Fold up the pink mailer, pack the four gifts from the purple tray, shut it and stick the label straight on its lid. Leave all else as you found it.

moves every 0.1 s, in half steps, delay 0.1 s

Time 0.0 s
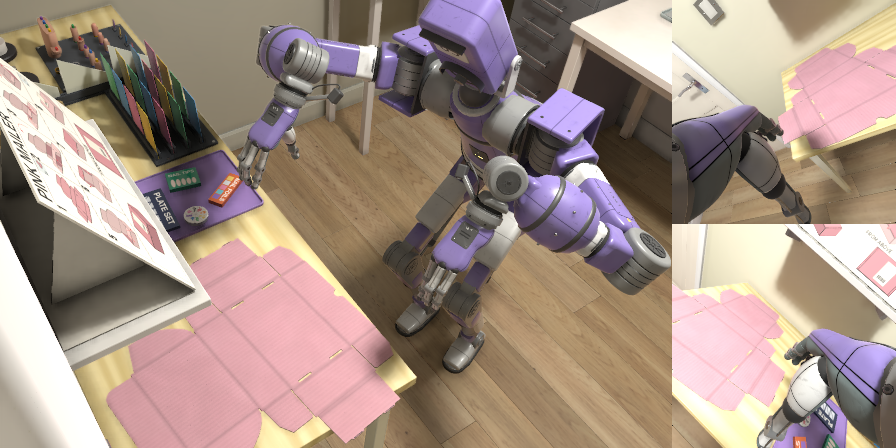C548 R474734500500600500432500427096t515488623i521606624m504606625r487607622e471719583 L555747442500600500568500573096t515512623i521394624m504394625r488393622e638732443

hold
R500496500 L500496500
R500488500e501496497 L500488500e496500500
R501476502e503488497 L501476502e492494501
R501466502e503476497 L501468502e493484503
R500458500e506466498 L500460500e493474505
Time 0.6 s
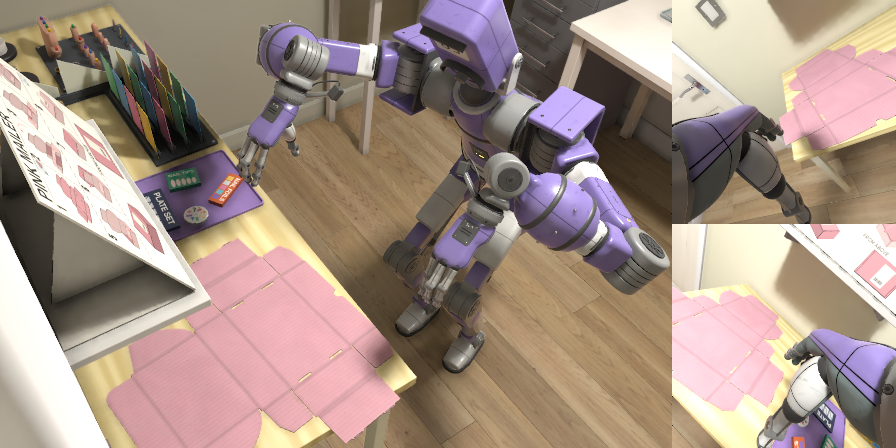C548 R474731500500600500432500427096t515488623i521606624m504606625r487607622e472718582 L555745442500600500568500573096t515512623i521394624m504394625r488393622e637731443

R500450500e506458498 L500450500498500501500e491468504
R500444500e507456495 L500442500e488466502
R502450499498500501500e505460496 L500450500e490468502
R502458499e504466499 L500458500e493470503
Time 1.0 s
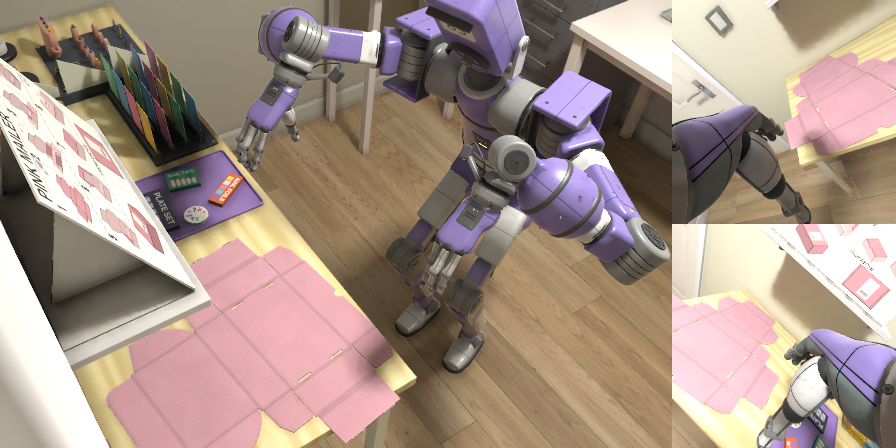C548 R474721500500600500432500427096t515488623i521606624m504606625r487607622e473710582 L555734443500600499568501573096t515512623i521394624m504394625r488393622e635725443

R500462500e504466500 L500462500e495470504
R500456500e504458500 L500456500e495464504
R500460500e504460500 L500460500e497464503
R500464500e504464500 L500464500e497468503
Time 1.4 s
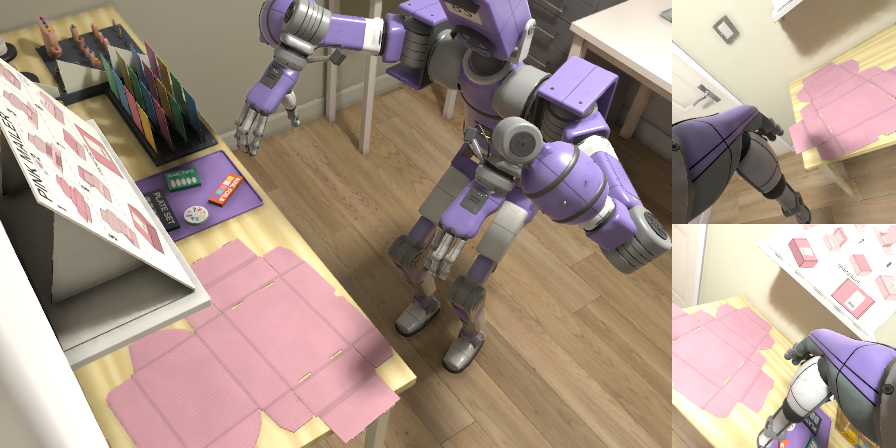C548 R474712500500600499432499427096t515488623i521606624m504606625r487607622e474702581 L555725442500600499568501573096t515512623i521394624m504394625r488393622e634718444

R500466500e504466499 L500466500e497470503
R500460500e504464499 L500460500e497468503
R500458500e504460499 L500458500e495466504
R500454500e506456500 L500454500e495462504
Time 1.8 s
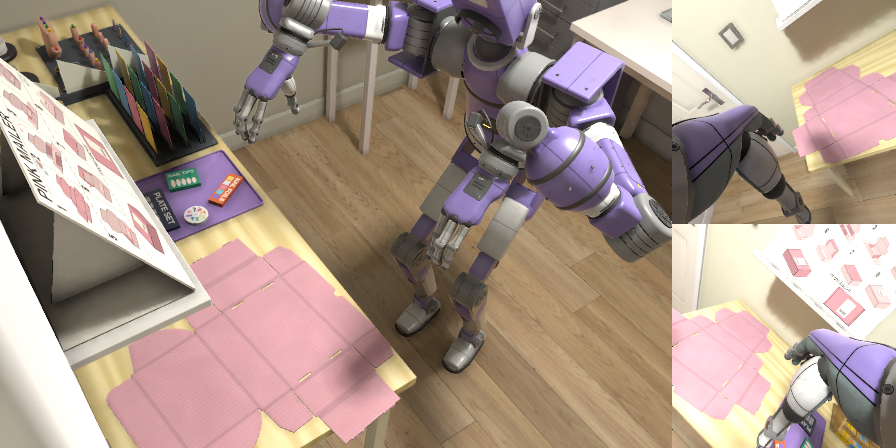C548 R474704500500600499432499427096t515488623i521606624m504606625r487607622e475694581 L555717442500600499568501573096t515512623i521394624m504394625r488393622e633711445

R500458500e504458500 L500458500e498462505
R500456500e504456500 L500456500e498460505
R500454500e505452502 L500454500e500458504
R500458500e505456502 L500458500e500462504
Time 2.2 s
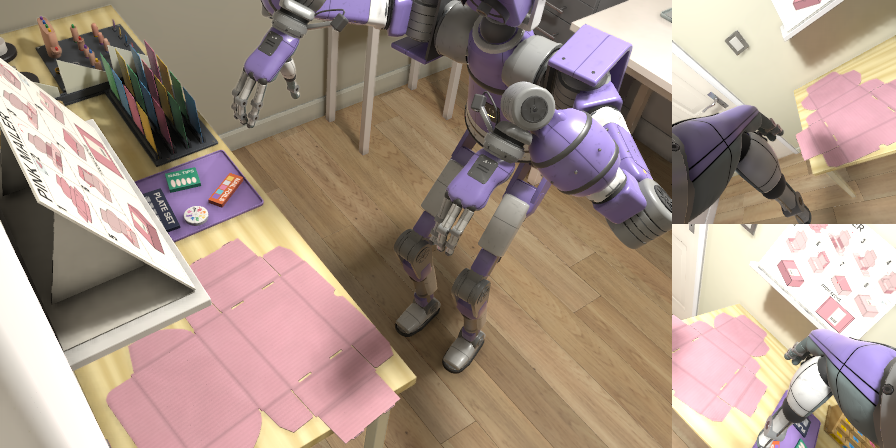C548 R474695500500600499432499427096t515488623i521606624m504606625r487607622e476685581 L555708442500600499568501573096t515512623i521394624m504394625r488393622e632703446

R501462502e505462502 L500462500e498468505
R500460500e507460502 L500458500e498466507
R500454500e508452503 L500456500e499460509
R500456500e508450505 L500458500e502458510
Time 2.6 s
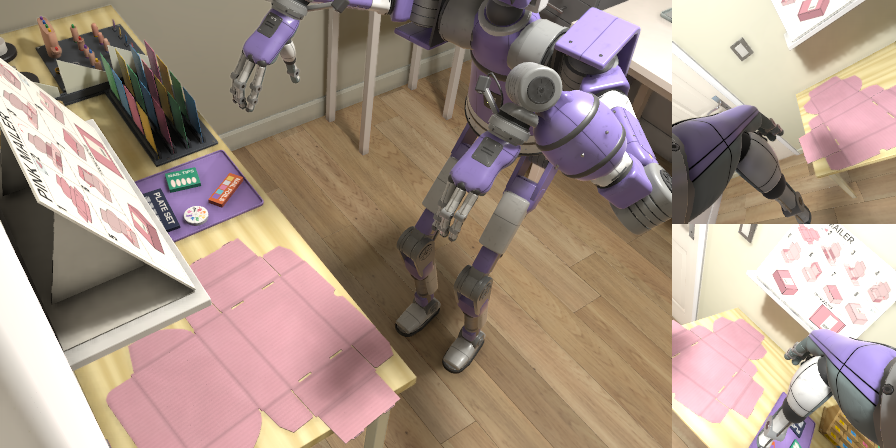C548 R474686500500600499432499427096t515488623i521606624m504606625r487607622e477676582 L555699443499600499568501573096t515512623i521394624m504394625r488393622e632696447

R500460500e509452507 L500460500e502460512
R497474499e510458509 L500472500e507466512
R497486499502500499500e508472505 L497484499e504480511
R497498499 L497496499502500499500e496496506
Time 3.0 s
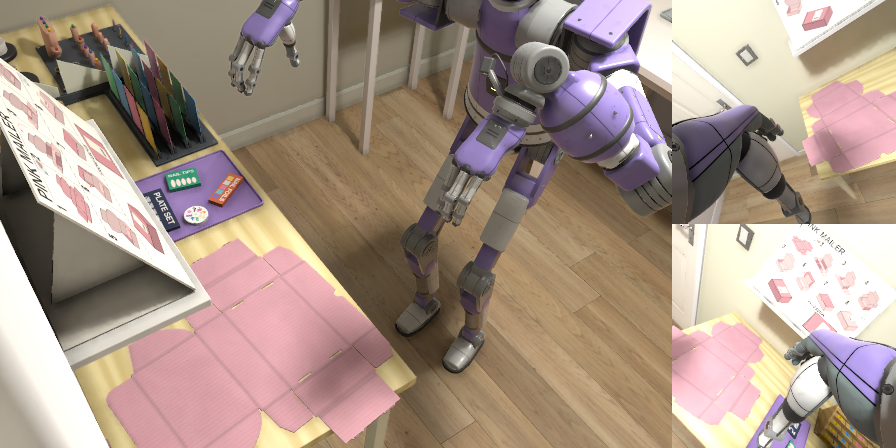C548 R474678500500600499432499427096t515488623i521606624m504606625r487607622e479667583 L556691443500600499568501573096t515512623i521394624m504394625r488393622e632687449

L499502498
hold
R502492499
hold
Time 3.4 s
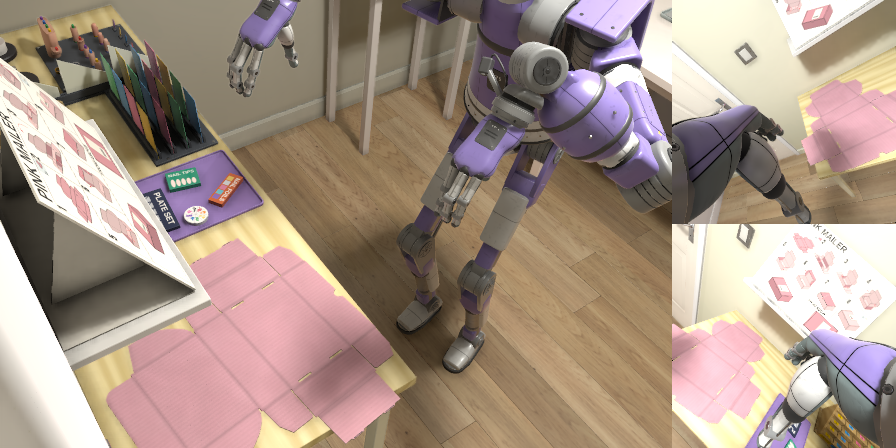C548 R474678500500600500432500427096t515488623i521606624m504606625r487607622e480666583 L555691442500600500568500573096t515512623i521394624m504394625r488393622e632687450

hold
B501502498
B505507494
B510513489
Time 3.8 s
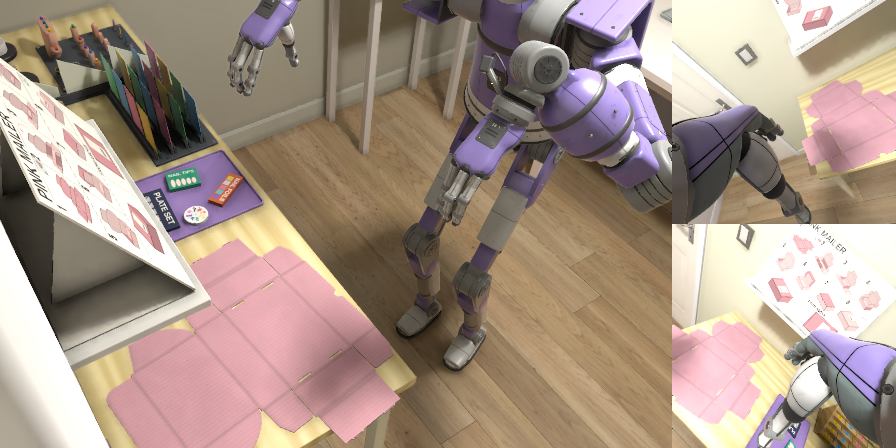C548 R474678500500600500432500427096t515488623i521606624m504606625r487607622e480666583 L555691442500600500568500573096t515512623i521394624m504394625r488393622e632687450

L500502496 B514520483
B518525479
B522530475
B524533472
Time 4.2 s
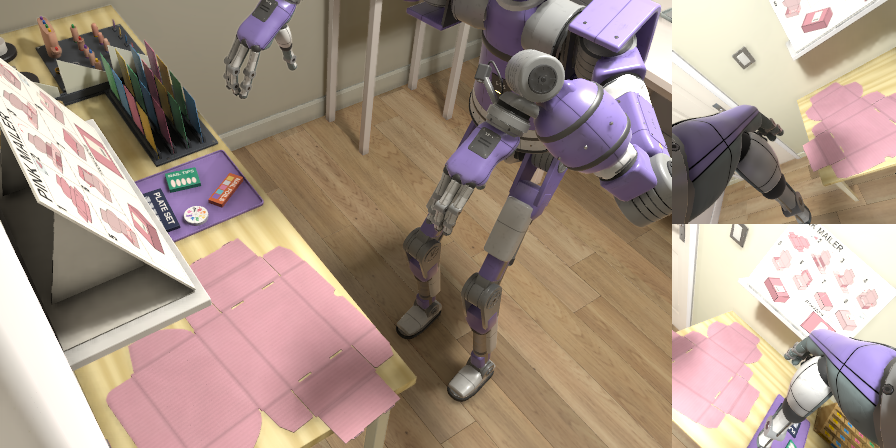C548 R473678496500600500429500430096t515488623i521606624m504606625r487607622e482666580 L551691436500600500571500570096t515512623i521394624m504394625r488393622e628687440

B525535470
B526536469
B526536469
B525534471
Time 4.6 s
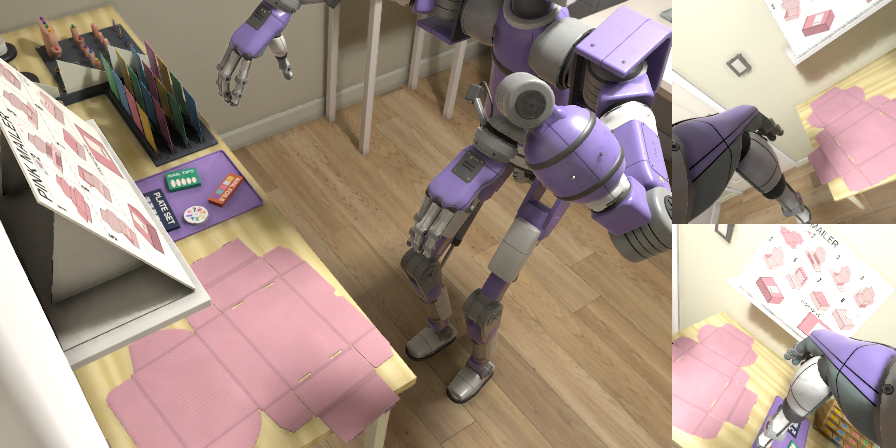C548 R470678490500600500423500436096t515488623i521606624m504606625r487607622e487666572 L543691423500600500577500564096t515512623i521394624m504394625r488393622e620687420

B523531473
B519526477
B516522481
B512517486
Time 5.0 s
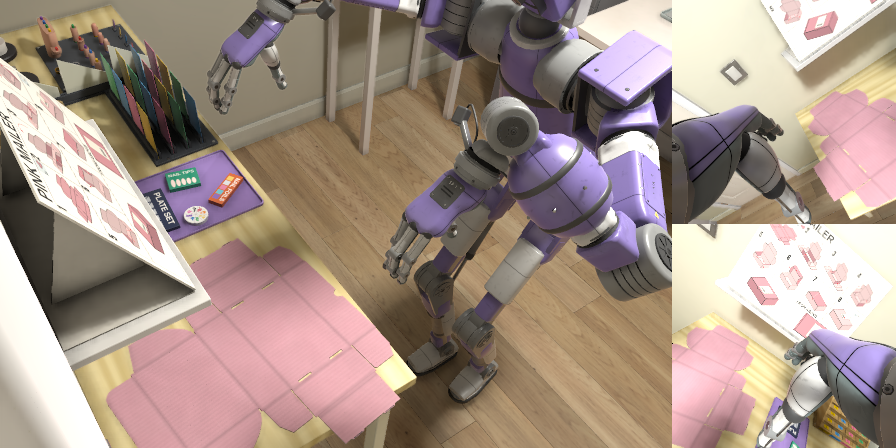C548 R467678484500600500418500442096t515488623i521606624m504606625r487607622e490666565 L535691411500600500582500558096t515512623i521394624m504394625r488393622e611687403

B507510491
hold
hold
hold
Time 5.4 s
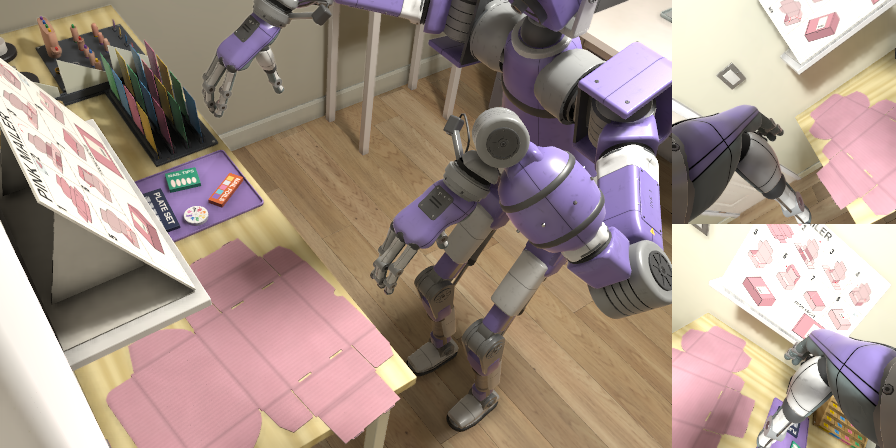C548 R466678482500600500417500445096t515488623i521606624m504606625r487607622e491666563 L531691407500600500583500555096t515512623i521394624m504394625r488393622e608687397

hold
hold
hold
hold
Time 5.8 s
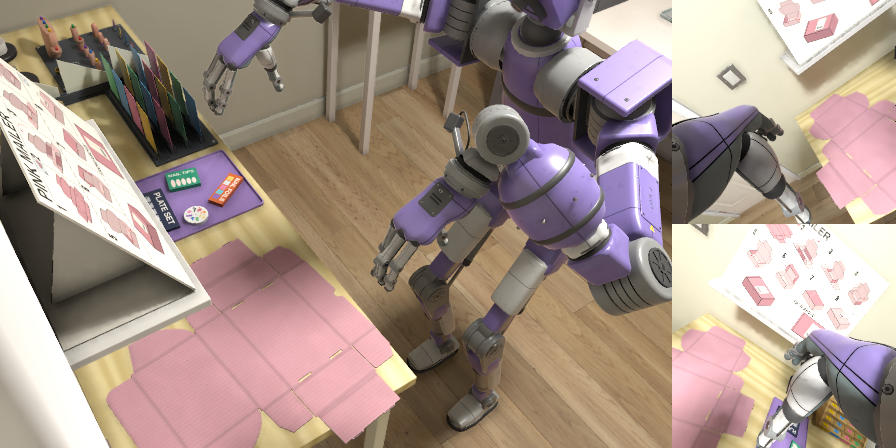C548 R466678483500600500417500445096t515488623i521606624m504606625r487607622e491666563 L531691408500600500583500555096t515512623i521394624m504394625r488393622e608687397

hold
L500500500t500501499i500498499
Lt500508497i500491496m500495498r500498499
Lt499515492i500485492m500486492r500491495
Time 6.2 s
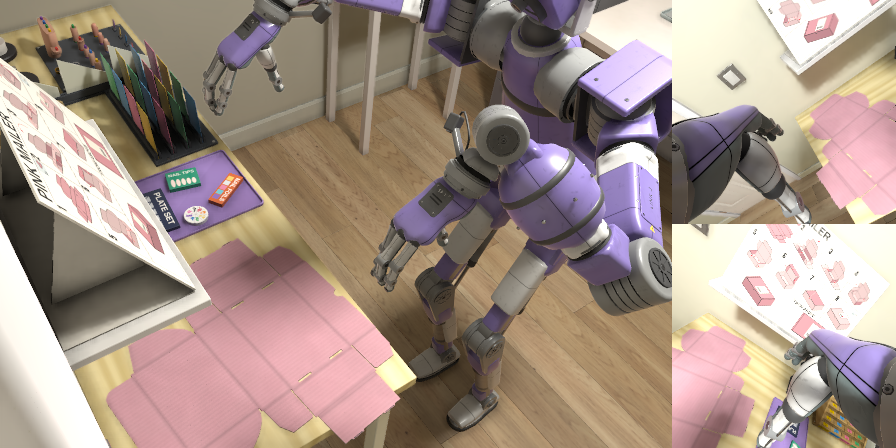C548 R466678483500600500417500445096t515488623i521606624m504606625r487607622e491666563 L531691408500600500583500555096t515512623i521394624m504394625r488393622e608687397

Lt501520487i500480486m500484489r500485490
Lt501516487i500482486m500485489r500483488
Lt500510491i500489489m500491492r500489492
Lm500493494r500492494
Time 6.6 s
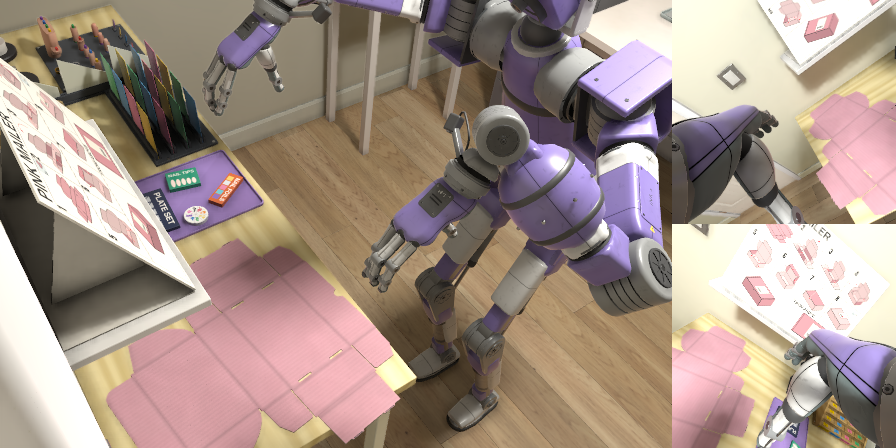C548 R466678483500600500417500445096t515488623i521606624m504606625r487607622e491666563 L531691408500600500583500555096t516531612i521376613m504377615r487378612e608687397

Lt499501498r500495495
Lt500500499m500497498r500496496
hold
L499506503500504500500
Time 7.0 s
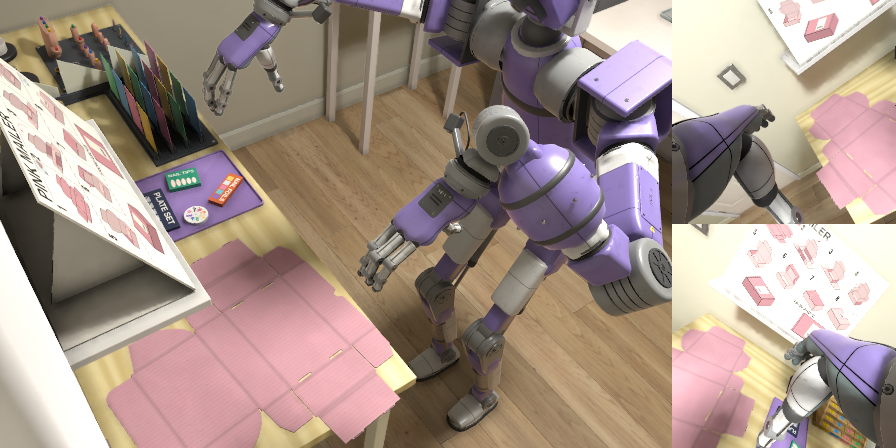C548 R466678483500600500417500445096t515488623i521606624m504606625r487607622e491666563 L531691408500600500583500555096t515536606i521370607m504370609r487370605e608687397

L495514508502508499500
L492526514503512497500e495522504
L490536519503518497500e494532507
L488544524503524497500e497540510
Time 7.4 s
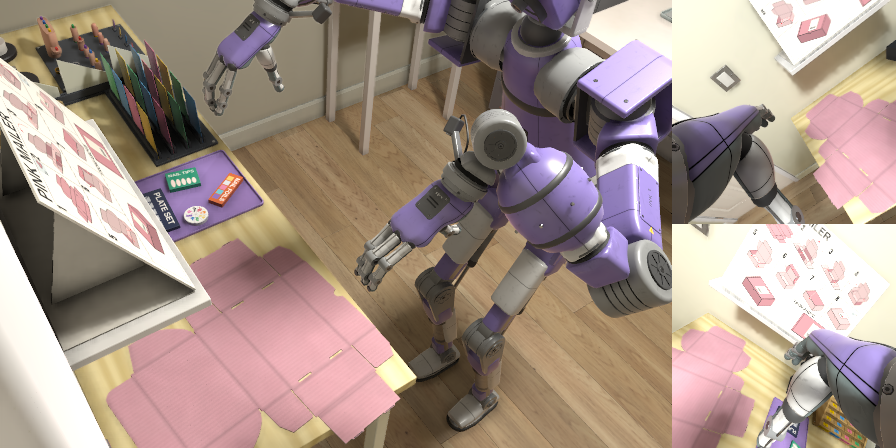C548 R466678483500600500417500445096t515488623i521606624m504606625r487607622e491666563 L531694410501600501586499551096t515536606i521370607m504370608r487369604e608689398

L486552531506528498500e498544511
L488560535506530500500e501552514
L489570543508534499500e503562518
L490572547509536501500e507566523
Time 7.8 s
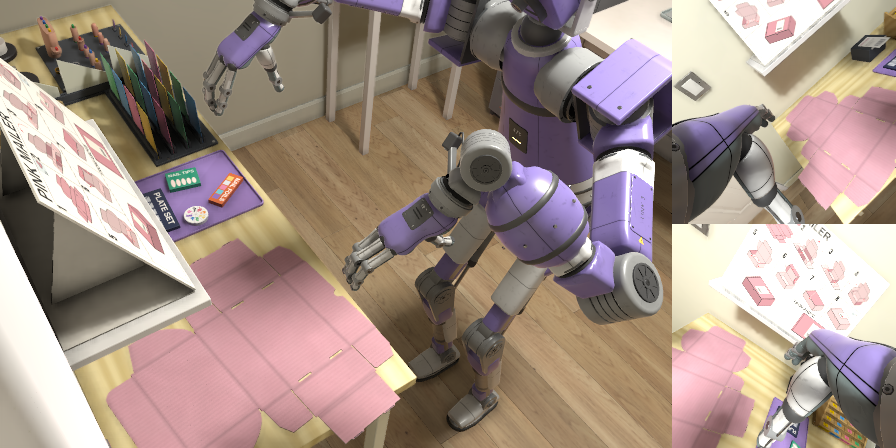C548 R466678483500600500417500445096t515488623i521606624m504606625r487607622e491666563 L528705416503600504594496534096t515536606i521370607m504370608r487369604e607698400

L492578552510538505500e512572530
L497580553511538506500e520578535
L502582555513538510500e524580540
L507582557513536512500e533580545
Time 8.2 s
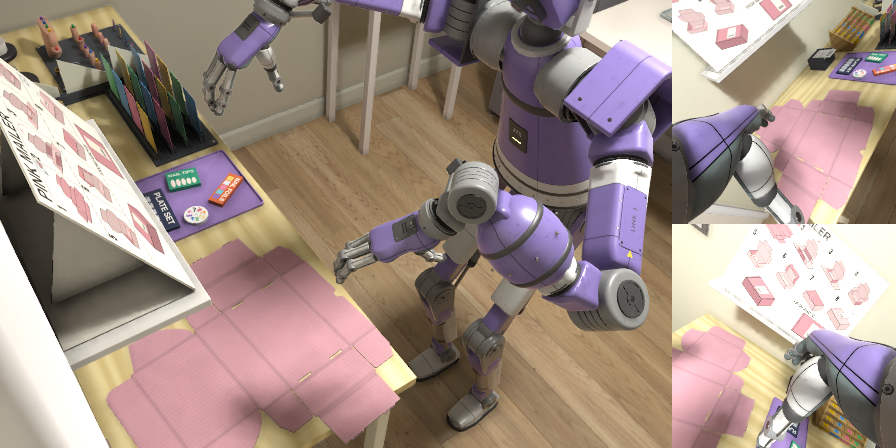C548 R466678483500600500417500445096t515488623i521606624m504606625r487607622e491665563 L527720426503599510600497507096t515536606i521370607m504370608r487369604e609713406

L512582560512534515500e540578553
L515576556511530517500e547574559
L521576554512524519500e554572567
L526572550512520521500e560564571
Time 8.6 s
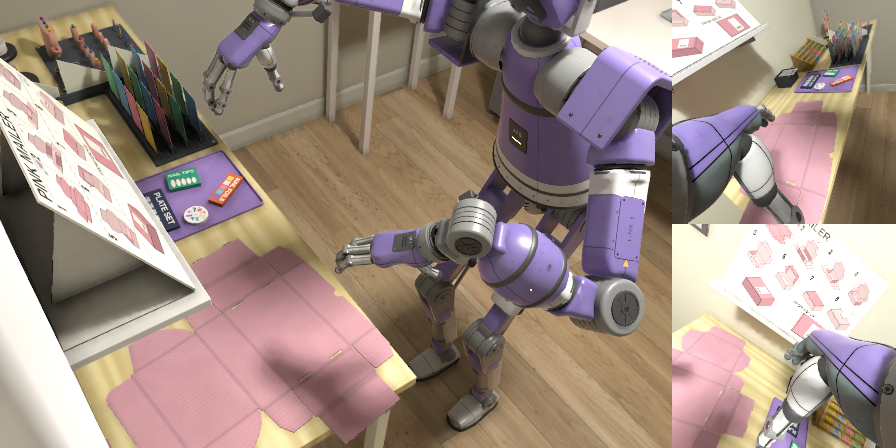C548 R466678483500600500417500445096t515488623i521606624m504606625r487607622e491665563 L529737439496598519598508482096t515536606i521370607m504370608r487369604e617729417

L531570546511516522500e568556575
L535566540506512521500e571546578
L539562534504506520500e572538579
L544560530501502519500e577528582
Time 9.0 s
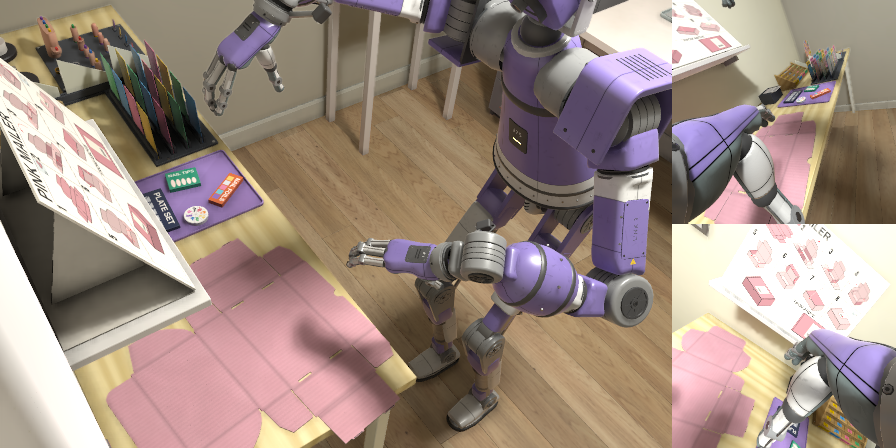C548 R466678483500600500417500445096t515488623i521606624m504606625r487607622e491666563 L534751448484595527593524472096t515536606i521370607m504369608r487369604e631741432

L546558525500498517500e576518580
L548554518497496514500e573508577
L553552514494494511500e573500577
L553544509491492510500e565492569
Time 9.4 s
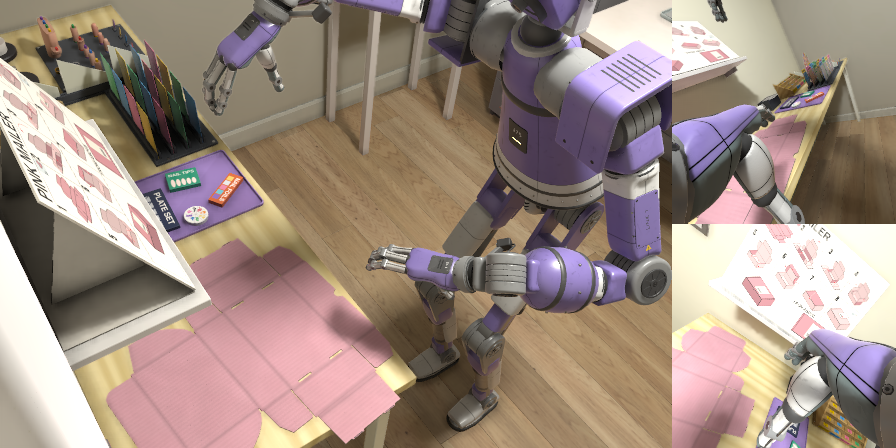C548 R466678483500600500417500445096t515488623i521606624m504606625r487607622e491666563 L543763454471592527589536472096t515536606i521370607m504369608r487369604e647745449

L554542507490492508500e564486565
L553538503491492504500e556482560
L549532500490492502500e548480552
L546528502490492502500e542480546
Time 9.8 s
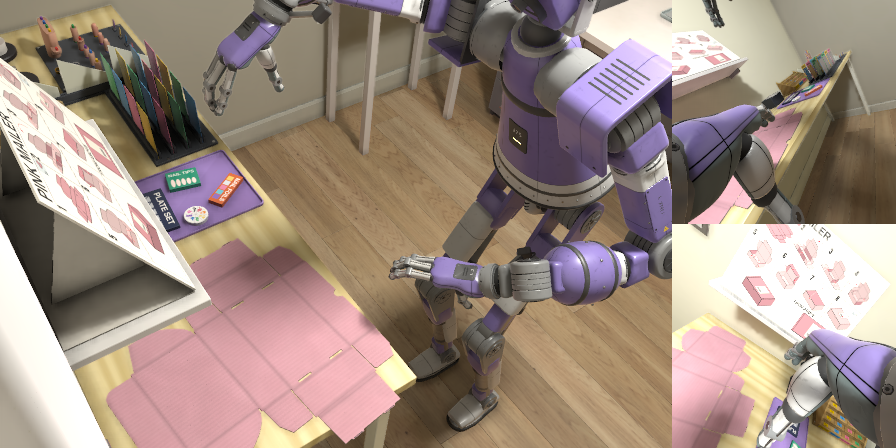C548 R466678483500600500417500445096t515488623i521606624m504606625r487607622e491666563 L554772455465592519588539475096t515536606i521370607m504369608r487369604e660743462

L539524502491494499500e536482537
L534518500493494498500e527482530
L525512499495496498500e519486522
L516508498496498500500
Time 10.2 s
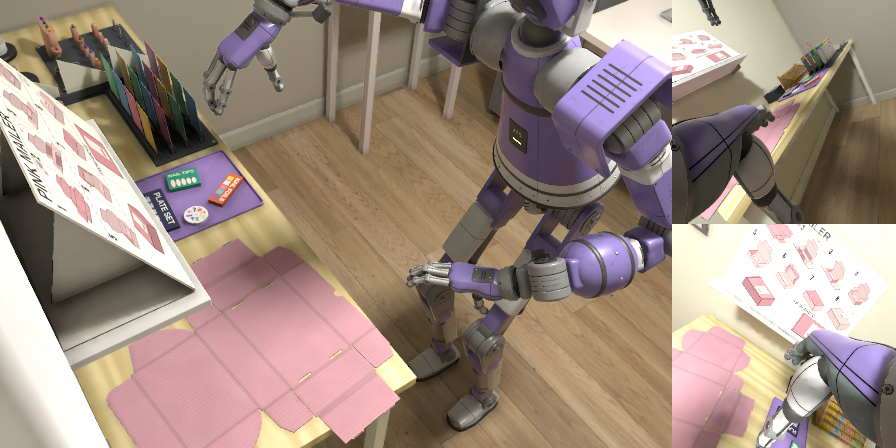C548 R466678483500600500417500445096t515488623i521606624m504606625r487607622e491666563 L563777455464592512589538477096t515536606i521370607m504369608r487369604e668739471

L508504499
L504502500
hold
hold
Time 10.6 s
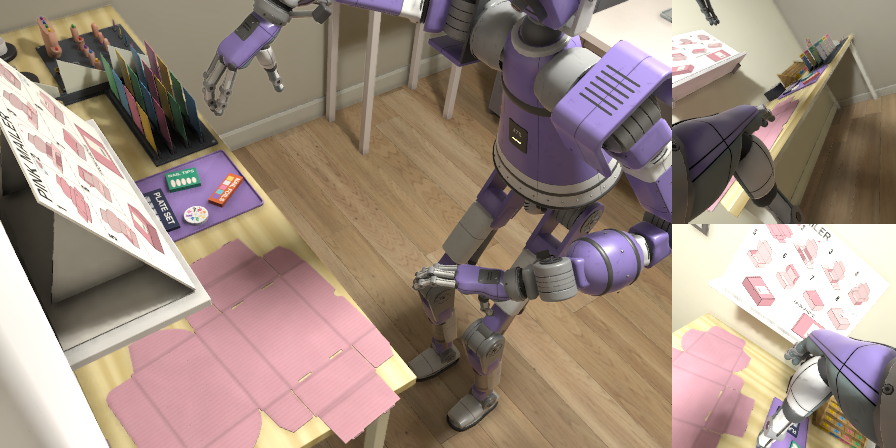C548 R466678483500600500417500445096t515488623i521606624m504606625r487607622e491666563 L565778454464593509590538477096t515536606i521370607m504369608r487369604e670737472

hold
Ri500501500
Rt500495498i500507497m500503498r500501499
Rt499487493i500516491m500511493r500507496
Rt498481488i500521485m500515490r500512493
Rt498482487i500518486m500519486r500519487
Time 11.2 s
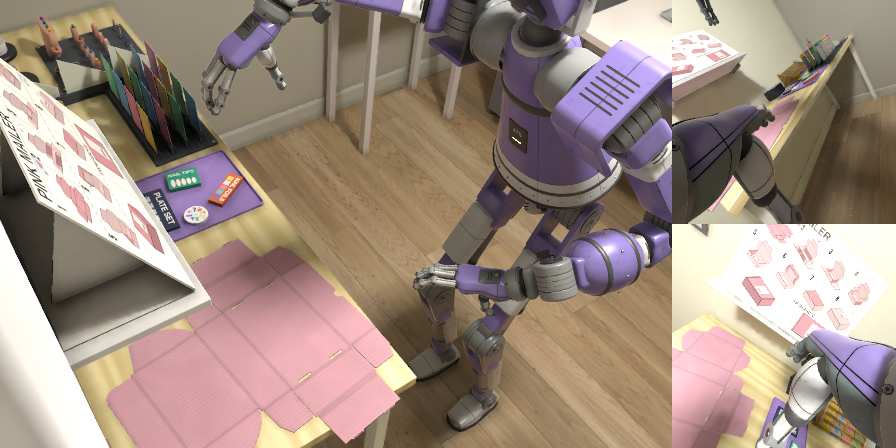C548 R466678483500600500417500445096t515479619i521615620m504613621r487611619e491666563 L565778454464593509590538477096t515536606i521370607m504369608r487369604e670737472

Rt500489490i500510490m500514490r500513490
Rt502495494i500505495m500508494r500508493
Rt502498497r500506495
Rm500501499
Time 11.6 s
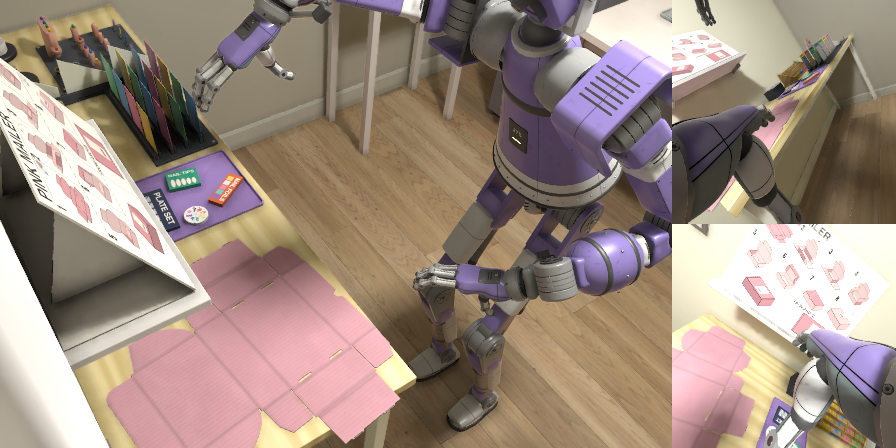C548 R466678483500600500417500445096t515464607i521630608m504630609r487627607e491666563 L565778454464593509590538477096t515536606i521370607m504370608r487369604e670737472

hold
R503504497499500498500
R507510491497498493500
R515520483492498486500
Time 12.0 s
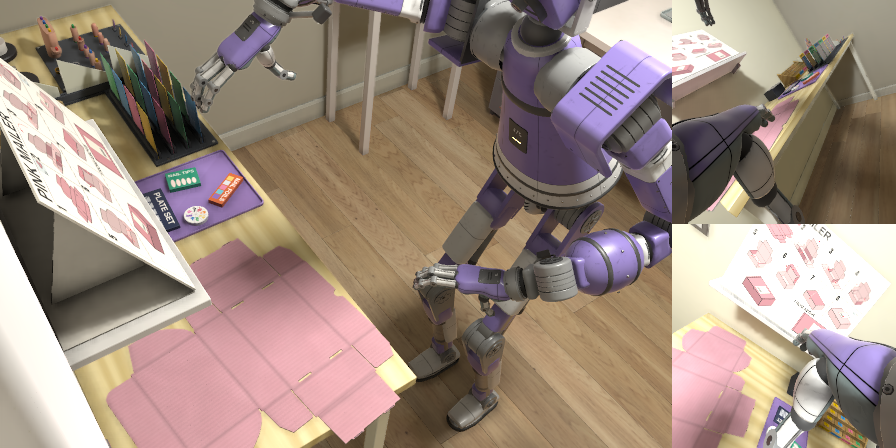C548 R466678482501600499417500445096t515464606i521630607m504630608r487631605e491666563 L565778454464593509590538477096t515536606i521370607m504369608r487369604e670737472

R524528478489498478500
R530534473487498471500
R538538466486498463500e498522494
R547540460483500457500e499524496
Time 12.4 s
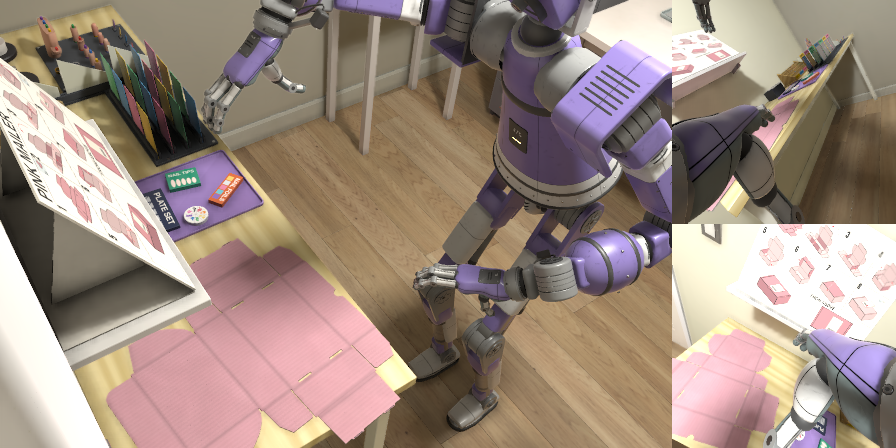C548 R472684477518598491419510443096t515464606i521630607m504630608r487631605e491669562 L565778454464593509590538477096t515536606i521370607m504369608r487369604e670737472

R556540457480500450500e499530496
R562538456477502440500e499540496
R568532454476506432500e500548494
R570524454477512423500e501550497
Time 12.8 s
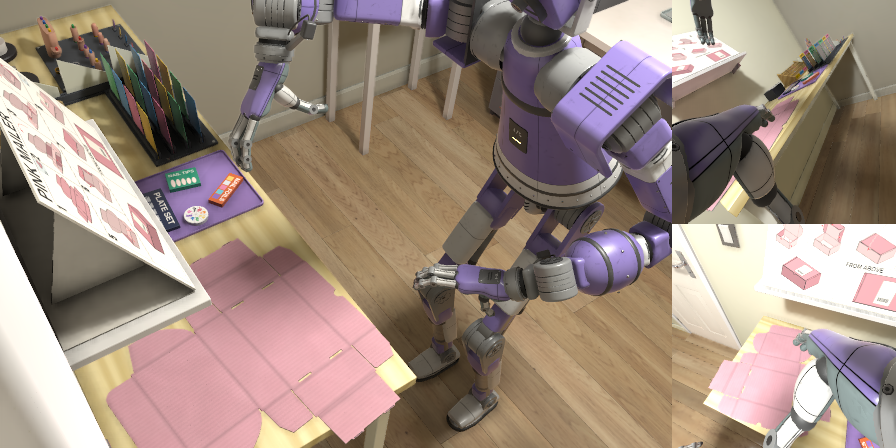C548 R486692467553582478426532440096t515464606i521630607m504630608r487631605e490676561 L565778454464593510590538477096t515536606i521370607m504369608r487369604e670737472

R568514454477514414500e503552497
R558502456479518407500e506558498
R546490458482522400500e510562498
R530484461487528389500e513566499
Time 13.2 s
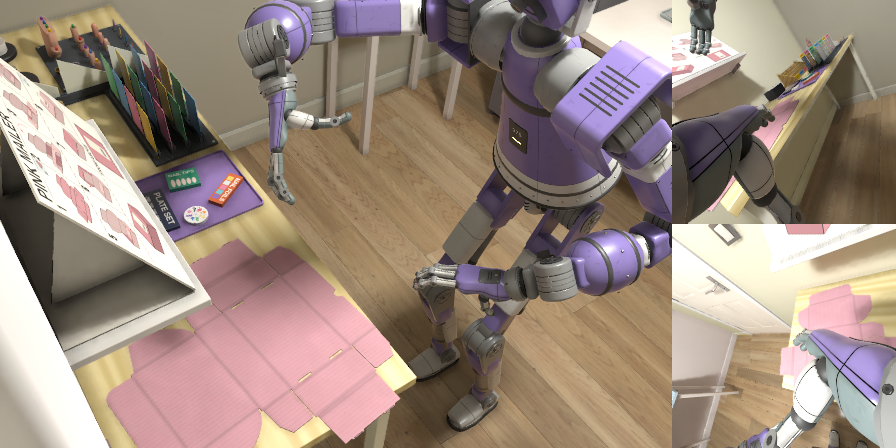C548 R500692457586532461450562440096t515464606i521630607m504630608r487631605e491686560 L565778454464593509590538477096t515536606i521370607m504369608r487369604e670737472

R507480463490530381500e516568502
R479484467495532376500e521572505
R451492474497534370500e524570508
R434496479497532370500e527568509
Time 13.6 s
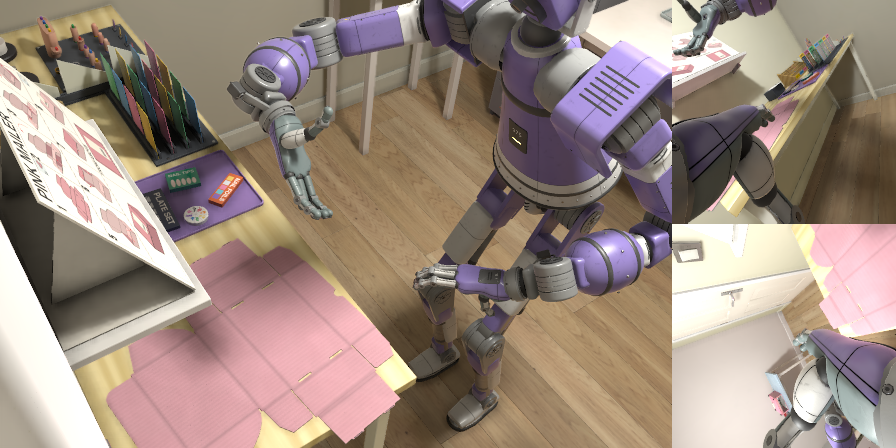C548 R499685449570458442501581441096t515464606i521630607m504630608r487631605e494700560 L565778454464593509590538477096t515536606i521370607m504369608r487369604e670737472

R431494482493528376500e527560504
R435484482489524388500e525550499
R438488483488524397500e524542495
R436514484494522395500e526544494 L500502500
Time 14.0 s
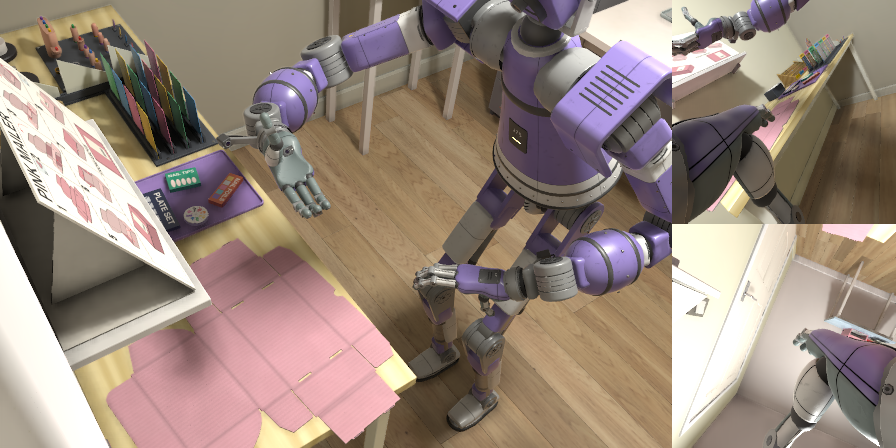C548 R483681445503421439550554432096t515464606i521630607m504630608r487631605e499712560 L565778454464593509590538477096t515536606i521370607m504369608r487369604e670737472

R438540483502518394500e526542494
R449570484508512394500e526542494
R465594481513506394500e528540495
R482610481518502392500e528538495
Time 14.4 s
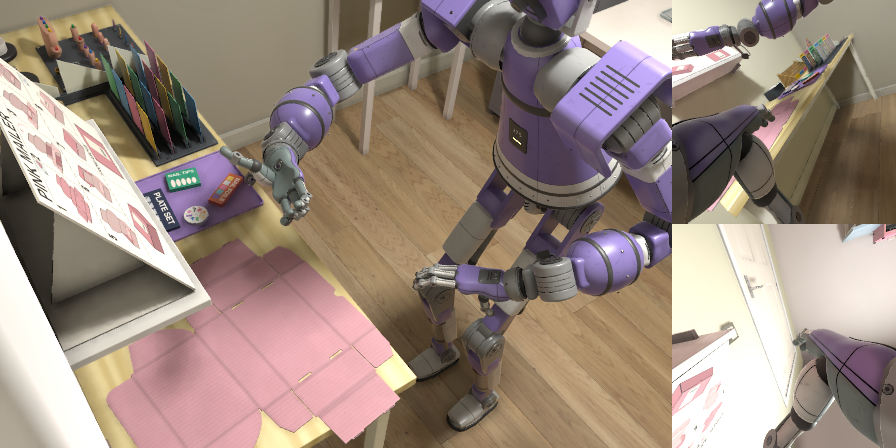C548 R468693442441445440566510426096t515464606i521630607m504630608r487631605e504721559 L565778454464593510590537477096t515536606i521370607m504369608r487369604e670737472

R495600487520498396500
R505584496521494393500e517522500
R515562505523490399500e510512503
R524562518528490412500e508506510
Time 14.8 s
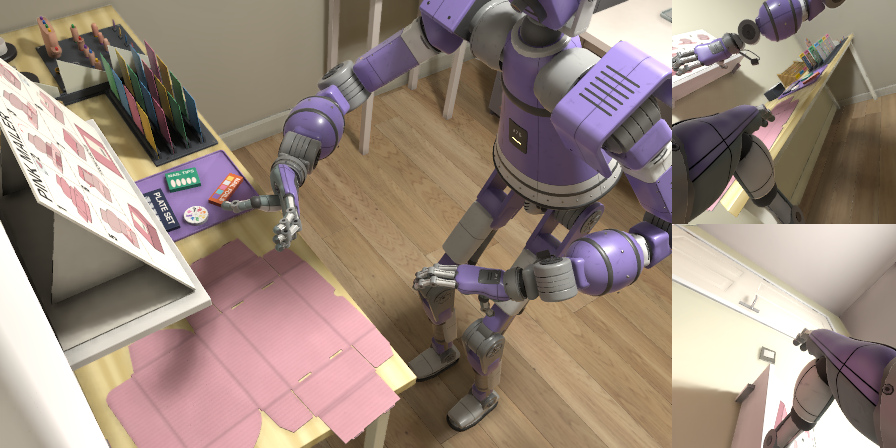C548 R467714439424507435560470426096t515464606i521630607m504630608r487631604e509727559 L565778454464593510590538477096t515536606i521370607m504369608r487369604e670737472

R525572536536494428500e507504517
R521578550540498444500e506504521
R522576558543500451500e506504521
R525566563541502456500e505502519
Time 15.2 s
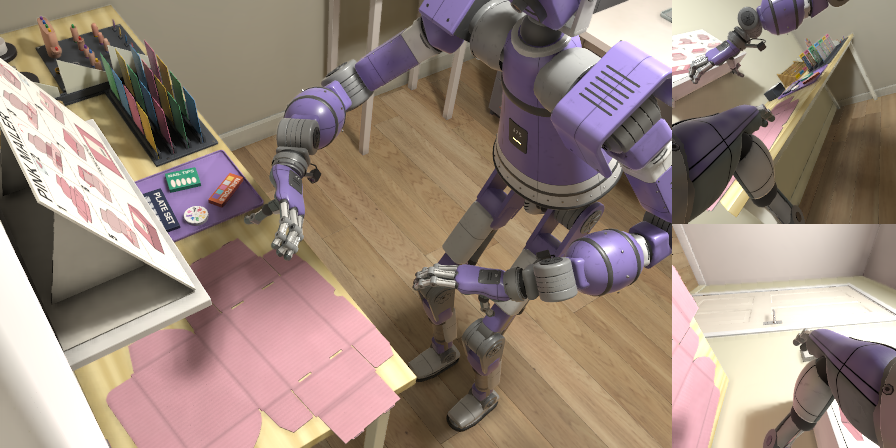C548 R473731448442557442546463419096t515464606i521630607m504630608r487631604e511728562 L565778454464593510590538477096t515536606i521370607m504369608r487369604e670737472

R525558565540504459500e505502519
R526552567539506461500e505502518
R527544565536506467500e504500516
R527536565533506470500e504500516
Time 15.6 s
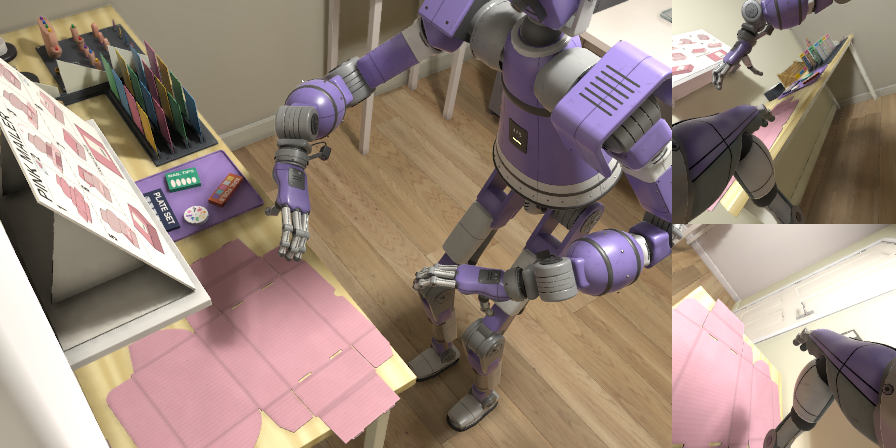C548 R479744462462585463534476409096t515464606i521630607m504630608r487631604e512729566 L565778454464593510590538477096t515536606i521370607m504369608r487369604e670737472

R523530560530506473500e503500514
R522524556527506476500e502500510
R519518548524506480500e503500507
R519516542521504483500e503500507
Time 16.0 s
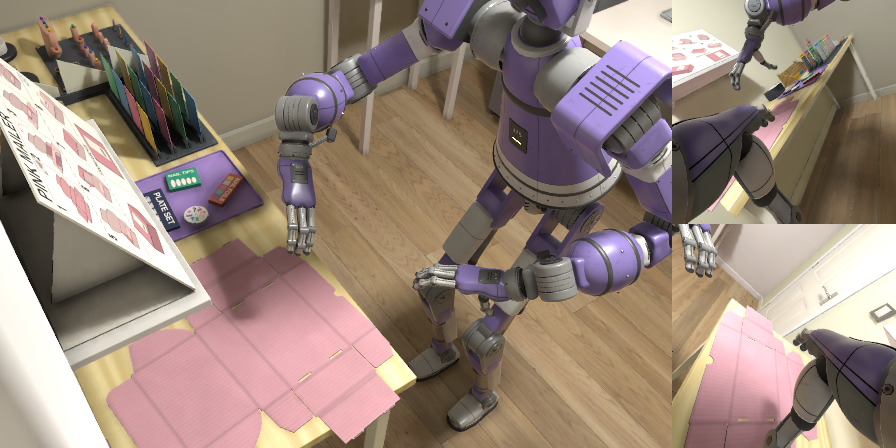C548 R485750475477596483527489404096t515464606i521630607m504630608r487631604e513729569 L565778454464593510590538477096t515536606i521370607m504369608r487369604e670737472

R514510535518504486500e502500506
R511508528513504490500e500500504
R507504519510502494500e500500504
R504504511
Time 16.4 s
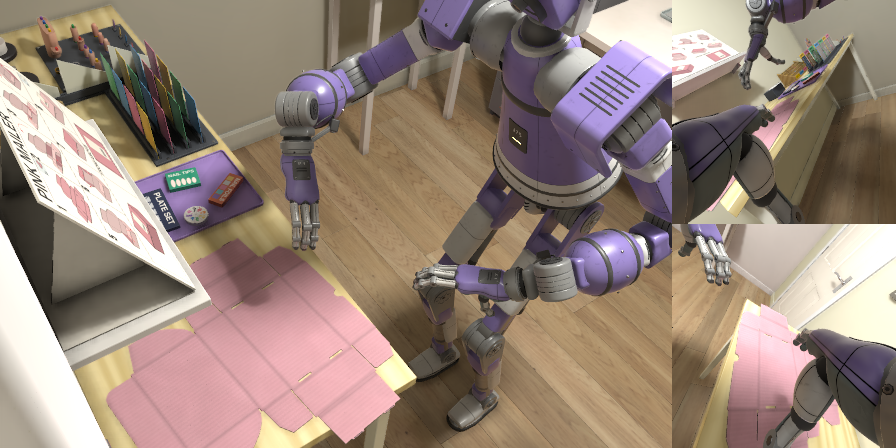C548 R488753482485599495523498403096t515464606i521630607m504630608r487631604e514729571 L565778454464593510590538477096t515536606i521370607m504369608r487369604e670737472

hold
hold
R500498500500502500500
hold
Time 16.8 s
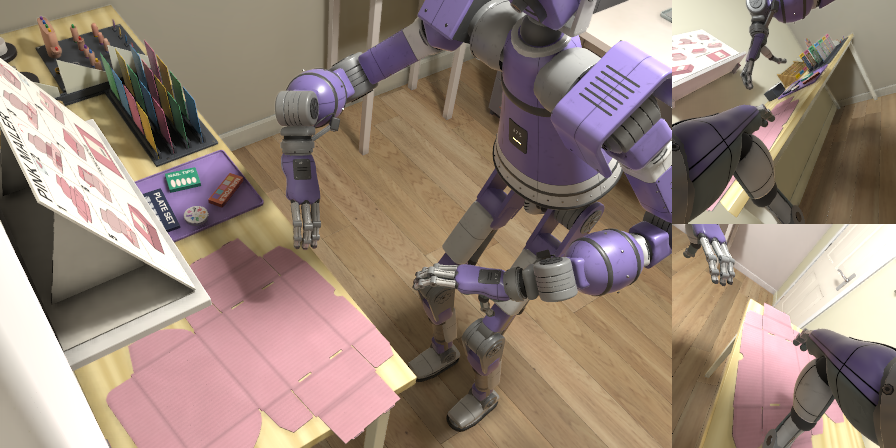C548 R488753483486599497523500403096t515464606i521630607m504630608r487631604e514729571 L565778454464593509590538477096t515536606i521370607m504369608r487369604e670737472

R499500498500500500500
R495508482500496500500
R493514464500494500500
R486524437499490503500
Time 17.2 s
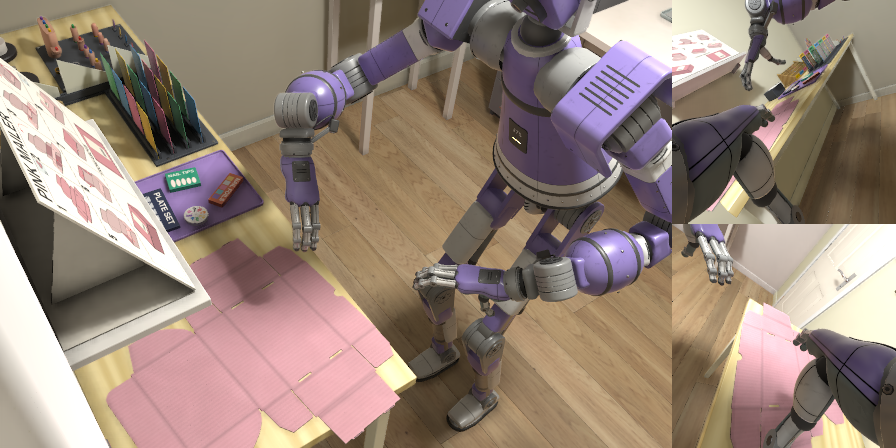C548 R488754481486599497524500403096t515464606i521630607m504630608r487631604e513729570 L565778454464593509590538477096t515536606i521370607m504369608r487369604e670737472

R483534417500488504500
R482548408498486505500
R482558415498488505500
R483568419497488503500
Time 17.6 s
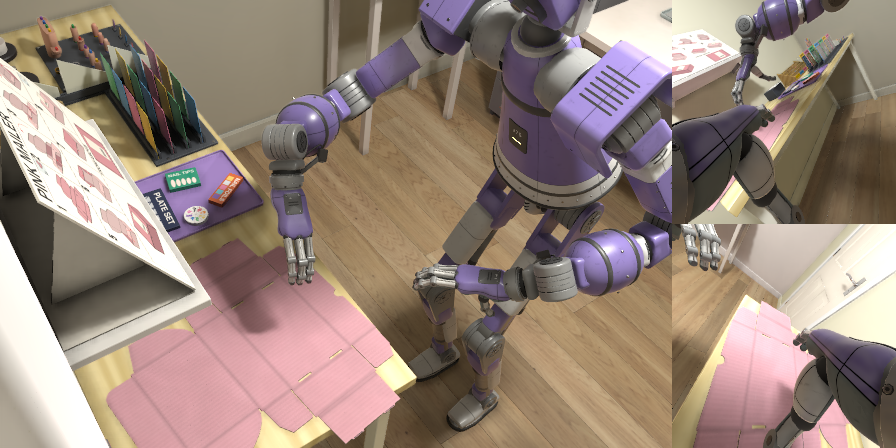C548 R484762465485599495532500405096t515464606i521630607m504630608r487631604e512730555 L565778454464593509590537477096t515536606i521370607m504369608r487369604e670737472

R486570424499490503500
R489556444499494503500
R493538460499496503500
R495520481
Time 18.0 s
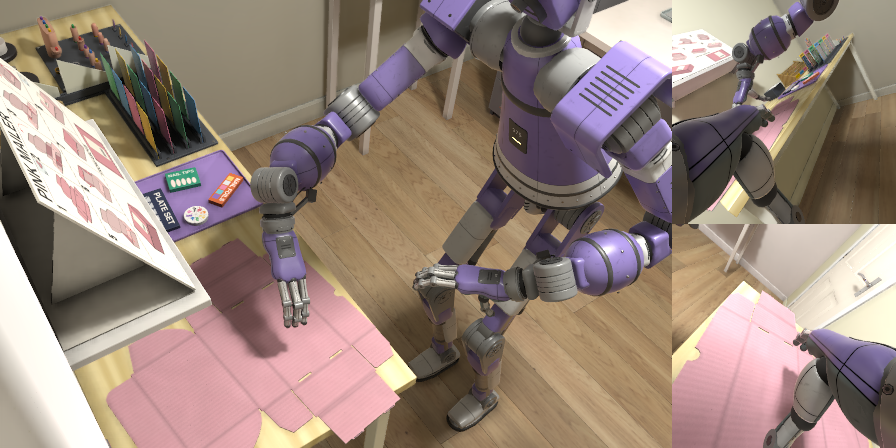C548 R481774451484598493538500408096t515464606i521630607m504630608r487631604e513730540 L565778454464593509590537477096t515536606i521370607m504369608r487369604e670737472

R500506494499498503500
hold
R501500502
hold
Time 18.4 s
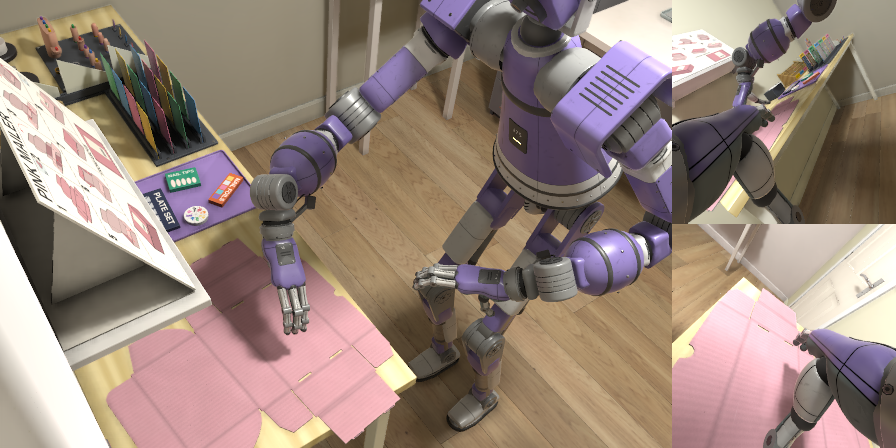C548 R481776449483598493539500408096t515464606i521630607m504630608r487631604e514729537 L565778454464593509590538477096t515536606i521370607m504369608r487369604e670737472

hold
R498510501
R497524499
R499540498
R499552498
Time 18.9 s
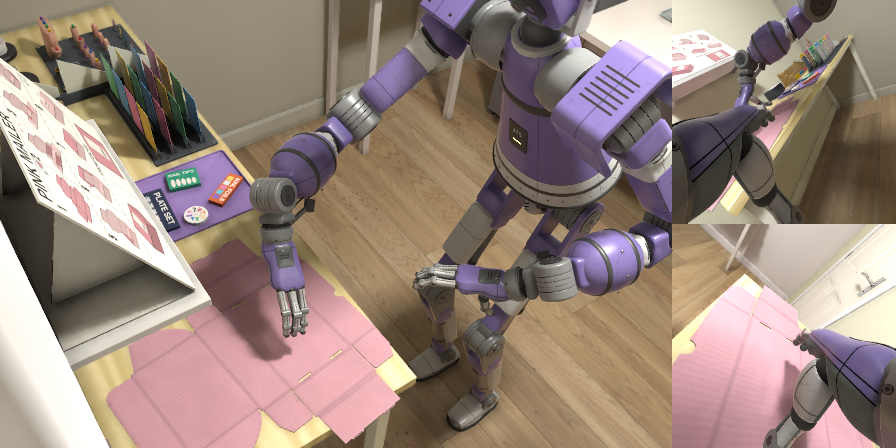C548 R480779449483598493539500408096t515464606i521630607m504630608r487631604e514730537 L565778454464593509590538477096t515536606i521370607m504369608r487369604e670737472

R500554500
R498550501
R497540503
R497532503
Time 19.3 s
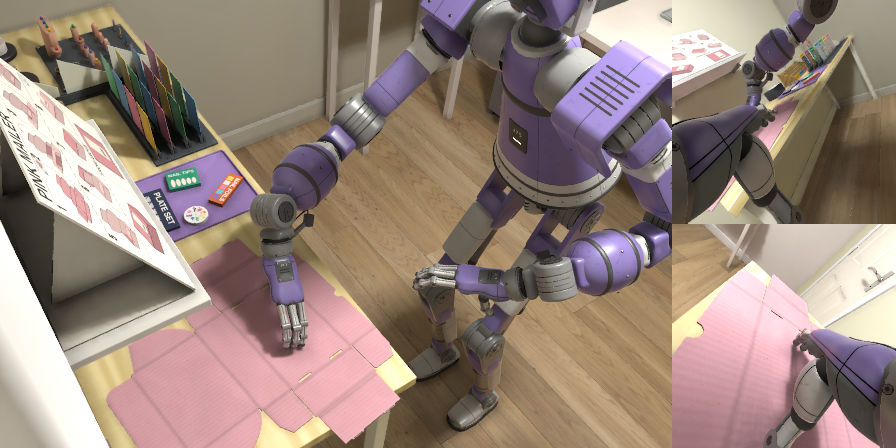C548 R480790449483598493539500408096t515464606i521630607m504630608r487631604e516731534 L565778454464593509590537477096t515536606i521370607m504369608r487369604e670737472

R497520503
R498520505
R498520505i500498501
hold
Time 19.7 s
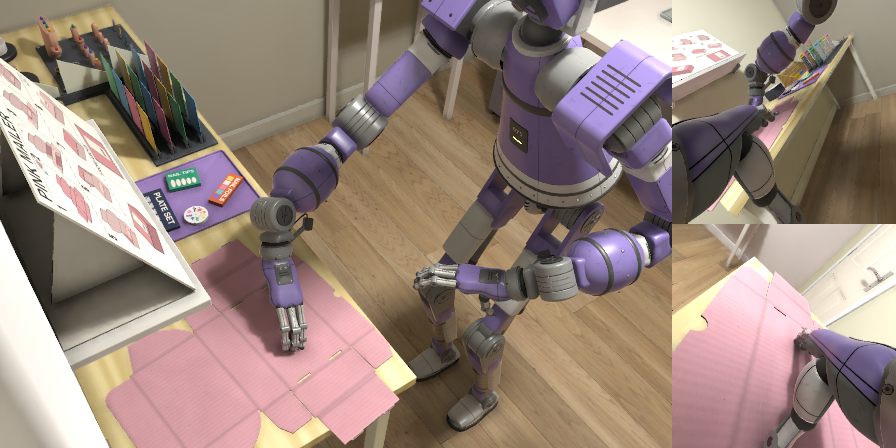C548 R480791449482598491539499408096t515463605i521631606m503632607r487631604e517731533 L565778454464593509590538477096t515536606i521370607m504369608r487369604e670737472

Rt501501502i501497502m501498502
hold
Rm501497502
R498520507i500497502
R499522509t501502502i500496503m501497503
R500524511m501496503
R503526514502502499500
R514526520504504499500i501495503
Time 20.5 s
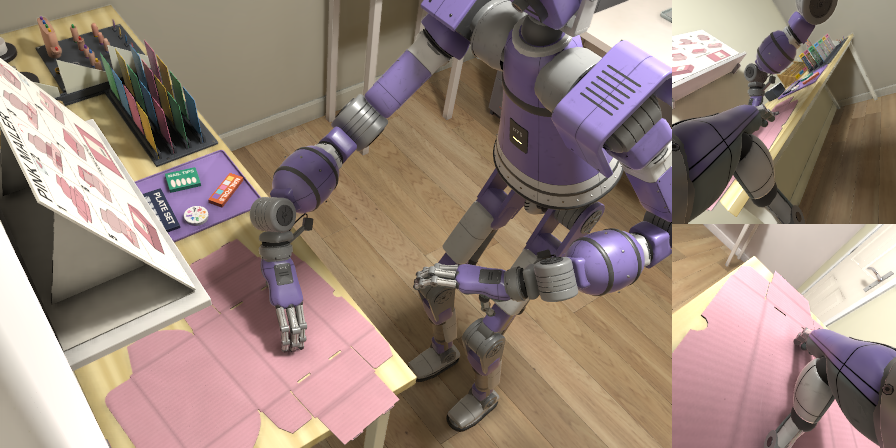C548 R480791449482598491539499408096t514463605i521631606m504632607r487631604e517731533 L565778454464593509590538477096t515536606i521370607m504369608r487369604e670737472

R527526530504506499500i501495504m502495504
R540526536504508499500t504502503
R545526538504508499500t505502503i502494504m502494504
R549526537504510499500t506502503i502494504
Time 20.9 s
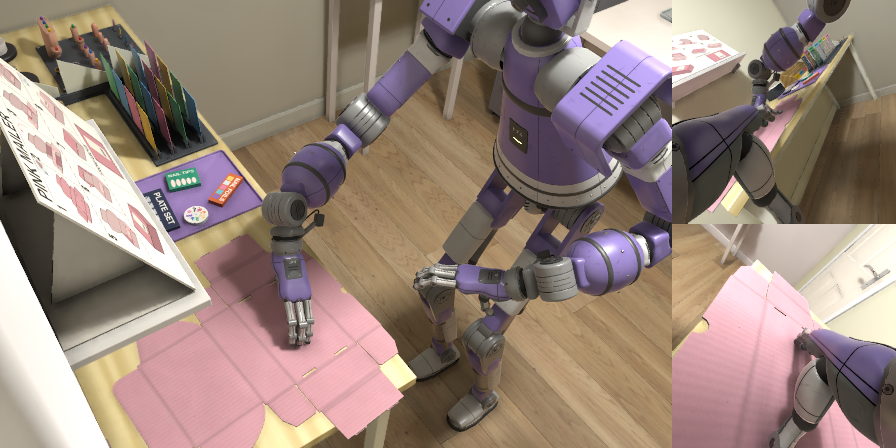C548 R485791453482598492534498406096t511463605i520631606m503632607r487631604e519735540 L565778454464593510590538477096t515536606i521370607m504369608r487369604e670737472

R549526537504510499500t508502503m502493504
R545526534506508498500m503493504
R538524530505506496500t508502503
R523524521503504497500t508503503
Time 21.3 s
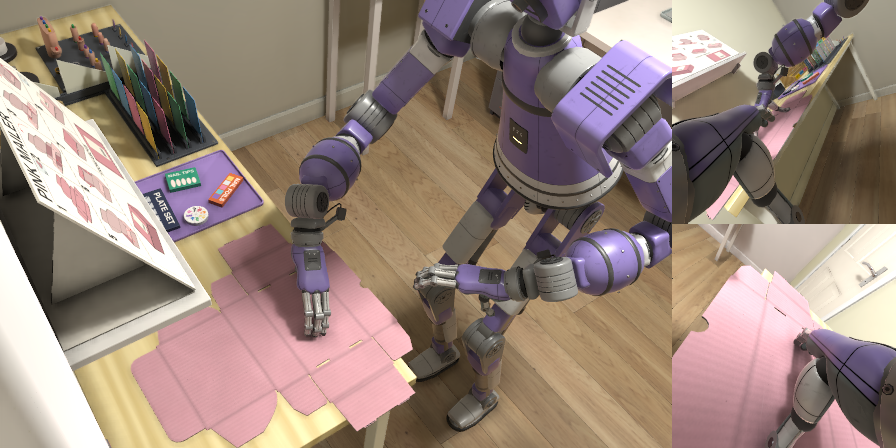C548 R494791459481598493528499404096t514463606i520631606m503632607r487631604e524740550 L565778454464593510590538477096t515536606i521370607m504369608r487369604e670737472

R511522513504504499500i502494504m502493504
R504510505t507503503m502492504
R500498504i501494504
R497488503i501494504m501493504
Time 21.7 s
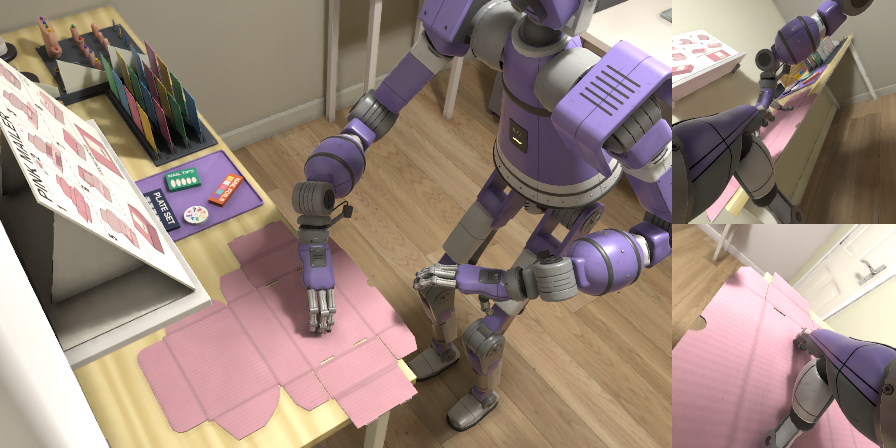C548 R496791460482598494526499404096t518463606i522629607m505630608r487631604e525741553 L565778454464593509590538477096t515536606i521370607m504369608r487369604e670737472

R498482501
R500484500t498501501i500498502m500501500
Rt495499499i499504498m499505498
Rt495498498i499505497m498505497
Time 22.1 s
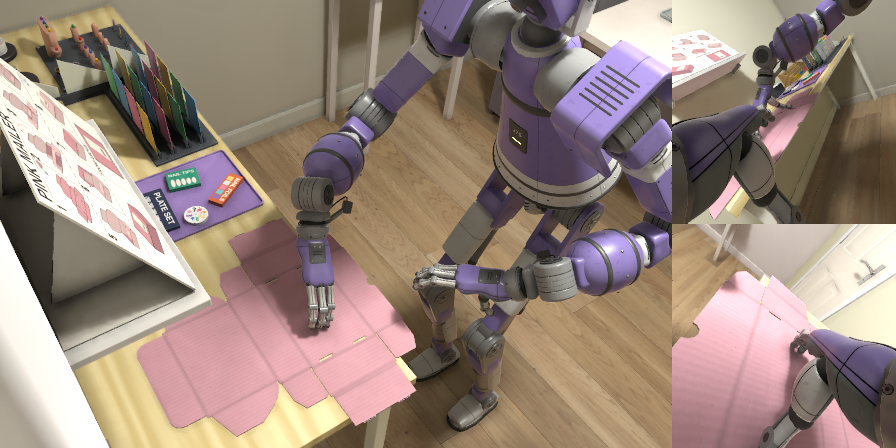C548 R495788461482598495526500403096t519466608i522625611m506626611r487631604e524741553 L565778454464593509590538477096t515536606i521370607m504369608r487369604e670737472

Ri499504497
R497502499m499502498 L499502503
R490502495m500501499 L497512508501498504500
R480500488 L491528516501498508500
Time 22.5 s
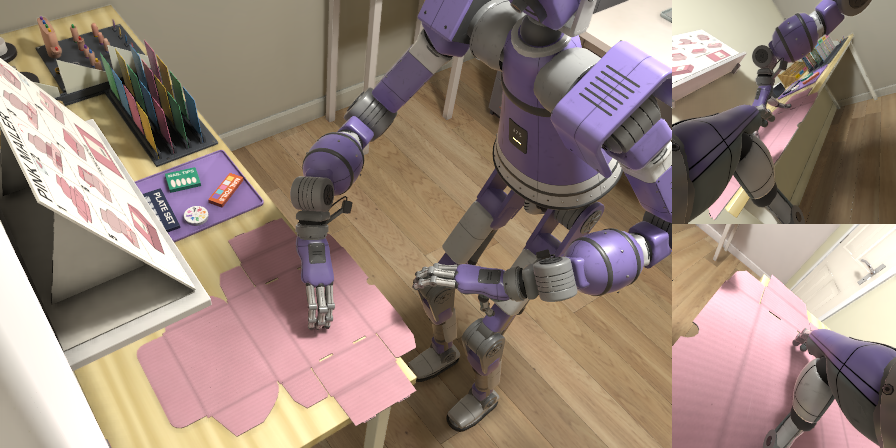C548 R495788460482598495526500403096t516464607i521629607m504630608r487631604e524741553 L565778455463593509590538477096t515536606i521370607m504369608r487369604e670737472

R467502481500502500500 L483550528503496514500
R456504474 L477566539504496520500e481512535
R459510477500502500500 L472576545505496524500e471518541
R467516483 L469580548506496528500e463522536
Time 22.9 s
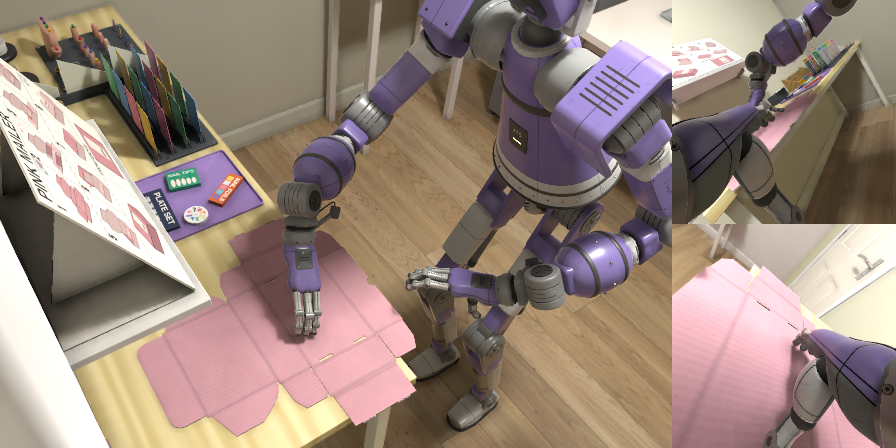C548 R487788456482598495525500403096t515464607i521629607m504630608r487631604e522738547 L561789461453587511585548480096t515536606i521370607m504369608r487369604e668739477

R484524491 L470580539506496528500e454526526
R492526497 L470580529505494528500e440532521
R497524499 L466576513505494528500e428536513
R501526502 L466568500505494528500e418536504
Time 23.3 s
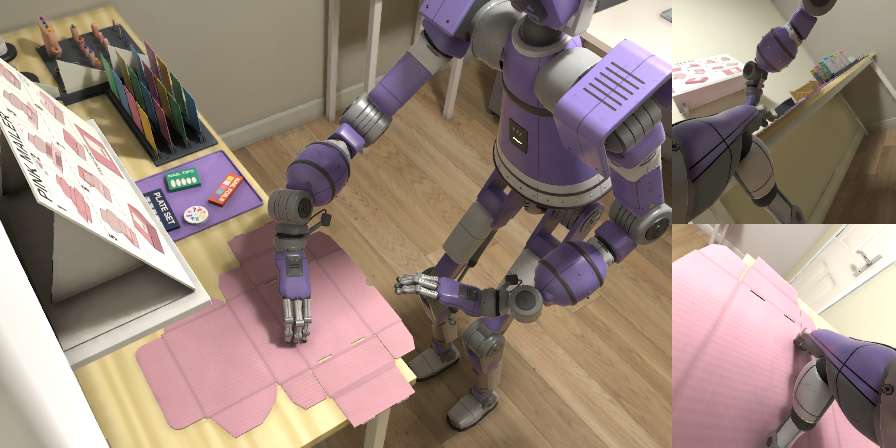C548 R484791454482598494525499403096t515463606i521631606m504631607r487631604e521737543 L554805469436575513574566486096t515536606i521370607m504369608r487369604e658744484

R501526504 L472552494502496523500
R502526506m501498502 L481534495501496514500
L490518497503498507500
Ri501498502 L497508497501500502500
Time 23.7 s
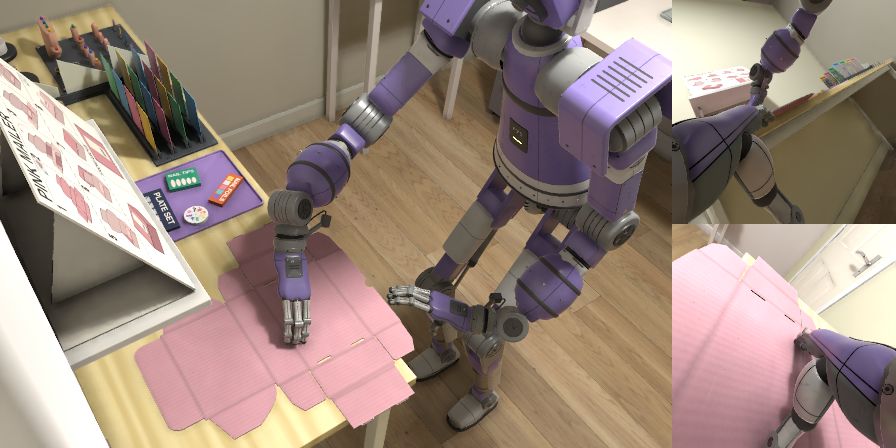C548 R484791454481598494525499403096t514463605i520631606m503632607r487631604e521737542 L548814468424564512564576490096t515536606i521370607m504369608r487369604e643750484

Rt502501502
Ri501497502
Rt503501502m502497503
hold
Rt503502502i501497503 L497500499
Rt503502502m502497503
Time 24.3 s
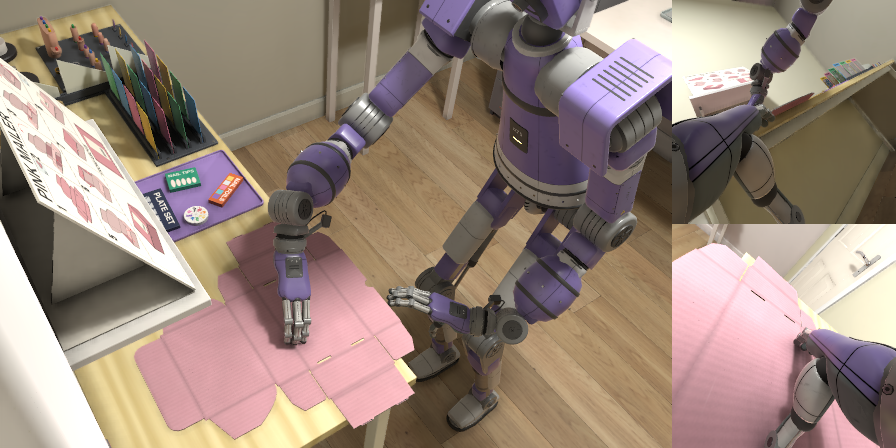C548 R484791454481598494525499403096t514463605i521630606m503631608r487631604e521737542 L548814468424564512563577489096t515536606i521370607m504369608r487369604e642751484

Rt503502502i501497503
hold
Rt504502502m502496502
Rt504502503
Rm502496503 L493500494
Rt504503503i502496502 L485500489
L473500480
L462496474
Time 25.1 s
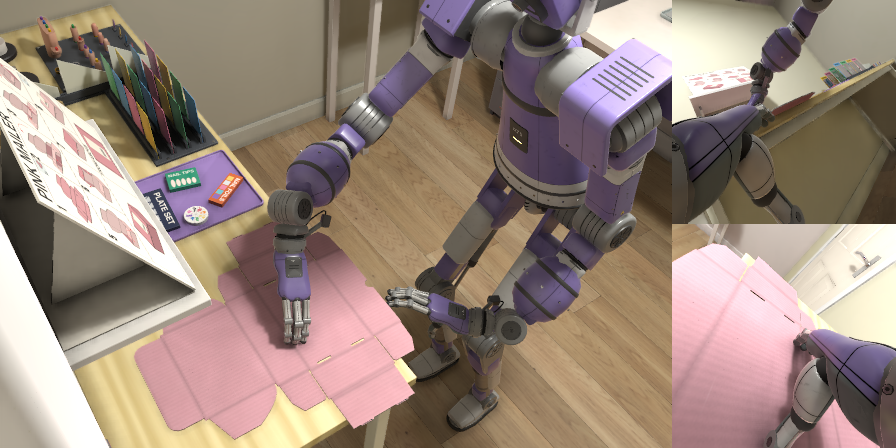C548 R484791454481598494525499403096t515463606i521630607m504631608r487631604e521737542 L547814467424564512563577489096t515536606i521370607m504369608r487369604e641751483

L462486474499502498500
Rm502495502 L471470481499504496500e511500472
Rt503503504 L484454487499508492500e541492456
Rt503504504i501497503m502495503 L493440488499514486500
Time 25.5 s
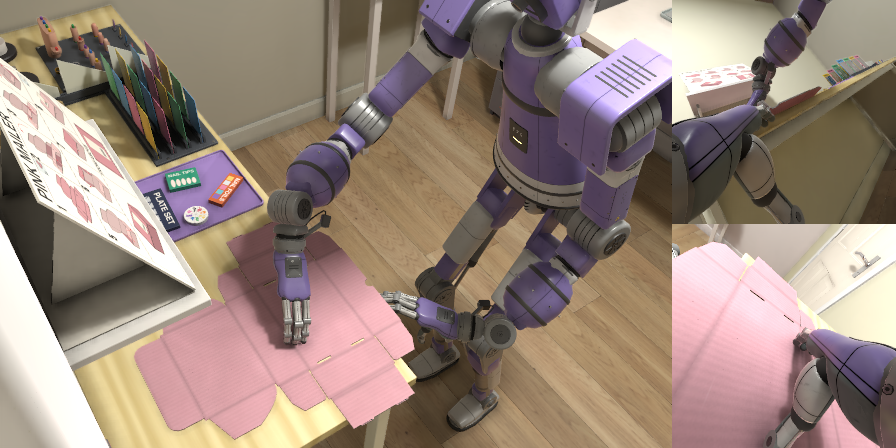C548 R484791453481598494525498403096t515463605i522630607m504631608r487631604e521737542 L540811463425565513564576488096t515536606i521370607m504370609r488369604e639752479

L494434485496518478500
L490436480493518471500m500499499
Ri501496503 L484444476490516469500r500495497
L484452474490512469500r499494496e502456356
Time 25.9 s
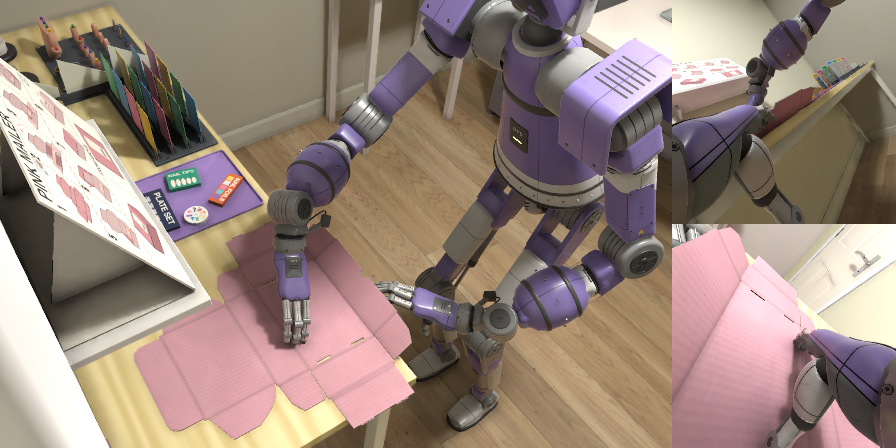C548 R483791454481598494525499403096t514463606i521630607m504631608r487631604e521737542 L540800460438576518573565478096t515536606i521370607m504370608r488373607e650748462

Rt505504504 L484458474490510469500r499493495e486458381
L479462474490506468500r498493495e473476425
Rt505504503 L474466472489500466500r498493495e464498467
L468474467489494466500r496493495
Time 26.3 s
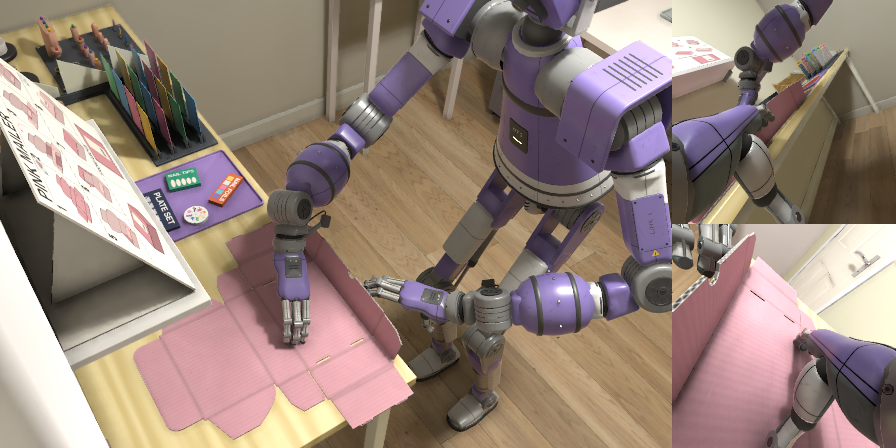C548 R483791453481598494524498403096t514463606i521630607m504631608r487631604e521737542 L538791456458589516583545468096t515536606i521370607m504369608r490372606e648740438

L464482467488490468500r496492494
L466492468490490474500
L470498473494492479500r494493495
Rt505504504 L481504479497494486500
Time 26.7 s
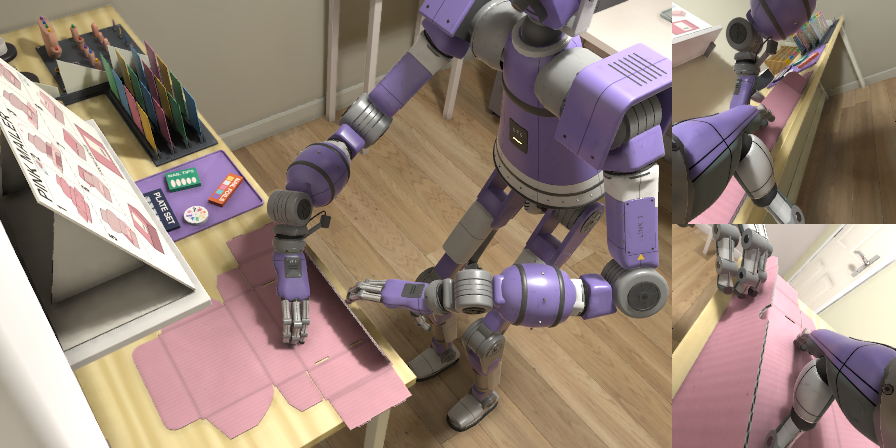C548 R483791453481598494524498403096t514463605i520630607m503631608r487631604e521737542 L533787450477597507592524469096t515536606i521370607m504369608r491368603e639743437

Ri503496502 L489506487499496492500r493498499
Rt506504503m504495502 Lr493500501
Lr493501502
Lr493502502
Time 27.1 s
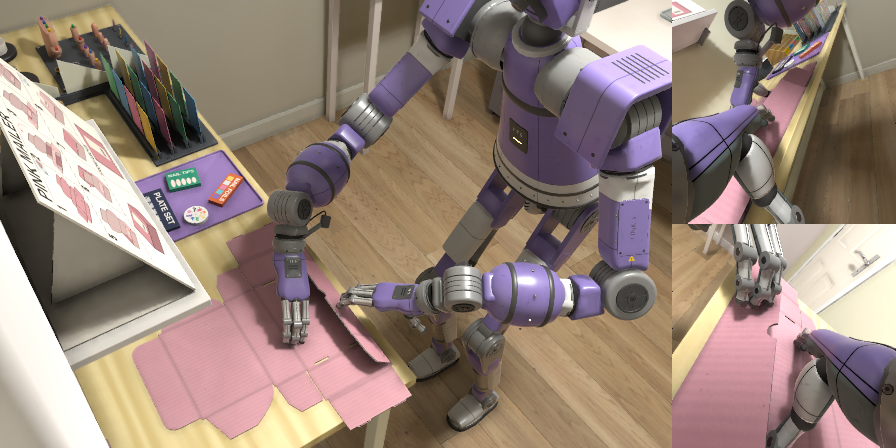C548 R483791453481598494524498403096t515463605i520630607m503631608r487631604e521737542 L530787448482598505594518470096t515536606i521370607m504369608r489364601e634744436

Rm504495503 Lr493503502
Ri503496503 Lr494504502
L500506496r494504503
L509504501r494504503
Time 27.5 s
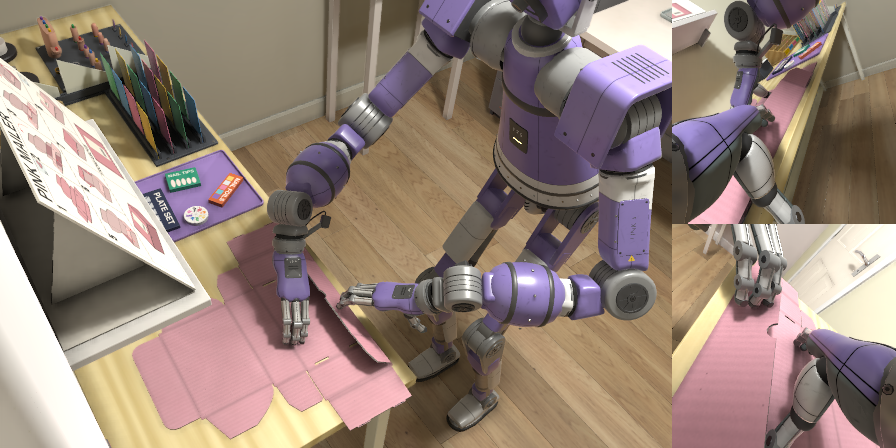C548 R483791453481598494524499403096t515463605i520630606m504630608r487631604e521737542 L530787448482598505593519470096t515536606i521370607m504369608r488366602e634744436

Ri503496503 L519500505r494504504
Rt504504503m504495504 L533496513r496505504
Ri503496504 L544496515
L556504506
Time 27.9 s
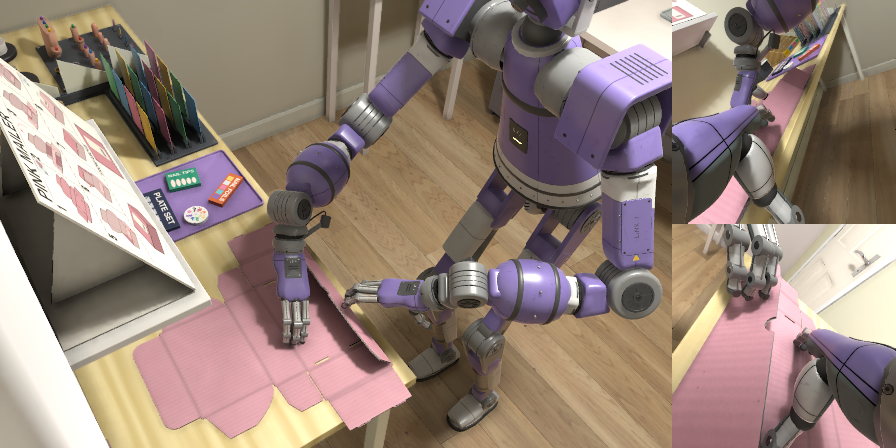C548 R483791453481598494524498403096t516463605i521630606m504630608r487631604e521737542 L534785450482598505594519470096t515536606i521370607m504369608r483369604e638743437

Rt503504503 L562510493r499502501
Rm503495503 L558510478502498499500
L555510464500494500500
Rm502495503 L548510453501492502500r504498498
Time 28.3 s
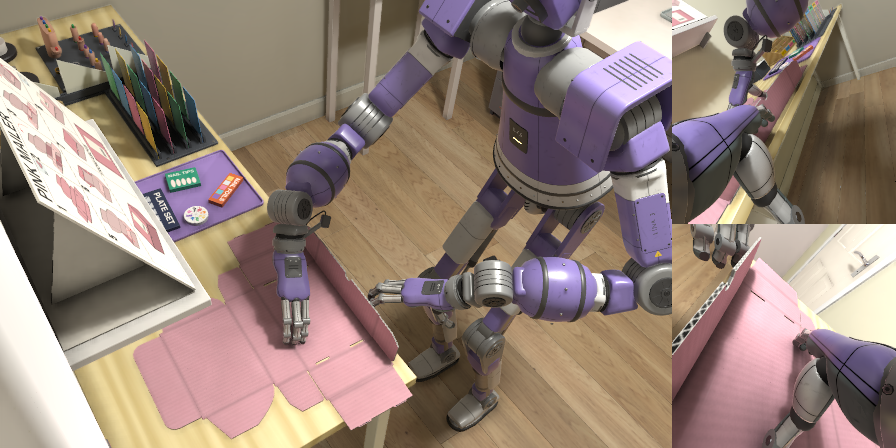C548 R483791453481598493524498403096t516463605i522630607m505630608r487631604e521737542 L546786449483598505594518471096t515536606i521370607m504369608r482372606e650738436

Rt502503503 L545508450501492502500r505497498
L542508449501494502500
Ri502497502 L540508454501494502500e534462483
Rt502504503 L530508462500494500500e524472491
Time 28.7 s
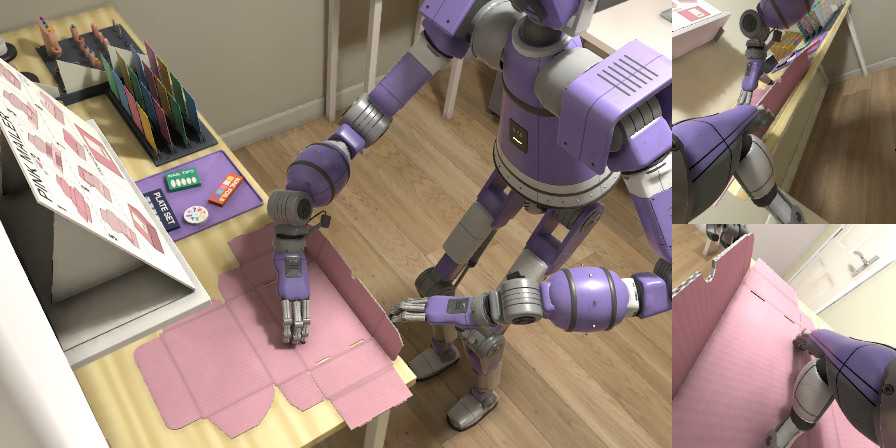C548 R483791453481598493524498403096t516463605i521630607m505630608r487631604e521737542 L556787439480598505595520476096t515536606i521370607m504369608r487369605e660730431

Rm501495503 L518504476500496500500e515482494
L506502489
Rt502504503
L499502498
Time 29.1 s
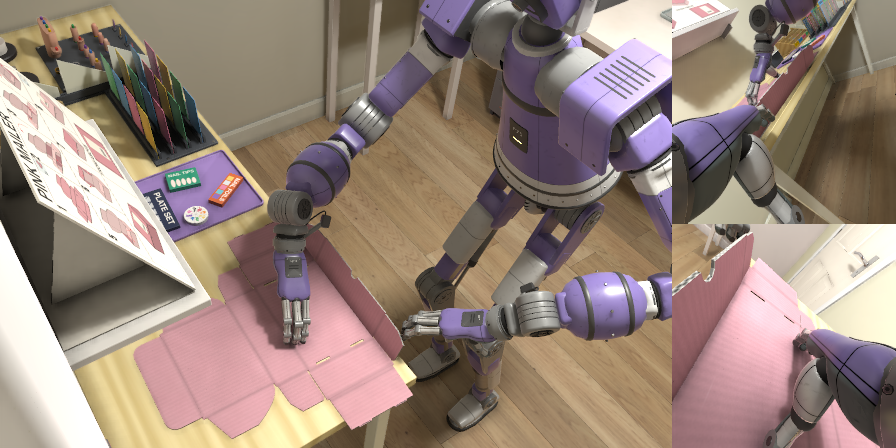C548 R484791453481598493524498403096t515463605i521630607m505630608r487631604e521737542 L561788434480598504595521479096t515536606i521370607m504369608r487369604e663725430

Rt501504503
hold
L497500497
L487500490502502499500
L478500481502506499500
Ri502497501m501495502 L464498469500510500500
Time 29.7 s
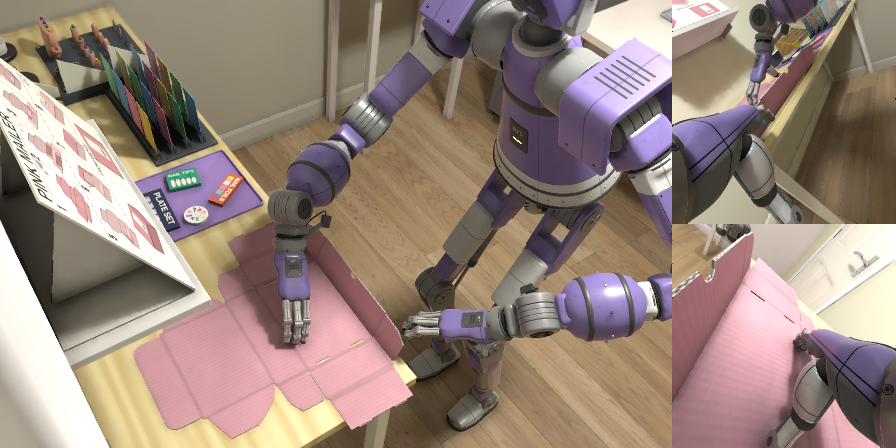C548 R484791453481598493524498403096t515463605i521630607m504630608r487631604e521737542 L560788433480598505595521478096t515536606i521370607m504369608r487369604e662725429

L454496460500514500500
L446494455500520500500
Rm501496503 L443496458500524500500
Ri502497503 L439496459499528498500
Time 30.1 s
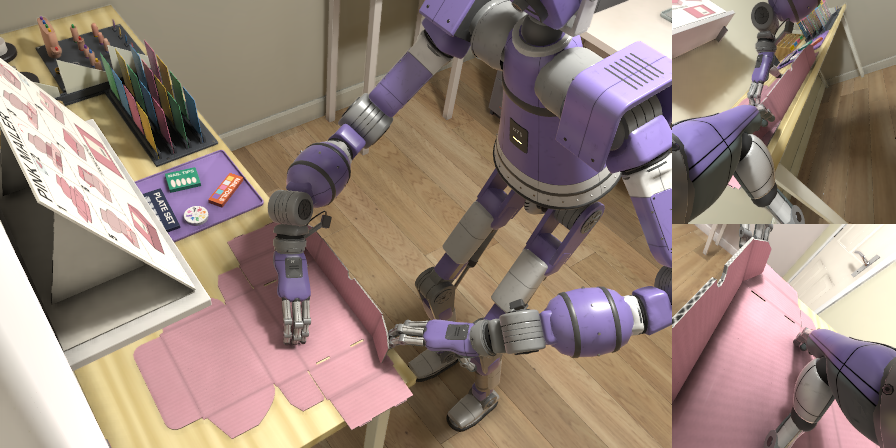C548 R484791453481598494524498403096t515463605i521630606m504630607r487631604e521737542 L552788426480598507593521469096t515536606i521370607m504369608r488370605e653726422

L441496465500530496500
Rt502503503 L442494473503534492500
L443494481504536488500
Rm501495504 L448494488503534486500
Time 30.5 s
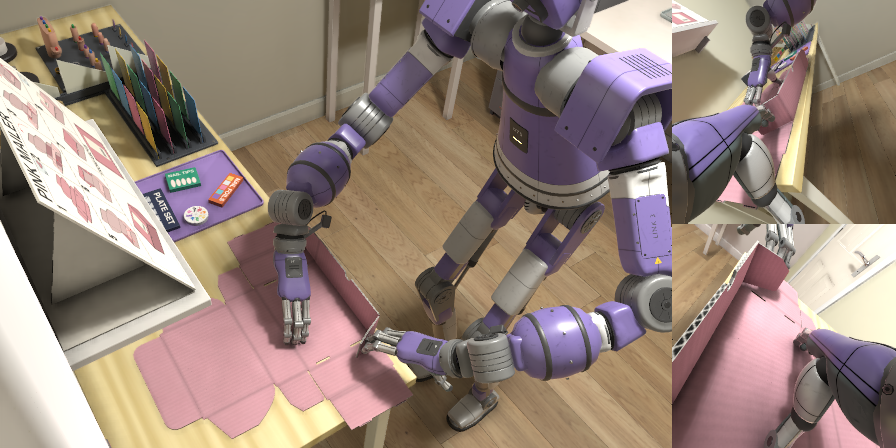C548 R484791453481598494524498403096t515463605i521630607m504631608r487631604e521737542 L540787419485598511584519449096t515536606i521370607m505370608r487369604e635729418

L453494495501534485500
L457496504501536485500
L459498511502534484500
Ri503497503 L465502520504534483500
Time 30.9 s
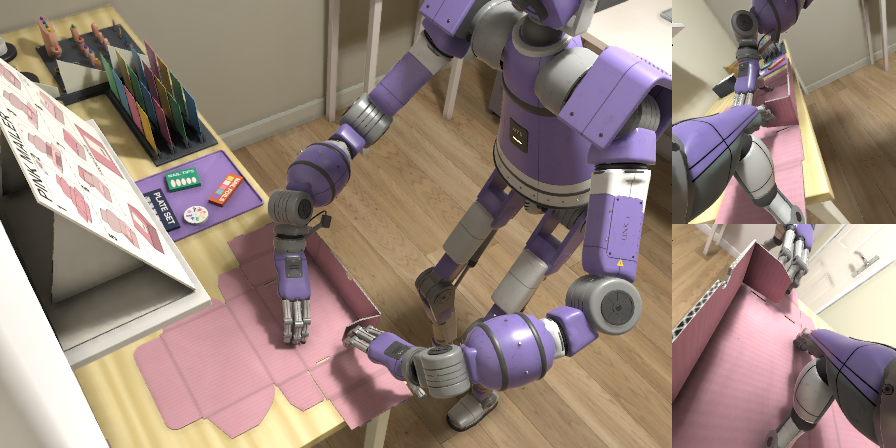C548 R484791453481598493524498403096t515463605i521630607m504630608r487631604e521737542 L531785418498599515569512429096t515536606i521371608m504370608r487369604e613728416

L472506528502532484500i500498498
L483512539503526486500
Rm500495503 L493516542502520489500
L500516534502512493500
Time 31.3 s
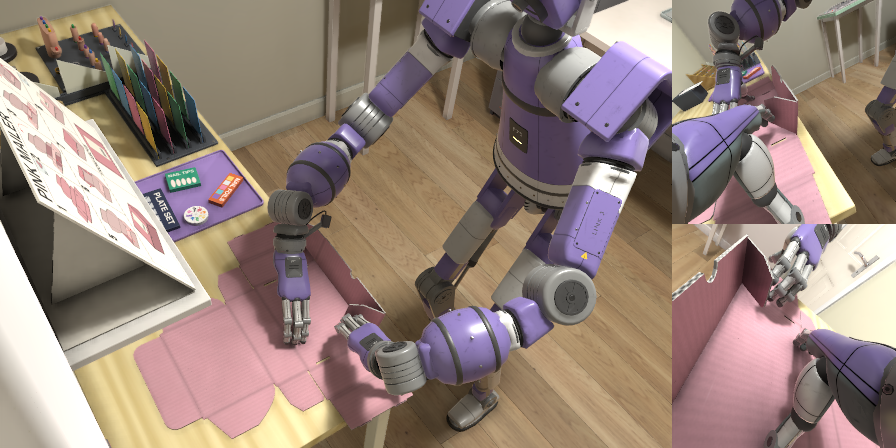C548 R484791453481598493524498403096t515463605i521630607m504630608r487631604e521737542 L526786424512598517553508416096t515536606i521370607m504370608r487369604e595725419

Ri503497502 L504512522501506497500
Li501500500
hold
Rm500496503 Li501500501
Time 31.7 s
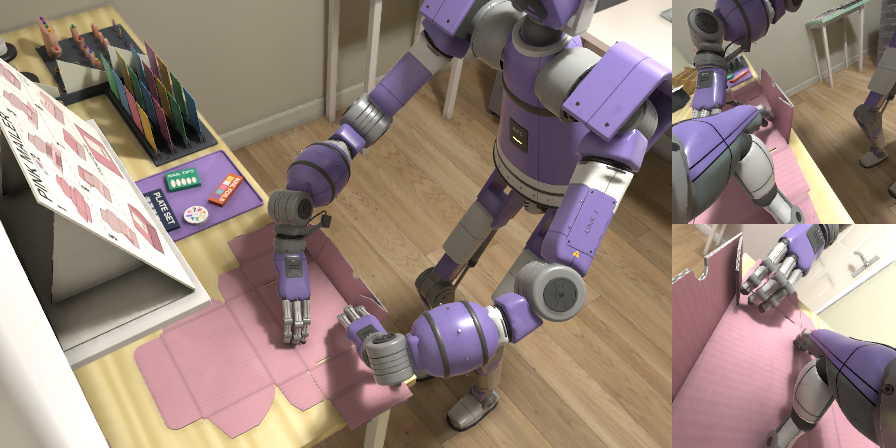C548 R484791453481598493524498403096t515463605i521630607m504630608r487631604e521737542 L527788429516597517548507412096t515536606i521369606m504370608r487369604e594726421

Ri503497502 L497498493500498500500
L498492479499492503500
Rt503504503 L500486466496488506500i501501501
L508484454494484507500
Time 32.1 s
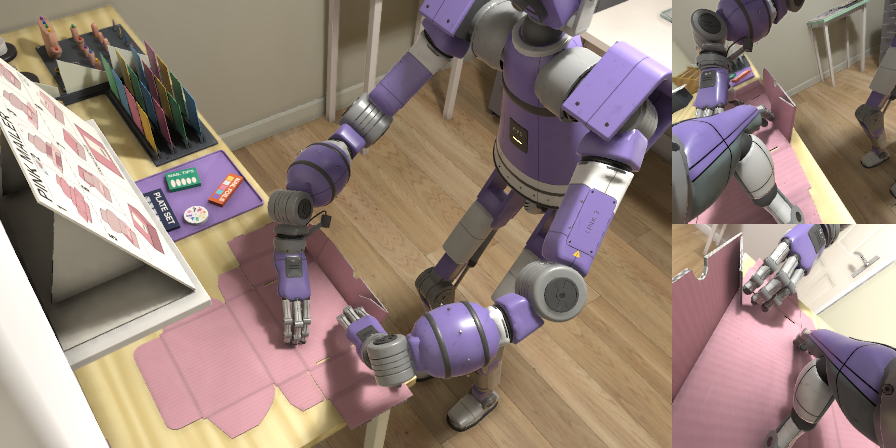C548 R484791453481598493524498403096t515463605i521630607m504630608r487631604e521737542 L526787428515597517550507414096t515536606i521369607m504370608r487369604e594726420

L519482450493480509500
L534486455489478511500
Rt502504503 L545484466487480511500i499500500
L544472481489484511500
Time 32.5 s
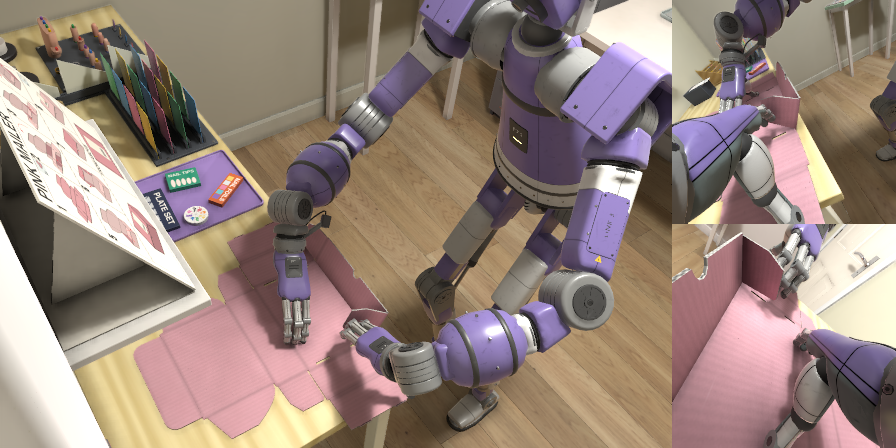C548 R484791453481598493524498403096t515463605i521630607m504630608r487631604e521737542 L530783418507599513561506421096t515536606i522370607m504370608r487369604e606726416

L538458494490490508500
L529450504491496505500
L524448508493500505500
L516460509497500503500
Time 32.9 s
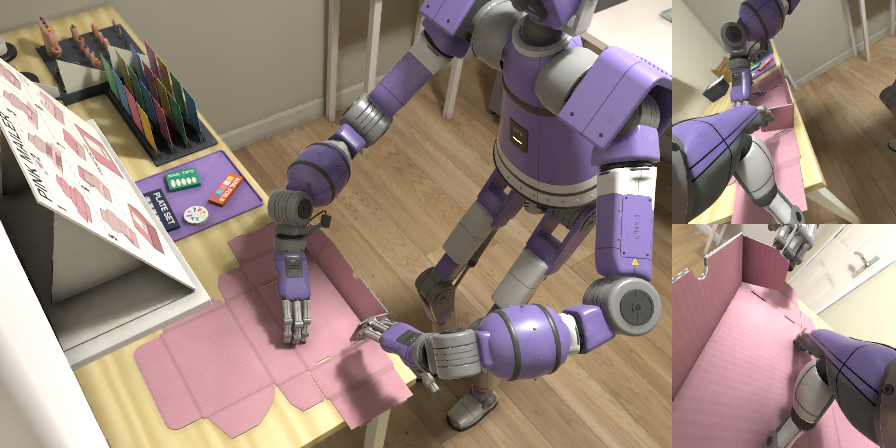C548 R484791453481598493524498403096t515463605i521630607m504630608r487631604e521737542 L538775416499600505567504426096t515536606i521370607m504370608r487369604e622724412

Ri503497502 L510472505498500501500
hold
hold
L497502499
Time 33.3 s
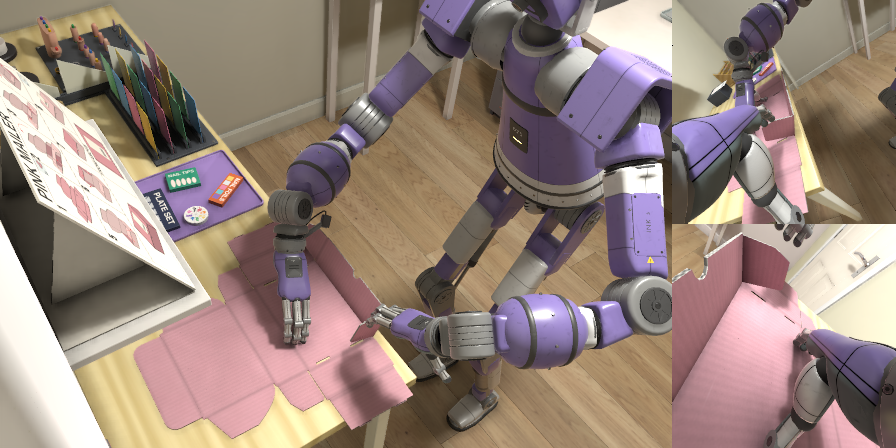C548 R484791453481598493524498403096t515463605i521630607m504630608r487631604e521737542 L541769417498600502567503426096t515536606i521370607m504370608r487369604e627721410

hold
R503524507
R503516507
R504500509m501496502
R502474510t502503502
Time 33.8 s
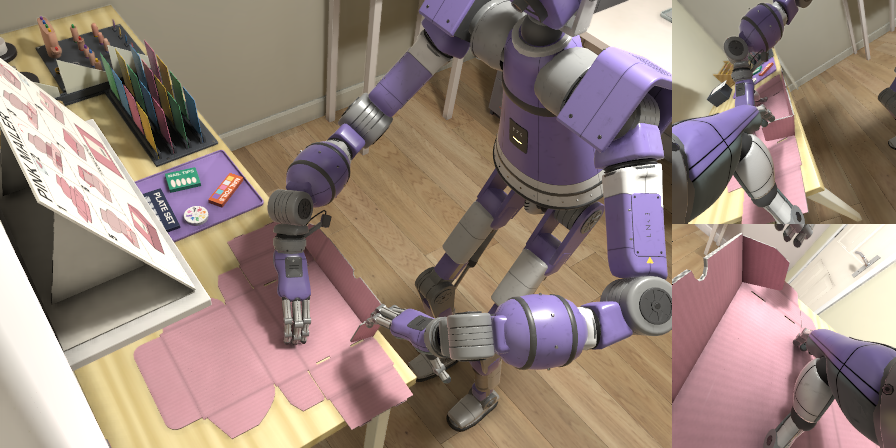C548 R484791454481598494525499403096t515464606i522629607m504630608r487631604e521737542 L541769417498600503567503425096t515536606i521370607m504370608r487369604e627721410

R504444509i502498501
R504414511t499499499i499501499m500502499
R509412524502502499500t499497499i498502498m499503498 L499502503
R518428540500504496500t499497499i497502499m499503498 L495502504
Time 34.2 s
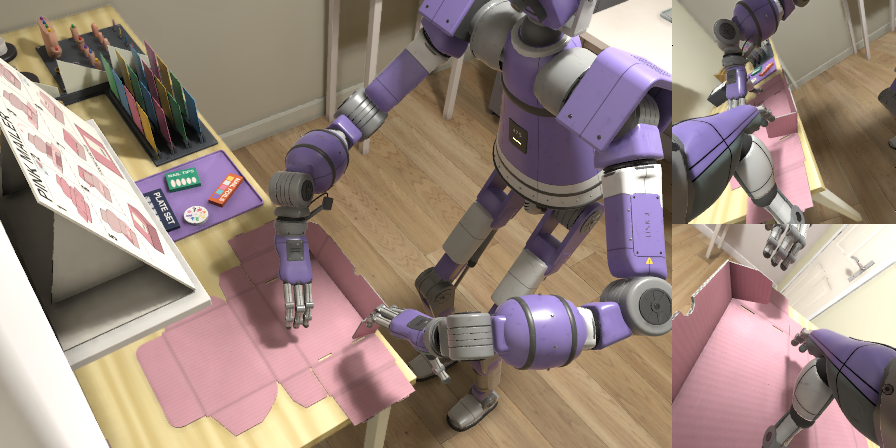C548 R485778456481598495525500403096t516466607i523628608m505628609r487631604e518736546 L541769417498600503567503425096t515536606i521370607m504370608r487369604e627721410

R530454561500506494500 L482502509498502501500
R541486583499510492500 L459502522497504503500
R546506596499512492500 L435502538493504505500
R551516603498514490500 L416502550491506505500e428514513
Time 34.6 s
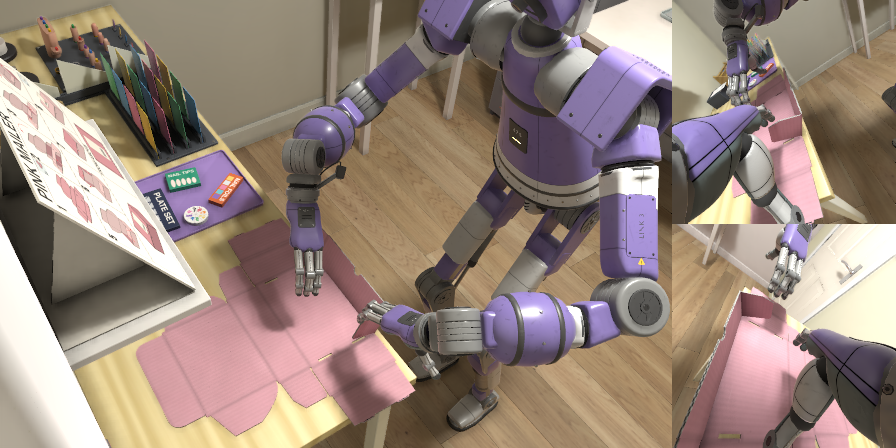C548 R491770470485599495519498402096t515464606i521630607m504630608r487631604e519736559 L535769420497600501565503424096t515536606i521370607m504370608r487369604e623723411

R550516601498512490500 L405502554492508507500
R550516601498512490500 L401502556492508507500
R551516603498512490500 L400502556490508508500
R550516601498514490500e558474606 L407502553489510511500
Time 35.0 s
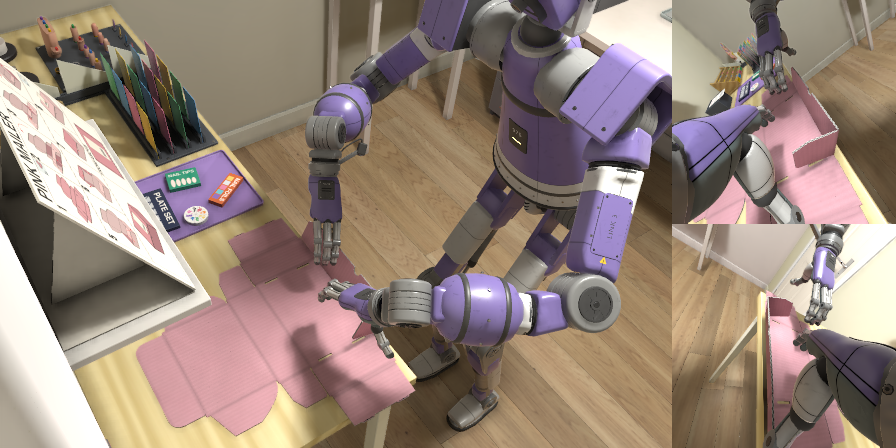C548 R502773491491599494509495401096t515463606i521629607m504630608r487631604e528737582 L515769431492600495561501421096t515536606i521370607m504370608r487369604e606726415

R552516600499514492500 L412506549489514515500
R552516602499512492500 L420510544486520520500
R550514601499512492500 L434518534486520520500
R551514603501512491500e559424591 L452534525489518517500
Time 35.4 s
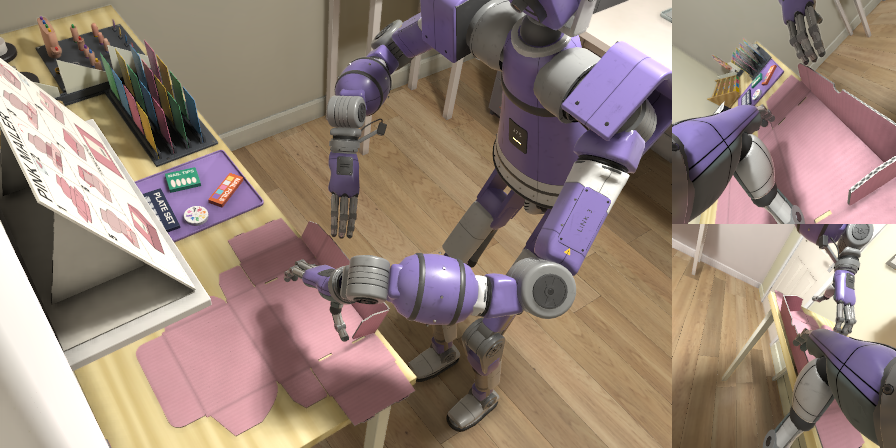C548 R513775512496600493500493400096t515463606i521629607m504630608r487631604e540729604 L497770441480597489551500414096t515536606i521370607m504370608r487369604e590726422

R551514598499510492500e561420579 L468552517494512511500
R545518583498508494500e560432560 L488566507496506506500
R535526563495510498500 L496572501
R522544534489514500500 L503572497
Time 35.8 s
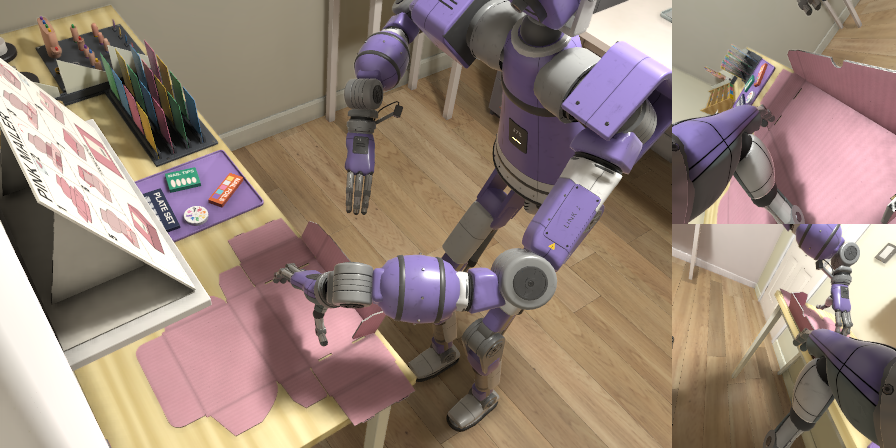C548 R523778531499600491492491401096t515463606i521629607m504630608r487631604e552713621 L491782443473595486545499410096t515536606i521370607m504370608r487369604e584728428

R508554505486518503500 L501556497
R505558490486520503500 L505542496
R501546487490516502500 L505526496
R501528491494510500500 L509524495
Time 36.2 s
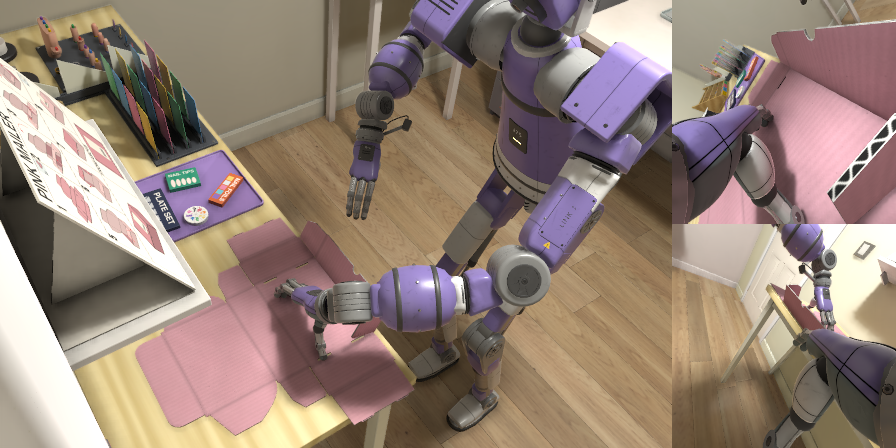C548 R525789531496598482480481404096t515463606i521629607m504630608r487631604e563715622 L491791443472595486545500411096t514537606i520368606m504369608r487369604e584730432

R499512496 L512524498i502503502
L523524504500498496500i503504502
R497502499 L535524512503498490500t504499501i504505503m502502501
L544524519504498488500t506499502i505506504m502502502
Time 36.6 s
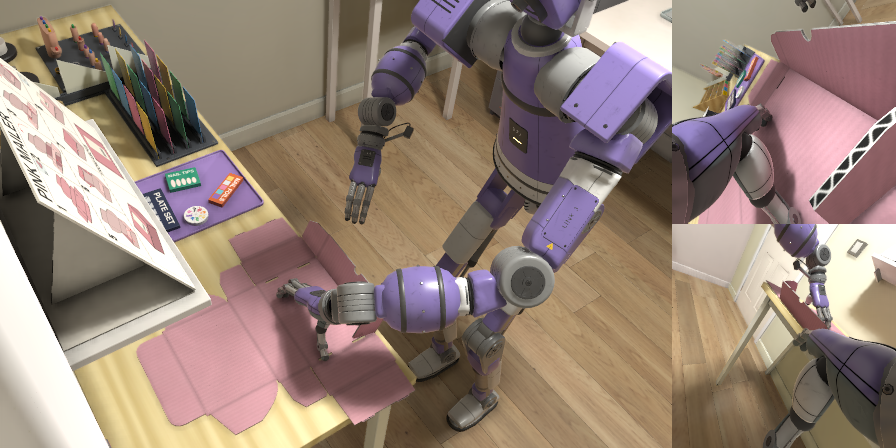C548 R524791531495598480477480405096t515463606i521629607m504630608r487631604e565717620 L493792444472595487546501411096t510537605i518367604m503368607r487369604e585731432

L551524525504498488500t508499503i505506505
L551524527504498488500i505506505m502503503
L551524525504498488500t510499502i505506505m502503503
L548526524504498488500t510499502i505507505
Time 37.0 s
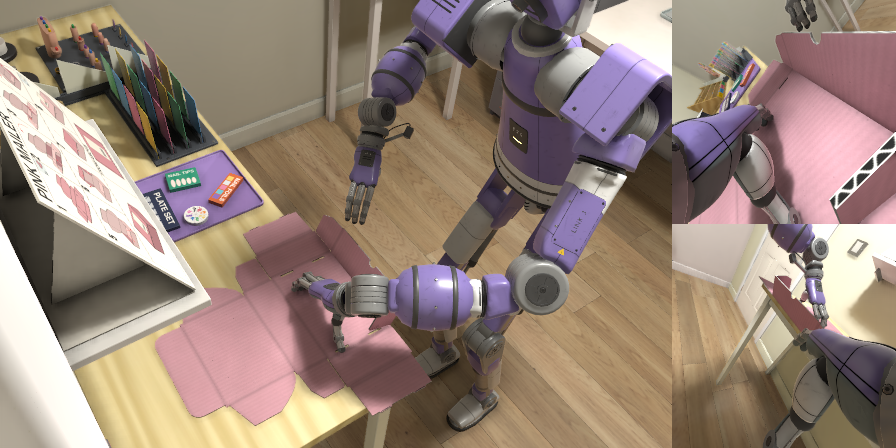C548 R525791531495598480477480405096t515463606i521629607m504630608r487631604e565717620 L501791449478597489547501412096t511537605i520368605m504368607r487369604e592734430

L540526519502498489500t510499502
L528526511t510498502i504507505m501504503
L516528502
L507528497i504507505
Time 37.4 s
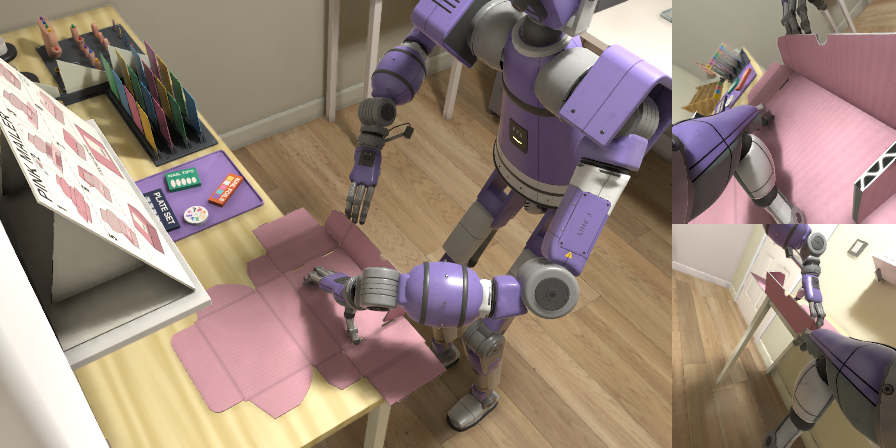C548 R524791531495598480477480405096t515463606i521629607m504630608r487631604e565717620 L507791452481598491548501412096t515537605i521369606m504369607r487369604e597736429

L504528494i504507506m501504504
Lt507497503i503508506m500504504
hold
Lt505496504
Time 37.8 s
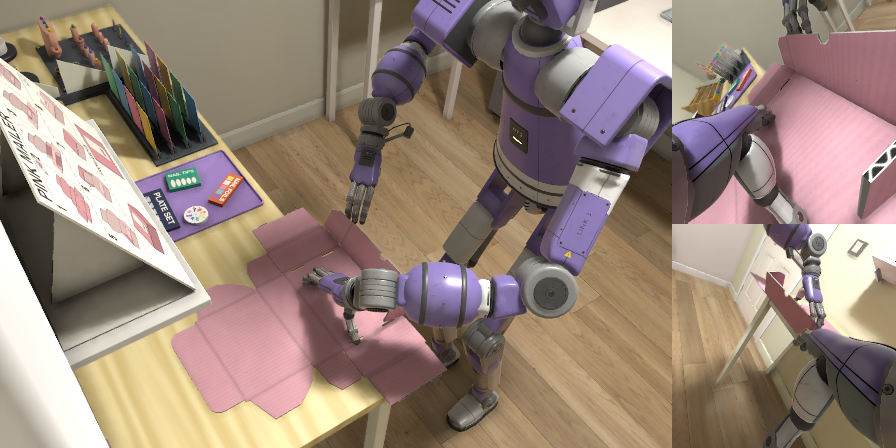C548 R525791531495598480477480405096t515463606i521629607m504630608r487631604e565717620 L506791452481598492548502412096t517538605i523369607m505369608r487369604e596735430

Lt504496504i501508505
Lm499505503
Lt503496504
R497500497 Li501508505
Lt503496504
Lt502496504i501509505
Li500509505
Lm499505503
R497500499 Lt502496504
R490498497500498500500
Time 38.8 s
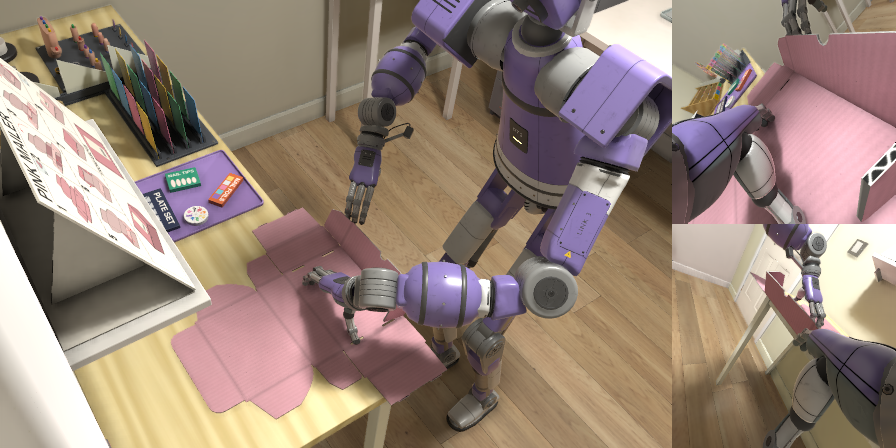C548 R524791530495598480477480405096t515463606i521629607m504630608r487631604e565718620 L506791452481598492548502412096t516537605i521370606m504369608r487369604e596735430

R477494496500496500500
R460488490500492500500 Lt502496504i501509506m500505504
R447484484499488498500
R437484475499482498500e419496484 Lt502495504
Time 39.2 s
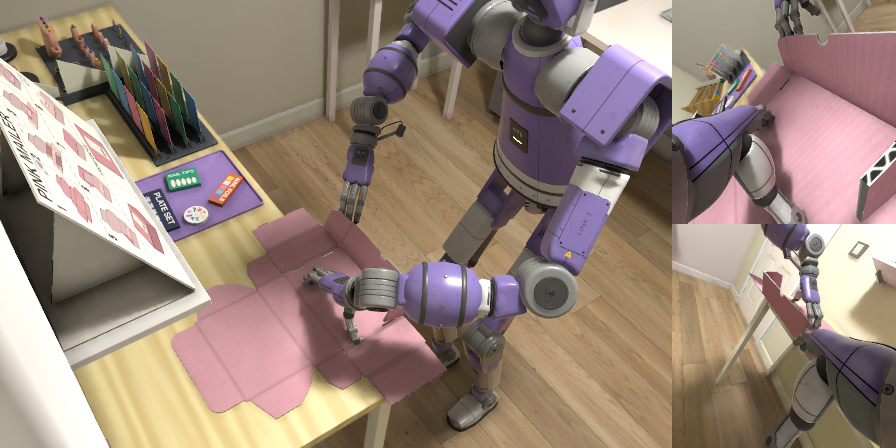C548 R519789529496598480481479404096t515463606i521629607m504630608r487631605e560717620 L506791452481598492548502412096t516537605i521370606m503369608r487369604e596735430

R435488470500478500500e425508473 Lm501506503
R435490465500476500500 Lt501495504i501509506
R438492462500474500500
R441492459503470497500 L509528495498500494500
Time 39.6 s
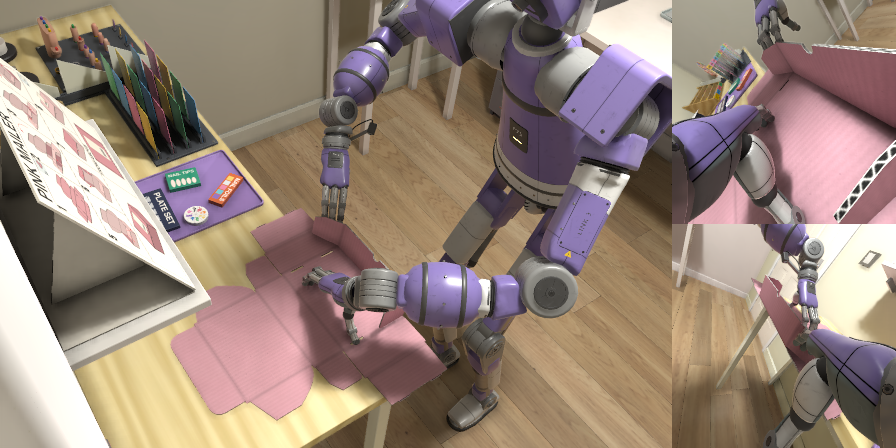C548 R506787523500598479497479402096t515463606i521629607m504630608r488630605e544718615 L506791452481598492548502412096t515537605i520370607m503369608r487369604e596735430

R449494458507466495500r499501499
R455492455508464493500m500501500
R463492454510464492500 Lm502506503
R474490454513464490500m500501500 Li502509506m503506503
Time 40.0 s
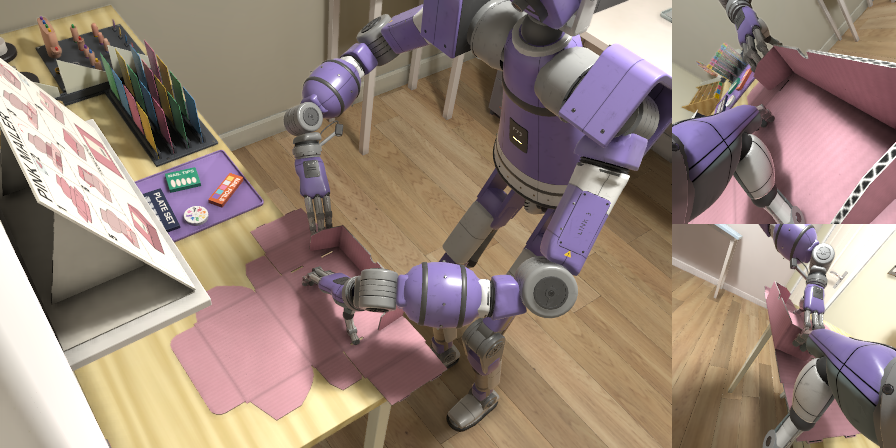C548 R497785515508598484520483404096t515463606i521628608m504630608r487631604e531724603 L506791452482598492548502413096t515537605i520370607m503369608r487369604e596735430

R483492457514464492500i500503498
R494496457514464492500
R502502456513464490500i500503498
R514508460513466490500
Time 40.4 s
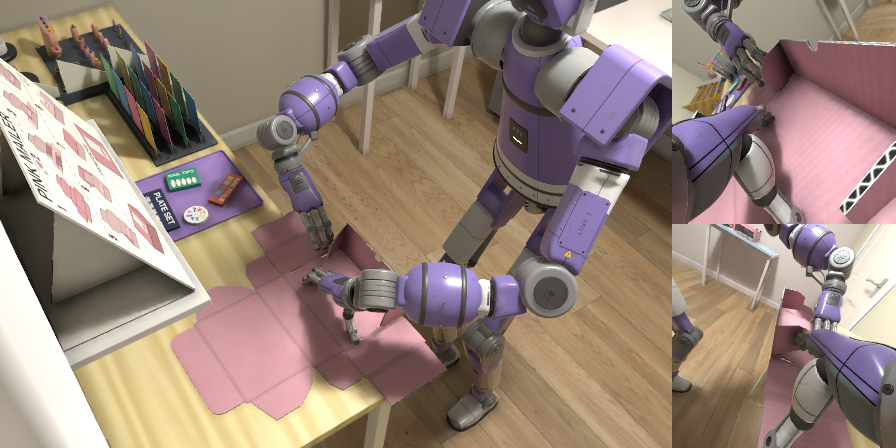C548 R495784507516599497544490411096t515463606i521629607m504631608r487631604e520728586 L506791452482598492548502413096t515537605i521370607m503370608r487369604e596735430

R527514466512472491500i501502498 Li502509506
R534518476508480493500 Lm503506503
R533518485505488496500i501501499
R521512494 Lt501495505
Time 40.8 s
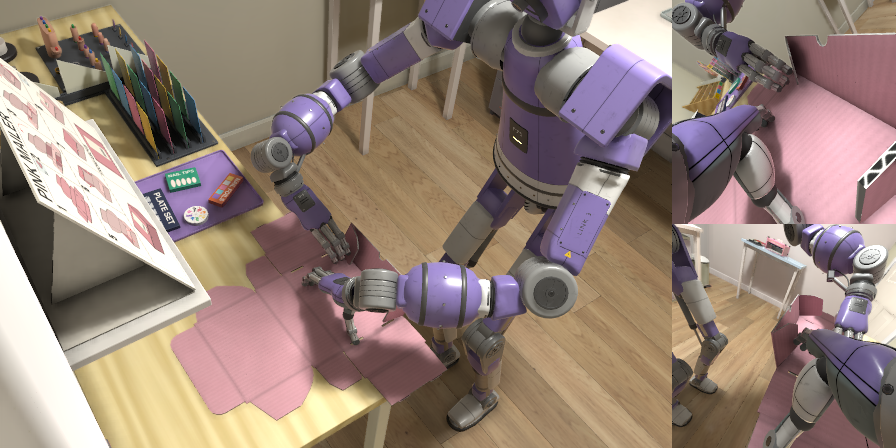C548 R501786502522597507559493420096t515463606i521631606m504631608r487631604e515730573 L506791452482598492549502413096t515537605i521370607m504370608r487369604e596735430

R510506498502498499500
Ri501500501
R497502499i501499501 Lm503505504
R490498502498504501500
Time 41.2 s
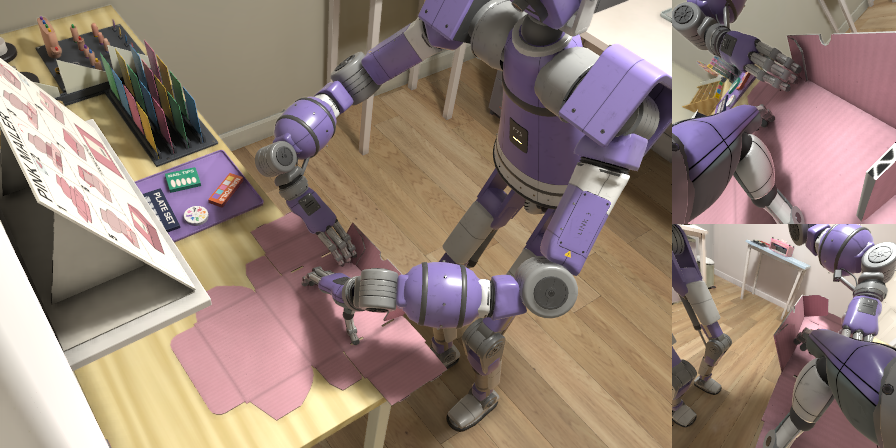C548 R503787501522597509561493421096t515463606i521632606m504631608r487631604e516731572 L506791452482598492549502413096t515537605i521370607m504370608r487369604e596735430

R479492506497508503500i500498502
R466484517496514506500 Lm503505503
R458478529495518508500
R464480544494522513500
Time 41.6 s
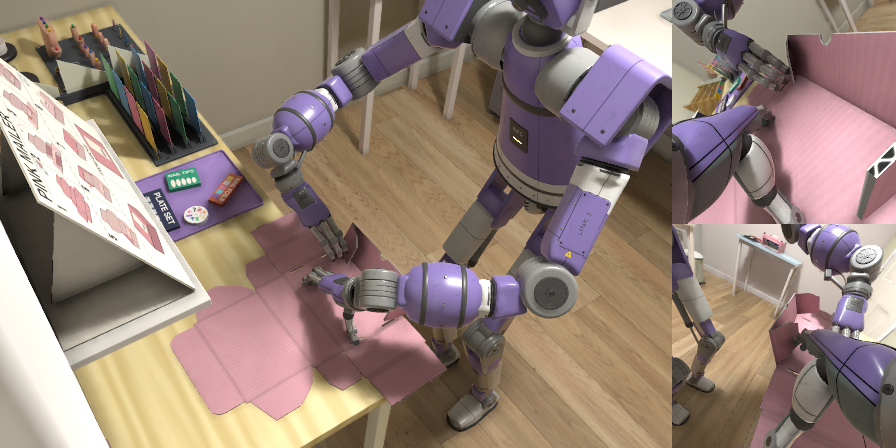C548 R498785504520598505555493417096t515463606i521630607m504631608r487631604e516730575 L506791452481598492549502413096t515537605i521370607m504370608r487369604e596735430

R476482554495522515500
R491478555495518515500
R504468548495514515500i500500499 Lt502495504
R514456537496508512500
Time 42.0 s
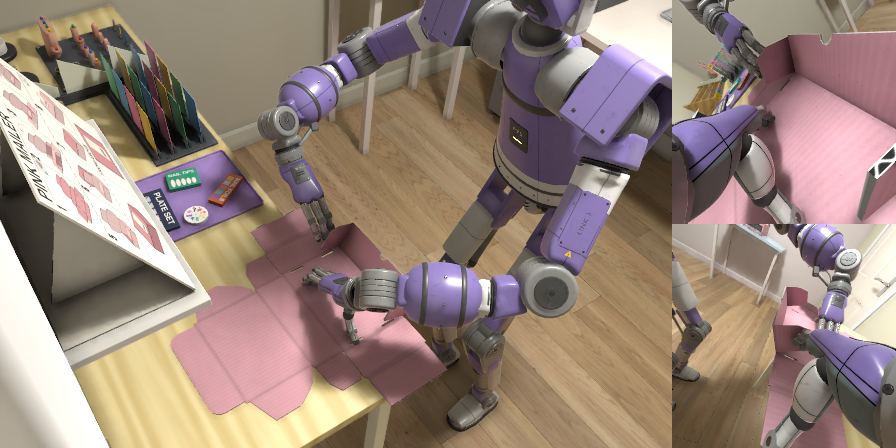C548 R494780514509600499543495410096t515463606i521630608m504631608r487631604e519725590 L506791452481598492549502413096t515537605i521370607m504370608r487369604e596735430

R520446524497502510500 Li501508505m502504503
R519452516498500507500
R513464512500500504500
R507482506
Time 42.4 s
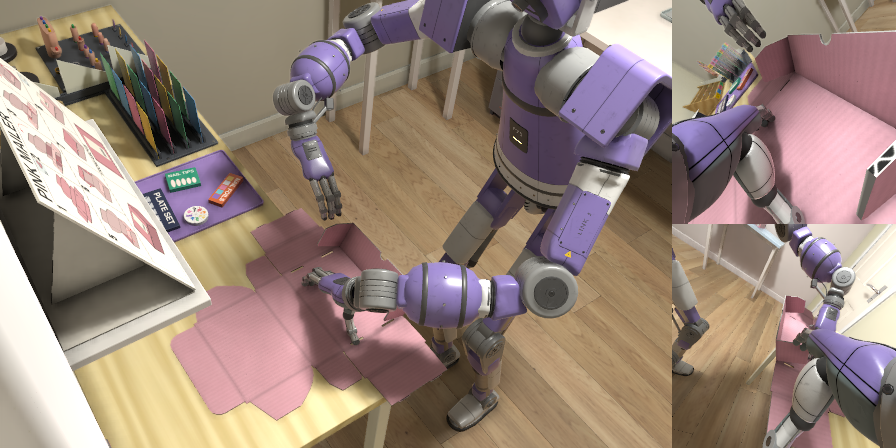C548 R498770519502600497541496409096t515463606i521630607m504631608r487631604e522716602 L506791452481598492549502413096t515537605i521370607m504370608r487369604e596735430

Lt502494505
hold
hold
Ri500500501
Rt500503503i498496505m500489505r500496503 Li501508505
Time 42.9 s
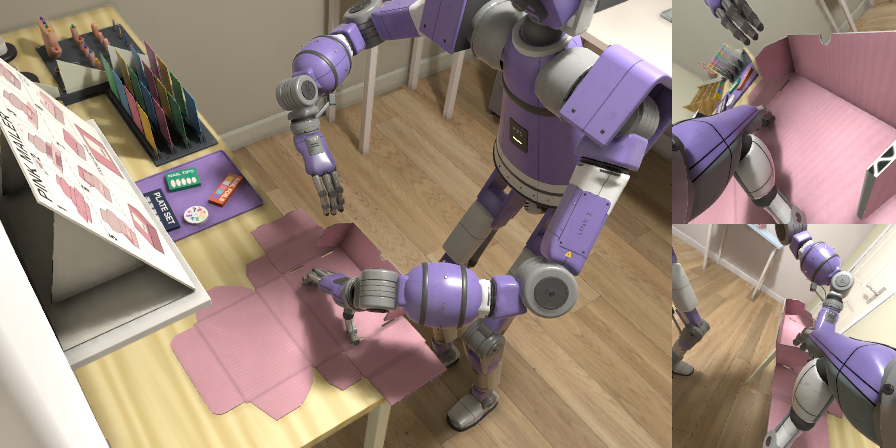C548 R498768520502600497541496409096t515463606i521630607m504631608r487631604e522714604 L506791452481598492549502413096t515537605i521370607m504370608r487369604e596735430

Rt501510510i496488511m500453506r500473510
Rt502517513i495481514m501425485r501428499
Rt502519512i496480512m502433465r502420470 Lm502504502
Rt499515507m499463463r502445453 Lt501494505
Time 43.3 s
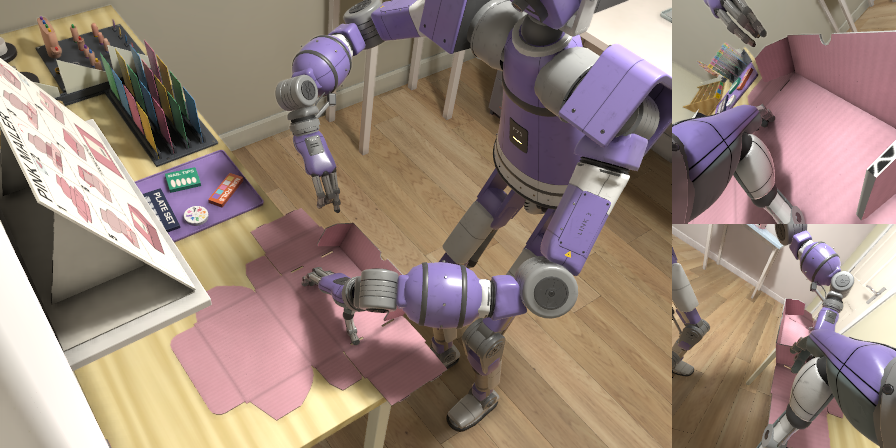C548 R498768520502600497541496409096t517476618i518615620m506566605r488575611e522714604 L506791452481598492549502413096t515537605i521370607m504370608r487369604e596735430

Rm500489482
Rm501497492r501497485
Lt502494505
R497502499t500509502i500491502
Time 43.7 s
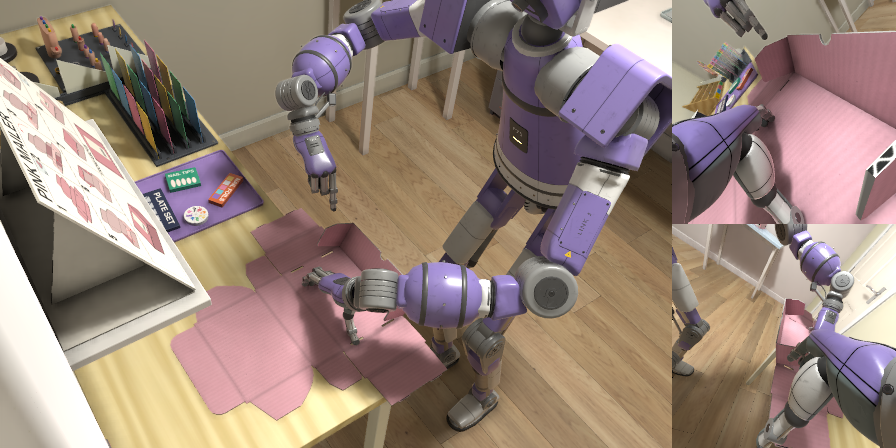C548 R498768520502600497541496409072t515488623i515606624m506544576r490540567e522714604 L506791452482598492549502413096t514537605i521370607m504370608r487369604e596735430

R493504498497502499500t500514502i500486502r500500499
R487506499495504498500t500515499i500484497
R478510498490506497500t500512493i500489492
R471514496487508494500t500511487i500490485
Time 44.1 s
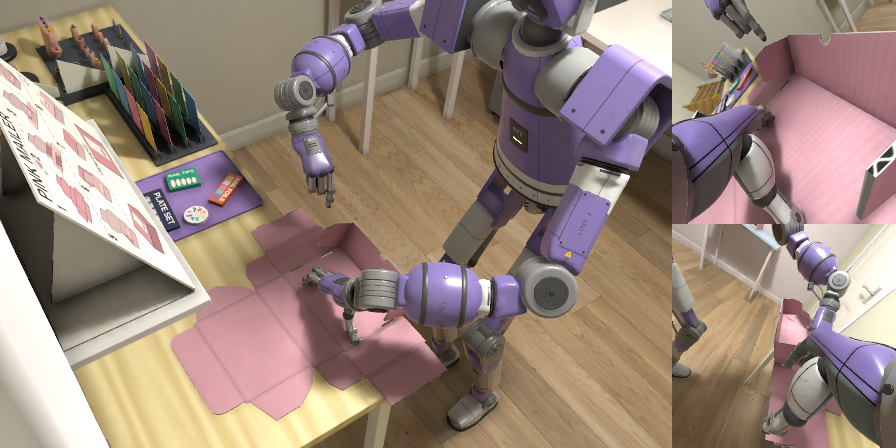C548 R497769520503600494540493408047t515504624i515588623m506544575r490541566e523715604 L506791452482598492549502413096t515537605i521370607m504370608r487369604e596735430

R466516496484508493500t501510485i501489486 Li501509505m503504503
R464516497483508494500t501511489i501489491
R467516498483508496500t500505496i500499500m500500499
R467516498485508495500t500513495i501492496m500500497r500500498
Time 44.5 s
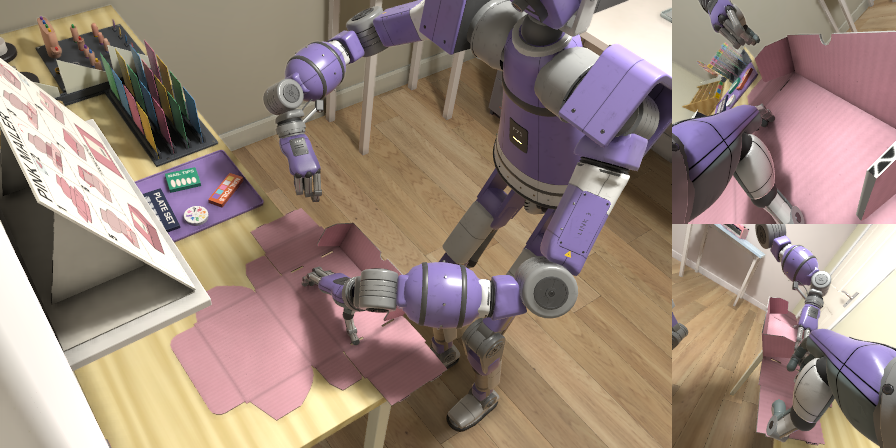C548 R490772519506598482534481408026t516517608i516574608m506544575r490540566e524718602 L506791452482598492549502413096t515537605i521370607m504370608r487369604e596735430

R466516496485510495500t500501499i500498499m500499500r500499500
R466516496484510493500t501506498i501497498m500499500r500499500 Lm503503503
R469518497485508495500t501511497i501492497m500500498r500500498
R473520498488506496500t500498500i500499500m500501501r500501500
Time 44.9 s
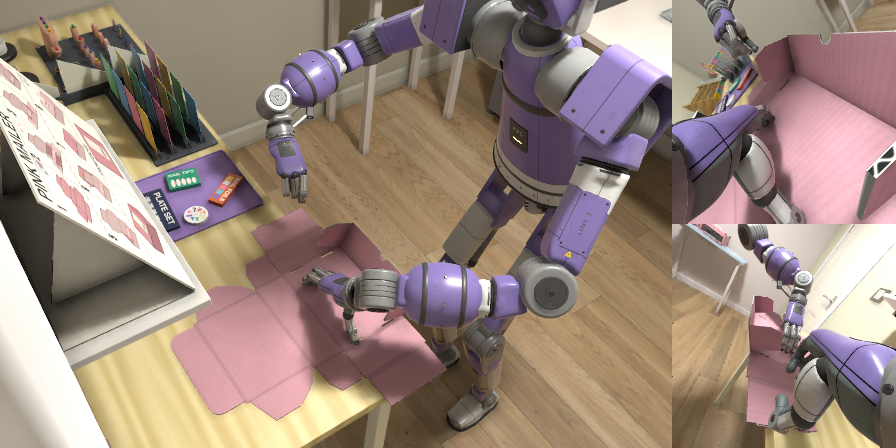C548 R484775518509595471527469409017t517524606i517571607m506543573r490540566e525723599 L506791452481598492549502413096t515537605i521370607m504370608r487369604e596735430

R480524499492504497500i500504502
R489524500t500492502i499506502m500500502r500500502 Lt503494505
R496528500498502501500
R496528500
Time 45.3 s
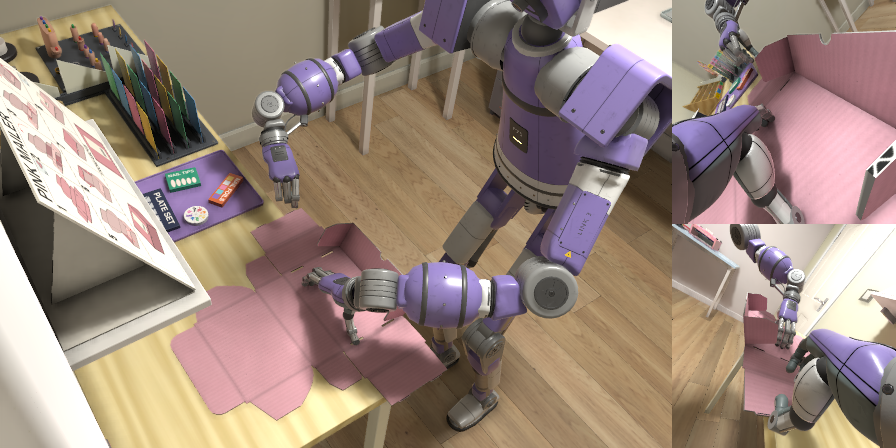C548 R481779518510593466524464410021t517522606i517572607m506544574r490540566e526727595 L506791452481598492549502413096t515537605i521370607m504370608r487369604e596735430

R496530500
R496528500 Li501508506
R498530501
R498530501
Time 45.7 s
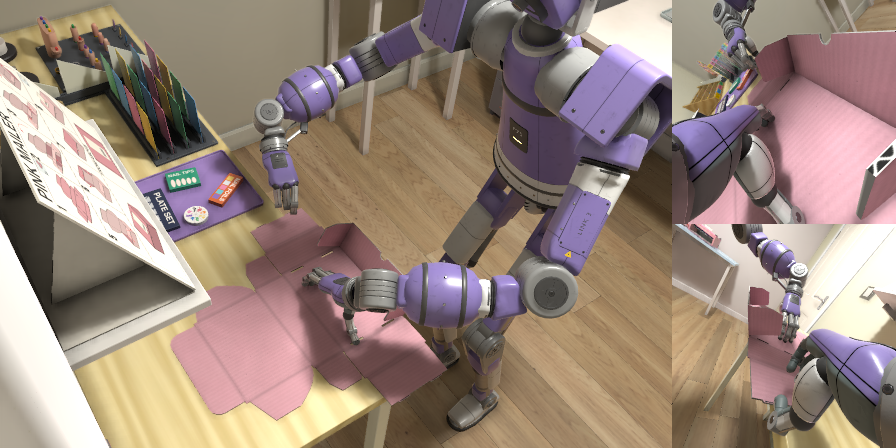C548 R480785518509593465524464410022t517521606i517572607m506544574r490540566e526729593 L506791452481598492549502413096t515537605i521370607m504369608r487369604e596735430

R498528501
R497524499 Lt502493506m502504503
R497520499
R497514499
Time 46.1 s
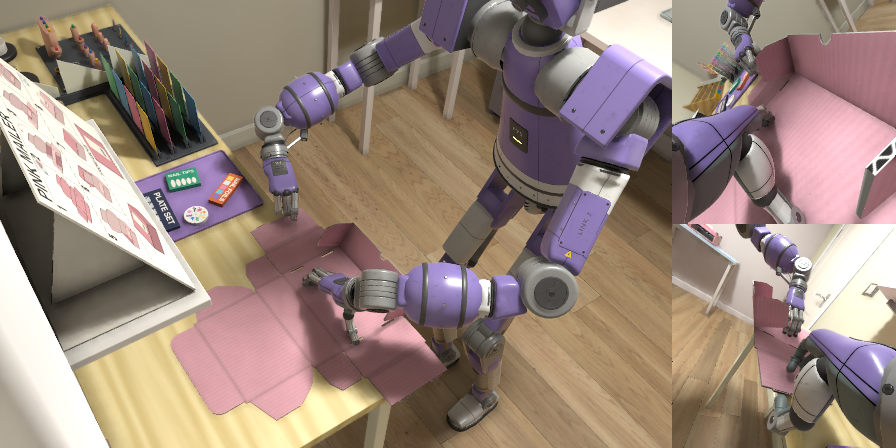C548 R480790518509593465524464410022t517521606i517572607m506544574r490540566e527731590 L506791452481598492549502413096t515537605i521370607m504369608r487369604e596735430

R498508501
Li501508505
hold
hold
R502502493
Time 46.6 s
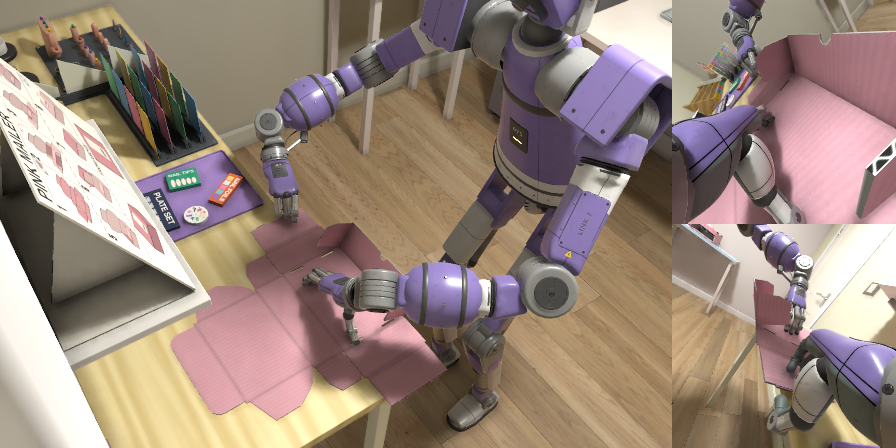C548 R480792519509593465524464410022t517521606i517572607m506544574r490540566e527732589 L506791452481598492549502413096t515537605i521370607m504369608r487369604e596735430

R508502486
R513498478502500499500e499498503 Lm502504502
R515490473504498500500e496494506
R513472472507496502500 Li501508504
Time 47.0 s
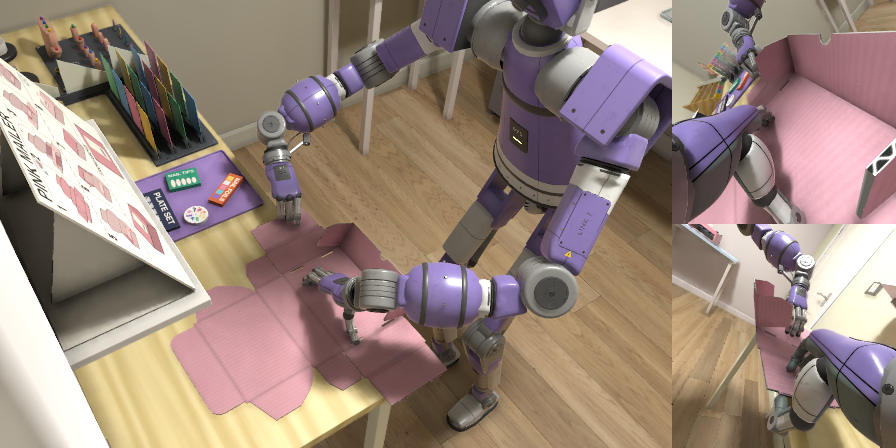C548 R482791516509594466524465410022t517521606i517572607m506544574r490540566e527732589 L506791452482598492549502413096t515537605i521370607m504370608r487369604e596735430

R511454472512496504500
R508438471517494504500
R510430466519492505500
R514432458517492504500t499501500
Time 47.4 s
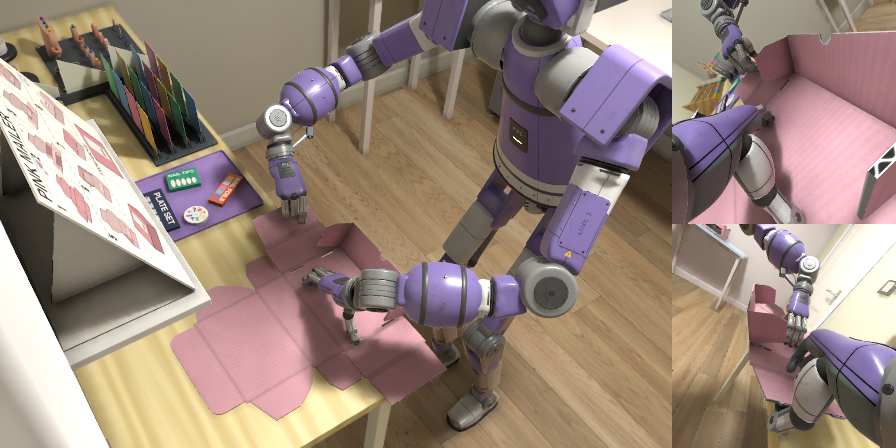C548 R485781510507597475528474408022t517521607i517572607m506544574r490540566e524728592 L506791452482598492549502413096t515537605i521370606m504370608r487369604e596735430

R518436452514492503500
R522444446512492504500
R527452442508492503500 Li502508506
R530460439504492500500
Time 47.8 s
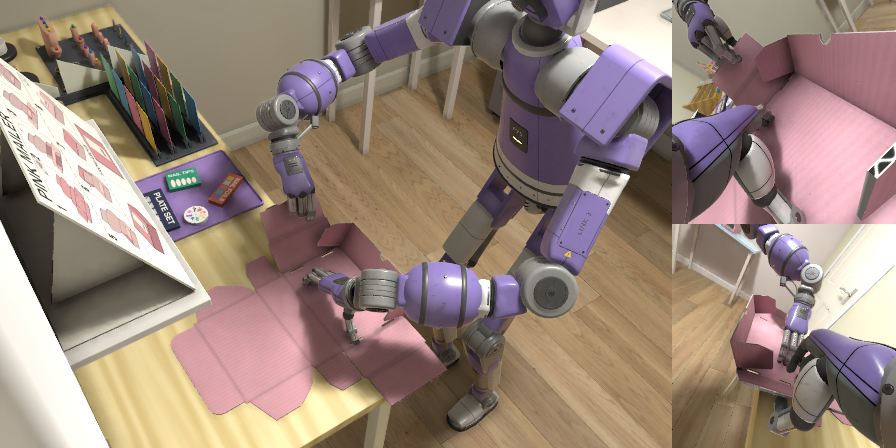C548 R489768501505599486534485407022t516521607i517572607m506544574r490540566e518724589 L506791452482598492549502413096t515537605i521370606m504370608r487369604e596735430

R530468435502492499500t500501499 Lm503504503
R532476434500490500500
R531484436500490500500
R524490450
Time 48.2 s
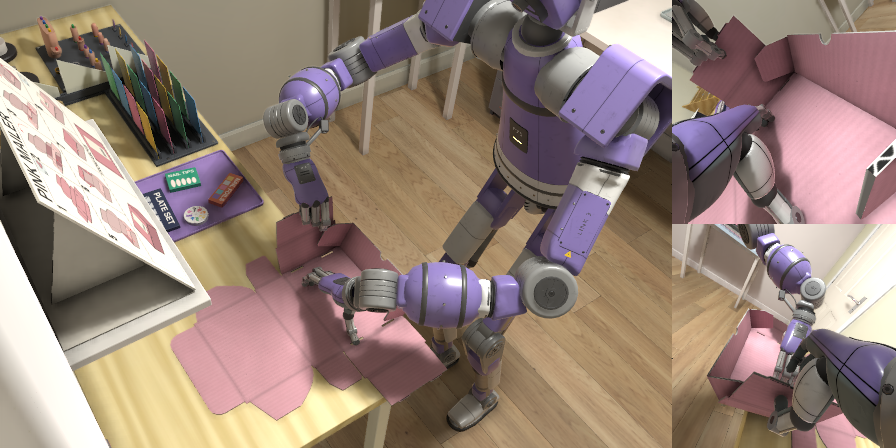C548 R496762488505599487540486409022t517521606i517572607m506544574r490540566e514725581 L506791452482598492549502413096t515537605i521370607m504369608r487369604e596735430

R513496467499496498500t499501499
R500502494
R490506513500502500500
R476510537500506500500t500501500
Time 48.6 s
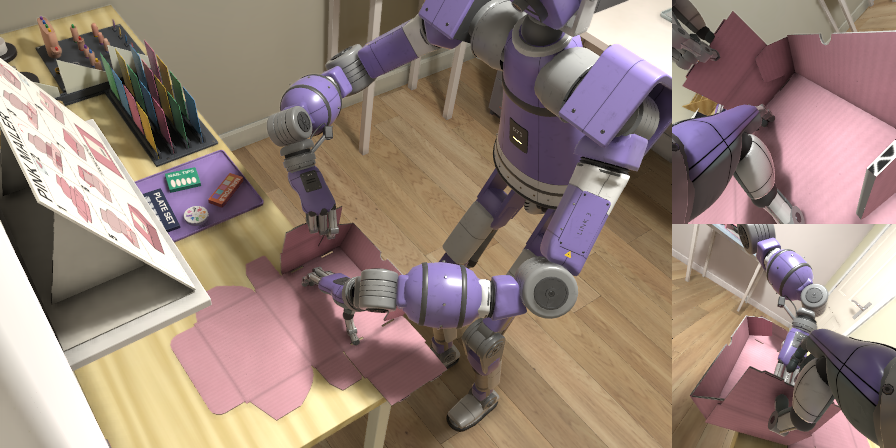C548 R499761483506599487542486410021t516522606i517572607m506544574r490540566e513727575 L506791452482598492549502413096t515537605i521370607m504369608r487369604e596735430

R467514554500506500500
R461522566500508500500
R461528566500508500500
R463530564500508500500 Lm502504504
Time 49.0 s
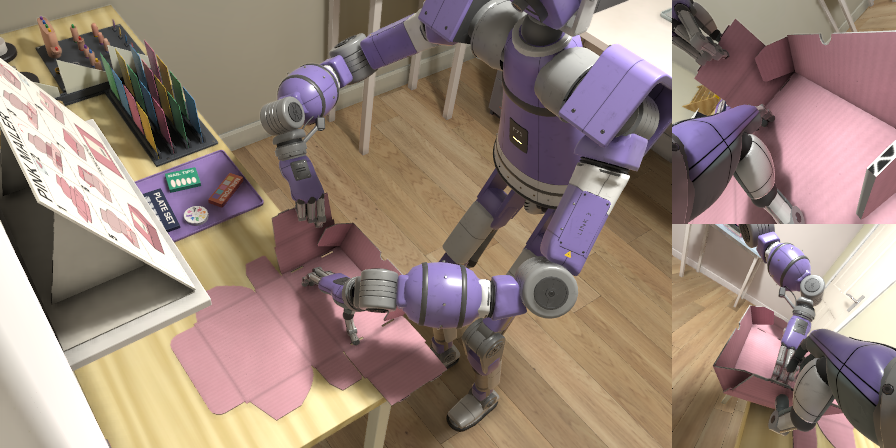C548 R492764495505599487538486408021t516522606i517572607m506544574r490540566e515725583 L506791452482598492549502413096t515537605i521370607m504369608r487369604e596735430

R461528560500508500500t501499500
R455520550
R447510534499504498500 Lt502493506
R431504499501504497500 Lm502504503
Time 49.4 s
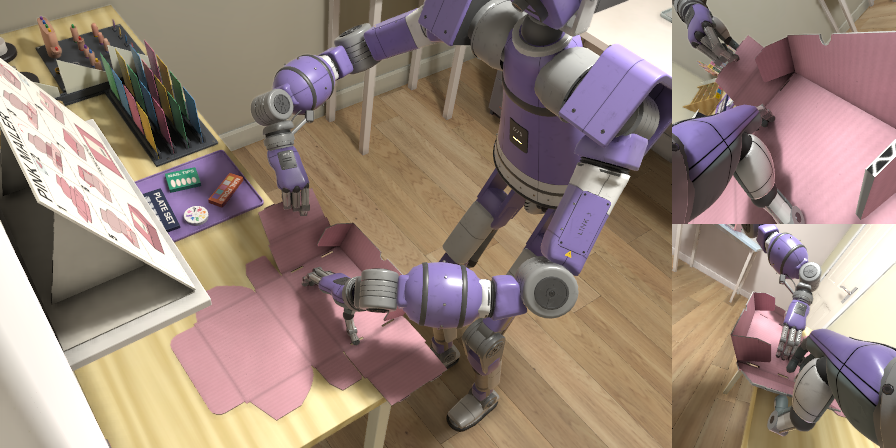C548 R484768506505599486534485407022t517521606i517572607m506544574r490540566e517723590 L506791452481598492549502413096t515537605i521371607m504370609r487369604e596735430

R416502466502506499500
R407502444
R409504437501504502500
R422508436501504502500 Lm502504502
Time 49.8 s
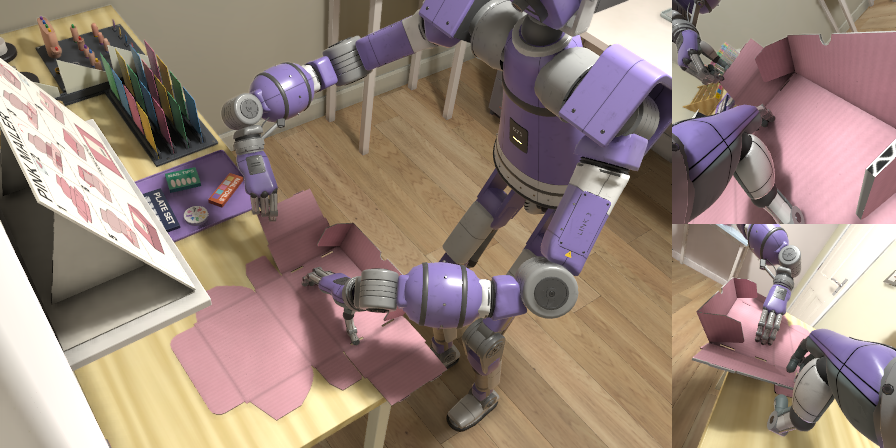C548 R467769500505599486531485406022t517521606i517572607m506544574r490540566e510723578 L506791452481598492549502413096t515537605i521371607m504370609r487369604e596735430

R441518441
R470534450
R497548458
R514556464501502502500 Li501508504
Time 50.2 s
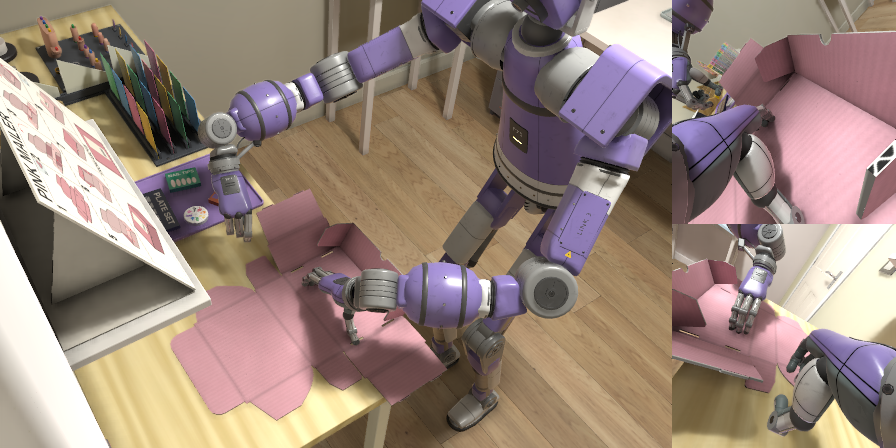C548 R457774489505599486529485405022t517521606i517572607m506544574r490540566e504720558 L506791452482598492549502413096t515537605i521370607m504370608r487369604e596735430

R519556467
R518546474
R512532480
Li501507505
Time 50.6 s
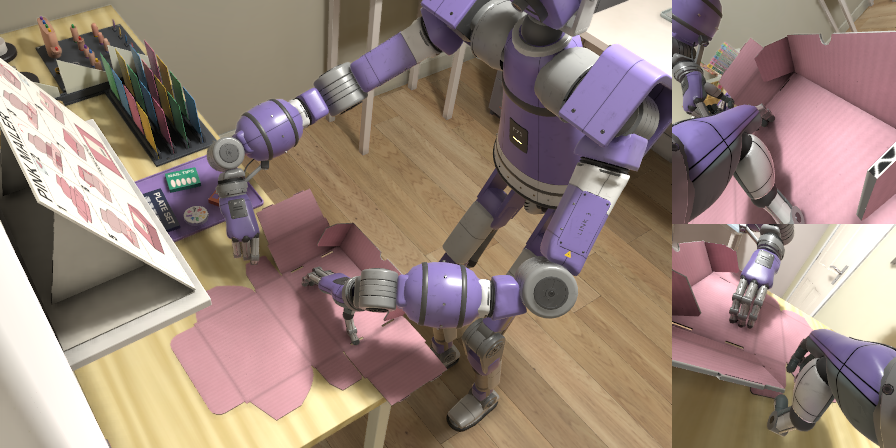C548 R461783483504599486529486405022t517521606i517572607m506544574r490540566e507724552 L506791452482598492549502413096t515537605i521371606m504370608r487369604e596735430

R500506496
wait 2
Li501508506
hold
R498504501
Lt503492506m502505503
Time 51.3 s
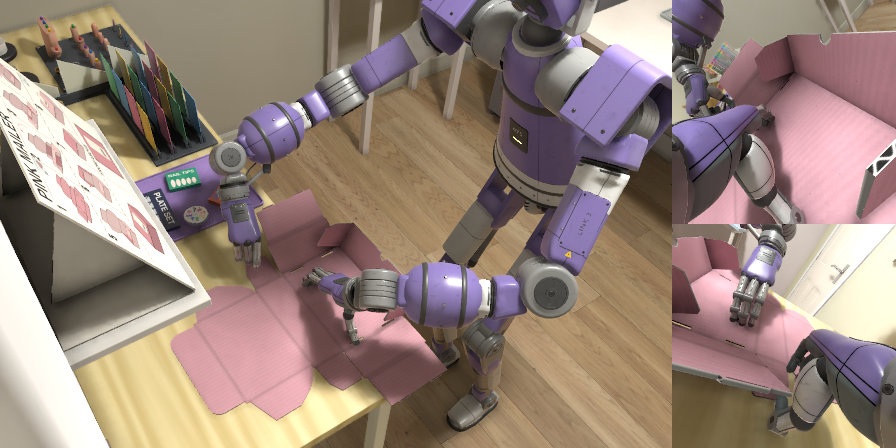C548 R462784482504599486529486405022t517521606i517572607m506544574r490540566e507725551 L506791452482598492549502413096t515537605i521370607m504369608r487369604e596735430

hold
hold
R499510498 Li502508505
R499518498
R500526496 Lt502493506
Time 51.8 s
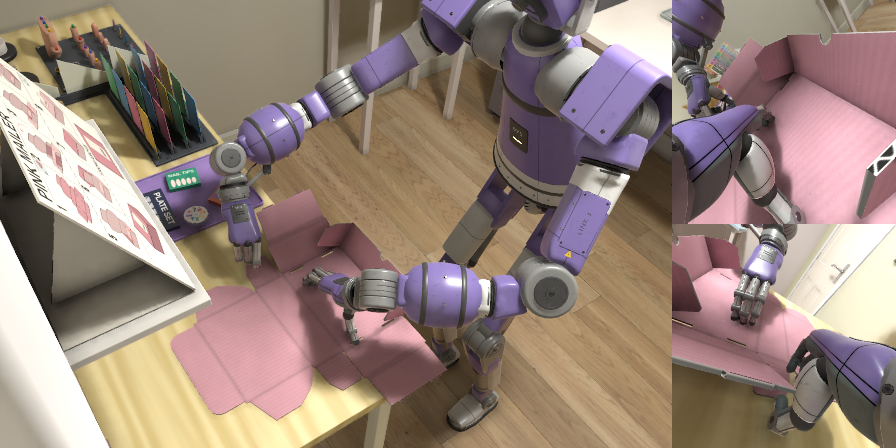C548 R462786482504599486529486405022t517521606i517572607m506544574r490540566e507725551 L506791452482598492549502413096t515537605i521370607m504369608r487369604e596735430

R500528496
R503522492
R506514487
R506506487
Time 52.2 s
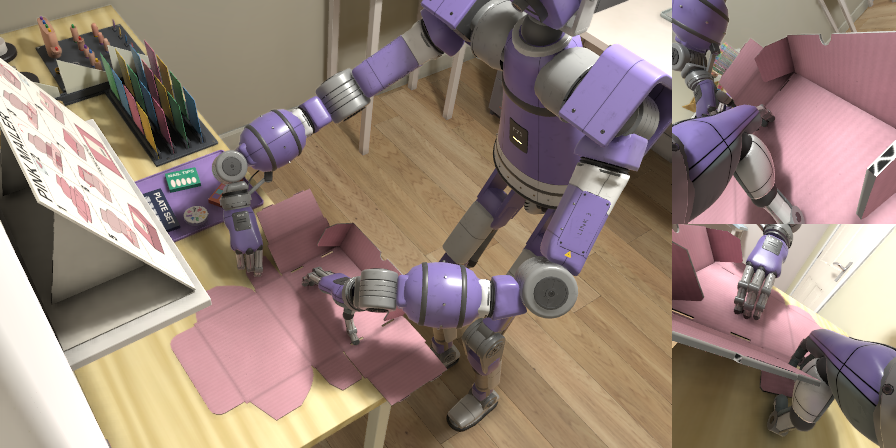C548 R463790481504599486529486405022t517521606i517572607m506544574r490540566e508725548 L506791452482598492549502413096t515537605i521370607m504370608r487369604e596735430

R505504490t500500501
R503500492
R504496494
R503486492
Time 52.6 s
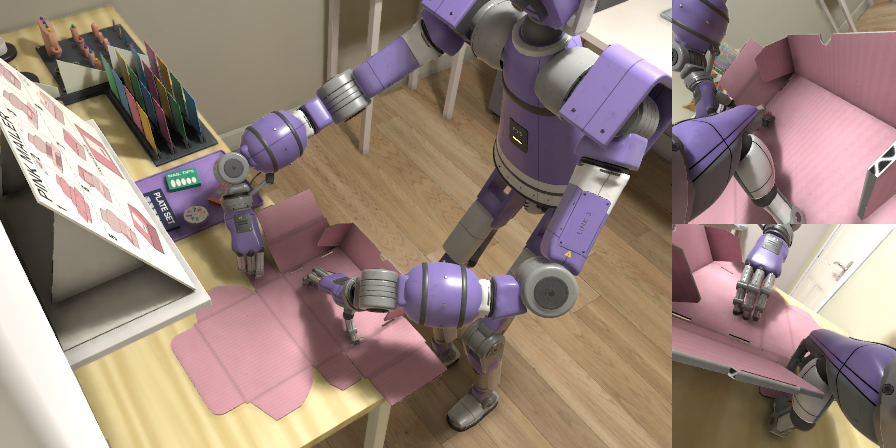C548 R463790480504599487529486405023t516520607i517572607m506544574r490540566e508726548 L506791452482598492549502413096t515537605i521371607m504370608r487369604e596735430

R505476492t501502499
R508468486e494494517
R511466483e494494517 Lt502493506
R512464480t502503499
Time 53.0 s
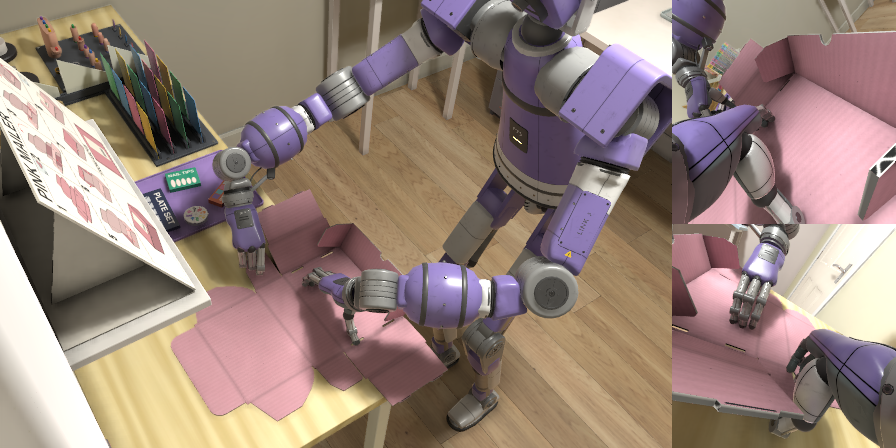C548 R464785479504599487529486405023t515520607i517572607m506544574r490540566e508725551 L506791452482598492549502413096t515537605i521371607m504370608r487369604e596735430

R512468480 Li502506504m502503502
R508476486t502503499
R499486498t503504499
R488506513t502502499
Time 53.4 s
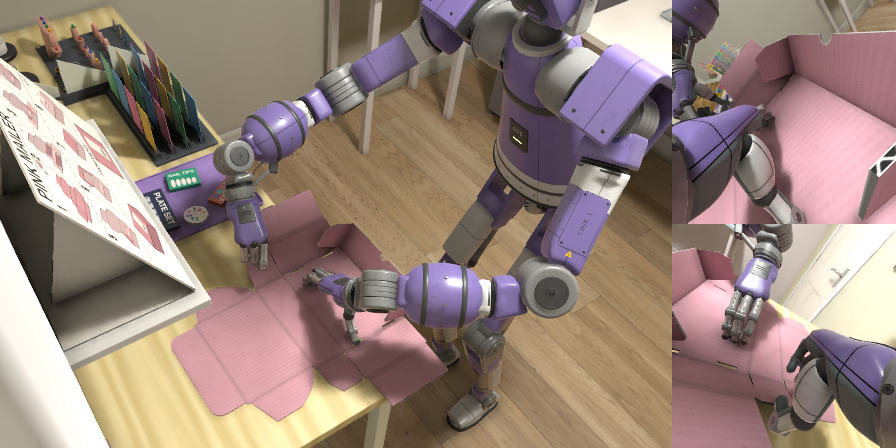C548 R466778476504599487529486405021t517522606i517572607m506544574r490540566e507724553 L506791452482598492549502413096t515537605i521371607m504370608r487369604e596735430

R481524522t500499500
R481542522
R484550519t499499501 Lm502503502
R490544513
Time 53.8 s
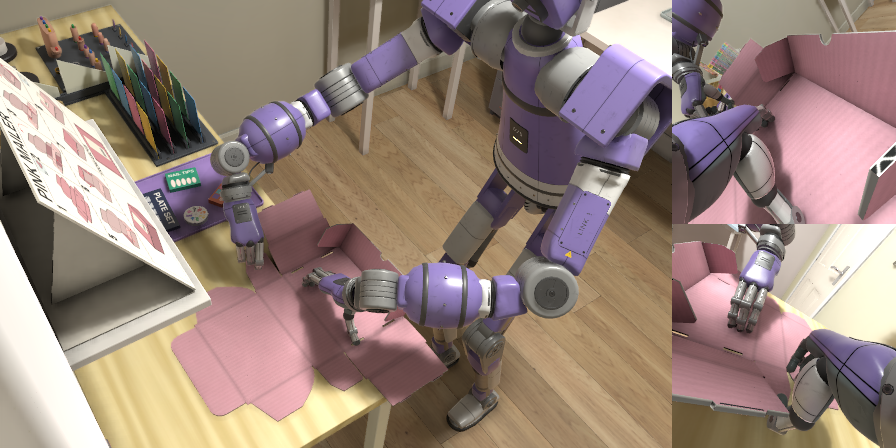C548 R463784480504599486529486405021t517522606i517572607m506544574r490540566e507724552 L506791452482598492549502413096t515537605i521371607m504370608r487369604e596735430

R494532507 Li502506504
R496516501 Lm502502502
hold
hold
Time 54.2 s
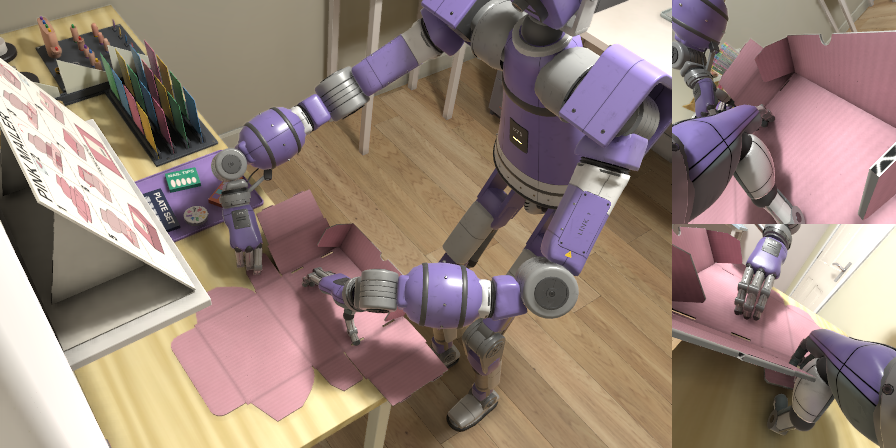C548 R462789482504599486529486405021t517522607i517572607m506544574r490540566e507725549 L506791452482598492549502413096t515537605i521371607m504370608r487369604e596735430

R500504496 Li503505504
R503504490
R510504481502498499500
R514500475
R514488471 Lt501493506
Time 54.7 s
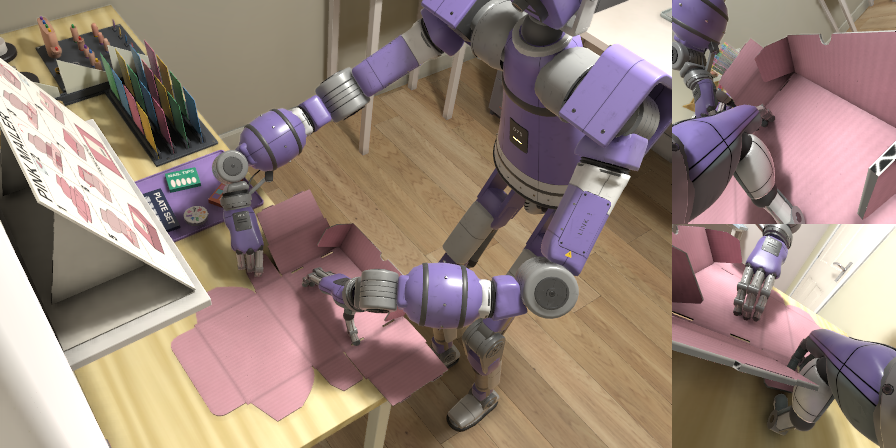C548 R463789480504599487529486405021t517522607i517572607m506544574r490540566e508725548 L506791452482598492549502413096t515537605i521370607m504370608r487369604e596735430

R514476471
R516466470 Li502506504
R518462469
R524462463
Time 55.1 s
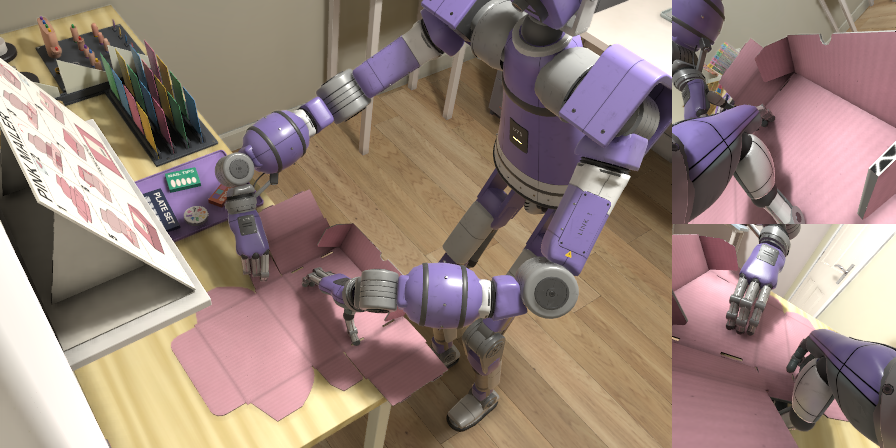C548 R467785474504599487529487405021t517522607i517572607m506544574r490540566e508726549 L506791452482598492549502413096t515537605i521370607m504370608r487369604e596735430

R527470459
R529480454t499500499
R531492452 Lt501492506m501502502
R531504452
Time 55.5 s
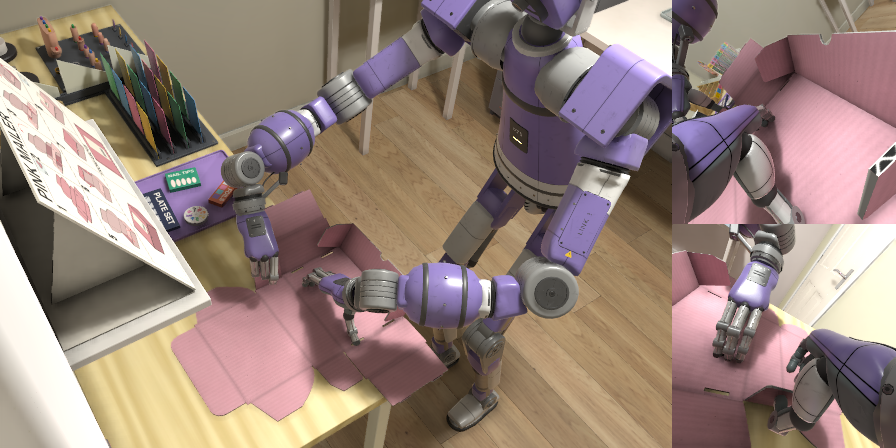C548 R472778466504599487529487405022t517521607i517572607m506544574r490540566e509726548 L506791452482598492549502413096t515537605i521370607m504370608r487369604e596735430

R529516454
R526524462
R522526468t501500500
R514522480
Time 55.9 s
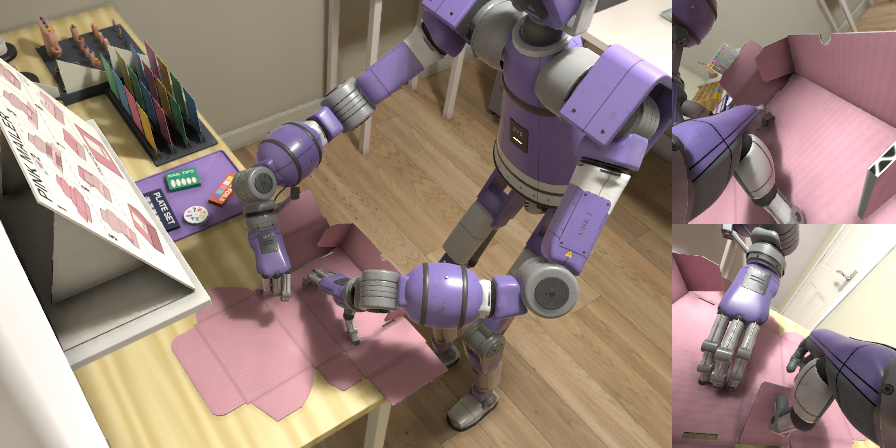C548 R479780457504599487529486405022t516521606i517572607m506544574r490540566e511728542 L506791452482598492549502413096t515537605i521370607m504370608r487369604e596735430

R505514490 Lt501493506
L506528500
hold
R497502499
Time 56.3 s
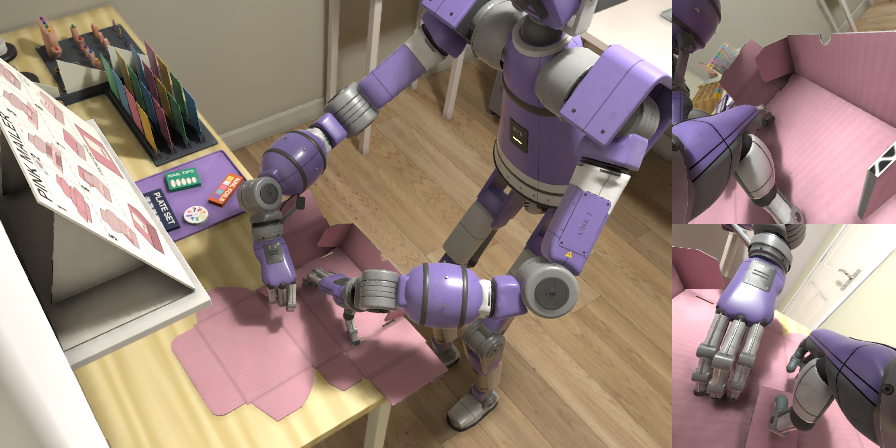C548 R481783454504599487529486405022t517521606i517572607m506544574r490540566e512729540 L506791452482598492549502413096t515537605i521370607m504370608r487369604e596735430

R496500500 Lt502493506m502501502
R491494505
R487486516
R479480528t500500501
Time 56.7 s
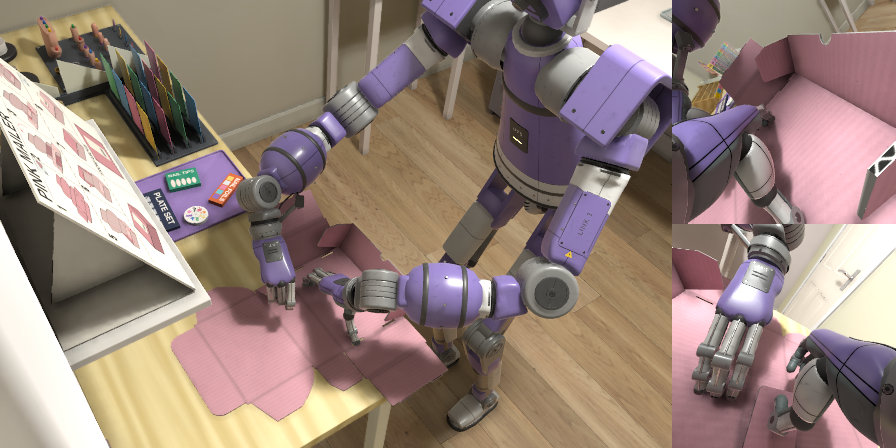C548 R480782455504599487529486405022t517521606i517572607m506544574r490540566e512728540 L506791452482598492549502413096t515537605i521370607m504370608r487369604e596735430

R471476535e483488533
R467476541 Li502505503
R465482543
R465486543502498499500 Lm501501502
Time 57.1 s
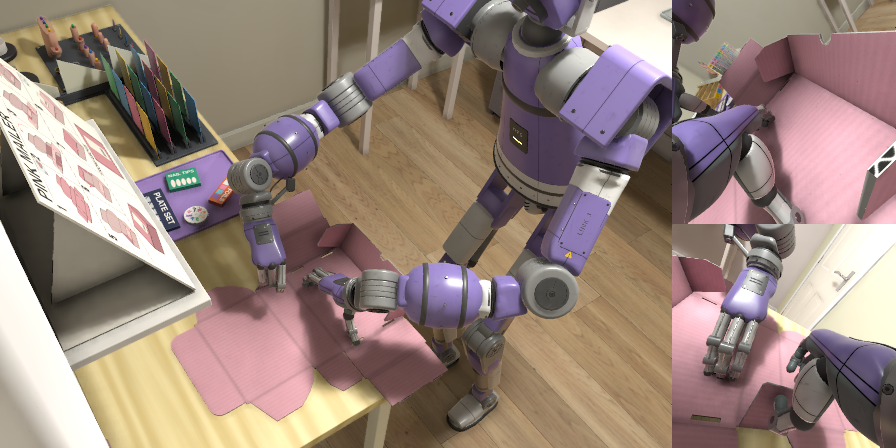C548 R475777463504599487529486405022t517521607i517572607m506544574r490540566e509726546 L506791452482598492549502413096t515537605i521370607m504370608r487369604e596736429

R470486539504494499500
R480480527507484497500
R490472519514476497500
R499468509518472495500
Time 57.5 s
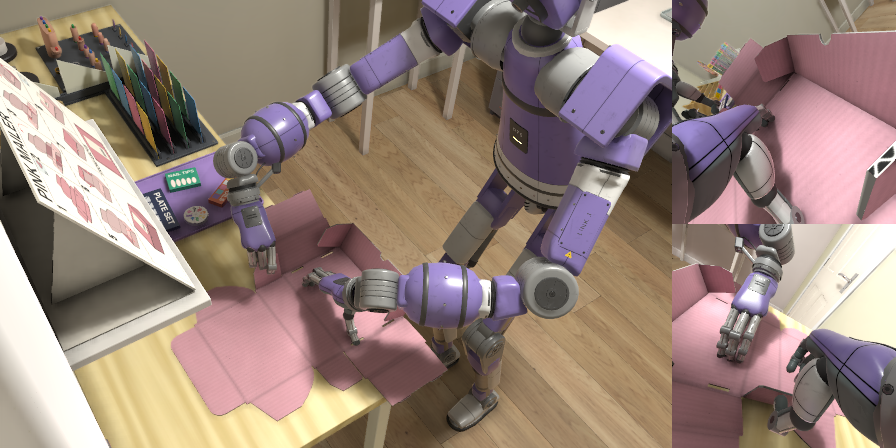C548 R470773470506599491536489407022t517521607i517572607m506544574r490540566e506723549 L506791452481598492549502413096t515537605i521370607m504370608r487369604e596735429

R502468506520470496500 Li502505504
R501474502516474496500
R501484502510484498500
R500492500506492498500
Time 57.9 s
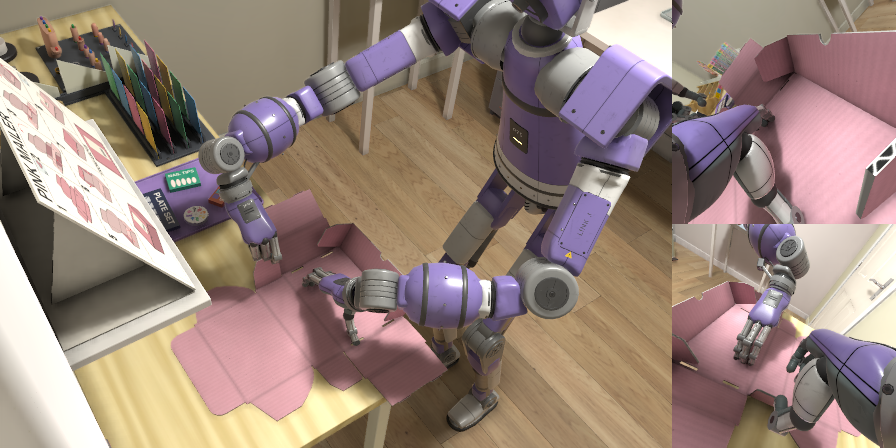C548 R471767472509600504553498415022t517521607i517572607m506544574r490540566e502715541 L506791452481598492549502413096t515537605i521370607m504369608r487369604e596735429

hold
R497502499
hold
Ri500500501
Rt500498503i500504506m500500504r500500501 Li502506504
Rt501490513i500514515m499501521r500499513
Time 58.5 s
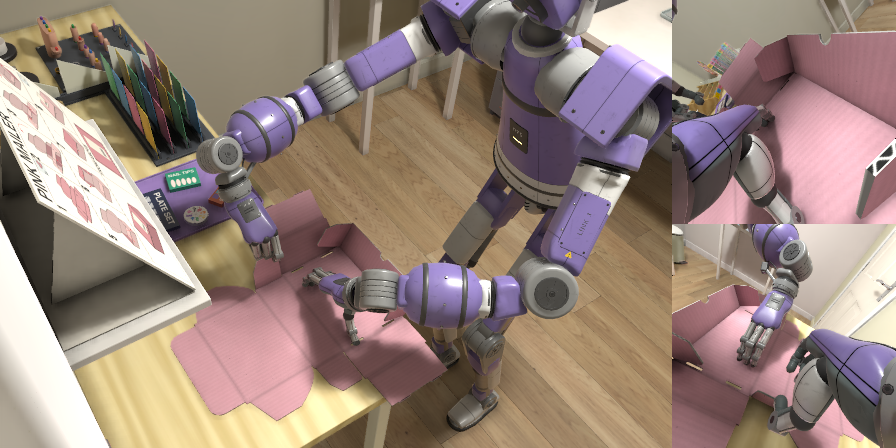C548 R471766473509599506555500416022t517521607i517573608m506544574r490540566e501714539 L506791452482598492549502413096t515537605i521370607m504369608r487369604e596735429

Rt501478517i502525516m498522542r499507537
Rt501472511i504526508m498555543r498544552
Rt500478503i504516501m499553526r498561540 Lm502502501
Rt497488499i503507499m500537507r499550515
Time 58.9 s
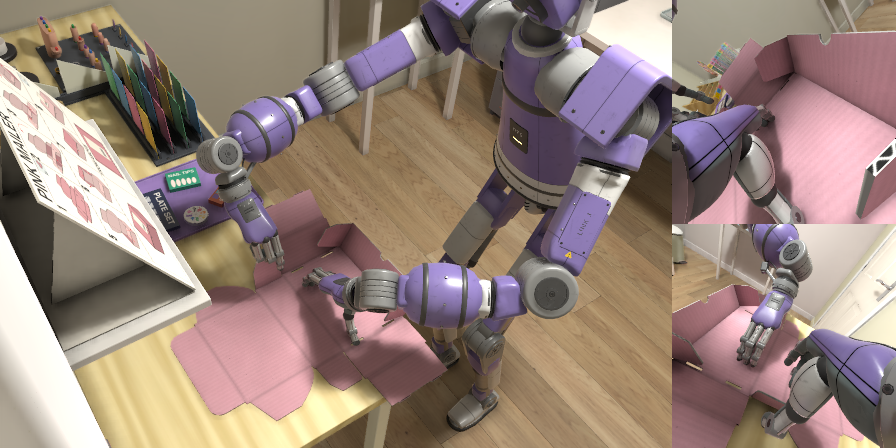C548 R471766473509599506555500416068t518500624i518599625m504566618r489550607e501714539 L506791452482598492549502413096t515537605i521370607m504369608r487369604e596735429

Rm500517500r500526500
Rr500512498 Lm502502502
Rt499502501i500493502m500496500r500500499
R497504499t500505501i500491501m500495500r500497499 L506530500496502495500
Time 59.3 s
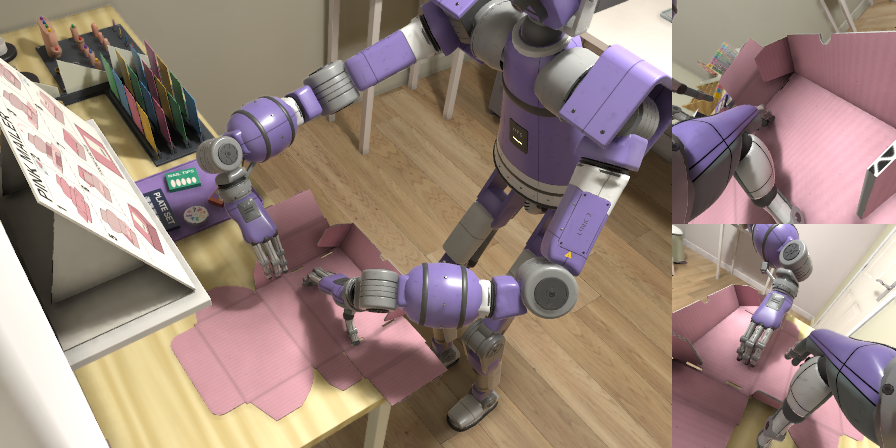C548 R471766473509599506555500416096t515488623i521606624m504605625r488604622e501714539 L506791452482598492549502413096t515537605i521370607m504369608r487369604e596735429

R497506499m500495500 L506532500493502494500t503493506
R497510499t500507501i500496500m500495500r500496500 L506534500493502492500i502507504
R496512500i500495500r500495500 L508536499
R496514501i500495500m500495500r500495500 Lt502493506m502504503
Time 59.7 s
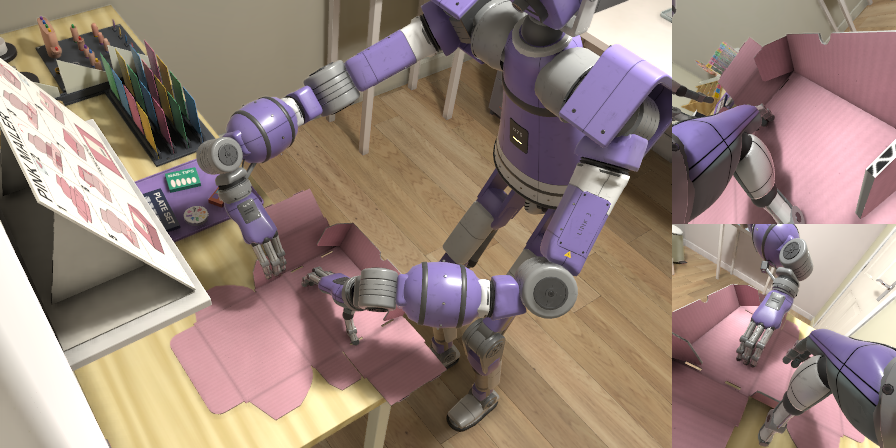C548 R471766473509599505555500416090t515493624i521597625m504599625r488600622e501714539 L506791452482598491548501413096t515537605i521369606m504369607r487369604e596735430

R497512499i500495500m500495500r500495500 L510536498493500492500
R497512499i500495500m500495500r500495500
R497512499t500500499i500495500m500495500r500495500 Li502508506m502504504
R496514501t500503500i500495500m500495500r500495500
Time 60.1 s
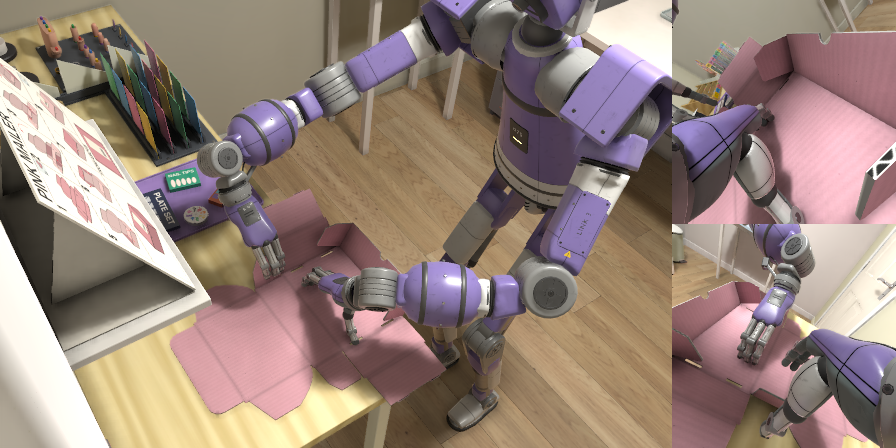C548 R471769473509599505555500416079t515497625i521590625m504592625r488593622e502714538 L506791452482598491549501413096t514537606i521369606m504369607r487369604e596735430

R497514499t500504500i500495500m500495500r500495500 Lt503493506i502509506
R497514499t500504500i500495500m500495500r500495500 Lm502505504
R496514500t500503500i500495500m500495500r500495500 Li502509506
R496514501t500503500i500495500m500495500r500495500 Lm502505505
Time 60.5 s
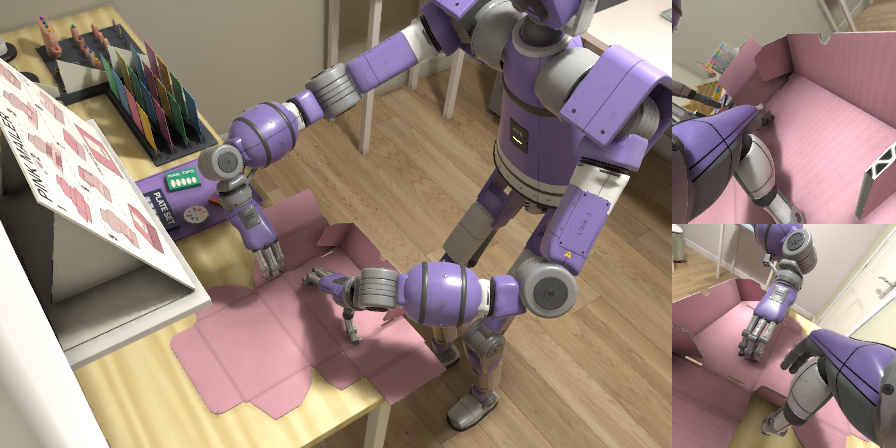C548 R471771473509599505555500416068t515501625i521583625m504586625r488586622e502715538 L506791452482598491549501413096t514537606i521369606m504369607r487369604e596735430

R496512500t500503500i500495500m500495500r500495500 Lt504493506i502509507
R496512500t500503500i500495500m500495500r500495500
R496512500t500504500i500495500m500495500r500495500 Li502510507
R497514499t500504500i500495500m500495500r500495500 Lm502506504
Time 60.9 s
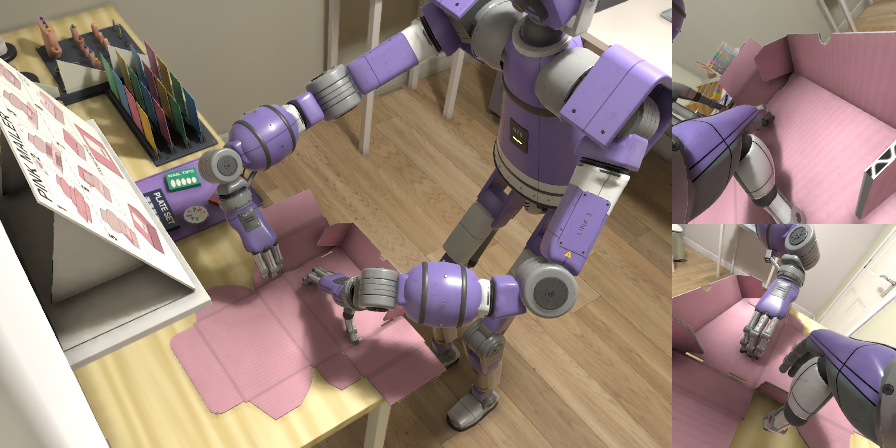C548 R471773473509599505555500416059t515505625i521577625m504580626r488580622e503715537 L506791452481598491549501413096t515537606i521369607m504369608r487369604e596735430

R497514499t500504500i500495500m500495500r500495500
R497510499t500504500i500495500m500495500r500495500
R497506499t500505500i500495500m500495500r500495500
R497504499t500505500i500495500m500495500r500495500 Lt504492505
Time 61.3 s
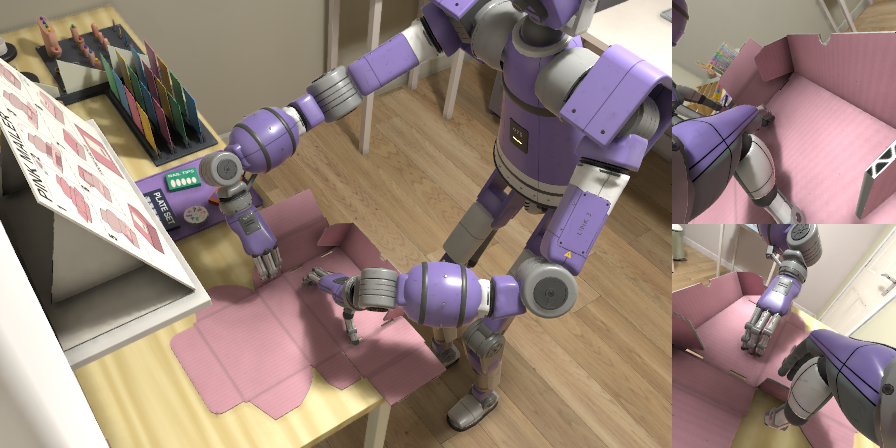C548 R471776473509599505555500416047t515509625i521571625m504573626r488574622e503715536 L506791452481598491548501413096t515537606i521370607m504369608r487369604e596735430

Rt500506500i500495500m500495500r500495500 Li503510506
Rt500506500i500495500m500495500r500495500
Rt500507500i500495500m500495500r500495500 Lm502506504
Rt500507500i500495500m500494500r500495500 Lt503494504
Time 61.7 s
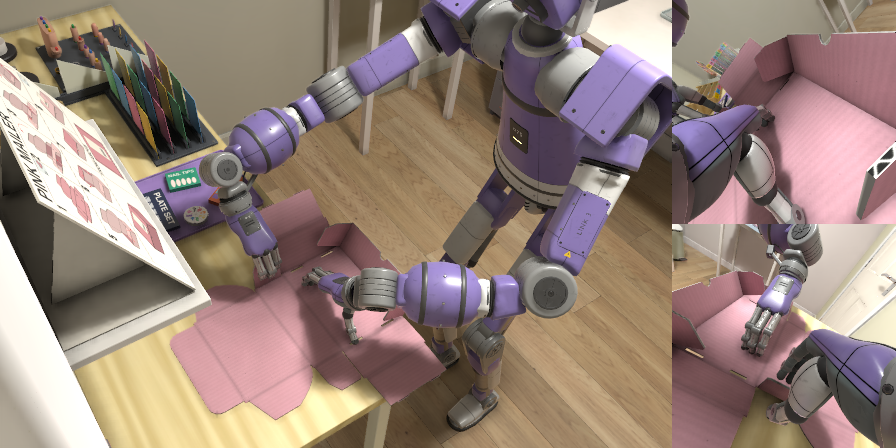C548 R471776473509599505555500416034t515516625i521564625m504567626r488567622e503715536 L506791452482598491548501412096t515536606i521370607m504369608r487369604e596735430

Rt500507500i500495500m500494500r500495500 Lt503495504i503510506
Rt500507500i500494500m500494500r500495500
Rt500507500i500494500m500494500r500495500
Rt500507500i500494500m500494500r500495500 Lt503495504
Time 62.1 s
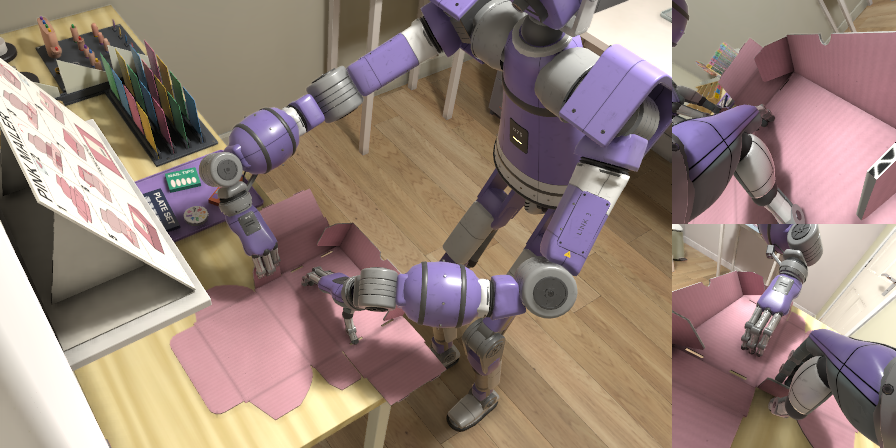C548 R471776473509599505555500416019t515525625i521558626m504559626r488561622e503715536 L506791452482598491548501412096t515536606i521370607m504369608r487369604e596735430

Rt500507500i500495500m500494500r500495500 Lt503496504i503510506
Rt500507500m500495500r500495500
Rt500507499r500495500 Lt503496503
Rt500507499 Lt503495504i503510506
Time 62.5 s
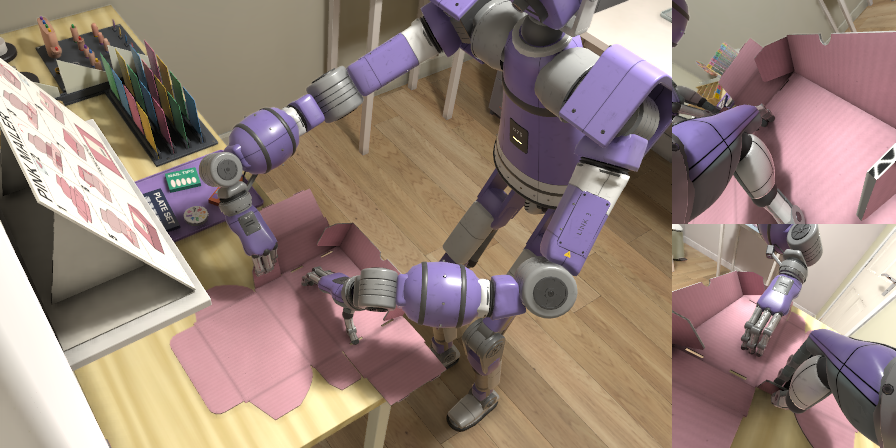C548 R471776473509599505555500416004t515533625i521552626m504552626r488554622e503715536 L506791452481598491548501412096t515537605i521370607m504370608r487369604e596735430

Rt500508498i500494498m500497498r500494500
Rt501516494i499489495m500494496r500497499 L509536496m503506504
Rt502524490i498485493m500491495r500495498
Rt503525490r501495497
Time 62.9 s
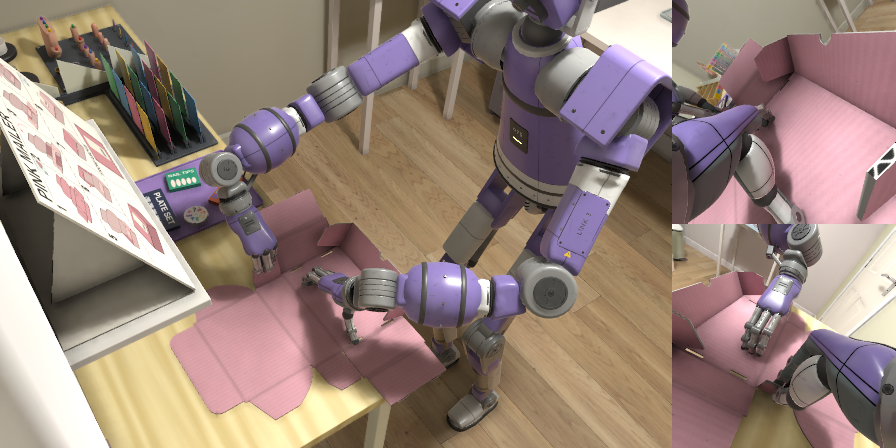C548 R471776473509599505555500416000t515535625i521549625m504551625r488551623e503715536 L506791452481598492548502413096t515537605i521370607m504370608r487369604e596735430

hold
Ri494489495
R499502498501502502500i493488495m501494497r500497499 Lt502495504i502510507
R503500492500502504500
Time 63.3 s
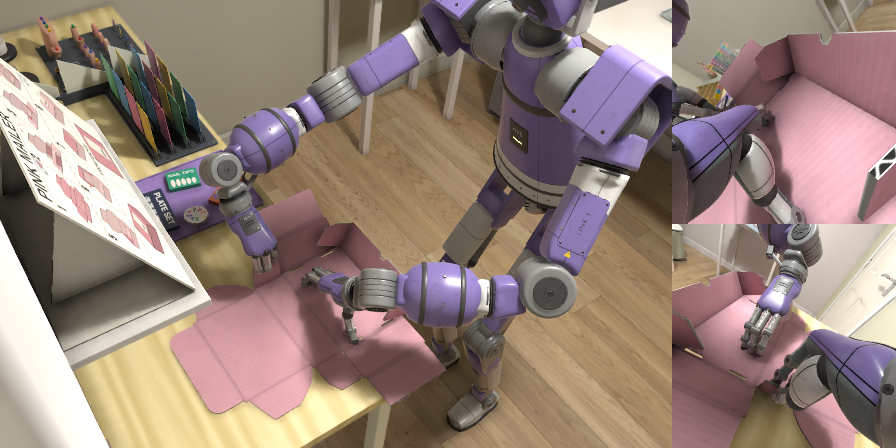C548 R471776473509599505555499416000t516535625i525547625m503550625r488550621e503715536 L506791452481598492548502413096t515537605i521370607m504370608r487369604e596735430

R512500491495500510500
R519498493489500517500 Lm502506504
R522498502483500524500t502526489i493488494r501496498
R523498508481500529500
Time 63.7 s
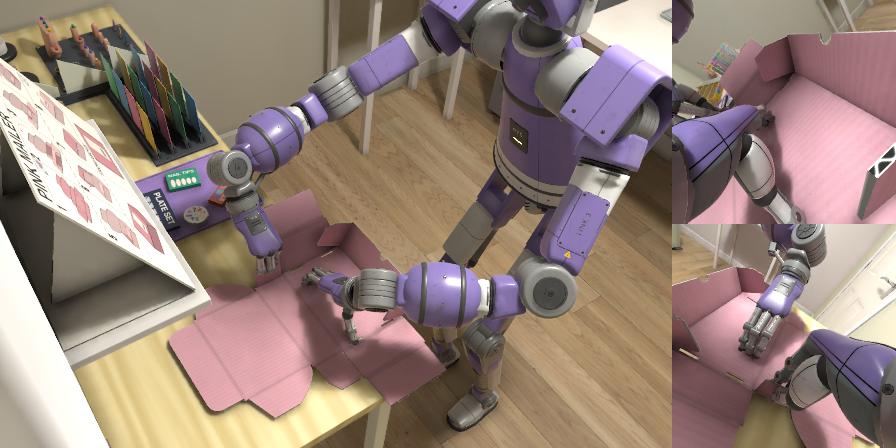C548 R473775472502600502554501416000t516535625i526546624m503549625r487549622e504719542 L506791452481598492548502412096t515537605i521370607m504370608r487369604e596735430

R525498514478500532500e520530591
R527500513478500532500e523524588
R527504515477498530500i494486493 Lm501506504
R530506516477498530500 Lt502496503i501510506
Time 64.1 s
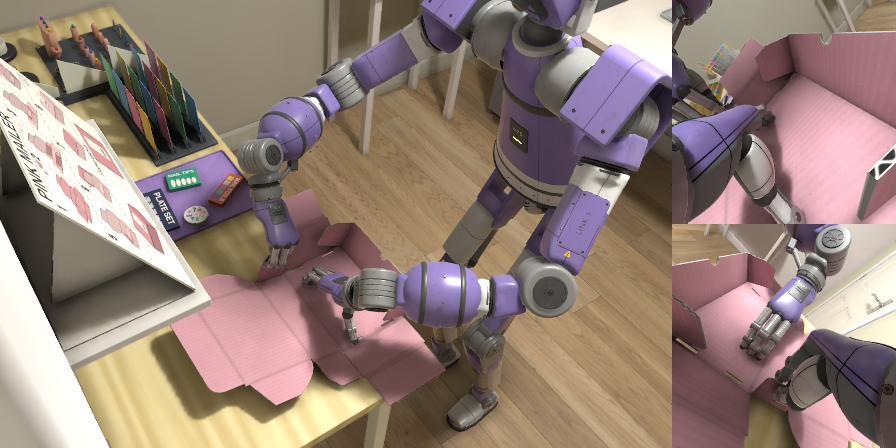C548 R476774473479597488554501416000t516536624i525547625m503549625r487549622e508726560 L506791452481598492548502412096t515537605i522370607m505369608r487369604e596735430

R531510518478500532500
R535514519480500531500 Lt503496503i500511506
R533516517484500525500 Lm500506504
R527518513488498518500 Li500511507
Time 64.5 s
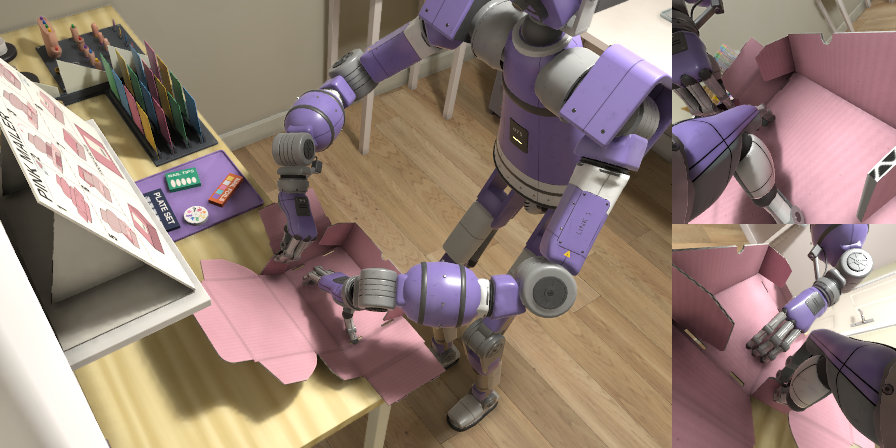C548 R482774476458587473554500416000t515536624i523548625m503549625r487549622e515730575 L506791453481598492548502412096t515537605i522370607m505369608r487369604e596735430

R516516509493498509500 Li499511507m499506505
Rt505525490i496485493
Lm499507505
hold
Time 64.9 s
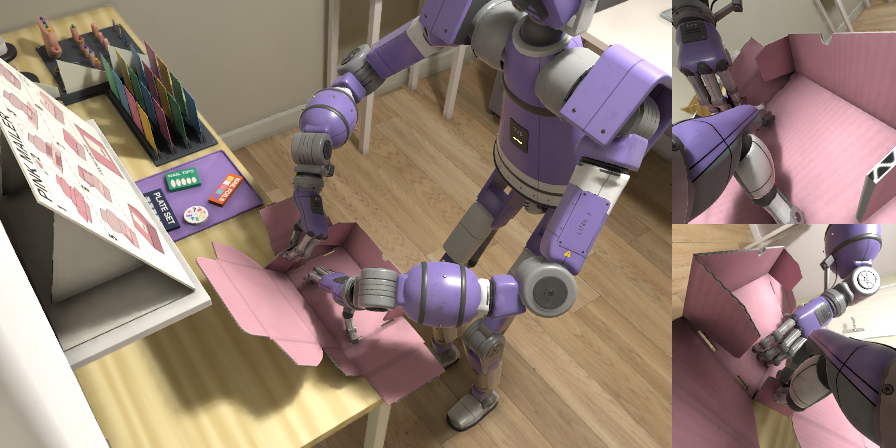C548 R485774478450580468554500416000t515536624i523548625m503549625r488549621e519731580 L506791453481598492547502412096t514537605i522370607m505369608r487369604e596735430

Rt505524490i498486493 Lt504497503
R507512506501502497500t505522491i498487494 Li499511507
R513516510502504495500t505521492i499488495m501495498 Lm499507505
R521524515505504492500t505520492i497487494m501496498
R527532520508504486500i494487494
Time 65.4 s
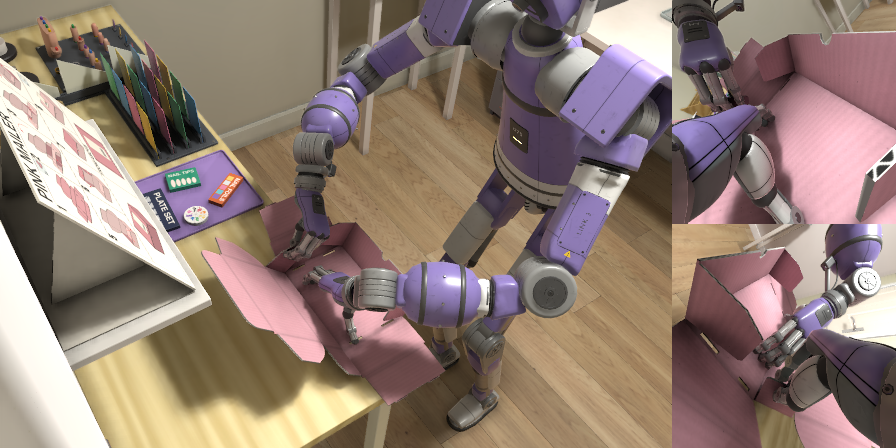C548 R486775478450580468554500416000t515536624i525548625m503549624r488549621e520731581 L506791453481598492547502412096t514537605i521370607m504369608r487369604e596735430

R526536518513504478500t506520493m501497499r501497499
R518536514519502471500i499489496
R511532506523500465500i500491496
R505528502524500463500
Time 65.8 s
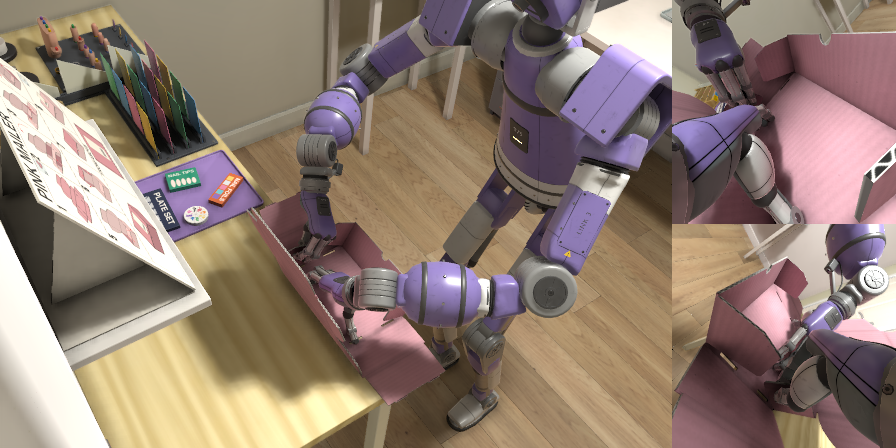C548 R491780482459588475552500414000t513536624i520549625m504549625r488549621e520731581 L506791453481598492547502412096t514537605i521370607m504369608r487369604e596735430

R502522499523500461500
R499520498523500461500t507519493m500498499r500499499 Lt505496503m499508505
R497520499520500464500
R498522501519500471500
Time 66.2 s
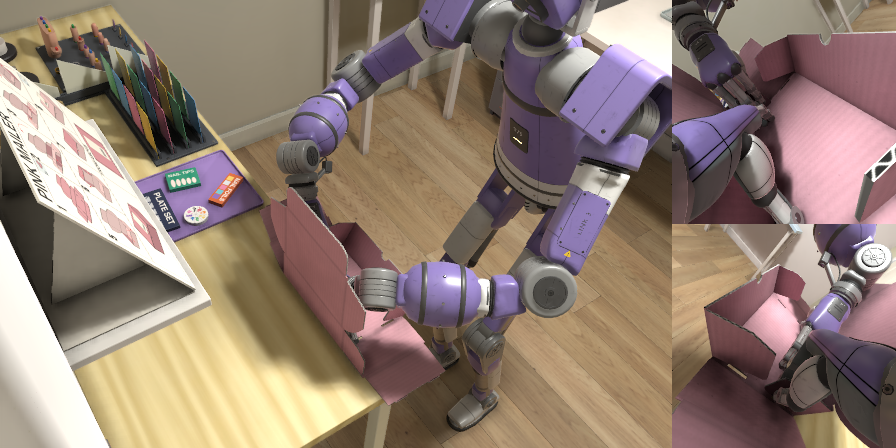C548 R492783482482598489552500414000t514536624i519548625m505548625r488547621e515731572 L506791453481598492547502412096t514537605i521370607m504369608r487369604e596735430

R500528500514500480500
R501536502510500487500t507519493r500501500
R503538503t502518494i501491496m500497498 Li500512508
R504538505 Lm500508505
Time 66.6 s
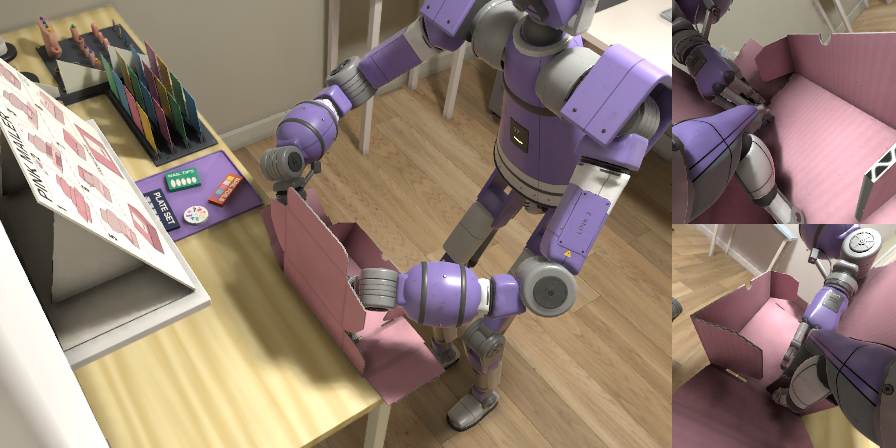C548 R492784482495600497551500414000t515535624i519548624m504548624r488548620e513730566 L506791453481598492547502412096t514537605i521370607m504369608r487369604e596735430

R504538505
hold
Li501512507
hold
hold
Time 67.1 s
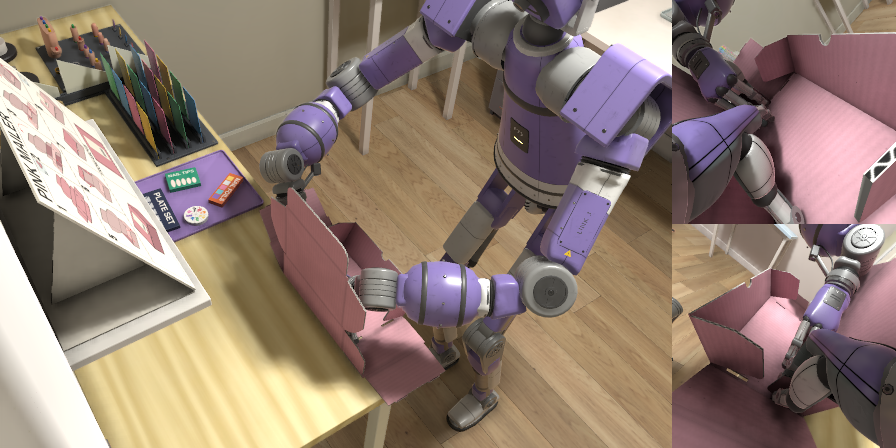C548 R492785482496600497551500414000t515534624i521546624m504547623r488549620e513730565 L506791453481598492547502412096t514537605i521370607m504370608r487369604e595735430

L505528492
L505518492
L507494491t504497502m501508504
L507468491i501511506
L508438488t500501500m501505502
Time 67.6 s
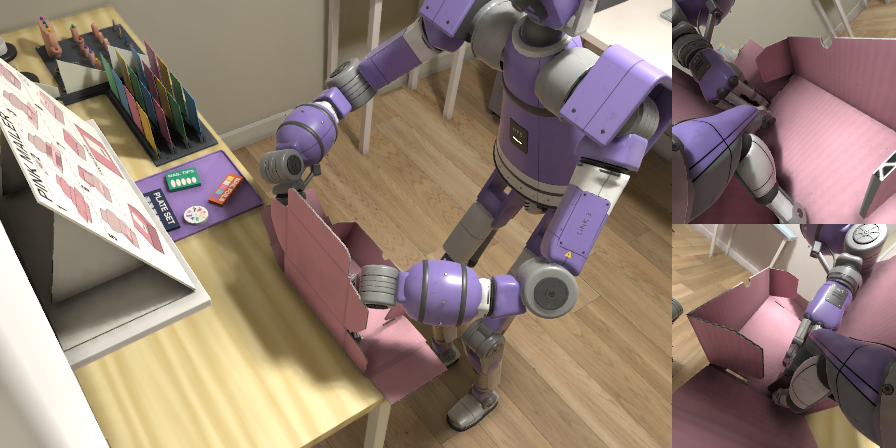C548 R492785481496600498551500414000t515534624i521546624m504547623r488549620e513730565 L507789452484598490548499412096t518534607i521376611m504375611r487369604e596735429

L510414492t498502499i500497498m500495498e505470464
L520412486499496496500t497502499i500491495m500493497
L526424479502492495500i500490494m500494496
L538446470507484495500
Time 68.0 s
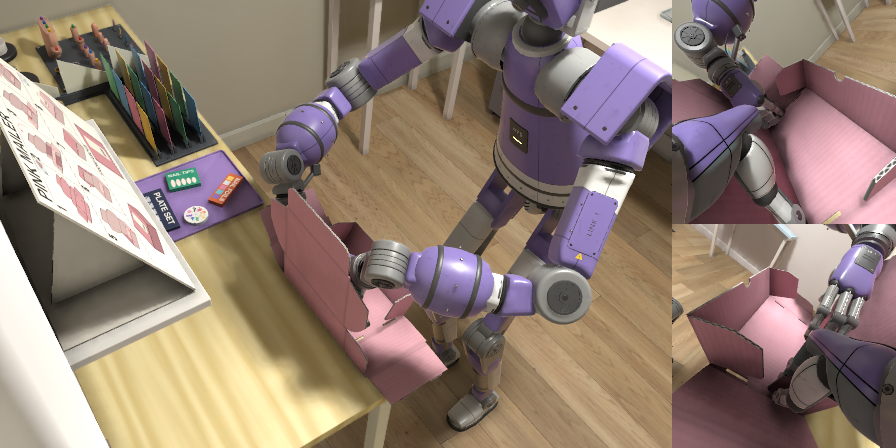C548 R492785481496600498551500414000t515534624i521547624m504547623r488549620e513730565 L511773450486598488550497413096t516536607i521374610m504371610r487369604e598730422

L545466461509476495500
L553482454510468492500
L556488450512466491500
L555492453512466491500
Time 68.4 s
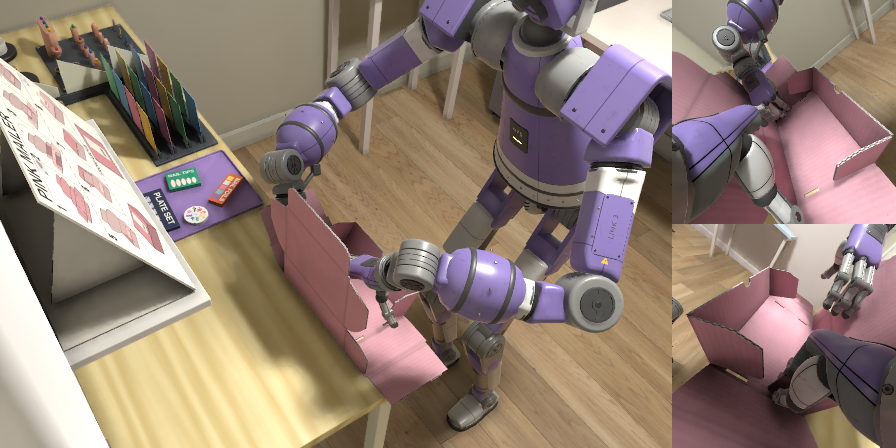C548 R492785481496600498551500414000t515534624i521546624m504547623r488549620e513730565 L521765442491599491565499424096t515536606i522370607m504370608r487369604e608728416

L554492451512466491500
L556492450512466491500
L558492450512466491500
L557492452512466491500
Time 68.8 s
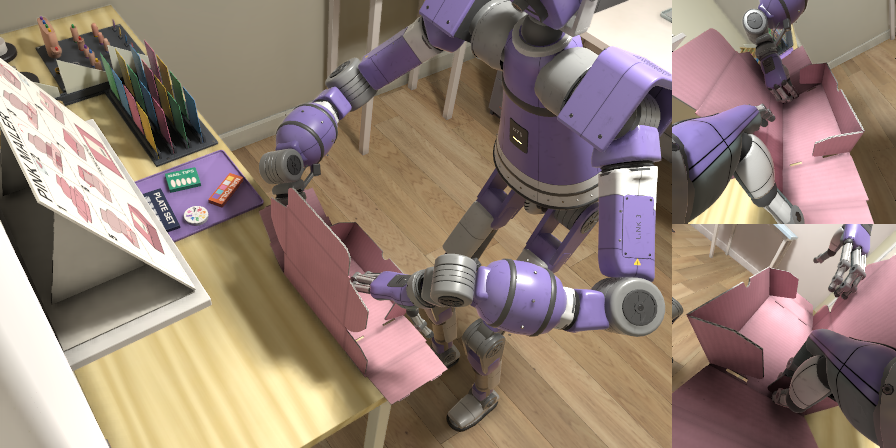C548 R492785481496600498551500414000t515534624i521547624m504547623r488549620e513730565 L533763432498600499582501442096t515536606i522370607m504370608r487369604e623725413

L551492454510468494500
L540494461509472495500
L530496471507480495500
L516498485503490497500
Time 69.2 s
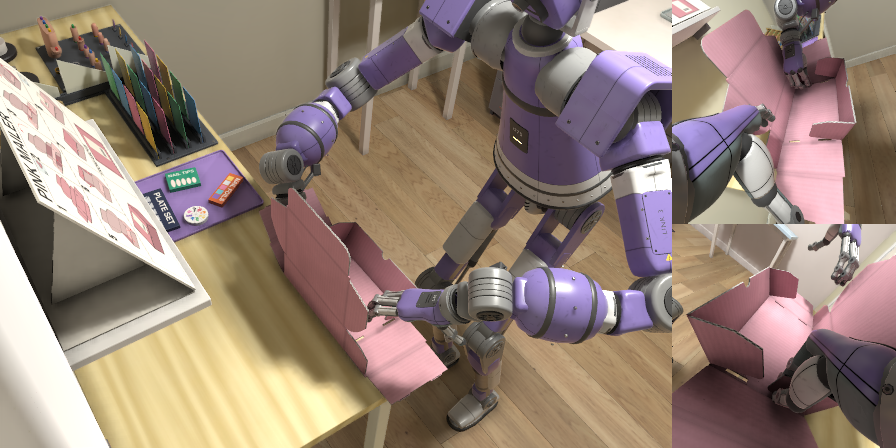C548 R492785481496600498551500414000t515534624i521546624m504547623r488549620e513730565 L544761424502600505592501461096t515536606i522370607m504370608r487369604e636719410

hold
L499502498
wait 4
L496504500
hold
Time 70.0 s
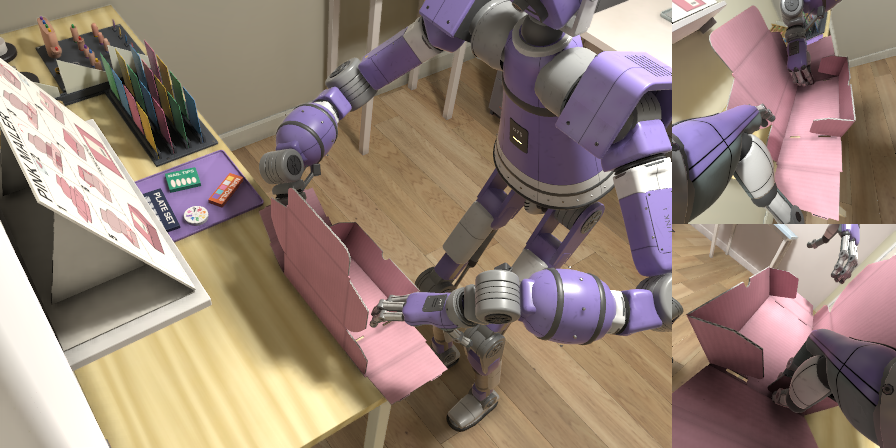C548 R492785481496600498551500414000t515534624i521547624m504547623r488549620e513730565 L545761422502600506593500463096t515536606i522370607m504370608r487369604e639718410

hold
L496506495503494497500t500499501i500501501m500501501r500501501
L492510490505486496500t500494506i500507506m500506506r500507506
L485514482509476495500t500488510i500512510m500511510r500512510
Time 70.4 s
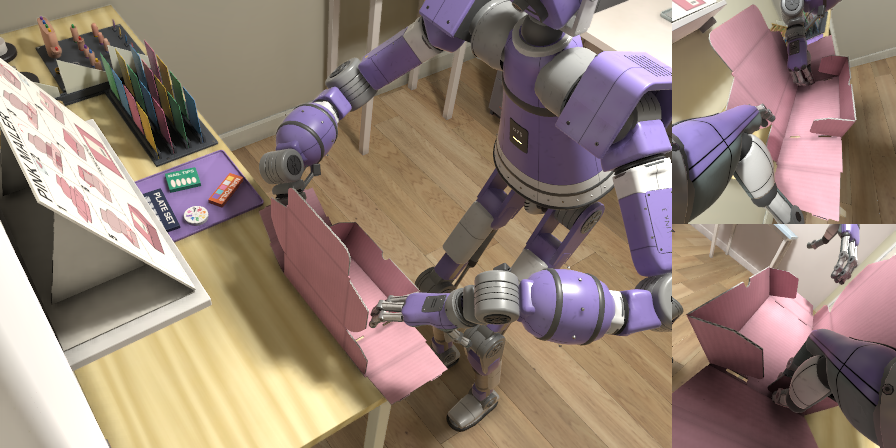C548 R492785482496600498551500414000t515534624i521547624m504547623r488549620e513730565 L545761422503600507593500464096t515536607i522370607m504370608r487369605e638718410

L481518478510468492500i500512509m500511509r500512509
L477520475510464492500t500492506i500512509m500512509r500512509
L477522475510464492500t500495503i500505504m500505504r500505503
L475524473509468495500t500496502i500506503m500506503r500505503
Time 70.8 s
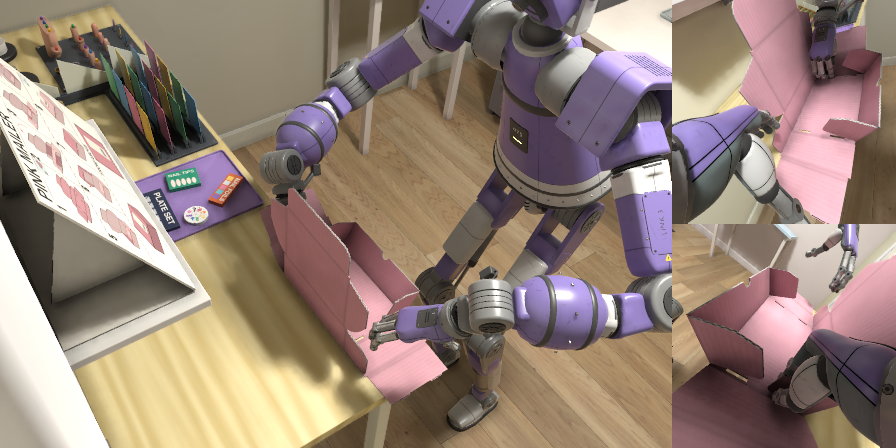C548 R492785481496600498551500414000t515534624i521547624m504547623r488549620e513730565 L542764418505599514599497485096t515524617i521384618m504383619r487383616e636721411

L469526476509474495500t500496502i500504502m500504502r500503502
L465534481505484496500t500496502m500502501r500503502
L463540489501492497500t500500499i500505502m500504501
L472542505500498500500t500503498i500501500m500501500
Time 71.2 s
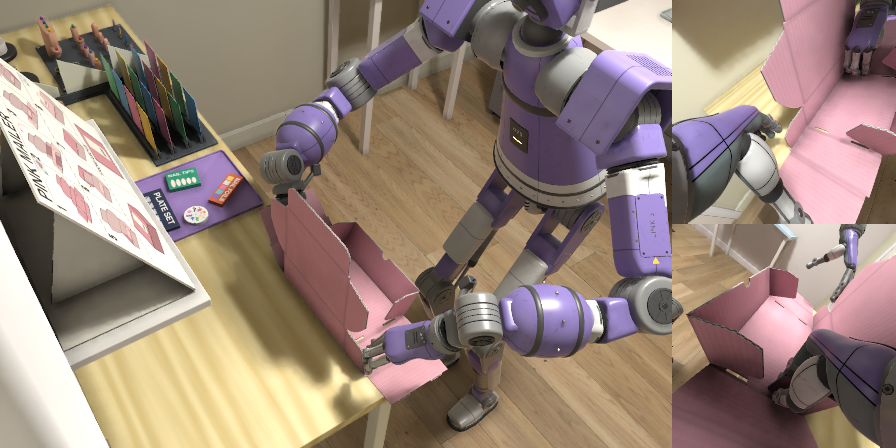C548 R492785481496600498551500414000t515534624i521547624m504547623r488549620e513730565 L536769414506598521600493503096t515518620i521390622m504389623r487388619e630724413

L488540520t500499500i500501500
L513532534500506504500t500490503i500503501m500501500
L530522540499510509500t500481506i499509503m500504501
L533514545498514511500t500479504i499512503m500506501r500506502
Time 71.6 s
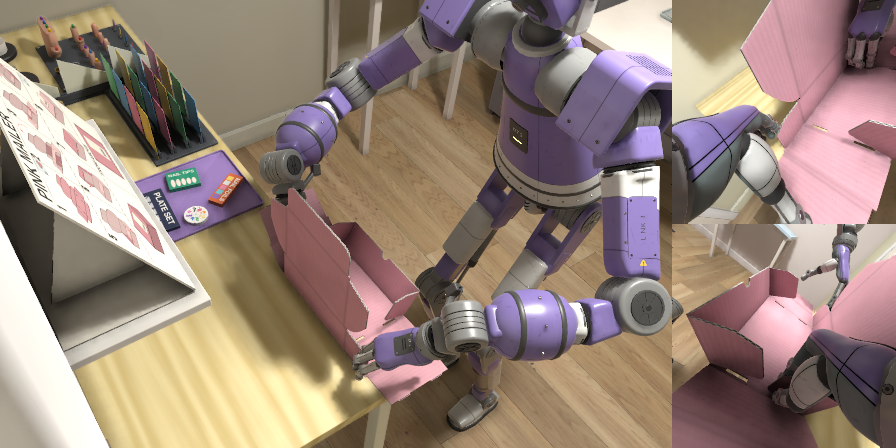C548 R492785481496600498551500414000t515534624i521546624m504547623r488549620e513730565 L534777417505598521600494502096t515516620i521392623m504390623r487389620e629728416

L525512553496518512500t500487503i500508502m500504501
L508508553492522512500t500514497i501489497m500496500r500499499
R500530506501500497500 L492508552487526511500i502484495
L478506554484526513500i502485494
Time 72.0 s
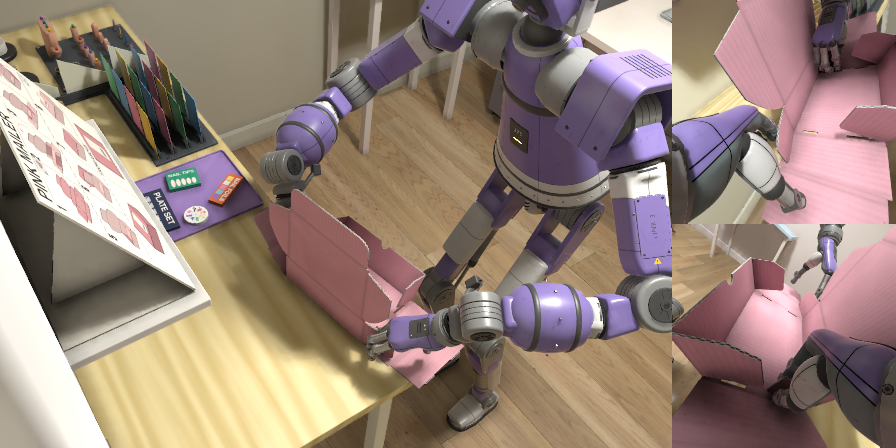C548 R492785482496600498552500414000t514534625i521545624m504548623r488550621e513730565 L539779427499598517600503491090t515501624i520400625m504394624r487393621e637729418

L470506557483526511500i502492496r500498500
L463508559485524510500i503494497
L458510557488522509500
R508528499500498496500 L451514556489522504500i508494499
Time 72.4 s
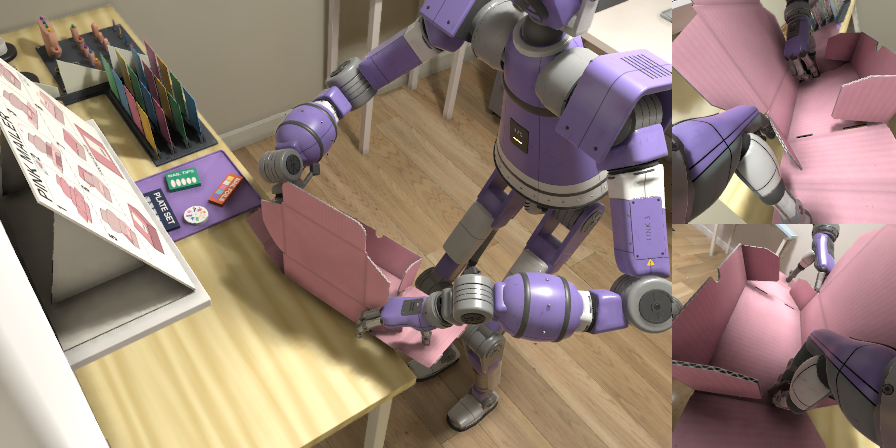C548 R491785482495600498551501414000t513531625i520542622m504546623r488549620e513730566 L535780435491599506596510474096t515516621i515390621m504390624r487389620e635731420

R511528496t505527492 L448516548489520500500i510493498m501499499
Rt507533491m500499500 L457516538490516495500i512493498
L470510527492512495500i511494498
L479508523i512493498m502499500
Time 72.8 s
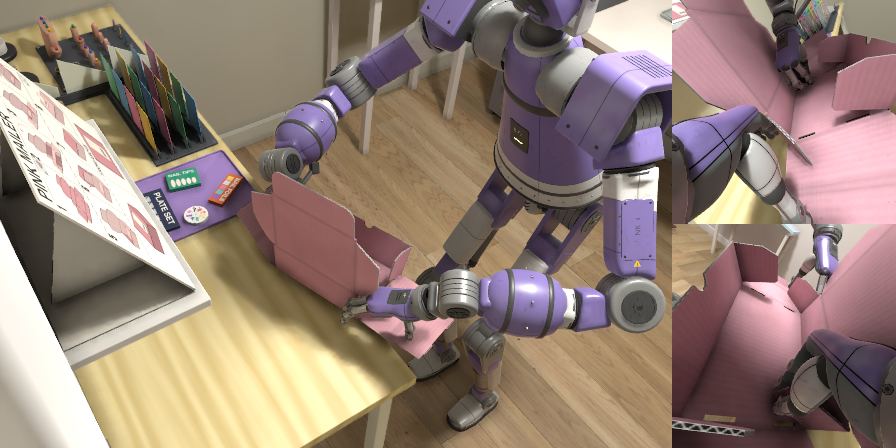C548 R490785483494600500551503414004t508523626i520538621m504545622r489546619e513730566 L527781440484599504593516466096t515517621i516391622m503390623r487389620e630734422

L485508523
Rt509532492i500499500r499504502 L492506518i510496498
L499506513495508491500i509497498
L516504502495510491500i508497497
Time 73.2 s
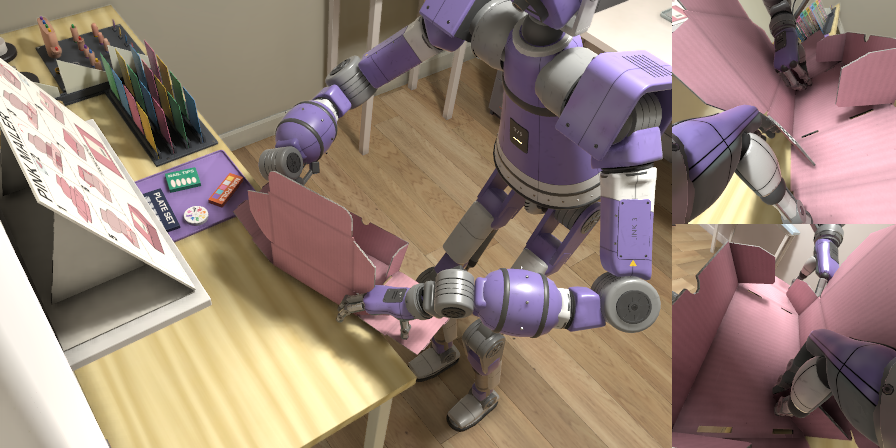C548 R490785484493600499551502414004t506523625i520540622m504545622r489544619e513730567 L526781441484599504592517464096t515517621i521388622m505389623r487389620e628735423

L531504492493510494500i507497497m499500500
Rt511533492m500499500 L537502475494512496500i506497497
L536496460497512497500i504497496m499501500
Ri499494497 L524484452499508498500i504497496
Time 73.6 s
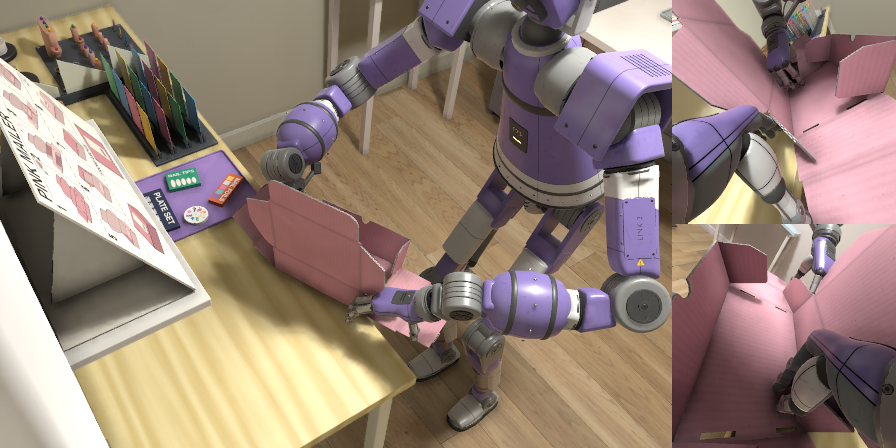C548 R492785482494600498552502414001t505528625i521544623m504544622r489547620e513730566 L532782439486599503590514459096t515516621i526388622m504389623r487389620e633732420

L515474456500506500500i503496495
L506460472502504499500i501496497
L506454487506500498500i493502502
L504458500514494497500i492506505
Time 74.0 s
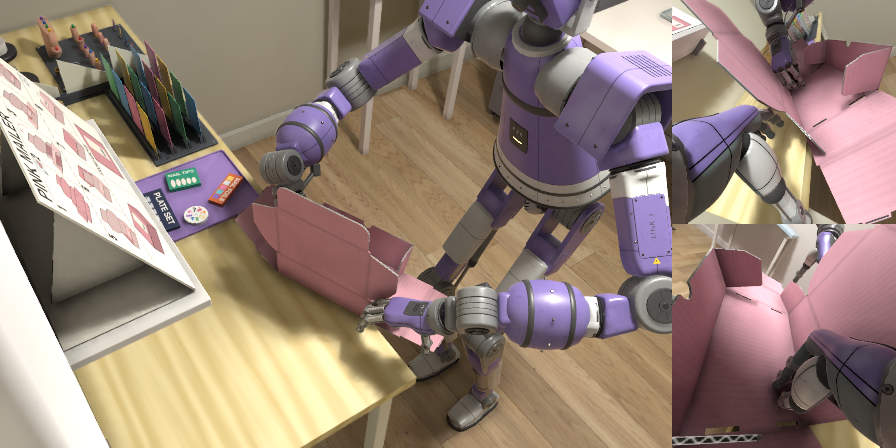C548 R492786482495600498551501414000t506532625i522547625m504545623r488548621e513730566 L536777431486599504588514455096t515516621i530384617m504390623r487389620e636726415

L507470512524488495500
L508482521530486495500
L508486525534484493500i499501501
L508490527536482493500
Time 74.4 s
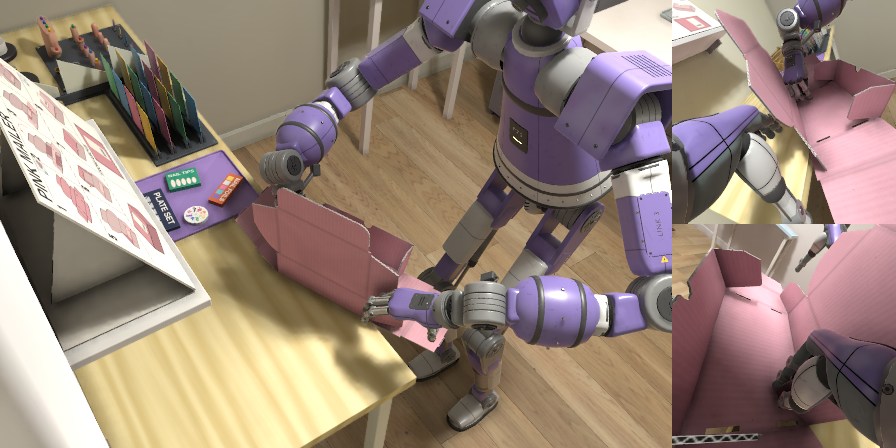C548 R492786482495600498551501414000t506532625i522547625m504546623r488548621e513730566 L538769434488598517591518464096t515516621i522390622m504390623r487389620e638723414

L508490525536482494500
L508492527536482494500
L508492527535482495500
L508492527535484495500i500500499
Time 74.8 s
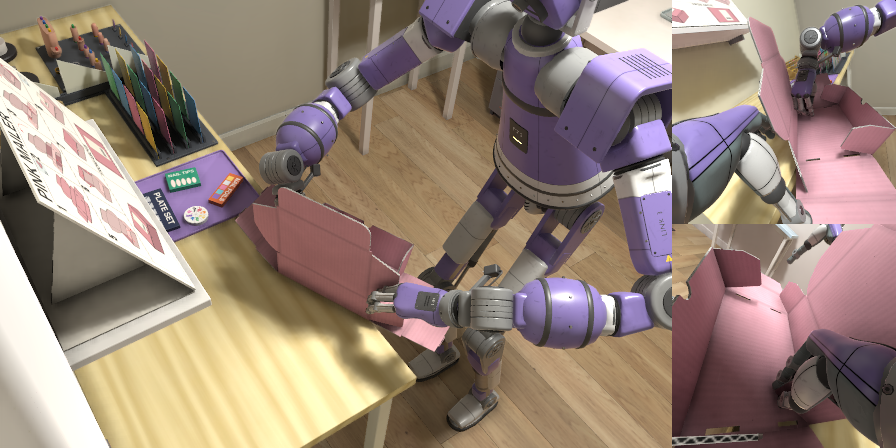C548 R492786482496600498551500414000t506532624i522547625m504546623r488548621e513730566 L540767440488591540596521481096t515516621i521390622m504390623r487389620e641724415

L510492526535484495500i501500499
L509492529536484494500
L509492529535484497500i502499500
L507498523533486502500
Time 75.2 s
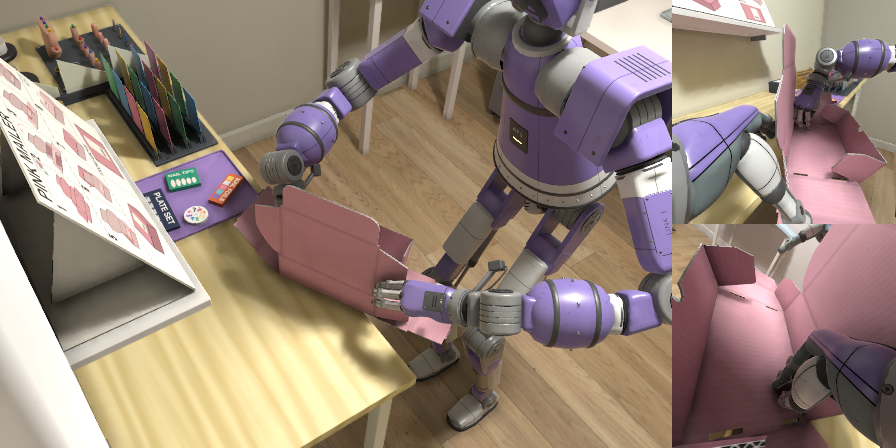C548 R492786482495600498552500414000t506534624i522547624m504547624r488548621e513730566 L542764447485579560598520498096t515516621i520391622m504390623r487389620e646725418

L505504518531488509500i501500500
L502512510527490520500
R502526506 L500516506525488527500
L500520504526488528500
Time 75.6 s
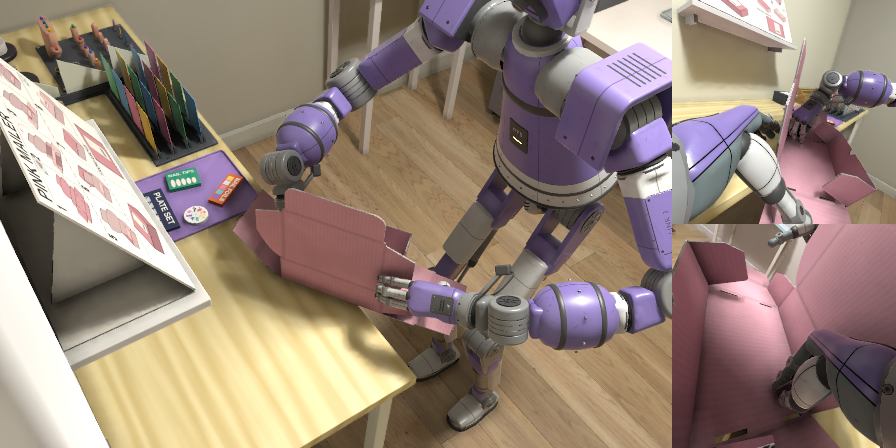C548 R492786482496600498551500414000t506534624i522546624m504547624r488549621e513730565 L543764451474562574596525512096t515516621i521390622m504390623r487389620e650730426

L500520506526490528500
L498520507524490529500
L498520507524490529500i499500500
L497520508524490527500
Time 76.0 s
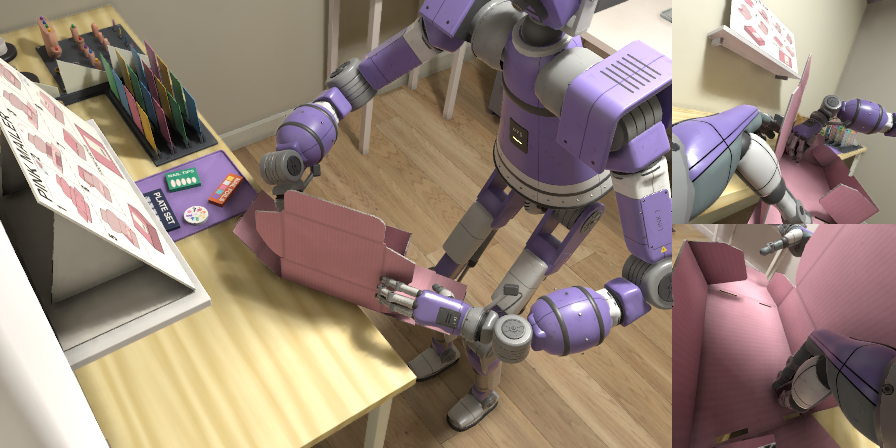C548 R492786482496600498551500414000t506535624i522546624m504548624r488550621e513730565 L543766453457541581587541525096t515516621i522390622m504390623r487389620e650742443

L496516506521490526500
L497510503513494516500
L498506501
hold
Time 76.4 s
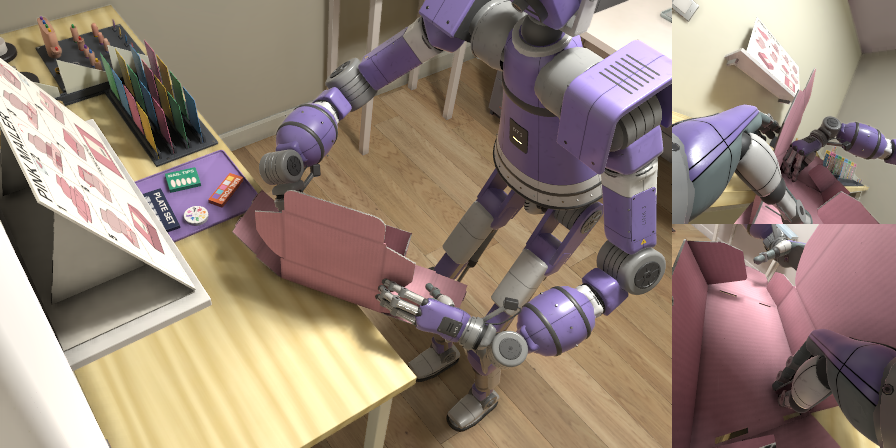C548 R492786482496600498551500414000t506535624i522546624m504548624r488550621e513730565 L542769454446520582577551538096t515516621i521390622m504390623r487389620e645748455

hold
L498504501505498502500
L497506503507496508500
L497506503507498506500
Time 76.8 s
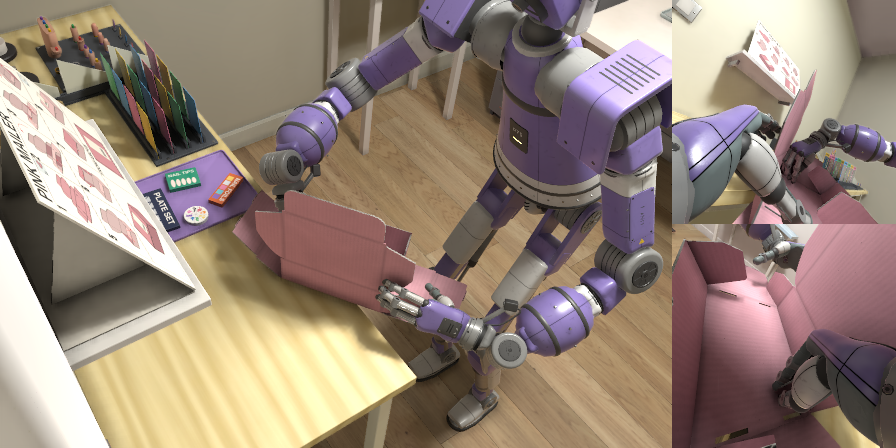C548 R492786482496600498551500414000t506535624i522546624m504548624r488550621e513730565 L542769454445518582576552539096t515516621i521390622m504390623r487389620e645748456

L497502499
hold
L499502498500500500500
hold
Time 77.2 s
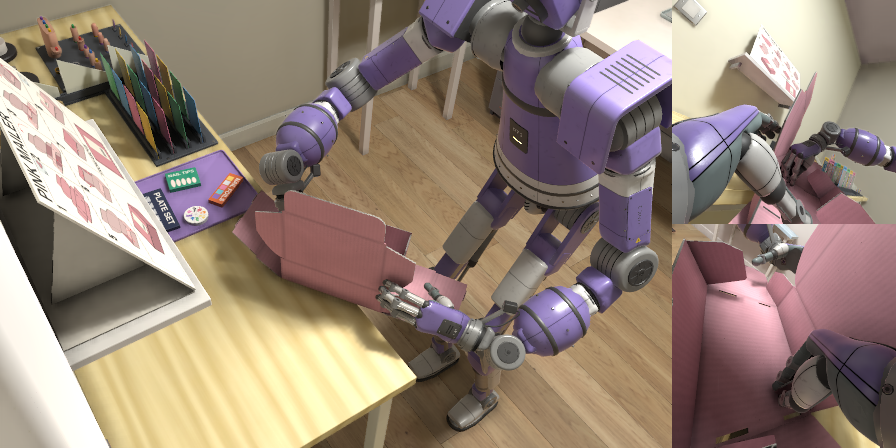C548 R492786482496600498551500414000t506535624i522546624m504548624r488550621e513730565 L542769454445515582575553541096t515516621i521390622m504390623r487389620e643749457

hold
hold
hold
hold
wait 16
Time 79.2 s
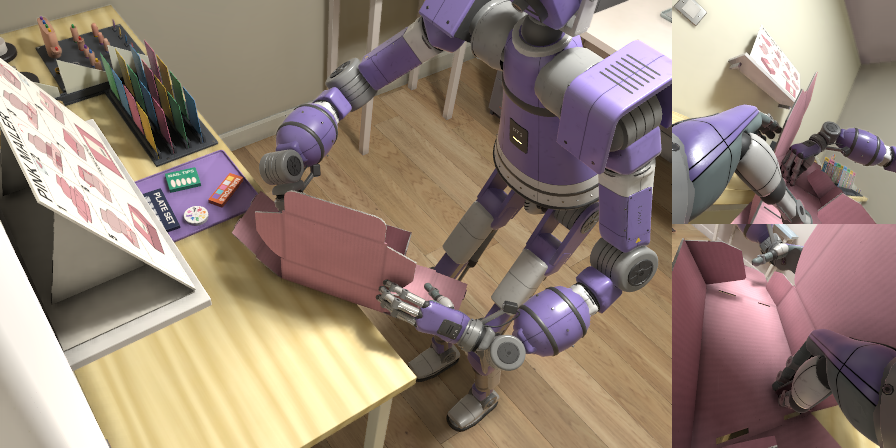C548 R492786482496600498551500414000t506535624i522546624m504548624r488550621e513730565 L542770454445515582575553541096t515516621i521390622m504390623r487389620e643749457

hold
L499500498
L509496490495500498500
L522490481489500494500
L540484471480500486500
L553480466472500483500
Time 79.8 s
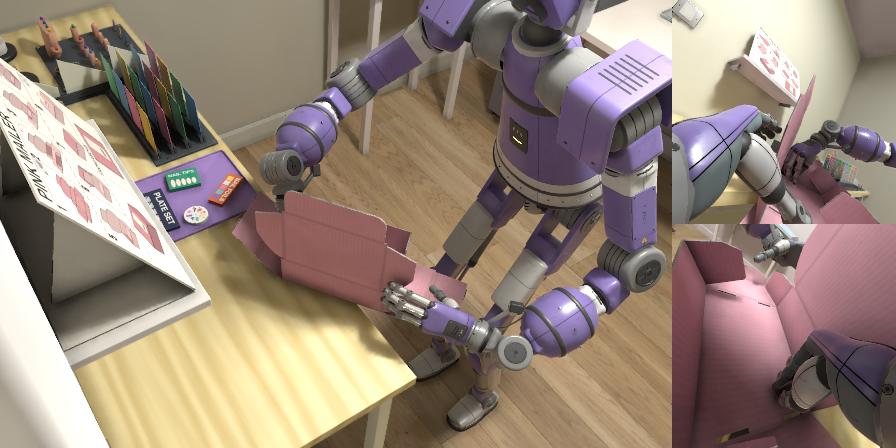C548 R492786482496600498551500414000t506535624i522546624m504548624r488550621e513730565 L545768452445521581576553538096t515516621i521390622m504390623r487389620e646748456

L556480472467498483500e578450463
L553482482467498483500
L546484491467500481500
L538488498467500481500
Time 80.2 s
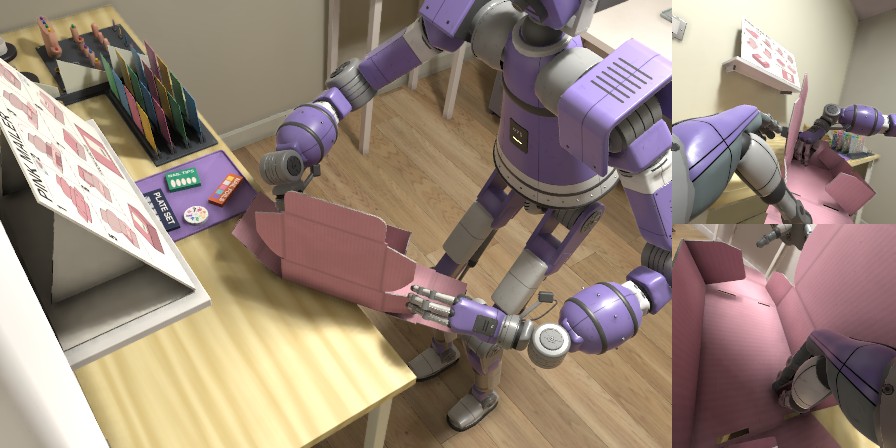C548 R492786482496600498551500414000t506535624i522545624m504548624r488550621e513730565 L557765446449546572582550527096t515516621i521390622m504390623r487389620e662738449

L528492511467500481500
L518498523469500482500
L512500530467500481500
L509502533467500481500
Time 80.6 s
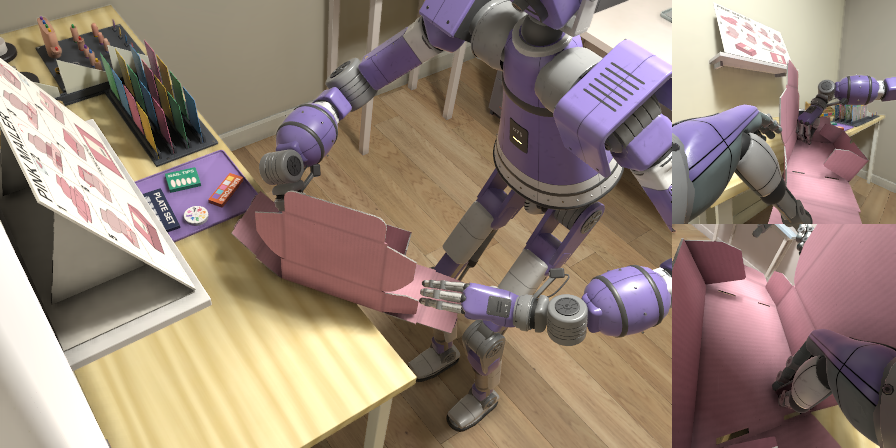C548 R492786482496600498551500414000t506535624i522545624m504548624r488550621e513730565 L563765449457569559589543516096t515516621i521390622m504390623r487389620e672727443

L505502530470498484500e506428427
L505502528476500488500e499450447
L498500529476502488500e498496494
L487502528473500485500
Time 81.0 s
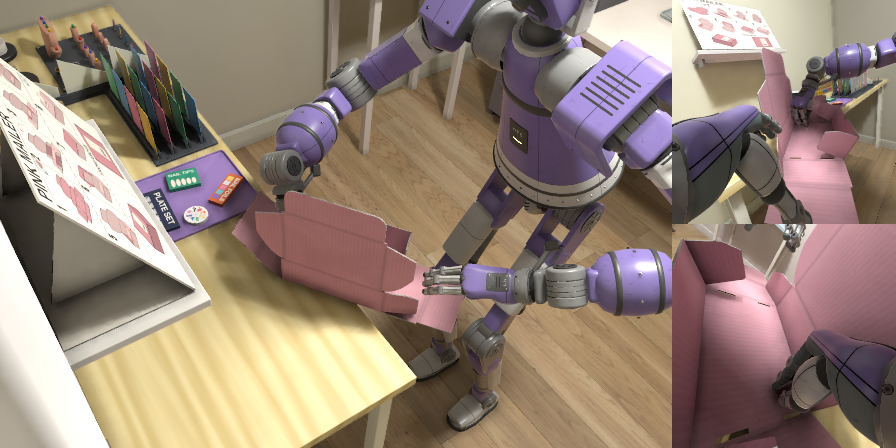C548 R492786482496600498551500414000t506535624i522545624m504548624r488550621e513730565 L565765455465583543593535507096t515516621i521390622m504390623r487389620e675713430

L473506524467498483500
L460510520467498481500
L452510519464498480500
L448510520464498480500
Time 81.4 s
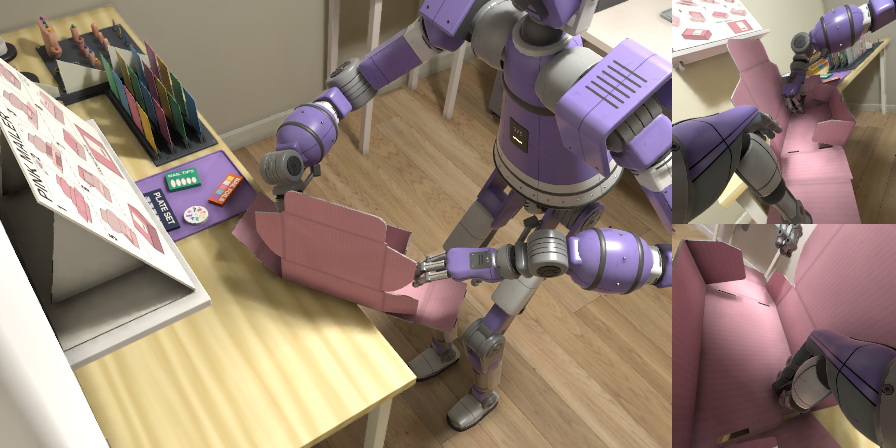C548 R492786482496600498551500414000t506535624i522545624m504548624r488550621e513730565 L560767459476594523597524501096t515516621i521390622m504390623r487389620e671728443

L449510522465498481500
L450514521467498483500
L454522520469500482500
L460536518473500485500
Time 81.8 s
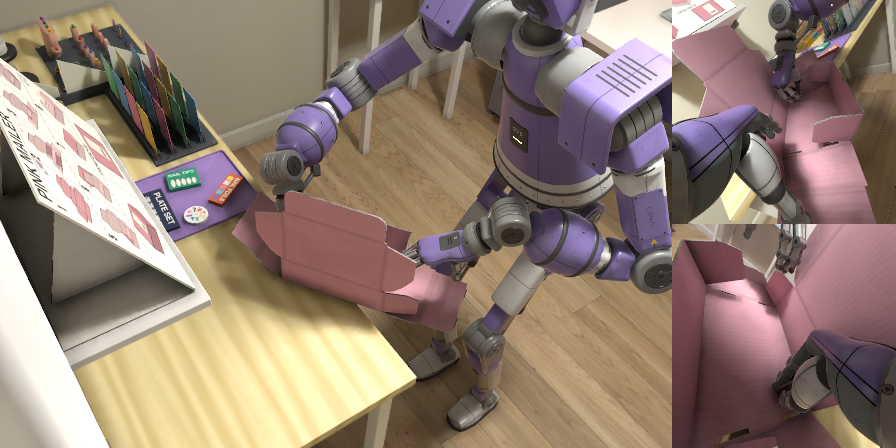C548 R492786482496600498551500414000t506535624i522545624m504548624r488550621e513730565 L550770463488599499599512499096t515516621i521390622m504390623r487389620e653744453

L467550515478500487500
L472558511483500489500
L476556509486500492500
L481546507489500494500
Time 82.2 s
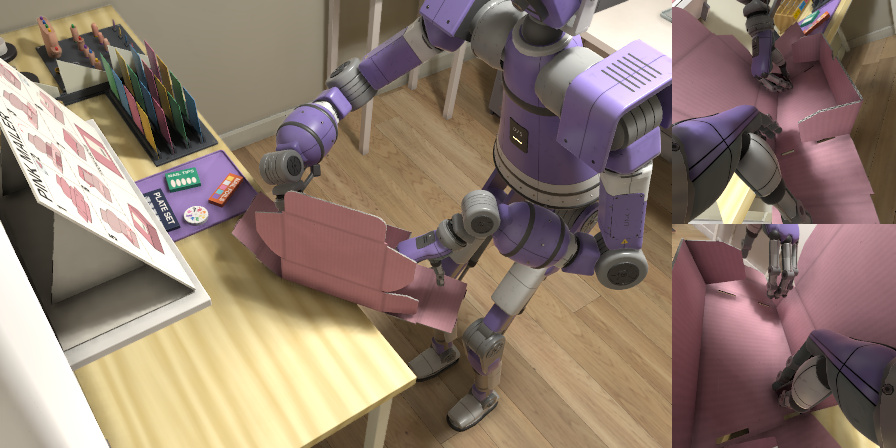C548 R492786482496600498551500414000t506535624i522545624m504548624r488550621e513730565 L544780465497599484600502498096t515516621i521390622m504390623r487389620e641750459

L489530504492500497500
hold
L498504501
hold
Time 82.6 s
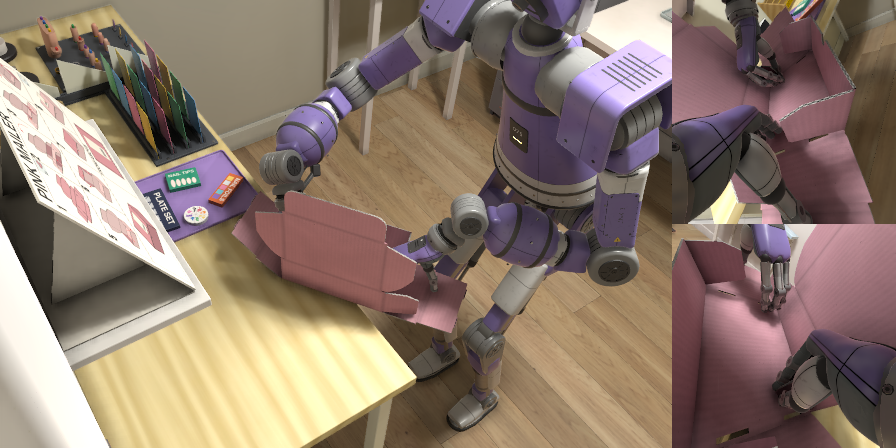C548 R492786482496600498551500414000t506535624i522545624m504548624r488550621e513730565 L542785466499598479600500498096t515516621i521390622m504390623r487389620e639751462

hold
R502522506 L498502494
R502520506 L496502489
R502514506 L492502479499502498500
R504510505 L492500473499504498500
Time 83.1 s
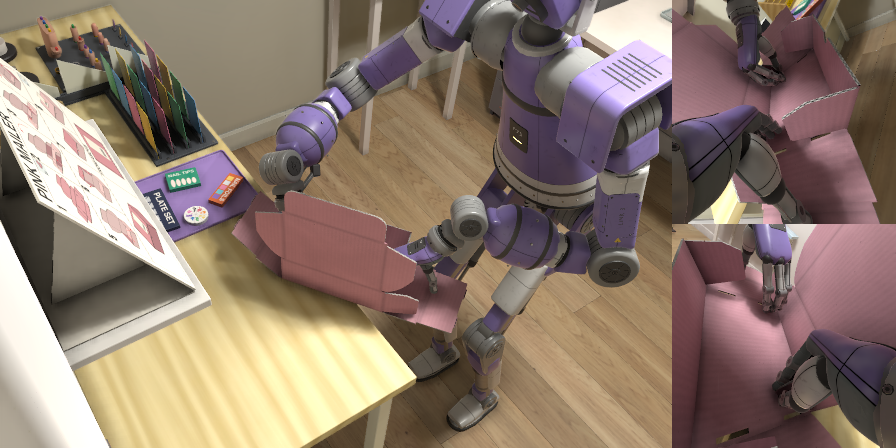C548 R492786482496600498552500414000t506535624i522546624m504548624r488550621e513730565 L542785465499598479600500497096t515516621i521390622m504390623r487389620e639751462

R503510503501502497500 L491500467500506500500
R503510501501504497500 L490500463500510500500
R503510501501506497500 L489502461500512500500
R503510501 L487500462500512500500
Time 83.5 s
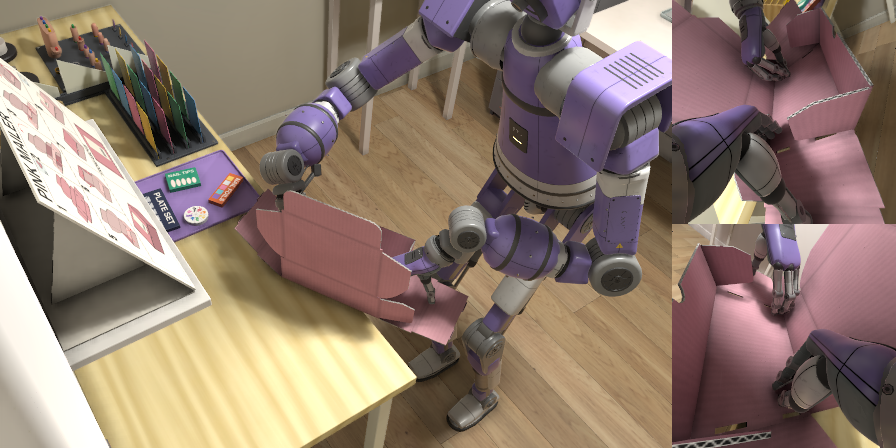C548 R492786482497600498550500413000t507534624i522546624m504548624r488549621e513730566 L540785458499598479600500491096t515516621i521390622m504390623r488389620e637750455

R503510501500504500500 L487502462500512500500
R502510499500504500500 L485502461500512500500
R502510499501506497500 L484502463500512500500
R502510499501506497500 L482500464500512500500r498501499
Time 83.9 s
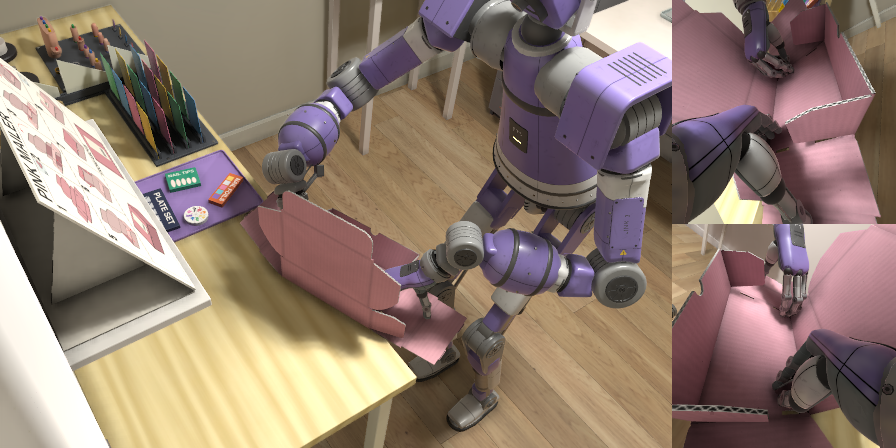C548 R493786481497600498547500412000t507534624i522546624m504548624r488549621e514731566 L537785450497598479598500482096t515516621i521390622m504390623r488389620e635748447

R502510499 L482500464500512500500
R502510499500504500500 L479500463500512500500
R502510499500504500500t508521494i498490496 L479502463500512500500r499499500
R503510501502504499500 L478502466502512499500
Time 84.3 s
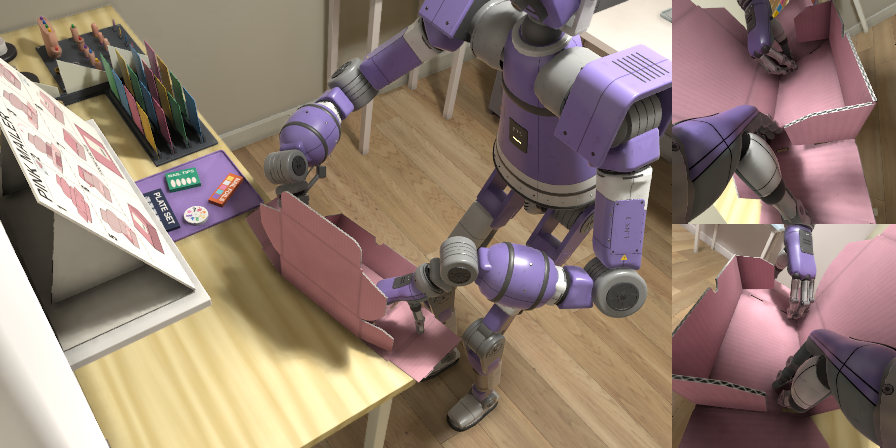C548 R493786481497600498543500410000t507534624i522547624m504548624r488549621e514731567 L533785443495598479596499473096t515516621i521390622m504390623r487390619e632745439

R504510500502504499500 L476502466500512500500
R504510499502504499500 L474500467500512500500
R502510499499506498500 L475500469501512502500
R502510499 L476500471501512502500
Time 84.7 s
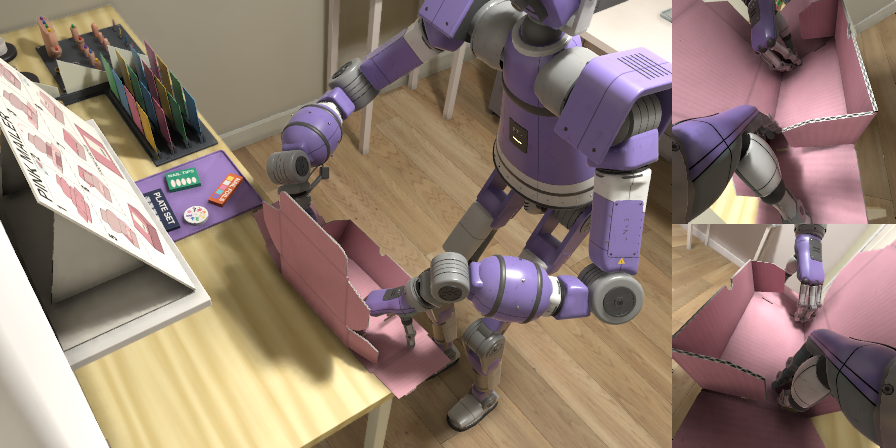C548 R493786480496600499540500408000t508535625i523547625m504548624r488549621e515731567 L528785436493598480594499465096t515516621i521390622m504390623r487389619e627742433

R503510501502502499500 L481502478500510500500
R503510501502502499500 L486502486500506500500r499499501
Rt506520493i496488495m500497499 L493502492
hold
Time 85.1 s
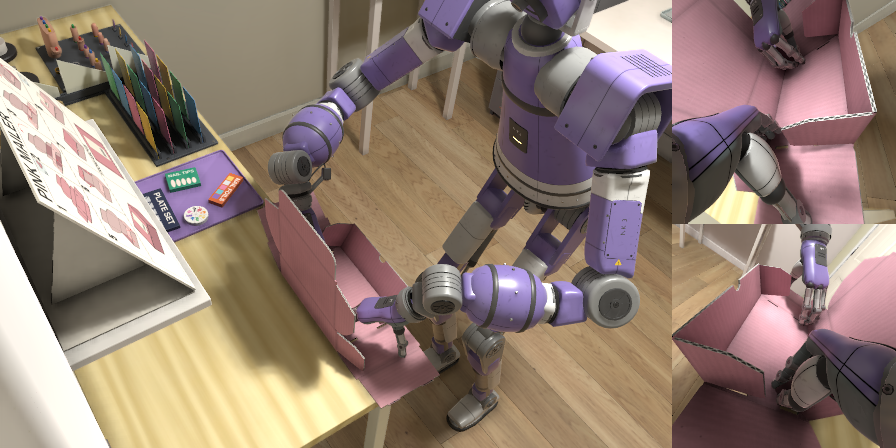C548 R493786480497600498537500407000t508535625i523548625m504547624r488549621e515732567 L525785432491598481591500459096t515516621i521390622m504390623r488389620e623740429

hold
L500500500
R499510503 L500498500
R499512503t506521494i502487495 L504490499r499500499
R499516503 L510478498
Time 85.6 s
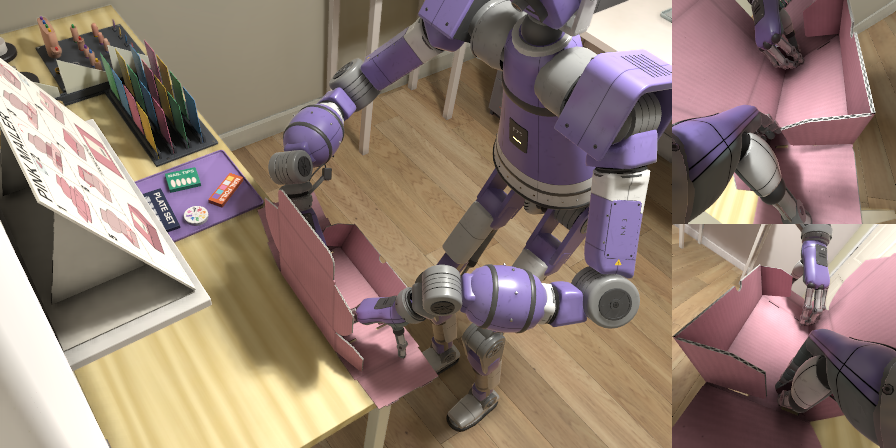C548 R494786480497600498537500407000t507534624i517548624m504547624r488549621e515732567 L525785432491598481591500459096t515516621i521390622m504390623r487389620e623740429

R499522503 L517460493504498499500
R501528504t504520493i499488495 L523446487507496497500
R501532504t509521493i499490495m501496498 L529432476515492494500
R501534504 L533430470522486489500r501500500
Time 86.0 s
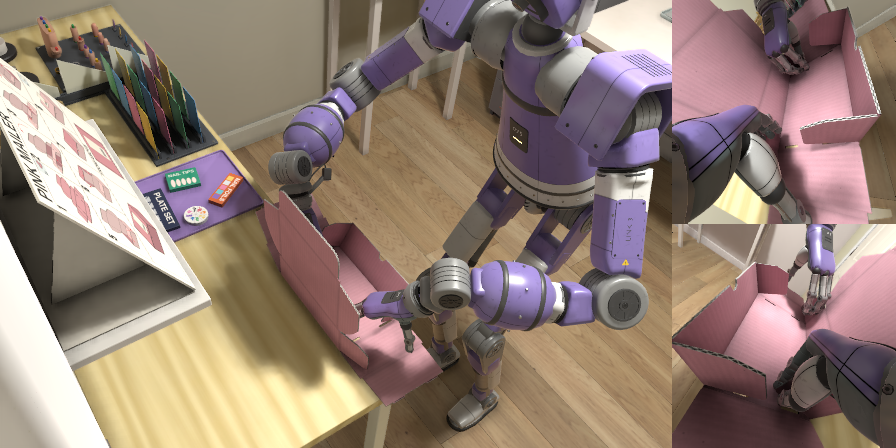C548 R493786480496600498537500407000t507535624i519548625m504548625r488549621e515732567 L528777431492598483592501460096t515516621i521390622m504390623r487389619e626737426

L532440466525482488500
L528460468525478488500
L524478467525474488500
L521492466524472489500
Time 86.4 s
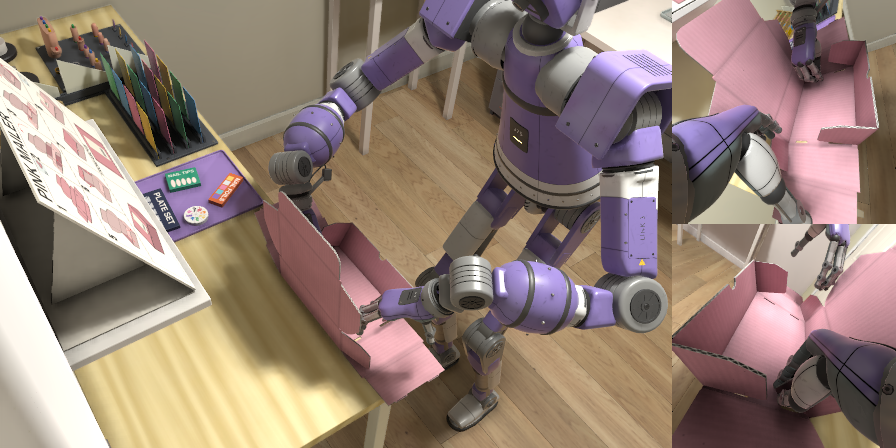C548 R493786479495600498537500407000t508535624i521548625m505548624r488549621e515732567 L535765425500600499596500472096t515516621i521390622m504390623r488389619e629732420

L512504465522474491500
L502512461519476493500
L485522456515482494500
L469532454509486496500
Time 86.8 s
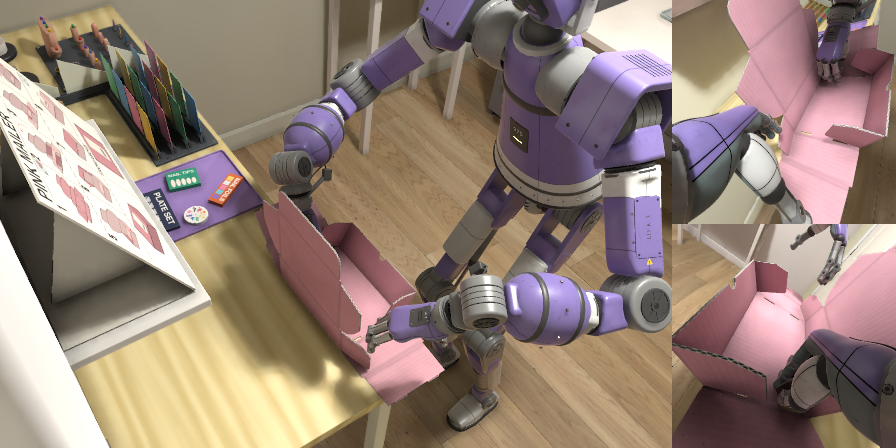C548 R493786479495600498537500407000t508535624i521548625m505548624r488549621e515732567 L539765419505599515599496490096t515516621i521390622m504390623r488389619e631731419

L460540464
L463544478502498499500
L473542496
L487538510
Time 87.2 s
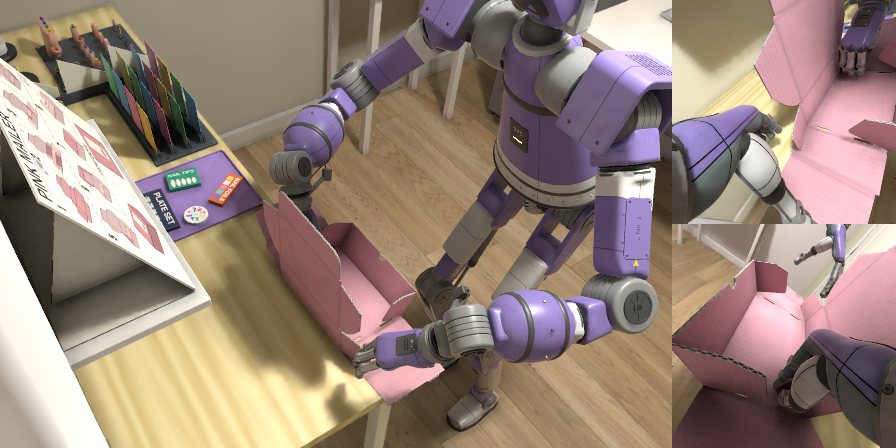C548 R493786479495600498537500407000t508535624i521548625m505548624r488549621e515732567 L533772412506598521600495496096t515516621i521390622m504390623r488389619e623732420

L503528525499502503500
L517516534498506507500
L522510541499510509500
L519506544499514509500
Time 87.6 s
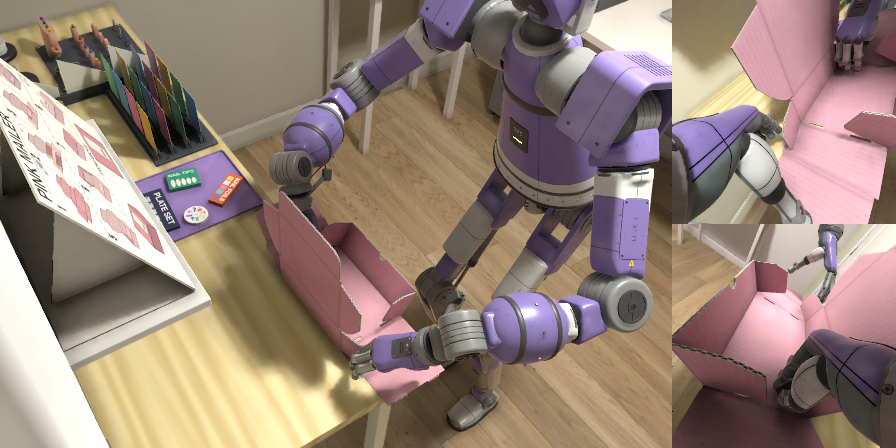C548 R493786479495600498537500407000t508535624i521548625m505548624r488549621e515732567 L533778416504598520600497494096t515516621i521390622m504390623r488389619e625735423

L507504546495516508500
L498504546491518510500i501500500
L491504538490518508500
L490504525491514505500i502499500
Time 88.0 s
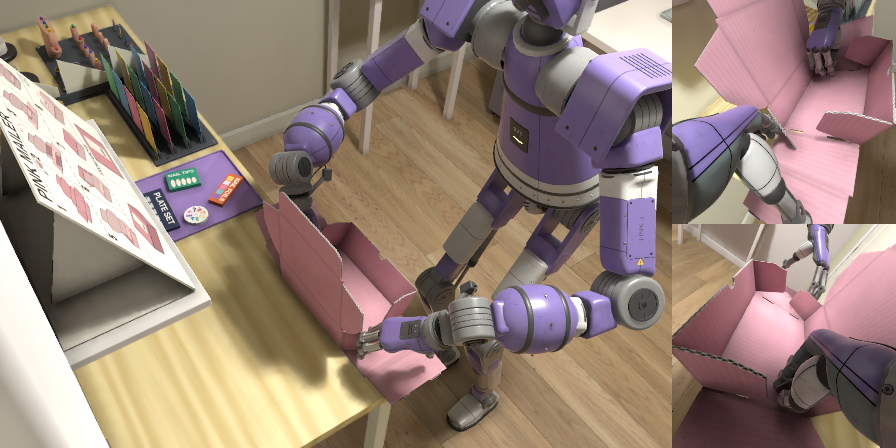C548 R493786479495600498537500407000t508535624i521548625m505548624r488549621e515732567 L536779426499599516599503483096t515516621i520391622m504390623r488389619e631736425

L492502512495508504500
Li502499500
Li502499500
hold
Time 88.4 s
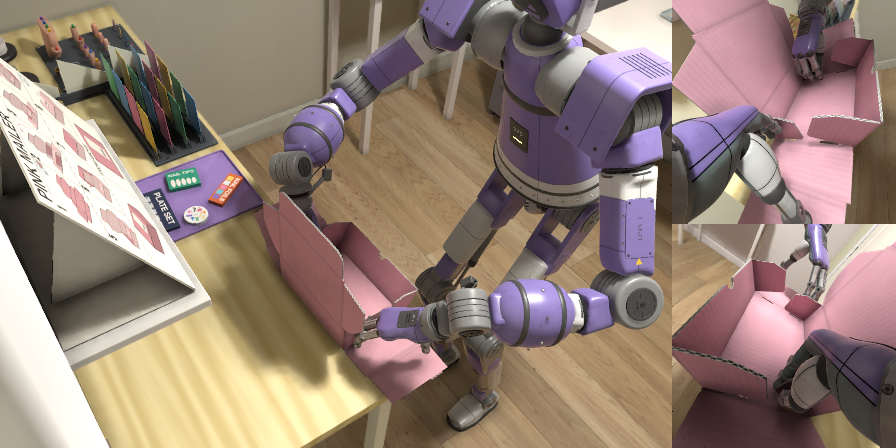C548 R493786479495600498537500407000t508535624i521548625m505548625r488549621e515732567 L534779429497599512597506477096t515516621i521391622m504390623r488389619e631737426

L497502499
L495504508498500501500
L489504521493502505500i501498500
L481506540490508508500
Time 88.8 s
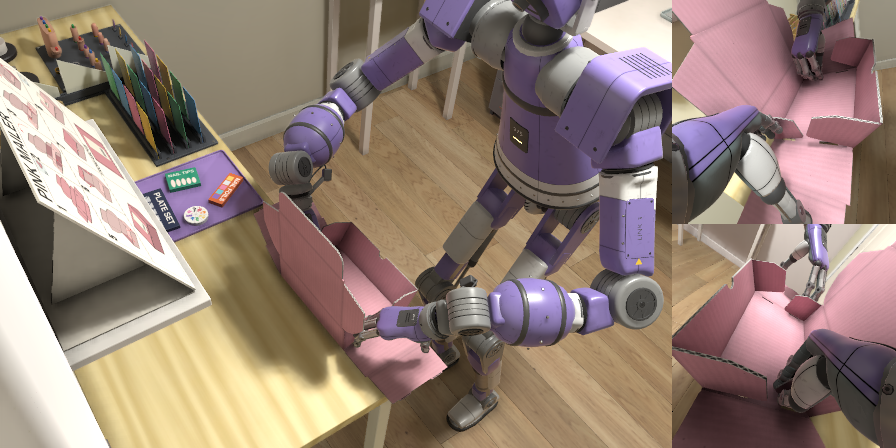C548 R493786479495600498537500407000t508535624i521548625m505548625r488549621e515732567 L534779430496599511597506477096t515516621i522391622m504390623r488389619e631737426

L472508549488514509500
L462510545488520509500i500499499
L453508529488522509500i499501500
L453508516492520507500m500499500
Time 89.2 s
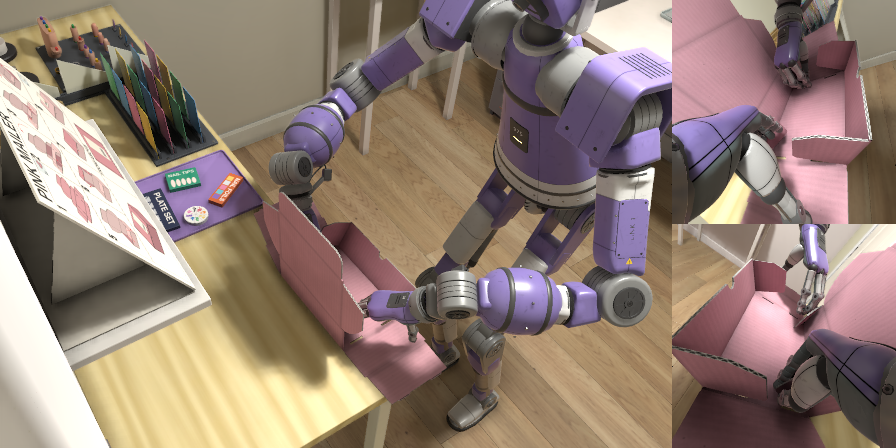C548 R493786479495600498537500407000t508535624i521548625m505548624r488549621e515732567 L528781439491599504593510466096t515516621i522390622m504390623r488391620e628740430

L463506504496512506500
L478504498499506503500
Lr499497499
hold
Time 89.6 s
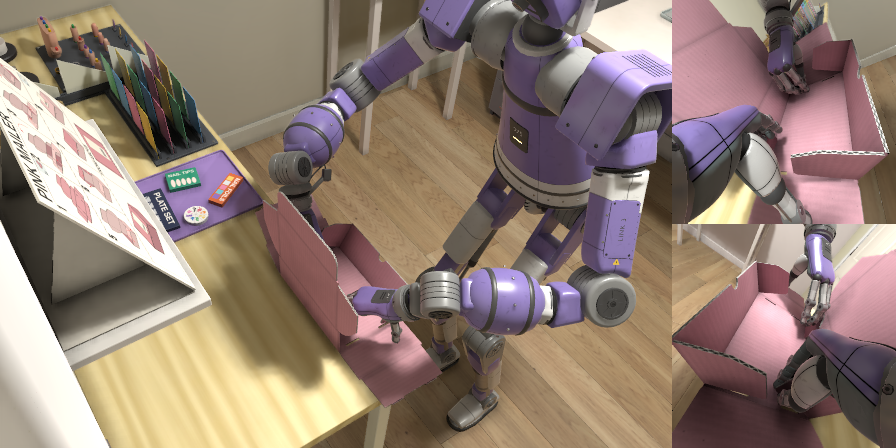C548 R493786479495600498537500407000t508535624i521549625m505548624r488549621e515732567 L522781440487599502590512458096t515516621i521390622m504390623r488391620e622740430

L499502498
L510500494500502500500
L523500487r499497499
L536498475500504500500r499498500e537494490
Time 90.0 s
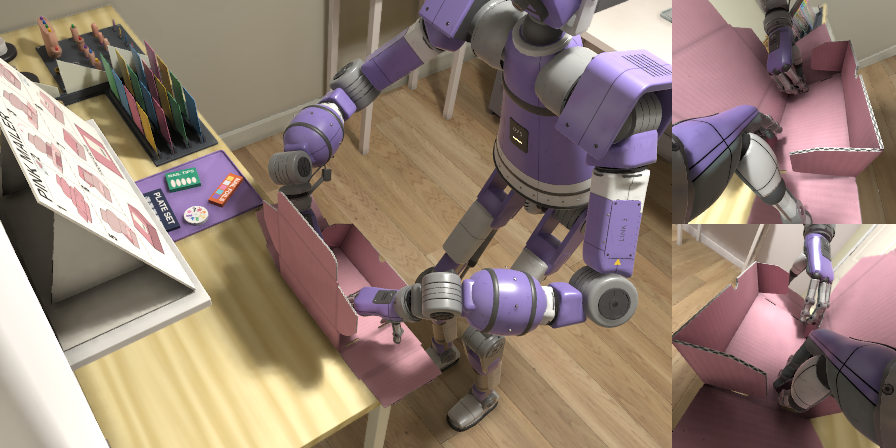C548 R493786479496600498537500407000t508535624i521549625m505548624r488549621e515732567 L524781439487599502589512457096t515516621i521390622m504390623r488388619e622740429

L543496466501504502500
L537492458503504501500
L523484455503504501500r500501500
L511470463r500502500
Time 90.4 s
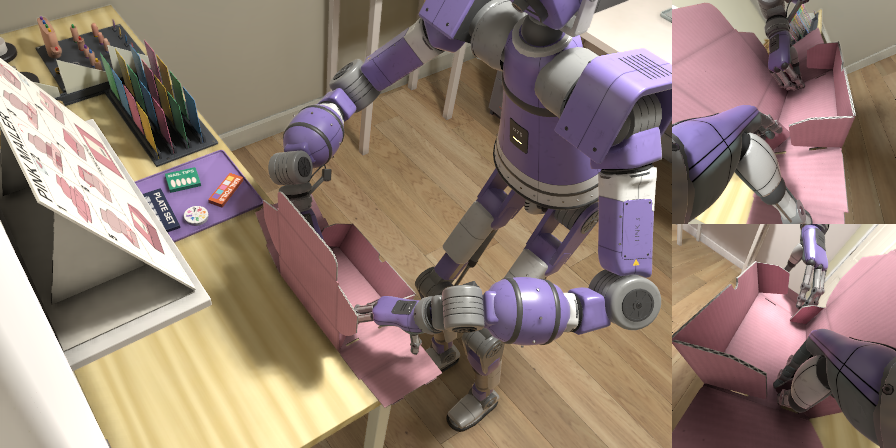C548 R493786479496600498537500407000t508535624i521549625m505548624r488549621e515732567 L531780432486599503588514455096t515516621i521390622m504390623r487387619e630738426

L507456480502500499500
L507454495509496496500
L506462510519492495500
L507476519528486495500
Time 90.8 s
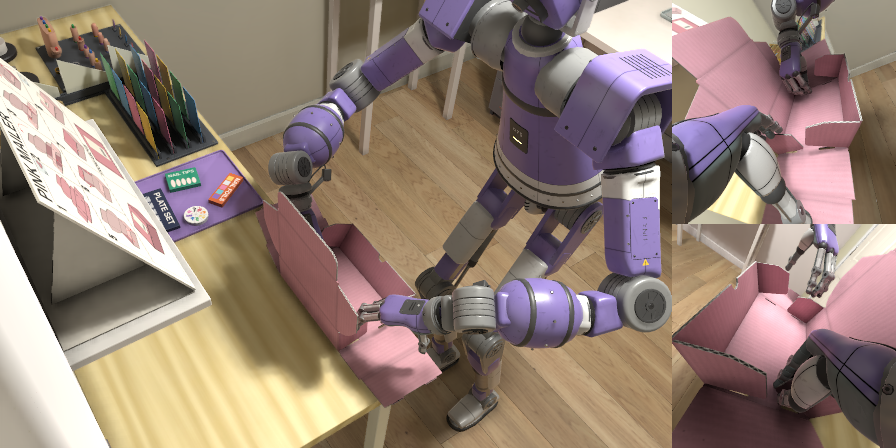C548 R493786479496600498537500407000t508535624i521549625m505548624r488549621e515732567 L534771429487599507589515456096t515516621i521390622m504390623r487389619e632734422

L509486524533484496500
L511492528536482493500
L509492529536482493500
L510492531538482494500
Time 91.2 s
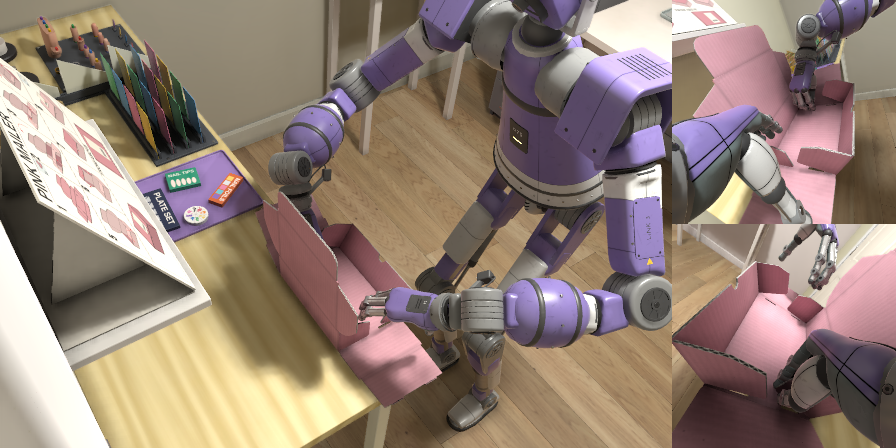C548 R493786479496600498537500407000t508535624i521549625m505548624r488549621e515732567 L536768435489595529594520471096t515516621i521390622m504390623r487389619e635734423

L512490530536482494500
L512492530536482494500
L511494528536484494500
L511494528536484494500
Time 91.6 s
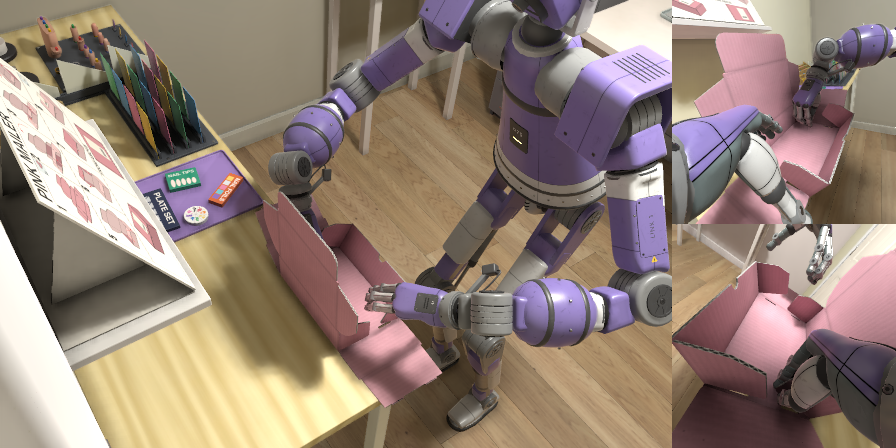C548 R493786479496600498537500407000t508535624i521549625m505548624r488549621e515732567 L539765442487585551597521489096t515516621i521390622m504390623r487389619e639736427

L512494530536484494500
L508498527534484500500
L506504521533486507500
L502510512528488517500
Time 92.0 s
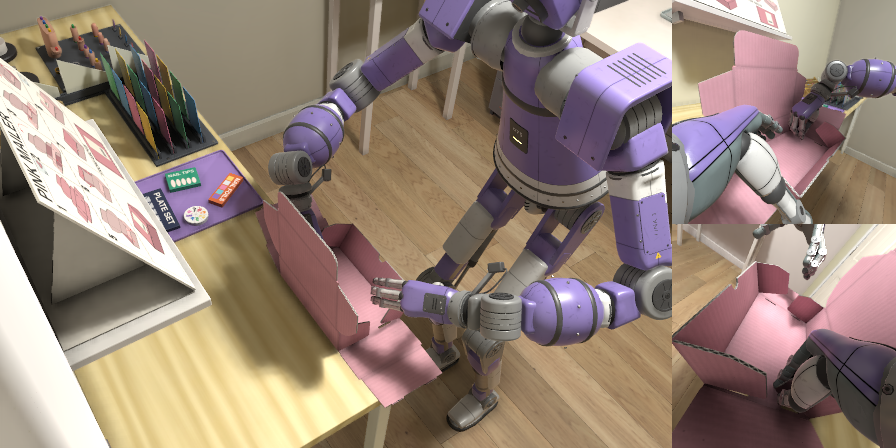C548 R493786479496600498537500407000t508535624i521549625m505548624r488549621e515732567 L541763449481570569598521506096t515516621i521390622m504390623r487389619e644739433

L500516506527490524500
L500520504526490528500
L498520505526490528500
L498520505526490528500
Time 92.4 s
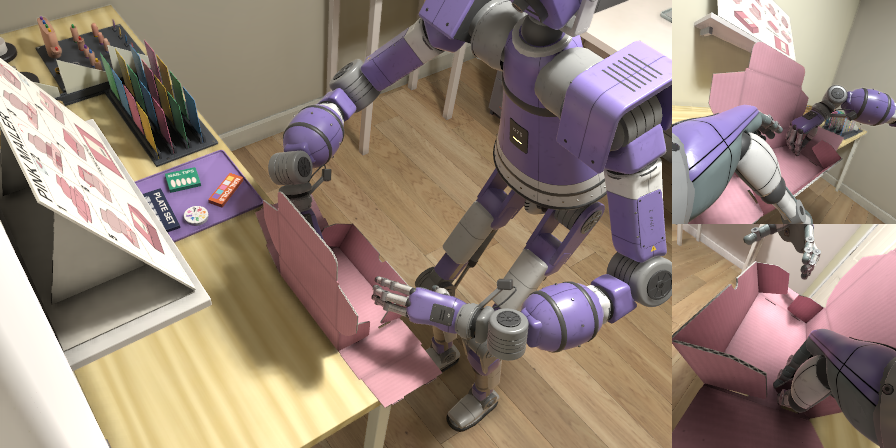C548 R493786479496600498537500407000t508535624i521549625m505548624r488549621e515732567 L541765451465551579592535518096t515516621i521390622m504390623r487389619e646744444

L498520507526490528500
L497520508526490528500
L497520508524490527500
L497514503517492521500
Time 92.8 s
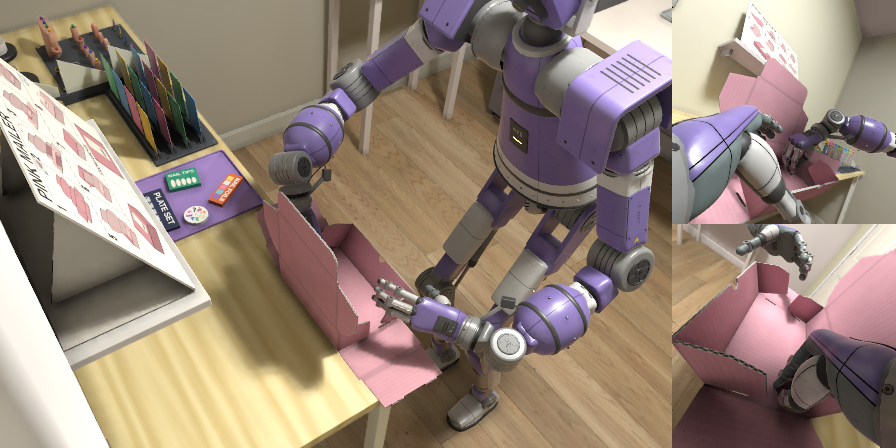C548 R493786479496600498537500407000t508535624i521549625m505548624r488549621e515732567 L541768453451526583581548533096t515516621i521390622m504390623r487389619e642750457

L497510503512494515500
L496506501507498508500
hold
hold
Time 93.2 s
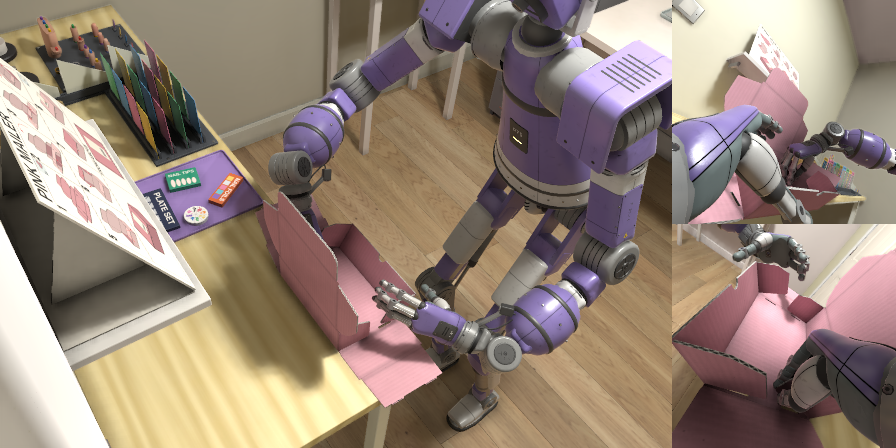C548 R493786479496600498537500407000t508535624i521549625m505548624r488549621e515732567 L540769453446515583575553540096t515516621i521390622m504390623r487389619e637752463

hold
L495502498501500497500t500505497i500495497m500495497r500495497
L490504495t500510494i500489492m500489492r501491494
L484504493501500497500t504511493m500490493r501491494
L479506491500500496500t501506496r500494496
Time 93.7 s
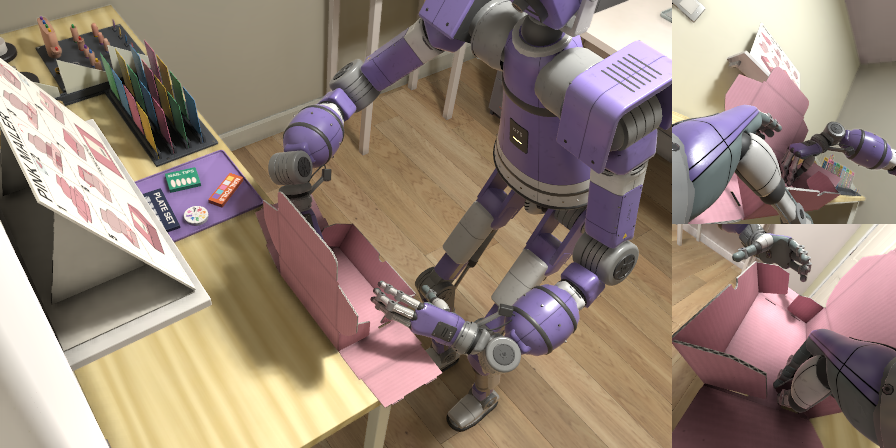C548 R493786479496600498537500407000t508535624i521549625m505548624r488549621e515732567 L540770453446515583575553540096t515521618i521385619m504384620r487384616e636752463

L477506490502498495500t499502498
L475506490502498495500
L475508490504498494500
L474510489505498492500
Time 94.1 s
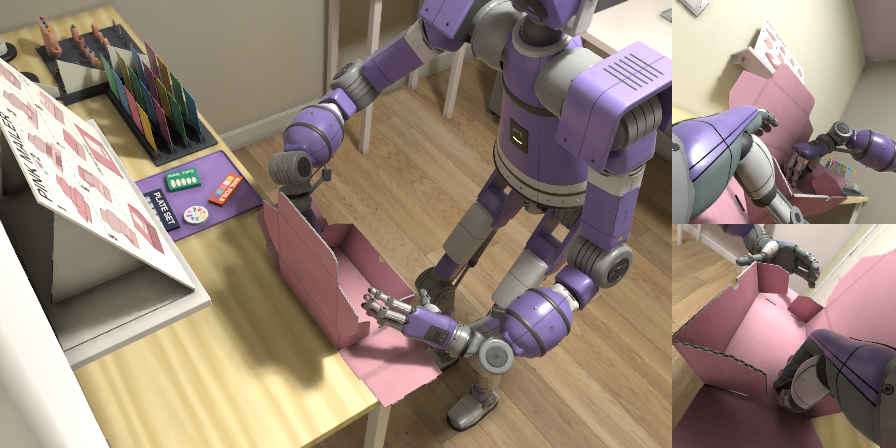C548 R493786479496600498537500407000t508535624i521549625m505548624r488549621e515732567 L535770451446515583576550541096t516527614i521379614m504378616r487378612e633752461

L473512487508498486500
L475516486508500482500
L480520486510500477500
L485520489513500473500
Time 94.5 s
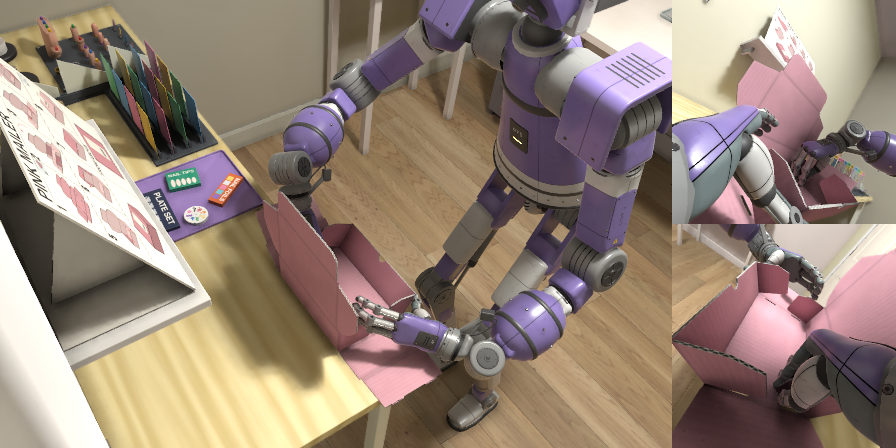C548 R493786479496600498537500407000t508535624i521549625m505548624r488549621e515732567 L531773449447516583580541543096t515527614i521379614m504378616r487378612e630752458

L489520494512500476500
L492520497510498481500r496501501
L495520498509498486500t500501500r493501501
Lm497501501r490502502
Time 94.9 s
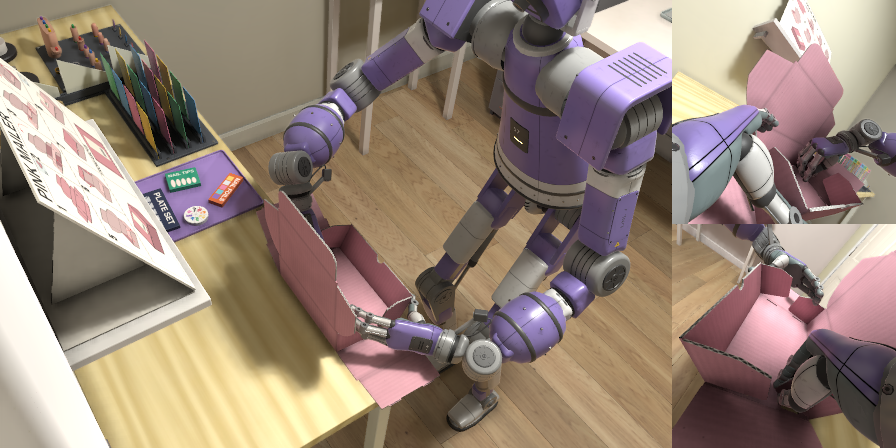C548 R493786479495600498537499407000t508535624i521549625m505548625r488549621e515732567 L529774448449518584584529546096t515527614i521379614m508378615r497377610e630751456

L497520499507500491500m497501501r488502502
Lt501500500r486503503
L498518501r485503503
Lr484504503
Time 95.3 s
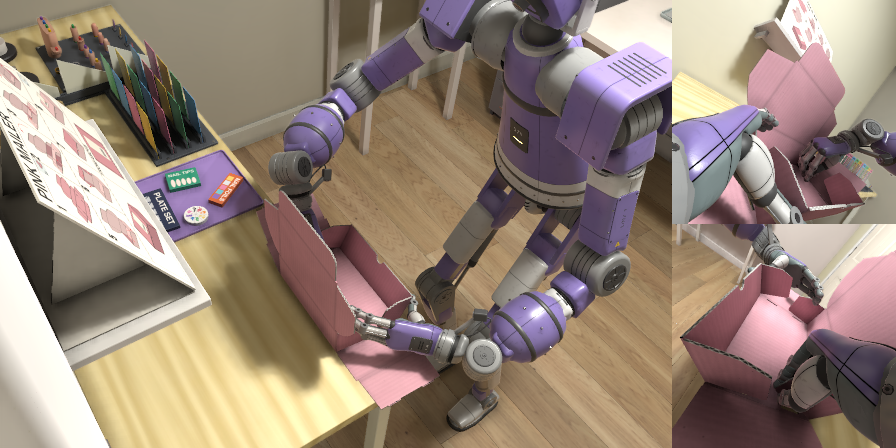C548 R493786479496600498537499407000t508535624i521549625m505548625r488549621e515732567 L528774448448518584584529546096t515528614i522379614m509377615r497377610e630751456

Lr483504503
L497518499i499502501m495504502r485505504
L497518497i499507506m496509506r489509507
L495518493510502487500i500511508m496512508r491512509
L492518490t500496502i500500499m496500499r491505504
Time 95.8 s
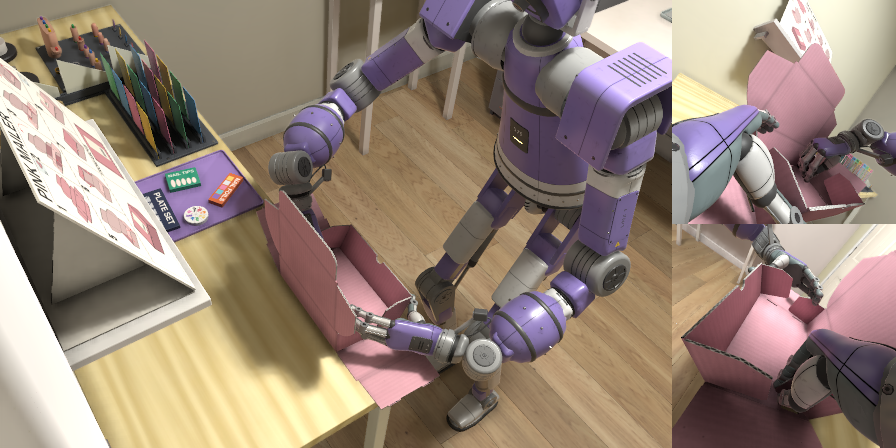C548 R493786479496600498537499407000t508535624i521549625m505548625r488549621e515732567 L528774447448518584584529546096t515528614i521383618m508381618r497380613e630752456

L494518490512502487500t500494503i500497496m496498497
L494518490511502485500t500492504i500500499m496502500r490502502
L492514490511502483500t500491504r490508505
L493514492511502483500t501492503i500504502
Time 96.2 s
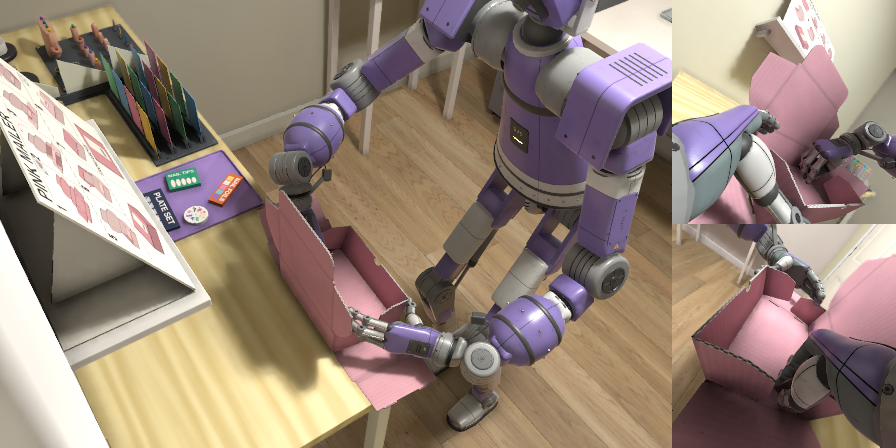C548 R493786479496600498537499407000t508535624i521549625m505548625r488549621e515732567 L527774445450518585585527545096t514522617i521385618m508382618r498381614e629751454

L495516493511500485500t501493503m496503501
L497518497512500487500t501494503i500502501
Lt501494502i499502501m496502500
Lt501494502i499503501m496502501
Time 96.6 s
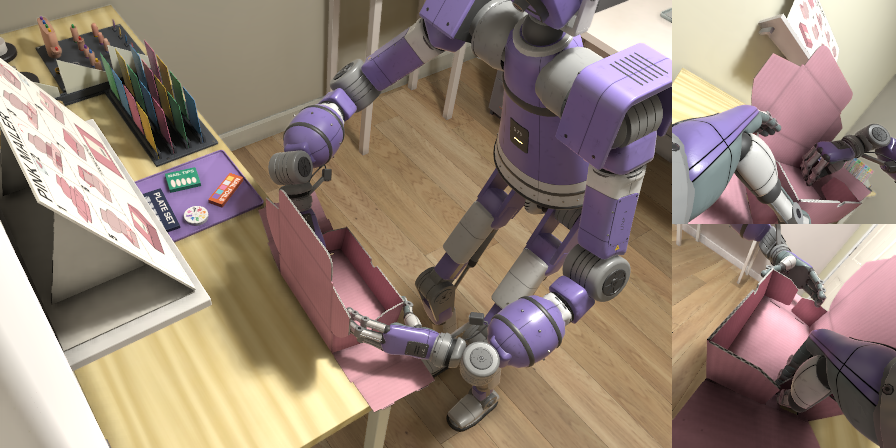C548 R493786479496600498537499407000t509535624i521549625m505548625r488549621e515732567 L526773444450518585586524545096t514515620i521388619m508386620r497384616e629751452

Lt501493502i500503501m496503501r490505504
Lt501493502i500504502m496504502
Lt501492502i500504502m496504502r490506504
Lt501492502i500504502m496505502r490506504
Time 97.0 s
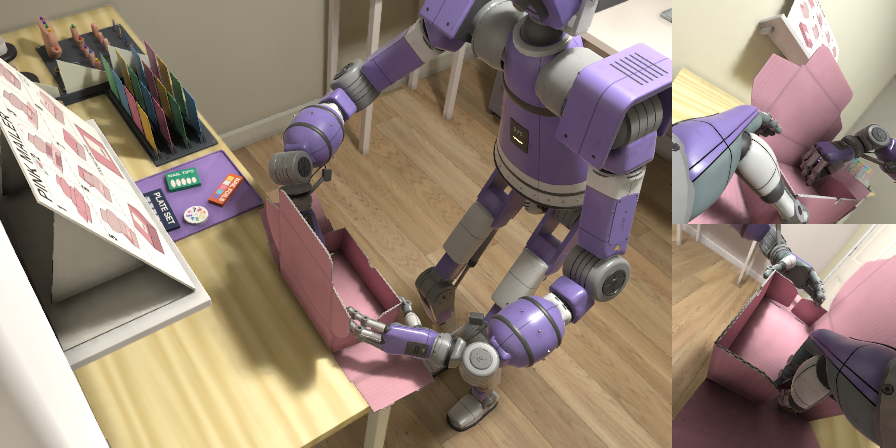C548 R493786479496600498537499407000t509535624i521549625m505548625r488549621e515732567 L526773444450518585586524545096t514510622i521392621m508387621r497385617e629751452

Lt501491502i500504502m496505502r490506504
Lt502490502i500504502m496506502r490507504
Lt502490502i500505501m496506502r490507504
Lt502490503i500506503m496509504r490511504
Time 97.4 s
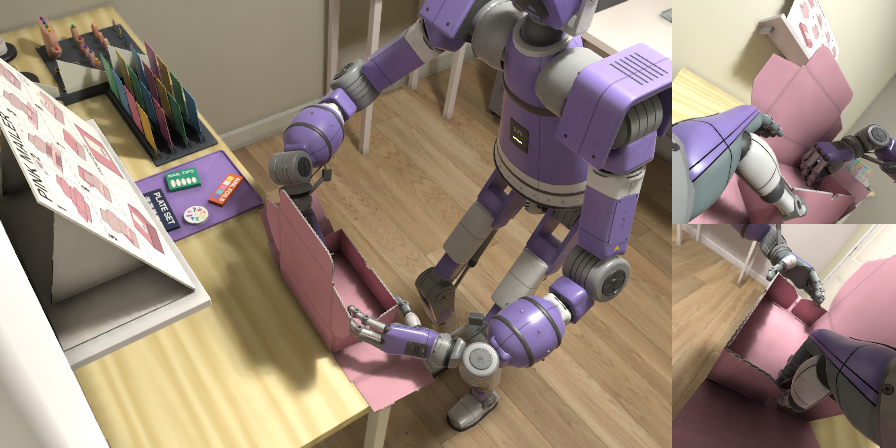C548 R493786479496600498537499407000t509535624i521549625m505548625r488549621e515732567 L526773444451518585586524545095t514504623i521397624m508390622r497387618e629751452

Lt501496503i500502502m496507504r490511504
R503530507 Lt502495502i500500501m498506503r492508503
R502524506 Lt501501500i500497499m498502500
R501516504 Lt501506499i500494499m498499500r492504503
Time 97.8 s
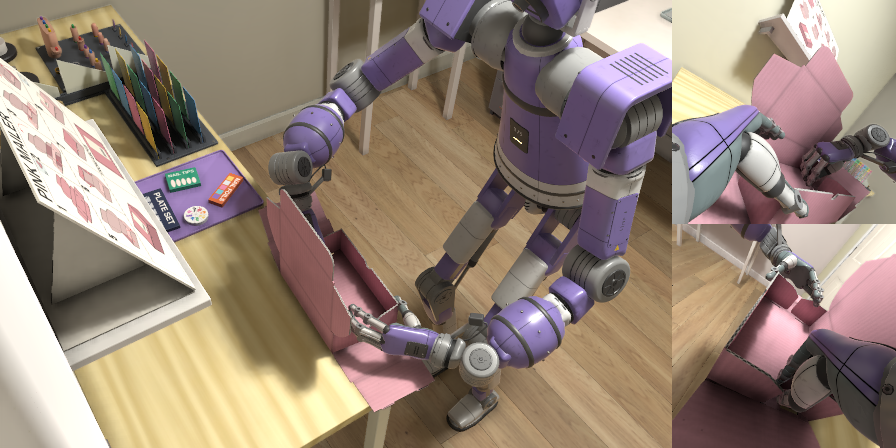C548 R493786479496600498537499407000t509535624i521549625m505548625r488549621e515732567 L526773444451518585586524545093t515505625i521400626m509394625r498389618e629751451

R499506503 Lt500508498i500493498r491503503
R499502503 Lt500507498m497499500r490504503
R498502501 Lr489506504
Lr488508505
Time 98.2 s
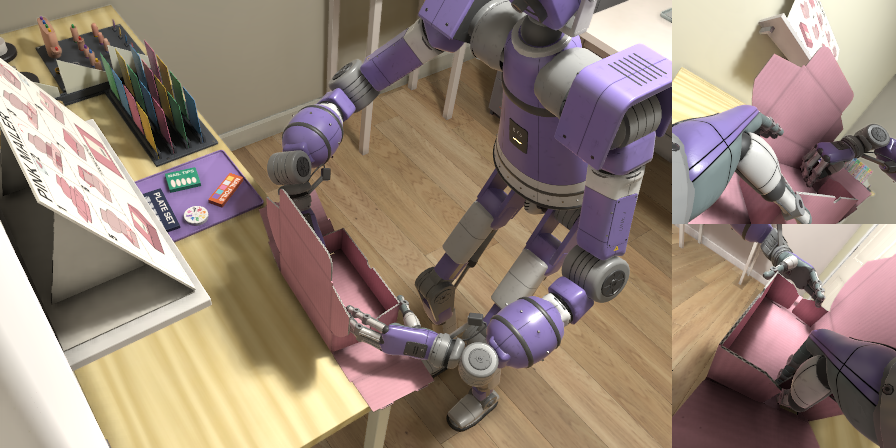C548 R493786480497600499537500407000t509536624i521550625m505548625r488549621e515732567 L526772444451518585586523545096t515514622i521394624m509392625r498387618e629751452

Lt501500500r487509505
Lr486511505
Rt504512497i499492498m500497499 Lt501498501r485512505
Rt501502500i500499500m500499500 Lt500498501r484513505
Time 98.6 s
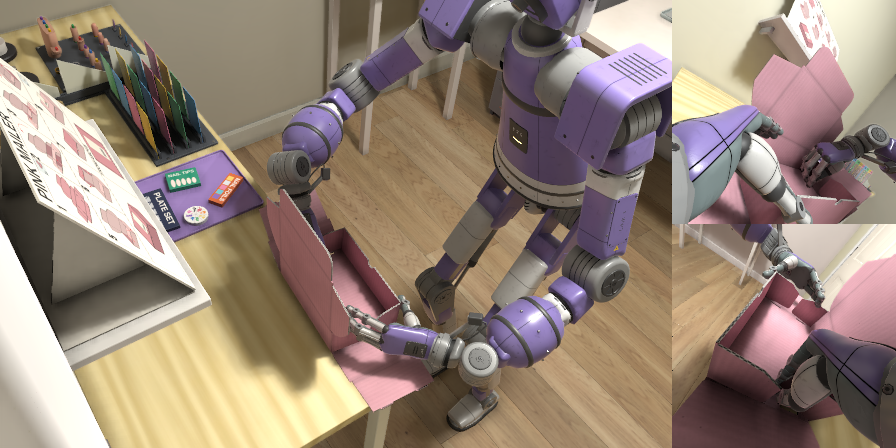C548 R493786480497600499537500407000t509536624i521550625m505548625r488549621e515732567 L526772444451518585586524545096t515516622i521393624m508393625r497387619e629751452

Rt500499500i500501500m500501500r500501500 Lt500497501r484513505
Rt500498500i500501500m500501500r500502500 Lr484513504
R497502499t500498499i500502499m500502499r500503500 Lt501497501m498500500r484512503
Rt500498499i500503499m500503499r500503500 Lm498500500r483512503
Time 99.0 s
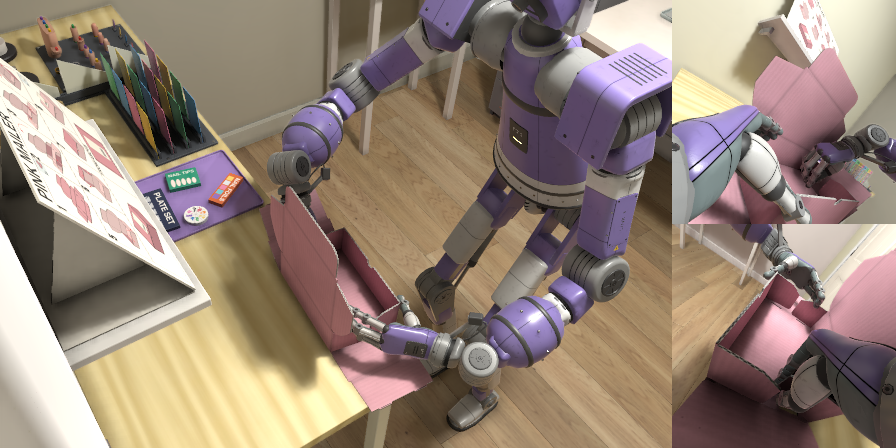C548 R493785480497600499538500407002t509533625i521552626m504550625r488550621e515732567 L526772444450518585586524545096t515514622i521393624m507393625r495392620e629751452

R499502498t502494500i500510500m500511500r500509500 Lm498500500r483511503
Rt504490500i500514500m500514500r500514501 Lm498500500r482511503
Rt504487500i500517500m500518500r500518501 Lm498500500
Rt503485500i500517500m500519500r500518501 Lt501498501r481511503
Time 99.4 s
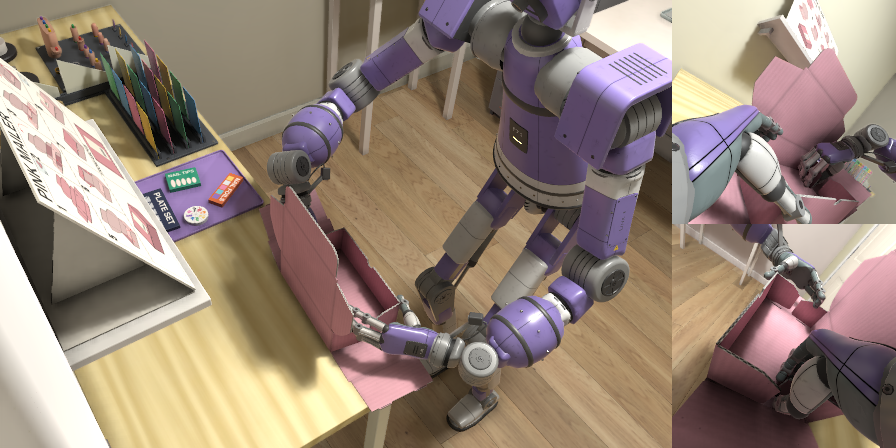C548 R493785480497600499538500407022t512525624i521563625m504562625r488562621e515732567 L526772444450518585586524545096t515513622i521393624m506393625r494393620e629751452

Rt502482500i500518500m500519500r500519500 Lr480511503
Rt502475500i500517501m500518501r500518500 Lr479511503
Rt502469498i500517500m500517500r500518500
Rt503466495i500516500m500517500r500518500 Lm498500500
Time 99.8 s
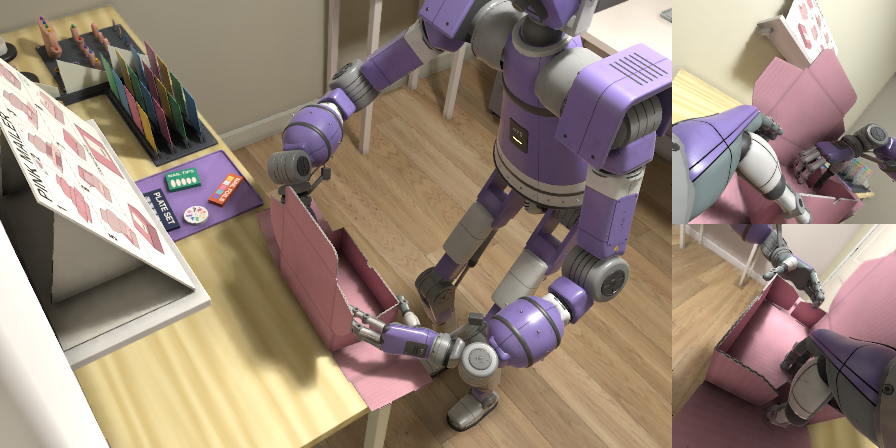C548 R493785479497600498538500407063t515508625i521587626m504586625r488586622e515732566 L526772444451517585586525545096t515513623i521393624m506393625r494392620e629751452

Rt503473493i500516499m500517500r500518499
Rt503484494
Rt501493497i500505499
Rt500500499r500501500
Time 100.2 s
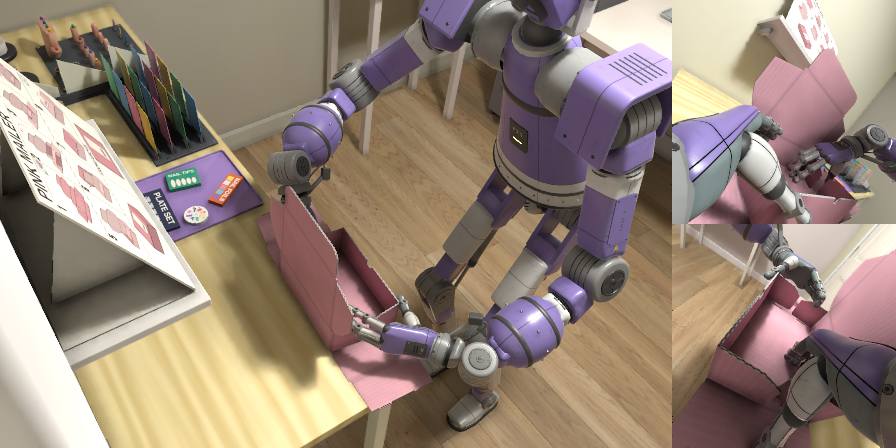C548 R493785480497600499538500407096t518476618i521605624m504605626r488606621e515732567 L526772444451518585586525545096t515513623i521393624m506393625r494392620e629751452

Rt500505502
Rt500508504
Rt499510505
R497500499t501510504
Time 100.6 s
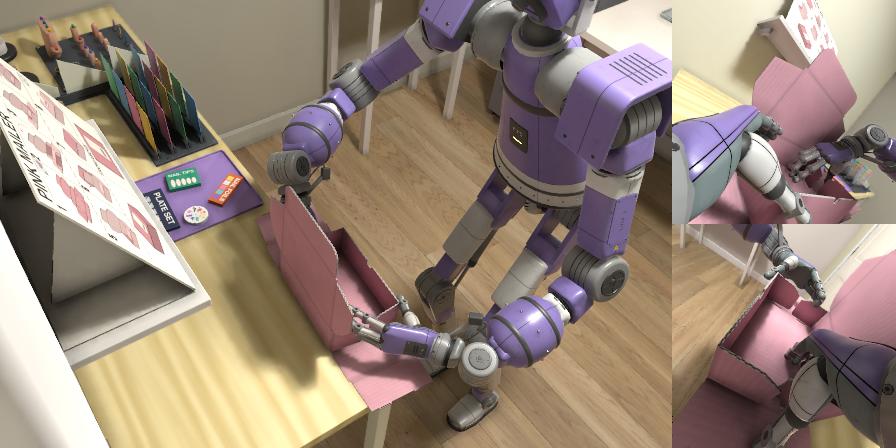C548 R493785480497600499538500407096t518480620i521606624m504606625r488607621e515732567 L526772444451518585586525545096t515513623i521393624m506393625r494392620e629751452

R497494499t500510503
R499484498t499509502
R499468496t498506502
R497448497t497500500 Lr479511504
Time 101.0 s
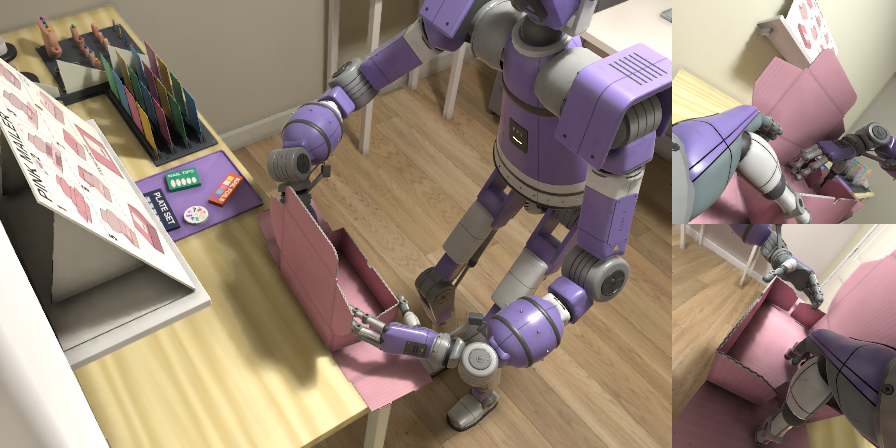C548 R493783480497600499538500407096t517492624i521606624m504606625r488607621e515731567 L526772444451518585586525545096t515513623i521393624m506393625r494392620e629751452

R496432501t498496499
R495428510499498498500
R494436528494498496500 Lr479513503
R490444557488496492500 Lt501498500r479512503
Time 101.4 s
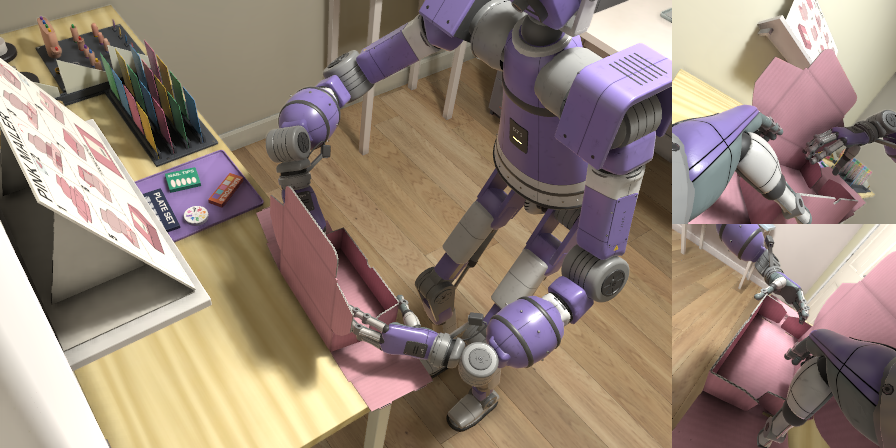C548 R493769481497600498538499408096t515489623i521606624m504606625r488607621e512728569 L526772444450517585586525545096t515513623i521393624m506393625r494391621e629751452

R485454583485494489500t500499500 Lr479512503
R483462595482494488500 Lr479512502
R484468590484494487500
R486478570487496490500
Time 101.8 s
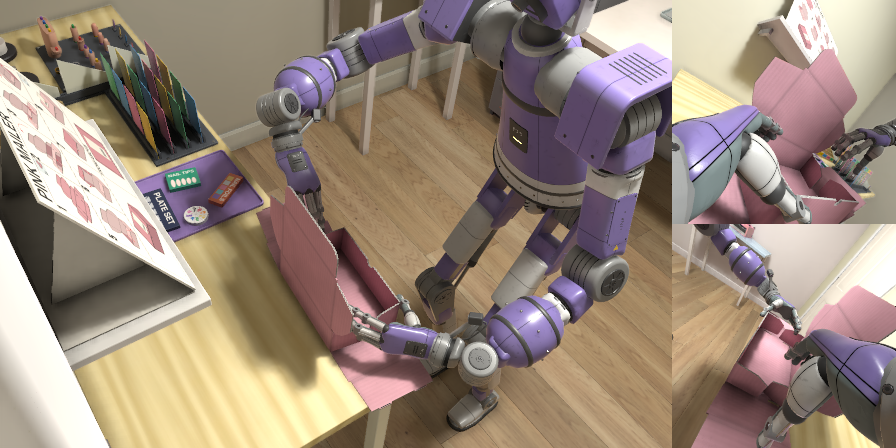C548 R491759498504599486541486410096t515487623i521606624m504606625r488607621e513722585 L526772444450517585586525545096t516512622i521393624m505393625r494392621e628751452

R490486545493498492500
R495496519 Lt500500501
R497500503499498498500 Lt500501500
hold
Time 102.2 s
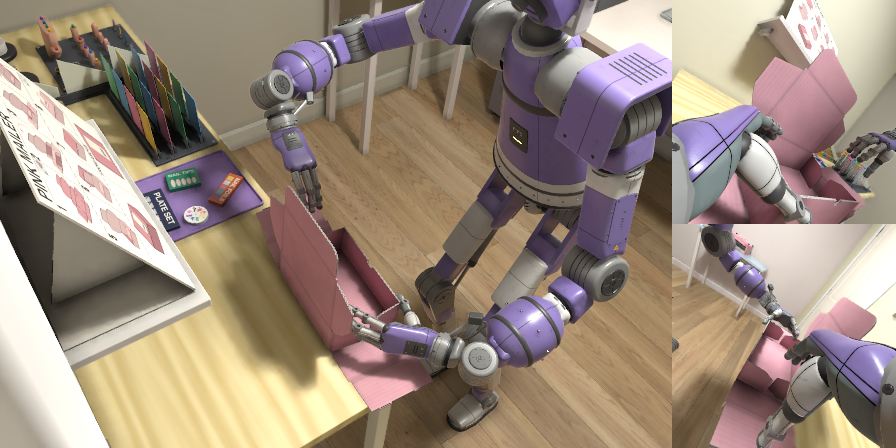C548 R489756506509598481542479411096t515488623i521606624m504606625r488607621e515718593 L526772444450518585586525545096t516513622i521393624m505393625r493393621e629751452

Lt500499500
hold
R499502498r500497501
Ri501500500m501500500r499477499
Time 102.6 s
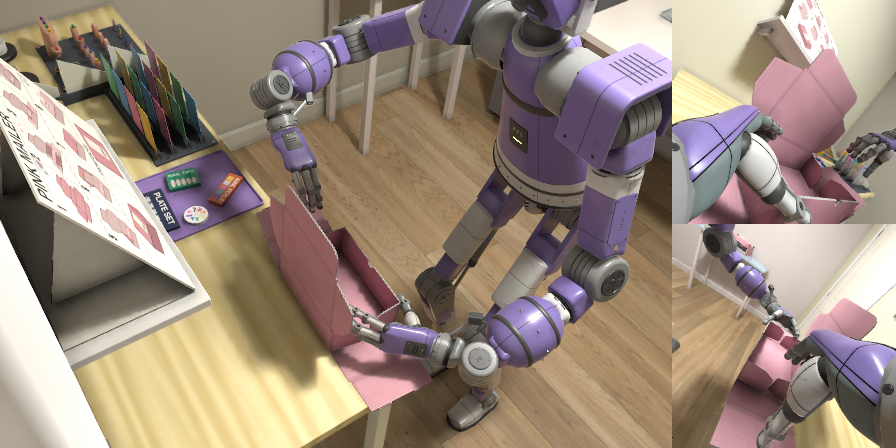C548 R489756506509598481542479412096t515488623i521606624m504606625r488607621e515718593 L526772444450518585586525545096t516513622i521393624m505393625r493393621e629751452

Ri502500500r501443481 Lt499499500
Ri502500500m502500500r502441456
Rr502464451
Lr479510503
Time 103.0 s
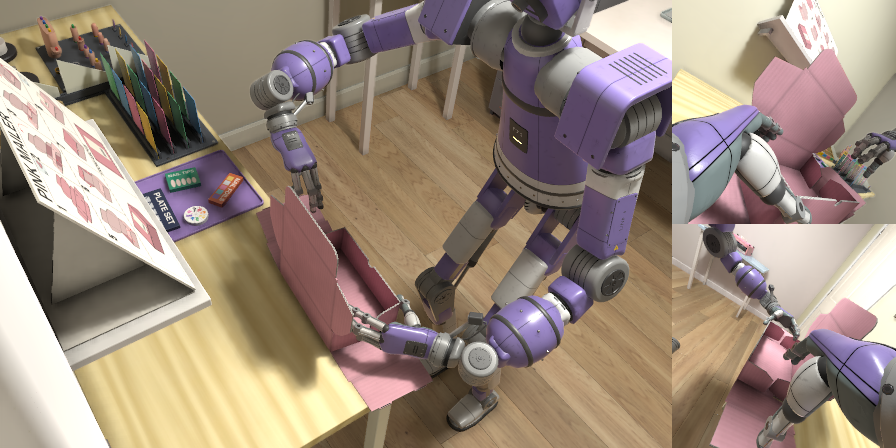C548 R490756506509598481542479412096t515488623i523604625m506606625r489543590e515718593 L526772444450518585586525545096t515513622i521393624m505393625r493393621e629751452

hold
Rr501500494
R496504501 Li500501500r486508502
R491510514497500499500r500500497 Lt500496501i500503501m499502500r492507501
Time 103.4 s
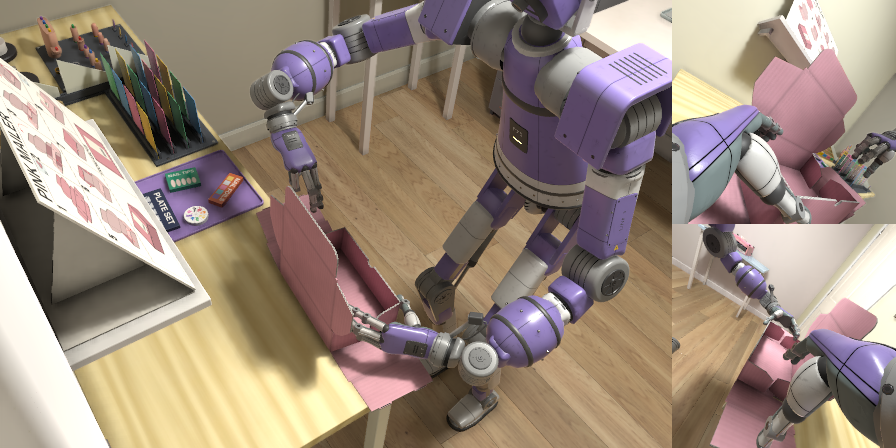C548 R490756506509598481542479412096t515488623i523604625m506606625r490540568e515718593 L526772444450518585586524545096t515512622i521393624m505392625r493392621e629751452

R484520530494502496500 Lt500491503i500505502m499503501r493506501
R473532551489502494500 Lt500489503i500506502m498504501r493506502
R467540569486500492500 Lr492505502
R464546578484500493500 Lt500492502i500506501m497509501r492508502
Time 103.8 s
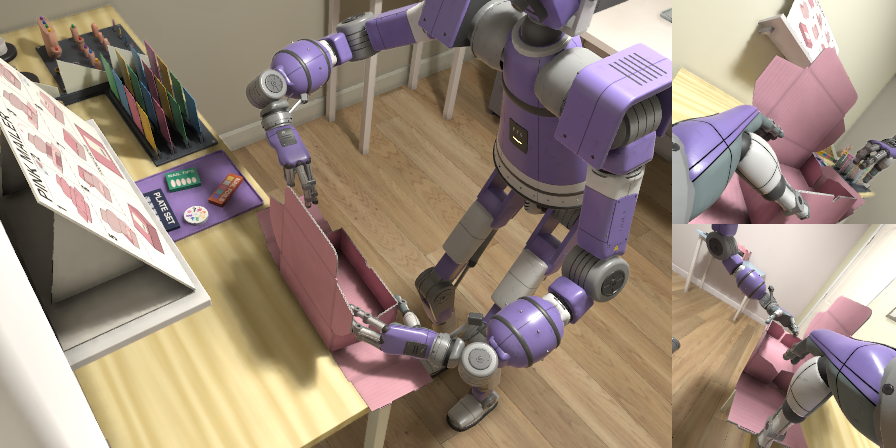C548 R486761514512596475541473413096t515488623i523604625m506606625r490540566e518718596 L526772444451518585586524545094t515505625i521399626m507393625r496393619e629751452

R463550581484500493500 Lt500497501i500503500m497508500r492512502
R462550579486500492500 Lt500499501i500501500
R464552574486500492500 Lt500500501i500498500m497504501
R472556556486500492500 Lt500499500
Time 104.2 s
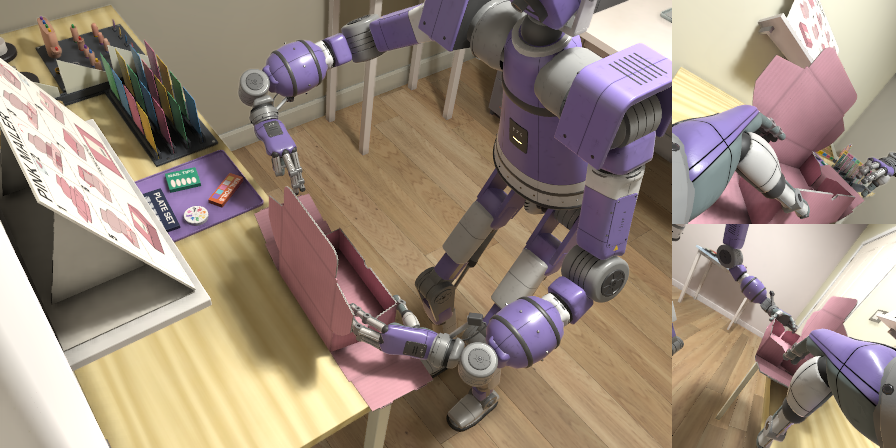C548 R479771531517592465539461417096t515488623i523604625m506606625r490540566e521720598 L526772444451518585586524545091t515507625i521403626m507398624r496396619e628751452

R483560533487500494500 Lt500498501m497502501
R494566513490500495500 Lt500497501
R499562498492500495500 Lt500498501i500499499
R502548493494500496500
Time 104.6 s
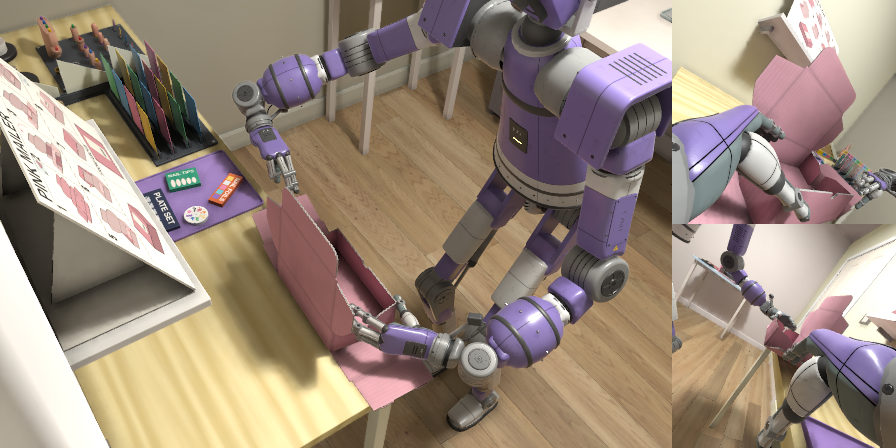C548 R476783537521587455537451421096t515488623i523604625m506606625r490540566e519725590 L526772444451518585586524545093t515508624i521401626m507398625r496396619e628751451

R500530494
R500514496500500500500
R499506498
hold
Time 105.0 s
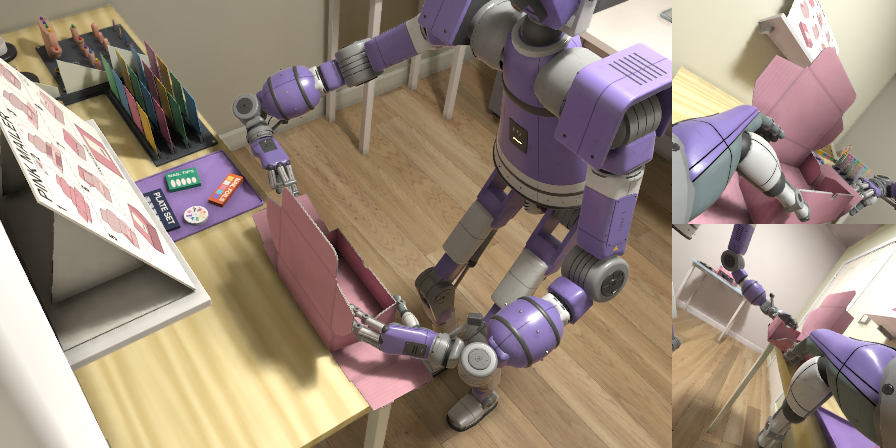C548 R477788536522586453536448422096t515488623i523604625m506606625r490540566e518728584 L526772444451518585586524545094t515508624i521400625m507398625r496396619e628751452

hold
R497496493t500504501i501497500m500496500
R497492486500498500500t500509502i501491501m500491500
R497488475500496500500t500511501i500490500m500488500
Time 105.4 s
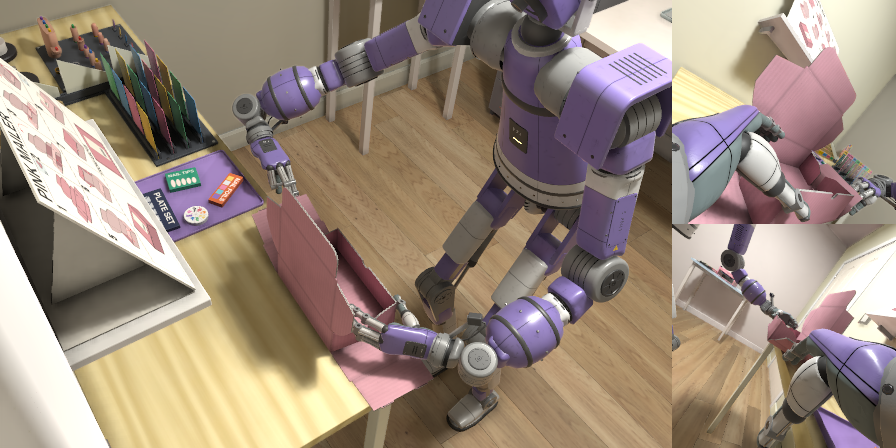C548 R477787535522586453536448422096t515490624i524600626m506603625r490540566e518728584 L526772444451518585586524545094t515508624i521400625m507398625r496396619e628751452

R498482468502496499500t500513500m500488500
R501472465503496501500t500510500i500498498m500488500
R506464466503498501500t500511500i500495499m500488500e507492523
R510458466505500502500t500512500i500490500m500488500
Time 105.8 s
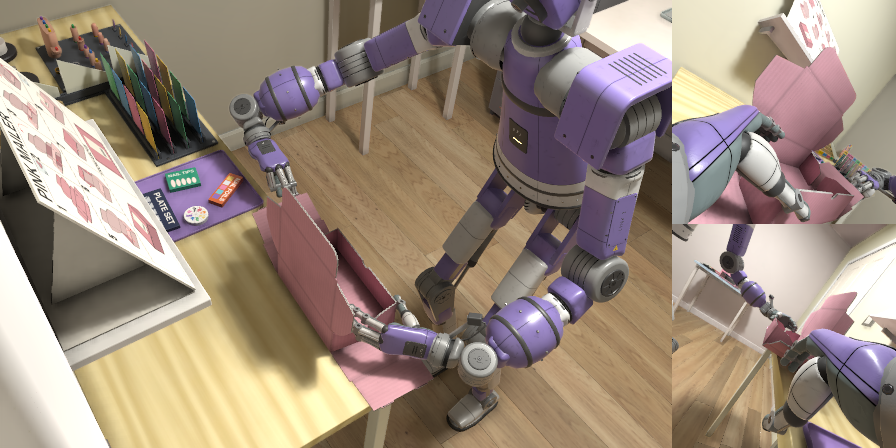C548 R477783529523586455539450423069t515505625i523591626m506587625r490540566e517728584 L526772444451517585586524545094t515508624i521400625m507398625r496396619e628751452

R516456468505500502500t500510500i500490500m500488500
R519456467508500503500t500510500i500489500m500495500
R522456462508500503500t500502500i500494500m500496500
R522458457508500505500t500502500i500495500
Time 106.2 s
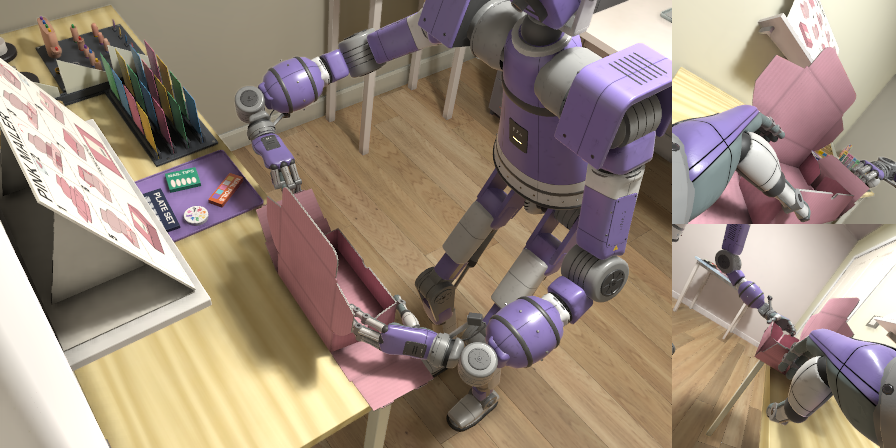C548 R480774523521589460540455420043t515518625i523578626m506575625r490540566e520725590 L526772444451517585586524545094t515508624i521400625m507398625r496396619e628751452

R524462456510500505500t500502499m500498499
R524466456510500505500t500511498i500494499m500494498r500501498
R524470456510500505500t501520496i499490498m500491498r500500497
R524474456510500505500t500499501i500499500m500502501r500500501
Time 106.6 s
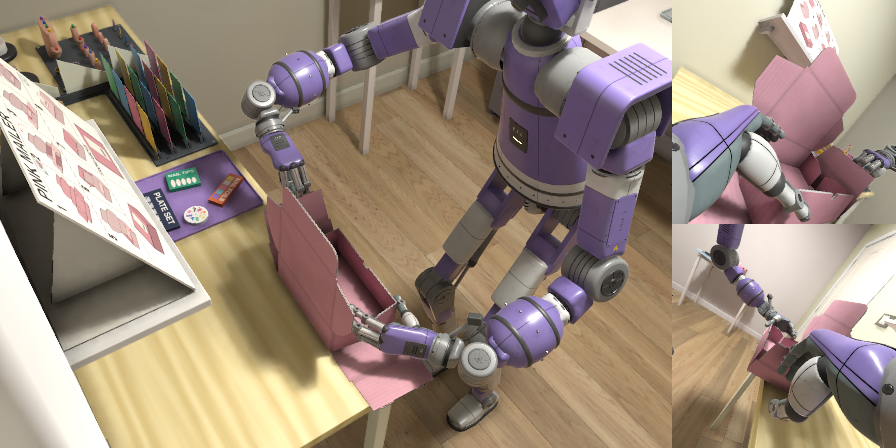C548 R485766514517593466541462417031t515525623i523572625m506570624r490540565e520723593 L526772444451517585586524545094t515508624i521400625m507398625r496396619e628751452

R526480456508500505500i501503501m500507502
R524484456508498505500t499489502i501505501m500508502r500500502e488494492
R527488453508498503500m500510502
R524494452508496503500m500513503
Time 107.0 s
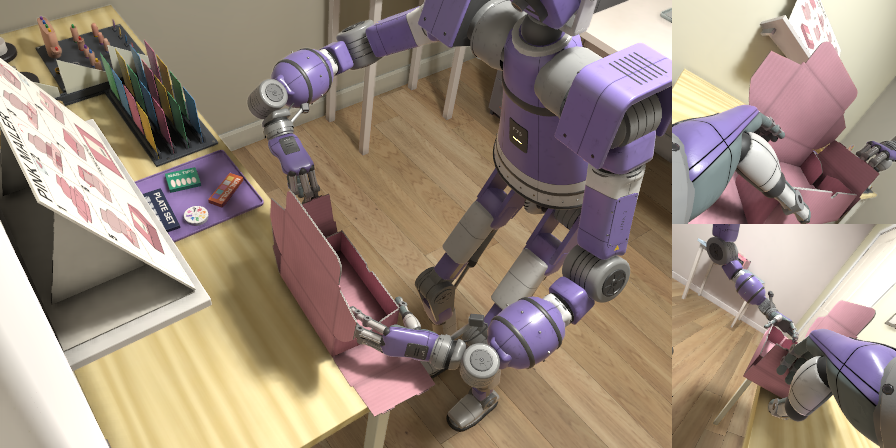C548 R490761507514595472543469415033t515521625i524573626m506566624r490540566e518722593 L526772443450518585586523546096t515510624i521400625m507398625r496395618e629750451

R524500452510496503500m500514503
R520500458510496505500m500508501 Lt500502500i500496500m499497500r498496501
R520500462508496505500 Lt500507498i500493499m500493500r497493501
R519502467506496504500m501501499 Lm500493499r498493500
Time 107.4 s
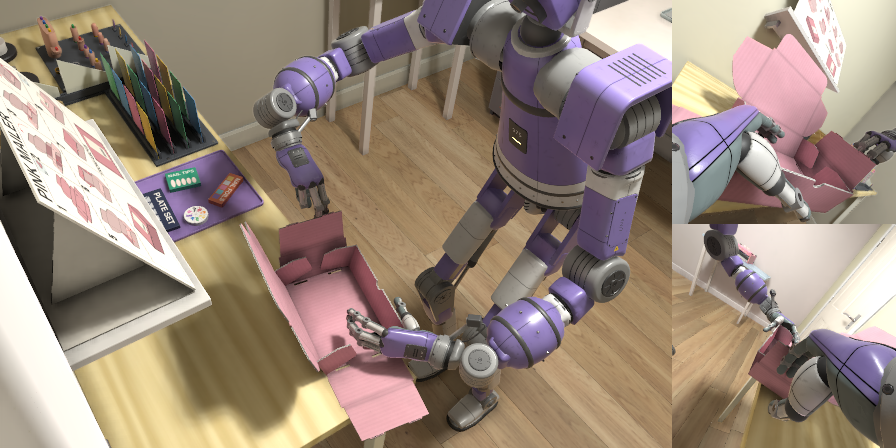C548 R494761497512597479546475414041t515520625i524573626m506579627r490540566e516723588 L526775444451518585587519546096t515509624i521397625m504398626r489399621e629751452

R518504469506498504500m501499499 Lt500506498r497494500
R516506475505500502500m500498499 Lr499497500
R510504481505500502500m500498500 Lt499502499
Rm500497500
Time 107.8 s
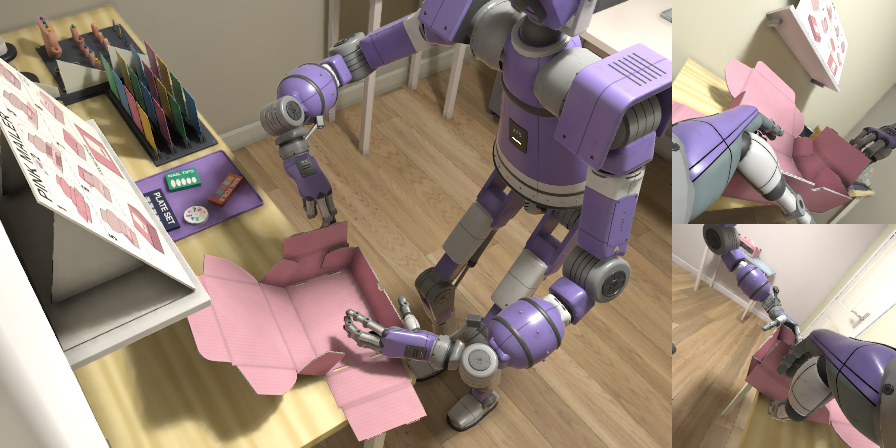C548 R498761492510598483547480414040t515520625i524573626m507578625r490540566e514724583 L526775444451517586587518546096t515516622i521395625m504392625r487392621e629750451

R501502497m500497500 Lt499499500
Lt500498500
Rm500498500 Lt500497500
hold
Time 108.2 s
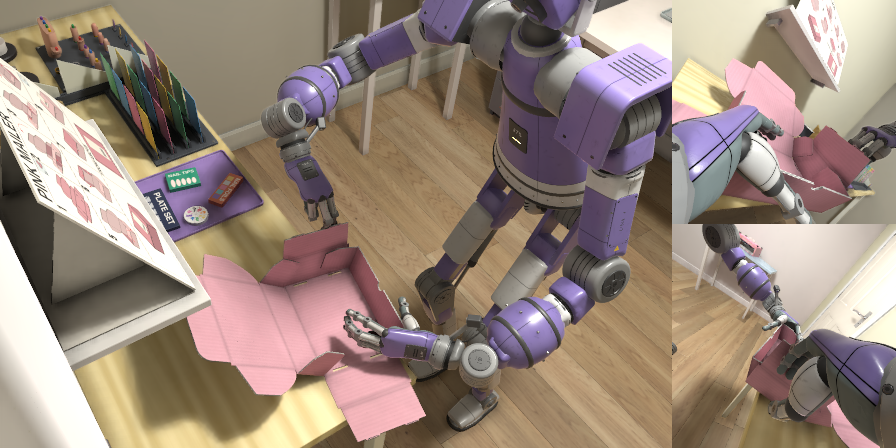C548 R498761491509598483547481414039t515520625i524573626m507574626r490540566e514725582 L526775444451517586587518546096t515516621i521395625m504392625r487392621e629750451

Lt502499500
Lt499500500r501501500
R503502501 Lt498501499
Lt500503498
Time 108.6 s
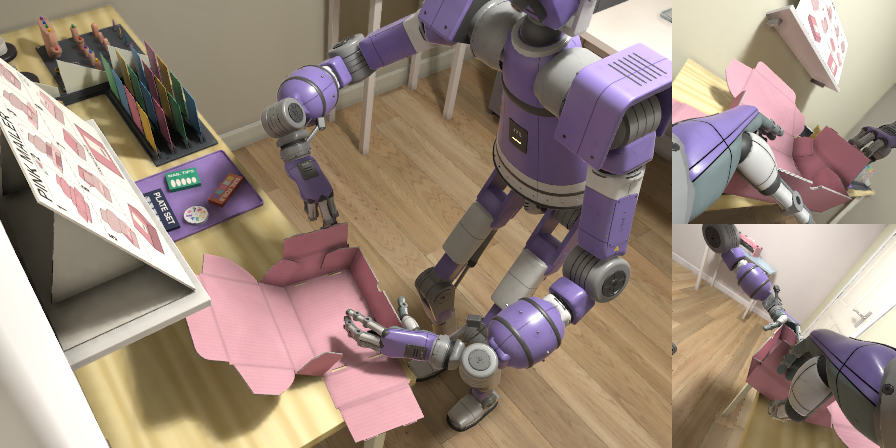C548 R498761491509598483547481414038t515520625i524573626m507573625r490540566e514725582 L526775444451517586587518546096t515514621i521395624m504392625r488392621e629750451

Rm499500499 Lt499503498
Lt501503499
Lt499501499
Rm500501500 Lt498500499
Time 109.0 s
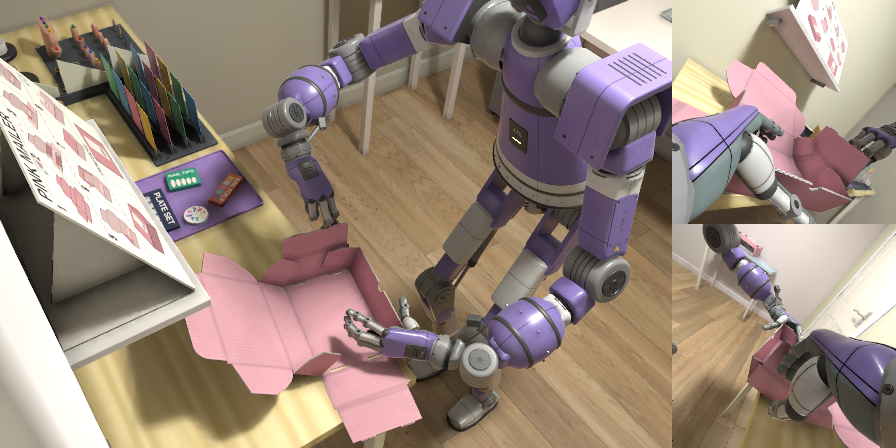C548 R498761491509598483547481414038t515520625i524573626m506572625r490540566e514725582 L526775444451517586587518546096t515517620i521395624m504392625r488392621e629750451

Lt503500500r499500500
R500500500m500502501 Lt503500500
R498502507497504497500 Lt501501500
R496504517492510497500
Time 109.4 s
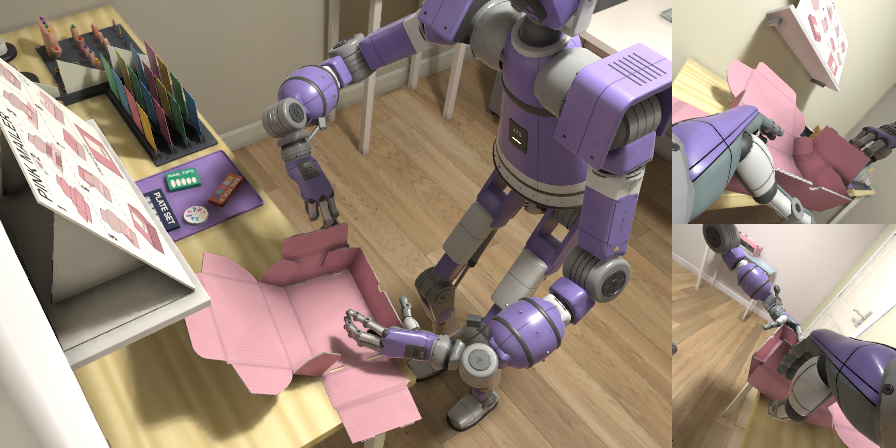C548 R498761491510598483547481414038t515520625i524573626m506573625r490540566e514725582 L526775444451517586587518546096t518517619i521395624m504392625r487392621e629750451

R493508531485518495500m501501500 Lt498498502
R490510540479522491500 Lt499496503
R487516548474522489500 Lt499496503
R482524554472520487500m500499500 Lt502498501
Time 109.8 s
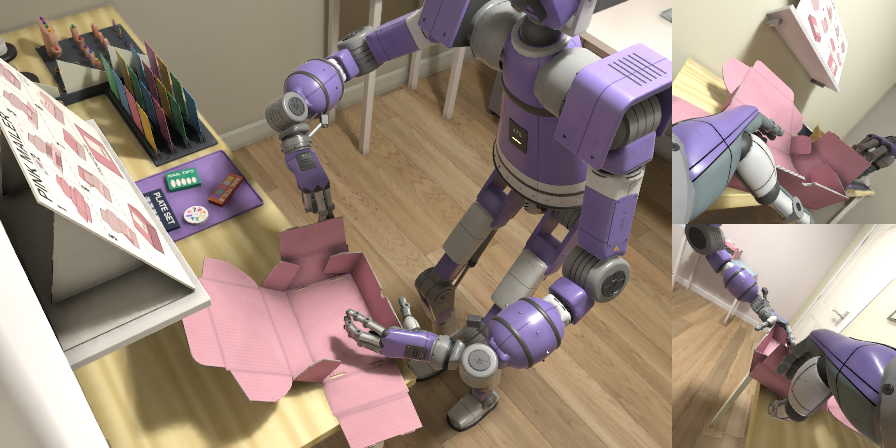C548 R497763497512595470534468412039t515520625i524573626m507574625r490540566e519724591 L526775444451517586587518546096t516515621i521395625m504392625r487392621e629750452

R481530557470512488500 Lt501499501
R478534558468506489500 Lt499500500
R476532550466500490500
R478524538466498490500
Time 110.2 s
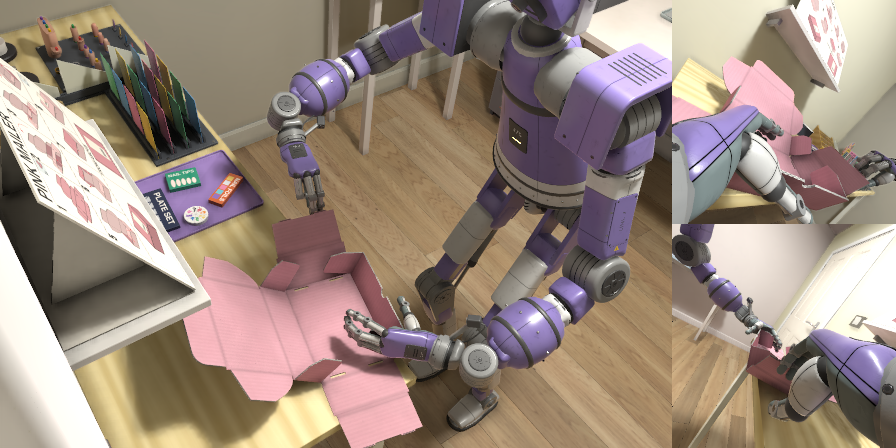C548 R493768508516584449524446419038t515520625i524573626m507573625r490540566e530728598 L526775444451517586587518546096t516514622i521395624m504392625r487392621e629750452

R480506514473494491500
R478488493481490495500
R481482484488490496500
R487484484492492497500
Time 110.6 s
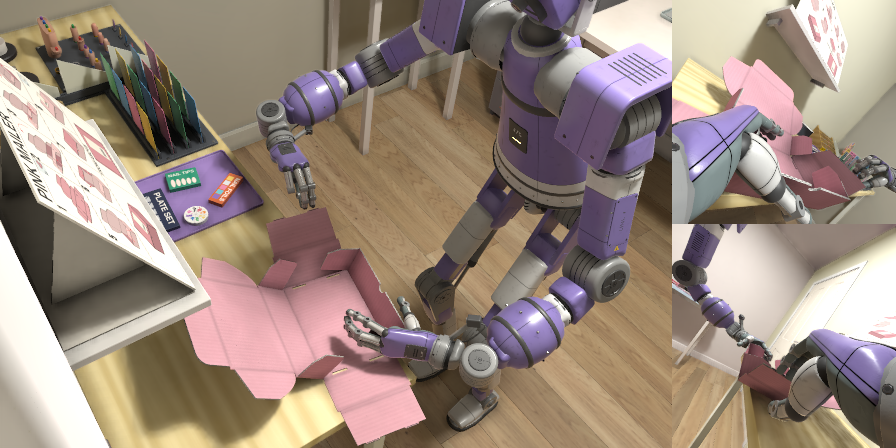C548 R488768510523572435524431432038t515520625i524573626m507573625r490540566e530733592 L526775444451517586587518546096t515514622i521395624m504392625r487392621e629750452

R494490490
hold
hold
hold
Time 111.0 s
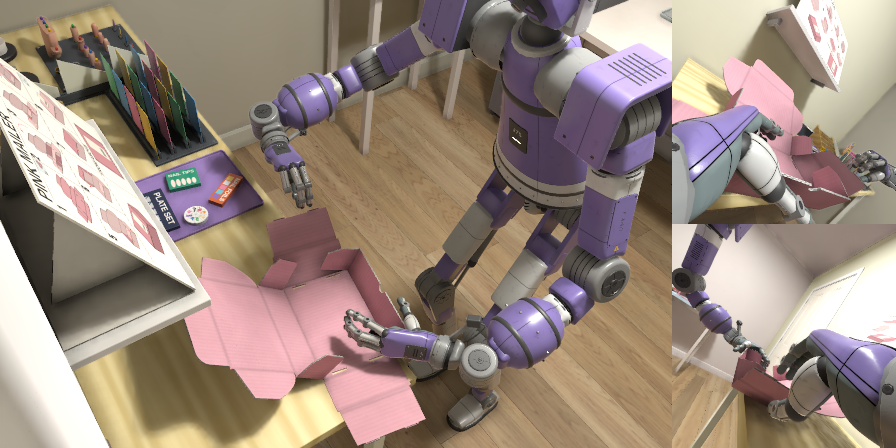C548 R487766508526571434525429434038t515520625i524573626m507573625r490540566e527733588 L526775444451517586587518546096t515514622i521395624m504392625r487392621e629750452

R498500494t500506500i500494500m500495500
R497498486500498500500
R495498476500496500500t500505500i500494500m500495500
R493500471500496500500t500505500i500494500m500495500
R496506474t500505500i500494500m500495500
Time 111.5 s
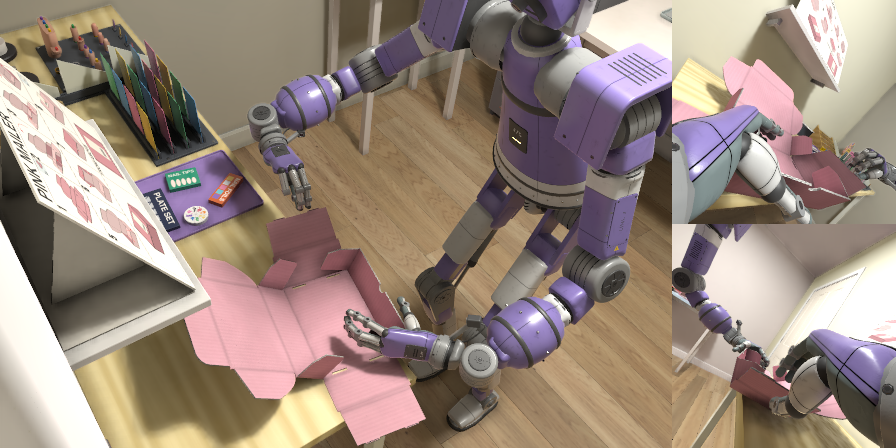C548 R487766506527571434526429434027t515525625i524567626m507568625r490540566e526733586 L526775444451517586587518546096t515514622i521395624m504392625r487392621e629750452

R498510479t500505500i500494500m500495500
R501512480t500505500i500494500m500495500
R502512482t500505500i500494500m500495500
R501510487t500505500i500493500m500495500
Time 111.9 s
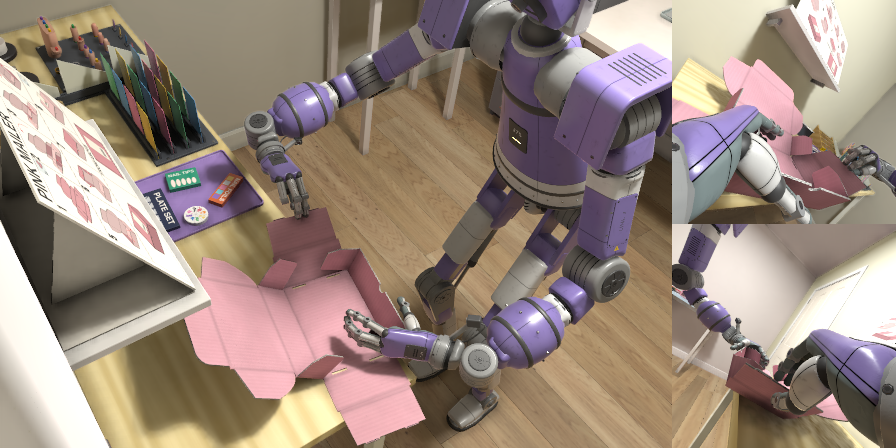C548 R486768501527571435527429435014t515531625i524560626m507562625r490540566e524735581 L526775444451517586587518546096t515514622i521395624m504392625r487392621e629750452

R501506491t500505500i500493500m500495500
Rt500505500m500495500
Rt500505500i499496499m500495500
Rt500502499i499496499m500499500
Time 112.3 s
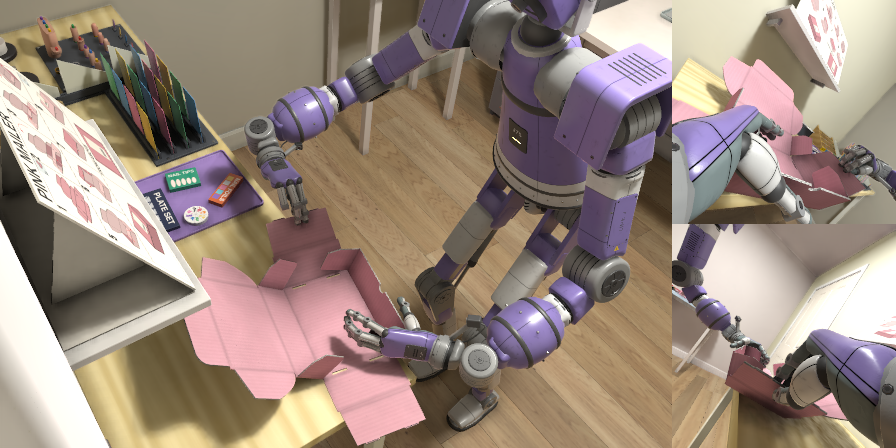C548 R486769499527571435527429435002t515537625i524553626m507556626r490540566e524735580 L526775444451517586587518546096t515514622i521395624m504392625r487392621e629750452

Rt501512495i498492497m499496497r500500499
Rt502522491i496487495m499492495r500500497
Rt503529487i495484493m499489494
Rr500500497
Ri497483492r500500497
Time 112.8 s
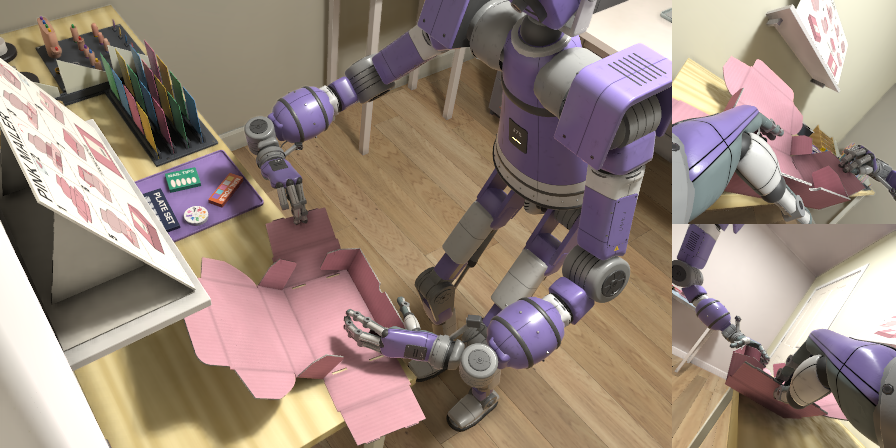C548 R486769499527571435527429435000t514539624i522552626m506552624r490540564e524735580 L526775444451517586587518546096t515514622i521395624m504392625r487392621e629750452

Ri500482492
Ri498483493r500500497
Ri495485493
Ri498483492r500501497 L500498500t500502499i500496498m500498499r500497499
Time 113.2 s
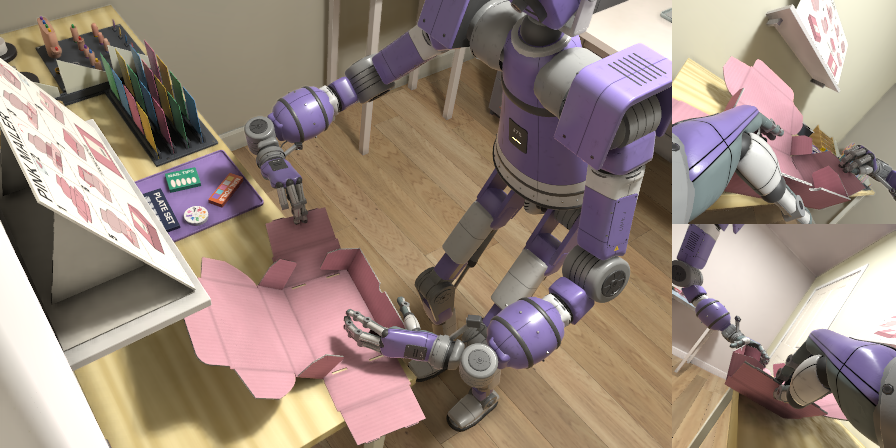C548 R486769499527571435527429435000t514539624i521551626m506552624r490540560e524735580 L526775444451517586587518546096t515514622i521395624m504392625r487392621e629750452

L502490499t500508495i500490494m500492495r501494496
L503480501t500508495i500489494m500492495r500491494
Ri497487494r500501498 L505466502498502501500r500494496
L505456502494504502500
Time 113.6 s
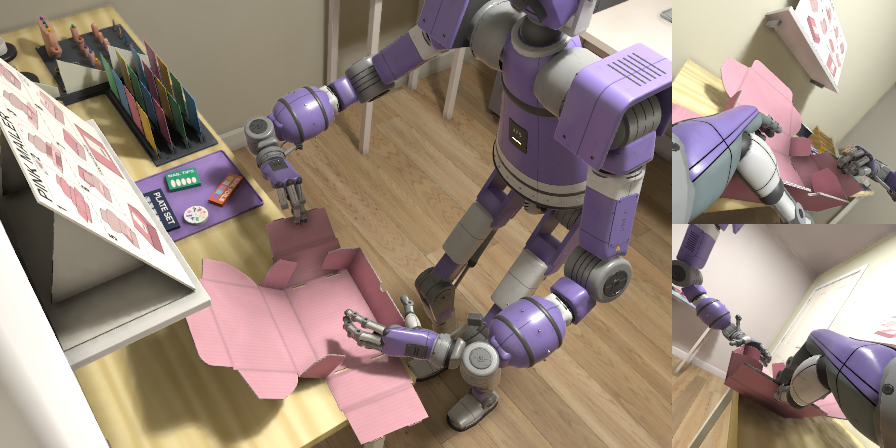C548 R486769499527571435527429435000t515538625i523549625m506551624r490541557e524735580 L527773444451517586587518546096t515520619i521388620m504386621r488386617e630750451

Ri495489495r500501499 L503456501488510502500t500501500
L497466499482514505500
Rt504530486r500501500 L492470497475520508500
L490474497471522509500
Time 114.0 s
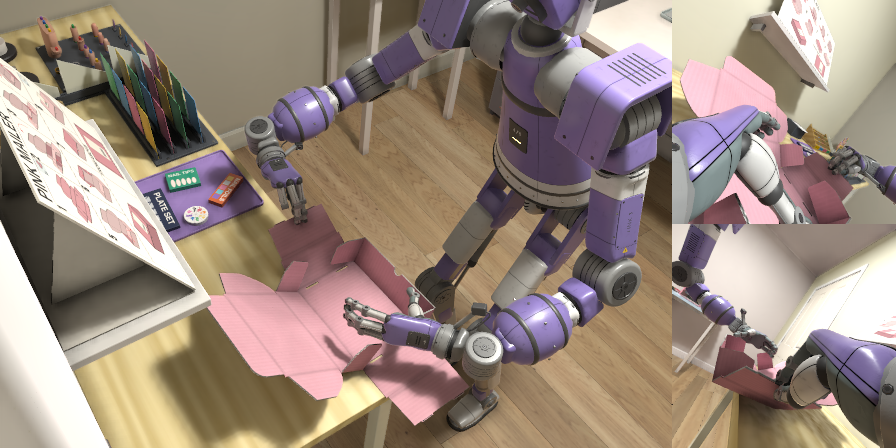C548 R487769499527571435527429435000t514538624i523550626m506552625r490542556e524735580 L527765445456523587589523539096t515522618i521384618m504384619r488384616e632749447

Rt504528487i497485494 L490476497471524507500
L490476497471524507500
Ri499483493 L490476497471524507500
Ri501483492 L491478499469524508500e474478456
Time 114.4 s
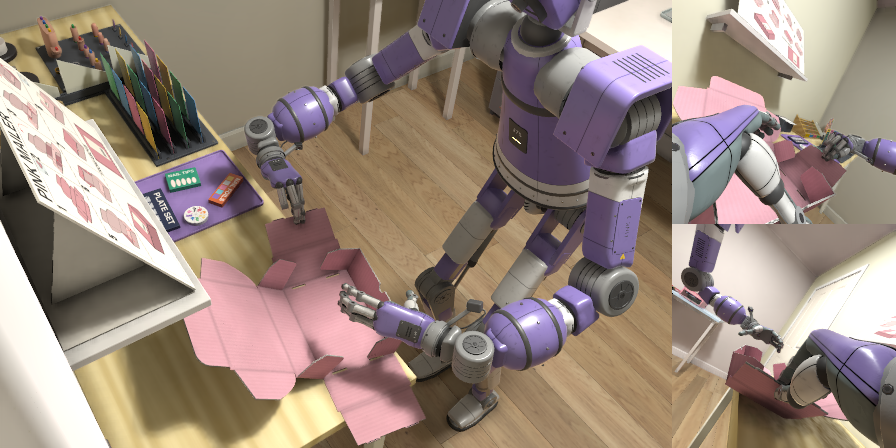C548 R486769499527571435527429435000t514539624i517551626m506551624r490543556e524735580 L526760444469539587592534518096t515522618i521384618m504384619r488384616e627746439

L487482499469524508500
Ri497485494 L482488498471524507500
R500502500t501528487i495488495 L478496498471524507500
L474500499471524507500
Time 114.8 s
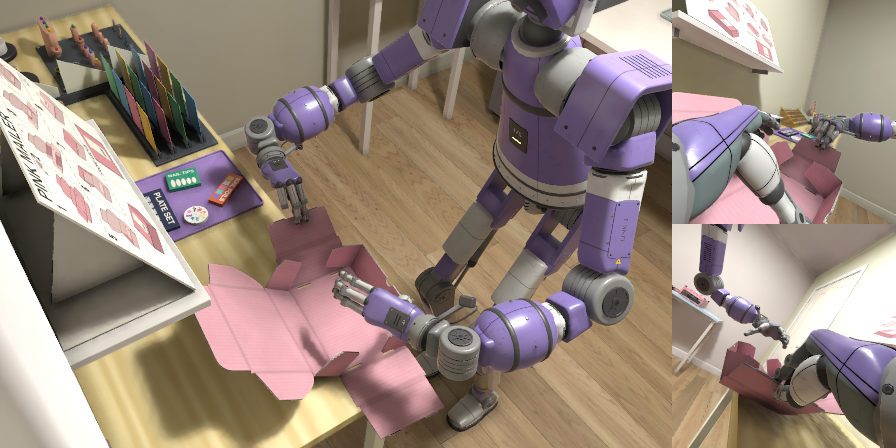C548 R486769499527571435527429435000t515539624i524550626m506552624r490543556e524735580 L524758444481556581591540494096t515522618i521384618m504384619r487384616e621742431

Rt504528487i499485494 L474502499471524509500
Ri496489495 L472502500469524510500
L472504500469522508500
Ri495492497 L475504501471522507500
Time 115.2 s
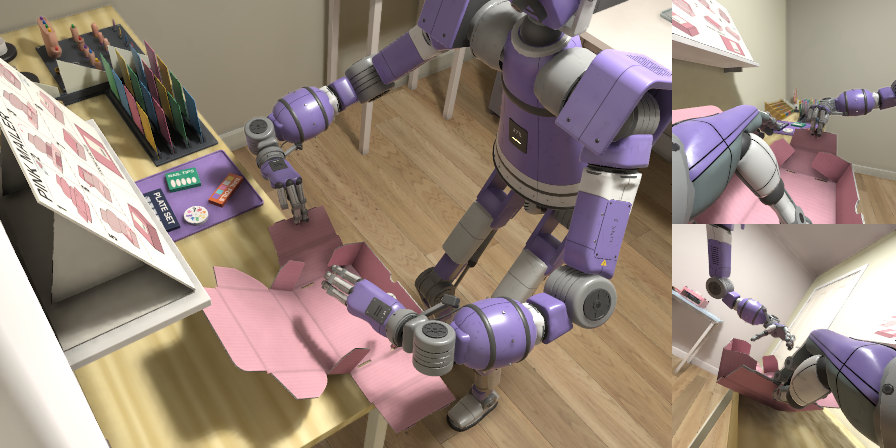C548 R486769499527571435527429435000t515538625i526548625m506552624r490543556e524735579 L519758443490571569585542469096t515522618i521384618m504384619r488384616e610738427

Ri496490495 L475502501471524507500
L475504501469524508500
L473504502469524508500
L475504501471522507500
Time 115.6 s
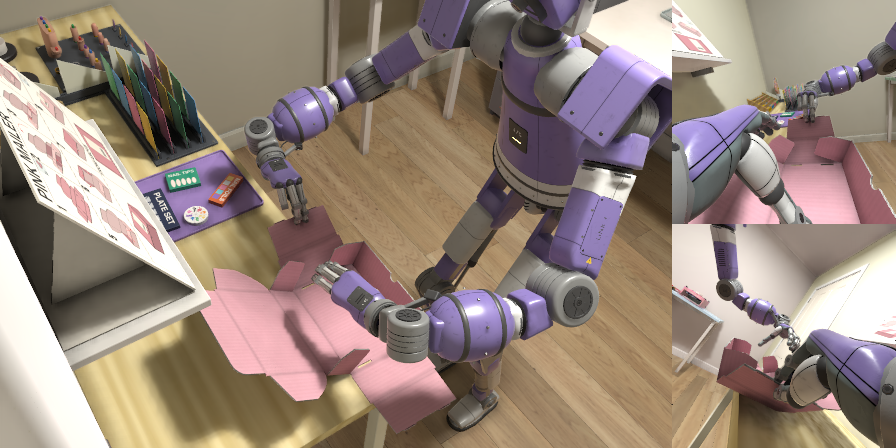C548 R486769499527571435527429435000t515539624i526550625m506552624r490543556e524735579 L513760443497584554576537447096t515522618i521384618m504384619r488384616e601733424

L477506501471522509500
L479510502469524510500
L482518505469524508500
L487524505471524507500
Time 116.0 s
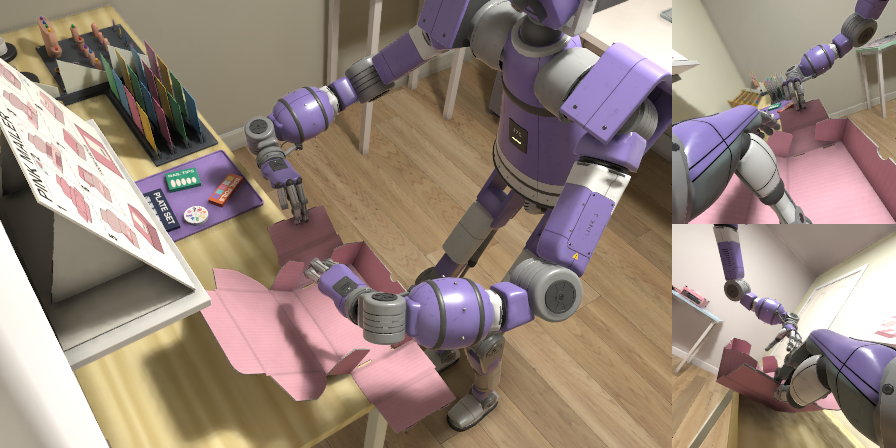C548 R486769499527571435527429435000t515539624i526550625m506552624r490543556e524735580 L509762442499594535563528428096t515522618i521384618m504384619r488384616e593729424

L489528504471522507500
L491528504471522507500
L491530505471524507500
L491528505473522508500
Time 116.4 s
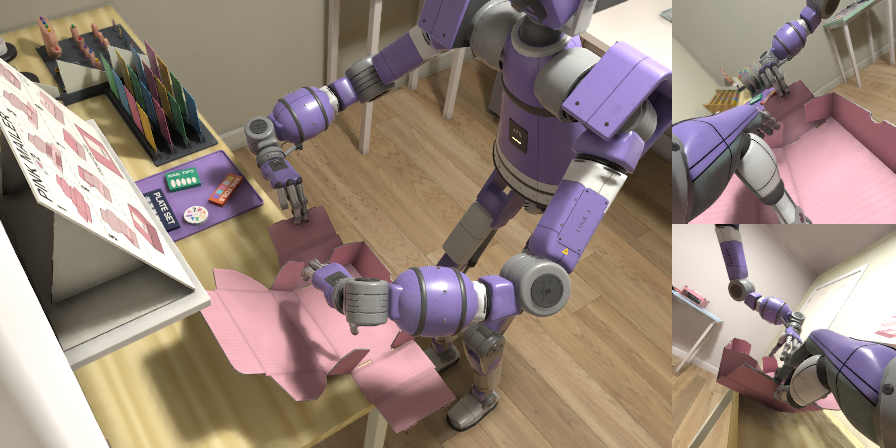C548 R486769499527571435527429435000t515539624i526550625m506552624r490543556e524735580 L506768442498599514549513414096t515522618i521384618m504384619r488384616e588726424

L493522503477518507500
L496514501484512504500
L498506501
Rt504529486i494488495 L498504501498502501500
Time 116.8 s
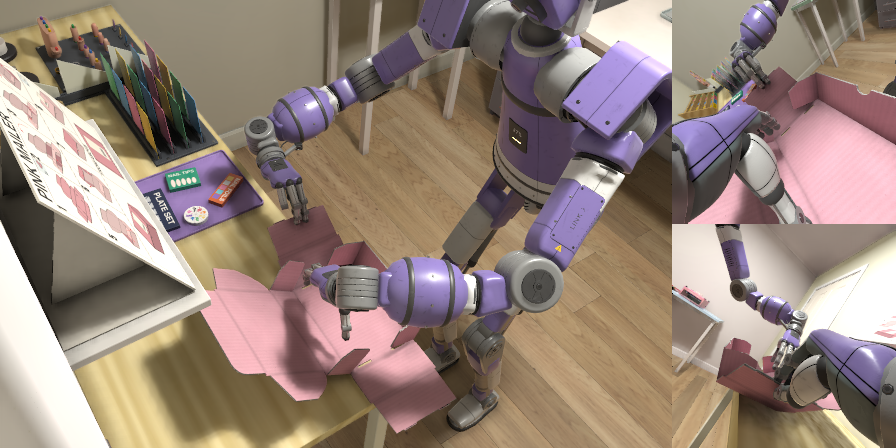C548 R486769499527571435527429435000t515539624i526550625m506552624r490543556e524735580 L505772442494600498537501407096t515522618i521384618m504384619r488384616e585726425

hold
L500500500
Rt504528487i497485494
L506510500499496503500
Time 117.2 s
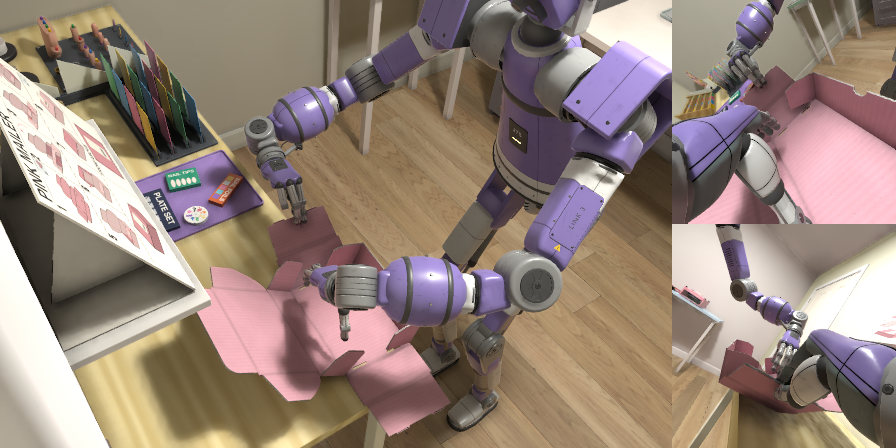C548 R486769499527571435527429435000t515539624i522551626m506553624r490543556e524735579 L504773443494600498536500407096t515522618i521384618m504384619r488384616e585726426

Ri499483493 L512524498498492505500
Ri502483493m499491496 L522542496497486508500
L525552497495482510500
Rt502529486i496487494m499492496 L527558498495482510500
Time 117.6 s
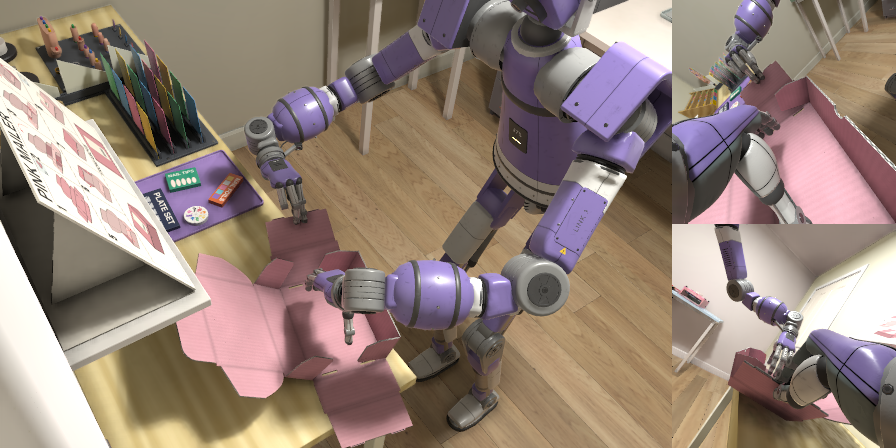C548 R486769499527571435527429435000t516539624i524550626m506551624r490543556e524735579 L506777442491599496541500409096t515522618i521384618m504384619r487384616e590729425

L519552499497488508500
L512546498496494506500
L504536499498498505500
L502526499497498503500
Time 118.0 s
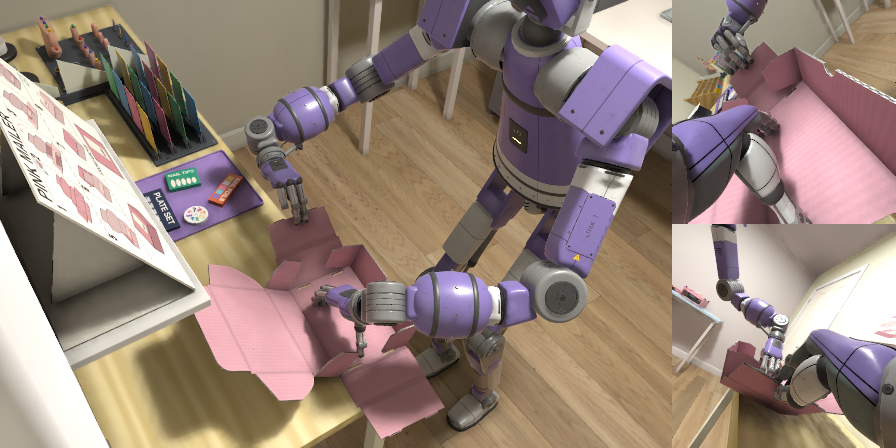C548 R486769499527571435527429435000t515539624i525550626m505552625r490543556e524735579 L510788442485599492549500413096t515522618i521384618m504384619r488384616e599735427

L504530500i500501500
hold
Lt504499500
L503528497499500496500
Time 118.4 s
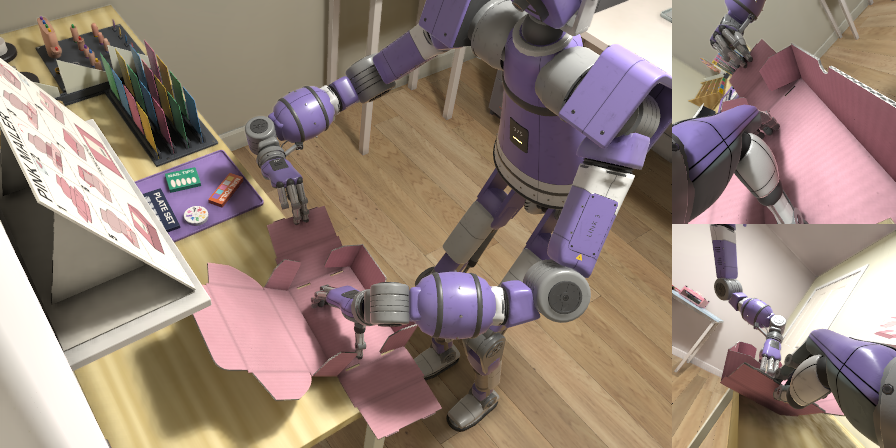C548 R487769499527571435527429435000t515539624i525550626m505552624r490543556e524735579 L510788442482598491550501413096t512523617i520383618m504384618r488384616e600735428

Lt505499501i501502501m500500502
L504528499t504499501i501501501m500499501
R497500499500498500500 Lt503495502i500503501m499500500
R499494496505496502500e488490507 L503528501t502490504i500505502m500501500
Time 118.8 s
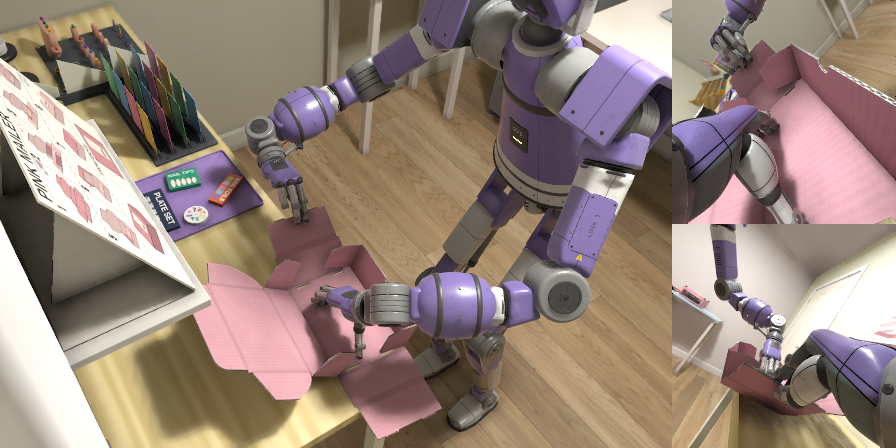C548 R487769499527571435527429435000t515539624i525550626m505552624r490543556e524735579 L510788442482598491550501413096t512523617i521383618m504384619r488384616e600735428

R497488493511494506500 L502528506t503491504
R498480490521488509500 L501528513499496496500t503489504i500506503m500502501
R498472488527486513500 L499528520t504488505i501507504
R500468483532486516500 L499528524500494496500t505488505
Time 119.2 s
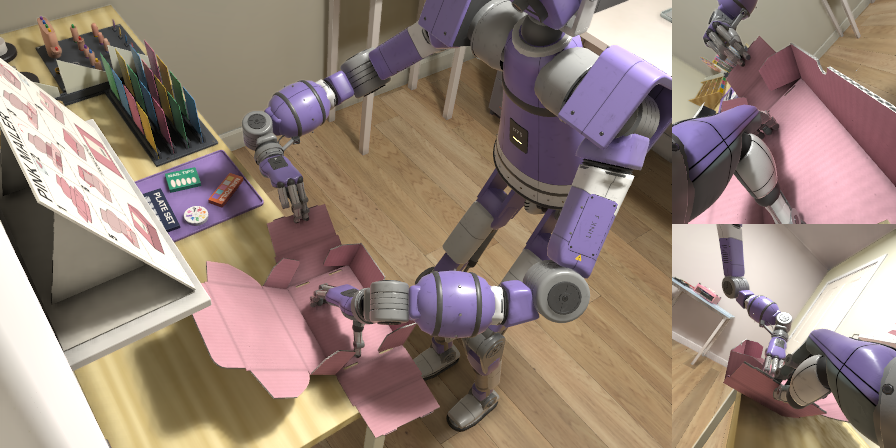C548 R487766498527578444534438430000t515539624i525551626m505551624r490543556e521732581 L510788443482598490551501414096t509522617i520383617m503383618r488384616e600736428

R504468481533488517500 L499528526500494496500i501508503m501503501
R507470478533490519500i494486494 L500528528499494496500t506489504i501507502
R508474476533494519500 L500528528499494496500t507491504i501506502m501502501
R510478475533494519500 L500528528
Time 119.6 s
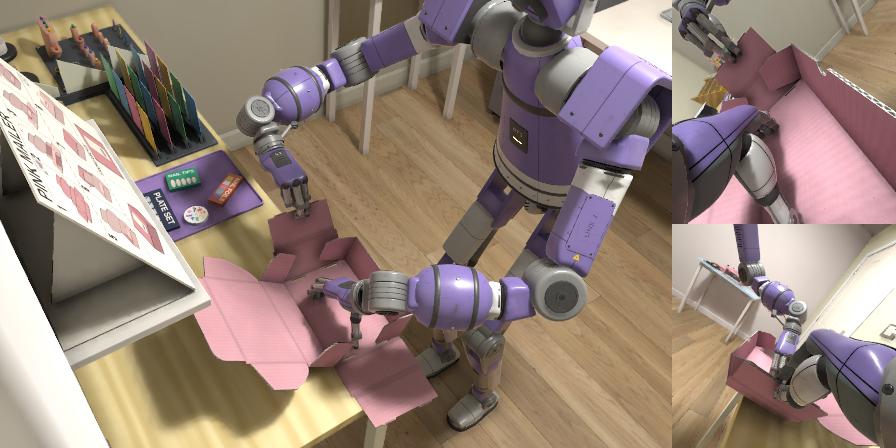C548 R487760495519592466546461421000t515539624i523552626m505551624r490543556e515726581 L508788448482598490554502416096t508522617i519384617m503384618r488384616e600737430

R511482474533494519500i498483493 L500526528500496494500t507488505i501507503m501502501
R513486472533494519500 L500526528500494494500t507487505
R513490473531496518500 L499528526
R513494478525496514500t504528487i501483492 L502528523499496496500
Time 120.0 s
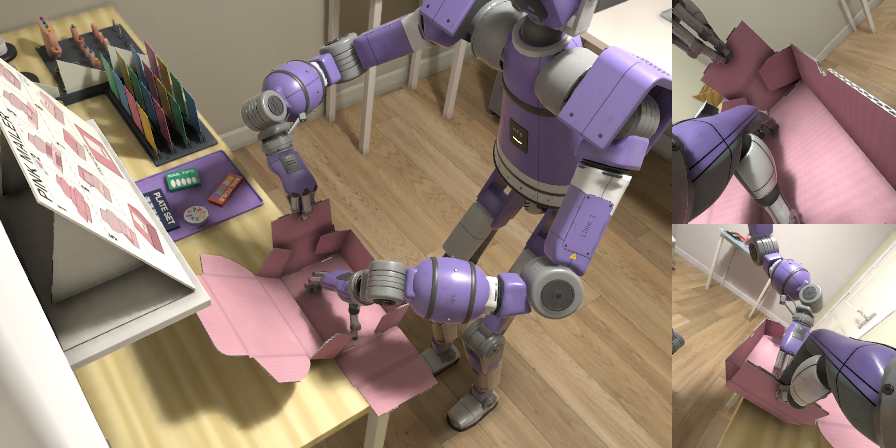C548 R490757491507599490553488416000t513540624i518551626m505552624r490543556e509721577 L507788453483598489558501418096t508522617i519384617m503384618r488384616e600738432

R508498486517496511500 L504528516
R502500493 L504528509
Rt502528487i496485494
R499502498500500500500
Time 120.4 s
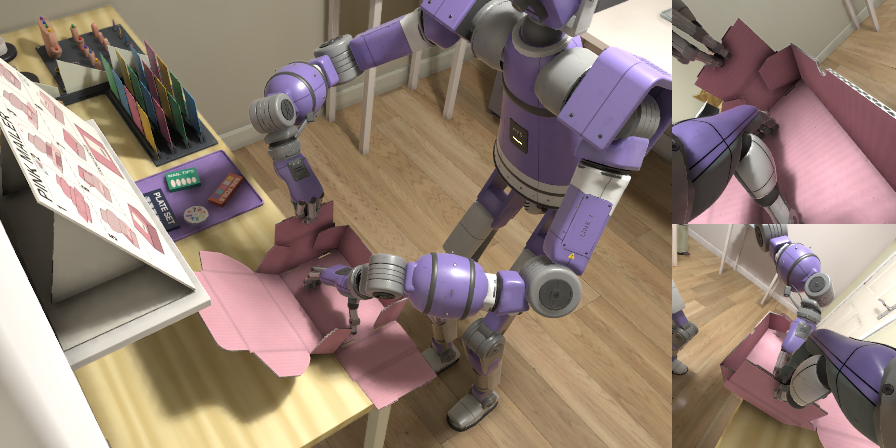C548 R491756489500600500555500417000t515539624i524551626m505552624r490543556e506719572 L507788455482598489559501419096t508522617i519383617m503384618r488384616e600739433

Ri497483493
Rt503527487i500482492
R497502497
R500502496503500501500i498484493
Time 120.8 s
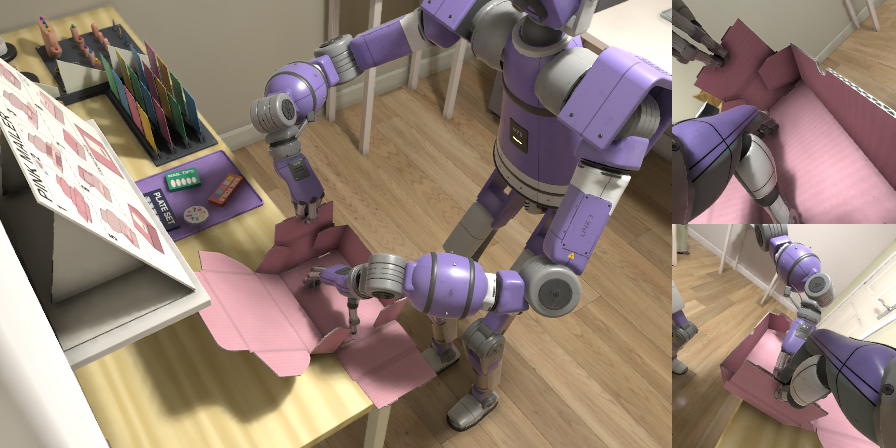C548 R491756489500600500555500416000t515539624i524551626m505552624r490543556e506719572 L507788455482598489559501419096t508522617i519383617m503384618r488384616e599739433

R502504493508502503500t500528486i494487494m501493496
R502506489512502508500i497485494
R501508485516502509500t502527487i500482492m500492495
R502512489519502510500t501526488i496484493m499491495
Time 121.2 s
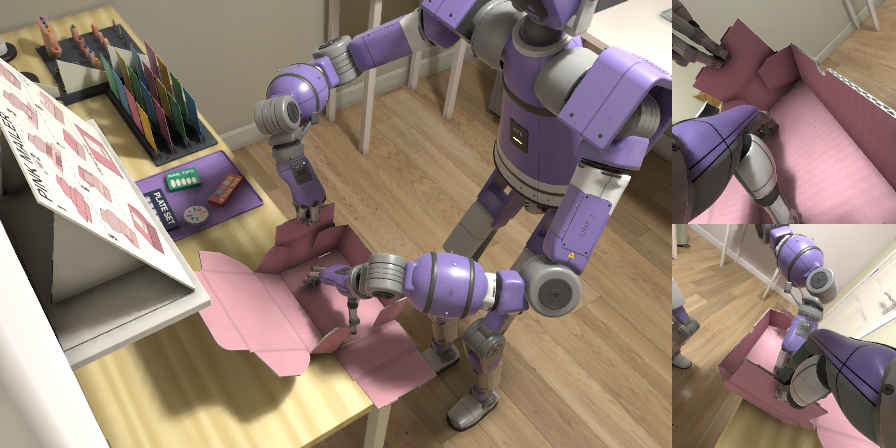C548 R492756488496600506554507416000t516540624i527551626m506552624r490543556e505719571 L507788455482598489559501419096t508522617i519383617m503384618r488384616e599739433

R502518493519502510500t499528487i493487494m499492496
R497524499517500511500
R496528501516500509500
R495530504514500509500
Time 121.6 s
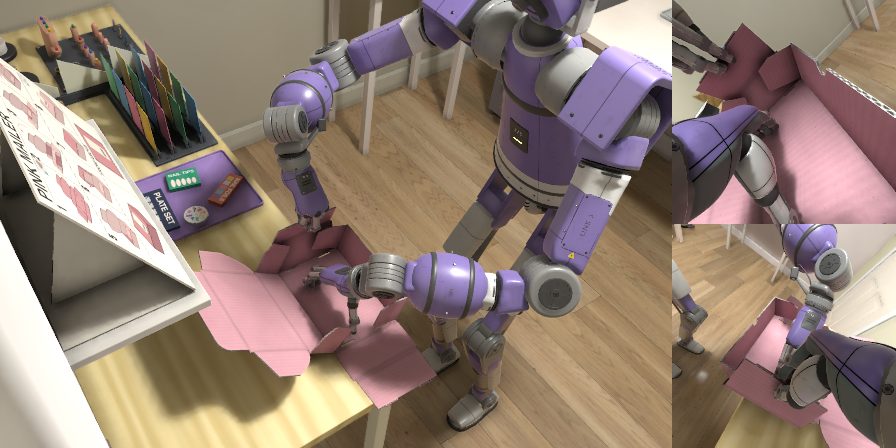C548 R492759487489598518552521417000t515540624i526551626m506552624r490543556e503718566 L507788455482598489559501419096t508522617i519383617m503384618r488384616e599739434

R493532505514498508500i494485494
R493534505514498508500
R493534505511500506500
R494530502508500505500
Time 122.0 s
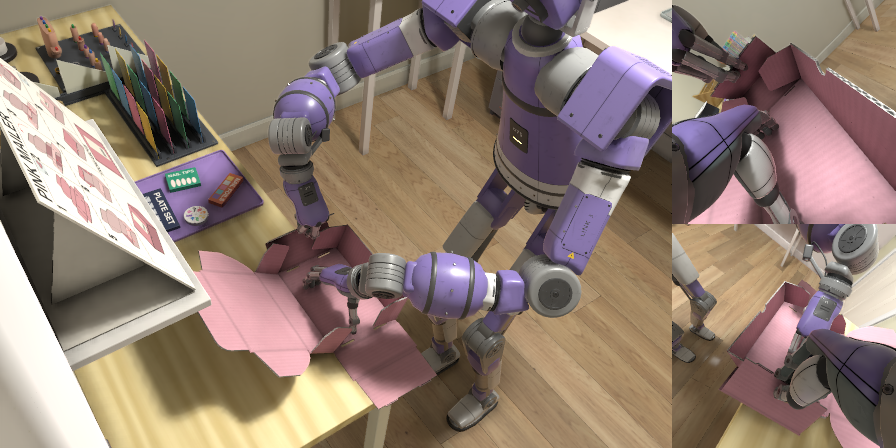C548 R491764489483594528550533420000t515539624i526551626m506552625r490543556e503719563 L507788455482598489559501419096t508522617i519383617m503384618r488384616e599739433

R494528502506500504500
R496520500504498500500
R497514499
Rt501528487i493484493
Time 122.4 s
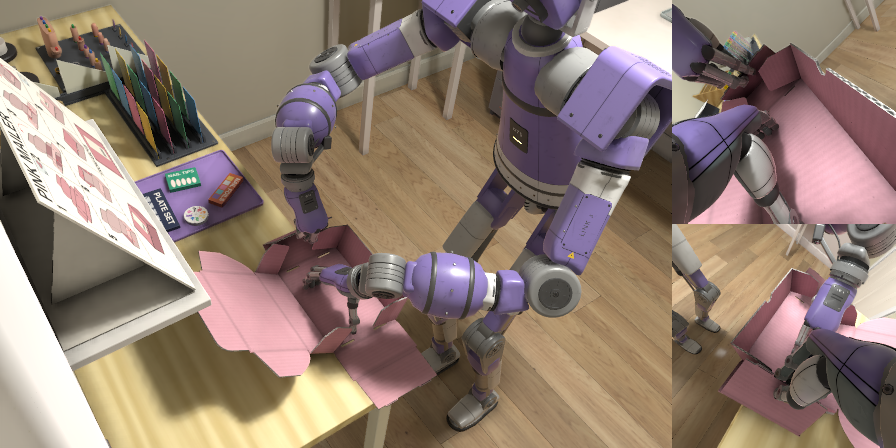C548 R490768490480592533549538422000t515539624i526551626m506552624r490543556e504720562 L507788455482598489559501419096t508522617i519383617m503384618r488384616e599739433

hold
R499504496497500499500
hold
hold
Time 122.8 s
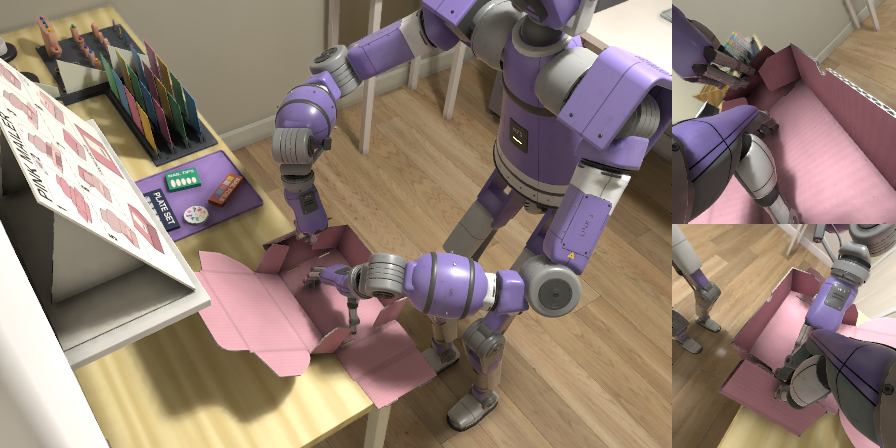C548 R490768490480592532549538421000t515539624i526551626m506552625r490543556e504720562 L507788455482598489559501419096t508522617i519383617m503384618r488384616e599739433

R494498502493498494500
R490492508487498490500
R486486518479500485500t502528487i493483492
R482482524474500482500
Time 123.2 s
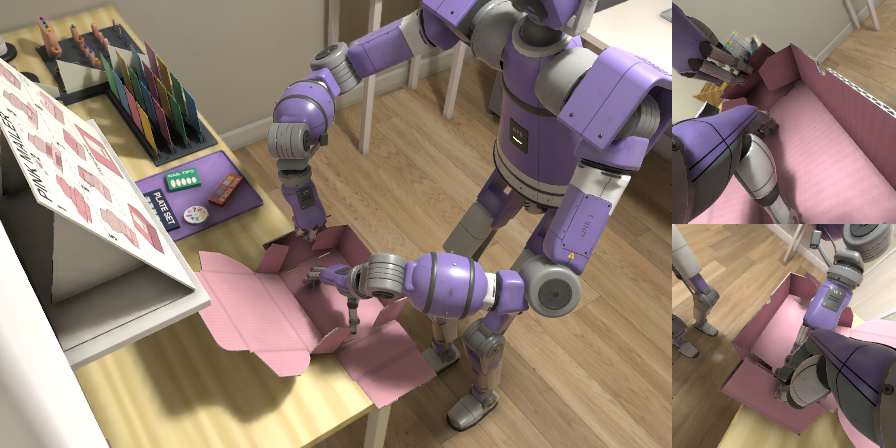C548 R489767491483595527550532420000t515539624i526551626m506552625r490543556e504719564 L507788455482598489559501419096t508522617i519383617m503384618r488384616e599739433

R479482528471500481500
R477484528472500483500
R474490532475500486500
R474494532478500487500
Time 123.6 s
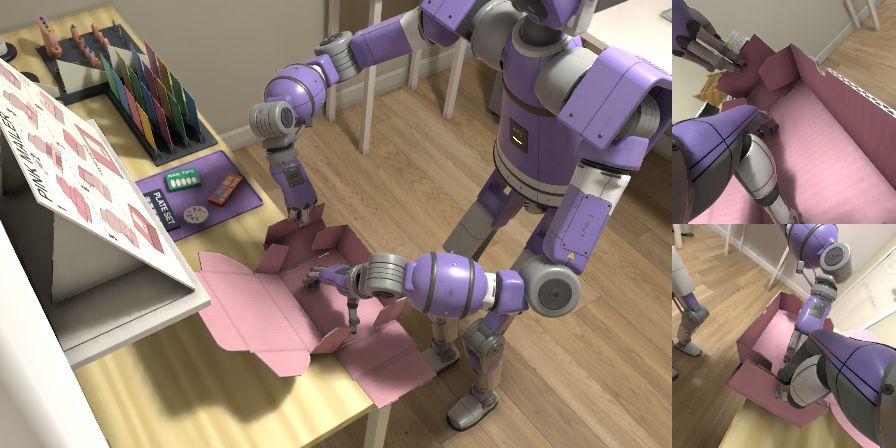C548 R486763496495600508553510416000t514540624i522552626m506553625r490543556e506718574 L506788455482598489559501419096t508522617i519383617m503384618r487384616e599739434

R479498528483500489500
R486500518490500491500
R491502510496500495500
hold
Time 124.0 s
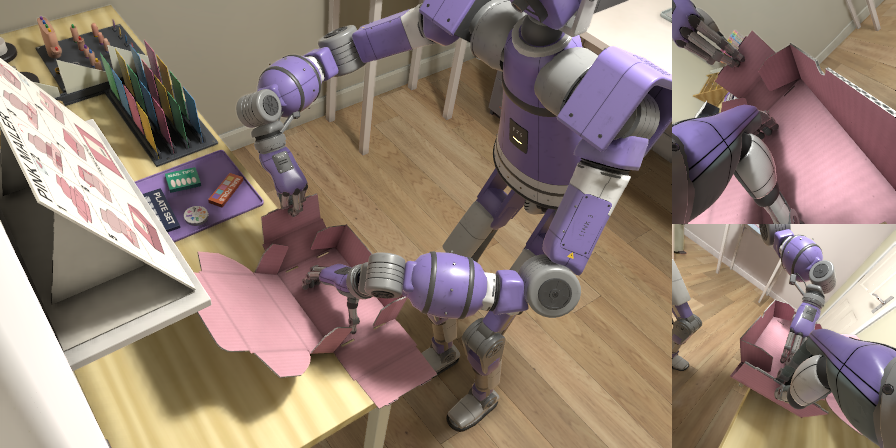C548 R483763501502600497553496415000t514540624i522552626m506552624r490543556e508718580 L506788455482598489559501419096t509522617i519383617m503384618r488384616e599739434

hold
hold
Rt502514495i499490496m500495498
Rt500501500i500499500m500499500
Rt500499500i500501500m500501500
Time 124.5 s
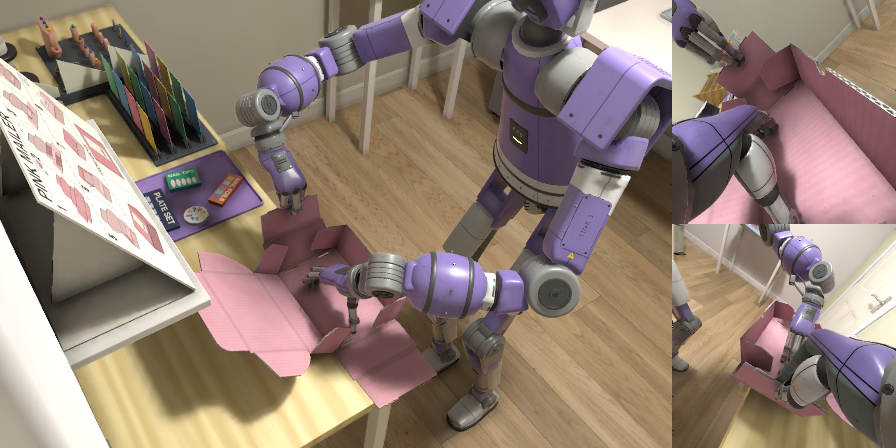C548 R483763501502600497553496415000t514539624i522552626m506552624r490543556e508718581 L506788455482598489559501419096t509522617i519383617m503384618r487384616e599739434

Rt500499500i499502500m500502500 Li502508504
Rt500499499i500505501m500503500
Rt500499499i500505500m500503500
Rt501493499i500515500m500509500r500499504
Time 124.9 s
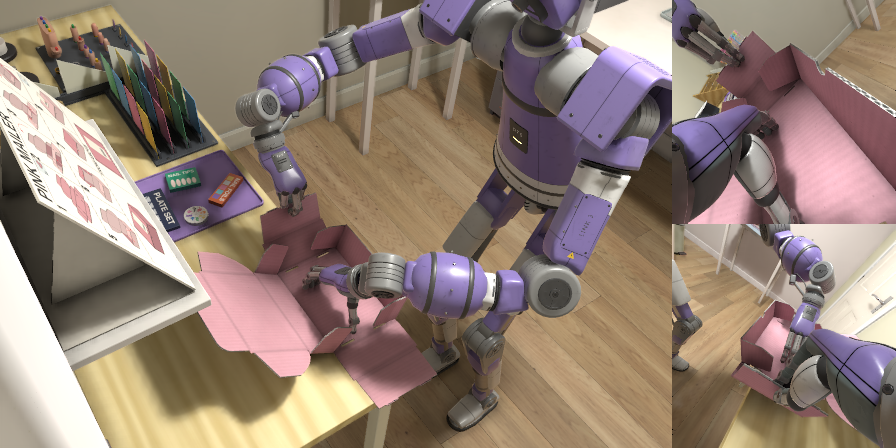C548 R483763501502600497553497415003t513535624i521552626m506555625r490543556e508718581 L506788455482598489559501419096t509522617i519383617m503383618r488384616e599739434

Rt501486499i501522498m500514500r500498506 Lt506488505i502507503
Rt501487500i501518498m500513501r500497507 Lt506489505
Rt501493501i502508499r500499505 Lt506490504
Rr500500504 Li502506503m501502501
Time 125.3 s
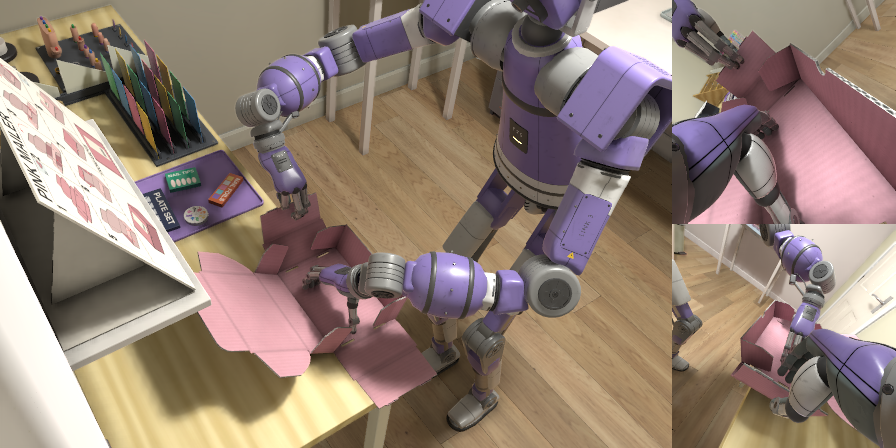C548 R483763501502600497553497415033t514523624i522573625m506569625r490540563e508718581 L506788455482598489559501419096t509522617i519383617m503384618r488384616e599739434

Rm500501500
Ri500499500
R499500498i500499500 Lt506491504
R497492499e495490504
R497480499 Lt506492504m501502501
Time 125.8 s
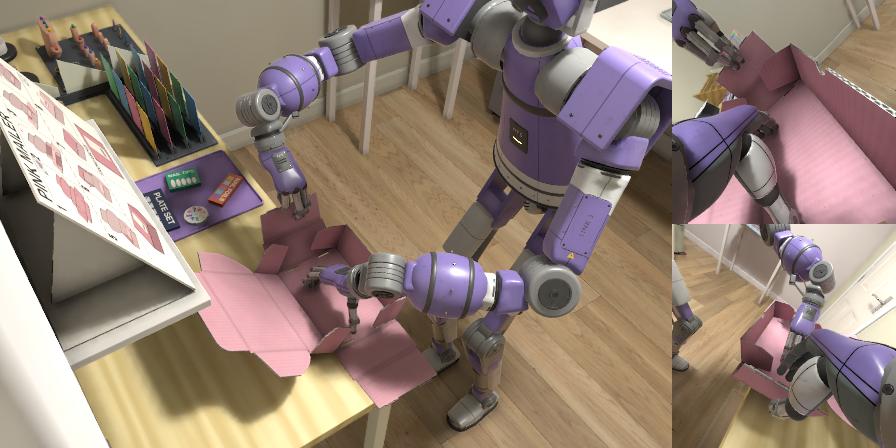C548 R483763501502600497553497415034t515522625i523571625m506571625r490541566e508718581 L506788455482598489559501419096t509522617i519383617m503383618r488384616e599739434

R493468492 Li502505502
R489462478503500497500
R481466452506502493500
R474482422508504493500
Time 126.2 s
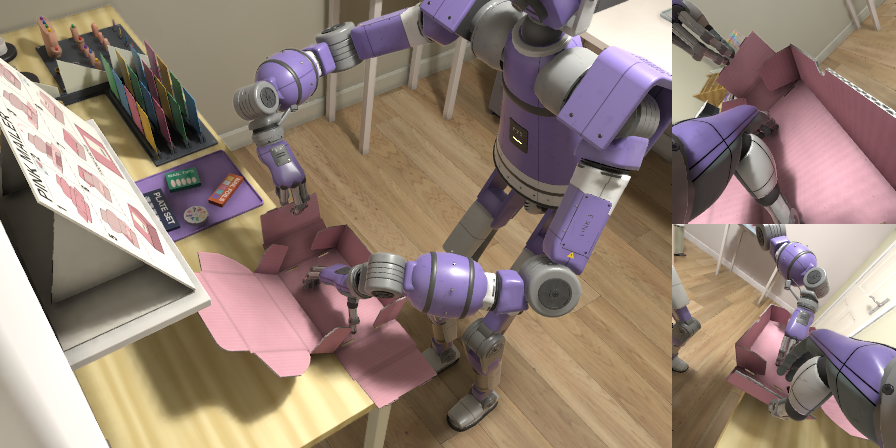C548 R482757500503600498553497415034t515522625i523571625m506571625r490541566e506715579 L506788455482598489559501419096t508522617i519383617m502384618r488384616e599739434

R470502411510504492500 Lt506490504i502506503
R473524418510502492500
R479540441507502495500
R488544470
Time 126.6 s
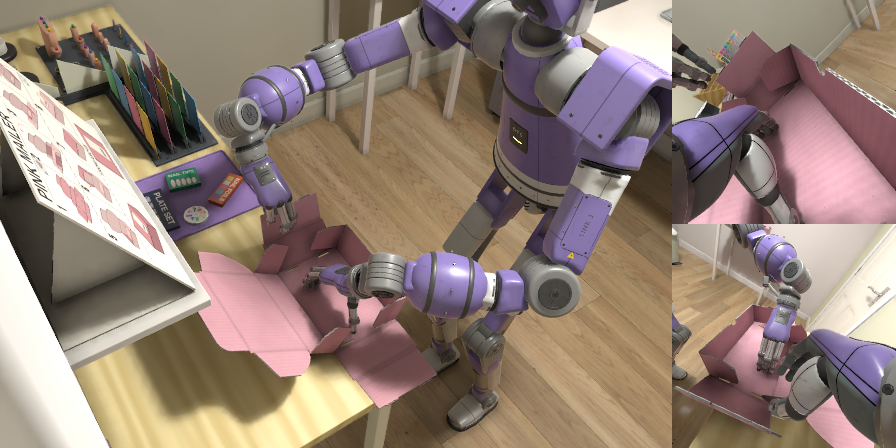C548 R477756484509600504551499414034t515522625i523571625m506571625r490541566e501715559 L506788455482598489559501419096t509522617i519383617m502384618r488384616e599739434

R495534491
R497520499
hold
hold
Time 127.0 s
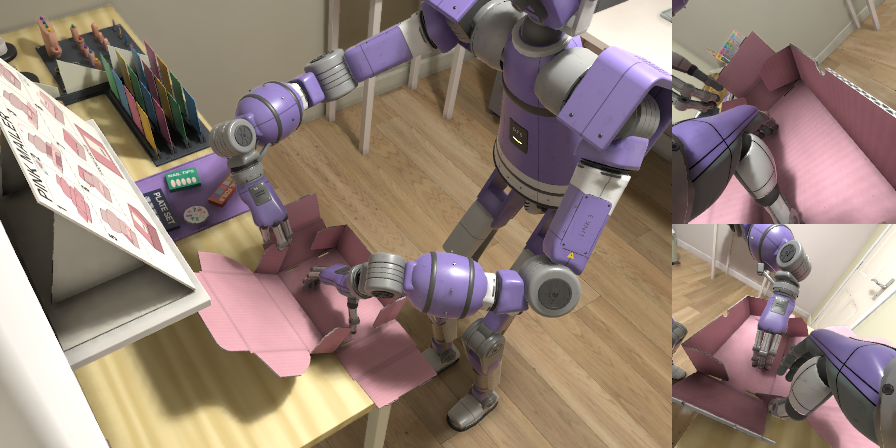C548 R476763480509599505550500414034t515522625i523571625m506571625r490541566e501716553 L506788455482598489559501419096t509522617i519383617m502383618r488384616e599739434

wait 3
R497500499
hold
hold
R497502499 Lt506492504i502506503
hold
R497504497t500504500i500498500m500497500
R497508497t500506500i500496500m500495500
R497516499t500506500i500496500m500495500 Li502505502
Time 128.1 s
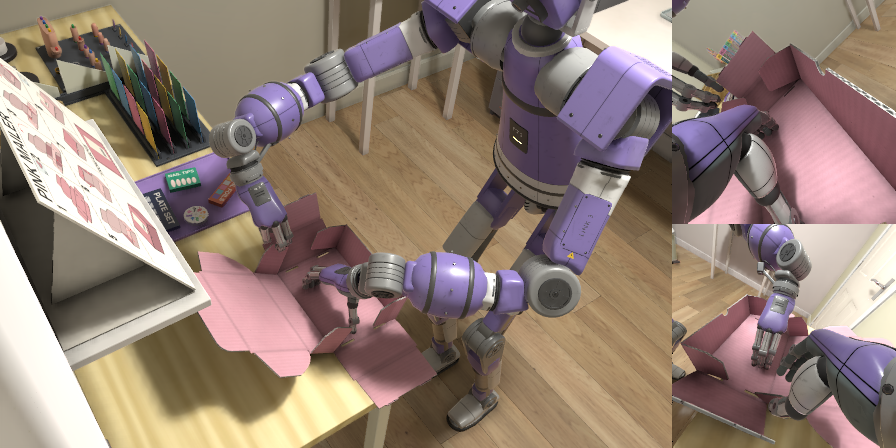C548 R476763480509599505550500414031t515524625i523570625m506569625r490541566e501716553 L506788455482598489559501419096t509522617i519383618m502384618r488384616e599739434

R497528499t500506500i500496500m500495500 Lt506492503m502501501
R497538497t500505500i500496500m500495500 Lt506493503
R497542497t500505500i500496500m500495500 Lt506492504
R497540497t500505500i500496500m500495500 Lt506491504
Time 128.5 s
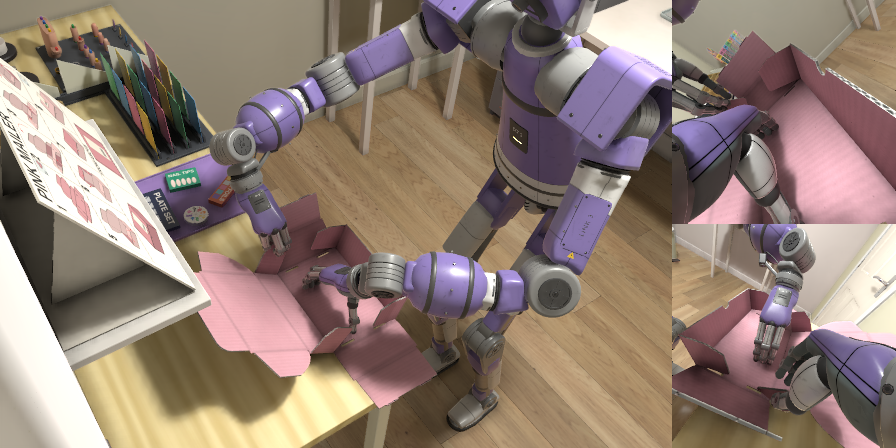C548 R475769480509599505550500414017t515531625i523565625m506563625r490541566e502718552 L506788455482598489559501419096t509522617i519383617m503384618r488384616e599739434

R497532499500498500500t500505500i500496500m500495500
R497522499t500505500i500496500m500495500
R499512498t500506500i500496500m500495500
Rt500506500i500495500m500495500 Li502506503
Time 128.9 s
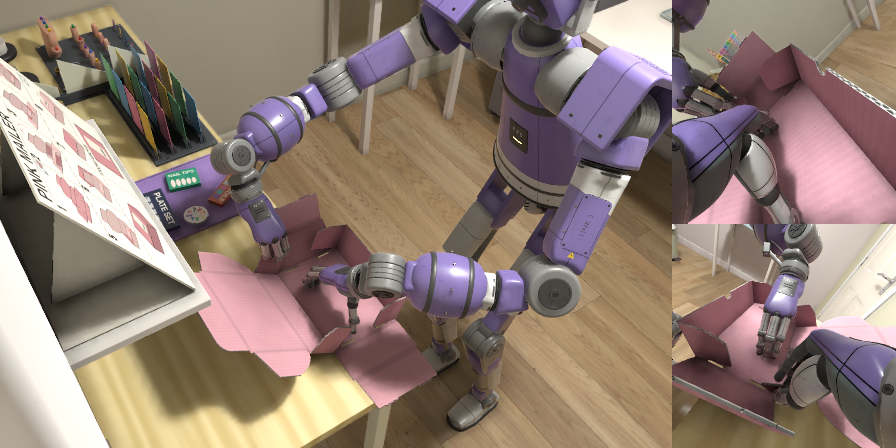C548 R475774480509599505551500414006t515537625i523560625m506557626r490541566e503719550 L506788455482598488559501419096t509522617i519383617m503384618r488384616e599739434

Rt500501499i500495500m500500499
Ri500495500m500501499
Ri500495500
R497502499t500508498i500499499m500497499
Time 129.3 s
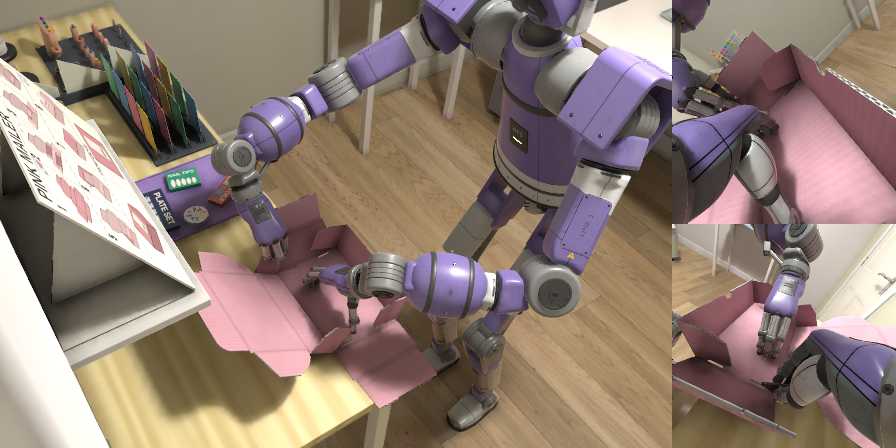C548 R475774480509599505551500414003t515537625i524554626m506557625r490541566e503719550 L506788455482598489559501419096t509522617i519383617m503384618r488384616e599739434

Rt501517495i499495497m500492497r500500498
Rt503525490i498492495m499488494r500500497
Rt503525489i497489495m499486493r500500497 Lt506492504i502505503
Rr500500497
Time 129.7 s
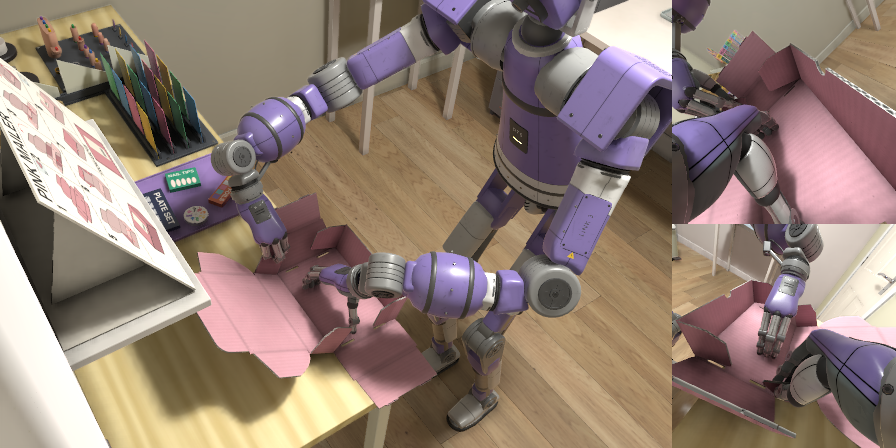C548 R475774480509599505551500414000t515541624i524553624m506556625r490541563e503719550 L506788455482598489559501419096t509522617i519383617m503383618r488384616e599739434

Rr500500497 Li502505502
Lt506494503i502504502
R502502499498500505500r500501497 Lt506495502
R507504502495500510500 Lm501500501
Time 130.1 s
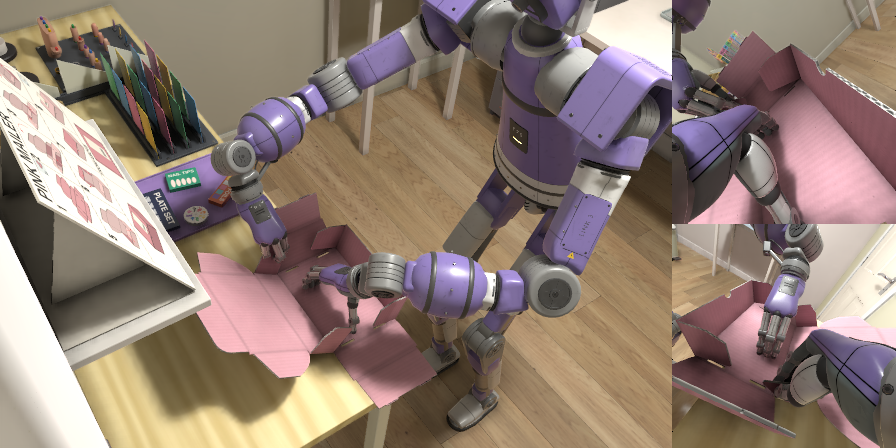C548 R475774479509599505551500414000t515541624i523553624m507556625r490541560e503719550 L506788455482598489559501419096t509522617i519383618m503384618r488384616e599739434

R517506504490500519500
R523508504484502525500t504523490r500501498 Lt506496502i502503501
R527510504482500531500
R528514506480500531500e525518574 Lt506497502
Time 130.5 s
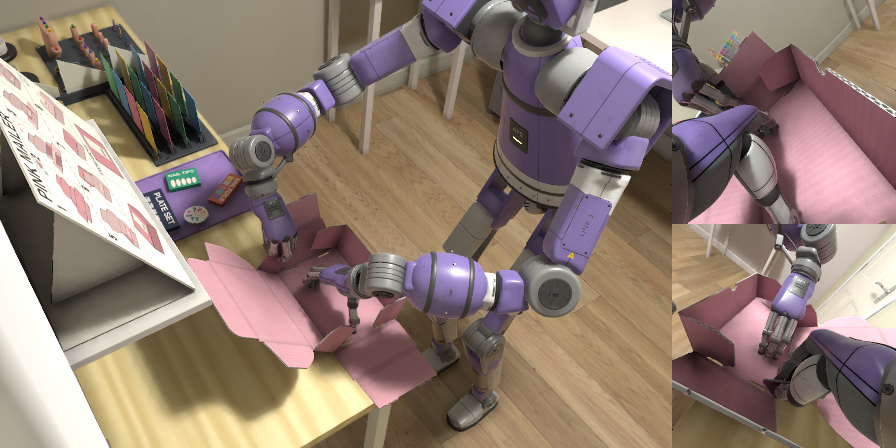C548 R478775480494600496551500414000t515541624i523553624m507555625r490542557e506723559 L506788455482598489559501419096t509522617i519383618m503383618r488384616e599739434

R528518506480500531500 Lt506496503
R529522508481500529500 Lt506494503i502504502m501501501
R527526509485500523500 Lt506493503i502505502
R524530508492500514500 Lt506492503
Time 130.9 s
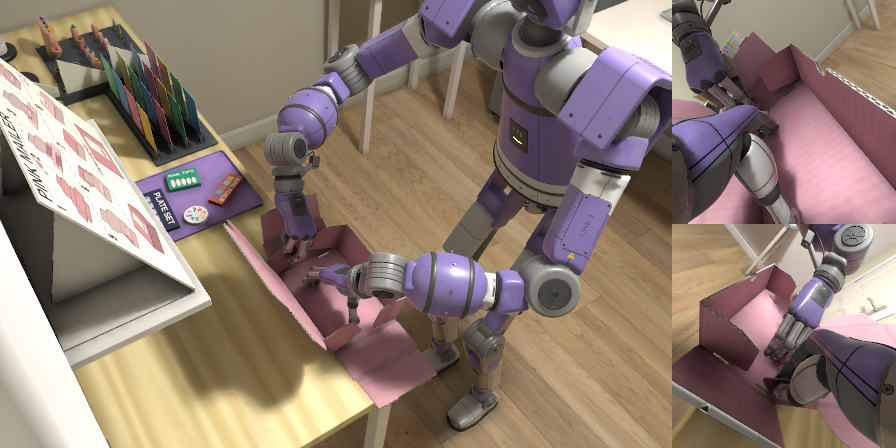C548 R484778481472595483551500414000t515541624i523553625m507554624r490543557e512726573 L506788455482598489559501419096t509522617i519384618m503384619r488384616e599740434

R520532507500500500500
R513530506508500488500m498490495r500501499 Lt506491504i502505503m501502501
R508526503511500483500 Lt506491504i502506503
R503520503511500483500 Lt506490504
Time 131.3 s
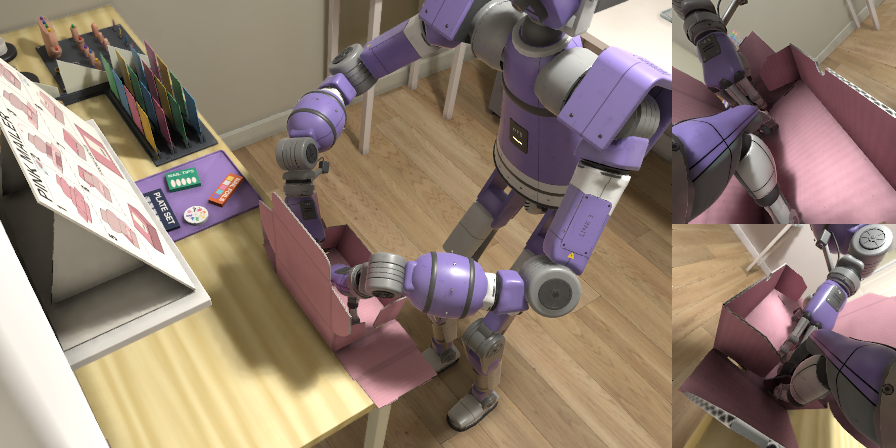C548 R487782482472595483551500414000t515541624i523554625m506553623r490543556e515728576 L507788455482598489559501419096t508522617i519383617m503383618r488384616e599739434

Rm500492497 Lt506491504
hold
Lt506492504
L506528500
L506526500t507488505i502507503r500503502
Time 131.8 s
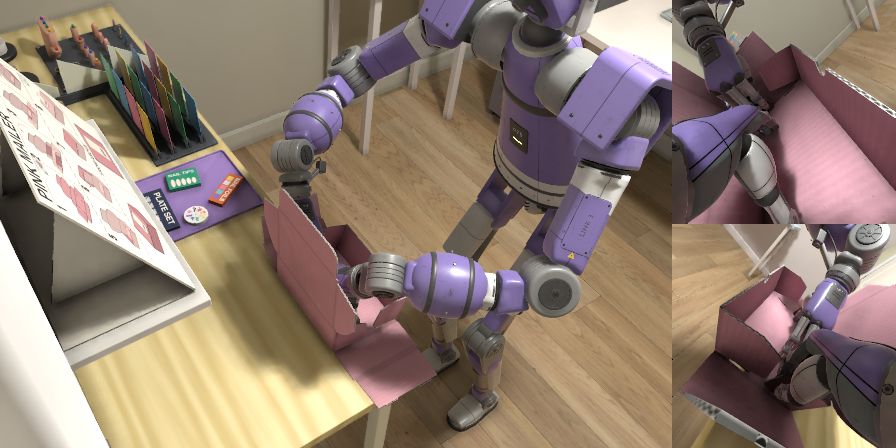C548 R487782482476596486551500414000t515541624i523554625m506553623r490544556e514728574 L507788456482598489559501419096t508522617i519383618m503384618r488384616e599739434

L506516498t506477507i502513505m501506502
L506500498t507463508i501520507m501510503
L504472499500500496500t506463507i501521506
L501444497i501516504
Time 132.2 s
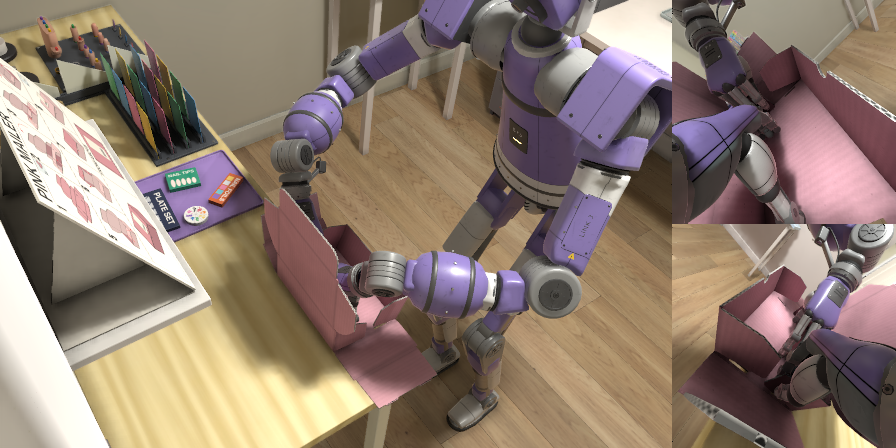C548 R487782482477596486551500414000t515541624i523554625m506553623r490544556e514728575 L507787455484598488559500419096t510506622i519394622m503391621r488386618e599739433

L502414495t503523495i501488497m501495500
L510402494502498499500
L512426493506496498500m500495500
L507470497
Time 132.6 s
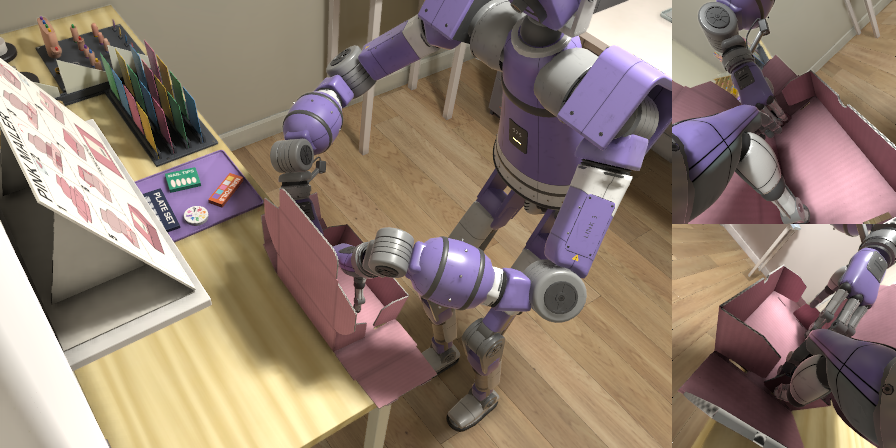C548 R487782482477596486551500414000t515541624i523554625m506553623r490544556e514728575 L509770454484598489560501420096t515514621i521389621m504388621r488386618e599736428

hold
hold
R500500500500500500500 L500500500
hold
hold
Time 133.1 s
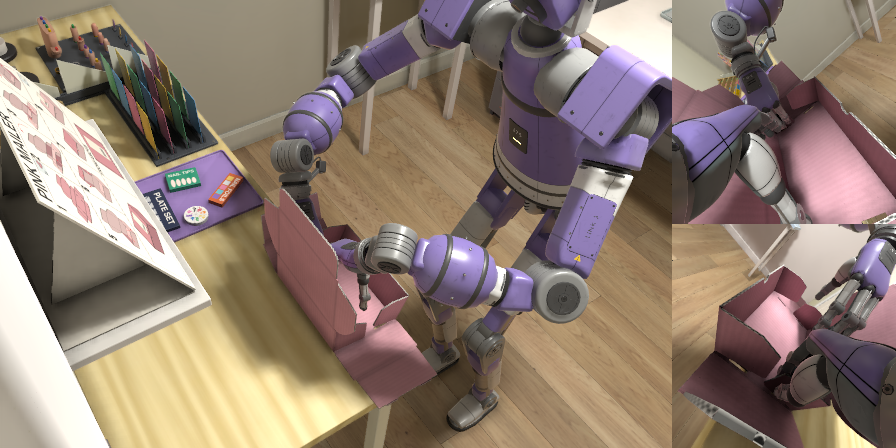C548 R487782482476596486551500414000t515541624i523554625m506553623r490544556e514728575 L509768454485598491560501420096t515519619i521388620m504387621r488386618e599735427

R500508500
hold
hold
R501514502503500497500t503524489i498487494m499493497 L506494498507494497500
R503524503504498494500 L516480492518484495500
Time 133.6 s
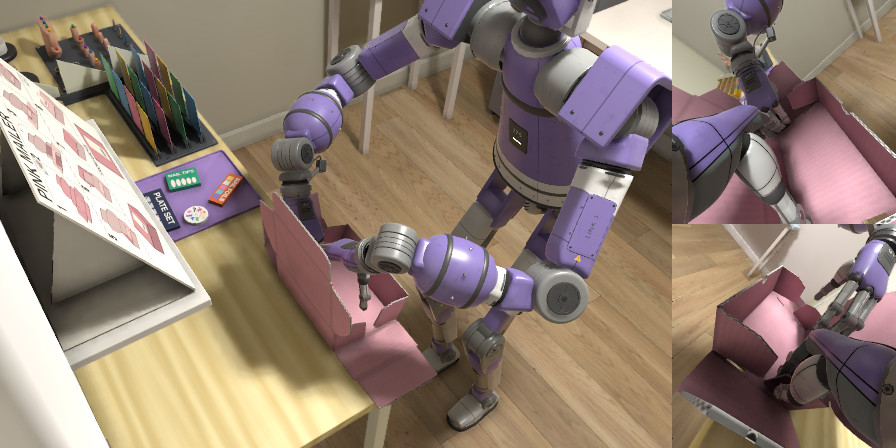C548 R487782482476596485551500414000t515541624i523554625m506553624r490544556e514728575 L510767454485599491560502420096t515519619i521388620m504387621r488386618e599735427

R503526503 L524476489525478492500
R503522503 L525480488529476491500
L521488488531476490500
Ri497490495m500491496 L519494488529476491500
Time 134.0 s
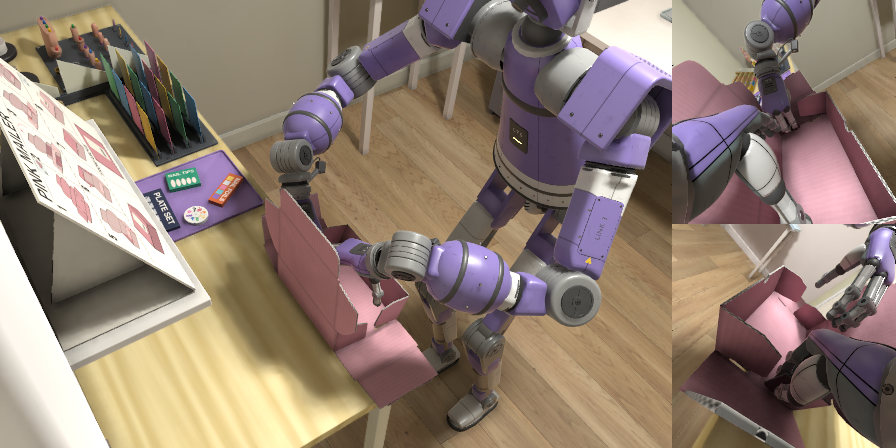C548 R488783482477596486551499414000t515541624i524553625m506553623r490544556e514728574 L515763453491599507572511432096t515519619i521388620m504387621r488386618e604736426

L519498488529476491500
L519498488529476491500
L519496488529476491500
L519498488527474492500
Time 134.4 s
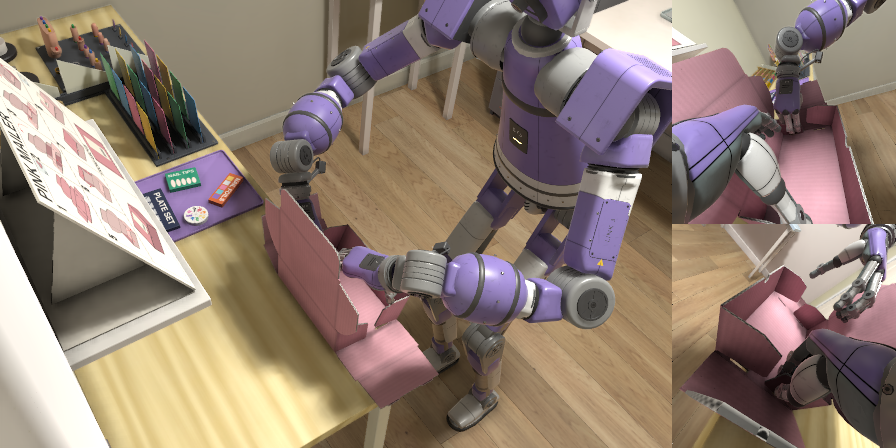C548 R488783482477596486551499414000t514542624i522554625m507553623r490544556e514728574 L519762451494596526584519449096t515519619i521388620m504387621r488386618e611738426

L519498488527476492500
L520498490529476491500
L520498490529476491500
L522500489529476491500
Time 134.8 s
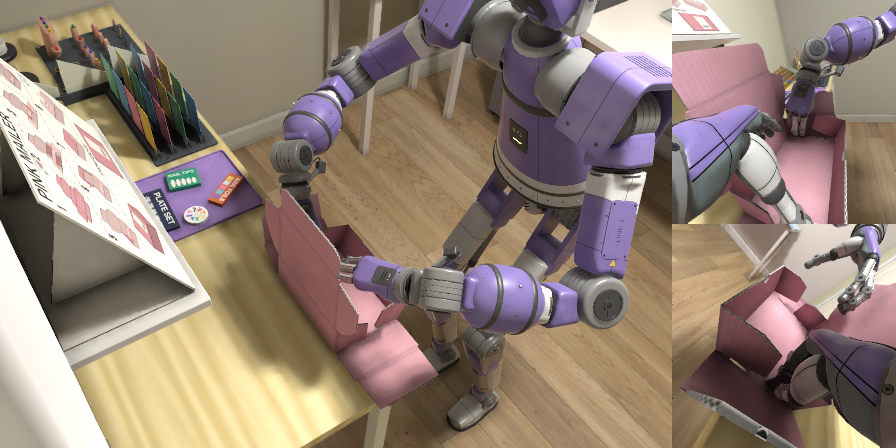C548 R488783482477596485552499414000t514542624i522554625m507553623r490544556e514728574 L523760450494590544592522469096t515519619i521388620m504387621r488386618e618739428

L521500488527476492500
L519500488528476494500
L518500491528478495500
L517504493529480497500
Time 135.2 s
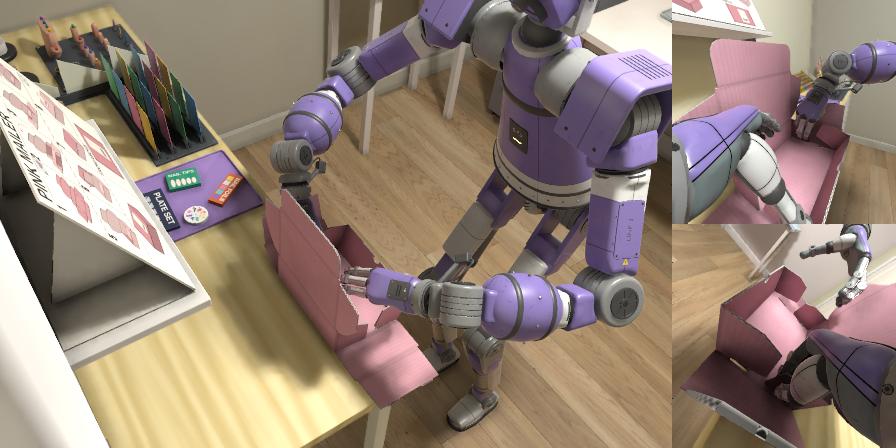C548 R488783482477596485552499414000t514542624i522554625m507553623r490544556e514728574 L528760448489580560597521490096t515519619i521388620m504387621r488386618e625741430

L514510497527482502500
L510516498528484511500
L508520499528486517500
L506522500528488521500
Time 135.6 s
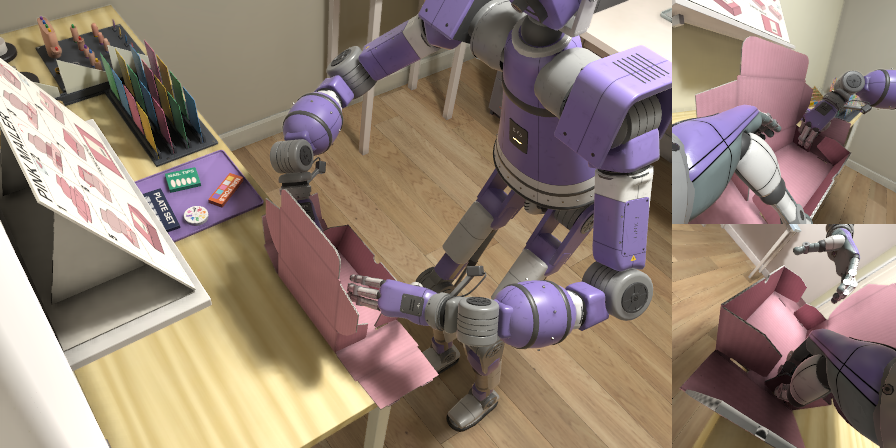C548 R488783482477596485552499414000t514542624i522554625m507553623r490544556e514728574 L530761448478565572596526507096t515519619i521388620m504387621r488386618e632744436

L505524502527488524500
L503526503527488524500
L504528505527488524500
L503526503527488524500
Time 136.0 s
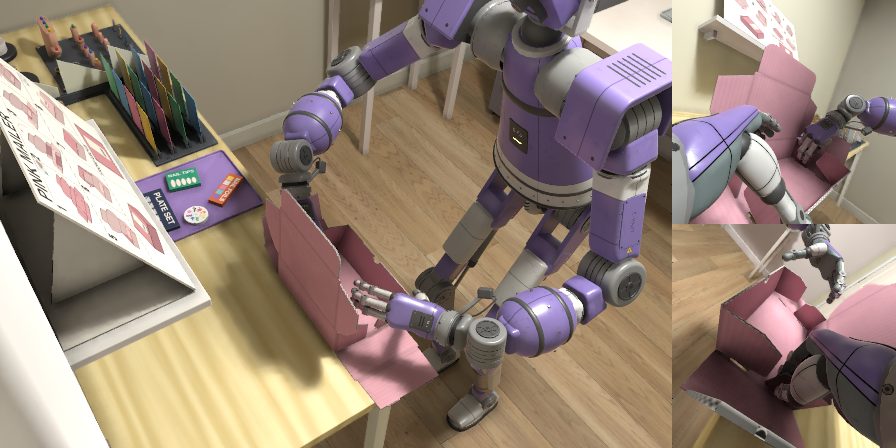C548 R488783482477596486552499414000t514542624i522554625m507554623r490544556e514728574 L531765449462545581590539521096t515519619i521388620m504387621r488386618e634749448

L504526505527490524500
L502524506526490522500
L501520504522492517500e484508525
L501516502516494513500e490502508
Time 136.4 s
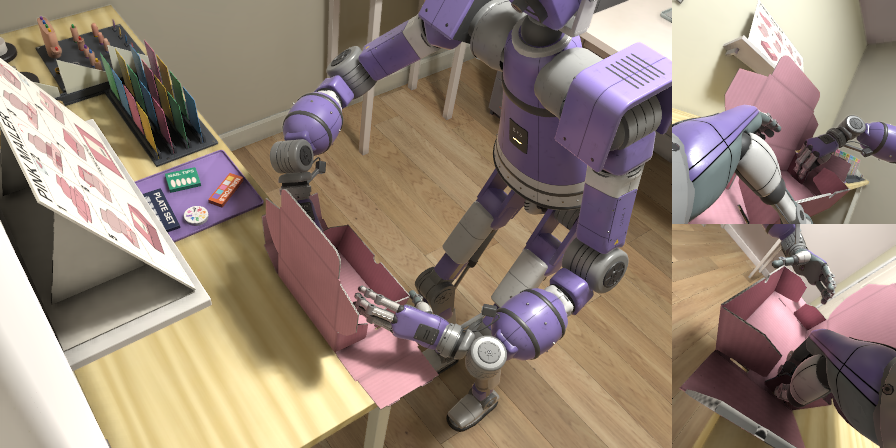C548 R488783482477596486552499414000t514542624i522554625m507553623r490544556e514728574 L532769450449522583580548536096t515519619i521388620m504387621r488386618e631752458

L500510500507496508500e496500501
L498504501503498503500
L498502501
hold
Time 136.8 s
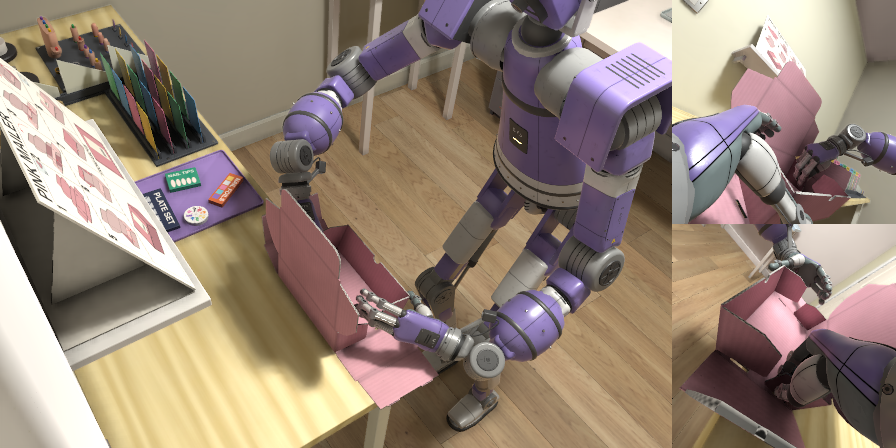C548 R488783482477596486552499414000t514542624i522554625m507554623r490544556e514728574 L532771450446515583577550541096t515519619i521388620m504387621r488386618e629753460

Li500499500m500499500r500499500
Lt500505497i500494496m500494496r500494496
L497502499t500506497r500494496
L497502497t498505497
L497502497t500502498
L494504496501500497500
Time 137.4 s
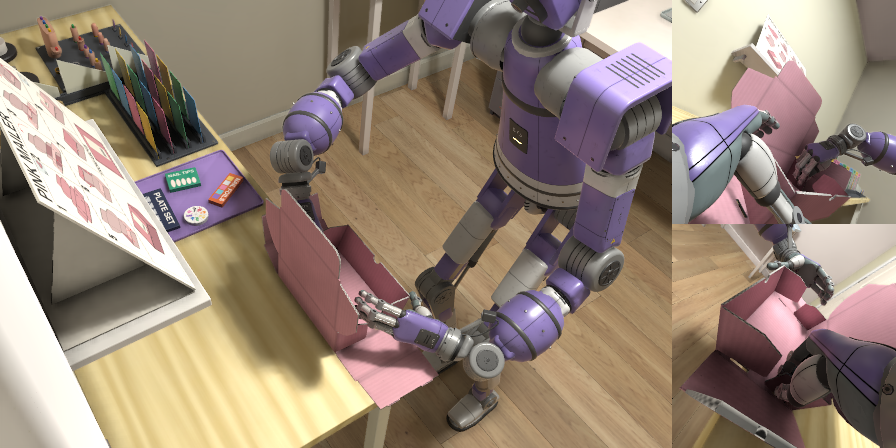C548 R488783482477596486552499414000t514542624i522554625m507554623r490544556e514728574 L532771450446515583577550541096t515525616i521382617m504381618r487381614e629753459

L492506495502500495500
L488510492505500490500
L486514491507498484500
L486518491511498479500
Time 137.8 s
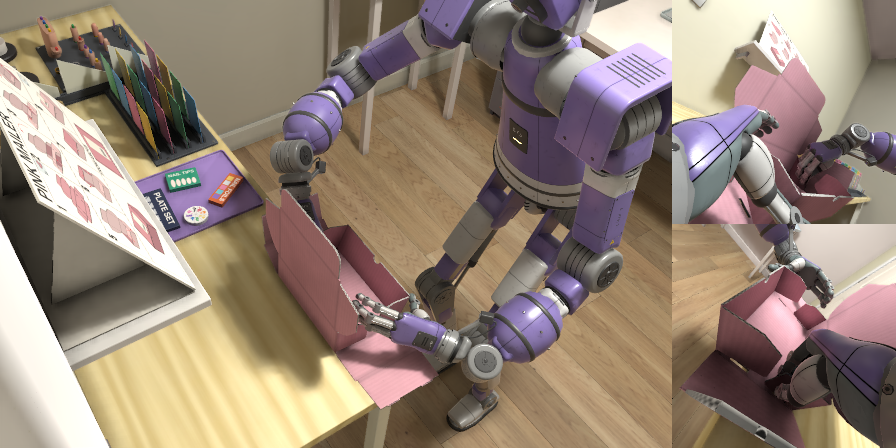C548 R488783482477596486552499414000t514542624i522554625m507554623r490544556e514728574 L530772449447515583578546541096t515525615i521382616m504381617r487380614e628752458

L489520494514500475500
L492516497512500476500
L496518500511500479500
Lr495502501
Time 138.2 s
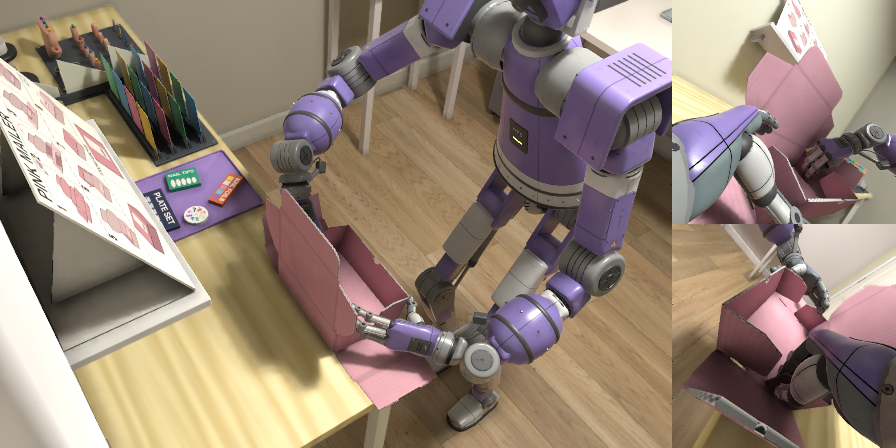C548 R488783482477596485551499414000t514542624i522554625m507554623r490544556e514728574 L528774447449517584584531545096t515525615i521382616m505380617r493378612e629752456

L500518500506500489500
Lm497501500r491504503
Lr489504503
Lr486503502
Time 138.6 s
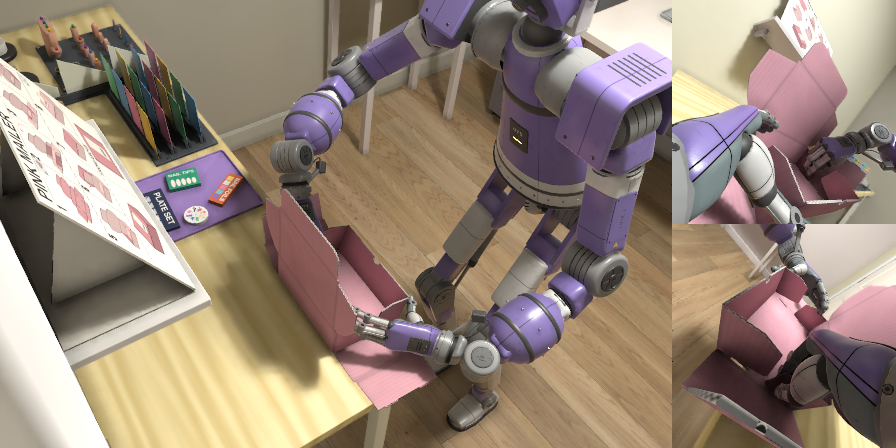C548 R488783482477596485551499414000t514542624i522554625m507553623r490544556e514728574 L528774447450518584585528545096t515525615i521382616m508380617r496378611e629752455

Lt500495503i500506504m496506504r490507505
L499516498t500489507i500512507m497511507r491512509
L500516496i500512507m497512507
L500518496508502493500t500498502i500505503m497508504r491513508
L501518497t501507495i500503502m497505503r491510505
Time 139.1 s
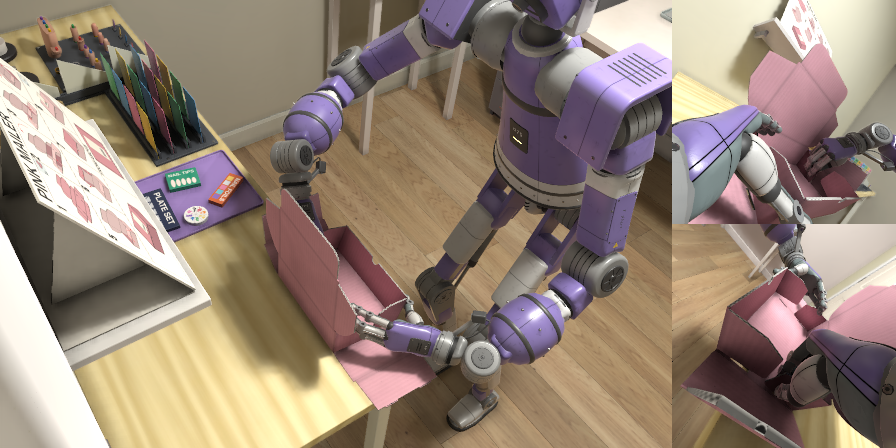C548 R488783482477596485551499414000t514542624i522554625m507553623r490544556e514728574 L528774447449518584585529545096t514518620i521392623m507388622r496381615e629752455

L501516497508502488500t501494502i500504501m497502500r491513506
L501514497t500470507i500512503m497506500r491511505
L501514497510502487500t501454508i500520504m497510501r491512505
L501516497t502457503i500519503m497510501
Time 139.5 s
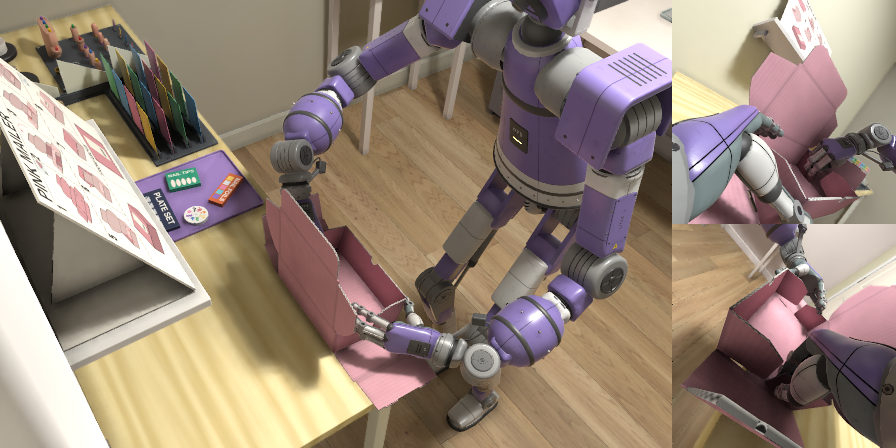C548 R488783482477596485551499414000t514542624i522554625m507554623r490544556e514728574 L528774446450518585585529544096t514512622i521399625m507393624r496384617e629751454

L501516497508500488500t502476501i500509502m497507502r491512505
Lt501488501i500499500m497501501r491516505
Lt501498501i500492499m498497501
L498514501t502503500i500490498m498496500
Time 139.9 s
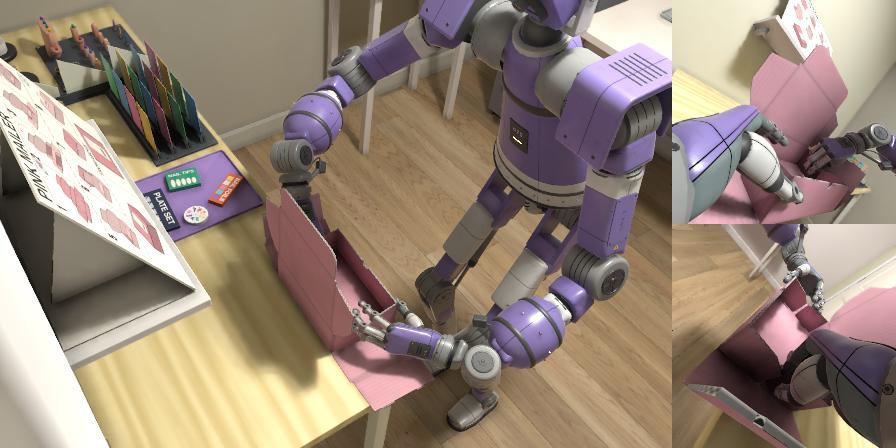C548 R488783482477596485551499414000t514542624i522555625m507553623r490544556e514728574 L528774445452518586586527543069t514492627i521414628m506402625r496384616e629751453

Lt502505500i500490499m498495500
Lt501502499i500496499m498498500r493515505
R501520502 Lt501503499i500498499m498498499r494513504
R501516502 L503520501t500508498i500495498m498495499r493509504
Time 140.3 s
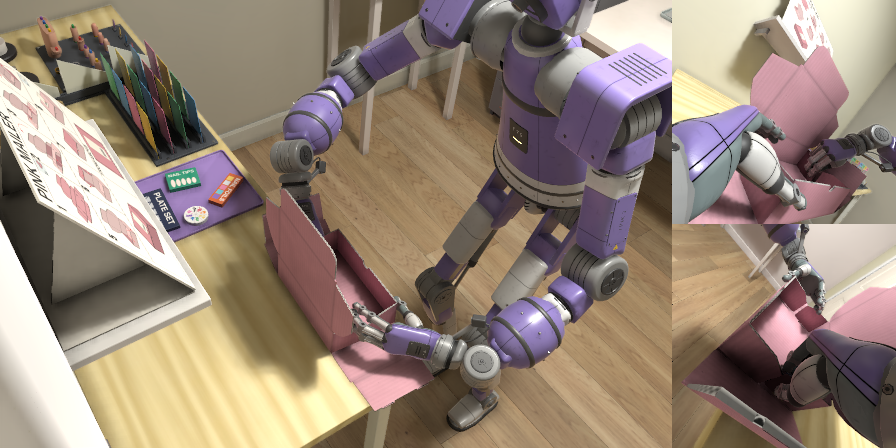C548 R488783482477596486551499414000t514542624i522555625m507553623r490544556e514728574 L528773445451518586586527543082t515499626i521403627m506401626r495387617e628751453

R501514502 Lt500514496i500489497m498491498r493505504
R500512500 L503520501t500513496i500490497m498490498r493504504
R500510500 Lt500510497r492507505
Lt500504499r490511506
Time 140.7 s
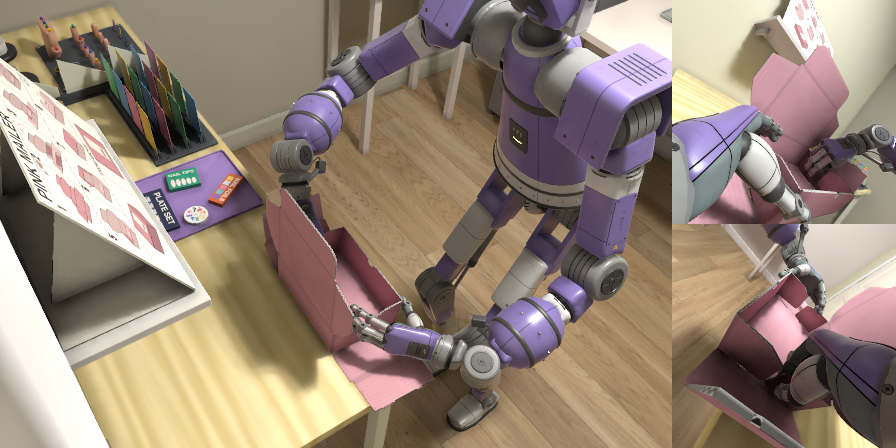C548 R488783482477596486551500414000t515542624i522555625m507553623r490544556e514728574 L528774445451517586586527543096t515512623i521394624m507397625r497383616e629751453

Lm498496499r489513506
L501518502t500499500r488515506
R497502499500500500500 Lr487516506
Lt500498500r487517506
Lt500498501r486517506
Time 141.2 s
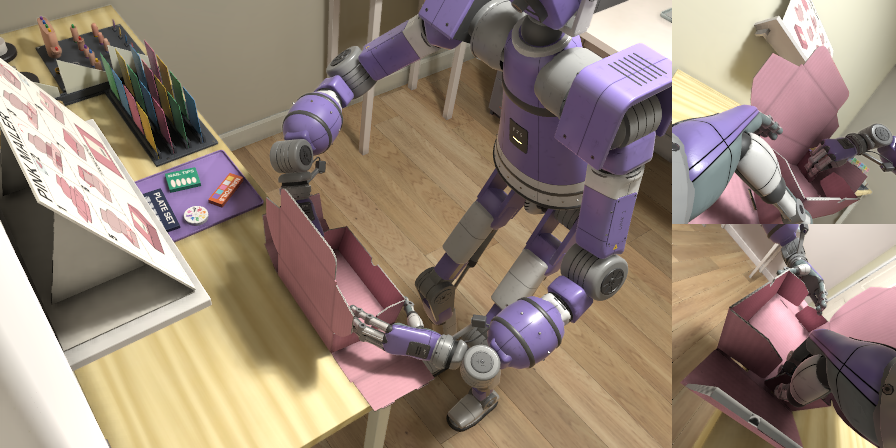C548 R488782482477596486552500414000t515542624i522555625m507554623r490544556e513728574 L528774445451517585586527544096t515516621i521392623m507394624r496385617e628751453

Lr486517506
Lr486517506
R499504498t501513495i499493498m499494498 Lm498498500r485518506
R500508500503500497500t500501500i500499500m500499500 Lm498499500r485518506
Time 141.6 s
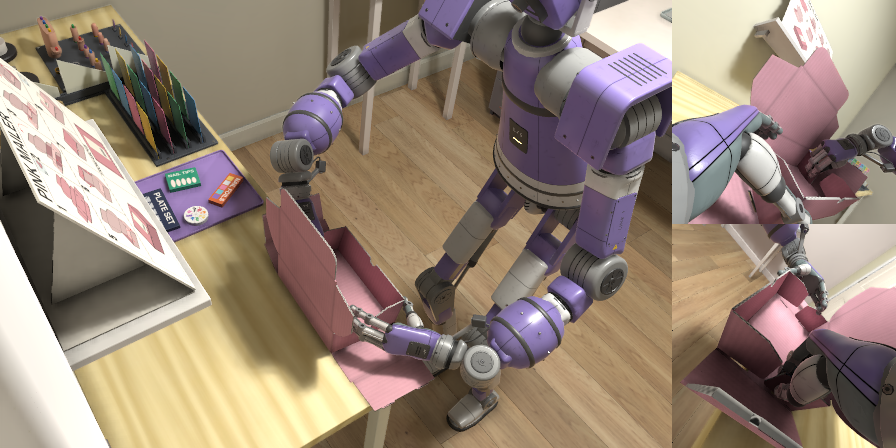C548 R488782482477596486551500414000t515542624i522555625m507554624r490544556e514728574 L528773445451517585585528544096t515516622i521392623m507392624r494388618e628751453

R500512500t500499500i500501500m500501500 Lt501498501m498499500r485518506
R500512500503500497500t500499500i500502500m500502500 Lr485518505
Rt500499500i500502500m500502500 Lt501497501r484519505
Rt500498500i500503500m500503500
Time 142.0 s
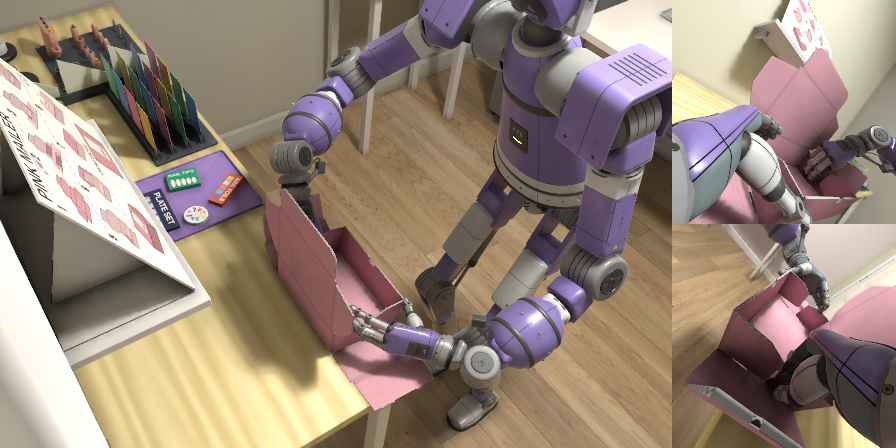C548 R488783482478597487551500414001t515539624i522556625m507555624r490544556e514728574 L527773444451517585585529544096t515516622i521392623m506391624r493389619e628751453

Rt501490500i500508500m500508501r500499502 Lm498500500r483519505
Rt500484500i501513500m500514501r500496505 Lt501498500
Rt500484500i501514500m500514501r500497510 Lr482520505
R498504501t500488500i501508500r500498508 L505524507509502486500t501499500r482520504
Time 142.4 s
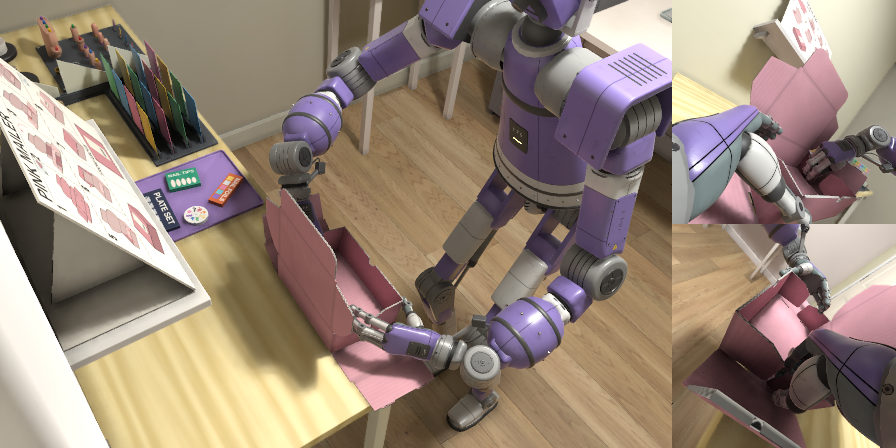C548 R488783482479597487552500414018t515531624i523565625m507564625r490542557e513728573 L527773444450517585585529544096t515514622i521392623m505392624r493390620e628751453

Rt500491500r500499507 Lr481520504
Rt500493500i500501500r500500508 Lt501500500
Rr500500508
Rr500501508 Lt501501500
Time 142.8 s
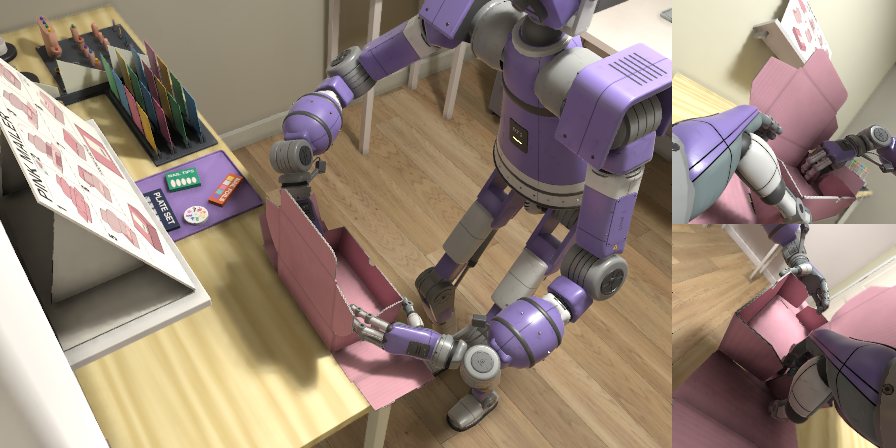C548 R488783482478597487551500414038t515519624i524573625m507573625r490539564e513728574 L528773445451518585585529544096t515513622i521392623m505392624r492391620e628751453

Rt501498500r500502508 Lt500501500
R499510498r500503507
R500502500t501500500
R500488500t500502500
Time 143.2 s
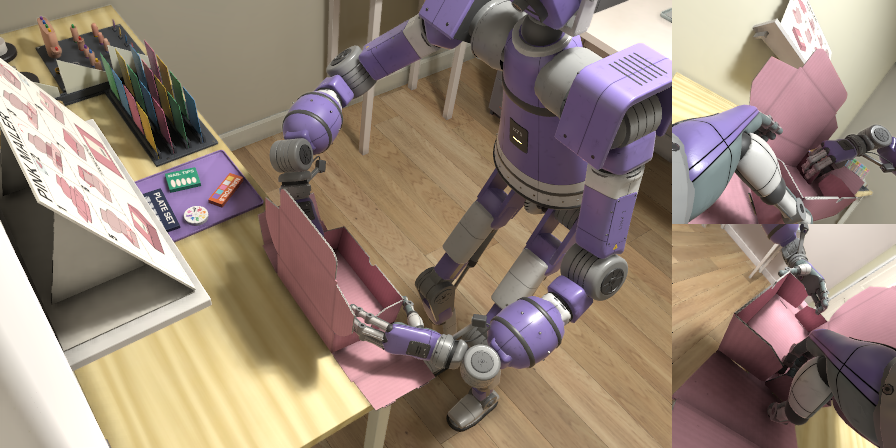C548 R488782482478597486551499414041t515517624i523573625m507573625r490539567e513728574 L528773445451518585585529544096t516515622i521392623m505392624r492391620e628751453

R502466499t500503500
R502442499r500500499 Lr481518504
R504426505499500496500r500499495
R506420515496500491500r500499495 Lt499499500
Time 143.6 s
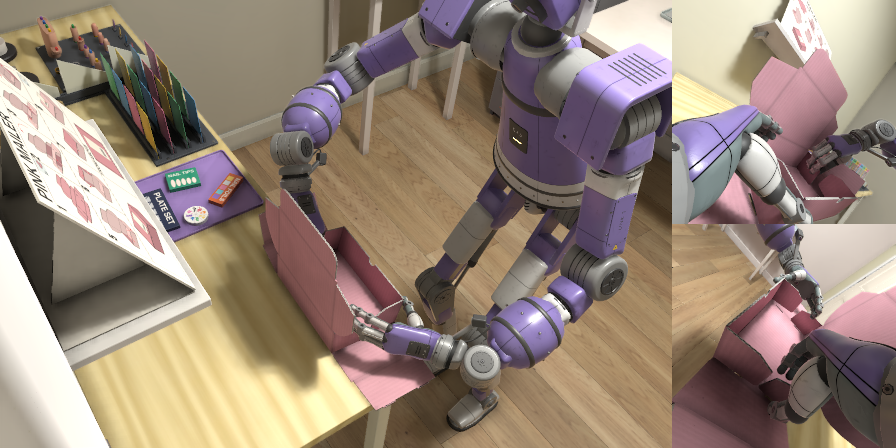C548 R489776483478597487552500414039t515519624i523573625m507573625r490541572e512726575 L528773444451518585585529543096t516515622i521392623m505392624r492391620e628751453

R507420529494502485500r500499496
R507422545491502478500
R499438563489502472500
R484464579489500472500 Lr481517504
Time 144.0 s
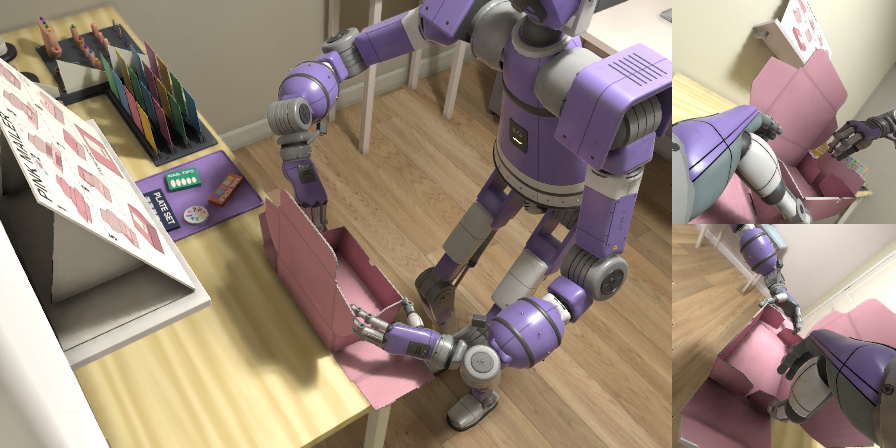C548 R491759489488598483550491414038t515520624i523573625m507573625r490540566e510720583 L528773444451517585585529543096t515515621i521392623m505392624r492391620e628751453

R469488591489500472500
R461502599488502475500
R461516592489502476500
R467528580492502479500 Lt499500501
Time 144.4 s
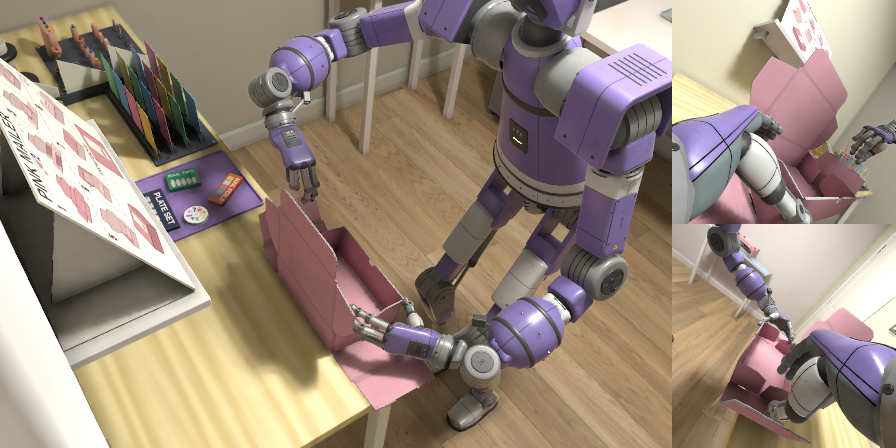C548 R487754506506597475546475415038t515520624i523573625m507573625r490540566e514714595 L528773444451518585585529544096t515515621i521392623m505391624r492391620e628751453

R476542554496500484500
R487558527499500492500
R496562506
R501550497 Lt500498501
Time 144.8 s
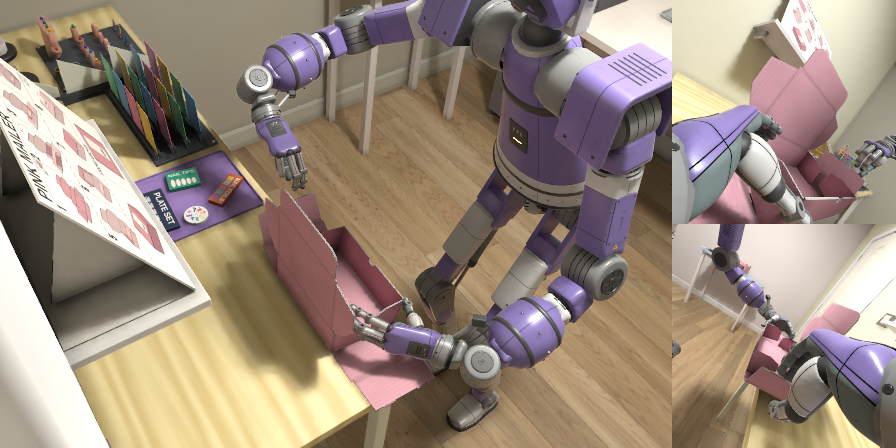C548 R482761519516594470543466416038t515520624i523573625m507573625r490540566e516715597 L528773444451518585585529543096t515516622i521392623m505391624r492391620e628751453

R501532497
hold
R499506498
Lt500497500
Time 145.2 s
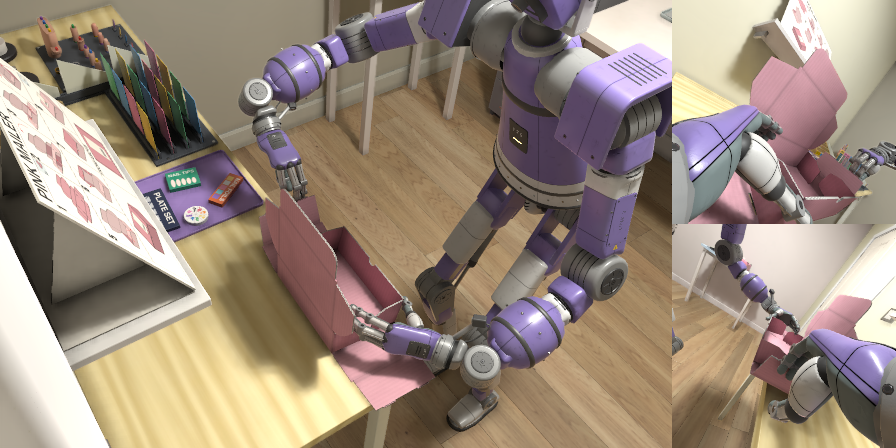C548 R482768519516594470542466416038t515520624i523573625m507573625r490540566e517718595 L528773444451518585585529543096t515516622i521392623m505391624r492391620e628751453

Rm500501500
hold
hold
R499502496 Lr481517504
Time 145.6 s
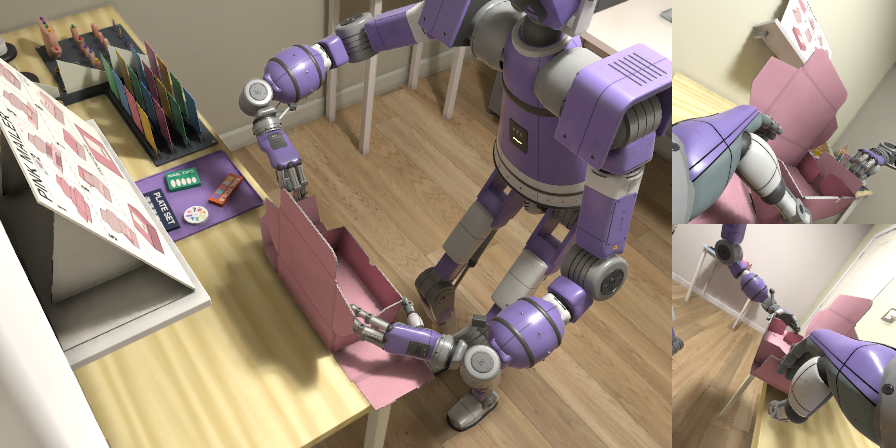C548 R483768519516594470542466416039t515520624i523573625m506573625r490540566e517719595 L528773445451518585585529543096t515514622i521392623m505391624r492391620e628751453

hold
Rm499501501 Lt500500501
hold
hold
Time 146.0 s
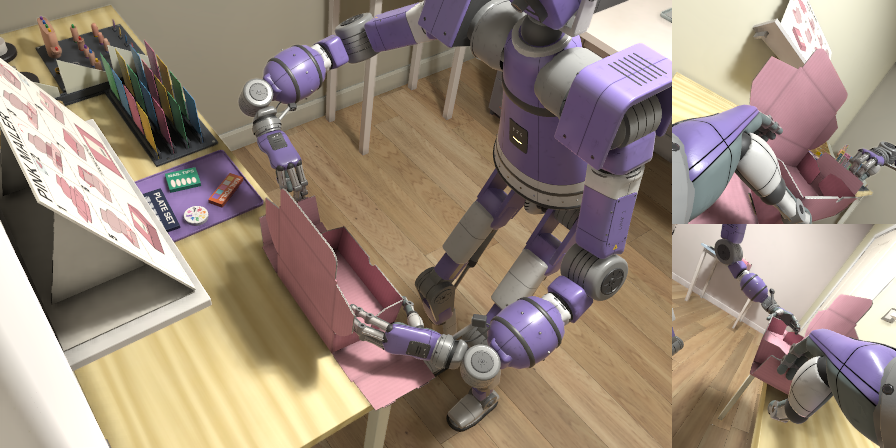C548 R483769518516594470543466416039t515520624i523573625m506574625r490540566e517719595 L528773445451518585585529544096t515514622i521392623m505391624r492391620e628751453

Lt500499500
R496504501 Lt500498501i500501501m499501501r488509504
R494504507m500499500 Lt500497501
R492510512497500499500 Lt500496501i500501500m499501500r492508503
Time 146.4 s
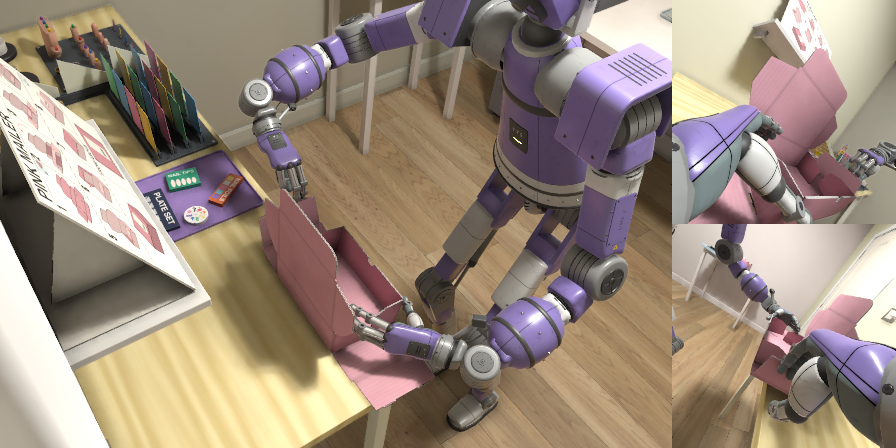C548 R482769519516594470543466416039t515520624i523573625m506574626r490540566e517719595 L528773445451518585585529543096t515515622i521392623m505391625r492389620e628751453

R489522515494498496500 Lt500492502i500503501m499503500r494509502
R490530513491498493500m501500499 Lt500494502i500502500m499502500r494509502
R493528505491498493500 Lm498502501r493510503
R498522501492498497500m501501500 Lt499499501
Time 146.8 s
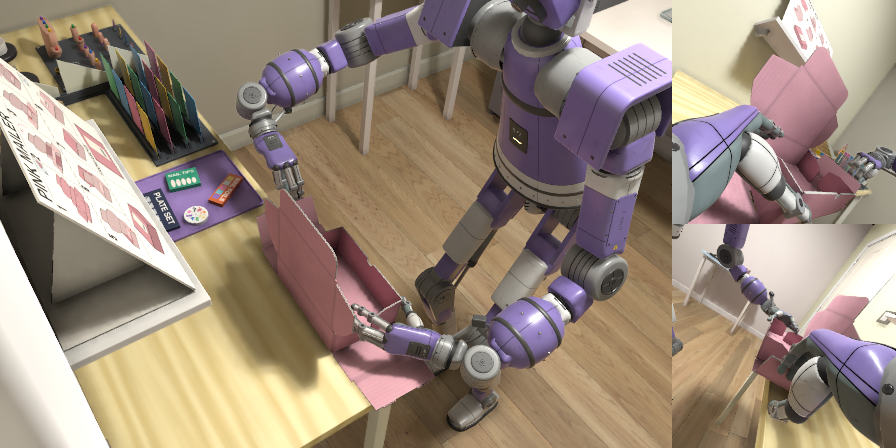C548 R481773521519592465542460418038t515520624i523573625m506572625r490540566e517721593 L528773445451518585586527543096t516510624i521398625m507392624r495388618e629751453

Li500495498
R499506498 Lt499500500
hold
hold
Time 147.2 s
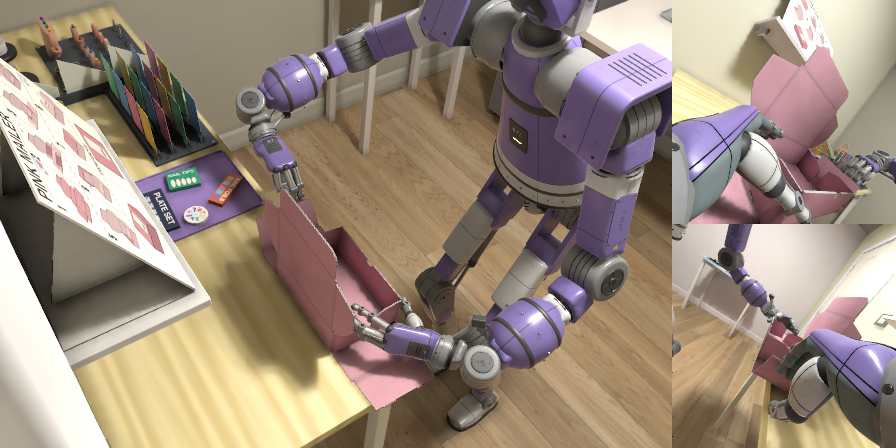C548 R481775521520591463542458420038t515520624i523573625m507573625r490540566e518722591 L528773445451518586586527543096t515511623i520398625m507392625r496388618e629751453

R502500495
R506496489504500500500e496492506 Lm497501500
R510492481507498502500
R514486475508498503500 Lt500499500i501495498
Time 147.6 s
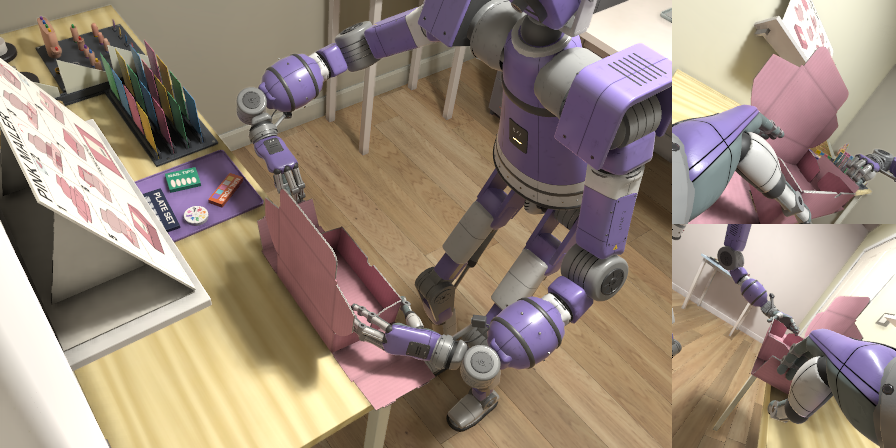C548 R482774520520591465543459419038t515520624i523573625m507573625r490540566e518722592 L528773445451518586586527543096t515511623i520398625m507392625r496388618e629751453

R519482467506498504500 Lt501500500
R523476461508498505500m499501501 Lt500501500
R527474453508498505500
R527474449508500505500
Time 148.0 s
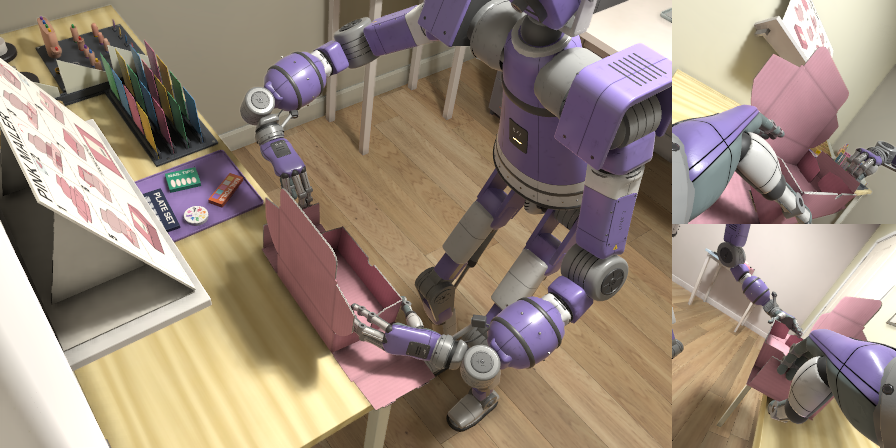C548 R486769513518594470545465418039t515520624i523573625m506573626r490540566e517720593 L528773445451517586586527543096t515513623i521398625m507392624r496388618e629751453

R530478445508500505500
R530482445510500505500
R529488448510500503500
R527494449508500503500
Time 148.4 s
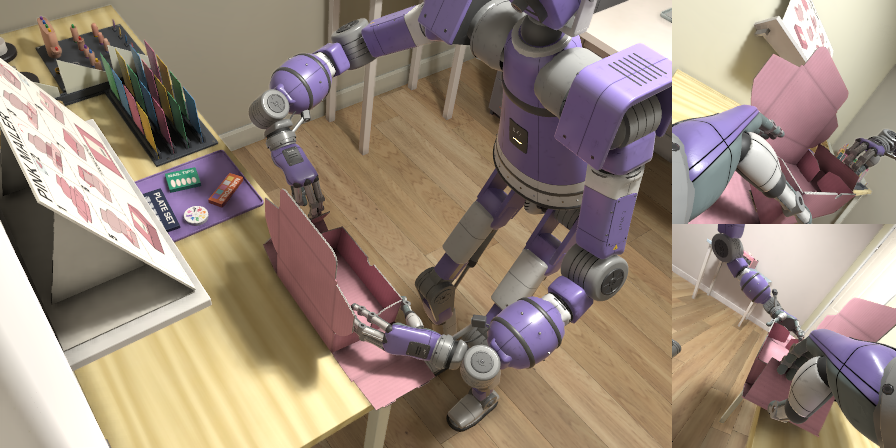C548 R492765503514596477546473416039t515520624i523573625m506574626r490540566e515720591 L528773445451517586586527543096t515513623i521398625m507392624r496388618e629751453

R525500454506500504500m501500499
R523504459506500504500
R516506470505500502500e492502484
R511504479503500503500
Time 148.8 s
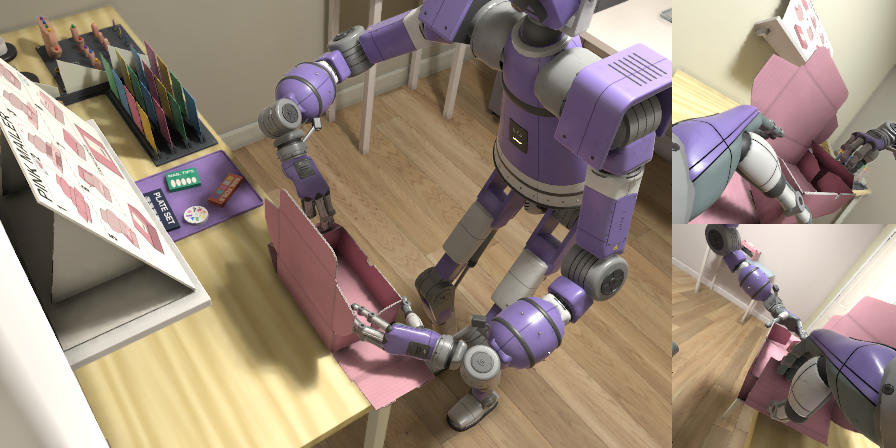C548 R497765494512598481547478415038t515520624i523573625m507574625r490540566e514722586 L528773445451517586586527543096t515513623i521398625m507392624r496388618e629751453

R505502490
R500502496
hold
hold
Ri501501501
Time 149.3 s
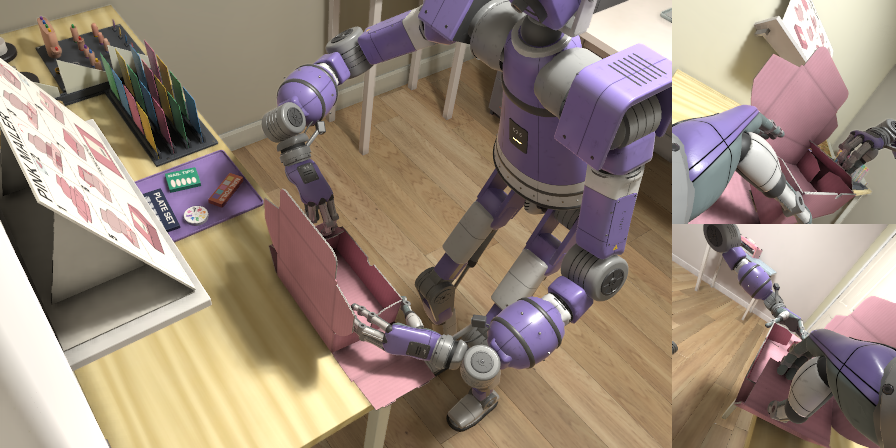C548 R498765492510598482547479414038t515520624i523573625m507574625r490540566e513722585 L528773445451517586586527543096t515513623i521398625m507392624r496388618e629751453

R499504498502500499500t500497501i501506501m500504501
R500506496504500500500t500494500i501510500m500507500
R505510490505498502500i500511500
R506514483508498503500
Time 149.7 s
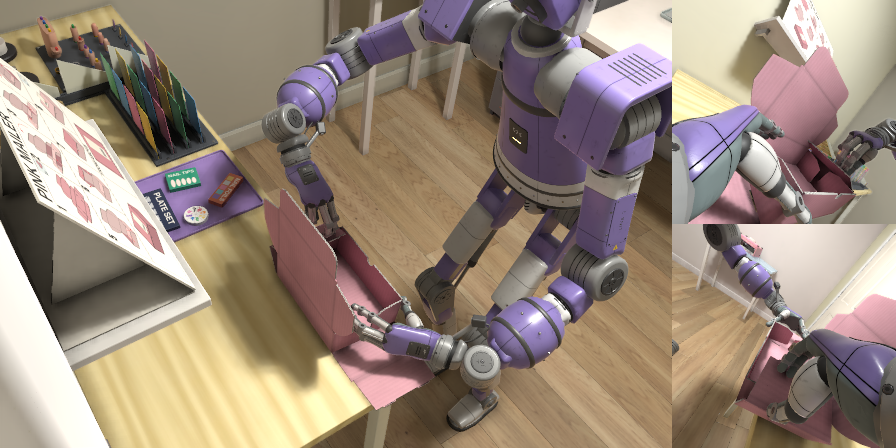C548 R498766492510598484547481414048t515516624i524579626m507579625r490540566e512722584 L528773445451517586586527543096t515513623i521398625m507392624r496388618e629751453

R509520479510498505500i500505500
R507520480511498506500
R505522485509498507500i500501499
R503524490508500505500i499500500m499500501 Lr492504503
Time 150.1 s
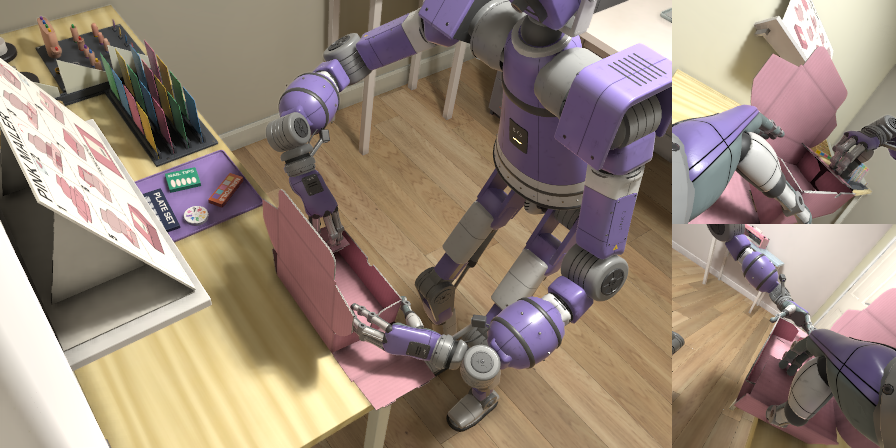C548 R500768488507599490550488414053t515514624i524584626m507581624r490540566e511723580 L528773445451517586586527543096t515513623i521398625m507392624r496388618e629751453

R502526493508500505500i499497500m499500501 Lt500501500r495504503
R499530498510500505500i500496500 Lm498501500r494506503
R498526501t500504500i500499500m500499501 Lr492509504
R496514501t500500501i500498500m500500501 Lr491510505
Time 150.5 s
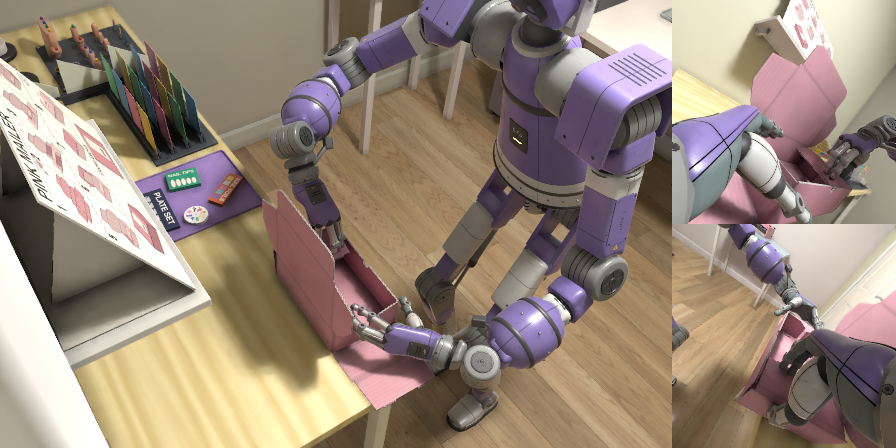C548 R501772488504600495550494414052t515514624i524582625m506580624r490540566e511724577 L528774445451517586586527543096t515513623i521398625m508391624r497386618e629751453

Lm497501501r489511505
Rt500498500 Lr489513505
R497502499500500500500 L497502499500500500500r488514506
Lr487515506
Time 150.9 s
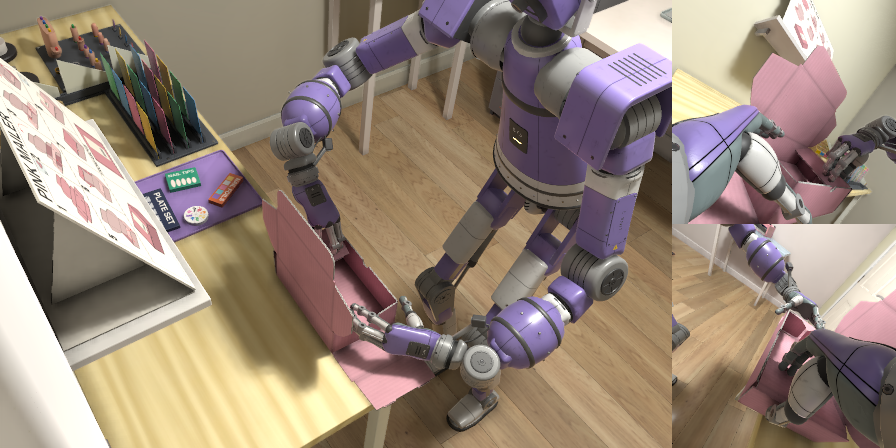C548 R501773488504600495550494414052t515513625i524580625m506580625r490540566e511725577 L528773445451518586586527543096t515513623i521397625m508392625r496387618e629751453

Lr489514505
Lm498500500r489511503
Lr488510502
Rm500501501 Lr488510502
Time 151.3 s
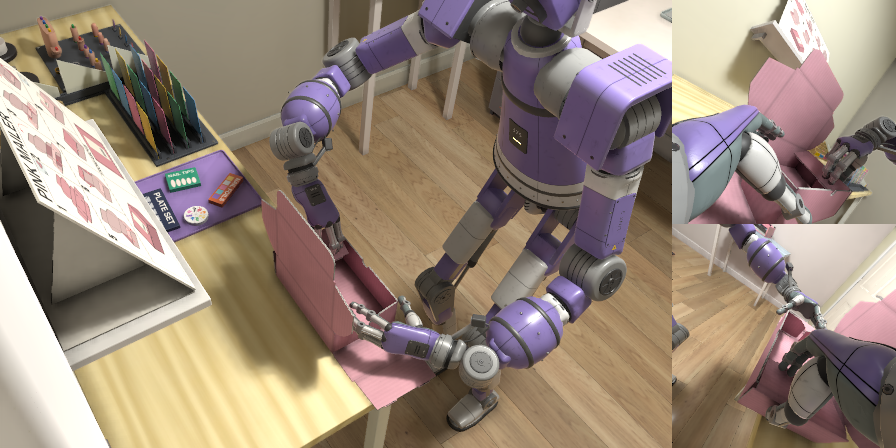C548 R500773487504600495550493414052t515513624i524580625m506580625r490540566e511725577 L527772444451517585585530543096t515513623i521397625m504392625r490393622e628751453

R498504501 L505518502506500489500r488509502
R499508503503500501500 L508526505509500486500
R497510503505500502500 L509534507512500482500
R497512503505500502500 L509540507514500480500r488510502
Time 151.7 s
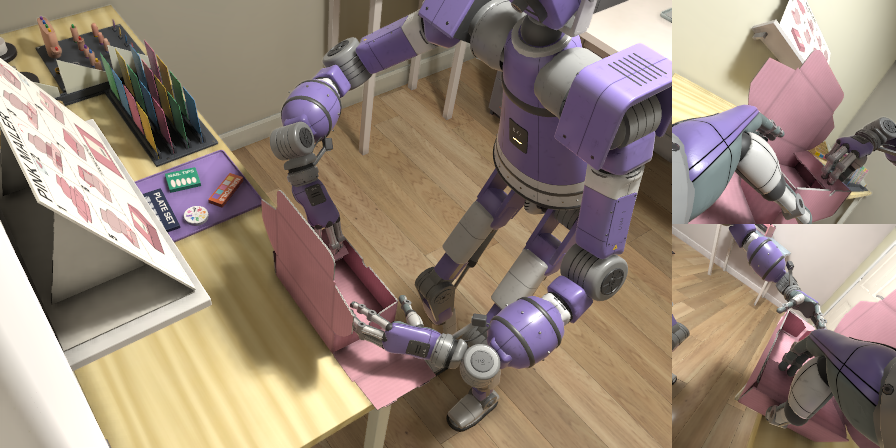C548 R500773488503600495550494414052t515513624i524580625m506581625r490540566e511724577 L528772445451517585585529543096t515513623i521397625m504392625r490391621e628751453

R497512503 L509540507512502480500
Lr483514504
Lr481516505
R498506501503500501500m500499500 L506532504511500483500r480518505
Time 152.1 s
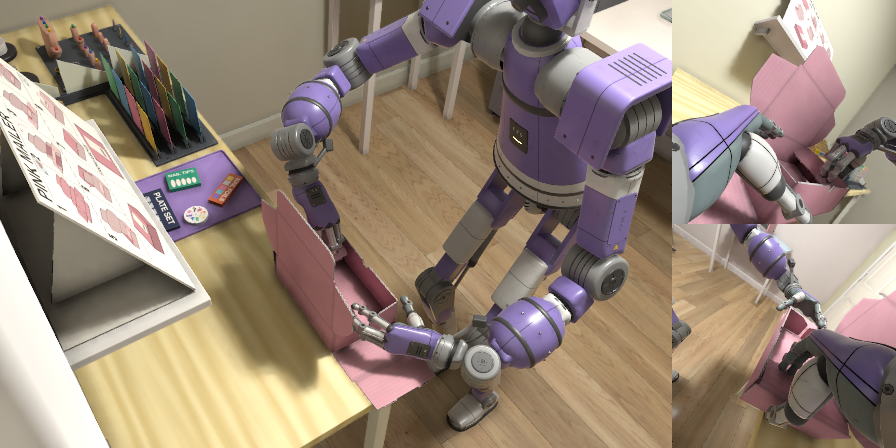C548 R500774488502600496550496414053t515513624i524580625m506581626r490540566e511725577 L528773445452517586586527543096t515513623i521397625m507391625r495387618e629751453

Lm498502500r479519506
Lr478521506
Rt500501500 Lr478522506
R496506501504500500500t500506500i500494500m500494500 Lr478523506
R494508502507500502500t500511500i500489500m500488500 Lr478523506
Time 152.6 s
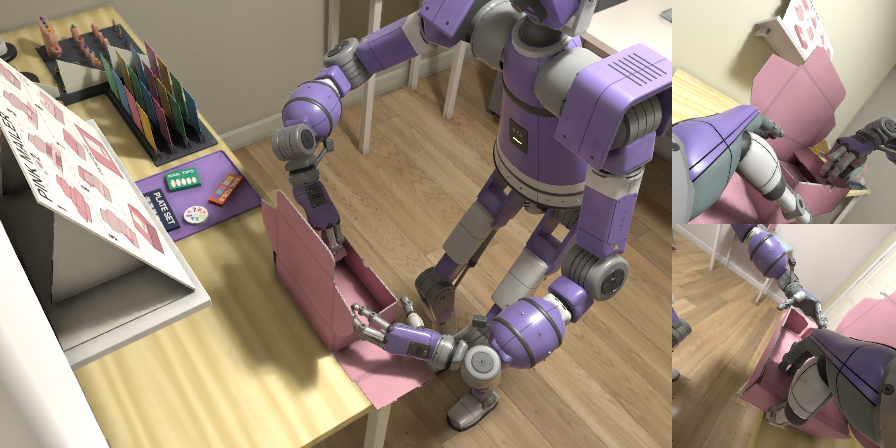C548 R500774488501600497550496414052t515514624i524580625m506581625r490540566e511725577 L528773445452517586586527543096t515514623i521397625m507392624r496388619e629751453

R493512503508500503500t500506500i500497500m500496500 Lr478524506
R491514504510500505500t500504500m500498499r500501499 Lr478523505
R488514502510498505500t500503499r500501498 L504532505r478524505
R490512502508500505500
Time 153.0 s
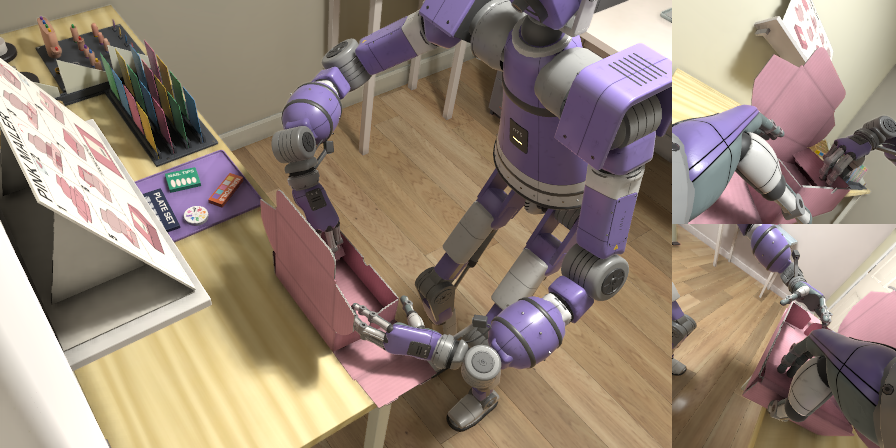C548 R499776489499600502551502414041t515521624i524575625m506579625r490540565e511724575 L528773445452517586586527543096t515513623i521397625m507393625r496390619e629751453

R493512503508500505500r500500498 Lr479524505
R494510502508500505500
Rt500503500i500496500m500495500
Lr479524505
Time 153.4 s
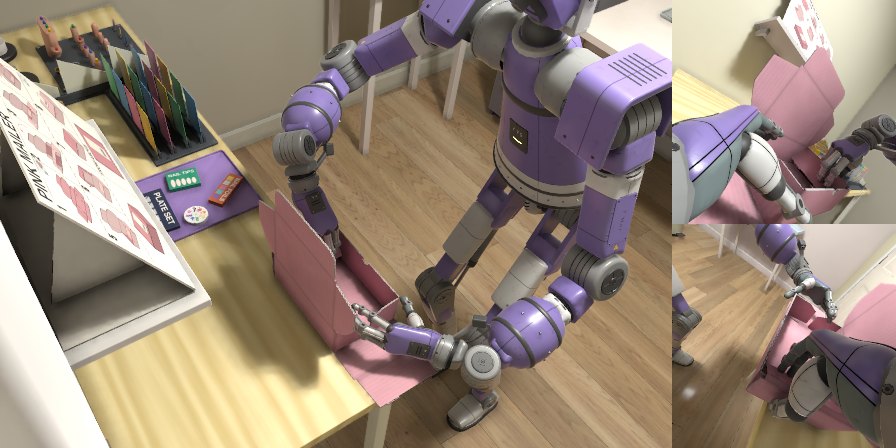C548 R498777489496600507551508414039t515523623i524576625m506578625r490541563e510724574 L528773445452517586586527543096t515513623i521397625m507394625r496391620e629751453

R497502499500500500500t500503500m500495500 L497502499500500500500
Rt500503500i500496500m500494499 Lr479524505
Rt500504499 Lm498499500
Ri500497499m500495499 Lr489512501
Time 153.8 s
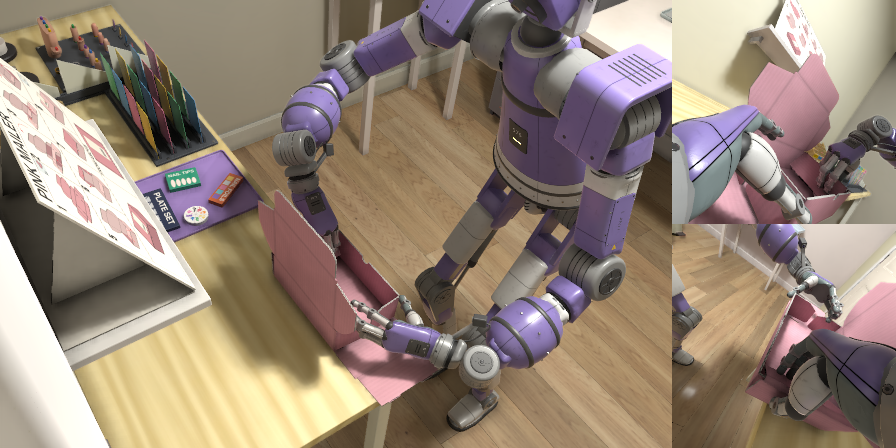C548 R498777489496600507551508414033t515525624i524572625m506574625r490541563e510724574 L527771444451517585584533542096t515514622i521397625m505393625r485402624e628751453

Rt500504499i499496499 Lr489509501
Rt500505499m500495499 Lr489507501
Rt501507499m500495499 L506528504509500484500r488505501
R497504499503500501500t501508499i500497500m500495499r500500499 L508538505513500478500r488504500
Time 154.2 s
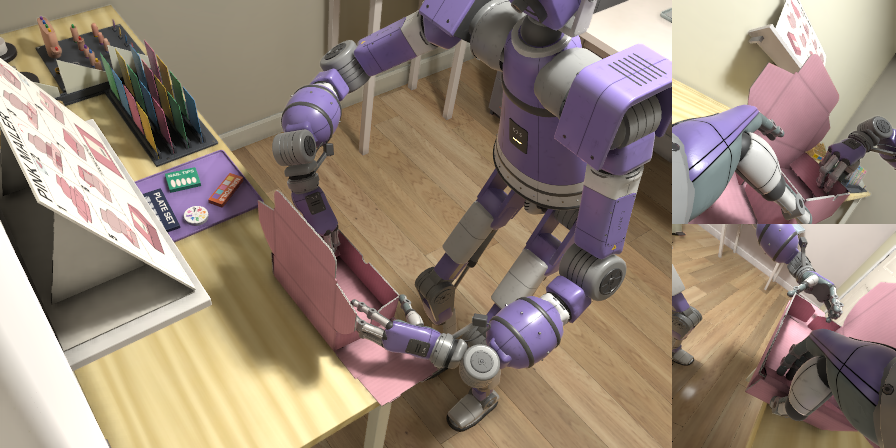C548 R498777489496600507551508414030t515526623i523570625m506572625r490541563e510724574 L527771444451517585585532542096t515514622i521397625m504393625r485401624e628751453

Rt501509499i500496500m500495499 L508548505516500475500r489504500
R497506497503500501500t501510498i500495499m500494499r500501498 L508554505515500473500r488506500
R497506497503500501500t501511497i500493498m499493498r500501498 L507548506514500475500r484508502
Rt501512497i499493498m499493498r500501497 L507542506r479510503
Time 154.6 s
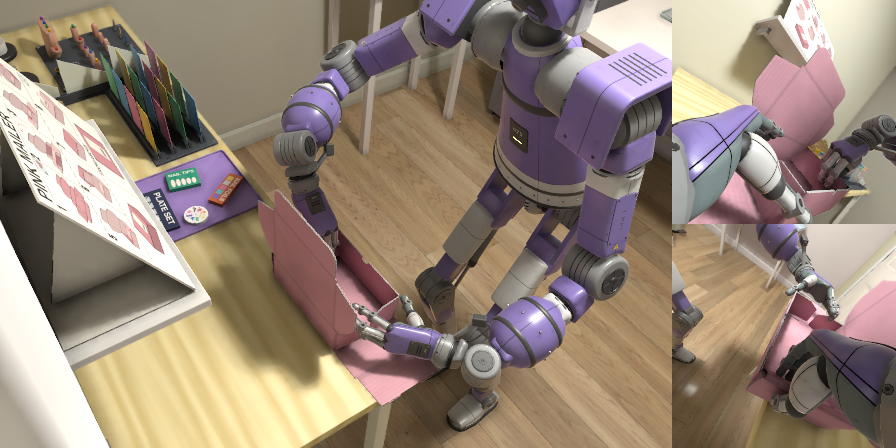C548 R498778490494599508551510414025t516529623i523568625m507570625r490541561e510724573 L528773445452517586586525544096t515513623i521397625m508391624r498391619e629751453

Rt500509498i500496500m500495499 L506540504m497502501r476512504
Rt500504499i500499500m500498500r500501497 Lm496503501r475514504
Rt500501500i500501501m500500501 Lr476515504
Rt500507499i500499500m500499500r500500499 Lr476515505
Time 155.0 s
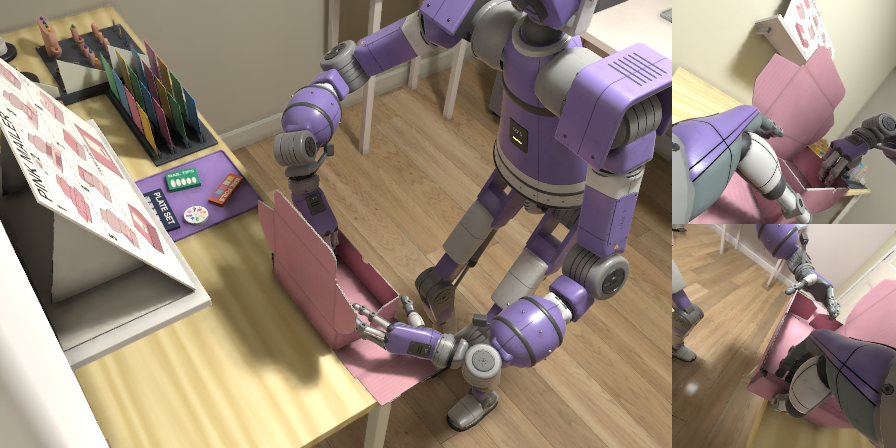C548 R498778490494599509551511414022t516530623i524566625m506567625r490542558e510724573 L528773445452517586586526544096t515513623i521397625m509389624r498389619e629751453

R497504497t501518494i499493498m500493497r500499501 L503534503r476516505
R497504497502500499500t502519494 L503530503
R495504498503498501500t502521493i499491498m500491497r500500502 L503526503r476517505
R497502497503496503500t501518494i499491498 L503522501r477517505
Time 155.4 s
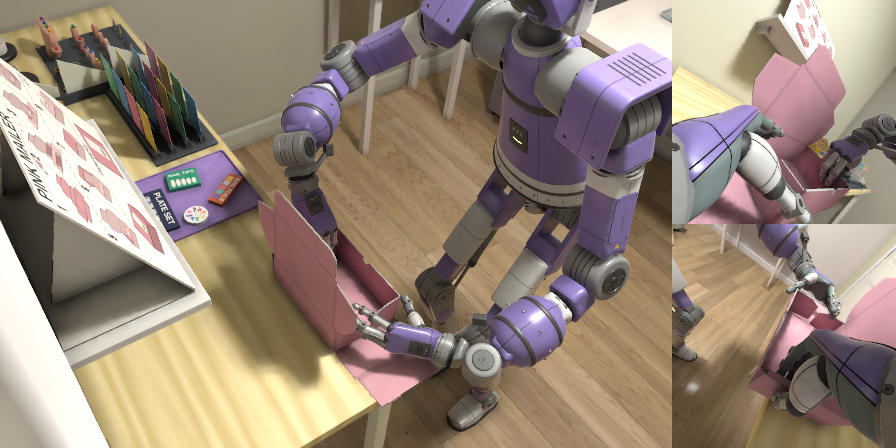C548 R497778490494599510551511415015t516535622i523564624m506565624r490542558e509724573 L528773445452517586586525544096t515513623i521397625m509390624r498390619e629751453

R496500500505496502500t501517494i499491497m499492498 L505522502r477518505
R496500500505496502500t501516494i499490497m499491497 Lm497502501
R494502500505498502500t501517494i499489497m499490497r500500499
R494502500503498503500t501517493i498488496m500489496
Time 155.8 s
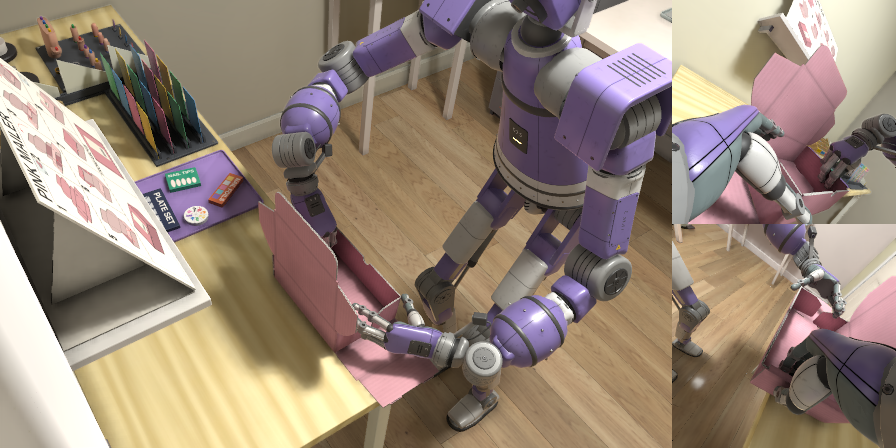C548 R497778491492599513553515417007t516539621i523561624m506562624r490542559e509724572 L528772445452517586587523544096t515513623i521397625m508391625r496391620e630751453

R494502500503498501500t501519492i498487496m500489496
R496502501503498501500t501519491i498486495m500488495 Lr479517504
R496502501t501520491m499487495
Rt501522490i498485494m499486494
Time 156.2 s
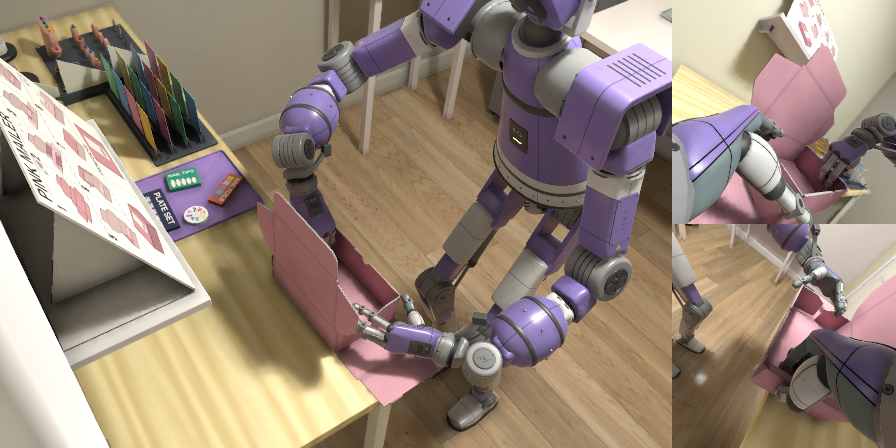C548 R496778491490599514554517417005t516541621i524560625m507561624r490542558e508723571 L528772445452517586587523544096t515513623i521397625m508391625r496392620e630751453

Rt501523489i497484494r500500499 L504528505
Rt502524488m499485493
Rt502525488
R498502501497500497500t501522489i498485494m499486494r500501499
R496502501493500494500t501517493i499488496m499489496 L504526505
R495502504487500490500t500514495i499490497m500491497r499501499 L504522505
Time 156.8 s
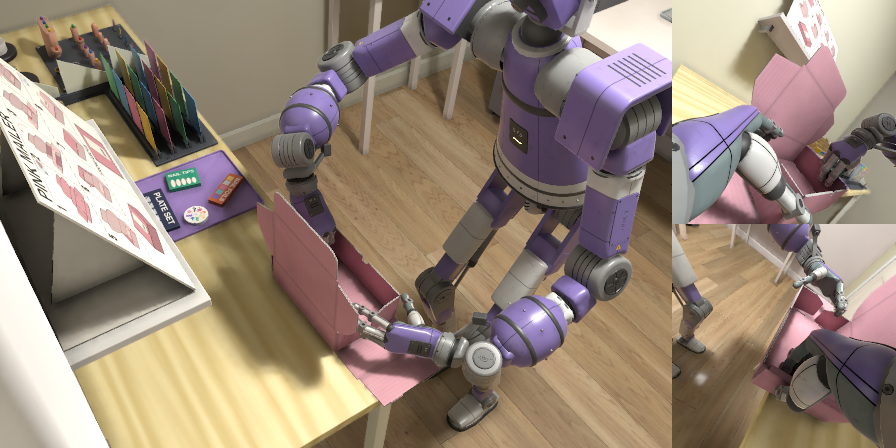C548 R496778491491599513554516417004t516541622i523560625m506560624r490542557e508723572 L528772445452517586587523544096t515513623i521397625m508392625r496393620e630751453

R493502505482500488500t500511496i499491497m500492497 L506516504
R493504505482500488500t499509497i499492497m500493497r500500499 L506506504
R495504504485500489500t499507497 L504500505m498501500r481514503
R499502503491500493500t499506498i499493497 L503500503r483512502
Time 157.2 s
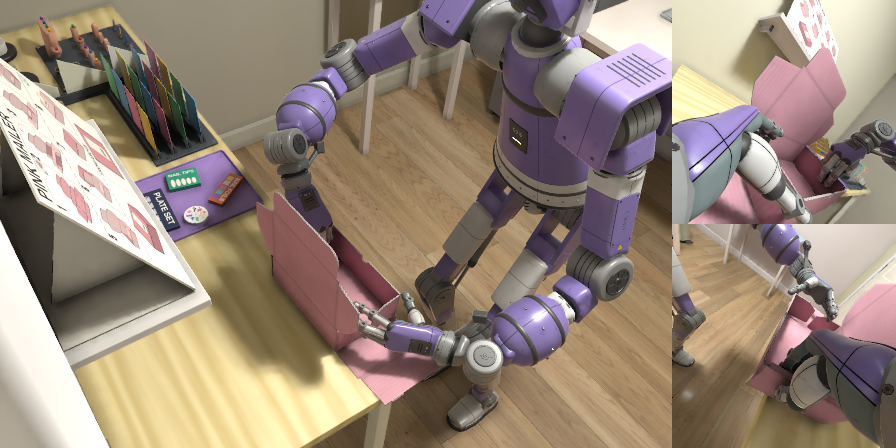C548 R495778491499600502555502416005t516541622i524560625m507561625r489543556e510724575 L528771445452517586587522544096t515513623i521397625m506392625r491395622e631751452

Rm499494497 L503504503m499500500r486510501
R500502500499500498500t499505498i499494498 Lr487508501
Lr488506501
Rt499505499 Lr490504501
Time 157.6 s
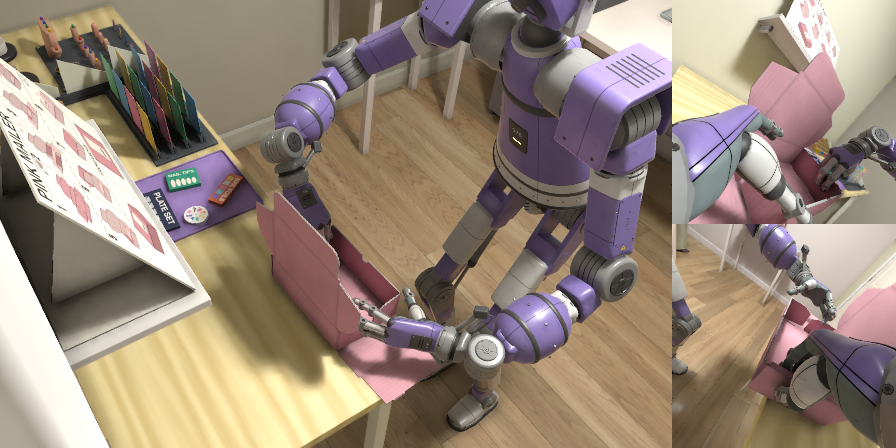C548 R495778492502600498555497416005t516540622i524559625m506561625r490543556e511724576 L528768445452517586587520544096t515514623i521397625m504392625r481399623e633750452

Rm500495498 Lr491503500
Rt500509497i499493497m500493497 Lr492503500
Rt502522490i497486495m500487494r500499501 Lr492502500
Rt504533481i496481491m499481489r500500501 Lr493502500
Ri497480491 Lr493501500
R497500499i498479490m500480489r500501499 Lr494501499
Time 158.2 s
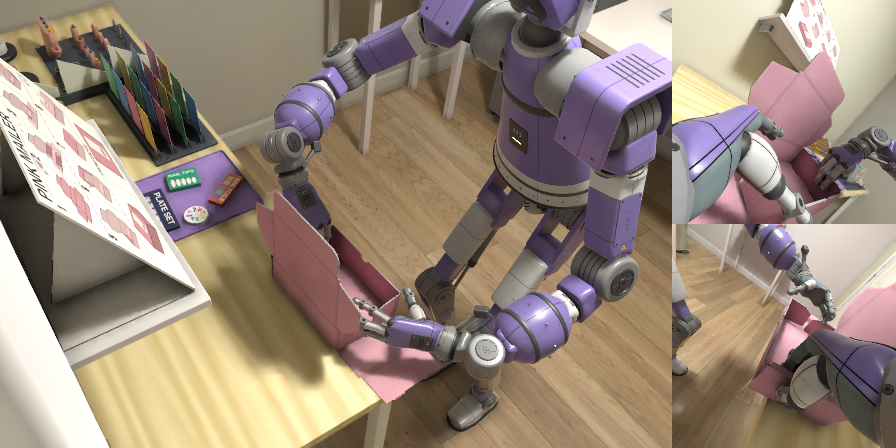C548 R496778492502600498555497416003t514541622i522559625m504560625r490543557e511724576 L529768446453517586588519544096t515513623i521397625m504392625r482396622e633750452

Ri497480491 Lr494501499
Rt505533481 Lr494500499
Lr495500500
Lr495500500
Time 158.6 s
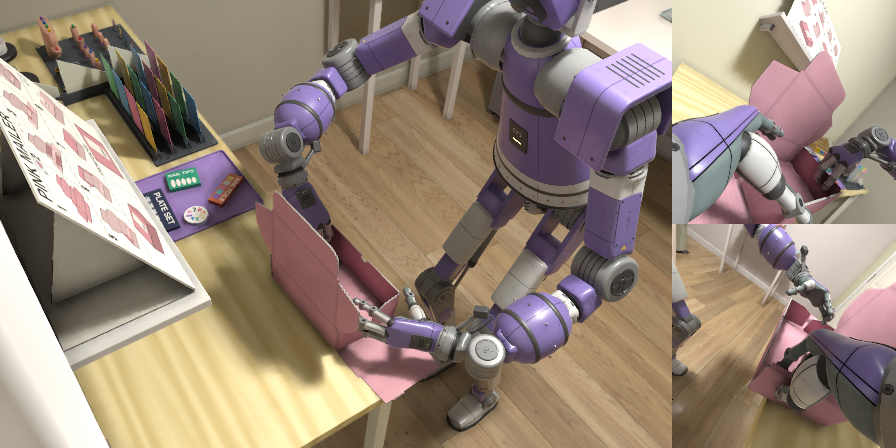C548 R495778492502600498555497416002t515540622i528557624m502559624r490544556e511724576 L529768446453517587588519544096t515513623i521397625m504392625r484394621e633750452

Lr496500500
Lr496500501
Lr497500501
hold
Lr496501500
R501500502t506535480i492481491
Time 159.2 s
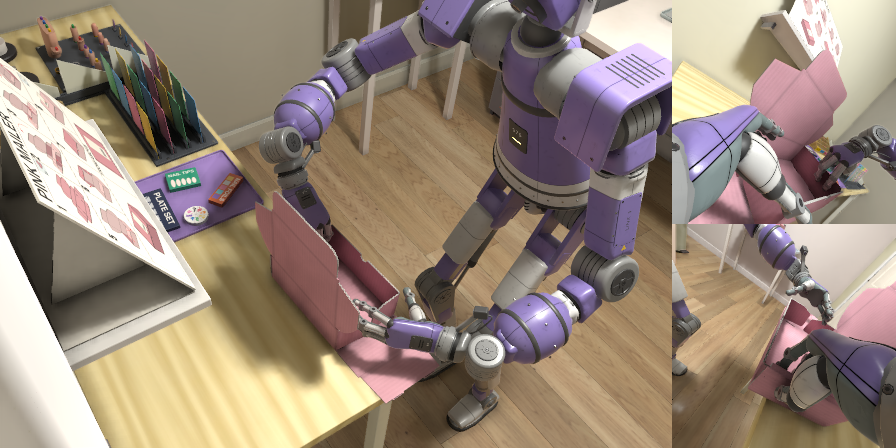C548 R495778492502600498555497416002t515540622i528556624m502558624r490544556e511724576 L529769446453517587588517544096t515513623i521396625m504392625r487392621e633750452

hold
hold
hold
R499504498t509531483i502482492 Lr496502501
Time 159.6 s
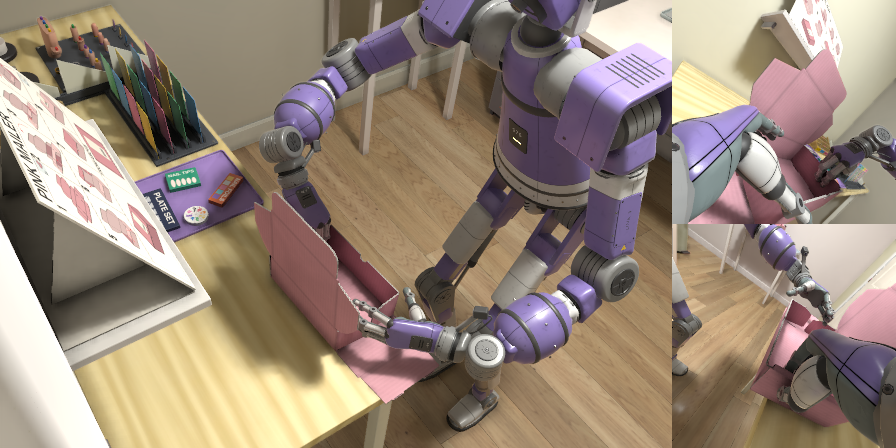C548 R495778492502600498555497417003t511540622i518558624m501559624r490544556e511724576 L529769446453517587588517544096t515513623i521396625m504392625r487391621e633750452

R500506500t508524488i503486494m504485492 Lr496503501
R500510500t507520491i502488495m504487493
R499514503t505517493i500489496m502489495
R499520503t502514494i499490496m500492496 Li500497499
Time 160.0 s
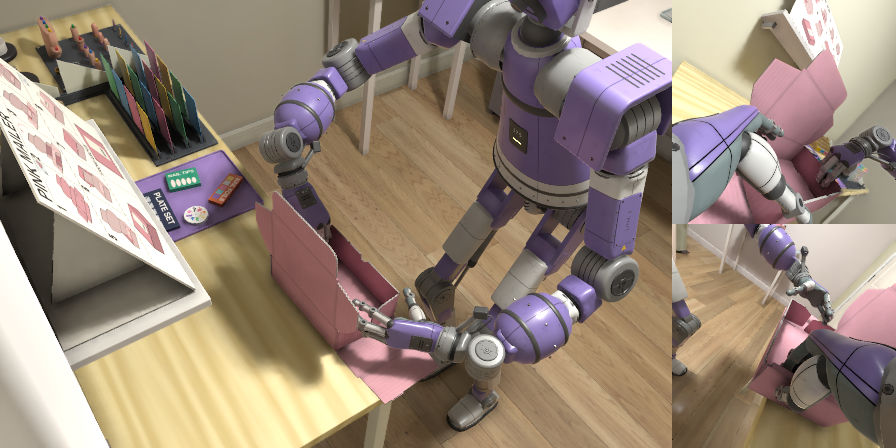C548 R495778492502600497555496416003t514540622i522558624m506559624r490544556e511724576 L529769446453517587588517544096t515513623i521396625m504392625r487391621e633750452

R499524503t502513496i499491497m500493497
R500530504t502511496 Lr496503501
R500532504t502512496i499493498 Lr496504501
R500532504t502512496i499494498m499494498
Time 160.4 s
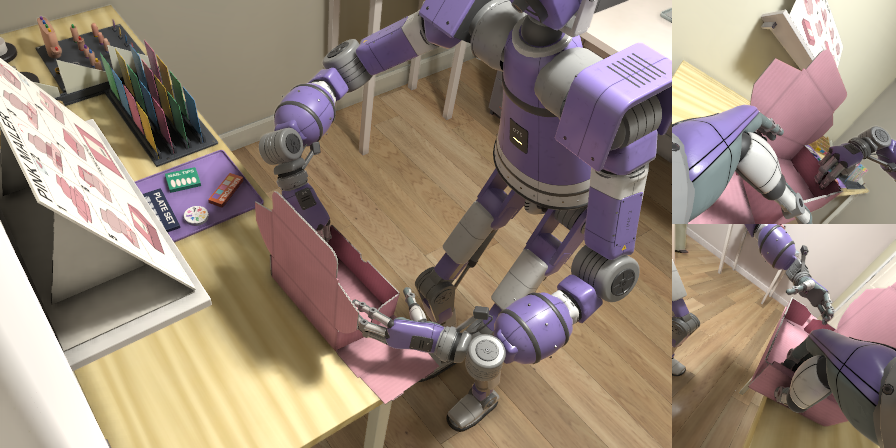C548 R495779491502600496555496416004t515539622i523558624m506559624r490544555e511725576 L529769446453517587588517544096t515513623i521394624m504392625r488391621e633750452

R500532506t502511496
R500532506
Lr496504501
Rt502511497
Lr495505501
R500532506
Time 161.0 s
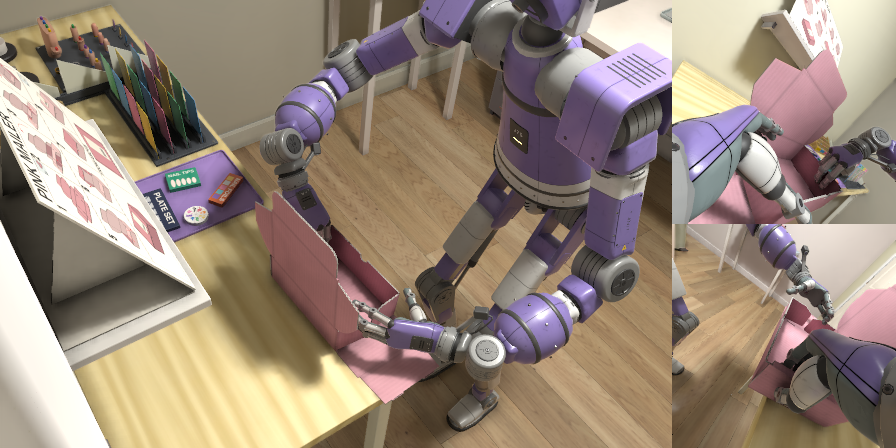C548 R495779491501600496555496417004t515539623i523557624m506559624r490544555e511725576 L529769446453517587588517544096t515513623i521394624m504392625r488392620e633750452

Lr495504502
R500534506
R498536507
hold
Lr496505502
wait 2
Rt502516494i499493498m500493498r500499502 Lr496506501
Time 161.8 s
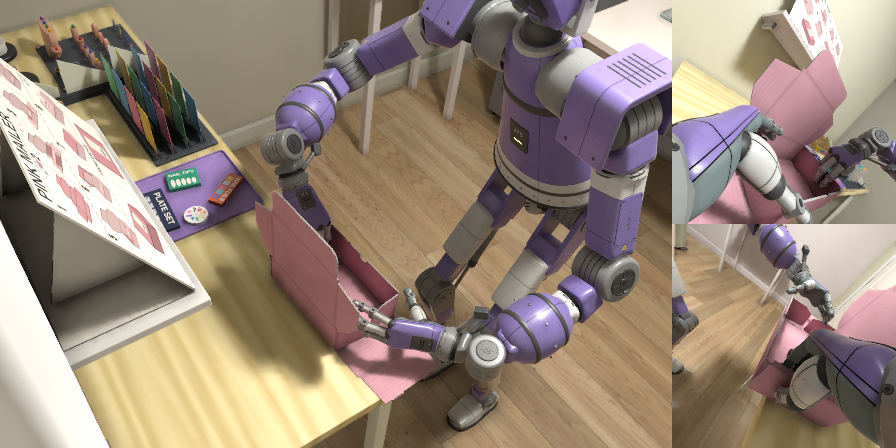C548 R495779491501600495555496417004t515538623i523557624m506558624r490544555e511725576 L529769446453517587588517544096t515513623i521394624m504392625r488392621e633750452

R500532506t504528487i498487495m500487495
R500526506t505536479i497482492m499483491
R500520506
R500514506t506536479m499482491r500500501
R500508506t506536479 Lr495503502
R500502506
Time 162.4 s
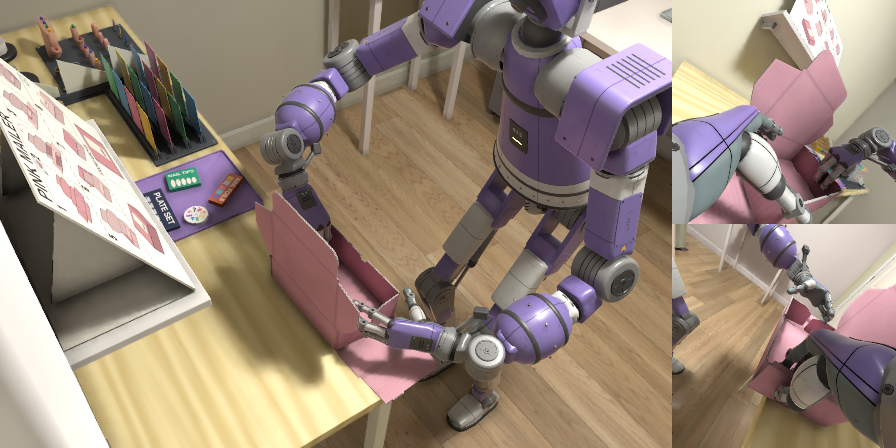C548 R495779491501600496555496417003t515539623i525556624m504558624r490543555e511725576 L529769446453517587588517544096t515513623i521394624m504392625r488394621e633750452

R500496504 Lr495502501
R498494501
R498494501 Lr495501500
R500498500
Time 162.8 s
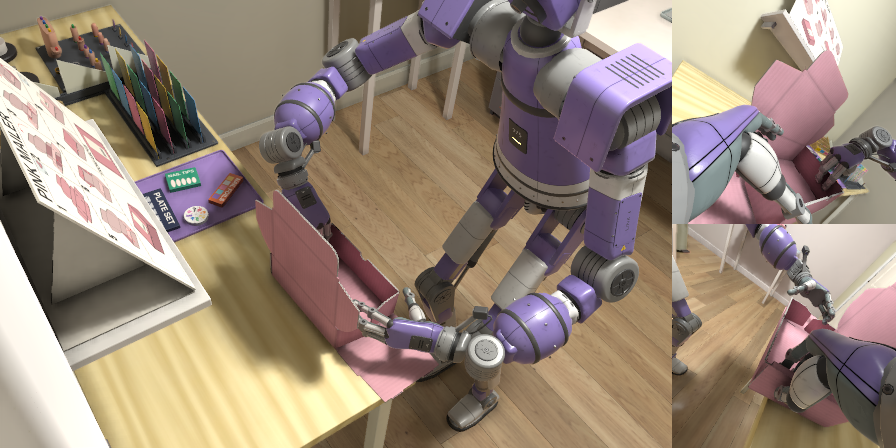C548 R495778492502600497555497417003t515539623i525556624m504558624r490543556e511725577 L529769446453517587588517544096t515513623i521394624m504392625r488394622e633750452

hold
Lr495501500
Lr495500500
hold
R500504500
R500506500
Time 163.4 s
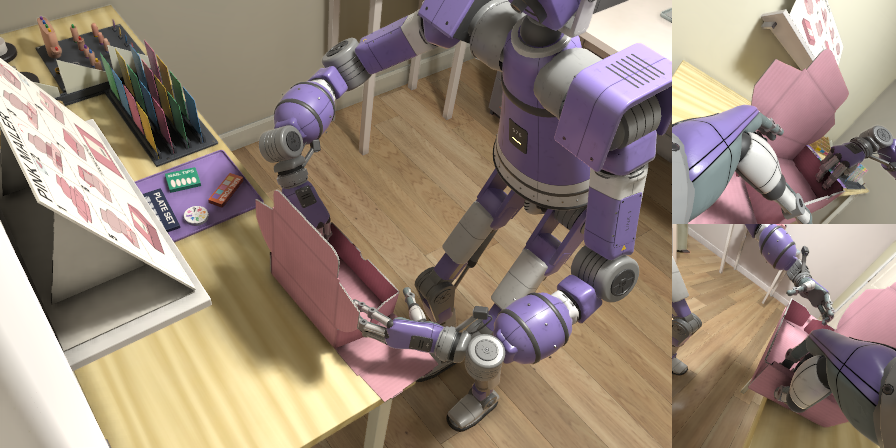C548 R495778492502600497555497417003t515539623i525556624m504558624r490543556e511724577 L529769446453517587588517544096t515513623i521394624m504392625r488393621e633750452

R500510500
R500512500
R500516500 Lr494500500
R500518500
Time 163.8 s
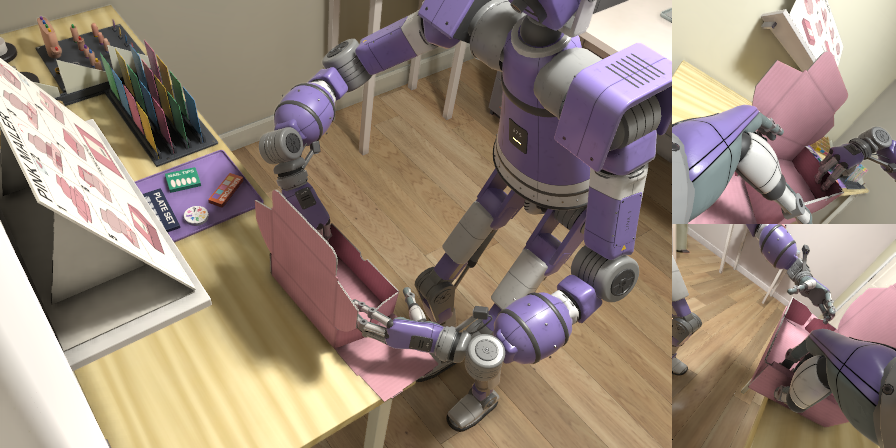C548 R495779492502600497555497416003t515539623i525556624m504557624r490543556e511725576 L529769446453517587588517544096t515513623i521394624m504392625r488392621e633750452

R500524500
R500528500
R501532502 Lr495502501
R501532502 Lr495503501
hold
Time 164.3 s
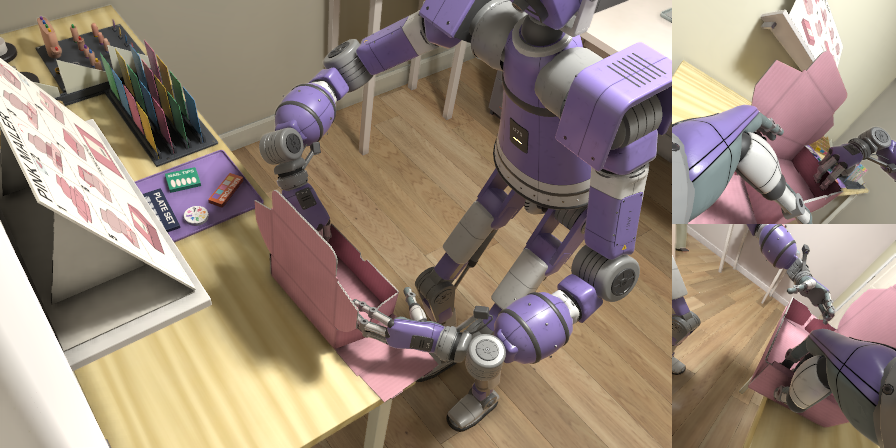C548 R495779492501600496555496417003t515539623i525556624m504557624r490544555e511725576 L529769446453517587588517544096t515513623i521394624m504392625r487390620e633750452

R501532502
Lr495504501
hold
Rt505535481i495485493m501485492 Lr496504502
R501534502t504528486i496488495m501488494
R501536502t503522490i498491496m501491496
Rt503519492i499492497m501493497
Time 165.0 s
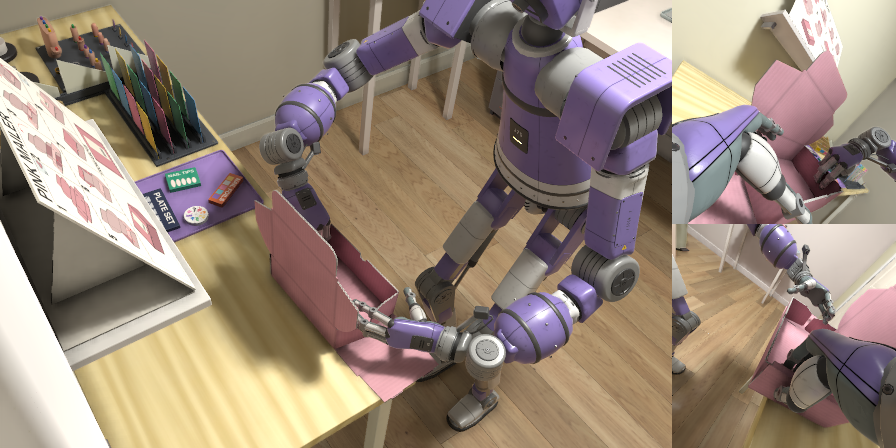C548 R495780492501600496555496417003t515538623i523556624m505557623r490544555e511725576 L529769446453517587588517544096t515513623i521394624m504392625r487391621e633750452

R501538504t502517494i499494498m501494498 Lr496505501
Rt502515495i499495498m500495498
Rt501514496i499496499m500496499
Rt501513496
Rt501512496i499497499m500497499
R500536504t502516494i499495498m500495498
R500534504t504529487i498489495m499489495r500499503 L497504499
R498532505502500495500t505538479i497483492m499484492r500499502 L498500501
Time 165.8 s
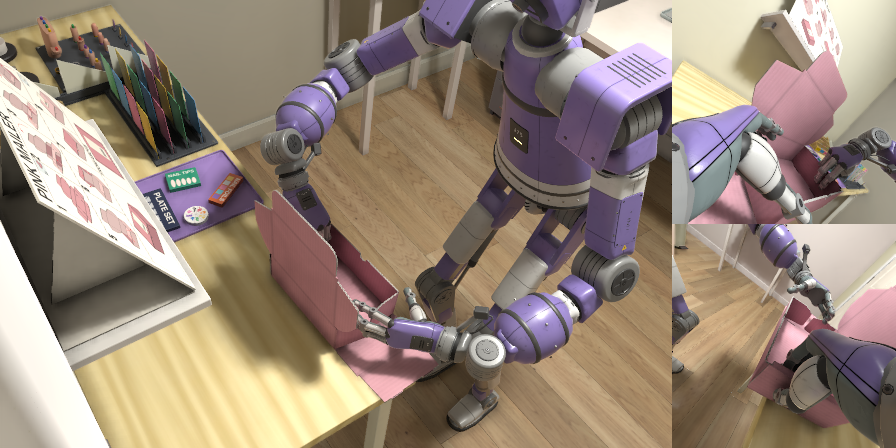C548 R495780491500600496555496417004t515537623i523556624m506557623r490543554e512725576 L529769446453517587588517544096t515513623i521394624m504392625r487392621e633750452

R498526505502500493500t505539478r500500502 L500492500
R496520506499498492500 L500488500
R495514504499498492500 L500486500
R495506504497498493500m502484491 L498486501r501499500
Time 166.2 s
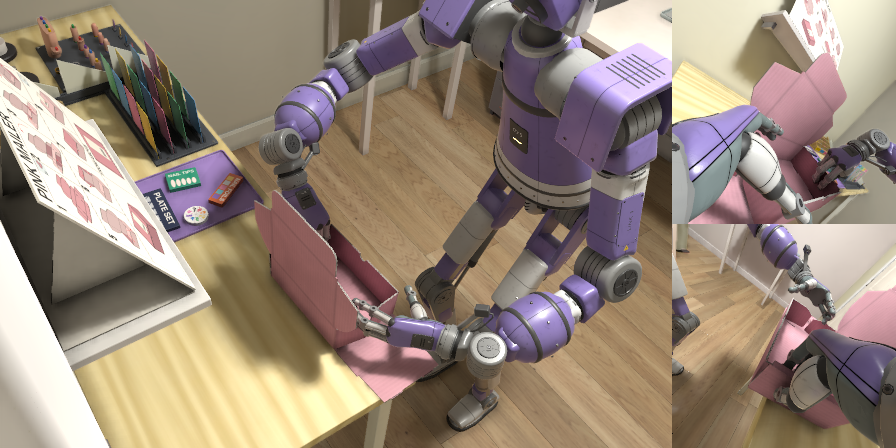C548 R495780492502600494556494417003t515538623i522556624m503556623r490544555e512725576 L529767446453517587588516545096t515513623i521394624m504392625r484395622e634750451

R496500501497498493500 Lr503497499
R496494501496498495500 L500496500r504497499
R497492499496498495500 L500500500
R498494501
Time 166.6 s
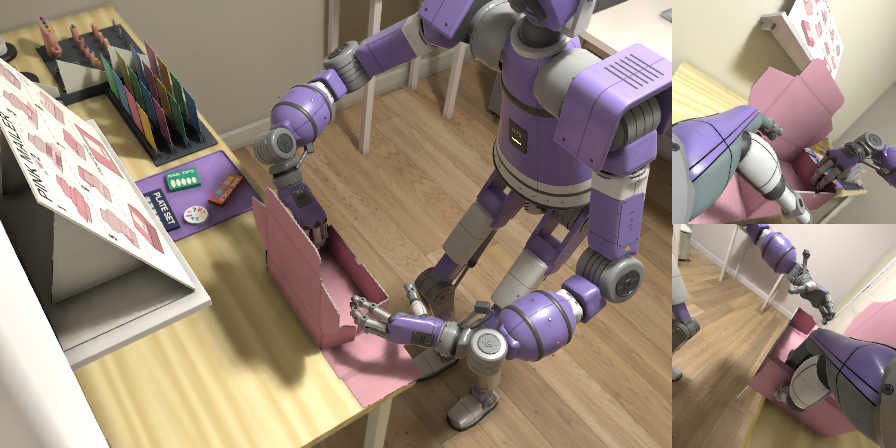C548 R494779492506599492557490419003t516539623i522557625m505557624r490543556e512725576 L529765446453517587588515545096t515513623i521394624m504392625r486393621e635750451

hold
R500500500
hold
hold
hold
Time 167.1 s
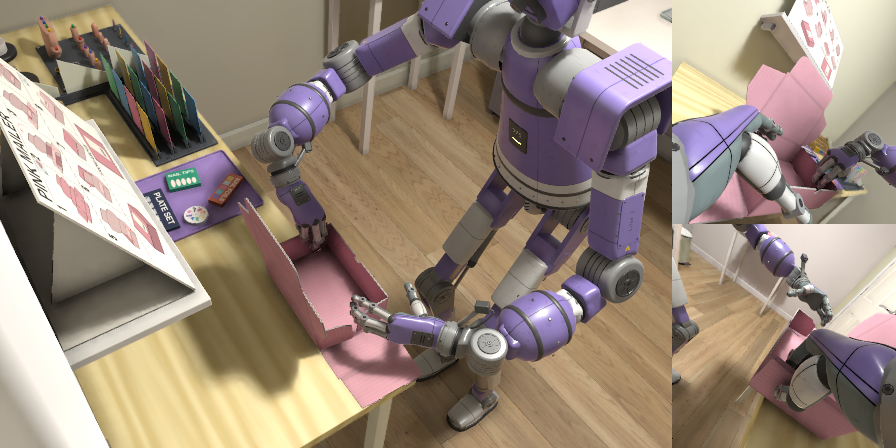C548 R494778492507599491558488419003t516540623i522558625m505557624r490543556e511725576 L529765446453517587588515545096t515513623i521394624m504392625r488393621e635750451

hold
L503502501
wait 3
R500504500503500501500
R500506500505500502500
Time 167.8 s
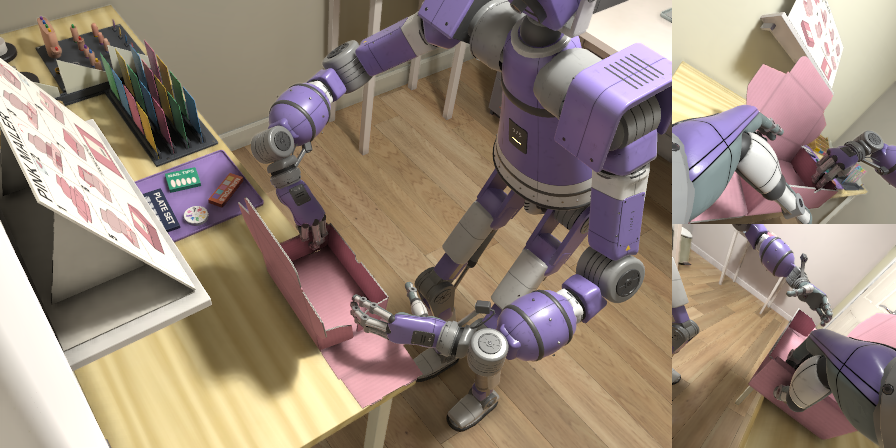C548 R494778492507599491558488419003t516540623i522558625m505557624r490543556e511725576 L529765446453517587588515545096t515513623i521394624m504392625r488393621e635750451

R502510499511500506500
R503514497517500511500
R503516497520500514500
R502518499520500514500
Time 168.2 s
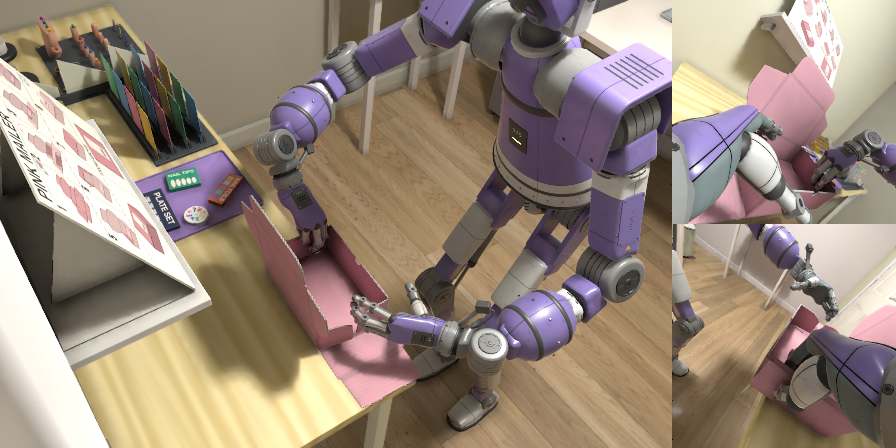C548 R494779492503600498558496418003t516539623i522558625m505557623r490543556e511725574 L529765446453517587588515545096t515513623i521394624m504392625r488393621e635750451

R503524501519500510500
R501530502516500507500
R501532502512500504500
R500534504508500503500
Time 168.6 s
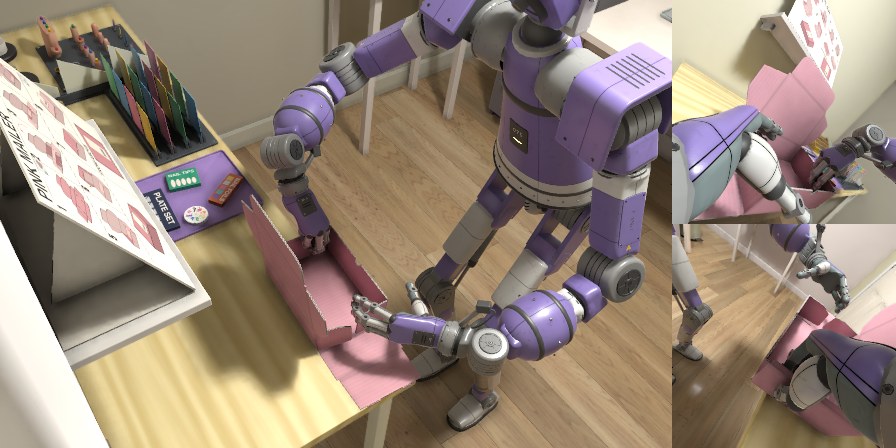C548 R494780491496600509558510419003t516539623i522557624m505556622r490543556e509724571 L530765446453517587588516545096t515513623i521394624m504392625r488393621e635750451

L497500499
R498534507504500500500
hold
hold
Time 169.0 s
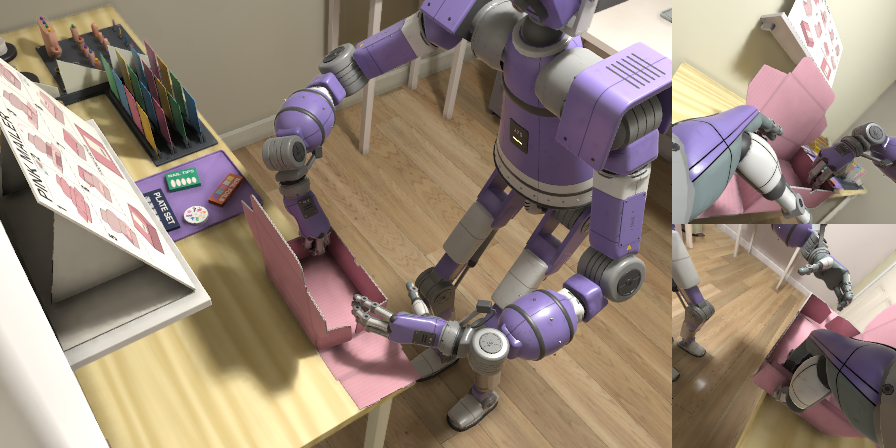C548 R494780491494599511557513419003t516538623i522556624m505555622r490543556e509724570 L530765446453517587588515545096t515513623i521394624m504392625r488393621e635750451

R498530507t502521492i499491497m500492497 L506496500
R498526507502502499500t500501500i500500501m500499500 L520492501498500501500
R498520507499504498500t500499500i500501500m500501500 L532490500492498501500
R498510505494504496500t500499499i500502499m500502500 L540492499484498504500
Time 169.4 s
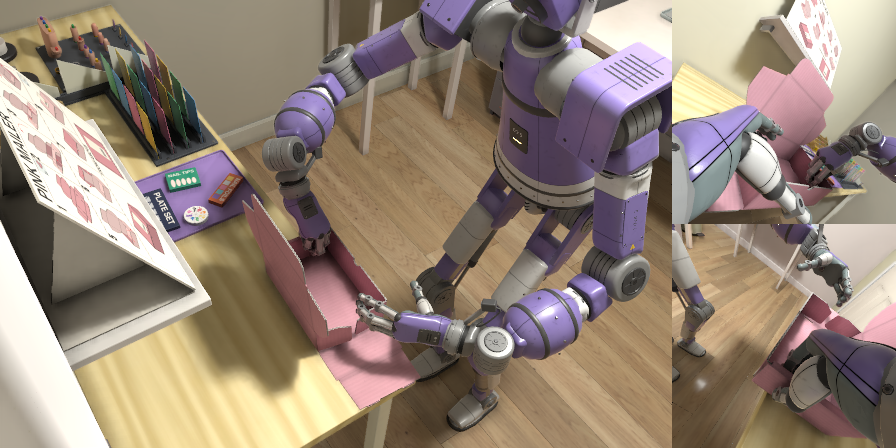C548 R494781491494599511557513419005t516536624i522557625m505555622r490543555e509724570 L533764446453517586588516545096t515513623i521394624m504392625r488393621e638749451

R499496503492506497500t500500499i500502499m500503500 L542498497474496506500e545488506
R501486502492506497500t500499499i500503500m500503500 L538504494469496508500
R498474501492506495500t499490500i500510501m500510502r500500503 L538508492465494509500
R496464501492506495500t499484501i501515501m501517503r500497507 L538510492463494510500
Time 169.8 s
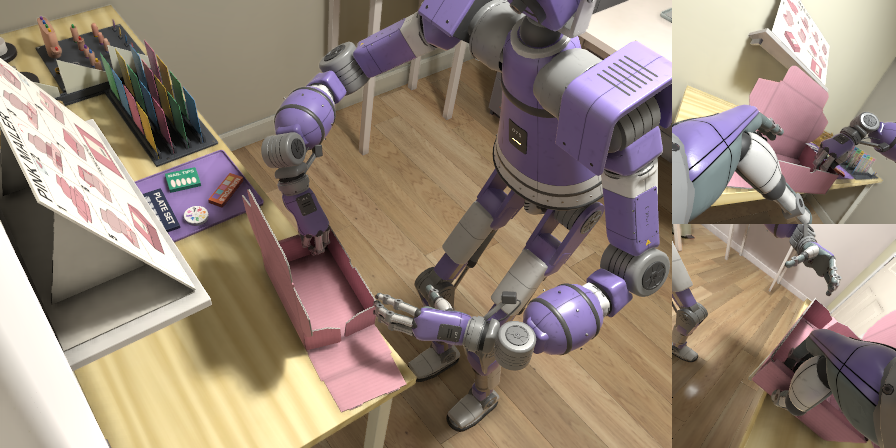C548 R494779491497600506554507416011t516534623i522561624m505559622r490543556e510725573 L541765445449531580586529543096t515513623i521394624m504392625r488393621e647747453

R494458502492506495500t499481501i501519501m501520502r500497507e492482518 L536512494462494508500
R494452500492508495500t499482501i501519501m501520502r500498506 L536512494462494508500
R495456493492506495500t500487500i501513500m501514500 L536512494464494507500
R500464483494506496500i501506500m500507500r500500502 L536512494462494508500
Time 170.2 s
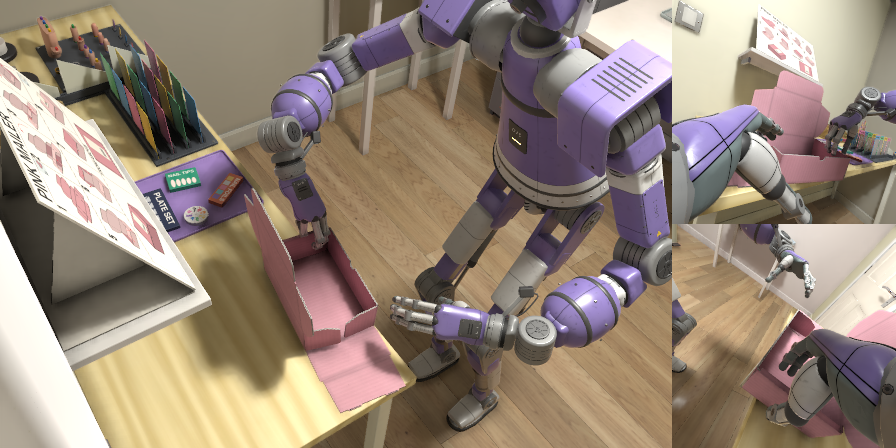C548 R493770491500600500550500413057t515511624i523584626m506584626r490540564e508721576 L548767443443548567581545537096t515513623i521394624m504392625r488393621e654746458

R503476464497504497500t500497500m500502500 L536514493463494510500
R508486448 L534516493463492510500
R510494436 L531524497466488511500
R511498434 L528530500466486513500
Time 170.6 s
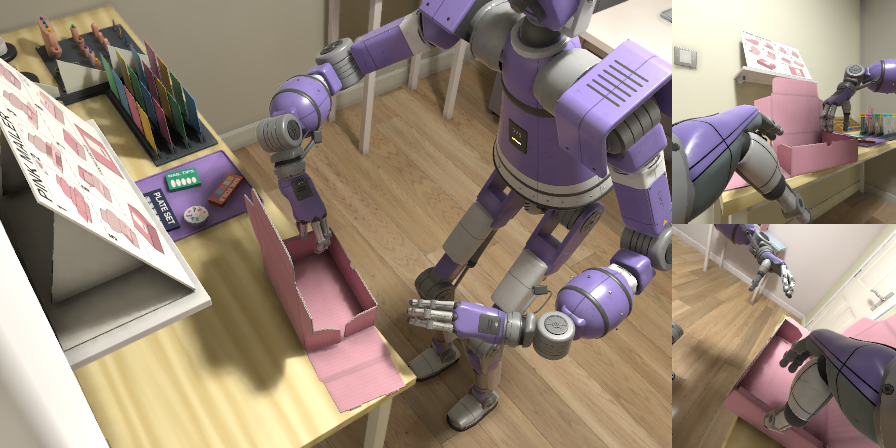C548 R494765483502600498548497412066t515506624i524587626m506588625r490540566e507722572 L555771441436560549576559527096t515513623i521394624m504392625r488393621e659744466

R508508439 L526536501467484515500e498500561
R504516449501500502500 L523538499469484514500e502496549
R497528460503500503500 L522538500469482514500e504494539
R494532468503500503500 L522540500469482514500e500496534
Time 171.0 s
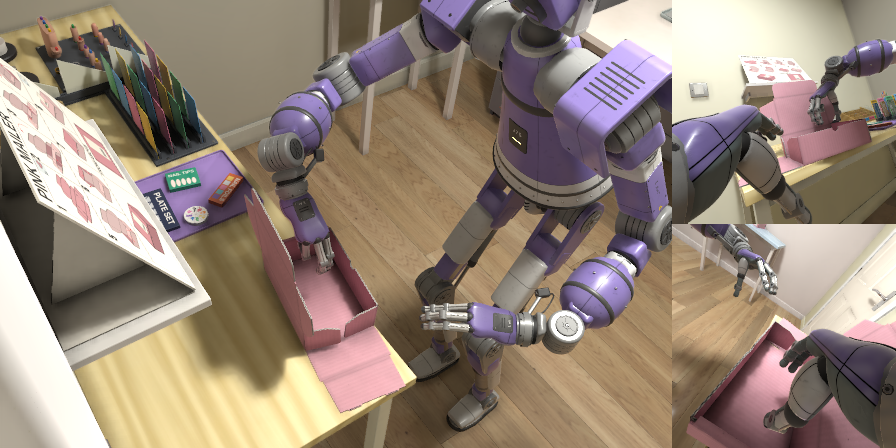C548 R495767471502600499548498412066t515506624i524587626m506588625r490540566e506723561 L560778440425561527566572521096t515513623i521394624m504392625r488393621e659744478

R496526478 L520542501469482514500e493500533
R499516486501500502500 L520546501470480516500e484504530
R498508494 L513554501472480515500e466514533
L510562503474480516500e446520532
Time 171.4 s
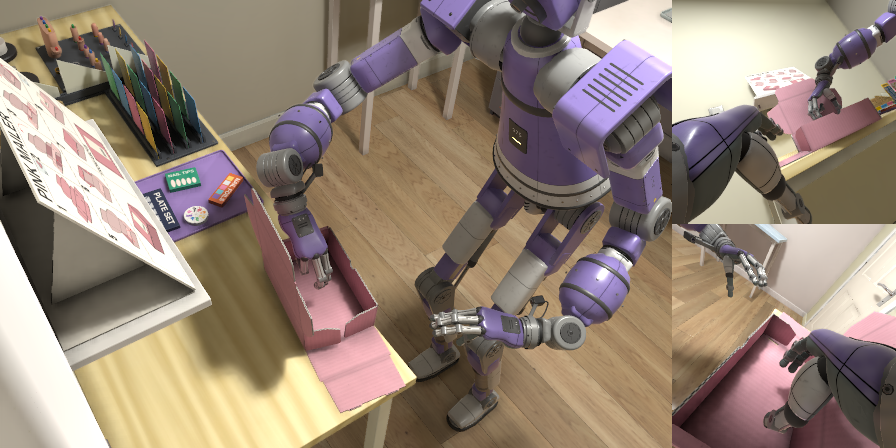C548 R494772467500600500548500412066t515506624i524587626m506588625r490540566e507725554 L564787439416555503555583512096t515513623i521394624m504392625r488393621e658744485

L502556506481482512500
L500540504487486510500
L498522501
hold
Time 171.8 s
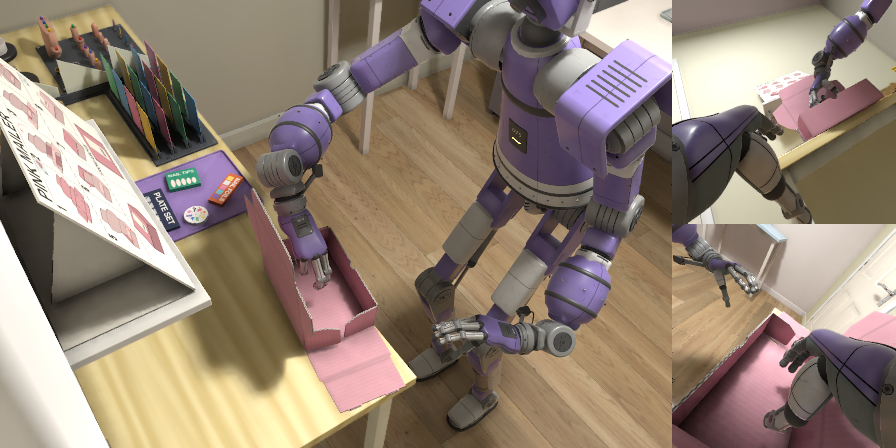C548 R494772467500600500548500412066t515506624i524587626m506588625r490540566e507725554 L564796439412547487546589508096t515513623i521394624m504392625r488393621e648748490

L500502500499500498500
hold
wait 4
Li501500500r500508501
Lt500499500i502500500m501501500r500537497
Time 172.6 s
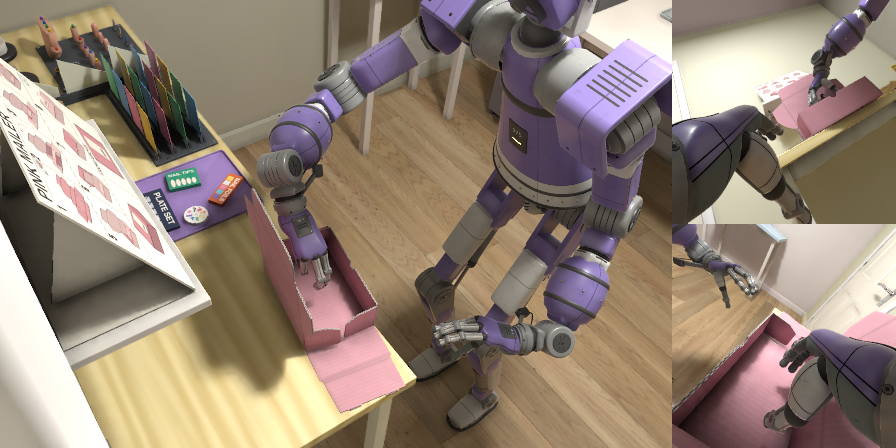C548 R494772467500600500548500412066t515506624i524587626m506588625r490540566e507725554 L564797439413547486546588507096t515513623i521394624m504392625r488393621e647748490

Li502500500m502501500r501563472
Lr502554453
Lr501525452
hold
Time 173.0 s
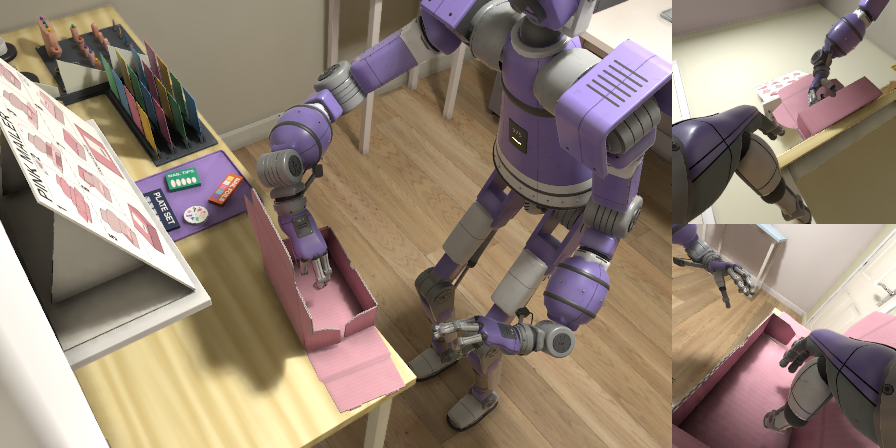C548 R494772467500600500548500412066t515506624i524587626m506588625r490540566e507725554 L564797439413547486547588507096t515512623i523396625m506393625r489459584e647748490

hold
Lr501500497
hold
R500506500500502500500
R498516501500504500500
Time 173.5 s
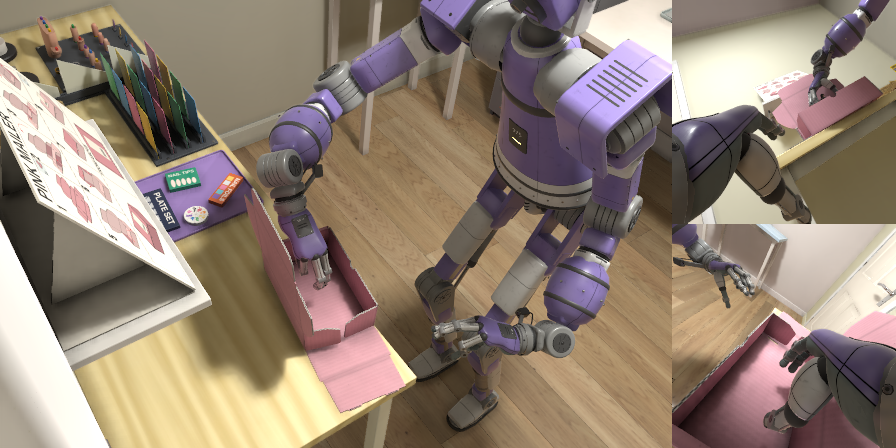C548 R494772467500600500548500412066t515506624i524587626m506588625r490540566e507725554 L564797439413547486547588507096t515512623i523396625m506393625r490460566e647748490

R494534500500508500500
R490548502500510500500
R489556500500510500500
R491550499500508500500
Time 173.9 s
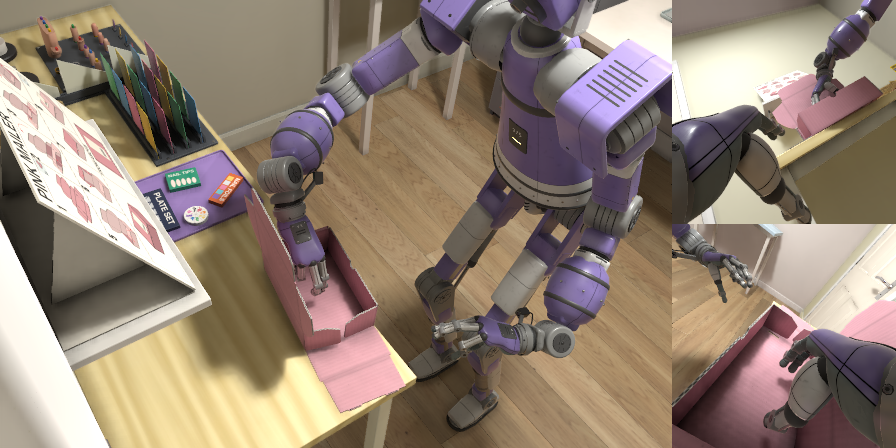C548 R493779467500600500544500410066t515506624i524587626m506588625r490540566e509727554 L564797439413547486547588507096t515512623i523396625m506393625r490460566e647748490

R496542500500506500500
R498534501
R499526503
R500532504
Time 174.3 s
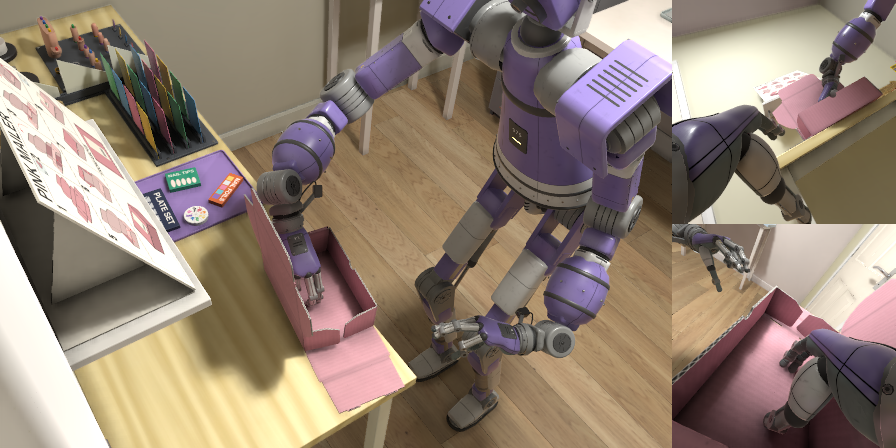C548 R491786466500600499540499408066t515506624i524587626m506587625r490540566e511729553 L564797439413547486546588507096t515512623i523396625m506393625r490460566e647748490

hold
hold
Rm500502501
R501532508t499502501i499501500
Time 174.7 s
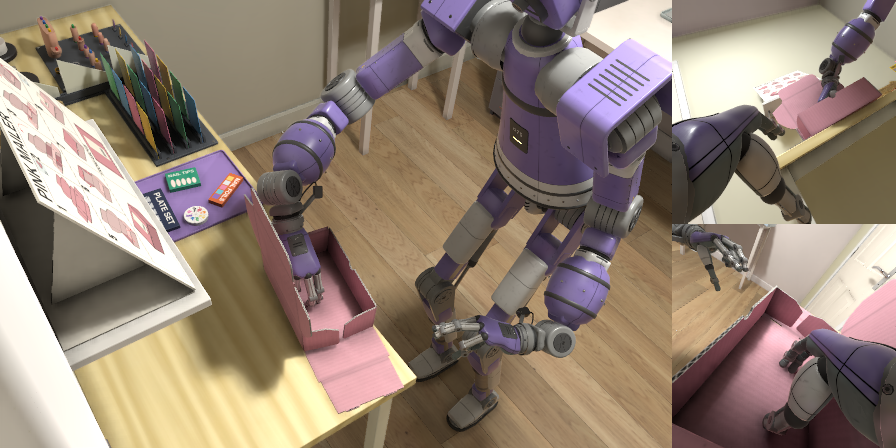C548 R491786466500600499540499408067t516505624i524587625m506586625r490540566e511729552 L565797439413547486546588507096t515512623i523396625m506393625r490460566e647748490

Rt499503501m500502501
Rm500503501
R508532510502496499500i499502500
R516532513502490499500t499503500
R529532519502482499500t499503500
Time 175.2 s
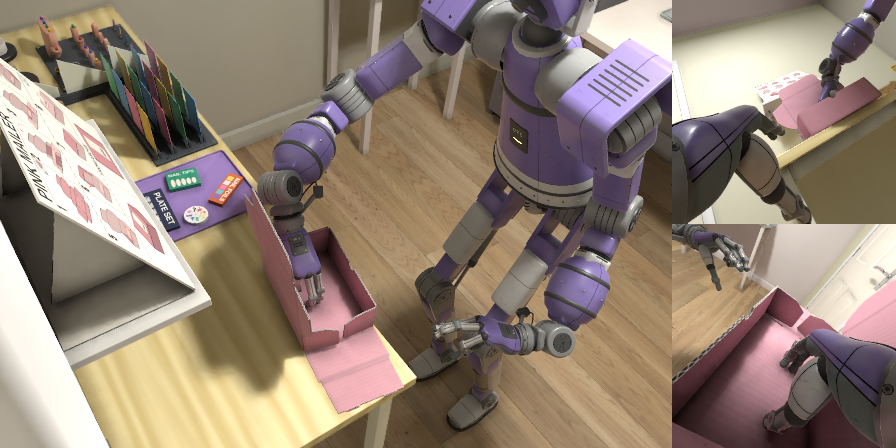C548 R492786466500600500541500409066t515505624i523587625m506587625r490540566e511729552 L565797439413547486546588507096t515512623i523396625m506393625r490460566e647748490

R539532523502478499500
R539532523501478497500i501501500
R531532520503484497500t501503501i502501500
R518532514503490497500m501501502
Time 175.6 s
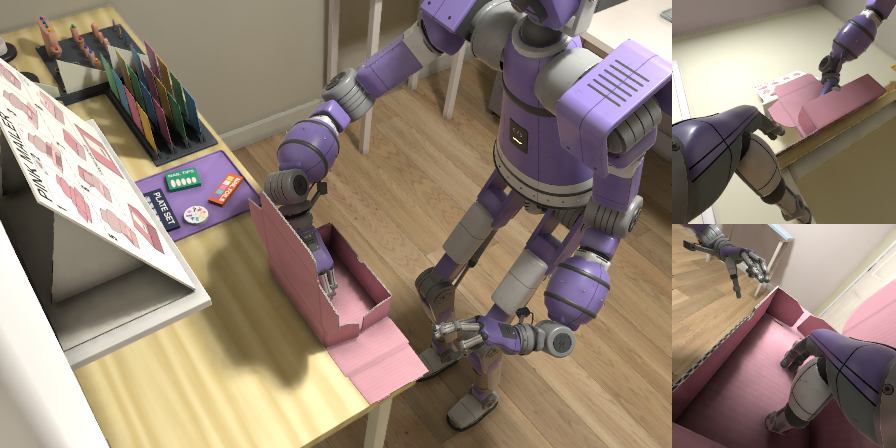C548 R497786469499600499552499415067t513506624i523588625m506588625r490540566e511730554 L565797439413547486546588507096t515512623i523396625m506393625r490460566e647748490

R511532511
Rt503504501i501500500
Rt503504500i500498500m500499500
Rt503508500i499496500m500497500r500500498
Rt503513500i499493500m500495500r500500497
Rt503512500i499494500r500500497 L499500498e515498488
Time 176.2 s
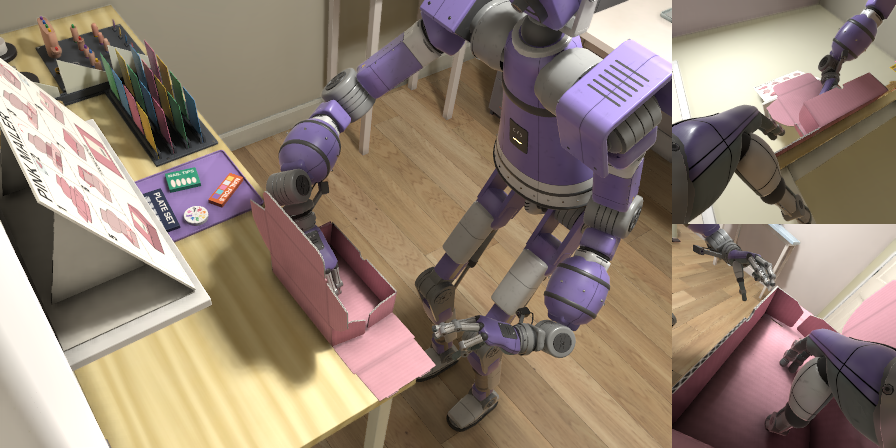C548 R499786469499600499555500416068t512504624i524588625m506587625r490540565e511730554 L565797439413547486546588507096t515512623i523396625m506393625r490460566e647748490

Rt503510500i499495500m500496500r500500497 Le524496478
Rt503507500i500497500m500497500r500500497 L497502499
Rm501498501r500500497 L491510504499496503500e496502495
Rt503506501i500498501m501499501r500501498 L482520509500490504500e478508504
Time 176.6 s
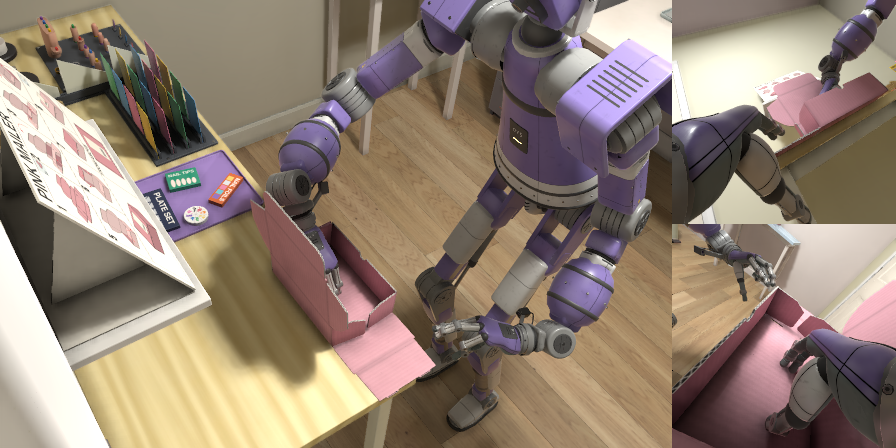C548 R499786469500600499555499416067t512504624i524587625m506587624r490540561e511730554 L565797439413547486546588507096t515512623i523396625m506393625r490460566e650748487

Rt503505501i500499501r500501500 L474530516498484507500e464512507
Rr500500502 L468534517498482507500e457514504
Rr500500503 L462536517499482509500e450516498
Rt503503501m500500501 L460532507498484507500e452516487
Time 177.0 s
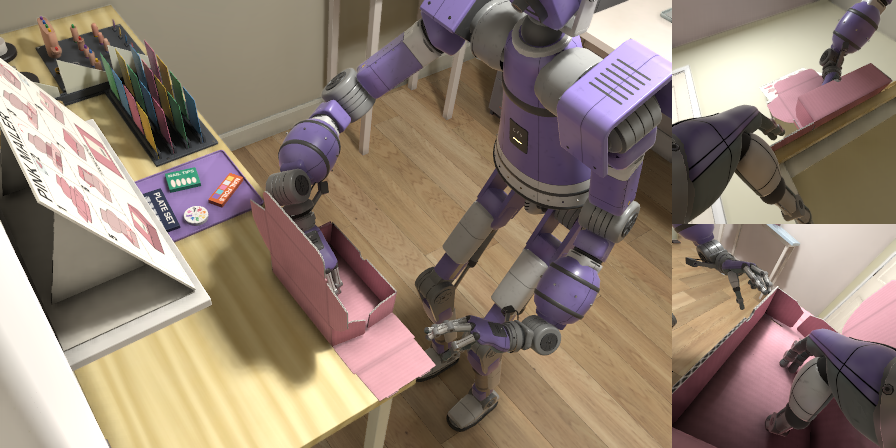C548 R499786469500600499555499416067t512505624i524587625m506587625r490541560e511730554 L560802442412543478541591511096t515512623i523396625m506393625r490460566e643750488

Rr500500502 L457520493e463512476
L455510479498496501500e469510471
Rt503504500 L457502472e472508472
Rt503506500i500498500m500499500 L461496472e480506482
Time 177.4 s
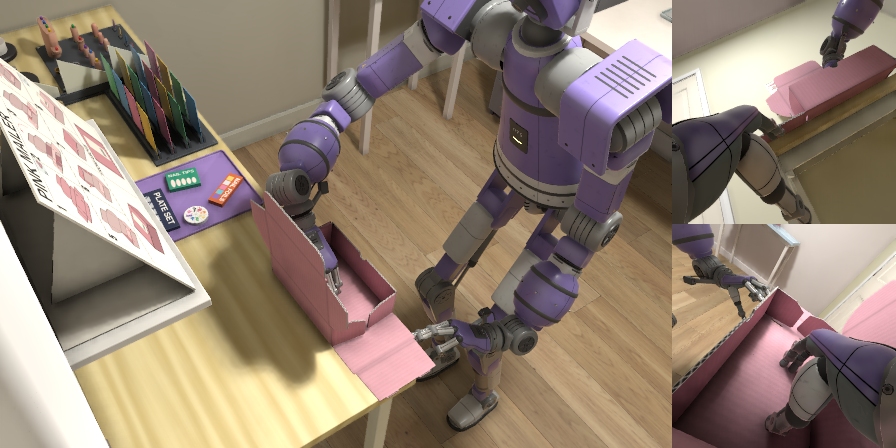C548 R499786469500600499555499416067t512504624i524587625m506587625r490541563e511730554 L552806441413539470537592512096t515512623i523396625m506393625r490460566e635752484

Rr500500499 L467484476e493502492
Ri501499500 L480474488
Rt500506501 L494462496500504500500
Rt500505501m501501501 L505458502501508497500e536490520
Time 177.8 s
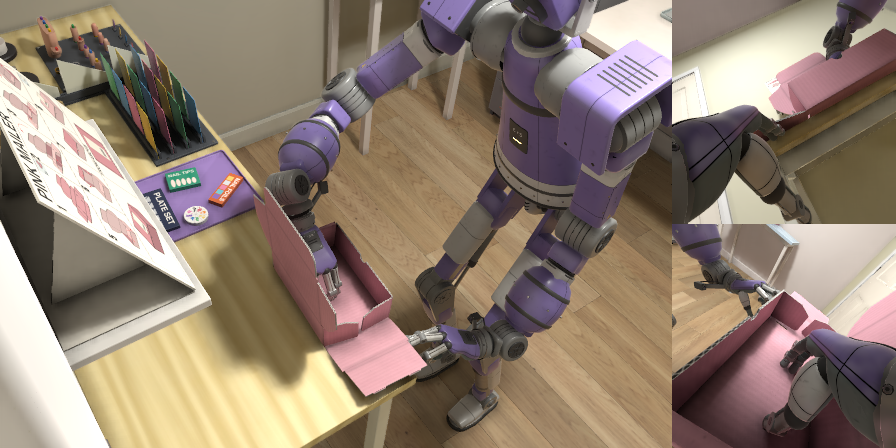C548 R499786469500600499554499416067t515504624i523587625m506586625r490541562e511730555 L546803436413539470537592512096t515512623i523396625m506395625r490460566e633753482

Rr500500501 L508456503502512495500m501497500e540488521
Rt499504501 L506462504503514490500e538490515
Ri500499500 L501472504503514490500e533492507
Rr500500501 L501482502502510493500m500498499e522494500
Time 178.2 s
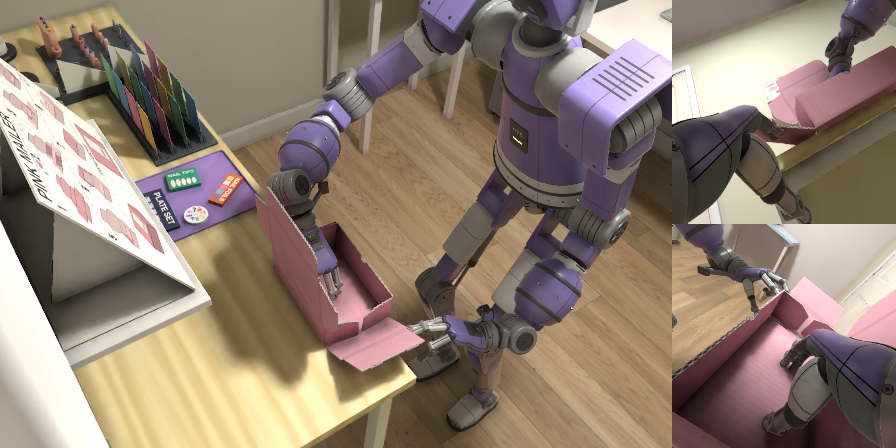C548 R499786469500600499554499416067t516504624i523587625m506585625r490541563e511730554 L547795437412542478541591511096t515512623i523397625m507394626r490460566e641751486

L499492503i501495498
Rt499506500m500501501 Li502494498m499500500
Rt499507500i500498501r500500499 Li502493497
Rr500500498 Li502492497m500501500
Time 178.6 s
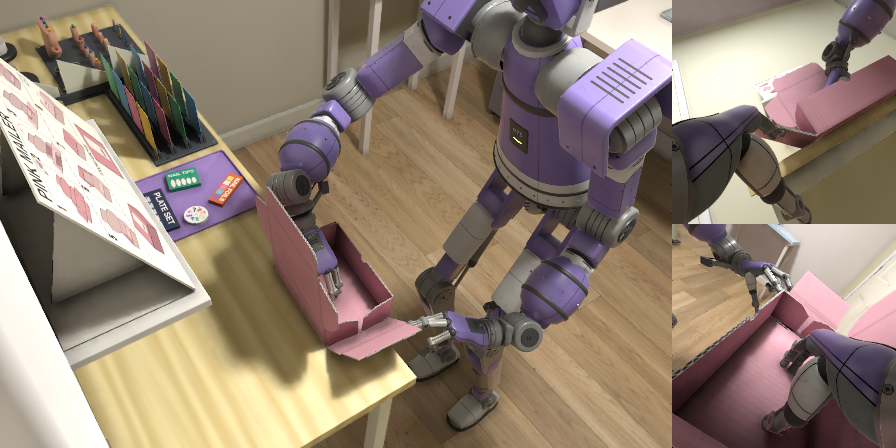C548 R499786469500600500554500416067t516504624i523587625m506585624r490541564e511730554 L548793438413546482544589510096t515512623i523398626m507393625r490460566e643750486

L497500499t500498501i502496498m500501500
Rt500506500i500499500 L497498497499504498500t500488502i501504500m500507500
Rt500505500 L496494495500508494500t500483501i500511500m500512500
Rr500500501 L493490492500516489500m500512500
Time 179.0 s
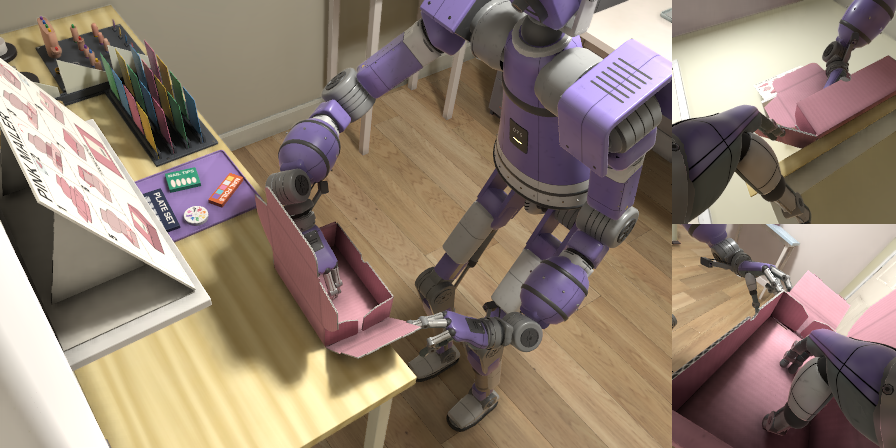C548 R499786469500600499554499416067t516504624i523587625m506585625r490541562e511730555 L547792438413546482545589509096t515509624i523399626m506395625r490460566e644750485

Rt499504500 L490484487499524486500t500490500i500505498m500512500
Rm500501501 L487482484500532483500t500493500i500507499m500512500
Rr500500501 L486480482501532480500t500493500i501510500m500511500
Rt499504501 L485478482501532480500t500495500i501505500m500505500
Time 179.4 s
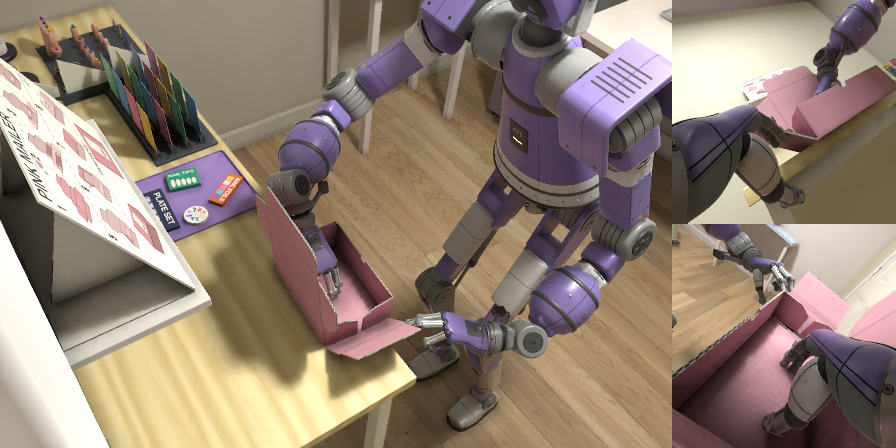C548 R499786469500600499554499416067t516504624i523587625m506585625r490541563e511730555 L546790436416554496554584501065t515492624i523413625m506413625r490460566e650749474

Rr500500501 L483478483499532481500t500498500e517476388
L479478485498532479500t500491500i499503500m500503500r500500499
L478480487496532478500t500484498i499506499m500508498r500500497
Ri501500500 L479480491493532477500t501483498i499508499m500508498
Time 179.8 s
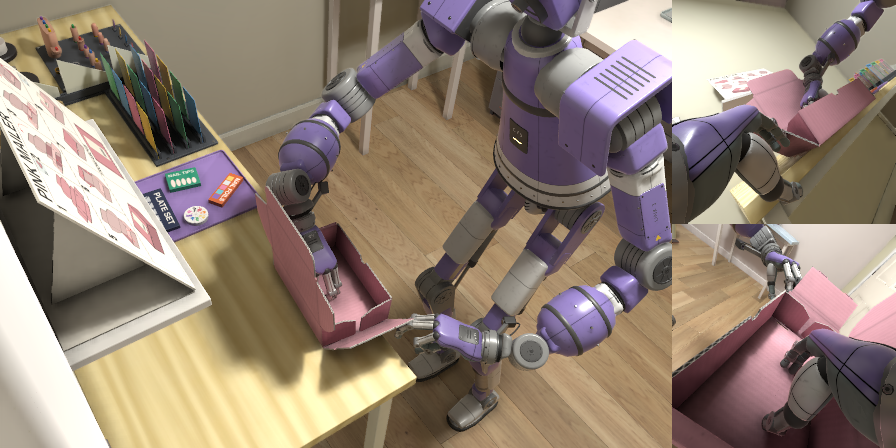C548 R499786469500600499554499416067t516503624i523587625m505585625r490541564e511730555 L544786434425565514563576487052t515486624i524420625m506419625r490460566e653744452

L480480493491532478500t500506500i500496500m500497500r500500501
L478480493491530478500i501492501m501493502
L478482493492530479500t499512501i501491501m501493502
Rr500500501 L478480493492532479500i501494500m500498500
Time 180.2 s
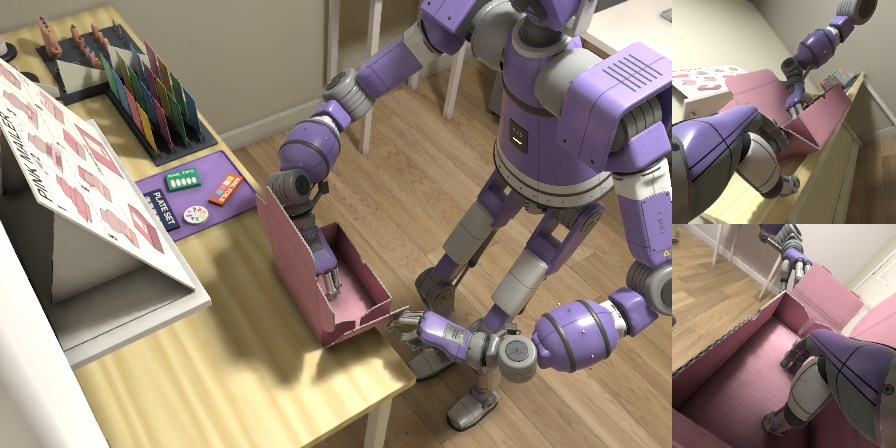C548 R499786469500600499554500416067t516504624i523587625m505585625r490541564e511730555 L540782433441576525569564468045t516482624i523422625m506421625r490460565e649737433

L478476493490532480500
L479472495488532481500
L480470497487532484500i500497500
L480468499486532486500
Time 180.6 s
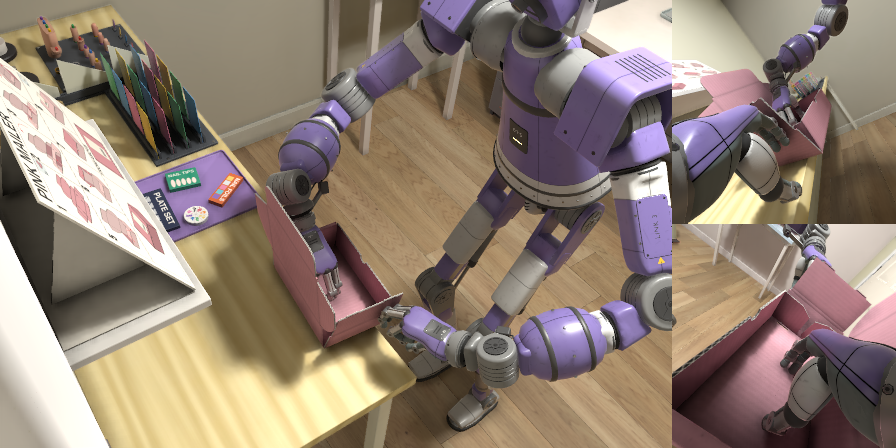C548 R499786469500600499554500416067t516503624i523587625m505585625r490541565e511730555 L537777432458586531568552448053t515486624i524418625m506419625r490460566e640730420

L480468499486532486500i500498500
L480466499488532485500i500499500e443472469
L481466501489528487500i500502500
L484462502489522489500i500503500m500499501
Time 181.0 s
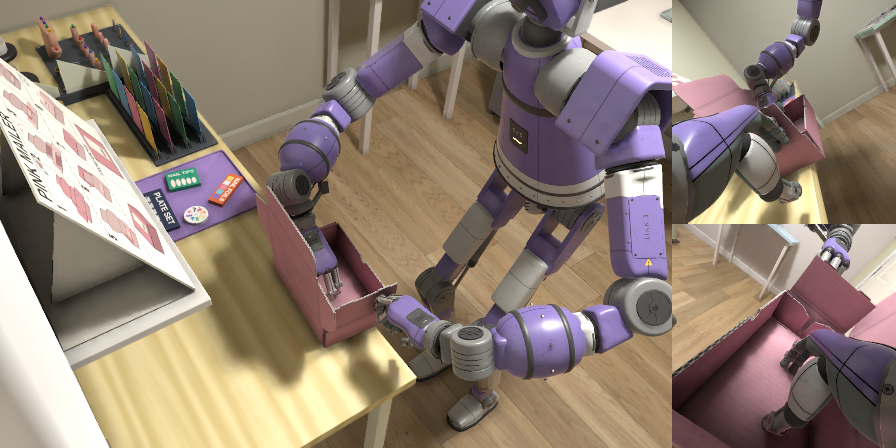C548 R499786469500600499554500416067t516503624i523587625m505585625r490541565e511730555 L534771432475592530558539429054t515487624i524416625m506420625r490460566e628725413

R504532509502498499500 L487462505491514493500
L491468505493510494500
L493476505i500501500
L494486502499504498500
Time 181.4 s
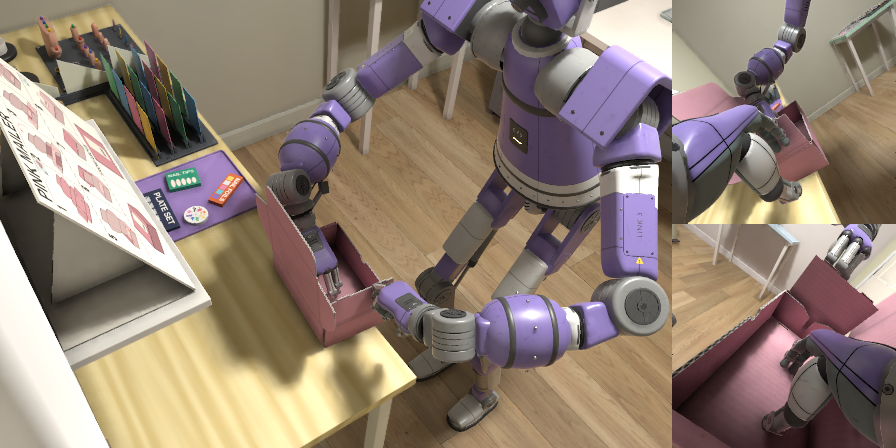C548 R499786469499600499554500416067t516503624i523587625m505585625r490541565e511730555 L532763433484595525551530420052t515487624i524419625m506420626r490460566e621721409

hold
hold
hold
hold
hold
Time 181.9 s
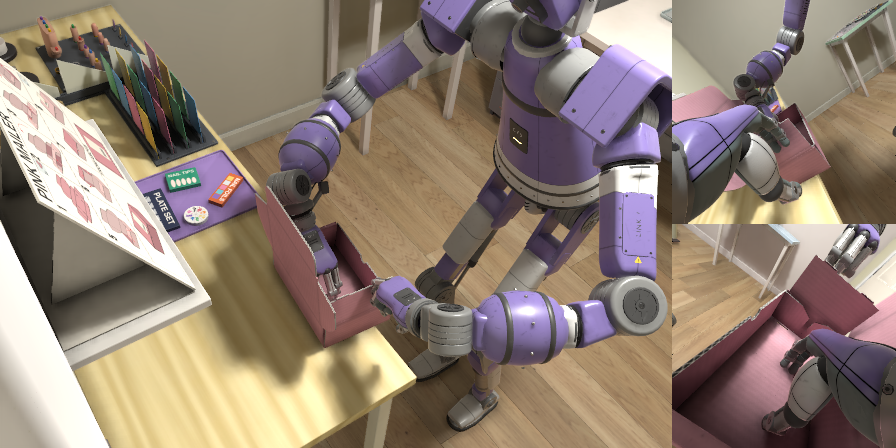C548 R499786469499600499554500416067t516503624i523587625m505585625r490541565e511730555 L532761433485596525550530419052t515487624i524420625m506420626r490460566e620720409

L494502500
Lm501498499
hold
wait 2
L494502502497500499500
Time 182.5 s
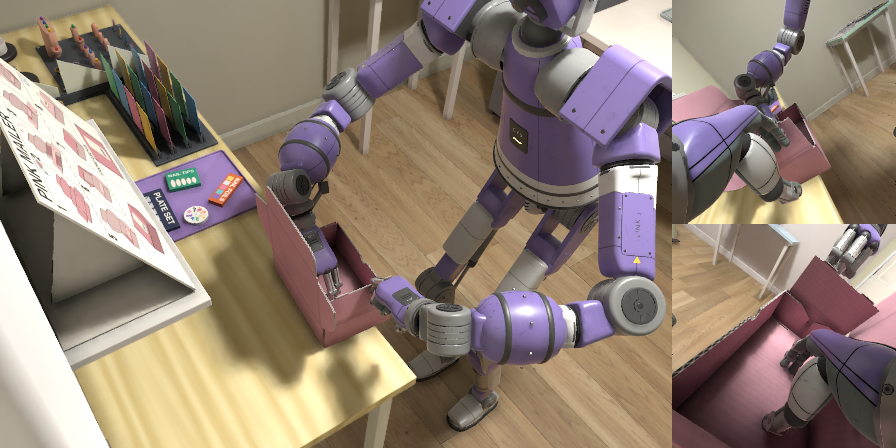C548 R499786469499600499554500416067t516503624i523587625m505585625r490541565e511730555 L531761433485596525550530419052t515487624i524420625m507419625r490460566e620720409

L490502508m500499501
L485502517497502497500
L483502522497502497500m499500501
L482502524494502496500
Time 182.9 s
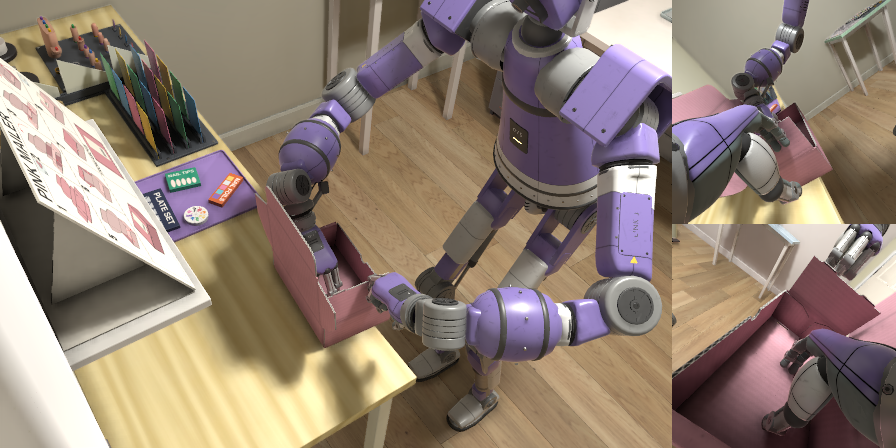C548 R499786469499600499554500416067t516503624i523587625m505585625r490541565e511730555 L530761435486596524550527418052t515487624i524420625m507419625r490460566e618720409

L482504524492502497500
L481506522492500497500
L481508522494500496500
L483512524494500496500
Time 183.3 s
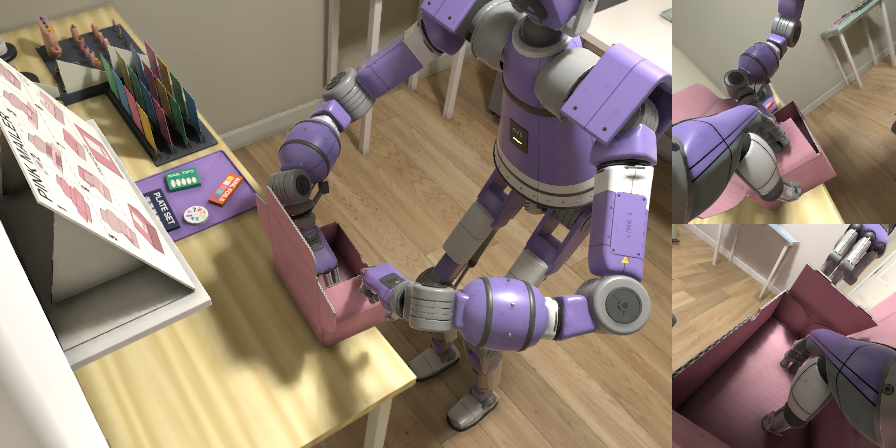C548 R499786469499600499554500416067t516503624i523587625m505585625r490541565e511730555 L527762440488598519550522416051t515487624i524421625m506421626r490460566e615721410

L485516521494500496500m500497500
L488518518i500497500
L490516513497500497500i500496500
L494510507i500495500
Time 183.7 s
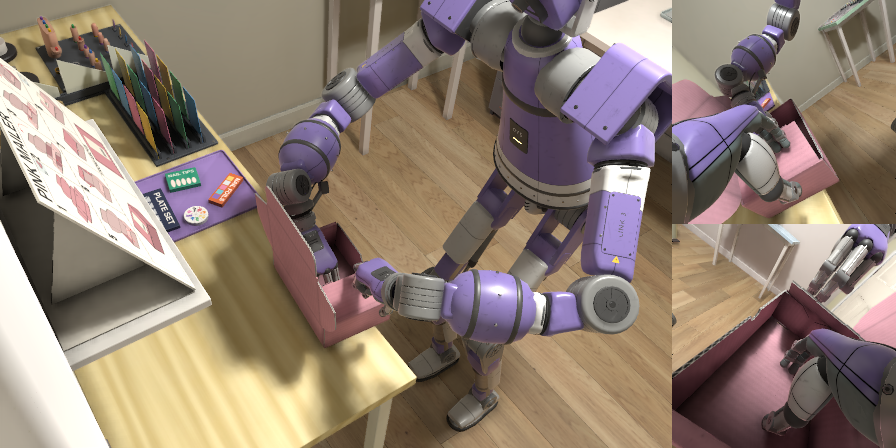C548 R499786469499600499554500416067t516503624i523587625m506585625r490541565e511730555 L524765444490598516550518415051t515487624i524422625m506420625r490460566e611722411

Lm500498500
hold
hold
L496506501i500497501
L495510504497500497500
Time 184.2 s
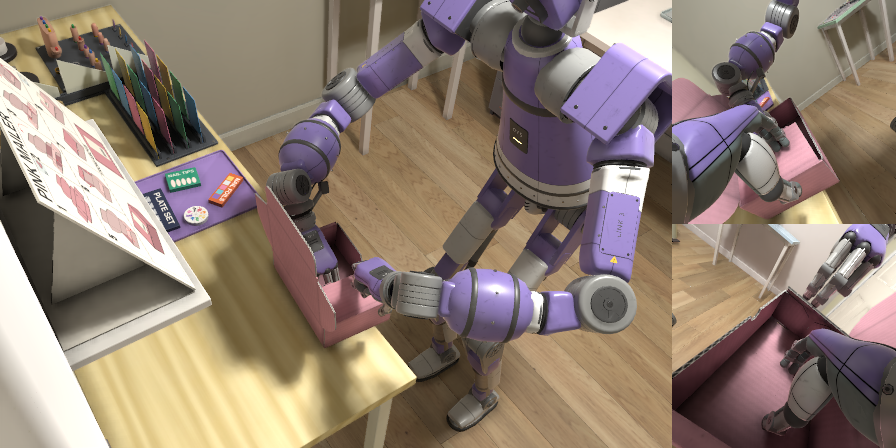C548 R499786469499600499554500416067t516503624i523587625m505585625r490541565e511730555 L524765445491598515550517415052t515487624i524420625m506418625r490460566e610722411

L495512508494500496500m500501500
L495514508494500496500i500497500
L495516508494500496500
L494520507492500497500i501497500m500501500
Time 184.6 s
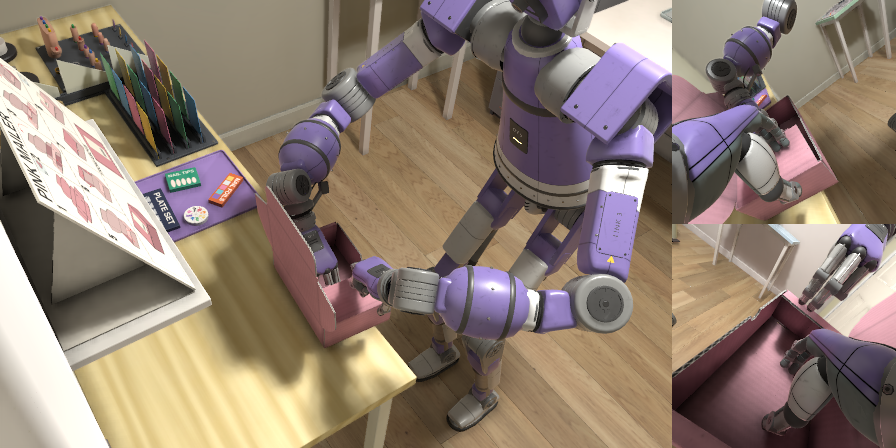C548 R499786469499600499554500416067t516504624i523587625m505585625r490541565e511730555 L524767446493599512550514415053t515487624i523419626m506419625r490460566e609723412

L494522507492500495500
L493522505492500495500i501499500
L496522501494500496500i500502499
L499520498494500496500
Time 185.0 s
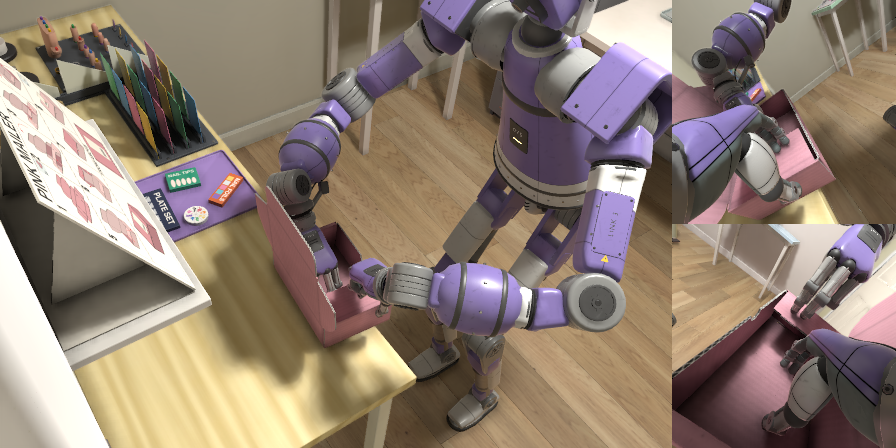C548 R499786469499600499554500416067t516504624i523587625m505585625r490541565e511730555 L523771447496600507551508414053t515487624i524417626m506421625r490460566e607723413

L500518496i499502500
L499514496497500497500
Lm501499501
hold
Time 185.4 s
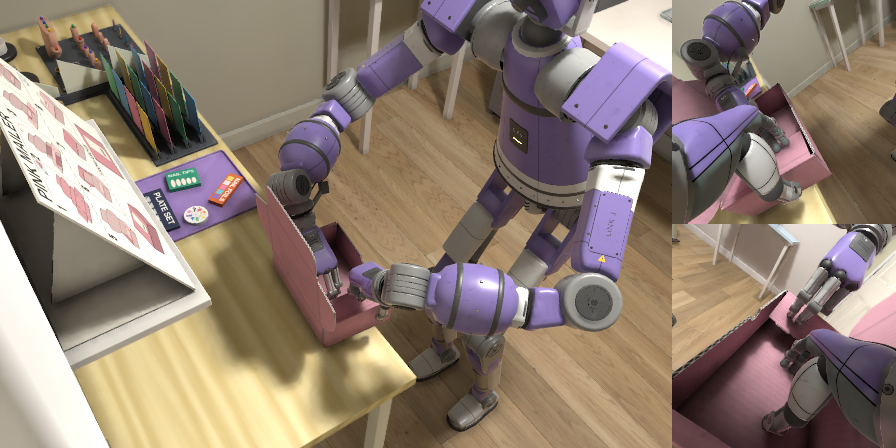C548 R499786469499600499554500416067t516504624i523587625m505585625r490541565e511730555 L523774447498600504551504414052t515487624i523419625m506420625r490460566e606724414

hold
L499506496497500497500t500494500i500505500m500505500
L500510496494500496500t500489500i500511500m500511500
L500512496492500495500t500495500i500502500m499504500
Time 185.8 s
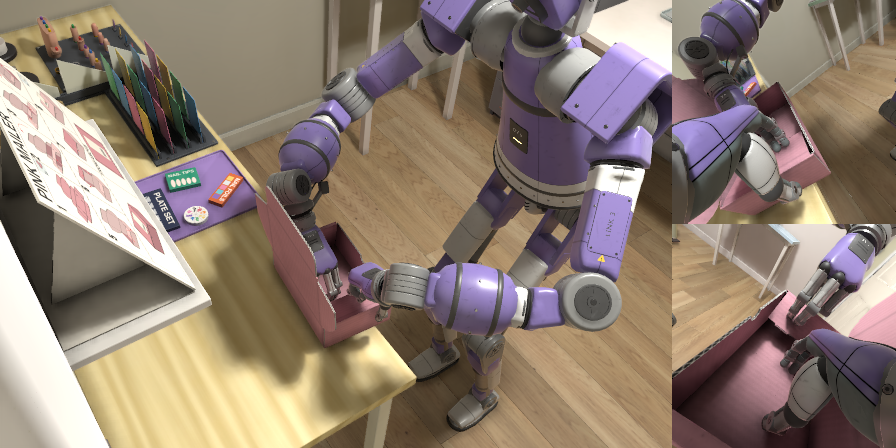C548 R499786469499600499554500416067t516504624i523587625m505585625r490541565e511730555 L523774447498600503551503414051t515485624i523421625m507419625r490460566e606724414

L500514494492500495500t501496499i500501499m499504498r500500499
L499512492492500495500r500500498
L499510492492498495500
L500510494492498495500t500499500m500502500
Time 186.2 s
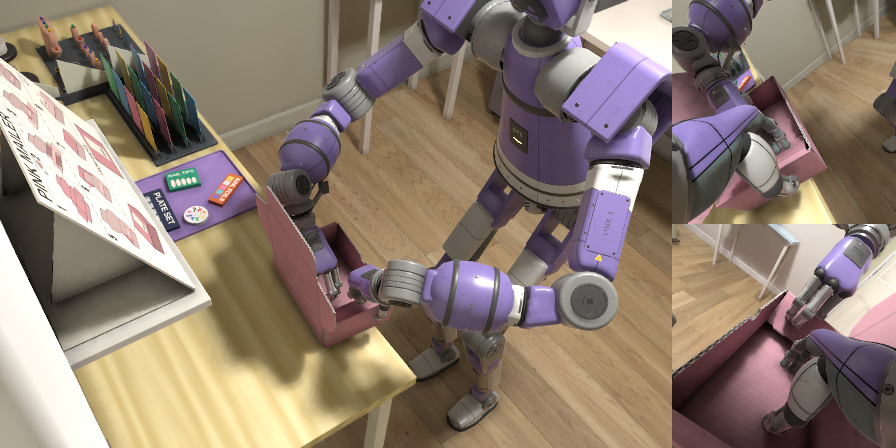C548 R499786469499600499554500416067t516504624i523587625m505585625r490541565e511730555 L524776446501600497551497414039t516478624i523425625m506423625r490460565e605724414

L498510494492500497500r500500499
L499508496494500496500m500502500
L499506496494500496500
L499506496t500497500i500503500m500504500
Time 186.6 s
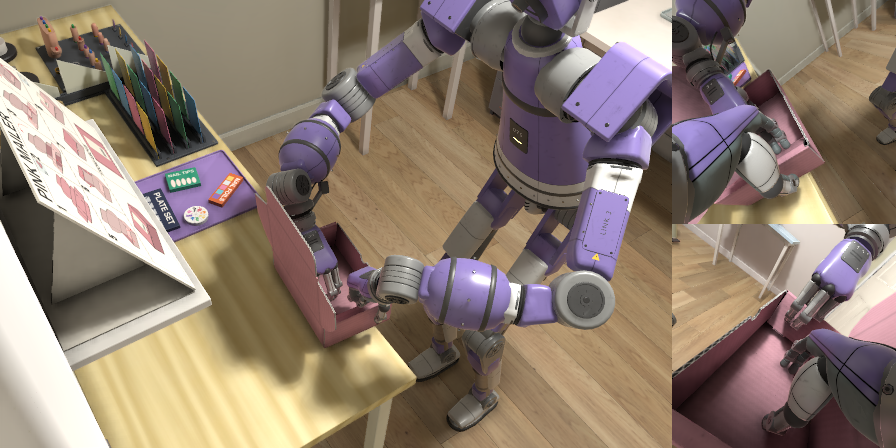C548 R499786469499600499554500416067t516504624i523587625m505585625r490541565e511730555 L524777445504600492551491414038t516477623i523425625m506424624r490460563e603723414

hold
Li500503500m500505500
Lt500498500i500503500
Lt500498500i500503500m500505500
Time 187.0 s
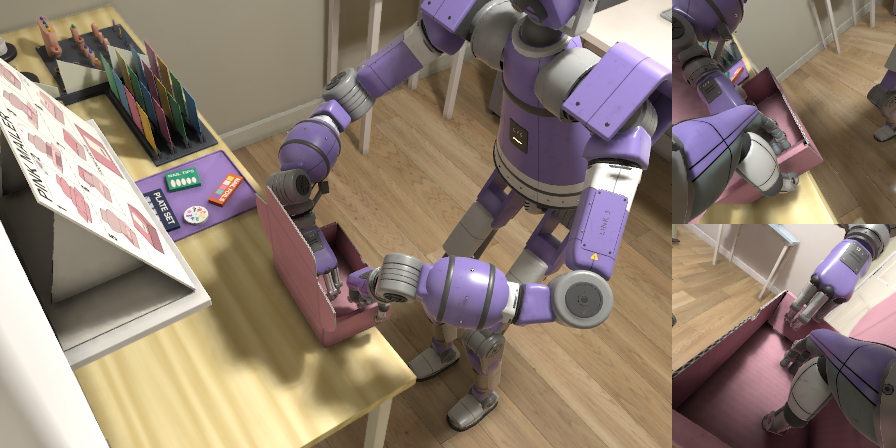C548 R499786469499600499554500416067t516504624i523587625m505585625r490541565e511730555 L524778445505599491551489414033t516474623i524427625m507426625r490460563e603723414

Lt500498500i500503500
Lt500498500i500504500m500505499
Lt500498500
Lt500498500i499504500m500505499
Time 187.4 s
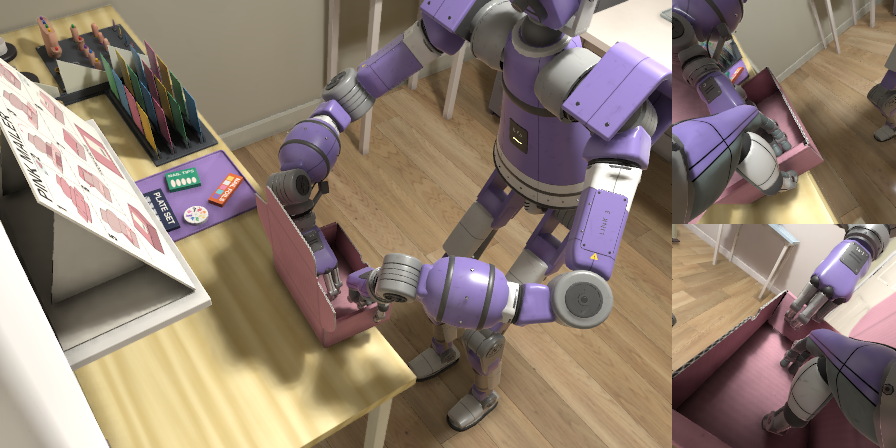C548 R499786469499600499554500416067t516504624i523587625m505585625r490541565e511730555 L524778445505599491551489414029t516472623i524429625m507427625r490460563e603723414

Lt500498499
Lt499498499i499504499m499505499
L500502496i500504499m499505499
R504532509 Lt500499500
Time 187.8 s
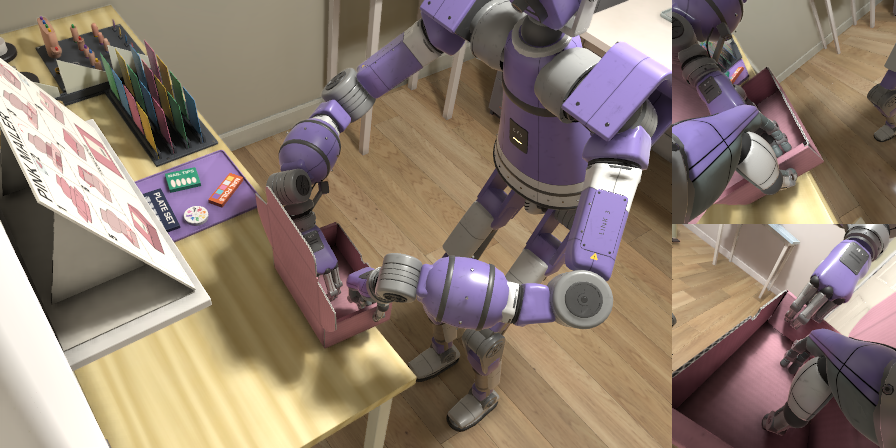C548 R499786469499600499554500416067t516504624i523588625m505585625r490541565e511730555 L524778445505599491551489414025t516470623i523430625m507429625r490460563e603723414

L498502494
L498502494497500499500
Lt500499500
L499502496m500504499
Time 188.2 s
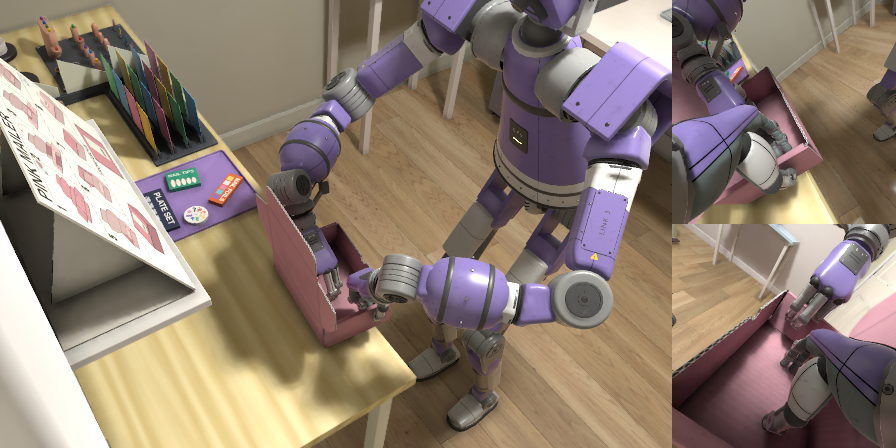C548 R499786469499600499554500416067t516504624i523588625m505585625r490541565e511730555 L524778445505599490551489415023t516469623i524431625m506430625r490460563e603723414

Le500494494
Lt500499500
Li500503500
hold
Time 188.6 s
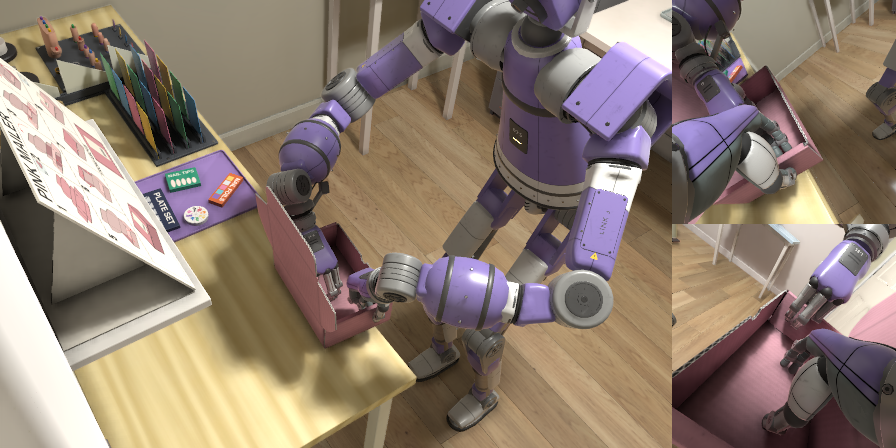C548 R499786469499600499554500416067t516504624i523588625m505585625r490541565e511730555 L524778445505599489550488415022t516469623i524432625m506431625r490460563e603722413

Lm500504499
Lt500499500i499503499
Lt500498500m500504499
hold
Li500503500m500504499
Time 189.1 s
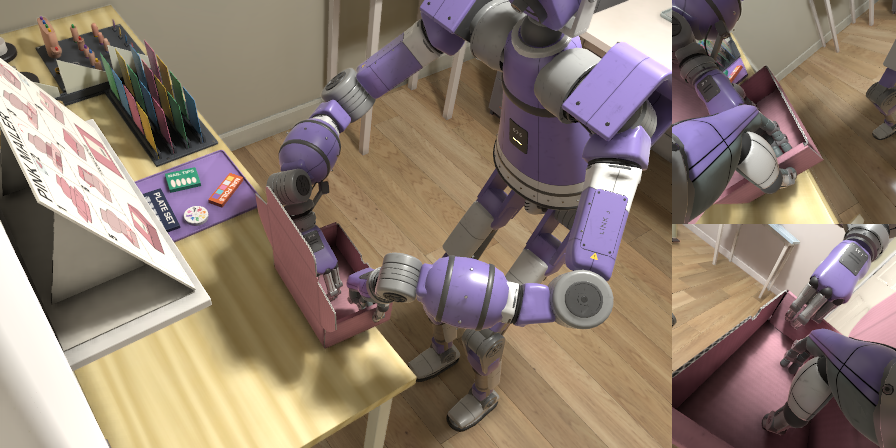C548 R499786469499600499554500416067t516504624i523588625m505585625r490541565e511730555 L524778445505599489551488415021t516468623i524432625m506432625r490460563e603722413

hold
Lt500498499i500504499m500505499
Lt500496499i499505499m500506499
Lt500495499i499505499r500499499
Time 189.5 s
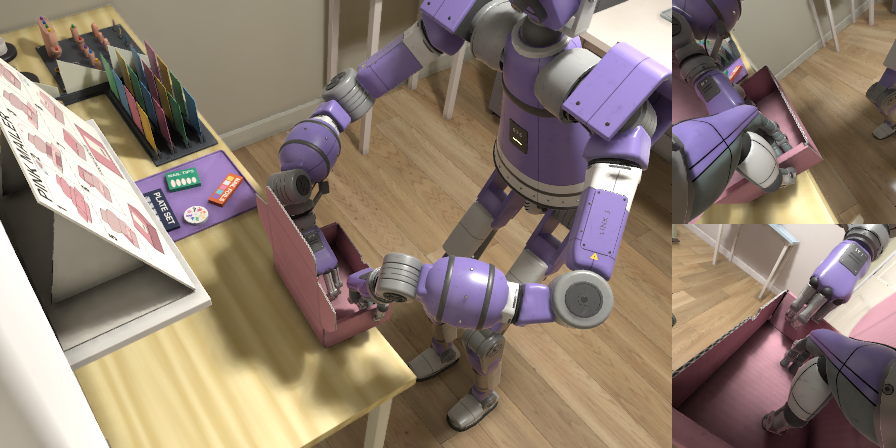C548 R499786469499600499554500416067t516504624i523588625m505585625r490541565e511730555 L524778445505599489551488415020t516468623i524433625m506432625r490460563e603722413

Lt500494499i499505499m499506498
Lt500493498i500506499m499507498
Lt500492498i500507499
Lt501491497m500508497r500500499
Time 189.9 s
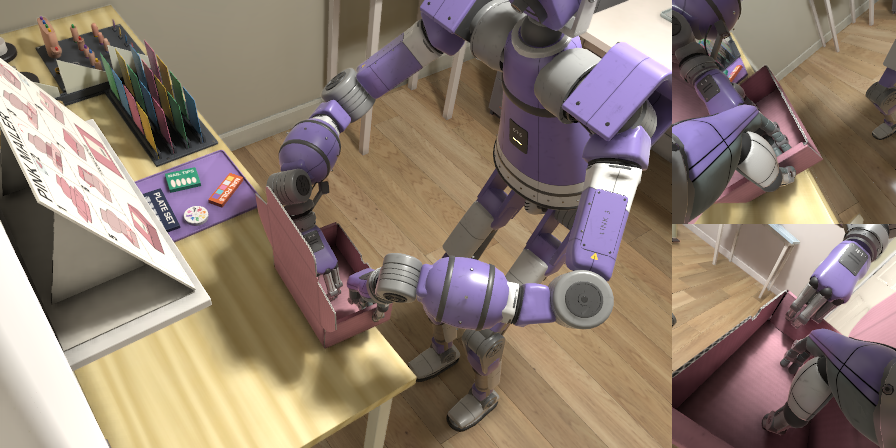C548 R499786469499600499554500416067t516504624i523588625m505585625r490541565e511730555 L524778445505599489551488415017t516466623i524435625m506434625r490459562e603722413

L500502496507500502500t501489497i499508498m500509497
L500502496513500506500t501487496m500510496
L502502493521500511500i498509497
L502500493525500514500t501486495i498510497m499511496r500500499
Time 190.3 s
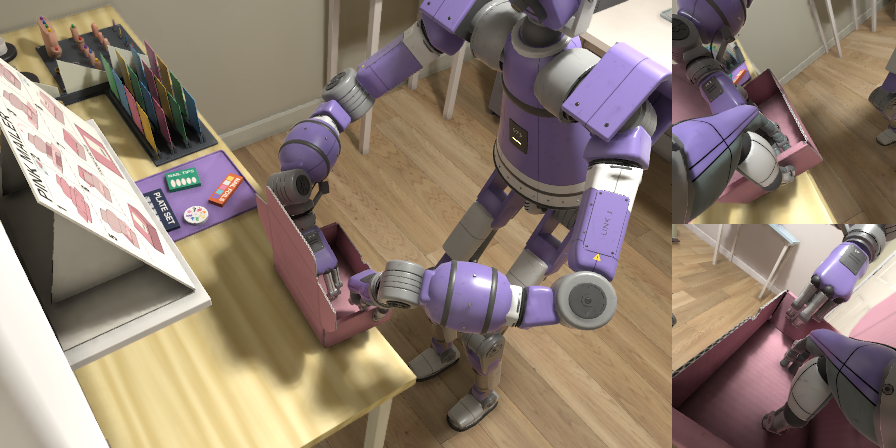C548 R499786469499600499554500416067t516504624i523588625m505585625r490541565e511730555 L524778444502600495551495414015t516465623i524435625m507435625r490459561e604723413

L502500493524500512500t501485495i498511497
L500502494517500511500m499512496
Lt502484494i499512496m500513494
hold
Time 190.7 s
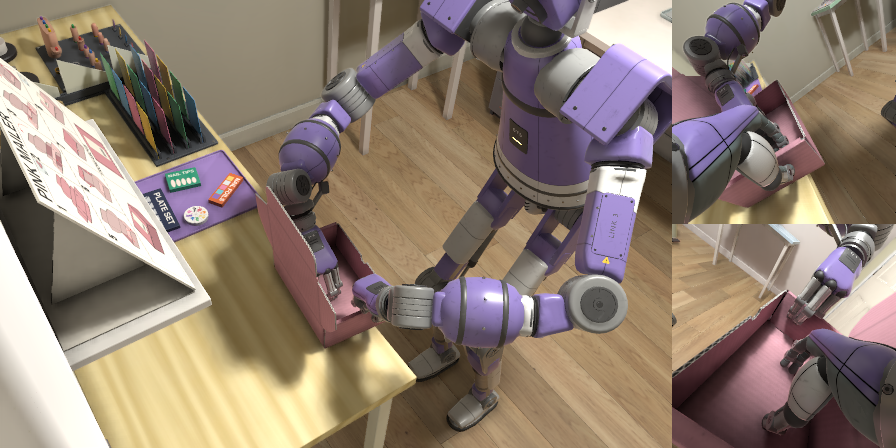C548 R499786469499600499554500416067t516504624i523588625m505585625r490541565e511730555 L525778444494599510551512414013t515463622i523435626m506435626r490459561e609725413

L497500499502500499500t502483494i498513496m499514494r499500499
Lt502482493i498513496m499514494
Lt502481492i498513496m499514494
Lt503479491r500499499
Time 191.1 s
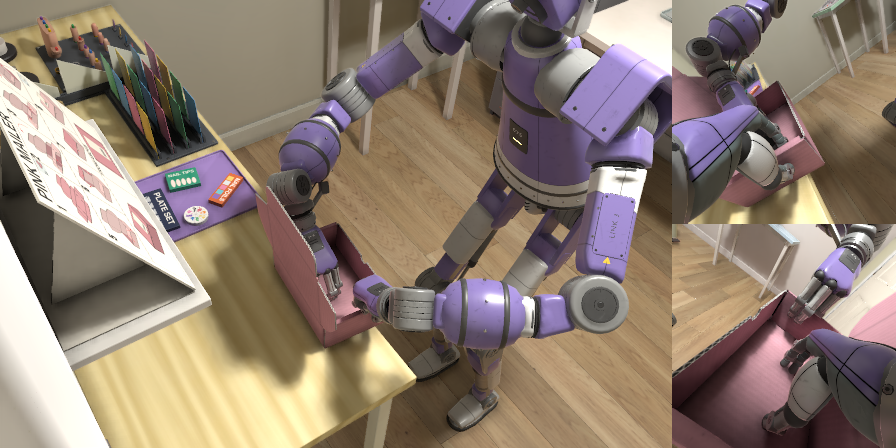C548 R499786469499600499554500416067t516504624i523588625m505585625r490541565e511730555 L525778444494599511551512415008t516462622i523439625m506439625r490459560e609725414

Lt503479491i499511496m499512495
L496500501503500501500t503478490
L496500500506500504500t503477490i498511496m500512494r500500499
L497500499508500505500t503475489i498512496m500513494
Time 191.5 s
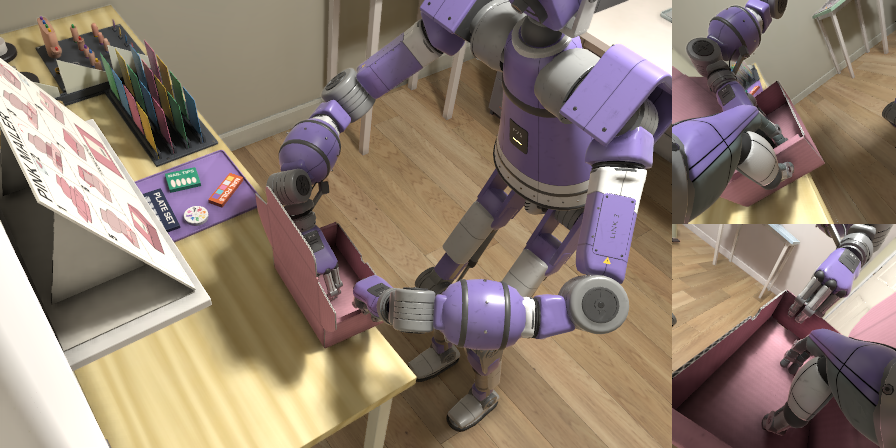C548 R499786469499600499554500416067t516504624i523587625m506585625r490541565e511730555 L525778444494599512550513415004t516460622i524442624m505441624r490458559e609725414

L497498499514500508500t503475488i498513495m499514493
L497500499516500507500t503474487i498514494
L497498499513498506500m499515492
L497498499508498505500t503473486i497515494m500516491r500500499
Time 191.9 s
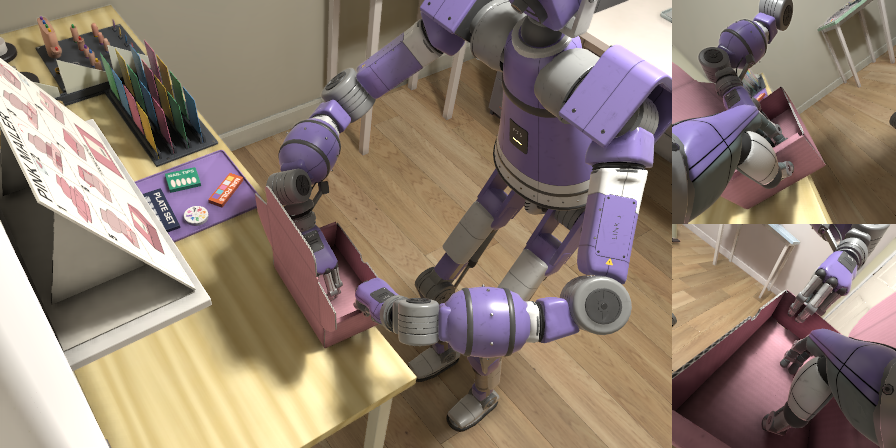C548 R499786469499600499554500416067t516504624i523587625m506585625r490541565e511730555 L525778444489597520550523416003t516460622i524442625m505441625r490458558e611727414

Lt504472485
L496498500t504471485i496516493m501517491r500499499
hold
Lt504470483i496517492m500518489
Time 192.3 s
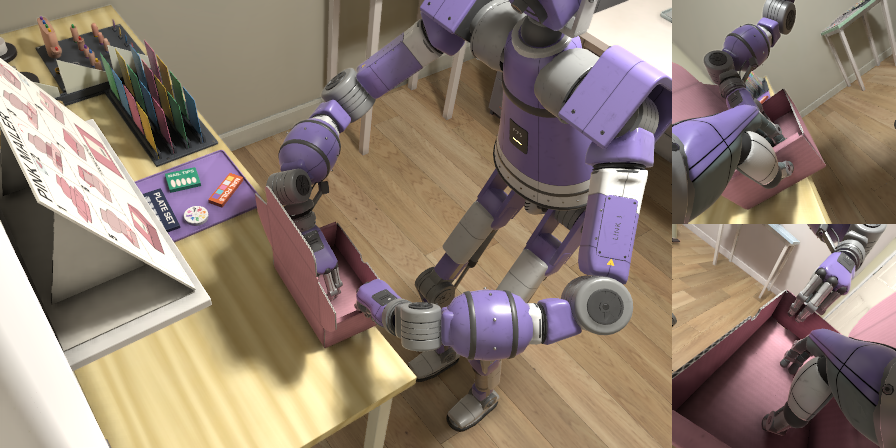C548 R499786469499600499554500416067t516504624i523587625m506585625r490541565e511730555 L525778443488597522550525417003t516459622i524441625m507441625r490457557e612727415

L496498501499500498500
L496500501495500498500t504468482i497519492m498519489r500500499
L493502503487500494500
L493506503480500488500
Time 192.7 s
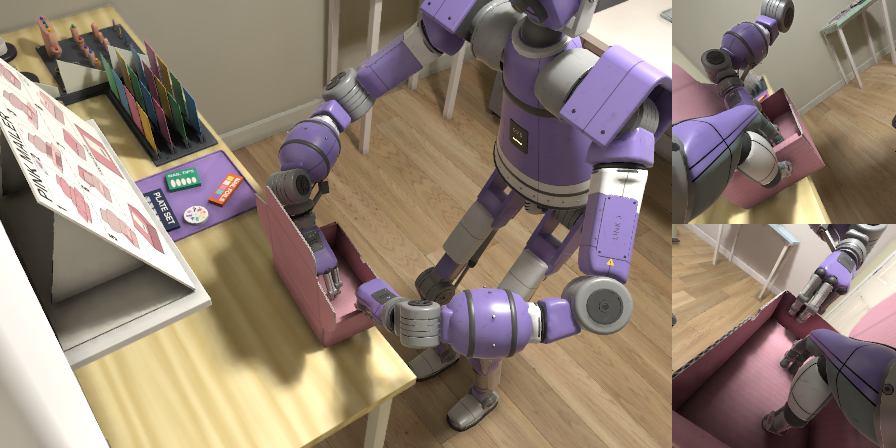C548 R499786469499600499554500416067t516503624i523587625m505585625r490541565e511730555 L525778444489597520550523416003t514459622i522442625m502441625r490457556e612727415

L493510505475500484500
L493516505472500483500
L493520503473498485500t506467481i498518491m503519489
L494526502476498488500
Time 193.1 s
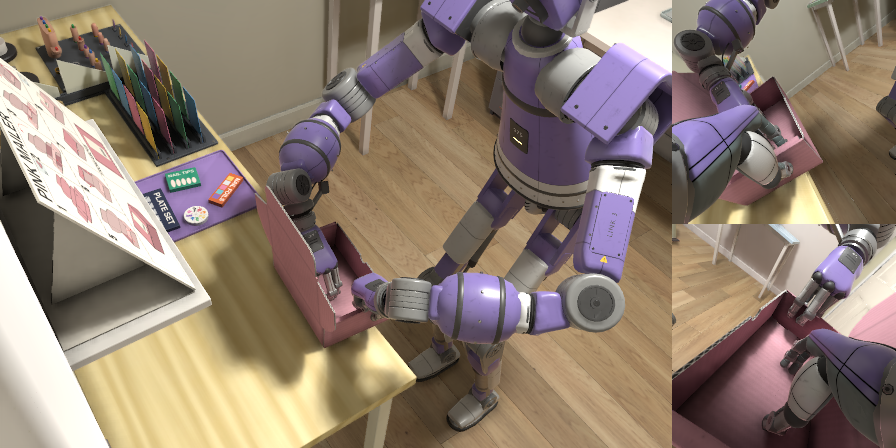C548 R499786469499600499554500416067t516503624i523587625m505585625r490541565e511730555 L525778444499600502550503414003t514460622i523443625m502442624r490457556e607724413

L496530501481500490500
L501536502486500491500t504465479m498517491
L502538499490500491500i494515493
L504540499493500492500
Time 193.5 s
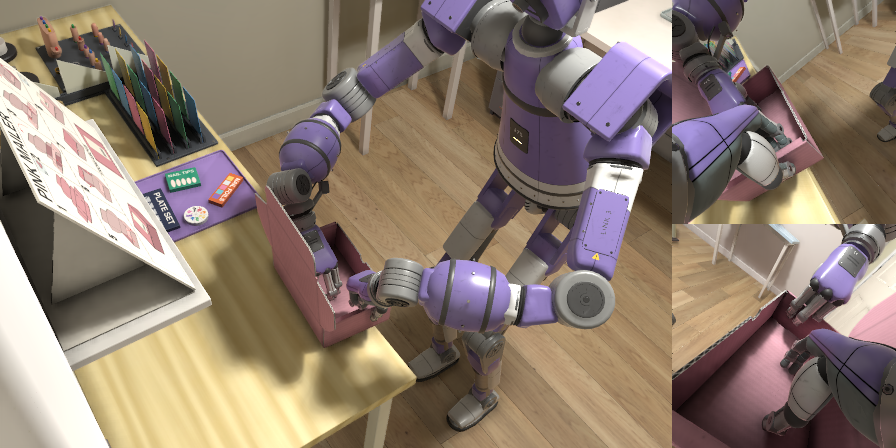C548 R499786469499600499554500416067t516503624i523587625m505585625r490541565e511730555 L524779444503599490551490415003t517462622i527445623m509444623r490457556e603723414

hold
hold
hold
R500522506503504497500t500509500i501496500m501498500 Lt503469485i496511496m496512495
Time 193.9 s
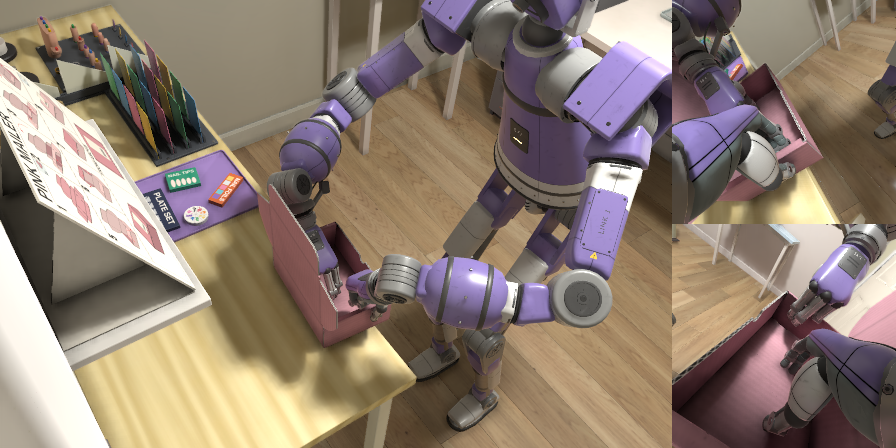C548 R499786469499600499554500416068t515503624i522587625m505585625r490541565e511730555 L524779444505599489551488415003t517463622i524445623m509444622r490457556e602723414

R498506505503510497500t501514500i501493500m501496500r500500498 L503534497t502474489i497508497m496509497
R496476506501514497500t502520499i500490500m501493499r500500497 L501530497t502478492i498507498m498507498
R493442505499514498500t502518499i500492500m500492500 L501524497t502481493i499506498m500506498
R496412506497510499500t501514498i500491499m500491499r500500497 L503522497t502482494i499505499m500505499
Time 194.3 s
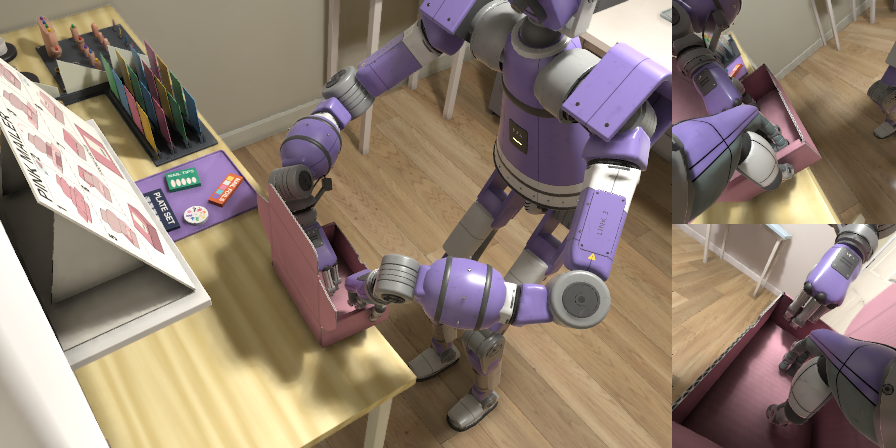C548 R499783470500600500547500412046t516519624i523579625m506580624r490541563e511730557 L523779445505599489551488415004t515463623i523445623m506444622r490457556e602723414

R501406513497504497500t500510498i500491499m500491499r500500497e478468532 L503518497499500496500t502484494i499504499m500504499
R501434523497500497500t499497501i501498501m500499501r500499505e485472534 Lt502485495i499503499
R498472518t499497502i501498501m500498502r500499506 Lt501486496m500504499
Ri500498501m500498502 L504520499
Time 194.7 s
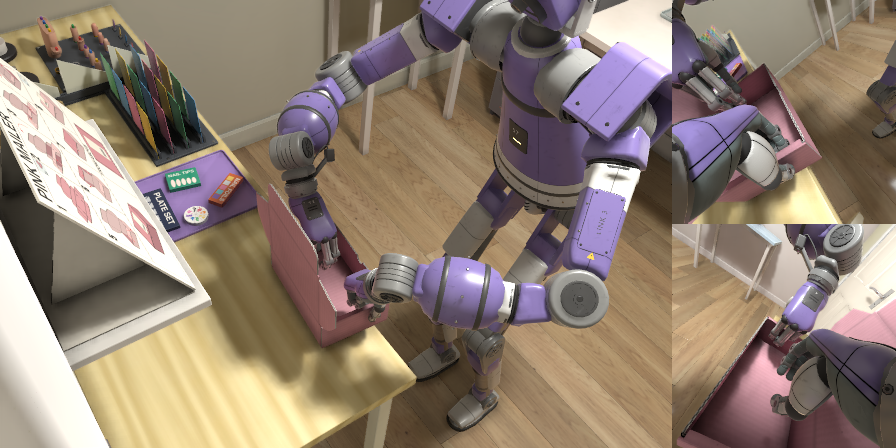C548 R499767474501600498545497411032t515526623i524572625m506573624r490540563e507725563 L523779444506599488551487415005t516463623i523444624m506444623r490457556e601723414

Ri500496500m500496500 Lt501487496
Rt500504499m500498499 Li500503499m500503499
R497500499t501510498i499495499m500496498r500500498 L497500499500500500500
Rt501515496i499493498m500494498r500500497
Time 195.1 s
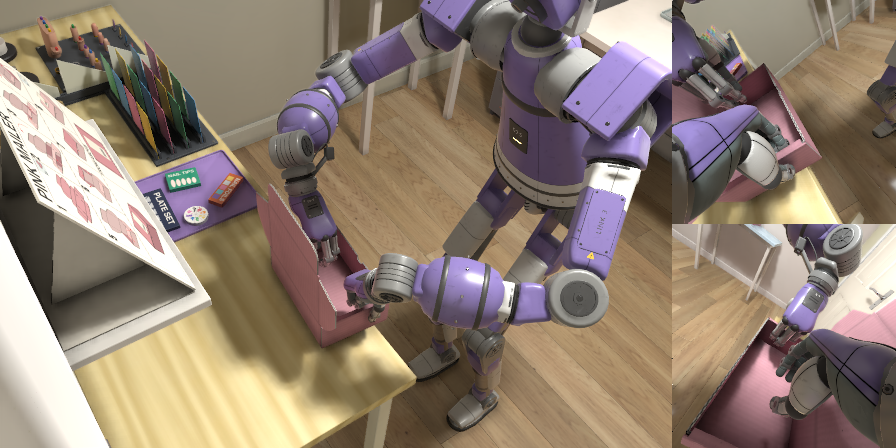C548 R499767474502600498545497411027t515527624i524568625m506569625r490540566e507724564 L523779445506599488551487415005t515464623i523444624m506443623r490457556e601723414

Rt501513497m500494499r500500497 L500504500i499504499m499505499
Ri500496499m500495499r500500497 Li499505499
Rt500502500r500500497
R501504502t499486504i501506502m500505502r500500502
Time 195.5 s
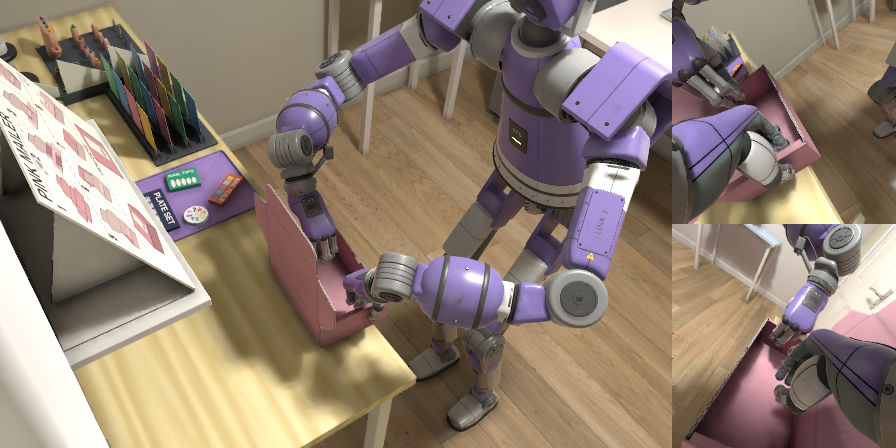C548 R498766474502600498545497411006t516541621i523561623m506562623r490540562e507724564 L523778445505599488551487415005t516463623i523443624m506443624r490457556e601723414

R499502526t499484504i501507502r500500505 L504510499499500498500
R500500560m500505502r500500504 L508518499
R499498580498500501500 L511522500499500496500
R496498579 L511522500
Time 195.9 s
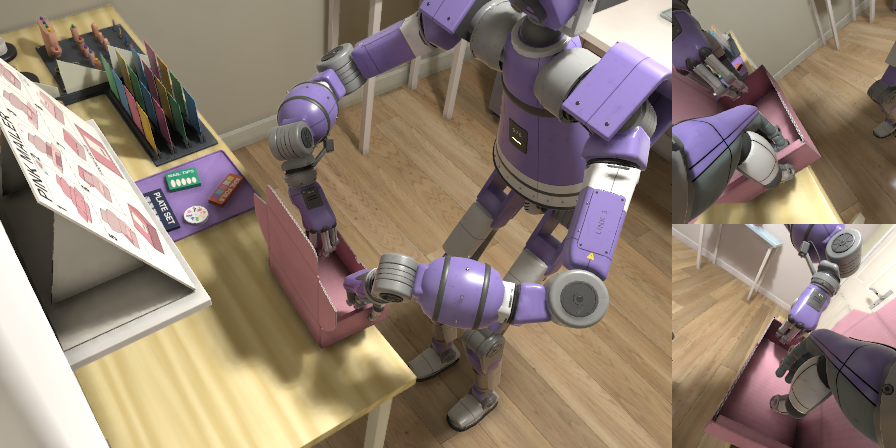C548 R498766481501600498545497411026t515526625i524568625m506568625r490540566e508723570 L523779445505599488551487415005t515463623i523444624m506444623r490457556e601723414

R496502562 L508522499
R495504543
R499504524
R499502509
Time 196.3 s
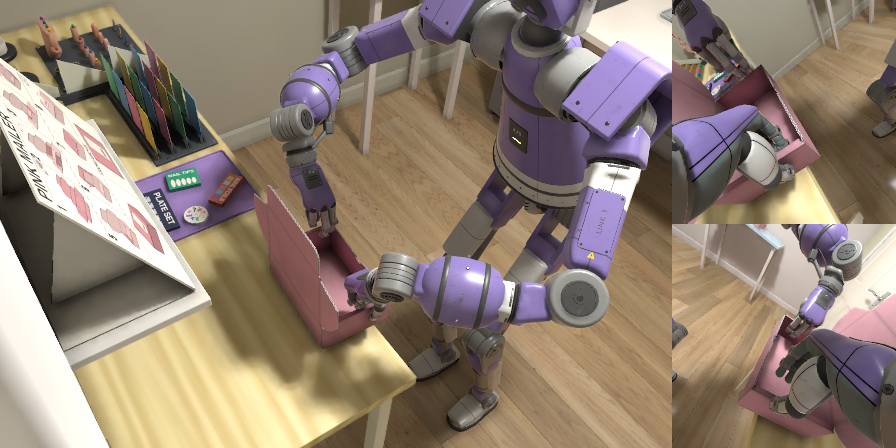C548 R498766493501600497545496411027t515525625i524568625m506568625r490540566e510720582 L523779445506599488551487415005t515464623i523444624m506444623r490457556e602723414

hold
hold
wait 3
R499500496
hold
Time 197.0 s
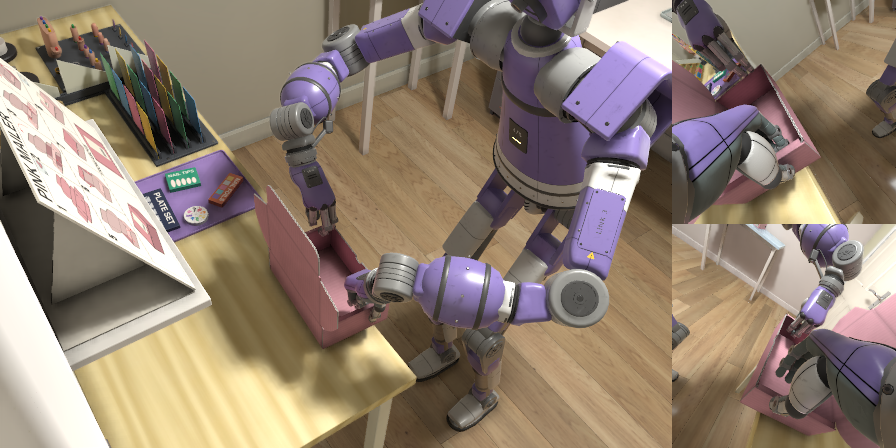C548 R498766494501600497545497411027t515525625i524568625m506568625r490540566e511720583 L523779445506599488551487415005t515464623i523444624m506444623r490457556e602723414

R499502498
hold
Rt500503500i500499500m500499500
R497504499t500505499
R492510497t500502500
R490522495500498500500t500503500i500499500m500499500
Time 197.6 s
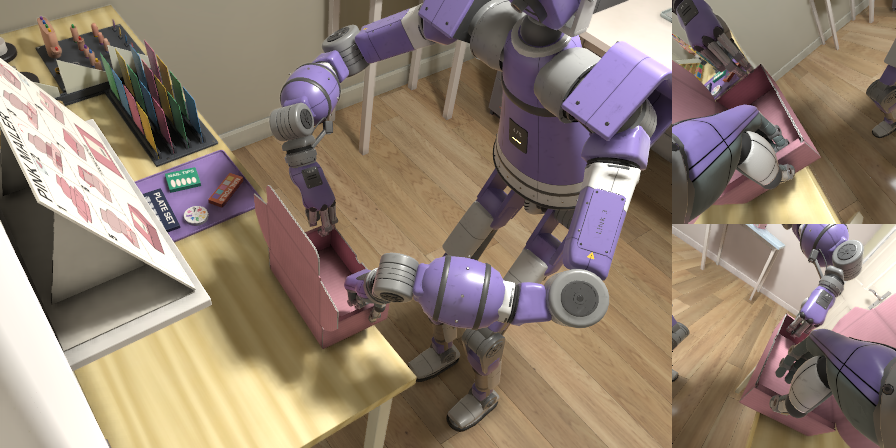C548 R498766494501600497545497411024t515528624i524567625m506567625r490540566e511720583 L523779445506599488551487415005t515464623i523444624m506444623r490457556e602723414

R487532494500496500500t500507498i499497499m500496499r500501499
R490540495t500499500i500499500m500499500r500500501
R492544497500498500500t500497500r500500501
R497540499
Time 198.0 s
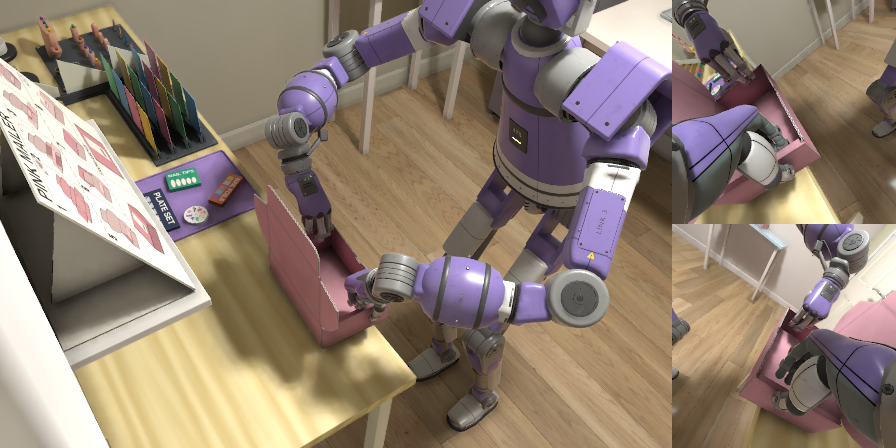C548 R496772493501600497547496412018t515532624i523565625m506565625r490540565e511722581 L523779445506599488551487415005t515464623i523444624m506444623r490457556e602723414

R500530500
R500518500
hold
hold
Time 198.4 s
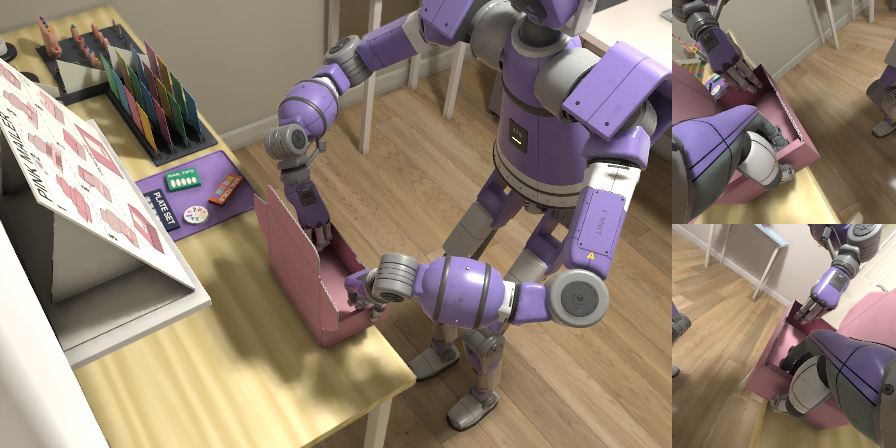C548 R495779493502600497547496412022t515528624i524566625m506566625r490540566e512724579 L523779445506599488551487415005t515464623i523444624m506444623r490457556e602723414

Ri500499500m500499500
Rt500504500i500495500m500495500
hold
Rt500504500i500495500m500495500
Rt500503500i500495500m500495500
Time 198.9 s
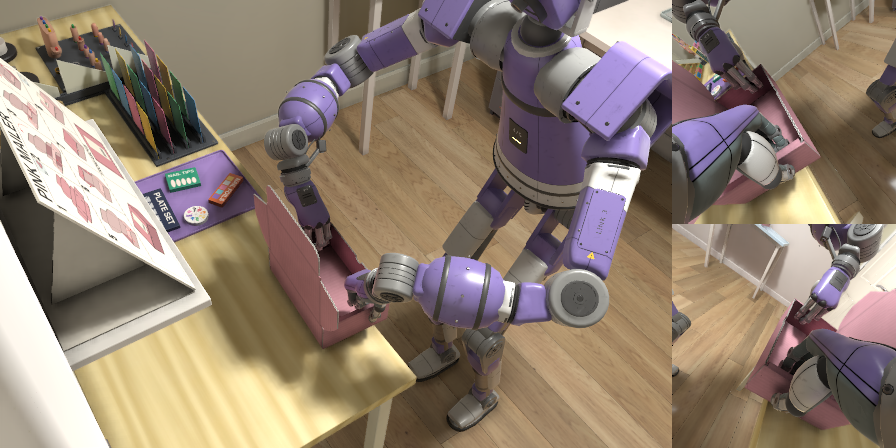C548 R495779493501600497547496412016t515531624i524562625m506562625r490540566e512724579 L523779445506599488551487415005t515464623i523444624m506444623r490457556e602723414

Rt500503500i500495500m500495500
Rt500503500i500495500m500495500
Rt500499500i500495500m500497500
Rt499500500i500497500m500499499
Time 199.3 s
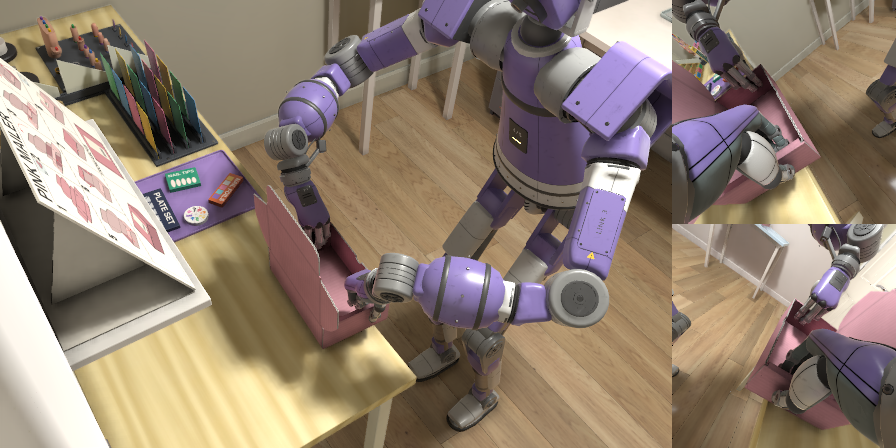C548 R495779493501600497547496412008t515534624i524556626m506557626r490540566e512724579 L523779445506599488551487415005t515464623i523444624m506444623r490457556e602723414

Rt500507498i499497498m500496498r500500499
Rt501514496i498495497m500494497r500500497
Rt502517495i498493497m499492497
Rt502515495m499493496r500500497
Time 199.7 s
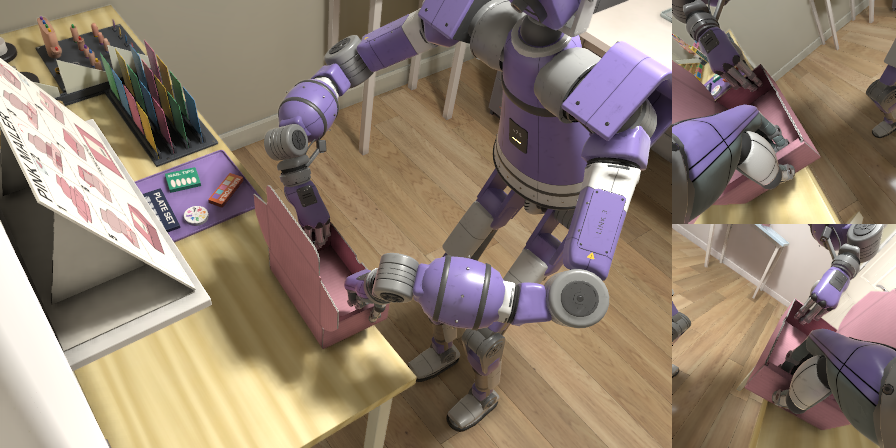C548 R495779493501600497547497412005t515535624i524555625m507556625r490540565e512724579 L523779445506599488551487415005t515464623i523444624m506444623r490457556e602723414

Rm499492496r500500497
Rr500500497
Ri498493497r500500497
hold
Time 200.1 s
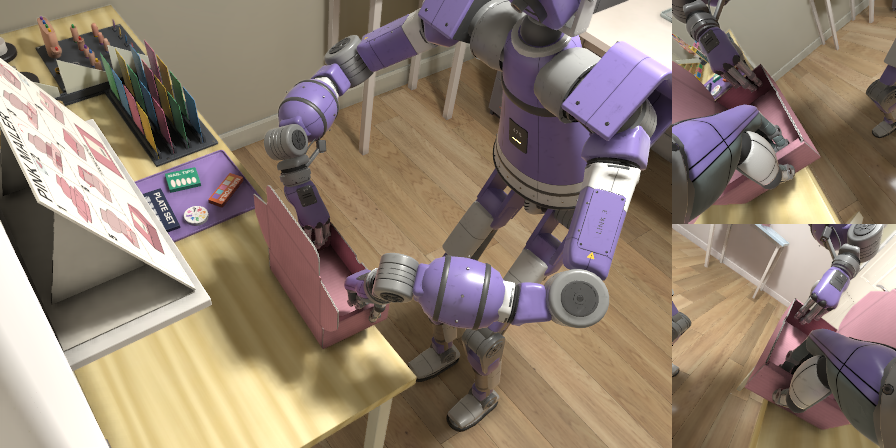C548 R495779493501600497547497412005t515535624i524555625m506555625r490540561e512724579 L523779445506599488551487415005t515464623i523444624m506444623r490457556e602723414

Rr500501497
R494502496 L502520495
R488502492500498500500 L497518493499498498500
R477502485r500501498 L488518485499496498500
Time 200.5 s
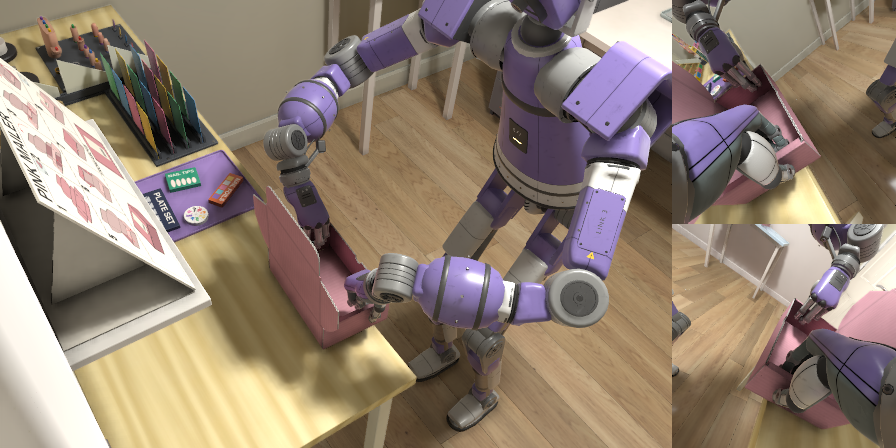C548 R495779492501600497547496412005t515535624i523555625m506556625r490541558e512724579 L523779445506599488551487415005t515464623i523444624m506444623r490457556e601723414

R468502478501496497500 L478516481499496498500
R460502475500496500500 L472516477499496498500
R455504472500496500500 L468514474499496498500
R456504474500496500500 L468514474499496498500
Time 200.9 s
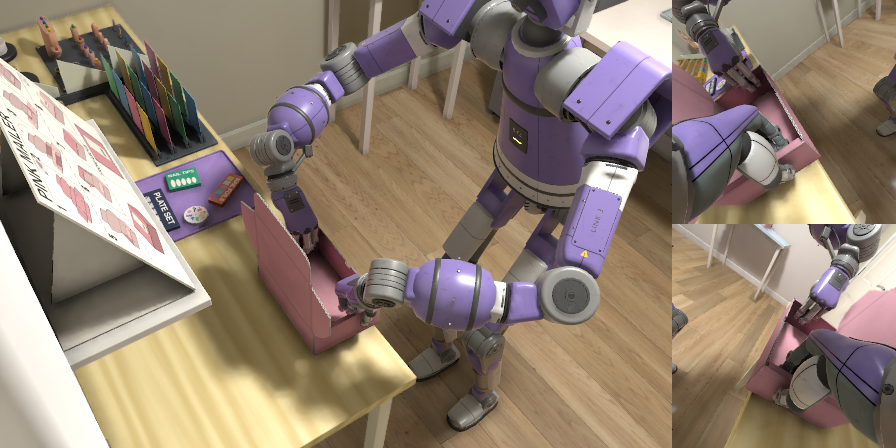C548 R488779488502600497550496413004t515536624i523555625m506556625r490542556e510725572 L518779441506599488553487416005t515464623i523444624m506444623r490457556e598723415

R460504475500496500500 L470514477499496498500
R466506479 L475512480499496498500
R475506486501498502500 L483512485499496498500
R486506492 L492512490
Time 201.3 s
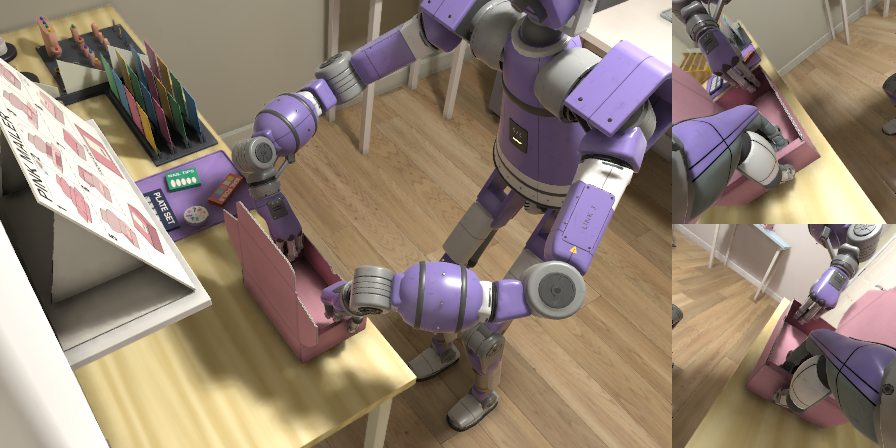C548 R480779483502600496552496415004t515536624i523555625m506556625r490542556e507724563 L512779437507599488555486418005t515464623i523444624m506444623r490457556e592721417

hold
R498506501502500499500
hold
hold
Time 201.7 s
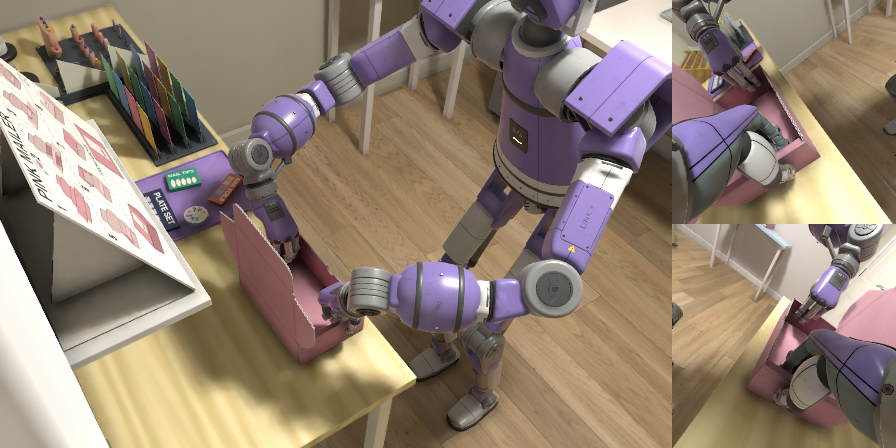C548 R479779483502600497553496415004t515536624i523555625m506556625r490542556e506724561 L511779437507599488556486418005t515464623i523443624m506444623r490457556e591721417

R500504500t502513496i499494498m500493497r500501500 L501510497t501488496i499503499m500503499
Rt501506498i500497499m500497498 L501508497t500495499i500502500m500501500
R500502500t500499500i500501500m499500500r500499500 L501504497t500501500i501500500m500499500
R500498500500500500500m500501500r500499500 L502498499t500501500i500499500
R502486499t500499500i499502500m500502500 L502486499t500501500i500498500m500498500
R502470499t500498500i500502500m500502500 L502470499t500502500i500498500m500498500
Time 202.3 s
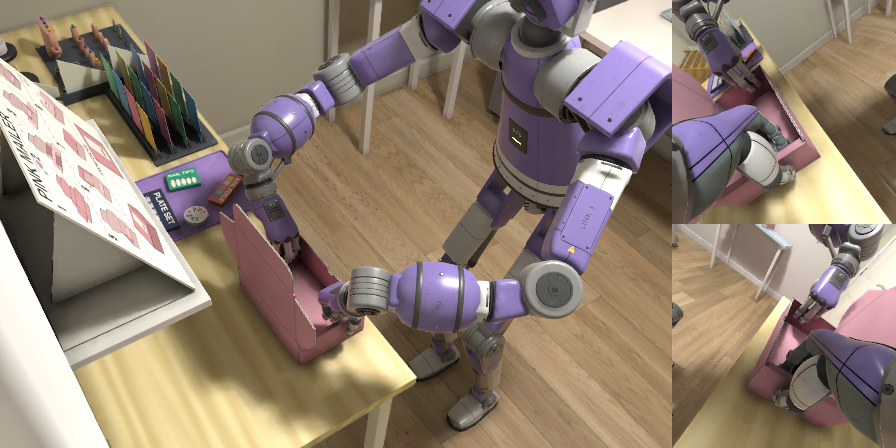C548 R479779483502600497553496415008t515534624i524557625m506558626r490542556e506723561 L511779437508599488556486418009t515465624i524442625m506442623r490457556e591721417

R501448502t500496500i500504500m500503500 L502448499500498500500t500504500i500496500m500496500
R499440503500504500500t500490500i500511500m500510500r500499504 L504438499500496500500t500510500i500490500m500490501r500502504
R494448507500512500500t500486500i500515500m500515500r500499506 L511446489501488502500t500515501i500484501m500484502r500503506
R490462513499522498500t500483500i500518500m500518500r500500507 L519460482501478504500t500518501i500481501m500481502r500502507
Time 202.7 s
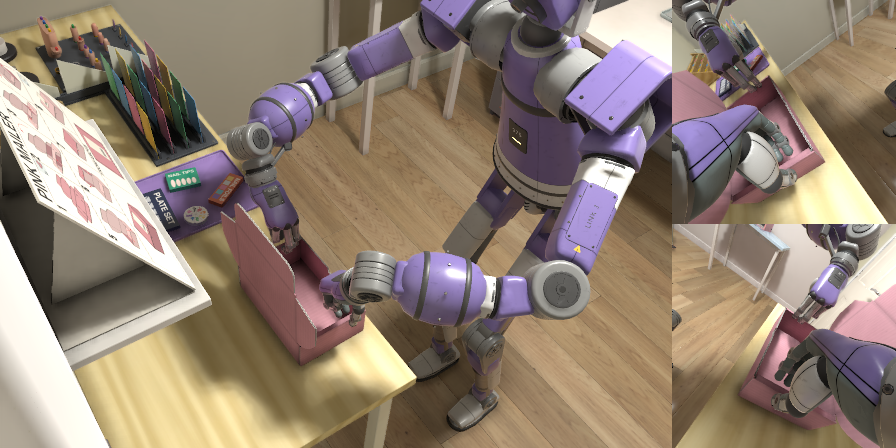C548 R479768483501600497551496414023t515527624i523565625m506565625r490541558e505721563 L512768436508599488558486419023t515473624i524434625m506434624r490459558e592718414

R486478518501530497500t500482500i500518500m500518500r500499506e500488539 L529478476501470504500t500519500i500481500m500481500r500500506
R483488522502536499500t500482500i500518500m500517500 L534486472501464504500t500519500i500482500m500482500
R479494523502540499500t500482500i500517500m500517500 L539492468501462504500t500518500i500483500m500482500
R479494523500540500500t501489500r500500501 L537490468502460506500t500518499i500487500m500482500e567492478
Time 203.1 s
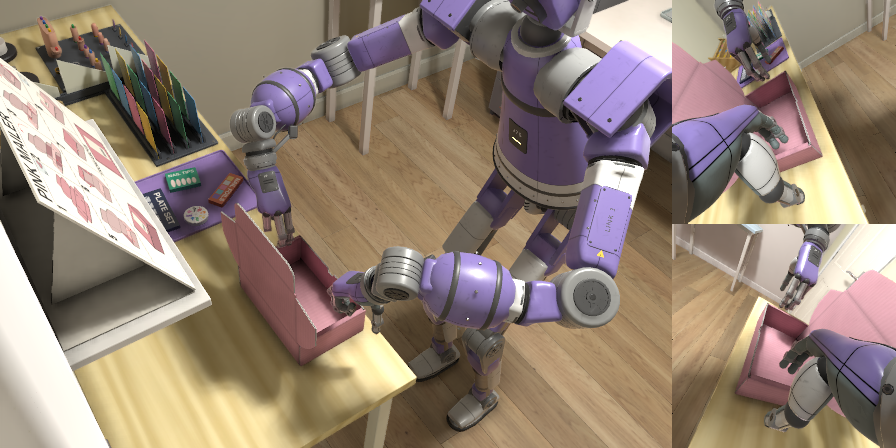C548 R476763487501600497531497405069t514505624i523588626m506588626r490540565e505718570 L518763431507599491575488434072t515496625i524409626m506410625r490459565e602717410

R481494522500540500500 L537492468502460506500t500513498i500491500m500487500
R481494522502540499500 L538492470502460506500i500493499
R479494523502540499500 L539492468502460506500
R481494522500540500500 L537492468502462506500
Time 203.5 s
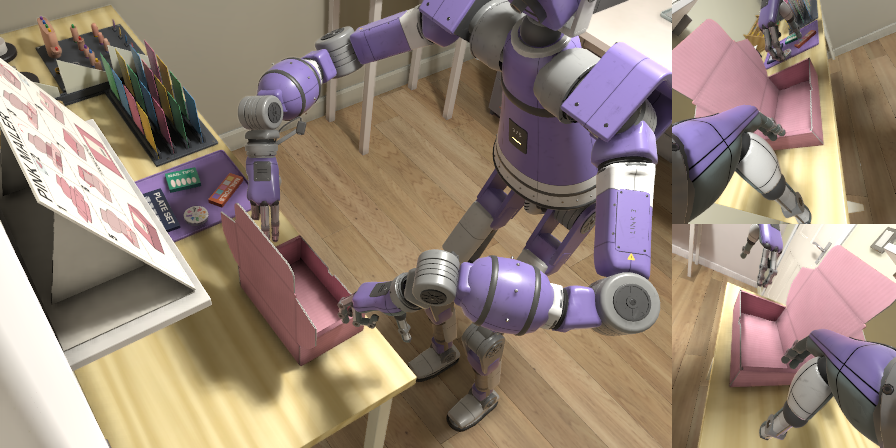C548 R472762491501600498502498400085t515496624i523596625m506597626r490540566e506718578 L526761425505600494591493458096t515512623i524395625m506394626r490459565e616715406

R481494522500540500500 L539492468502460506500
R479492523502540499500 L538490470502460506500
R478494521502540499500 L538492470500462504500
R479494523503540501500 L537492468500462504500
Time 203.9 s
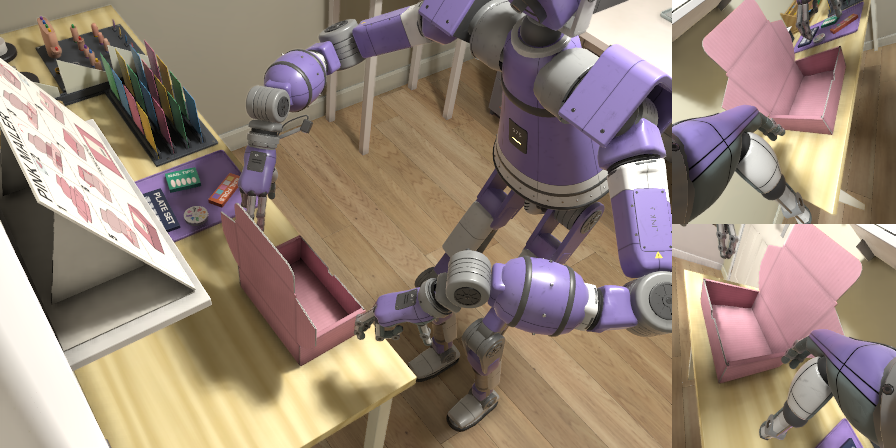C548 R467760496501600498473498404085t515496624i523596625m506597626r490540566e508716584 L534759418502600496599497486096t515512623i524396625m506394626r490459565e628713405

R481494522503540501500 L537492468502460506500
R479492523502540499500 L539492468502460506500
R481494522502540499500 L538492470501460504500
R480494521500538500500 L537490468501460504500
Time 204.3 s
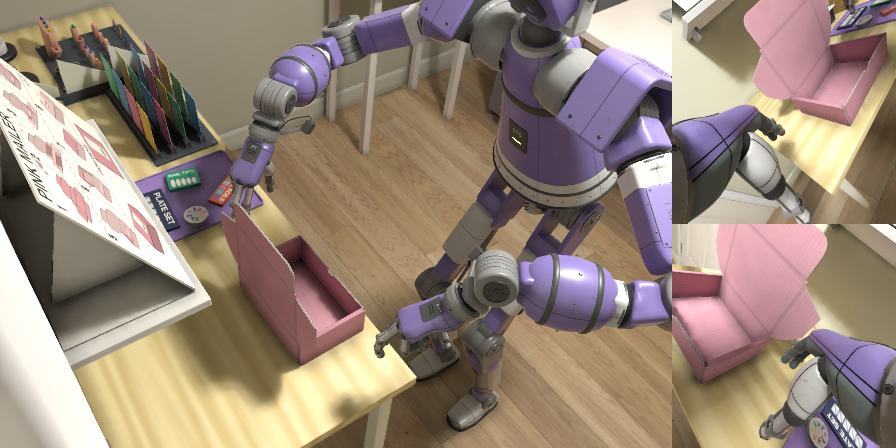C548 R463759501500600499447500415085t515496624i523596625m506597626r490540566e510716588 L541757412499600497599501514096t515512623i524396625m506394626r490459565e639709405

R482494520500536500500 L535490469502462506500
R485496517502530499500 L536492471500464506500
R491496510503518501500 L528494478500472504500
R495498504500508500500 L519496484501480502500
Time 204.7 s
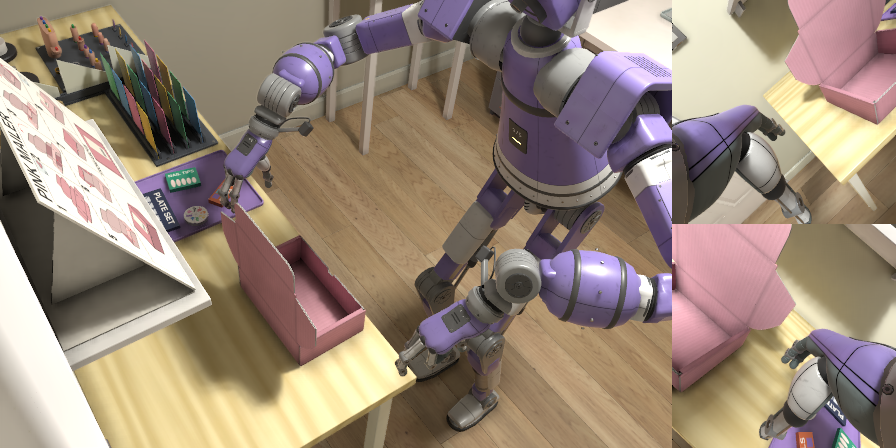C548 R460758505500600500428500430085t515496624i523596625m506597626r490540566e511716589 L549755406496600497592505539096t515512623i524396625m506394626r490459565e647704405

hold
L502500499500496500500
hold
L500500500
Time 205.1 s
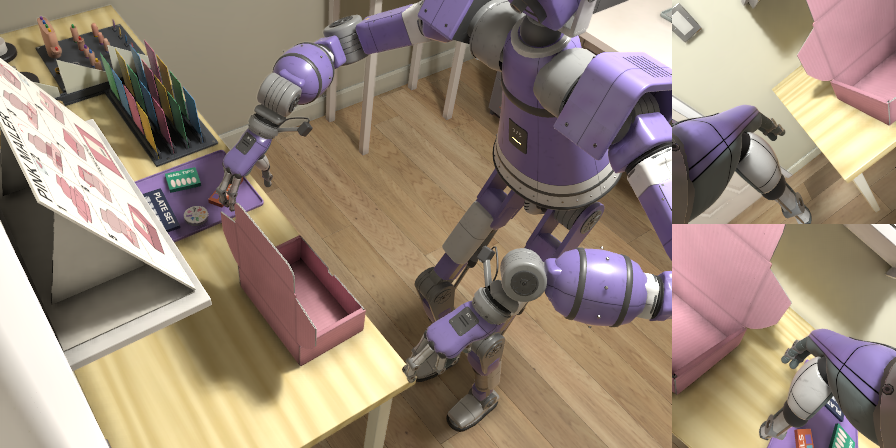C548 R459757505500600499427500432085t515496624i523596625m506597626r490540566e511716589 L550755404496600498589505546096t515512623i524396625m506394626r490459565e649703405

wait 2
L502500499
hold
R501500502 L503500501
hold
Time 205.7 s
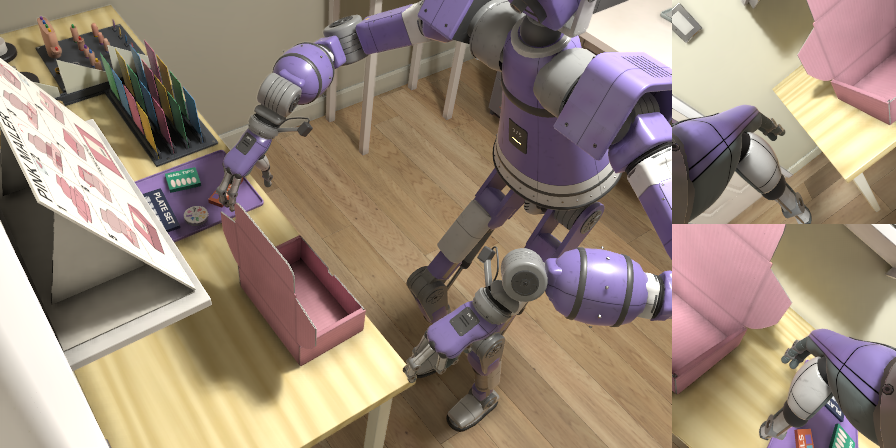C548 R459757505500600500427500431085t515496624i523596625m506597626r490540566e511716589 L550755404496600497589505546096t515512623i524396625m506394626r490459565e649702405

hold
hold
B504498500
B514492500
B528484500
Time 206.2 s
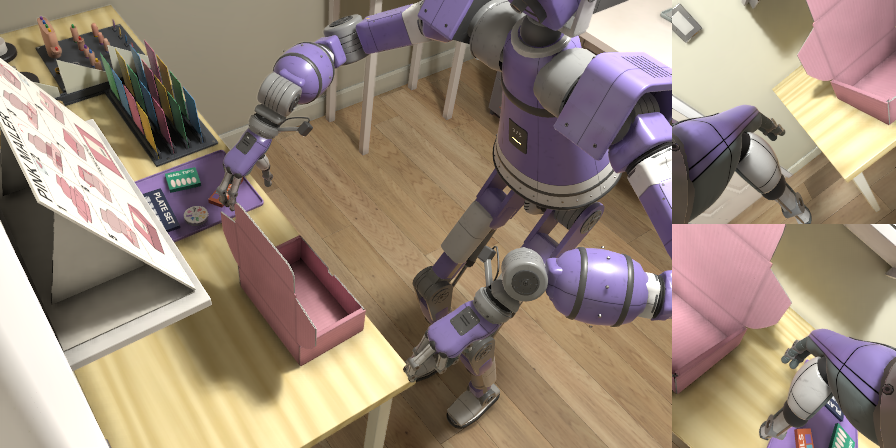C548 R459757505500600500427500431085t515496624i523596625m506597626r490540566e510716589 L550755404496600497589505546096t515512623i524396625m506394626r490459565e649702405

B540478500
R491506499 L491502499 B547474500
B546475499
B537480499
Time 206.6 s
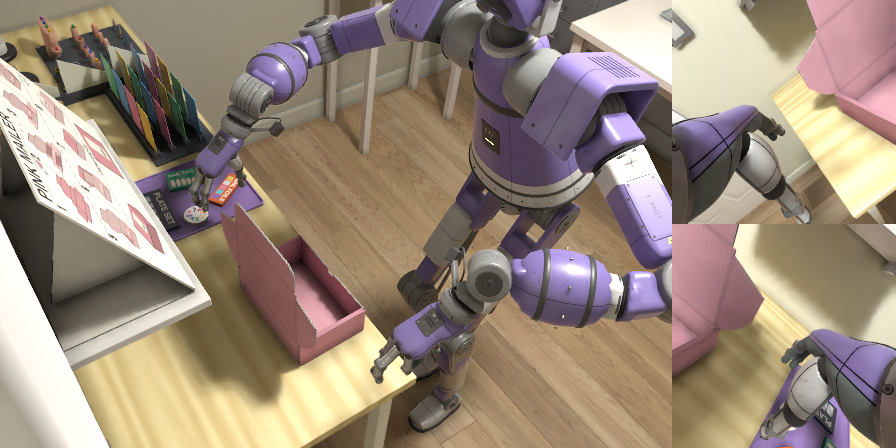C548 R442757504500600500427500432085t515496624i523596625m506597626r490540566e494716588 L533755403496600497589505546096t515512623i524396625m506394626r490459565e632702404

B524487500
R506496500501500502500
hold
hold
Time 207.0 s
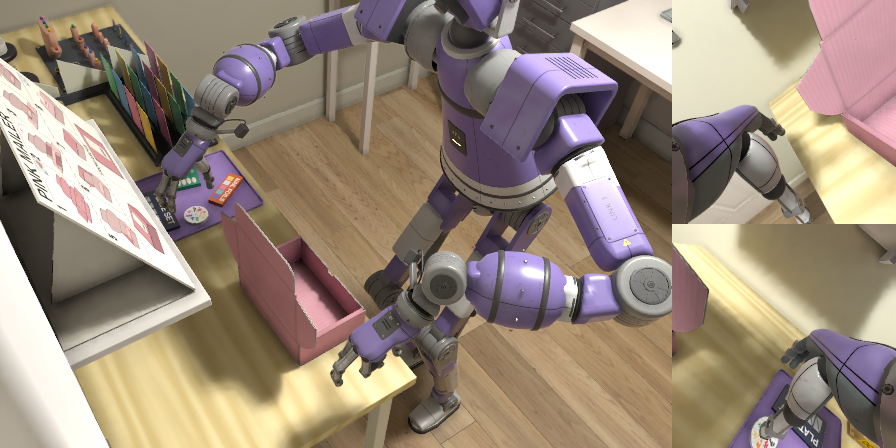C548 R428758503501600500427500431085t515496624i523596625m506597626r490540566e481716586 L519755402496600497589504546096t515512623i524396625m506394626r490459565e619702403

hold
hold
hold
hold
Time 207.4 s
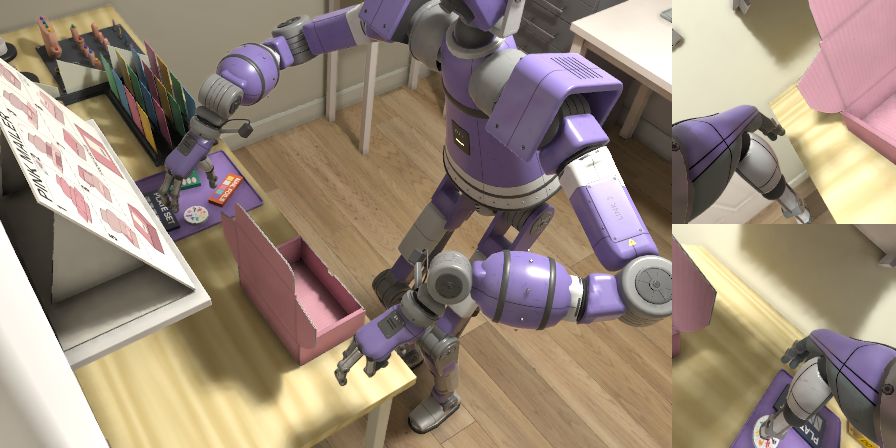C548 R430758503500600500427500432085t515496624i523596625m506597626r490540566e482716586 L521755402496600497589505546096t515512623i524396625m506394626r490459565e620702403

R487506510500504500500
R467514519500510500500
R441524531500516500500
R423530540500520500500
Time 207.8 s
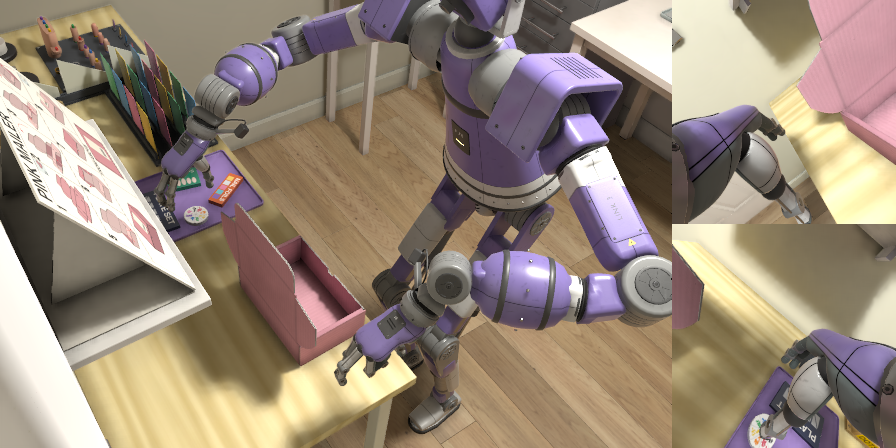C548 R427759505500600500425500434085t515496624i523596625m506597626r490540566e481716586 L521755402496600497589505546096t515512623i524396625m506394626r490459565e620702403

R412534549500524500500
R414534549500524500500
R432528539501518502500
R453518527501512502500
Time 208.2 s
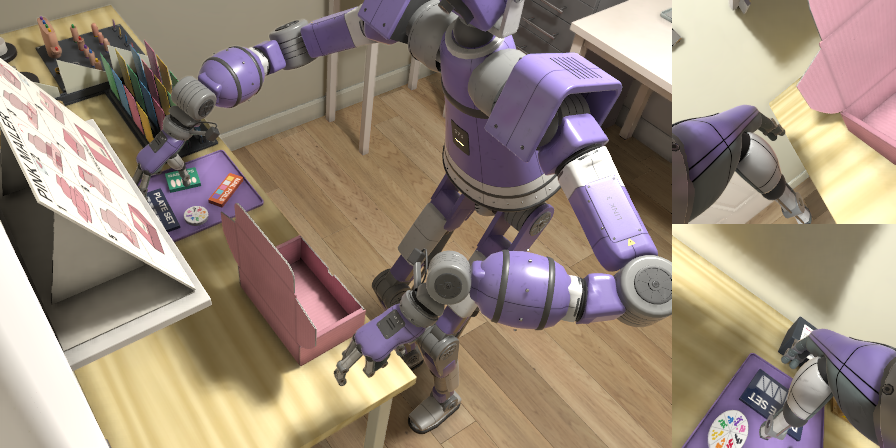C548 R410765514501600500416501446085t515496624i523596625m506597626r490540566e480717583 L521755402496600497589505546096t515512623i524396625m506394626r490459565e620702403

R477508513501506502500
hold
hold
hold
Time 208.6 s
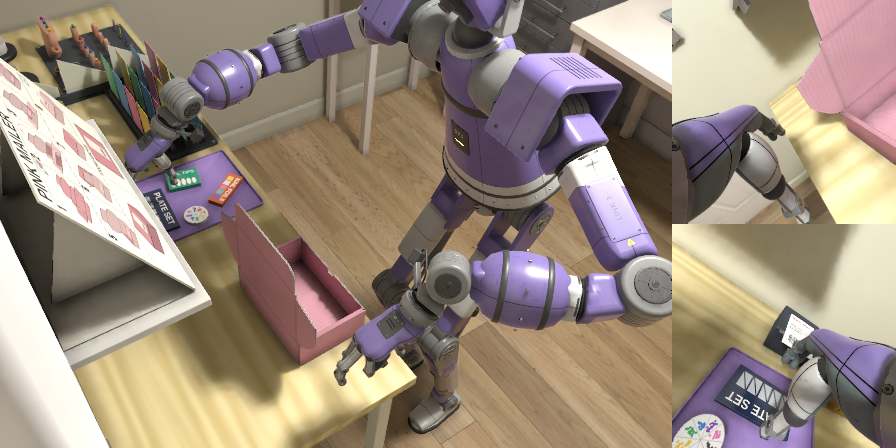C548 R404768518500600500413500451085t515496624i523596625m506597626r490540566e479717581 L521755402496600497589505546096t515512623i524396625m506394626r490459565e620702403

R500514500t500501500
R500532500500502500500
R500554500
R498564501
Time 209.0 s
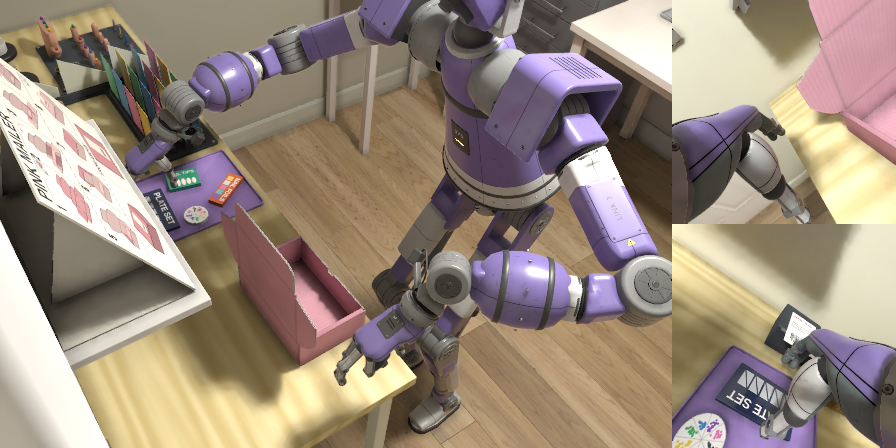C548 R404771517500600500413500451084t516497624i523596625m506597626r490540566e480719580 L521755402496600497589505546096t515512623i524396625m506394626r490459565e620702403

R500562500
R498552501
R500536500
R500520500
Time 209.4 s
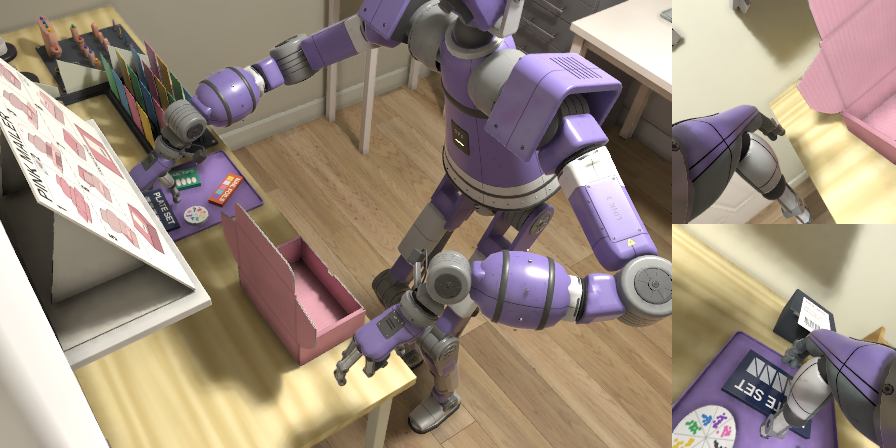C548 R404783518500600500412500452084t516497624i523596625m506597626r490540566e481723577 L521755402496600497589505546096t515512623i524396625m506394626r490459565e620702403

R500510500
hold
hold
Rt499503500i500497500m500497500
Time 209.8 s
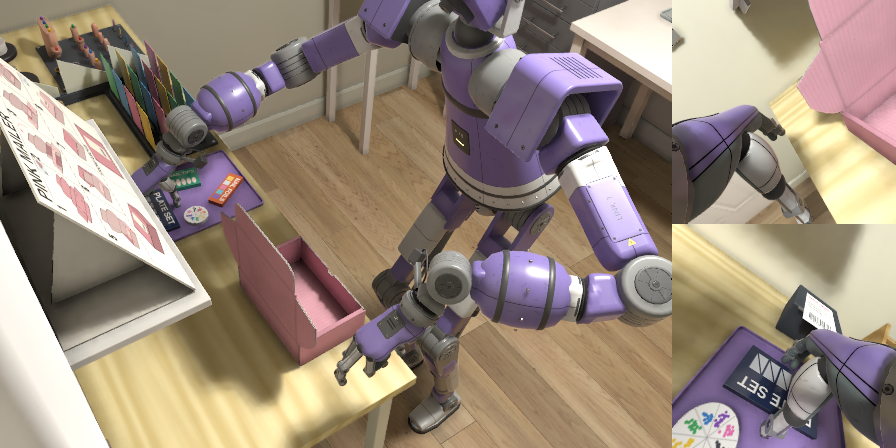C548 R403785517499600500412499452084t516497624i523596625m506596625r490540566e482724576 L521755402496600497589505546096t515512623i524396625m506394626r490459565e620702403

Rt499506500i500495500m500495500
Ri500495500m500495500
Rt500505500i500495500m500495500
Rt500505500i500495500m500495500
Rt500505500i500495500m500495500
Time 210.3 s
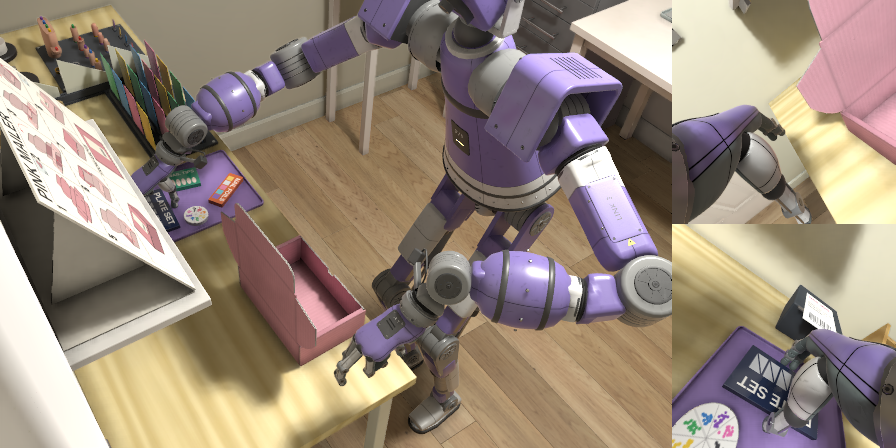C548 R403785517499600500412499452074t515503624i523590625m506593625r490540566e482724576 L521755402496600497589505546096t515512623i524396625m506394626r490459565e620702403

Rt500505500i500495500m500495500
Rt500501500i501500500m500495500
Rm500495500
Rm500499500
Rt500507500i499496500m500498500
Rt501513500i499494500m500496500r500500497
Rt501517500i499492500m500493500
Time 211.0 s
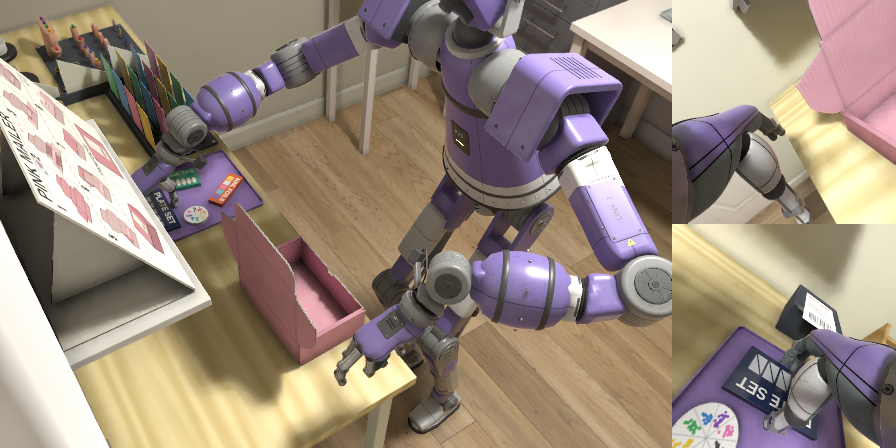C548 R403785518500600500412500452068t515505624i524588625m506588625r490540566e482724576 L521755402496600497589505546096t515512623i524396625m506394626r490459565e620702403

Rr500500497
Ri499491500m500492500r500500497
Rt501515499
Rr500500497
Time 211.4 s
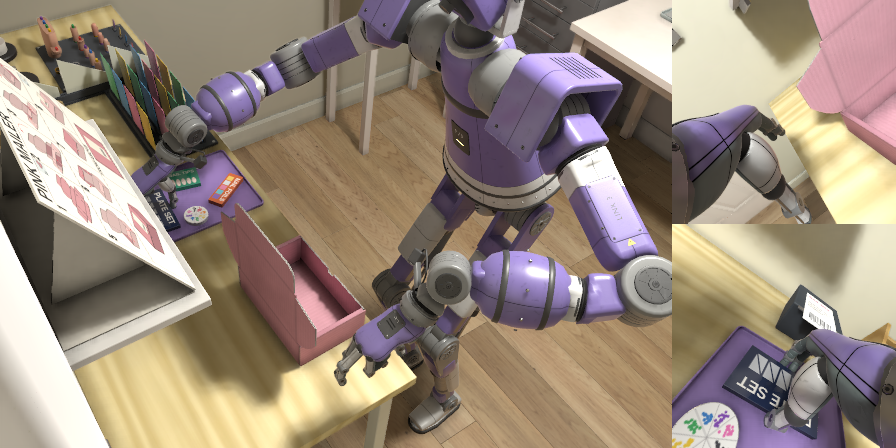C548 R403785518500600500412500452065t515507624i524587625m506588625r490540562e482724576 L521755402496600497589505546096t515512623i524396625m506394626r490459565e620702403

R503502501
R503494501r500501497
R503480501
R503452501
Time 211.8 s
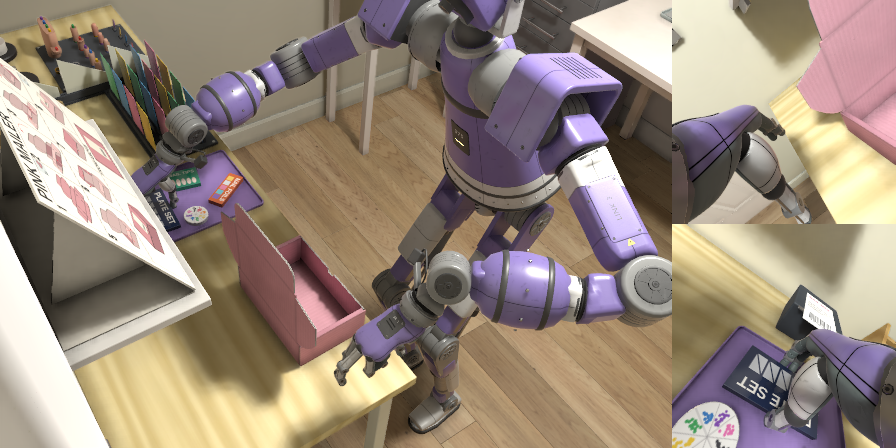C548 R404785518500600500412500452065t515507624i523587625m506587625r490540559e482724576 L521755402496600497589505546096t515512623i524396625m506394626r490459565e620702403

R508428503i500491500r500501499
R523414510
R542416514e504462559
R565432507500498500500r500501499
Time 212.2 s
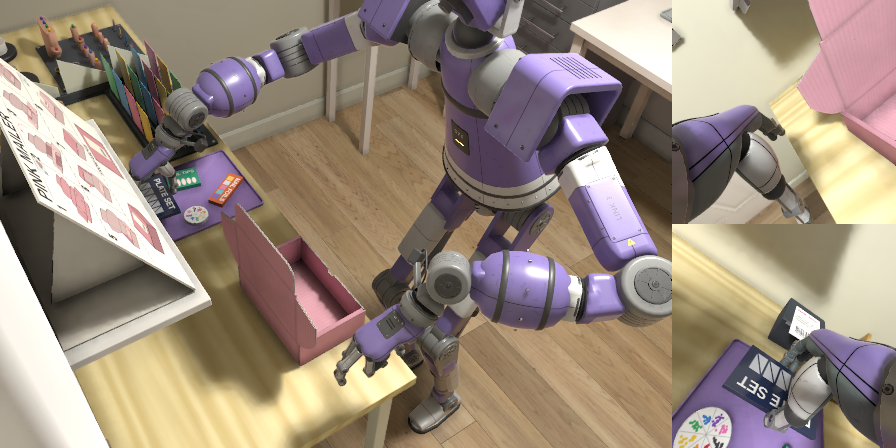C548 R406772518500600500412500452065t515507624i524587625m506587625r490542557e481719582 L521755402496600497589505546096t515512623i524396625m506394626r490459565e620702403

R581452494500496500500
R596476478499496498500
R600490465499496498500
R604498458
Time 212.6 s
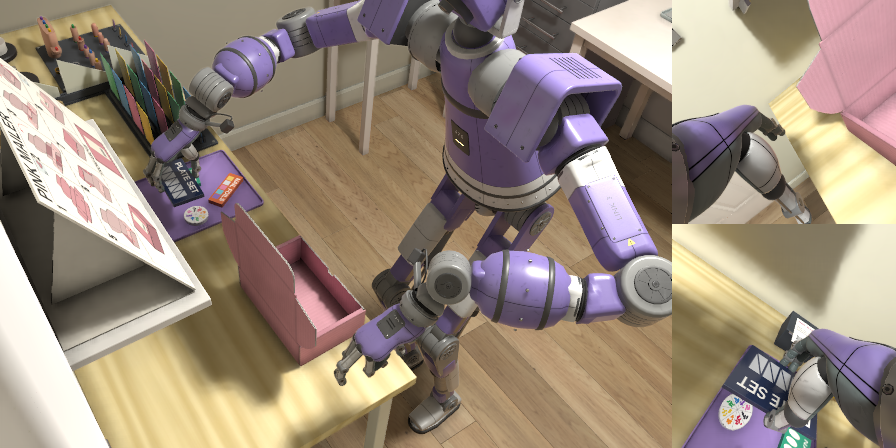C548 R421761518499600500413499450065t515507624i524587625m507587625r490543556e484714593 L521755402496600497589505546096t515512623i524396625m506394626r490459565e620702403

R603498456500496500500
R605500455
R603502456501496497500
R602502454501496497500
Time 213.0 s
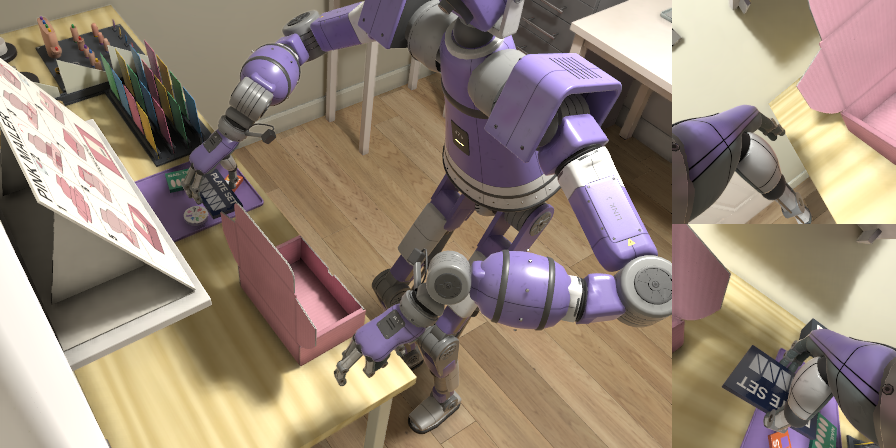C548 R443761509499600500414499448065t515507624i524587625m507587625r490543556e488719593 L521755402496600497589505546096t515512623i524396625m506394626r490459565e620702403

R598502449499496498500
R589502437500496500500
R578504425500496500500e506552422
R569504413500496500500e502550407
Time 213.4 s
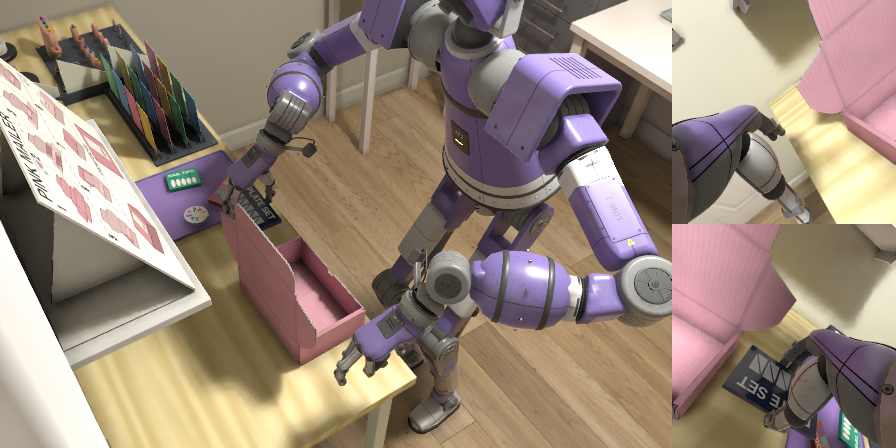C548 R463761498500600500416500446065t515507624i524587625m507587625r490543556e491728586 L521755402496600497589505546096t515512623i524396625m506394626r490459565e620702403

R564504406499496498500e508546398
R560504406501496497500e513540394
R559506404500496500500e516532393
R557512405500496500500e520526398
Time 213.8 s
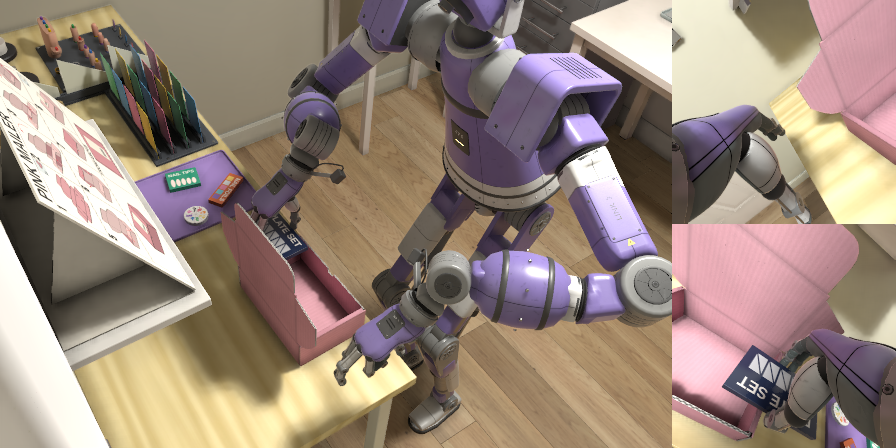C548 R477762479500600500417500444065t515507624i524587625m507587625r490543556e492738565 L521755402496600497589505546096t515512623i524396625m506394626r490459565e620702403

R551518409500496500500e523520410
R539534423e525514432
R528556440e526514458
R515572462e524514484
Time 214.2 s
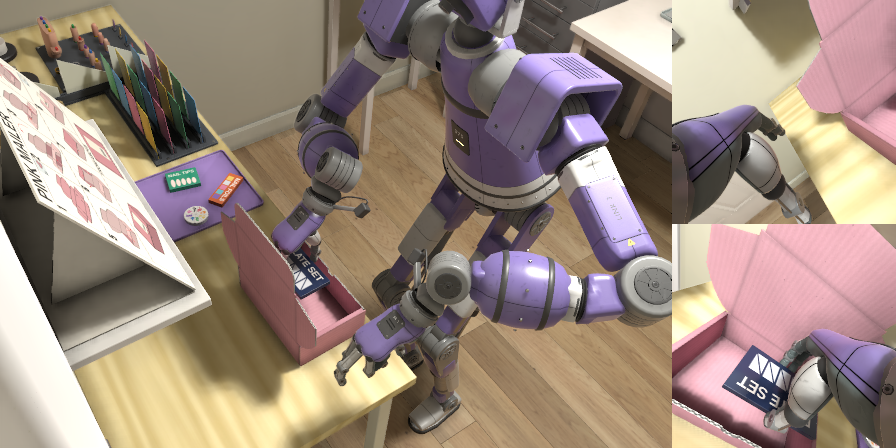C548 R487766461500600501418500442065t515507624i524587625m507587625r490543556e497742546 L521755402496600497589505546096t515512623i524396625m506394626r490459565e620702403

R506578483
R500566496
R500554500
R500534500
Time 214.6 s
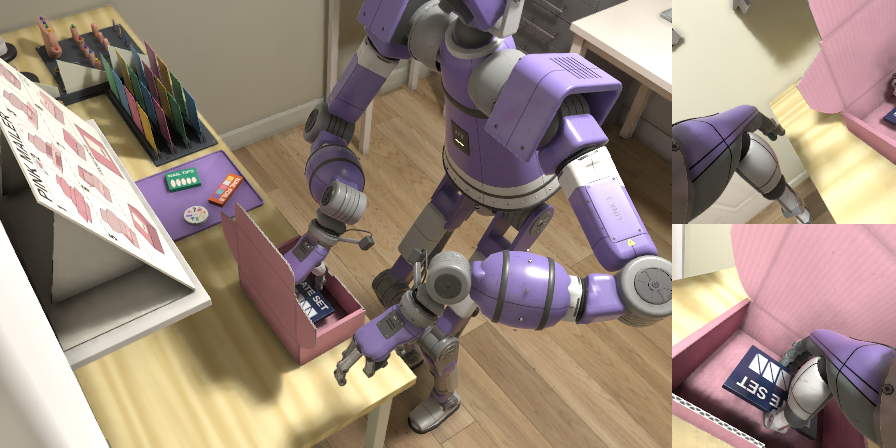C548 R489781455500600501418500442065t515507624i524587625m507587625r490543556e502745544 L521755402496600497589505546096t515512623i524396625m506394626r490459565e620702403

R501520502
hold
hold
Rt500513500i499493500m500494499
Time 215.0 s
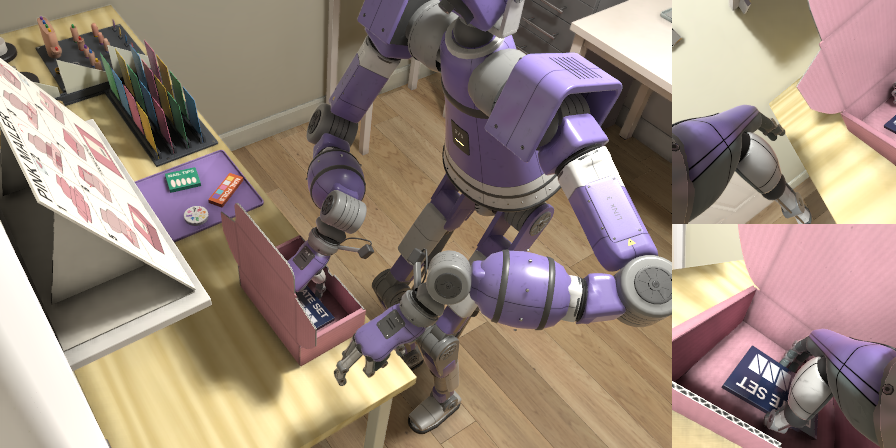C548 R489786455500600500419500442065t515507624i524586625m507587625r490543556e503745545 L521755402496600497589505546096t515512623i524396625m506394626r490459565e620702403

Rt500505500i500498500m500498500
Rt500499500i500501500m500501500
Rt500499500
R498502501t500499500i500502500m500502500
Rt500499500i500503500m500503500
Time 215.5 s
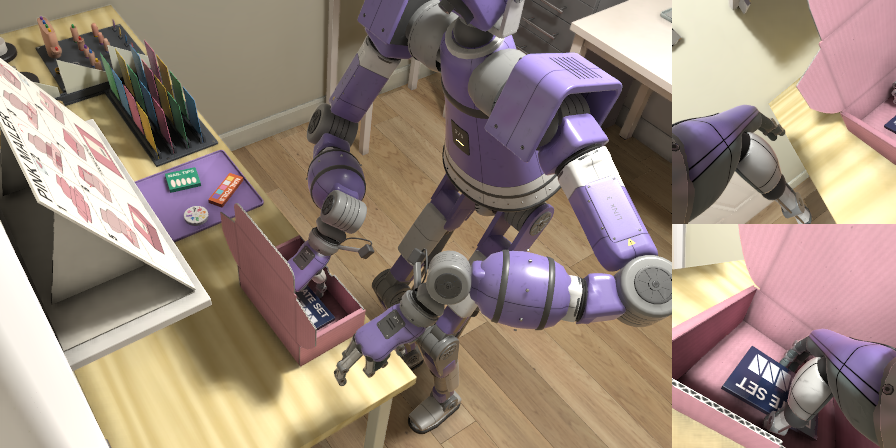C548 R489786455500600500419500442069t515504624i524588625m507588625r490543556e503745545 L521755402496600497589505546096t515512623i524396625m506394626r490459565e620702403

Rt500496500i500506500m500506500r500500501
Rt500490500i500512500m500512501r500499505
Ri500512499m500513500
Ri500505500m500511500r500499505
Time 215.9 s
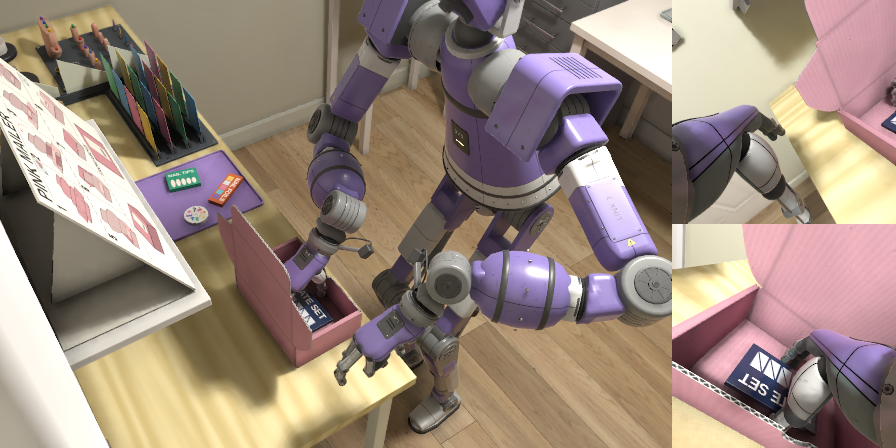C548 R489786455500600500419500442085t515497625i524598626m507596625r490542559e503745545 L521755402496600497589505546096t515512623i524396625m506394626r490459565e620702403

Rm500508500r500499505
R500500500t501497499i500498500r500499505
R500496500t501497500m499502500r500499503
R500482500
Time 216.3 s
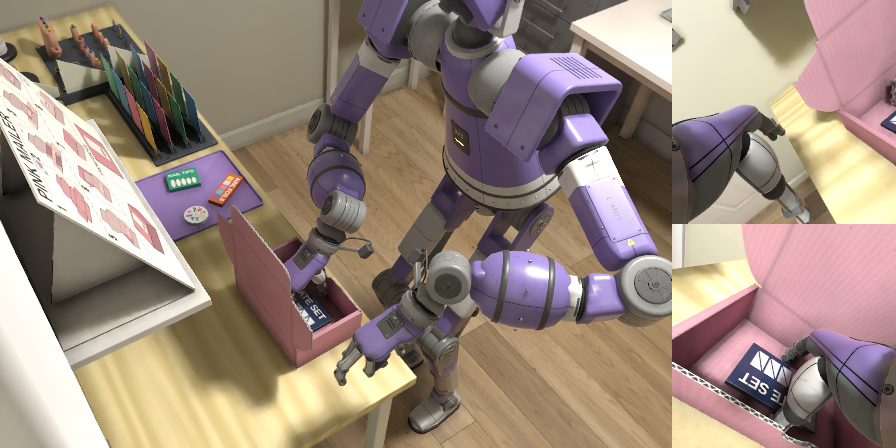C548 R489786455500600500419500442092t515495624i524600625m507605625r490541565e503745545 L521755402496600497589505546096t515512623i524396625m506394626r490459565e620702403

R500462500t500499500m500497500
R499438503t500501500m500495500e482488492
R498424507e477486492
R490422525t500501500m500497500e474486506
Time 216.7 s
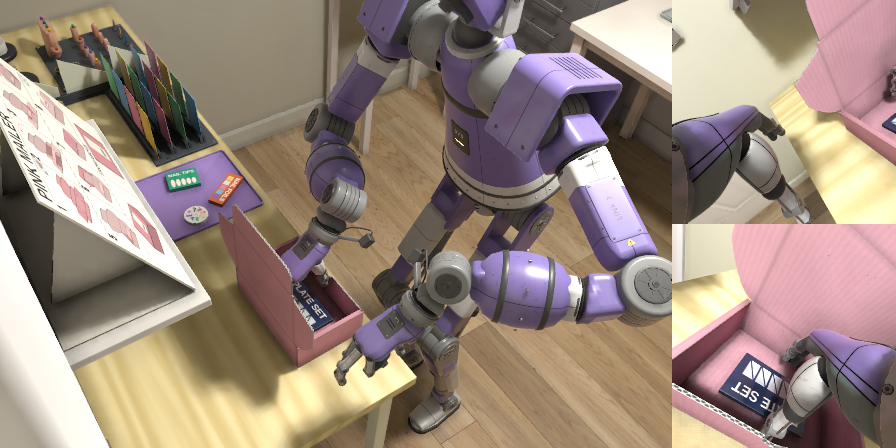C548 R489776456500600500419500442092t515493624i524600625m506602625r490540566e501744544 L521755402496600497589505546096t515512623i524396625m506394626r490459565e620702403

R483432545500502500500
R469454568500504500500
R455472584500506500500
R447488591502506499500
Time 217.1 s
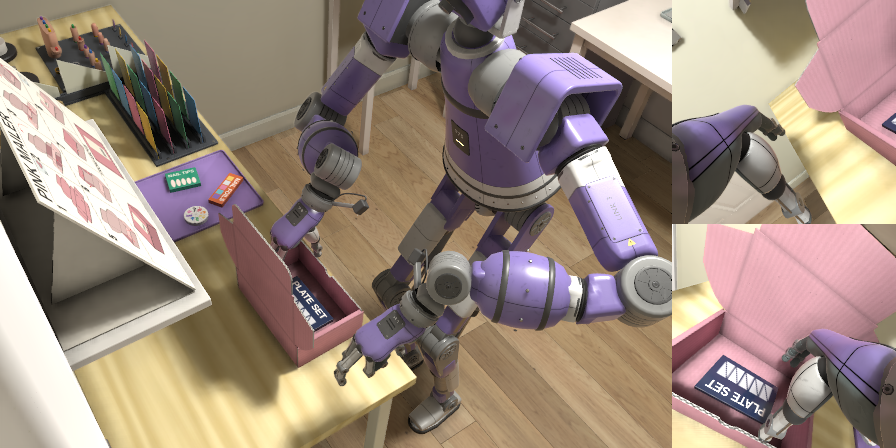C548 R485764466500600499417499444091t515494624i524600625m506600625r490540566e496742549 L521755402496600498589505546096t515512623i524396625m506394626r490459565e620702403

R444492593502508499500e479474596
R443494591502508499500e482466597
R439494592500508500500e486460598
R438496589500508500500e491456594
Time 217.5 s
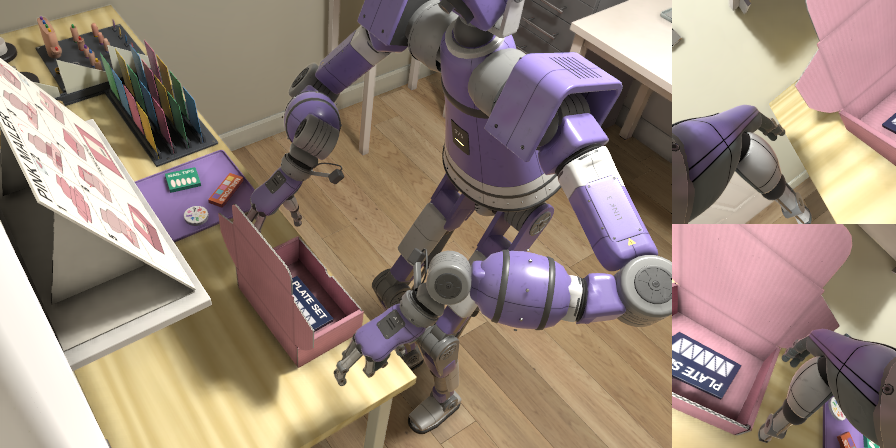C548 R473762485500600500415500448091t515494624i524600625m506600625r490540566e493737569 L521755402496600497589505546096t515512623i524396625m506394626r490459565e620702403

R432496584500508500500e491452587
R422496569500508500500e490450568
R412498560500508500500
R408498557500508500500
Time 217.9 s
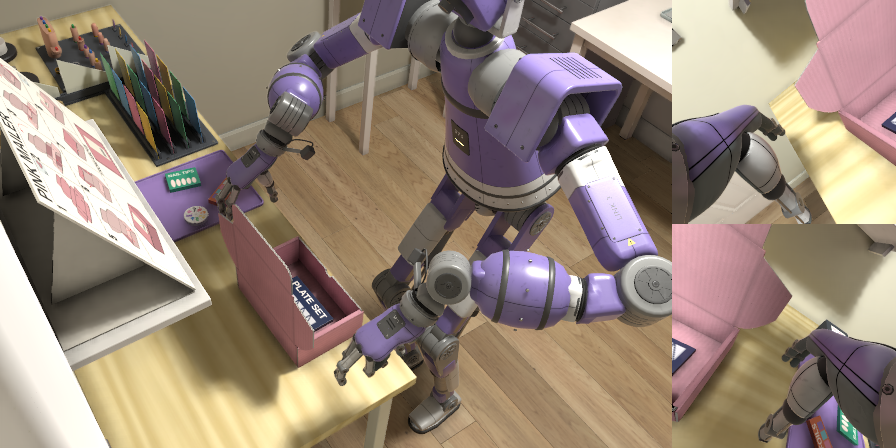C548 R458761502500600500412500453091t515494624i524600625m506600625r490540566e491727586 L521755402496600497589505546096t515512623i524396625m506394626r490459565e620702403

R412500560500508500500
R420498570501508502500
R429500581501508502500
R433502588500508500500
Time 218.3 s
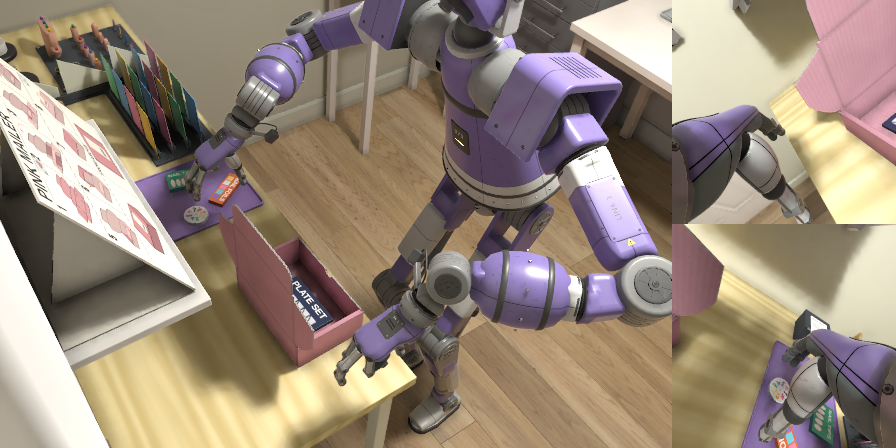C548 R441761515500600500409500458091t515494624i524600625m506600625r490540566e489718595 L521755402496600498589505546096t515512623i524396625m506394626r490459565e620702403

R434502590500508500500
R437500587500508500500
R437502587500508500500e500442534
R440512577500506500500
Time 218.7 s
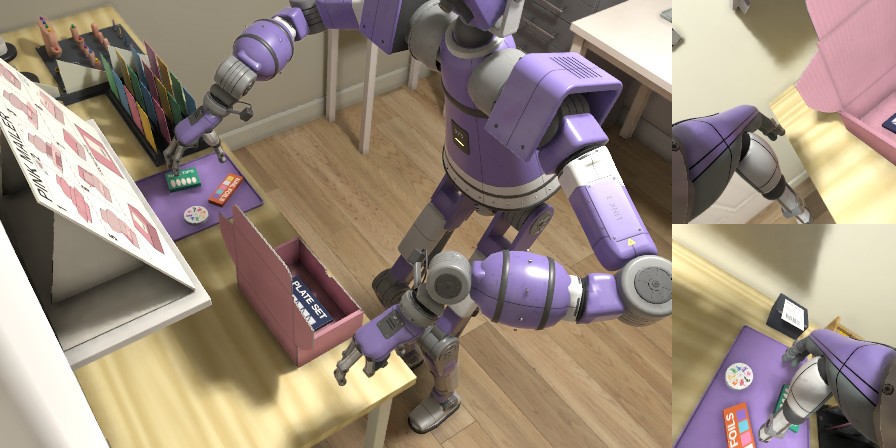C548 R427761533500600500407500463091t515494624i524600625m506600625r490540566e491706605 L521755402496600497589505546096t515512623i524396625m506394626r490459565e620702403

R442524566501506502500
R455530539
R469532519500504500500
R484520504
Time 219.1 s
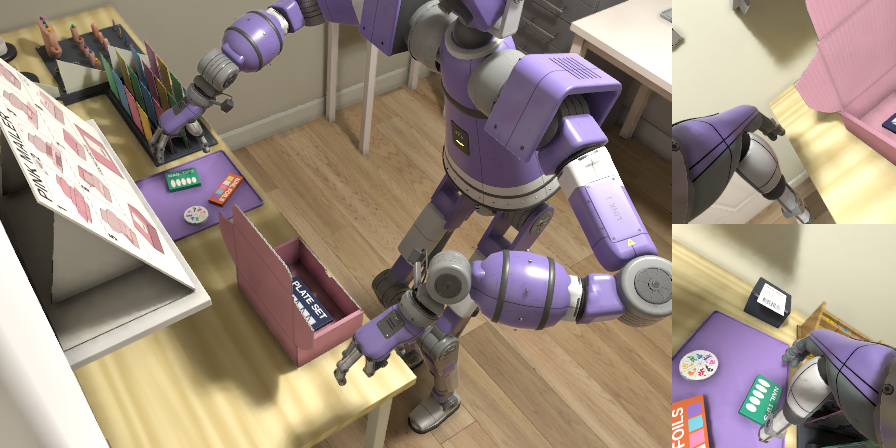C548 R417766545500600499406500466091t515494624i524600625m506600625r490540566e491702607 L521755402496600497589505546096t515512623i524396625m506394626r490459565e620702403

hold
hold
hold
R500514500t500499500i500501500m500501500
R498532501500498500500
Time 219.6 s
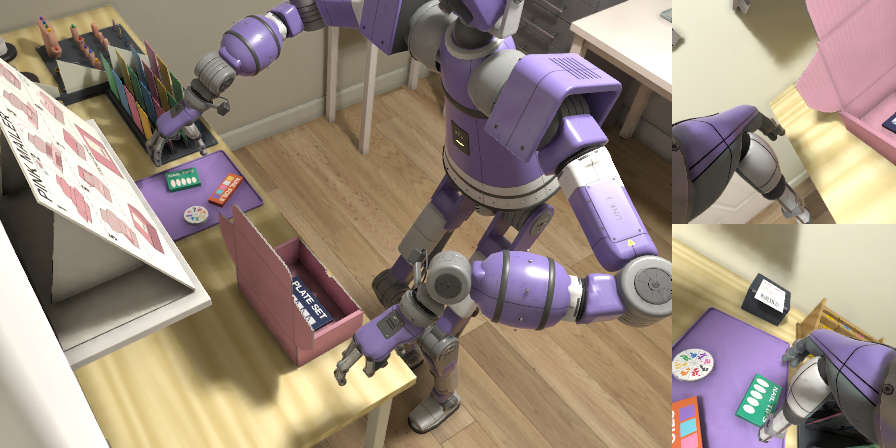C548 R415768545500600499406500467091t515494624i524600625m506600625r490540566e490705606 L521755402496600497589505546096t515512623i524396625m506394626r490459565e620702403

R498554501
R498564501501496502500
R498564501
R498550501
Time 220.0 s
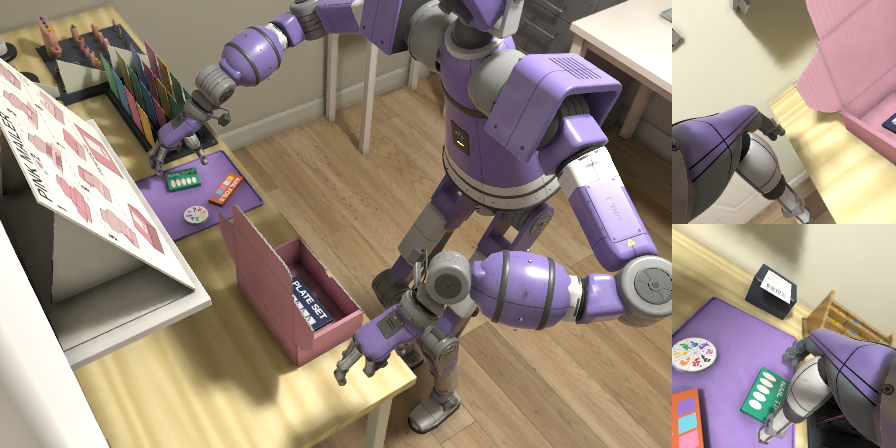C548 R415778545500600500406500465092t515493624i524601625m506600625r490540566e491710604 L521755402496600497589505546096t515512623i524396625m506394626r490459565e620702403

R500534500500500500500
R502522499
hold
R500504500
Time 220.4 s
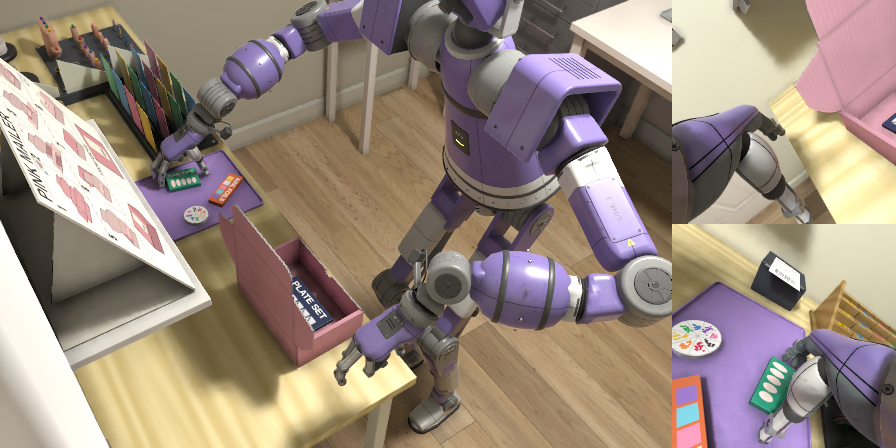C548 R415786545500600500406500465092t515493624i524601625m506600625r490540566e492715601 L521755402496600497589505546096t515512623i524396625m506394626r490459565e620702403

hold
Rm500501501
Rt500503500i500496501m500496501
Rt500505500i500494500m500494500
Rm500495500
Rt500505500i500496500m500495500
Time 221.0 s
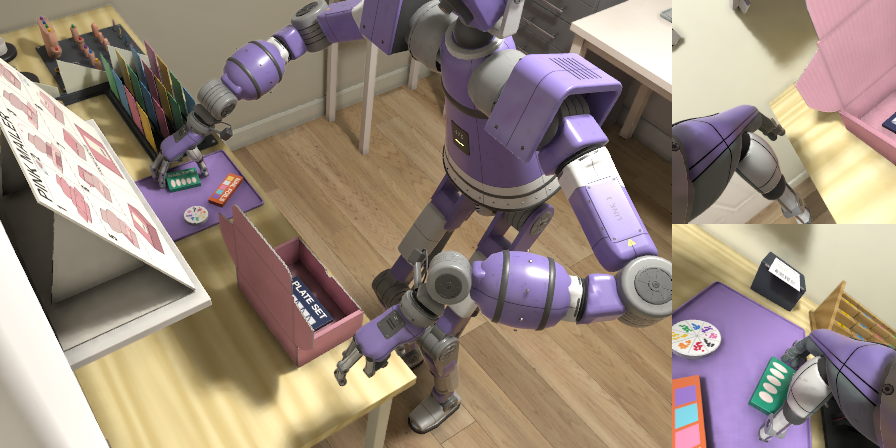C548 R415786545499600500406499465087t515495625i524597626m506599625r490540566e492715601 L521755402496600497589505546096t515512623i524396625m506394626r490459565e620702403

Rt500505500i500494500m500494500
Rt500505500
Rt500505500i500495500m500494501
Rt500506500i500495500m500494501
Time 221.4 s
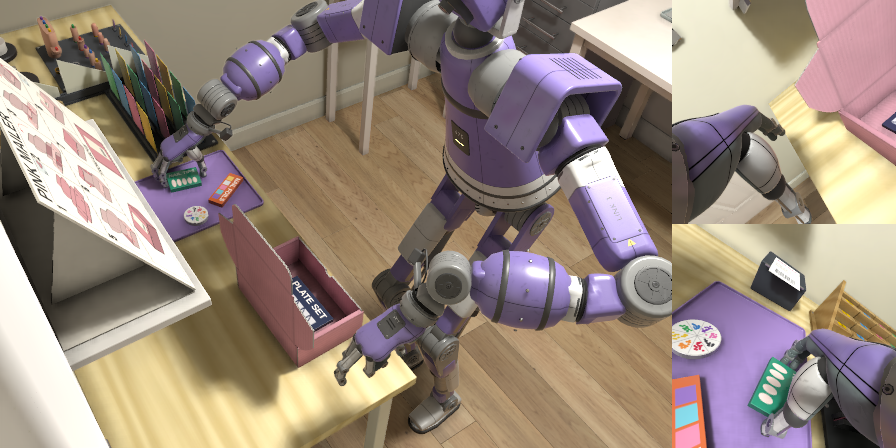C548 R415786545499600500406499465077t515500624i524590625m506593625r490540566e492715601 L521755402496600497589505546096t515512623i524396625m506394626r490459565e620702403

Rt500502500i500499500
Rm500495500
Rm500495500
Rm500495500
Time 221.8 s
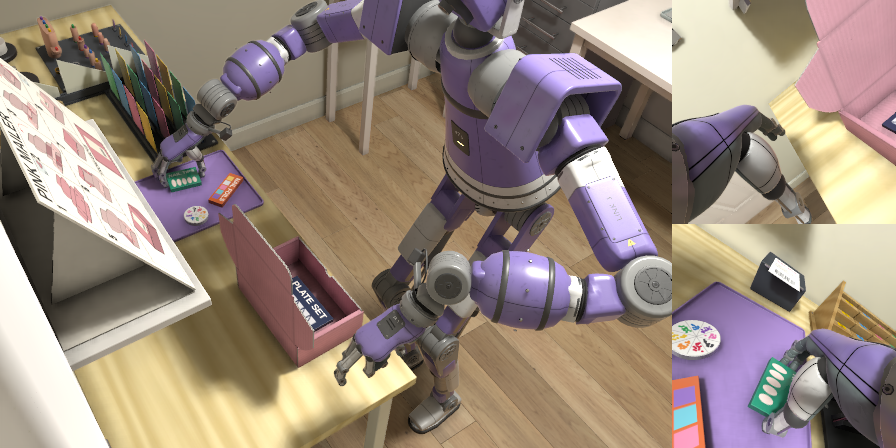C548 R414785545499600500406499465073t515502624i524589625m506590625r490540566e492715601 L521755402496600497589505546096t515512623i524396625m506394626r490459565e620702403

Rt500504500i499498500m500499500
Rt500511501i499495500m500497500r500500499
Rt500516500i499493500m500494499r500500497
Rt500517500i500492500m500492499
Rt501517500i500491500m500492500r500500497
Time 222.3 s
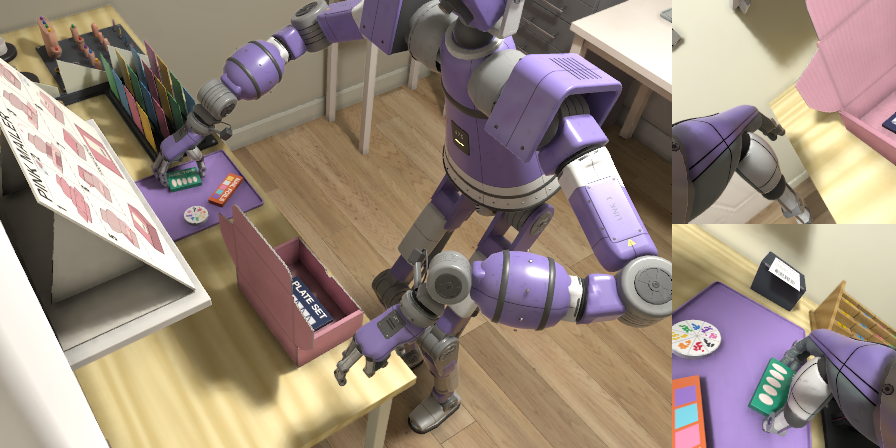C548 R415785545499600500406499465070t515503624i524588625m506589625r490540565e492715601 L521755402496600497589505546096t515512623i524396625m506394626r490459565e620702403

Rr500500497
hold
Rr500500497
hold
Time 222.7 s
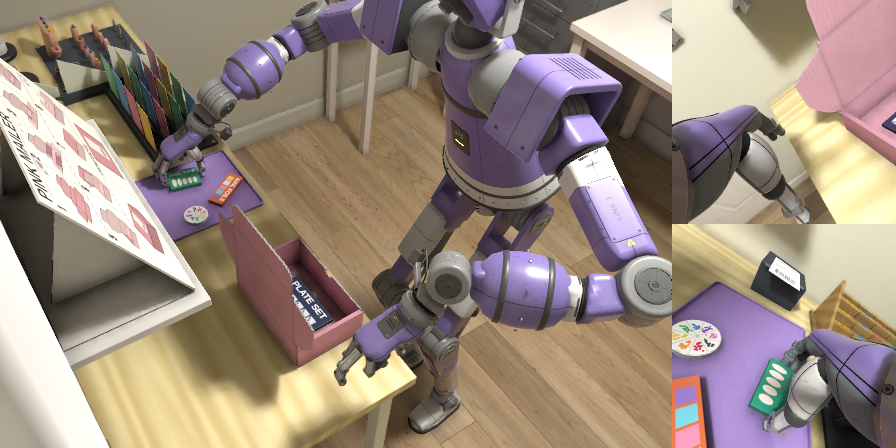C548 R415785545499600500406499465069t515504624i524587625m506588625r490540561e492715601 L521755402496600497589505546096t515512623i524396625m506394626r490459565e620702403

R503502501r500501497
R503494501
R503480501
R501450502r500501499
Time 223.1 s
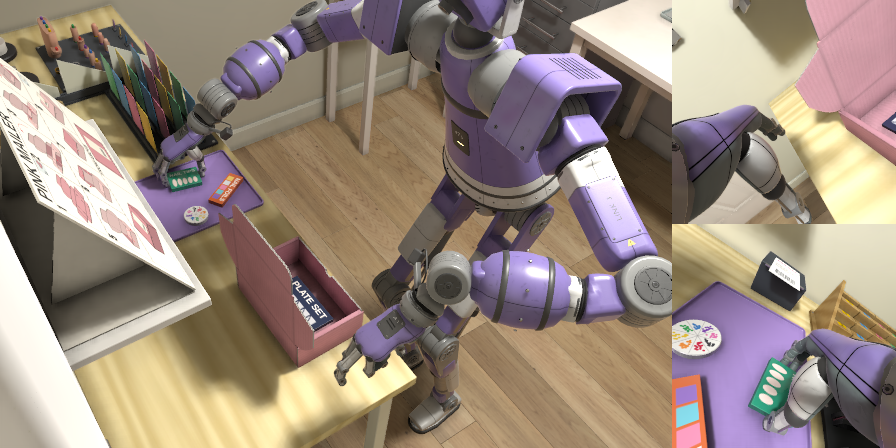C548 R415785545500600500406500465069t515504624i524587625m506588625r490541557e492715601 L521755402496600497589505546096t515512623i524396625m506394626r490459565e620702403

R504426500
R512412493
R524410484499498498500r500501499
R537430462499496498500
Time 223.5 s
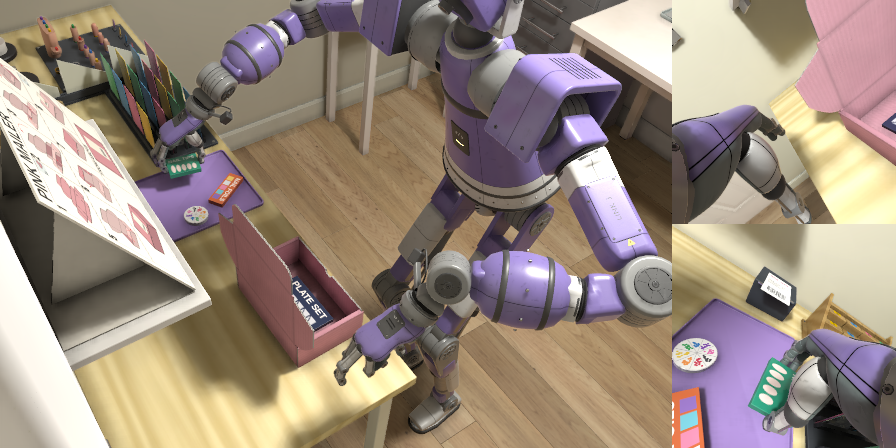C548 R416772545499600500406499465069t515504624i524587625m506588625r490542556e491707606 L521755402496600497589505546096t515512623i524396625m506394626r490459565e620702403

R550458440502494499500
R559482421500494500500
R564492411500494500500
R567498407499492498500e493552460
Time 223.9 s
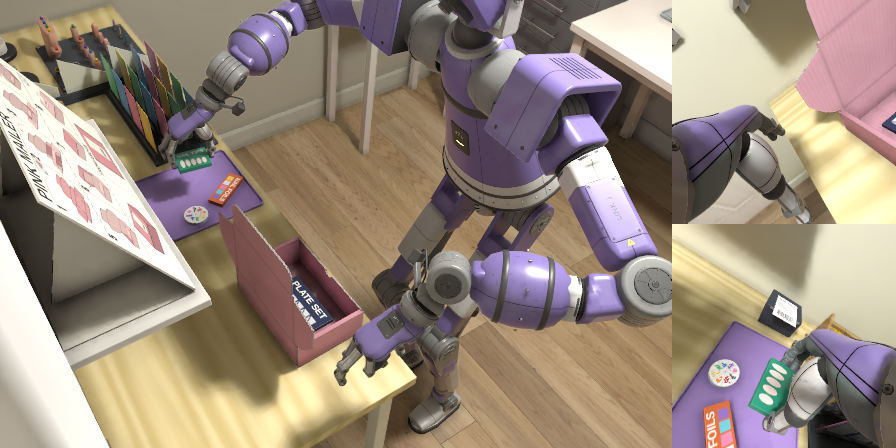C548 R425761534499600500408500462069t515504624i524587625m506588625r490543556e490705606 L521755402496600497589505546096t515512623i524396625m506394626r490459565e620702403

R567500407500492500500e490552452
R567500412500494500500
R572500414499494498500
R579500426499492498500
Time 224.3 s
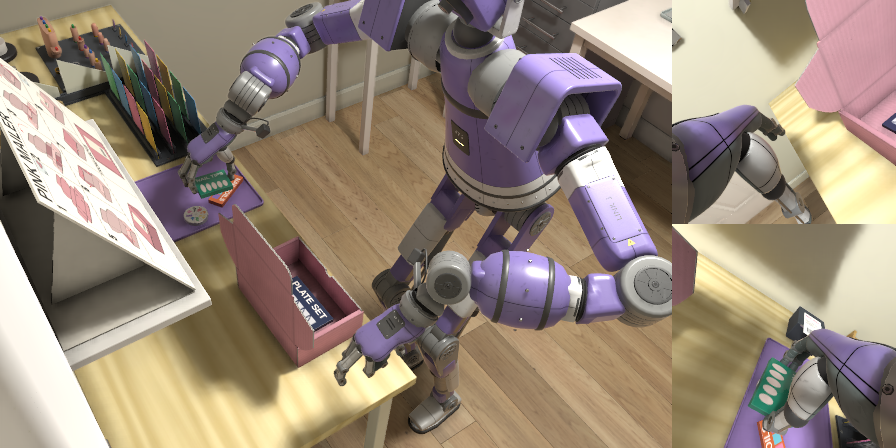C548 R439761515500600500410500457069t515504624i524587625m506588625r490543556e489716597 L521755402496600497589505546096t515512623i524396625m506394626r490459565e620702403

R589502435500492500500
R593502440500492500500
R592502438500494500500
R579504428500494500500
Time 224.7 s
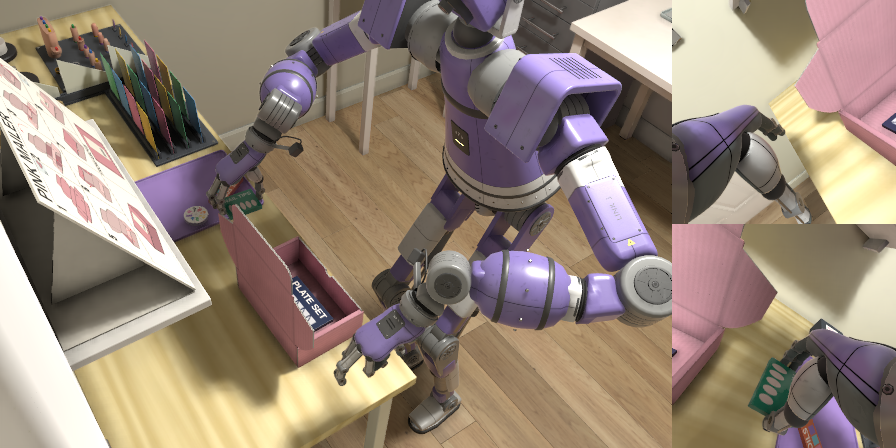C548 R457761501500600500412500453069t515504624i524587625m506588625r490543556e490727586 L521755402496600497589505546096t515512623i524396625m506394626r490459565e620702403

R571504417499492498500
R566504406499492498500e505540402
R562504405500494500500e506532399
R559504404500494500500
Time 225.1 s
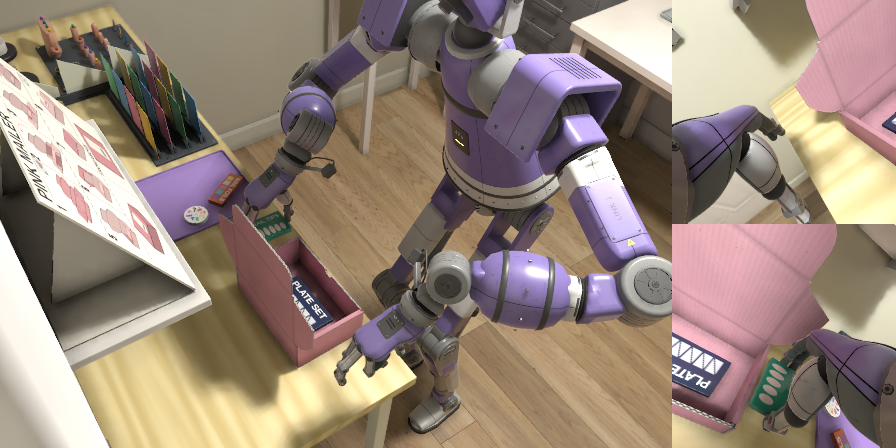C548 R473762484500600500414500448069t515504624i524587625m506588625r490543556e492736570 L521755402496600497589505546096t515512623i524396625m506394626r490459565e620702403

R559506404500492500500
R558508407500492500500
R556512407500494500500
R548526415500494500500e524506424
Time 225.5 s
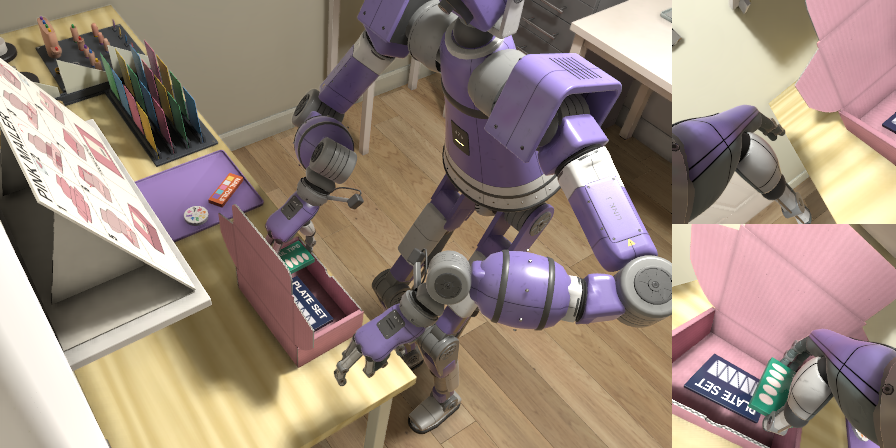C548 R485763464500600500417500444069t515504624i524587625m506588625r490543556e496741548 L521755402496600497589505546096t515512623i524396625m506394626r490459565e620702403

R537542430e524504446
R521560453e522506474
R510570475
R502566493
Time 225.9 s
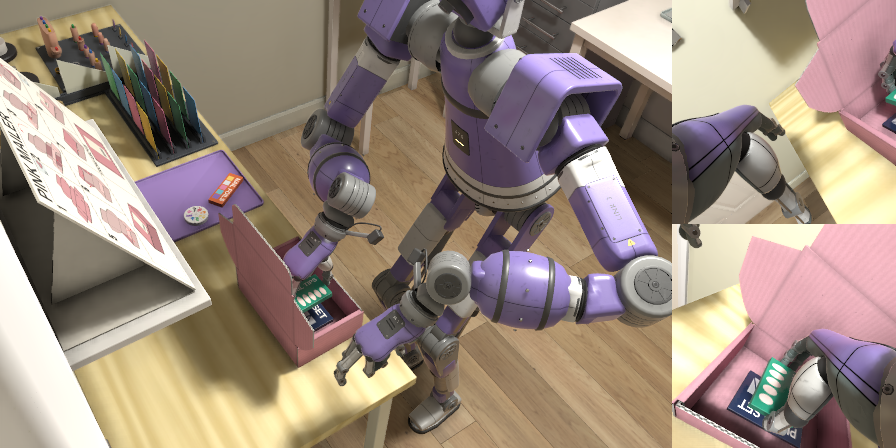C548 R493771449500600501419500442069t515504624i524587625m506588625r490543556e501743536 L521755402496600497589505546096t515512623i524396625m506394626r490459565e620702403

R500554500
R499536503
R498518501
R500508500
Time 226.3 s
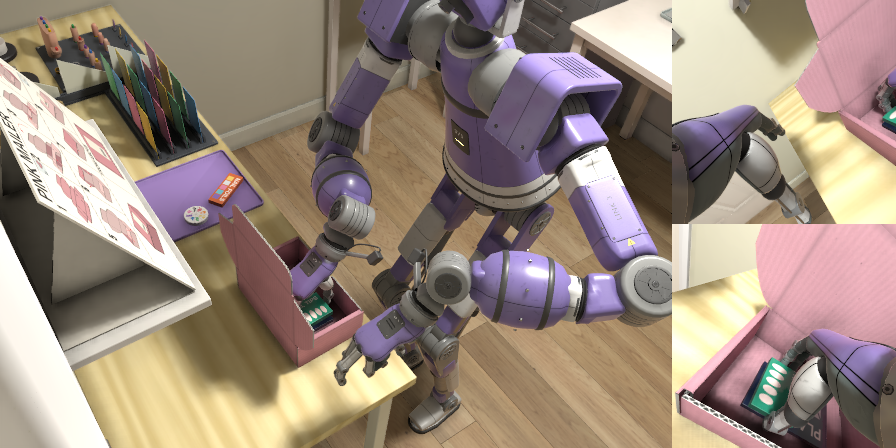C548 R493782448500600500419500442069t515504624i524587625m506588625r490543556e504745537 L521755402496600497589505546096t515512623i524396625m506394626r490459565e620702403

R500502500
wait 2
Rt501508500i500496500m500496499
Rt500501500i500500501m500499500
Rt500499500i500501500m500501500
Rt500499500i500501500m500502500
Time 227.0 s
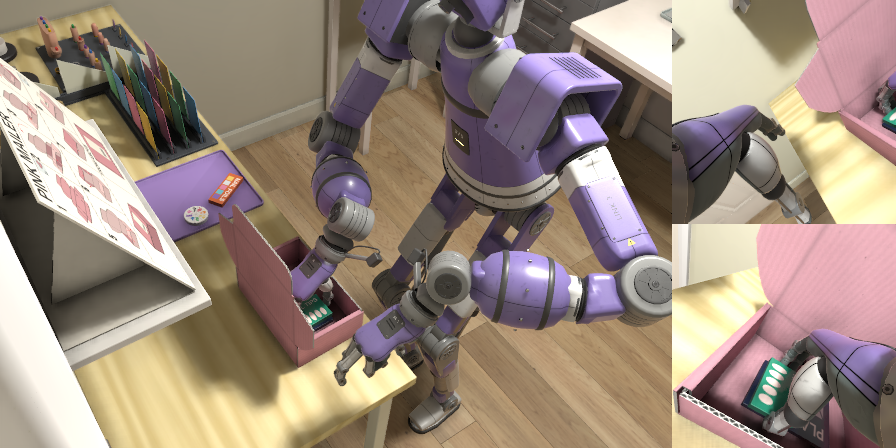C548 R493783448500600500418500442071t515502624i524588626m506589625r490543556e504745538 L521755402496600497589505546096t515512623i524396625m506394626r490459565e620702403

Rt500498500i500502499m500502500
Rt500498500i500503500m500503500
Rt500492500i500509500m500508500r500499504
Rt500494500r500497506
Rt500497500r500497507
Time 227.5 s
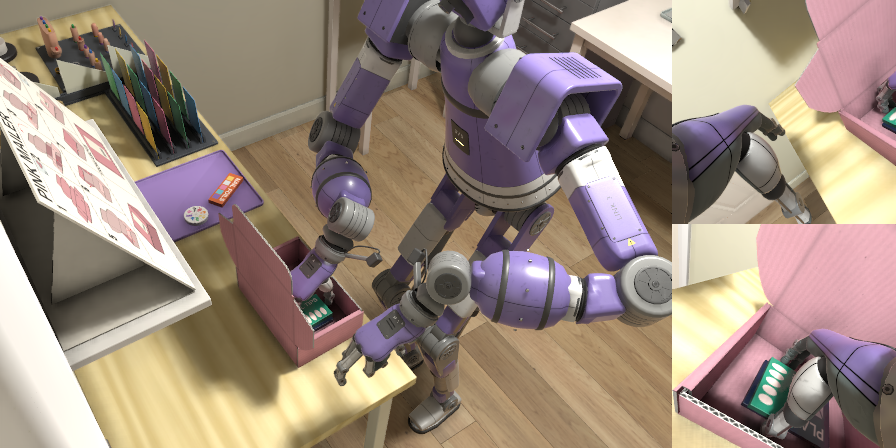C548 R493783448500600500418500442085t515496624i524596625m506596625r490542558e504745538 L521755402496600497589505546096t515512623i524396625m506394626r490459565e620702403

Rr500499506
R500498500
hold
R500486500r500500501
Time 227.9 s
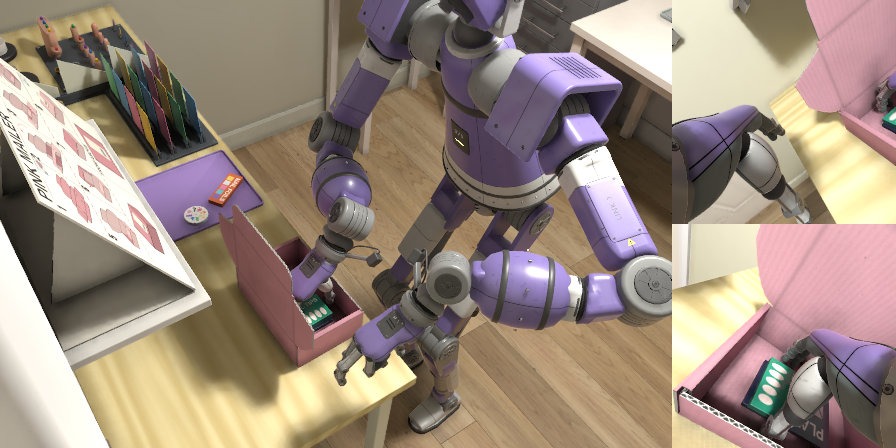C548 R493783448500600500418500442089t515495624i524598625m506598625r490540565e504745538 L521755402496600497589505546096t515512623i524396625m506394626r490459565e620702403

R500470500
R499448503
R498430511e478488493
R489426528
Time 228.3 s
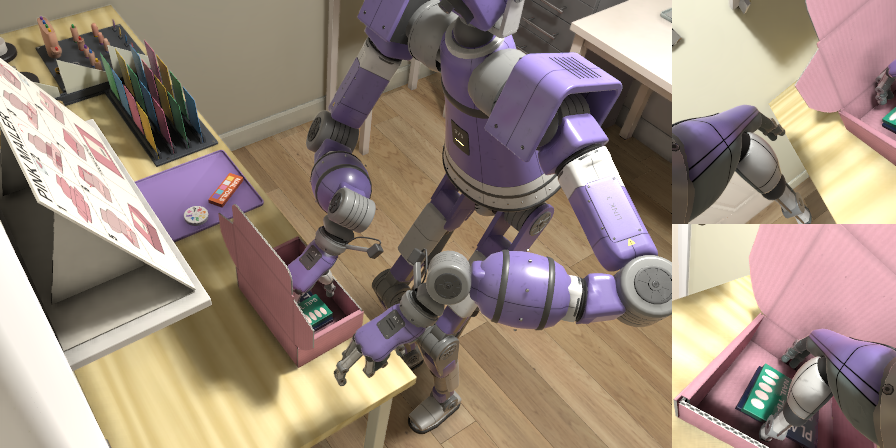C548 R493776449500600500418500442089t515495624i524598625m506598625r490540566e503744537 L521755402496600497589505546096t515512623i524396625m506394626r490459565e620702403

R476438550
R464460572
R452478585
R444488593e469482598
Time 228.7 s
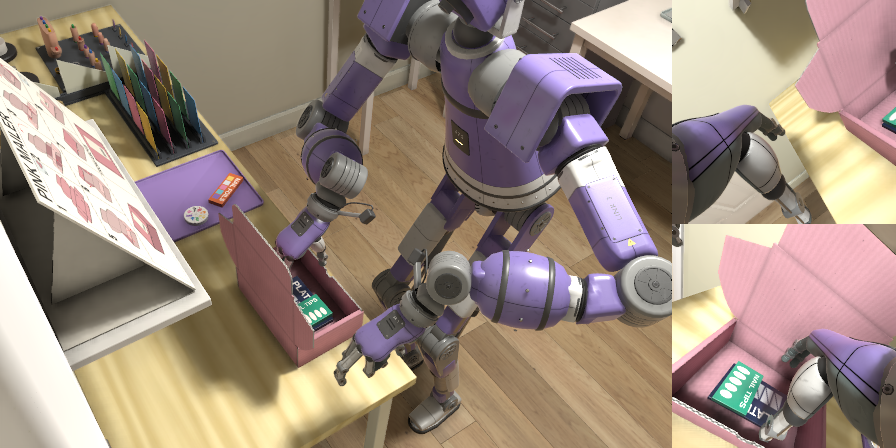C548 R487764460500600500418500442089t515495624i524598625m506598625r490540566e497742543 L521755402496600498589505546096t515512623i524396625m506394626r490459565e620702403

R444492593e471476601
R441494596e477470606
R440496594e483464605
R437496593e487454604
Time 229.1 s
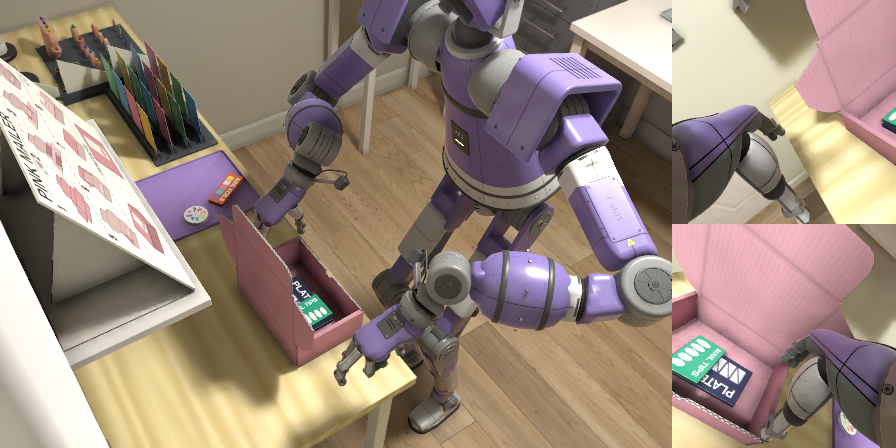C548 R475762480500600500419500442089t515495624i524598625m506598625r490540566e492738564 L521755402496600498589505546096t515512623i524396625m506394626r490459565e620702403

R437496591e490448602
R432496580e490444590
R421496572
R414498561
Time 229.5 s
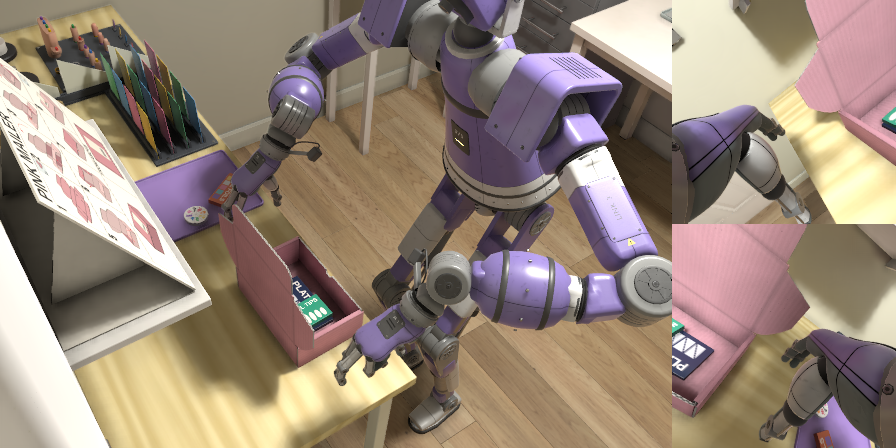C548 R462762498500600500419500442089t515495624i524598625m506598625r490540566e490727585 L521755402496600498589505546096t515512623i524396625m506394626r490459565e620702403

R407498558
R413500557
R420502565
R426512559
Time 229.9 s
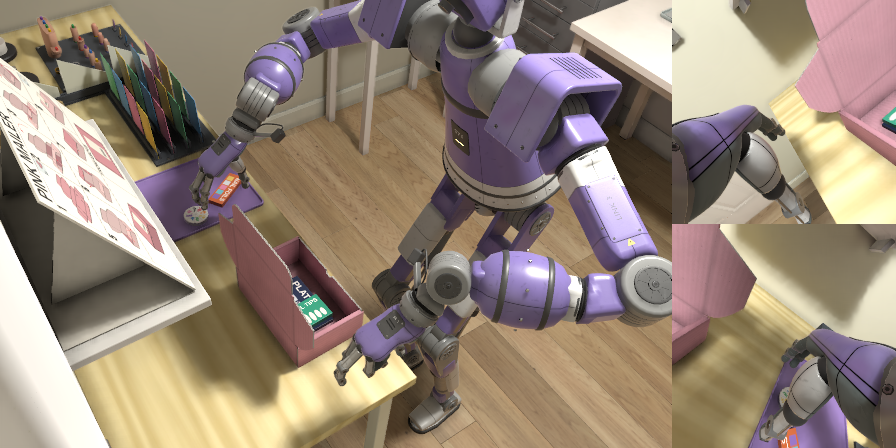C548 R443761510500600500419500442089t515495624i524598625m506598625r490540566e488716595 L521755402496600497589505546096t515512623i524396625m506394626r490459565e620702403

R427524539
R435530515
R451528495
R470520490
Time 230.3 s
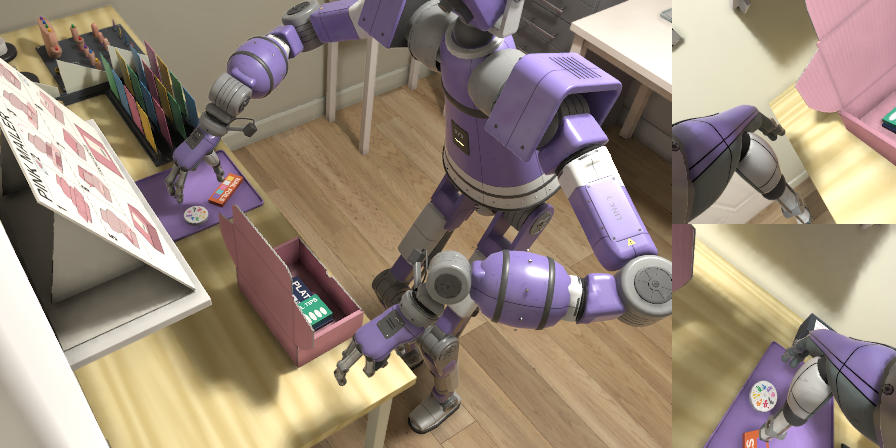C548 R429766517500600500419500442089t515495624i524598625m506598625r490540566e487713597 L521755402496600497589505546096t515512623i524396625m506394626r490459565e620702403

R487510494
hold
hold
hold
R500504500t500505500i499494500m500495500
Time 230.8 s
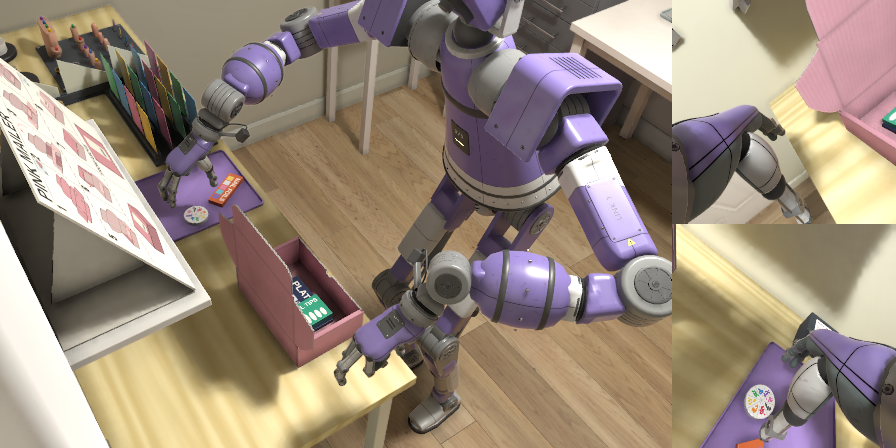C548 R427768516500600500419500442089t515495624i524598625m506598625r490540566e486715594 L521755402496600497589505546096t515512623i524396625m506394626r490459565e620702403

R500512500
R503522501t500505500i500495500m500495500
R503530501t500501500i500499500m500499500
R502534499t500509501i500495501m500495500r500500499
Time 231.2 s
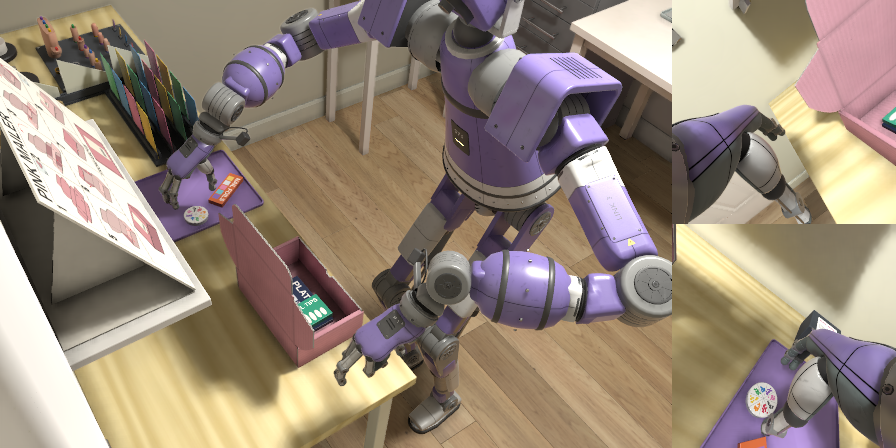C548 R427771516500600500418500442077t515500624i524592625m506593625r490540566e486716594 L521755402496600497589505546096t515512623i524396625m506394626r490459565e620702403

R500536500t500502500i500498500m500498500r500500501
R500536500t500506500i500497500m500497500r500501500
R501538502t500513500i500493500m500494500r500501498
R502538499t500498500i500501500m500501500r500500501
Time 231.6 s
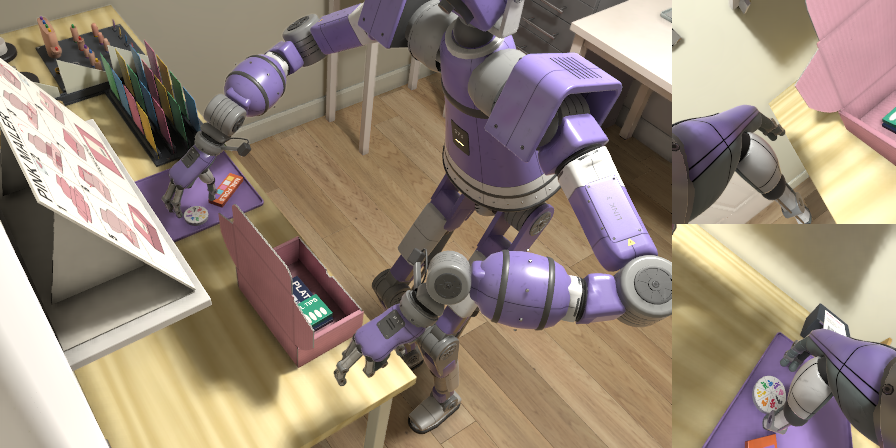C548 R427779516500600500419500442068t515506625i524589625m506590625r490541566e488719592 L521755402496600497589505546096t515512623i524396625m506394626r490459565e620702403

R501536502m500502500r500499501
R500528500
R500518500m500501500
R500508500
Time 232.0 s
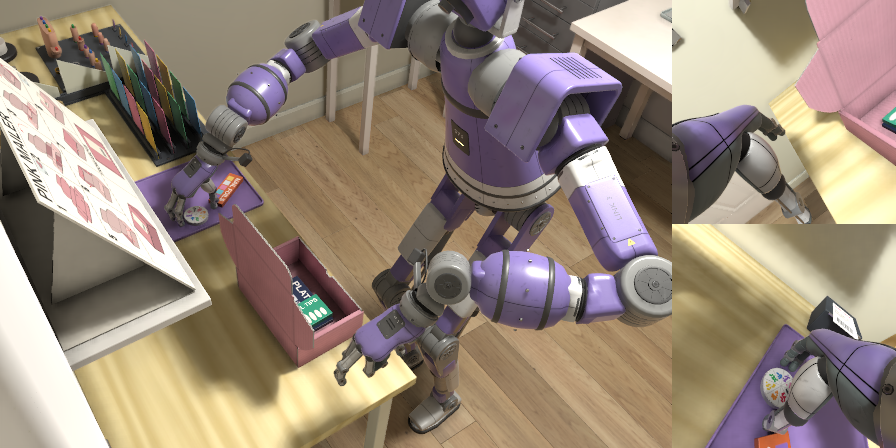C548 R427785516500600500419500442071t515503625i524590626m506590625r490540566e489722591 L521755402496600497589505546096t515512623i524396625m506394626r490459565e620702403

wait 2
Rt500503500i500496500m500495501
hold
Ri500495500m500495500
Rt500503500i500495500m500495500
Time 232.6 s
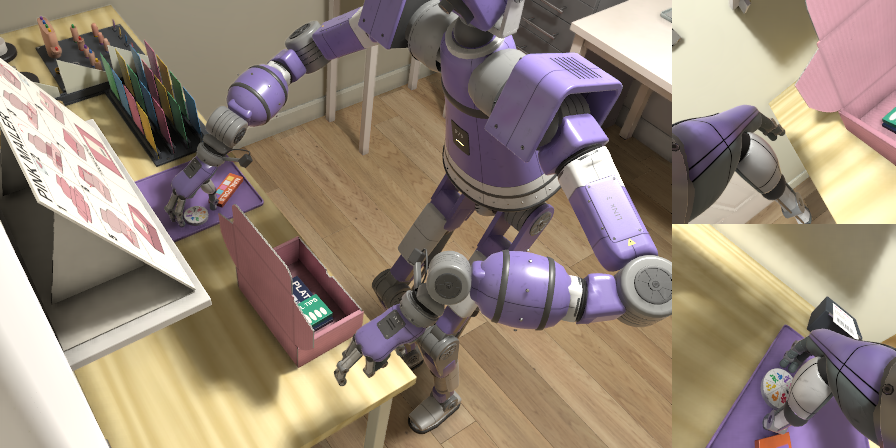C548 R427785516499600500419499442067t515505625i524587625m506588626r490540566e489723591 L521755402496600497589505546096t515512623i524396625m506394626r490459565e620702403

Rt500504500i500495500m500495500
Ri500495500m500495500
Rt500504500i500495500m500495500
Rt500504500i500495500m500495500
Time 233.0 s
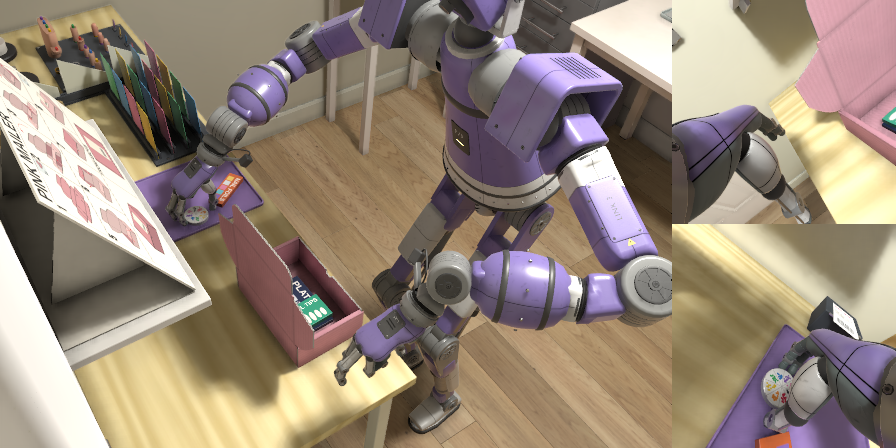C548 R427785516499600500419499442060t515507625i524581625m506583625r490540566e489723591 L521755402496600497589505546096t515512623i524396625m506394626r490459565e620702403

Rt500504500i500495500m500495500
Rt500504500i500495500m500495500
Rt500505500i500495500m500495500
Ri500494500m500495500
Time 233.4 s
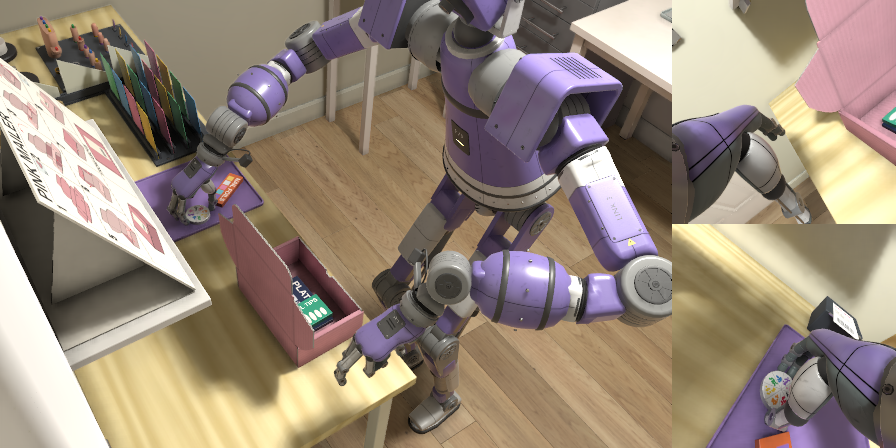C548 R427785516500600500419499442052t515509625i524576626m506577625r490540566e489723591 L521755402496600497589505546096t515512623i524396625m506394626r490459565e620702403

Rt500501500i500494500m500495500
Rt500502500i500498500m500499500
Rt500508499i499497499m500498499r500500499
Rt501515499i499495499m500496499r500500497
Rt501517498i499493498m500494498
Rt501515499m500493498r500500497
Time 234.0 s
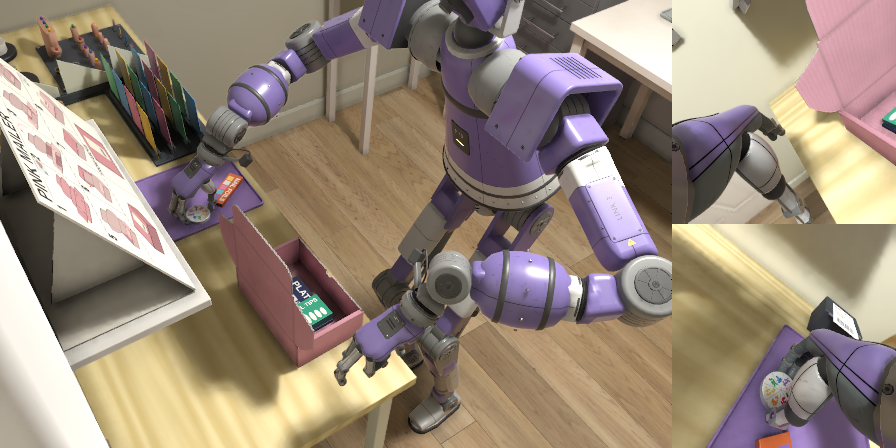C548 R427785516499600500419499442048t515511624i524574626m506575625r490540564e489723591 L521755402496600497589505546096t515512623i524396625m506394626r490459565e620702403

Rt501516499i499491499m500491498r500500497
Rt501516498m500492498r500500497
hold
Rr500501497
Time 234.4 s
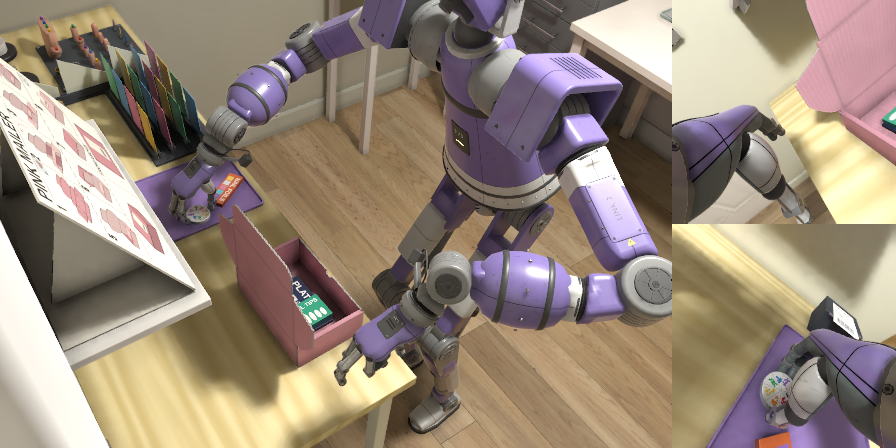C548 R427785516500600500419499442047t515511624i524573626m506574625r490540560e489723590 L521755402496600497589505546096t515512623i524396625m506394626r490459565e620702403

hold
R501498502
R501488502r500501498
R503466501
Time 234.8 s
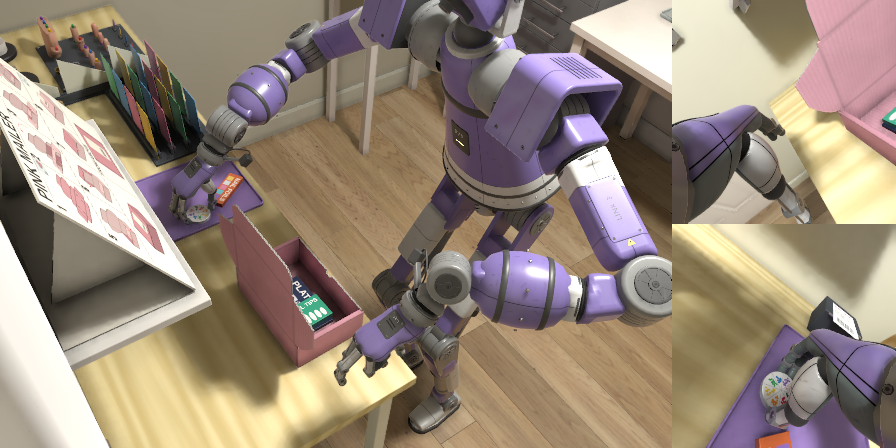C548 R427785516500600500419500442047t515511624i524573626m506574625r490541558e489723591 L521755402496600497589505546096t515512623i524396625m506394626r490459565e620702403

R504436500
R515418505500498500500r500501499e487456528
R529410508e491446538
R549424498
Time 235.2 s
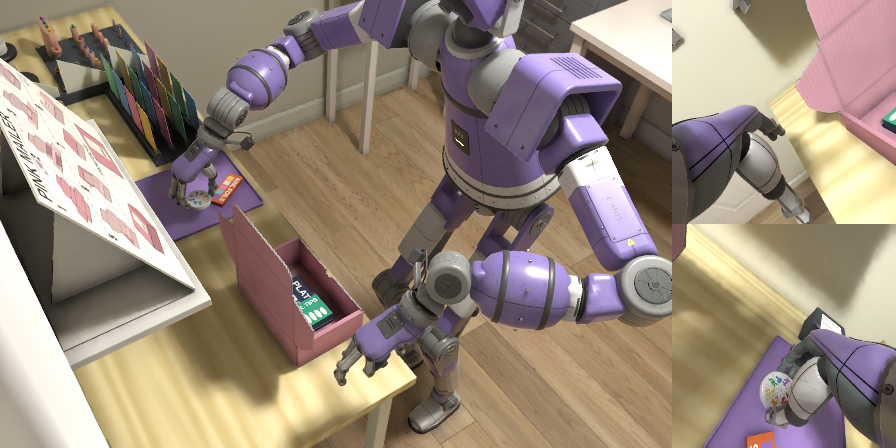C548 R429772517499600500419499441047t515511624i524573626m506574625r490542556e488717594 L521755402496600497589505546096t515512623i524396625m506394626r490459565e620702403

R563444475499498498500
R572468453
R578484435500496500500
R583496433
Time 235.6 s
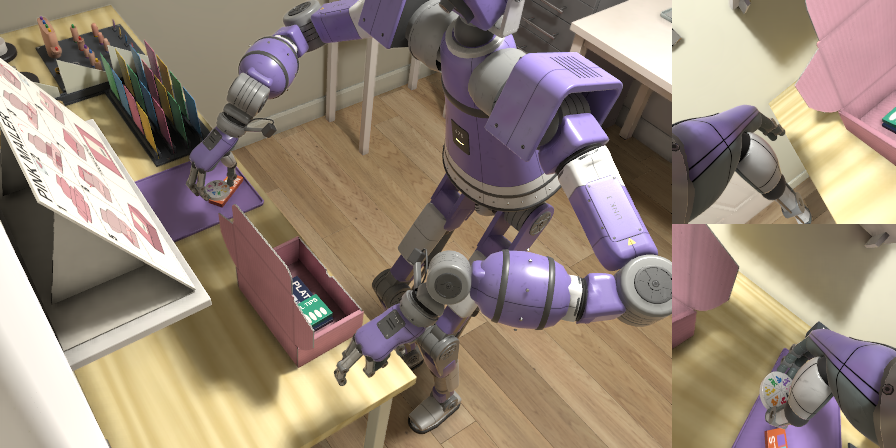C548 R442761511500600500420499441047t515511624i524573626m506574625r490543556e488713597 L521755402496600497589505546096t515512623i524396625m506394626r490459565e620702403

R592502438
R593504440501498497500
R586504434501496497500
R577502421500496500500
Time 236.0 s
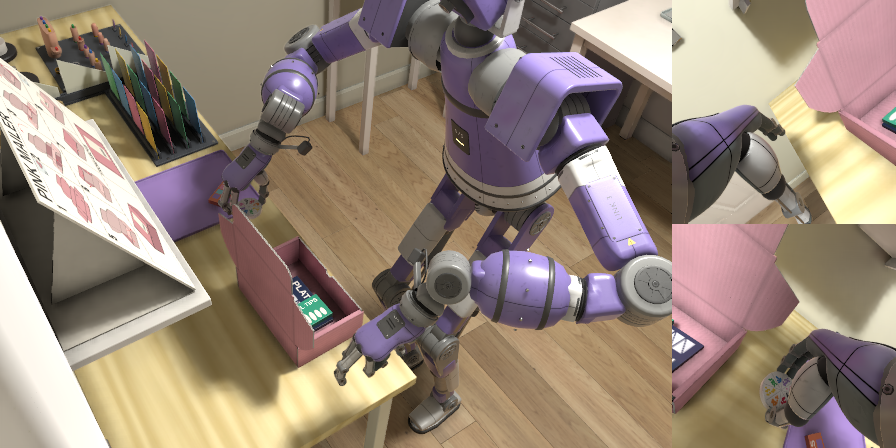C548 R461761497500600500421500439047t515511624i524573626m506574625r490543556e489724588 L521755402496600497589505546096t515512623i524396625m506394626r490459565e620702403

R570502409500496500500e504554404
R565506402e504548395
R557510403500496500500
R552520407
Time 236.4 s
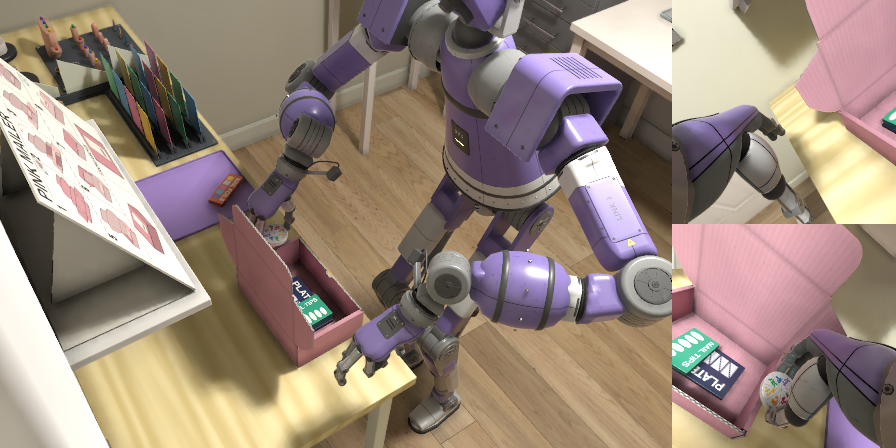C548 R475762479500600500422500437047t515511624i524573626m506574625r490543556e490735570 L521755402496600497589505546096t515512623i524396625m506394626r490459565e620702403

R540536416
R527554436
R513570461
R504572483e515510501
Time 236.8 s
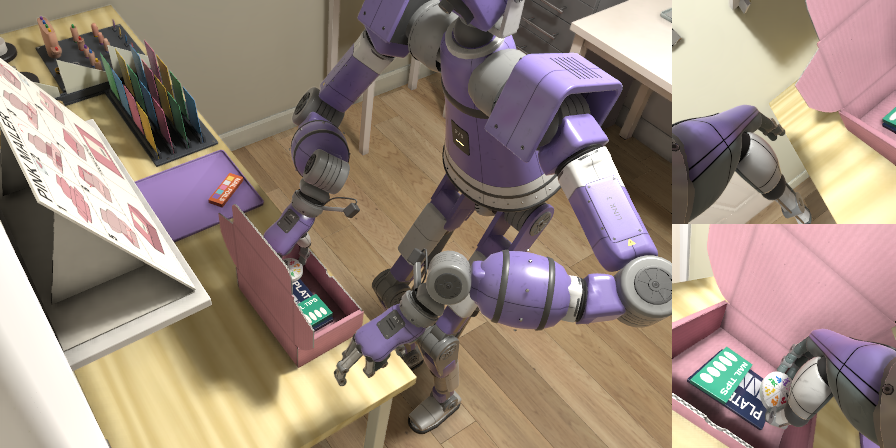C548 R482771463500600500423500436047t515511624i524573626m506574625r490543556e495741552 L521755402496600497589505546096t515512623i524396625m506394626r490459565e620702403

R501560497
R500544500
R500528500
R500514500
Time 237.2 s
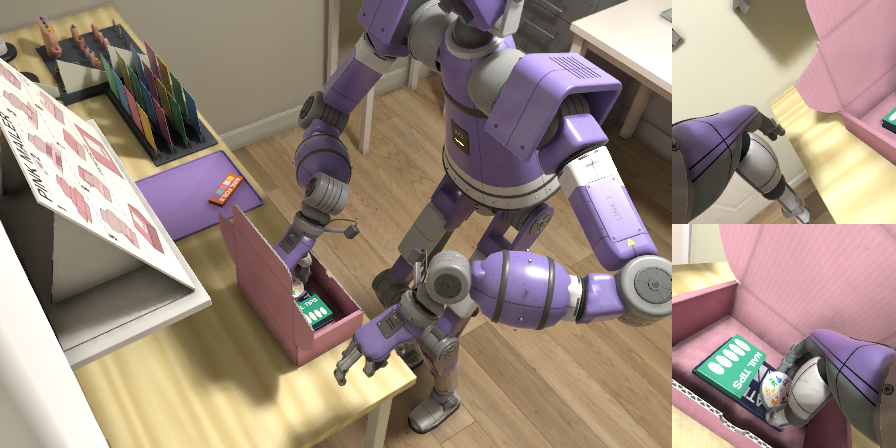C548 R483782462500600500423500436047t515511624i524573626m506574625r490543556e498743553 L521755402496600497589505546096t515512623i524396625m506394626r490459565e620702403

hold
hold
Rt500512499i500494499m500494499
Rt500504500i500498500m500498500
Rt500499500i500501500m500501500
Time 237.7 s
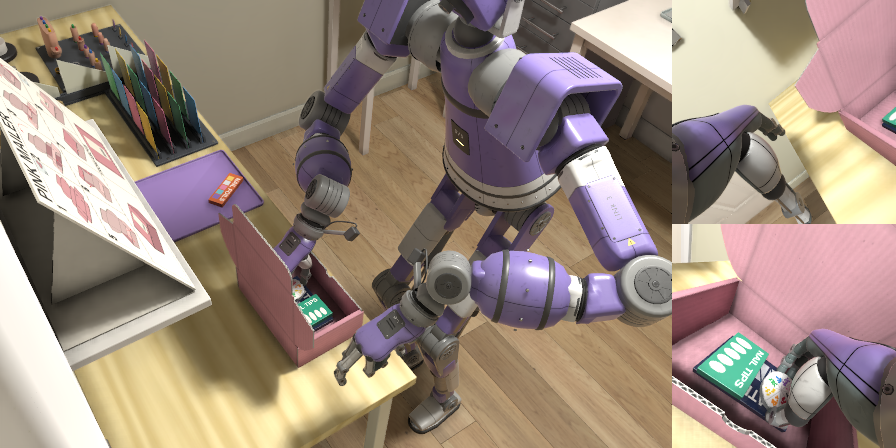C548 R483783461500600500423499436047t515511624i524573626m507574625r490543556e499743553 L521755402496600497589505546096t515512623i524396625m506394626r490459565e620702403

Rt500499500i500502500m500501500
Rt500499500i500503500m500502500
Rt500498500i500503500m500503500
Rt500495500i500508500m500508500r500499502
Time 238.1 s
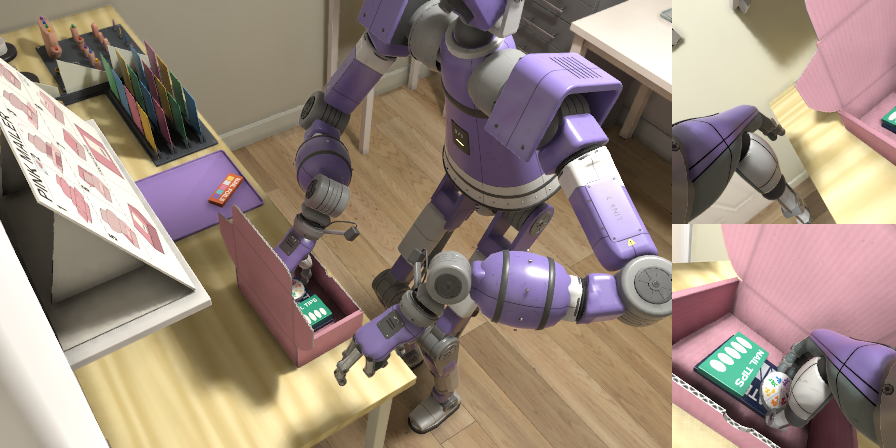C548 R483783462500600500423499436051t515509624i524575626m507576625r490543556e499743553 L521755402496600497589505546096t515512623i524396625m506394626r490459565e620702403

Rt500493500i499516500m500514500r500499505
Rt500496500i499516499m500514499r500499505
Rt500501500i500513498m500511499r500499506
R498500501i500502499r500499505
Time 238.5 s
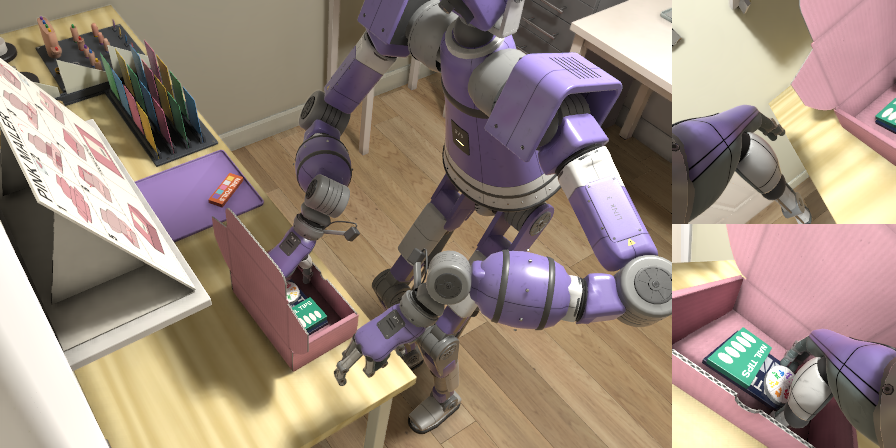C548 R483783462500600500423500436072t515503624i523591625m507590625r490541561e499743553 L521755402496600497589505546096t515512623i524396625m506394626r490459565e620702403

R498498501i501496500r500499504
R500492500m499500501
R500474500i500496501m500495501r500500501
R501452502m500494501
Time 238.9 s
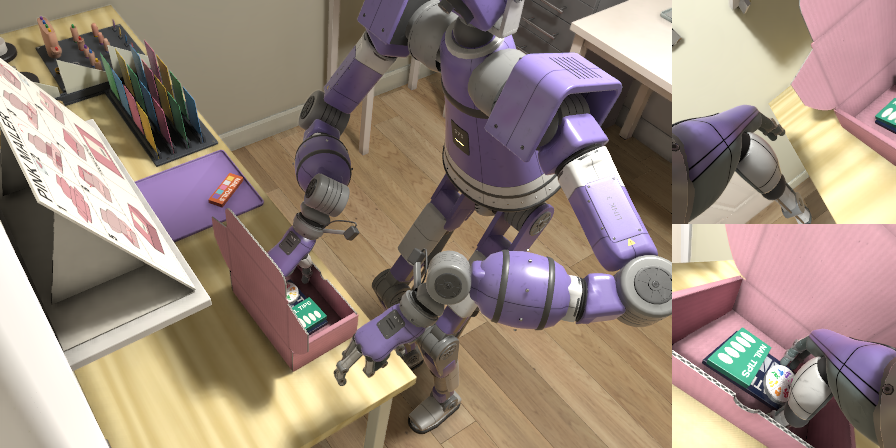C548 R483782462500600500423500436071t515505624i524589625m506594625r490540565e498743553 L521755402496600497589505546096t515512623i524396625m506394626r490459565e620702403

R497432508500498500500
R495422519500496500500m500498500
R489432537500488500500
R481452550502478499500
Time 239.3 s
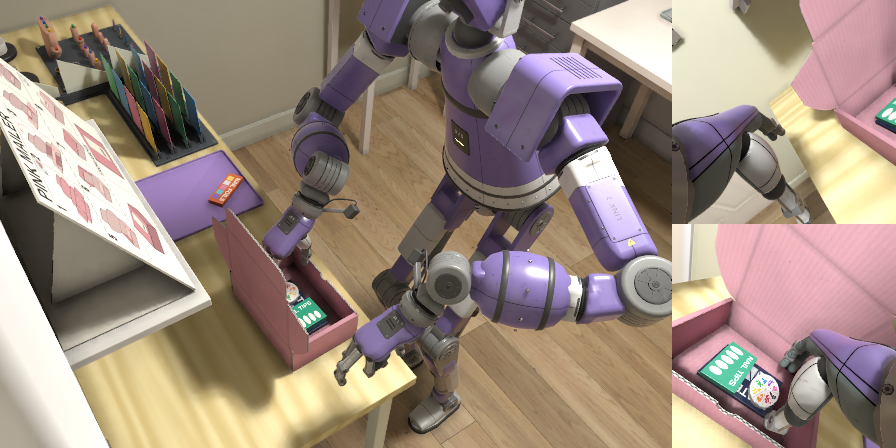C548 R482768464500600499424499435067t515505624i523588626m506588625r490540566e495741553 L521755402496600497589505546096t515512623i524396625m506394626r490459565e620702403

R474472560502468499500e461460577
R471486558500462500500e463452587
R469494557500460500500
R466496556499460498500
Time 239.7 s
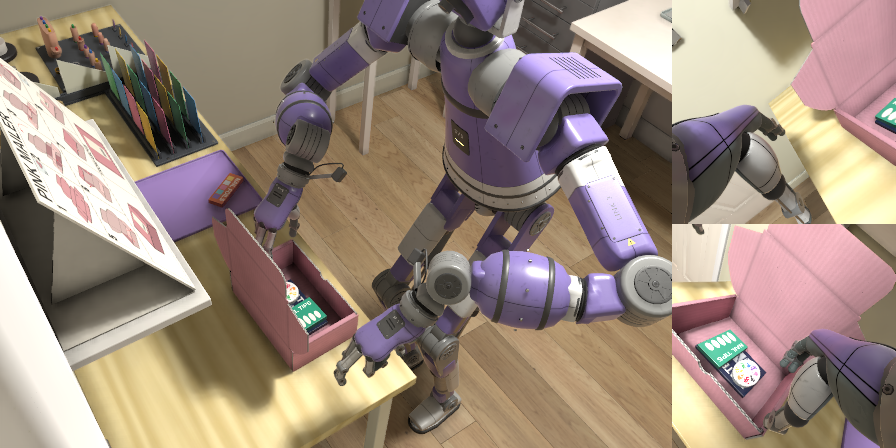C548 R477763476499600500442499419067t515505624i523588626m506588625r490540566e488734567 L521755402496600498589505546096t515512623i524396625m506394626r490459565e620702403

R464496557499460498500
R462498558500460500500
R462498558500460500500
R462498556502460499500
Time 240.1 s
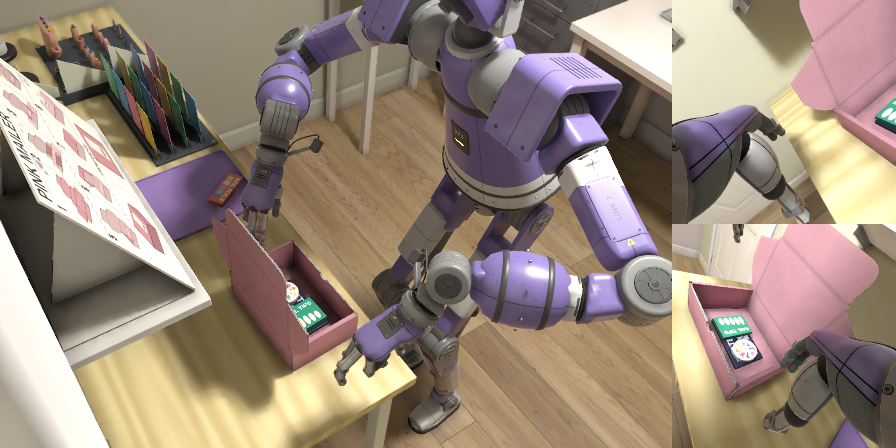C548 R469762488499600500467500406067t515505624i523588626m506588625r490540566e484722584 L521755402496600497589505546096t515512623i524396625m506394626r490459565e620702403

R458496553502460499500
R458498546499460498500
R449498541499460498500
R445498534500460500500
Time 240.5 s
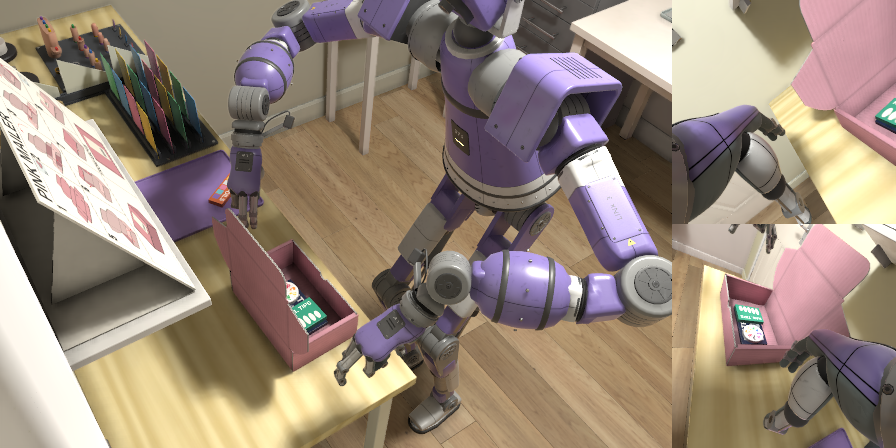C548 R461762499500600500496500400067t515505624i523588626m506588625r490540566e482710593 L521755402496600497589505546096t515512623i524396625m506394626r490459565e620702403

R443498529500460500500
R440500528500458500500
R441500531500458500500
R445498536500458500500
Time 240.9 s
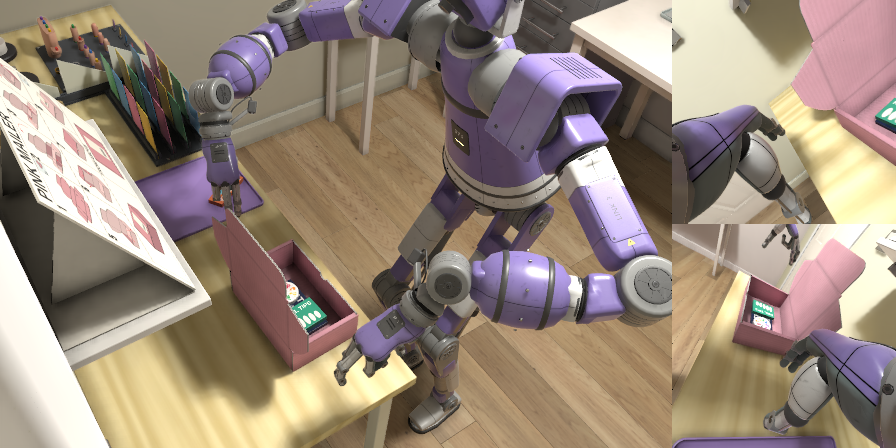C548 R449761505500600500524500403067t515505624i523588626m506588625r490540566e479708591 L521755402496600497589505546096t515512623i524396625m506394626r490459565e620702403

R452498542500458500500
R459502548501460502500
R460502552501458502500
R462502556501458502500
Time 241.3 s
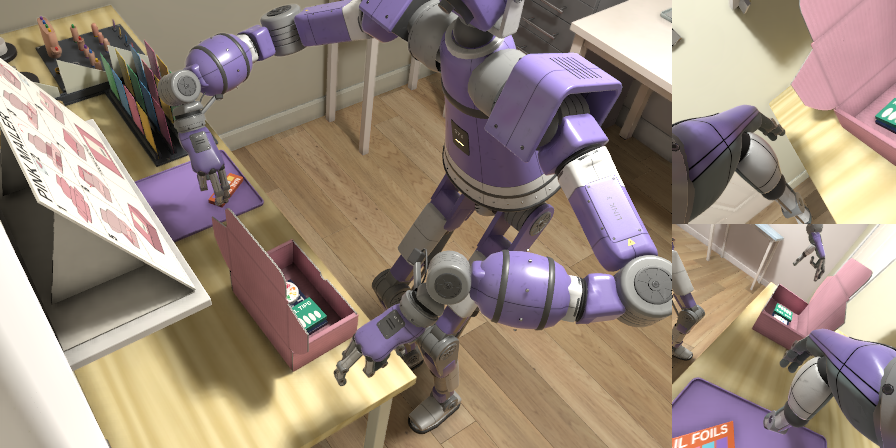C548 R439761514500600499551499414067t515505624i523588626m506588625r490540566e476708585 L521755402496600497589505546096t515512623i524396625m506394626r490459565e620702403

R465502554502460499500
R473506553502460499500
R492512550501460502500
R513518549501460502500
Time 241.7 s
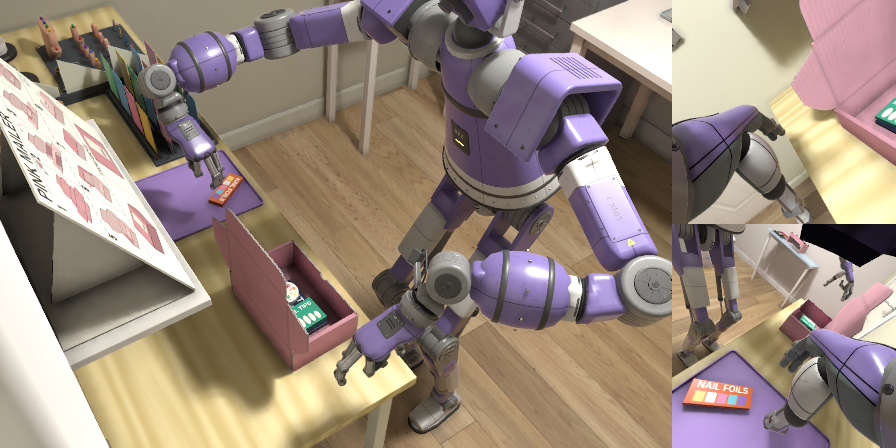C548 R433762525501600499574499433067t515505624i523588626m506588625r490540566e472707579 L521755402496600497589505546096t515512623i524396625m506394626r490459565e620702403

R532524550503460501500
R539524545502462499500
R535520536500470500500
R524514523500480500500
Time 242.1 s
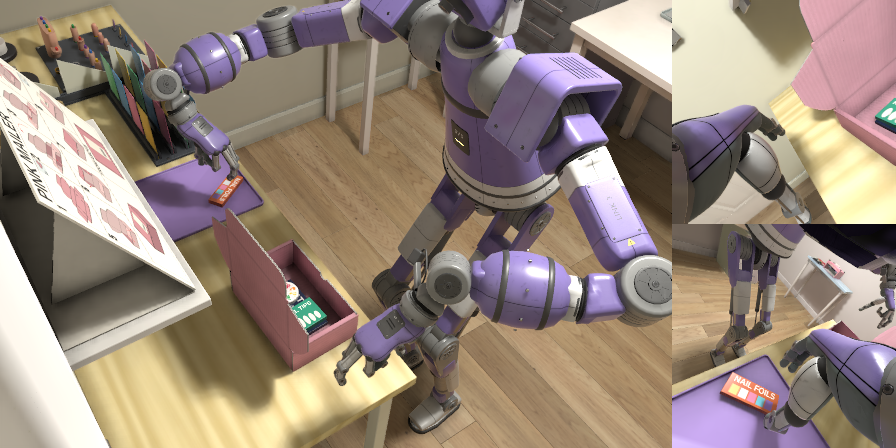C548 R439767535500600500589500455067t515506624i523588626m506588625r490540566e474707582 L521755402496600497589505546096t515512623i524396625m506394626r490459565e620702403

R513508512
R504502505502496499500
hold
R499500498500500500500
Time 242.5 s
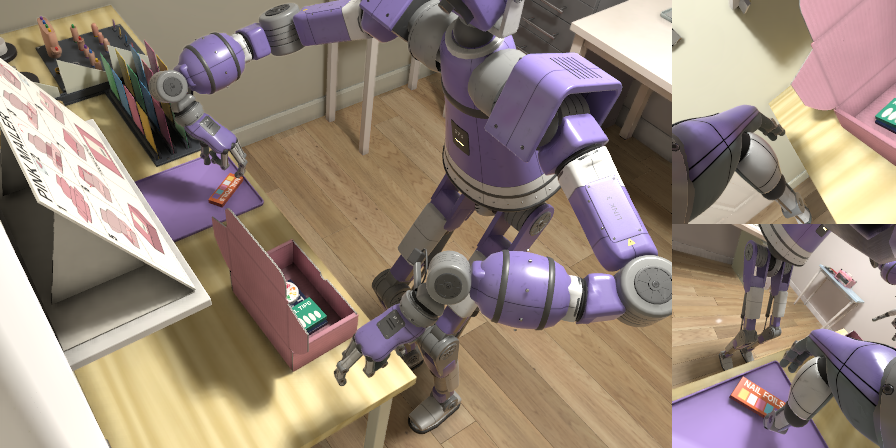C548 R441768537500600500592500462067t515506624i523588626m506588625r490540566e475708584 L521755402496600497589505546096t515512623i524396625m506394626r490459565e620702403

R499502498t500502500i500498500m500497500
R500508500t500505500i500496500m500495500
R500518500i500496500
R502532499t501505500i500498500e500504496
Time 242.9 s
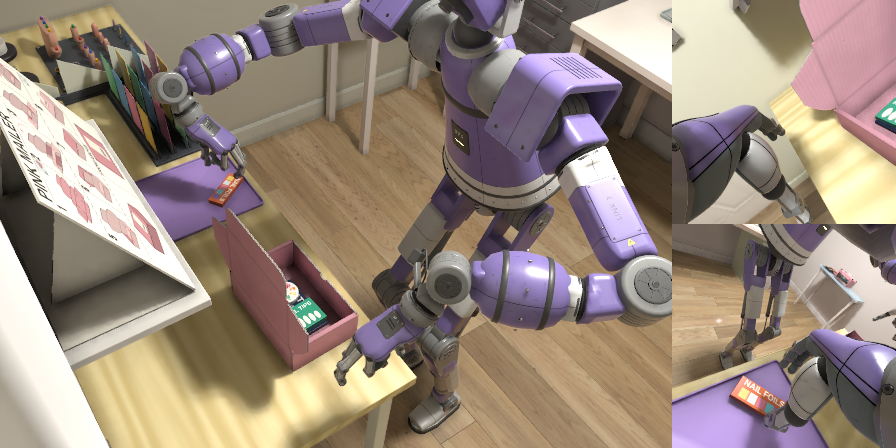C548 R441769537500600500592500461061t515509624i523585626m506584625r490540566e475708584 L521755402496600497589505546096t515512623i524396625m506394626r490459565e620702403

R502544499500502500500t501514499i500493500m500493499r500500498
R502548499t500503500i500498500m500498500r500500501
R502548499t500497500i500501500m500501500r500500501
R502546499i500503500
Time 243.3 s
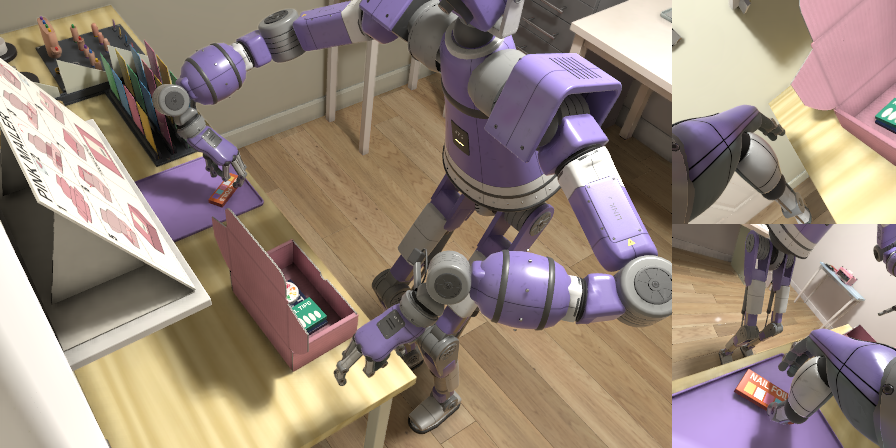C548 R442778537500600500592500461049t515516624i523580626m506580625r490540566e475710582 L521755402496600497589505546096t515512623i524396625m506394626r490459565e620702403

R502540499
R500530500
R500520500
hold
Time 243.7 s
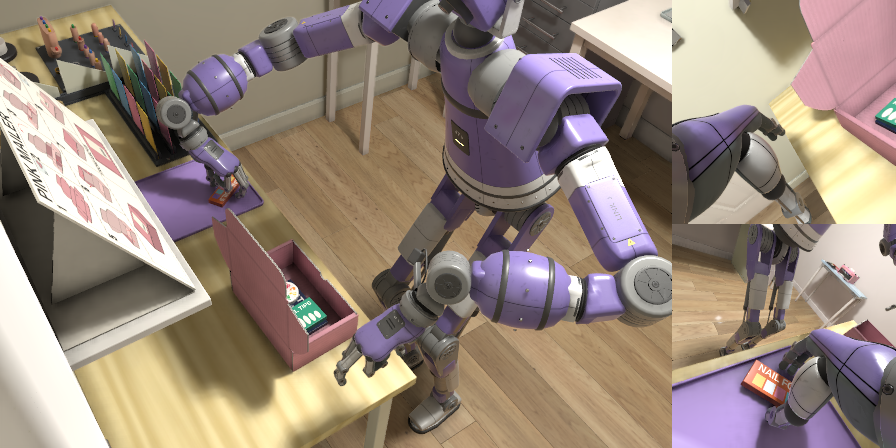C548 R442785537500600500592500461056t515511624i523583626m506582625r490540566e475713579 L521755402496600497589505546096t515512623i524396625m506394626r490459565e620702403

R500504500
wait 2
Rt500506500i500495500m500495500
hold
Rm500495500
Rt500505500i500495500m500495500
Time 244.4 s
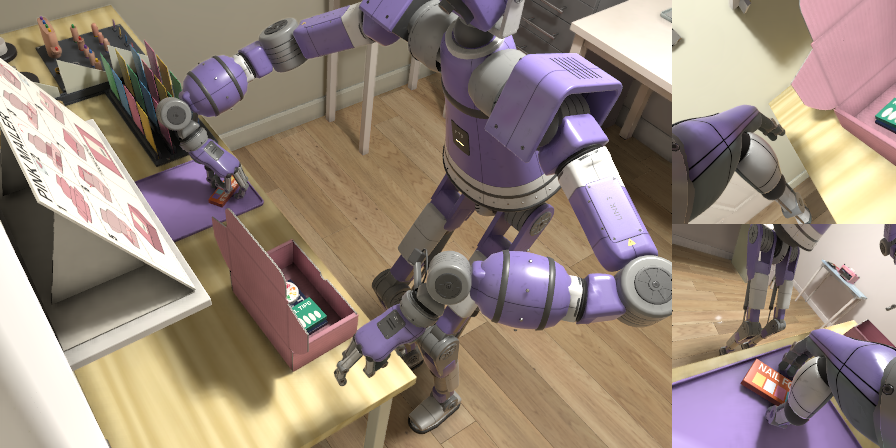C548 R442785537500600500592500461051t515513624i524581626m506579625r490540566e475714578 L521755402496600497589505546096t515512623i524396625m506394626r490459565e620702403

Ri500495500m500495500
Rt500504500i500495500m500495500
Rt500504500i500494500m500495500
Rt500505500m500495500
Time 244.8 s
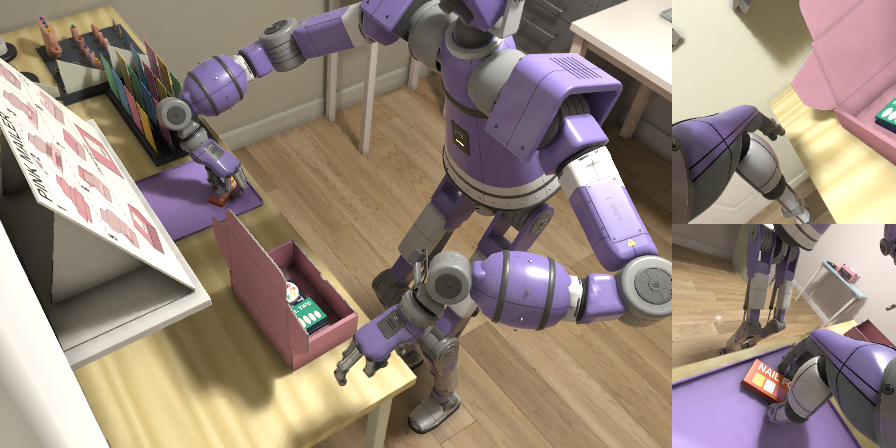C548 R442785537500600500592500461044t515516624i524578626m506573625r490540566e475714578 L521755402496600497589505546096t515512623i524396625m506394626r490459565e620702403

Ri500494500m500495500
Rt500505500i500494500m500495500
Rt500501500i500494500m500501500
Ri500493500m500501500
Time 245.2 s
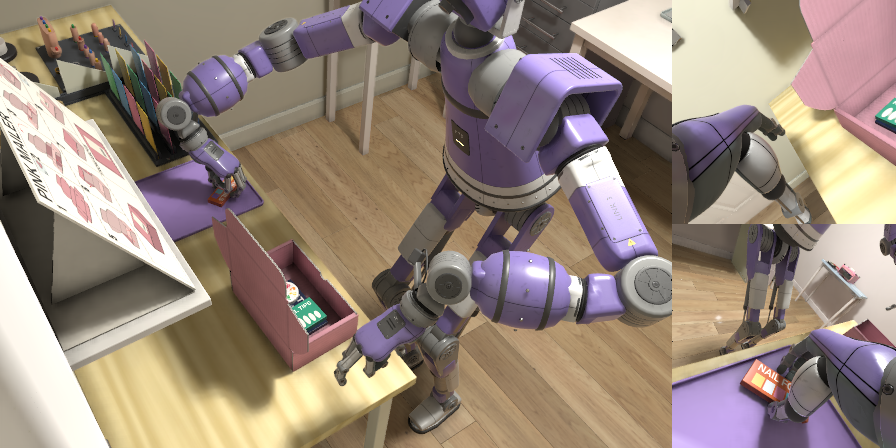C548 R442785537500600500592500461037t515518625i524573626m506568625r490540566e475714578 L521755402496600497589505546096t515512623i524396625m506394626r490459565e620702403

Ri500493500
Ri499492500
Ri499491499
Rt500505499i499495498m500498499
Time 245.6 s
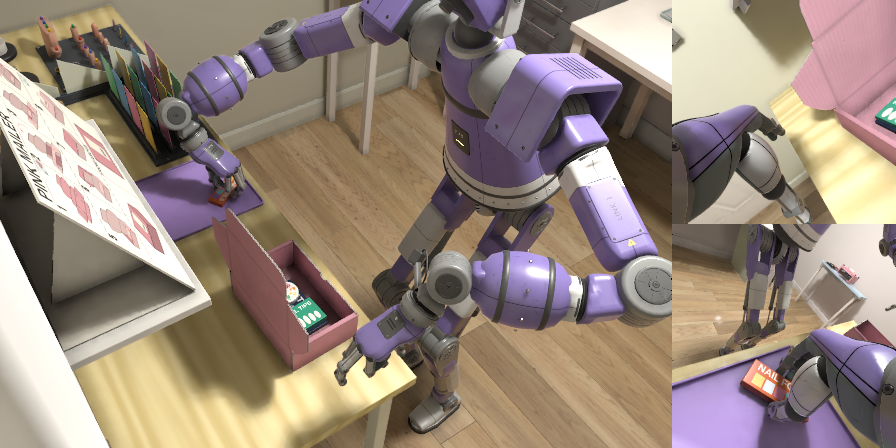C548 R442785537501600500592499461036t515518625i524569627m506569626r490540566e475714578 L521755402496600497589505546096t515512623i524396625m506394626r490459565e620702403

Rt501512498i499494498m500496499r500500498
Rt501518497i499493498m500494498r500500497
Ri499491498m500494498r500500497
Rm500493498r500500497
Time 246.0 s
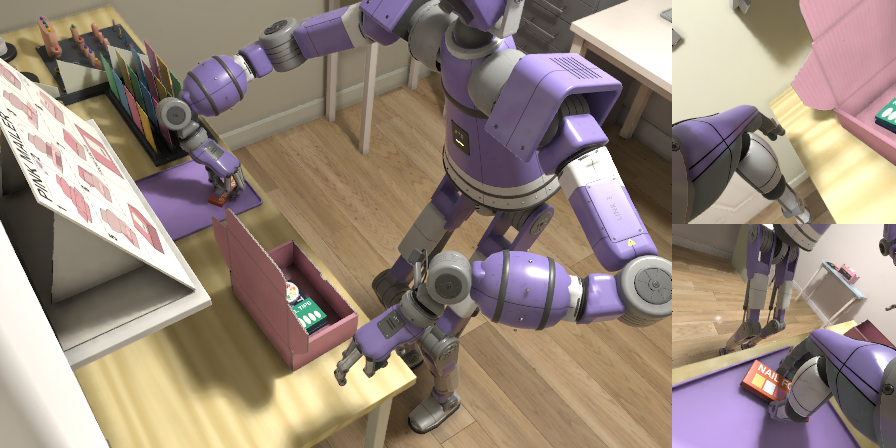C548 R442785537500600500592500461032t515520624i524567626m506568625r490540564e475714578 L521755402496600497589505546096t515512623i524396625m506394626r490459565e620702403

Rr500500497
Rr500500497
hold
R499500503t502516497r500501497
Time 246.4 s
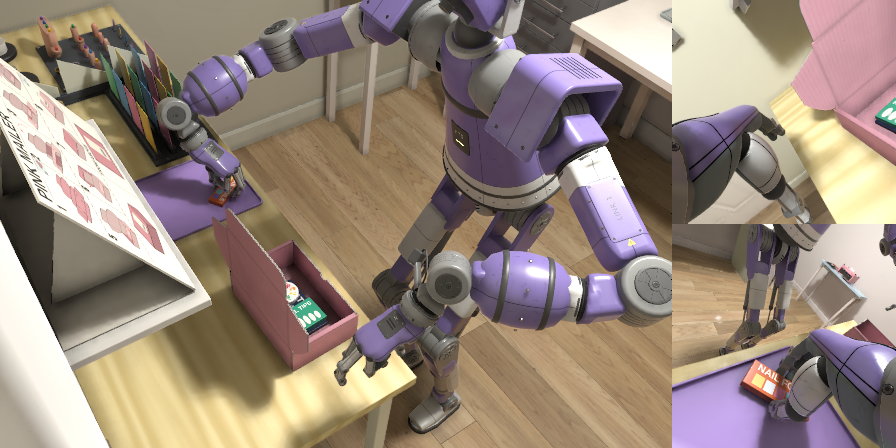C548 R442785537500600500592500461032t515520624i524567626m507567625r490541560e475714578 L521755402496600497589505546096t515512623i524396625m506394626r490459565e620702403

R501490502
R501470502
R501444502r500501498
R493428494500502500500
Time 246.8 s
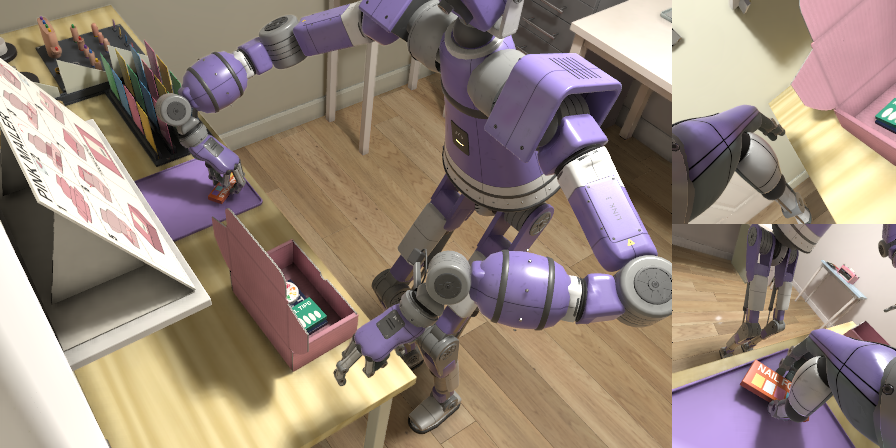C548 R442781537500600500592500461032t515520625i524567626m507567625r490542558e476713580 L521755402496600497589505546096t515512623i524396625m506394626r490459565e620702403

R479424480500506500500
R461432461500508500500
R444446444500510500500
R450460432500512500500
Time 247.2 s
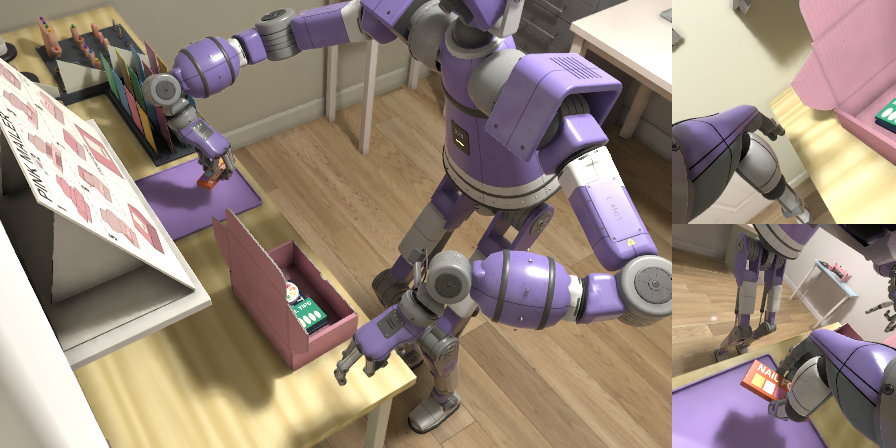C548 R436767532500600500590500457032t515520625i524567626m507567625r490542556e473708580 L521755402496600497589505546096t515512623i524396625m506394626r490459565e620702403

R474472422500514500500
R507482420500514500500
R538492416500516500500e503508490
R561498420500516500500
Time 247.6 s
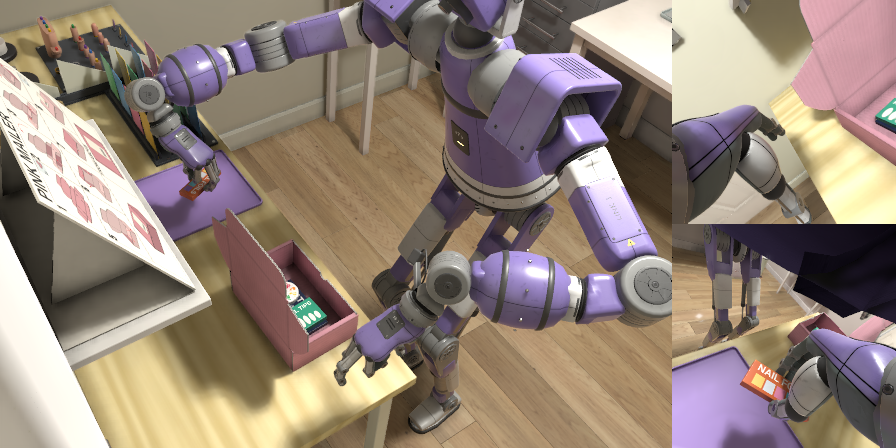C548 R433761516500600500585500448032t515520625i524567626m507567625r490542556e469707567 L521755402496600497589505546096t515512623i524396625m506394626r490459565e620702403

R576500425500514500500
R584502435500514500500
R592502445498516501500
R594504444497516499500
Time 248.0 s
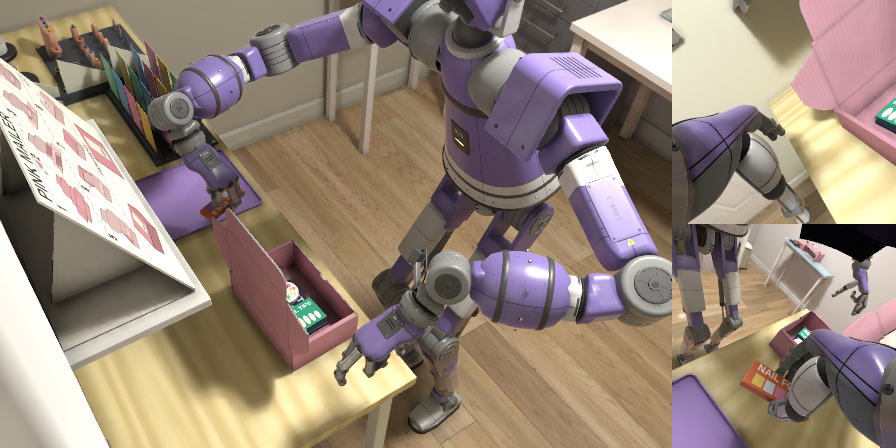C548 R448761501499600501579501439032t515520625i524567626m507567625r490542556e471711569 L521755402496600497589505546096t515512623i524396625m506394626r490459565e620702403

R588502438499516498500
R576502425499514498500
R568504416499514498500e503520463
R561504410497514499500
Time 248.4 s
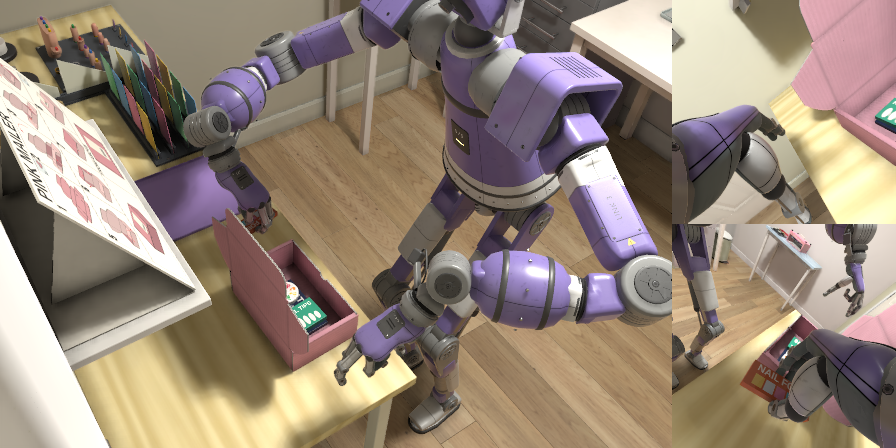C548 R466762487500600500572500431032t515520625i524567626m507567625r490542556e474716569 L521755402496600497589505546096t515512623i524396625m506394626r490459565e620702403

R555504410498516501500
R554506406500516500500
R550508403500514500500
R542516409498512501500
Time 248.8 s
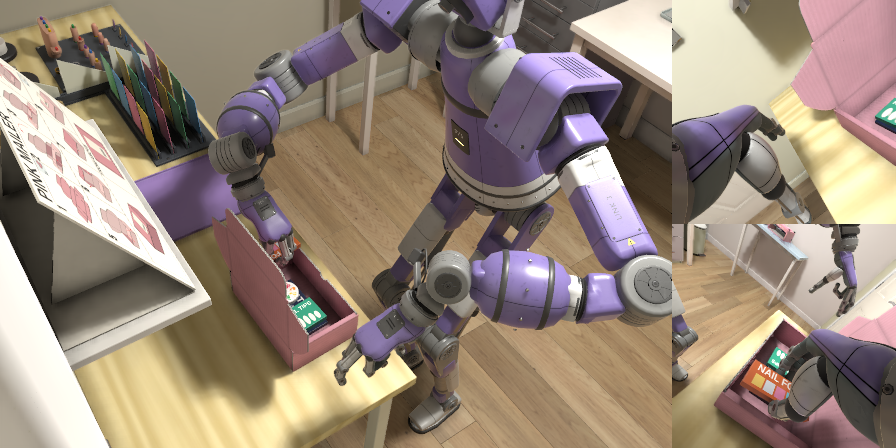C548 R477763467500600501564500423032t515520625i524567626m507567625r490542556e475721557 L521755402496600497589505546096t515512623i524396625m506394626r490459565e620702403

R535528418498510501500
R527544436498508501500
R513558463
R505562485
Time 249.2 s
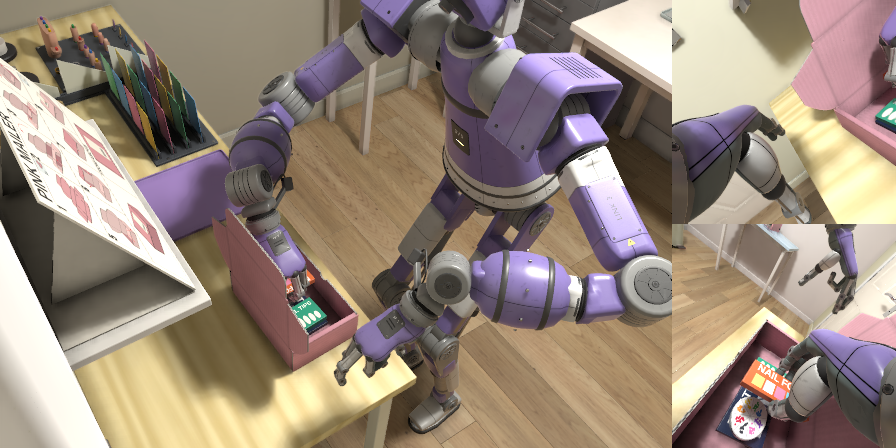C548 R484770452500600500559500419032t515520625i524567626m507567625r490542556e478725542 L521755402496600497589505546096t515512623i524396625m506394626r490459565e620702403

R500556496500500500500
R500538500
R500524500
R500512500
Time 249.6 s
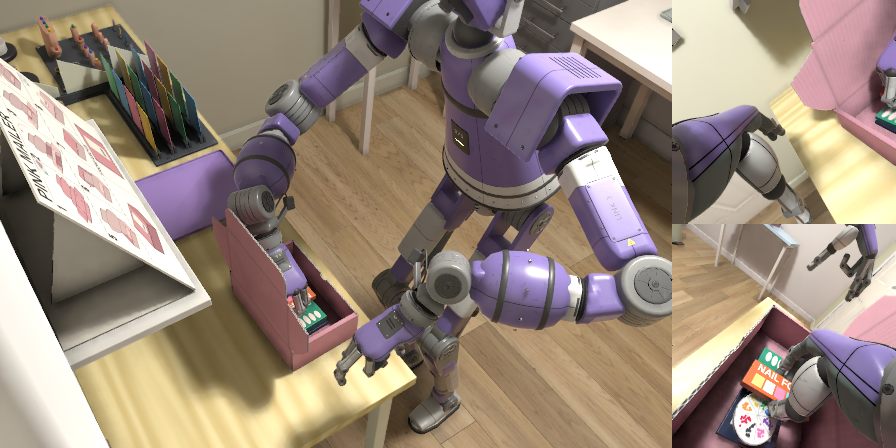C548 R484780451500600500559500419032t515520625i524567626m507567625r490542556e482728540 L521755402496600497589505546096t515512623i524396625m506394626r490459565e620702403

R498504501
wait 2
R499502503t501508499i499496499m499497499
R499500503t500499500i499500500m500499500
Ri500501500m500501500
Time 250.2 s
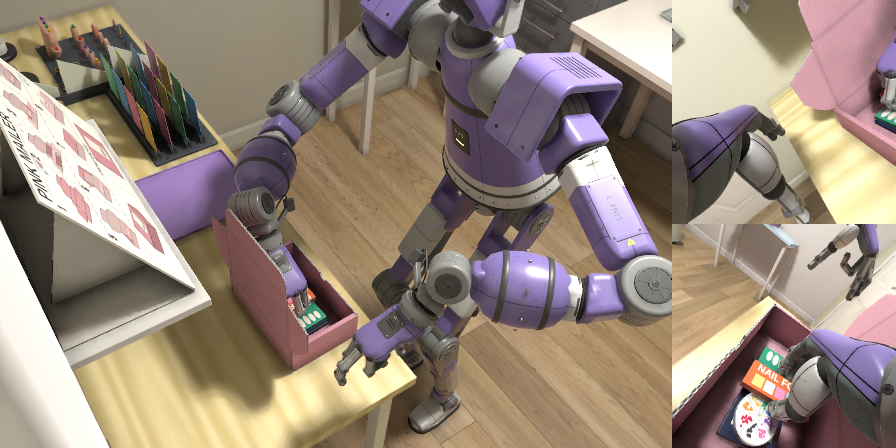C548 R484780451500600500559500419032t515520625i524567626m507567625r490542556e482729540 L521755402496600497589505546096t515512623i524396625m506394626r490459565e620702403

R498496501t500499500i500502500m500502500
R500490500t500499500i500503500m500503500
R500480500t500498500i500503500m500503500
R501460502t500493500i500511500m500509500r500499504
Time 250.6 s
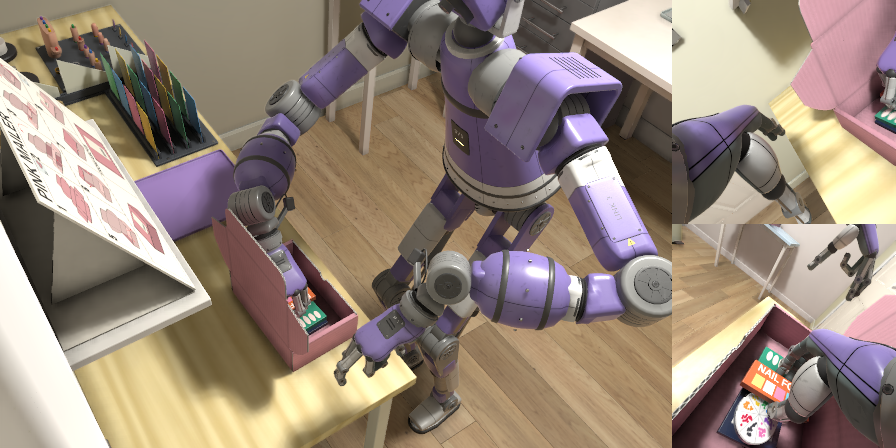C548 R484779451500600500559500419037t515517625i524569626m506569625r490542556e482728540 L521755402496600497589505546096t515512623i524396625m506394626r490459565e620702403

R500438506t500494500m500510500r500498506
R495430519500502500500t500498500r500498506e475474523
R484438532500506500500r500499505
R478454538497516499500r500500504
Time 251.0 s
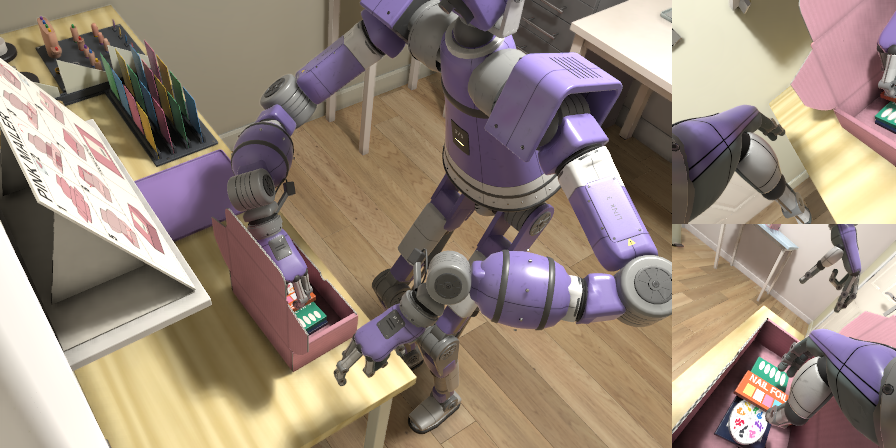C548 R484768452499600500558500419052t515512625i524580626m507579625r490540562e478725543 L521755402496600497589505546096t515512623i524396625m506394626r490459565e620702403

R478474537496526500500
R480488531496532500500
R480492527496536500500
R482494524496538500500
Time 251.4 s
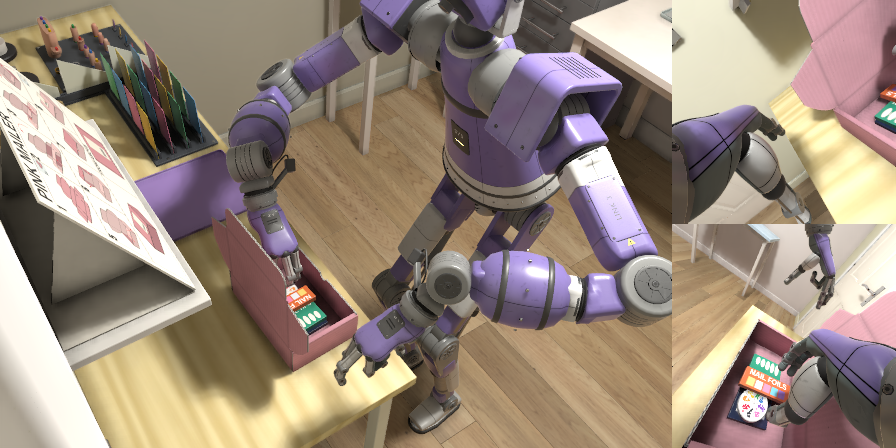C548 R479762460499600497545498410052t515513625i524580626m507580625r490540566e476723553 L521755402496600497589505546096t515512623i524396625m506394626r490459565e620702403

R483494524496538500500
R483494524496538500500
R483494524494538500500
R484494525494538500500
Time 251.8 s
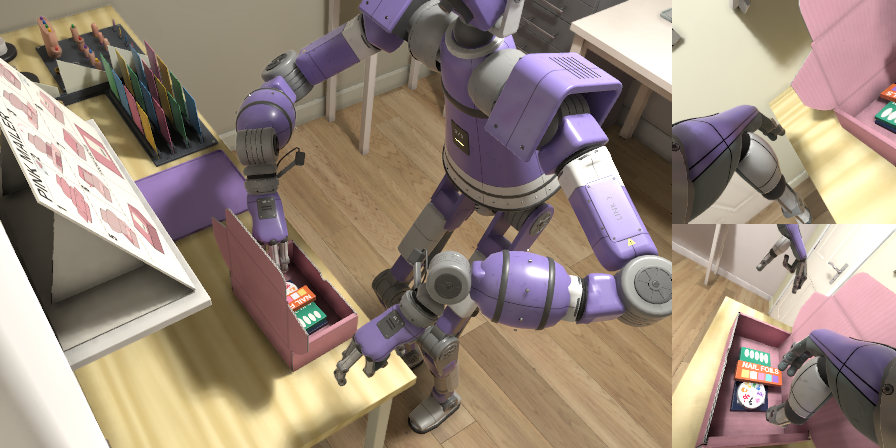C548 R476760465498600494518495402052t515513625i524580626m507580625r490540566e478724563 L521755402496600497589505546096t515512623i524396625m506394626r490459565e620702403

R484494525496538501500
R483494524496538501500
R483496522494538500500
R485496523494538500500
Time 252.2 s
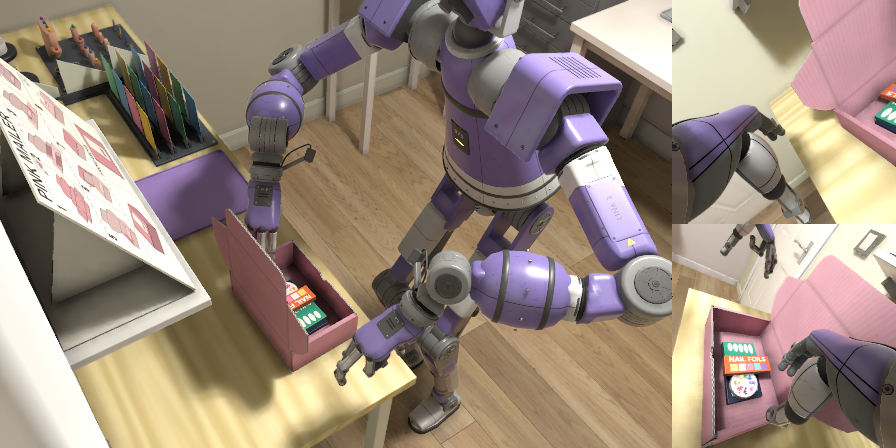C548 R472759470496600491491491401052t515513625i524580626m507580625r490540566e482726571 L521755402496600497589505546096t515512623i524396625m506394626r490459565e620702403

R484494525496540500500
R483494524496538501500
R483496524496538501500
R483494524496538501500
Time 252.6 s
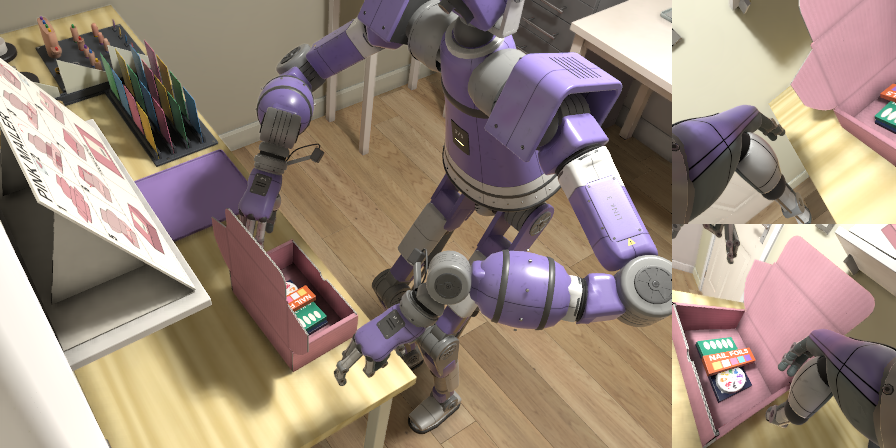C548 R469758475493599489464487408052t515513625i524580626m507580625r490540566e486729576 L521755402496600497589505546096t515512623i524396625m506394626r490459565e620702403

R483494524496538500500
R485494523496536500500
R485496523496536501500
R489496517496528501500
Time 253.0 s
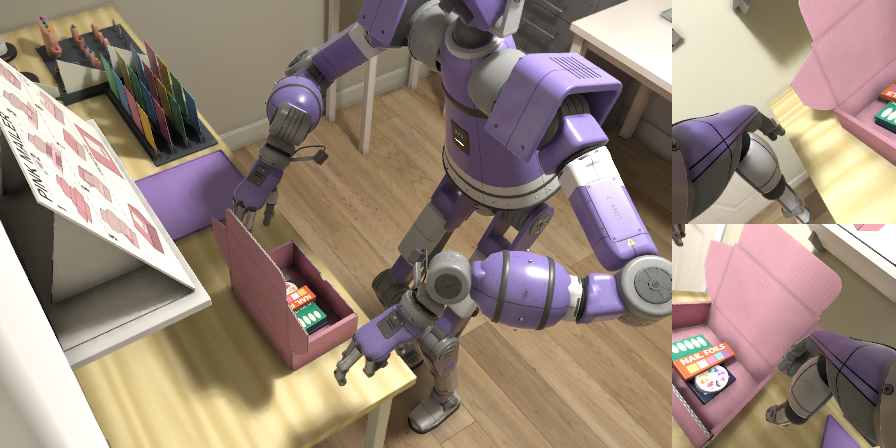C548 R465756479490599488440484421052t515513625i524580626m507580625r490540566e490732577 L521755402496600497589505546096t515512623i524396625m506394626r490459565e620702403

R493496509498518501500
R496498506500510500500
hold
hold
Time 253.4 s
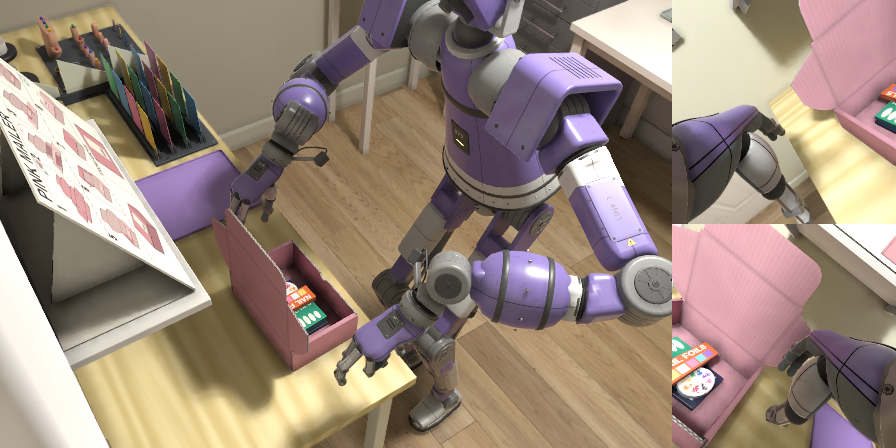C548 R463756482488598488429483432052t515513625i524580626m507580625r490540566e493734577 L521755402496600497589505546096t515512623i524396625m506394626r490459565e620702403

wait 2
B499500500
B490500502
R500500500 B475499506
B460498510
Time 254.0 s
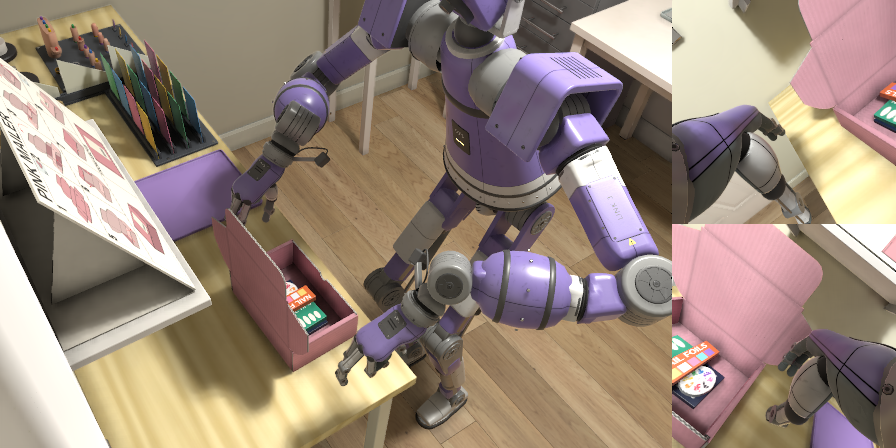C548 R465756483488599488429483431052t515513625i524580626m507580625r490540566e494734578 L523755402496600498589504546096t515512623i524396625m506394626r490459565e621702404

B450497512
B447497512
B454498511
B469499508
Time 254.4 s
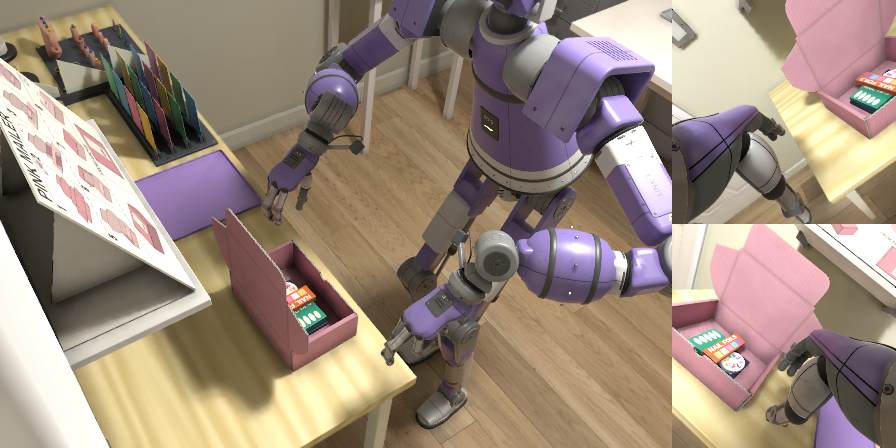C548 R483755492488598488432483429052t515513625i524580626m507580625r490540566e507734586 L544754414496600497587505549096t515512623i524396625m506394626r490459565e639702416

B487500503
hold
hold
hold
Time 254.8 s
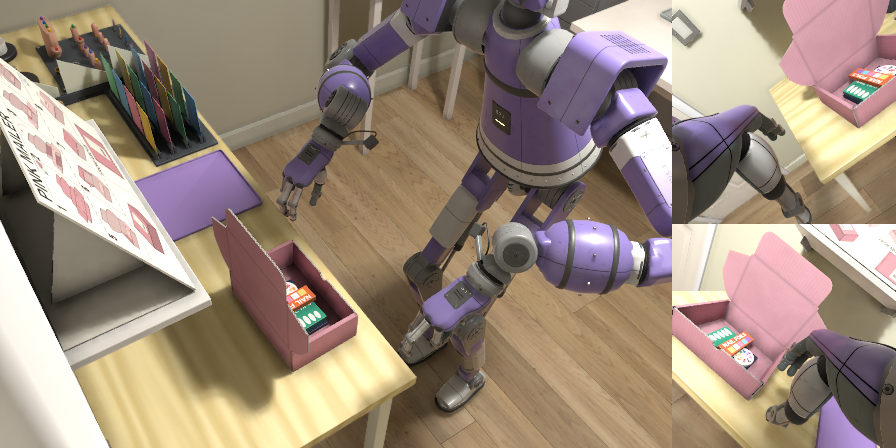C548 R487756494488599488432483429052t515513625i524580626m507580625r490540566e513734590 L549755416496600497587505550096t515512623i524396625m506394626r490459565e648702422

hold
hold
hold
hold
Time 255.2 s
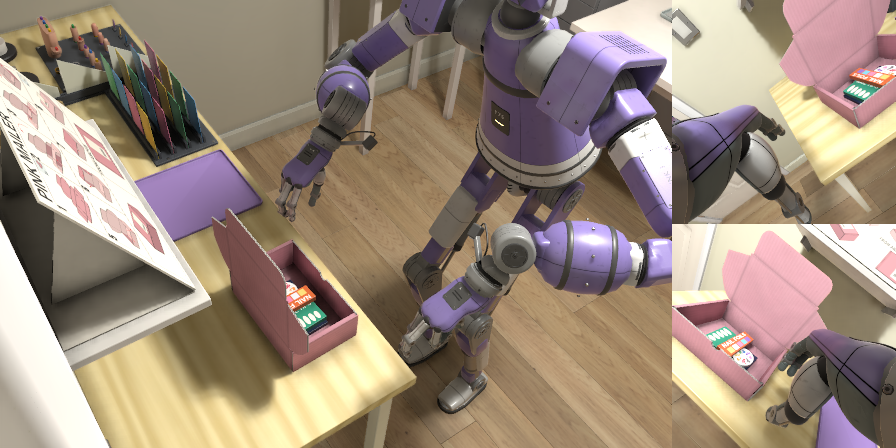C548 R487756494488599488432483429052t515513625i524580626m507580625r490540566e513734590 L549755416496600497587505550096t515512623i524396625m506394626r490459565e647702422

Rt505503500i500504500m500501500
Rt531519498i500515499m500512502r500499507
Rt550541485i502541488m499538499r498508533
Rt547560468i502548480m498557487r495549553
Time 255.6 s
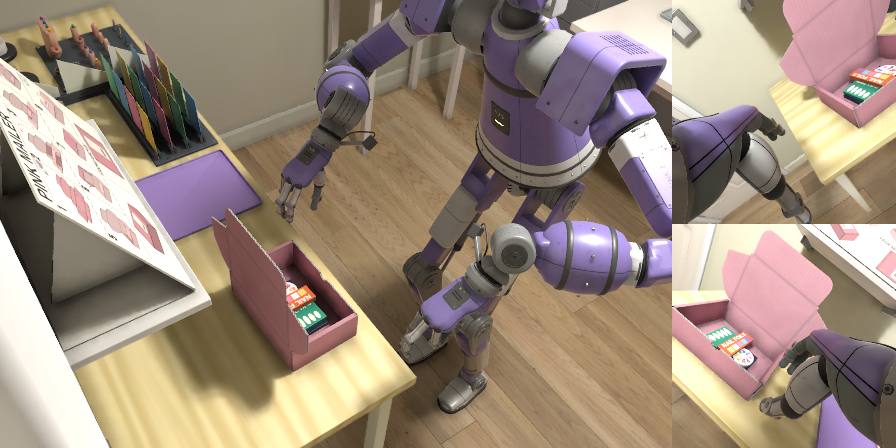C548 R487756494488599488432483429051t536523625i524591625m507589627r490539571e513734590 L549755416496600497587505550096t515512623i524396625m506394626r490459565e647702422

Rt517566456i502542475m498553477r492593531
Rt487554462m499532479r493590498
Rt485528480i500510491r499551480
Rt490510494i500504496m500506495
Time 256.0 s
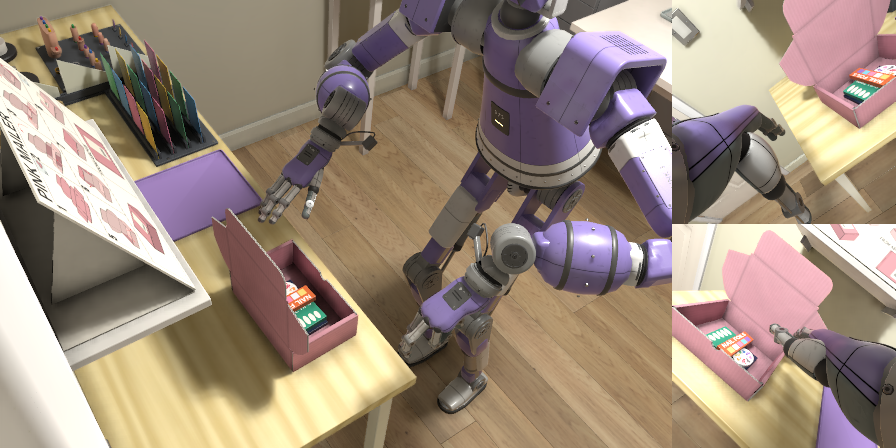C548 R487756494488599488432483429031t563599577i527641600m505649605r482633609e513734590 L549755416496600497587505550096t515512623i524396625m506394626r490459565e647702422

Rt495502500r501508492
R502500499
R506502493497498497500t500500499
R513504484493494492500t499501499m500500499e491492505
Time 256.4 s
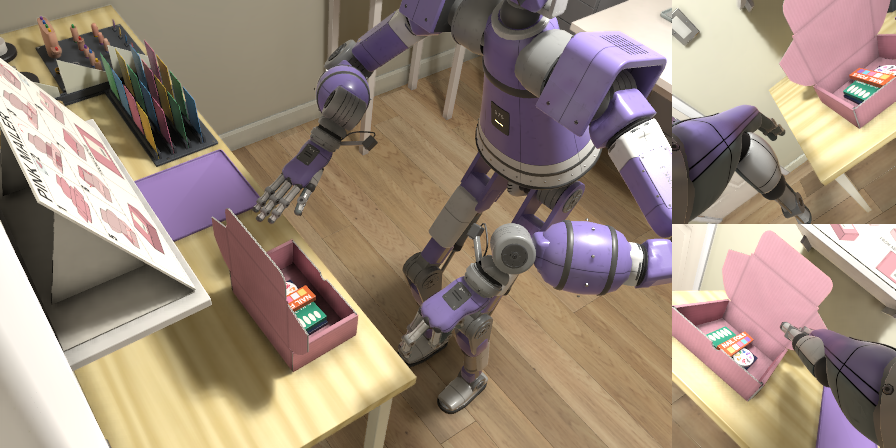C548 R488756494488599487432483428030t556603575i527643597m505654602r483645598e513734590 L549755416496600497587505550096t515512623i524396625m506394626r490459565e647702422

R522508474485490484500e484482508
R531508469481486478500m500500499e479478512
R540508465475486469500e478474515
R546506465471488460500e475468518
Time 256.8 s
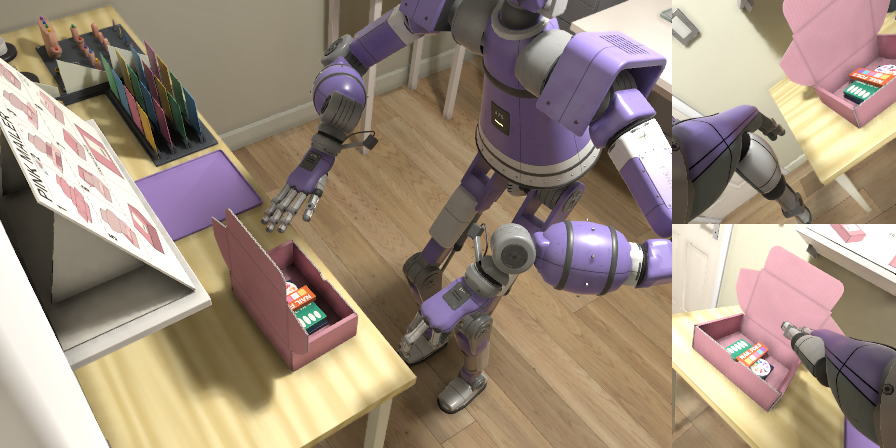C548 R494757488502597476436483425029t556604574i527643597m505653601r483645597e510731591 L549755416496600497587505550096t515512623i524396625m506394626r490459565e647702422

R546500469469490452500e476462520
R540492476466496445500e475460525
R530482482463504437500e474456527
R513474490463512433500e477452528
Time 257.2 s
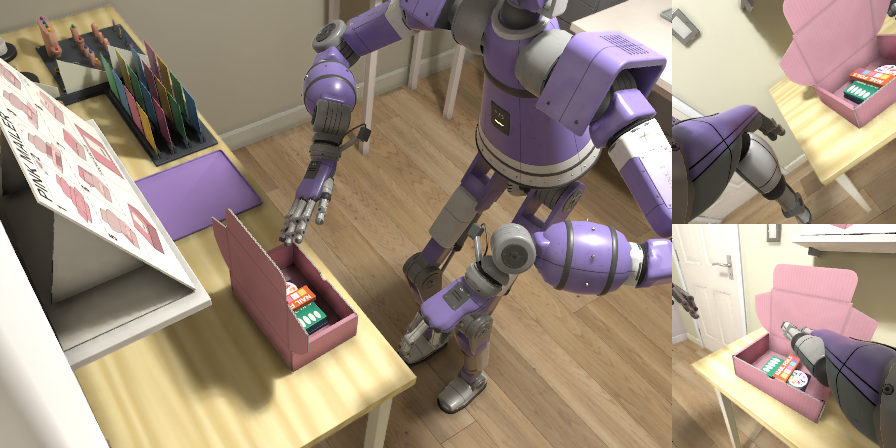C548 R504756481536582456435489425029t555604574i527643597m505653601r483645597e505724595 L549755416496600497587505550096t515512623i524396625m506394626r490459565e647702422

R489464500463520433500e481452529
R464458507463526433500e484452530
R444458515465532437500e487456528
R425454523465538443500e489456528
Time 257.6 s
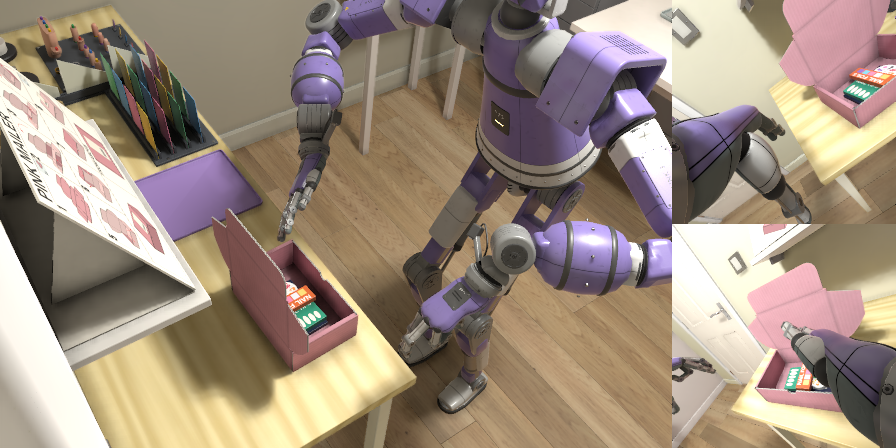C548 R501747480558544432422505437029t555604574i527643597m505653601r483645597e501715601 L549755416496600497587505550096t515512623i524396625m506394626r490459565e647702422

R417458530466538451500e492460524
R417464534469536458500e495468521
R418470536474534467500e498474518
R431476533479528474500e501480514
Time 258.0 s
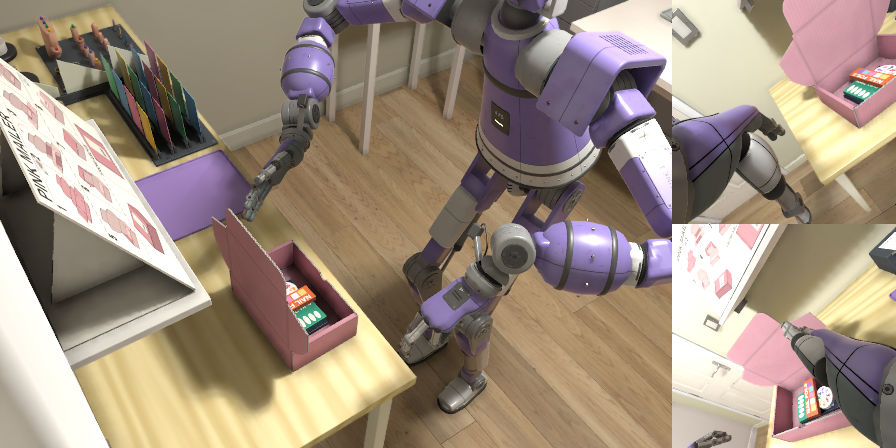C548 R484738486545508411412521457029t555604574i527643597m505653601r483645597e499706606 L549755416496600497587505550096t515512623i524396625m506394626r490459565e647702422

R450482526485520482500e502486510
R472490515492512490500e500492504
hold
hold
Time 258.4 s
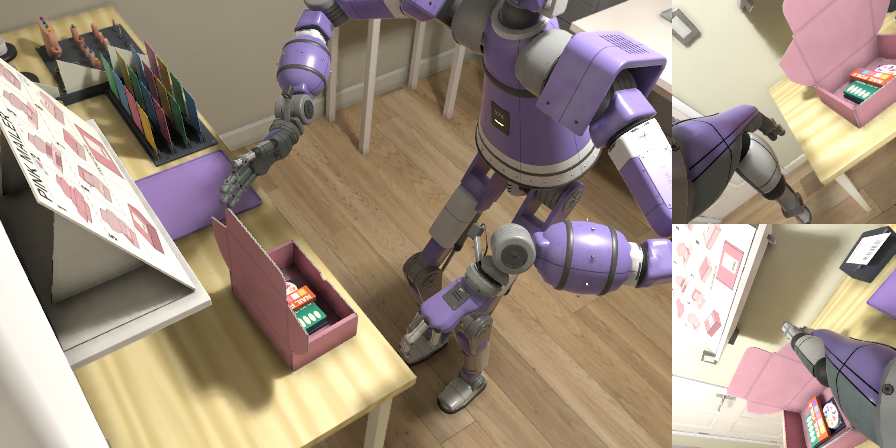C548 R474734490534495406410527466029t555604574i527643597m505653601r483645597e499703608 L549755416496600497587505550096t515512623i524396625m506394626r490459565e647702422

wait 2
Lt501499500i500498499
Lt520492502i500491496m500496499r500501502
Lt548460496i501480490m500485497r500500519
Lt557430479i503467478m499468489r497471550
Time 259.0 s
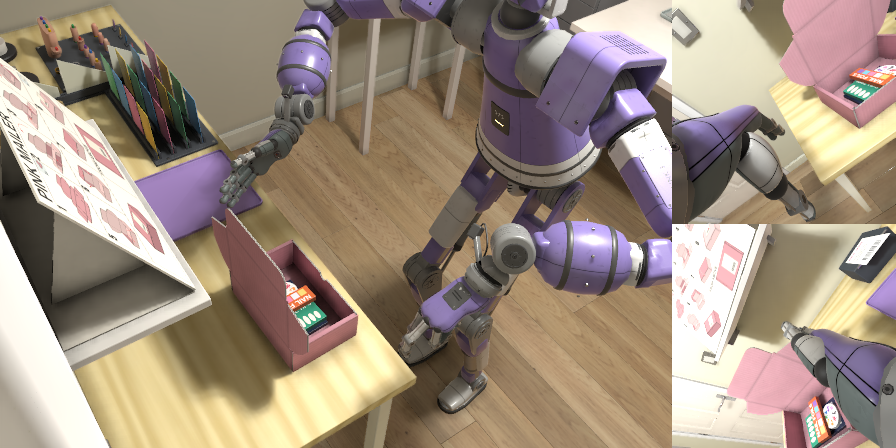C548 R474734490534495406410527466029t555604574i527643597m505653601r483645597e499703608 L549755416496600497587505550096t528507624i524393624m506391625r490460567e647702422

Lt533412459i503470478m499462481r493418543
Lt492421456m499472481r493401509
Lm499487489r496428480
Lt485482489i500495495m499495494
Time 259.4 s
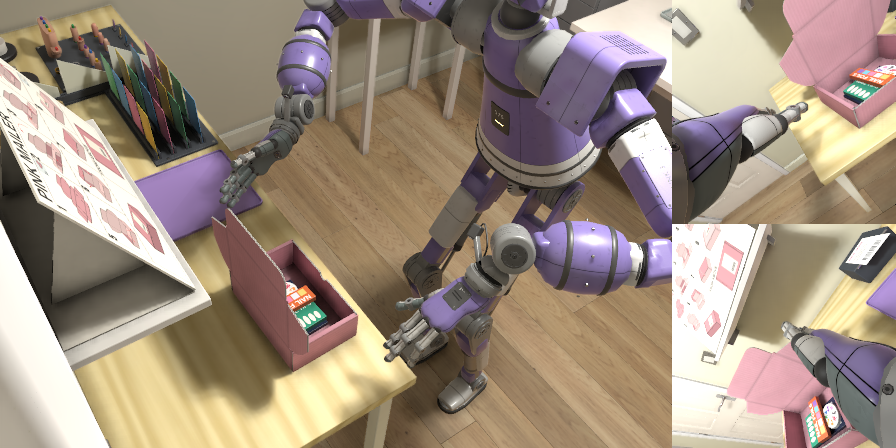C548 R474734490534495406410527466029t555604574i527643597m505653601r483645597e499703608 L549755416496600497587505550036t570407579i526362603m505350605r483371611e647702422

Lt491495499i500498498r500492492
Lt495498500
L495502504503500503500i500499499r500499499
L486504514512500508500t498499499e497500499
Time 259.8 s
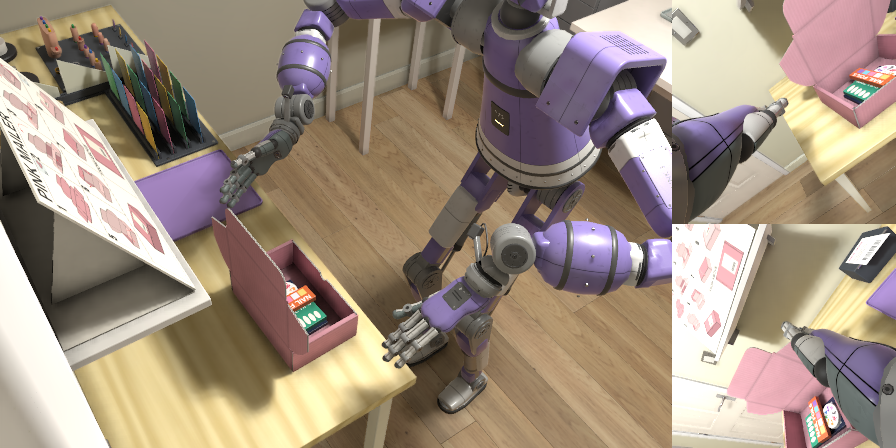C548 R474734490534495406410527466029t555604574i527643597m505653601r483645597e499703608 L549755416496600497587505550028t556397575i526359601m504347602r482356597e647702422

L472508528523498515500e494500496
L460508541535496523500i500499499e490500495
L451504551548492529500e490500495
L446496553558490533500i500499499e488500496
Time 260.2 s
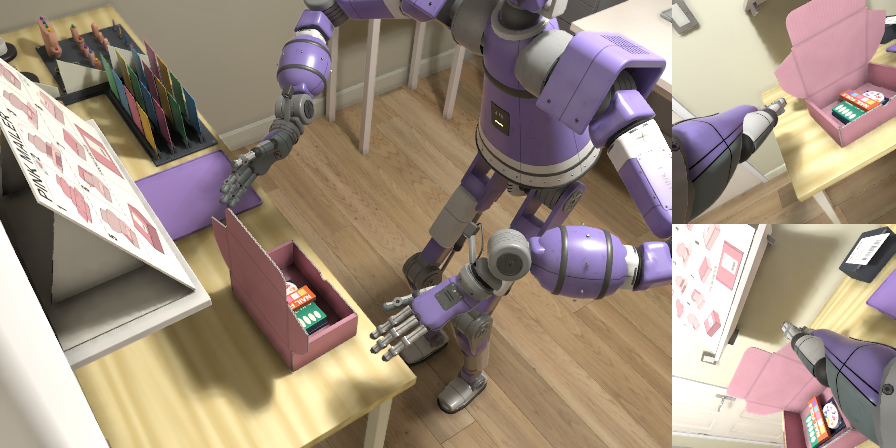C548 R474734490534495406410527466029t555604574i527643597m505653601r483645597e499703608 L542756423483597516585506552029t555396574i527358599m504347602r482355597e646703421

L440488556566486539500i500499499e485502495
L443478546572482541500e484498493
L447468534575478539500i500499499e484496491
L451456517578476540500e484496491
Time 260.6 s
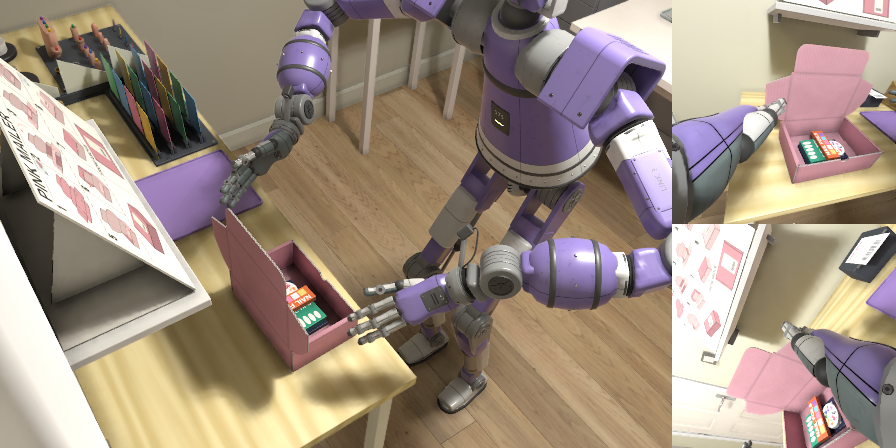C548 R474734490534495406410527466029t555604574i527643597m505653601r483645597e499703608 L529752436456571555578500563029t555396574i527357598m504347602r482355597e643703420

L461454500573474538500i500499499e484498493
L469454482568474536500e487496494
L476458473559476531500e487496494
L485464467551478527500i500500499e488498496
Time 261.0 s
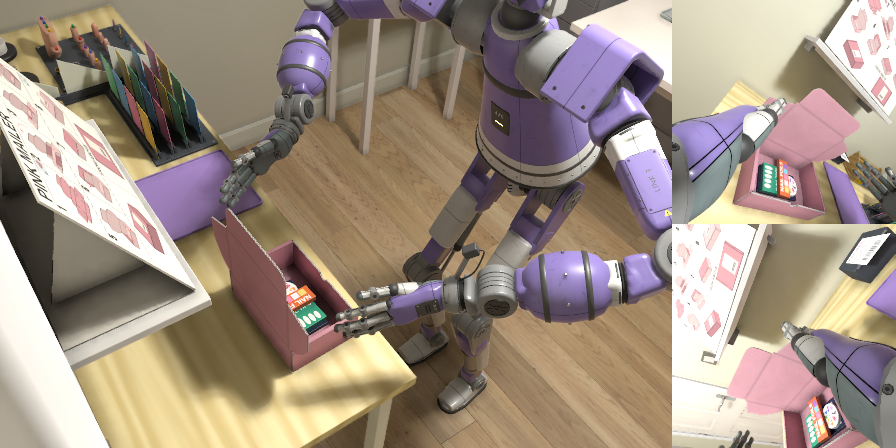C548 R474734490534495406410527466029t555604574i527643597m505653601r483645597e499703608 L520741435432524569568484572029t555396574i527356597m504347602r482355597e640702418

R500502500 L491472467539482523500e492498497
L496478474528488517500e493498498
L498490484516492509500i500501500e497500499
hold
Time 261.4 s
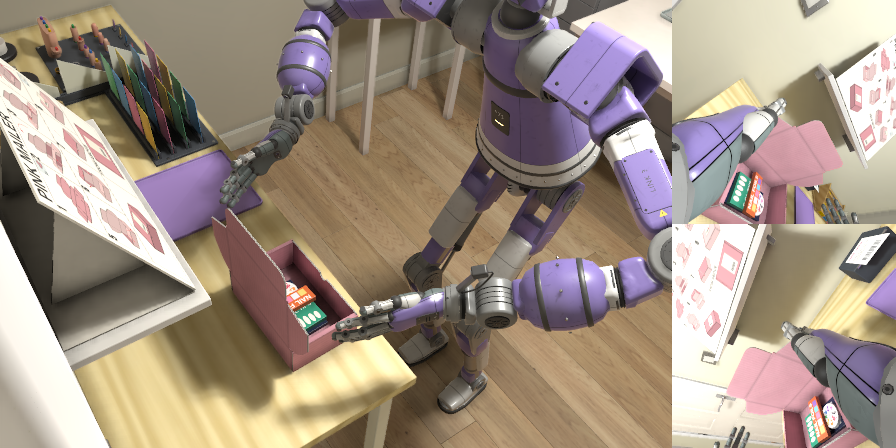C548 R474734490534495406410527466029t555604574i527643597m505653601r483645597e499703608 L518734429423496564562474574028t555396574i526359600m504347602r482355597e638701418

Li500497496
L500498500
hold
R497500499 L497500499
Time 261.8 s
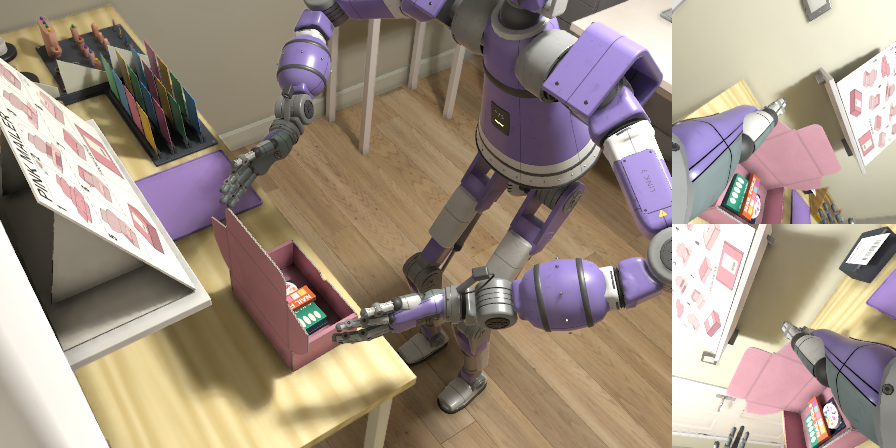C548 R474734490534495406410527466029t555604574i527643597m505653601r483645597e499703608 L518734428422495563562474574028t555396574i526360601m504347602r482355597e637701418

R488500492500498500500 L488500492500502500500
R474500482500496500500 L476500482501504497500
R454500469502494499500 L455500468501506497500
R440500455503492497500 L437500460500508496500
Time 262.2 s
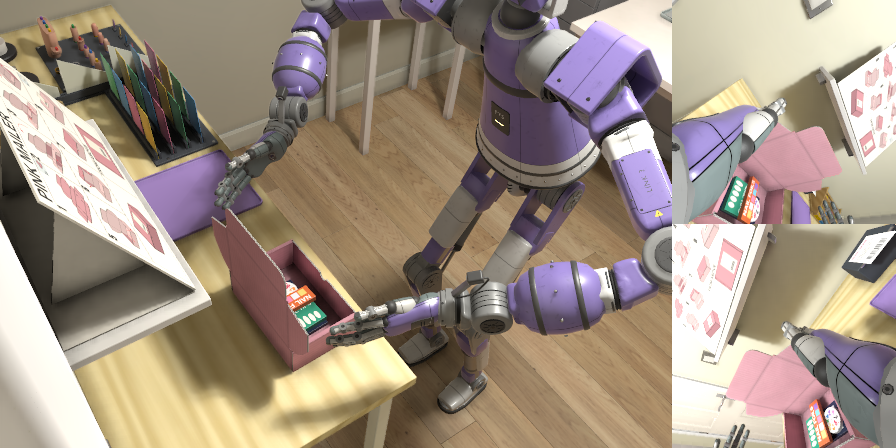C548 R471734488536495407411527464029t555604574i527643597m505653601r483645597e498703606 L515734426423495564563473573028t555396574i526359601m504347602r482355597e635701417

R435500444503492497500 L425498461500508496500
R442498434504494499500 L419498467501506497500
R456500431 L422500481
R469500432 L429500493
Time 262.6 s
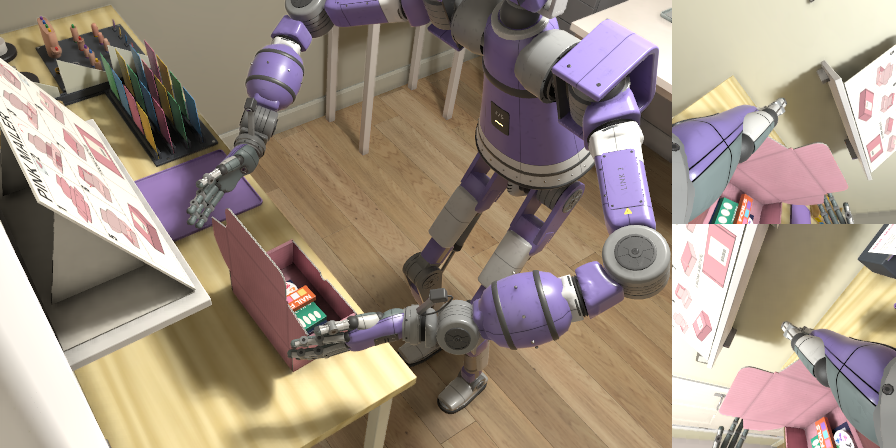C548 R459734476541497409413529460029t555604574i527643597m505653601r483645597e490699592 L499734419427496568566471569028t555396574i526359601m504347602r482355597e618698414

R488500447 L445500507
R503500464 L465500516
R516502487 L493502520
R526504501500502500500 L511504522500498500500
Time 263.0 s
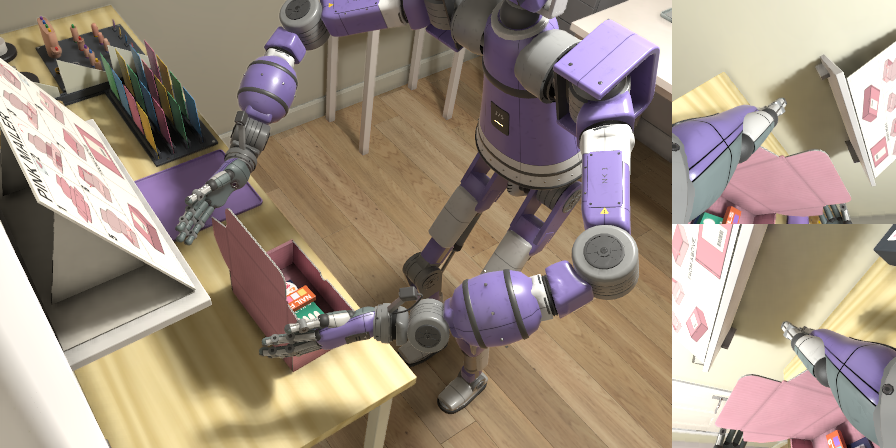C548 R457734466541497409413529460029t555604574i527643597m505653601r483645597e487701581 L489734421427496568566471569028t555396574i526359601m504347602r482355597e608700415

R528504511500504500500 L519506521500496500500
R526506511 L519506521
R524504506499506498500 L512504521500494500500
R520504496497508499500 L505502519500492500500
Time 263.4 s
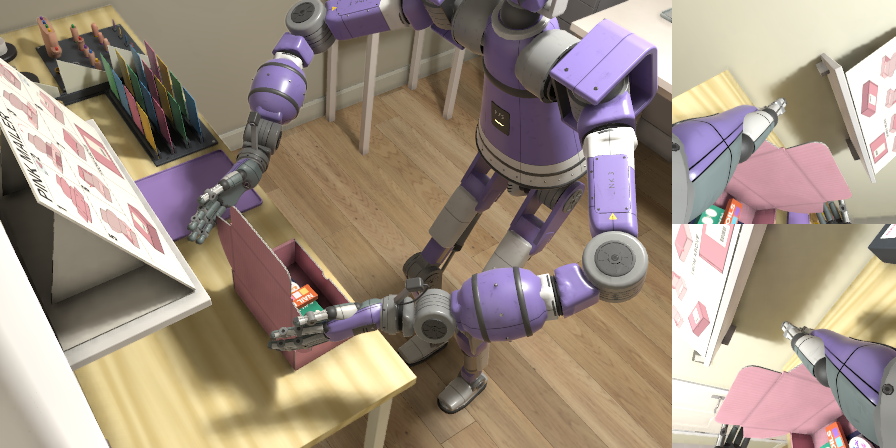C548 R462735468539497408412529462029t555604574i527643597m505653601r483645597e490706586 L493735425425496566564471571028t555396574i526359601m504347602r482355597e612704416

R523504482498508501500r499499501 L493504522500490500500
R519504482498510501500 L489504521501490502500
R522506485496510500500 L489504528501492504500
R525506486493506498500r498497504e562578482 L493504533503494507500r499503505
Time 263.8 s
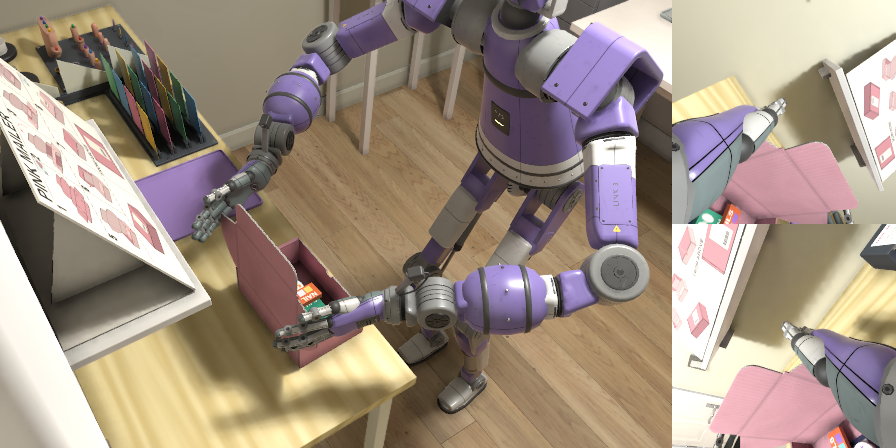C548 R464736467531498405409527469029t555604574i527643597m505653601r484648594e499721587 L493736426420498560558472577028t555396574i526359601m504347602r484352594e618716422

R528506485493502498500r497497504e543548483 L493504533r498502503
R530504482r497494508 L492504533505502507500r498504506e496534529
Rr496492510 L488502530507504506500r497509511e491518516
Rr496491512 Le490510506
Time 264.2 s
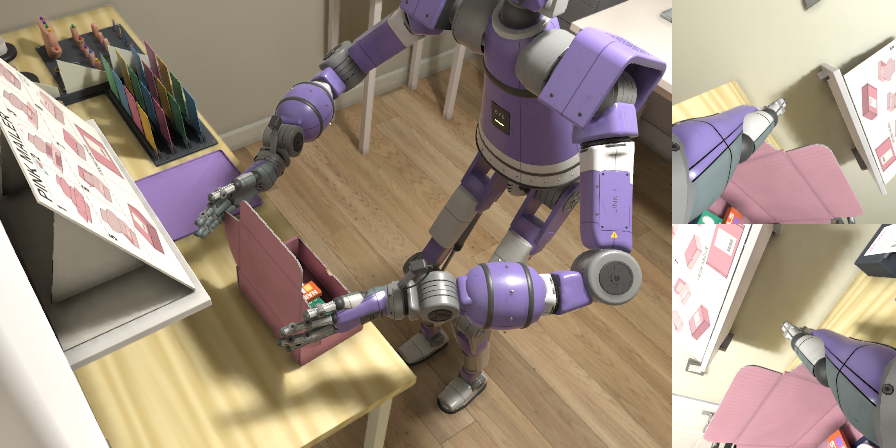C548 R465736467527499404407524474029t555604574i527643597m505653601r484651590e509732586 L494736428418499557555475580028t555396574i526359601m504347602r484350591e620727430

R522502479491494493500r496490512 Lr497509510
Rr496492510 Lr496507508
Rr496490511
Lr497504504
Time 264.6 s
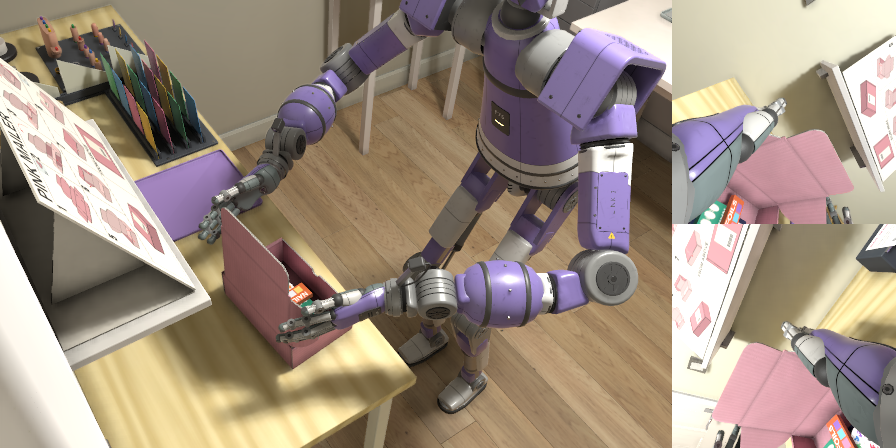C548 R467737466528497404407525472029t555604574i527643597m505653601r481643600e510734585 L493737430418497558556475579028t555396574i526359600m504347602r482357600e620729431

Rr500495505 Lr498502502
Lr499501501
R505498496r501497503
R508498493499500498500 L497500508503500501500r500499500
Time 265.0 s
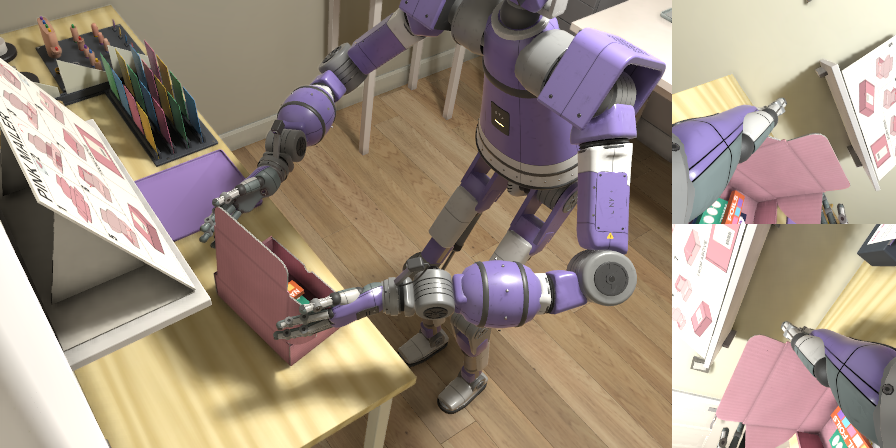C548 R468737465529495404408526471029t555604574i527643597m505653601r480641602e509733585 L492736431419496558557474578028t555396574i526359600m504347602r481359601e619729431

R511498489r502497502 L496500512r500499499
R516498487497502499500r502498502 L496502519503498501500r501500500
R521498488497504499500r501499501 L496500523r501500500
R524498491497506499500r501497503 L498500529r501498497
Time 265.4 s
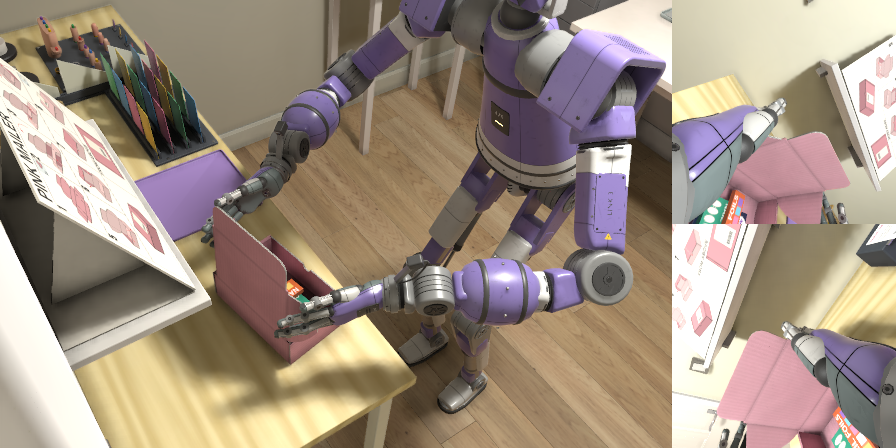C548 R469737464527496404407526473029t555604574i527643597m505653601r482646596e513736583 L492737433418496557556474579028t555396574i526359600m504347602r482359602e619732434

R524498495497508499500 L499500530501498502500i500501500r500497496
R522500502497510499500 L502500532
R520500507497510499500r501495506 L502500533503498503500i501497496r500498496
R521500511499510498500r501495506 L500500534503496501500r500497495
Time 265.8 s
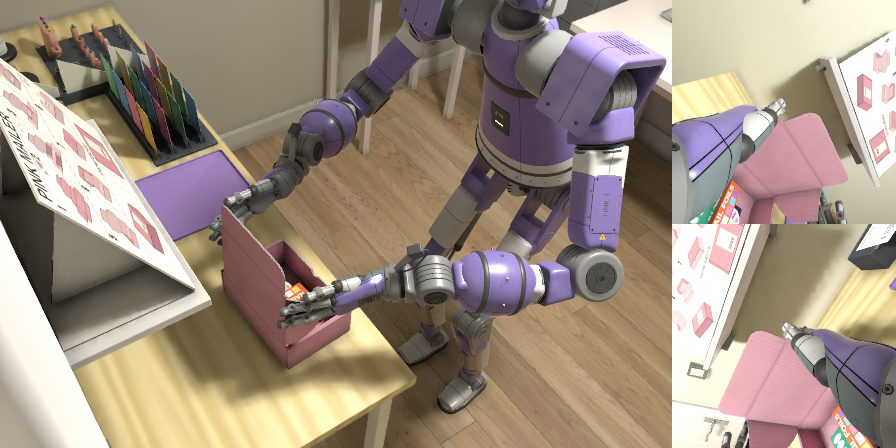C548 R473737464520495402405525480029t555604574i527643597m505653601r482644597e524745579 L493737438417496556555474580027t555396574i526362604m504347602r482358601e619739442

R521500511499510498500r501496505 L496500538501494502500r500497495
R521498511497510499500r501496504 L491500538501492502500r499498495
R519498510497510499500 L491500531501490502500
R513500506498508501500 L492500523503492501500i500497496r499502499
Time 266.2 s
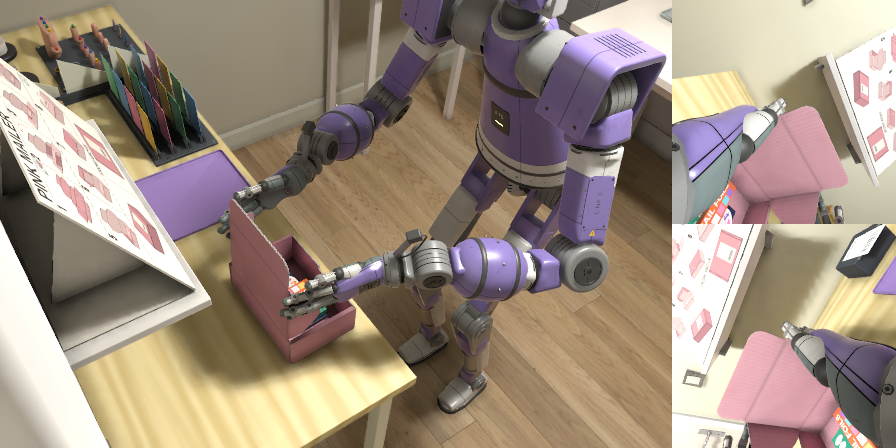C548 R476737467512495401404526487029t555604574i527643597m505653601r482644598e536750577 L492737444414495551550474582028t555396574i527359601m504347602r483354595e618746453

R508500503r501497504 L493502516503494501500i500497496r499501500
Rr501497504 L493502509i500497496
R503498497 Li500497496r498501502
Rr500496504 Li500498496
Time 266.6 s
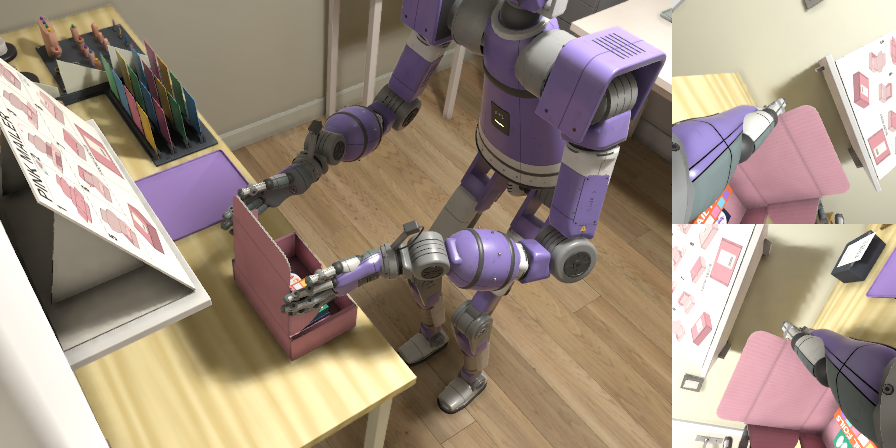C548 R477737468509495400404525490029t555604574i527643597m505653601r483645598e541751576 L491737446412495547547474585029t555396574i527358599m504347602r483354593e616750462

Rr500497503 Li500498495r498502503
Rr500496504 Lr498503504
Li500499498
R500498500 L500500500i500500501
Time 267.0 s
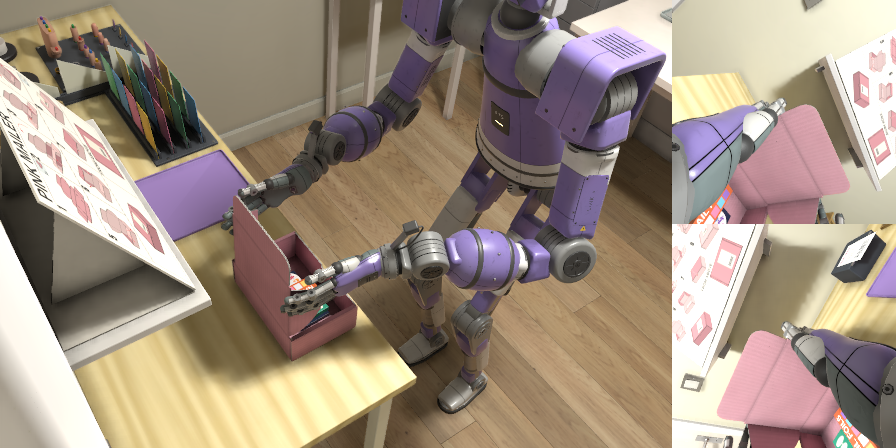C548 R477737468509495400404525490029t555604574i527643597m505653601r482645597e541752576 L491737446412495547547474585030t555396574i527356595m504347602r483353594e616750462

R493498505499498498500 L503500492503504501500i500501503r498504505
R484498513499496498500 L507500480503506501500i500501502
R469498521498492501500 L510500464502508499500r498503504
R459500527498490501500 L509500451500508500500r499501501
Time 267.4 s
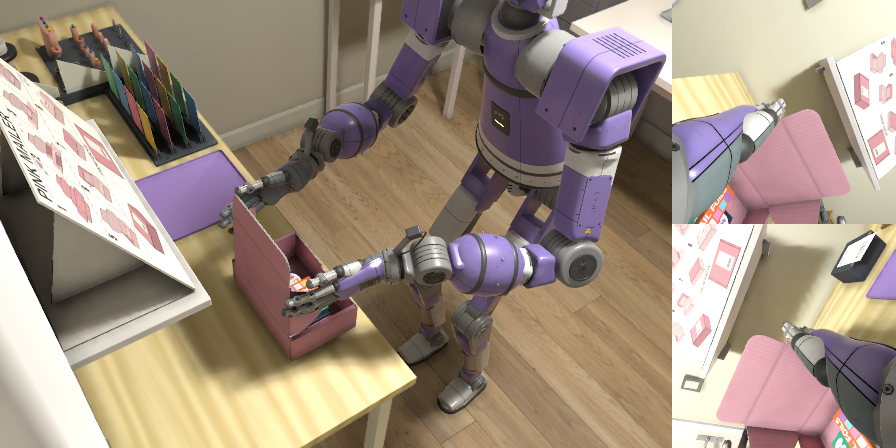C548 R475736470510495401404526489029t555604574i527643597m505653601r482642600e539751578 L493737444413495550549474583029t555396574i527356597m504347602r482357598e617748458

R450498526500490500500r501500500 L505498442501508502500r499500501
R443498520500492500500r501502498 L496498441501508502500
R438498507496494501500r500503497 L486496441501506504500r501499499
R446498493492496501500r499503497 L475496452501502508500
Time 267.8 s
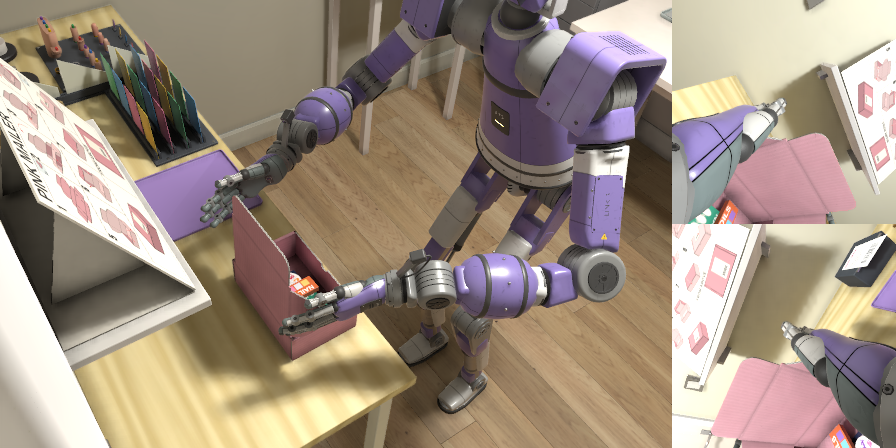C548 R465736475517494402405526482029t555604574i527643597m505653601r483643600e523742588 L493736433416494554554474580029t555396574i527357597m504347602r480357599e620738441

R462498480490498502500 L469494471502498510500r502499498
R491498476490502502500 L475496503502496510500r501499499
R521498477490506502500 L488496530504494509500
R545500483489510500500 L502500549505490509500
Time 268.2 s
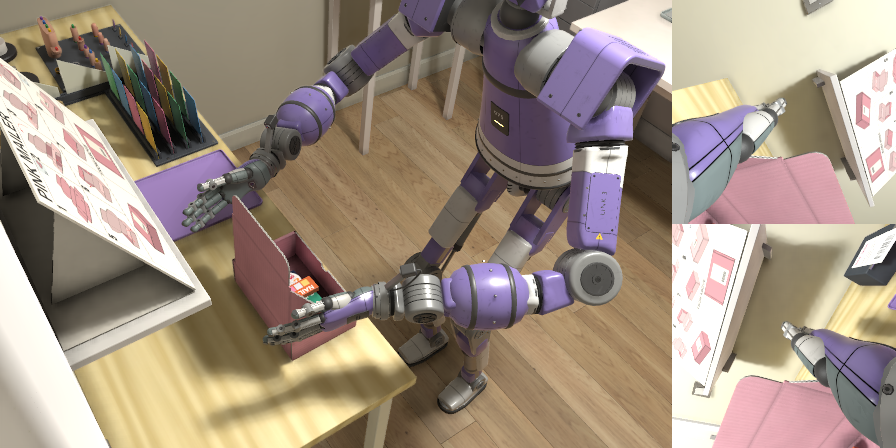C548 R459735471517487402405523480029t555604574i527643597m505653601r482645598e512735586 L487735429416487553555477580029t555396574i527357597m504347602r482355597e614731433

R552500484489516498500 L506500554506484510500
R547502484488522496500 L502502549506478510500
R541506478486528497500 L494506545507472512500
R531508475489530498500 L489506539506470510500
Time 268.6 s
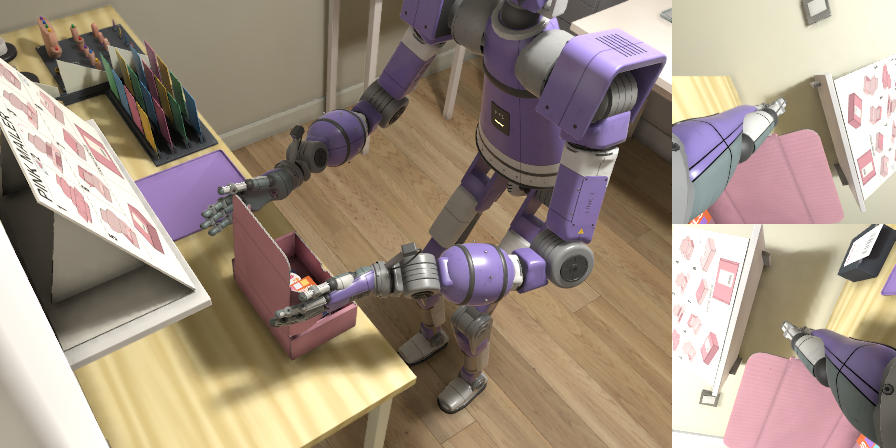C548 R469735467505479402403523490029t555604574i527643597m505653601r482645598e533749575 L488735438412479542546477586029t555396574i527357597m504347602r482355597e613748457

R520506479491524499500 L487506527505474509500
R513504484495516498500 L489504517504482505500
hold
hold
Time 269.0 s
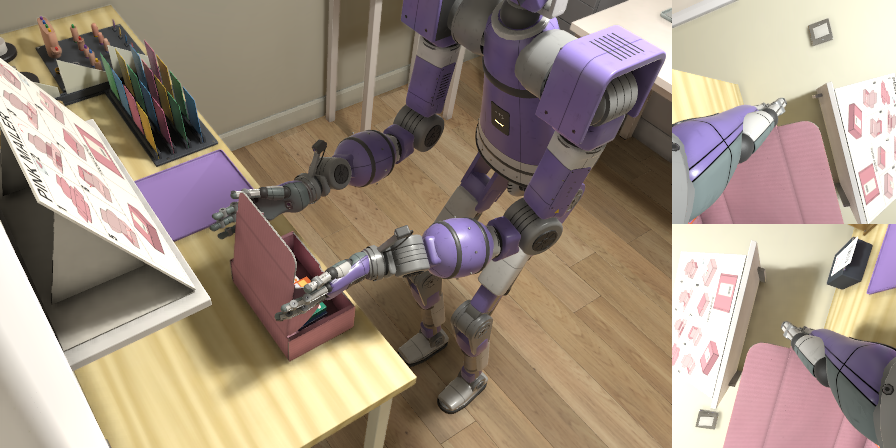C548 R472736464490474404403523503029t555604574i527643597m505653601r482645597e553754560 L486736443407475527533477591029t555396574i527357597m504347602r482355597e605753483

hold
R499500498498500501500
hold
hold
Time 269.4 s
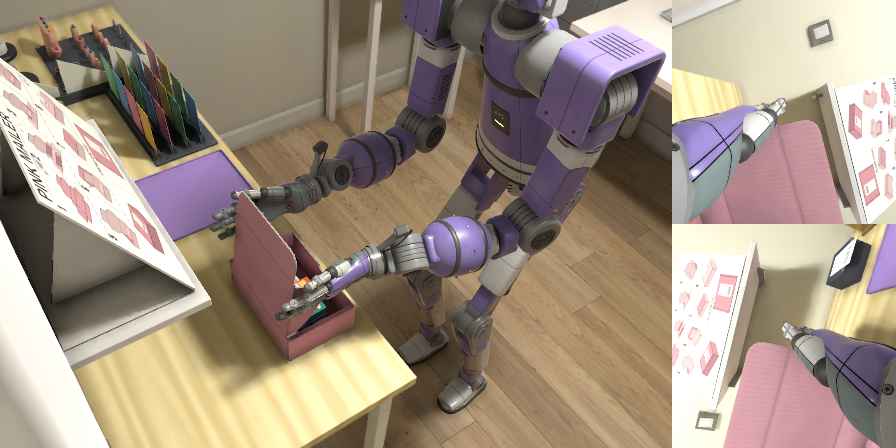C548 R472736464490474404403523504029t555604574i527643597m505653601r482645597e554754559 L486736443407474527533477591029t555396574i527357597m504347602r482355597e605753484

R499500498496504500500r501500500 L498500501501496504500
R499500498493508498500 L497500503505494507500
R506500498491508499500 L497500510505492509500
R512502498491508499500 L499502513503492507500
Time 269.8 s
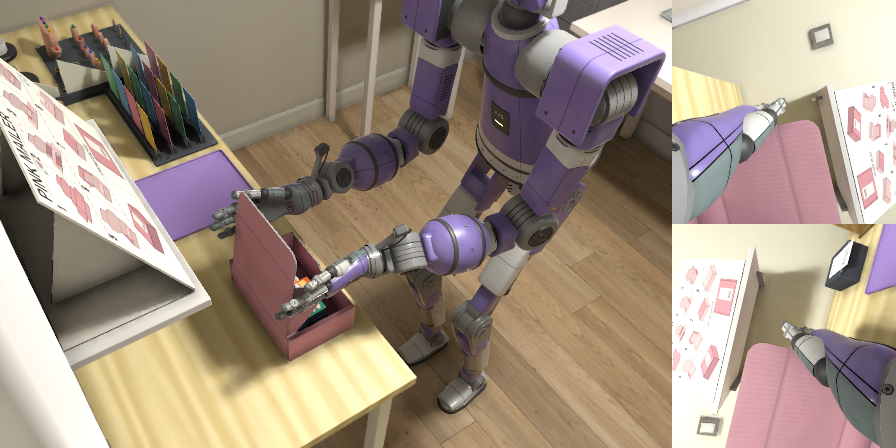C548 R471736464487472405403523506029t555604574i527643597m505653601r483645598e556754557 L486735443407471524531476592029t555396574i527357597m504347602r482355597e604753486

R522508500491504499500 L508506521503496507500
R528512506494500500500r499499500 L516512524502500506500
R532516511496496501500r497498501 L523516525501504504500r498502502
R532520516496494501500 L525522525500506504500r496502503
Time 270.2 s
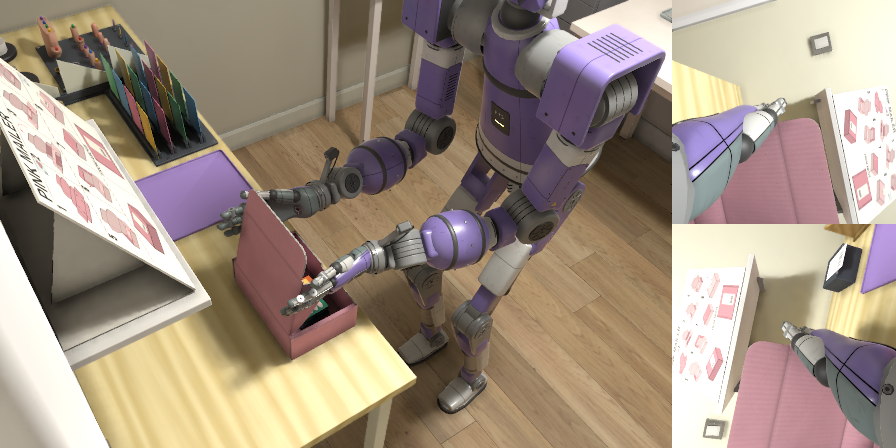C548 R476737465485467407403522508029t555604574i527643597m505653601r487646595e560754557 L488736446408468521530477593029t555396574i527357597m504347602r486353595e605753490

R530524516498488501500r495499501 L526524522499512503500r496502503
R528526517503482501500r495500500 L527526520497518497500r495503504
R524524517508476503500r494500501 L524526517495526493500r495502503
R519524516512470504500r494498502 L522524513492530490500r494502503
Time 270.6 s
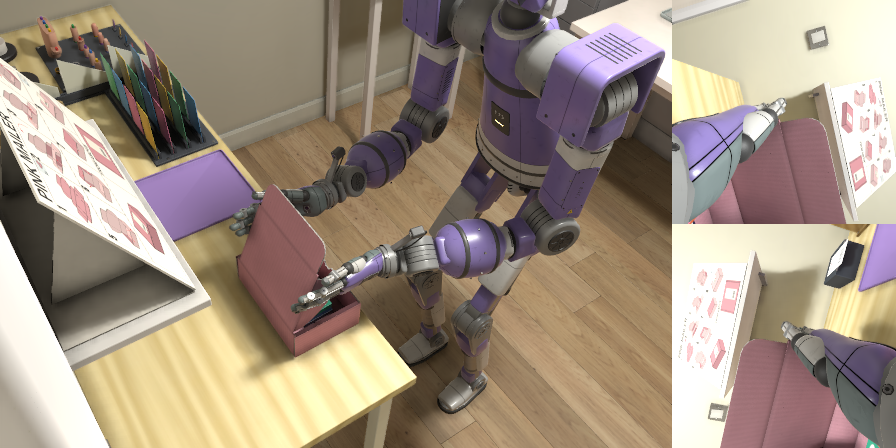C548 R481741469494469405402519500029t555604574i527643597m505653601r487648593e557754568 L494741450410469530537481591029t555396574i527357597m504347602r487353595e615754484

R517524517515466505500r493496505 L521524509489534487500
R515526516517464506500 L521526509487536488500r493504504
R514526518518464508500r492495506 L521528509486538486500r492505505e528438362
R514530518518464508500e385432564 L520530507488536485500r492505506e516428371
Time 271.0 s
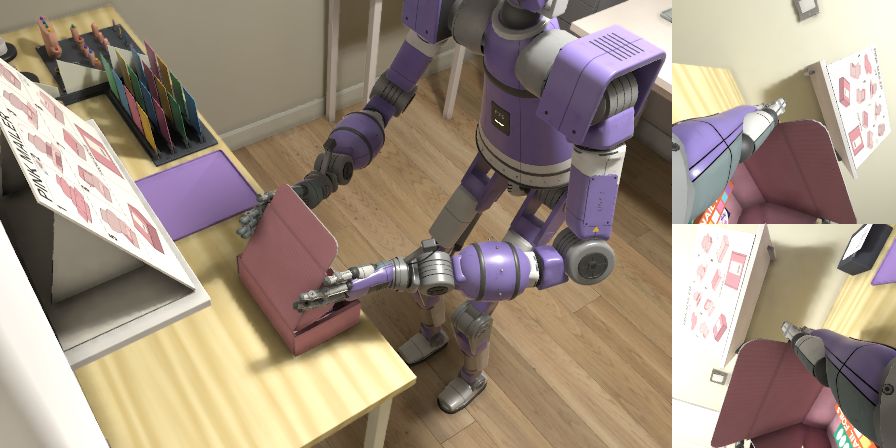C548 R485745473517481403403512481029t555604574i527643597m505653601r487648592e540749586 L499745452417481552555488583029t555396574i527357597m504347602r487353596e624748460

R514532518517464506500r491494507e394428548 L522532507488534485500r491505505e504424385
R514534518519466505500r491493508e398424535 L526536505488534485500r491503502e495420394
R512536519517472504500r492493508e418434521 L523538504489528487500r492503501
R509534518512478504500r495493508 L520534501492522490500r494503501
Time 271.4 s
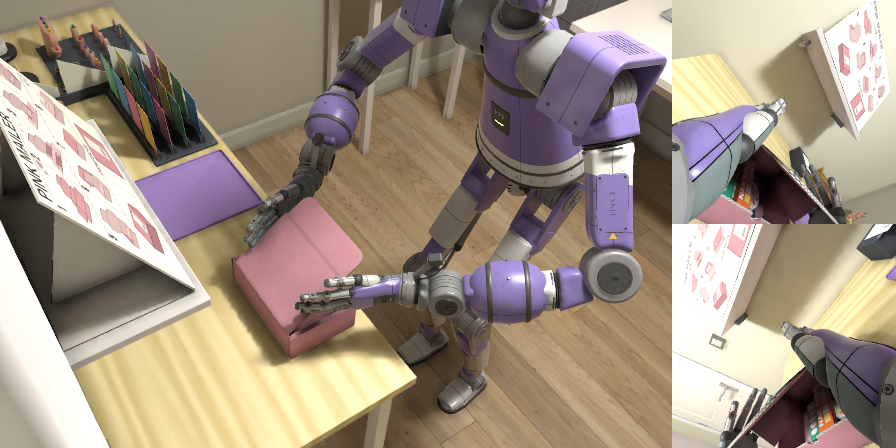C548 R488752478538496408408510462029t555604574i527643597m505653601r480645596e520736597 L505752454429496570570490570029t555396574i527357597m504347602r480356599e627735438

R507530512509484501500r497493508 L515528501495516493500r497503501
R503518507504492500500r497495505 L508518499497510497500r497501501
R503512503502496499500r498496504 L504512500499504498500r497499500
Rr498500500 Lr498499499
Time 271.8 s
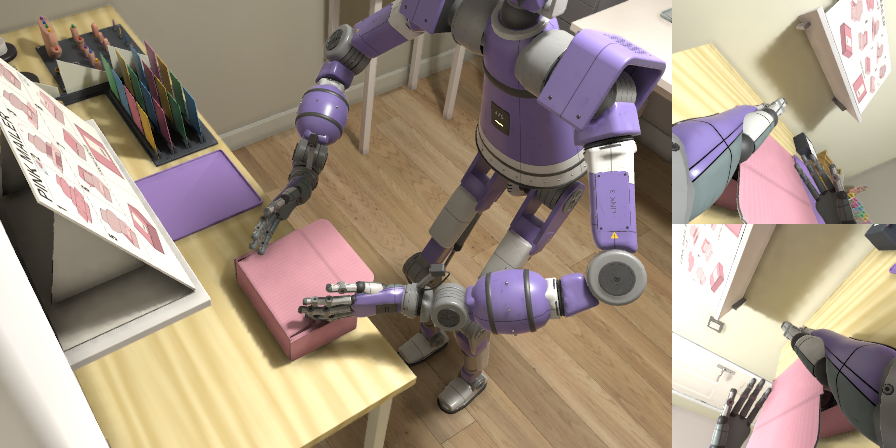C548 R490757480546502411411510455029t555604574i527643597m505653601r478639603e512729598 L507757454436502576576490564029t555396574i527357597m504347602r477358599e625728430

R500500500r498501499 Lr499501501
Rr499502498
R500500500r499502497 Lr500500501
Rr500503497 Lr501500500
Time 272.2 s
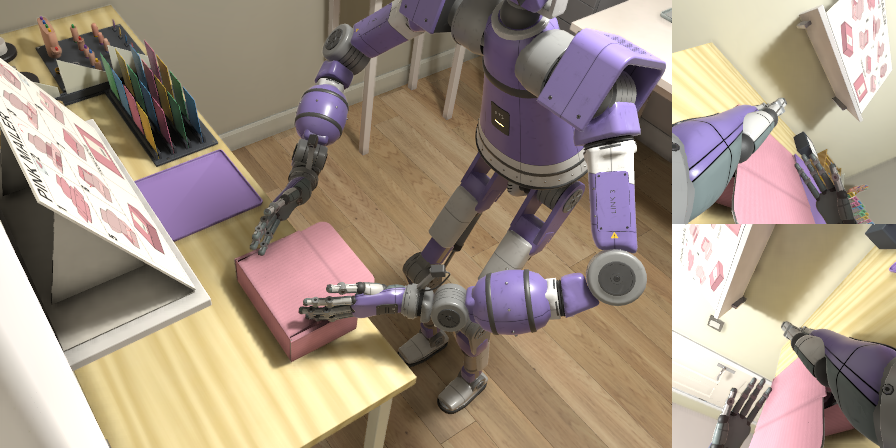C548 R490758480546502411412510454029t555604574i527643597m505653601r478640602e511729598 L508757454436502576576490564029t555396574i527357597m504347602r478358599e625728430

Rr501502497 L498500501r501500500
Rr501500500 Lr502499499
Rr502502497 Lr502500500
Lr503500500
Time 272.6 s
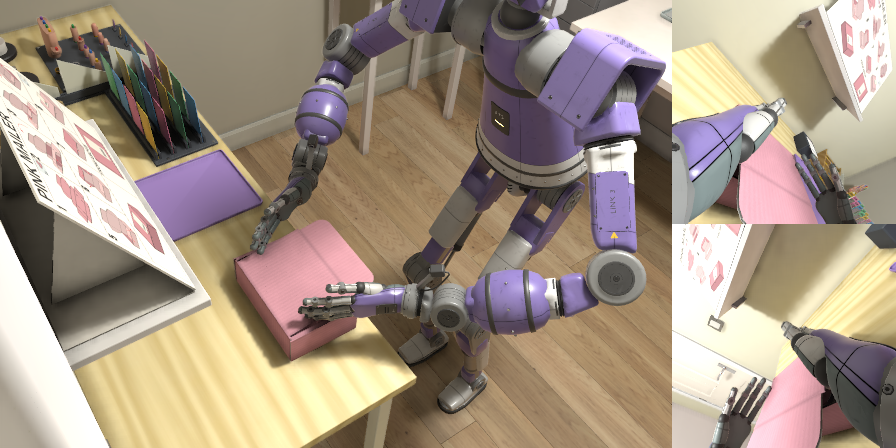C548 R490758480546502411412510454029t555604574i527643597m505653601r480642601e511729598 L507757454436502576576490564029t555396574i527357597m504347602r480357599e625728430

Rr501503497 Lr502499500
Rr501502498 Lr501499500
R500500500502500499500 Lr500499498
R504494499507498502500 Lr499500500
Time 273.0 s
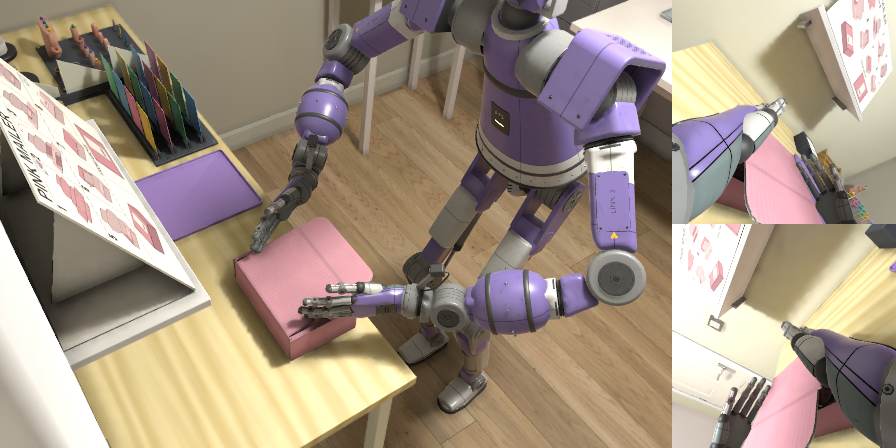C548 R490758480546502411412510454029t555604574i527643597m505653601r483645597e511729598 L507757454436502576576490564029t555396574i527357597m504347602r484356599e625728430

R511486496513498501500r499501499 Lr499499498
R522478496521496498500r499500500 Lr499499498
R532476494524492495500 Lr498499498
R534482493524488491500 Lr498499499
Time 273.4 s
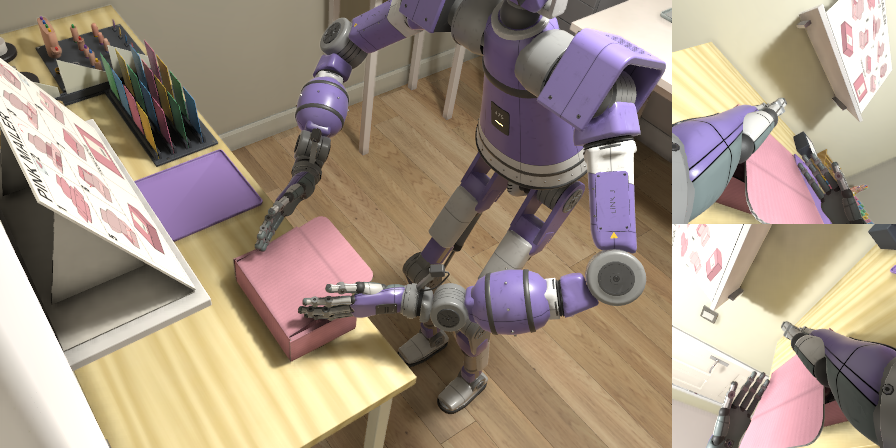C548 R493755480548511413413516453029t555604574i527643597m505653601r482645597e510726600 L507757454436502576576490564029t555396574i527357597m504347602r484356597e625728430

R530498495523488487500 L500498500499502498500r498500501
R516514498519492488500 L501492504497506493500r498500501
R508526499514496492500 L505486513494508490500r498500500
R501534497512498493500 L509484535493510488500r499500500
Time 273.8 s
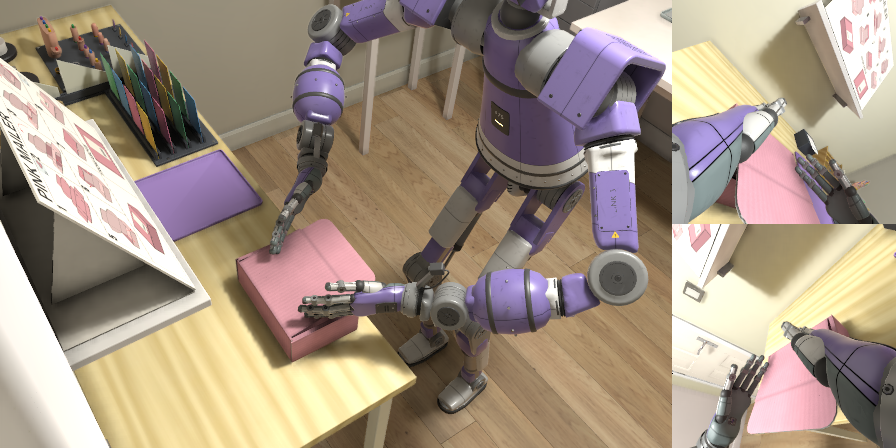C548 R498755479555520419418529451029t555604574i527643597m505653601r485645597e502717600 L508756455438505578577488562029t555396574i527357597m504347602r482355597e624726429

R500530496510498494500 L513488555494510490500r501500500
R499526498r495500501 L514492570495510493500r501500500
R500524500507500495500m499499501r491500500 L517500581499508496500
Rr487500500 L516500586501506497500
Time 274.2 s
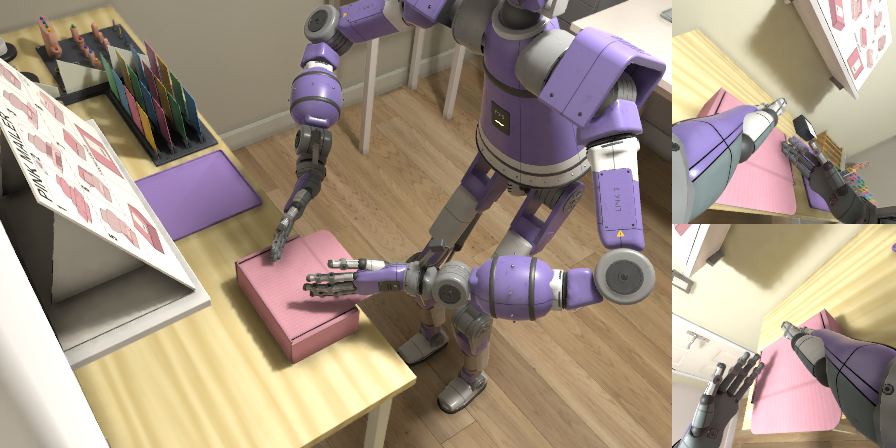C548 R498759478556523420418532452029t555604574i527643597m507653601r495644598e500716597 L511755467444512582580486558029t555396574i527357597m504347602r482355597e626724427

Rm497500501r484500500 L516502586501506497500
R503514501m497500500r482502499 L516502584499506498500
Rm497499501r480502499 L516502586500506500500
Rr479502497 L516500586500506500500
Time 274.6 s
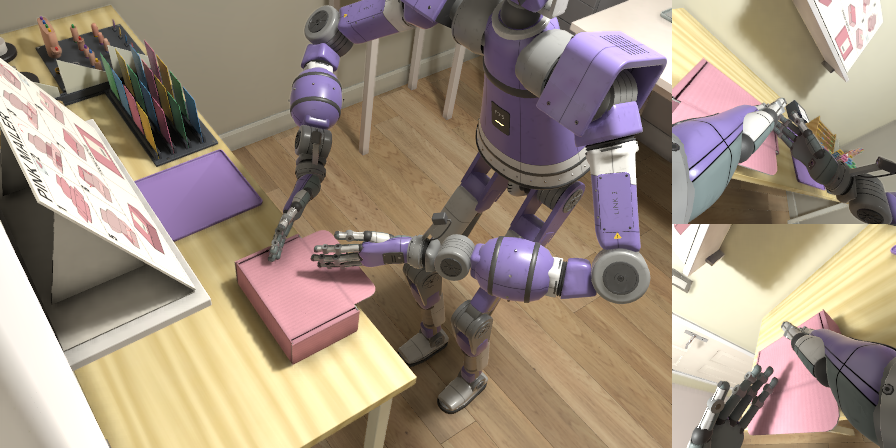C548 R498760478556524420418531452029t555604574i527643597m507654601r496643599e500717597 L515755485447513584582484554029t555396574i527357597m504347602r482355597e629732435

Rm497499501r477501498 L513500578501506497500
Rr476501497 L511502560
Rr475502497 L507502540
Rr474502496 L503502518500502500500
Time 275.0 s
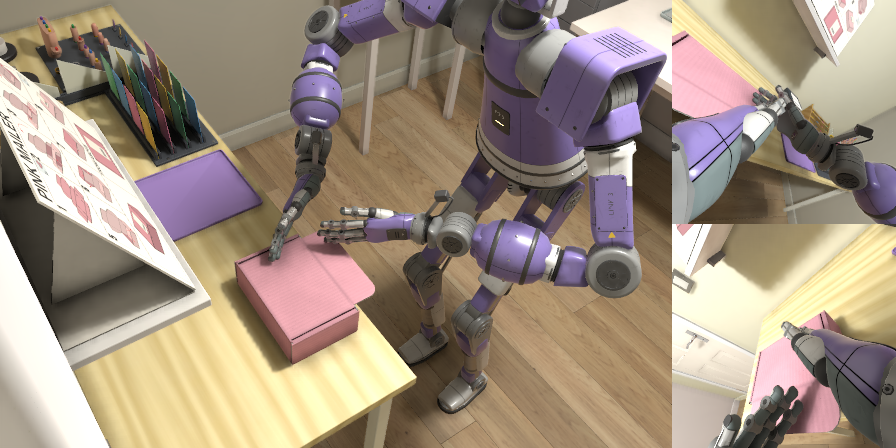C548 R498759478556524420418530452029t555604574i527643597m506654601r494643599e500717597 L518755500450513586584483552029t555396574i527357597m504347602r482355597e632739445

Rr473501496 L498500507
Rm499499502r472501495
Rr471501495
Rm499499501r470500497
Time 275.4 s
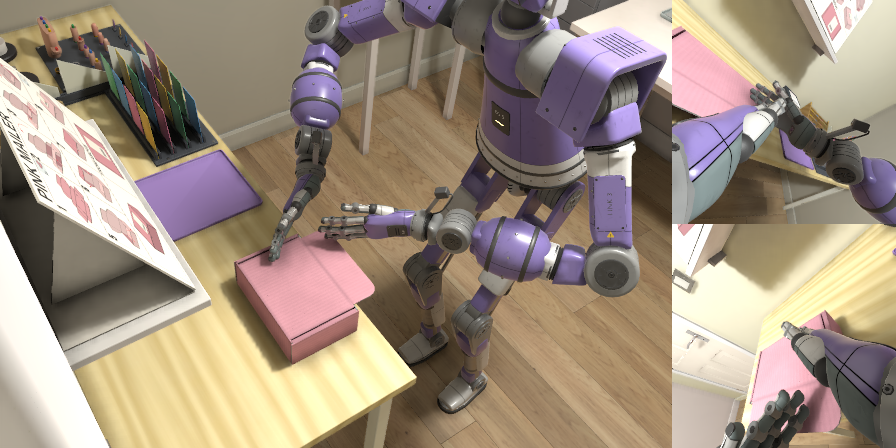C548 R498759478556524420418530452029t555604574i527643597m506654601r493644597e500717597 L518755502451513586584483551029t555396574i527357597m504347602r482355597e632740446

Rm498500500r468500496
hold
Rr468499497
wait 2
L499508498
L502516499
Rr468499498 L505526502501500502500
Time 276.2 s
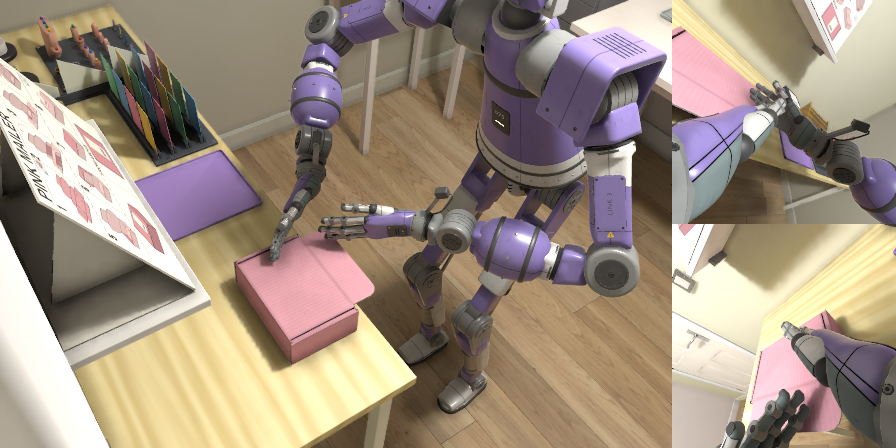C548 R498759478556524421418530451029t555604574i527643597m506653602r493644597e500717597 L518755501451513586584483551029t555396574i527357597m504347602r482355597e632740446

L505532502500500504500
Rm499500500r468499496 L504538500499500509500
Rr468499496 L501540497500500511500
L499540496500500511500r497500500
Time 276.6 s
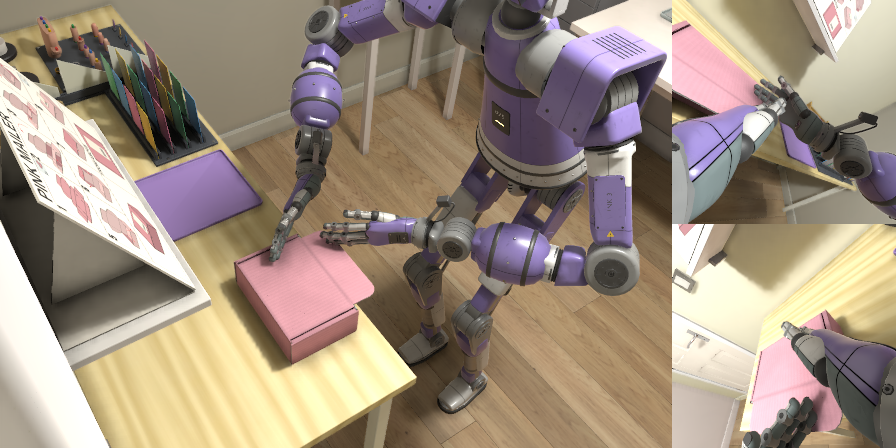C548 R498759478556524421418530452029t555604574i527643597m506654602r493645598e500717597 L519761502450511586585487551029t555396574i527357597m504347602r485355597e633741448

Rr468499497 L495540493500500511500r496500500
L490540491501500513500r494499499
L487538488502500512500r491499498
L484534487502500510500m500501501r488498498
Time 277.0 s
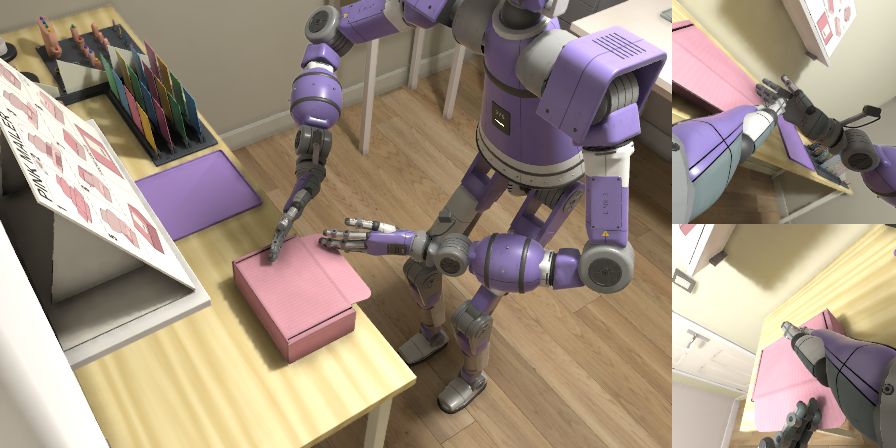C548 R498759478556524421418529451029t555604574i527643597m506654601r493648594e500717597 L519768501449507586586498551029t555396574i527357597m505347601r493357599e631743451

R505518502505502485500 L484530487502500510500r487497496
Rr468494503 L484522487503500507500r486496496
L487516488501500504500m500499500r486495494
Rr468492506 L491510493502502499500m500499500r486495494
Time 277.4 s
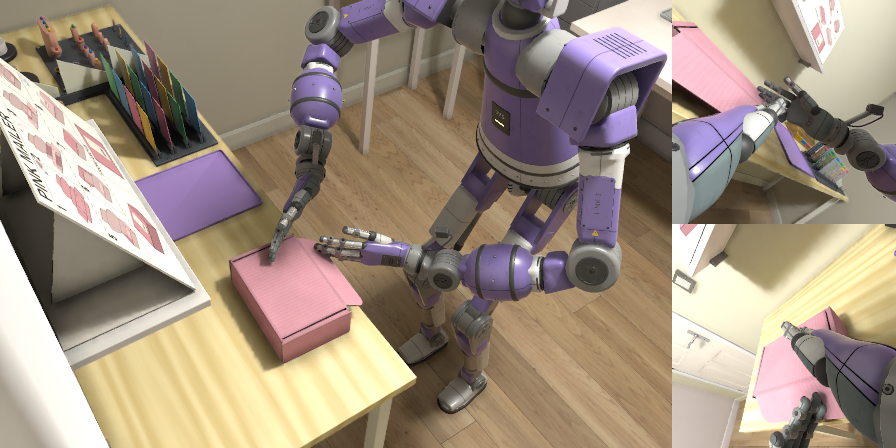C548 R498759478555524420418529451029t555604574i527643597m506654602r493650590e500717597 L517772499448502586585507551029t555396574i527357597m505348602r490359601e626745453

Lr485494492
Rr469490508 L494506496r485493492
Lr484493491
Rr469489509 Lr483493491
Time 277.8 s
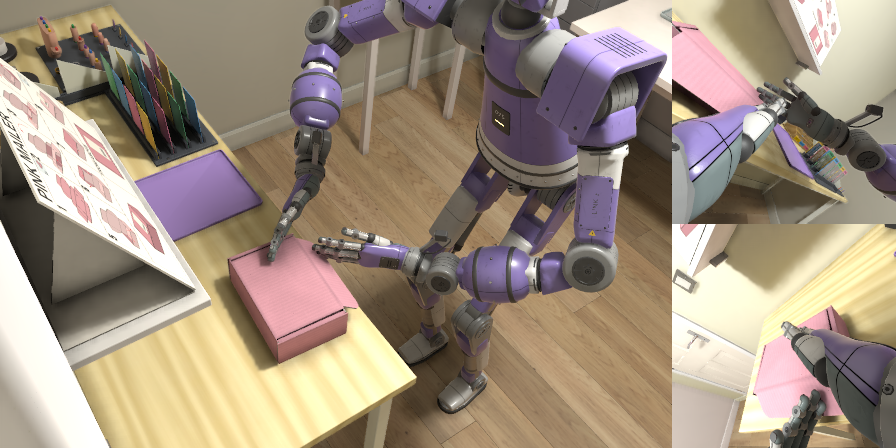C548 R497759478555525420417529451029t555604574i527643597m506653602r493650590e500717597 L516773499449501586586509551030t555396574i527357597m505347602r488358601e625745453

Rr469488510 Lr483494490
R508522503 Lr482496492
R510526503r469487511 Lr482496491
R509530501r469487511 L495508493r481496491
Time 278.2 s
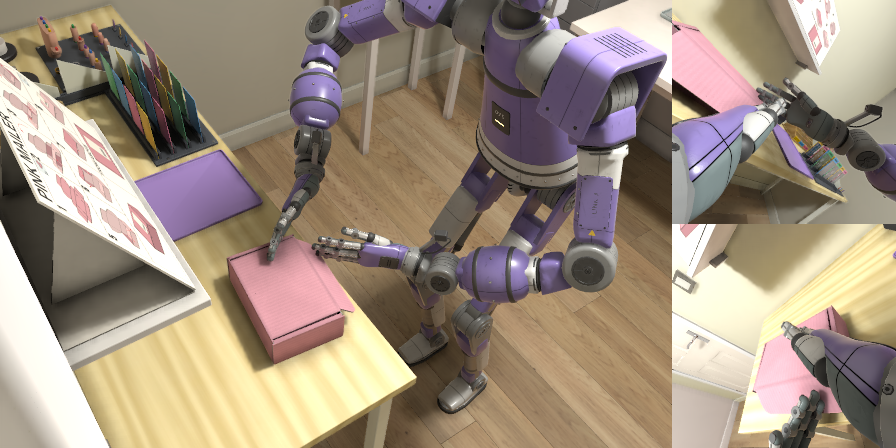C548 R497759478555525420417528452029t555604574i527643597m506653602r493649591e501717597 L516772499449501586586509551030t555396574i527357597m505347602r485355598e625745453

R509530501r469486512 L495508491505504492500r482497492
Rr467486512 L494506490506508487500r482497493
Rr466485513 L492506486503508486500
Rm497501499r466485513 L488510485503508492500r482498494
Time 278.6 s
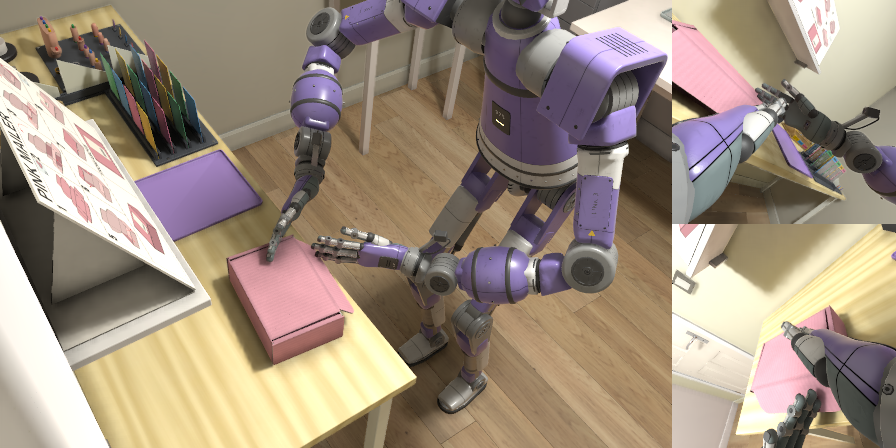C548 R497761478554525420417527452029t555604574i527643597m509652603r497648592e501718597 L516772498451502587587508549030t555396574i527357597m505347602r483354596e624744451

Rr466484514 L485514484505506496500r483498494e479496491
Rr466483514 L484514487506504498500
Rr466482515 L487514490506502498500r484498494
Rm497501499r466482516
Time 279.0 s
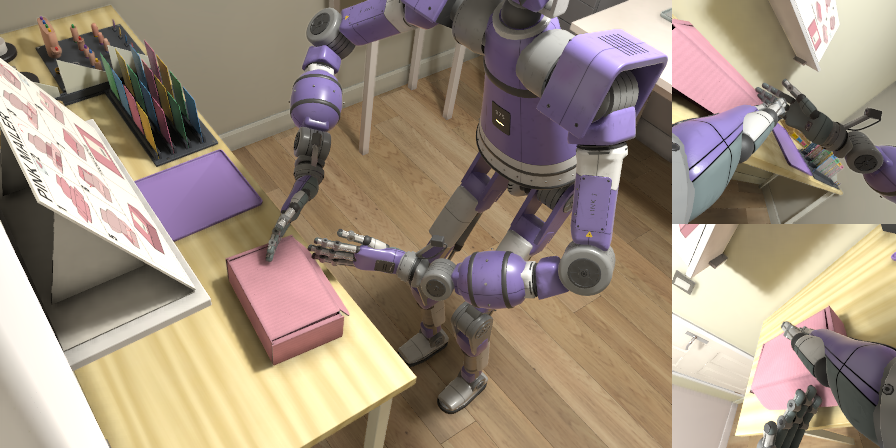C548 R496761478554525420416527452029t555604574i527643597m509652603r497647593e501718597 L515772497453501588588509546030t555396574i527357597m505347602r482355597e622743449

L492510495504502494500
Rr466481516 Lr484497493
hold
Rr466481516 Lr485497493
Rr467480516 Lr485497494e478486476
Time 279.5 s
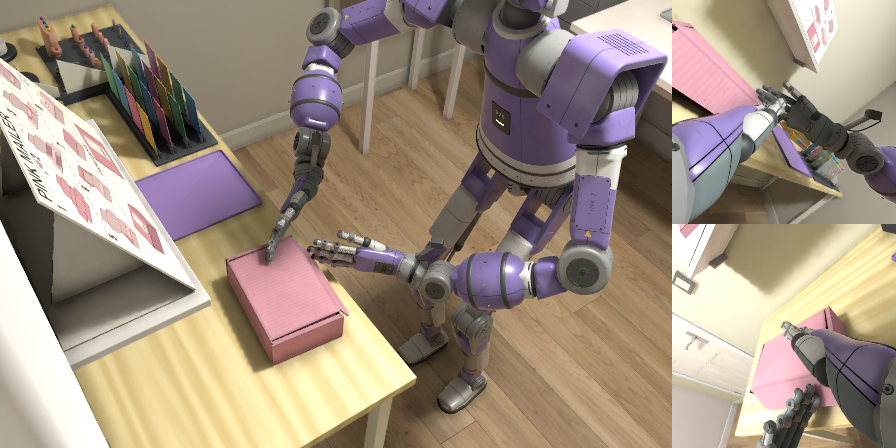C548 R496761478554525420416527452028t555604574i527643597m510652604r498647594e501718597 L515773496453501588588510547030t555396574i527357597m505347602r482357599e621744450

Rr467480517 Le471480464
Rr467479517 Lr485496494e465476460
Le464476463
L492508497r485495491e462474463
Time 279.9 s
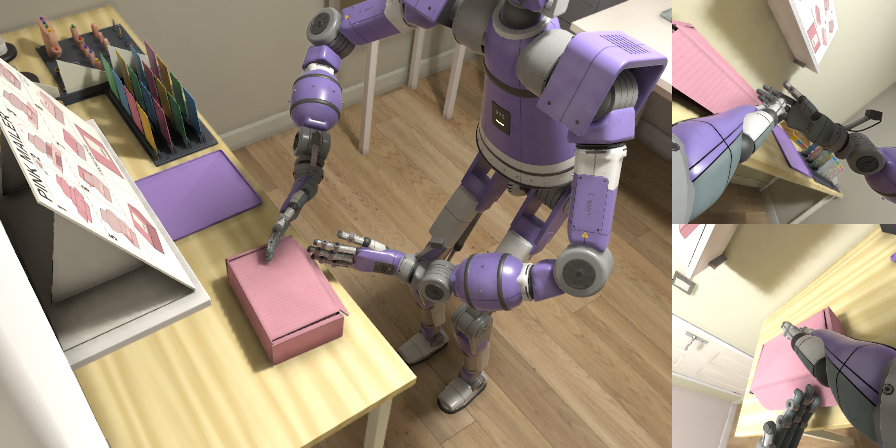C548 R496761478554525420416527452028t555604574i527643597m510652603r498646595e501718597 L515773496452501588588510547030t555396574i527357597m505347602r482357599e619741446

Lr485496492e460474464
Lr485495490e462474468
Rr467479516 L495508498503502492500r485495490
L497508503505500490500r486494489
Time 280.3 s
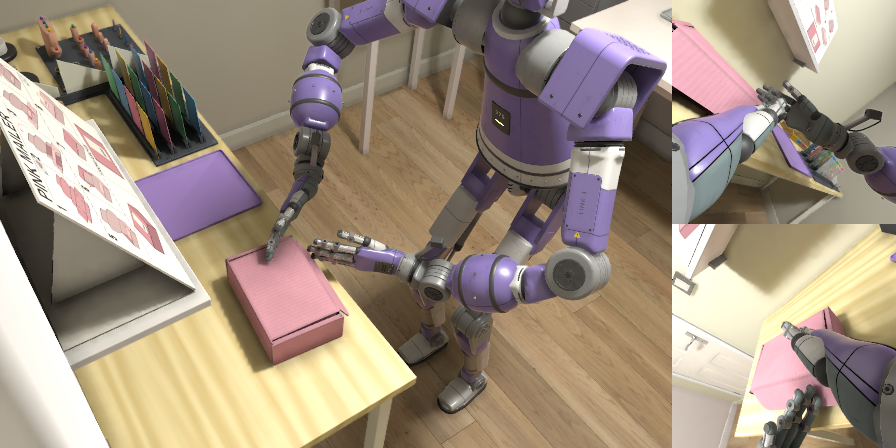C548 R496761478554525420416527452028t555604574i527643597m510652603r498645596e501718597 L514773496453501588588510547030t555396574i527357597m505347602r482356600e613737440

L504506509506498489500
Rm497501499 L507504512506496487500r486495490
Rr467482513 L510502513505496485500r486498494
Rr466485511 L508498514503498486500
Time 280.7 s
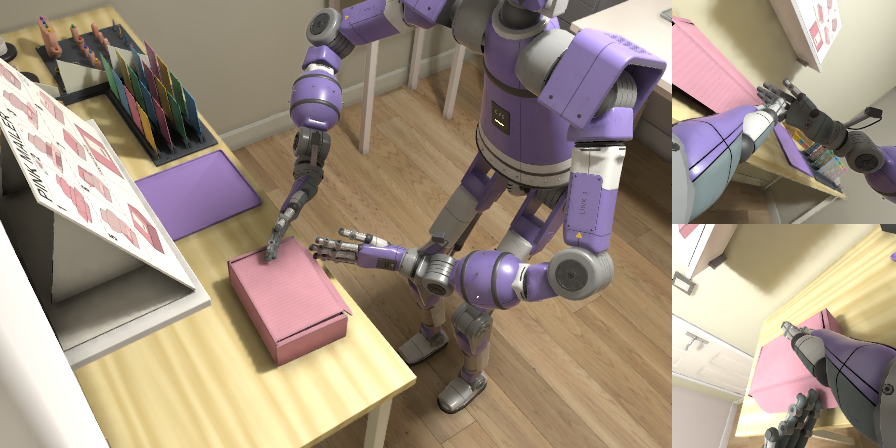C548 R496761478554525420416527452029t555604574i527643597m510653602r498640600e501718597 L515772498450502587586507550030t555396574i527357597m505347602r481353596e616738441

Rm497500500r466486510 L509492512499500486500r488499495
Rm497500500 L511488511492500486500r490499495
R511522502m497500500 L514490514483502485500r491496490
Rm497500500r466494503 L517494517473504485500r492499494
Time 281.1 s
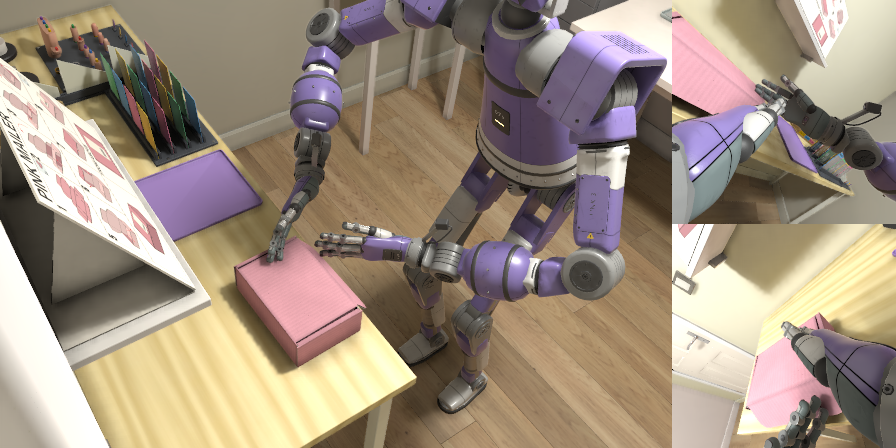C548 R497761478555524420417528452029t555604574i527643597m508653602r499633607e501718597 L518771501449509585586502551030t555396574i527357597m505347602r474356598e623739443

Rr466497501 L525502520467504487500r498495490
Rr465500499 L532512522465504488500r501496492
R508512503r465500498 L536522520464504490500r503498496
R507502502r464502496 L534526515464502497500r504499499
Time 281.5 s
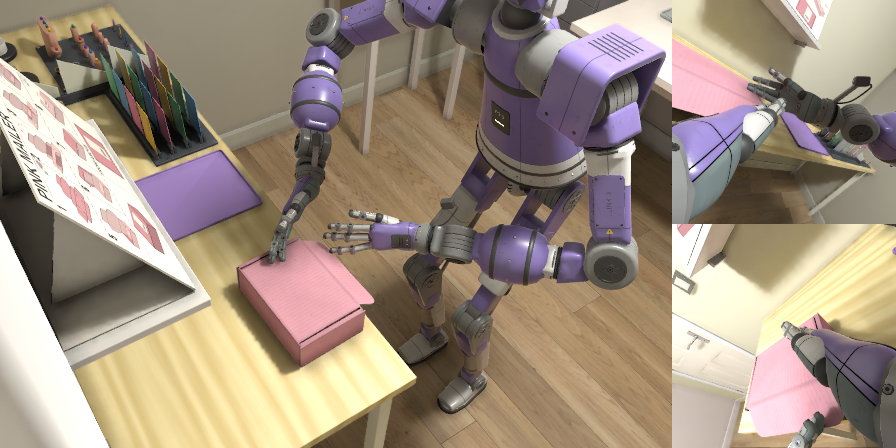C548 R497761478555523420417529452029t555604574i527643597m506653602r499632609e501718597 L523771506453532582587506548030t555396574i527357597m505347602r472352589e636744456

R505484502r465503495 L527522502465500505500r506500502
R503470503506502489500r468503494 L522516491469498514500r507501505
R500458500505504490500r472502494 L518510480469498521500r506502506
R499452496505506492500r478501493 L516510475471498524500
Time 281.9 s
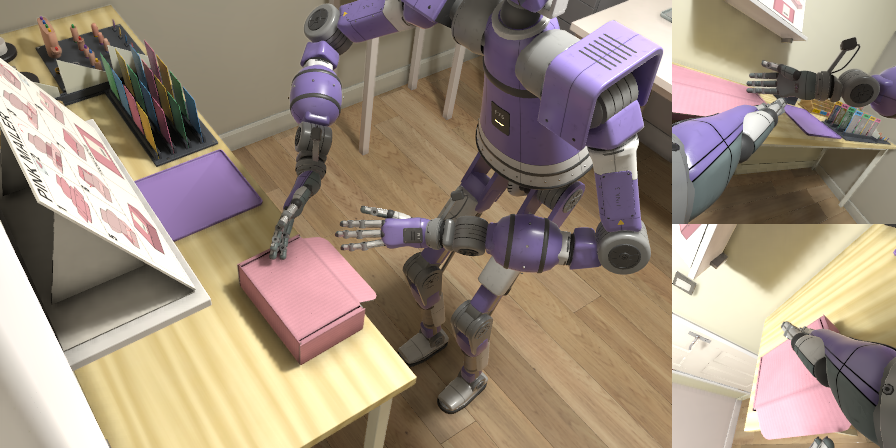C548 R498756478556523420418531452029t555604574i527643597m505653602r480636606e500715598 L529776506451550572587520545030t555396574i527357597m505347602r479351590e645745465

R495444493503506492500r484503492 L514510471472496526500r502503505
R492438495500506496500r494504493 L513510473472496526500
R488436496499506498500r500506494e489478504 L515510473472498526500
R481440501498508501500r516505499e492478507 L514508471472498526500r500503503
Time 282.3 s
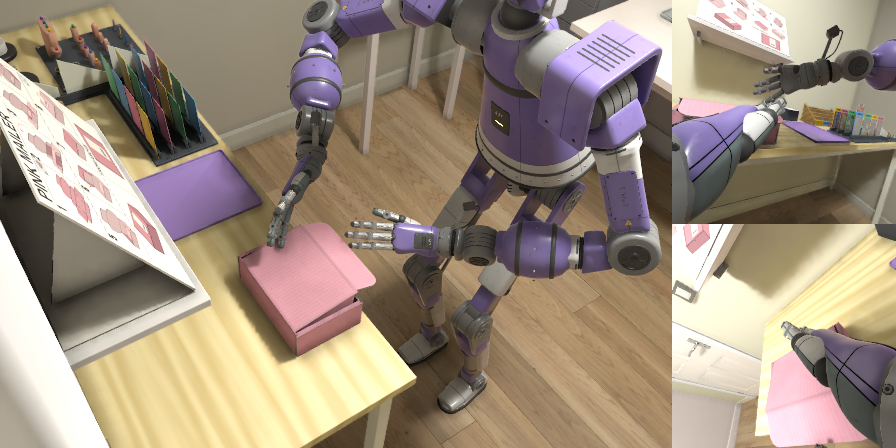C548 R497745477553523418417535456029t555604574i527643597m505653602r458640597e499713600 L532778500440554559580545540030t555396574i527357597m505347602r483354596e648743463

R463448510494514502500r519503502 L511506472469496525500r500501500
R447460523490518506500r515501503 L505502474470492522500
R433472532488522509500r509500501 L497496475469488519500
R435482532488522509500r506500501 L488488475468486517500
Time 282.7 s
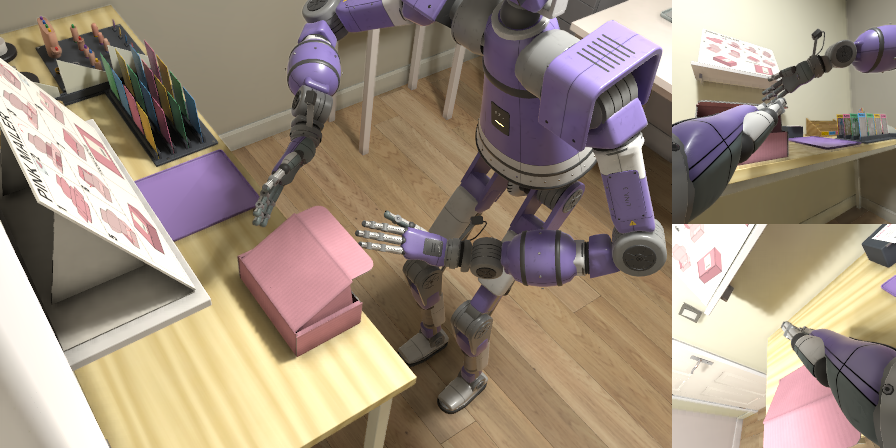C548 R489734479545521413413532463029t555604574i527643597m505653602r476645597e499710603 L534779493429554546569566530030t555396574i527357597m505347602r483356598e649742462

R455492522491516505500 L482484475467484515500
R476498511494508502500 L482482475467482515500
L482480477467482515500
R498500501 L480482476466482513500
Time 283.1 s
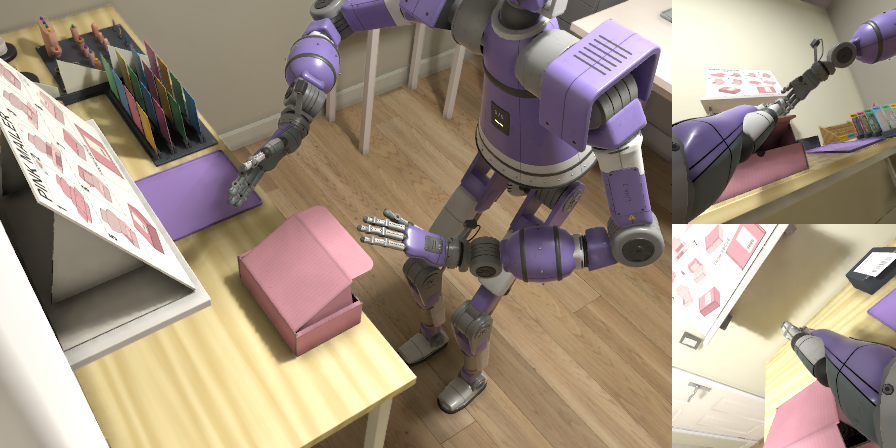C548 R479731483534518408408526471029t555604574i527643597m505653602r482645597e503712607 L530776487419553525558579520030t555396574i527357597m505347602r483356597e651744470

L480482476468482512500
L480482476467482515500
L480484476467482515500
L480484476466482513500
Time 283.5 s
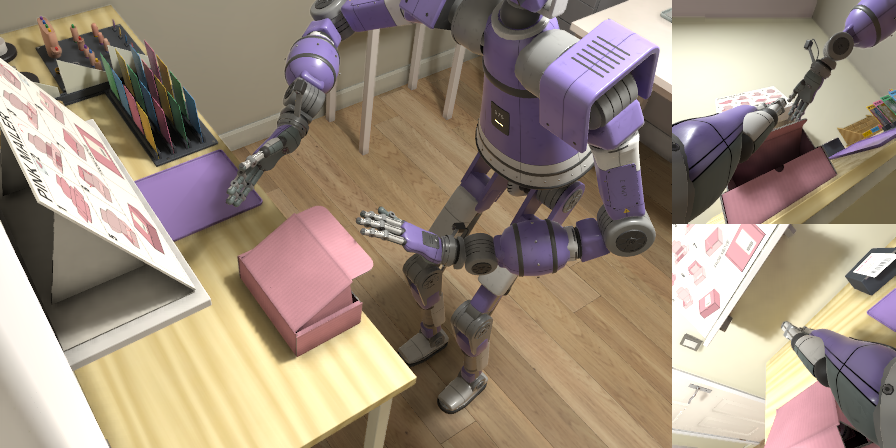C548 R479730483534517407408525471029t555604574i527643597m505653602r482645598e503712607 L526772481412548502548588506030t555396574i527357597m505347602r483355597e649746478

L480482476466482513500
L480484476469484514500
L480484476469484514500
L481486478470484512500
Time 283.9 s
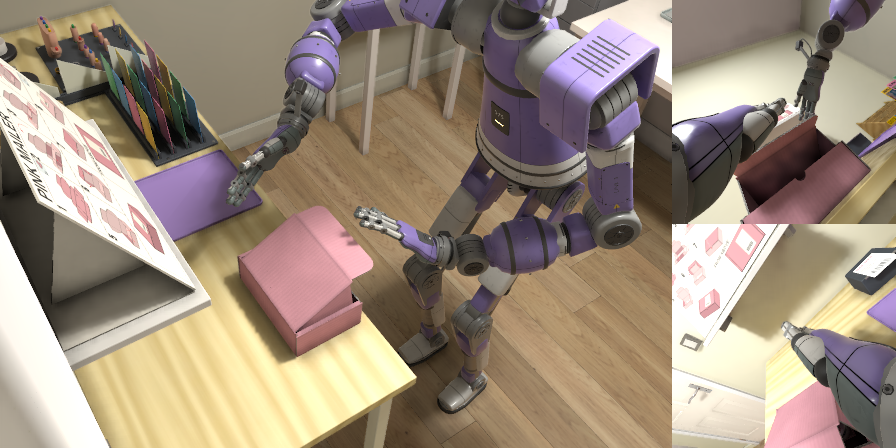C548 R479731483534517407408525471029t555604574i527643597m505653602r482645598e503712607 L521768476409536481538592490030t555396574i527357597m505347602r483355597e644749485

L485488482476486509500
L489492489486492508500
L495496493493496503500
hold
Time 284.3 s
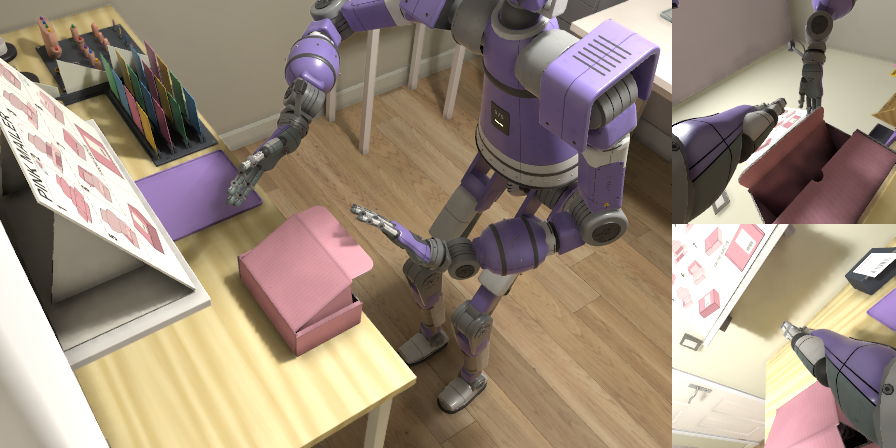C548 R479731483534517407408526471029t555604574i527643597m505653602r482645598e503712607 L518765471409525467533592478030t555396574i527357597m505347602r483355597e639751488

L500500500500500500500
hold
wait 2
R497502499501500504500
R492506495505502507500
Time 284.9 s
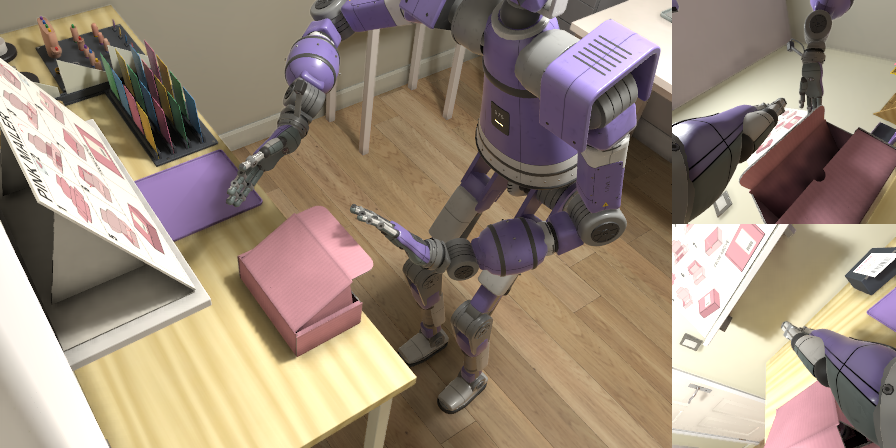C548 R479731483534517407408525471029t555604574i527643597m505653602r482645598e503712607 L518765471409524466533592477030t555396574i527357597m505347602r483355597e639751488

R482514488510504513500
R474520482516504519500e499524475
R468526478522504524500e500532466
R467534476527502526500e499534458
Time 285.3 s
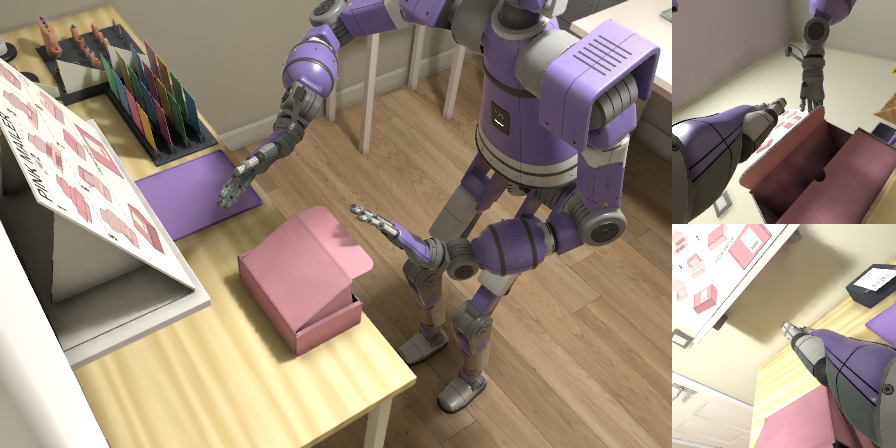C548 R475734481529529409405517475029t555604574i527643597m505653602r482645598e503714604 L518764471409524466533592477030t555396574i527357597m505347602r483355597e639751488

R468540472533500530500e499536449
R469546469539496530500e500540440
R475550469544490530500e502542433
R487554471547484527500e505540429
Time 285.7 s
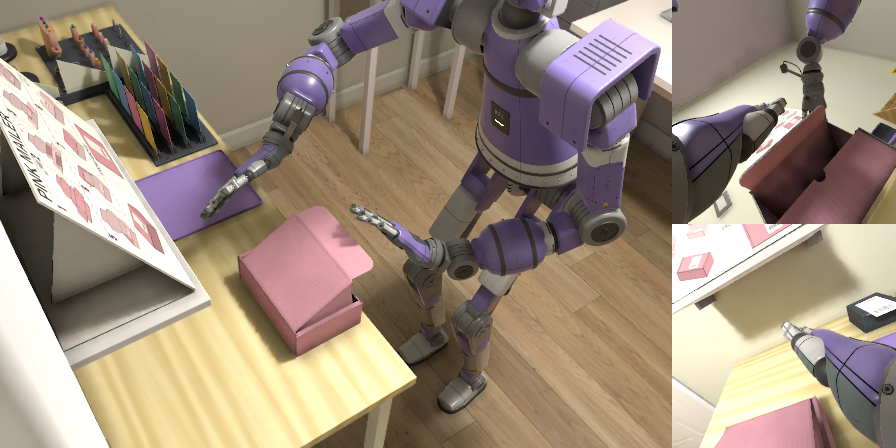C548 R468744475522555420403504476029t555604574i527643597m505653602r482645598e502722594 L518765471409524466533592477030t555396574i527357597m505347602r483355597e639751488

R499554470550478524500e507536424
R513552472550470519500e508530422
R527548475548462513500e511526423
R536540475545456510500e511522423
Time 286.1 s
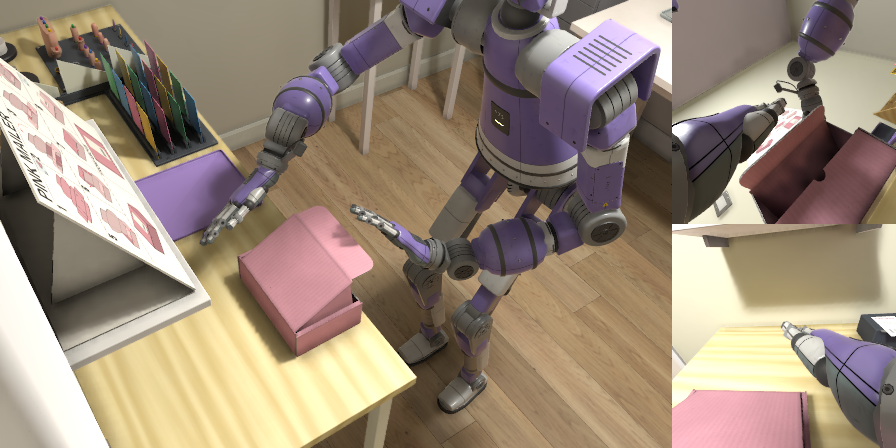C548 R468756471524582448409500459029t555604574i527643597m505653602r482645598e504729579 L518765471409524466533592477030t555396574i527357597m505347602r483355597e639751488

R543534479539452506500e512518427
R545526483534452504500e513514435
R548518486527454502500e514508441
R544512487522458500500e513506450
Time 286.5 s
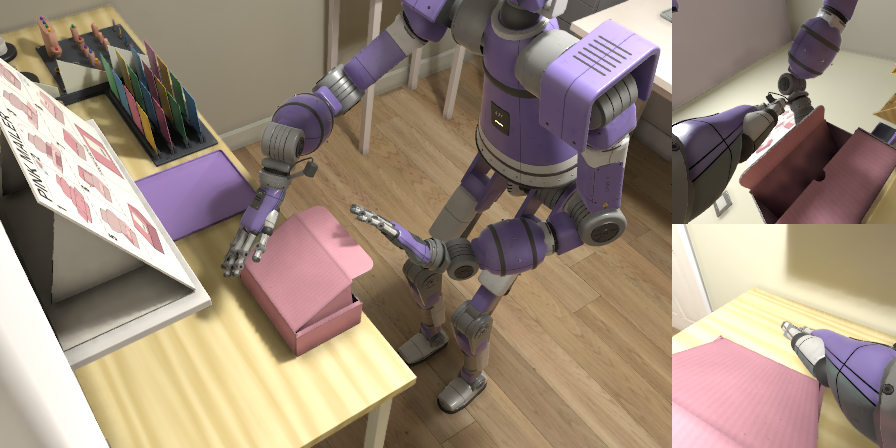C548 R478763468532593481427512433029t555604574i527643597m505653602r482645598e506733563 L518765471409524466533592477030t555396574i527357597m505347602r483355597e639751488

R537508490515464501500e510502460
R528506494511474500500e508502471
R516500498506484500500e504500483
R506500500
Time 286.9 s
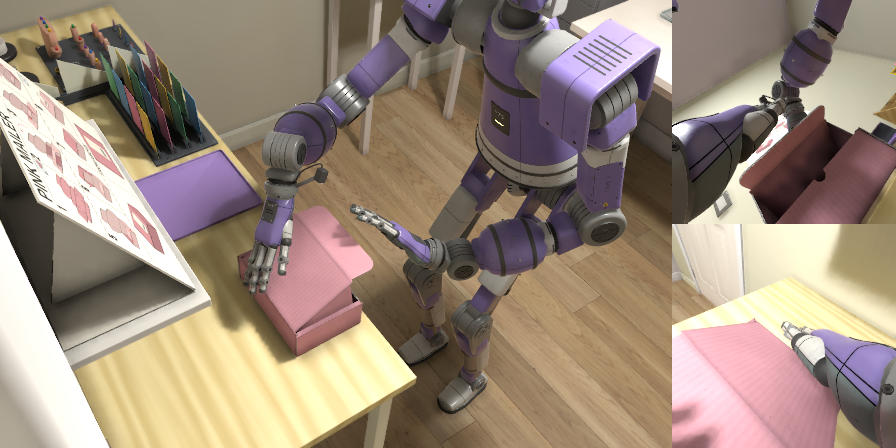C548 R485765466535594498444519419029t555604574i527643597m505653602r482645598e508734555 L518765471409524466533592477030t555396574i527357597m505347602r483355597e639751488

hold
hold
R497506497504500494500 L496512500497498503500
R491512493506500489500 L492524501496498506500
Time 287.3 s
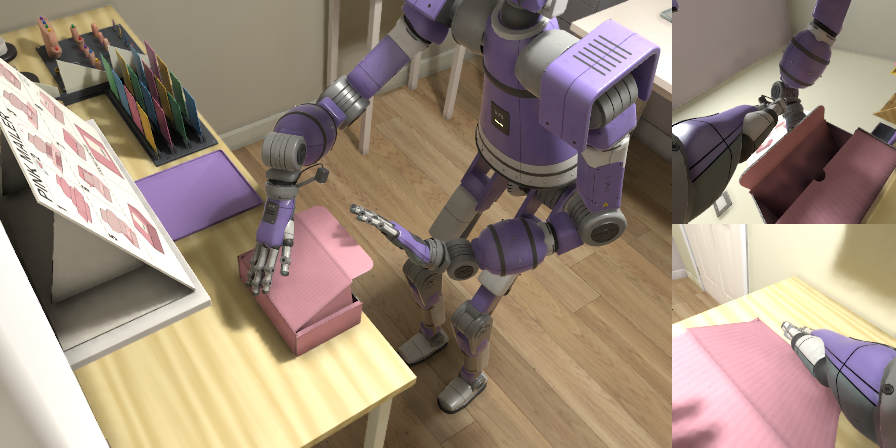C548 R485765467535594500445520419029t555604574i527643597m505653602r482645598e508734554 L518765471409524466533592477030t555396574i527357597m505347602r483355597e639751488

R487520490511500483500 L485538499495498508500
R488526492512500480500 L480544499494496511500
R497526497511500485500 L479536495494498511500
R503522503507500491500 L479524491494500507500
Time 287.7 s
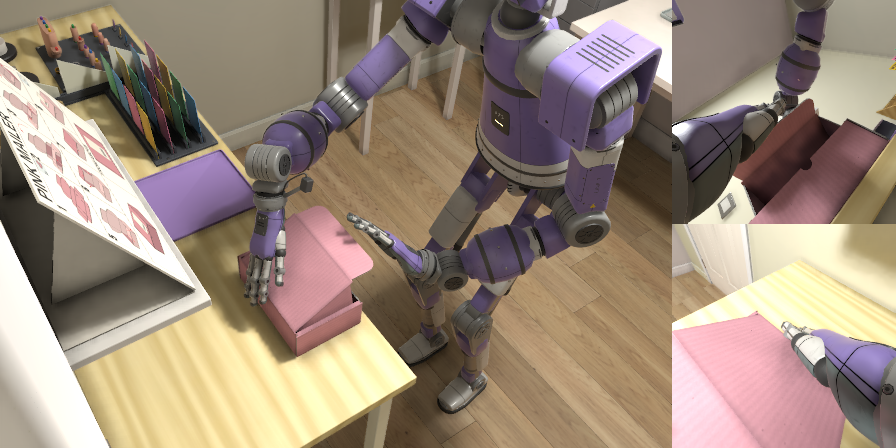C548 R484769465547588507449533421029t555604574i527643597m505653602r482645598e507731548 L515772471408516463527593473030t555396574i527357597m505347602r483355597e632753488

R509518507 L480516488497500503500
R509512507501500497500 L480512488
R507508506 L480508488
L480506486500500500500
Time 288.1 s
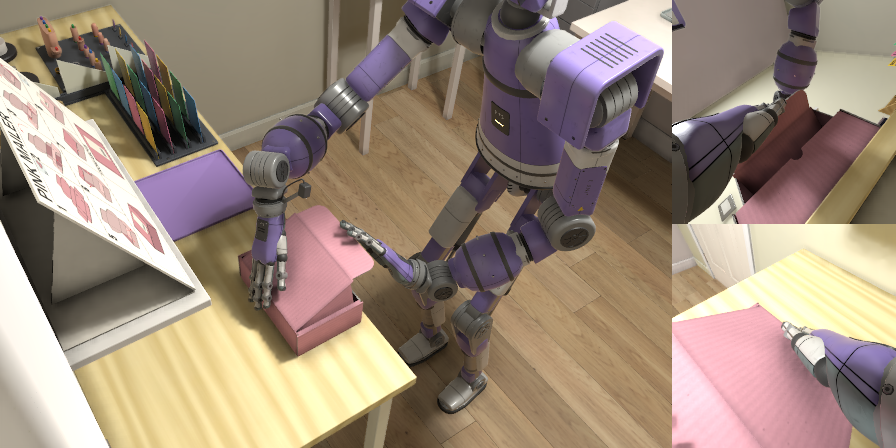C548 R485772466549586509450537421029t555604574i527644596m505653602r482645598e507731547 L510775468408512463524593471030t555396574i527356596m505347602r483355597e624754487

R505502502r501497503 L476510483
R505502502r501497503 L474514482
R506502504r500499501 L476520483500498496500
Ri501497503r500501498 L479524485503498492500i499504504
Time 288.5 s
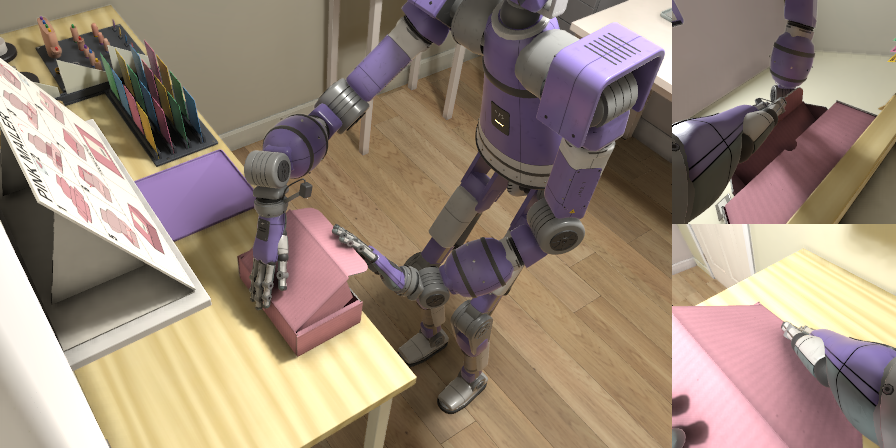C548 R486772467549587509450536422030t555604574i526645594m505653602r482644599e508731547 L506777466408511463523593471031t555396574i527354593m505346602r483355597e618754484

Rr500501498 L484526491508498486500i499505505
Ri501496505 L490522497512498480500
R505500502i501497504 L500516506518498474500i499503504r500501501
R506502504499500503500i501496505 L508512510522500468500i499503504r500501502
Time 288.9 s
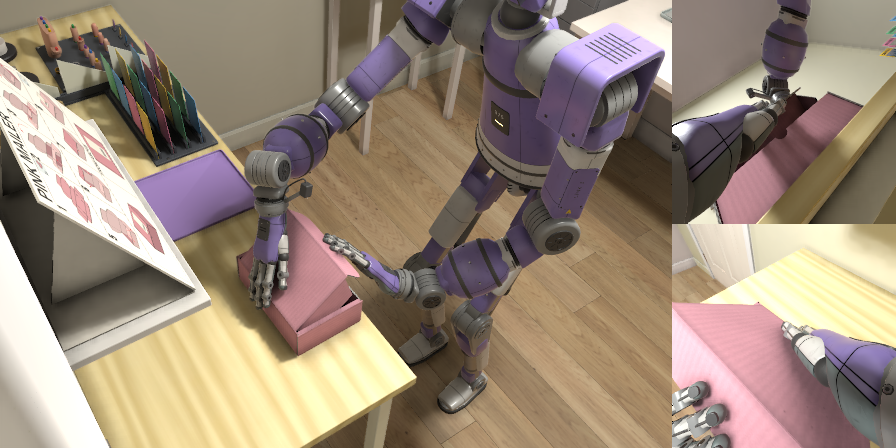C548 R486772467549587509450537422030t555604574i526646594m505654602r482645597e508732548 L504782465409521464531592476031t555396574i527355595m505345600r483354596e615754484

R508502505496498506500i501495506r500500501 L516508513525500465500i498503504r500501502
R510502505493498509500i501494507 L520504514524500463500i499503503m499503504
R510502505492498512500m500500501 L522504513524498463500i500500501m499504505r499504505
R510502505492498514500i502494507r501499501 L522502513524498463500i501498498m499506507r499506507
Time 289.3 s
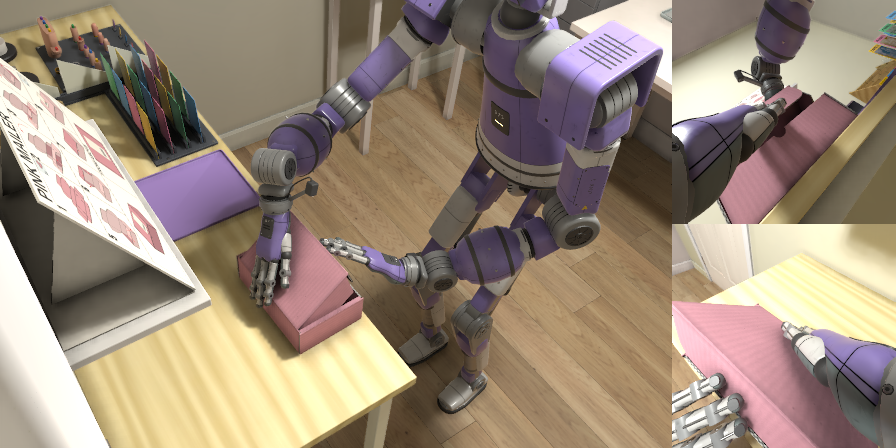C548 R487772467545589506448531421030t555604574i526645595m504653602r482646596e509733550 L508783468416545469551586489030t555396574i526359599m505343598r483351592e626754488

R511504506491498514500r501500500 L522500513524500463500r499506508
R511504506487498516500i503494506m500499500r501499501 L522496513524500463500m499506507r499506507
R510508505486498518500 L522496513524500463500i500501500m499506506r499507509
R508512505485498521500i503494506 L520496514524500463500i500501500m498506506r498508509
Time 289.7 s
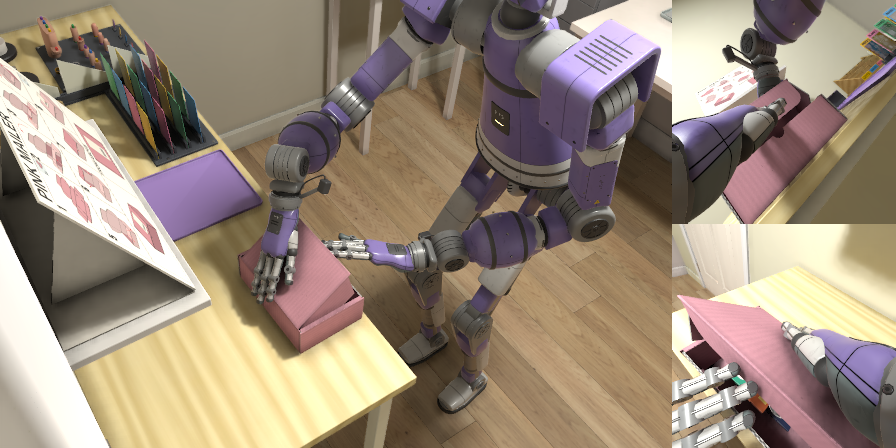C548 R488773468535594499445520419029t555604574i526643597m504654602r483645598e511736556 L513783472429567477569573501029t555396574i526359600m505346601r483353595e634752492

R505516502483498524500 L520498512520500469500i500497496
R503522501482498526500r499500499 L518500512518500474500m499500500r498507507
R502526499481498529500m500503496 L517502511514498480500m501497497r497504503
R499526498481498529500m500502496 L514502509509498486500m501496496r497503502
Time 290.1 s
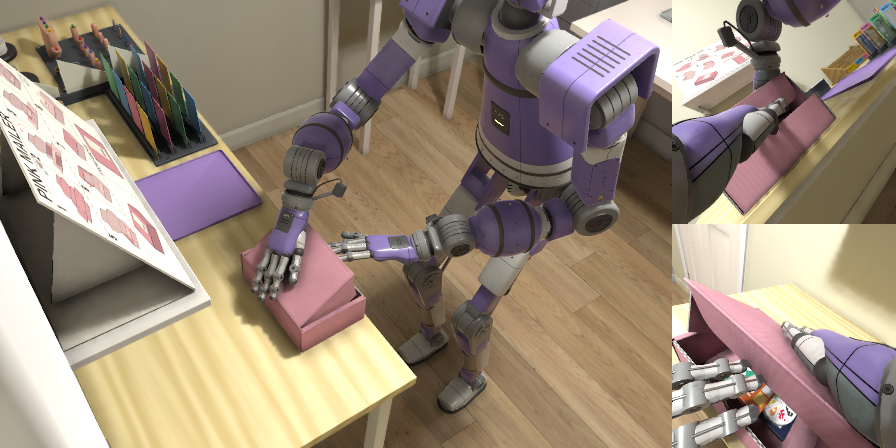C548 R487776468519597488443501418027t555604574i527641599m504651605r482644598e516741563 L518783475443581486581558509026t555396574i526360601m503351606r483360603e637751495

R499524498484498525500i501498502m500500499 L511502506505500492500m501497497
R500520500488500520500i501499501 L508500505504500494500r500500499
Rm500500499 Lm499496496r500498498
Ri500501500m500505494 Lm498495495r501496497
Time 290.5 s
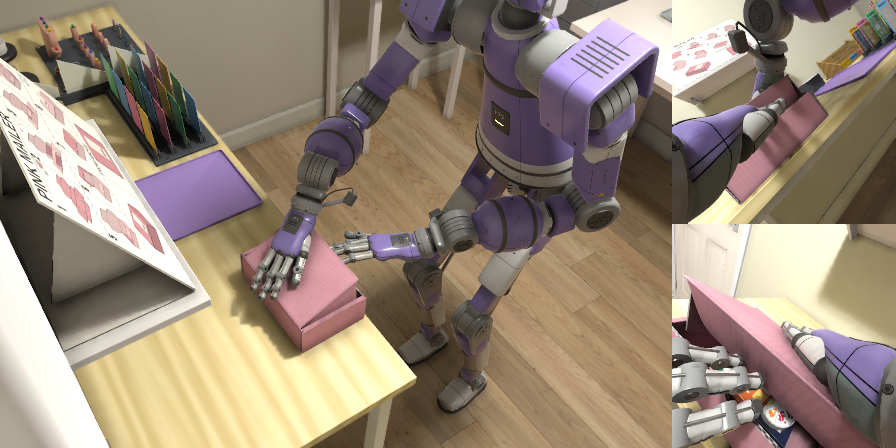C548 R486780467504597478444484419025t555604574i528640600m504649608r482644597e521744568 L520784476449585489584552511026t555396574i526360601m506351607r481363604e638751497

Rt501499501i500501499m500506493 Lm498494493r501495495
Ri500502498m500506492 Lm497493492r501495495
Ri499502497m500503496 Lr500495495
R503506501499498503500m500500499 L503494501m497493491r500495495
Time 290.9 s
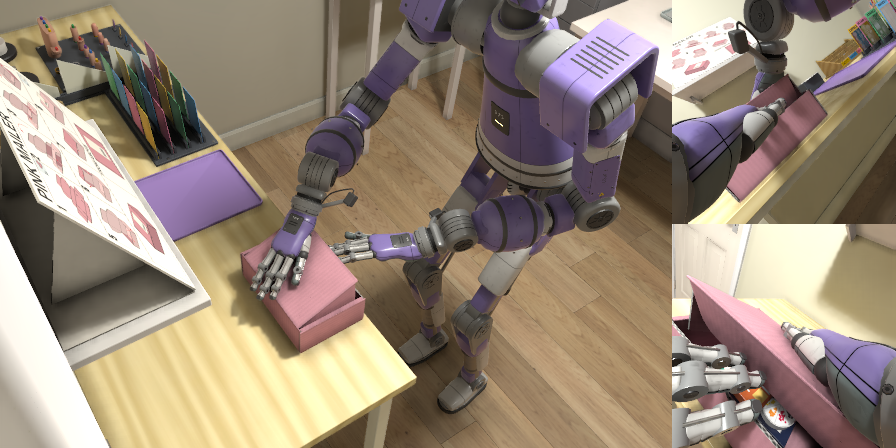C548 R486780467504597478444484419028t555604575i528642599m504652604r482644597e522744568 L520785476449585489585552511027t555396574i526360601m505349604r482358600e638751498

Rt501500500m500502498 L508494505m497493492r500496495
R503508501498498505500m500500499 L514494509r500496495
R501510502498498505500 L522496513
R498514501495498508500t502499500m500502497 L534494504m498495493r500500501
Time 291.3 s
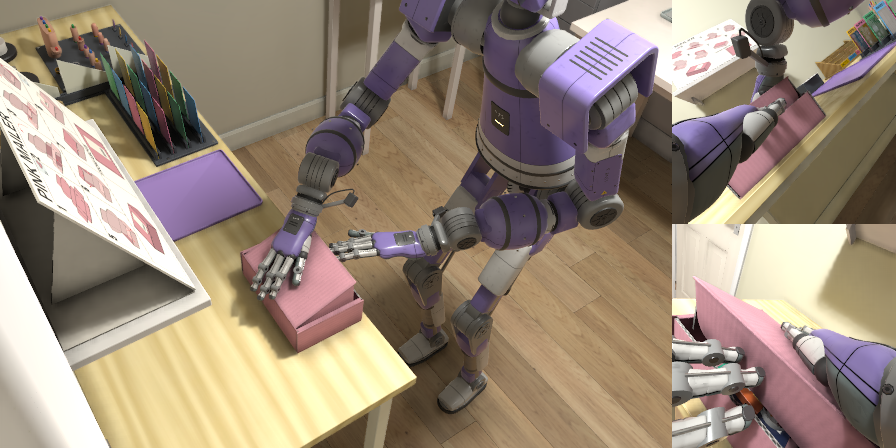C548 R486780467502597477445482418028t556604575i527643597m504650606r482644597e522744568 L523784478449585489584552511029t555396574i526360601m505344599r482353595e640750499

R497516497491500514500m500504495 L544492492m498497496r500501501
R492518495486500520500t501500500m500504494 L551490476m501502502r500502503
R487520490482500526500m500504494 L551488465m502504505
R486520491481500529500t499501500m500500499 L538492470m502505506
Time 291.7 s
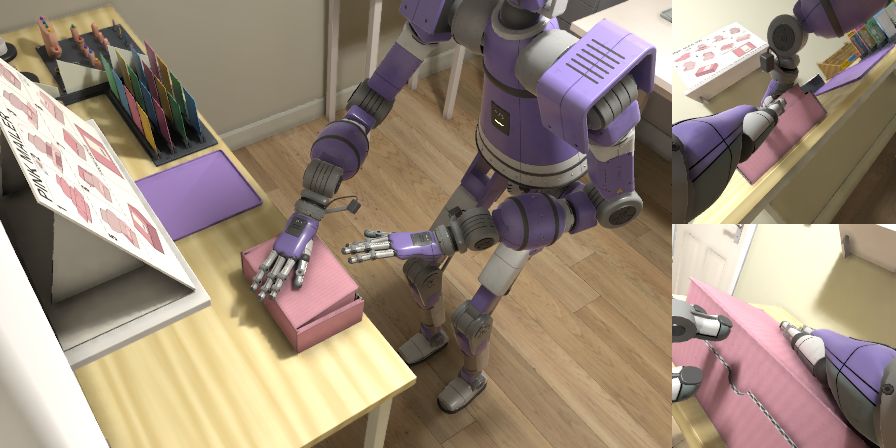C548 R485783466492595470448470420029t558603575i527643597m504651605r482644597e525746570 L532782475448585489584553511030t555396574i526360601m503343597r483354596e648747497

R488520492482500526500 L521496483m501503504
R489518494488500520500
R492520497494500511500t496502500m500505494
R497520499t495502500 L500500500
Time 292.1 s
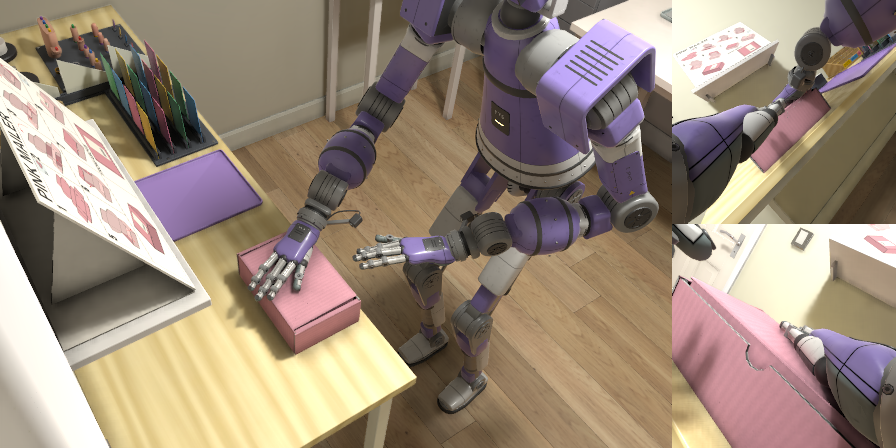C548 R482786464477589460455454424028t557603574i527643597m504649607r482644597e531749571 L536781472448585489584553512028t555396574i526360601m504346601r483355597e654745492

R500516500m500504494
R500512500t499500500m500502496
Rt501499500m500502496
Rt503499500m500502496
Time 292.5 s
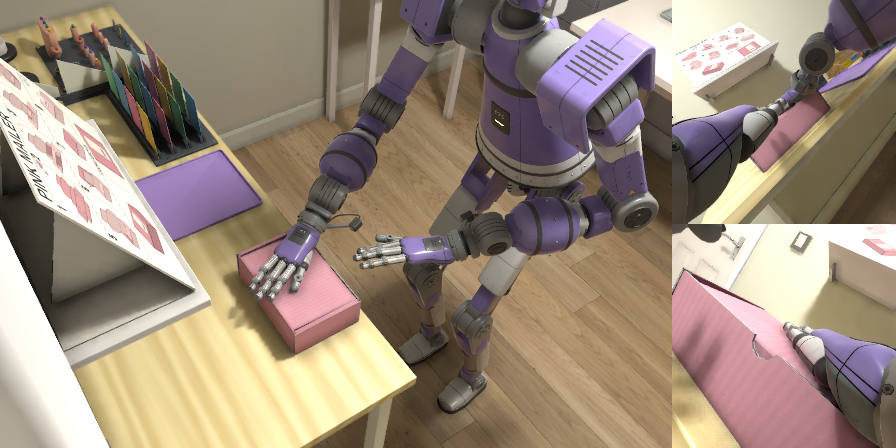C548 R481787463476588458455452425028t552605574i527644596m504653603r482644597e532749570 L536781472448585489584553511028t555396574i526360601m504346602r483355597e654745492

Rm500502495
R501508502t503499500i500499502 L499498498
R499500503t502499500m500500498 L502484493e503498501
R499490503m500499501 L506468487e507496497
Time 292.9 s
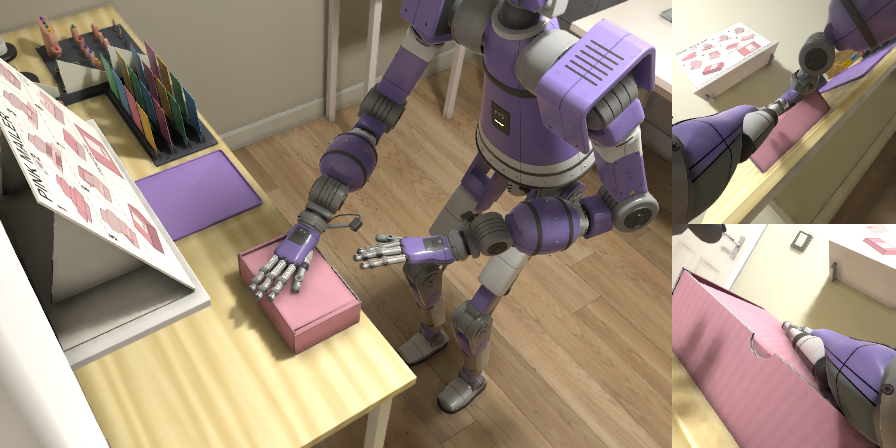C548 R482787463477588459455453424030t555605574i527645596m504654599r482644597e532749570 L536781472449585489584552512028t555396574i526359601m504346602r483355597e654745492

R496470506t502498501m500497504 L513442478e515492483
R492452514t501499501i499500500m500498503 L520424469499502498500e519490465
R483436533t499500500i500501499 L518426459500508494500e515490434
R473432551m500501500 L514446454499516487500e506488399
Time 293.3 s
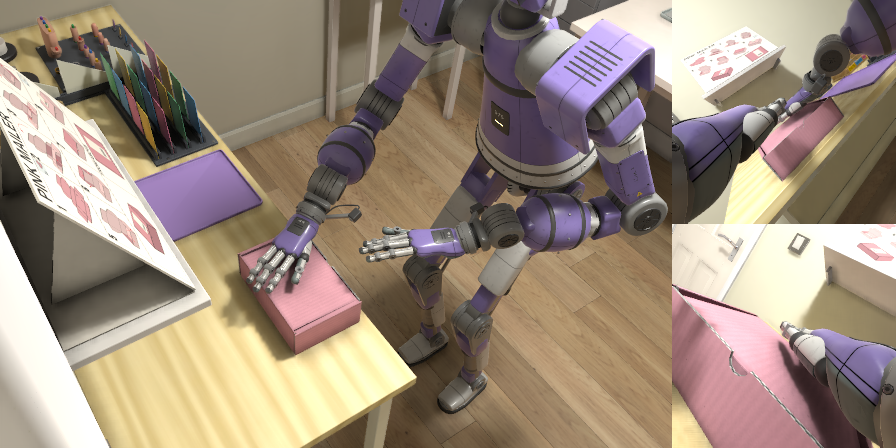C548 R481780466476588460455453424030t557603575i527643597m504652602r482644597e531748572 L539768467449586490585552510028t555396574i526359601m505346602r483355597e656743489

R465428565t499501500 L508468448499522481500
R465430569i500499500 L506484444499526475500i500501500
R470440561 L505492440500528472500i501497496
R475454546 L505492440500528472500
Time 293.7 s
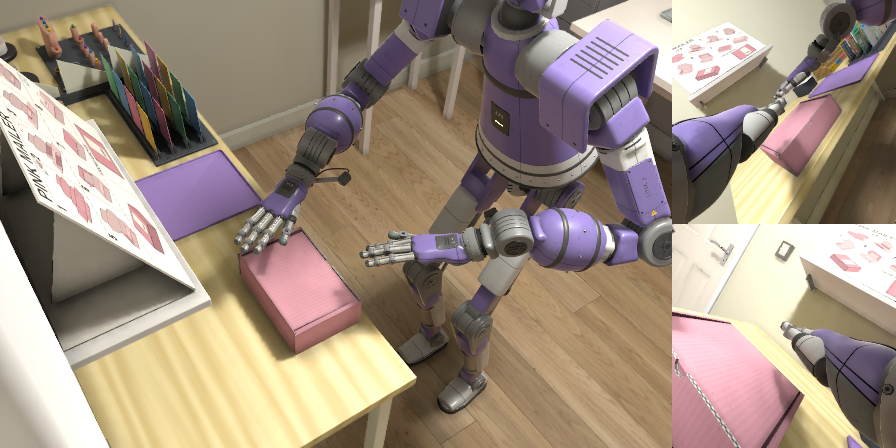C548 R474766479476588460455453424029t556604574i527643597m504653602r482644597e523743585 L541763456461592496592539496027t555396574i526361603m505346602r483355597e656739464

R485474527 L505492440498530473500
R494490511t501500500 L505492442499528475500
R499498503 L505492442499528475500i500497496
Rt499500500 L505492447501526474500i500501500
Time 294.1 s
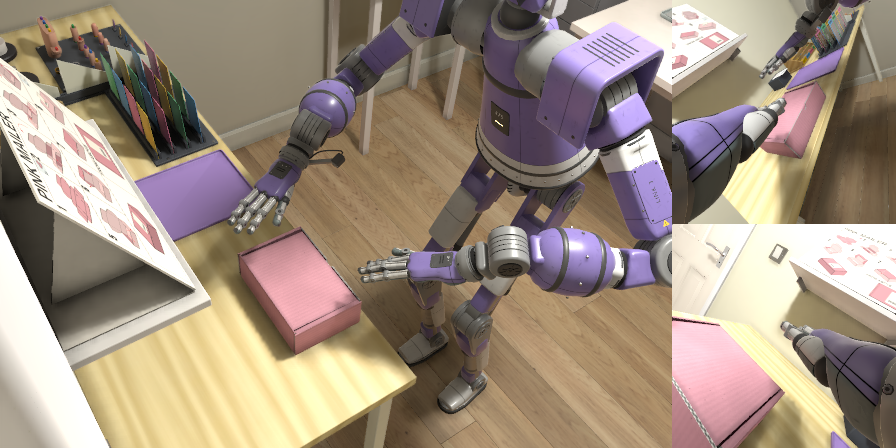C548 R471761484476588460455453424030t557604574i527643597m504653602r482644597e519738592 L543761444479598501595520476028t555396574i527359601m505346602r483355597e650726439

Rt497501500 L503494458500522478500i500497496
Rt496501500 L502496471501516485500
Rt499501500 L501498485
hold
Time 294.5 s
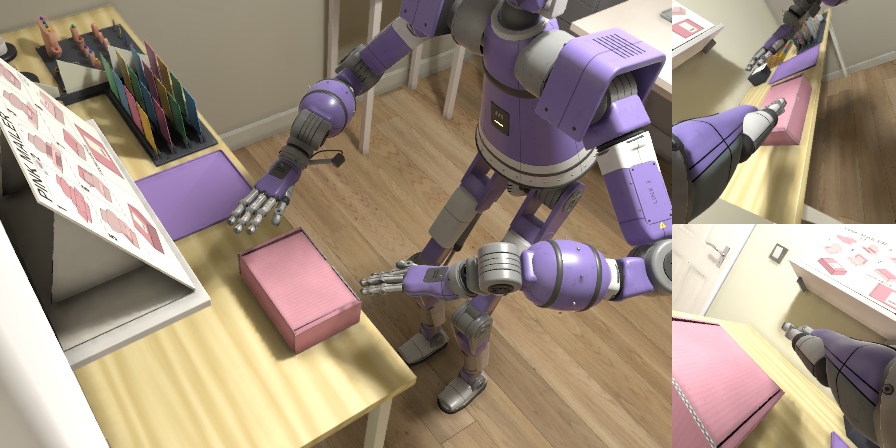C548 R471761484476588460455453424029t554605574i527643597m504653602r482644597e519738592 L544760436493600503592507462028t555396574i526360601m505346602r483355597e642720429

hold
Li500501500
Li500497496
hold
L501500502
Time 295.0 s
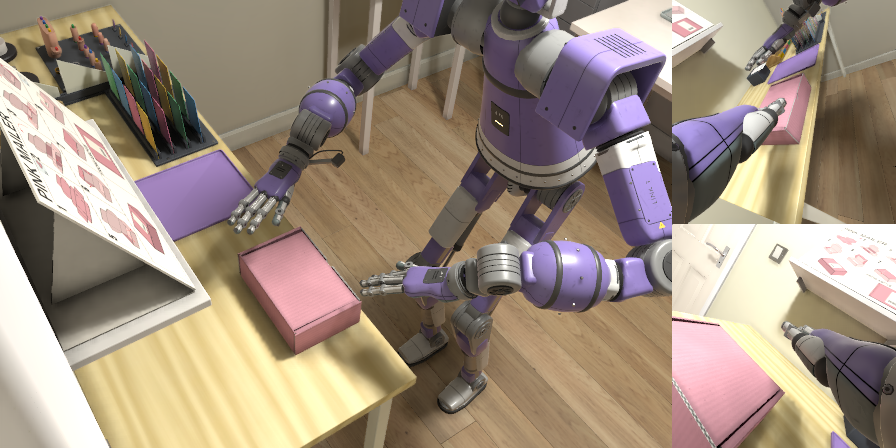C548 R471761484476588460455453424029t555604574i527643597m504653602r482644597e519738592 L544760436493600503592507462028t555396574i526361602m505346602r483355597e642720429

hold
Li500501500
L502500499i501497496
hold
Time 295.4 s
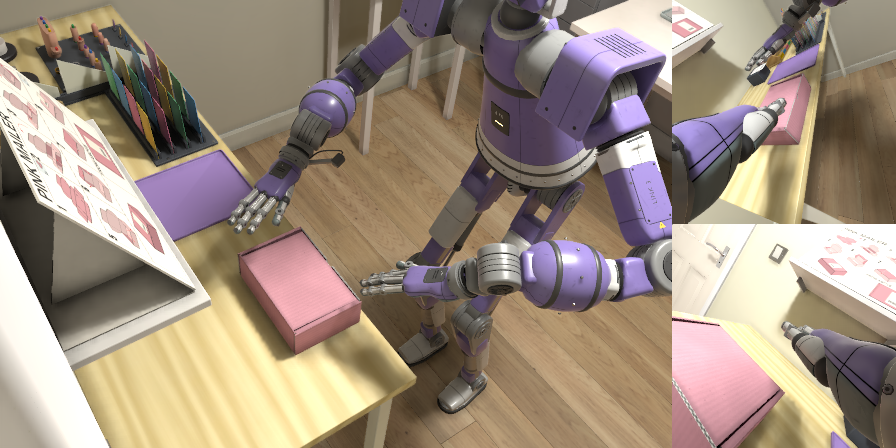C548 R471761484476588460455453424029t555604574i527643597m504653602r482644597e519738592 L544760436493600503592508462028t555396574i526360601m505346602r483355597e642720429

hold
Rt502498501i500499502 Li500497496
Rt518483510i498492509m500495505r501499502
Rt522455528i496479519m500481515r502491509 Li500501500
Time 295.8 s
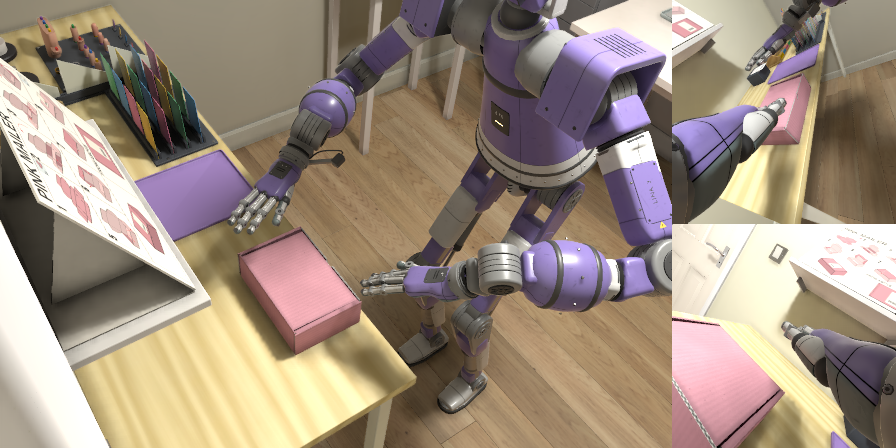C548 R471761484476588460455453424029t555604574i527643597m504653602r482644597e519738592 L544760436493600503592508462028t555396574i527359600m505346602r483355597e642720429

Rt503427543i495471522m500470519r504478518 Li500497496
Rt461412540i496473517m500463515r504472519
Rt445431523i498482509m500473508r503479512
Rt454457505m500485503r502483507
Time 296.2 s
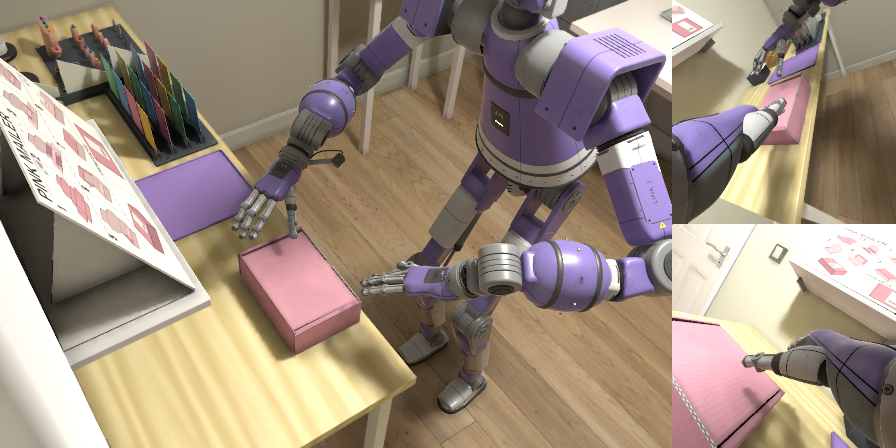C548 R471761484476588460455453424071t564532619i522614620m504621622r486624615e519738592 L544760436493600503592507462028t555396574i526360601m505346602r483355597e642720429

Rt477480497
Rt490491497 Li500501500
R496498501498502501500 Li501497496
R475492514493510505500e504498509
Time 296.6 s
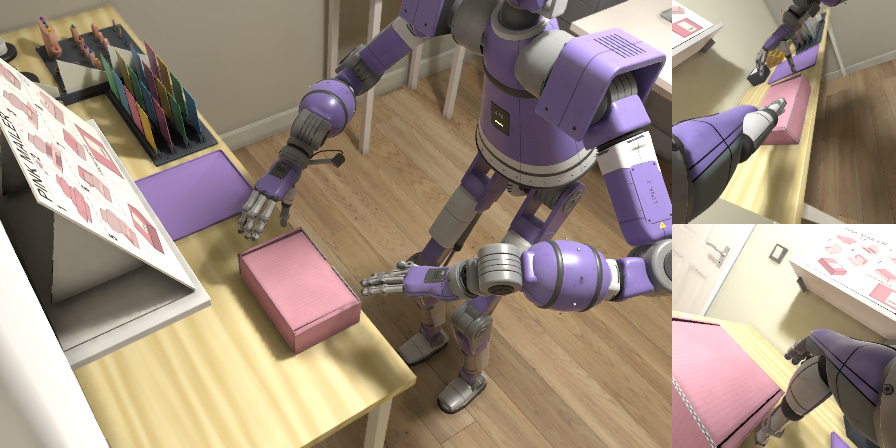C548 R471761484476588460455453424096t517489624i521606624m505607625r488607621e519738592 L544760436493600503592507462028t555396574i526360601m505346602r483355597e642720429

R437482537486524508500e512498519
R399470571478536515500e524500527
R381460602474542521500e533504534 Li500501500
R379454624473544525500e539504539 Li500497497
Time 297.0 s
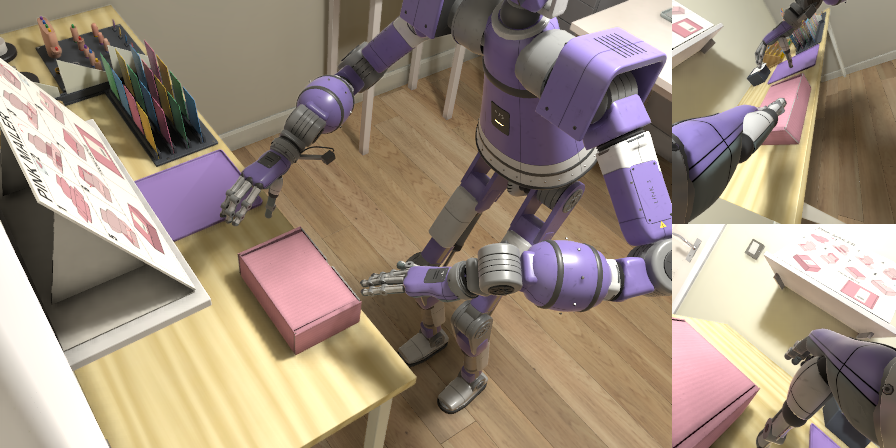C548 R459757491465583456447444436096t515488623i521606624m505606625r488607621e521738595 L544760436493600503592508462029t555396574i527359600m505346602r483355597e642720429

R394456631478538526500e538502537
R425464615483528524500e536500531
R452476585492518518500e526502522 Li500500499
R478488543497510510500e514502509 Li500500499
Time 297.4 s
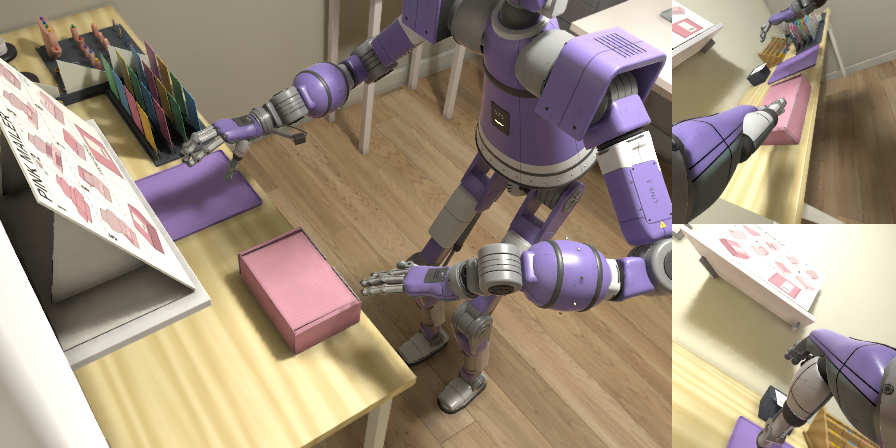C548 R437748516441567456445426461096t515488623i521606624m504606625r488607621e528737603 L544760436493600503592508462029t555396574i527357598m505346602r483355597e642720429

R492496514e507502502 Li500500499
R499498503 Li500497496
hold
hold
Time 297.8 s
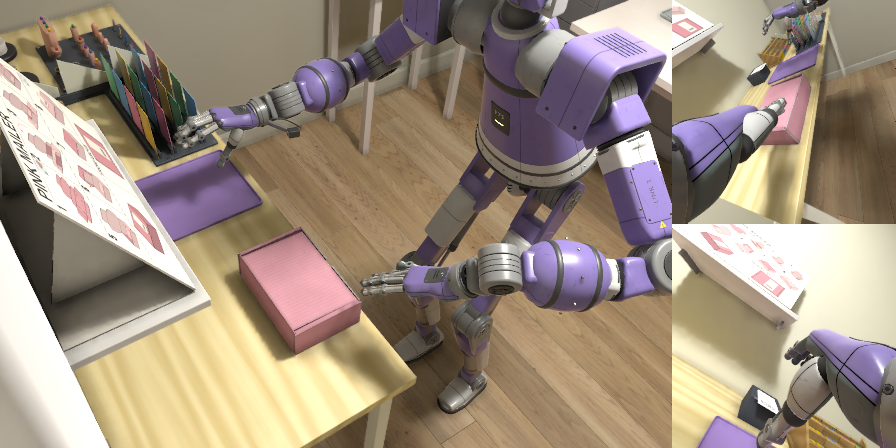C548 R434746522436564457447423464096t515488623i521606624m504606625r488607621e530738604 L544760436493600503592508462028t555396574i526360601m505346602r483355597e642720429

B503498500
B512493500
B524486500
B537478500
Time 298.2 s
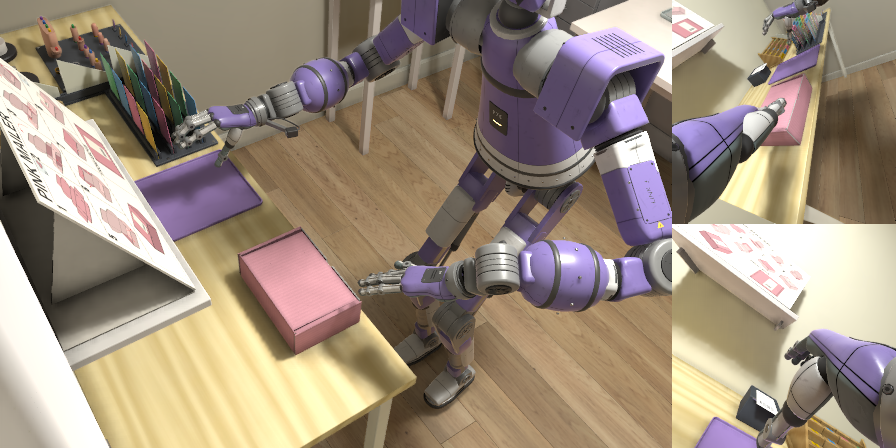C548 R432745522436564458447423464096t515488623i521606624m504606625r488607621e528738604 L542760436493600503592508462028t555396574i526360601m505346602r483355597e640720429

L491502499 B546472500
B551469499
B551469499
B547472500
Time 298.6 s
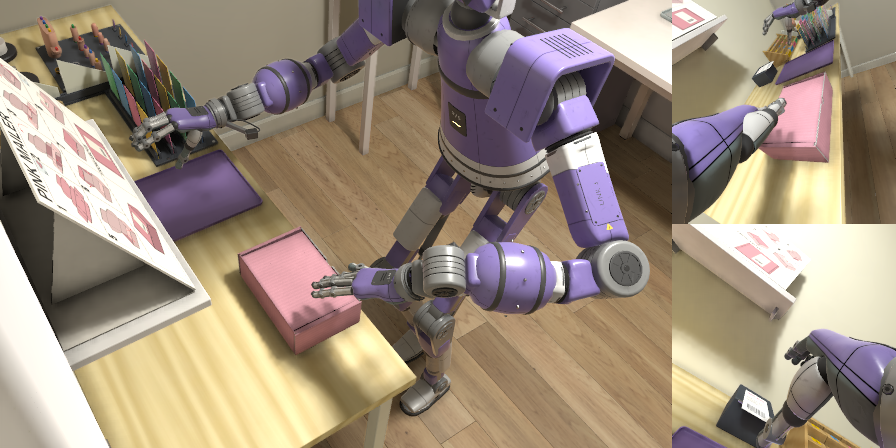C548 R408746520436564458446424464096t515488623i521606624m504606625r488607621e508738602 L518760434493600503592507462028t555396574i526360601m505346602r483355597e620720427

B538477500
B524485500
B511493500
hold
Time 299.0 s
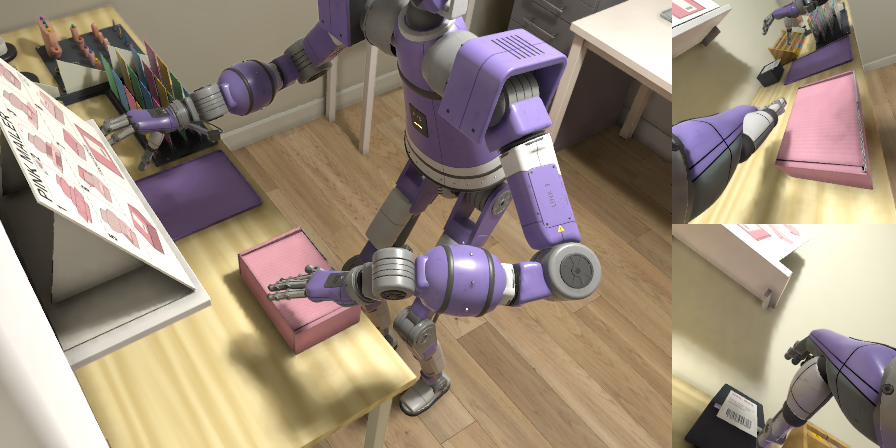C548 R391747519437565458446424464096t515488623i521606624m504606625r488607621e489738601 L501760432494600503592507462028t555396574i526359601m505346602r483355597e600720426

hold
hold
hold
hold
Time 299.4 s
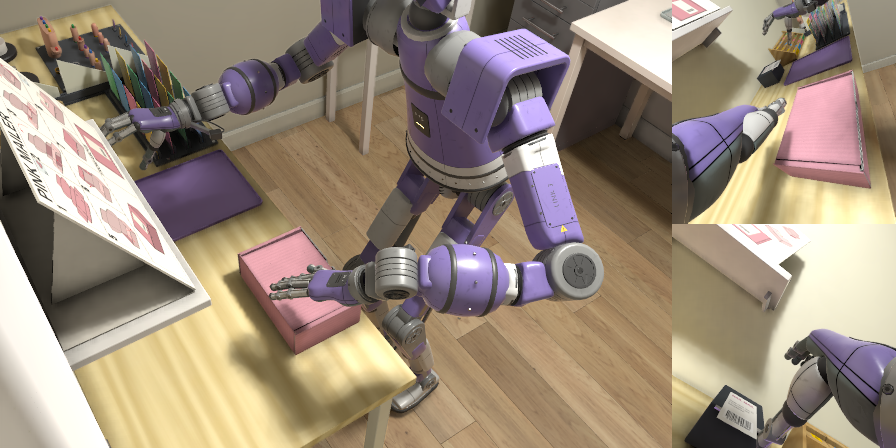C548 R392746519436564458447423464096t515488623i521606624m504606625r488607621e488738601 L502760432493600503592508462028t555396574i526359601m505346602r483355597e600720426

hold
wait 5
Li500501500
Li501497496
hold
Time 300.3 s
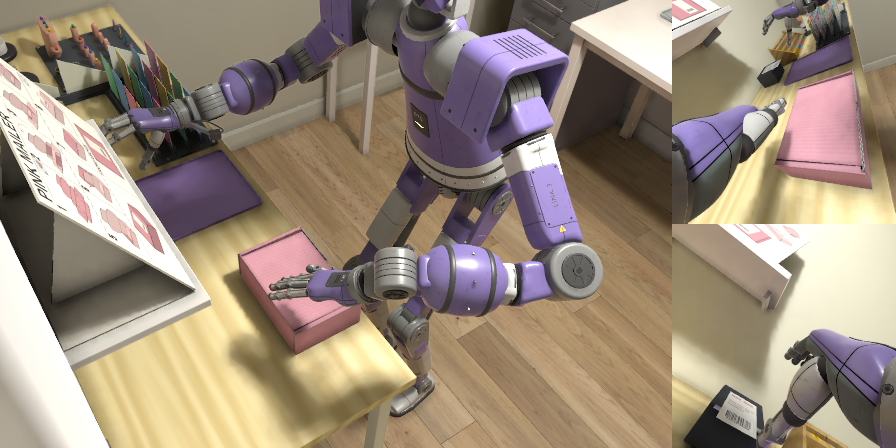C548 R392746519436564458447423464096t515488623i521606624m504606625r488607621e488738601 L502760432493600503592507462028t555396574i526360602m505346602r483355597e600720426

hold
hold
Li500497496
Li500501500
Li500497496
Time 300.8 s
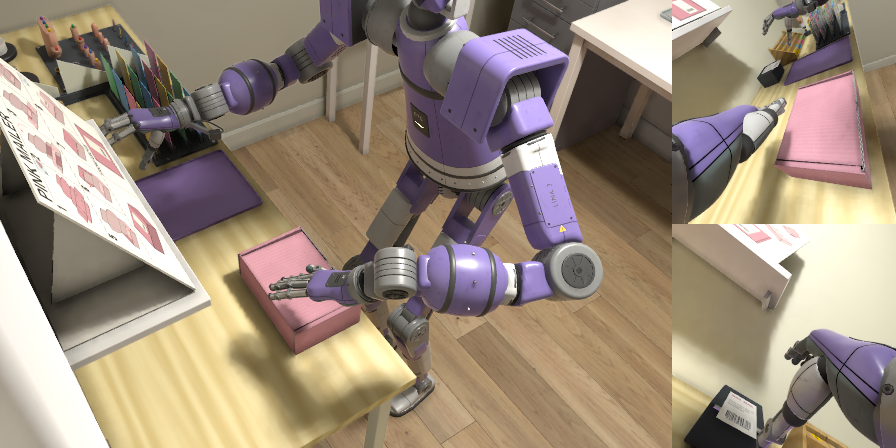C548 R392746519436564458447423464096t515488623i521606624m504606625r488607621e488738601 L502760432493600503592507462028t555396574i527359601m505346602r483355597e600720426

hold
hold
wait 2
Li500501500
Li500497496
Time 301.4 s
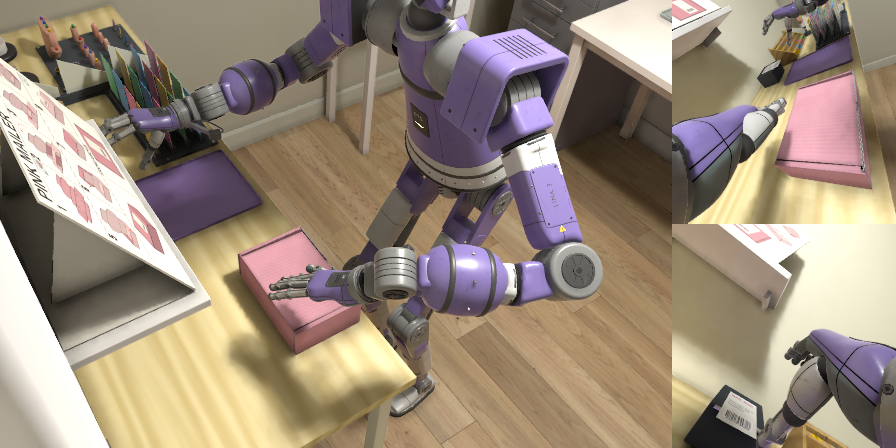C548 R392746519436564458447423464096t515488623i521606624m504606625r488607621e488738601 L502760432493600503592507462028t555396574i526359600m505346602r483355597e600720426

hold
hold
hold
Li500501500
Li501497496
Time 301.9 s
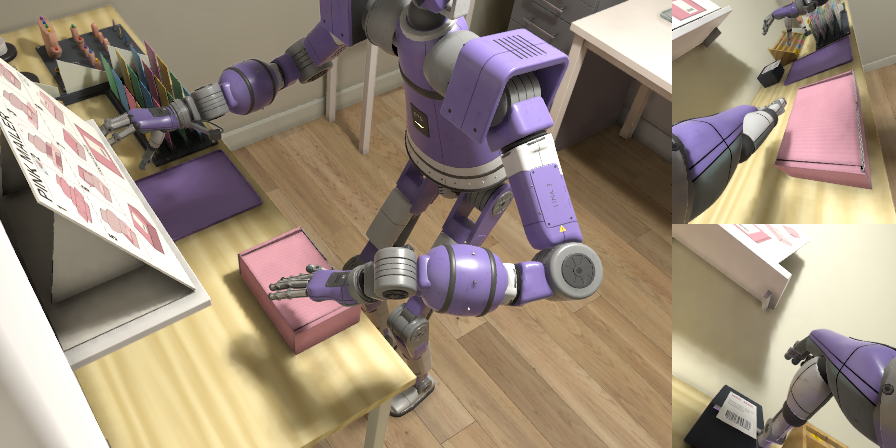C548 R392746519436564458447423464096t515488623i521606624m504606625r488607621e488738601 L502760432493600503592507462028t555396574i526359600m505346602r483355597e600720426

hold
Rt500509501i500492501m500497500r500496500
R500504500t500515501i500487501m500491500r500491500 Li500497496
R500510500499500503500t500516501i500485501m500488500r500488500
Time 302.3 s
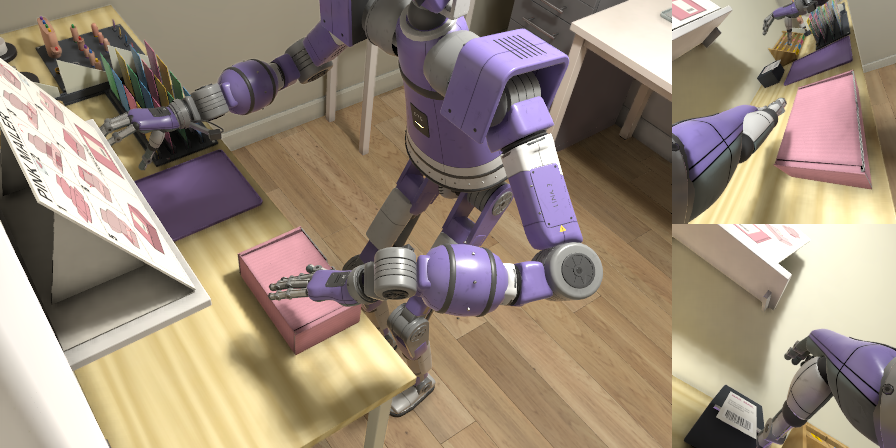C548 R392746519436564458447423464096t515490623i521603625m504606625r488606622e488738601 L502760432493600503592507462028t555396574i527359600m505346602r483355597e600720426

R499518498496500506500t500514500i500487500m499488500r500488500 Li500501500
R501524497496500506500t500514500i500487500m499488500r500488500 Li500497496
R500526496496500506500t500513500i500488500m500488500r500488500
R501526497496500506500t500512500i500488500m500488500r500488500
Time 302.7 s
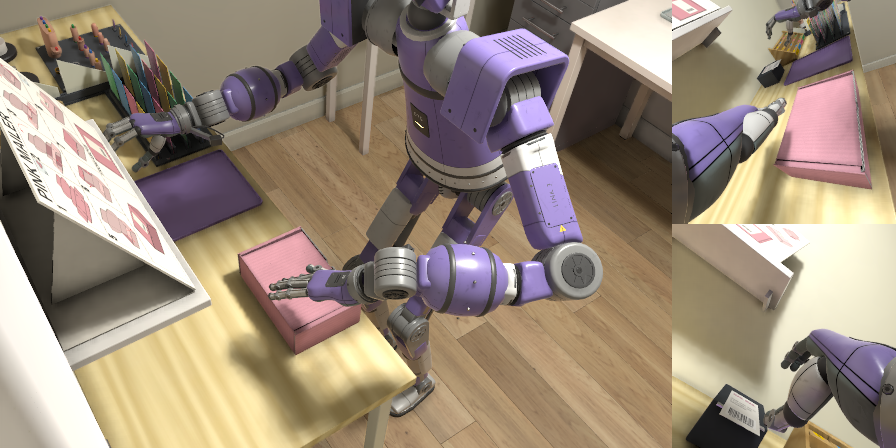C548 R392749518434562456449421466062t515510624i521584625m504590625r488590622e491741597 L502760432493600503592507462028t555396574i526361602m505346602r483355597e600720426

R500528496495500508500t500510500i500488500m500488500r500488500
R501526497495500508500t500509500i500488500m500488500r500488500
R500526496494500507500t500508500i500490500m500488500r500488500 Li500501500
R499526498496500506500t500508500i500495500m500488500r500489500 Li501497496
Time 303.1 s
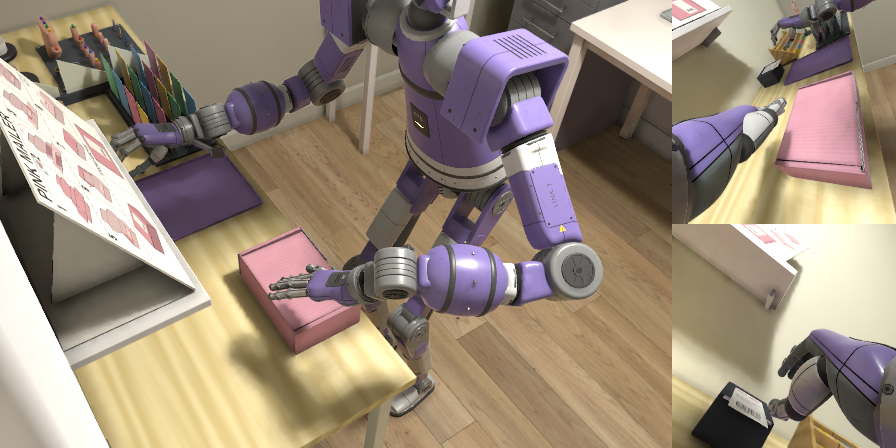C548 R392754517431557454453418468033t515523624i521569625m504575625r488574622e497746590 L502760432493600503592507462028t555396574i526359600m505346602r483355597e600720426

R499528498496500506500t500502499i500497499m500499499r500494500
R501528497496500506500t501517495i500488497m500496498r500496500
R500526496497500508500t500502500i500499500m500497500
R500526496497502508500t501507498i500497499m500496500 Li500501500
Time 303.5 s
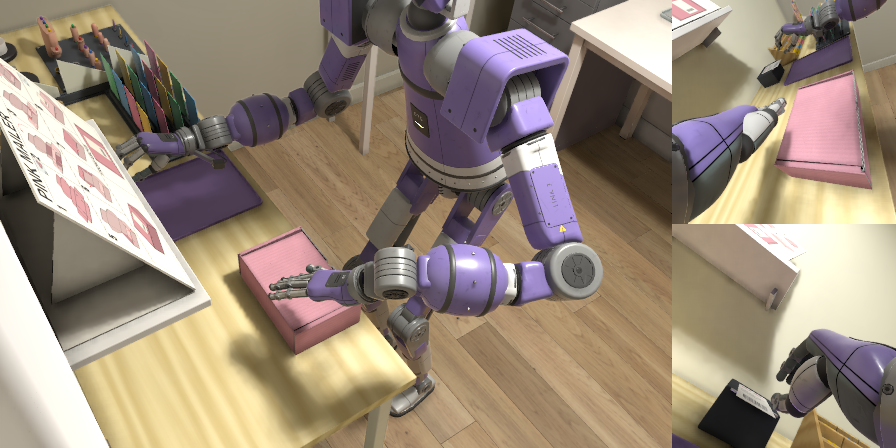C548 R392760517429552452457415471015t516533623i521560624m504566624r488564622e500750583 L502760432493600503592507462028t555396574i527359600m505346602r483355597e600720426

R499526498494502507500t502517493i499491496m500492498 Li500497497
R501528497494500507500t500497501i500501500m500501500
R499526496496500506500t500502500i500499500m500499500
R499526496496500506500t499488505i501507503m500503502 Li500500499
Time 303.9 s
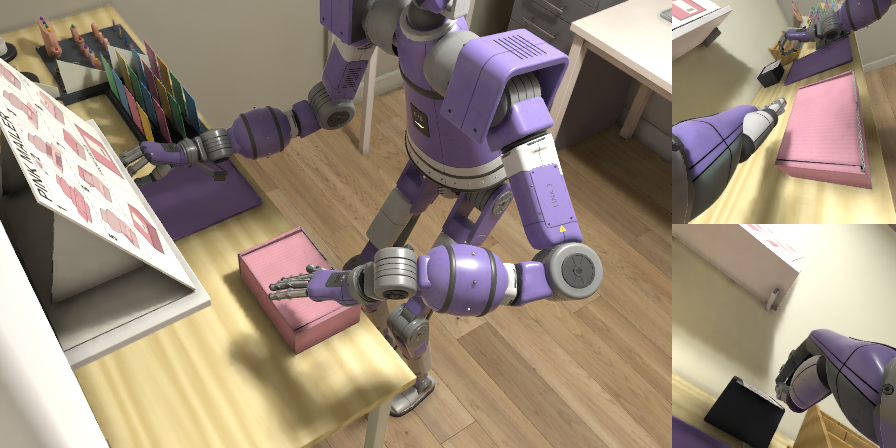C548 R392765516426546451462411474000t516543620i520555623m504560623r488563622e502752575 L502760432493600503592507462029t555396574i527358600m505346602r483355597e600720426

R495522493t499492503 Li500500499
R492516490497500503500t499492502 Li500500499
R486510491i500502500 Li500497496
R483506489
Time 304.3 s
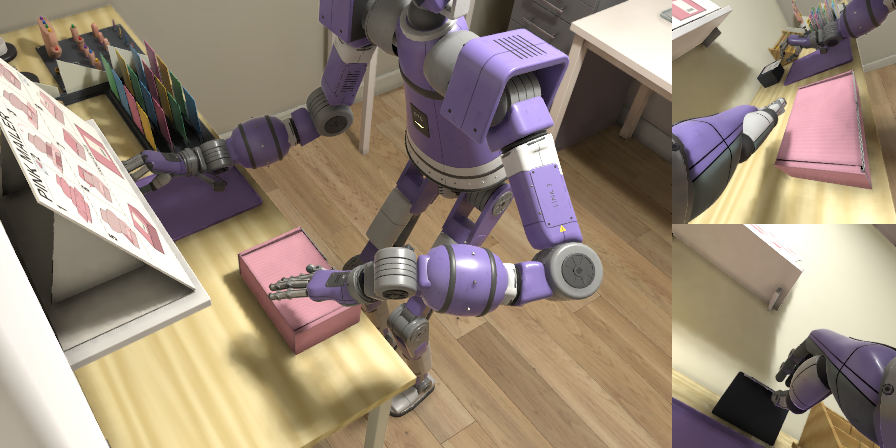C548 R391769515425543450465409477014t515532624i521562626m504562625r488563622e501752569 L502760432493600503592507462028t555396574i526360601m505346602r483355597e600720426

R482504488
R482502488
R482504488
R480502486
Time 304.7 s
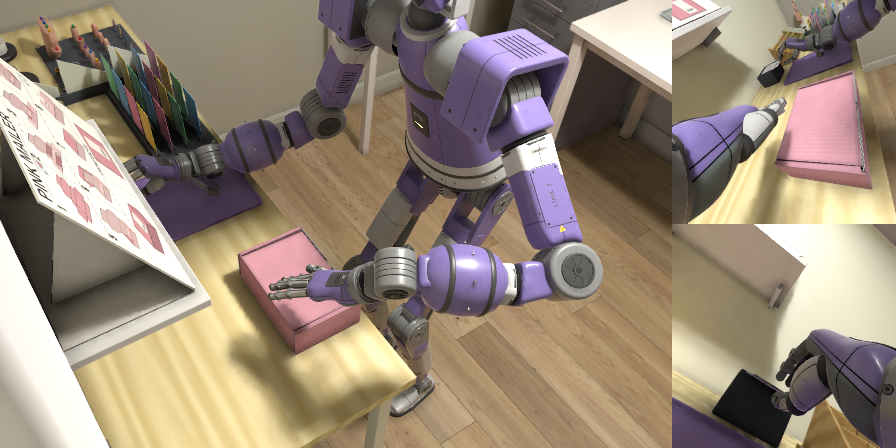C548 R387770512424542450465409477016t515531624i521562625m504562625r488563622e497751566 L502760432493600503592507462028t555396574i526360601m505346602r483355597e600720426

R477502485
R480500486
R483500489
R489500494
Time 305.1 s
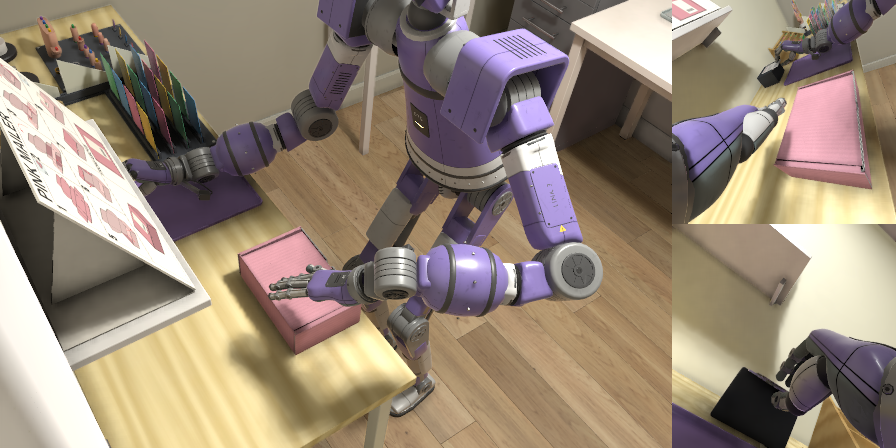C548 R383771509424542450465409477016t515531624i521562625m504562625r488563622e492750563 L502760432493600503592507462028t555396574i526360601m505346602r483355597e600720426

hold
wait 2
R500500500
Rt500503500i500497500m500496500r500497500
Rt500505500i500495500m500495500r500495500
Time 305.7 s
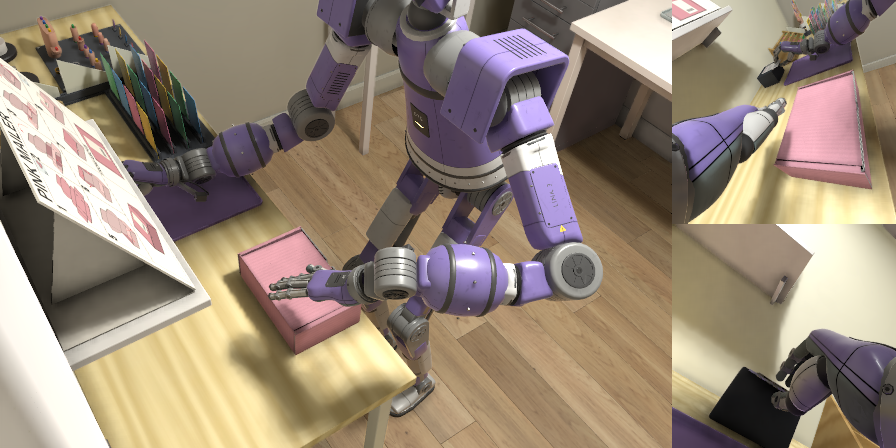C548 R382771509425542450465409477016t515531624i521562625m504562625r488563622e491749562 L502760432493600503592507462028t555396574i526359601m505346602r483355597e600720426

Ri500495500m500495500r500495500
Rt500504500i500495500m500494500r500495500
Rt500504500i500495500m500495500r500495500
Rt500504500i500494500r500495500
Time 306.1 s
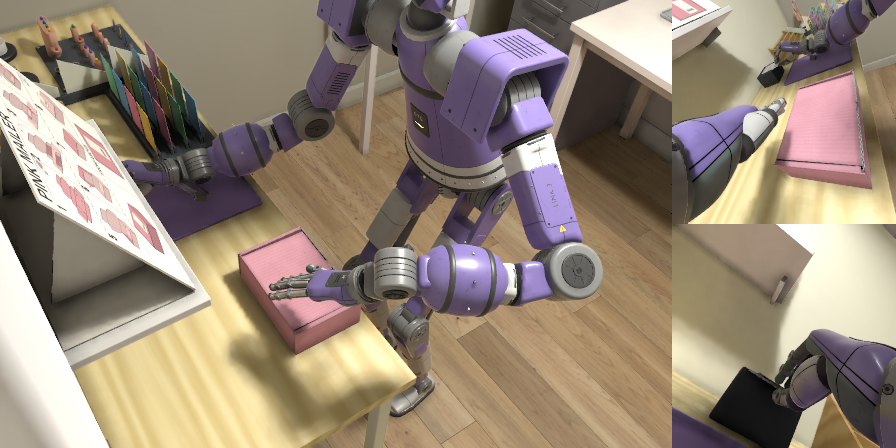C548 R382771509425542450465409477005t515536624i521557626m504556626r488557622e491749562 L502760432493600503592507462028t555396574i526359601m505346602r483355597e600720426

Rt500504500i500495500m500500499r500496500
Rt500505500i500499499
Rt500505498i499495498m500496499r500494500
Rt501513495i499490496m501494498r500497499
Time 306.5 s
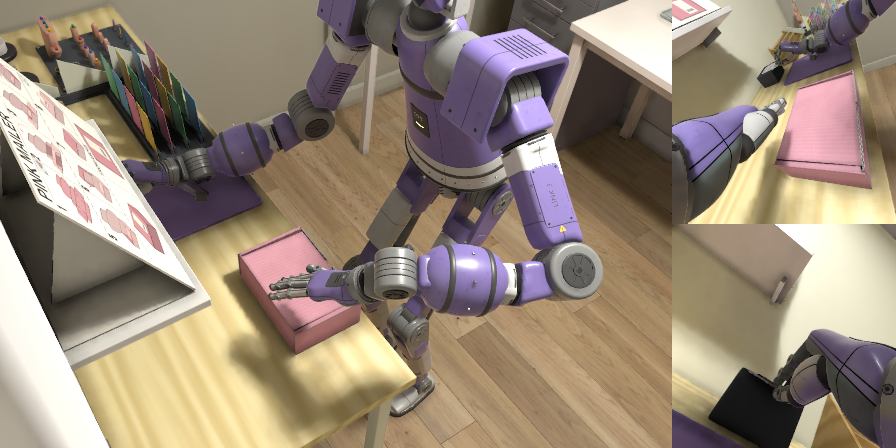C548 R382771509424542450465409477001t515539625i521554627m504555625r488553622e491749562 L502760432493600503592507462028t555396574i526359601m505346602r483355597e600720426

Rt502520491i499485494m501492497r501495498
Rr501494497 Li500501500
Rt502520491m500493497r501495498 Li501497496
hold
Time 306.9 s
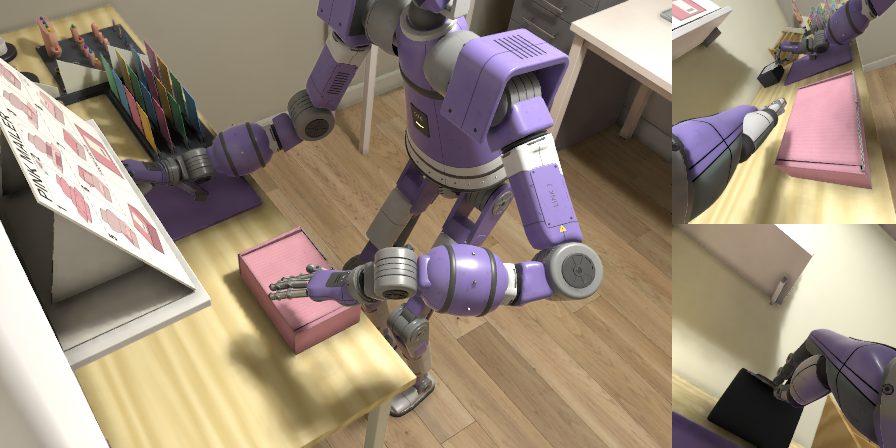C548 R382770509424542450465409477000t515541624i523552626m504553625r488551622e491749562 L502760432493600503592507462028t555396574i526360602m505346602r483355597e600720426

hold
R500500500
R500492500 Li500497496
R499482498 Li500501500
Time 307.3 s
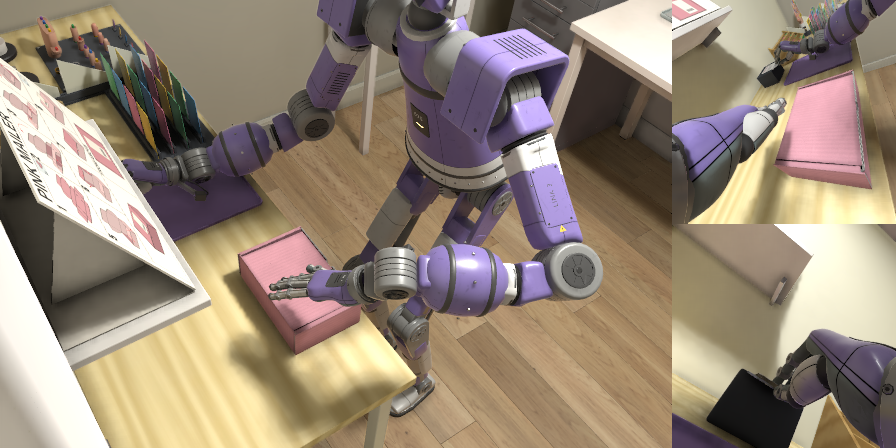C548 R382770509424542450465409477000t515541624i523552626m504552625r488551622e491749562 L502760432493600503592507462028t555396574i527359601m505346602r483355597e600720426

R499470498 Li500497496
R497456499
R499446498
R501432497
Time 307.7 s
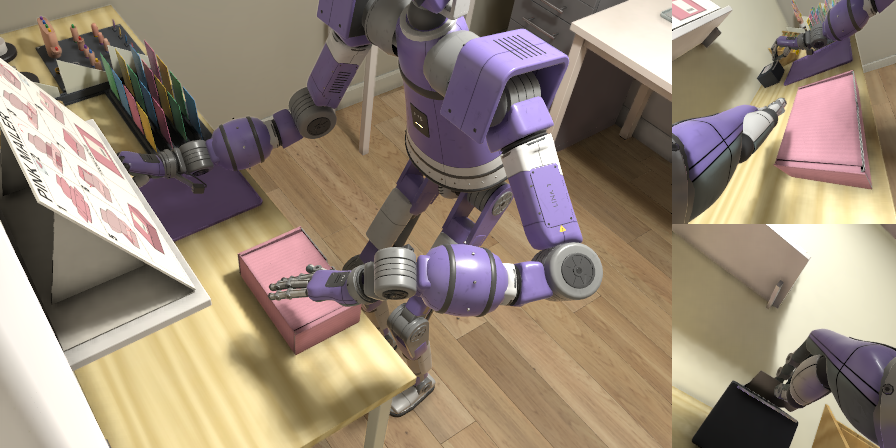C548 R381763508425542450465409477000t516542623i523552625m504552625r488547621e491750565 L502760432493600503592507462028t555396574i526360601m505346602r483355597e600720426

R512426498
R538432492 Li500501500
R566454487t502517493i497487494m501493496 Li500497496
R588472483
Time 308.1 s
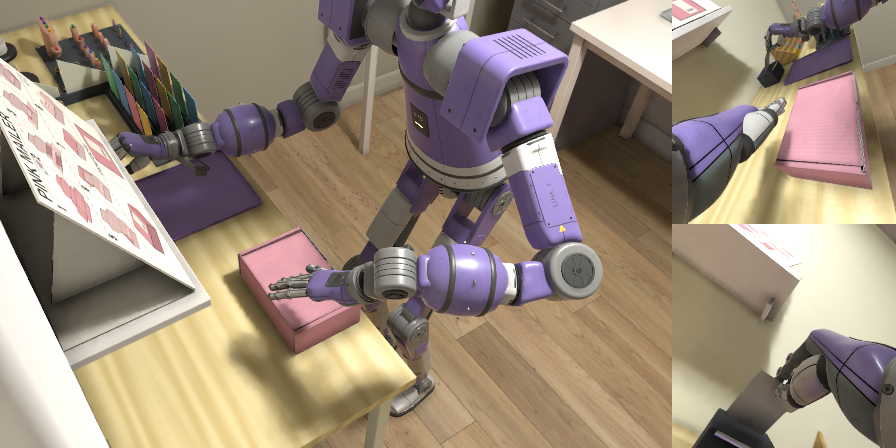C548 R386749507425543450464410477000t515542623i523552625m504553625r488547621e494750572 L502760432493600503592507462028t555396574i526361602m505346602r483355597e600720426

R596484482
R581492483
R556496489 Li500501500
R528500494 Li501497496
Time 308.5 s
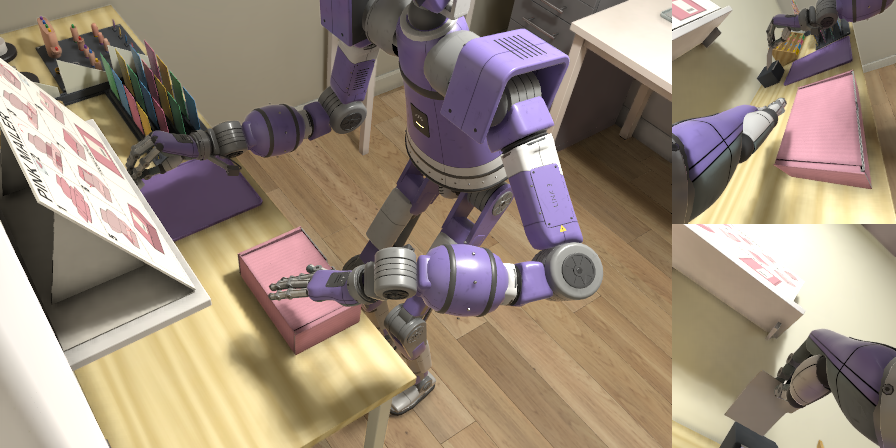C548 R404746504424542450465409477000t515542623i522552625m504552625r488547620e509753574 L502760432493600503592507462028t555396574i526359600m505346602r483355597e600720426

hold
hold
Li500497496
B499501500
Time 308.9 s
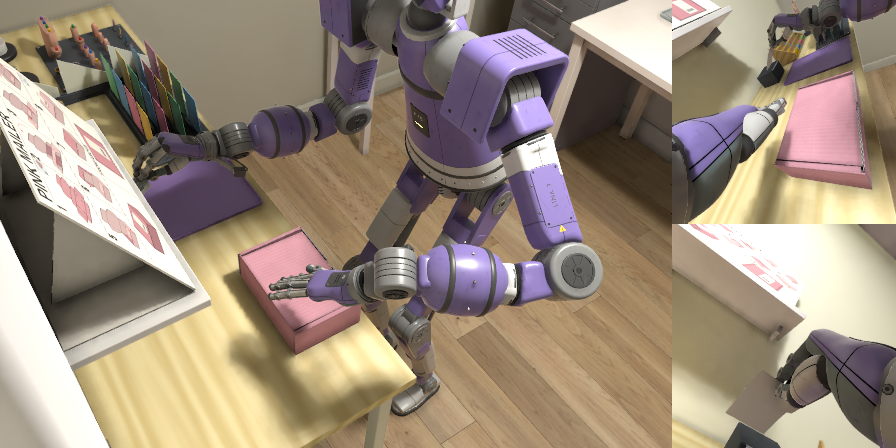C548 R406746503424542450465409477000t515542623i522552625m504552625r488547620e512753573 L502760432493600503592507462029t555396574i527359600m505346602r483355597e600720426

Li500501500 B492504498
Li500497496 B481510496
B467517493
B455523491
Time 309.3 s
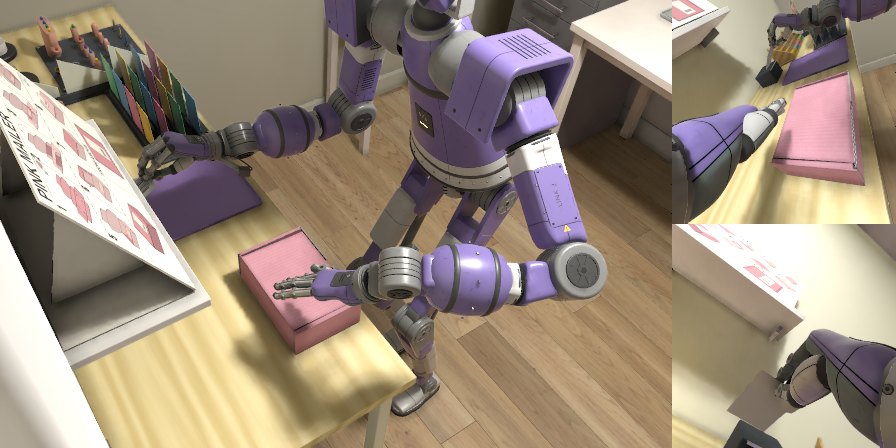C548 R410747505424543450464409477000t515542623i522552625m504552625r488547620e516753574 L506760433494600503592507462028t555396574i526360602m505346602r483355597e603720426

B448526489
B446528488
Li500501500 B447527488
Li501497496 B453524490
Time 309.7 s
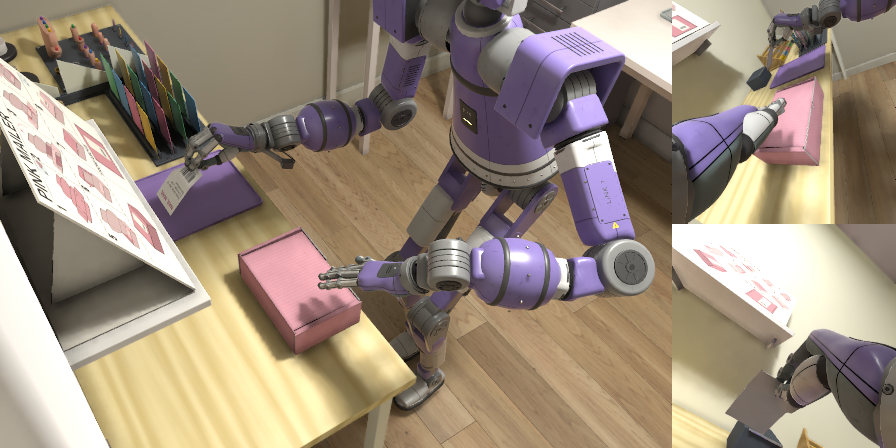C548 R434746513423542453464409478000t515542623i522552625m504552625r488547620e539753579 L527760439493600503591507459028t555396574i526359600m505346602r483355597e622720428

B464519492
B476513495
R493504498t503517493i498487495m500492496
Li500501500
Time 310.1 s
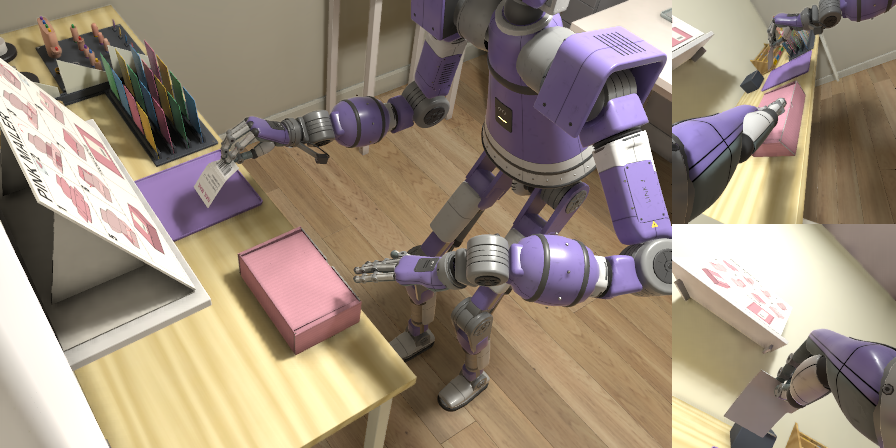C548 R450745518422542454464409479000t515542623i522552625m504552625r488547620e559753582 L542760442493600503590508457028t555396574i527359600m505346602r483355597e637720429

Li500497497
hold
hold
Li500500499
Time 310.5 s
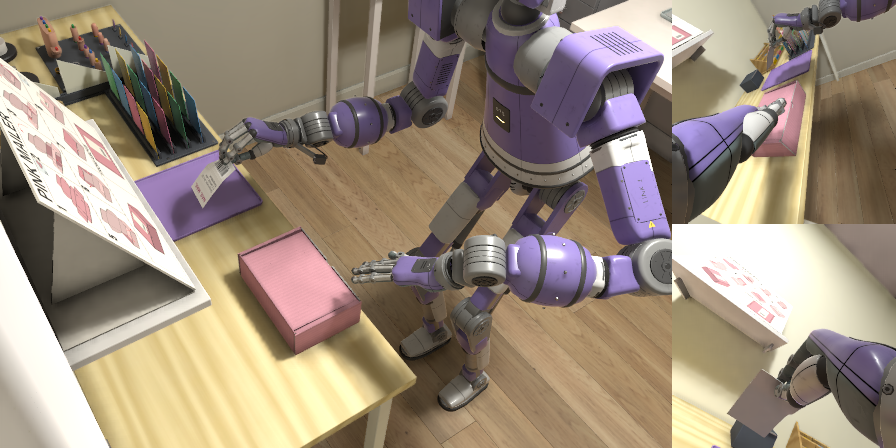C548 R448746518422542454463409479000t515542623i520552626m504552625r488547620e558753582 L540760441493600503590507457029t555396574i527358599m505346602r483355597e637720429

Li500500499
Li500500499
Li500497496
hold
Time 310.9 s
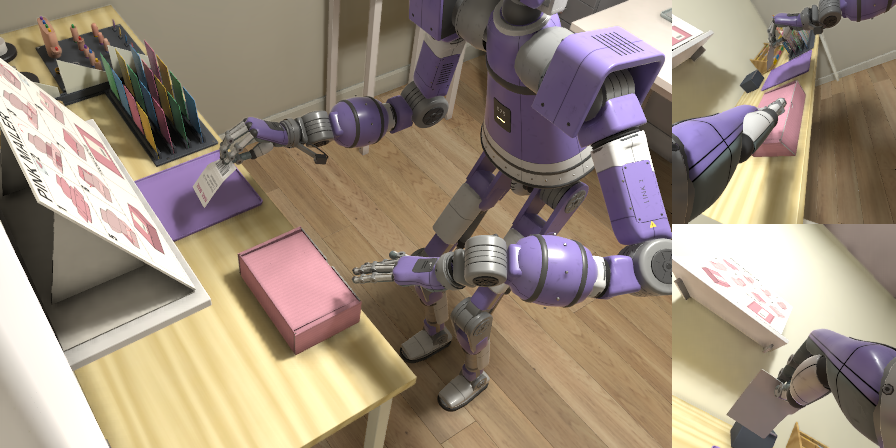C548 R448746518422542454463409479000t515542623i520552626m504552625r488547620e559753582 L540760441493600503590507457028t555396574i526360602m505346602r483355597e637720429

hold
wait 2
Re497498508
hold
hold
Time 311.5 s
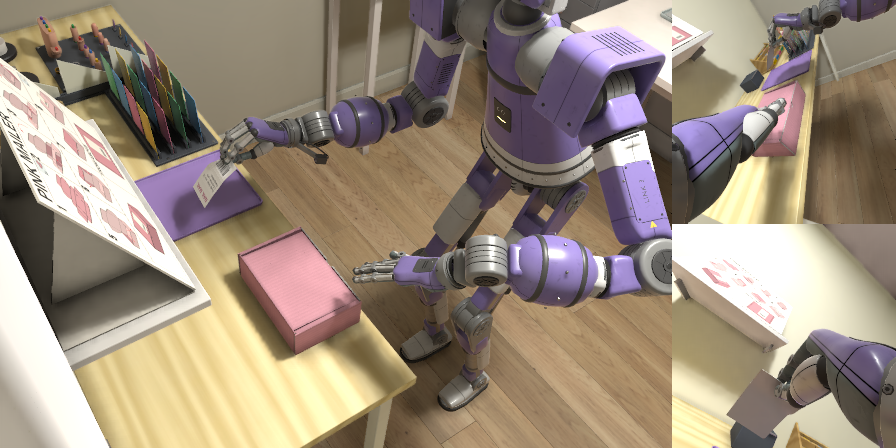C548 R449746518422542454463409479000t515542623i520552626m504552625r488547620e558753582 L541760441493600503590507457028t555396574i526360601m505346602r483355597e638720429

Re497500508
hold
hold
Re495496510
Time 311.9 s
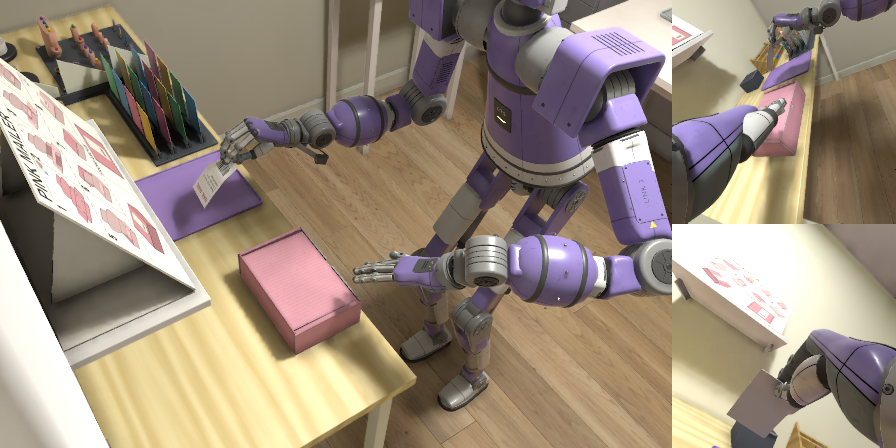C548 R449746518422542454463409479000t515542623i520552626m504552625r488547620e558753584 L541760442493600503590507457028t555396574i526360601m505346602r483355597e638720429

hold
Rt503516494e492496514
hold
Re492498512
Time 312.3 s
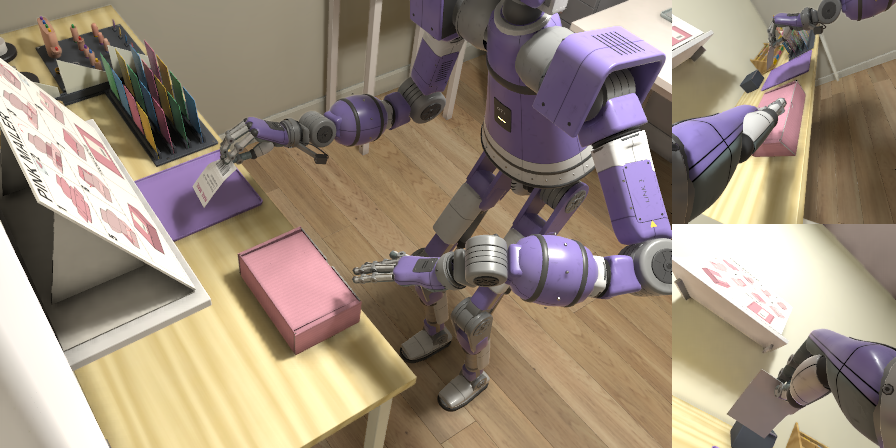C548 R449746518422542454463409479000t515542623i520552626m504551625r488547620e557752586 L540760441493600503590507457028t555396574i526360601m505346602r483355597e638720429

Re491496514
Re486494520
Re484492525
Re476488533
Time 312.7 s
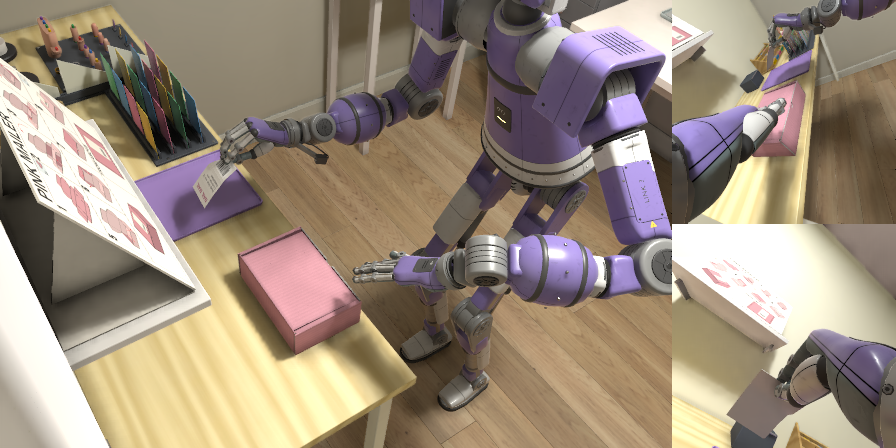C548 R449746518422542454464409479000t515542623i520552626m504551625r488547620e555752589 L540760441493600503590508457028t555396574i526359601m505346602r483355597e638720429

R500498500e466482545
Re452472557
Re440462562
R501500497e436456557 L497500497
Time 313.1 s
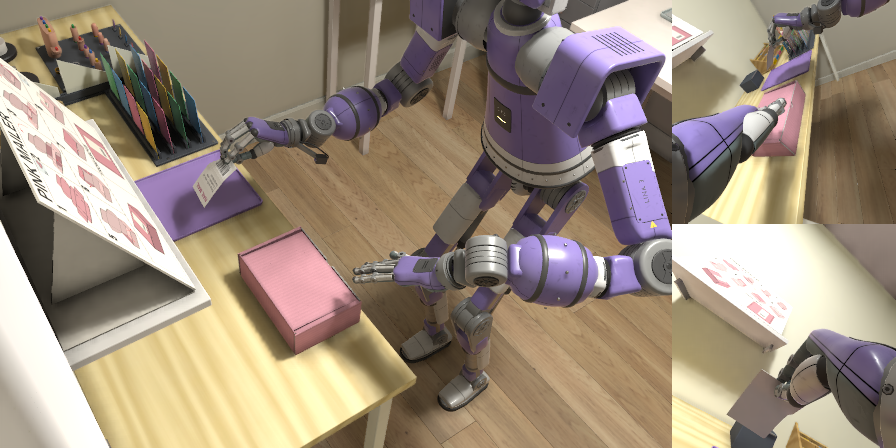C548 R449746518422542454463409479000t515542623i520552626m504551625r488547620e548748597 L541760441493600503590507457028t555396574i526359601m505346602r483355597e638720429

R513504489e460474530 L488500485
R529506476499498503500 L474500472500498500500i500501500
R554506456 L454500449500494500500i501497496
R571506440498496505500 L440500433500492500500
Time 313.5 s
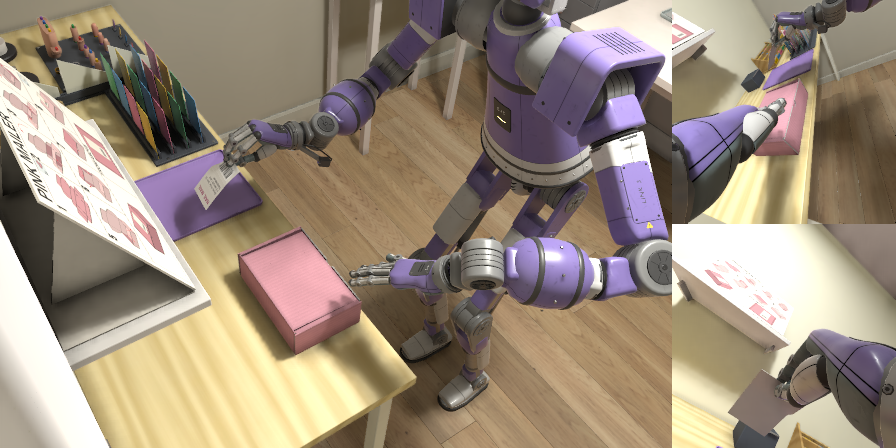C548 R451746516422542454464409479000t515542623i520552626m504551625r488547620e540743604 L538760439493600503590507457028t555396574i526360602m505346602r483355597e635721429

R582510429496496506500 L434498429500494500500
R583510427496496506500 L444498438498494501500
R585508426496496506500e532522455 L463498461i500497496
R581508428498496505500e528518455 L484500481i500501500
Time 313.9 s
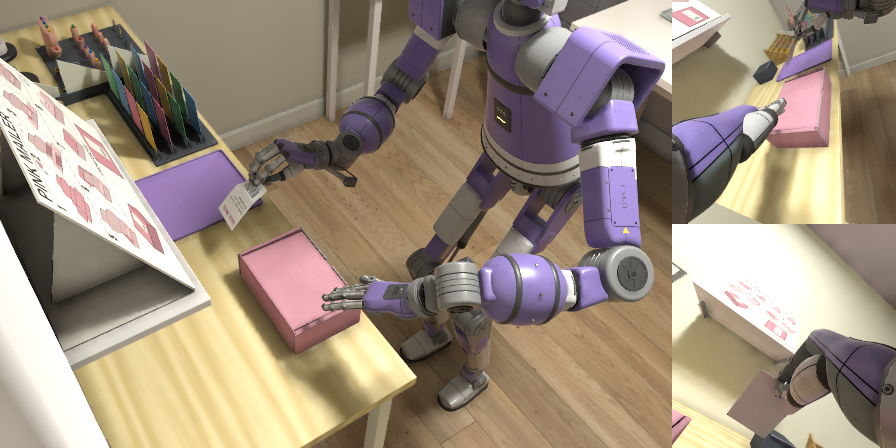C548 R467748502421538451468407480000t515542623i520552626m504551625r488547620e548748596 L525760425493600503592507462028t555396574i527359601m505346602r483355597e621723427

R576508419497496503500e527518442 L493500494i500497496
R565508413e524518430
R556508405t502516494i500486494
R548508408
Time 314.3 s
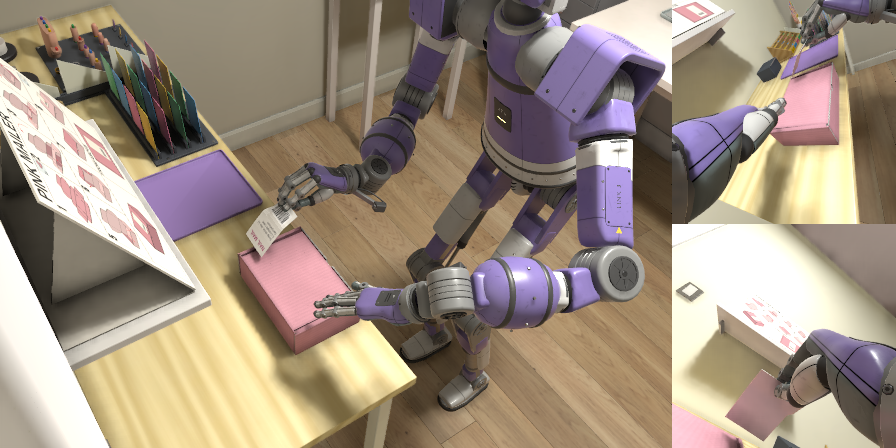C548 R483749485421535449471406482000t515542623i520552626m504551625r488547620e554752585 L523760423493600503592507462028t555396574i526360601m505346602r483355597e618723427

R536506426501500502500
R525504449i497489494m501492495e495502459 Li500501500
R512504476 Li500497496
R503502492
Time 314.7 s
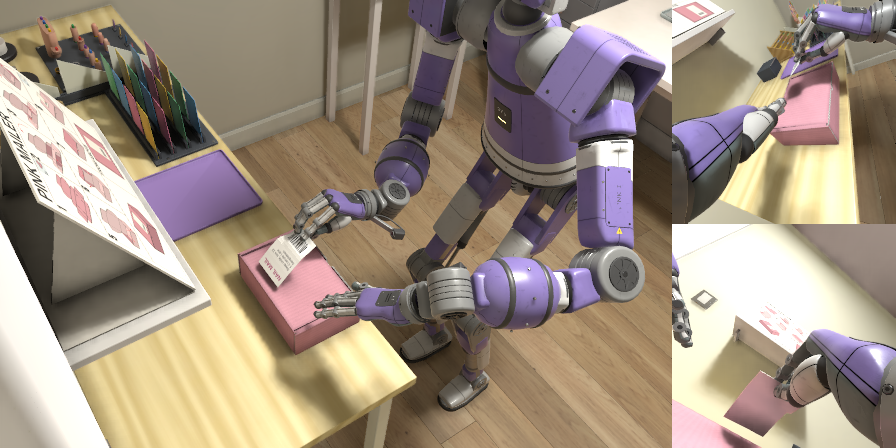C548 R491751470421534450472406481000t516541624i523551625m504552625r488547620e556754571 L523760423493600503592507462028t555396574i526360601m505346602r483355597e618723427

hold
hold
R500508500499500503500 Li500501500
R501518502497500508500 Li501497496
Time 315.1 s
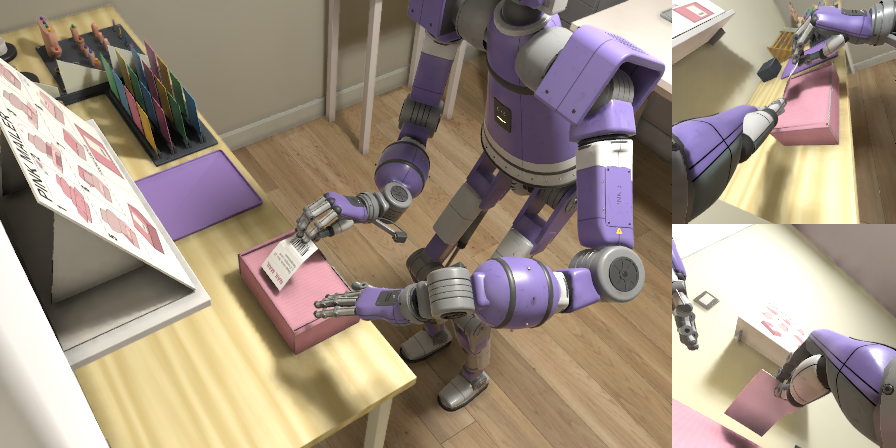C548 R491751469421534449472406481000t516542624i522552625m504552625r488547620e556754571 L523760423493600503592507462028t555396574i526359600m505346602r483355597e618723427

R503530501496498512500 L498502501
R503536501496498512500 L493502505500502500500
R504536500499500509500 L479506517500508500500i500497496
R505530502503500501500 L463510532500514500500
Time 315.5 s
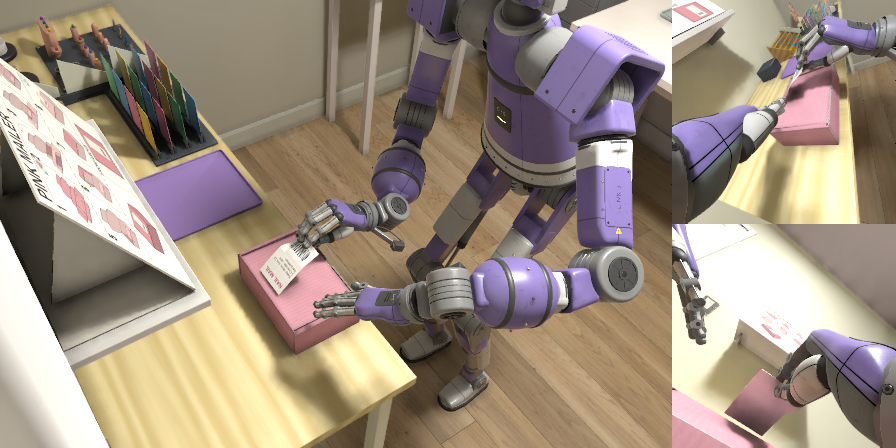C548 R492756469419527448478404483000t516542624i522552625m504552625r488547620e552753570 L523760423493600503592507462028t555396574i527359600m505346602r483355597e618723427

R508526503506500493500 L443514548500522500500i500501500
R507524506509500486500 L431518559500526500500i500497496
R506520504511502483500 L423520566500528500500
R505514502509500486500 L428524564500528500500
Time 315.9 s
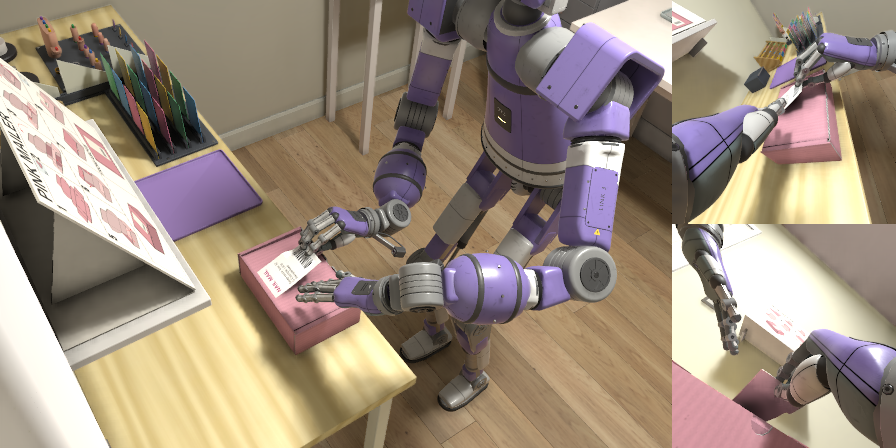C548 R493762470420532449475405480000t516542624i522552625m504552625r488547620e553754571 L512763432494600504586507449028t555396574i526361602m505346602r483355597e606726430

R503508501506500489500 L442536555500524500500
R503504501504500494500 L461548539500516500500
L481554522500508500500i500501500
R500500500 L495548508i501497496
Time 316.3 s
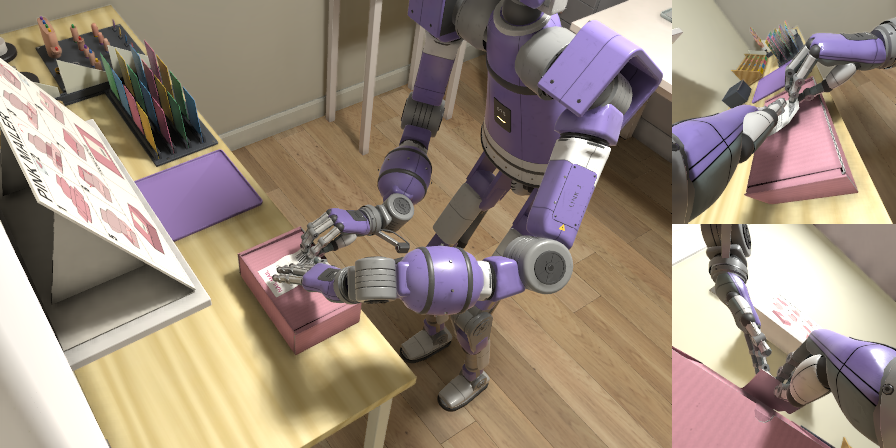C548 R494764470423541451468409475000t516542624i522552625m504552625r488547620e557754571 L500770443495600505576507436028t555396574i526359600m505346602r483355597e591727436

L501542502
L502532499
L503526501
L503522501i500500499
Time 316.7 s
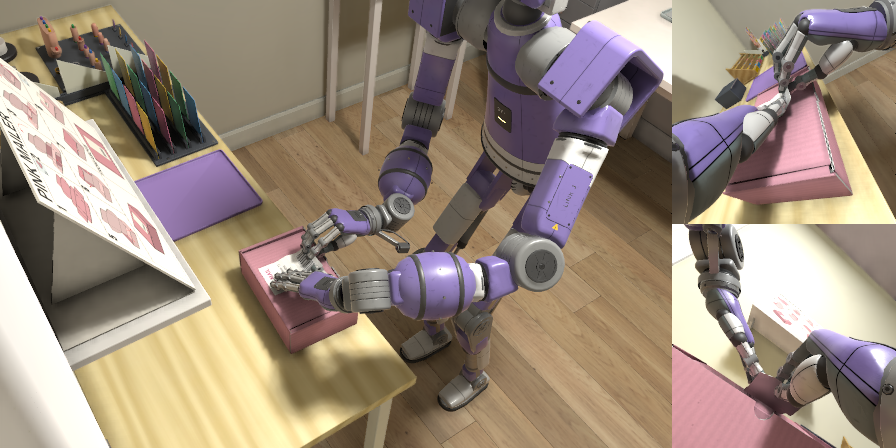C548 R494764470423541452468409475000t515542624i522552625m504552625r488547620e557754571 L499778444494600506575509435031t555396574i527356597m505345600r483355597e590729439

L503518501m499503504
L502516499i499503503
Li499501500m499504505
Li499504503m499505506
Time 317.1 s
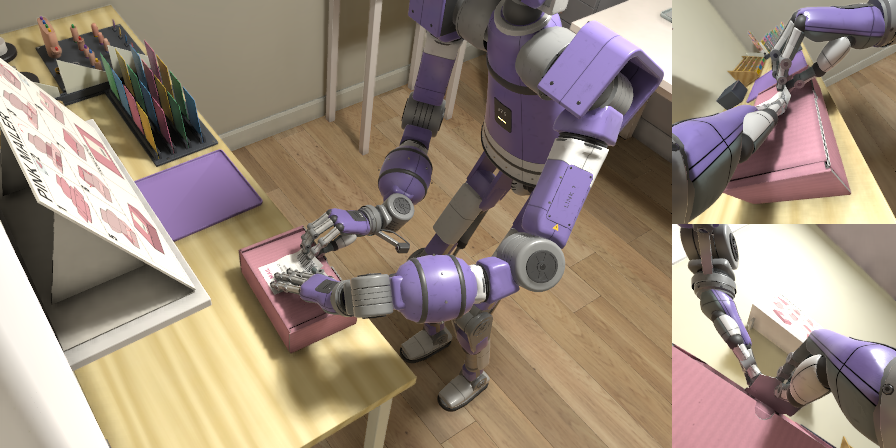C548 R494765470422541452468409475000t515542624i522552625m504551625r488547620e557754571 L499779445491599507575511435032t555396574i527355595m505344599r483354596e590730439

R500500500500500500500 Li499502500
Li499504503m499506506r499502501
Rt503516494i497487495 Li500502500
L504512499495500491500i500503502m499506507
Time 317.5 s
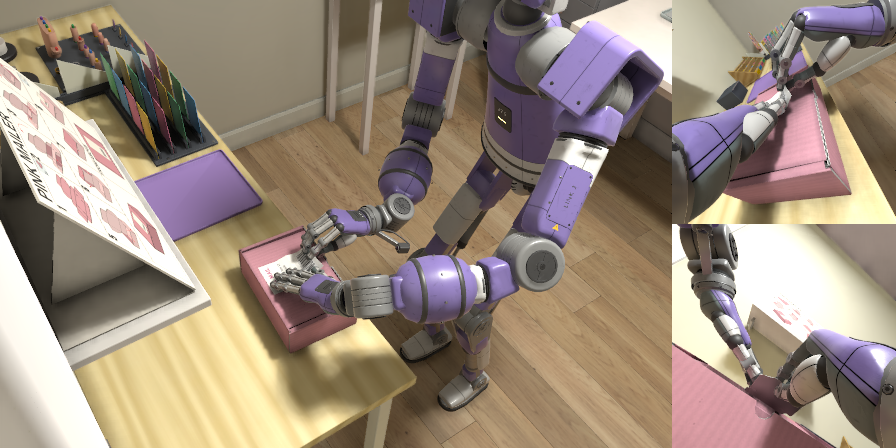C548 R494765470422541452467409475000t515542624i522552625m504552625r488547620e557754571 L499779445491599507575512435032t555396574i527355594m505344599r482354596e590730440

Rt502513495i498488496 Li499505504m499506507
Rt501506498i501495498m500497498 Li500502503r500501500
R499498498t501500500i502500500m500501500 Li500502503m499507508r500500501
R499496498t500499500i501502500r500501500 Lm499508508r500499500
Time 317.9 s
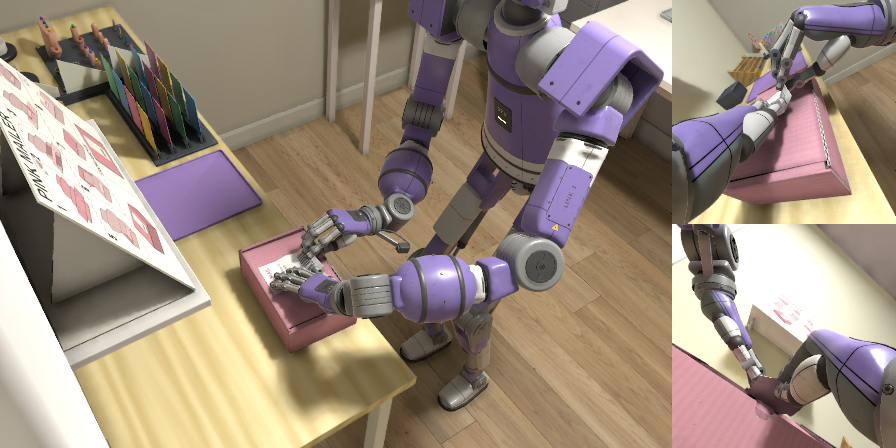C548 R494765470423541452468409475000t515541624i520552626m504552625r488547620e557754571 L499779445491599507575511435032t555396574i526355593m504344598r482354595e590730440

Rt500498500m500502500r500503500 Li500503504m499508509r500500501
R500500500t500498500i501503500m500502500r500504500 Lr500503504
Rt501497500i501505500m500505500r500506500 Li500503505r500504504
Rt501494499i500507499m500507500r500509500 Lm499508510
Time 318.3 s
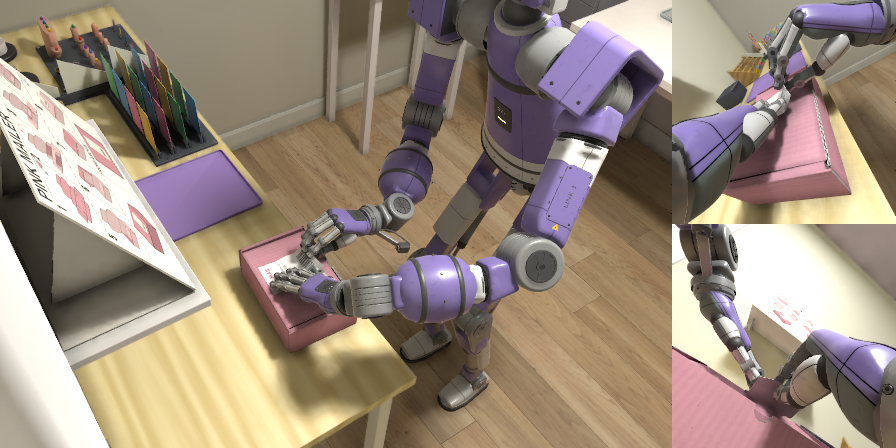C548 R494764470422541452468409475001t515538624i522554626m504554625r488549620e557754571 L499779445491599507575511435032t555396574i527355594m504344598r482354596e590730440

Rt500493499r499510501 Li500503504m499509510
Ri499503500r499508501 Li500503504m499511511r501503504
Rt500497500 Lm499511511r501504504
Li500503503m499511512r501503504
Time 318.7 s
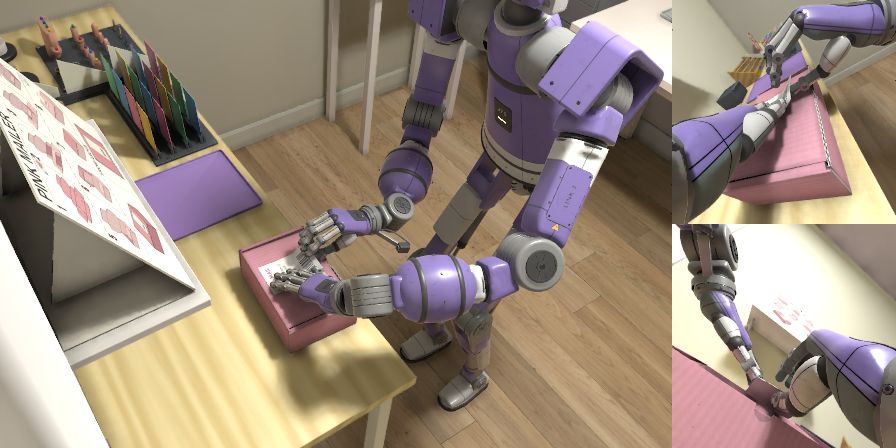C548 R494764470422541452468409475016t515530624i522561625m504561625r488560621e557754571 L499779445491599507575512435031t555396574i527356596m504345599r482355597e590730440

Lm499510511
R500500500t500501500 Lm499511512
R503500501t499502500
R508498503t499503500 Li499503503m499512512
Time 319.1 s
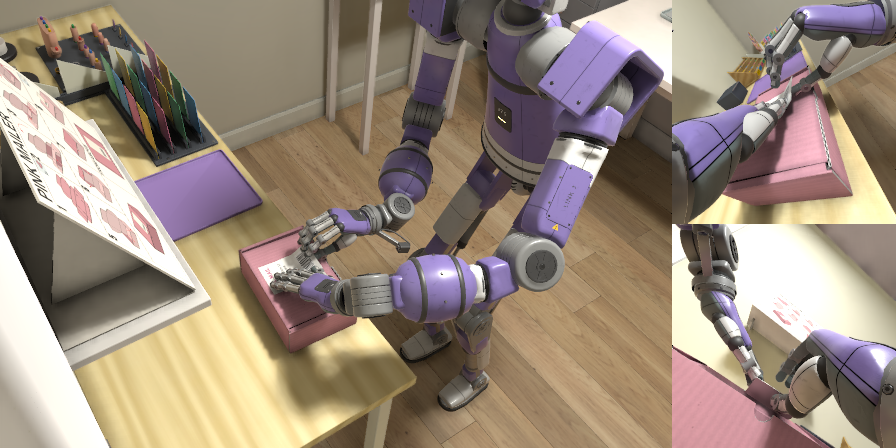C548 R494764470422541452468409475018t515528624i521561625m504561625r487562621e557754571 L499779445491599507575512435030t555396574i527357597m504345600r482355598e590730440

R514498509t499504500 Lr500502502
R522498513
R530498516t500506499 Li499502503
R539494528 Li499502503m495512512r498501501
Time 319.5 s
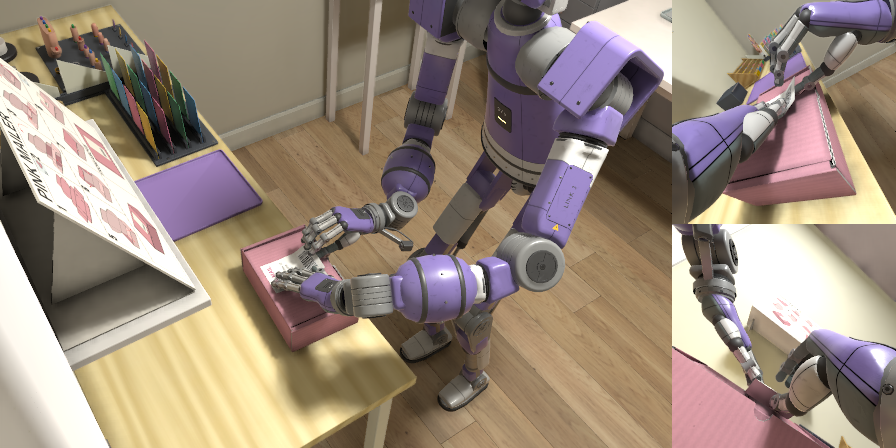C548 R496764472422541452468409475019t515527625i521561625m504561625r487562621e559754573 L499779445490599507574512434029t555396574i527358598m508346601r484356599e590730440

R549492543t500507498 Li499501502m494512512
R560486560t499508498 Li499500500m491512512
R567484573t499508498e537486580 Lm488512513r499500500
R556486566t500501500 Lm491513513r500499498
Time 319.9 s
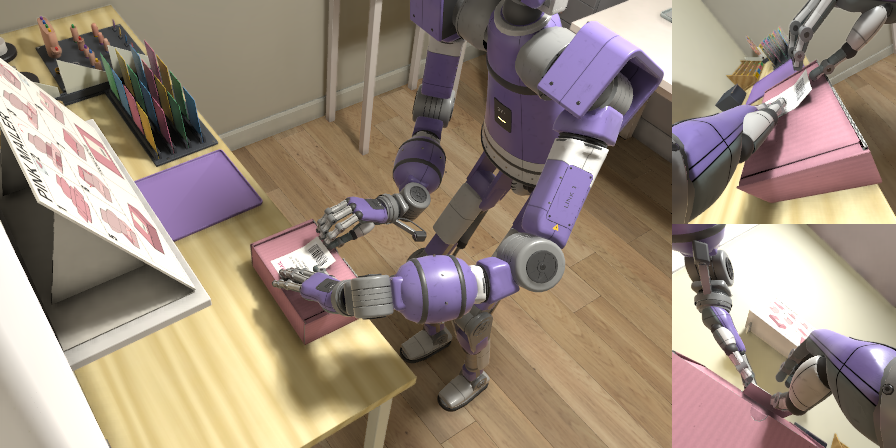C548 R505763479422541452468409475014t515532624i521561625m504561625r487562621e566753582 L499779445490599508574512433030t555396574i526357598m509346601r482357599e590730440

R538492548 Lm492513513r501499498
R518496525t500498501 Lr502499499
Li501500500
Lm498514513
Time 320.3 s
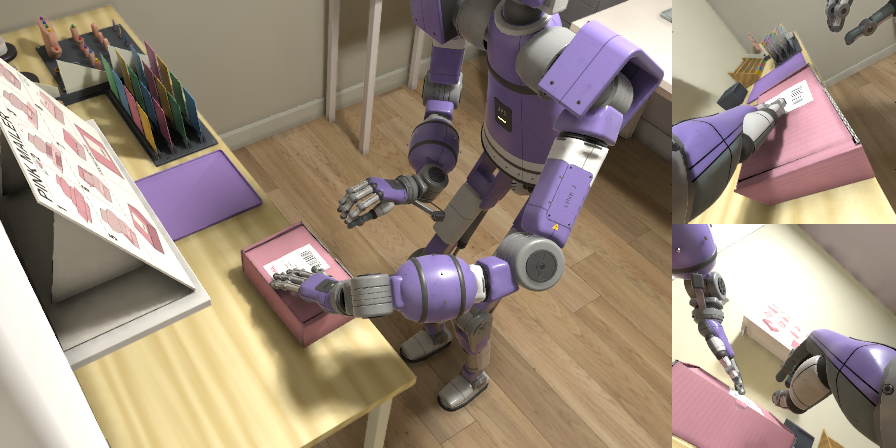C548 R514760490423541452468409475013t515533624i521561625m504561625r487562621e570751593 L499779445491599507575512435030t555396574i526357598m500345600r482355597e590730440

Li501500500
Lm499515514
Li501500500
Lm500515515
Lm501515515
Lm501516515
Li500500499m502516515
Lm502516516r499500500
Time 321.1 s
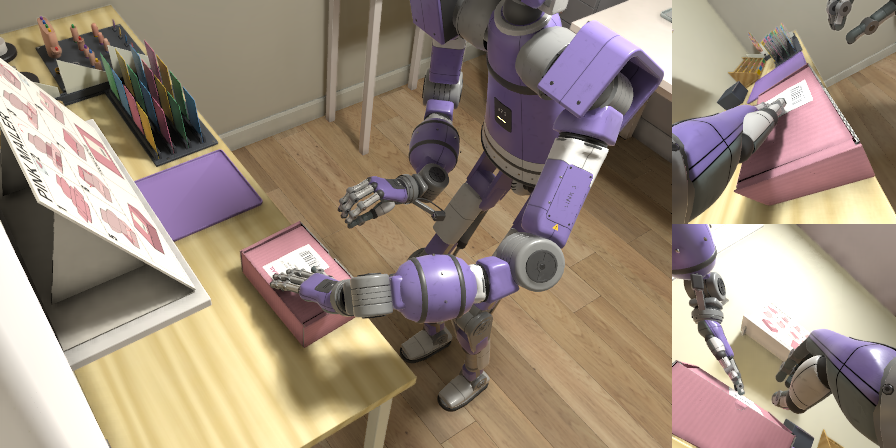C548 R514760490422541452468409475014t515532625i521561625m504561625r487562621e570751593 L499779445490599507575512435030t555396574i527357597m501346600r483355597e590730440

Lm503516516
R498498505t500496500i500504500m500504501r500504500 L506512498m503517516
R497492520t500490500i500509500m500510501r500510500 L504506499495502491500m503517516
R497482542t501486500i500514500m500514500r500514500 L502496499495504491500m503516515
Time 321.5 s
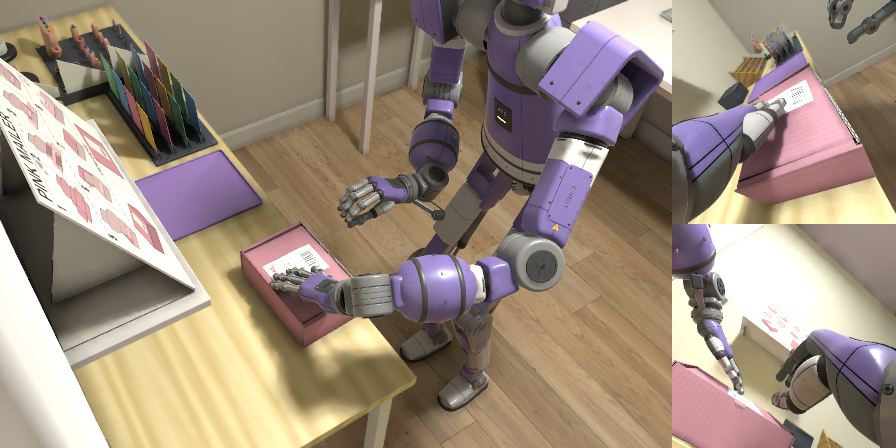C548 R514760491422541452468409475018t514530625i521563625m504563625r487564621e570751594 L498779445491599507575512435030t555396574i527357596m503346602r482355597e590730440

R495472564t501483500i500517500m500517500r500516500 L503482501495508491500m503516514
R493468571t500483500i500517500m500517500r500515500 L508468505495508491500
R495474558t500482500i500517500m500517500r500517500 L525456516m502512510
R499484535t500482500i500517500m500517500r500516500 L539460523498502494500m501502502
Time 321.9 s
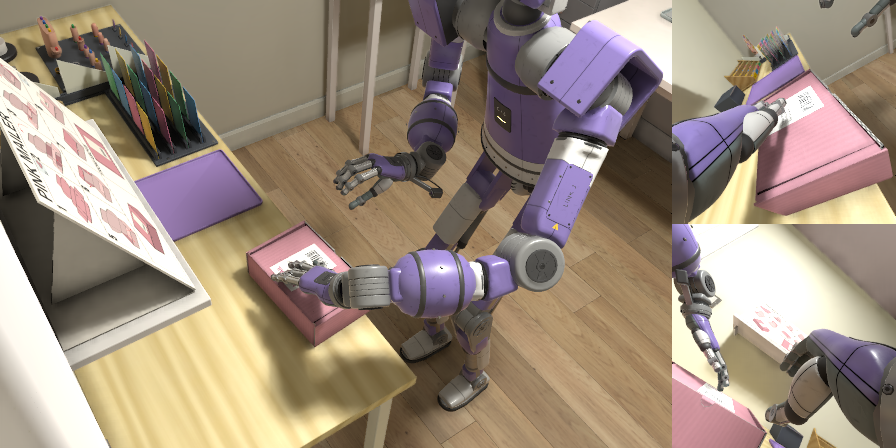C548 R513754504423541452467409475059t515510625i521584626m504584626r487584621e571746605 L500773446493600506572509431023t555396574i527357596m506361615r482355597e589729438

R499492515t500482498i500517499m500517499r500517500 L549484526m499489491
Rt500487498i500513499m500514500r500514500 L544512526m498486487
Rm500508500 L531534518i500500501m498488489
Rm500503500 L516542509m499494494
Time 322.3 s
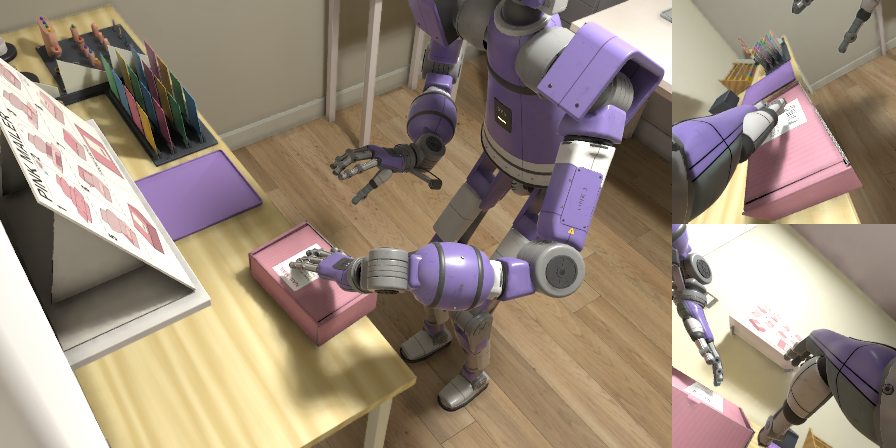C548 R513753507423541452468409475096t515489623i521605624m504605626r487605622e571743610 L509772451495600505572507431027t555396574i527357596m505351606r482355597e598730436

L506542504
L501534502
L500522500m500499498
Lm500503503
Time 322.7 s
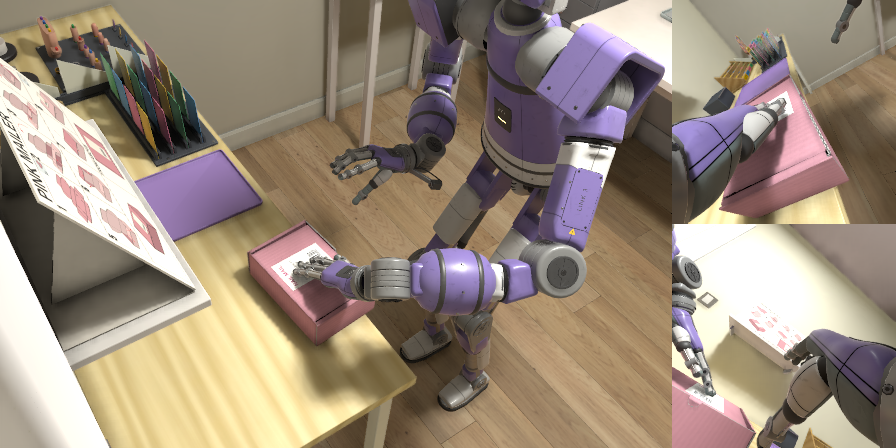C548 R513753507422541452468409475096t515488623i521605625m504606625r487606622e571744610 L509778452494600506572508431030t555396574i527357597m504345600r482355597e600732438

L504502499m500504504
L504484499r501501501
L504462499m501504504
L513446495499496498500m501499497
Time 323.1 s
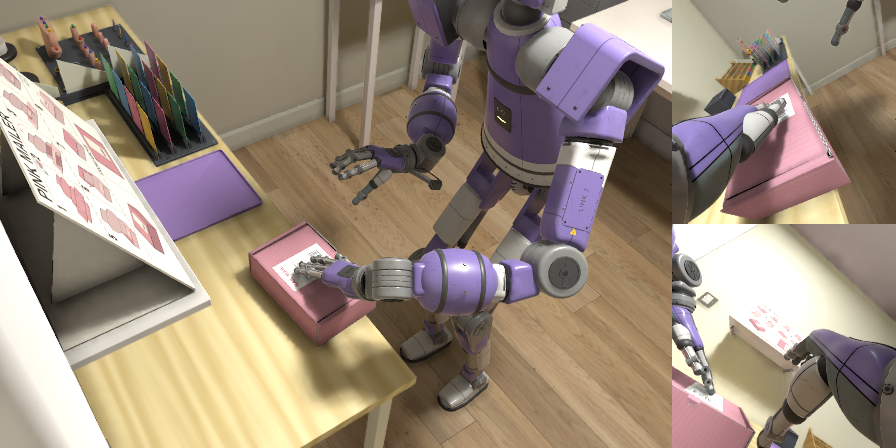C548 R513753507422541452468409475096t515488623i521605625m504606625r487606622e571744610 L510776452494600506572508431028t555396574i527357597m504349606r482355597e601732438

L532442490501490504500m500496495
L560456483505480507500
L585474476506472510500
L601486472508468514500
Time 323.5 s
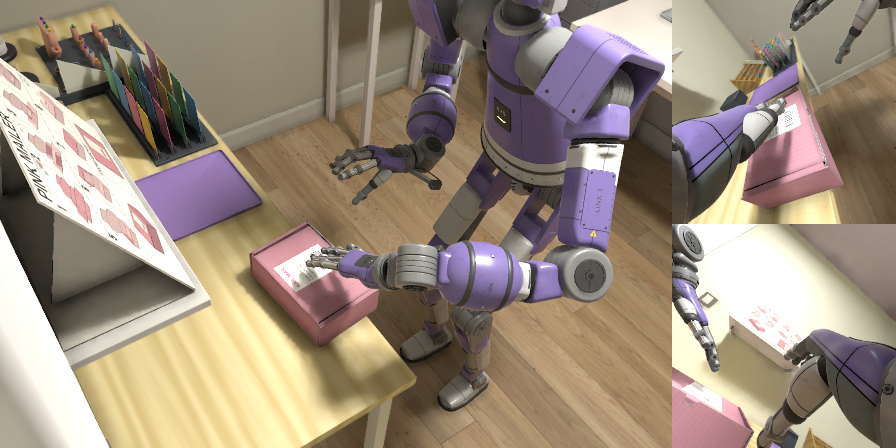C548 R513753507423541452468409475096t515488623i521605625m504606625r487606622e571744610 L518766449490599507578512439028t555396574i527357597m504350606r483356598e610730434

L607492471510466515500
L607494471510464515500
L604494470510466513500
L591494475507470512500
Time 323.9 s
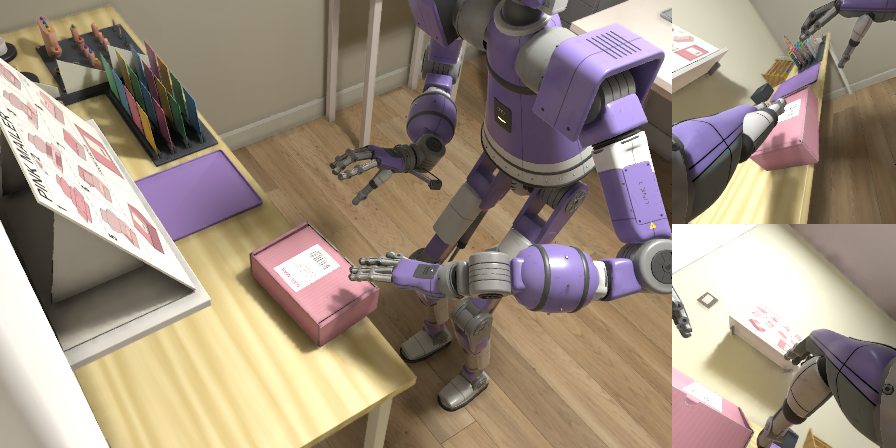C548 R513753507423541452468409475096t515488623i521605625m504606625r487606622e571744610 L540764443477597509589525461028t555396574i527357597m504350606r483356598e641725434

L570494481504478509500
L546498486502484506500
L521500492
hold
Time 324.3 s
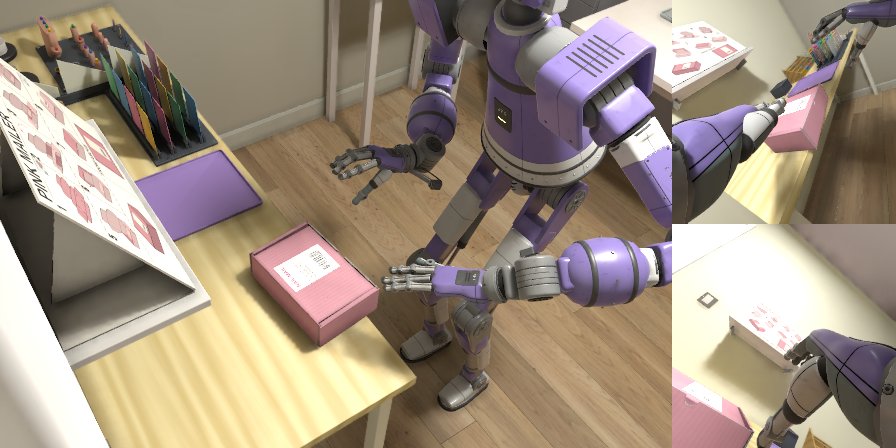C548 R513753507422541452468409475096t515488623i521605625m504606625r487606622e571744610 L552763439470595508592531475028t555396574i527357597m504350606r483356598e660715438

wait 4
R501500502
hold
hold
hold
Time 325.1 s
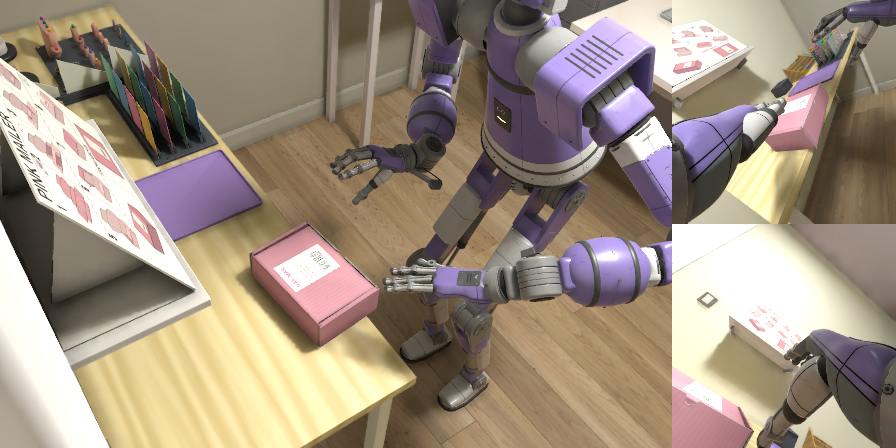C548 R513753507422541452468409475096t515488623i521605625m504606625r487606622e571743610 L552763439470595508592531475028t555396574i527357597m504350606r483356598e660714438

L482502509499504498500
L461504522497510493500
L435506536495518487500
R500500500 L413508547494524485500
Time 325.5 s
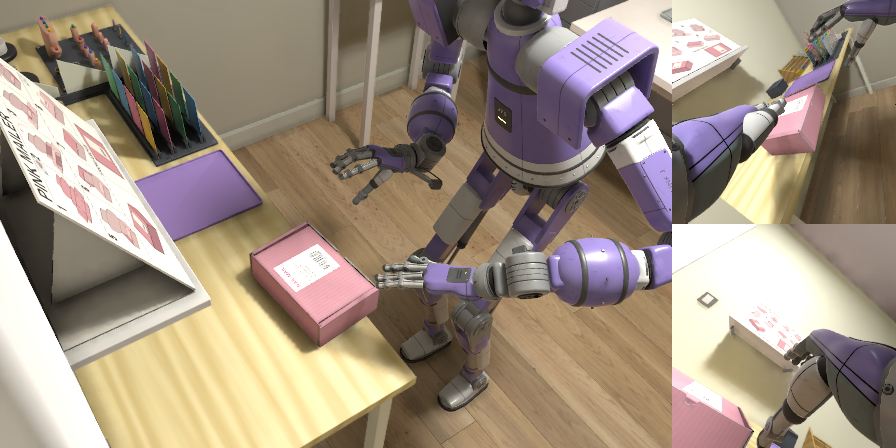C548 R513753507422541452468409475096t515488623i521605625m504606625r487606622e571743610 L548763442474596508592527470028t555396574i527357597m504350606r483356598e656716437

L401508554493526483500
L400506556491526482500
L405510554492526484500
L420516544492522486500
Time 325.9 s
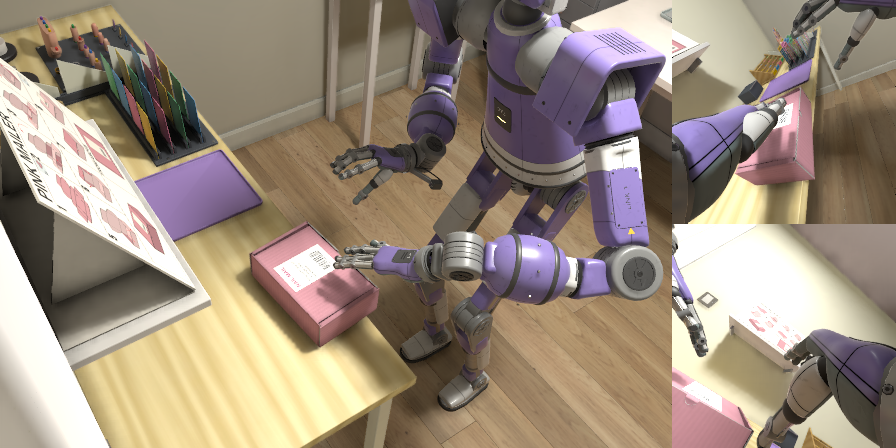C548 R513753507422541452468409475096t515488623i521605625m504606625r487607622e571743610 L528766454488599506587513452028t555396574i527357597m504350606r483356598e630728434

L447530529495514491500
L472542515499508496500
L491548505
L498544501
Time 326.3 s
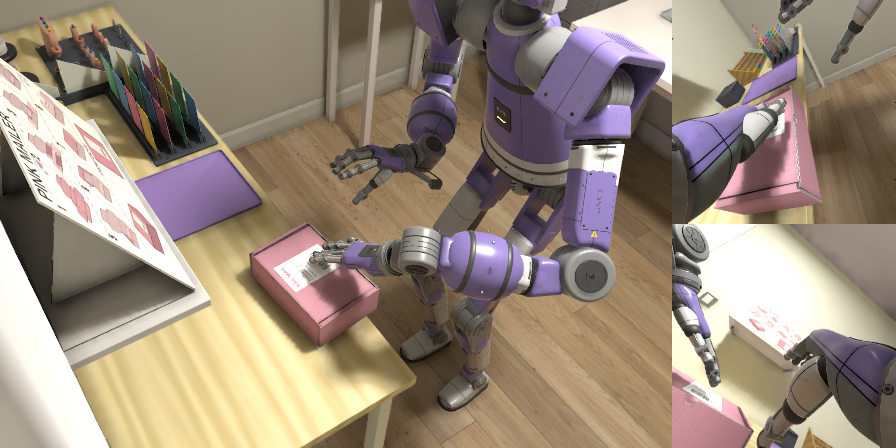C548 R513753507422541452467409475096t515488623i521605625m504606625r487607622e571743610 L519773459495600504582507444028t555396574i527357597m504350606r483356598e613733436

L500538500
L500528500
L499522496m500499498
L492516490499502498500m500503503
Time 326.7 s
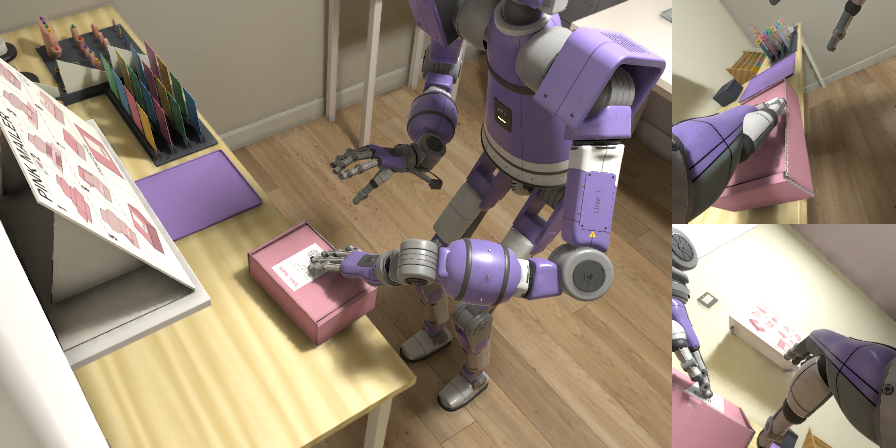C548 R513753507422541452468409475096t515488623i521605625m504606625r487606622e571743610 L518779459493600505582509444030t555396574i527357597m504345600r483355597e613735439

L483512483497506497500m500504504r499500500
L476510477496506495500m500504504
L475508475497506493500m500504504
L475508473497506493500m499505504r499501501
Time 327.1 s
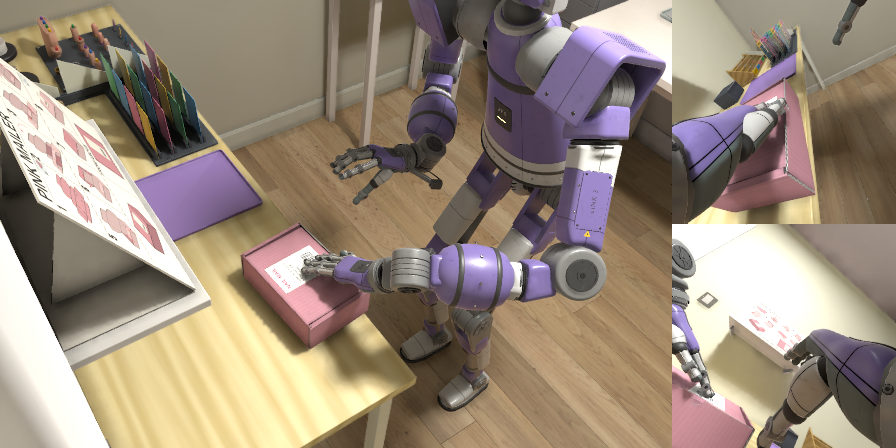C548 R513753507422541452468409475096t515488623i521605625m504606625r487606622e571743610 L514779456491599505580510441031t555396574i527357597m505345600r483355597e610735439

L473508474497506493500m499505504
L471510475497506493500m499505504
L473510476497506493500m499504503
L478508476496506495500m499504502r500501502
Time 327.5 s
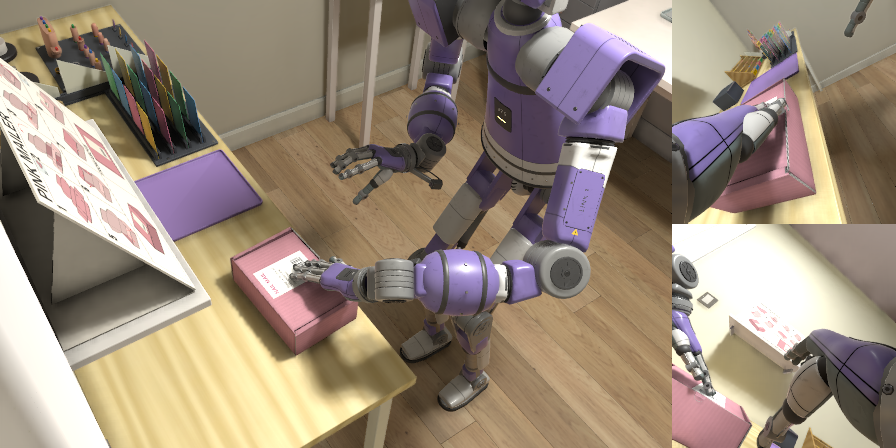C548 R513753507422541452468409475096t515488623i521605625m504606625r487606622e571743610 L508779451492599506577510437031t555396574i527357597m505345600r482355597e602733438

L485504482495504493500m499503501
L491498488m499501498
R500500500 L496484495m500499497
L499468498m500501499
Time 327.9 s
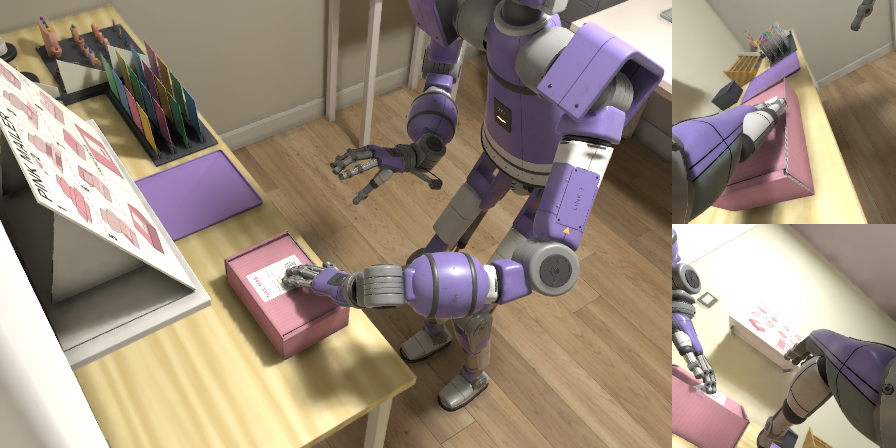C548 R513753507422541452468409475096t515488623i521605625m504606625r487606622e571743610 L505779448494600506576509435031t555396574i527357597m504345597r482354597e597731438

L501448497499500498500m500502503r500501501
L507438497500498500500m500502505r500500499
L529442493501494502500
L553456488502486506500m500503504r500499499
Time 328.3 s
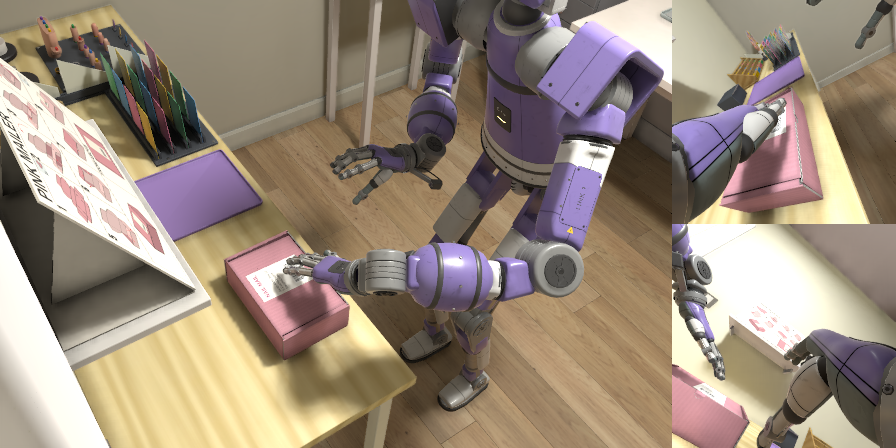C548 R513753507422541452468409475096t515488623i521605625m504606625r487606622e571743610 L506768448494600505576508436030t555396574i527357597m504346600r482356598e597729435

L583474481505478509500m500501502
L603484477509474512500
L617490474510472513500
L615492477507472512500
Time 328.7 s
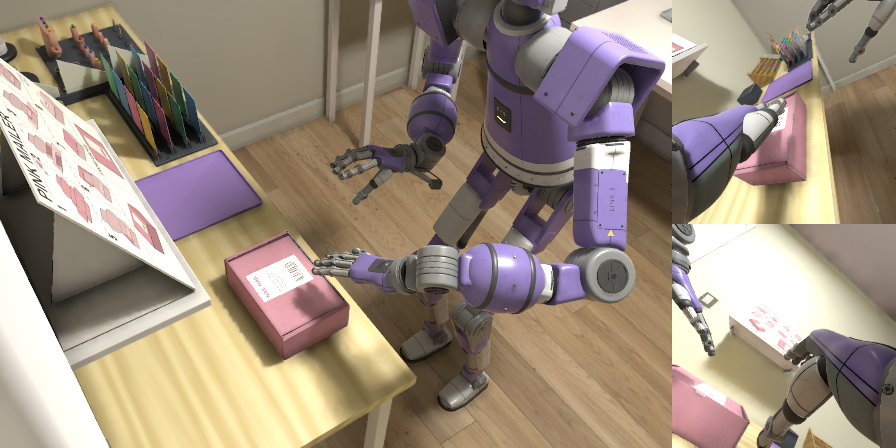C548 R513753507423541452468409475096t515488623i521605625m504606625r487607622e571743610 L523762444486599507585516449029t555396574i527357597m504347602r482355598e618728431

L612492478507472512500e648454511
L605492478506474510500
L583494483505480509500
L560496488504484505500
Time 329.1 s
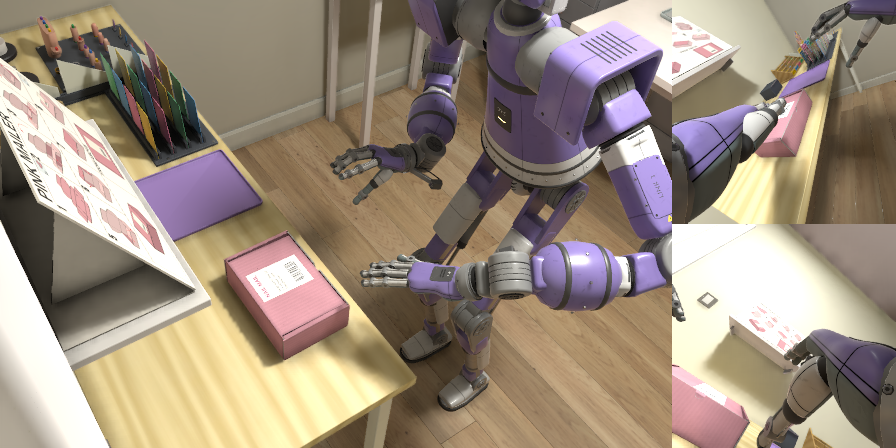C548 R513753507423541452468409475096t515488623i521605625m504606625r487606622e571743610 L545760439476597508591525467029t555396574i527357597m504347602r482355598e648719433

L529500493
L509500496
L501500497500500500500
hold
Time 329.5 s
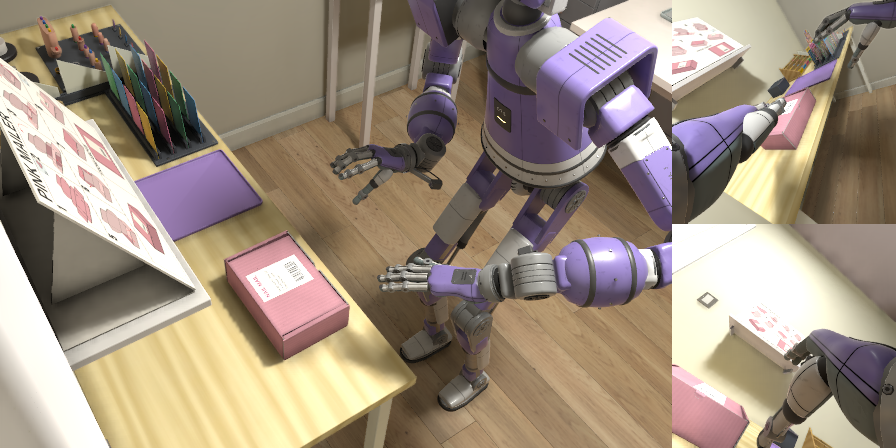C548 R513753507422541452468409475096t515488623i521605625m504606625r487606622e571743610 L551760438474596508592527472029t555396574i527357597m504347602r482355598e657713435

hold
hold
hold
L502502499
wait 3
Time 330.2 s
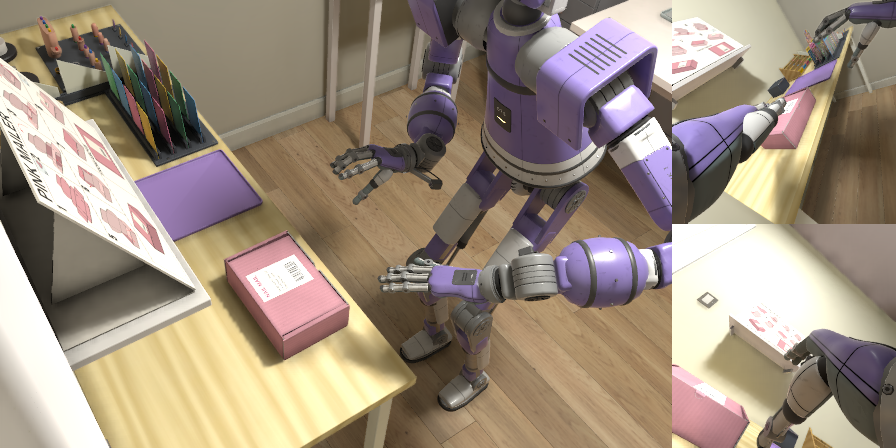C548 R513753507422541452468409475096t515488623i521605625m504606625r487606622e571743610 L551760438474596508592528472029t555396574i527357597m504347602r482355598e658713435

hold
hold
hold
hold
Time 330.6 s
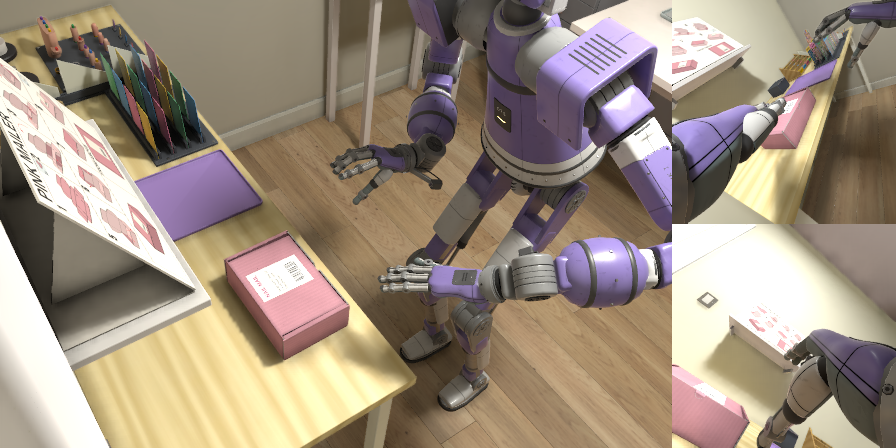C548 R513753507422541452468409475096t515488623i521605625m504606625r487606622e571743610 L551760438474596508592528472029t555396574i527357597m504347602r482355598e658713435

hold
hold
hold
hold
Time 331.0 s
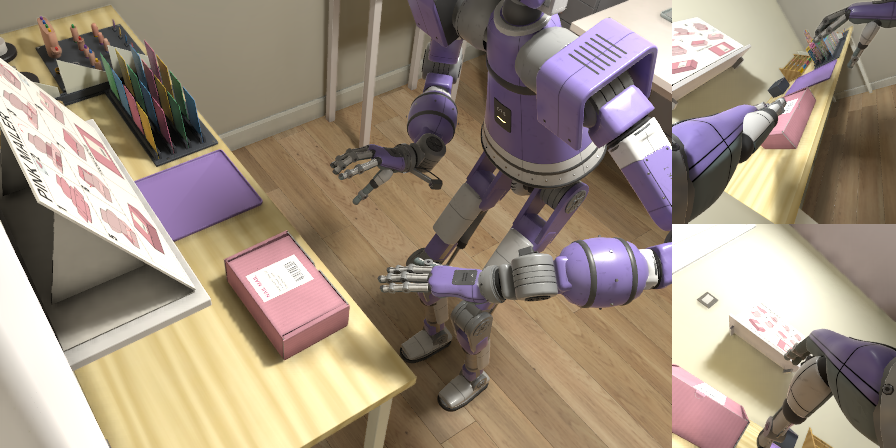C548 R513753507422541452468409475096t515488623i521605625m504606625r487606622e571743610 L551760438474596508592528472029t555396574i527357597m504347602r482355598e658713435

done
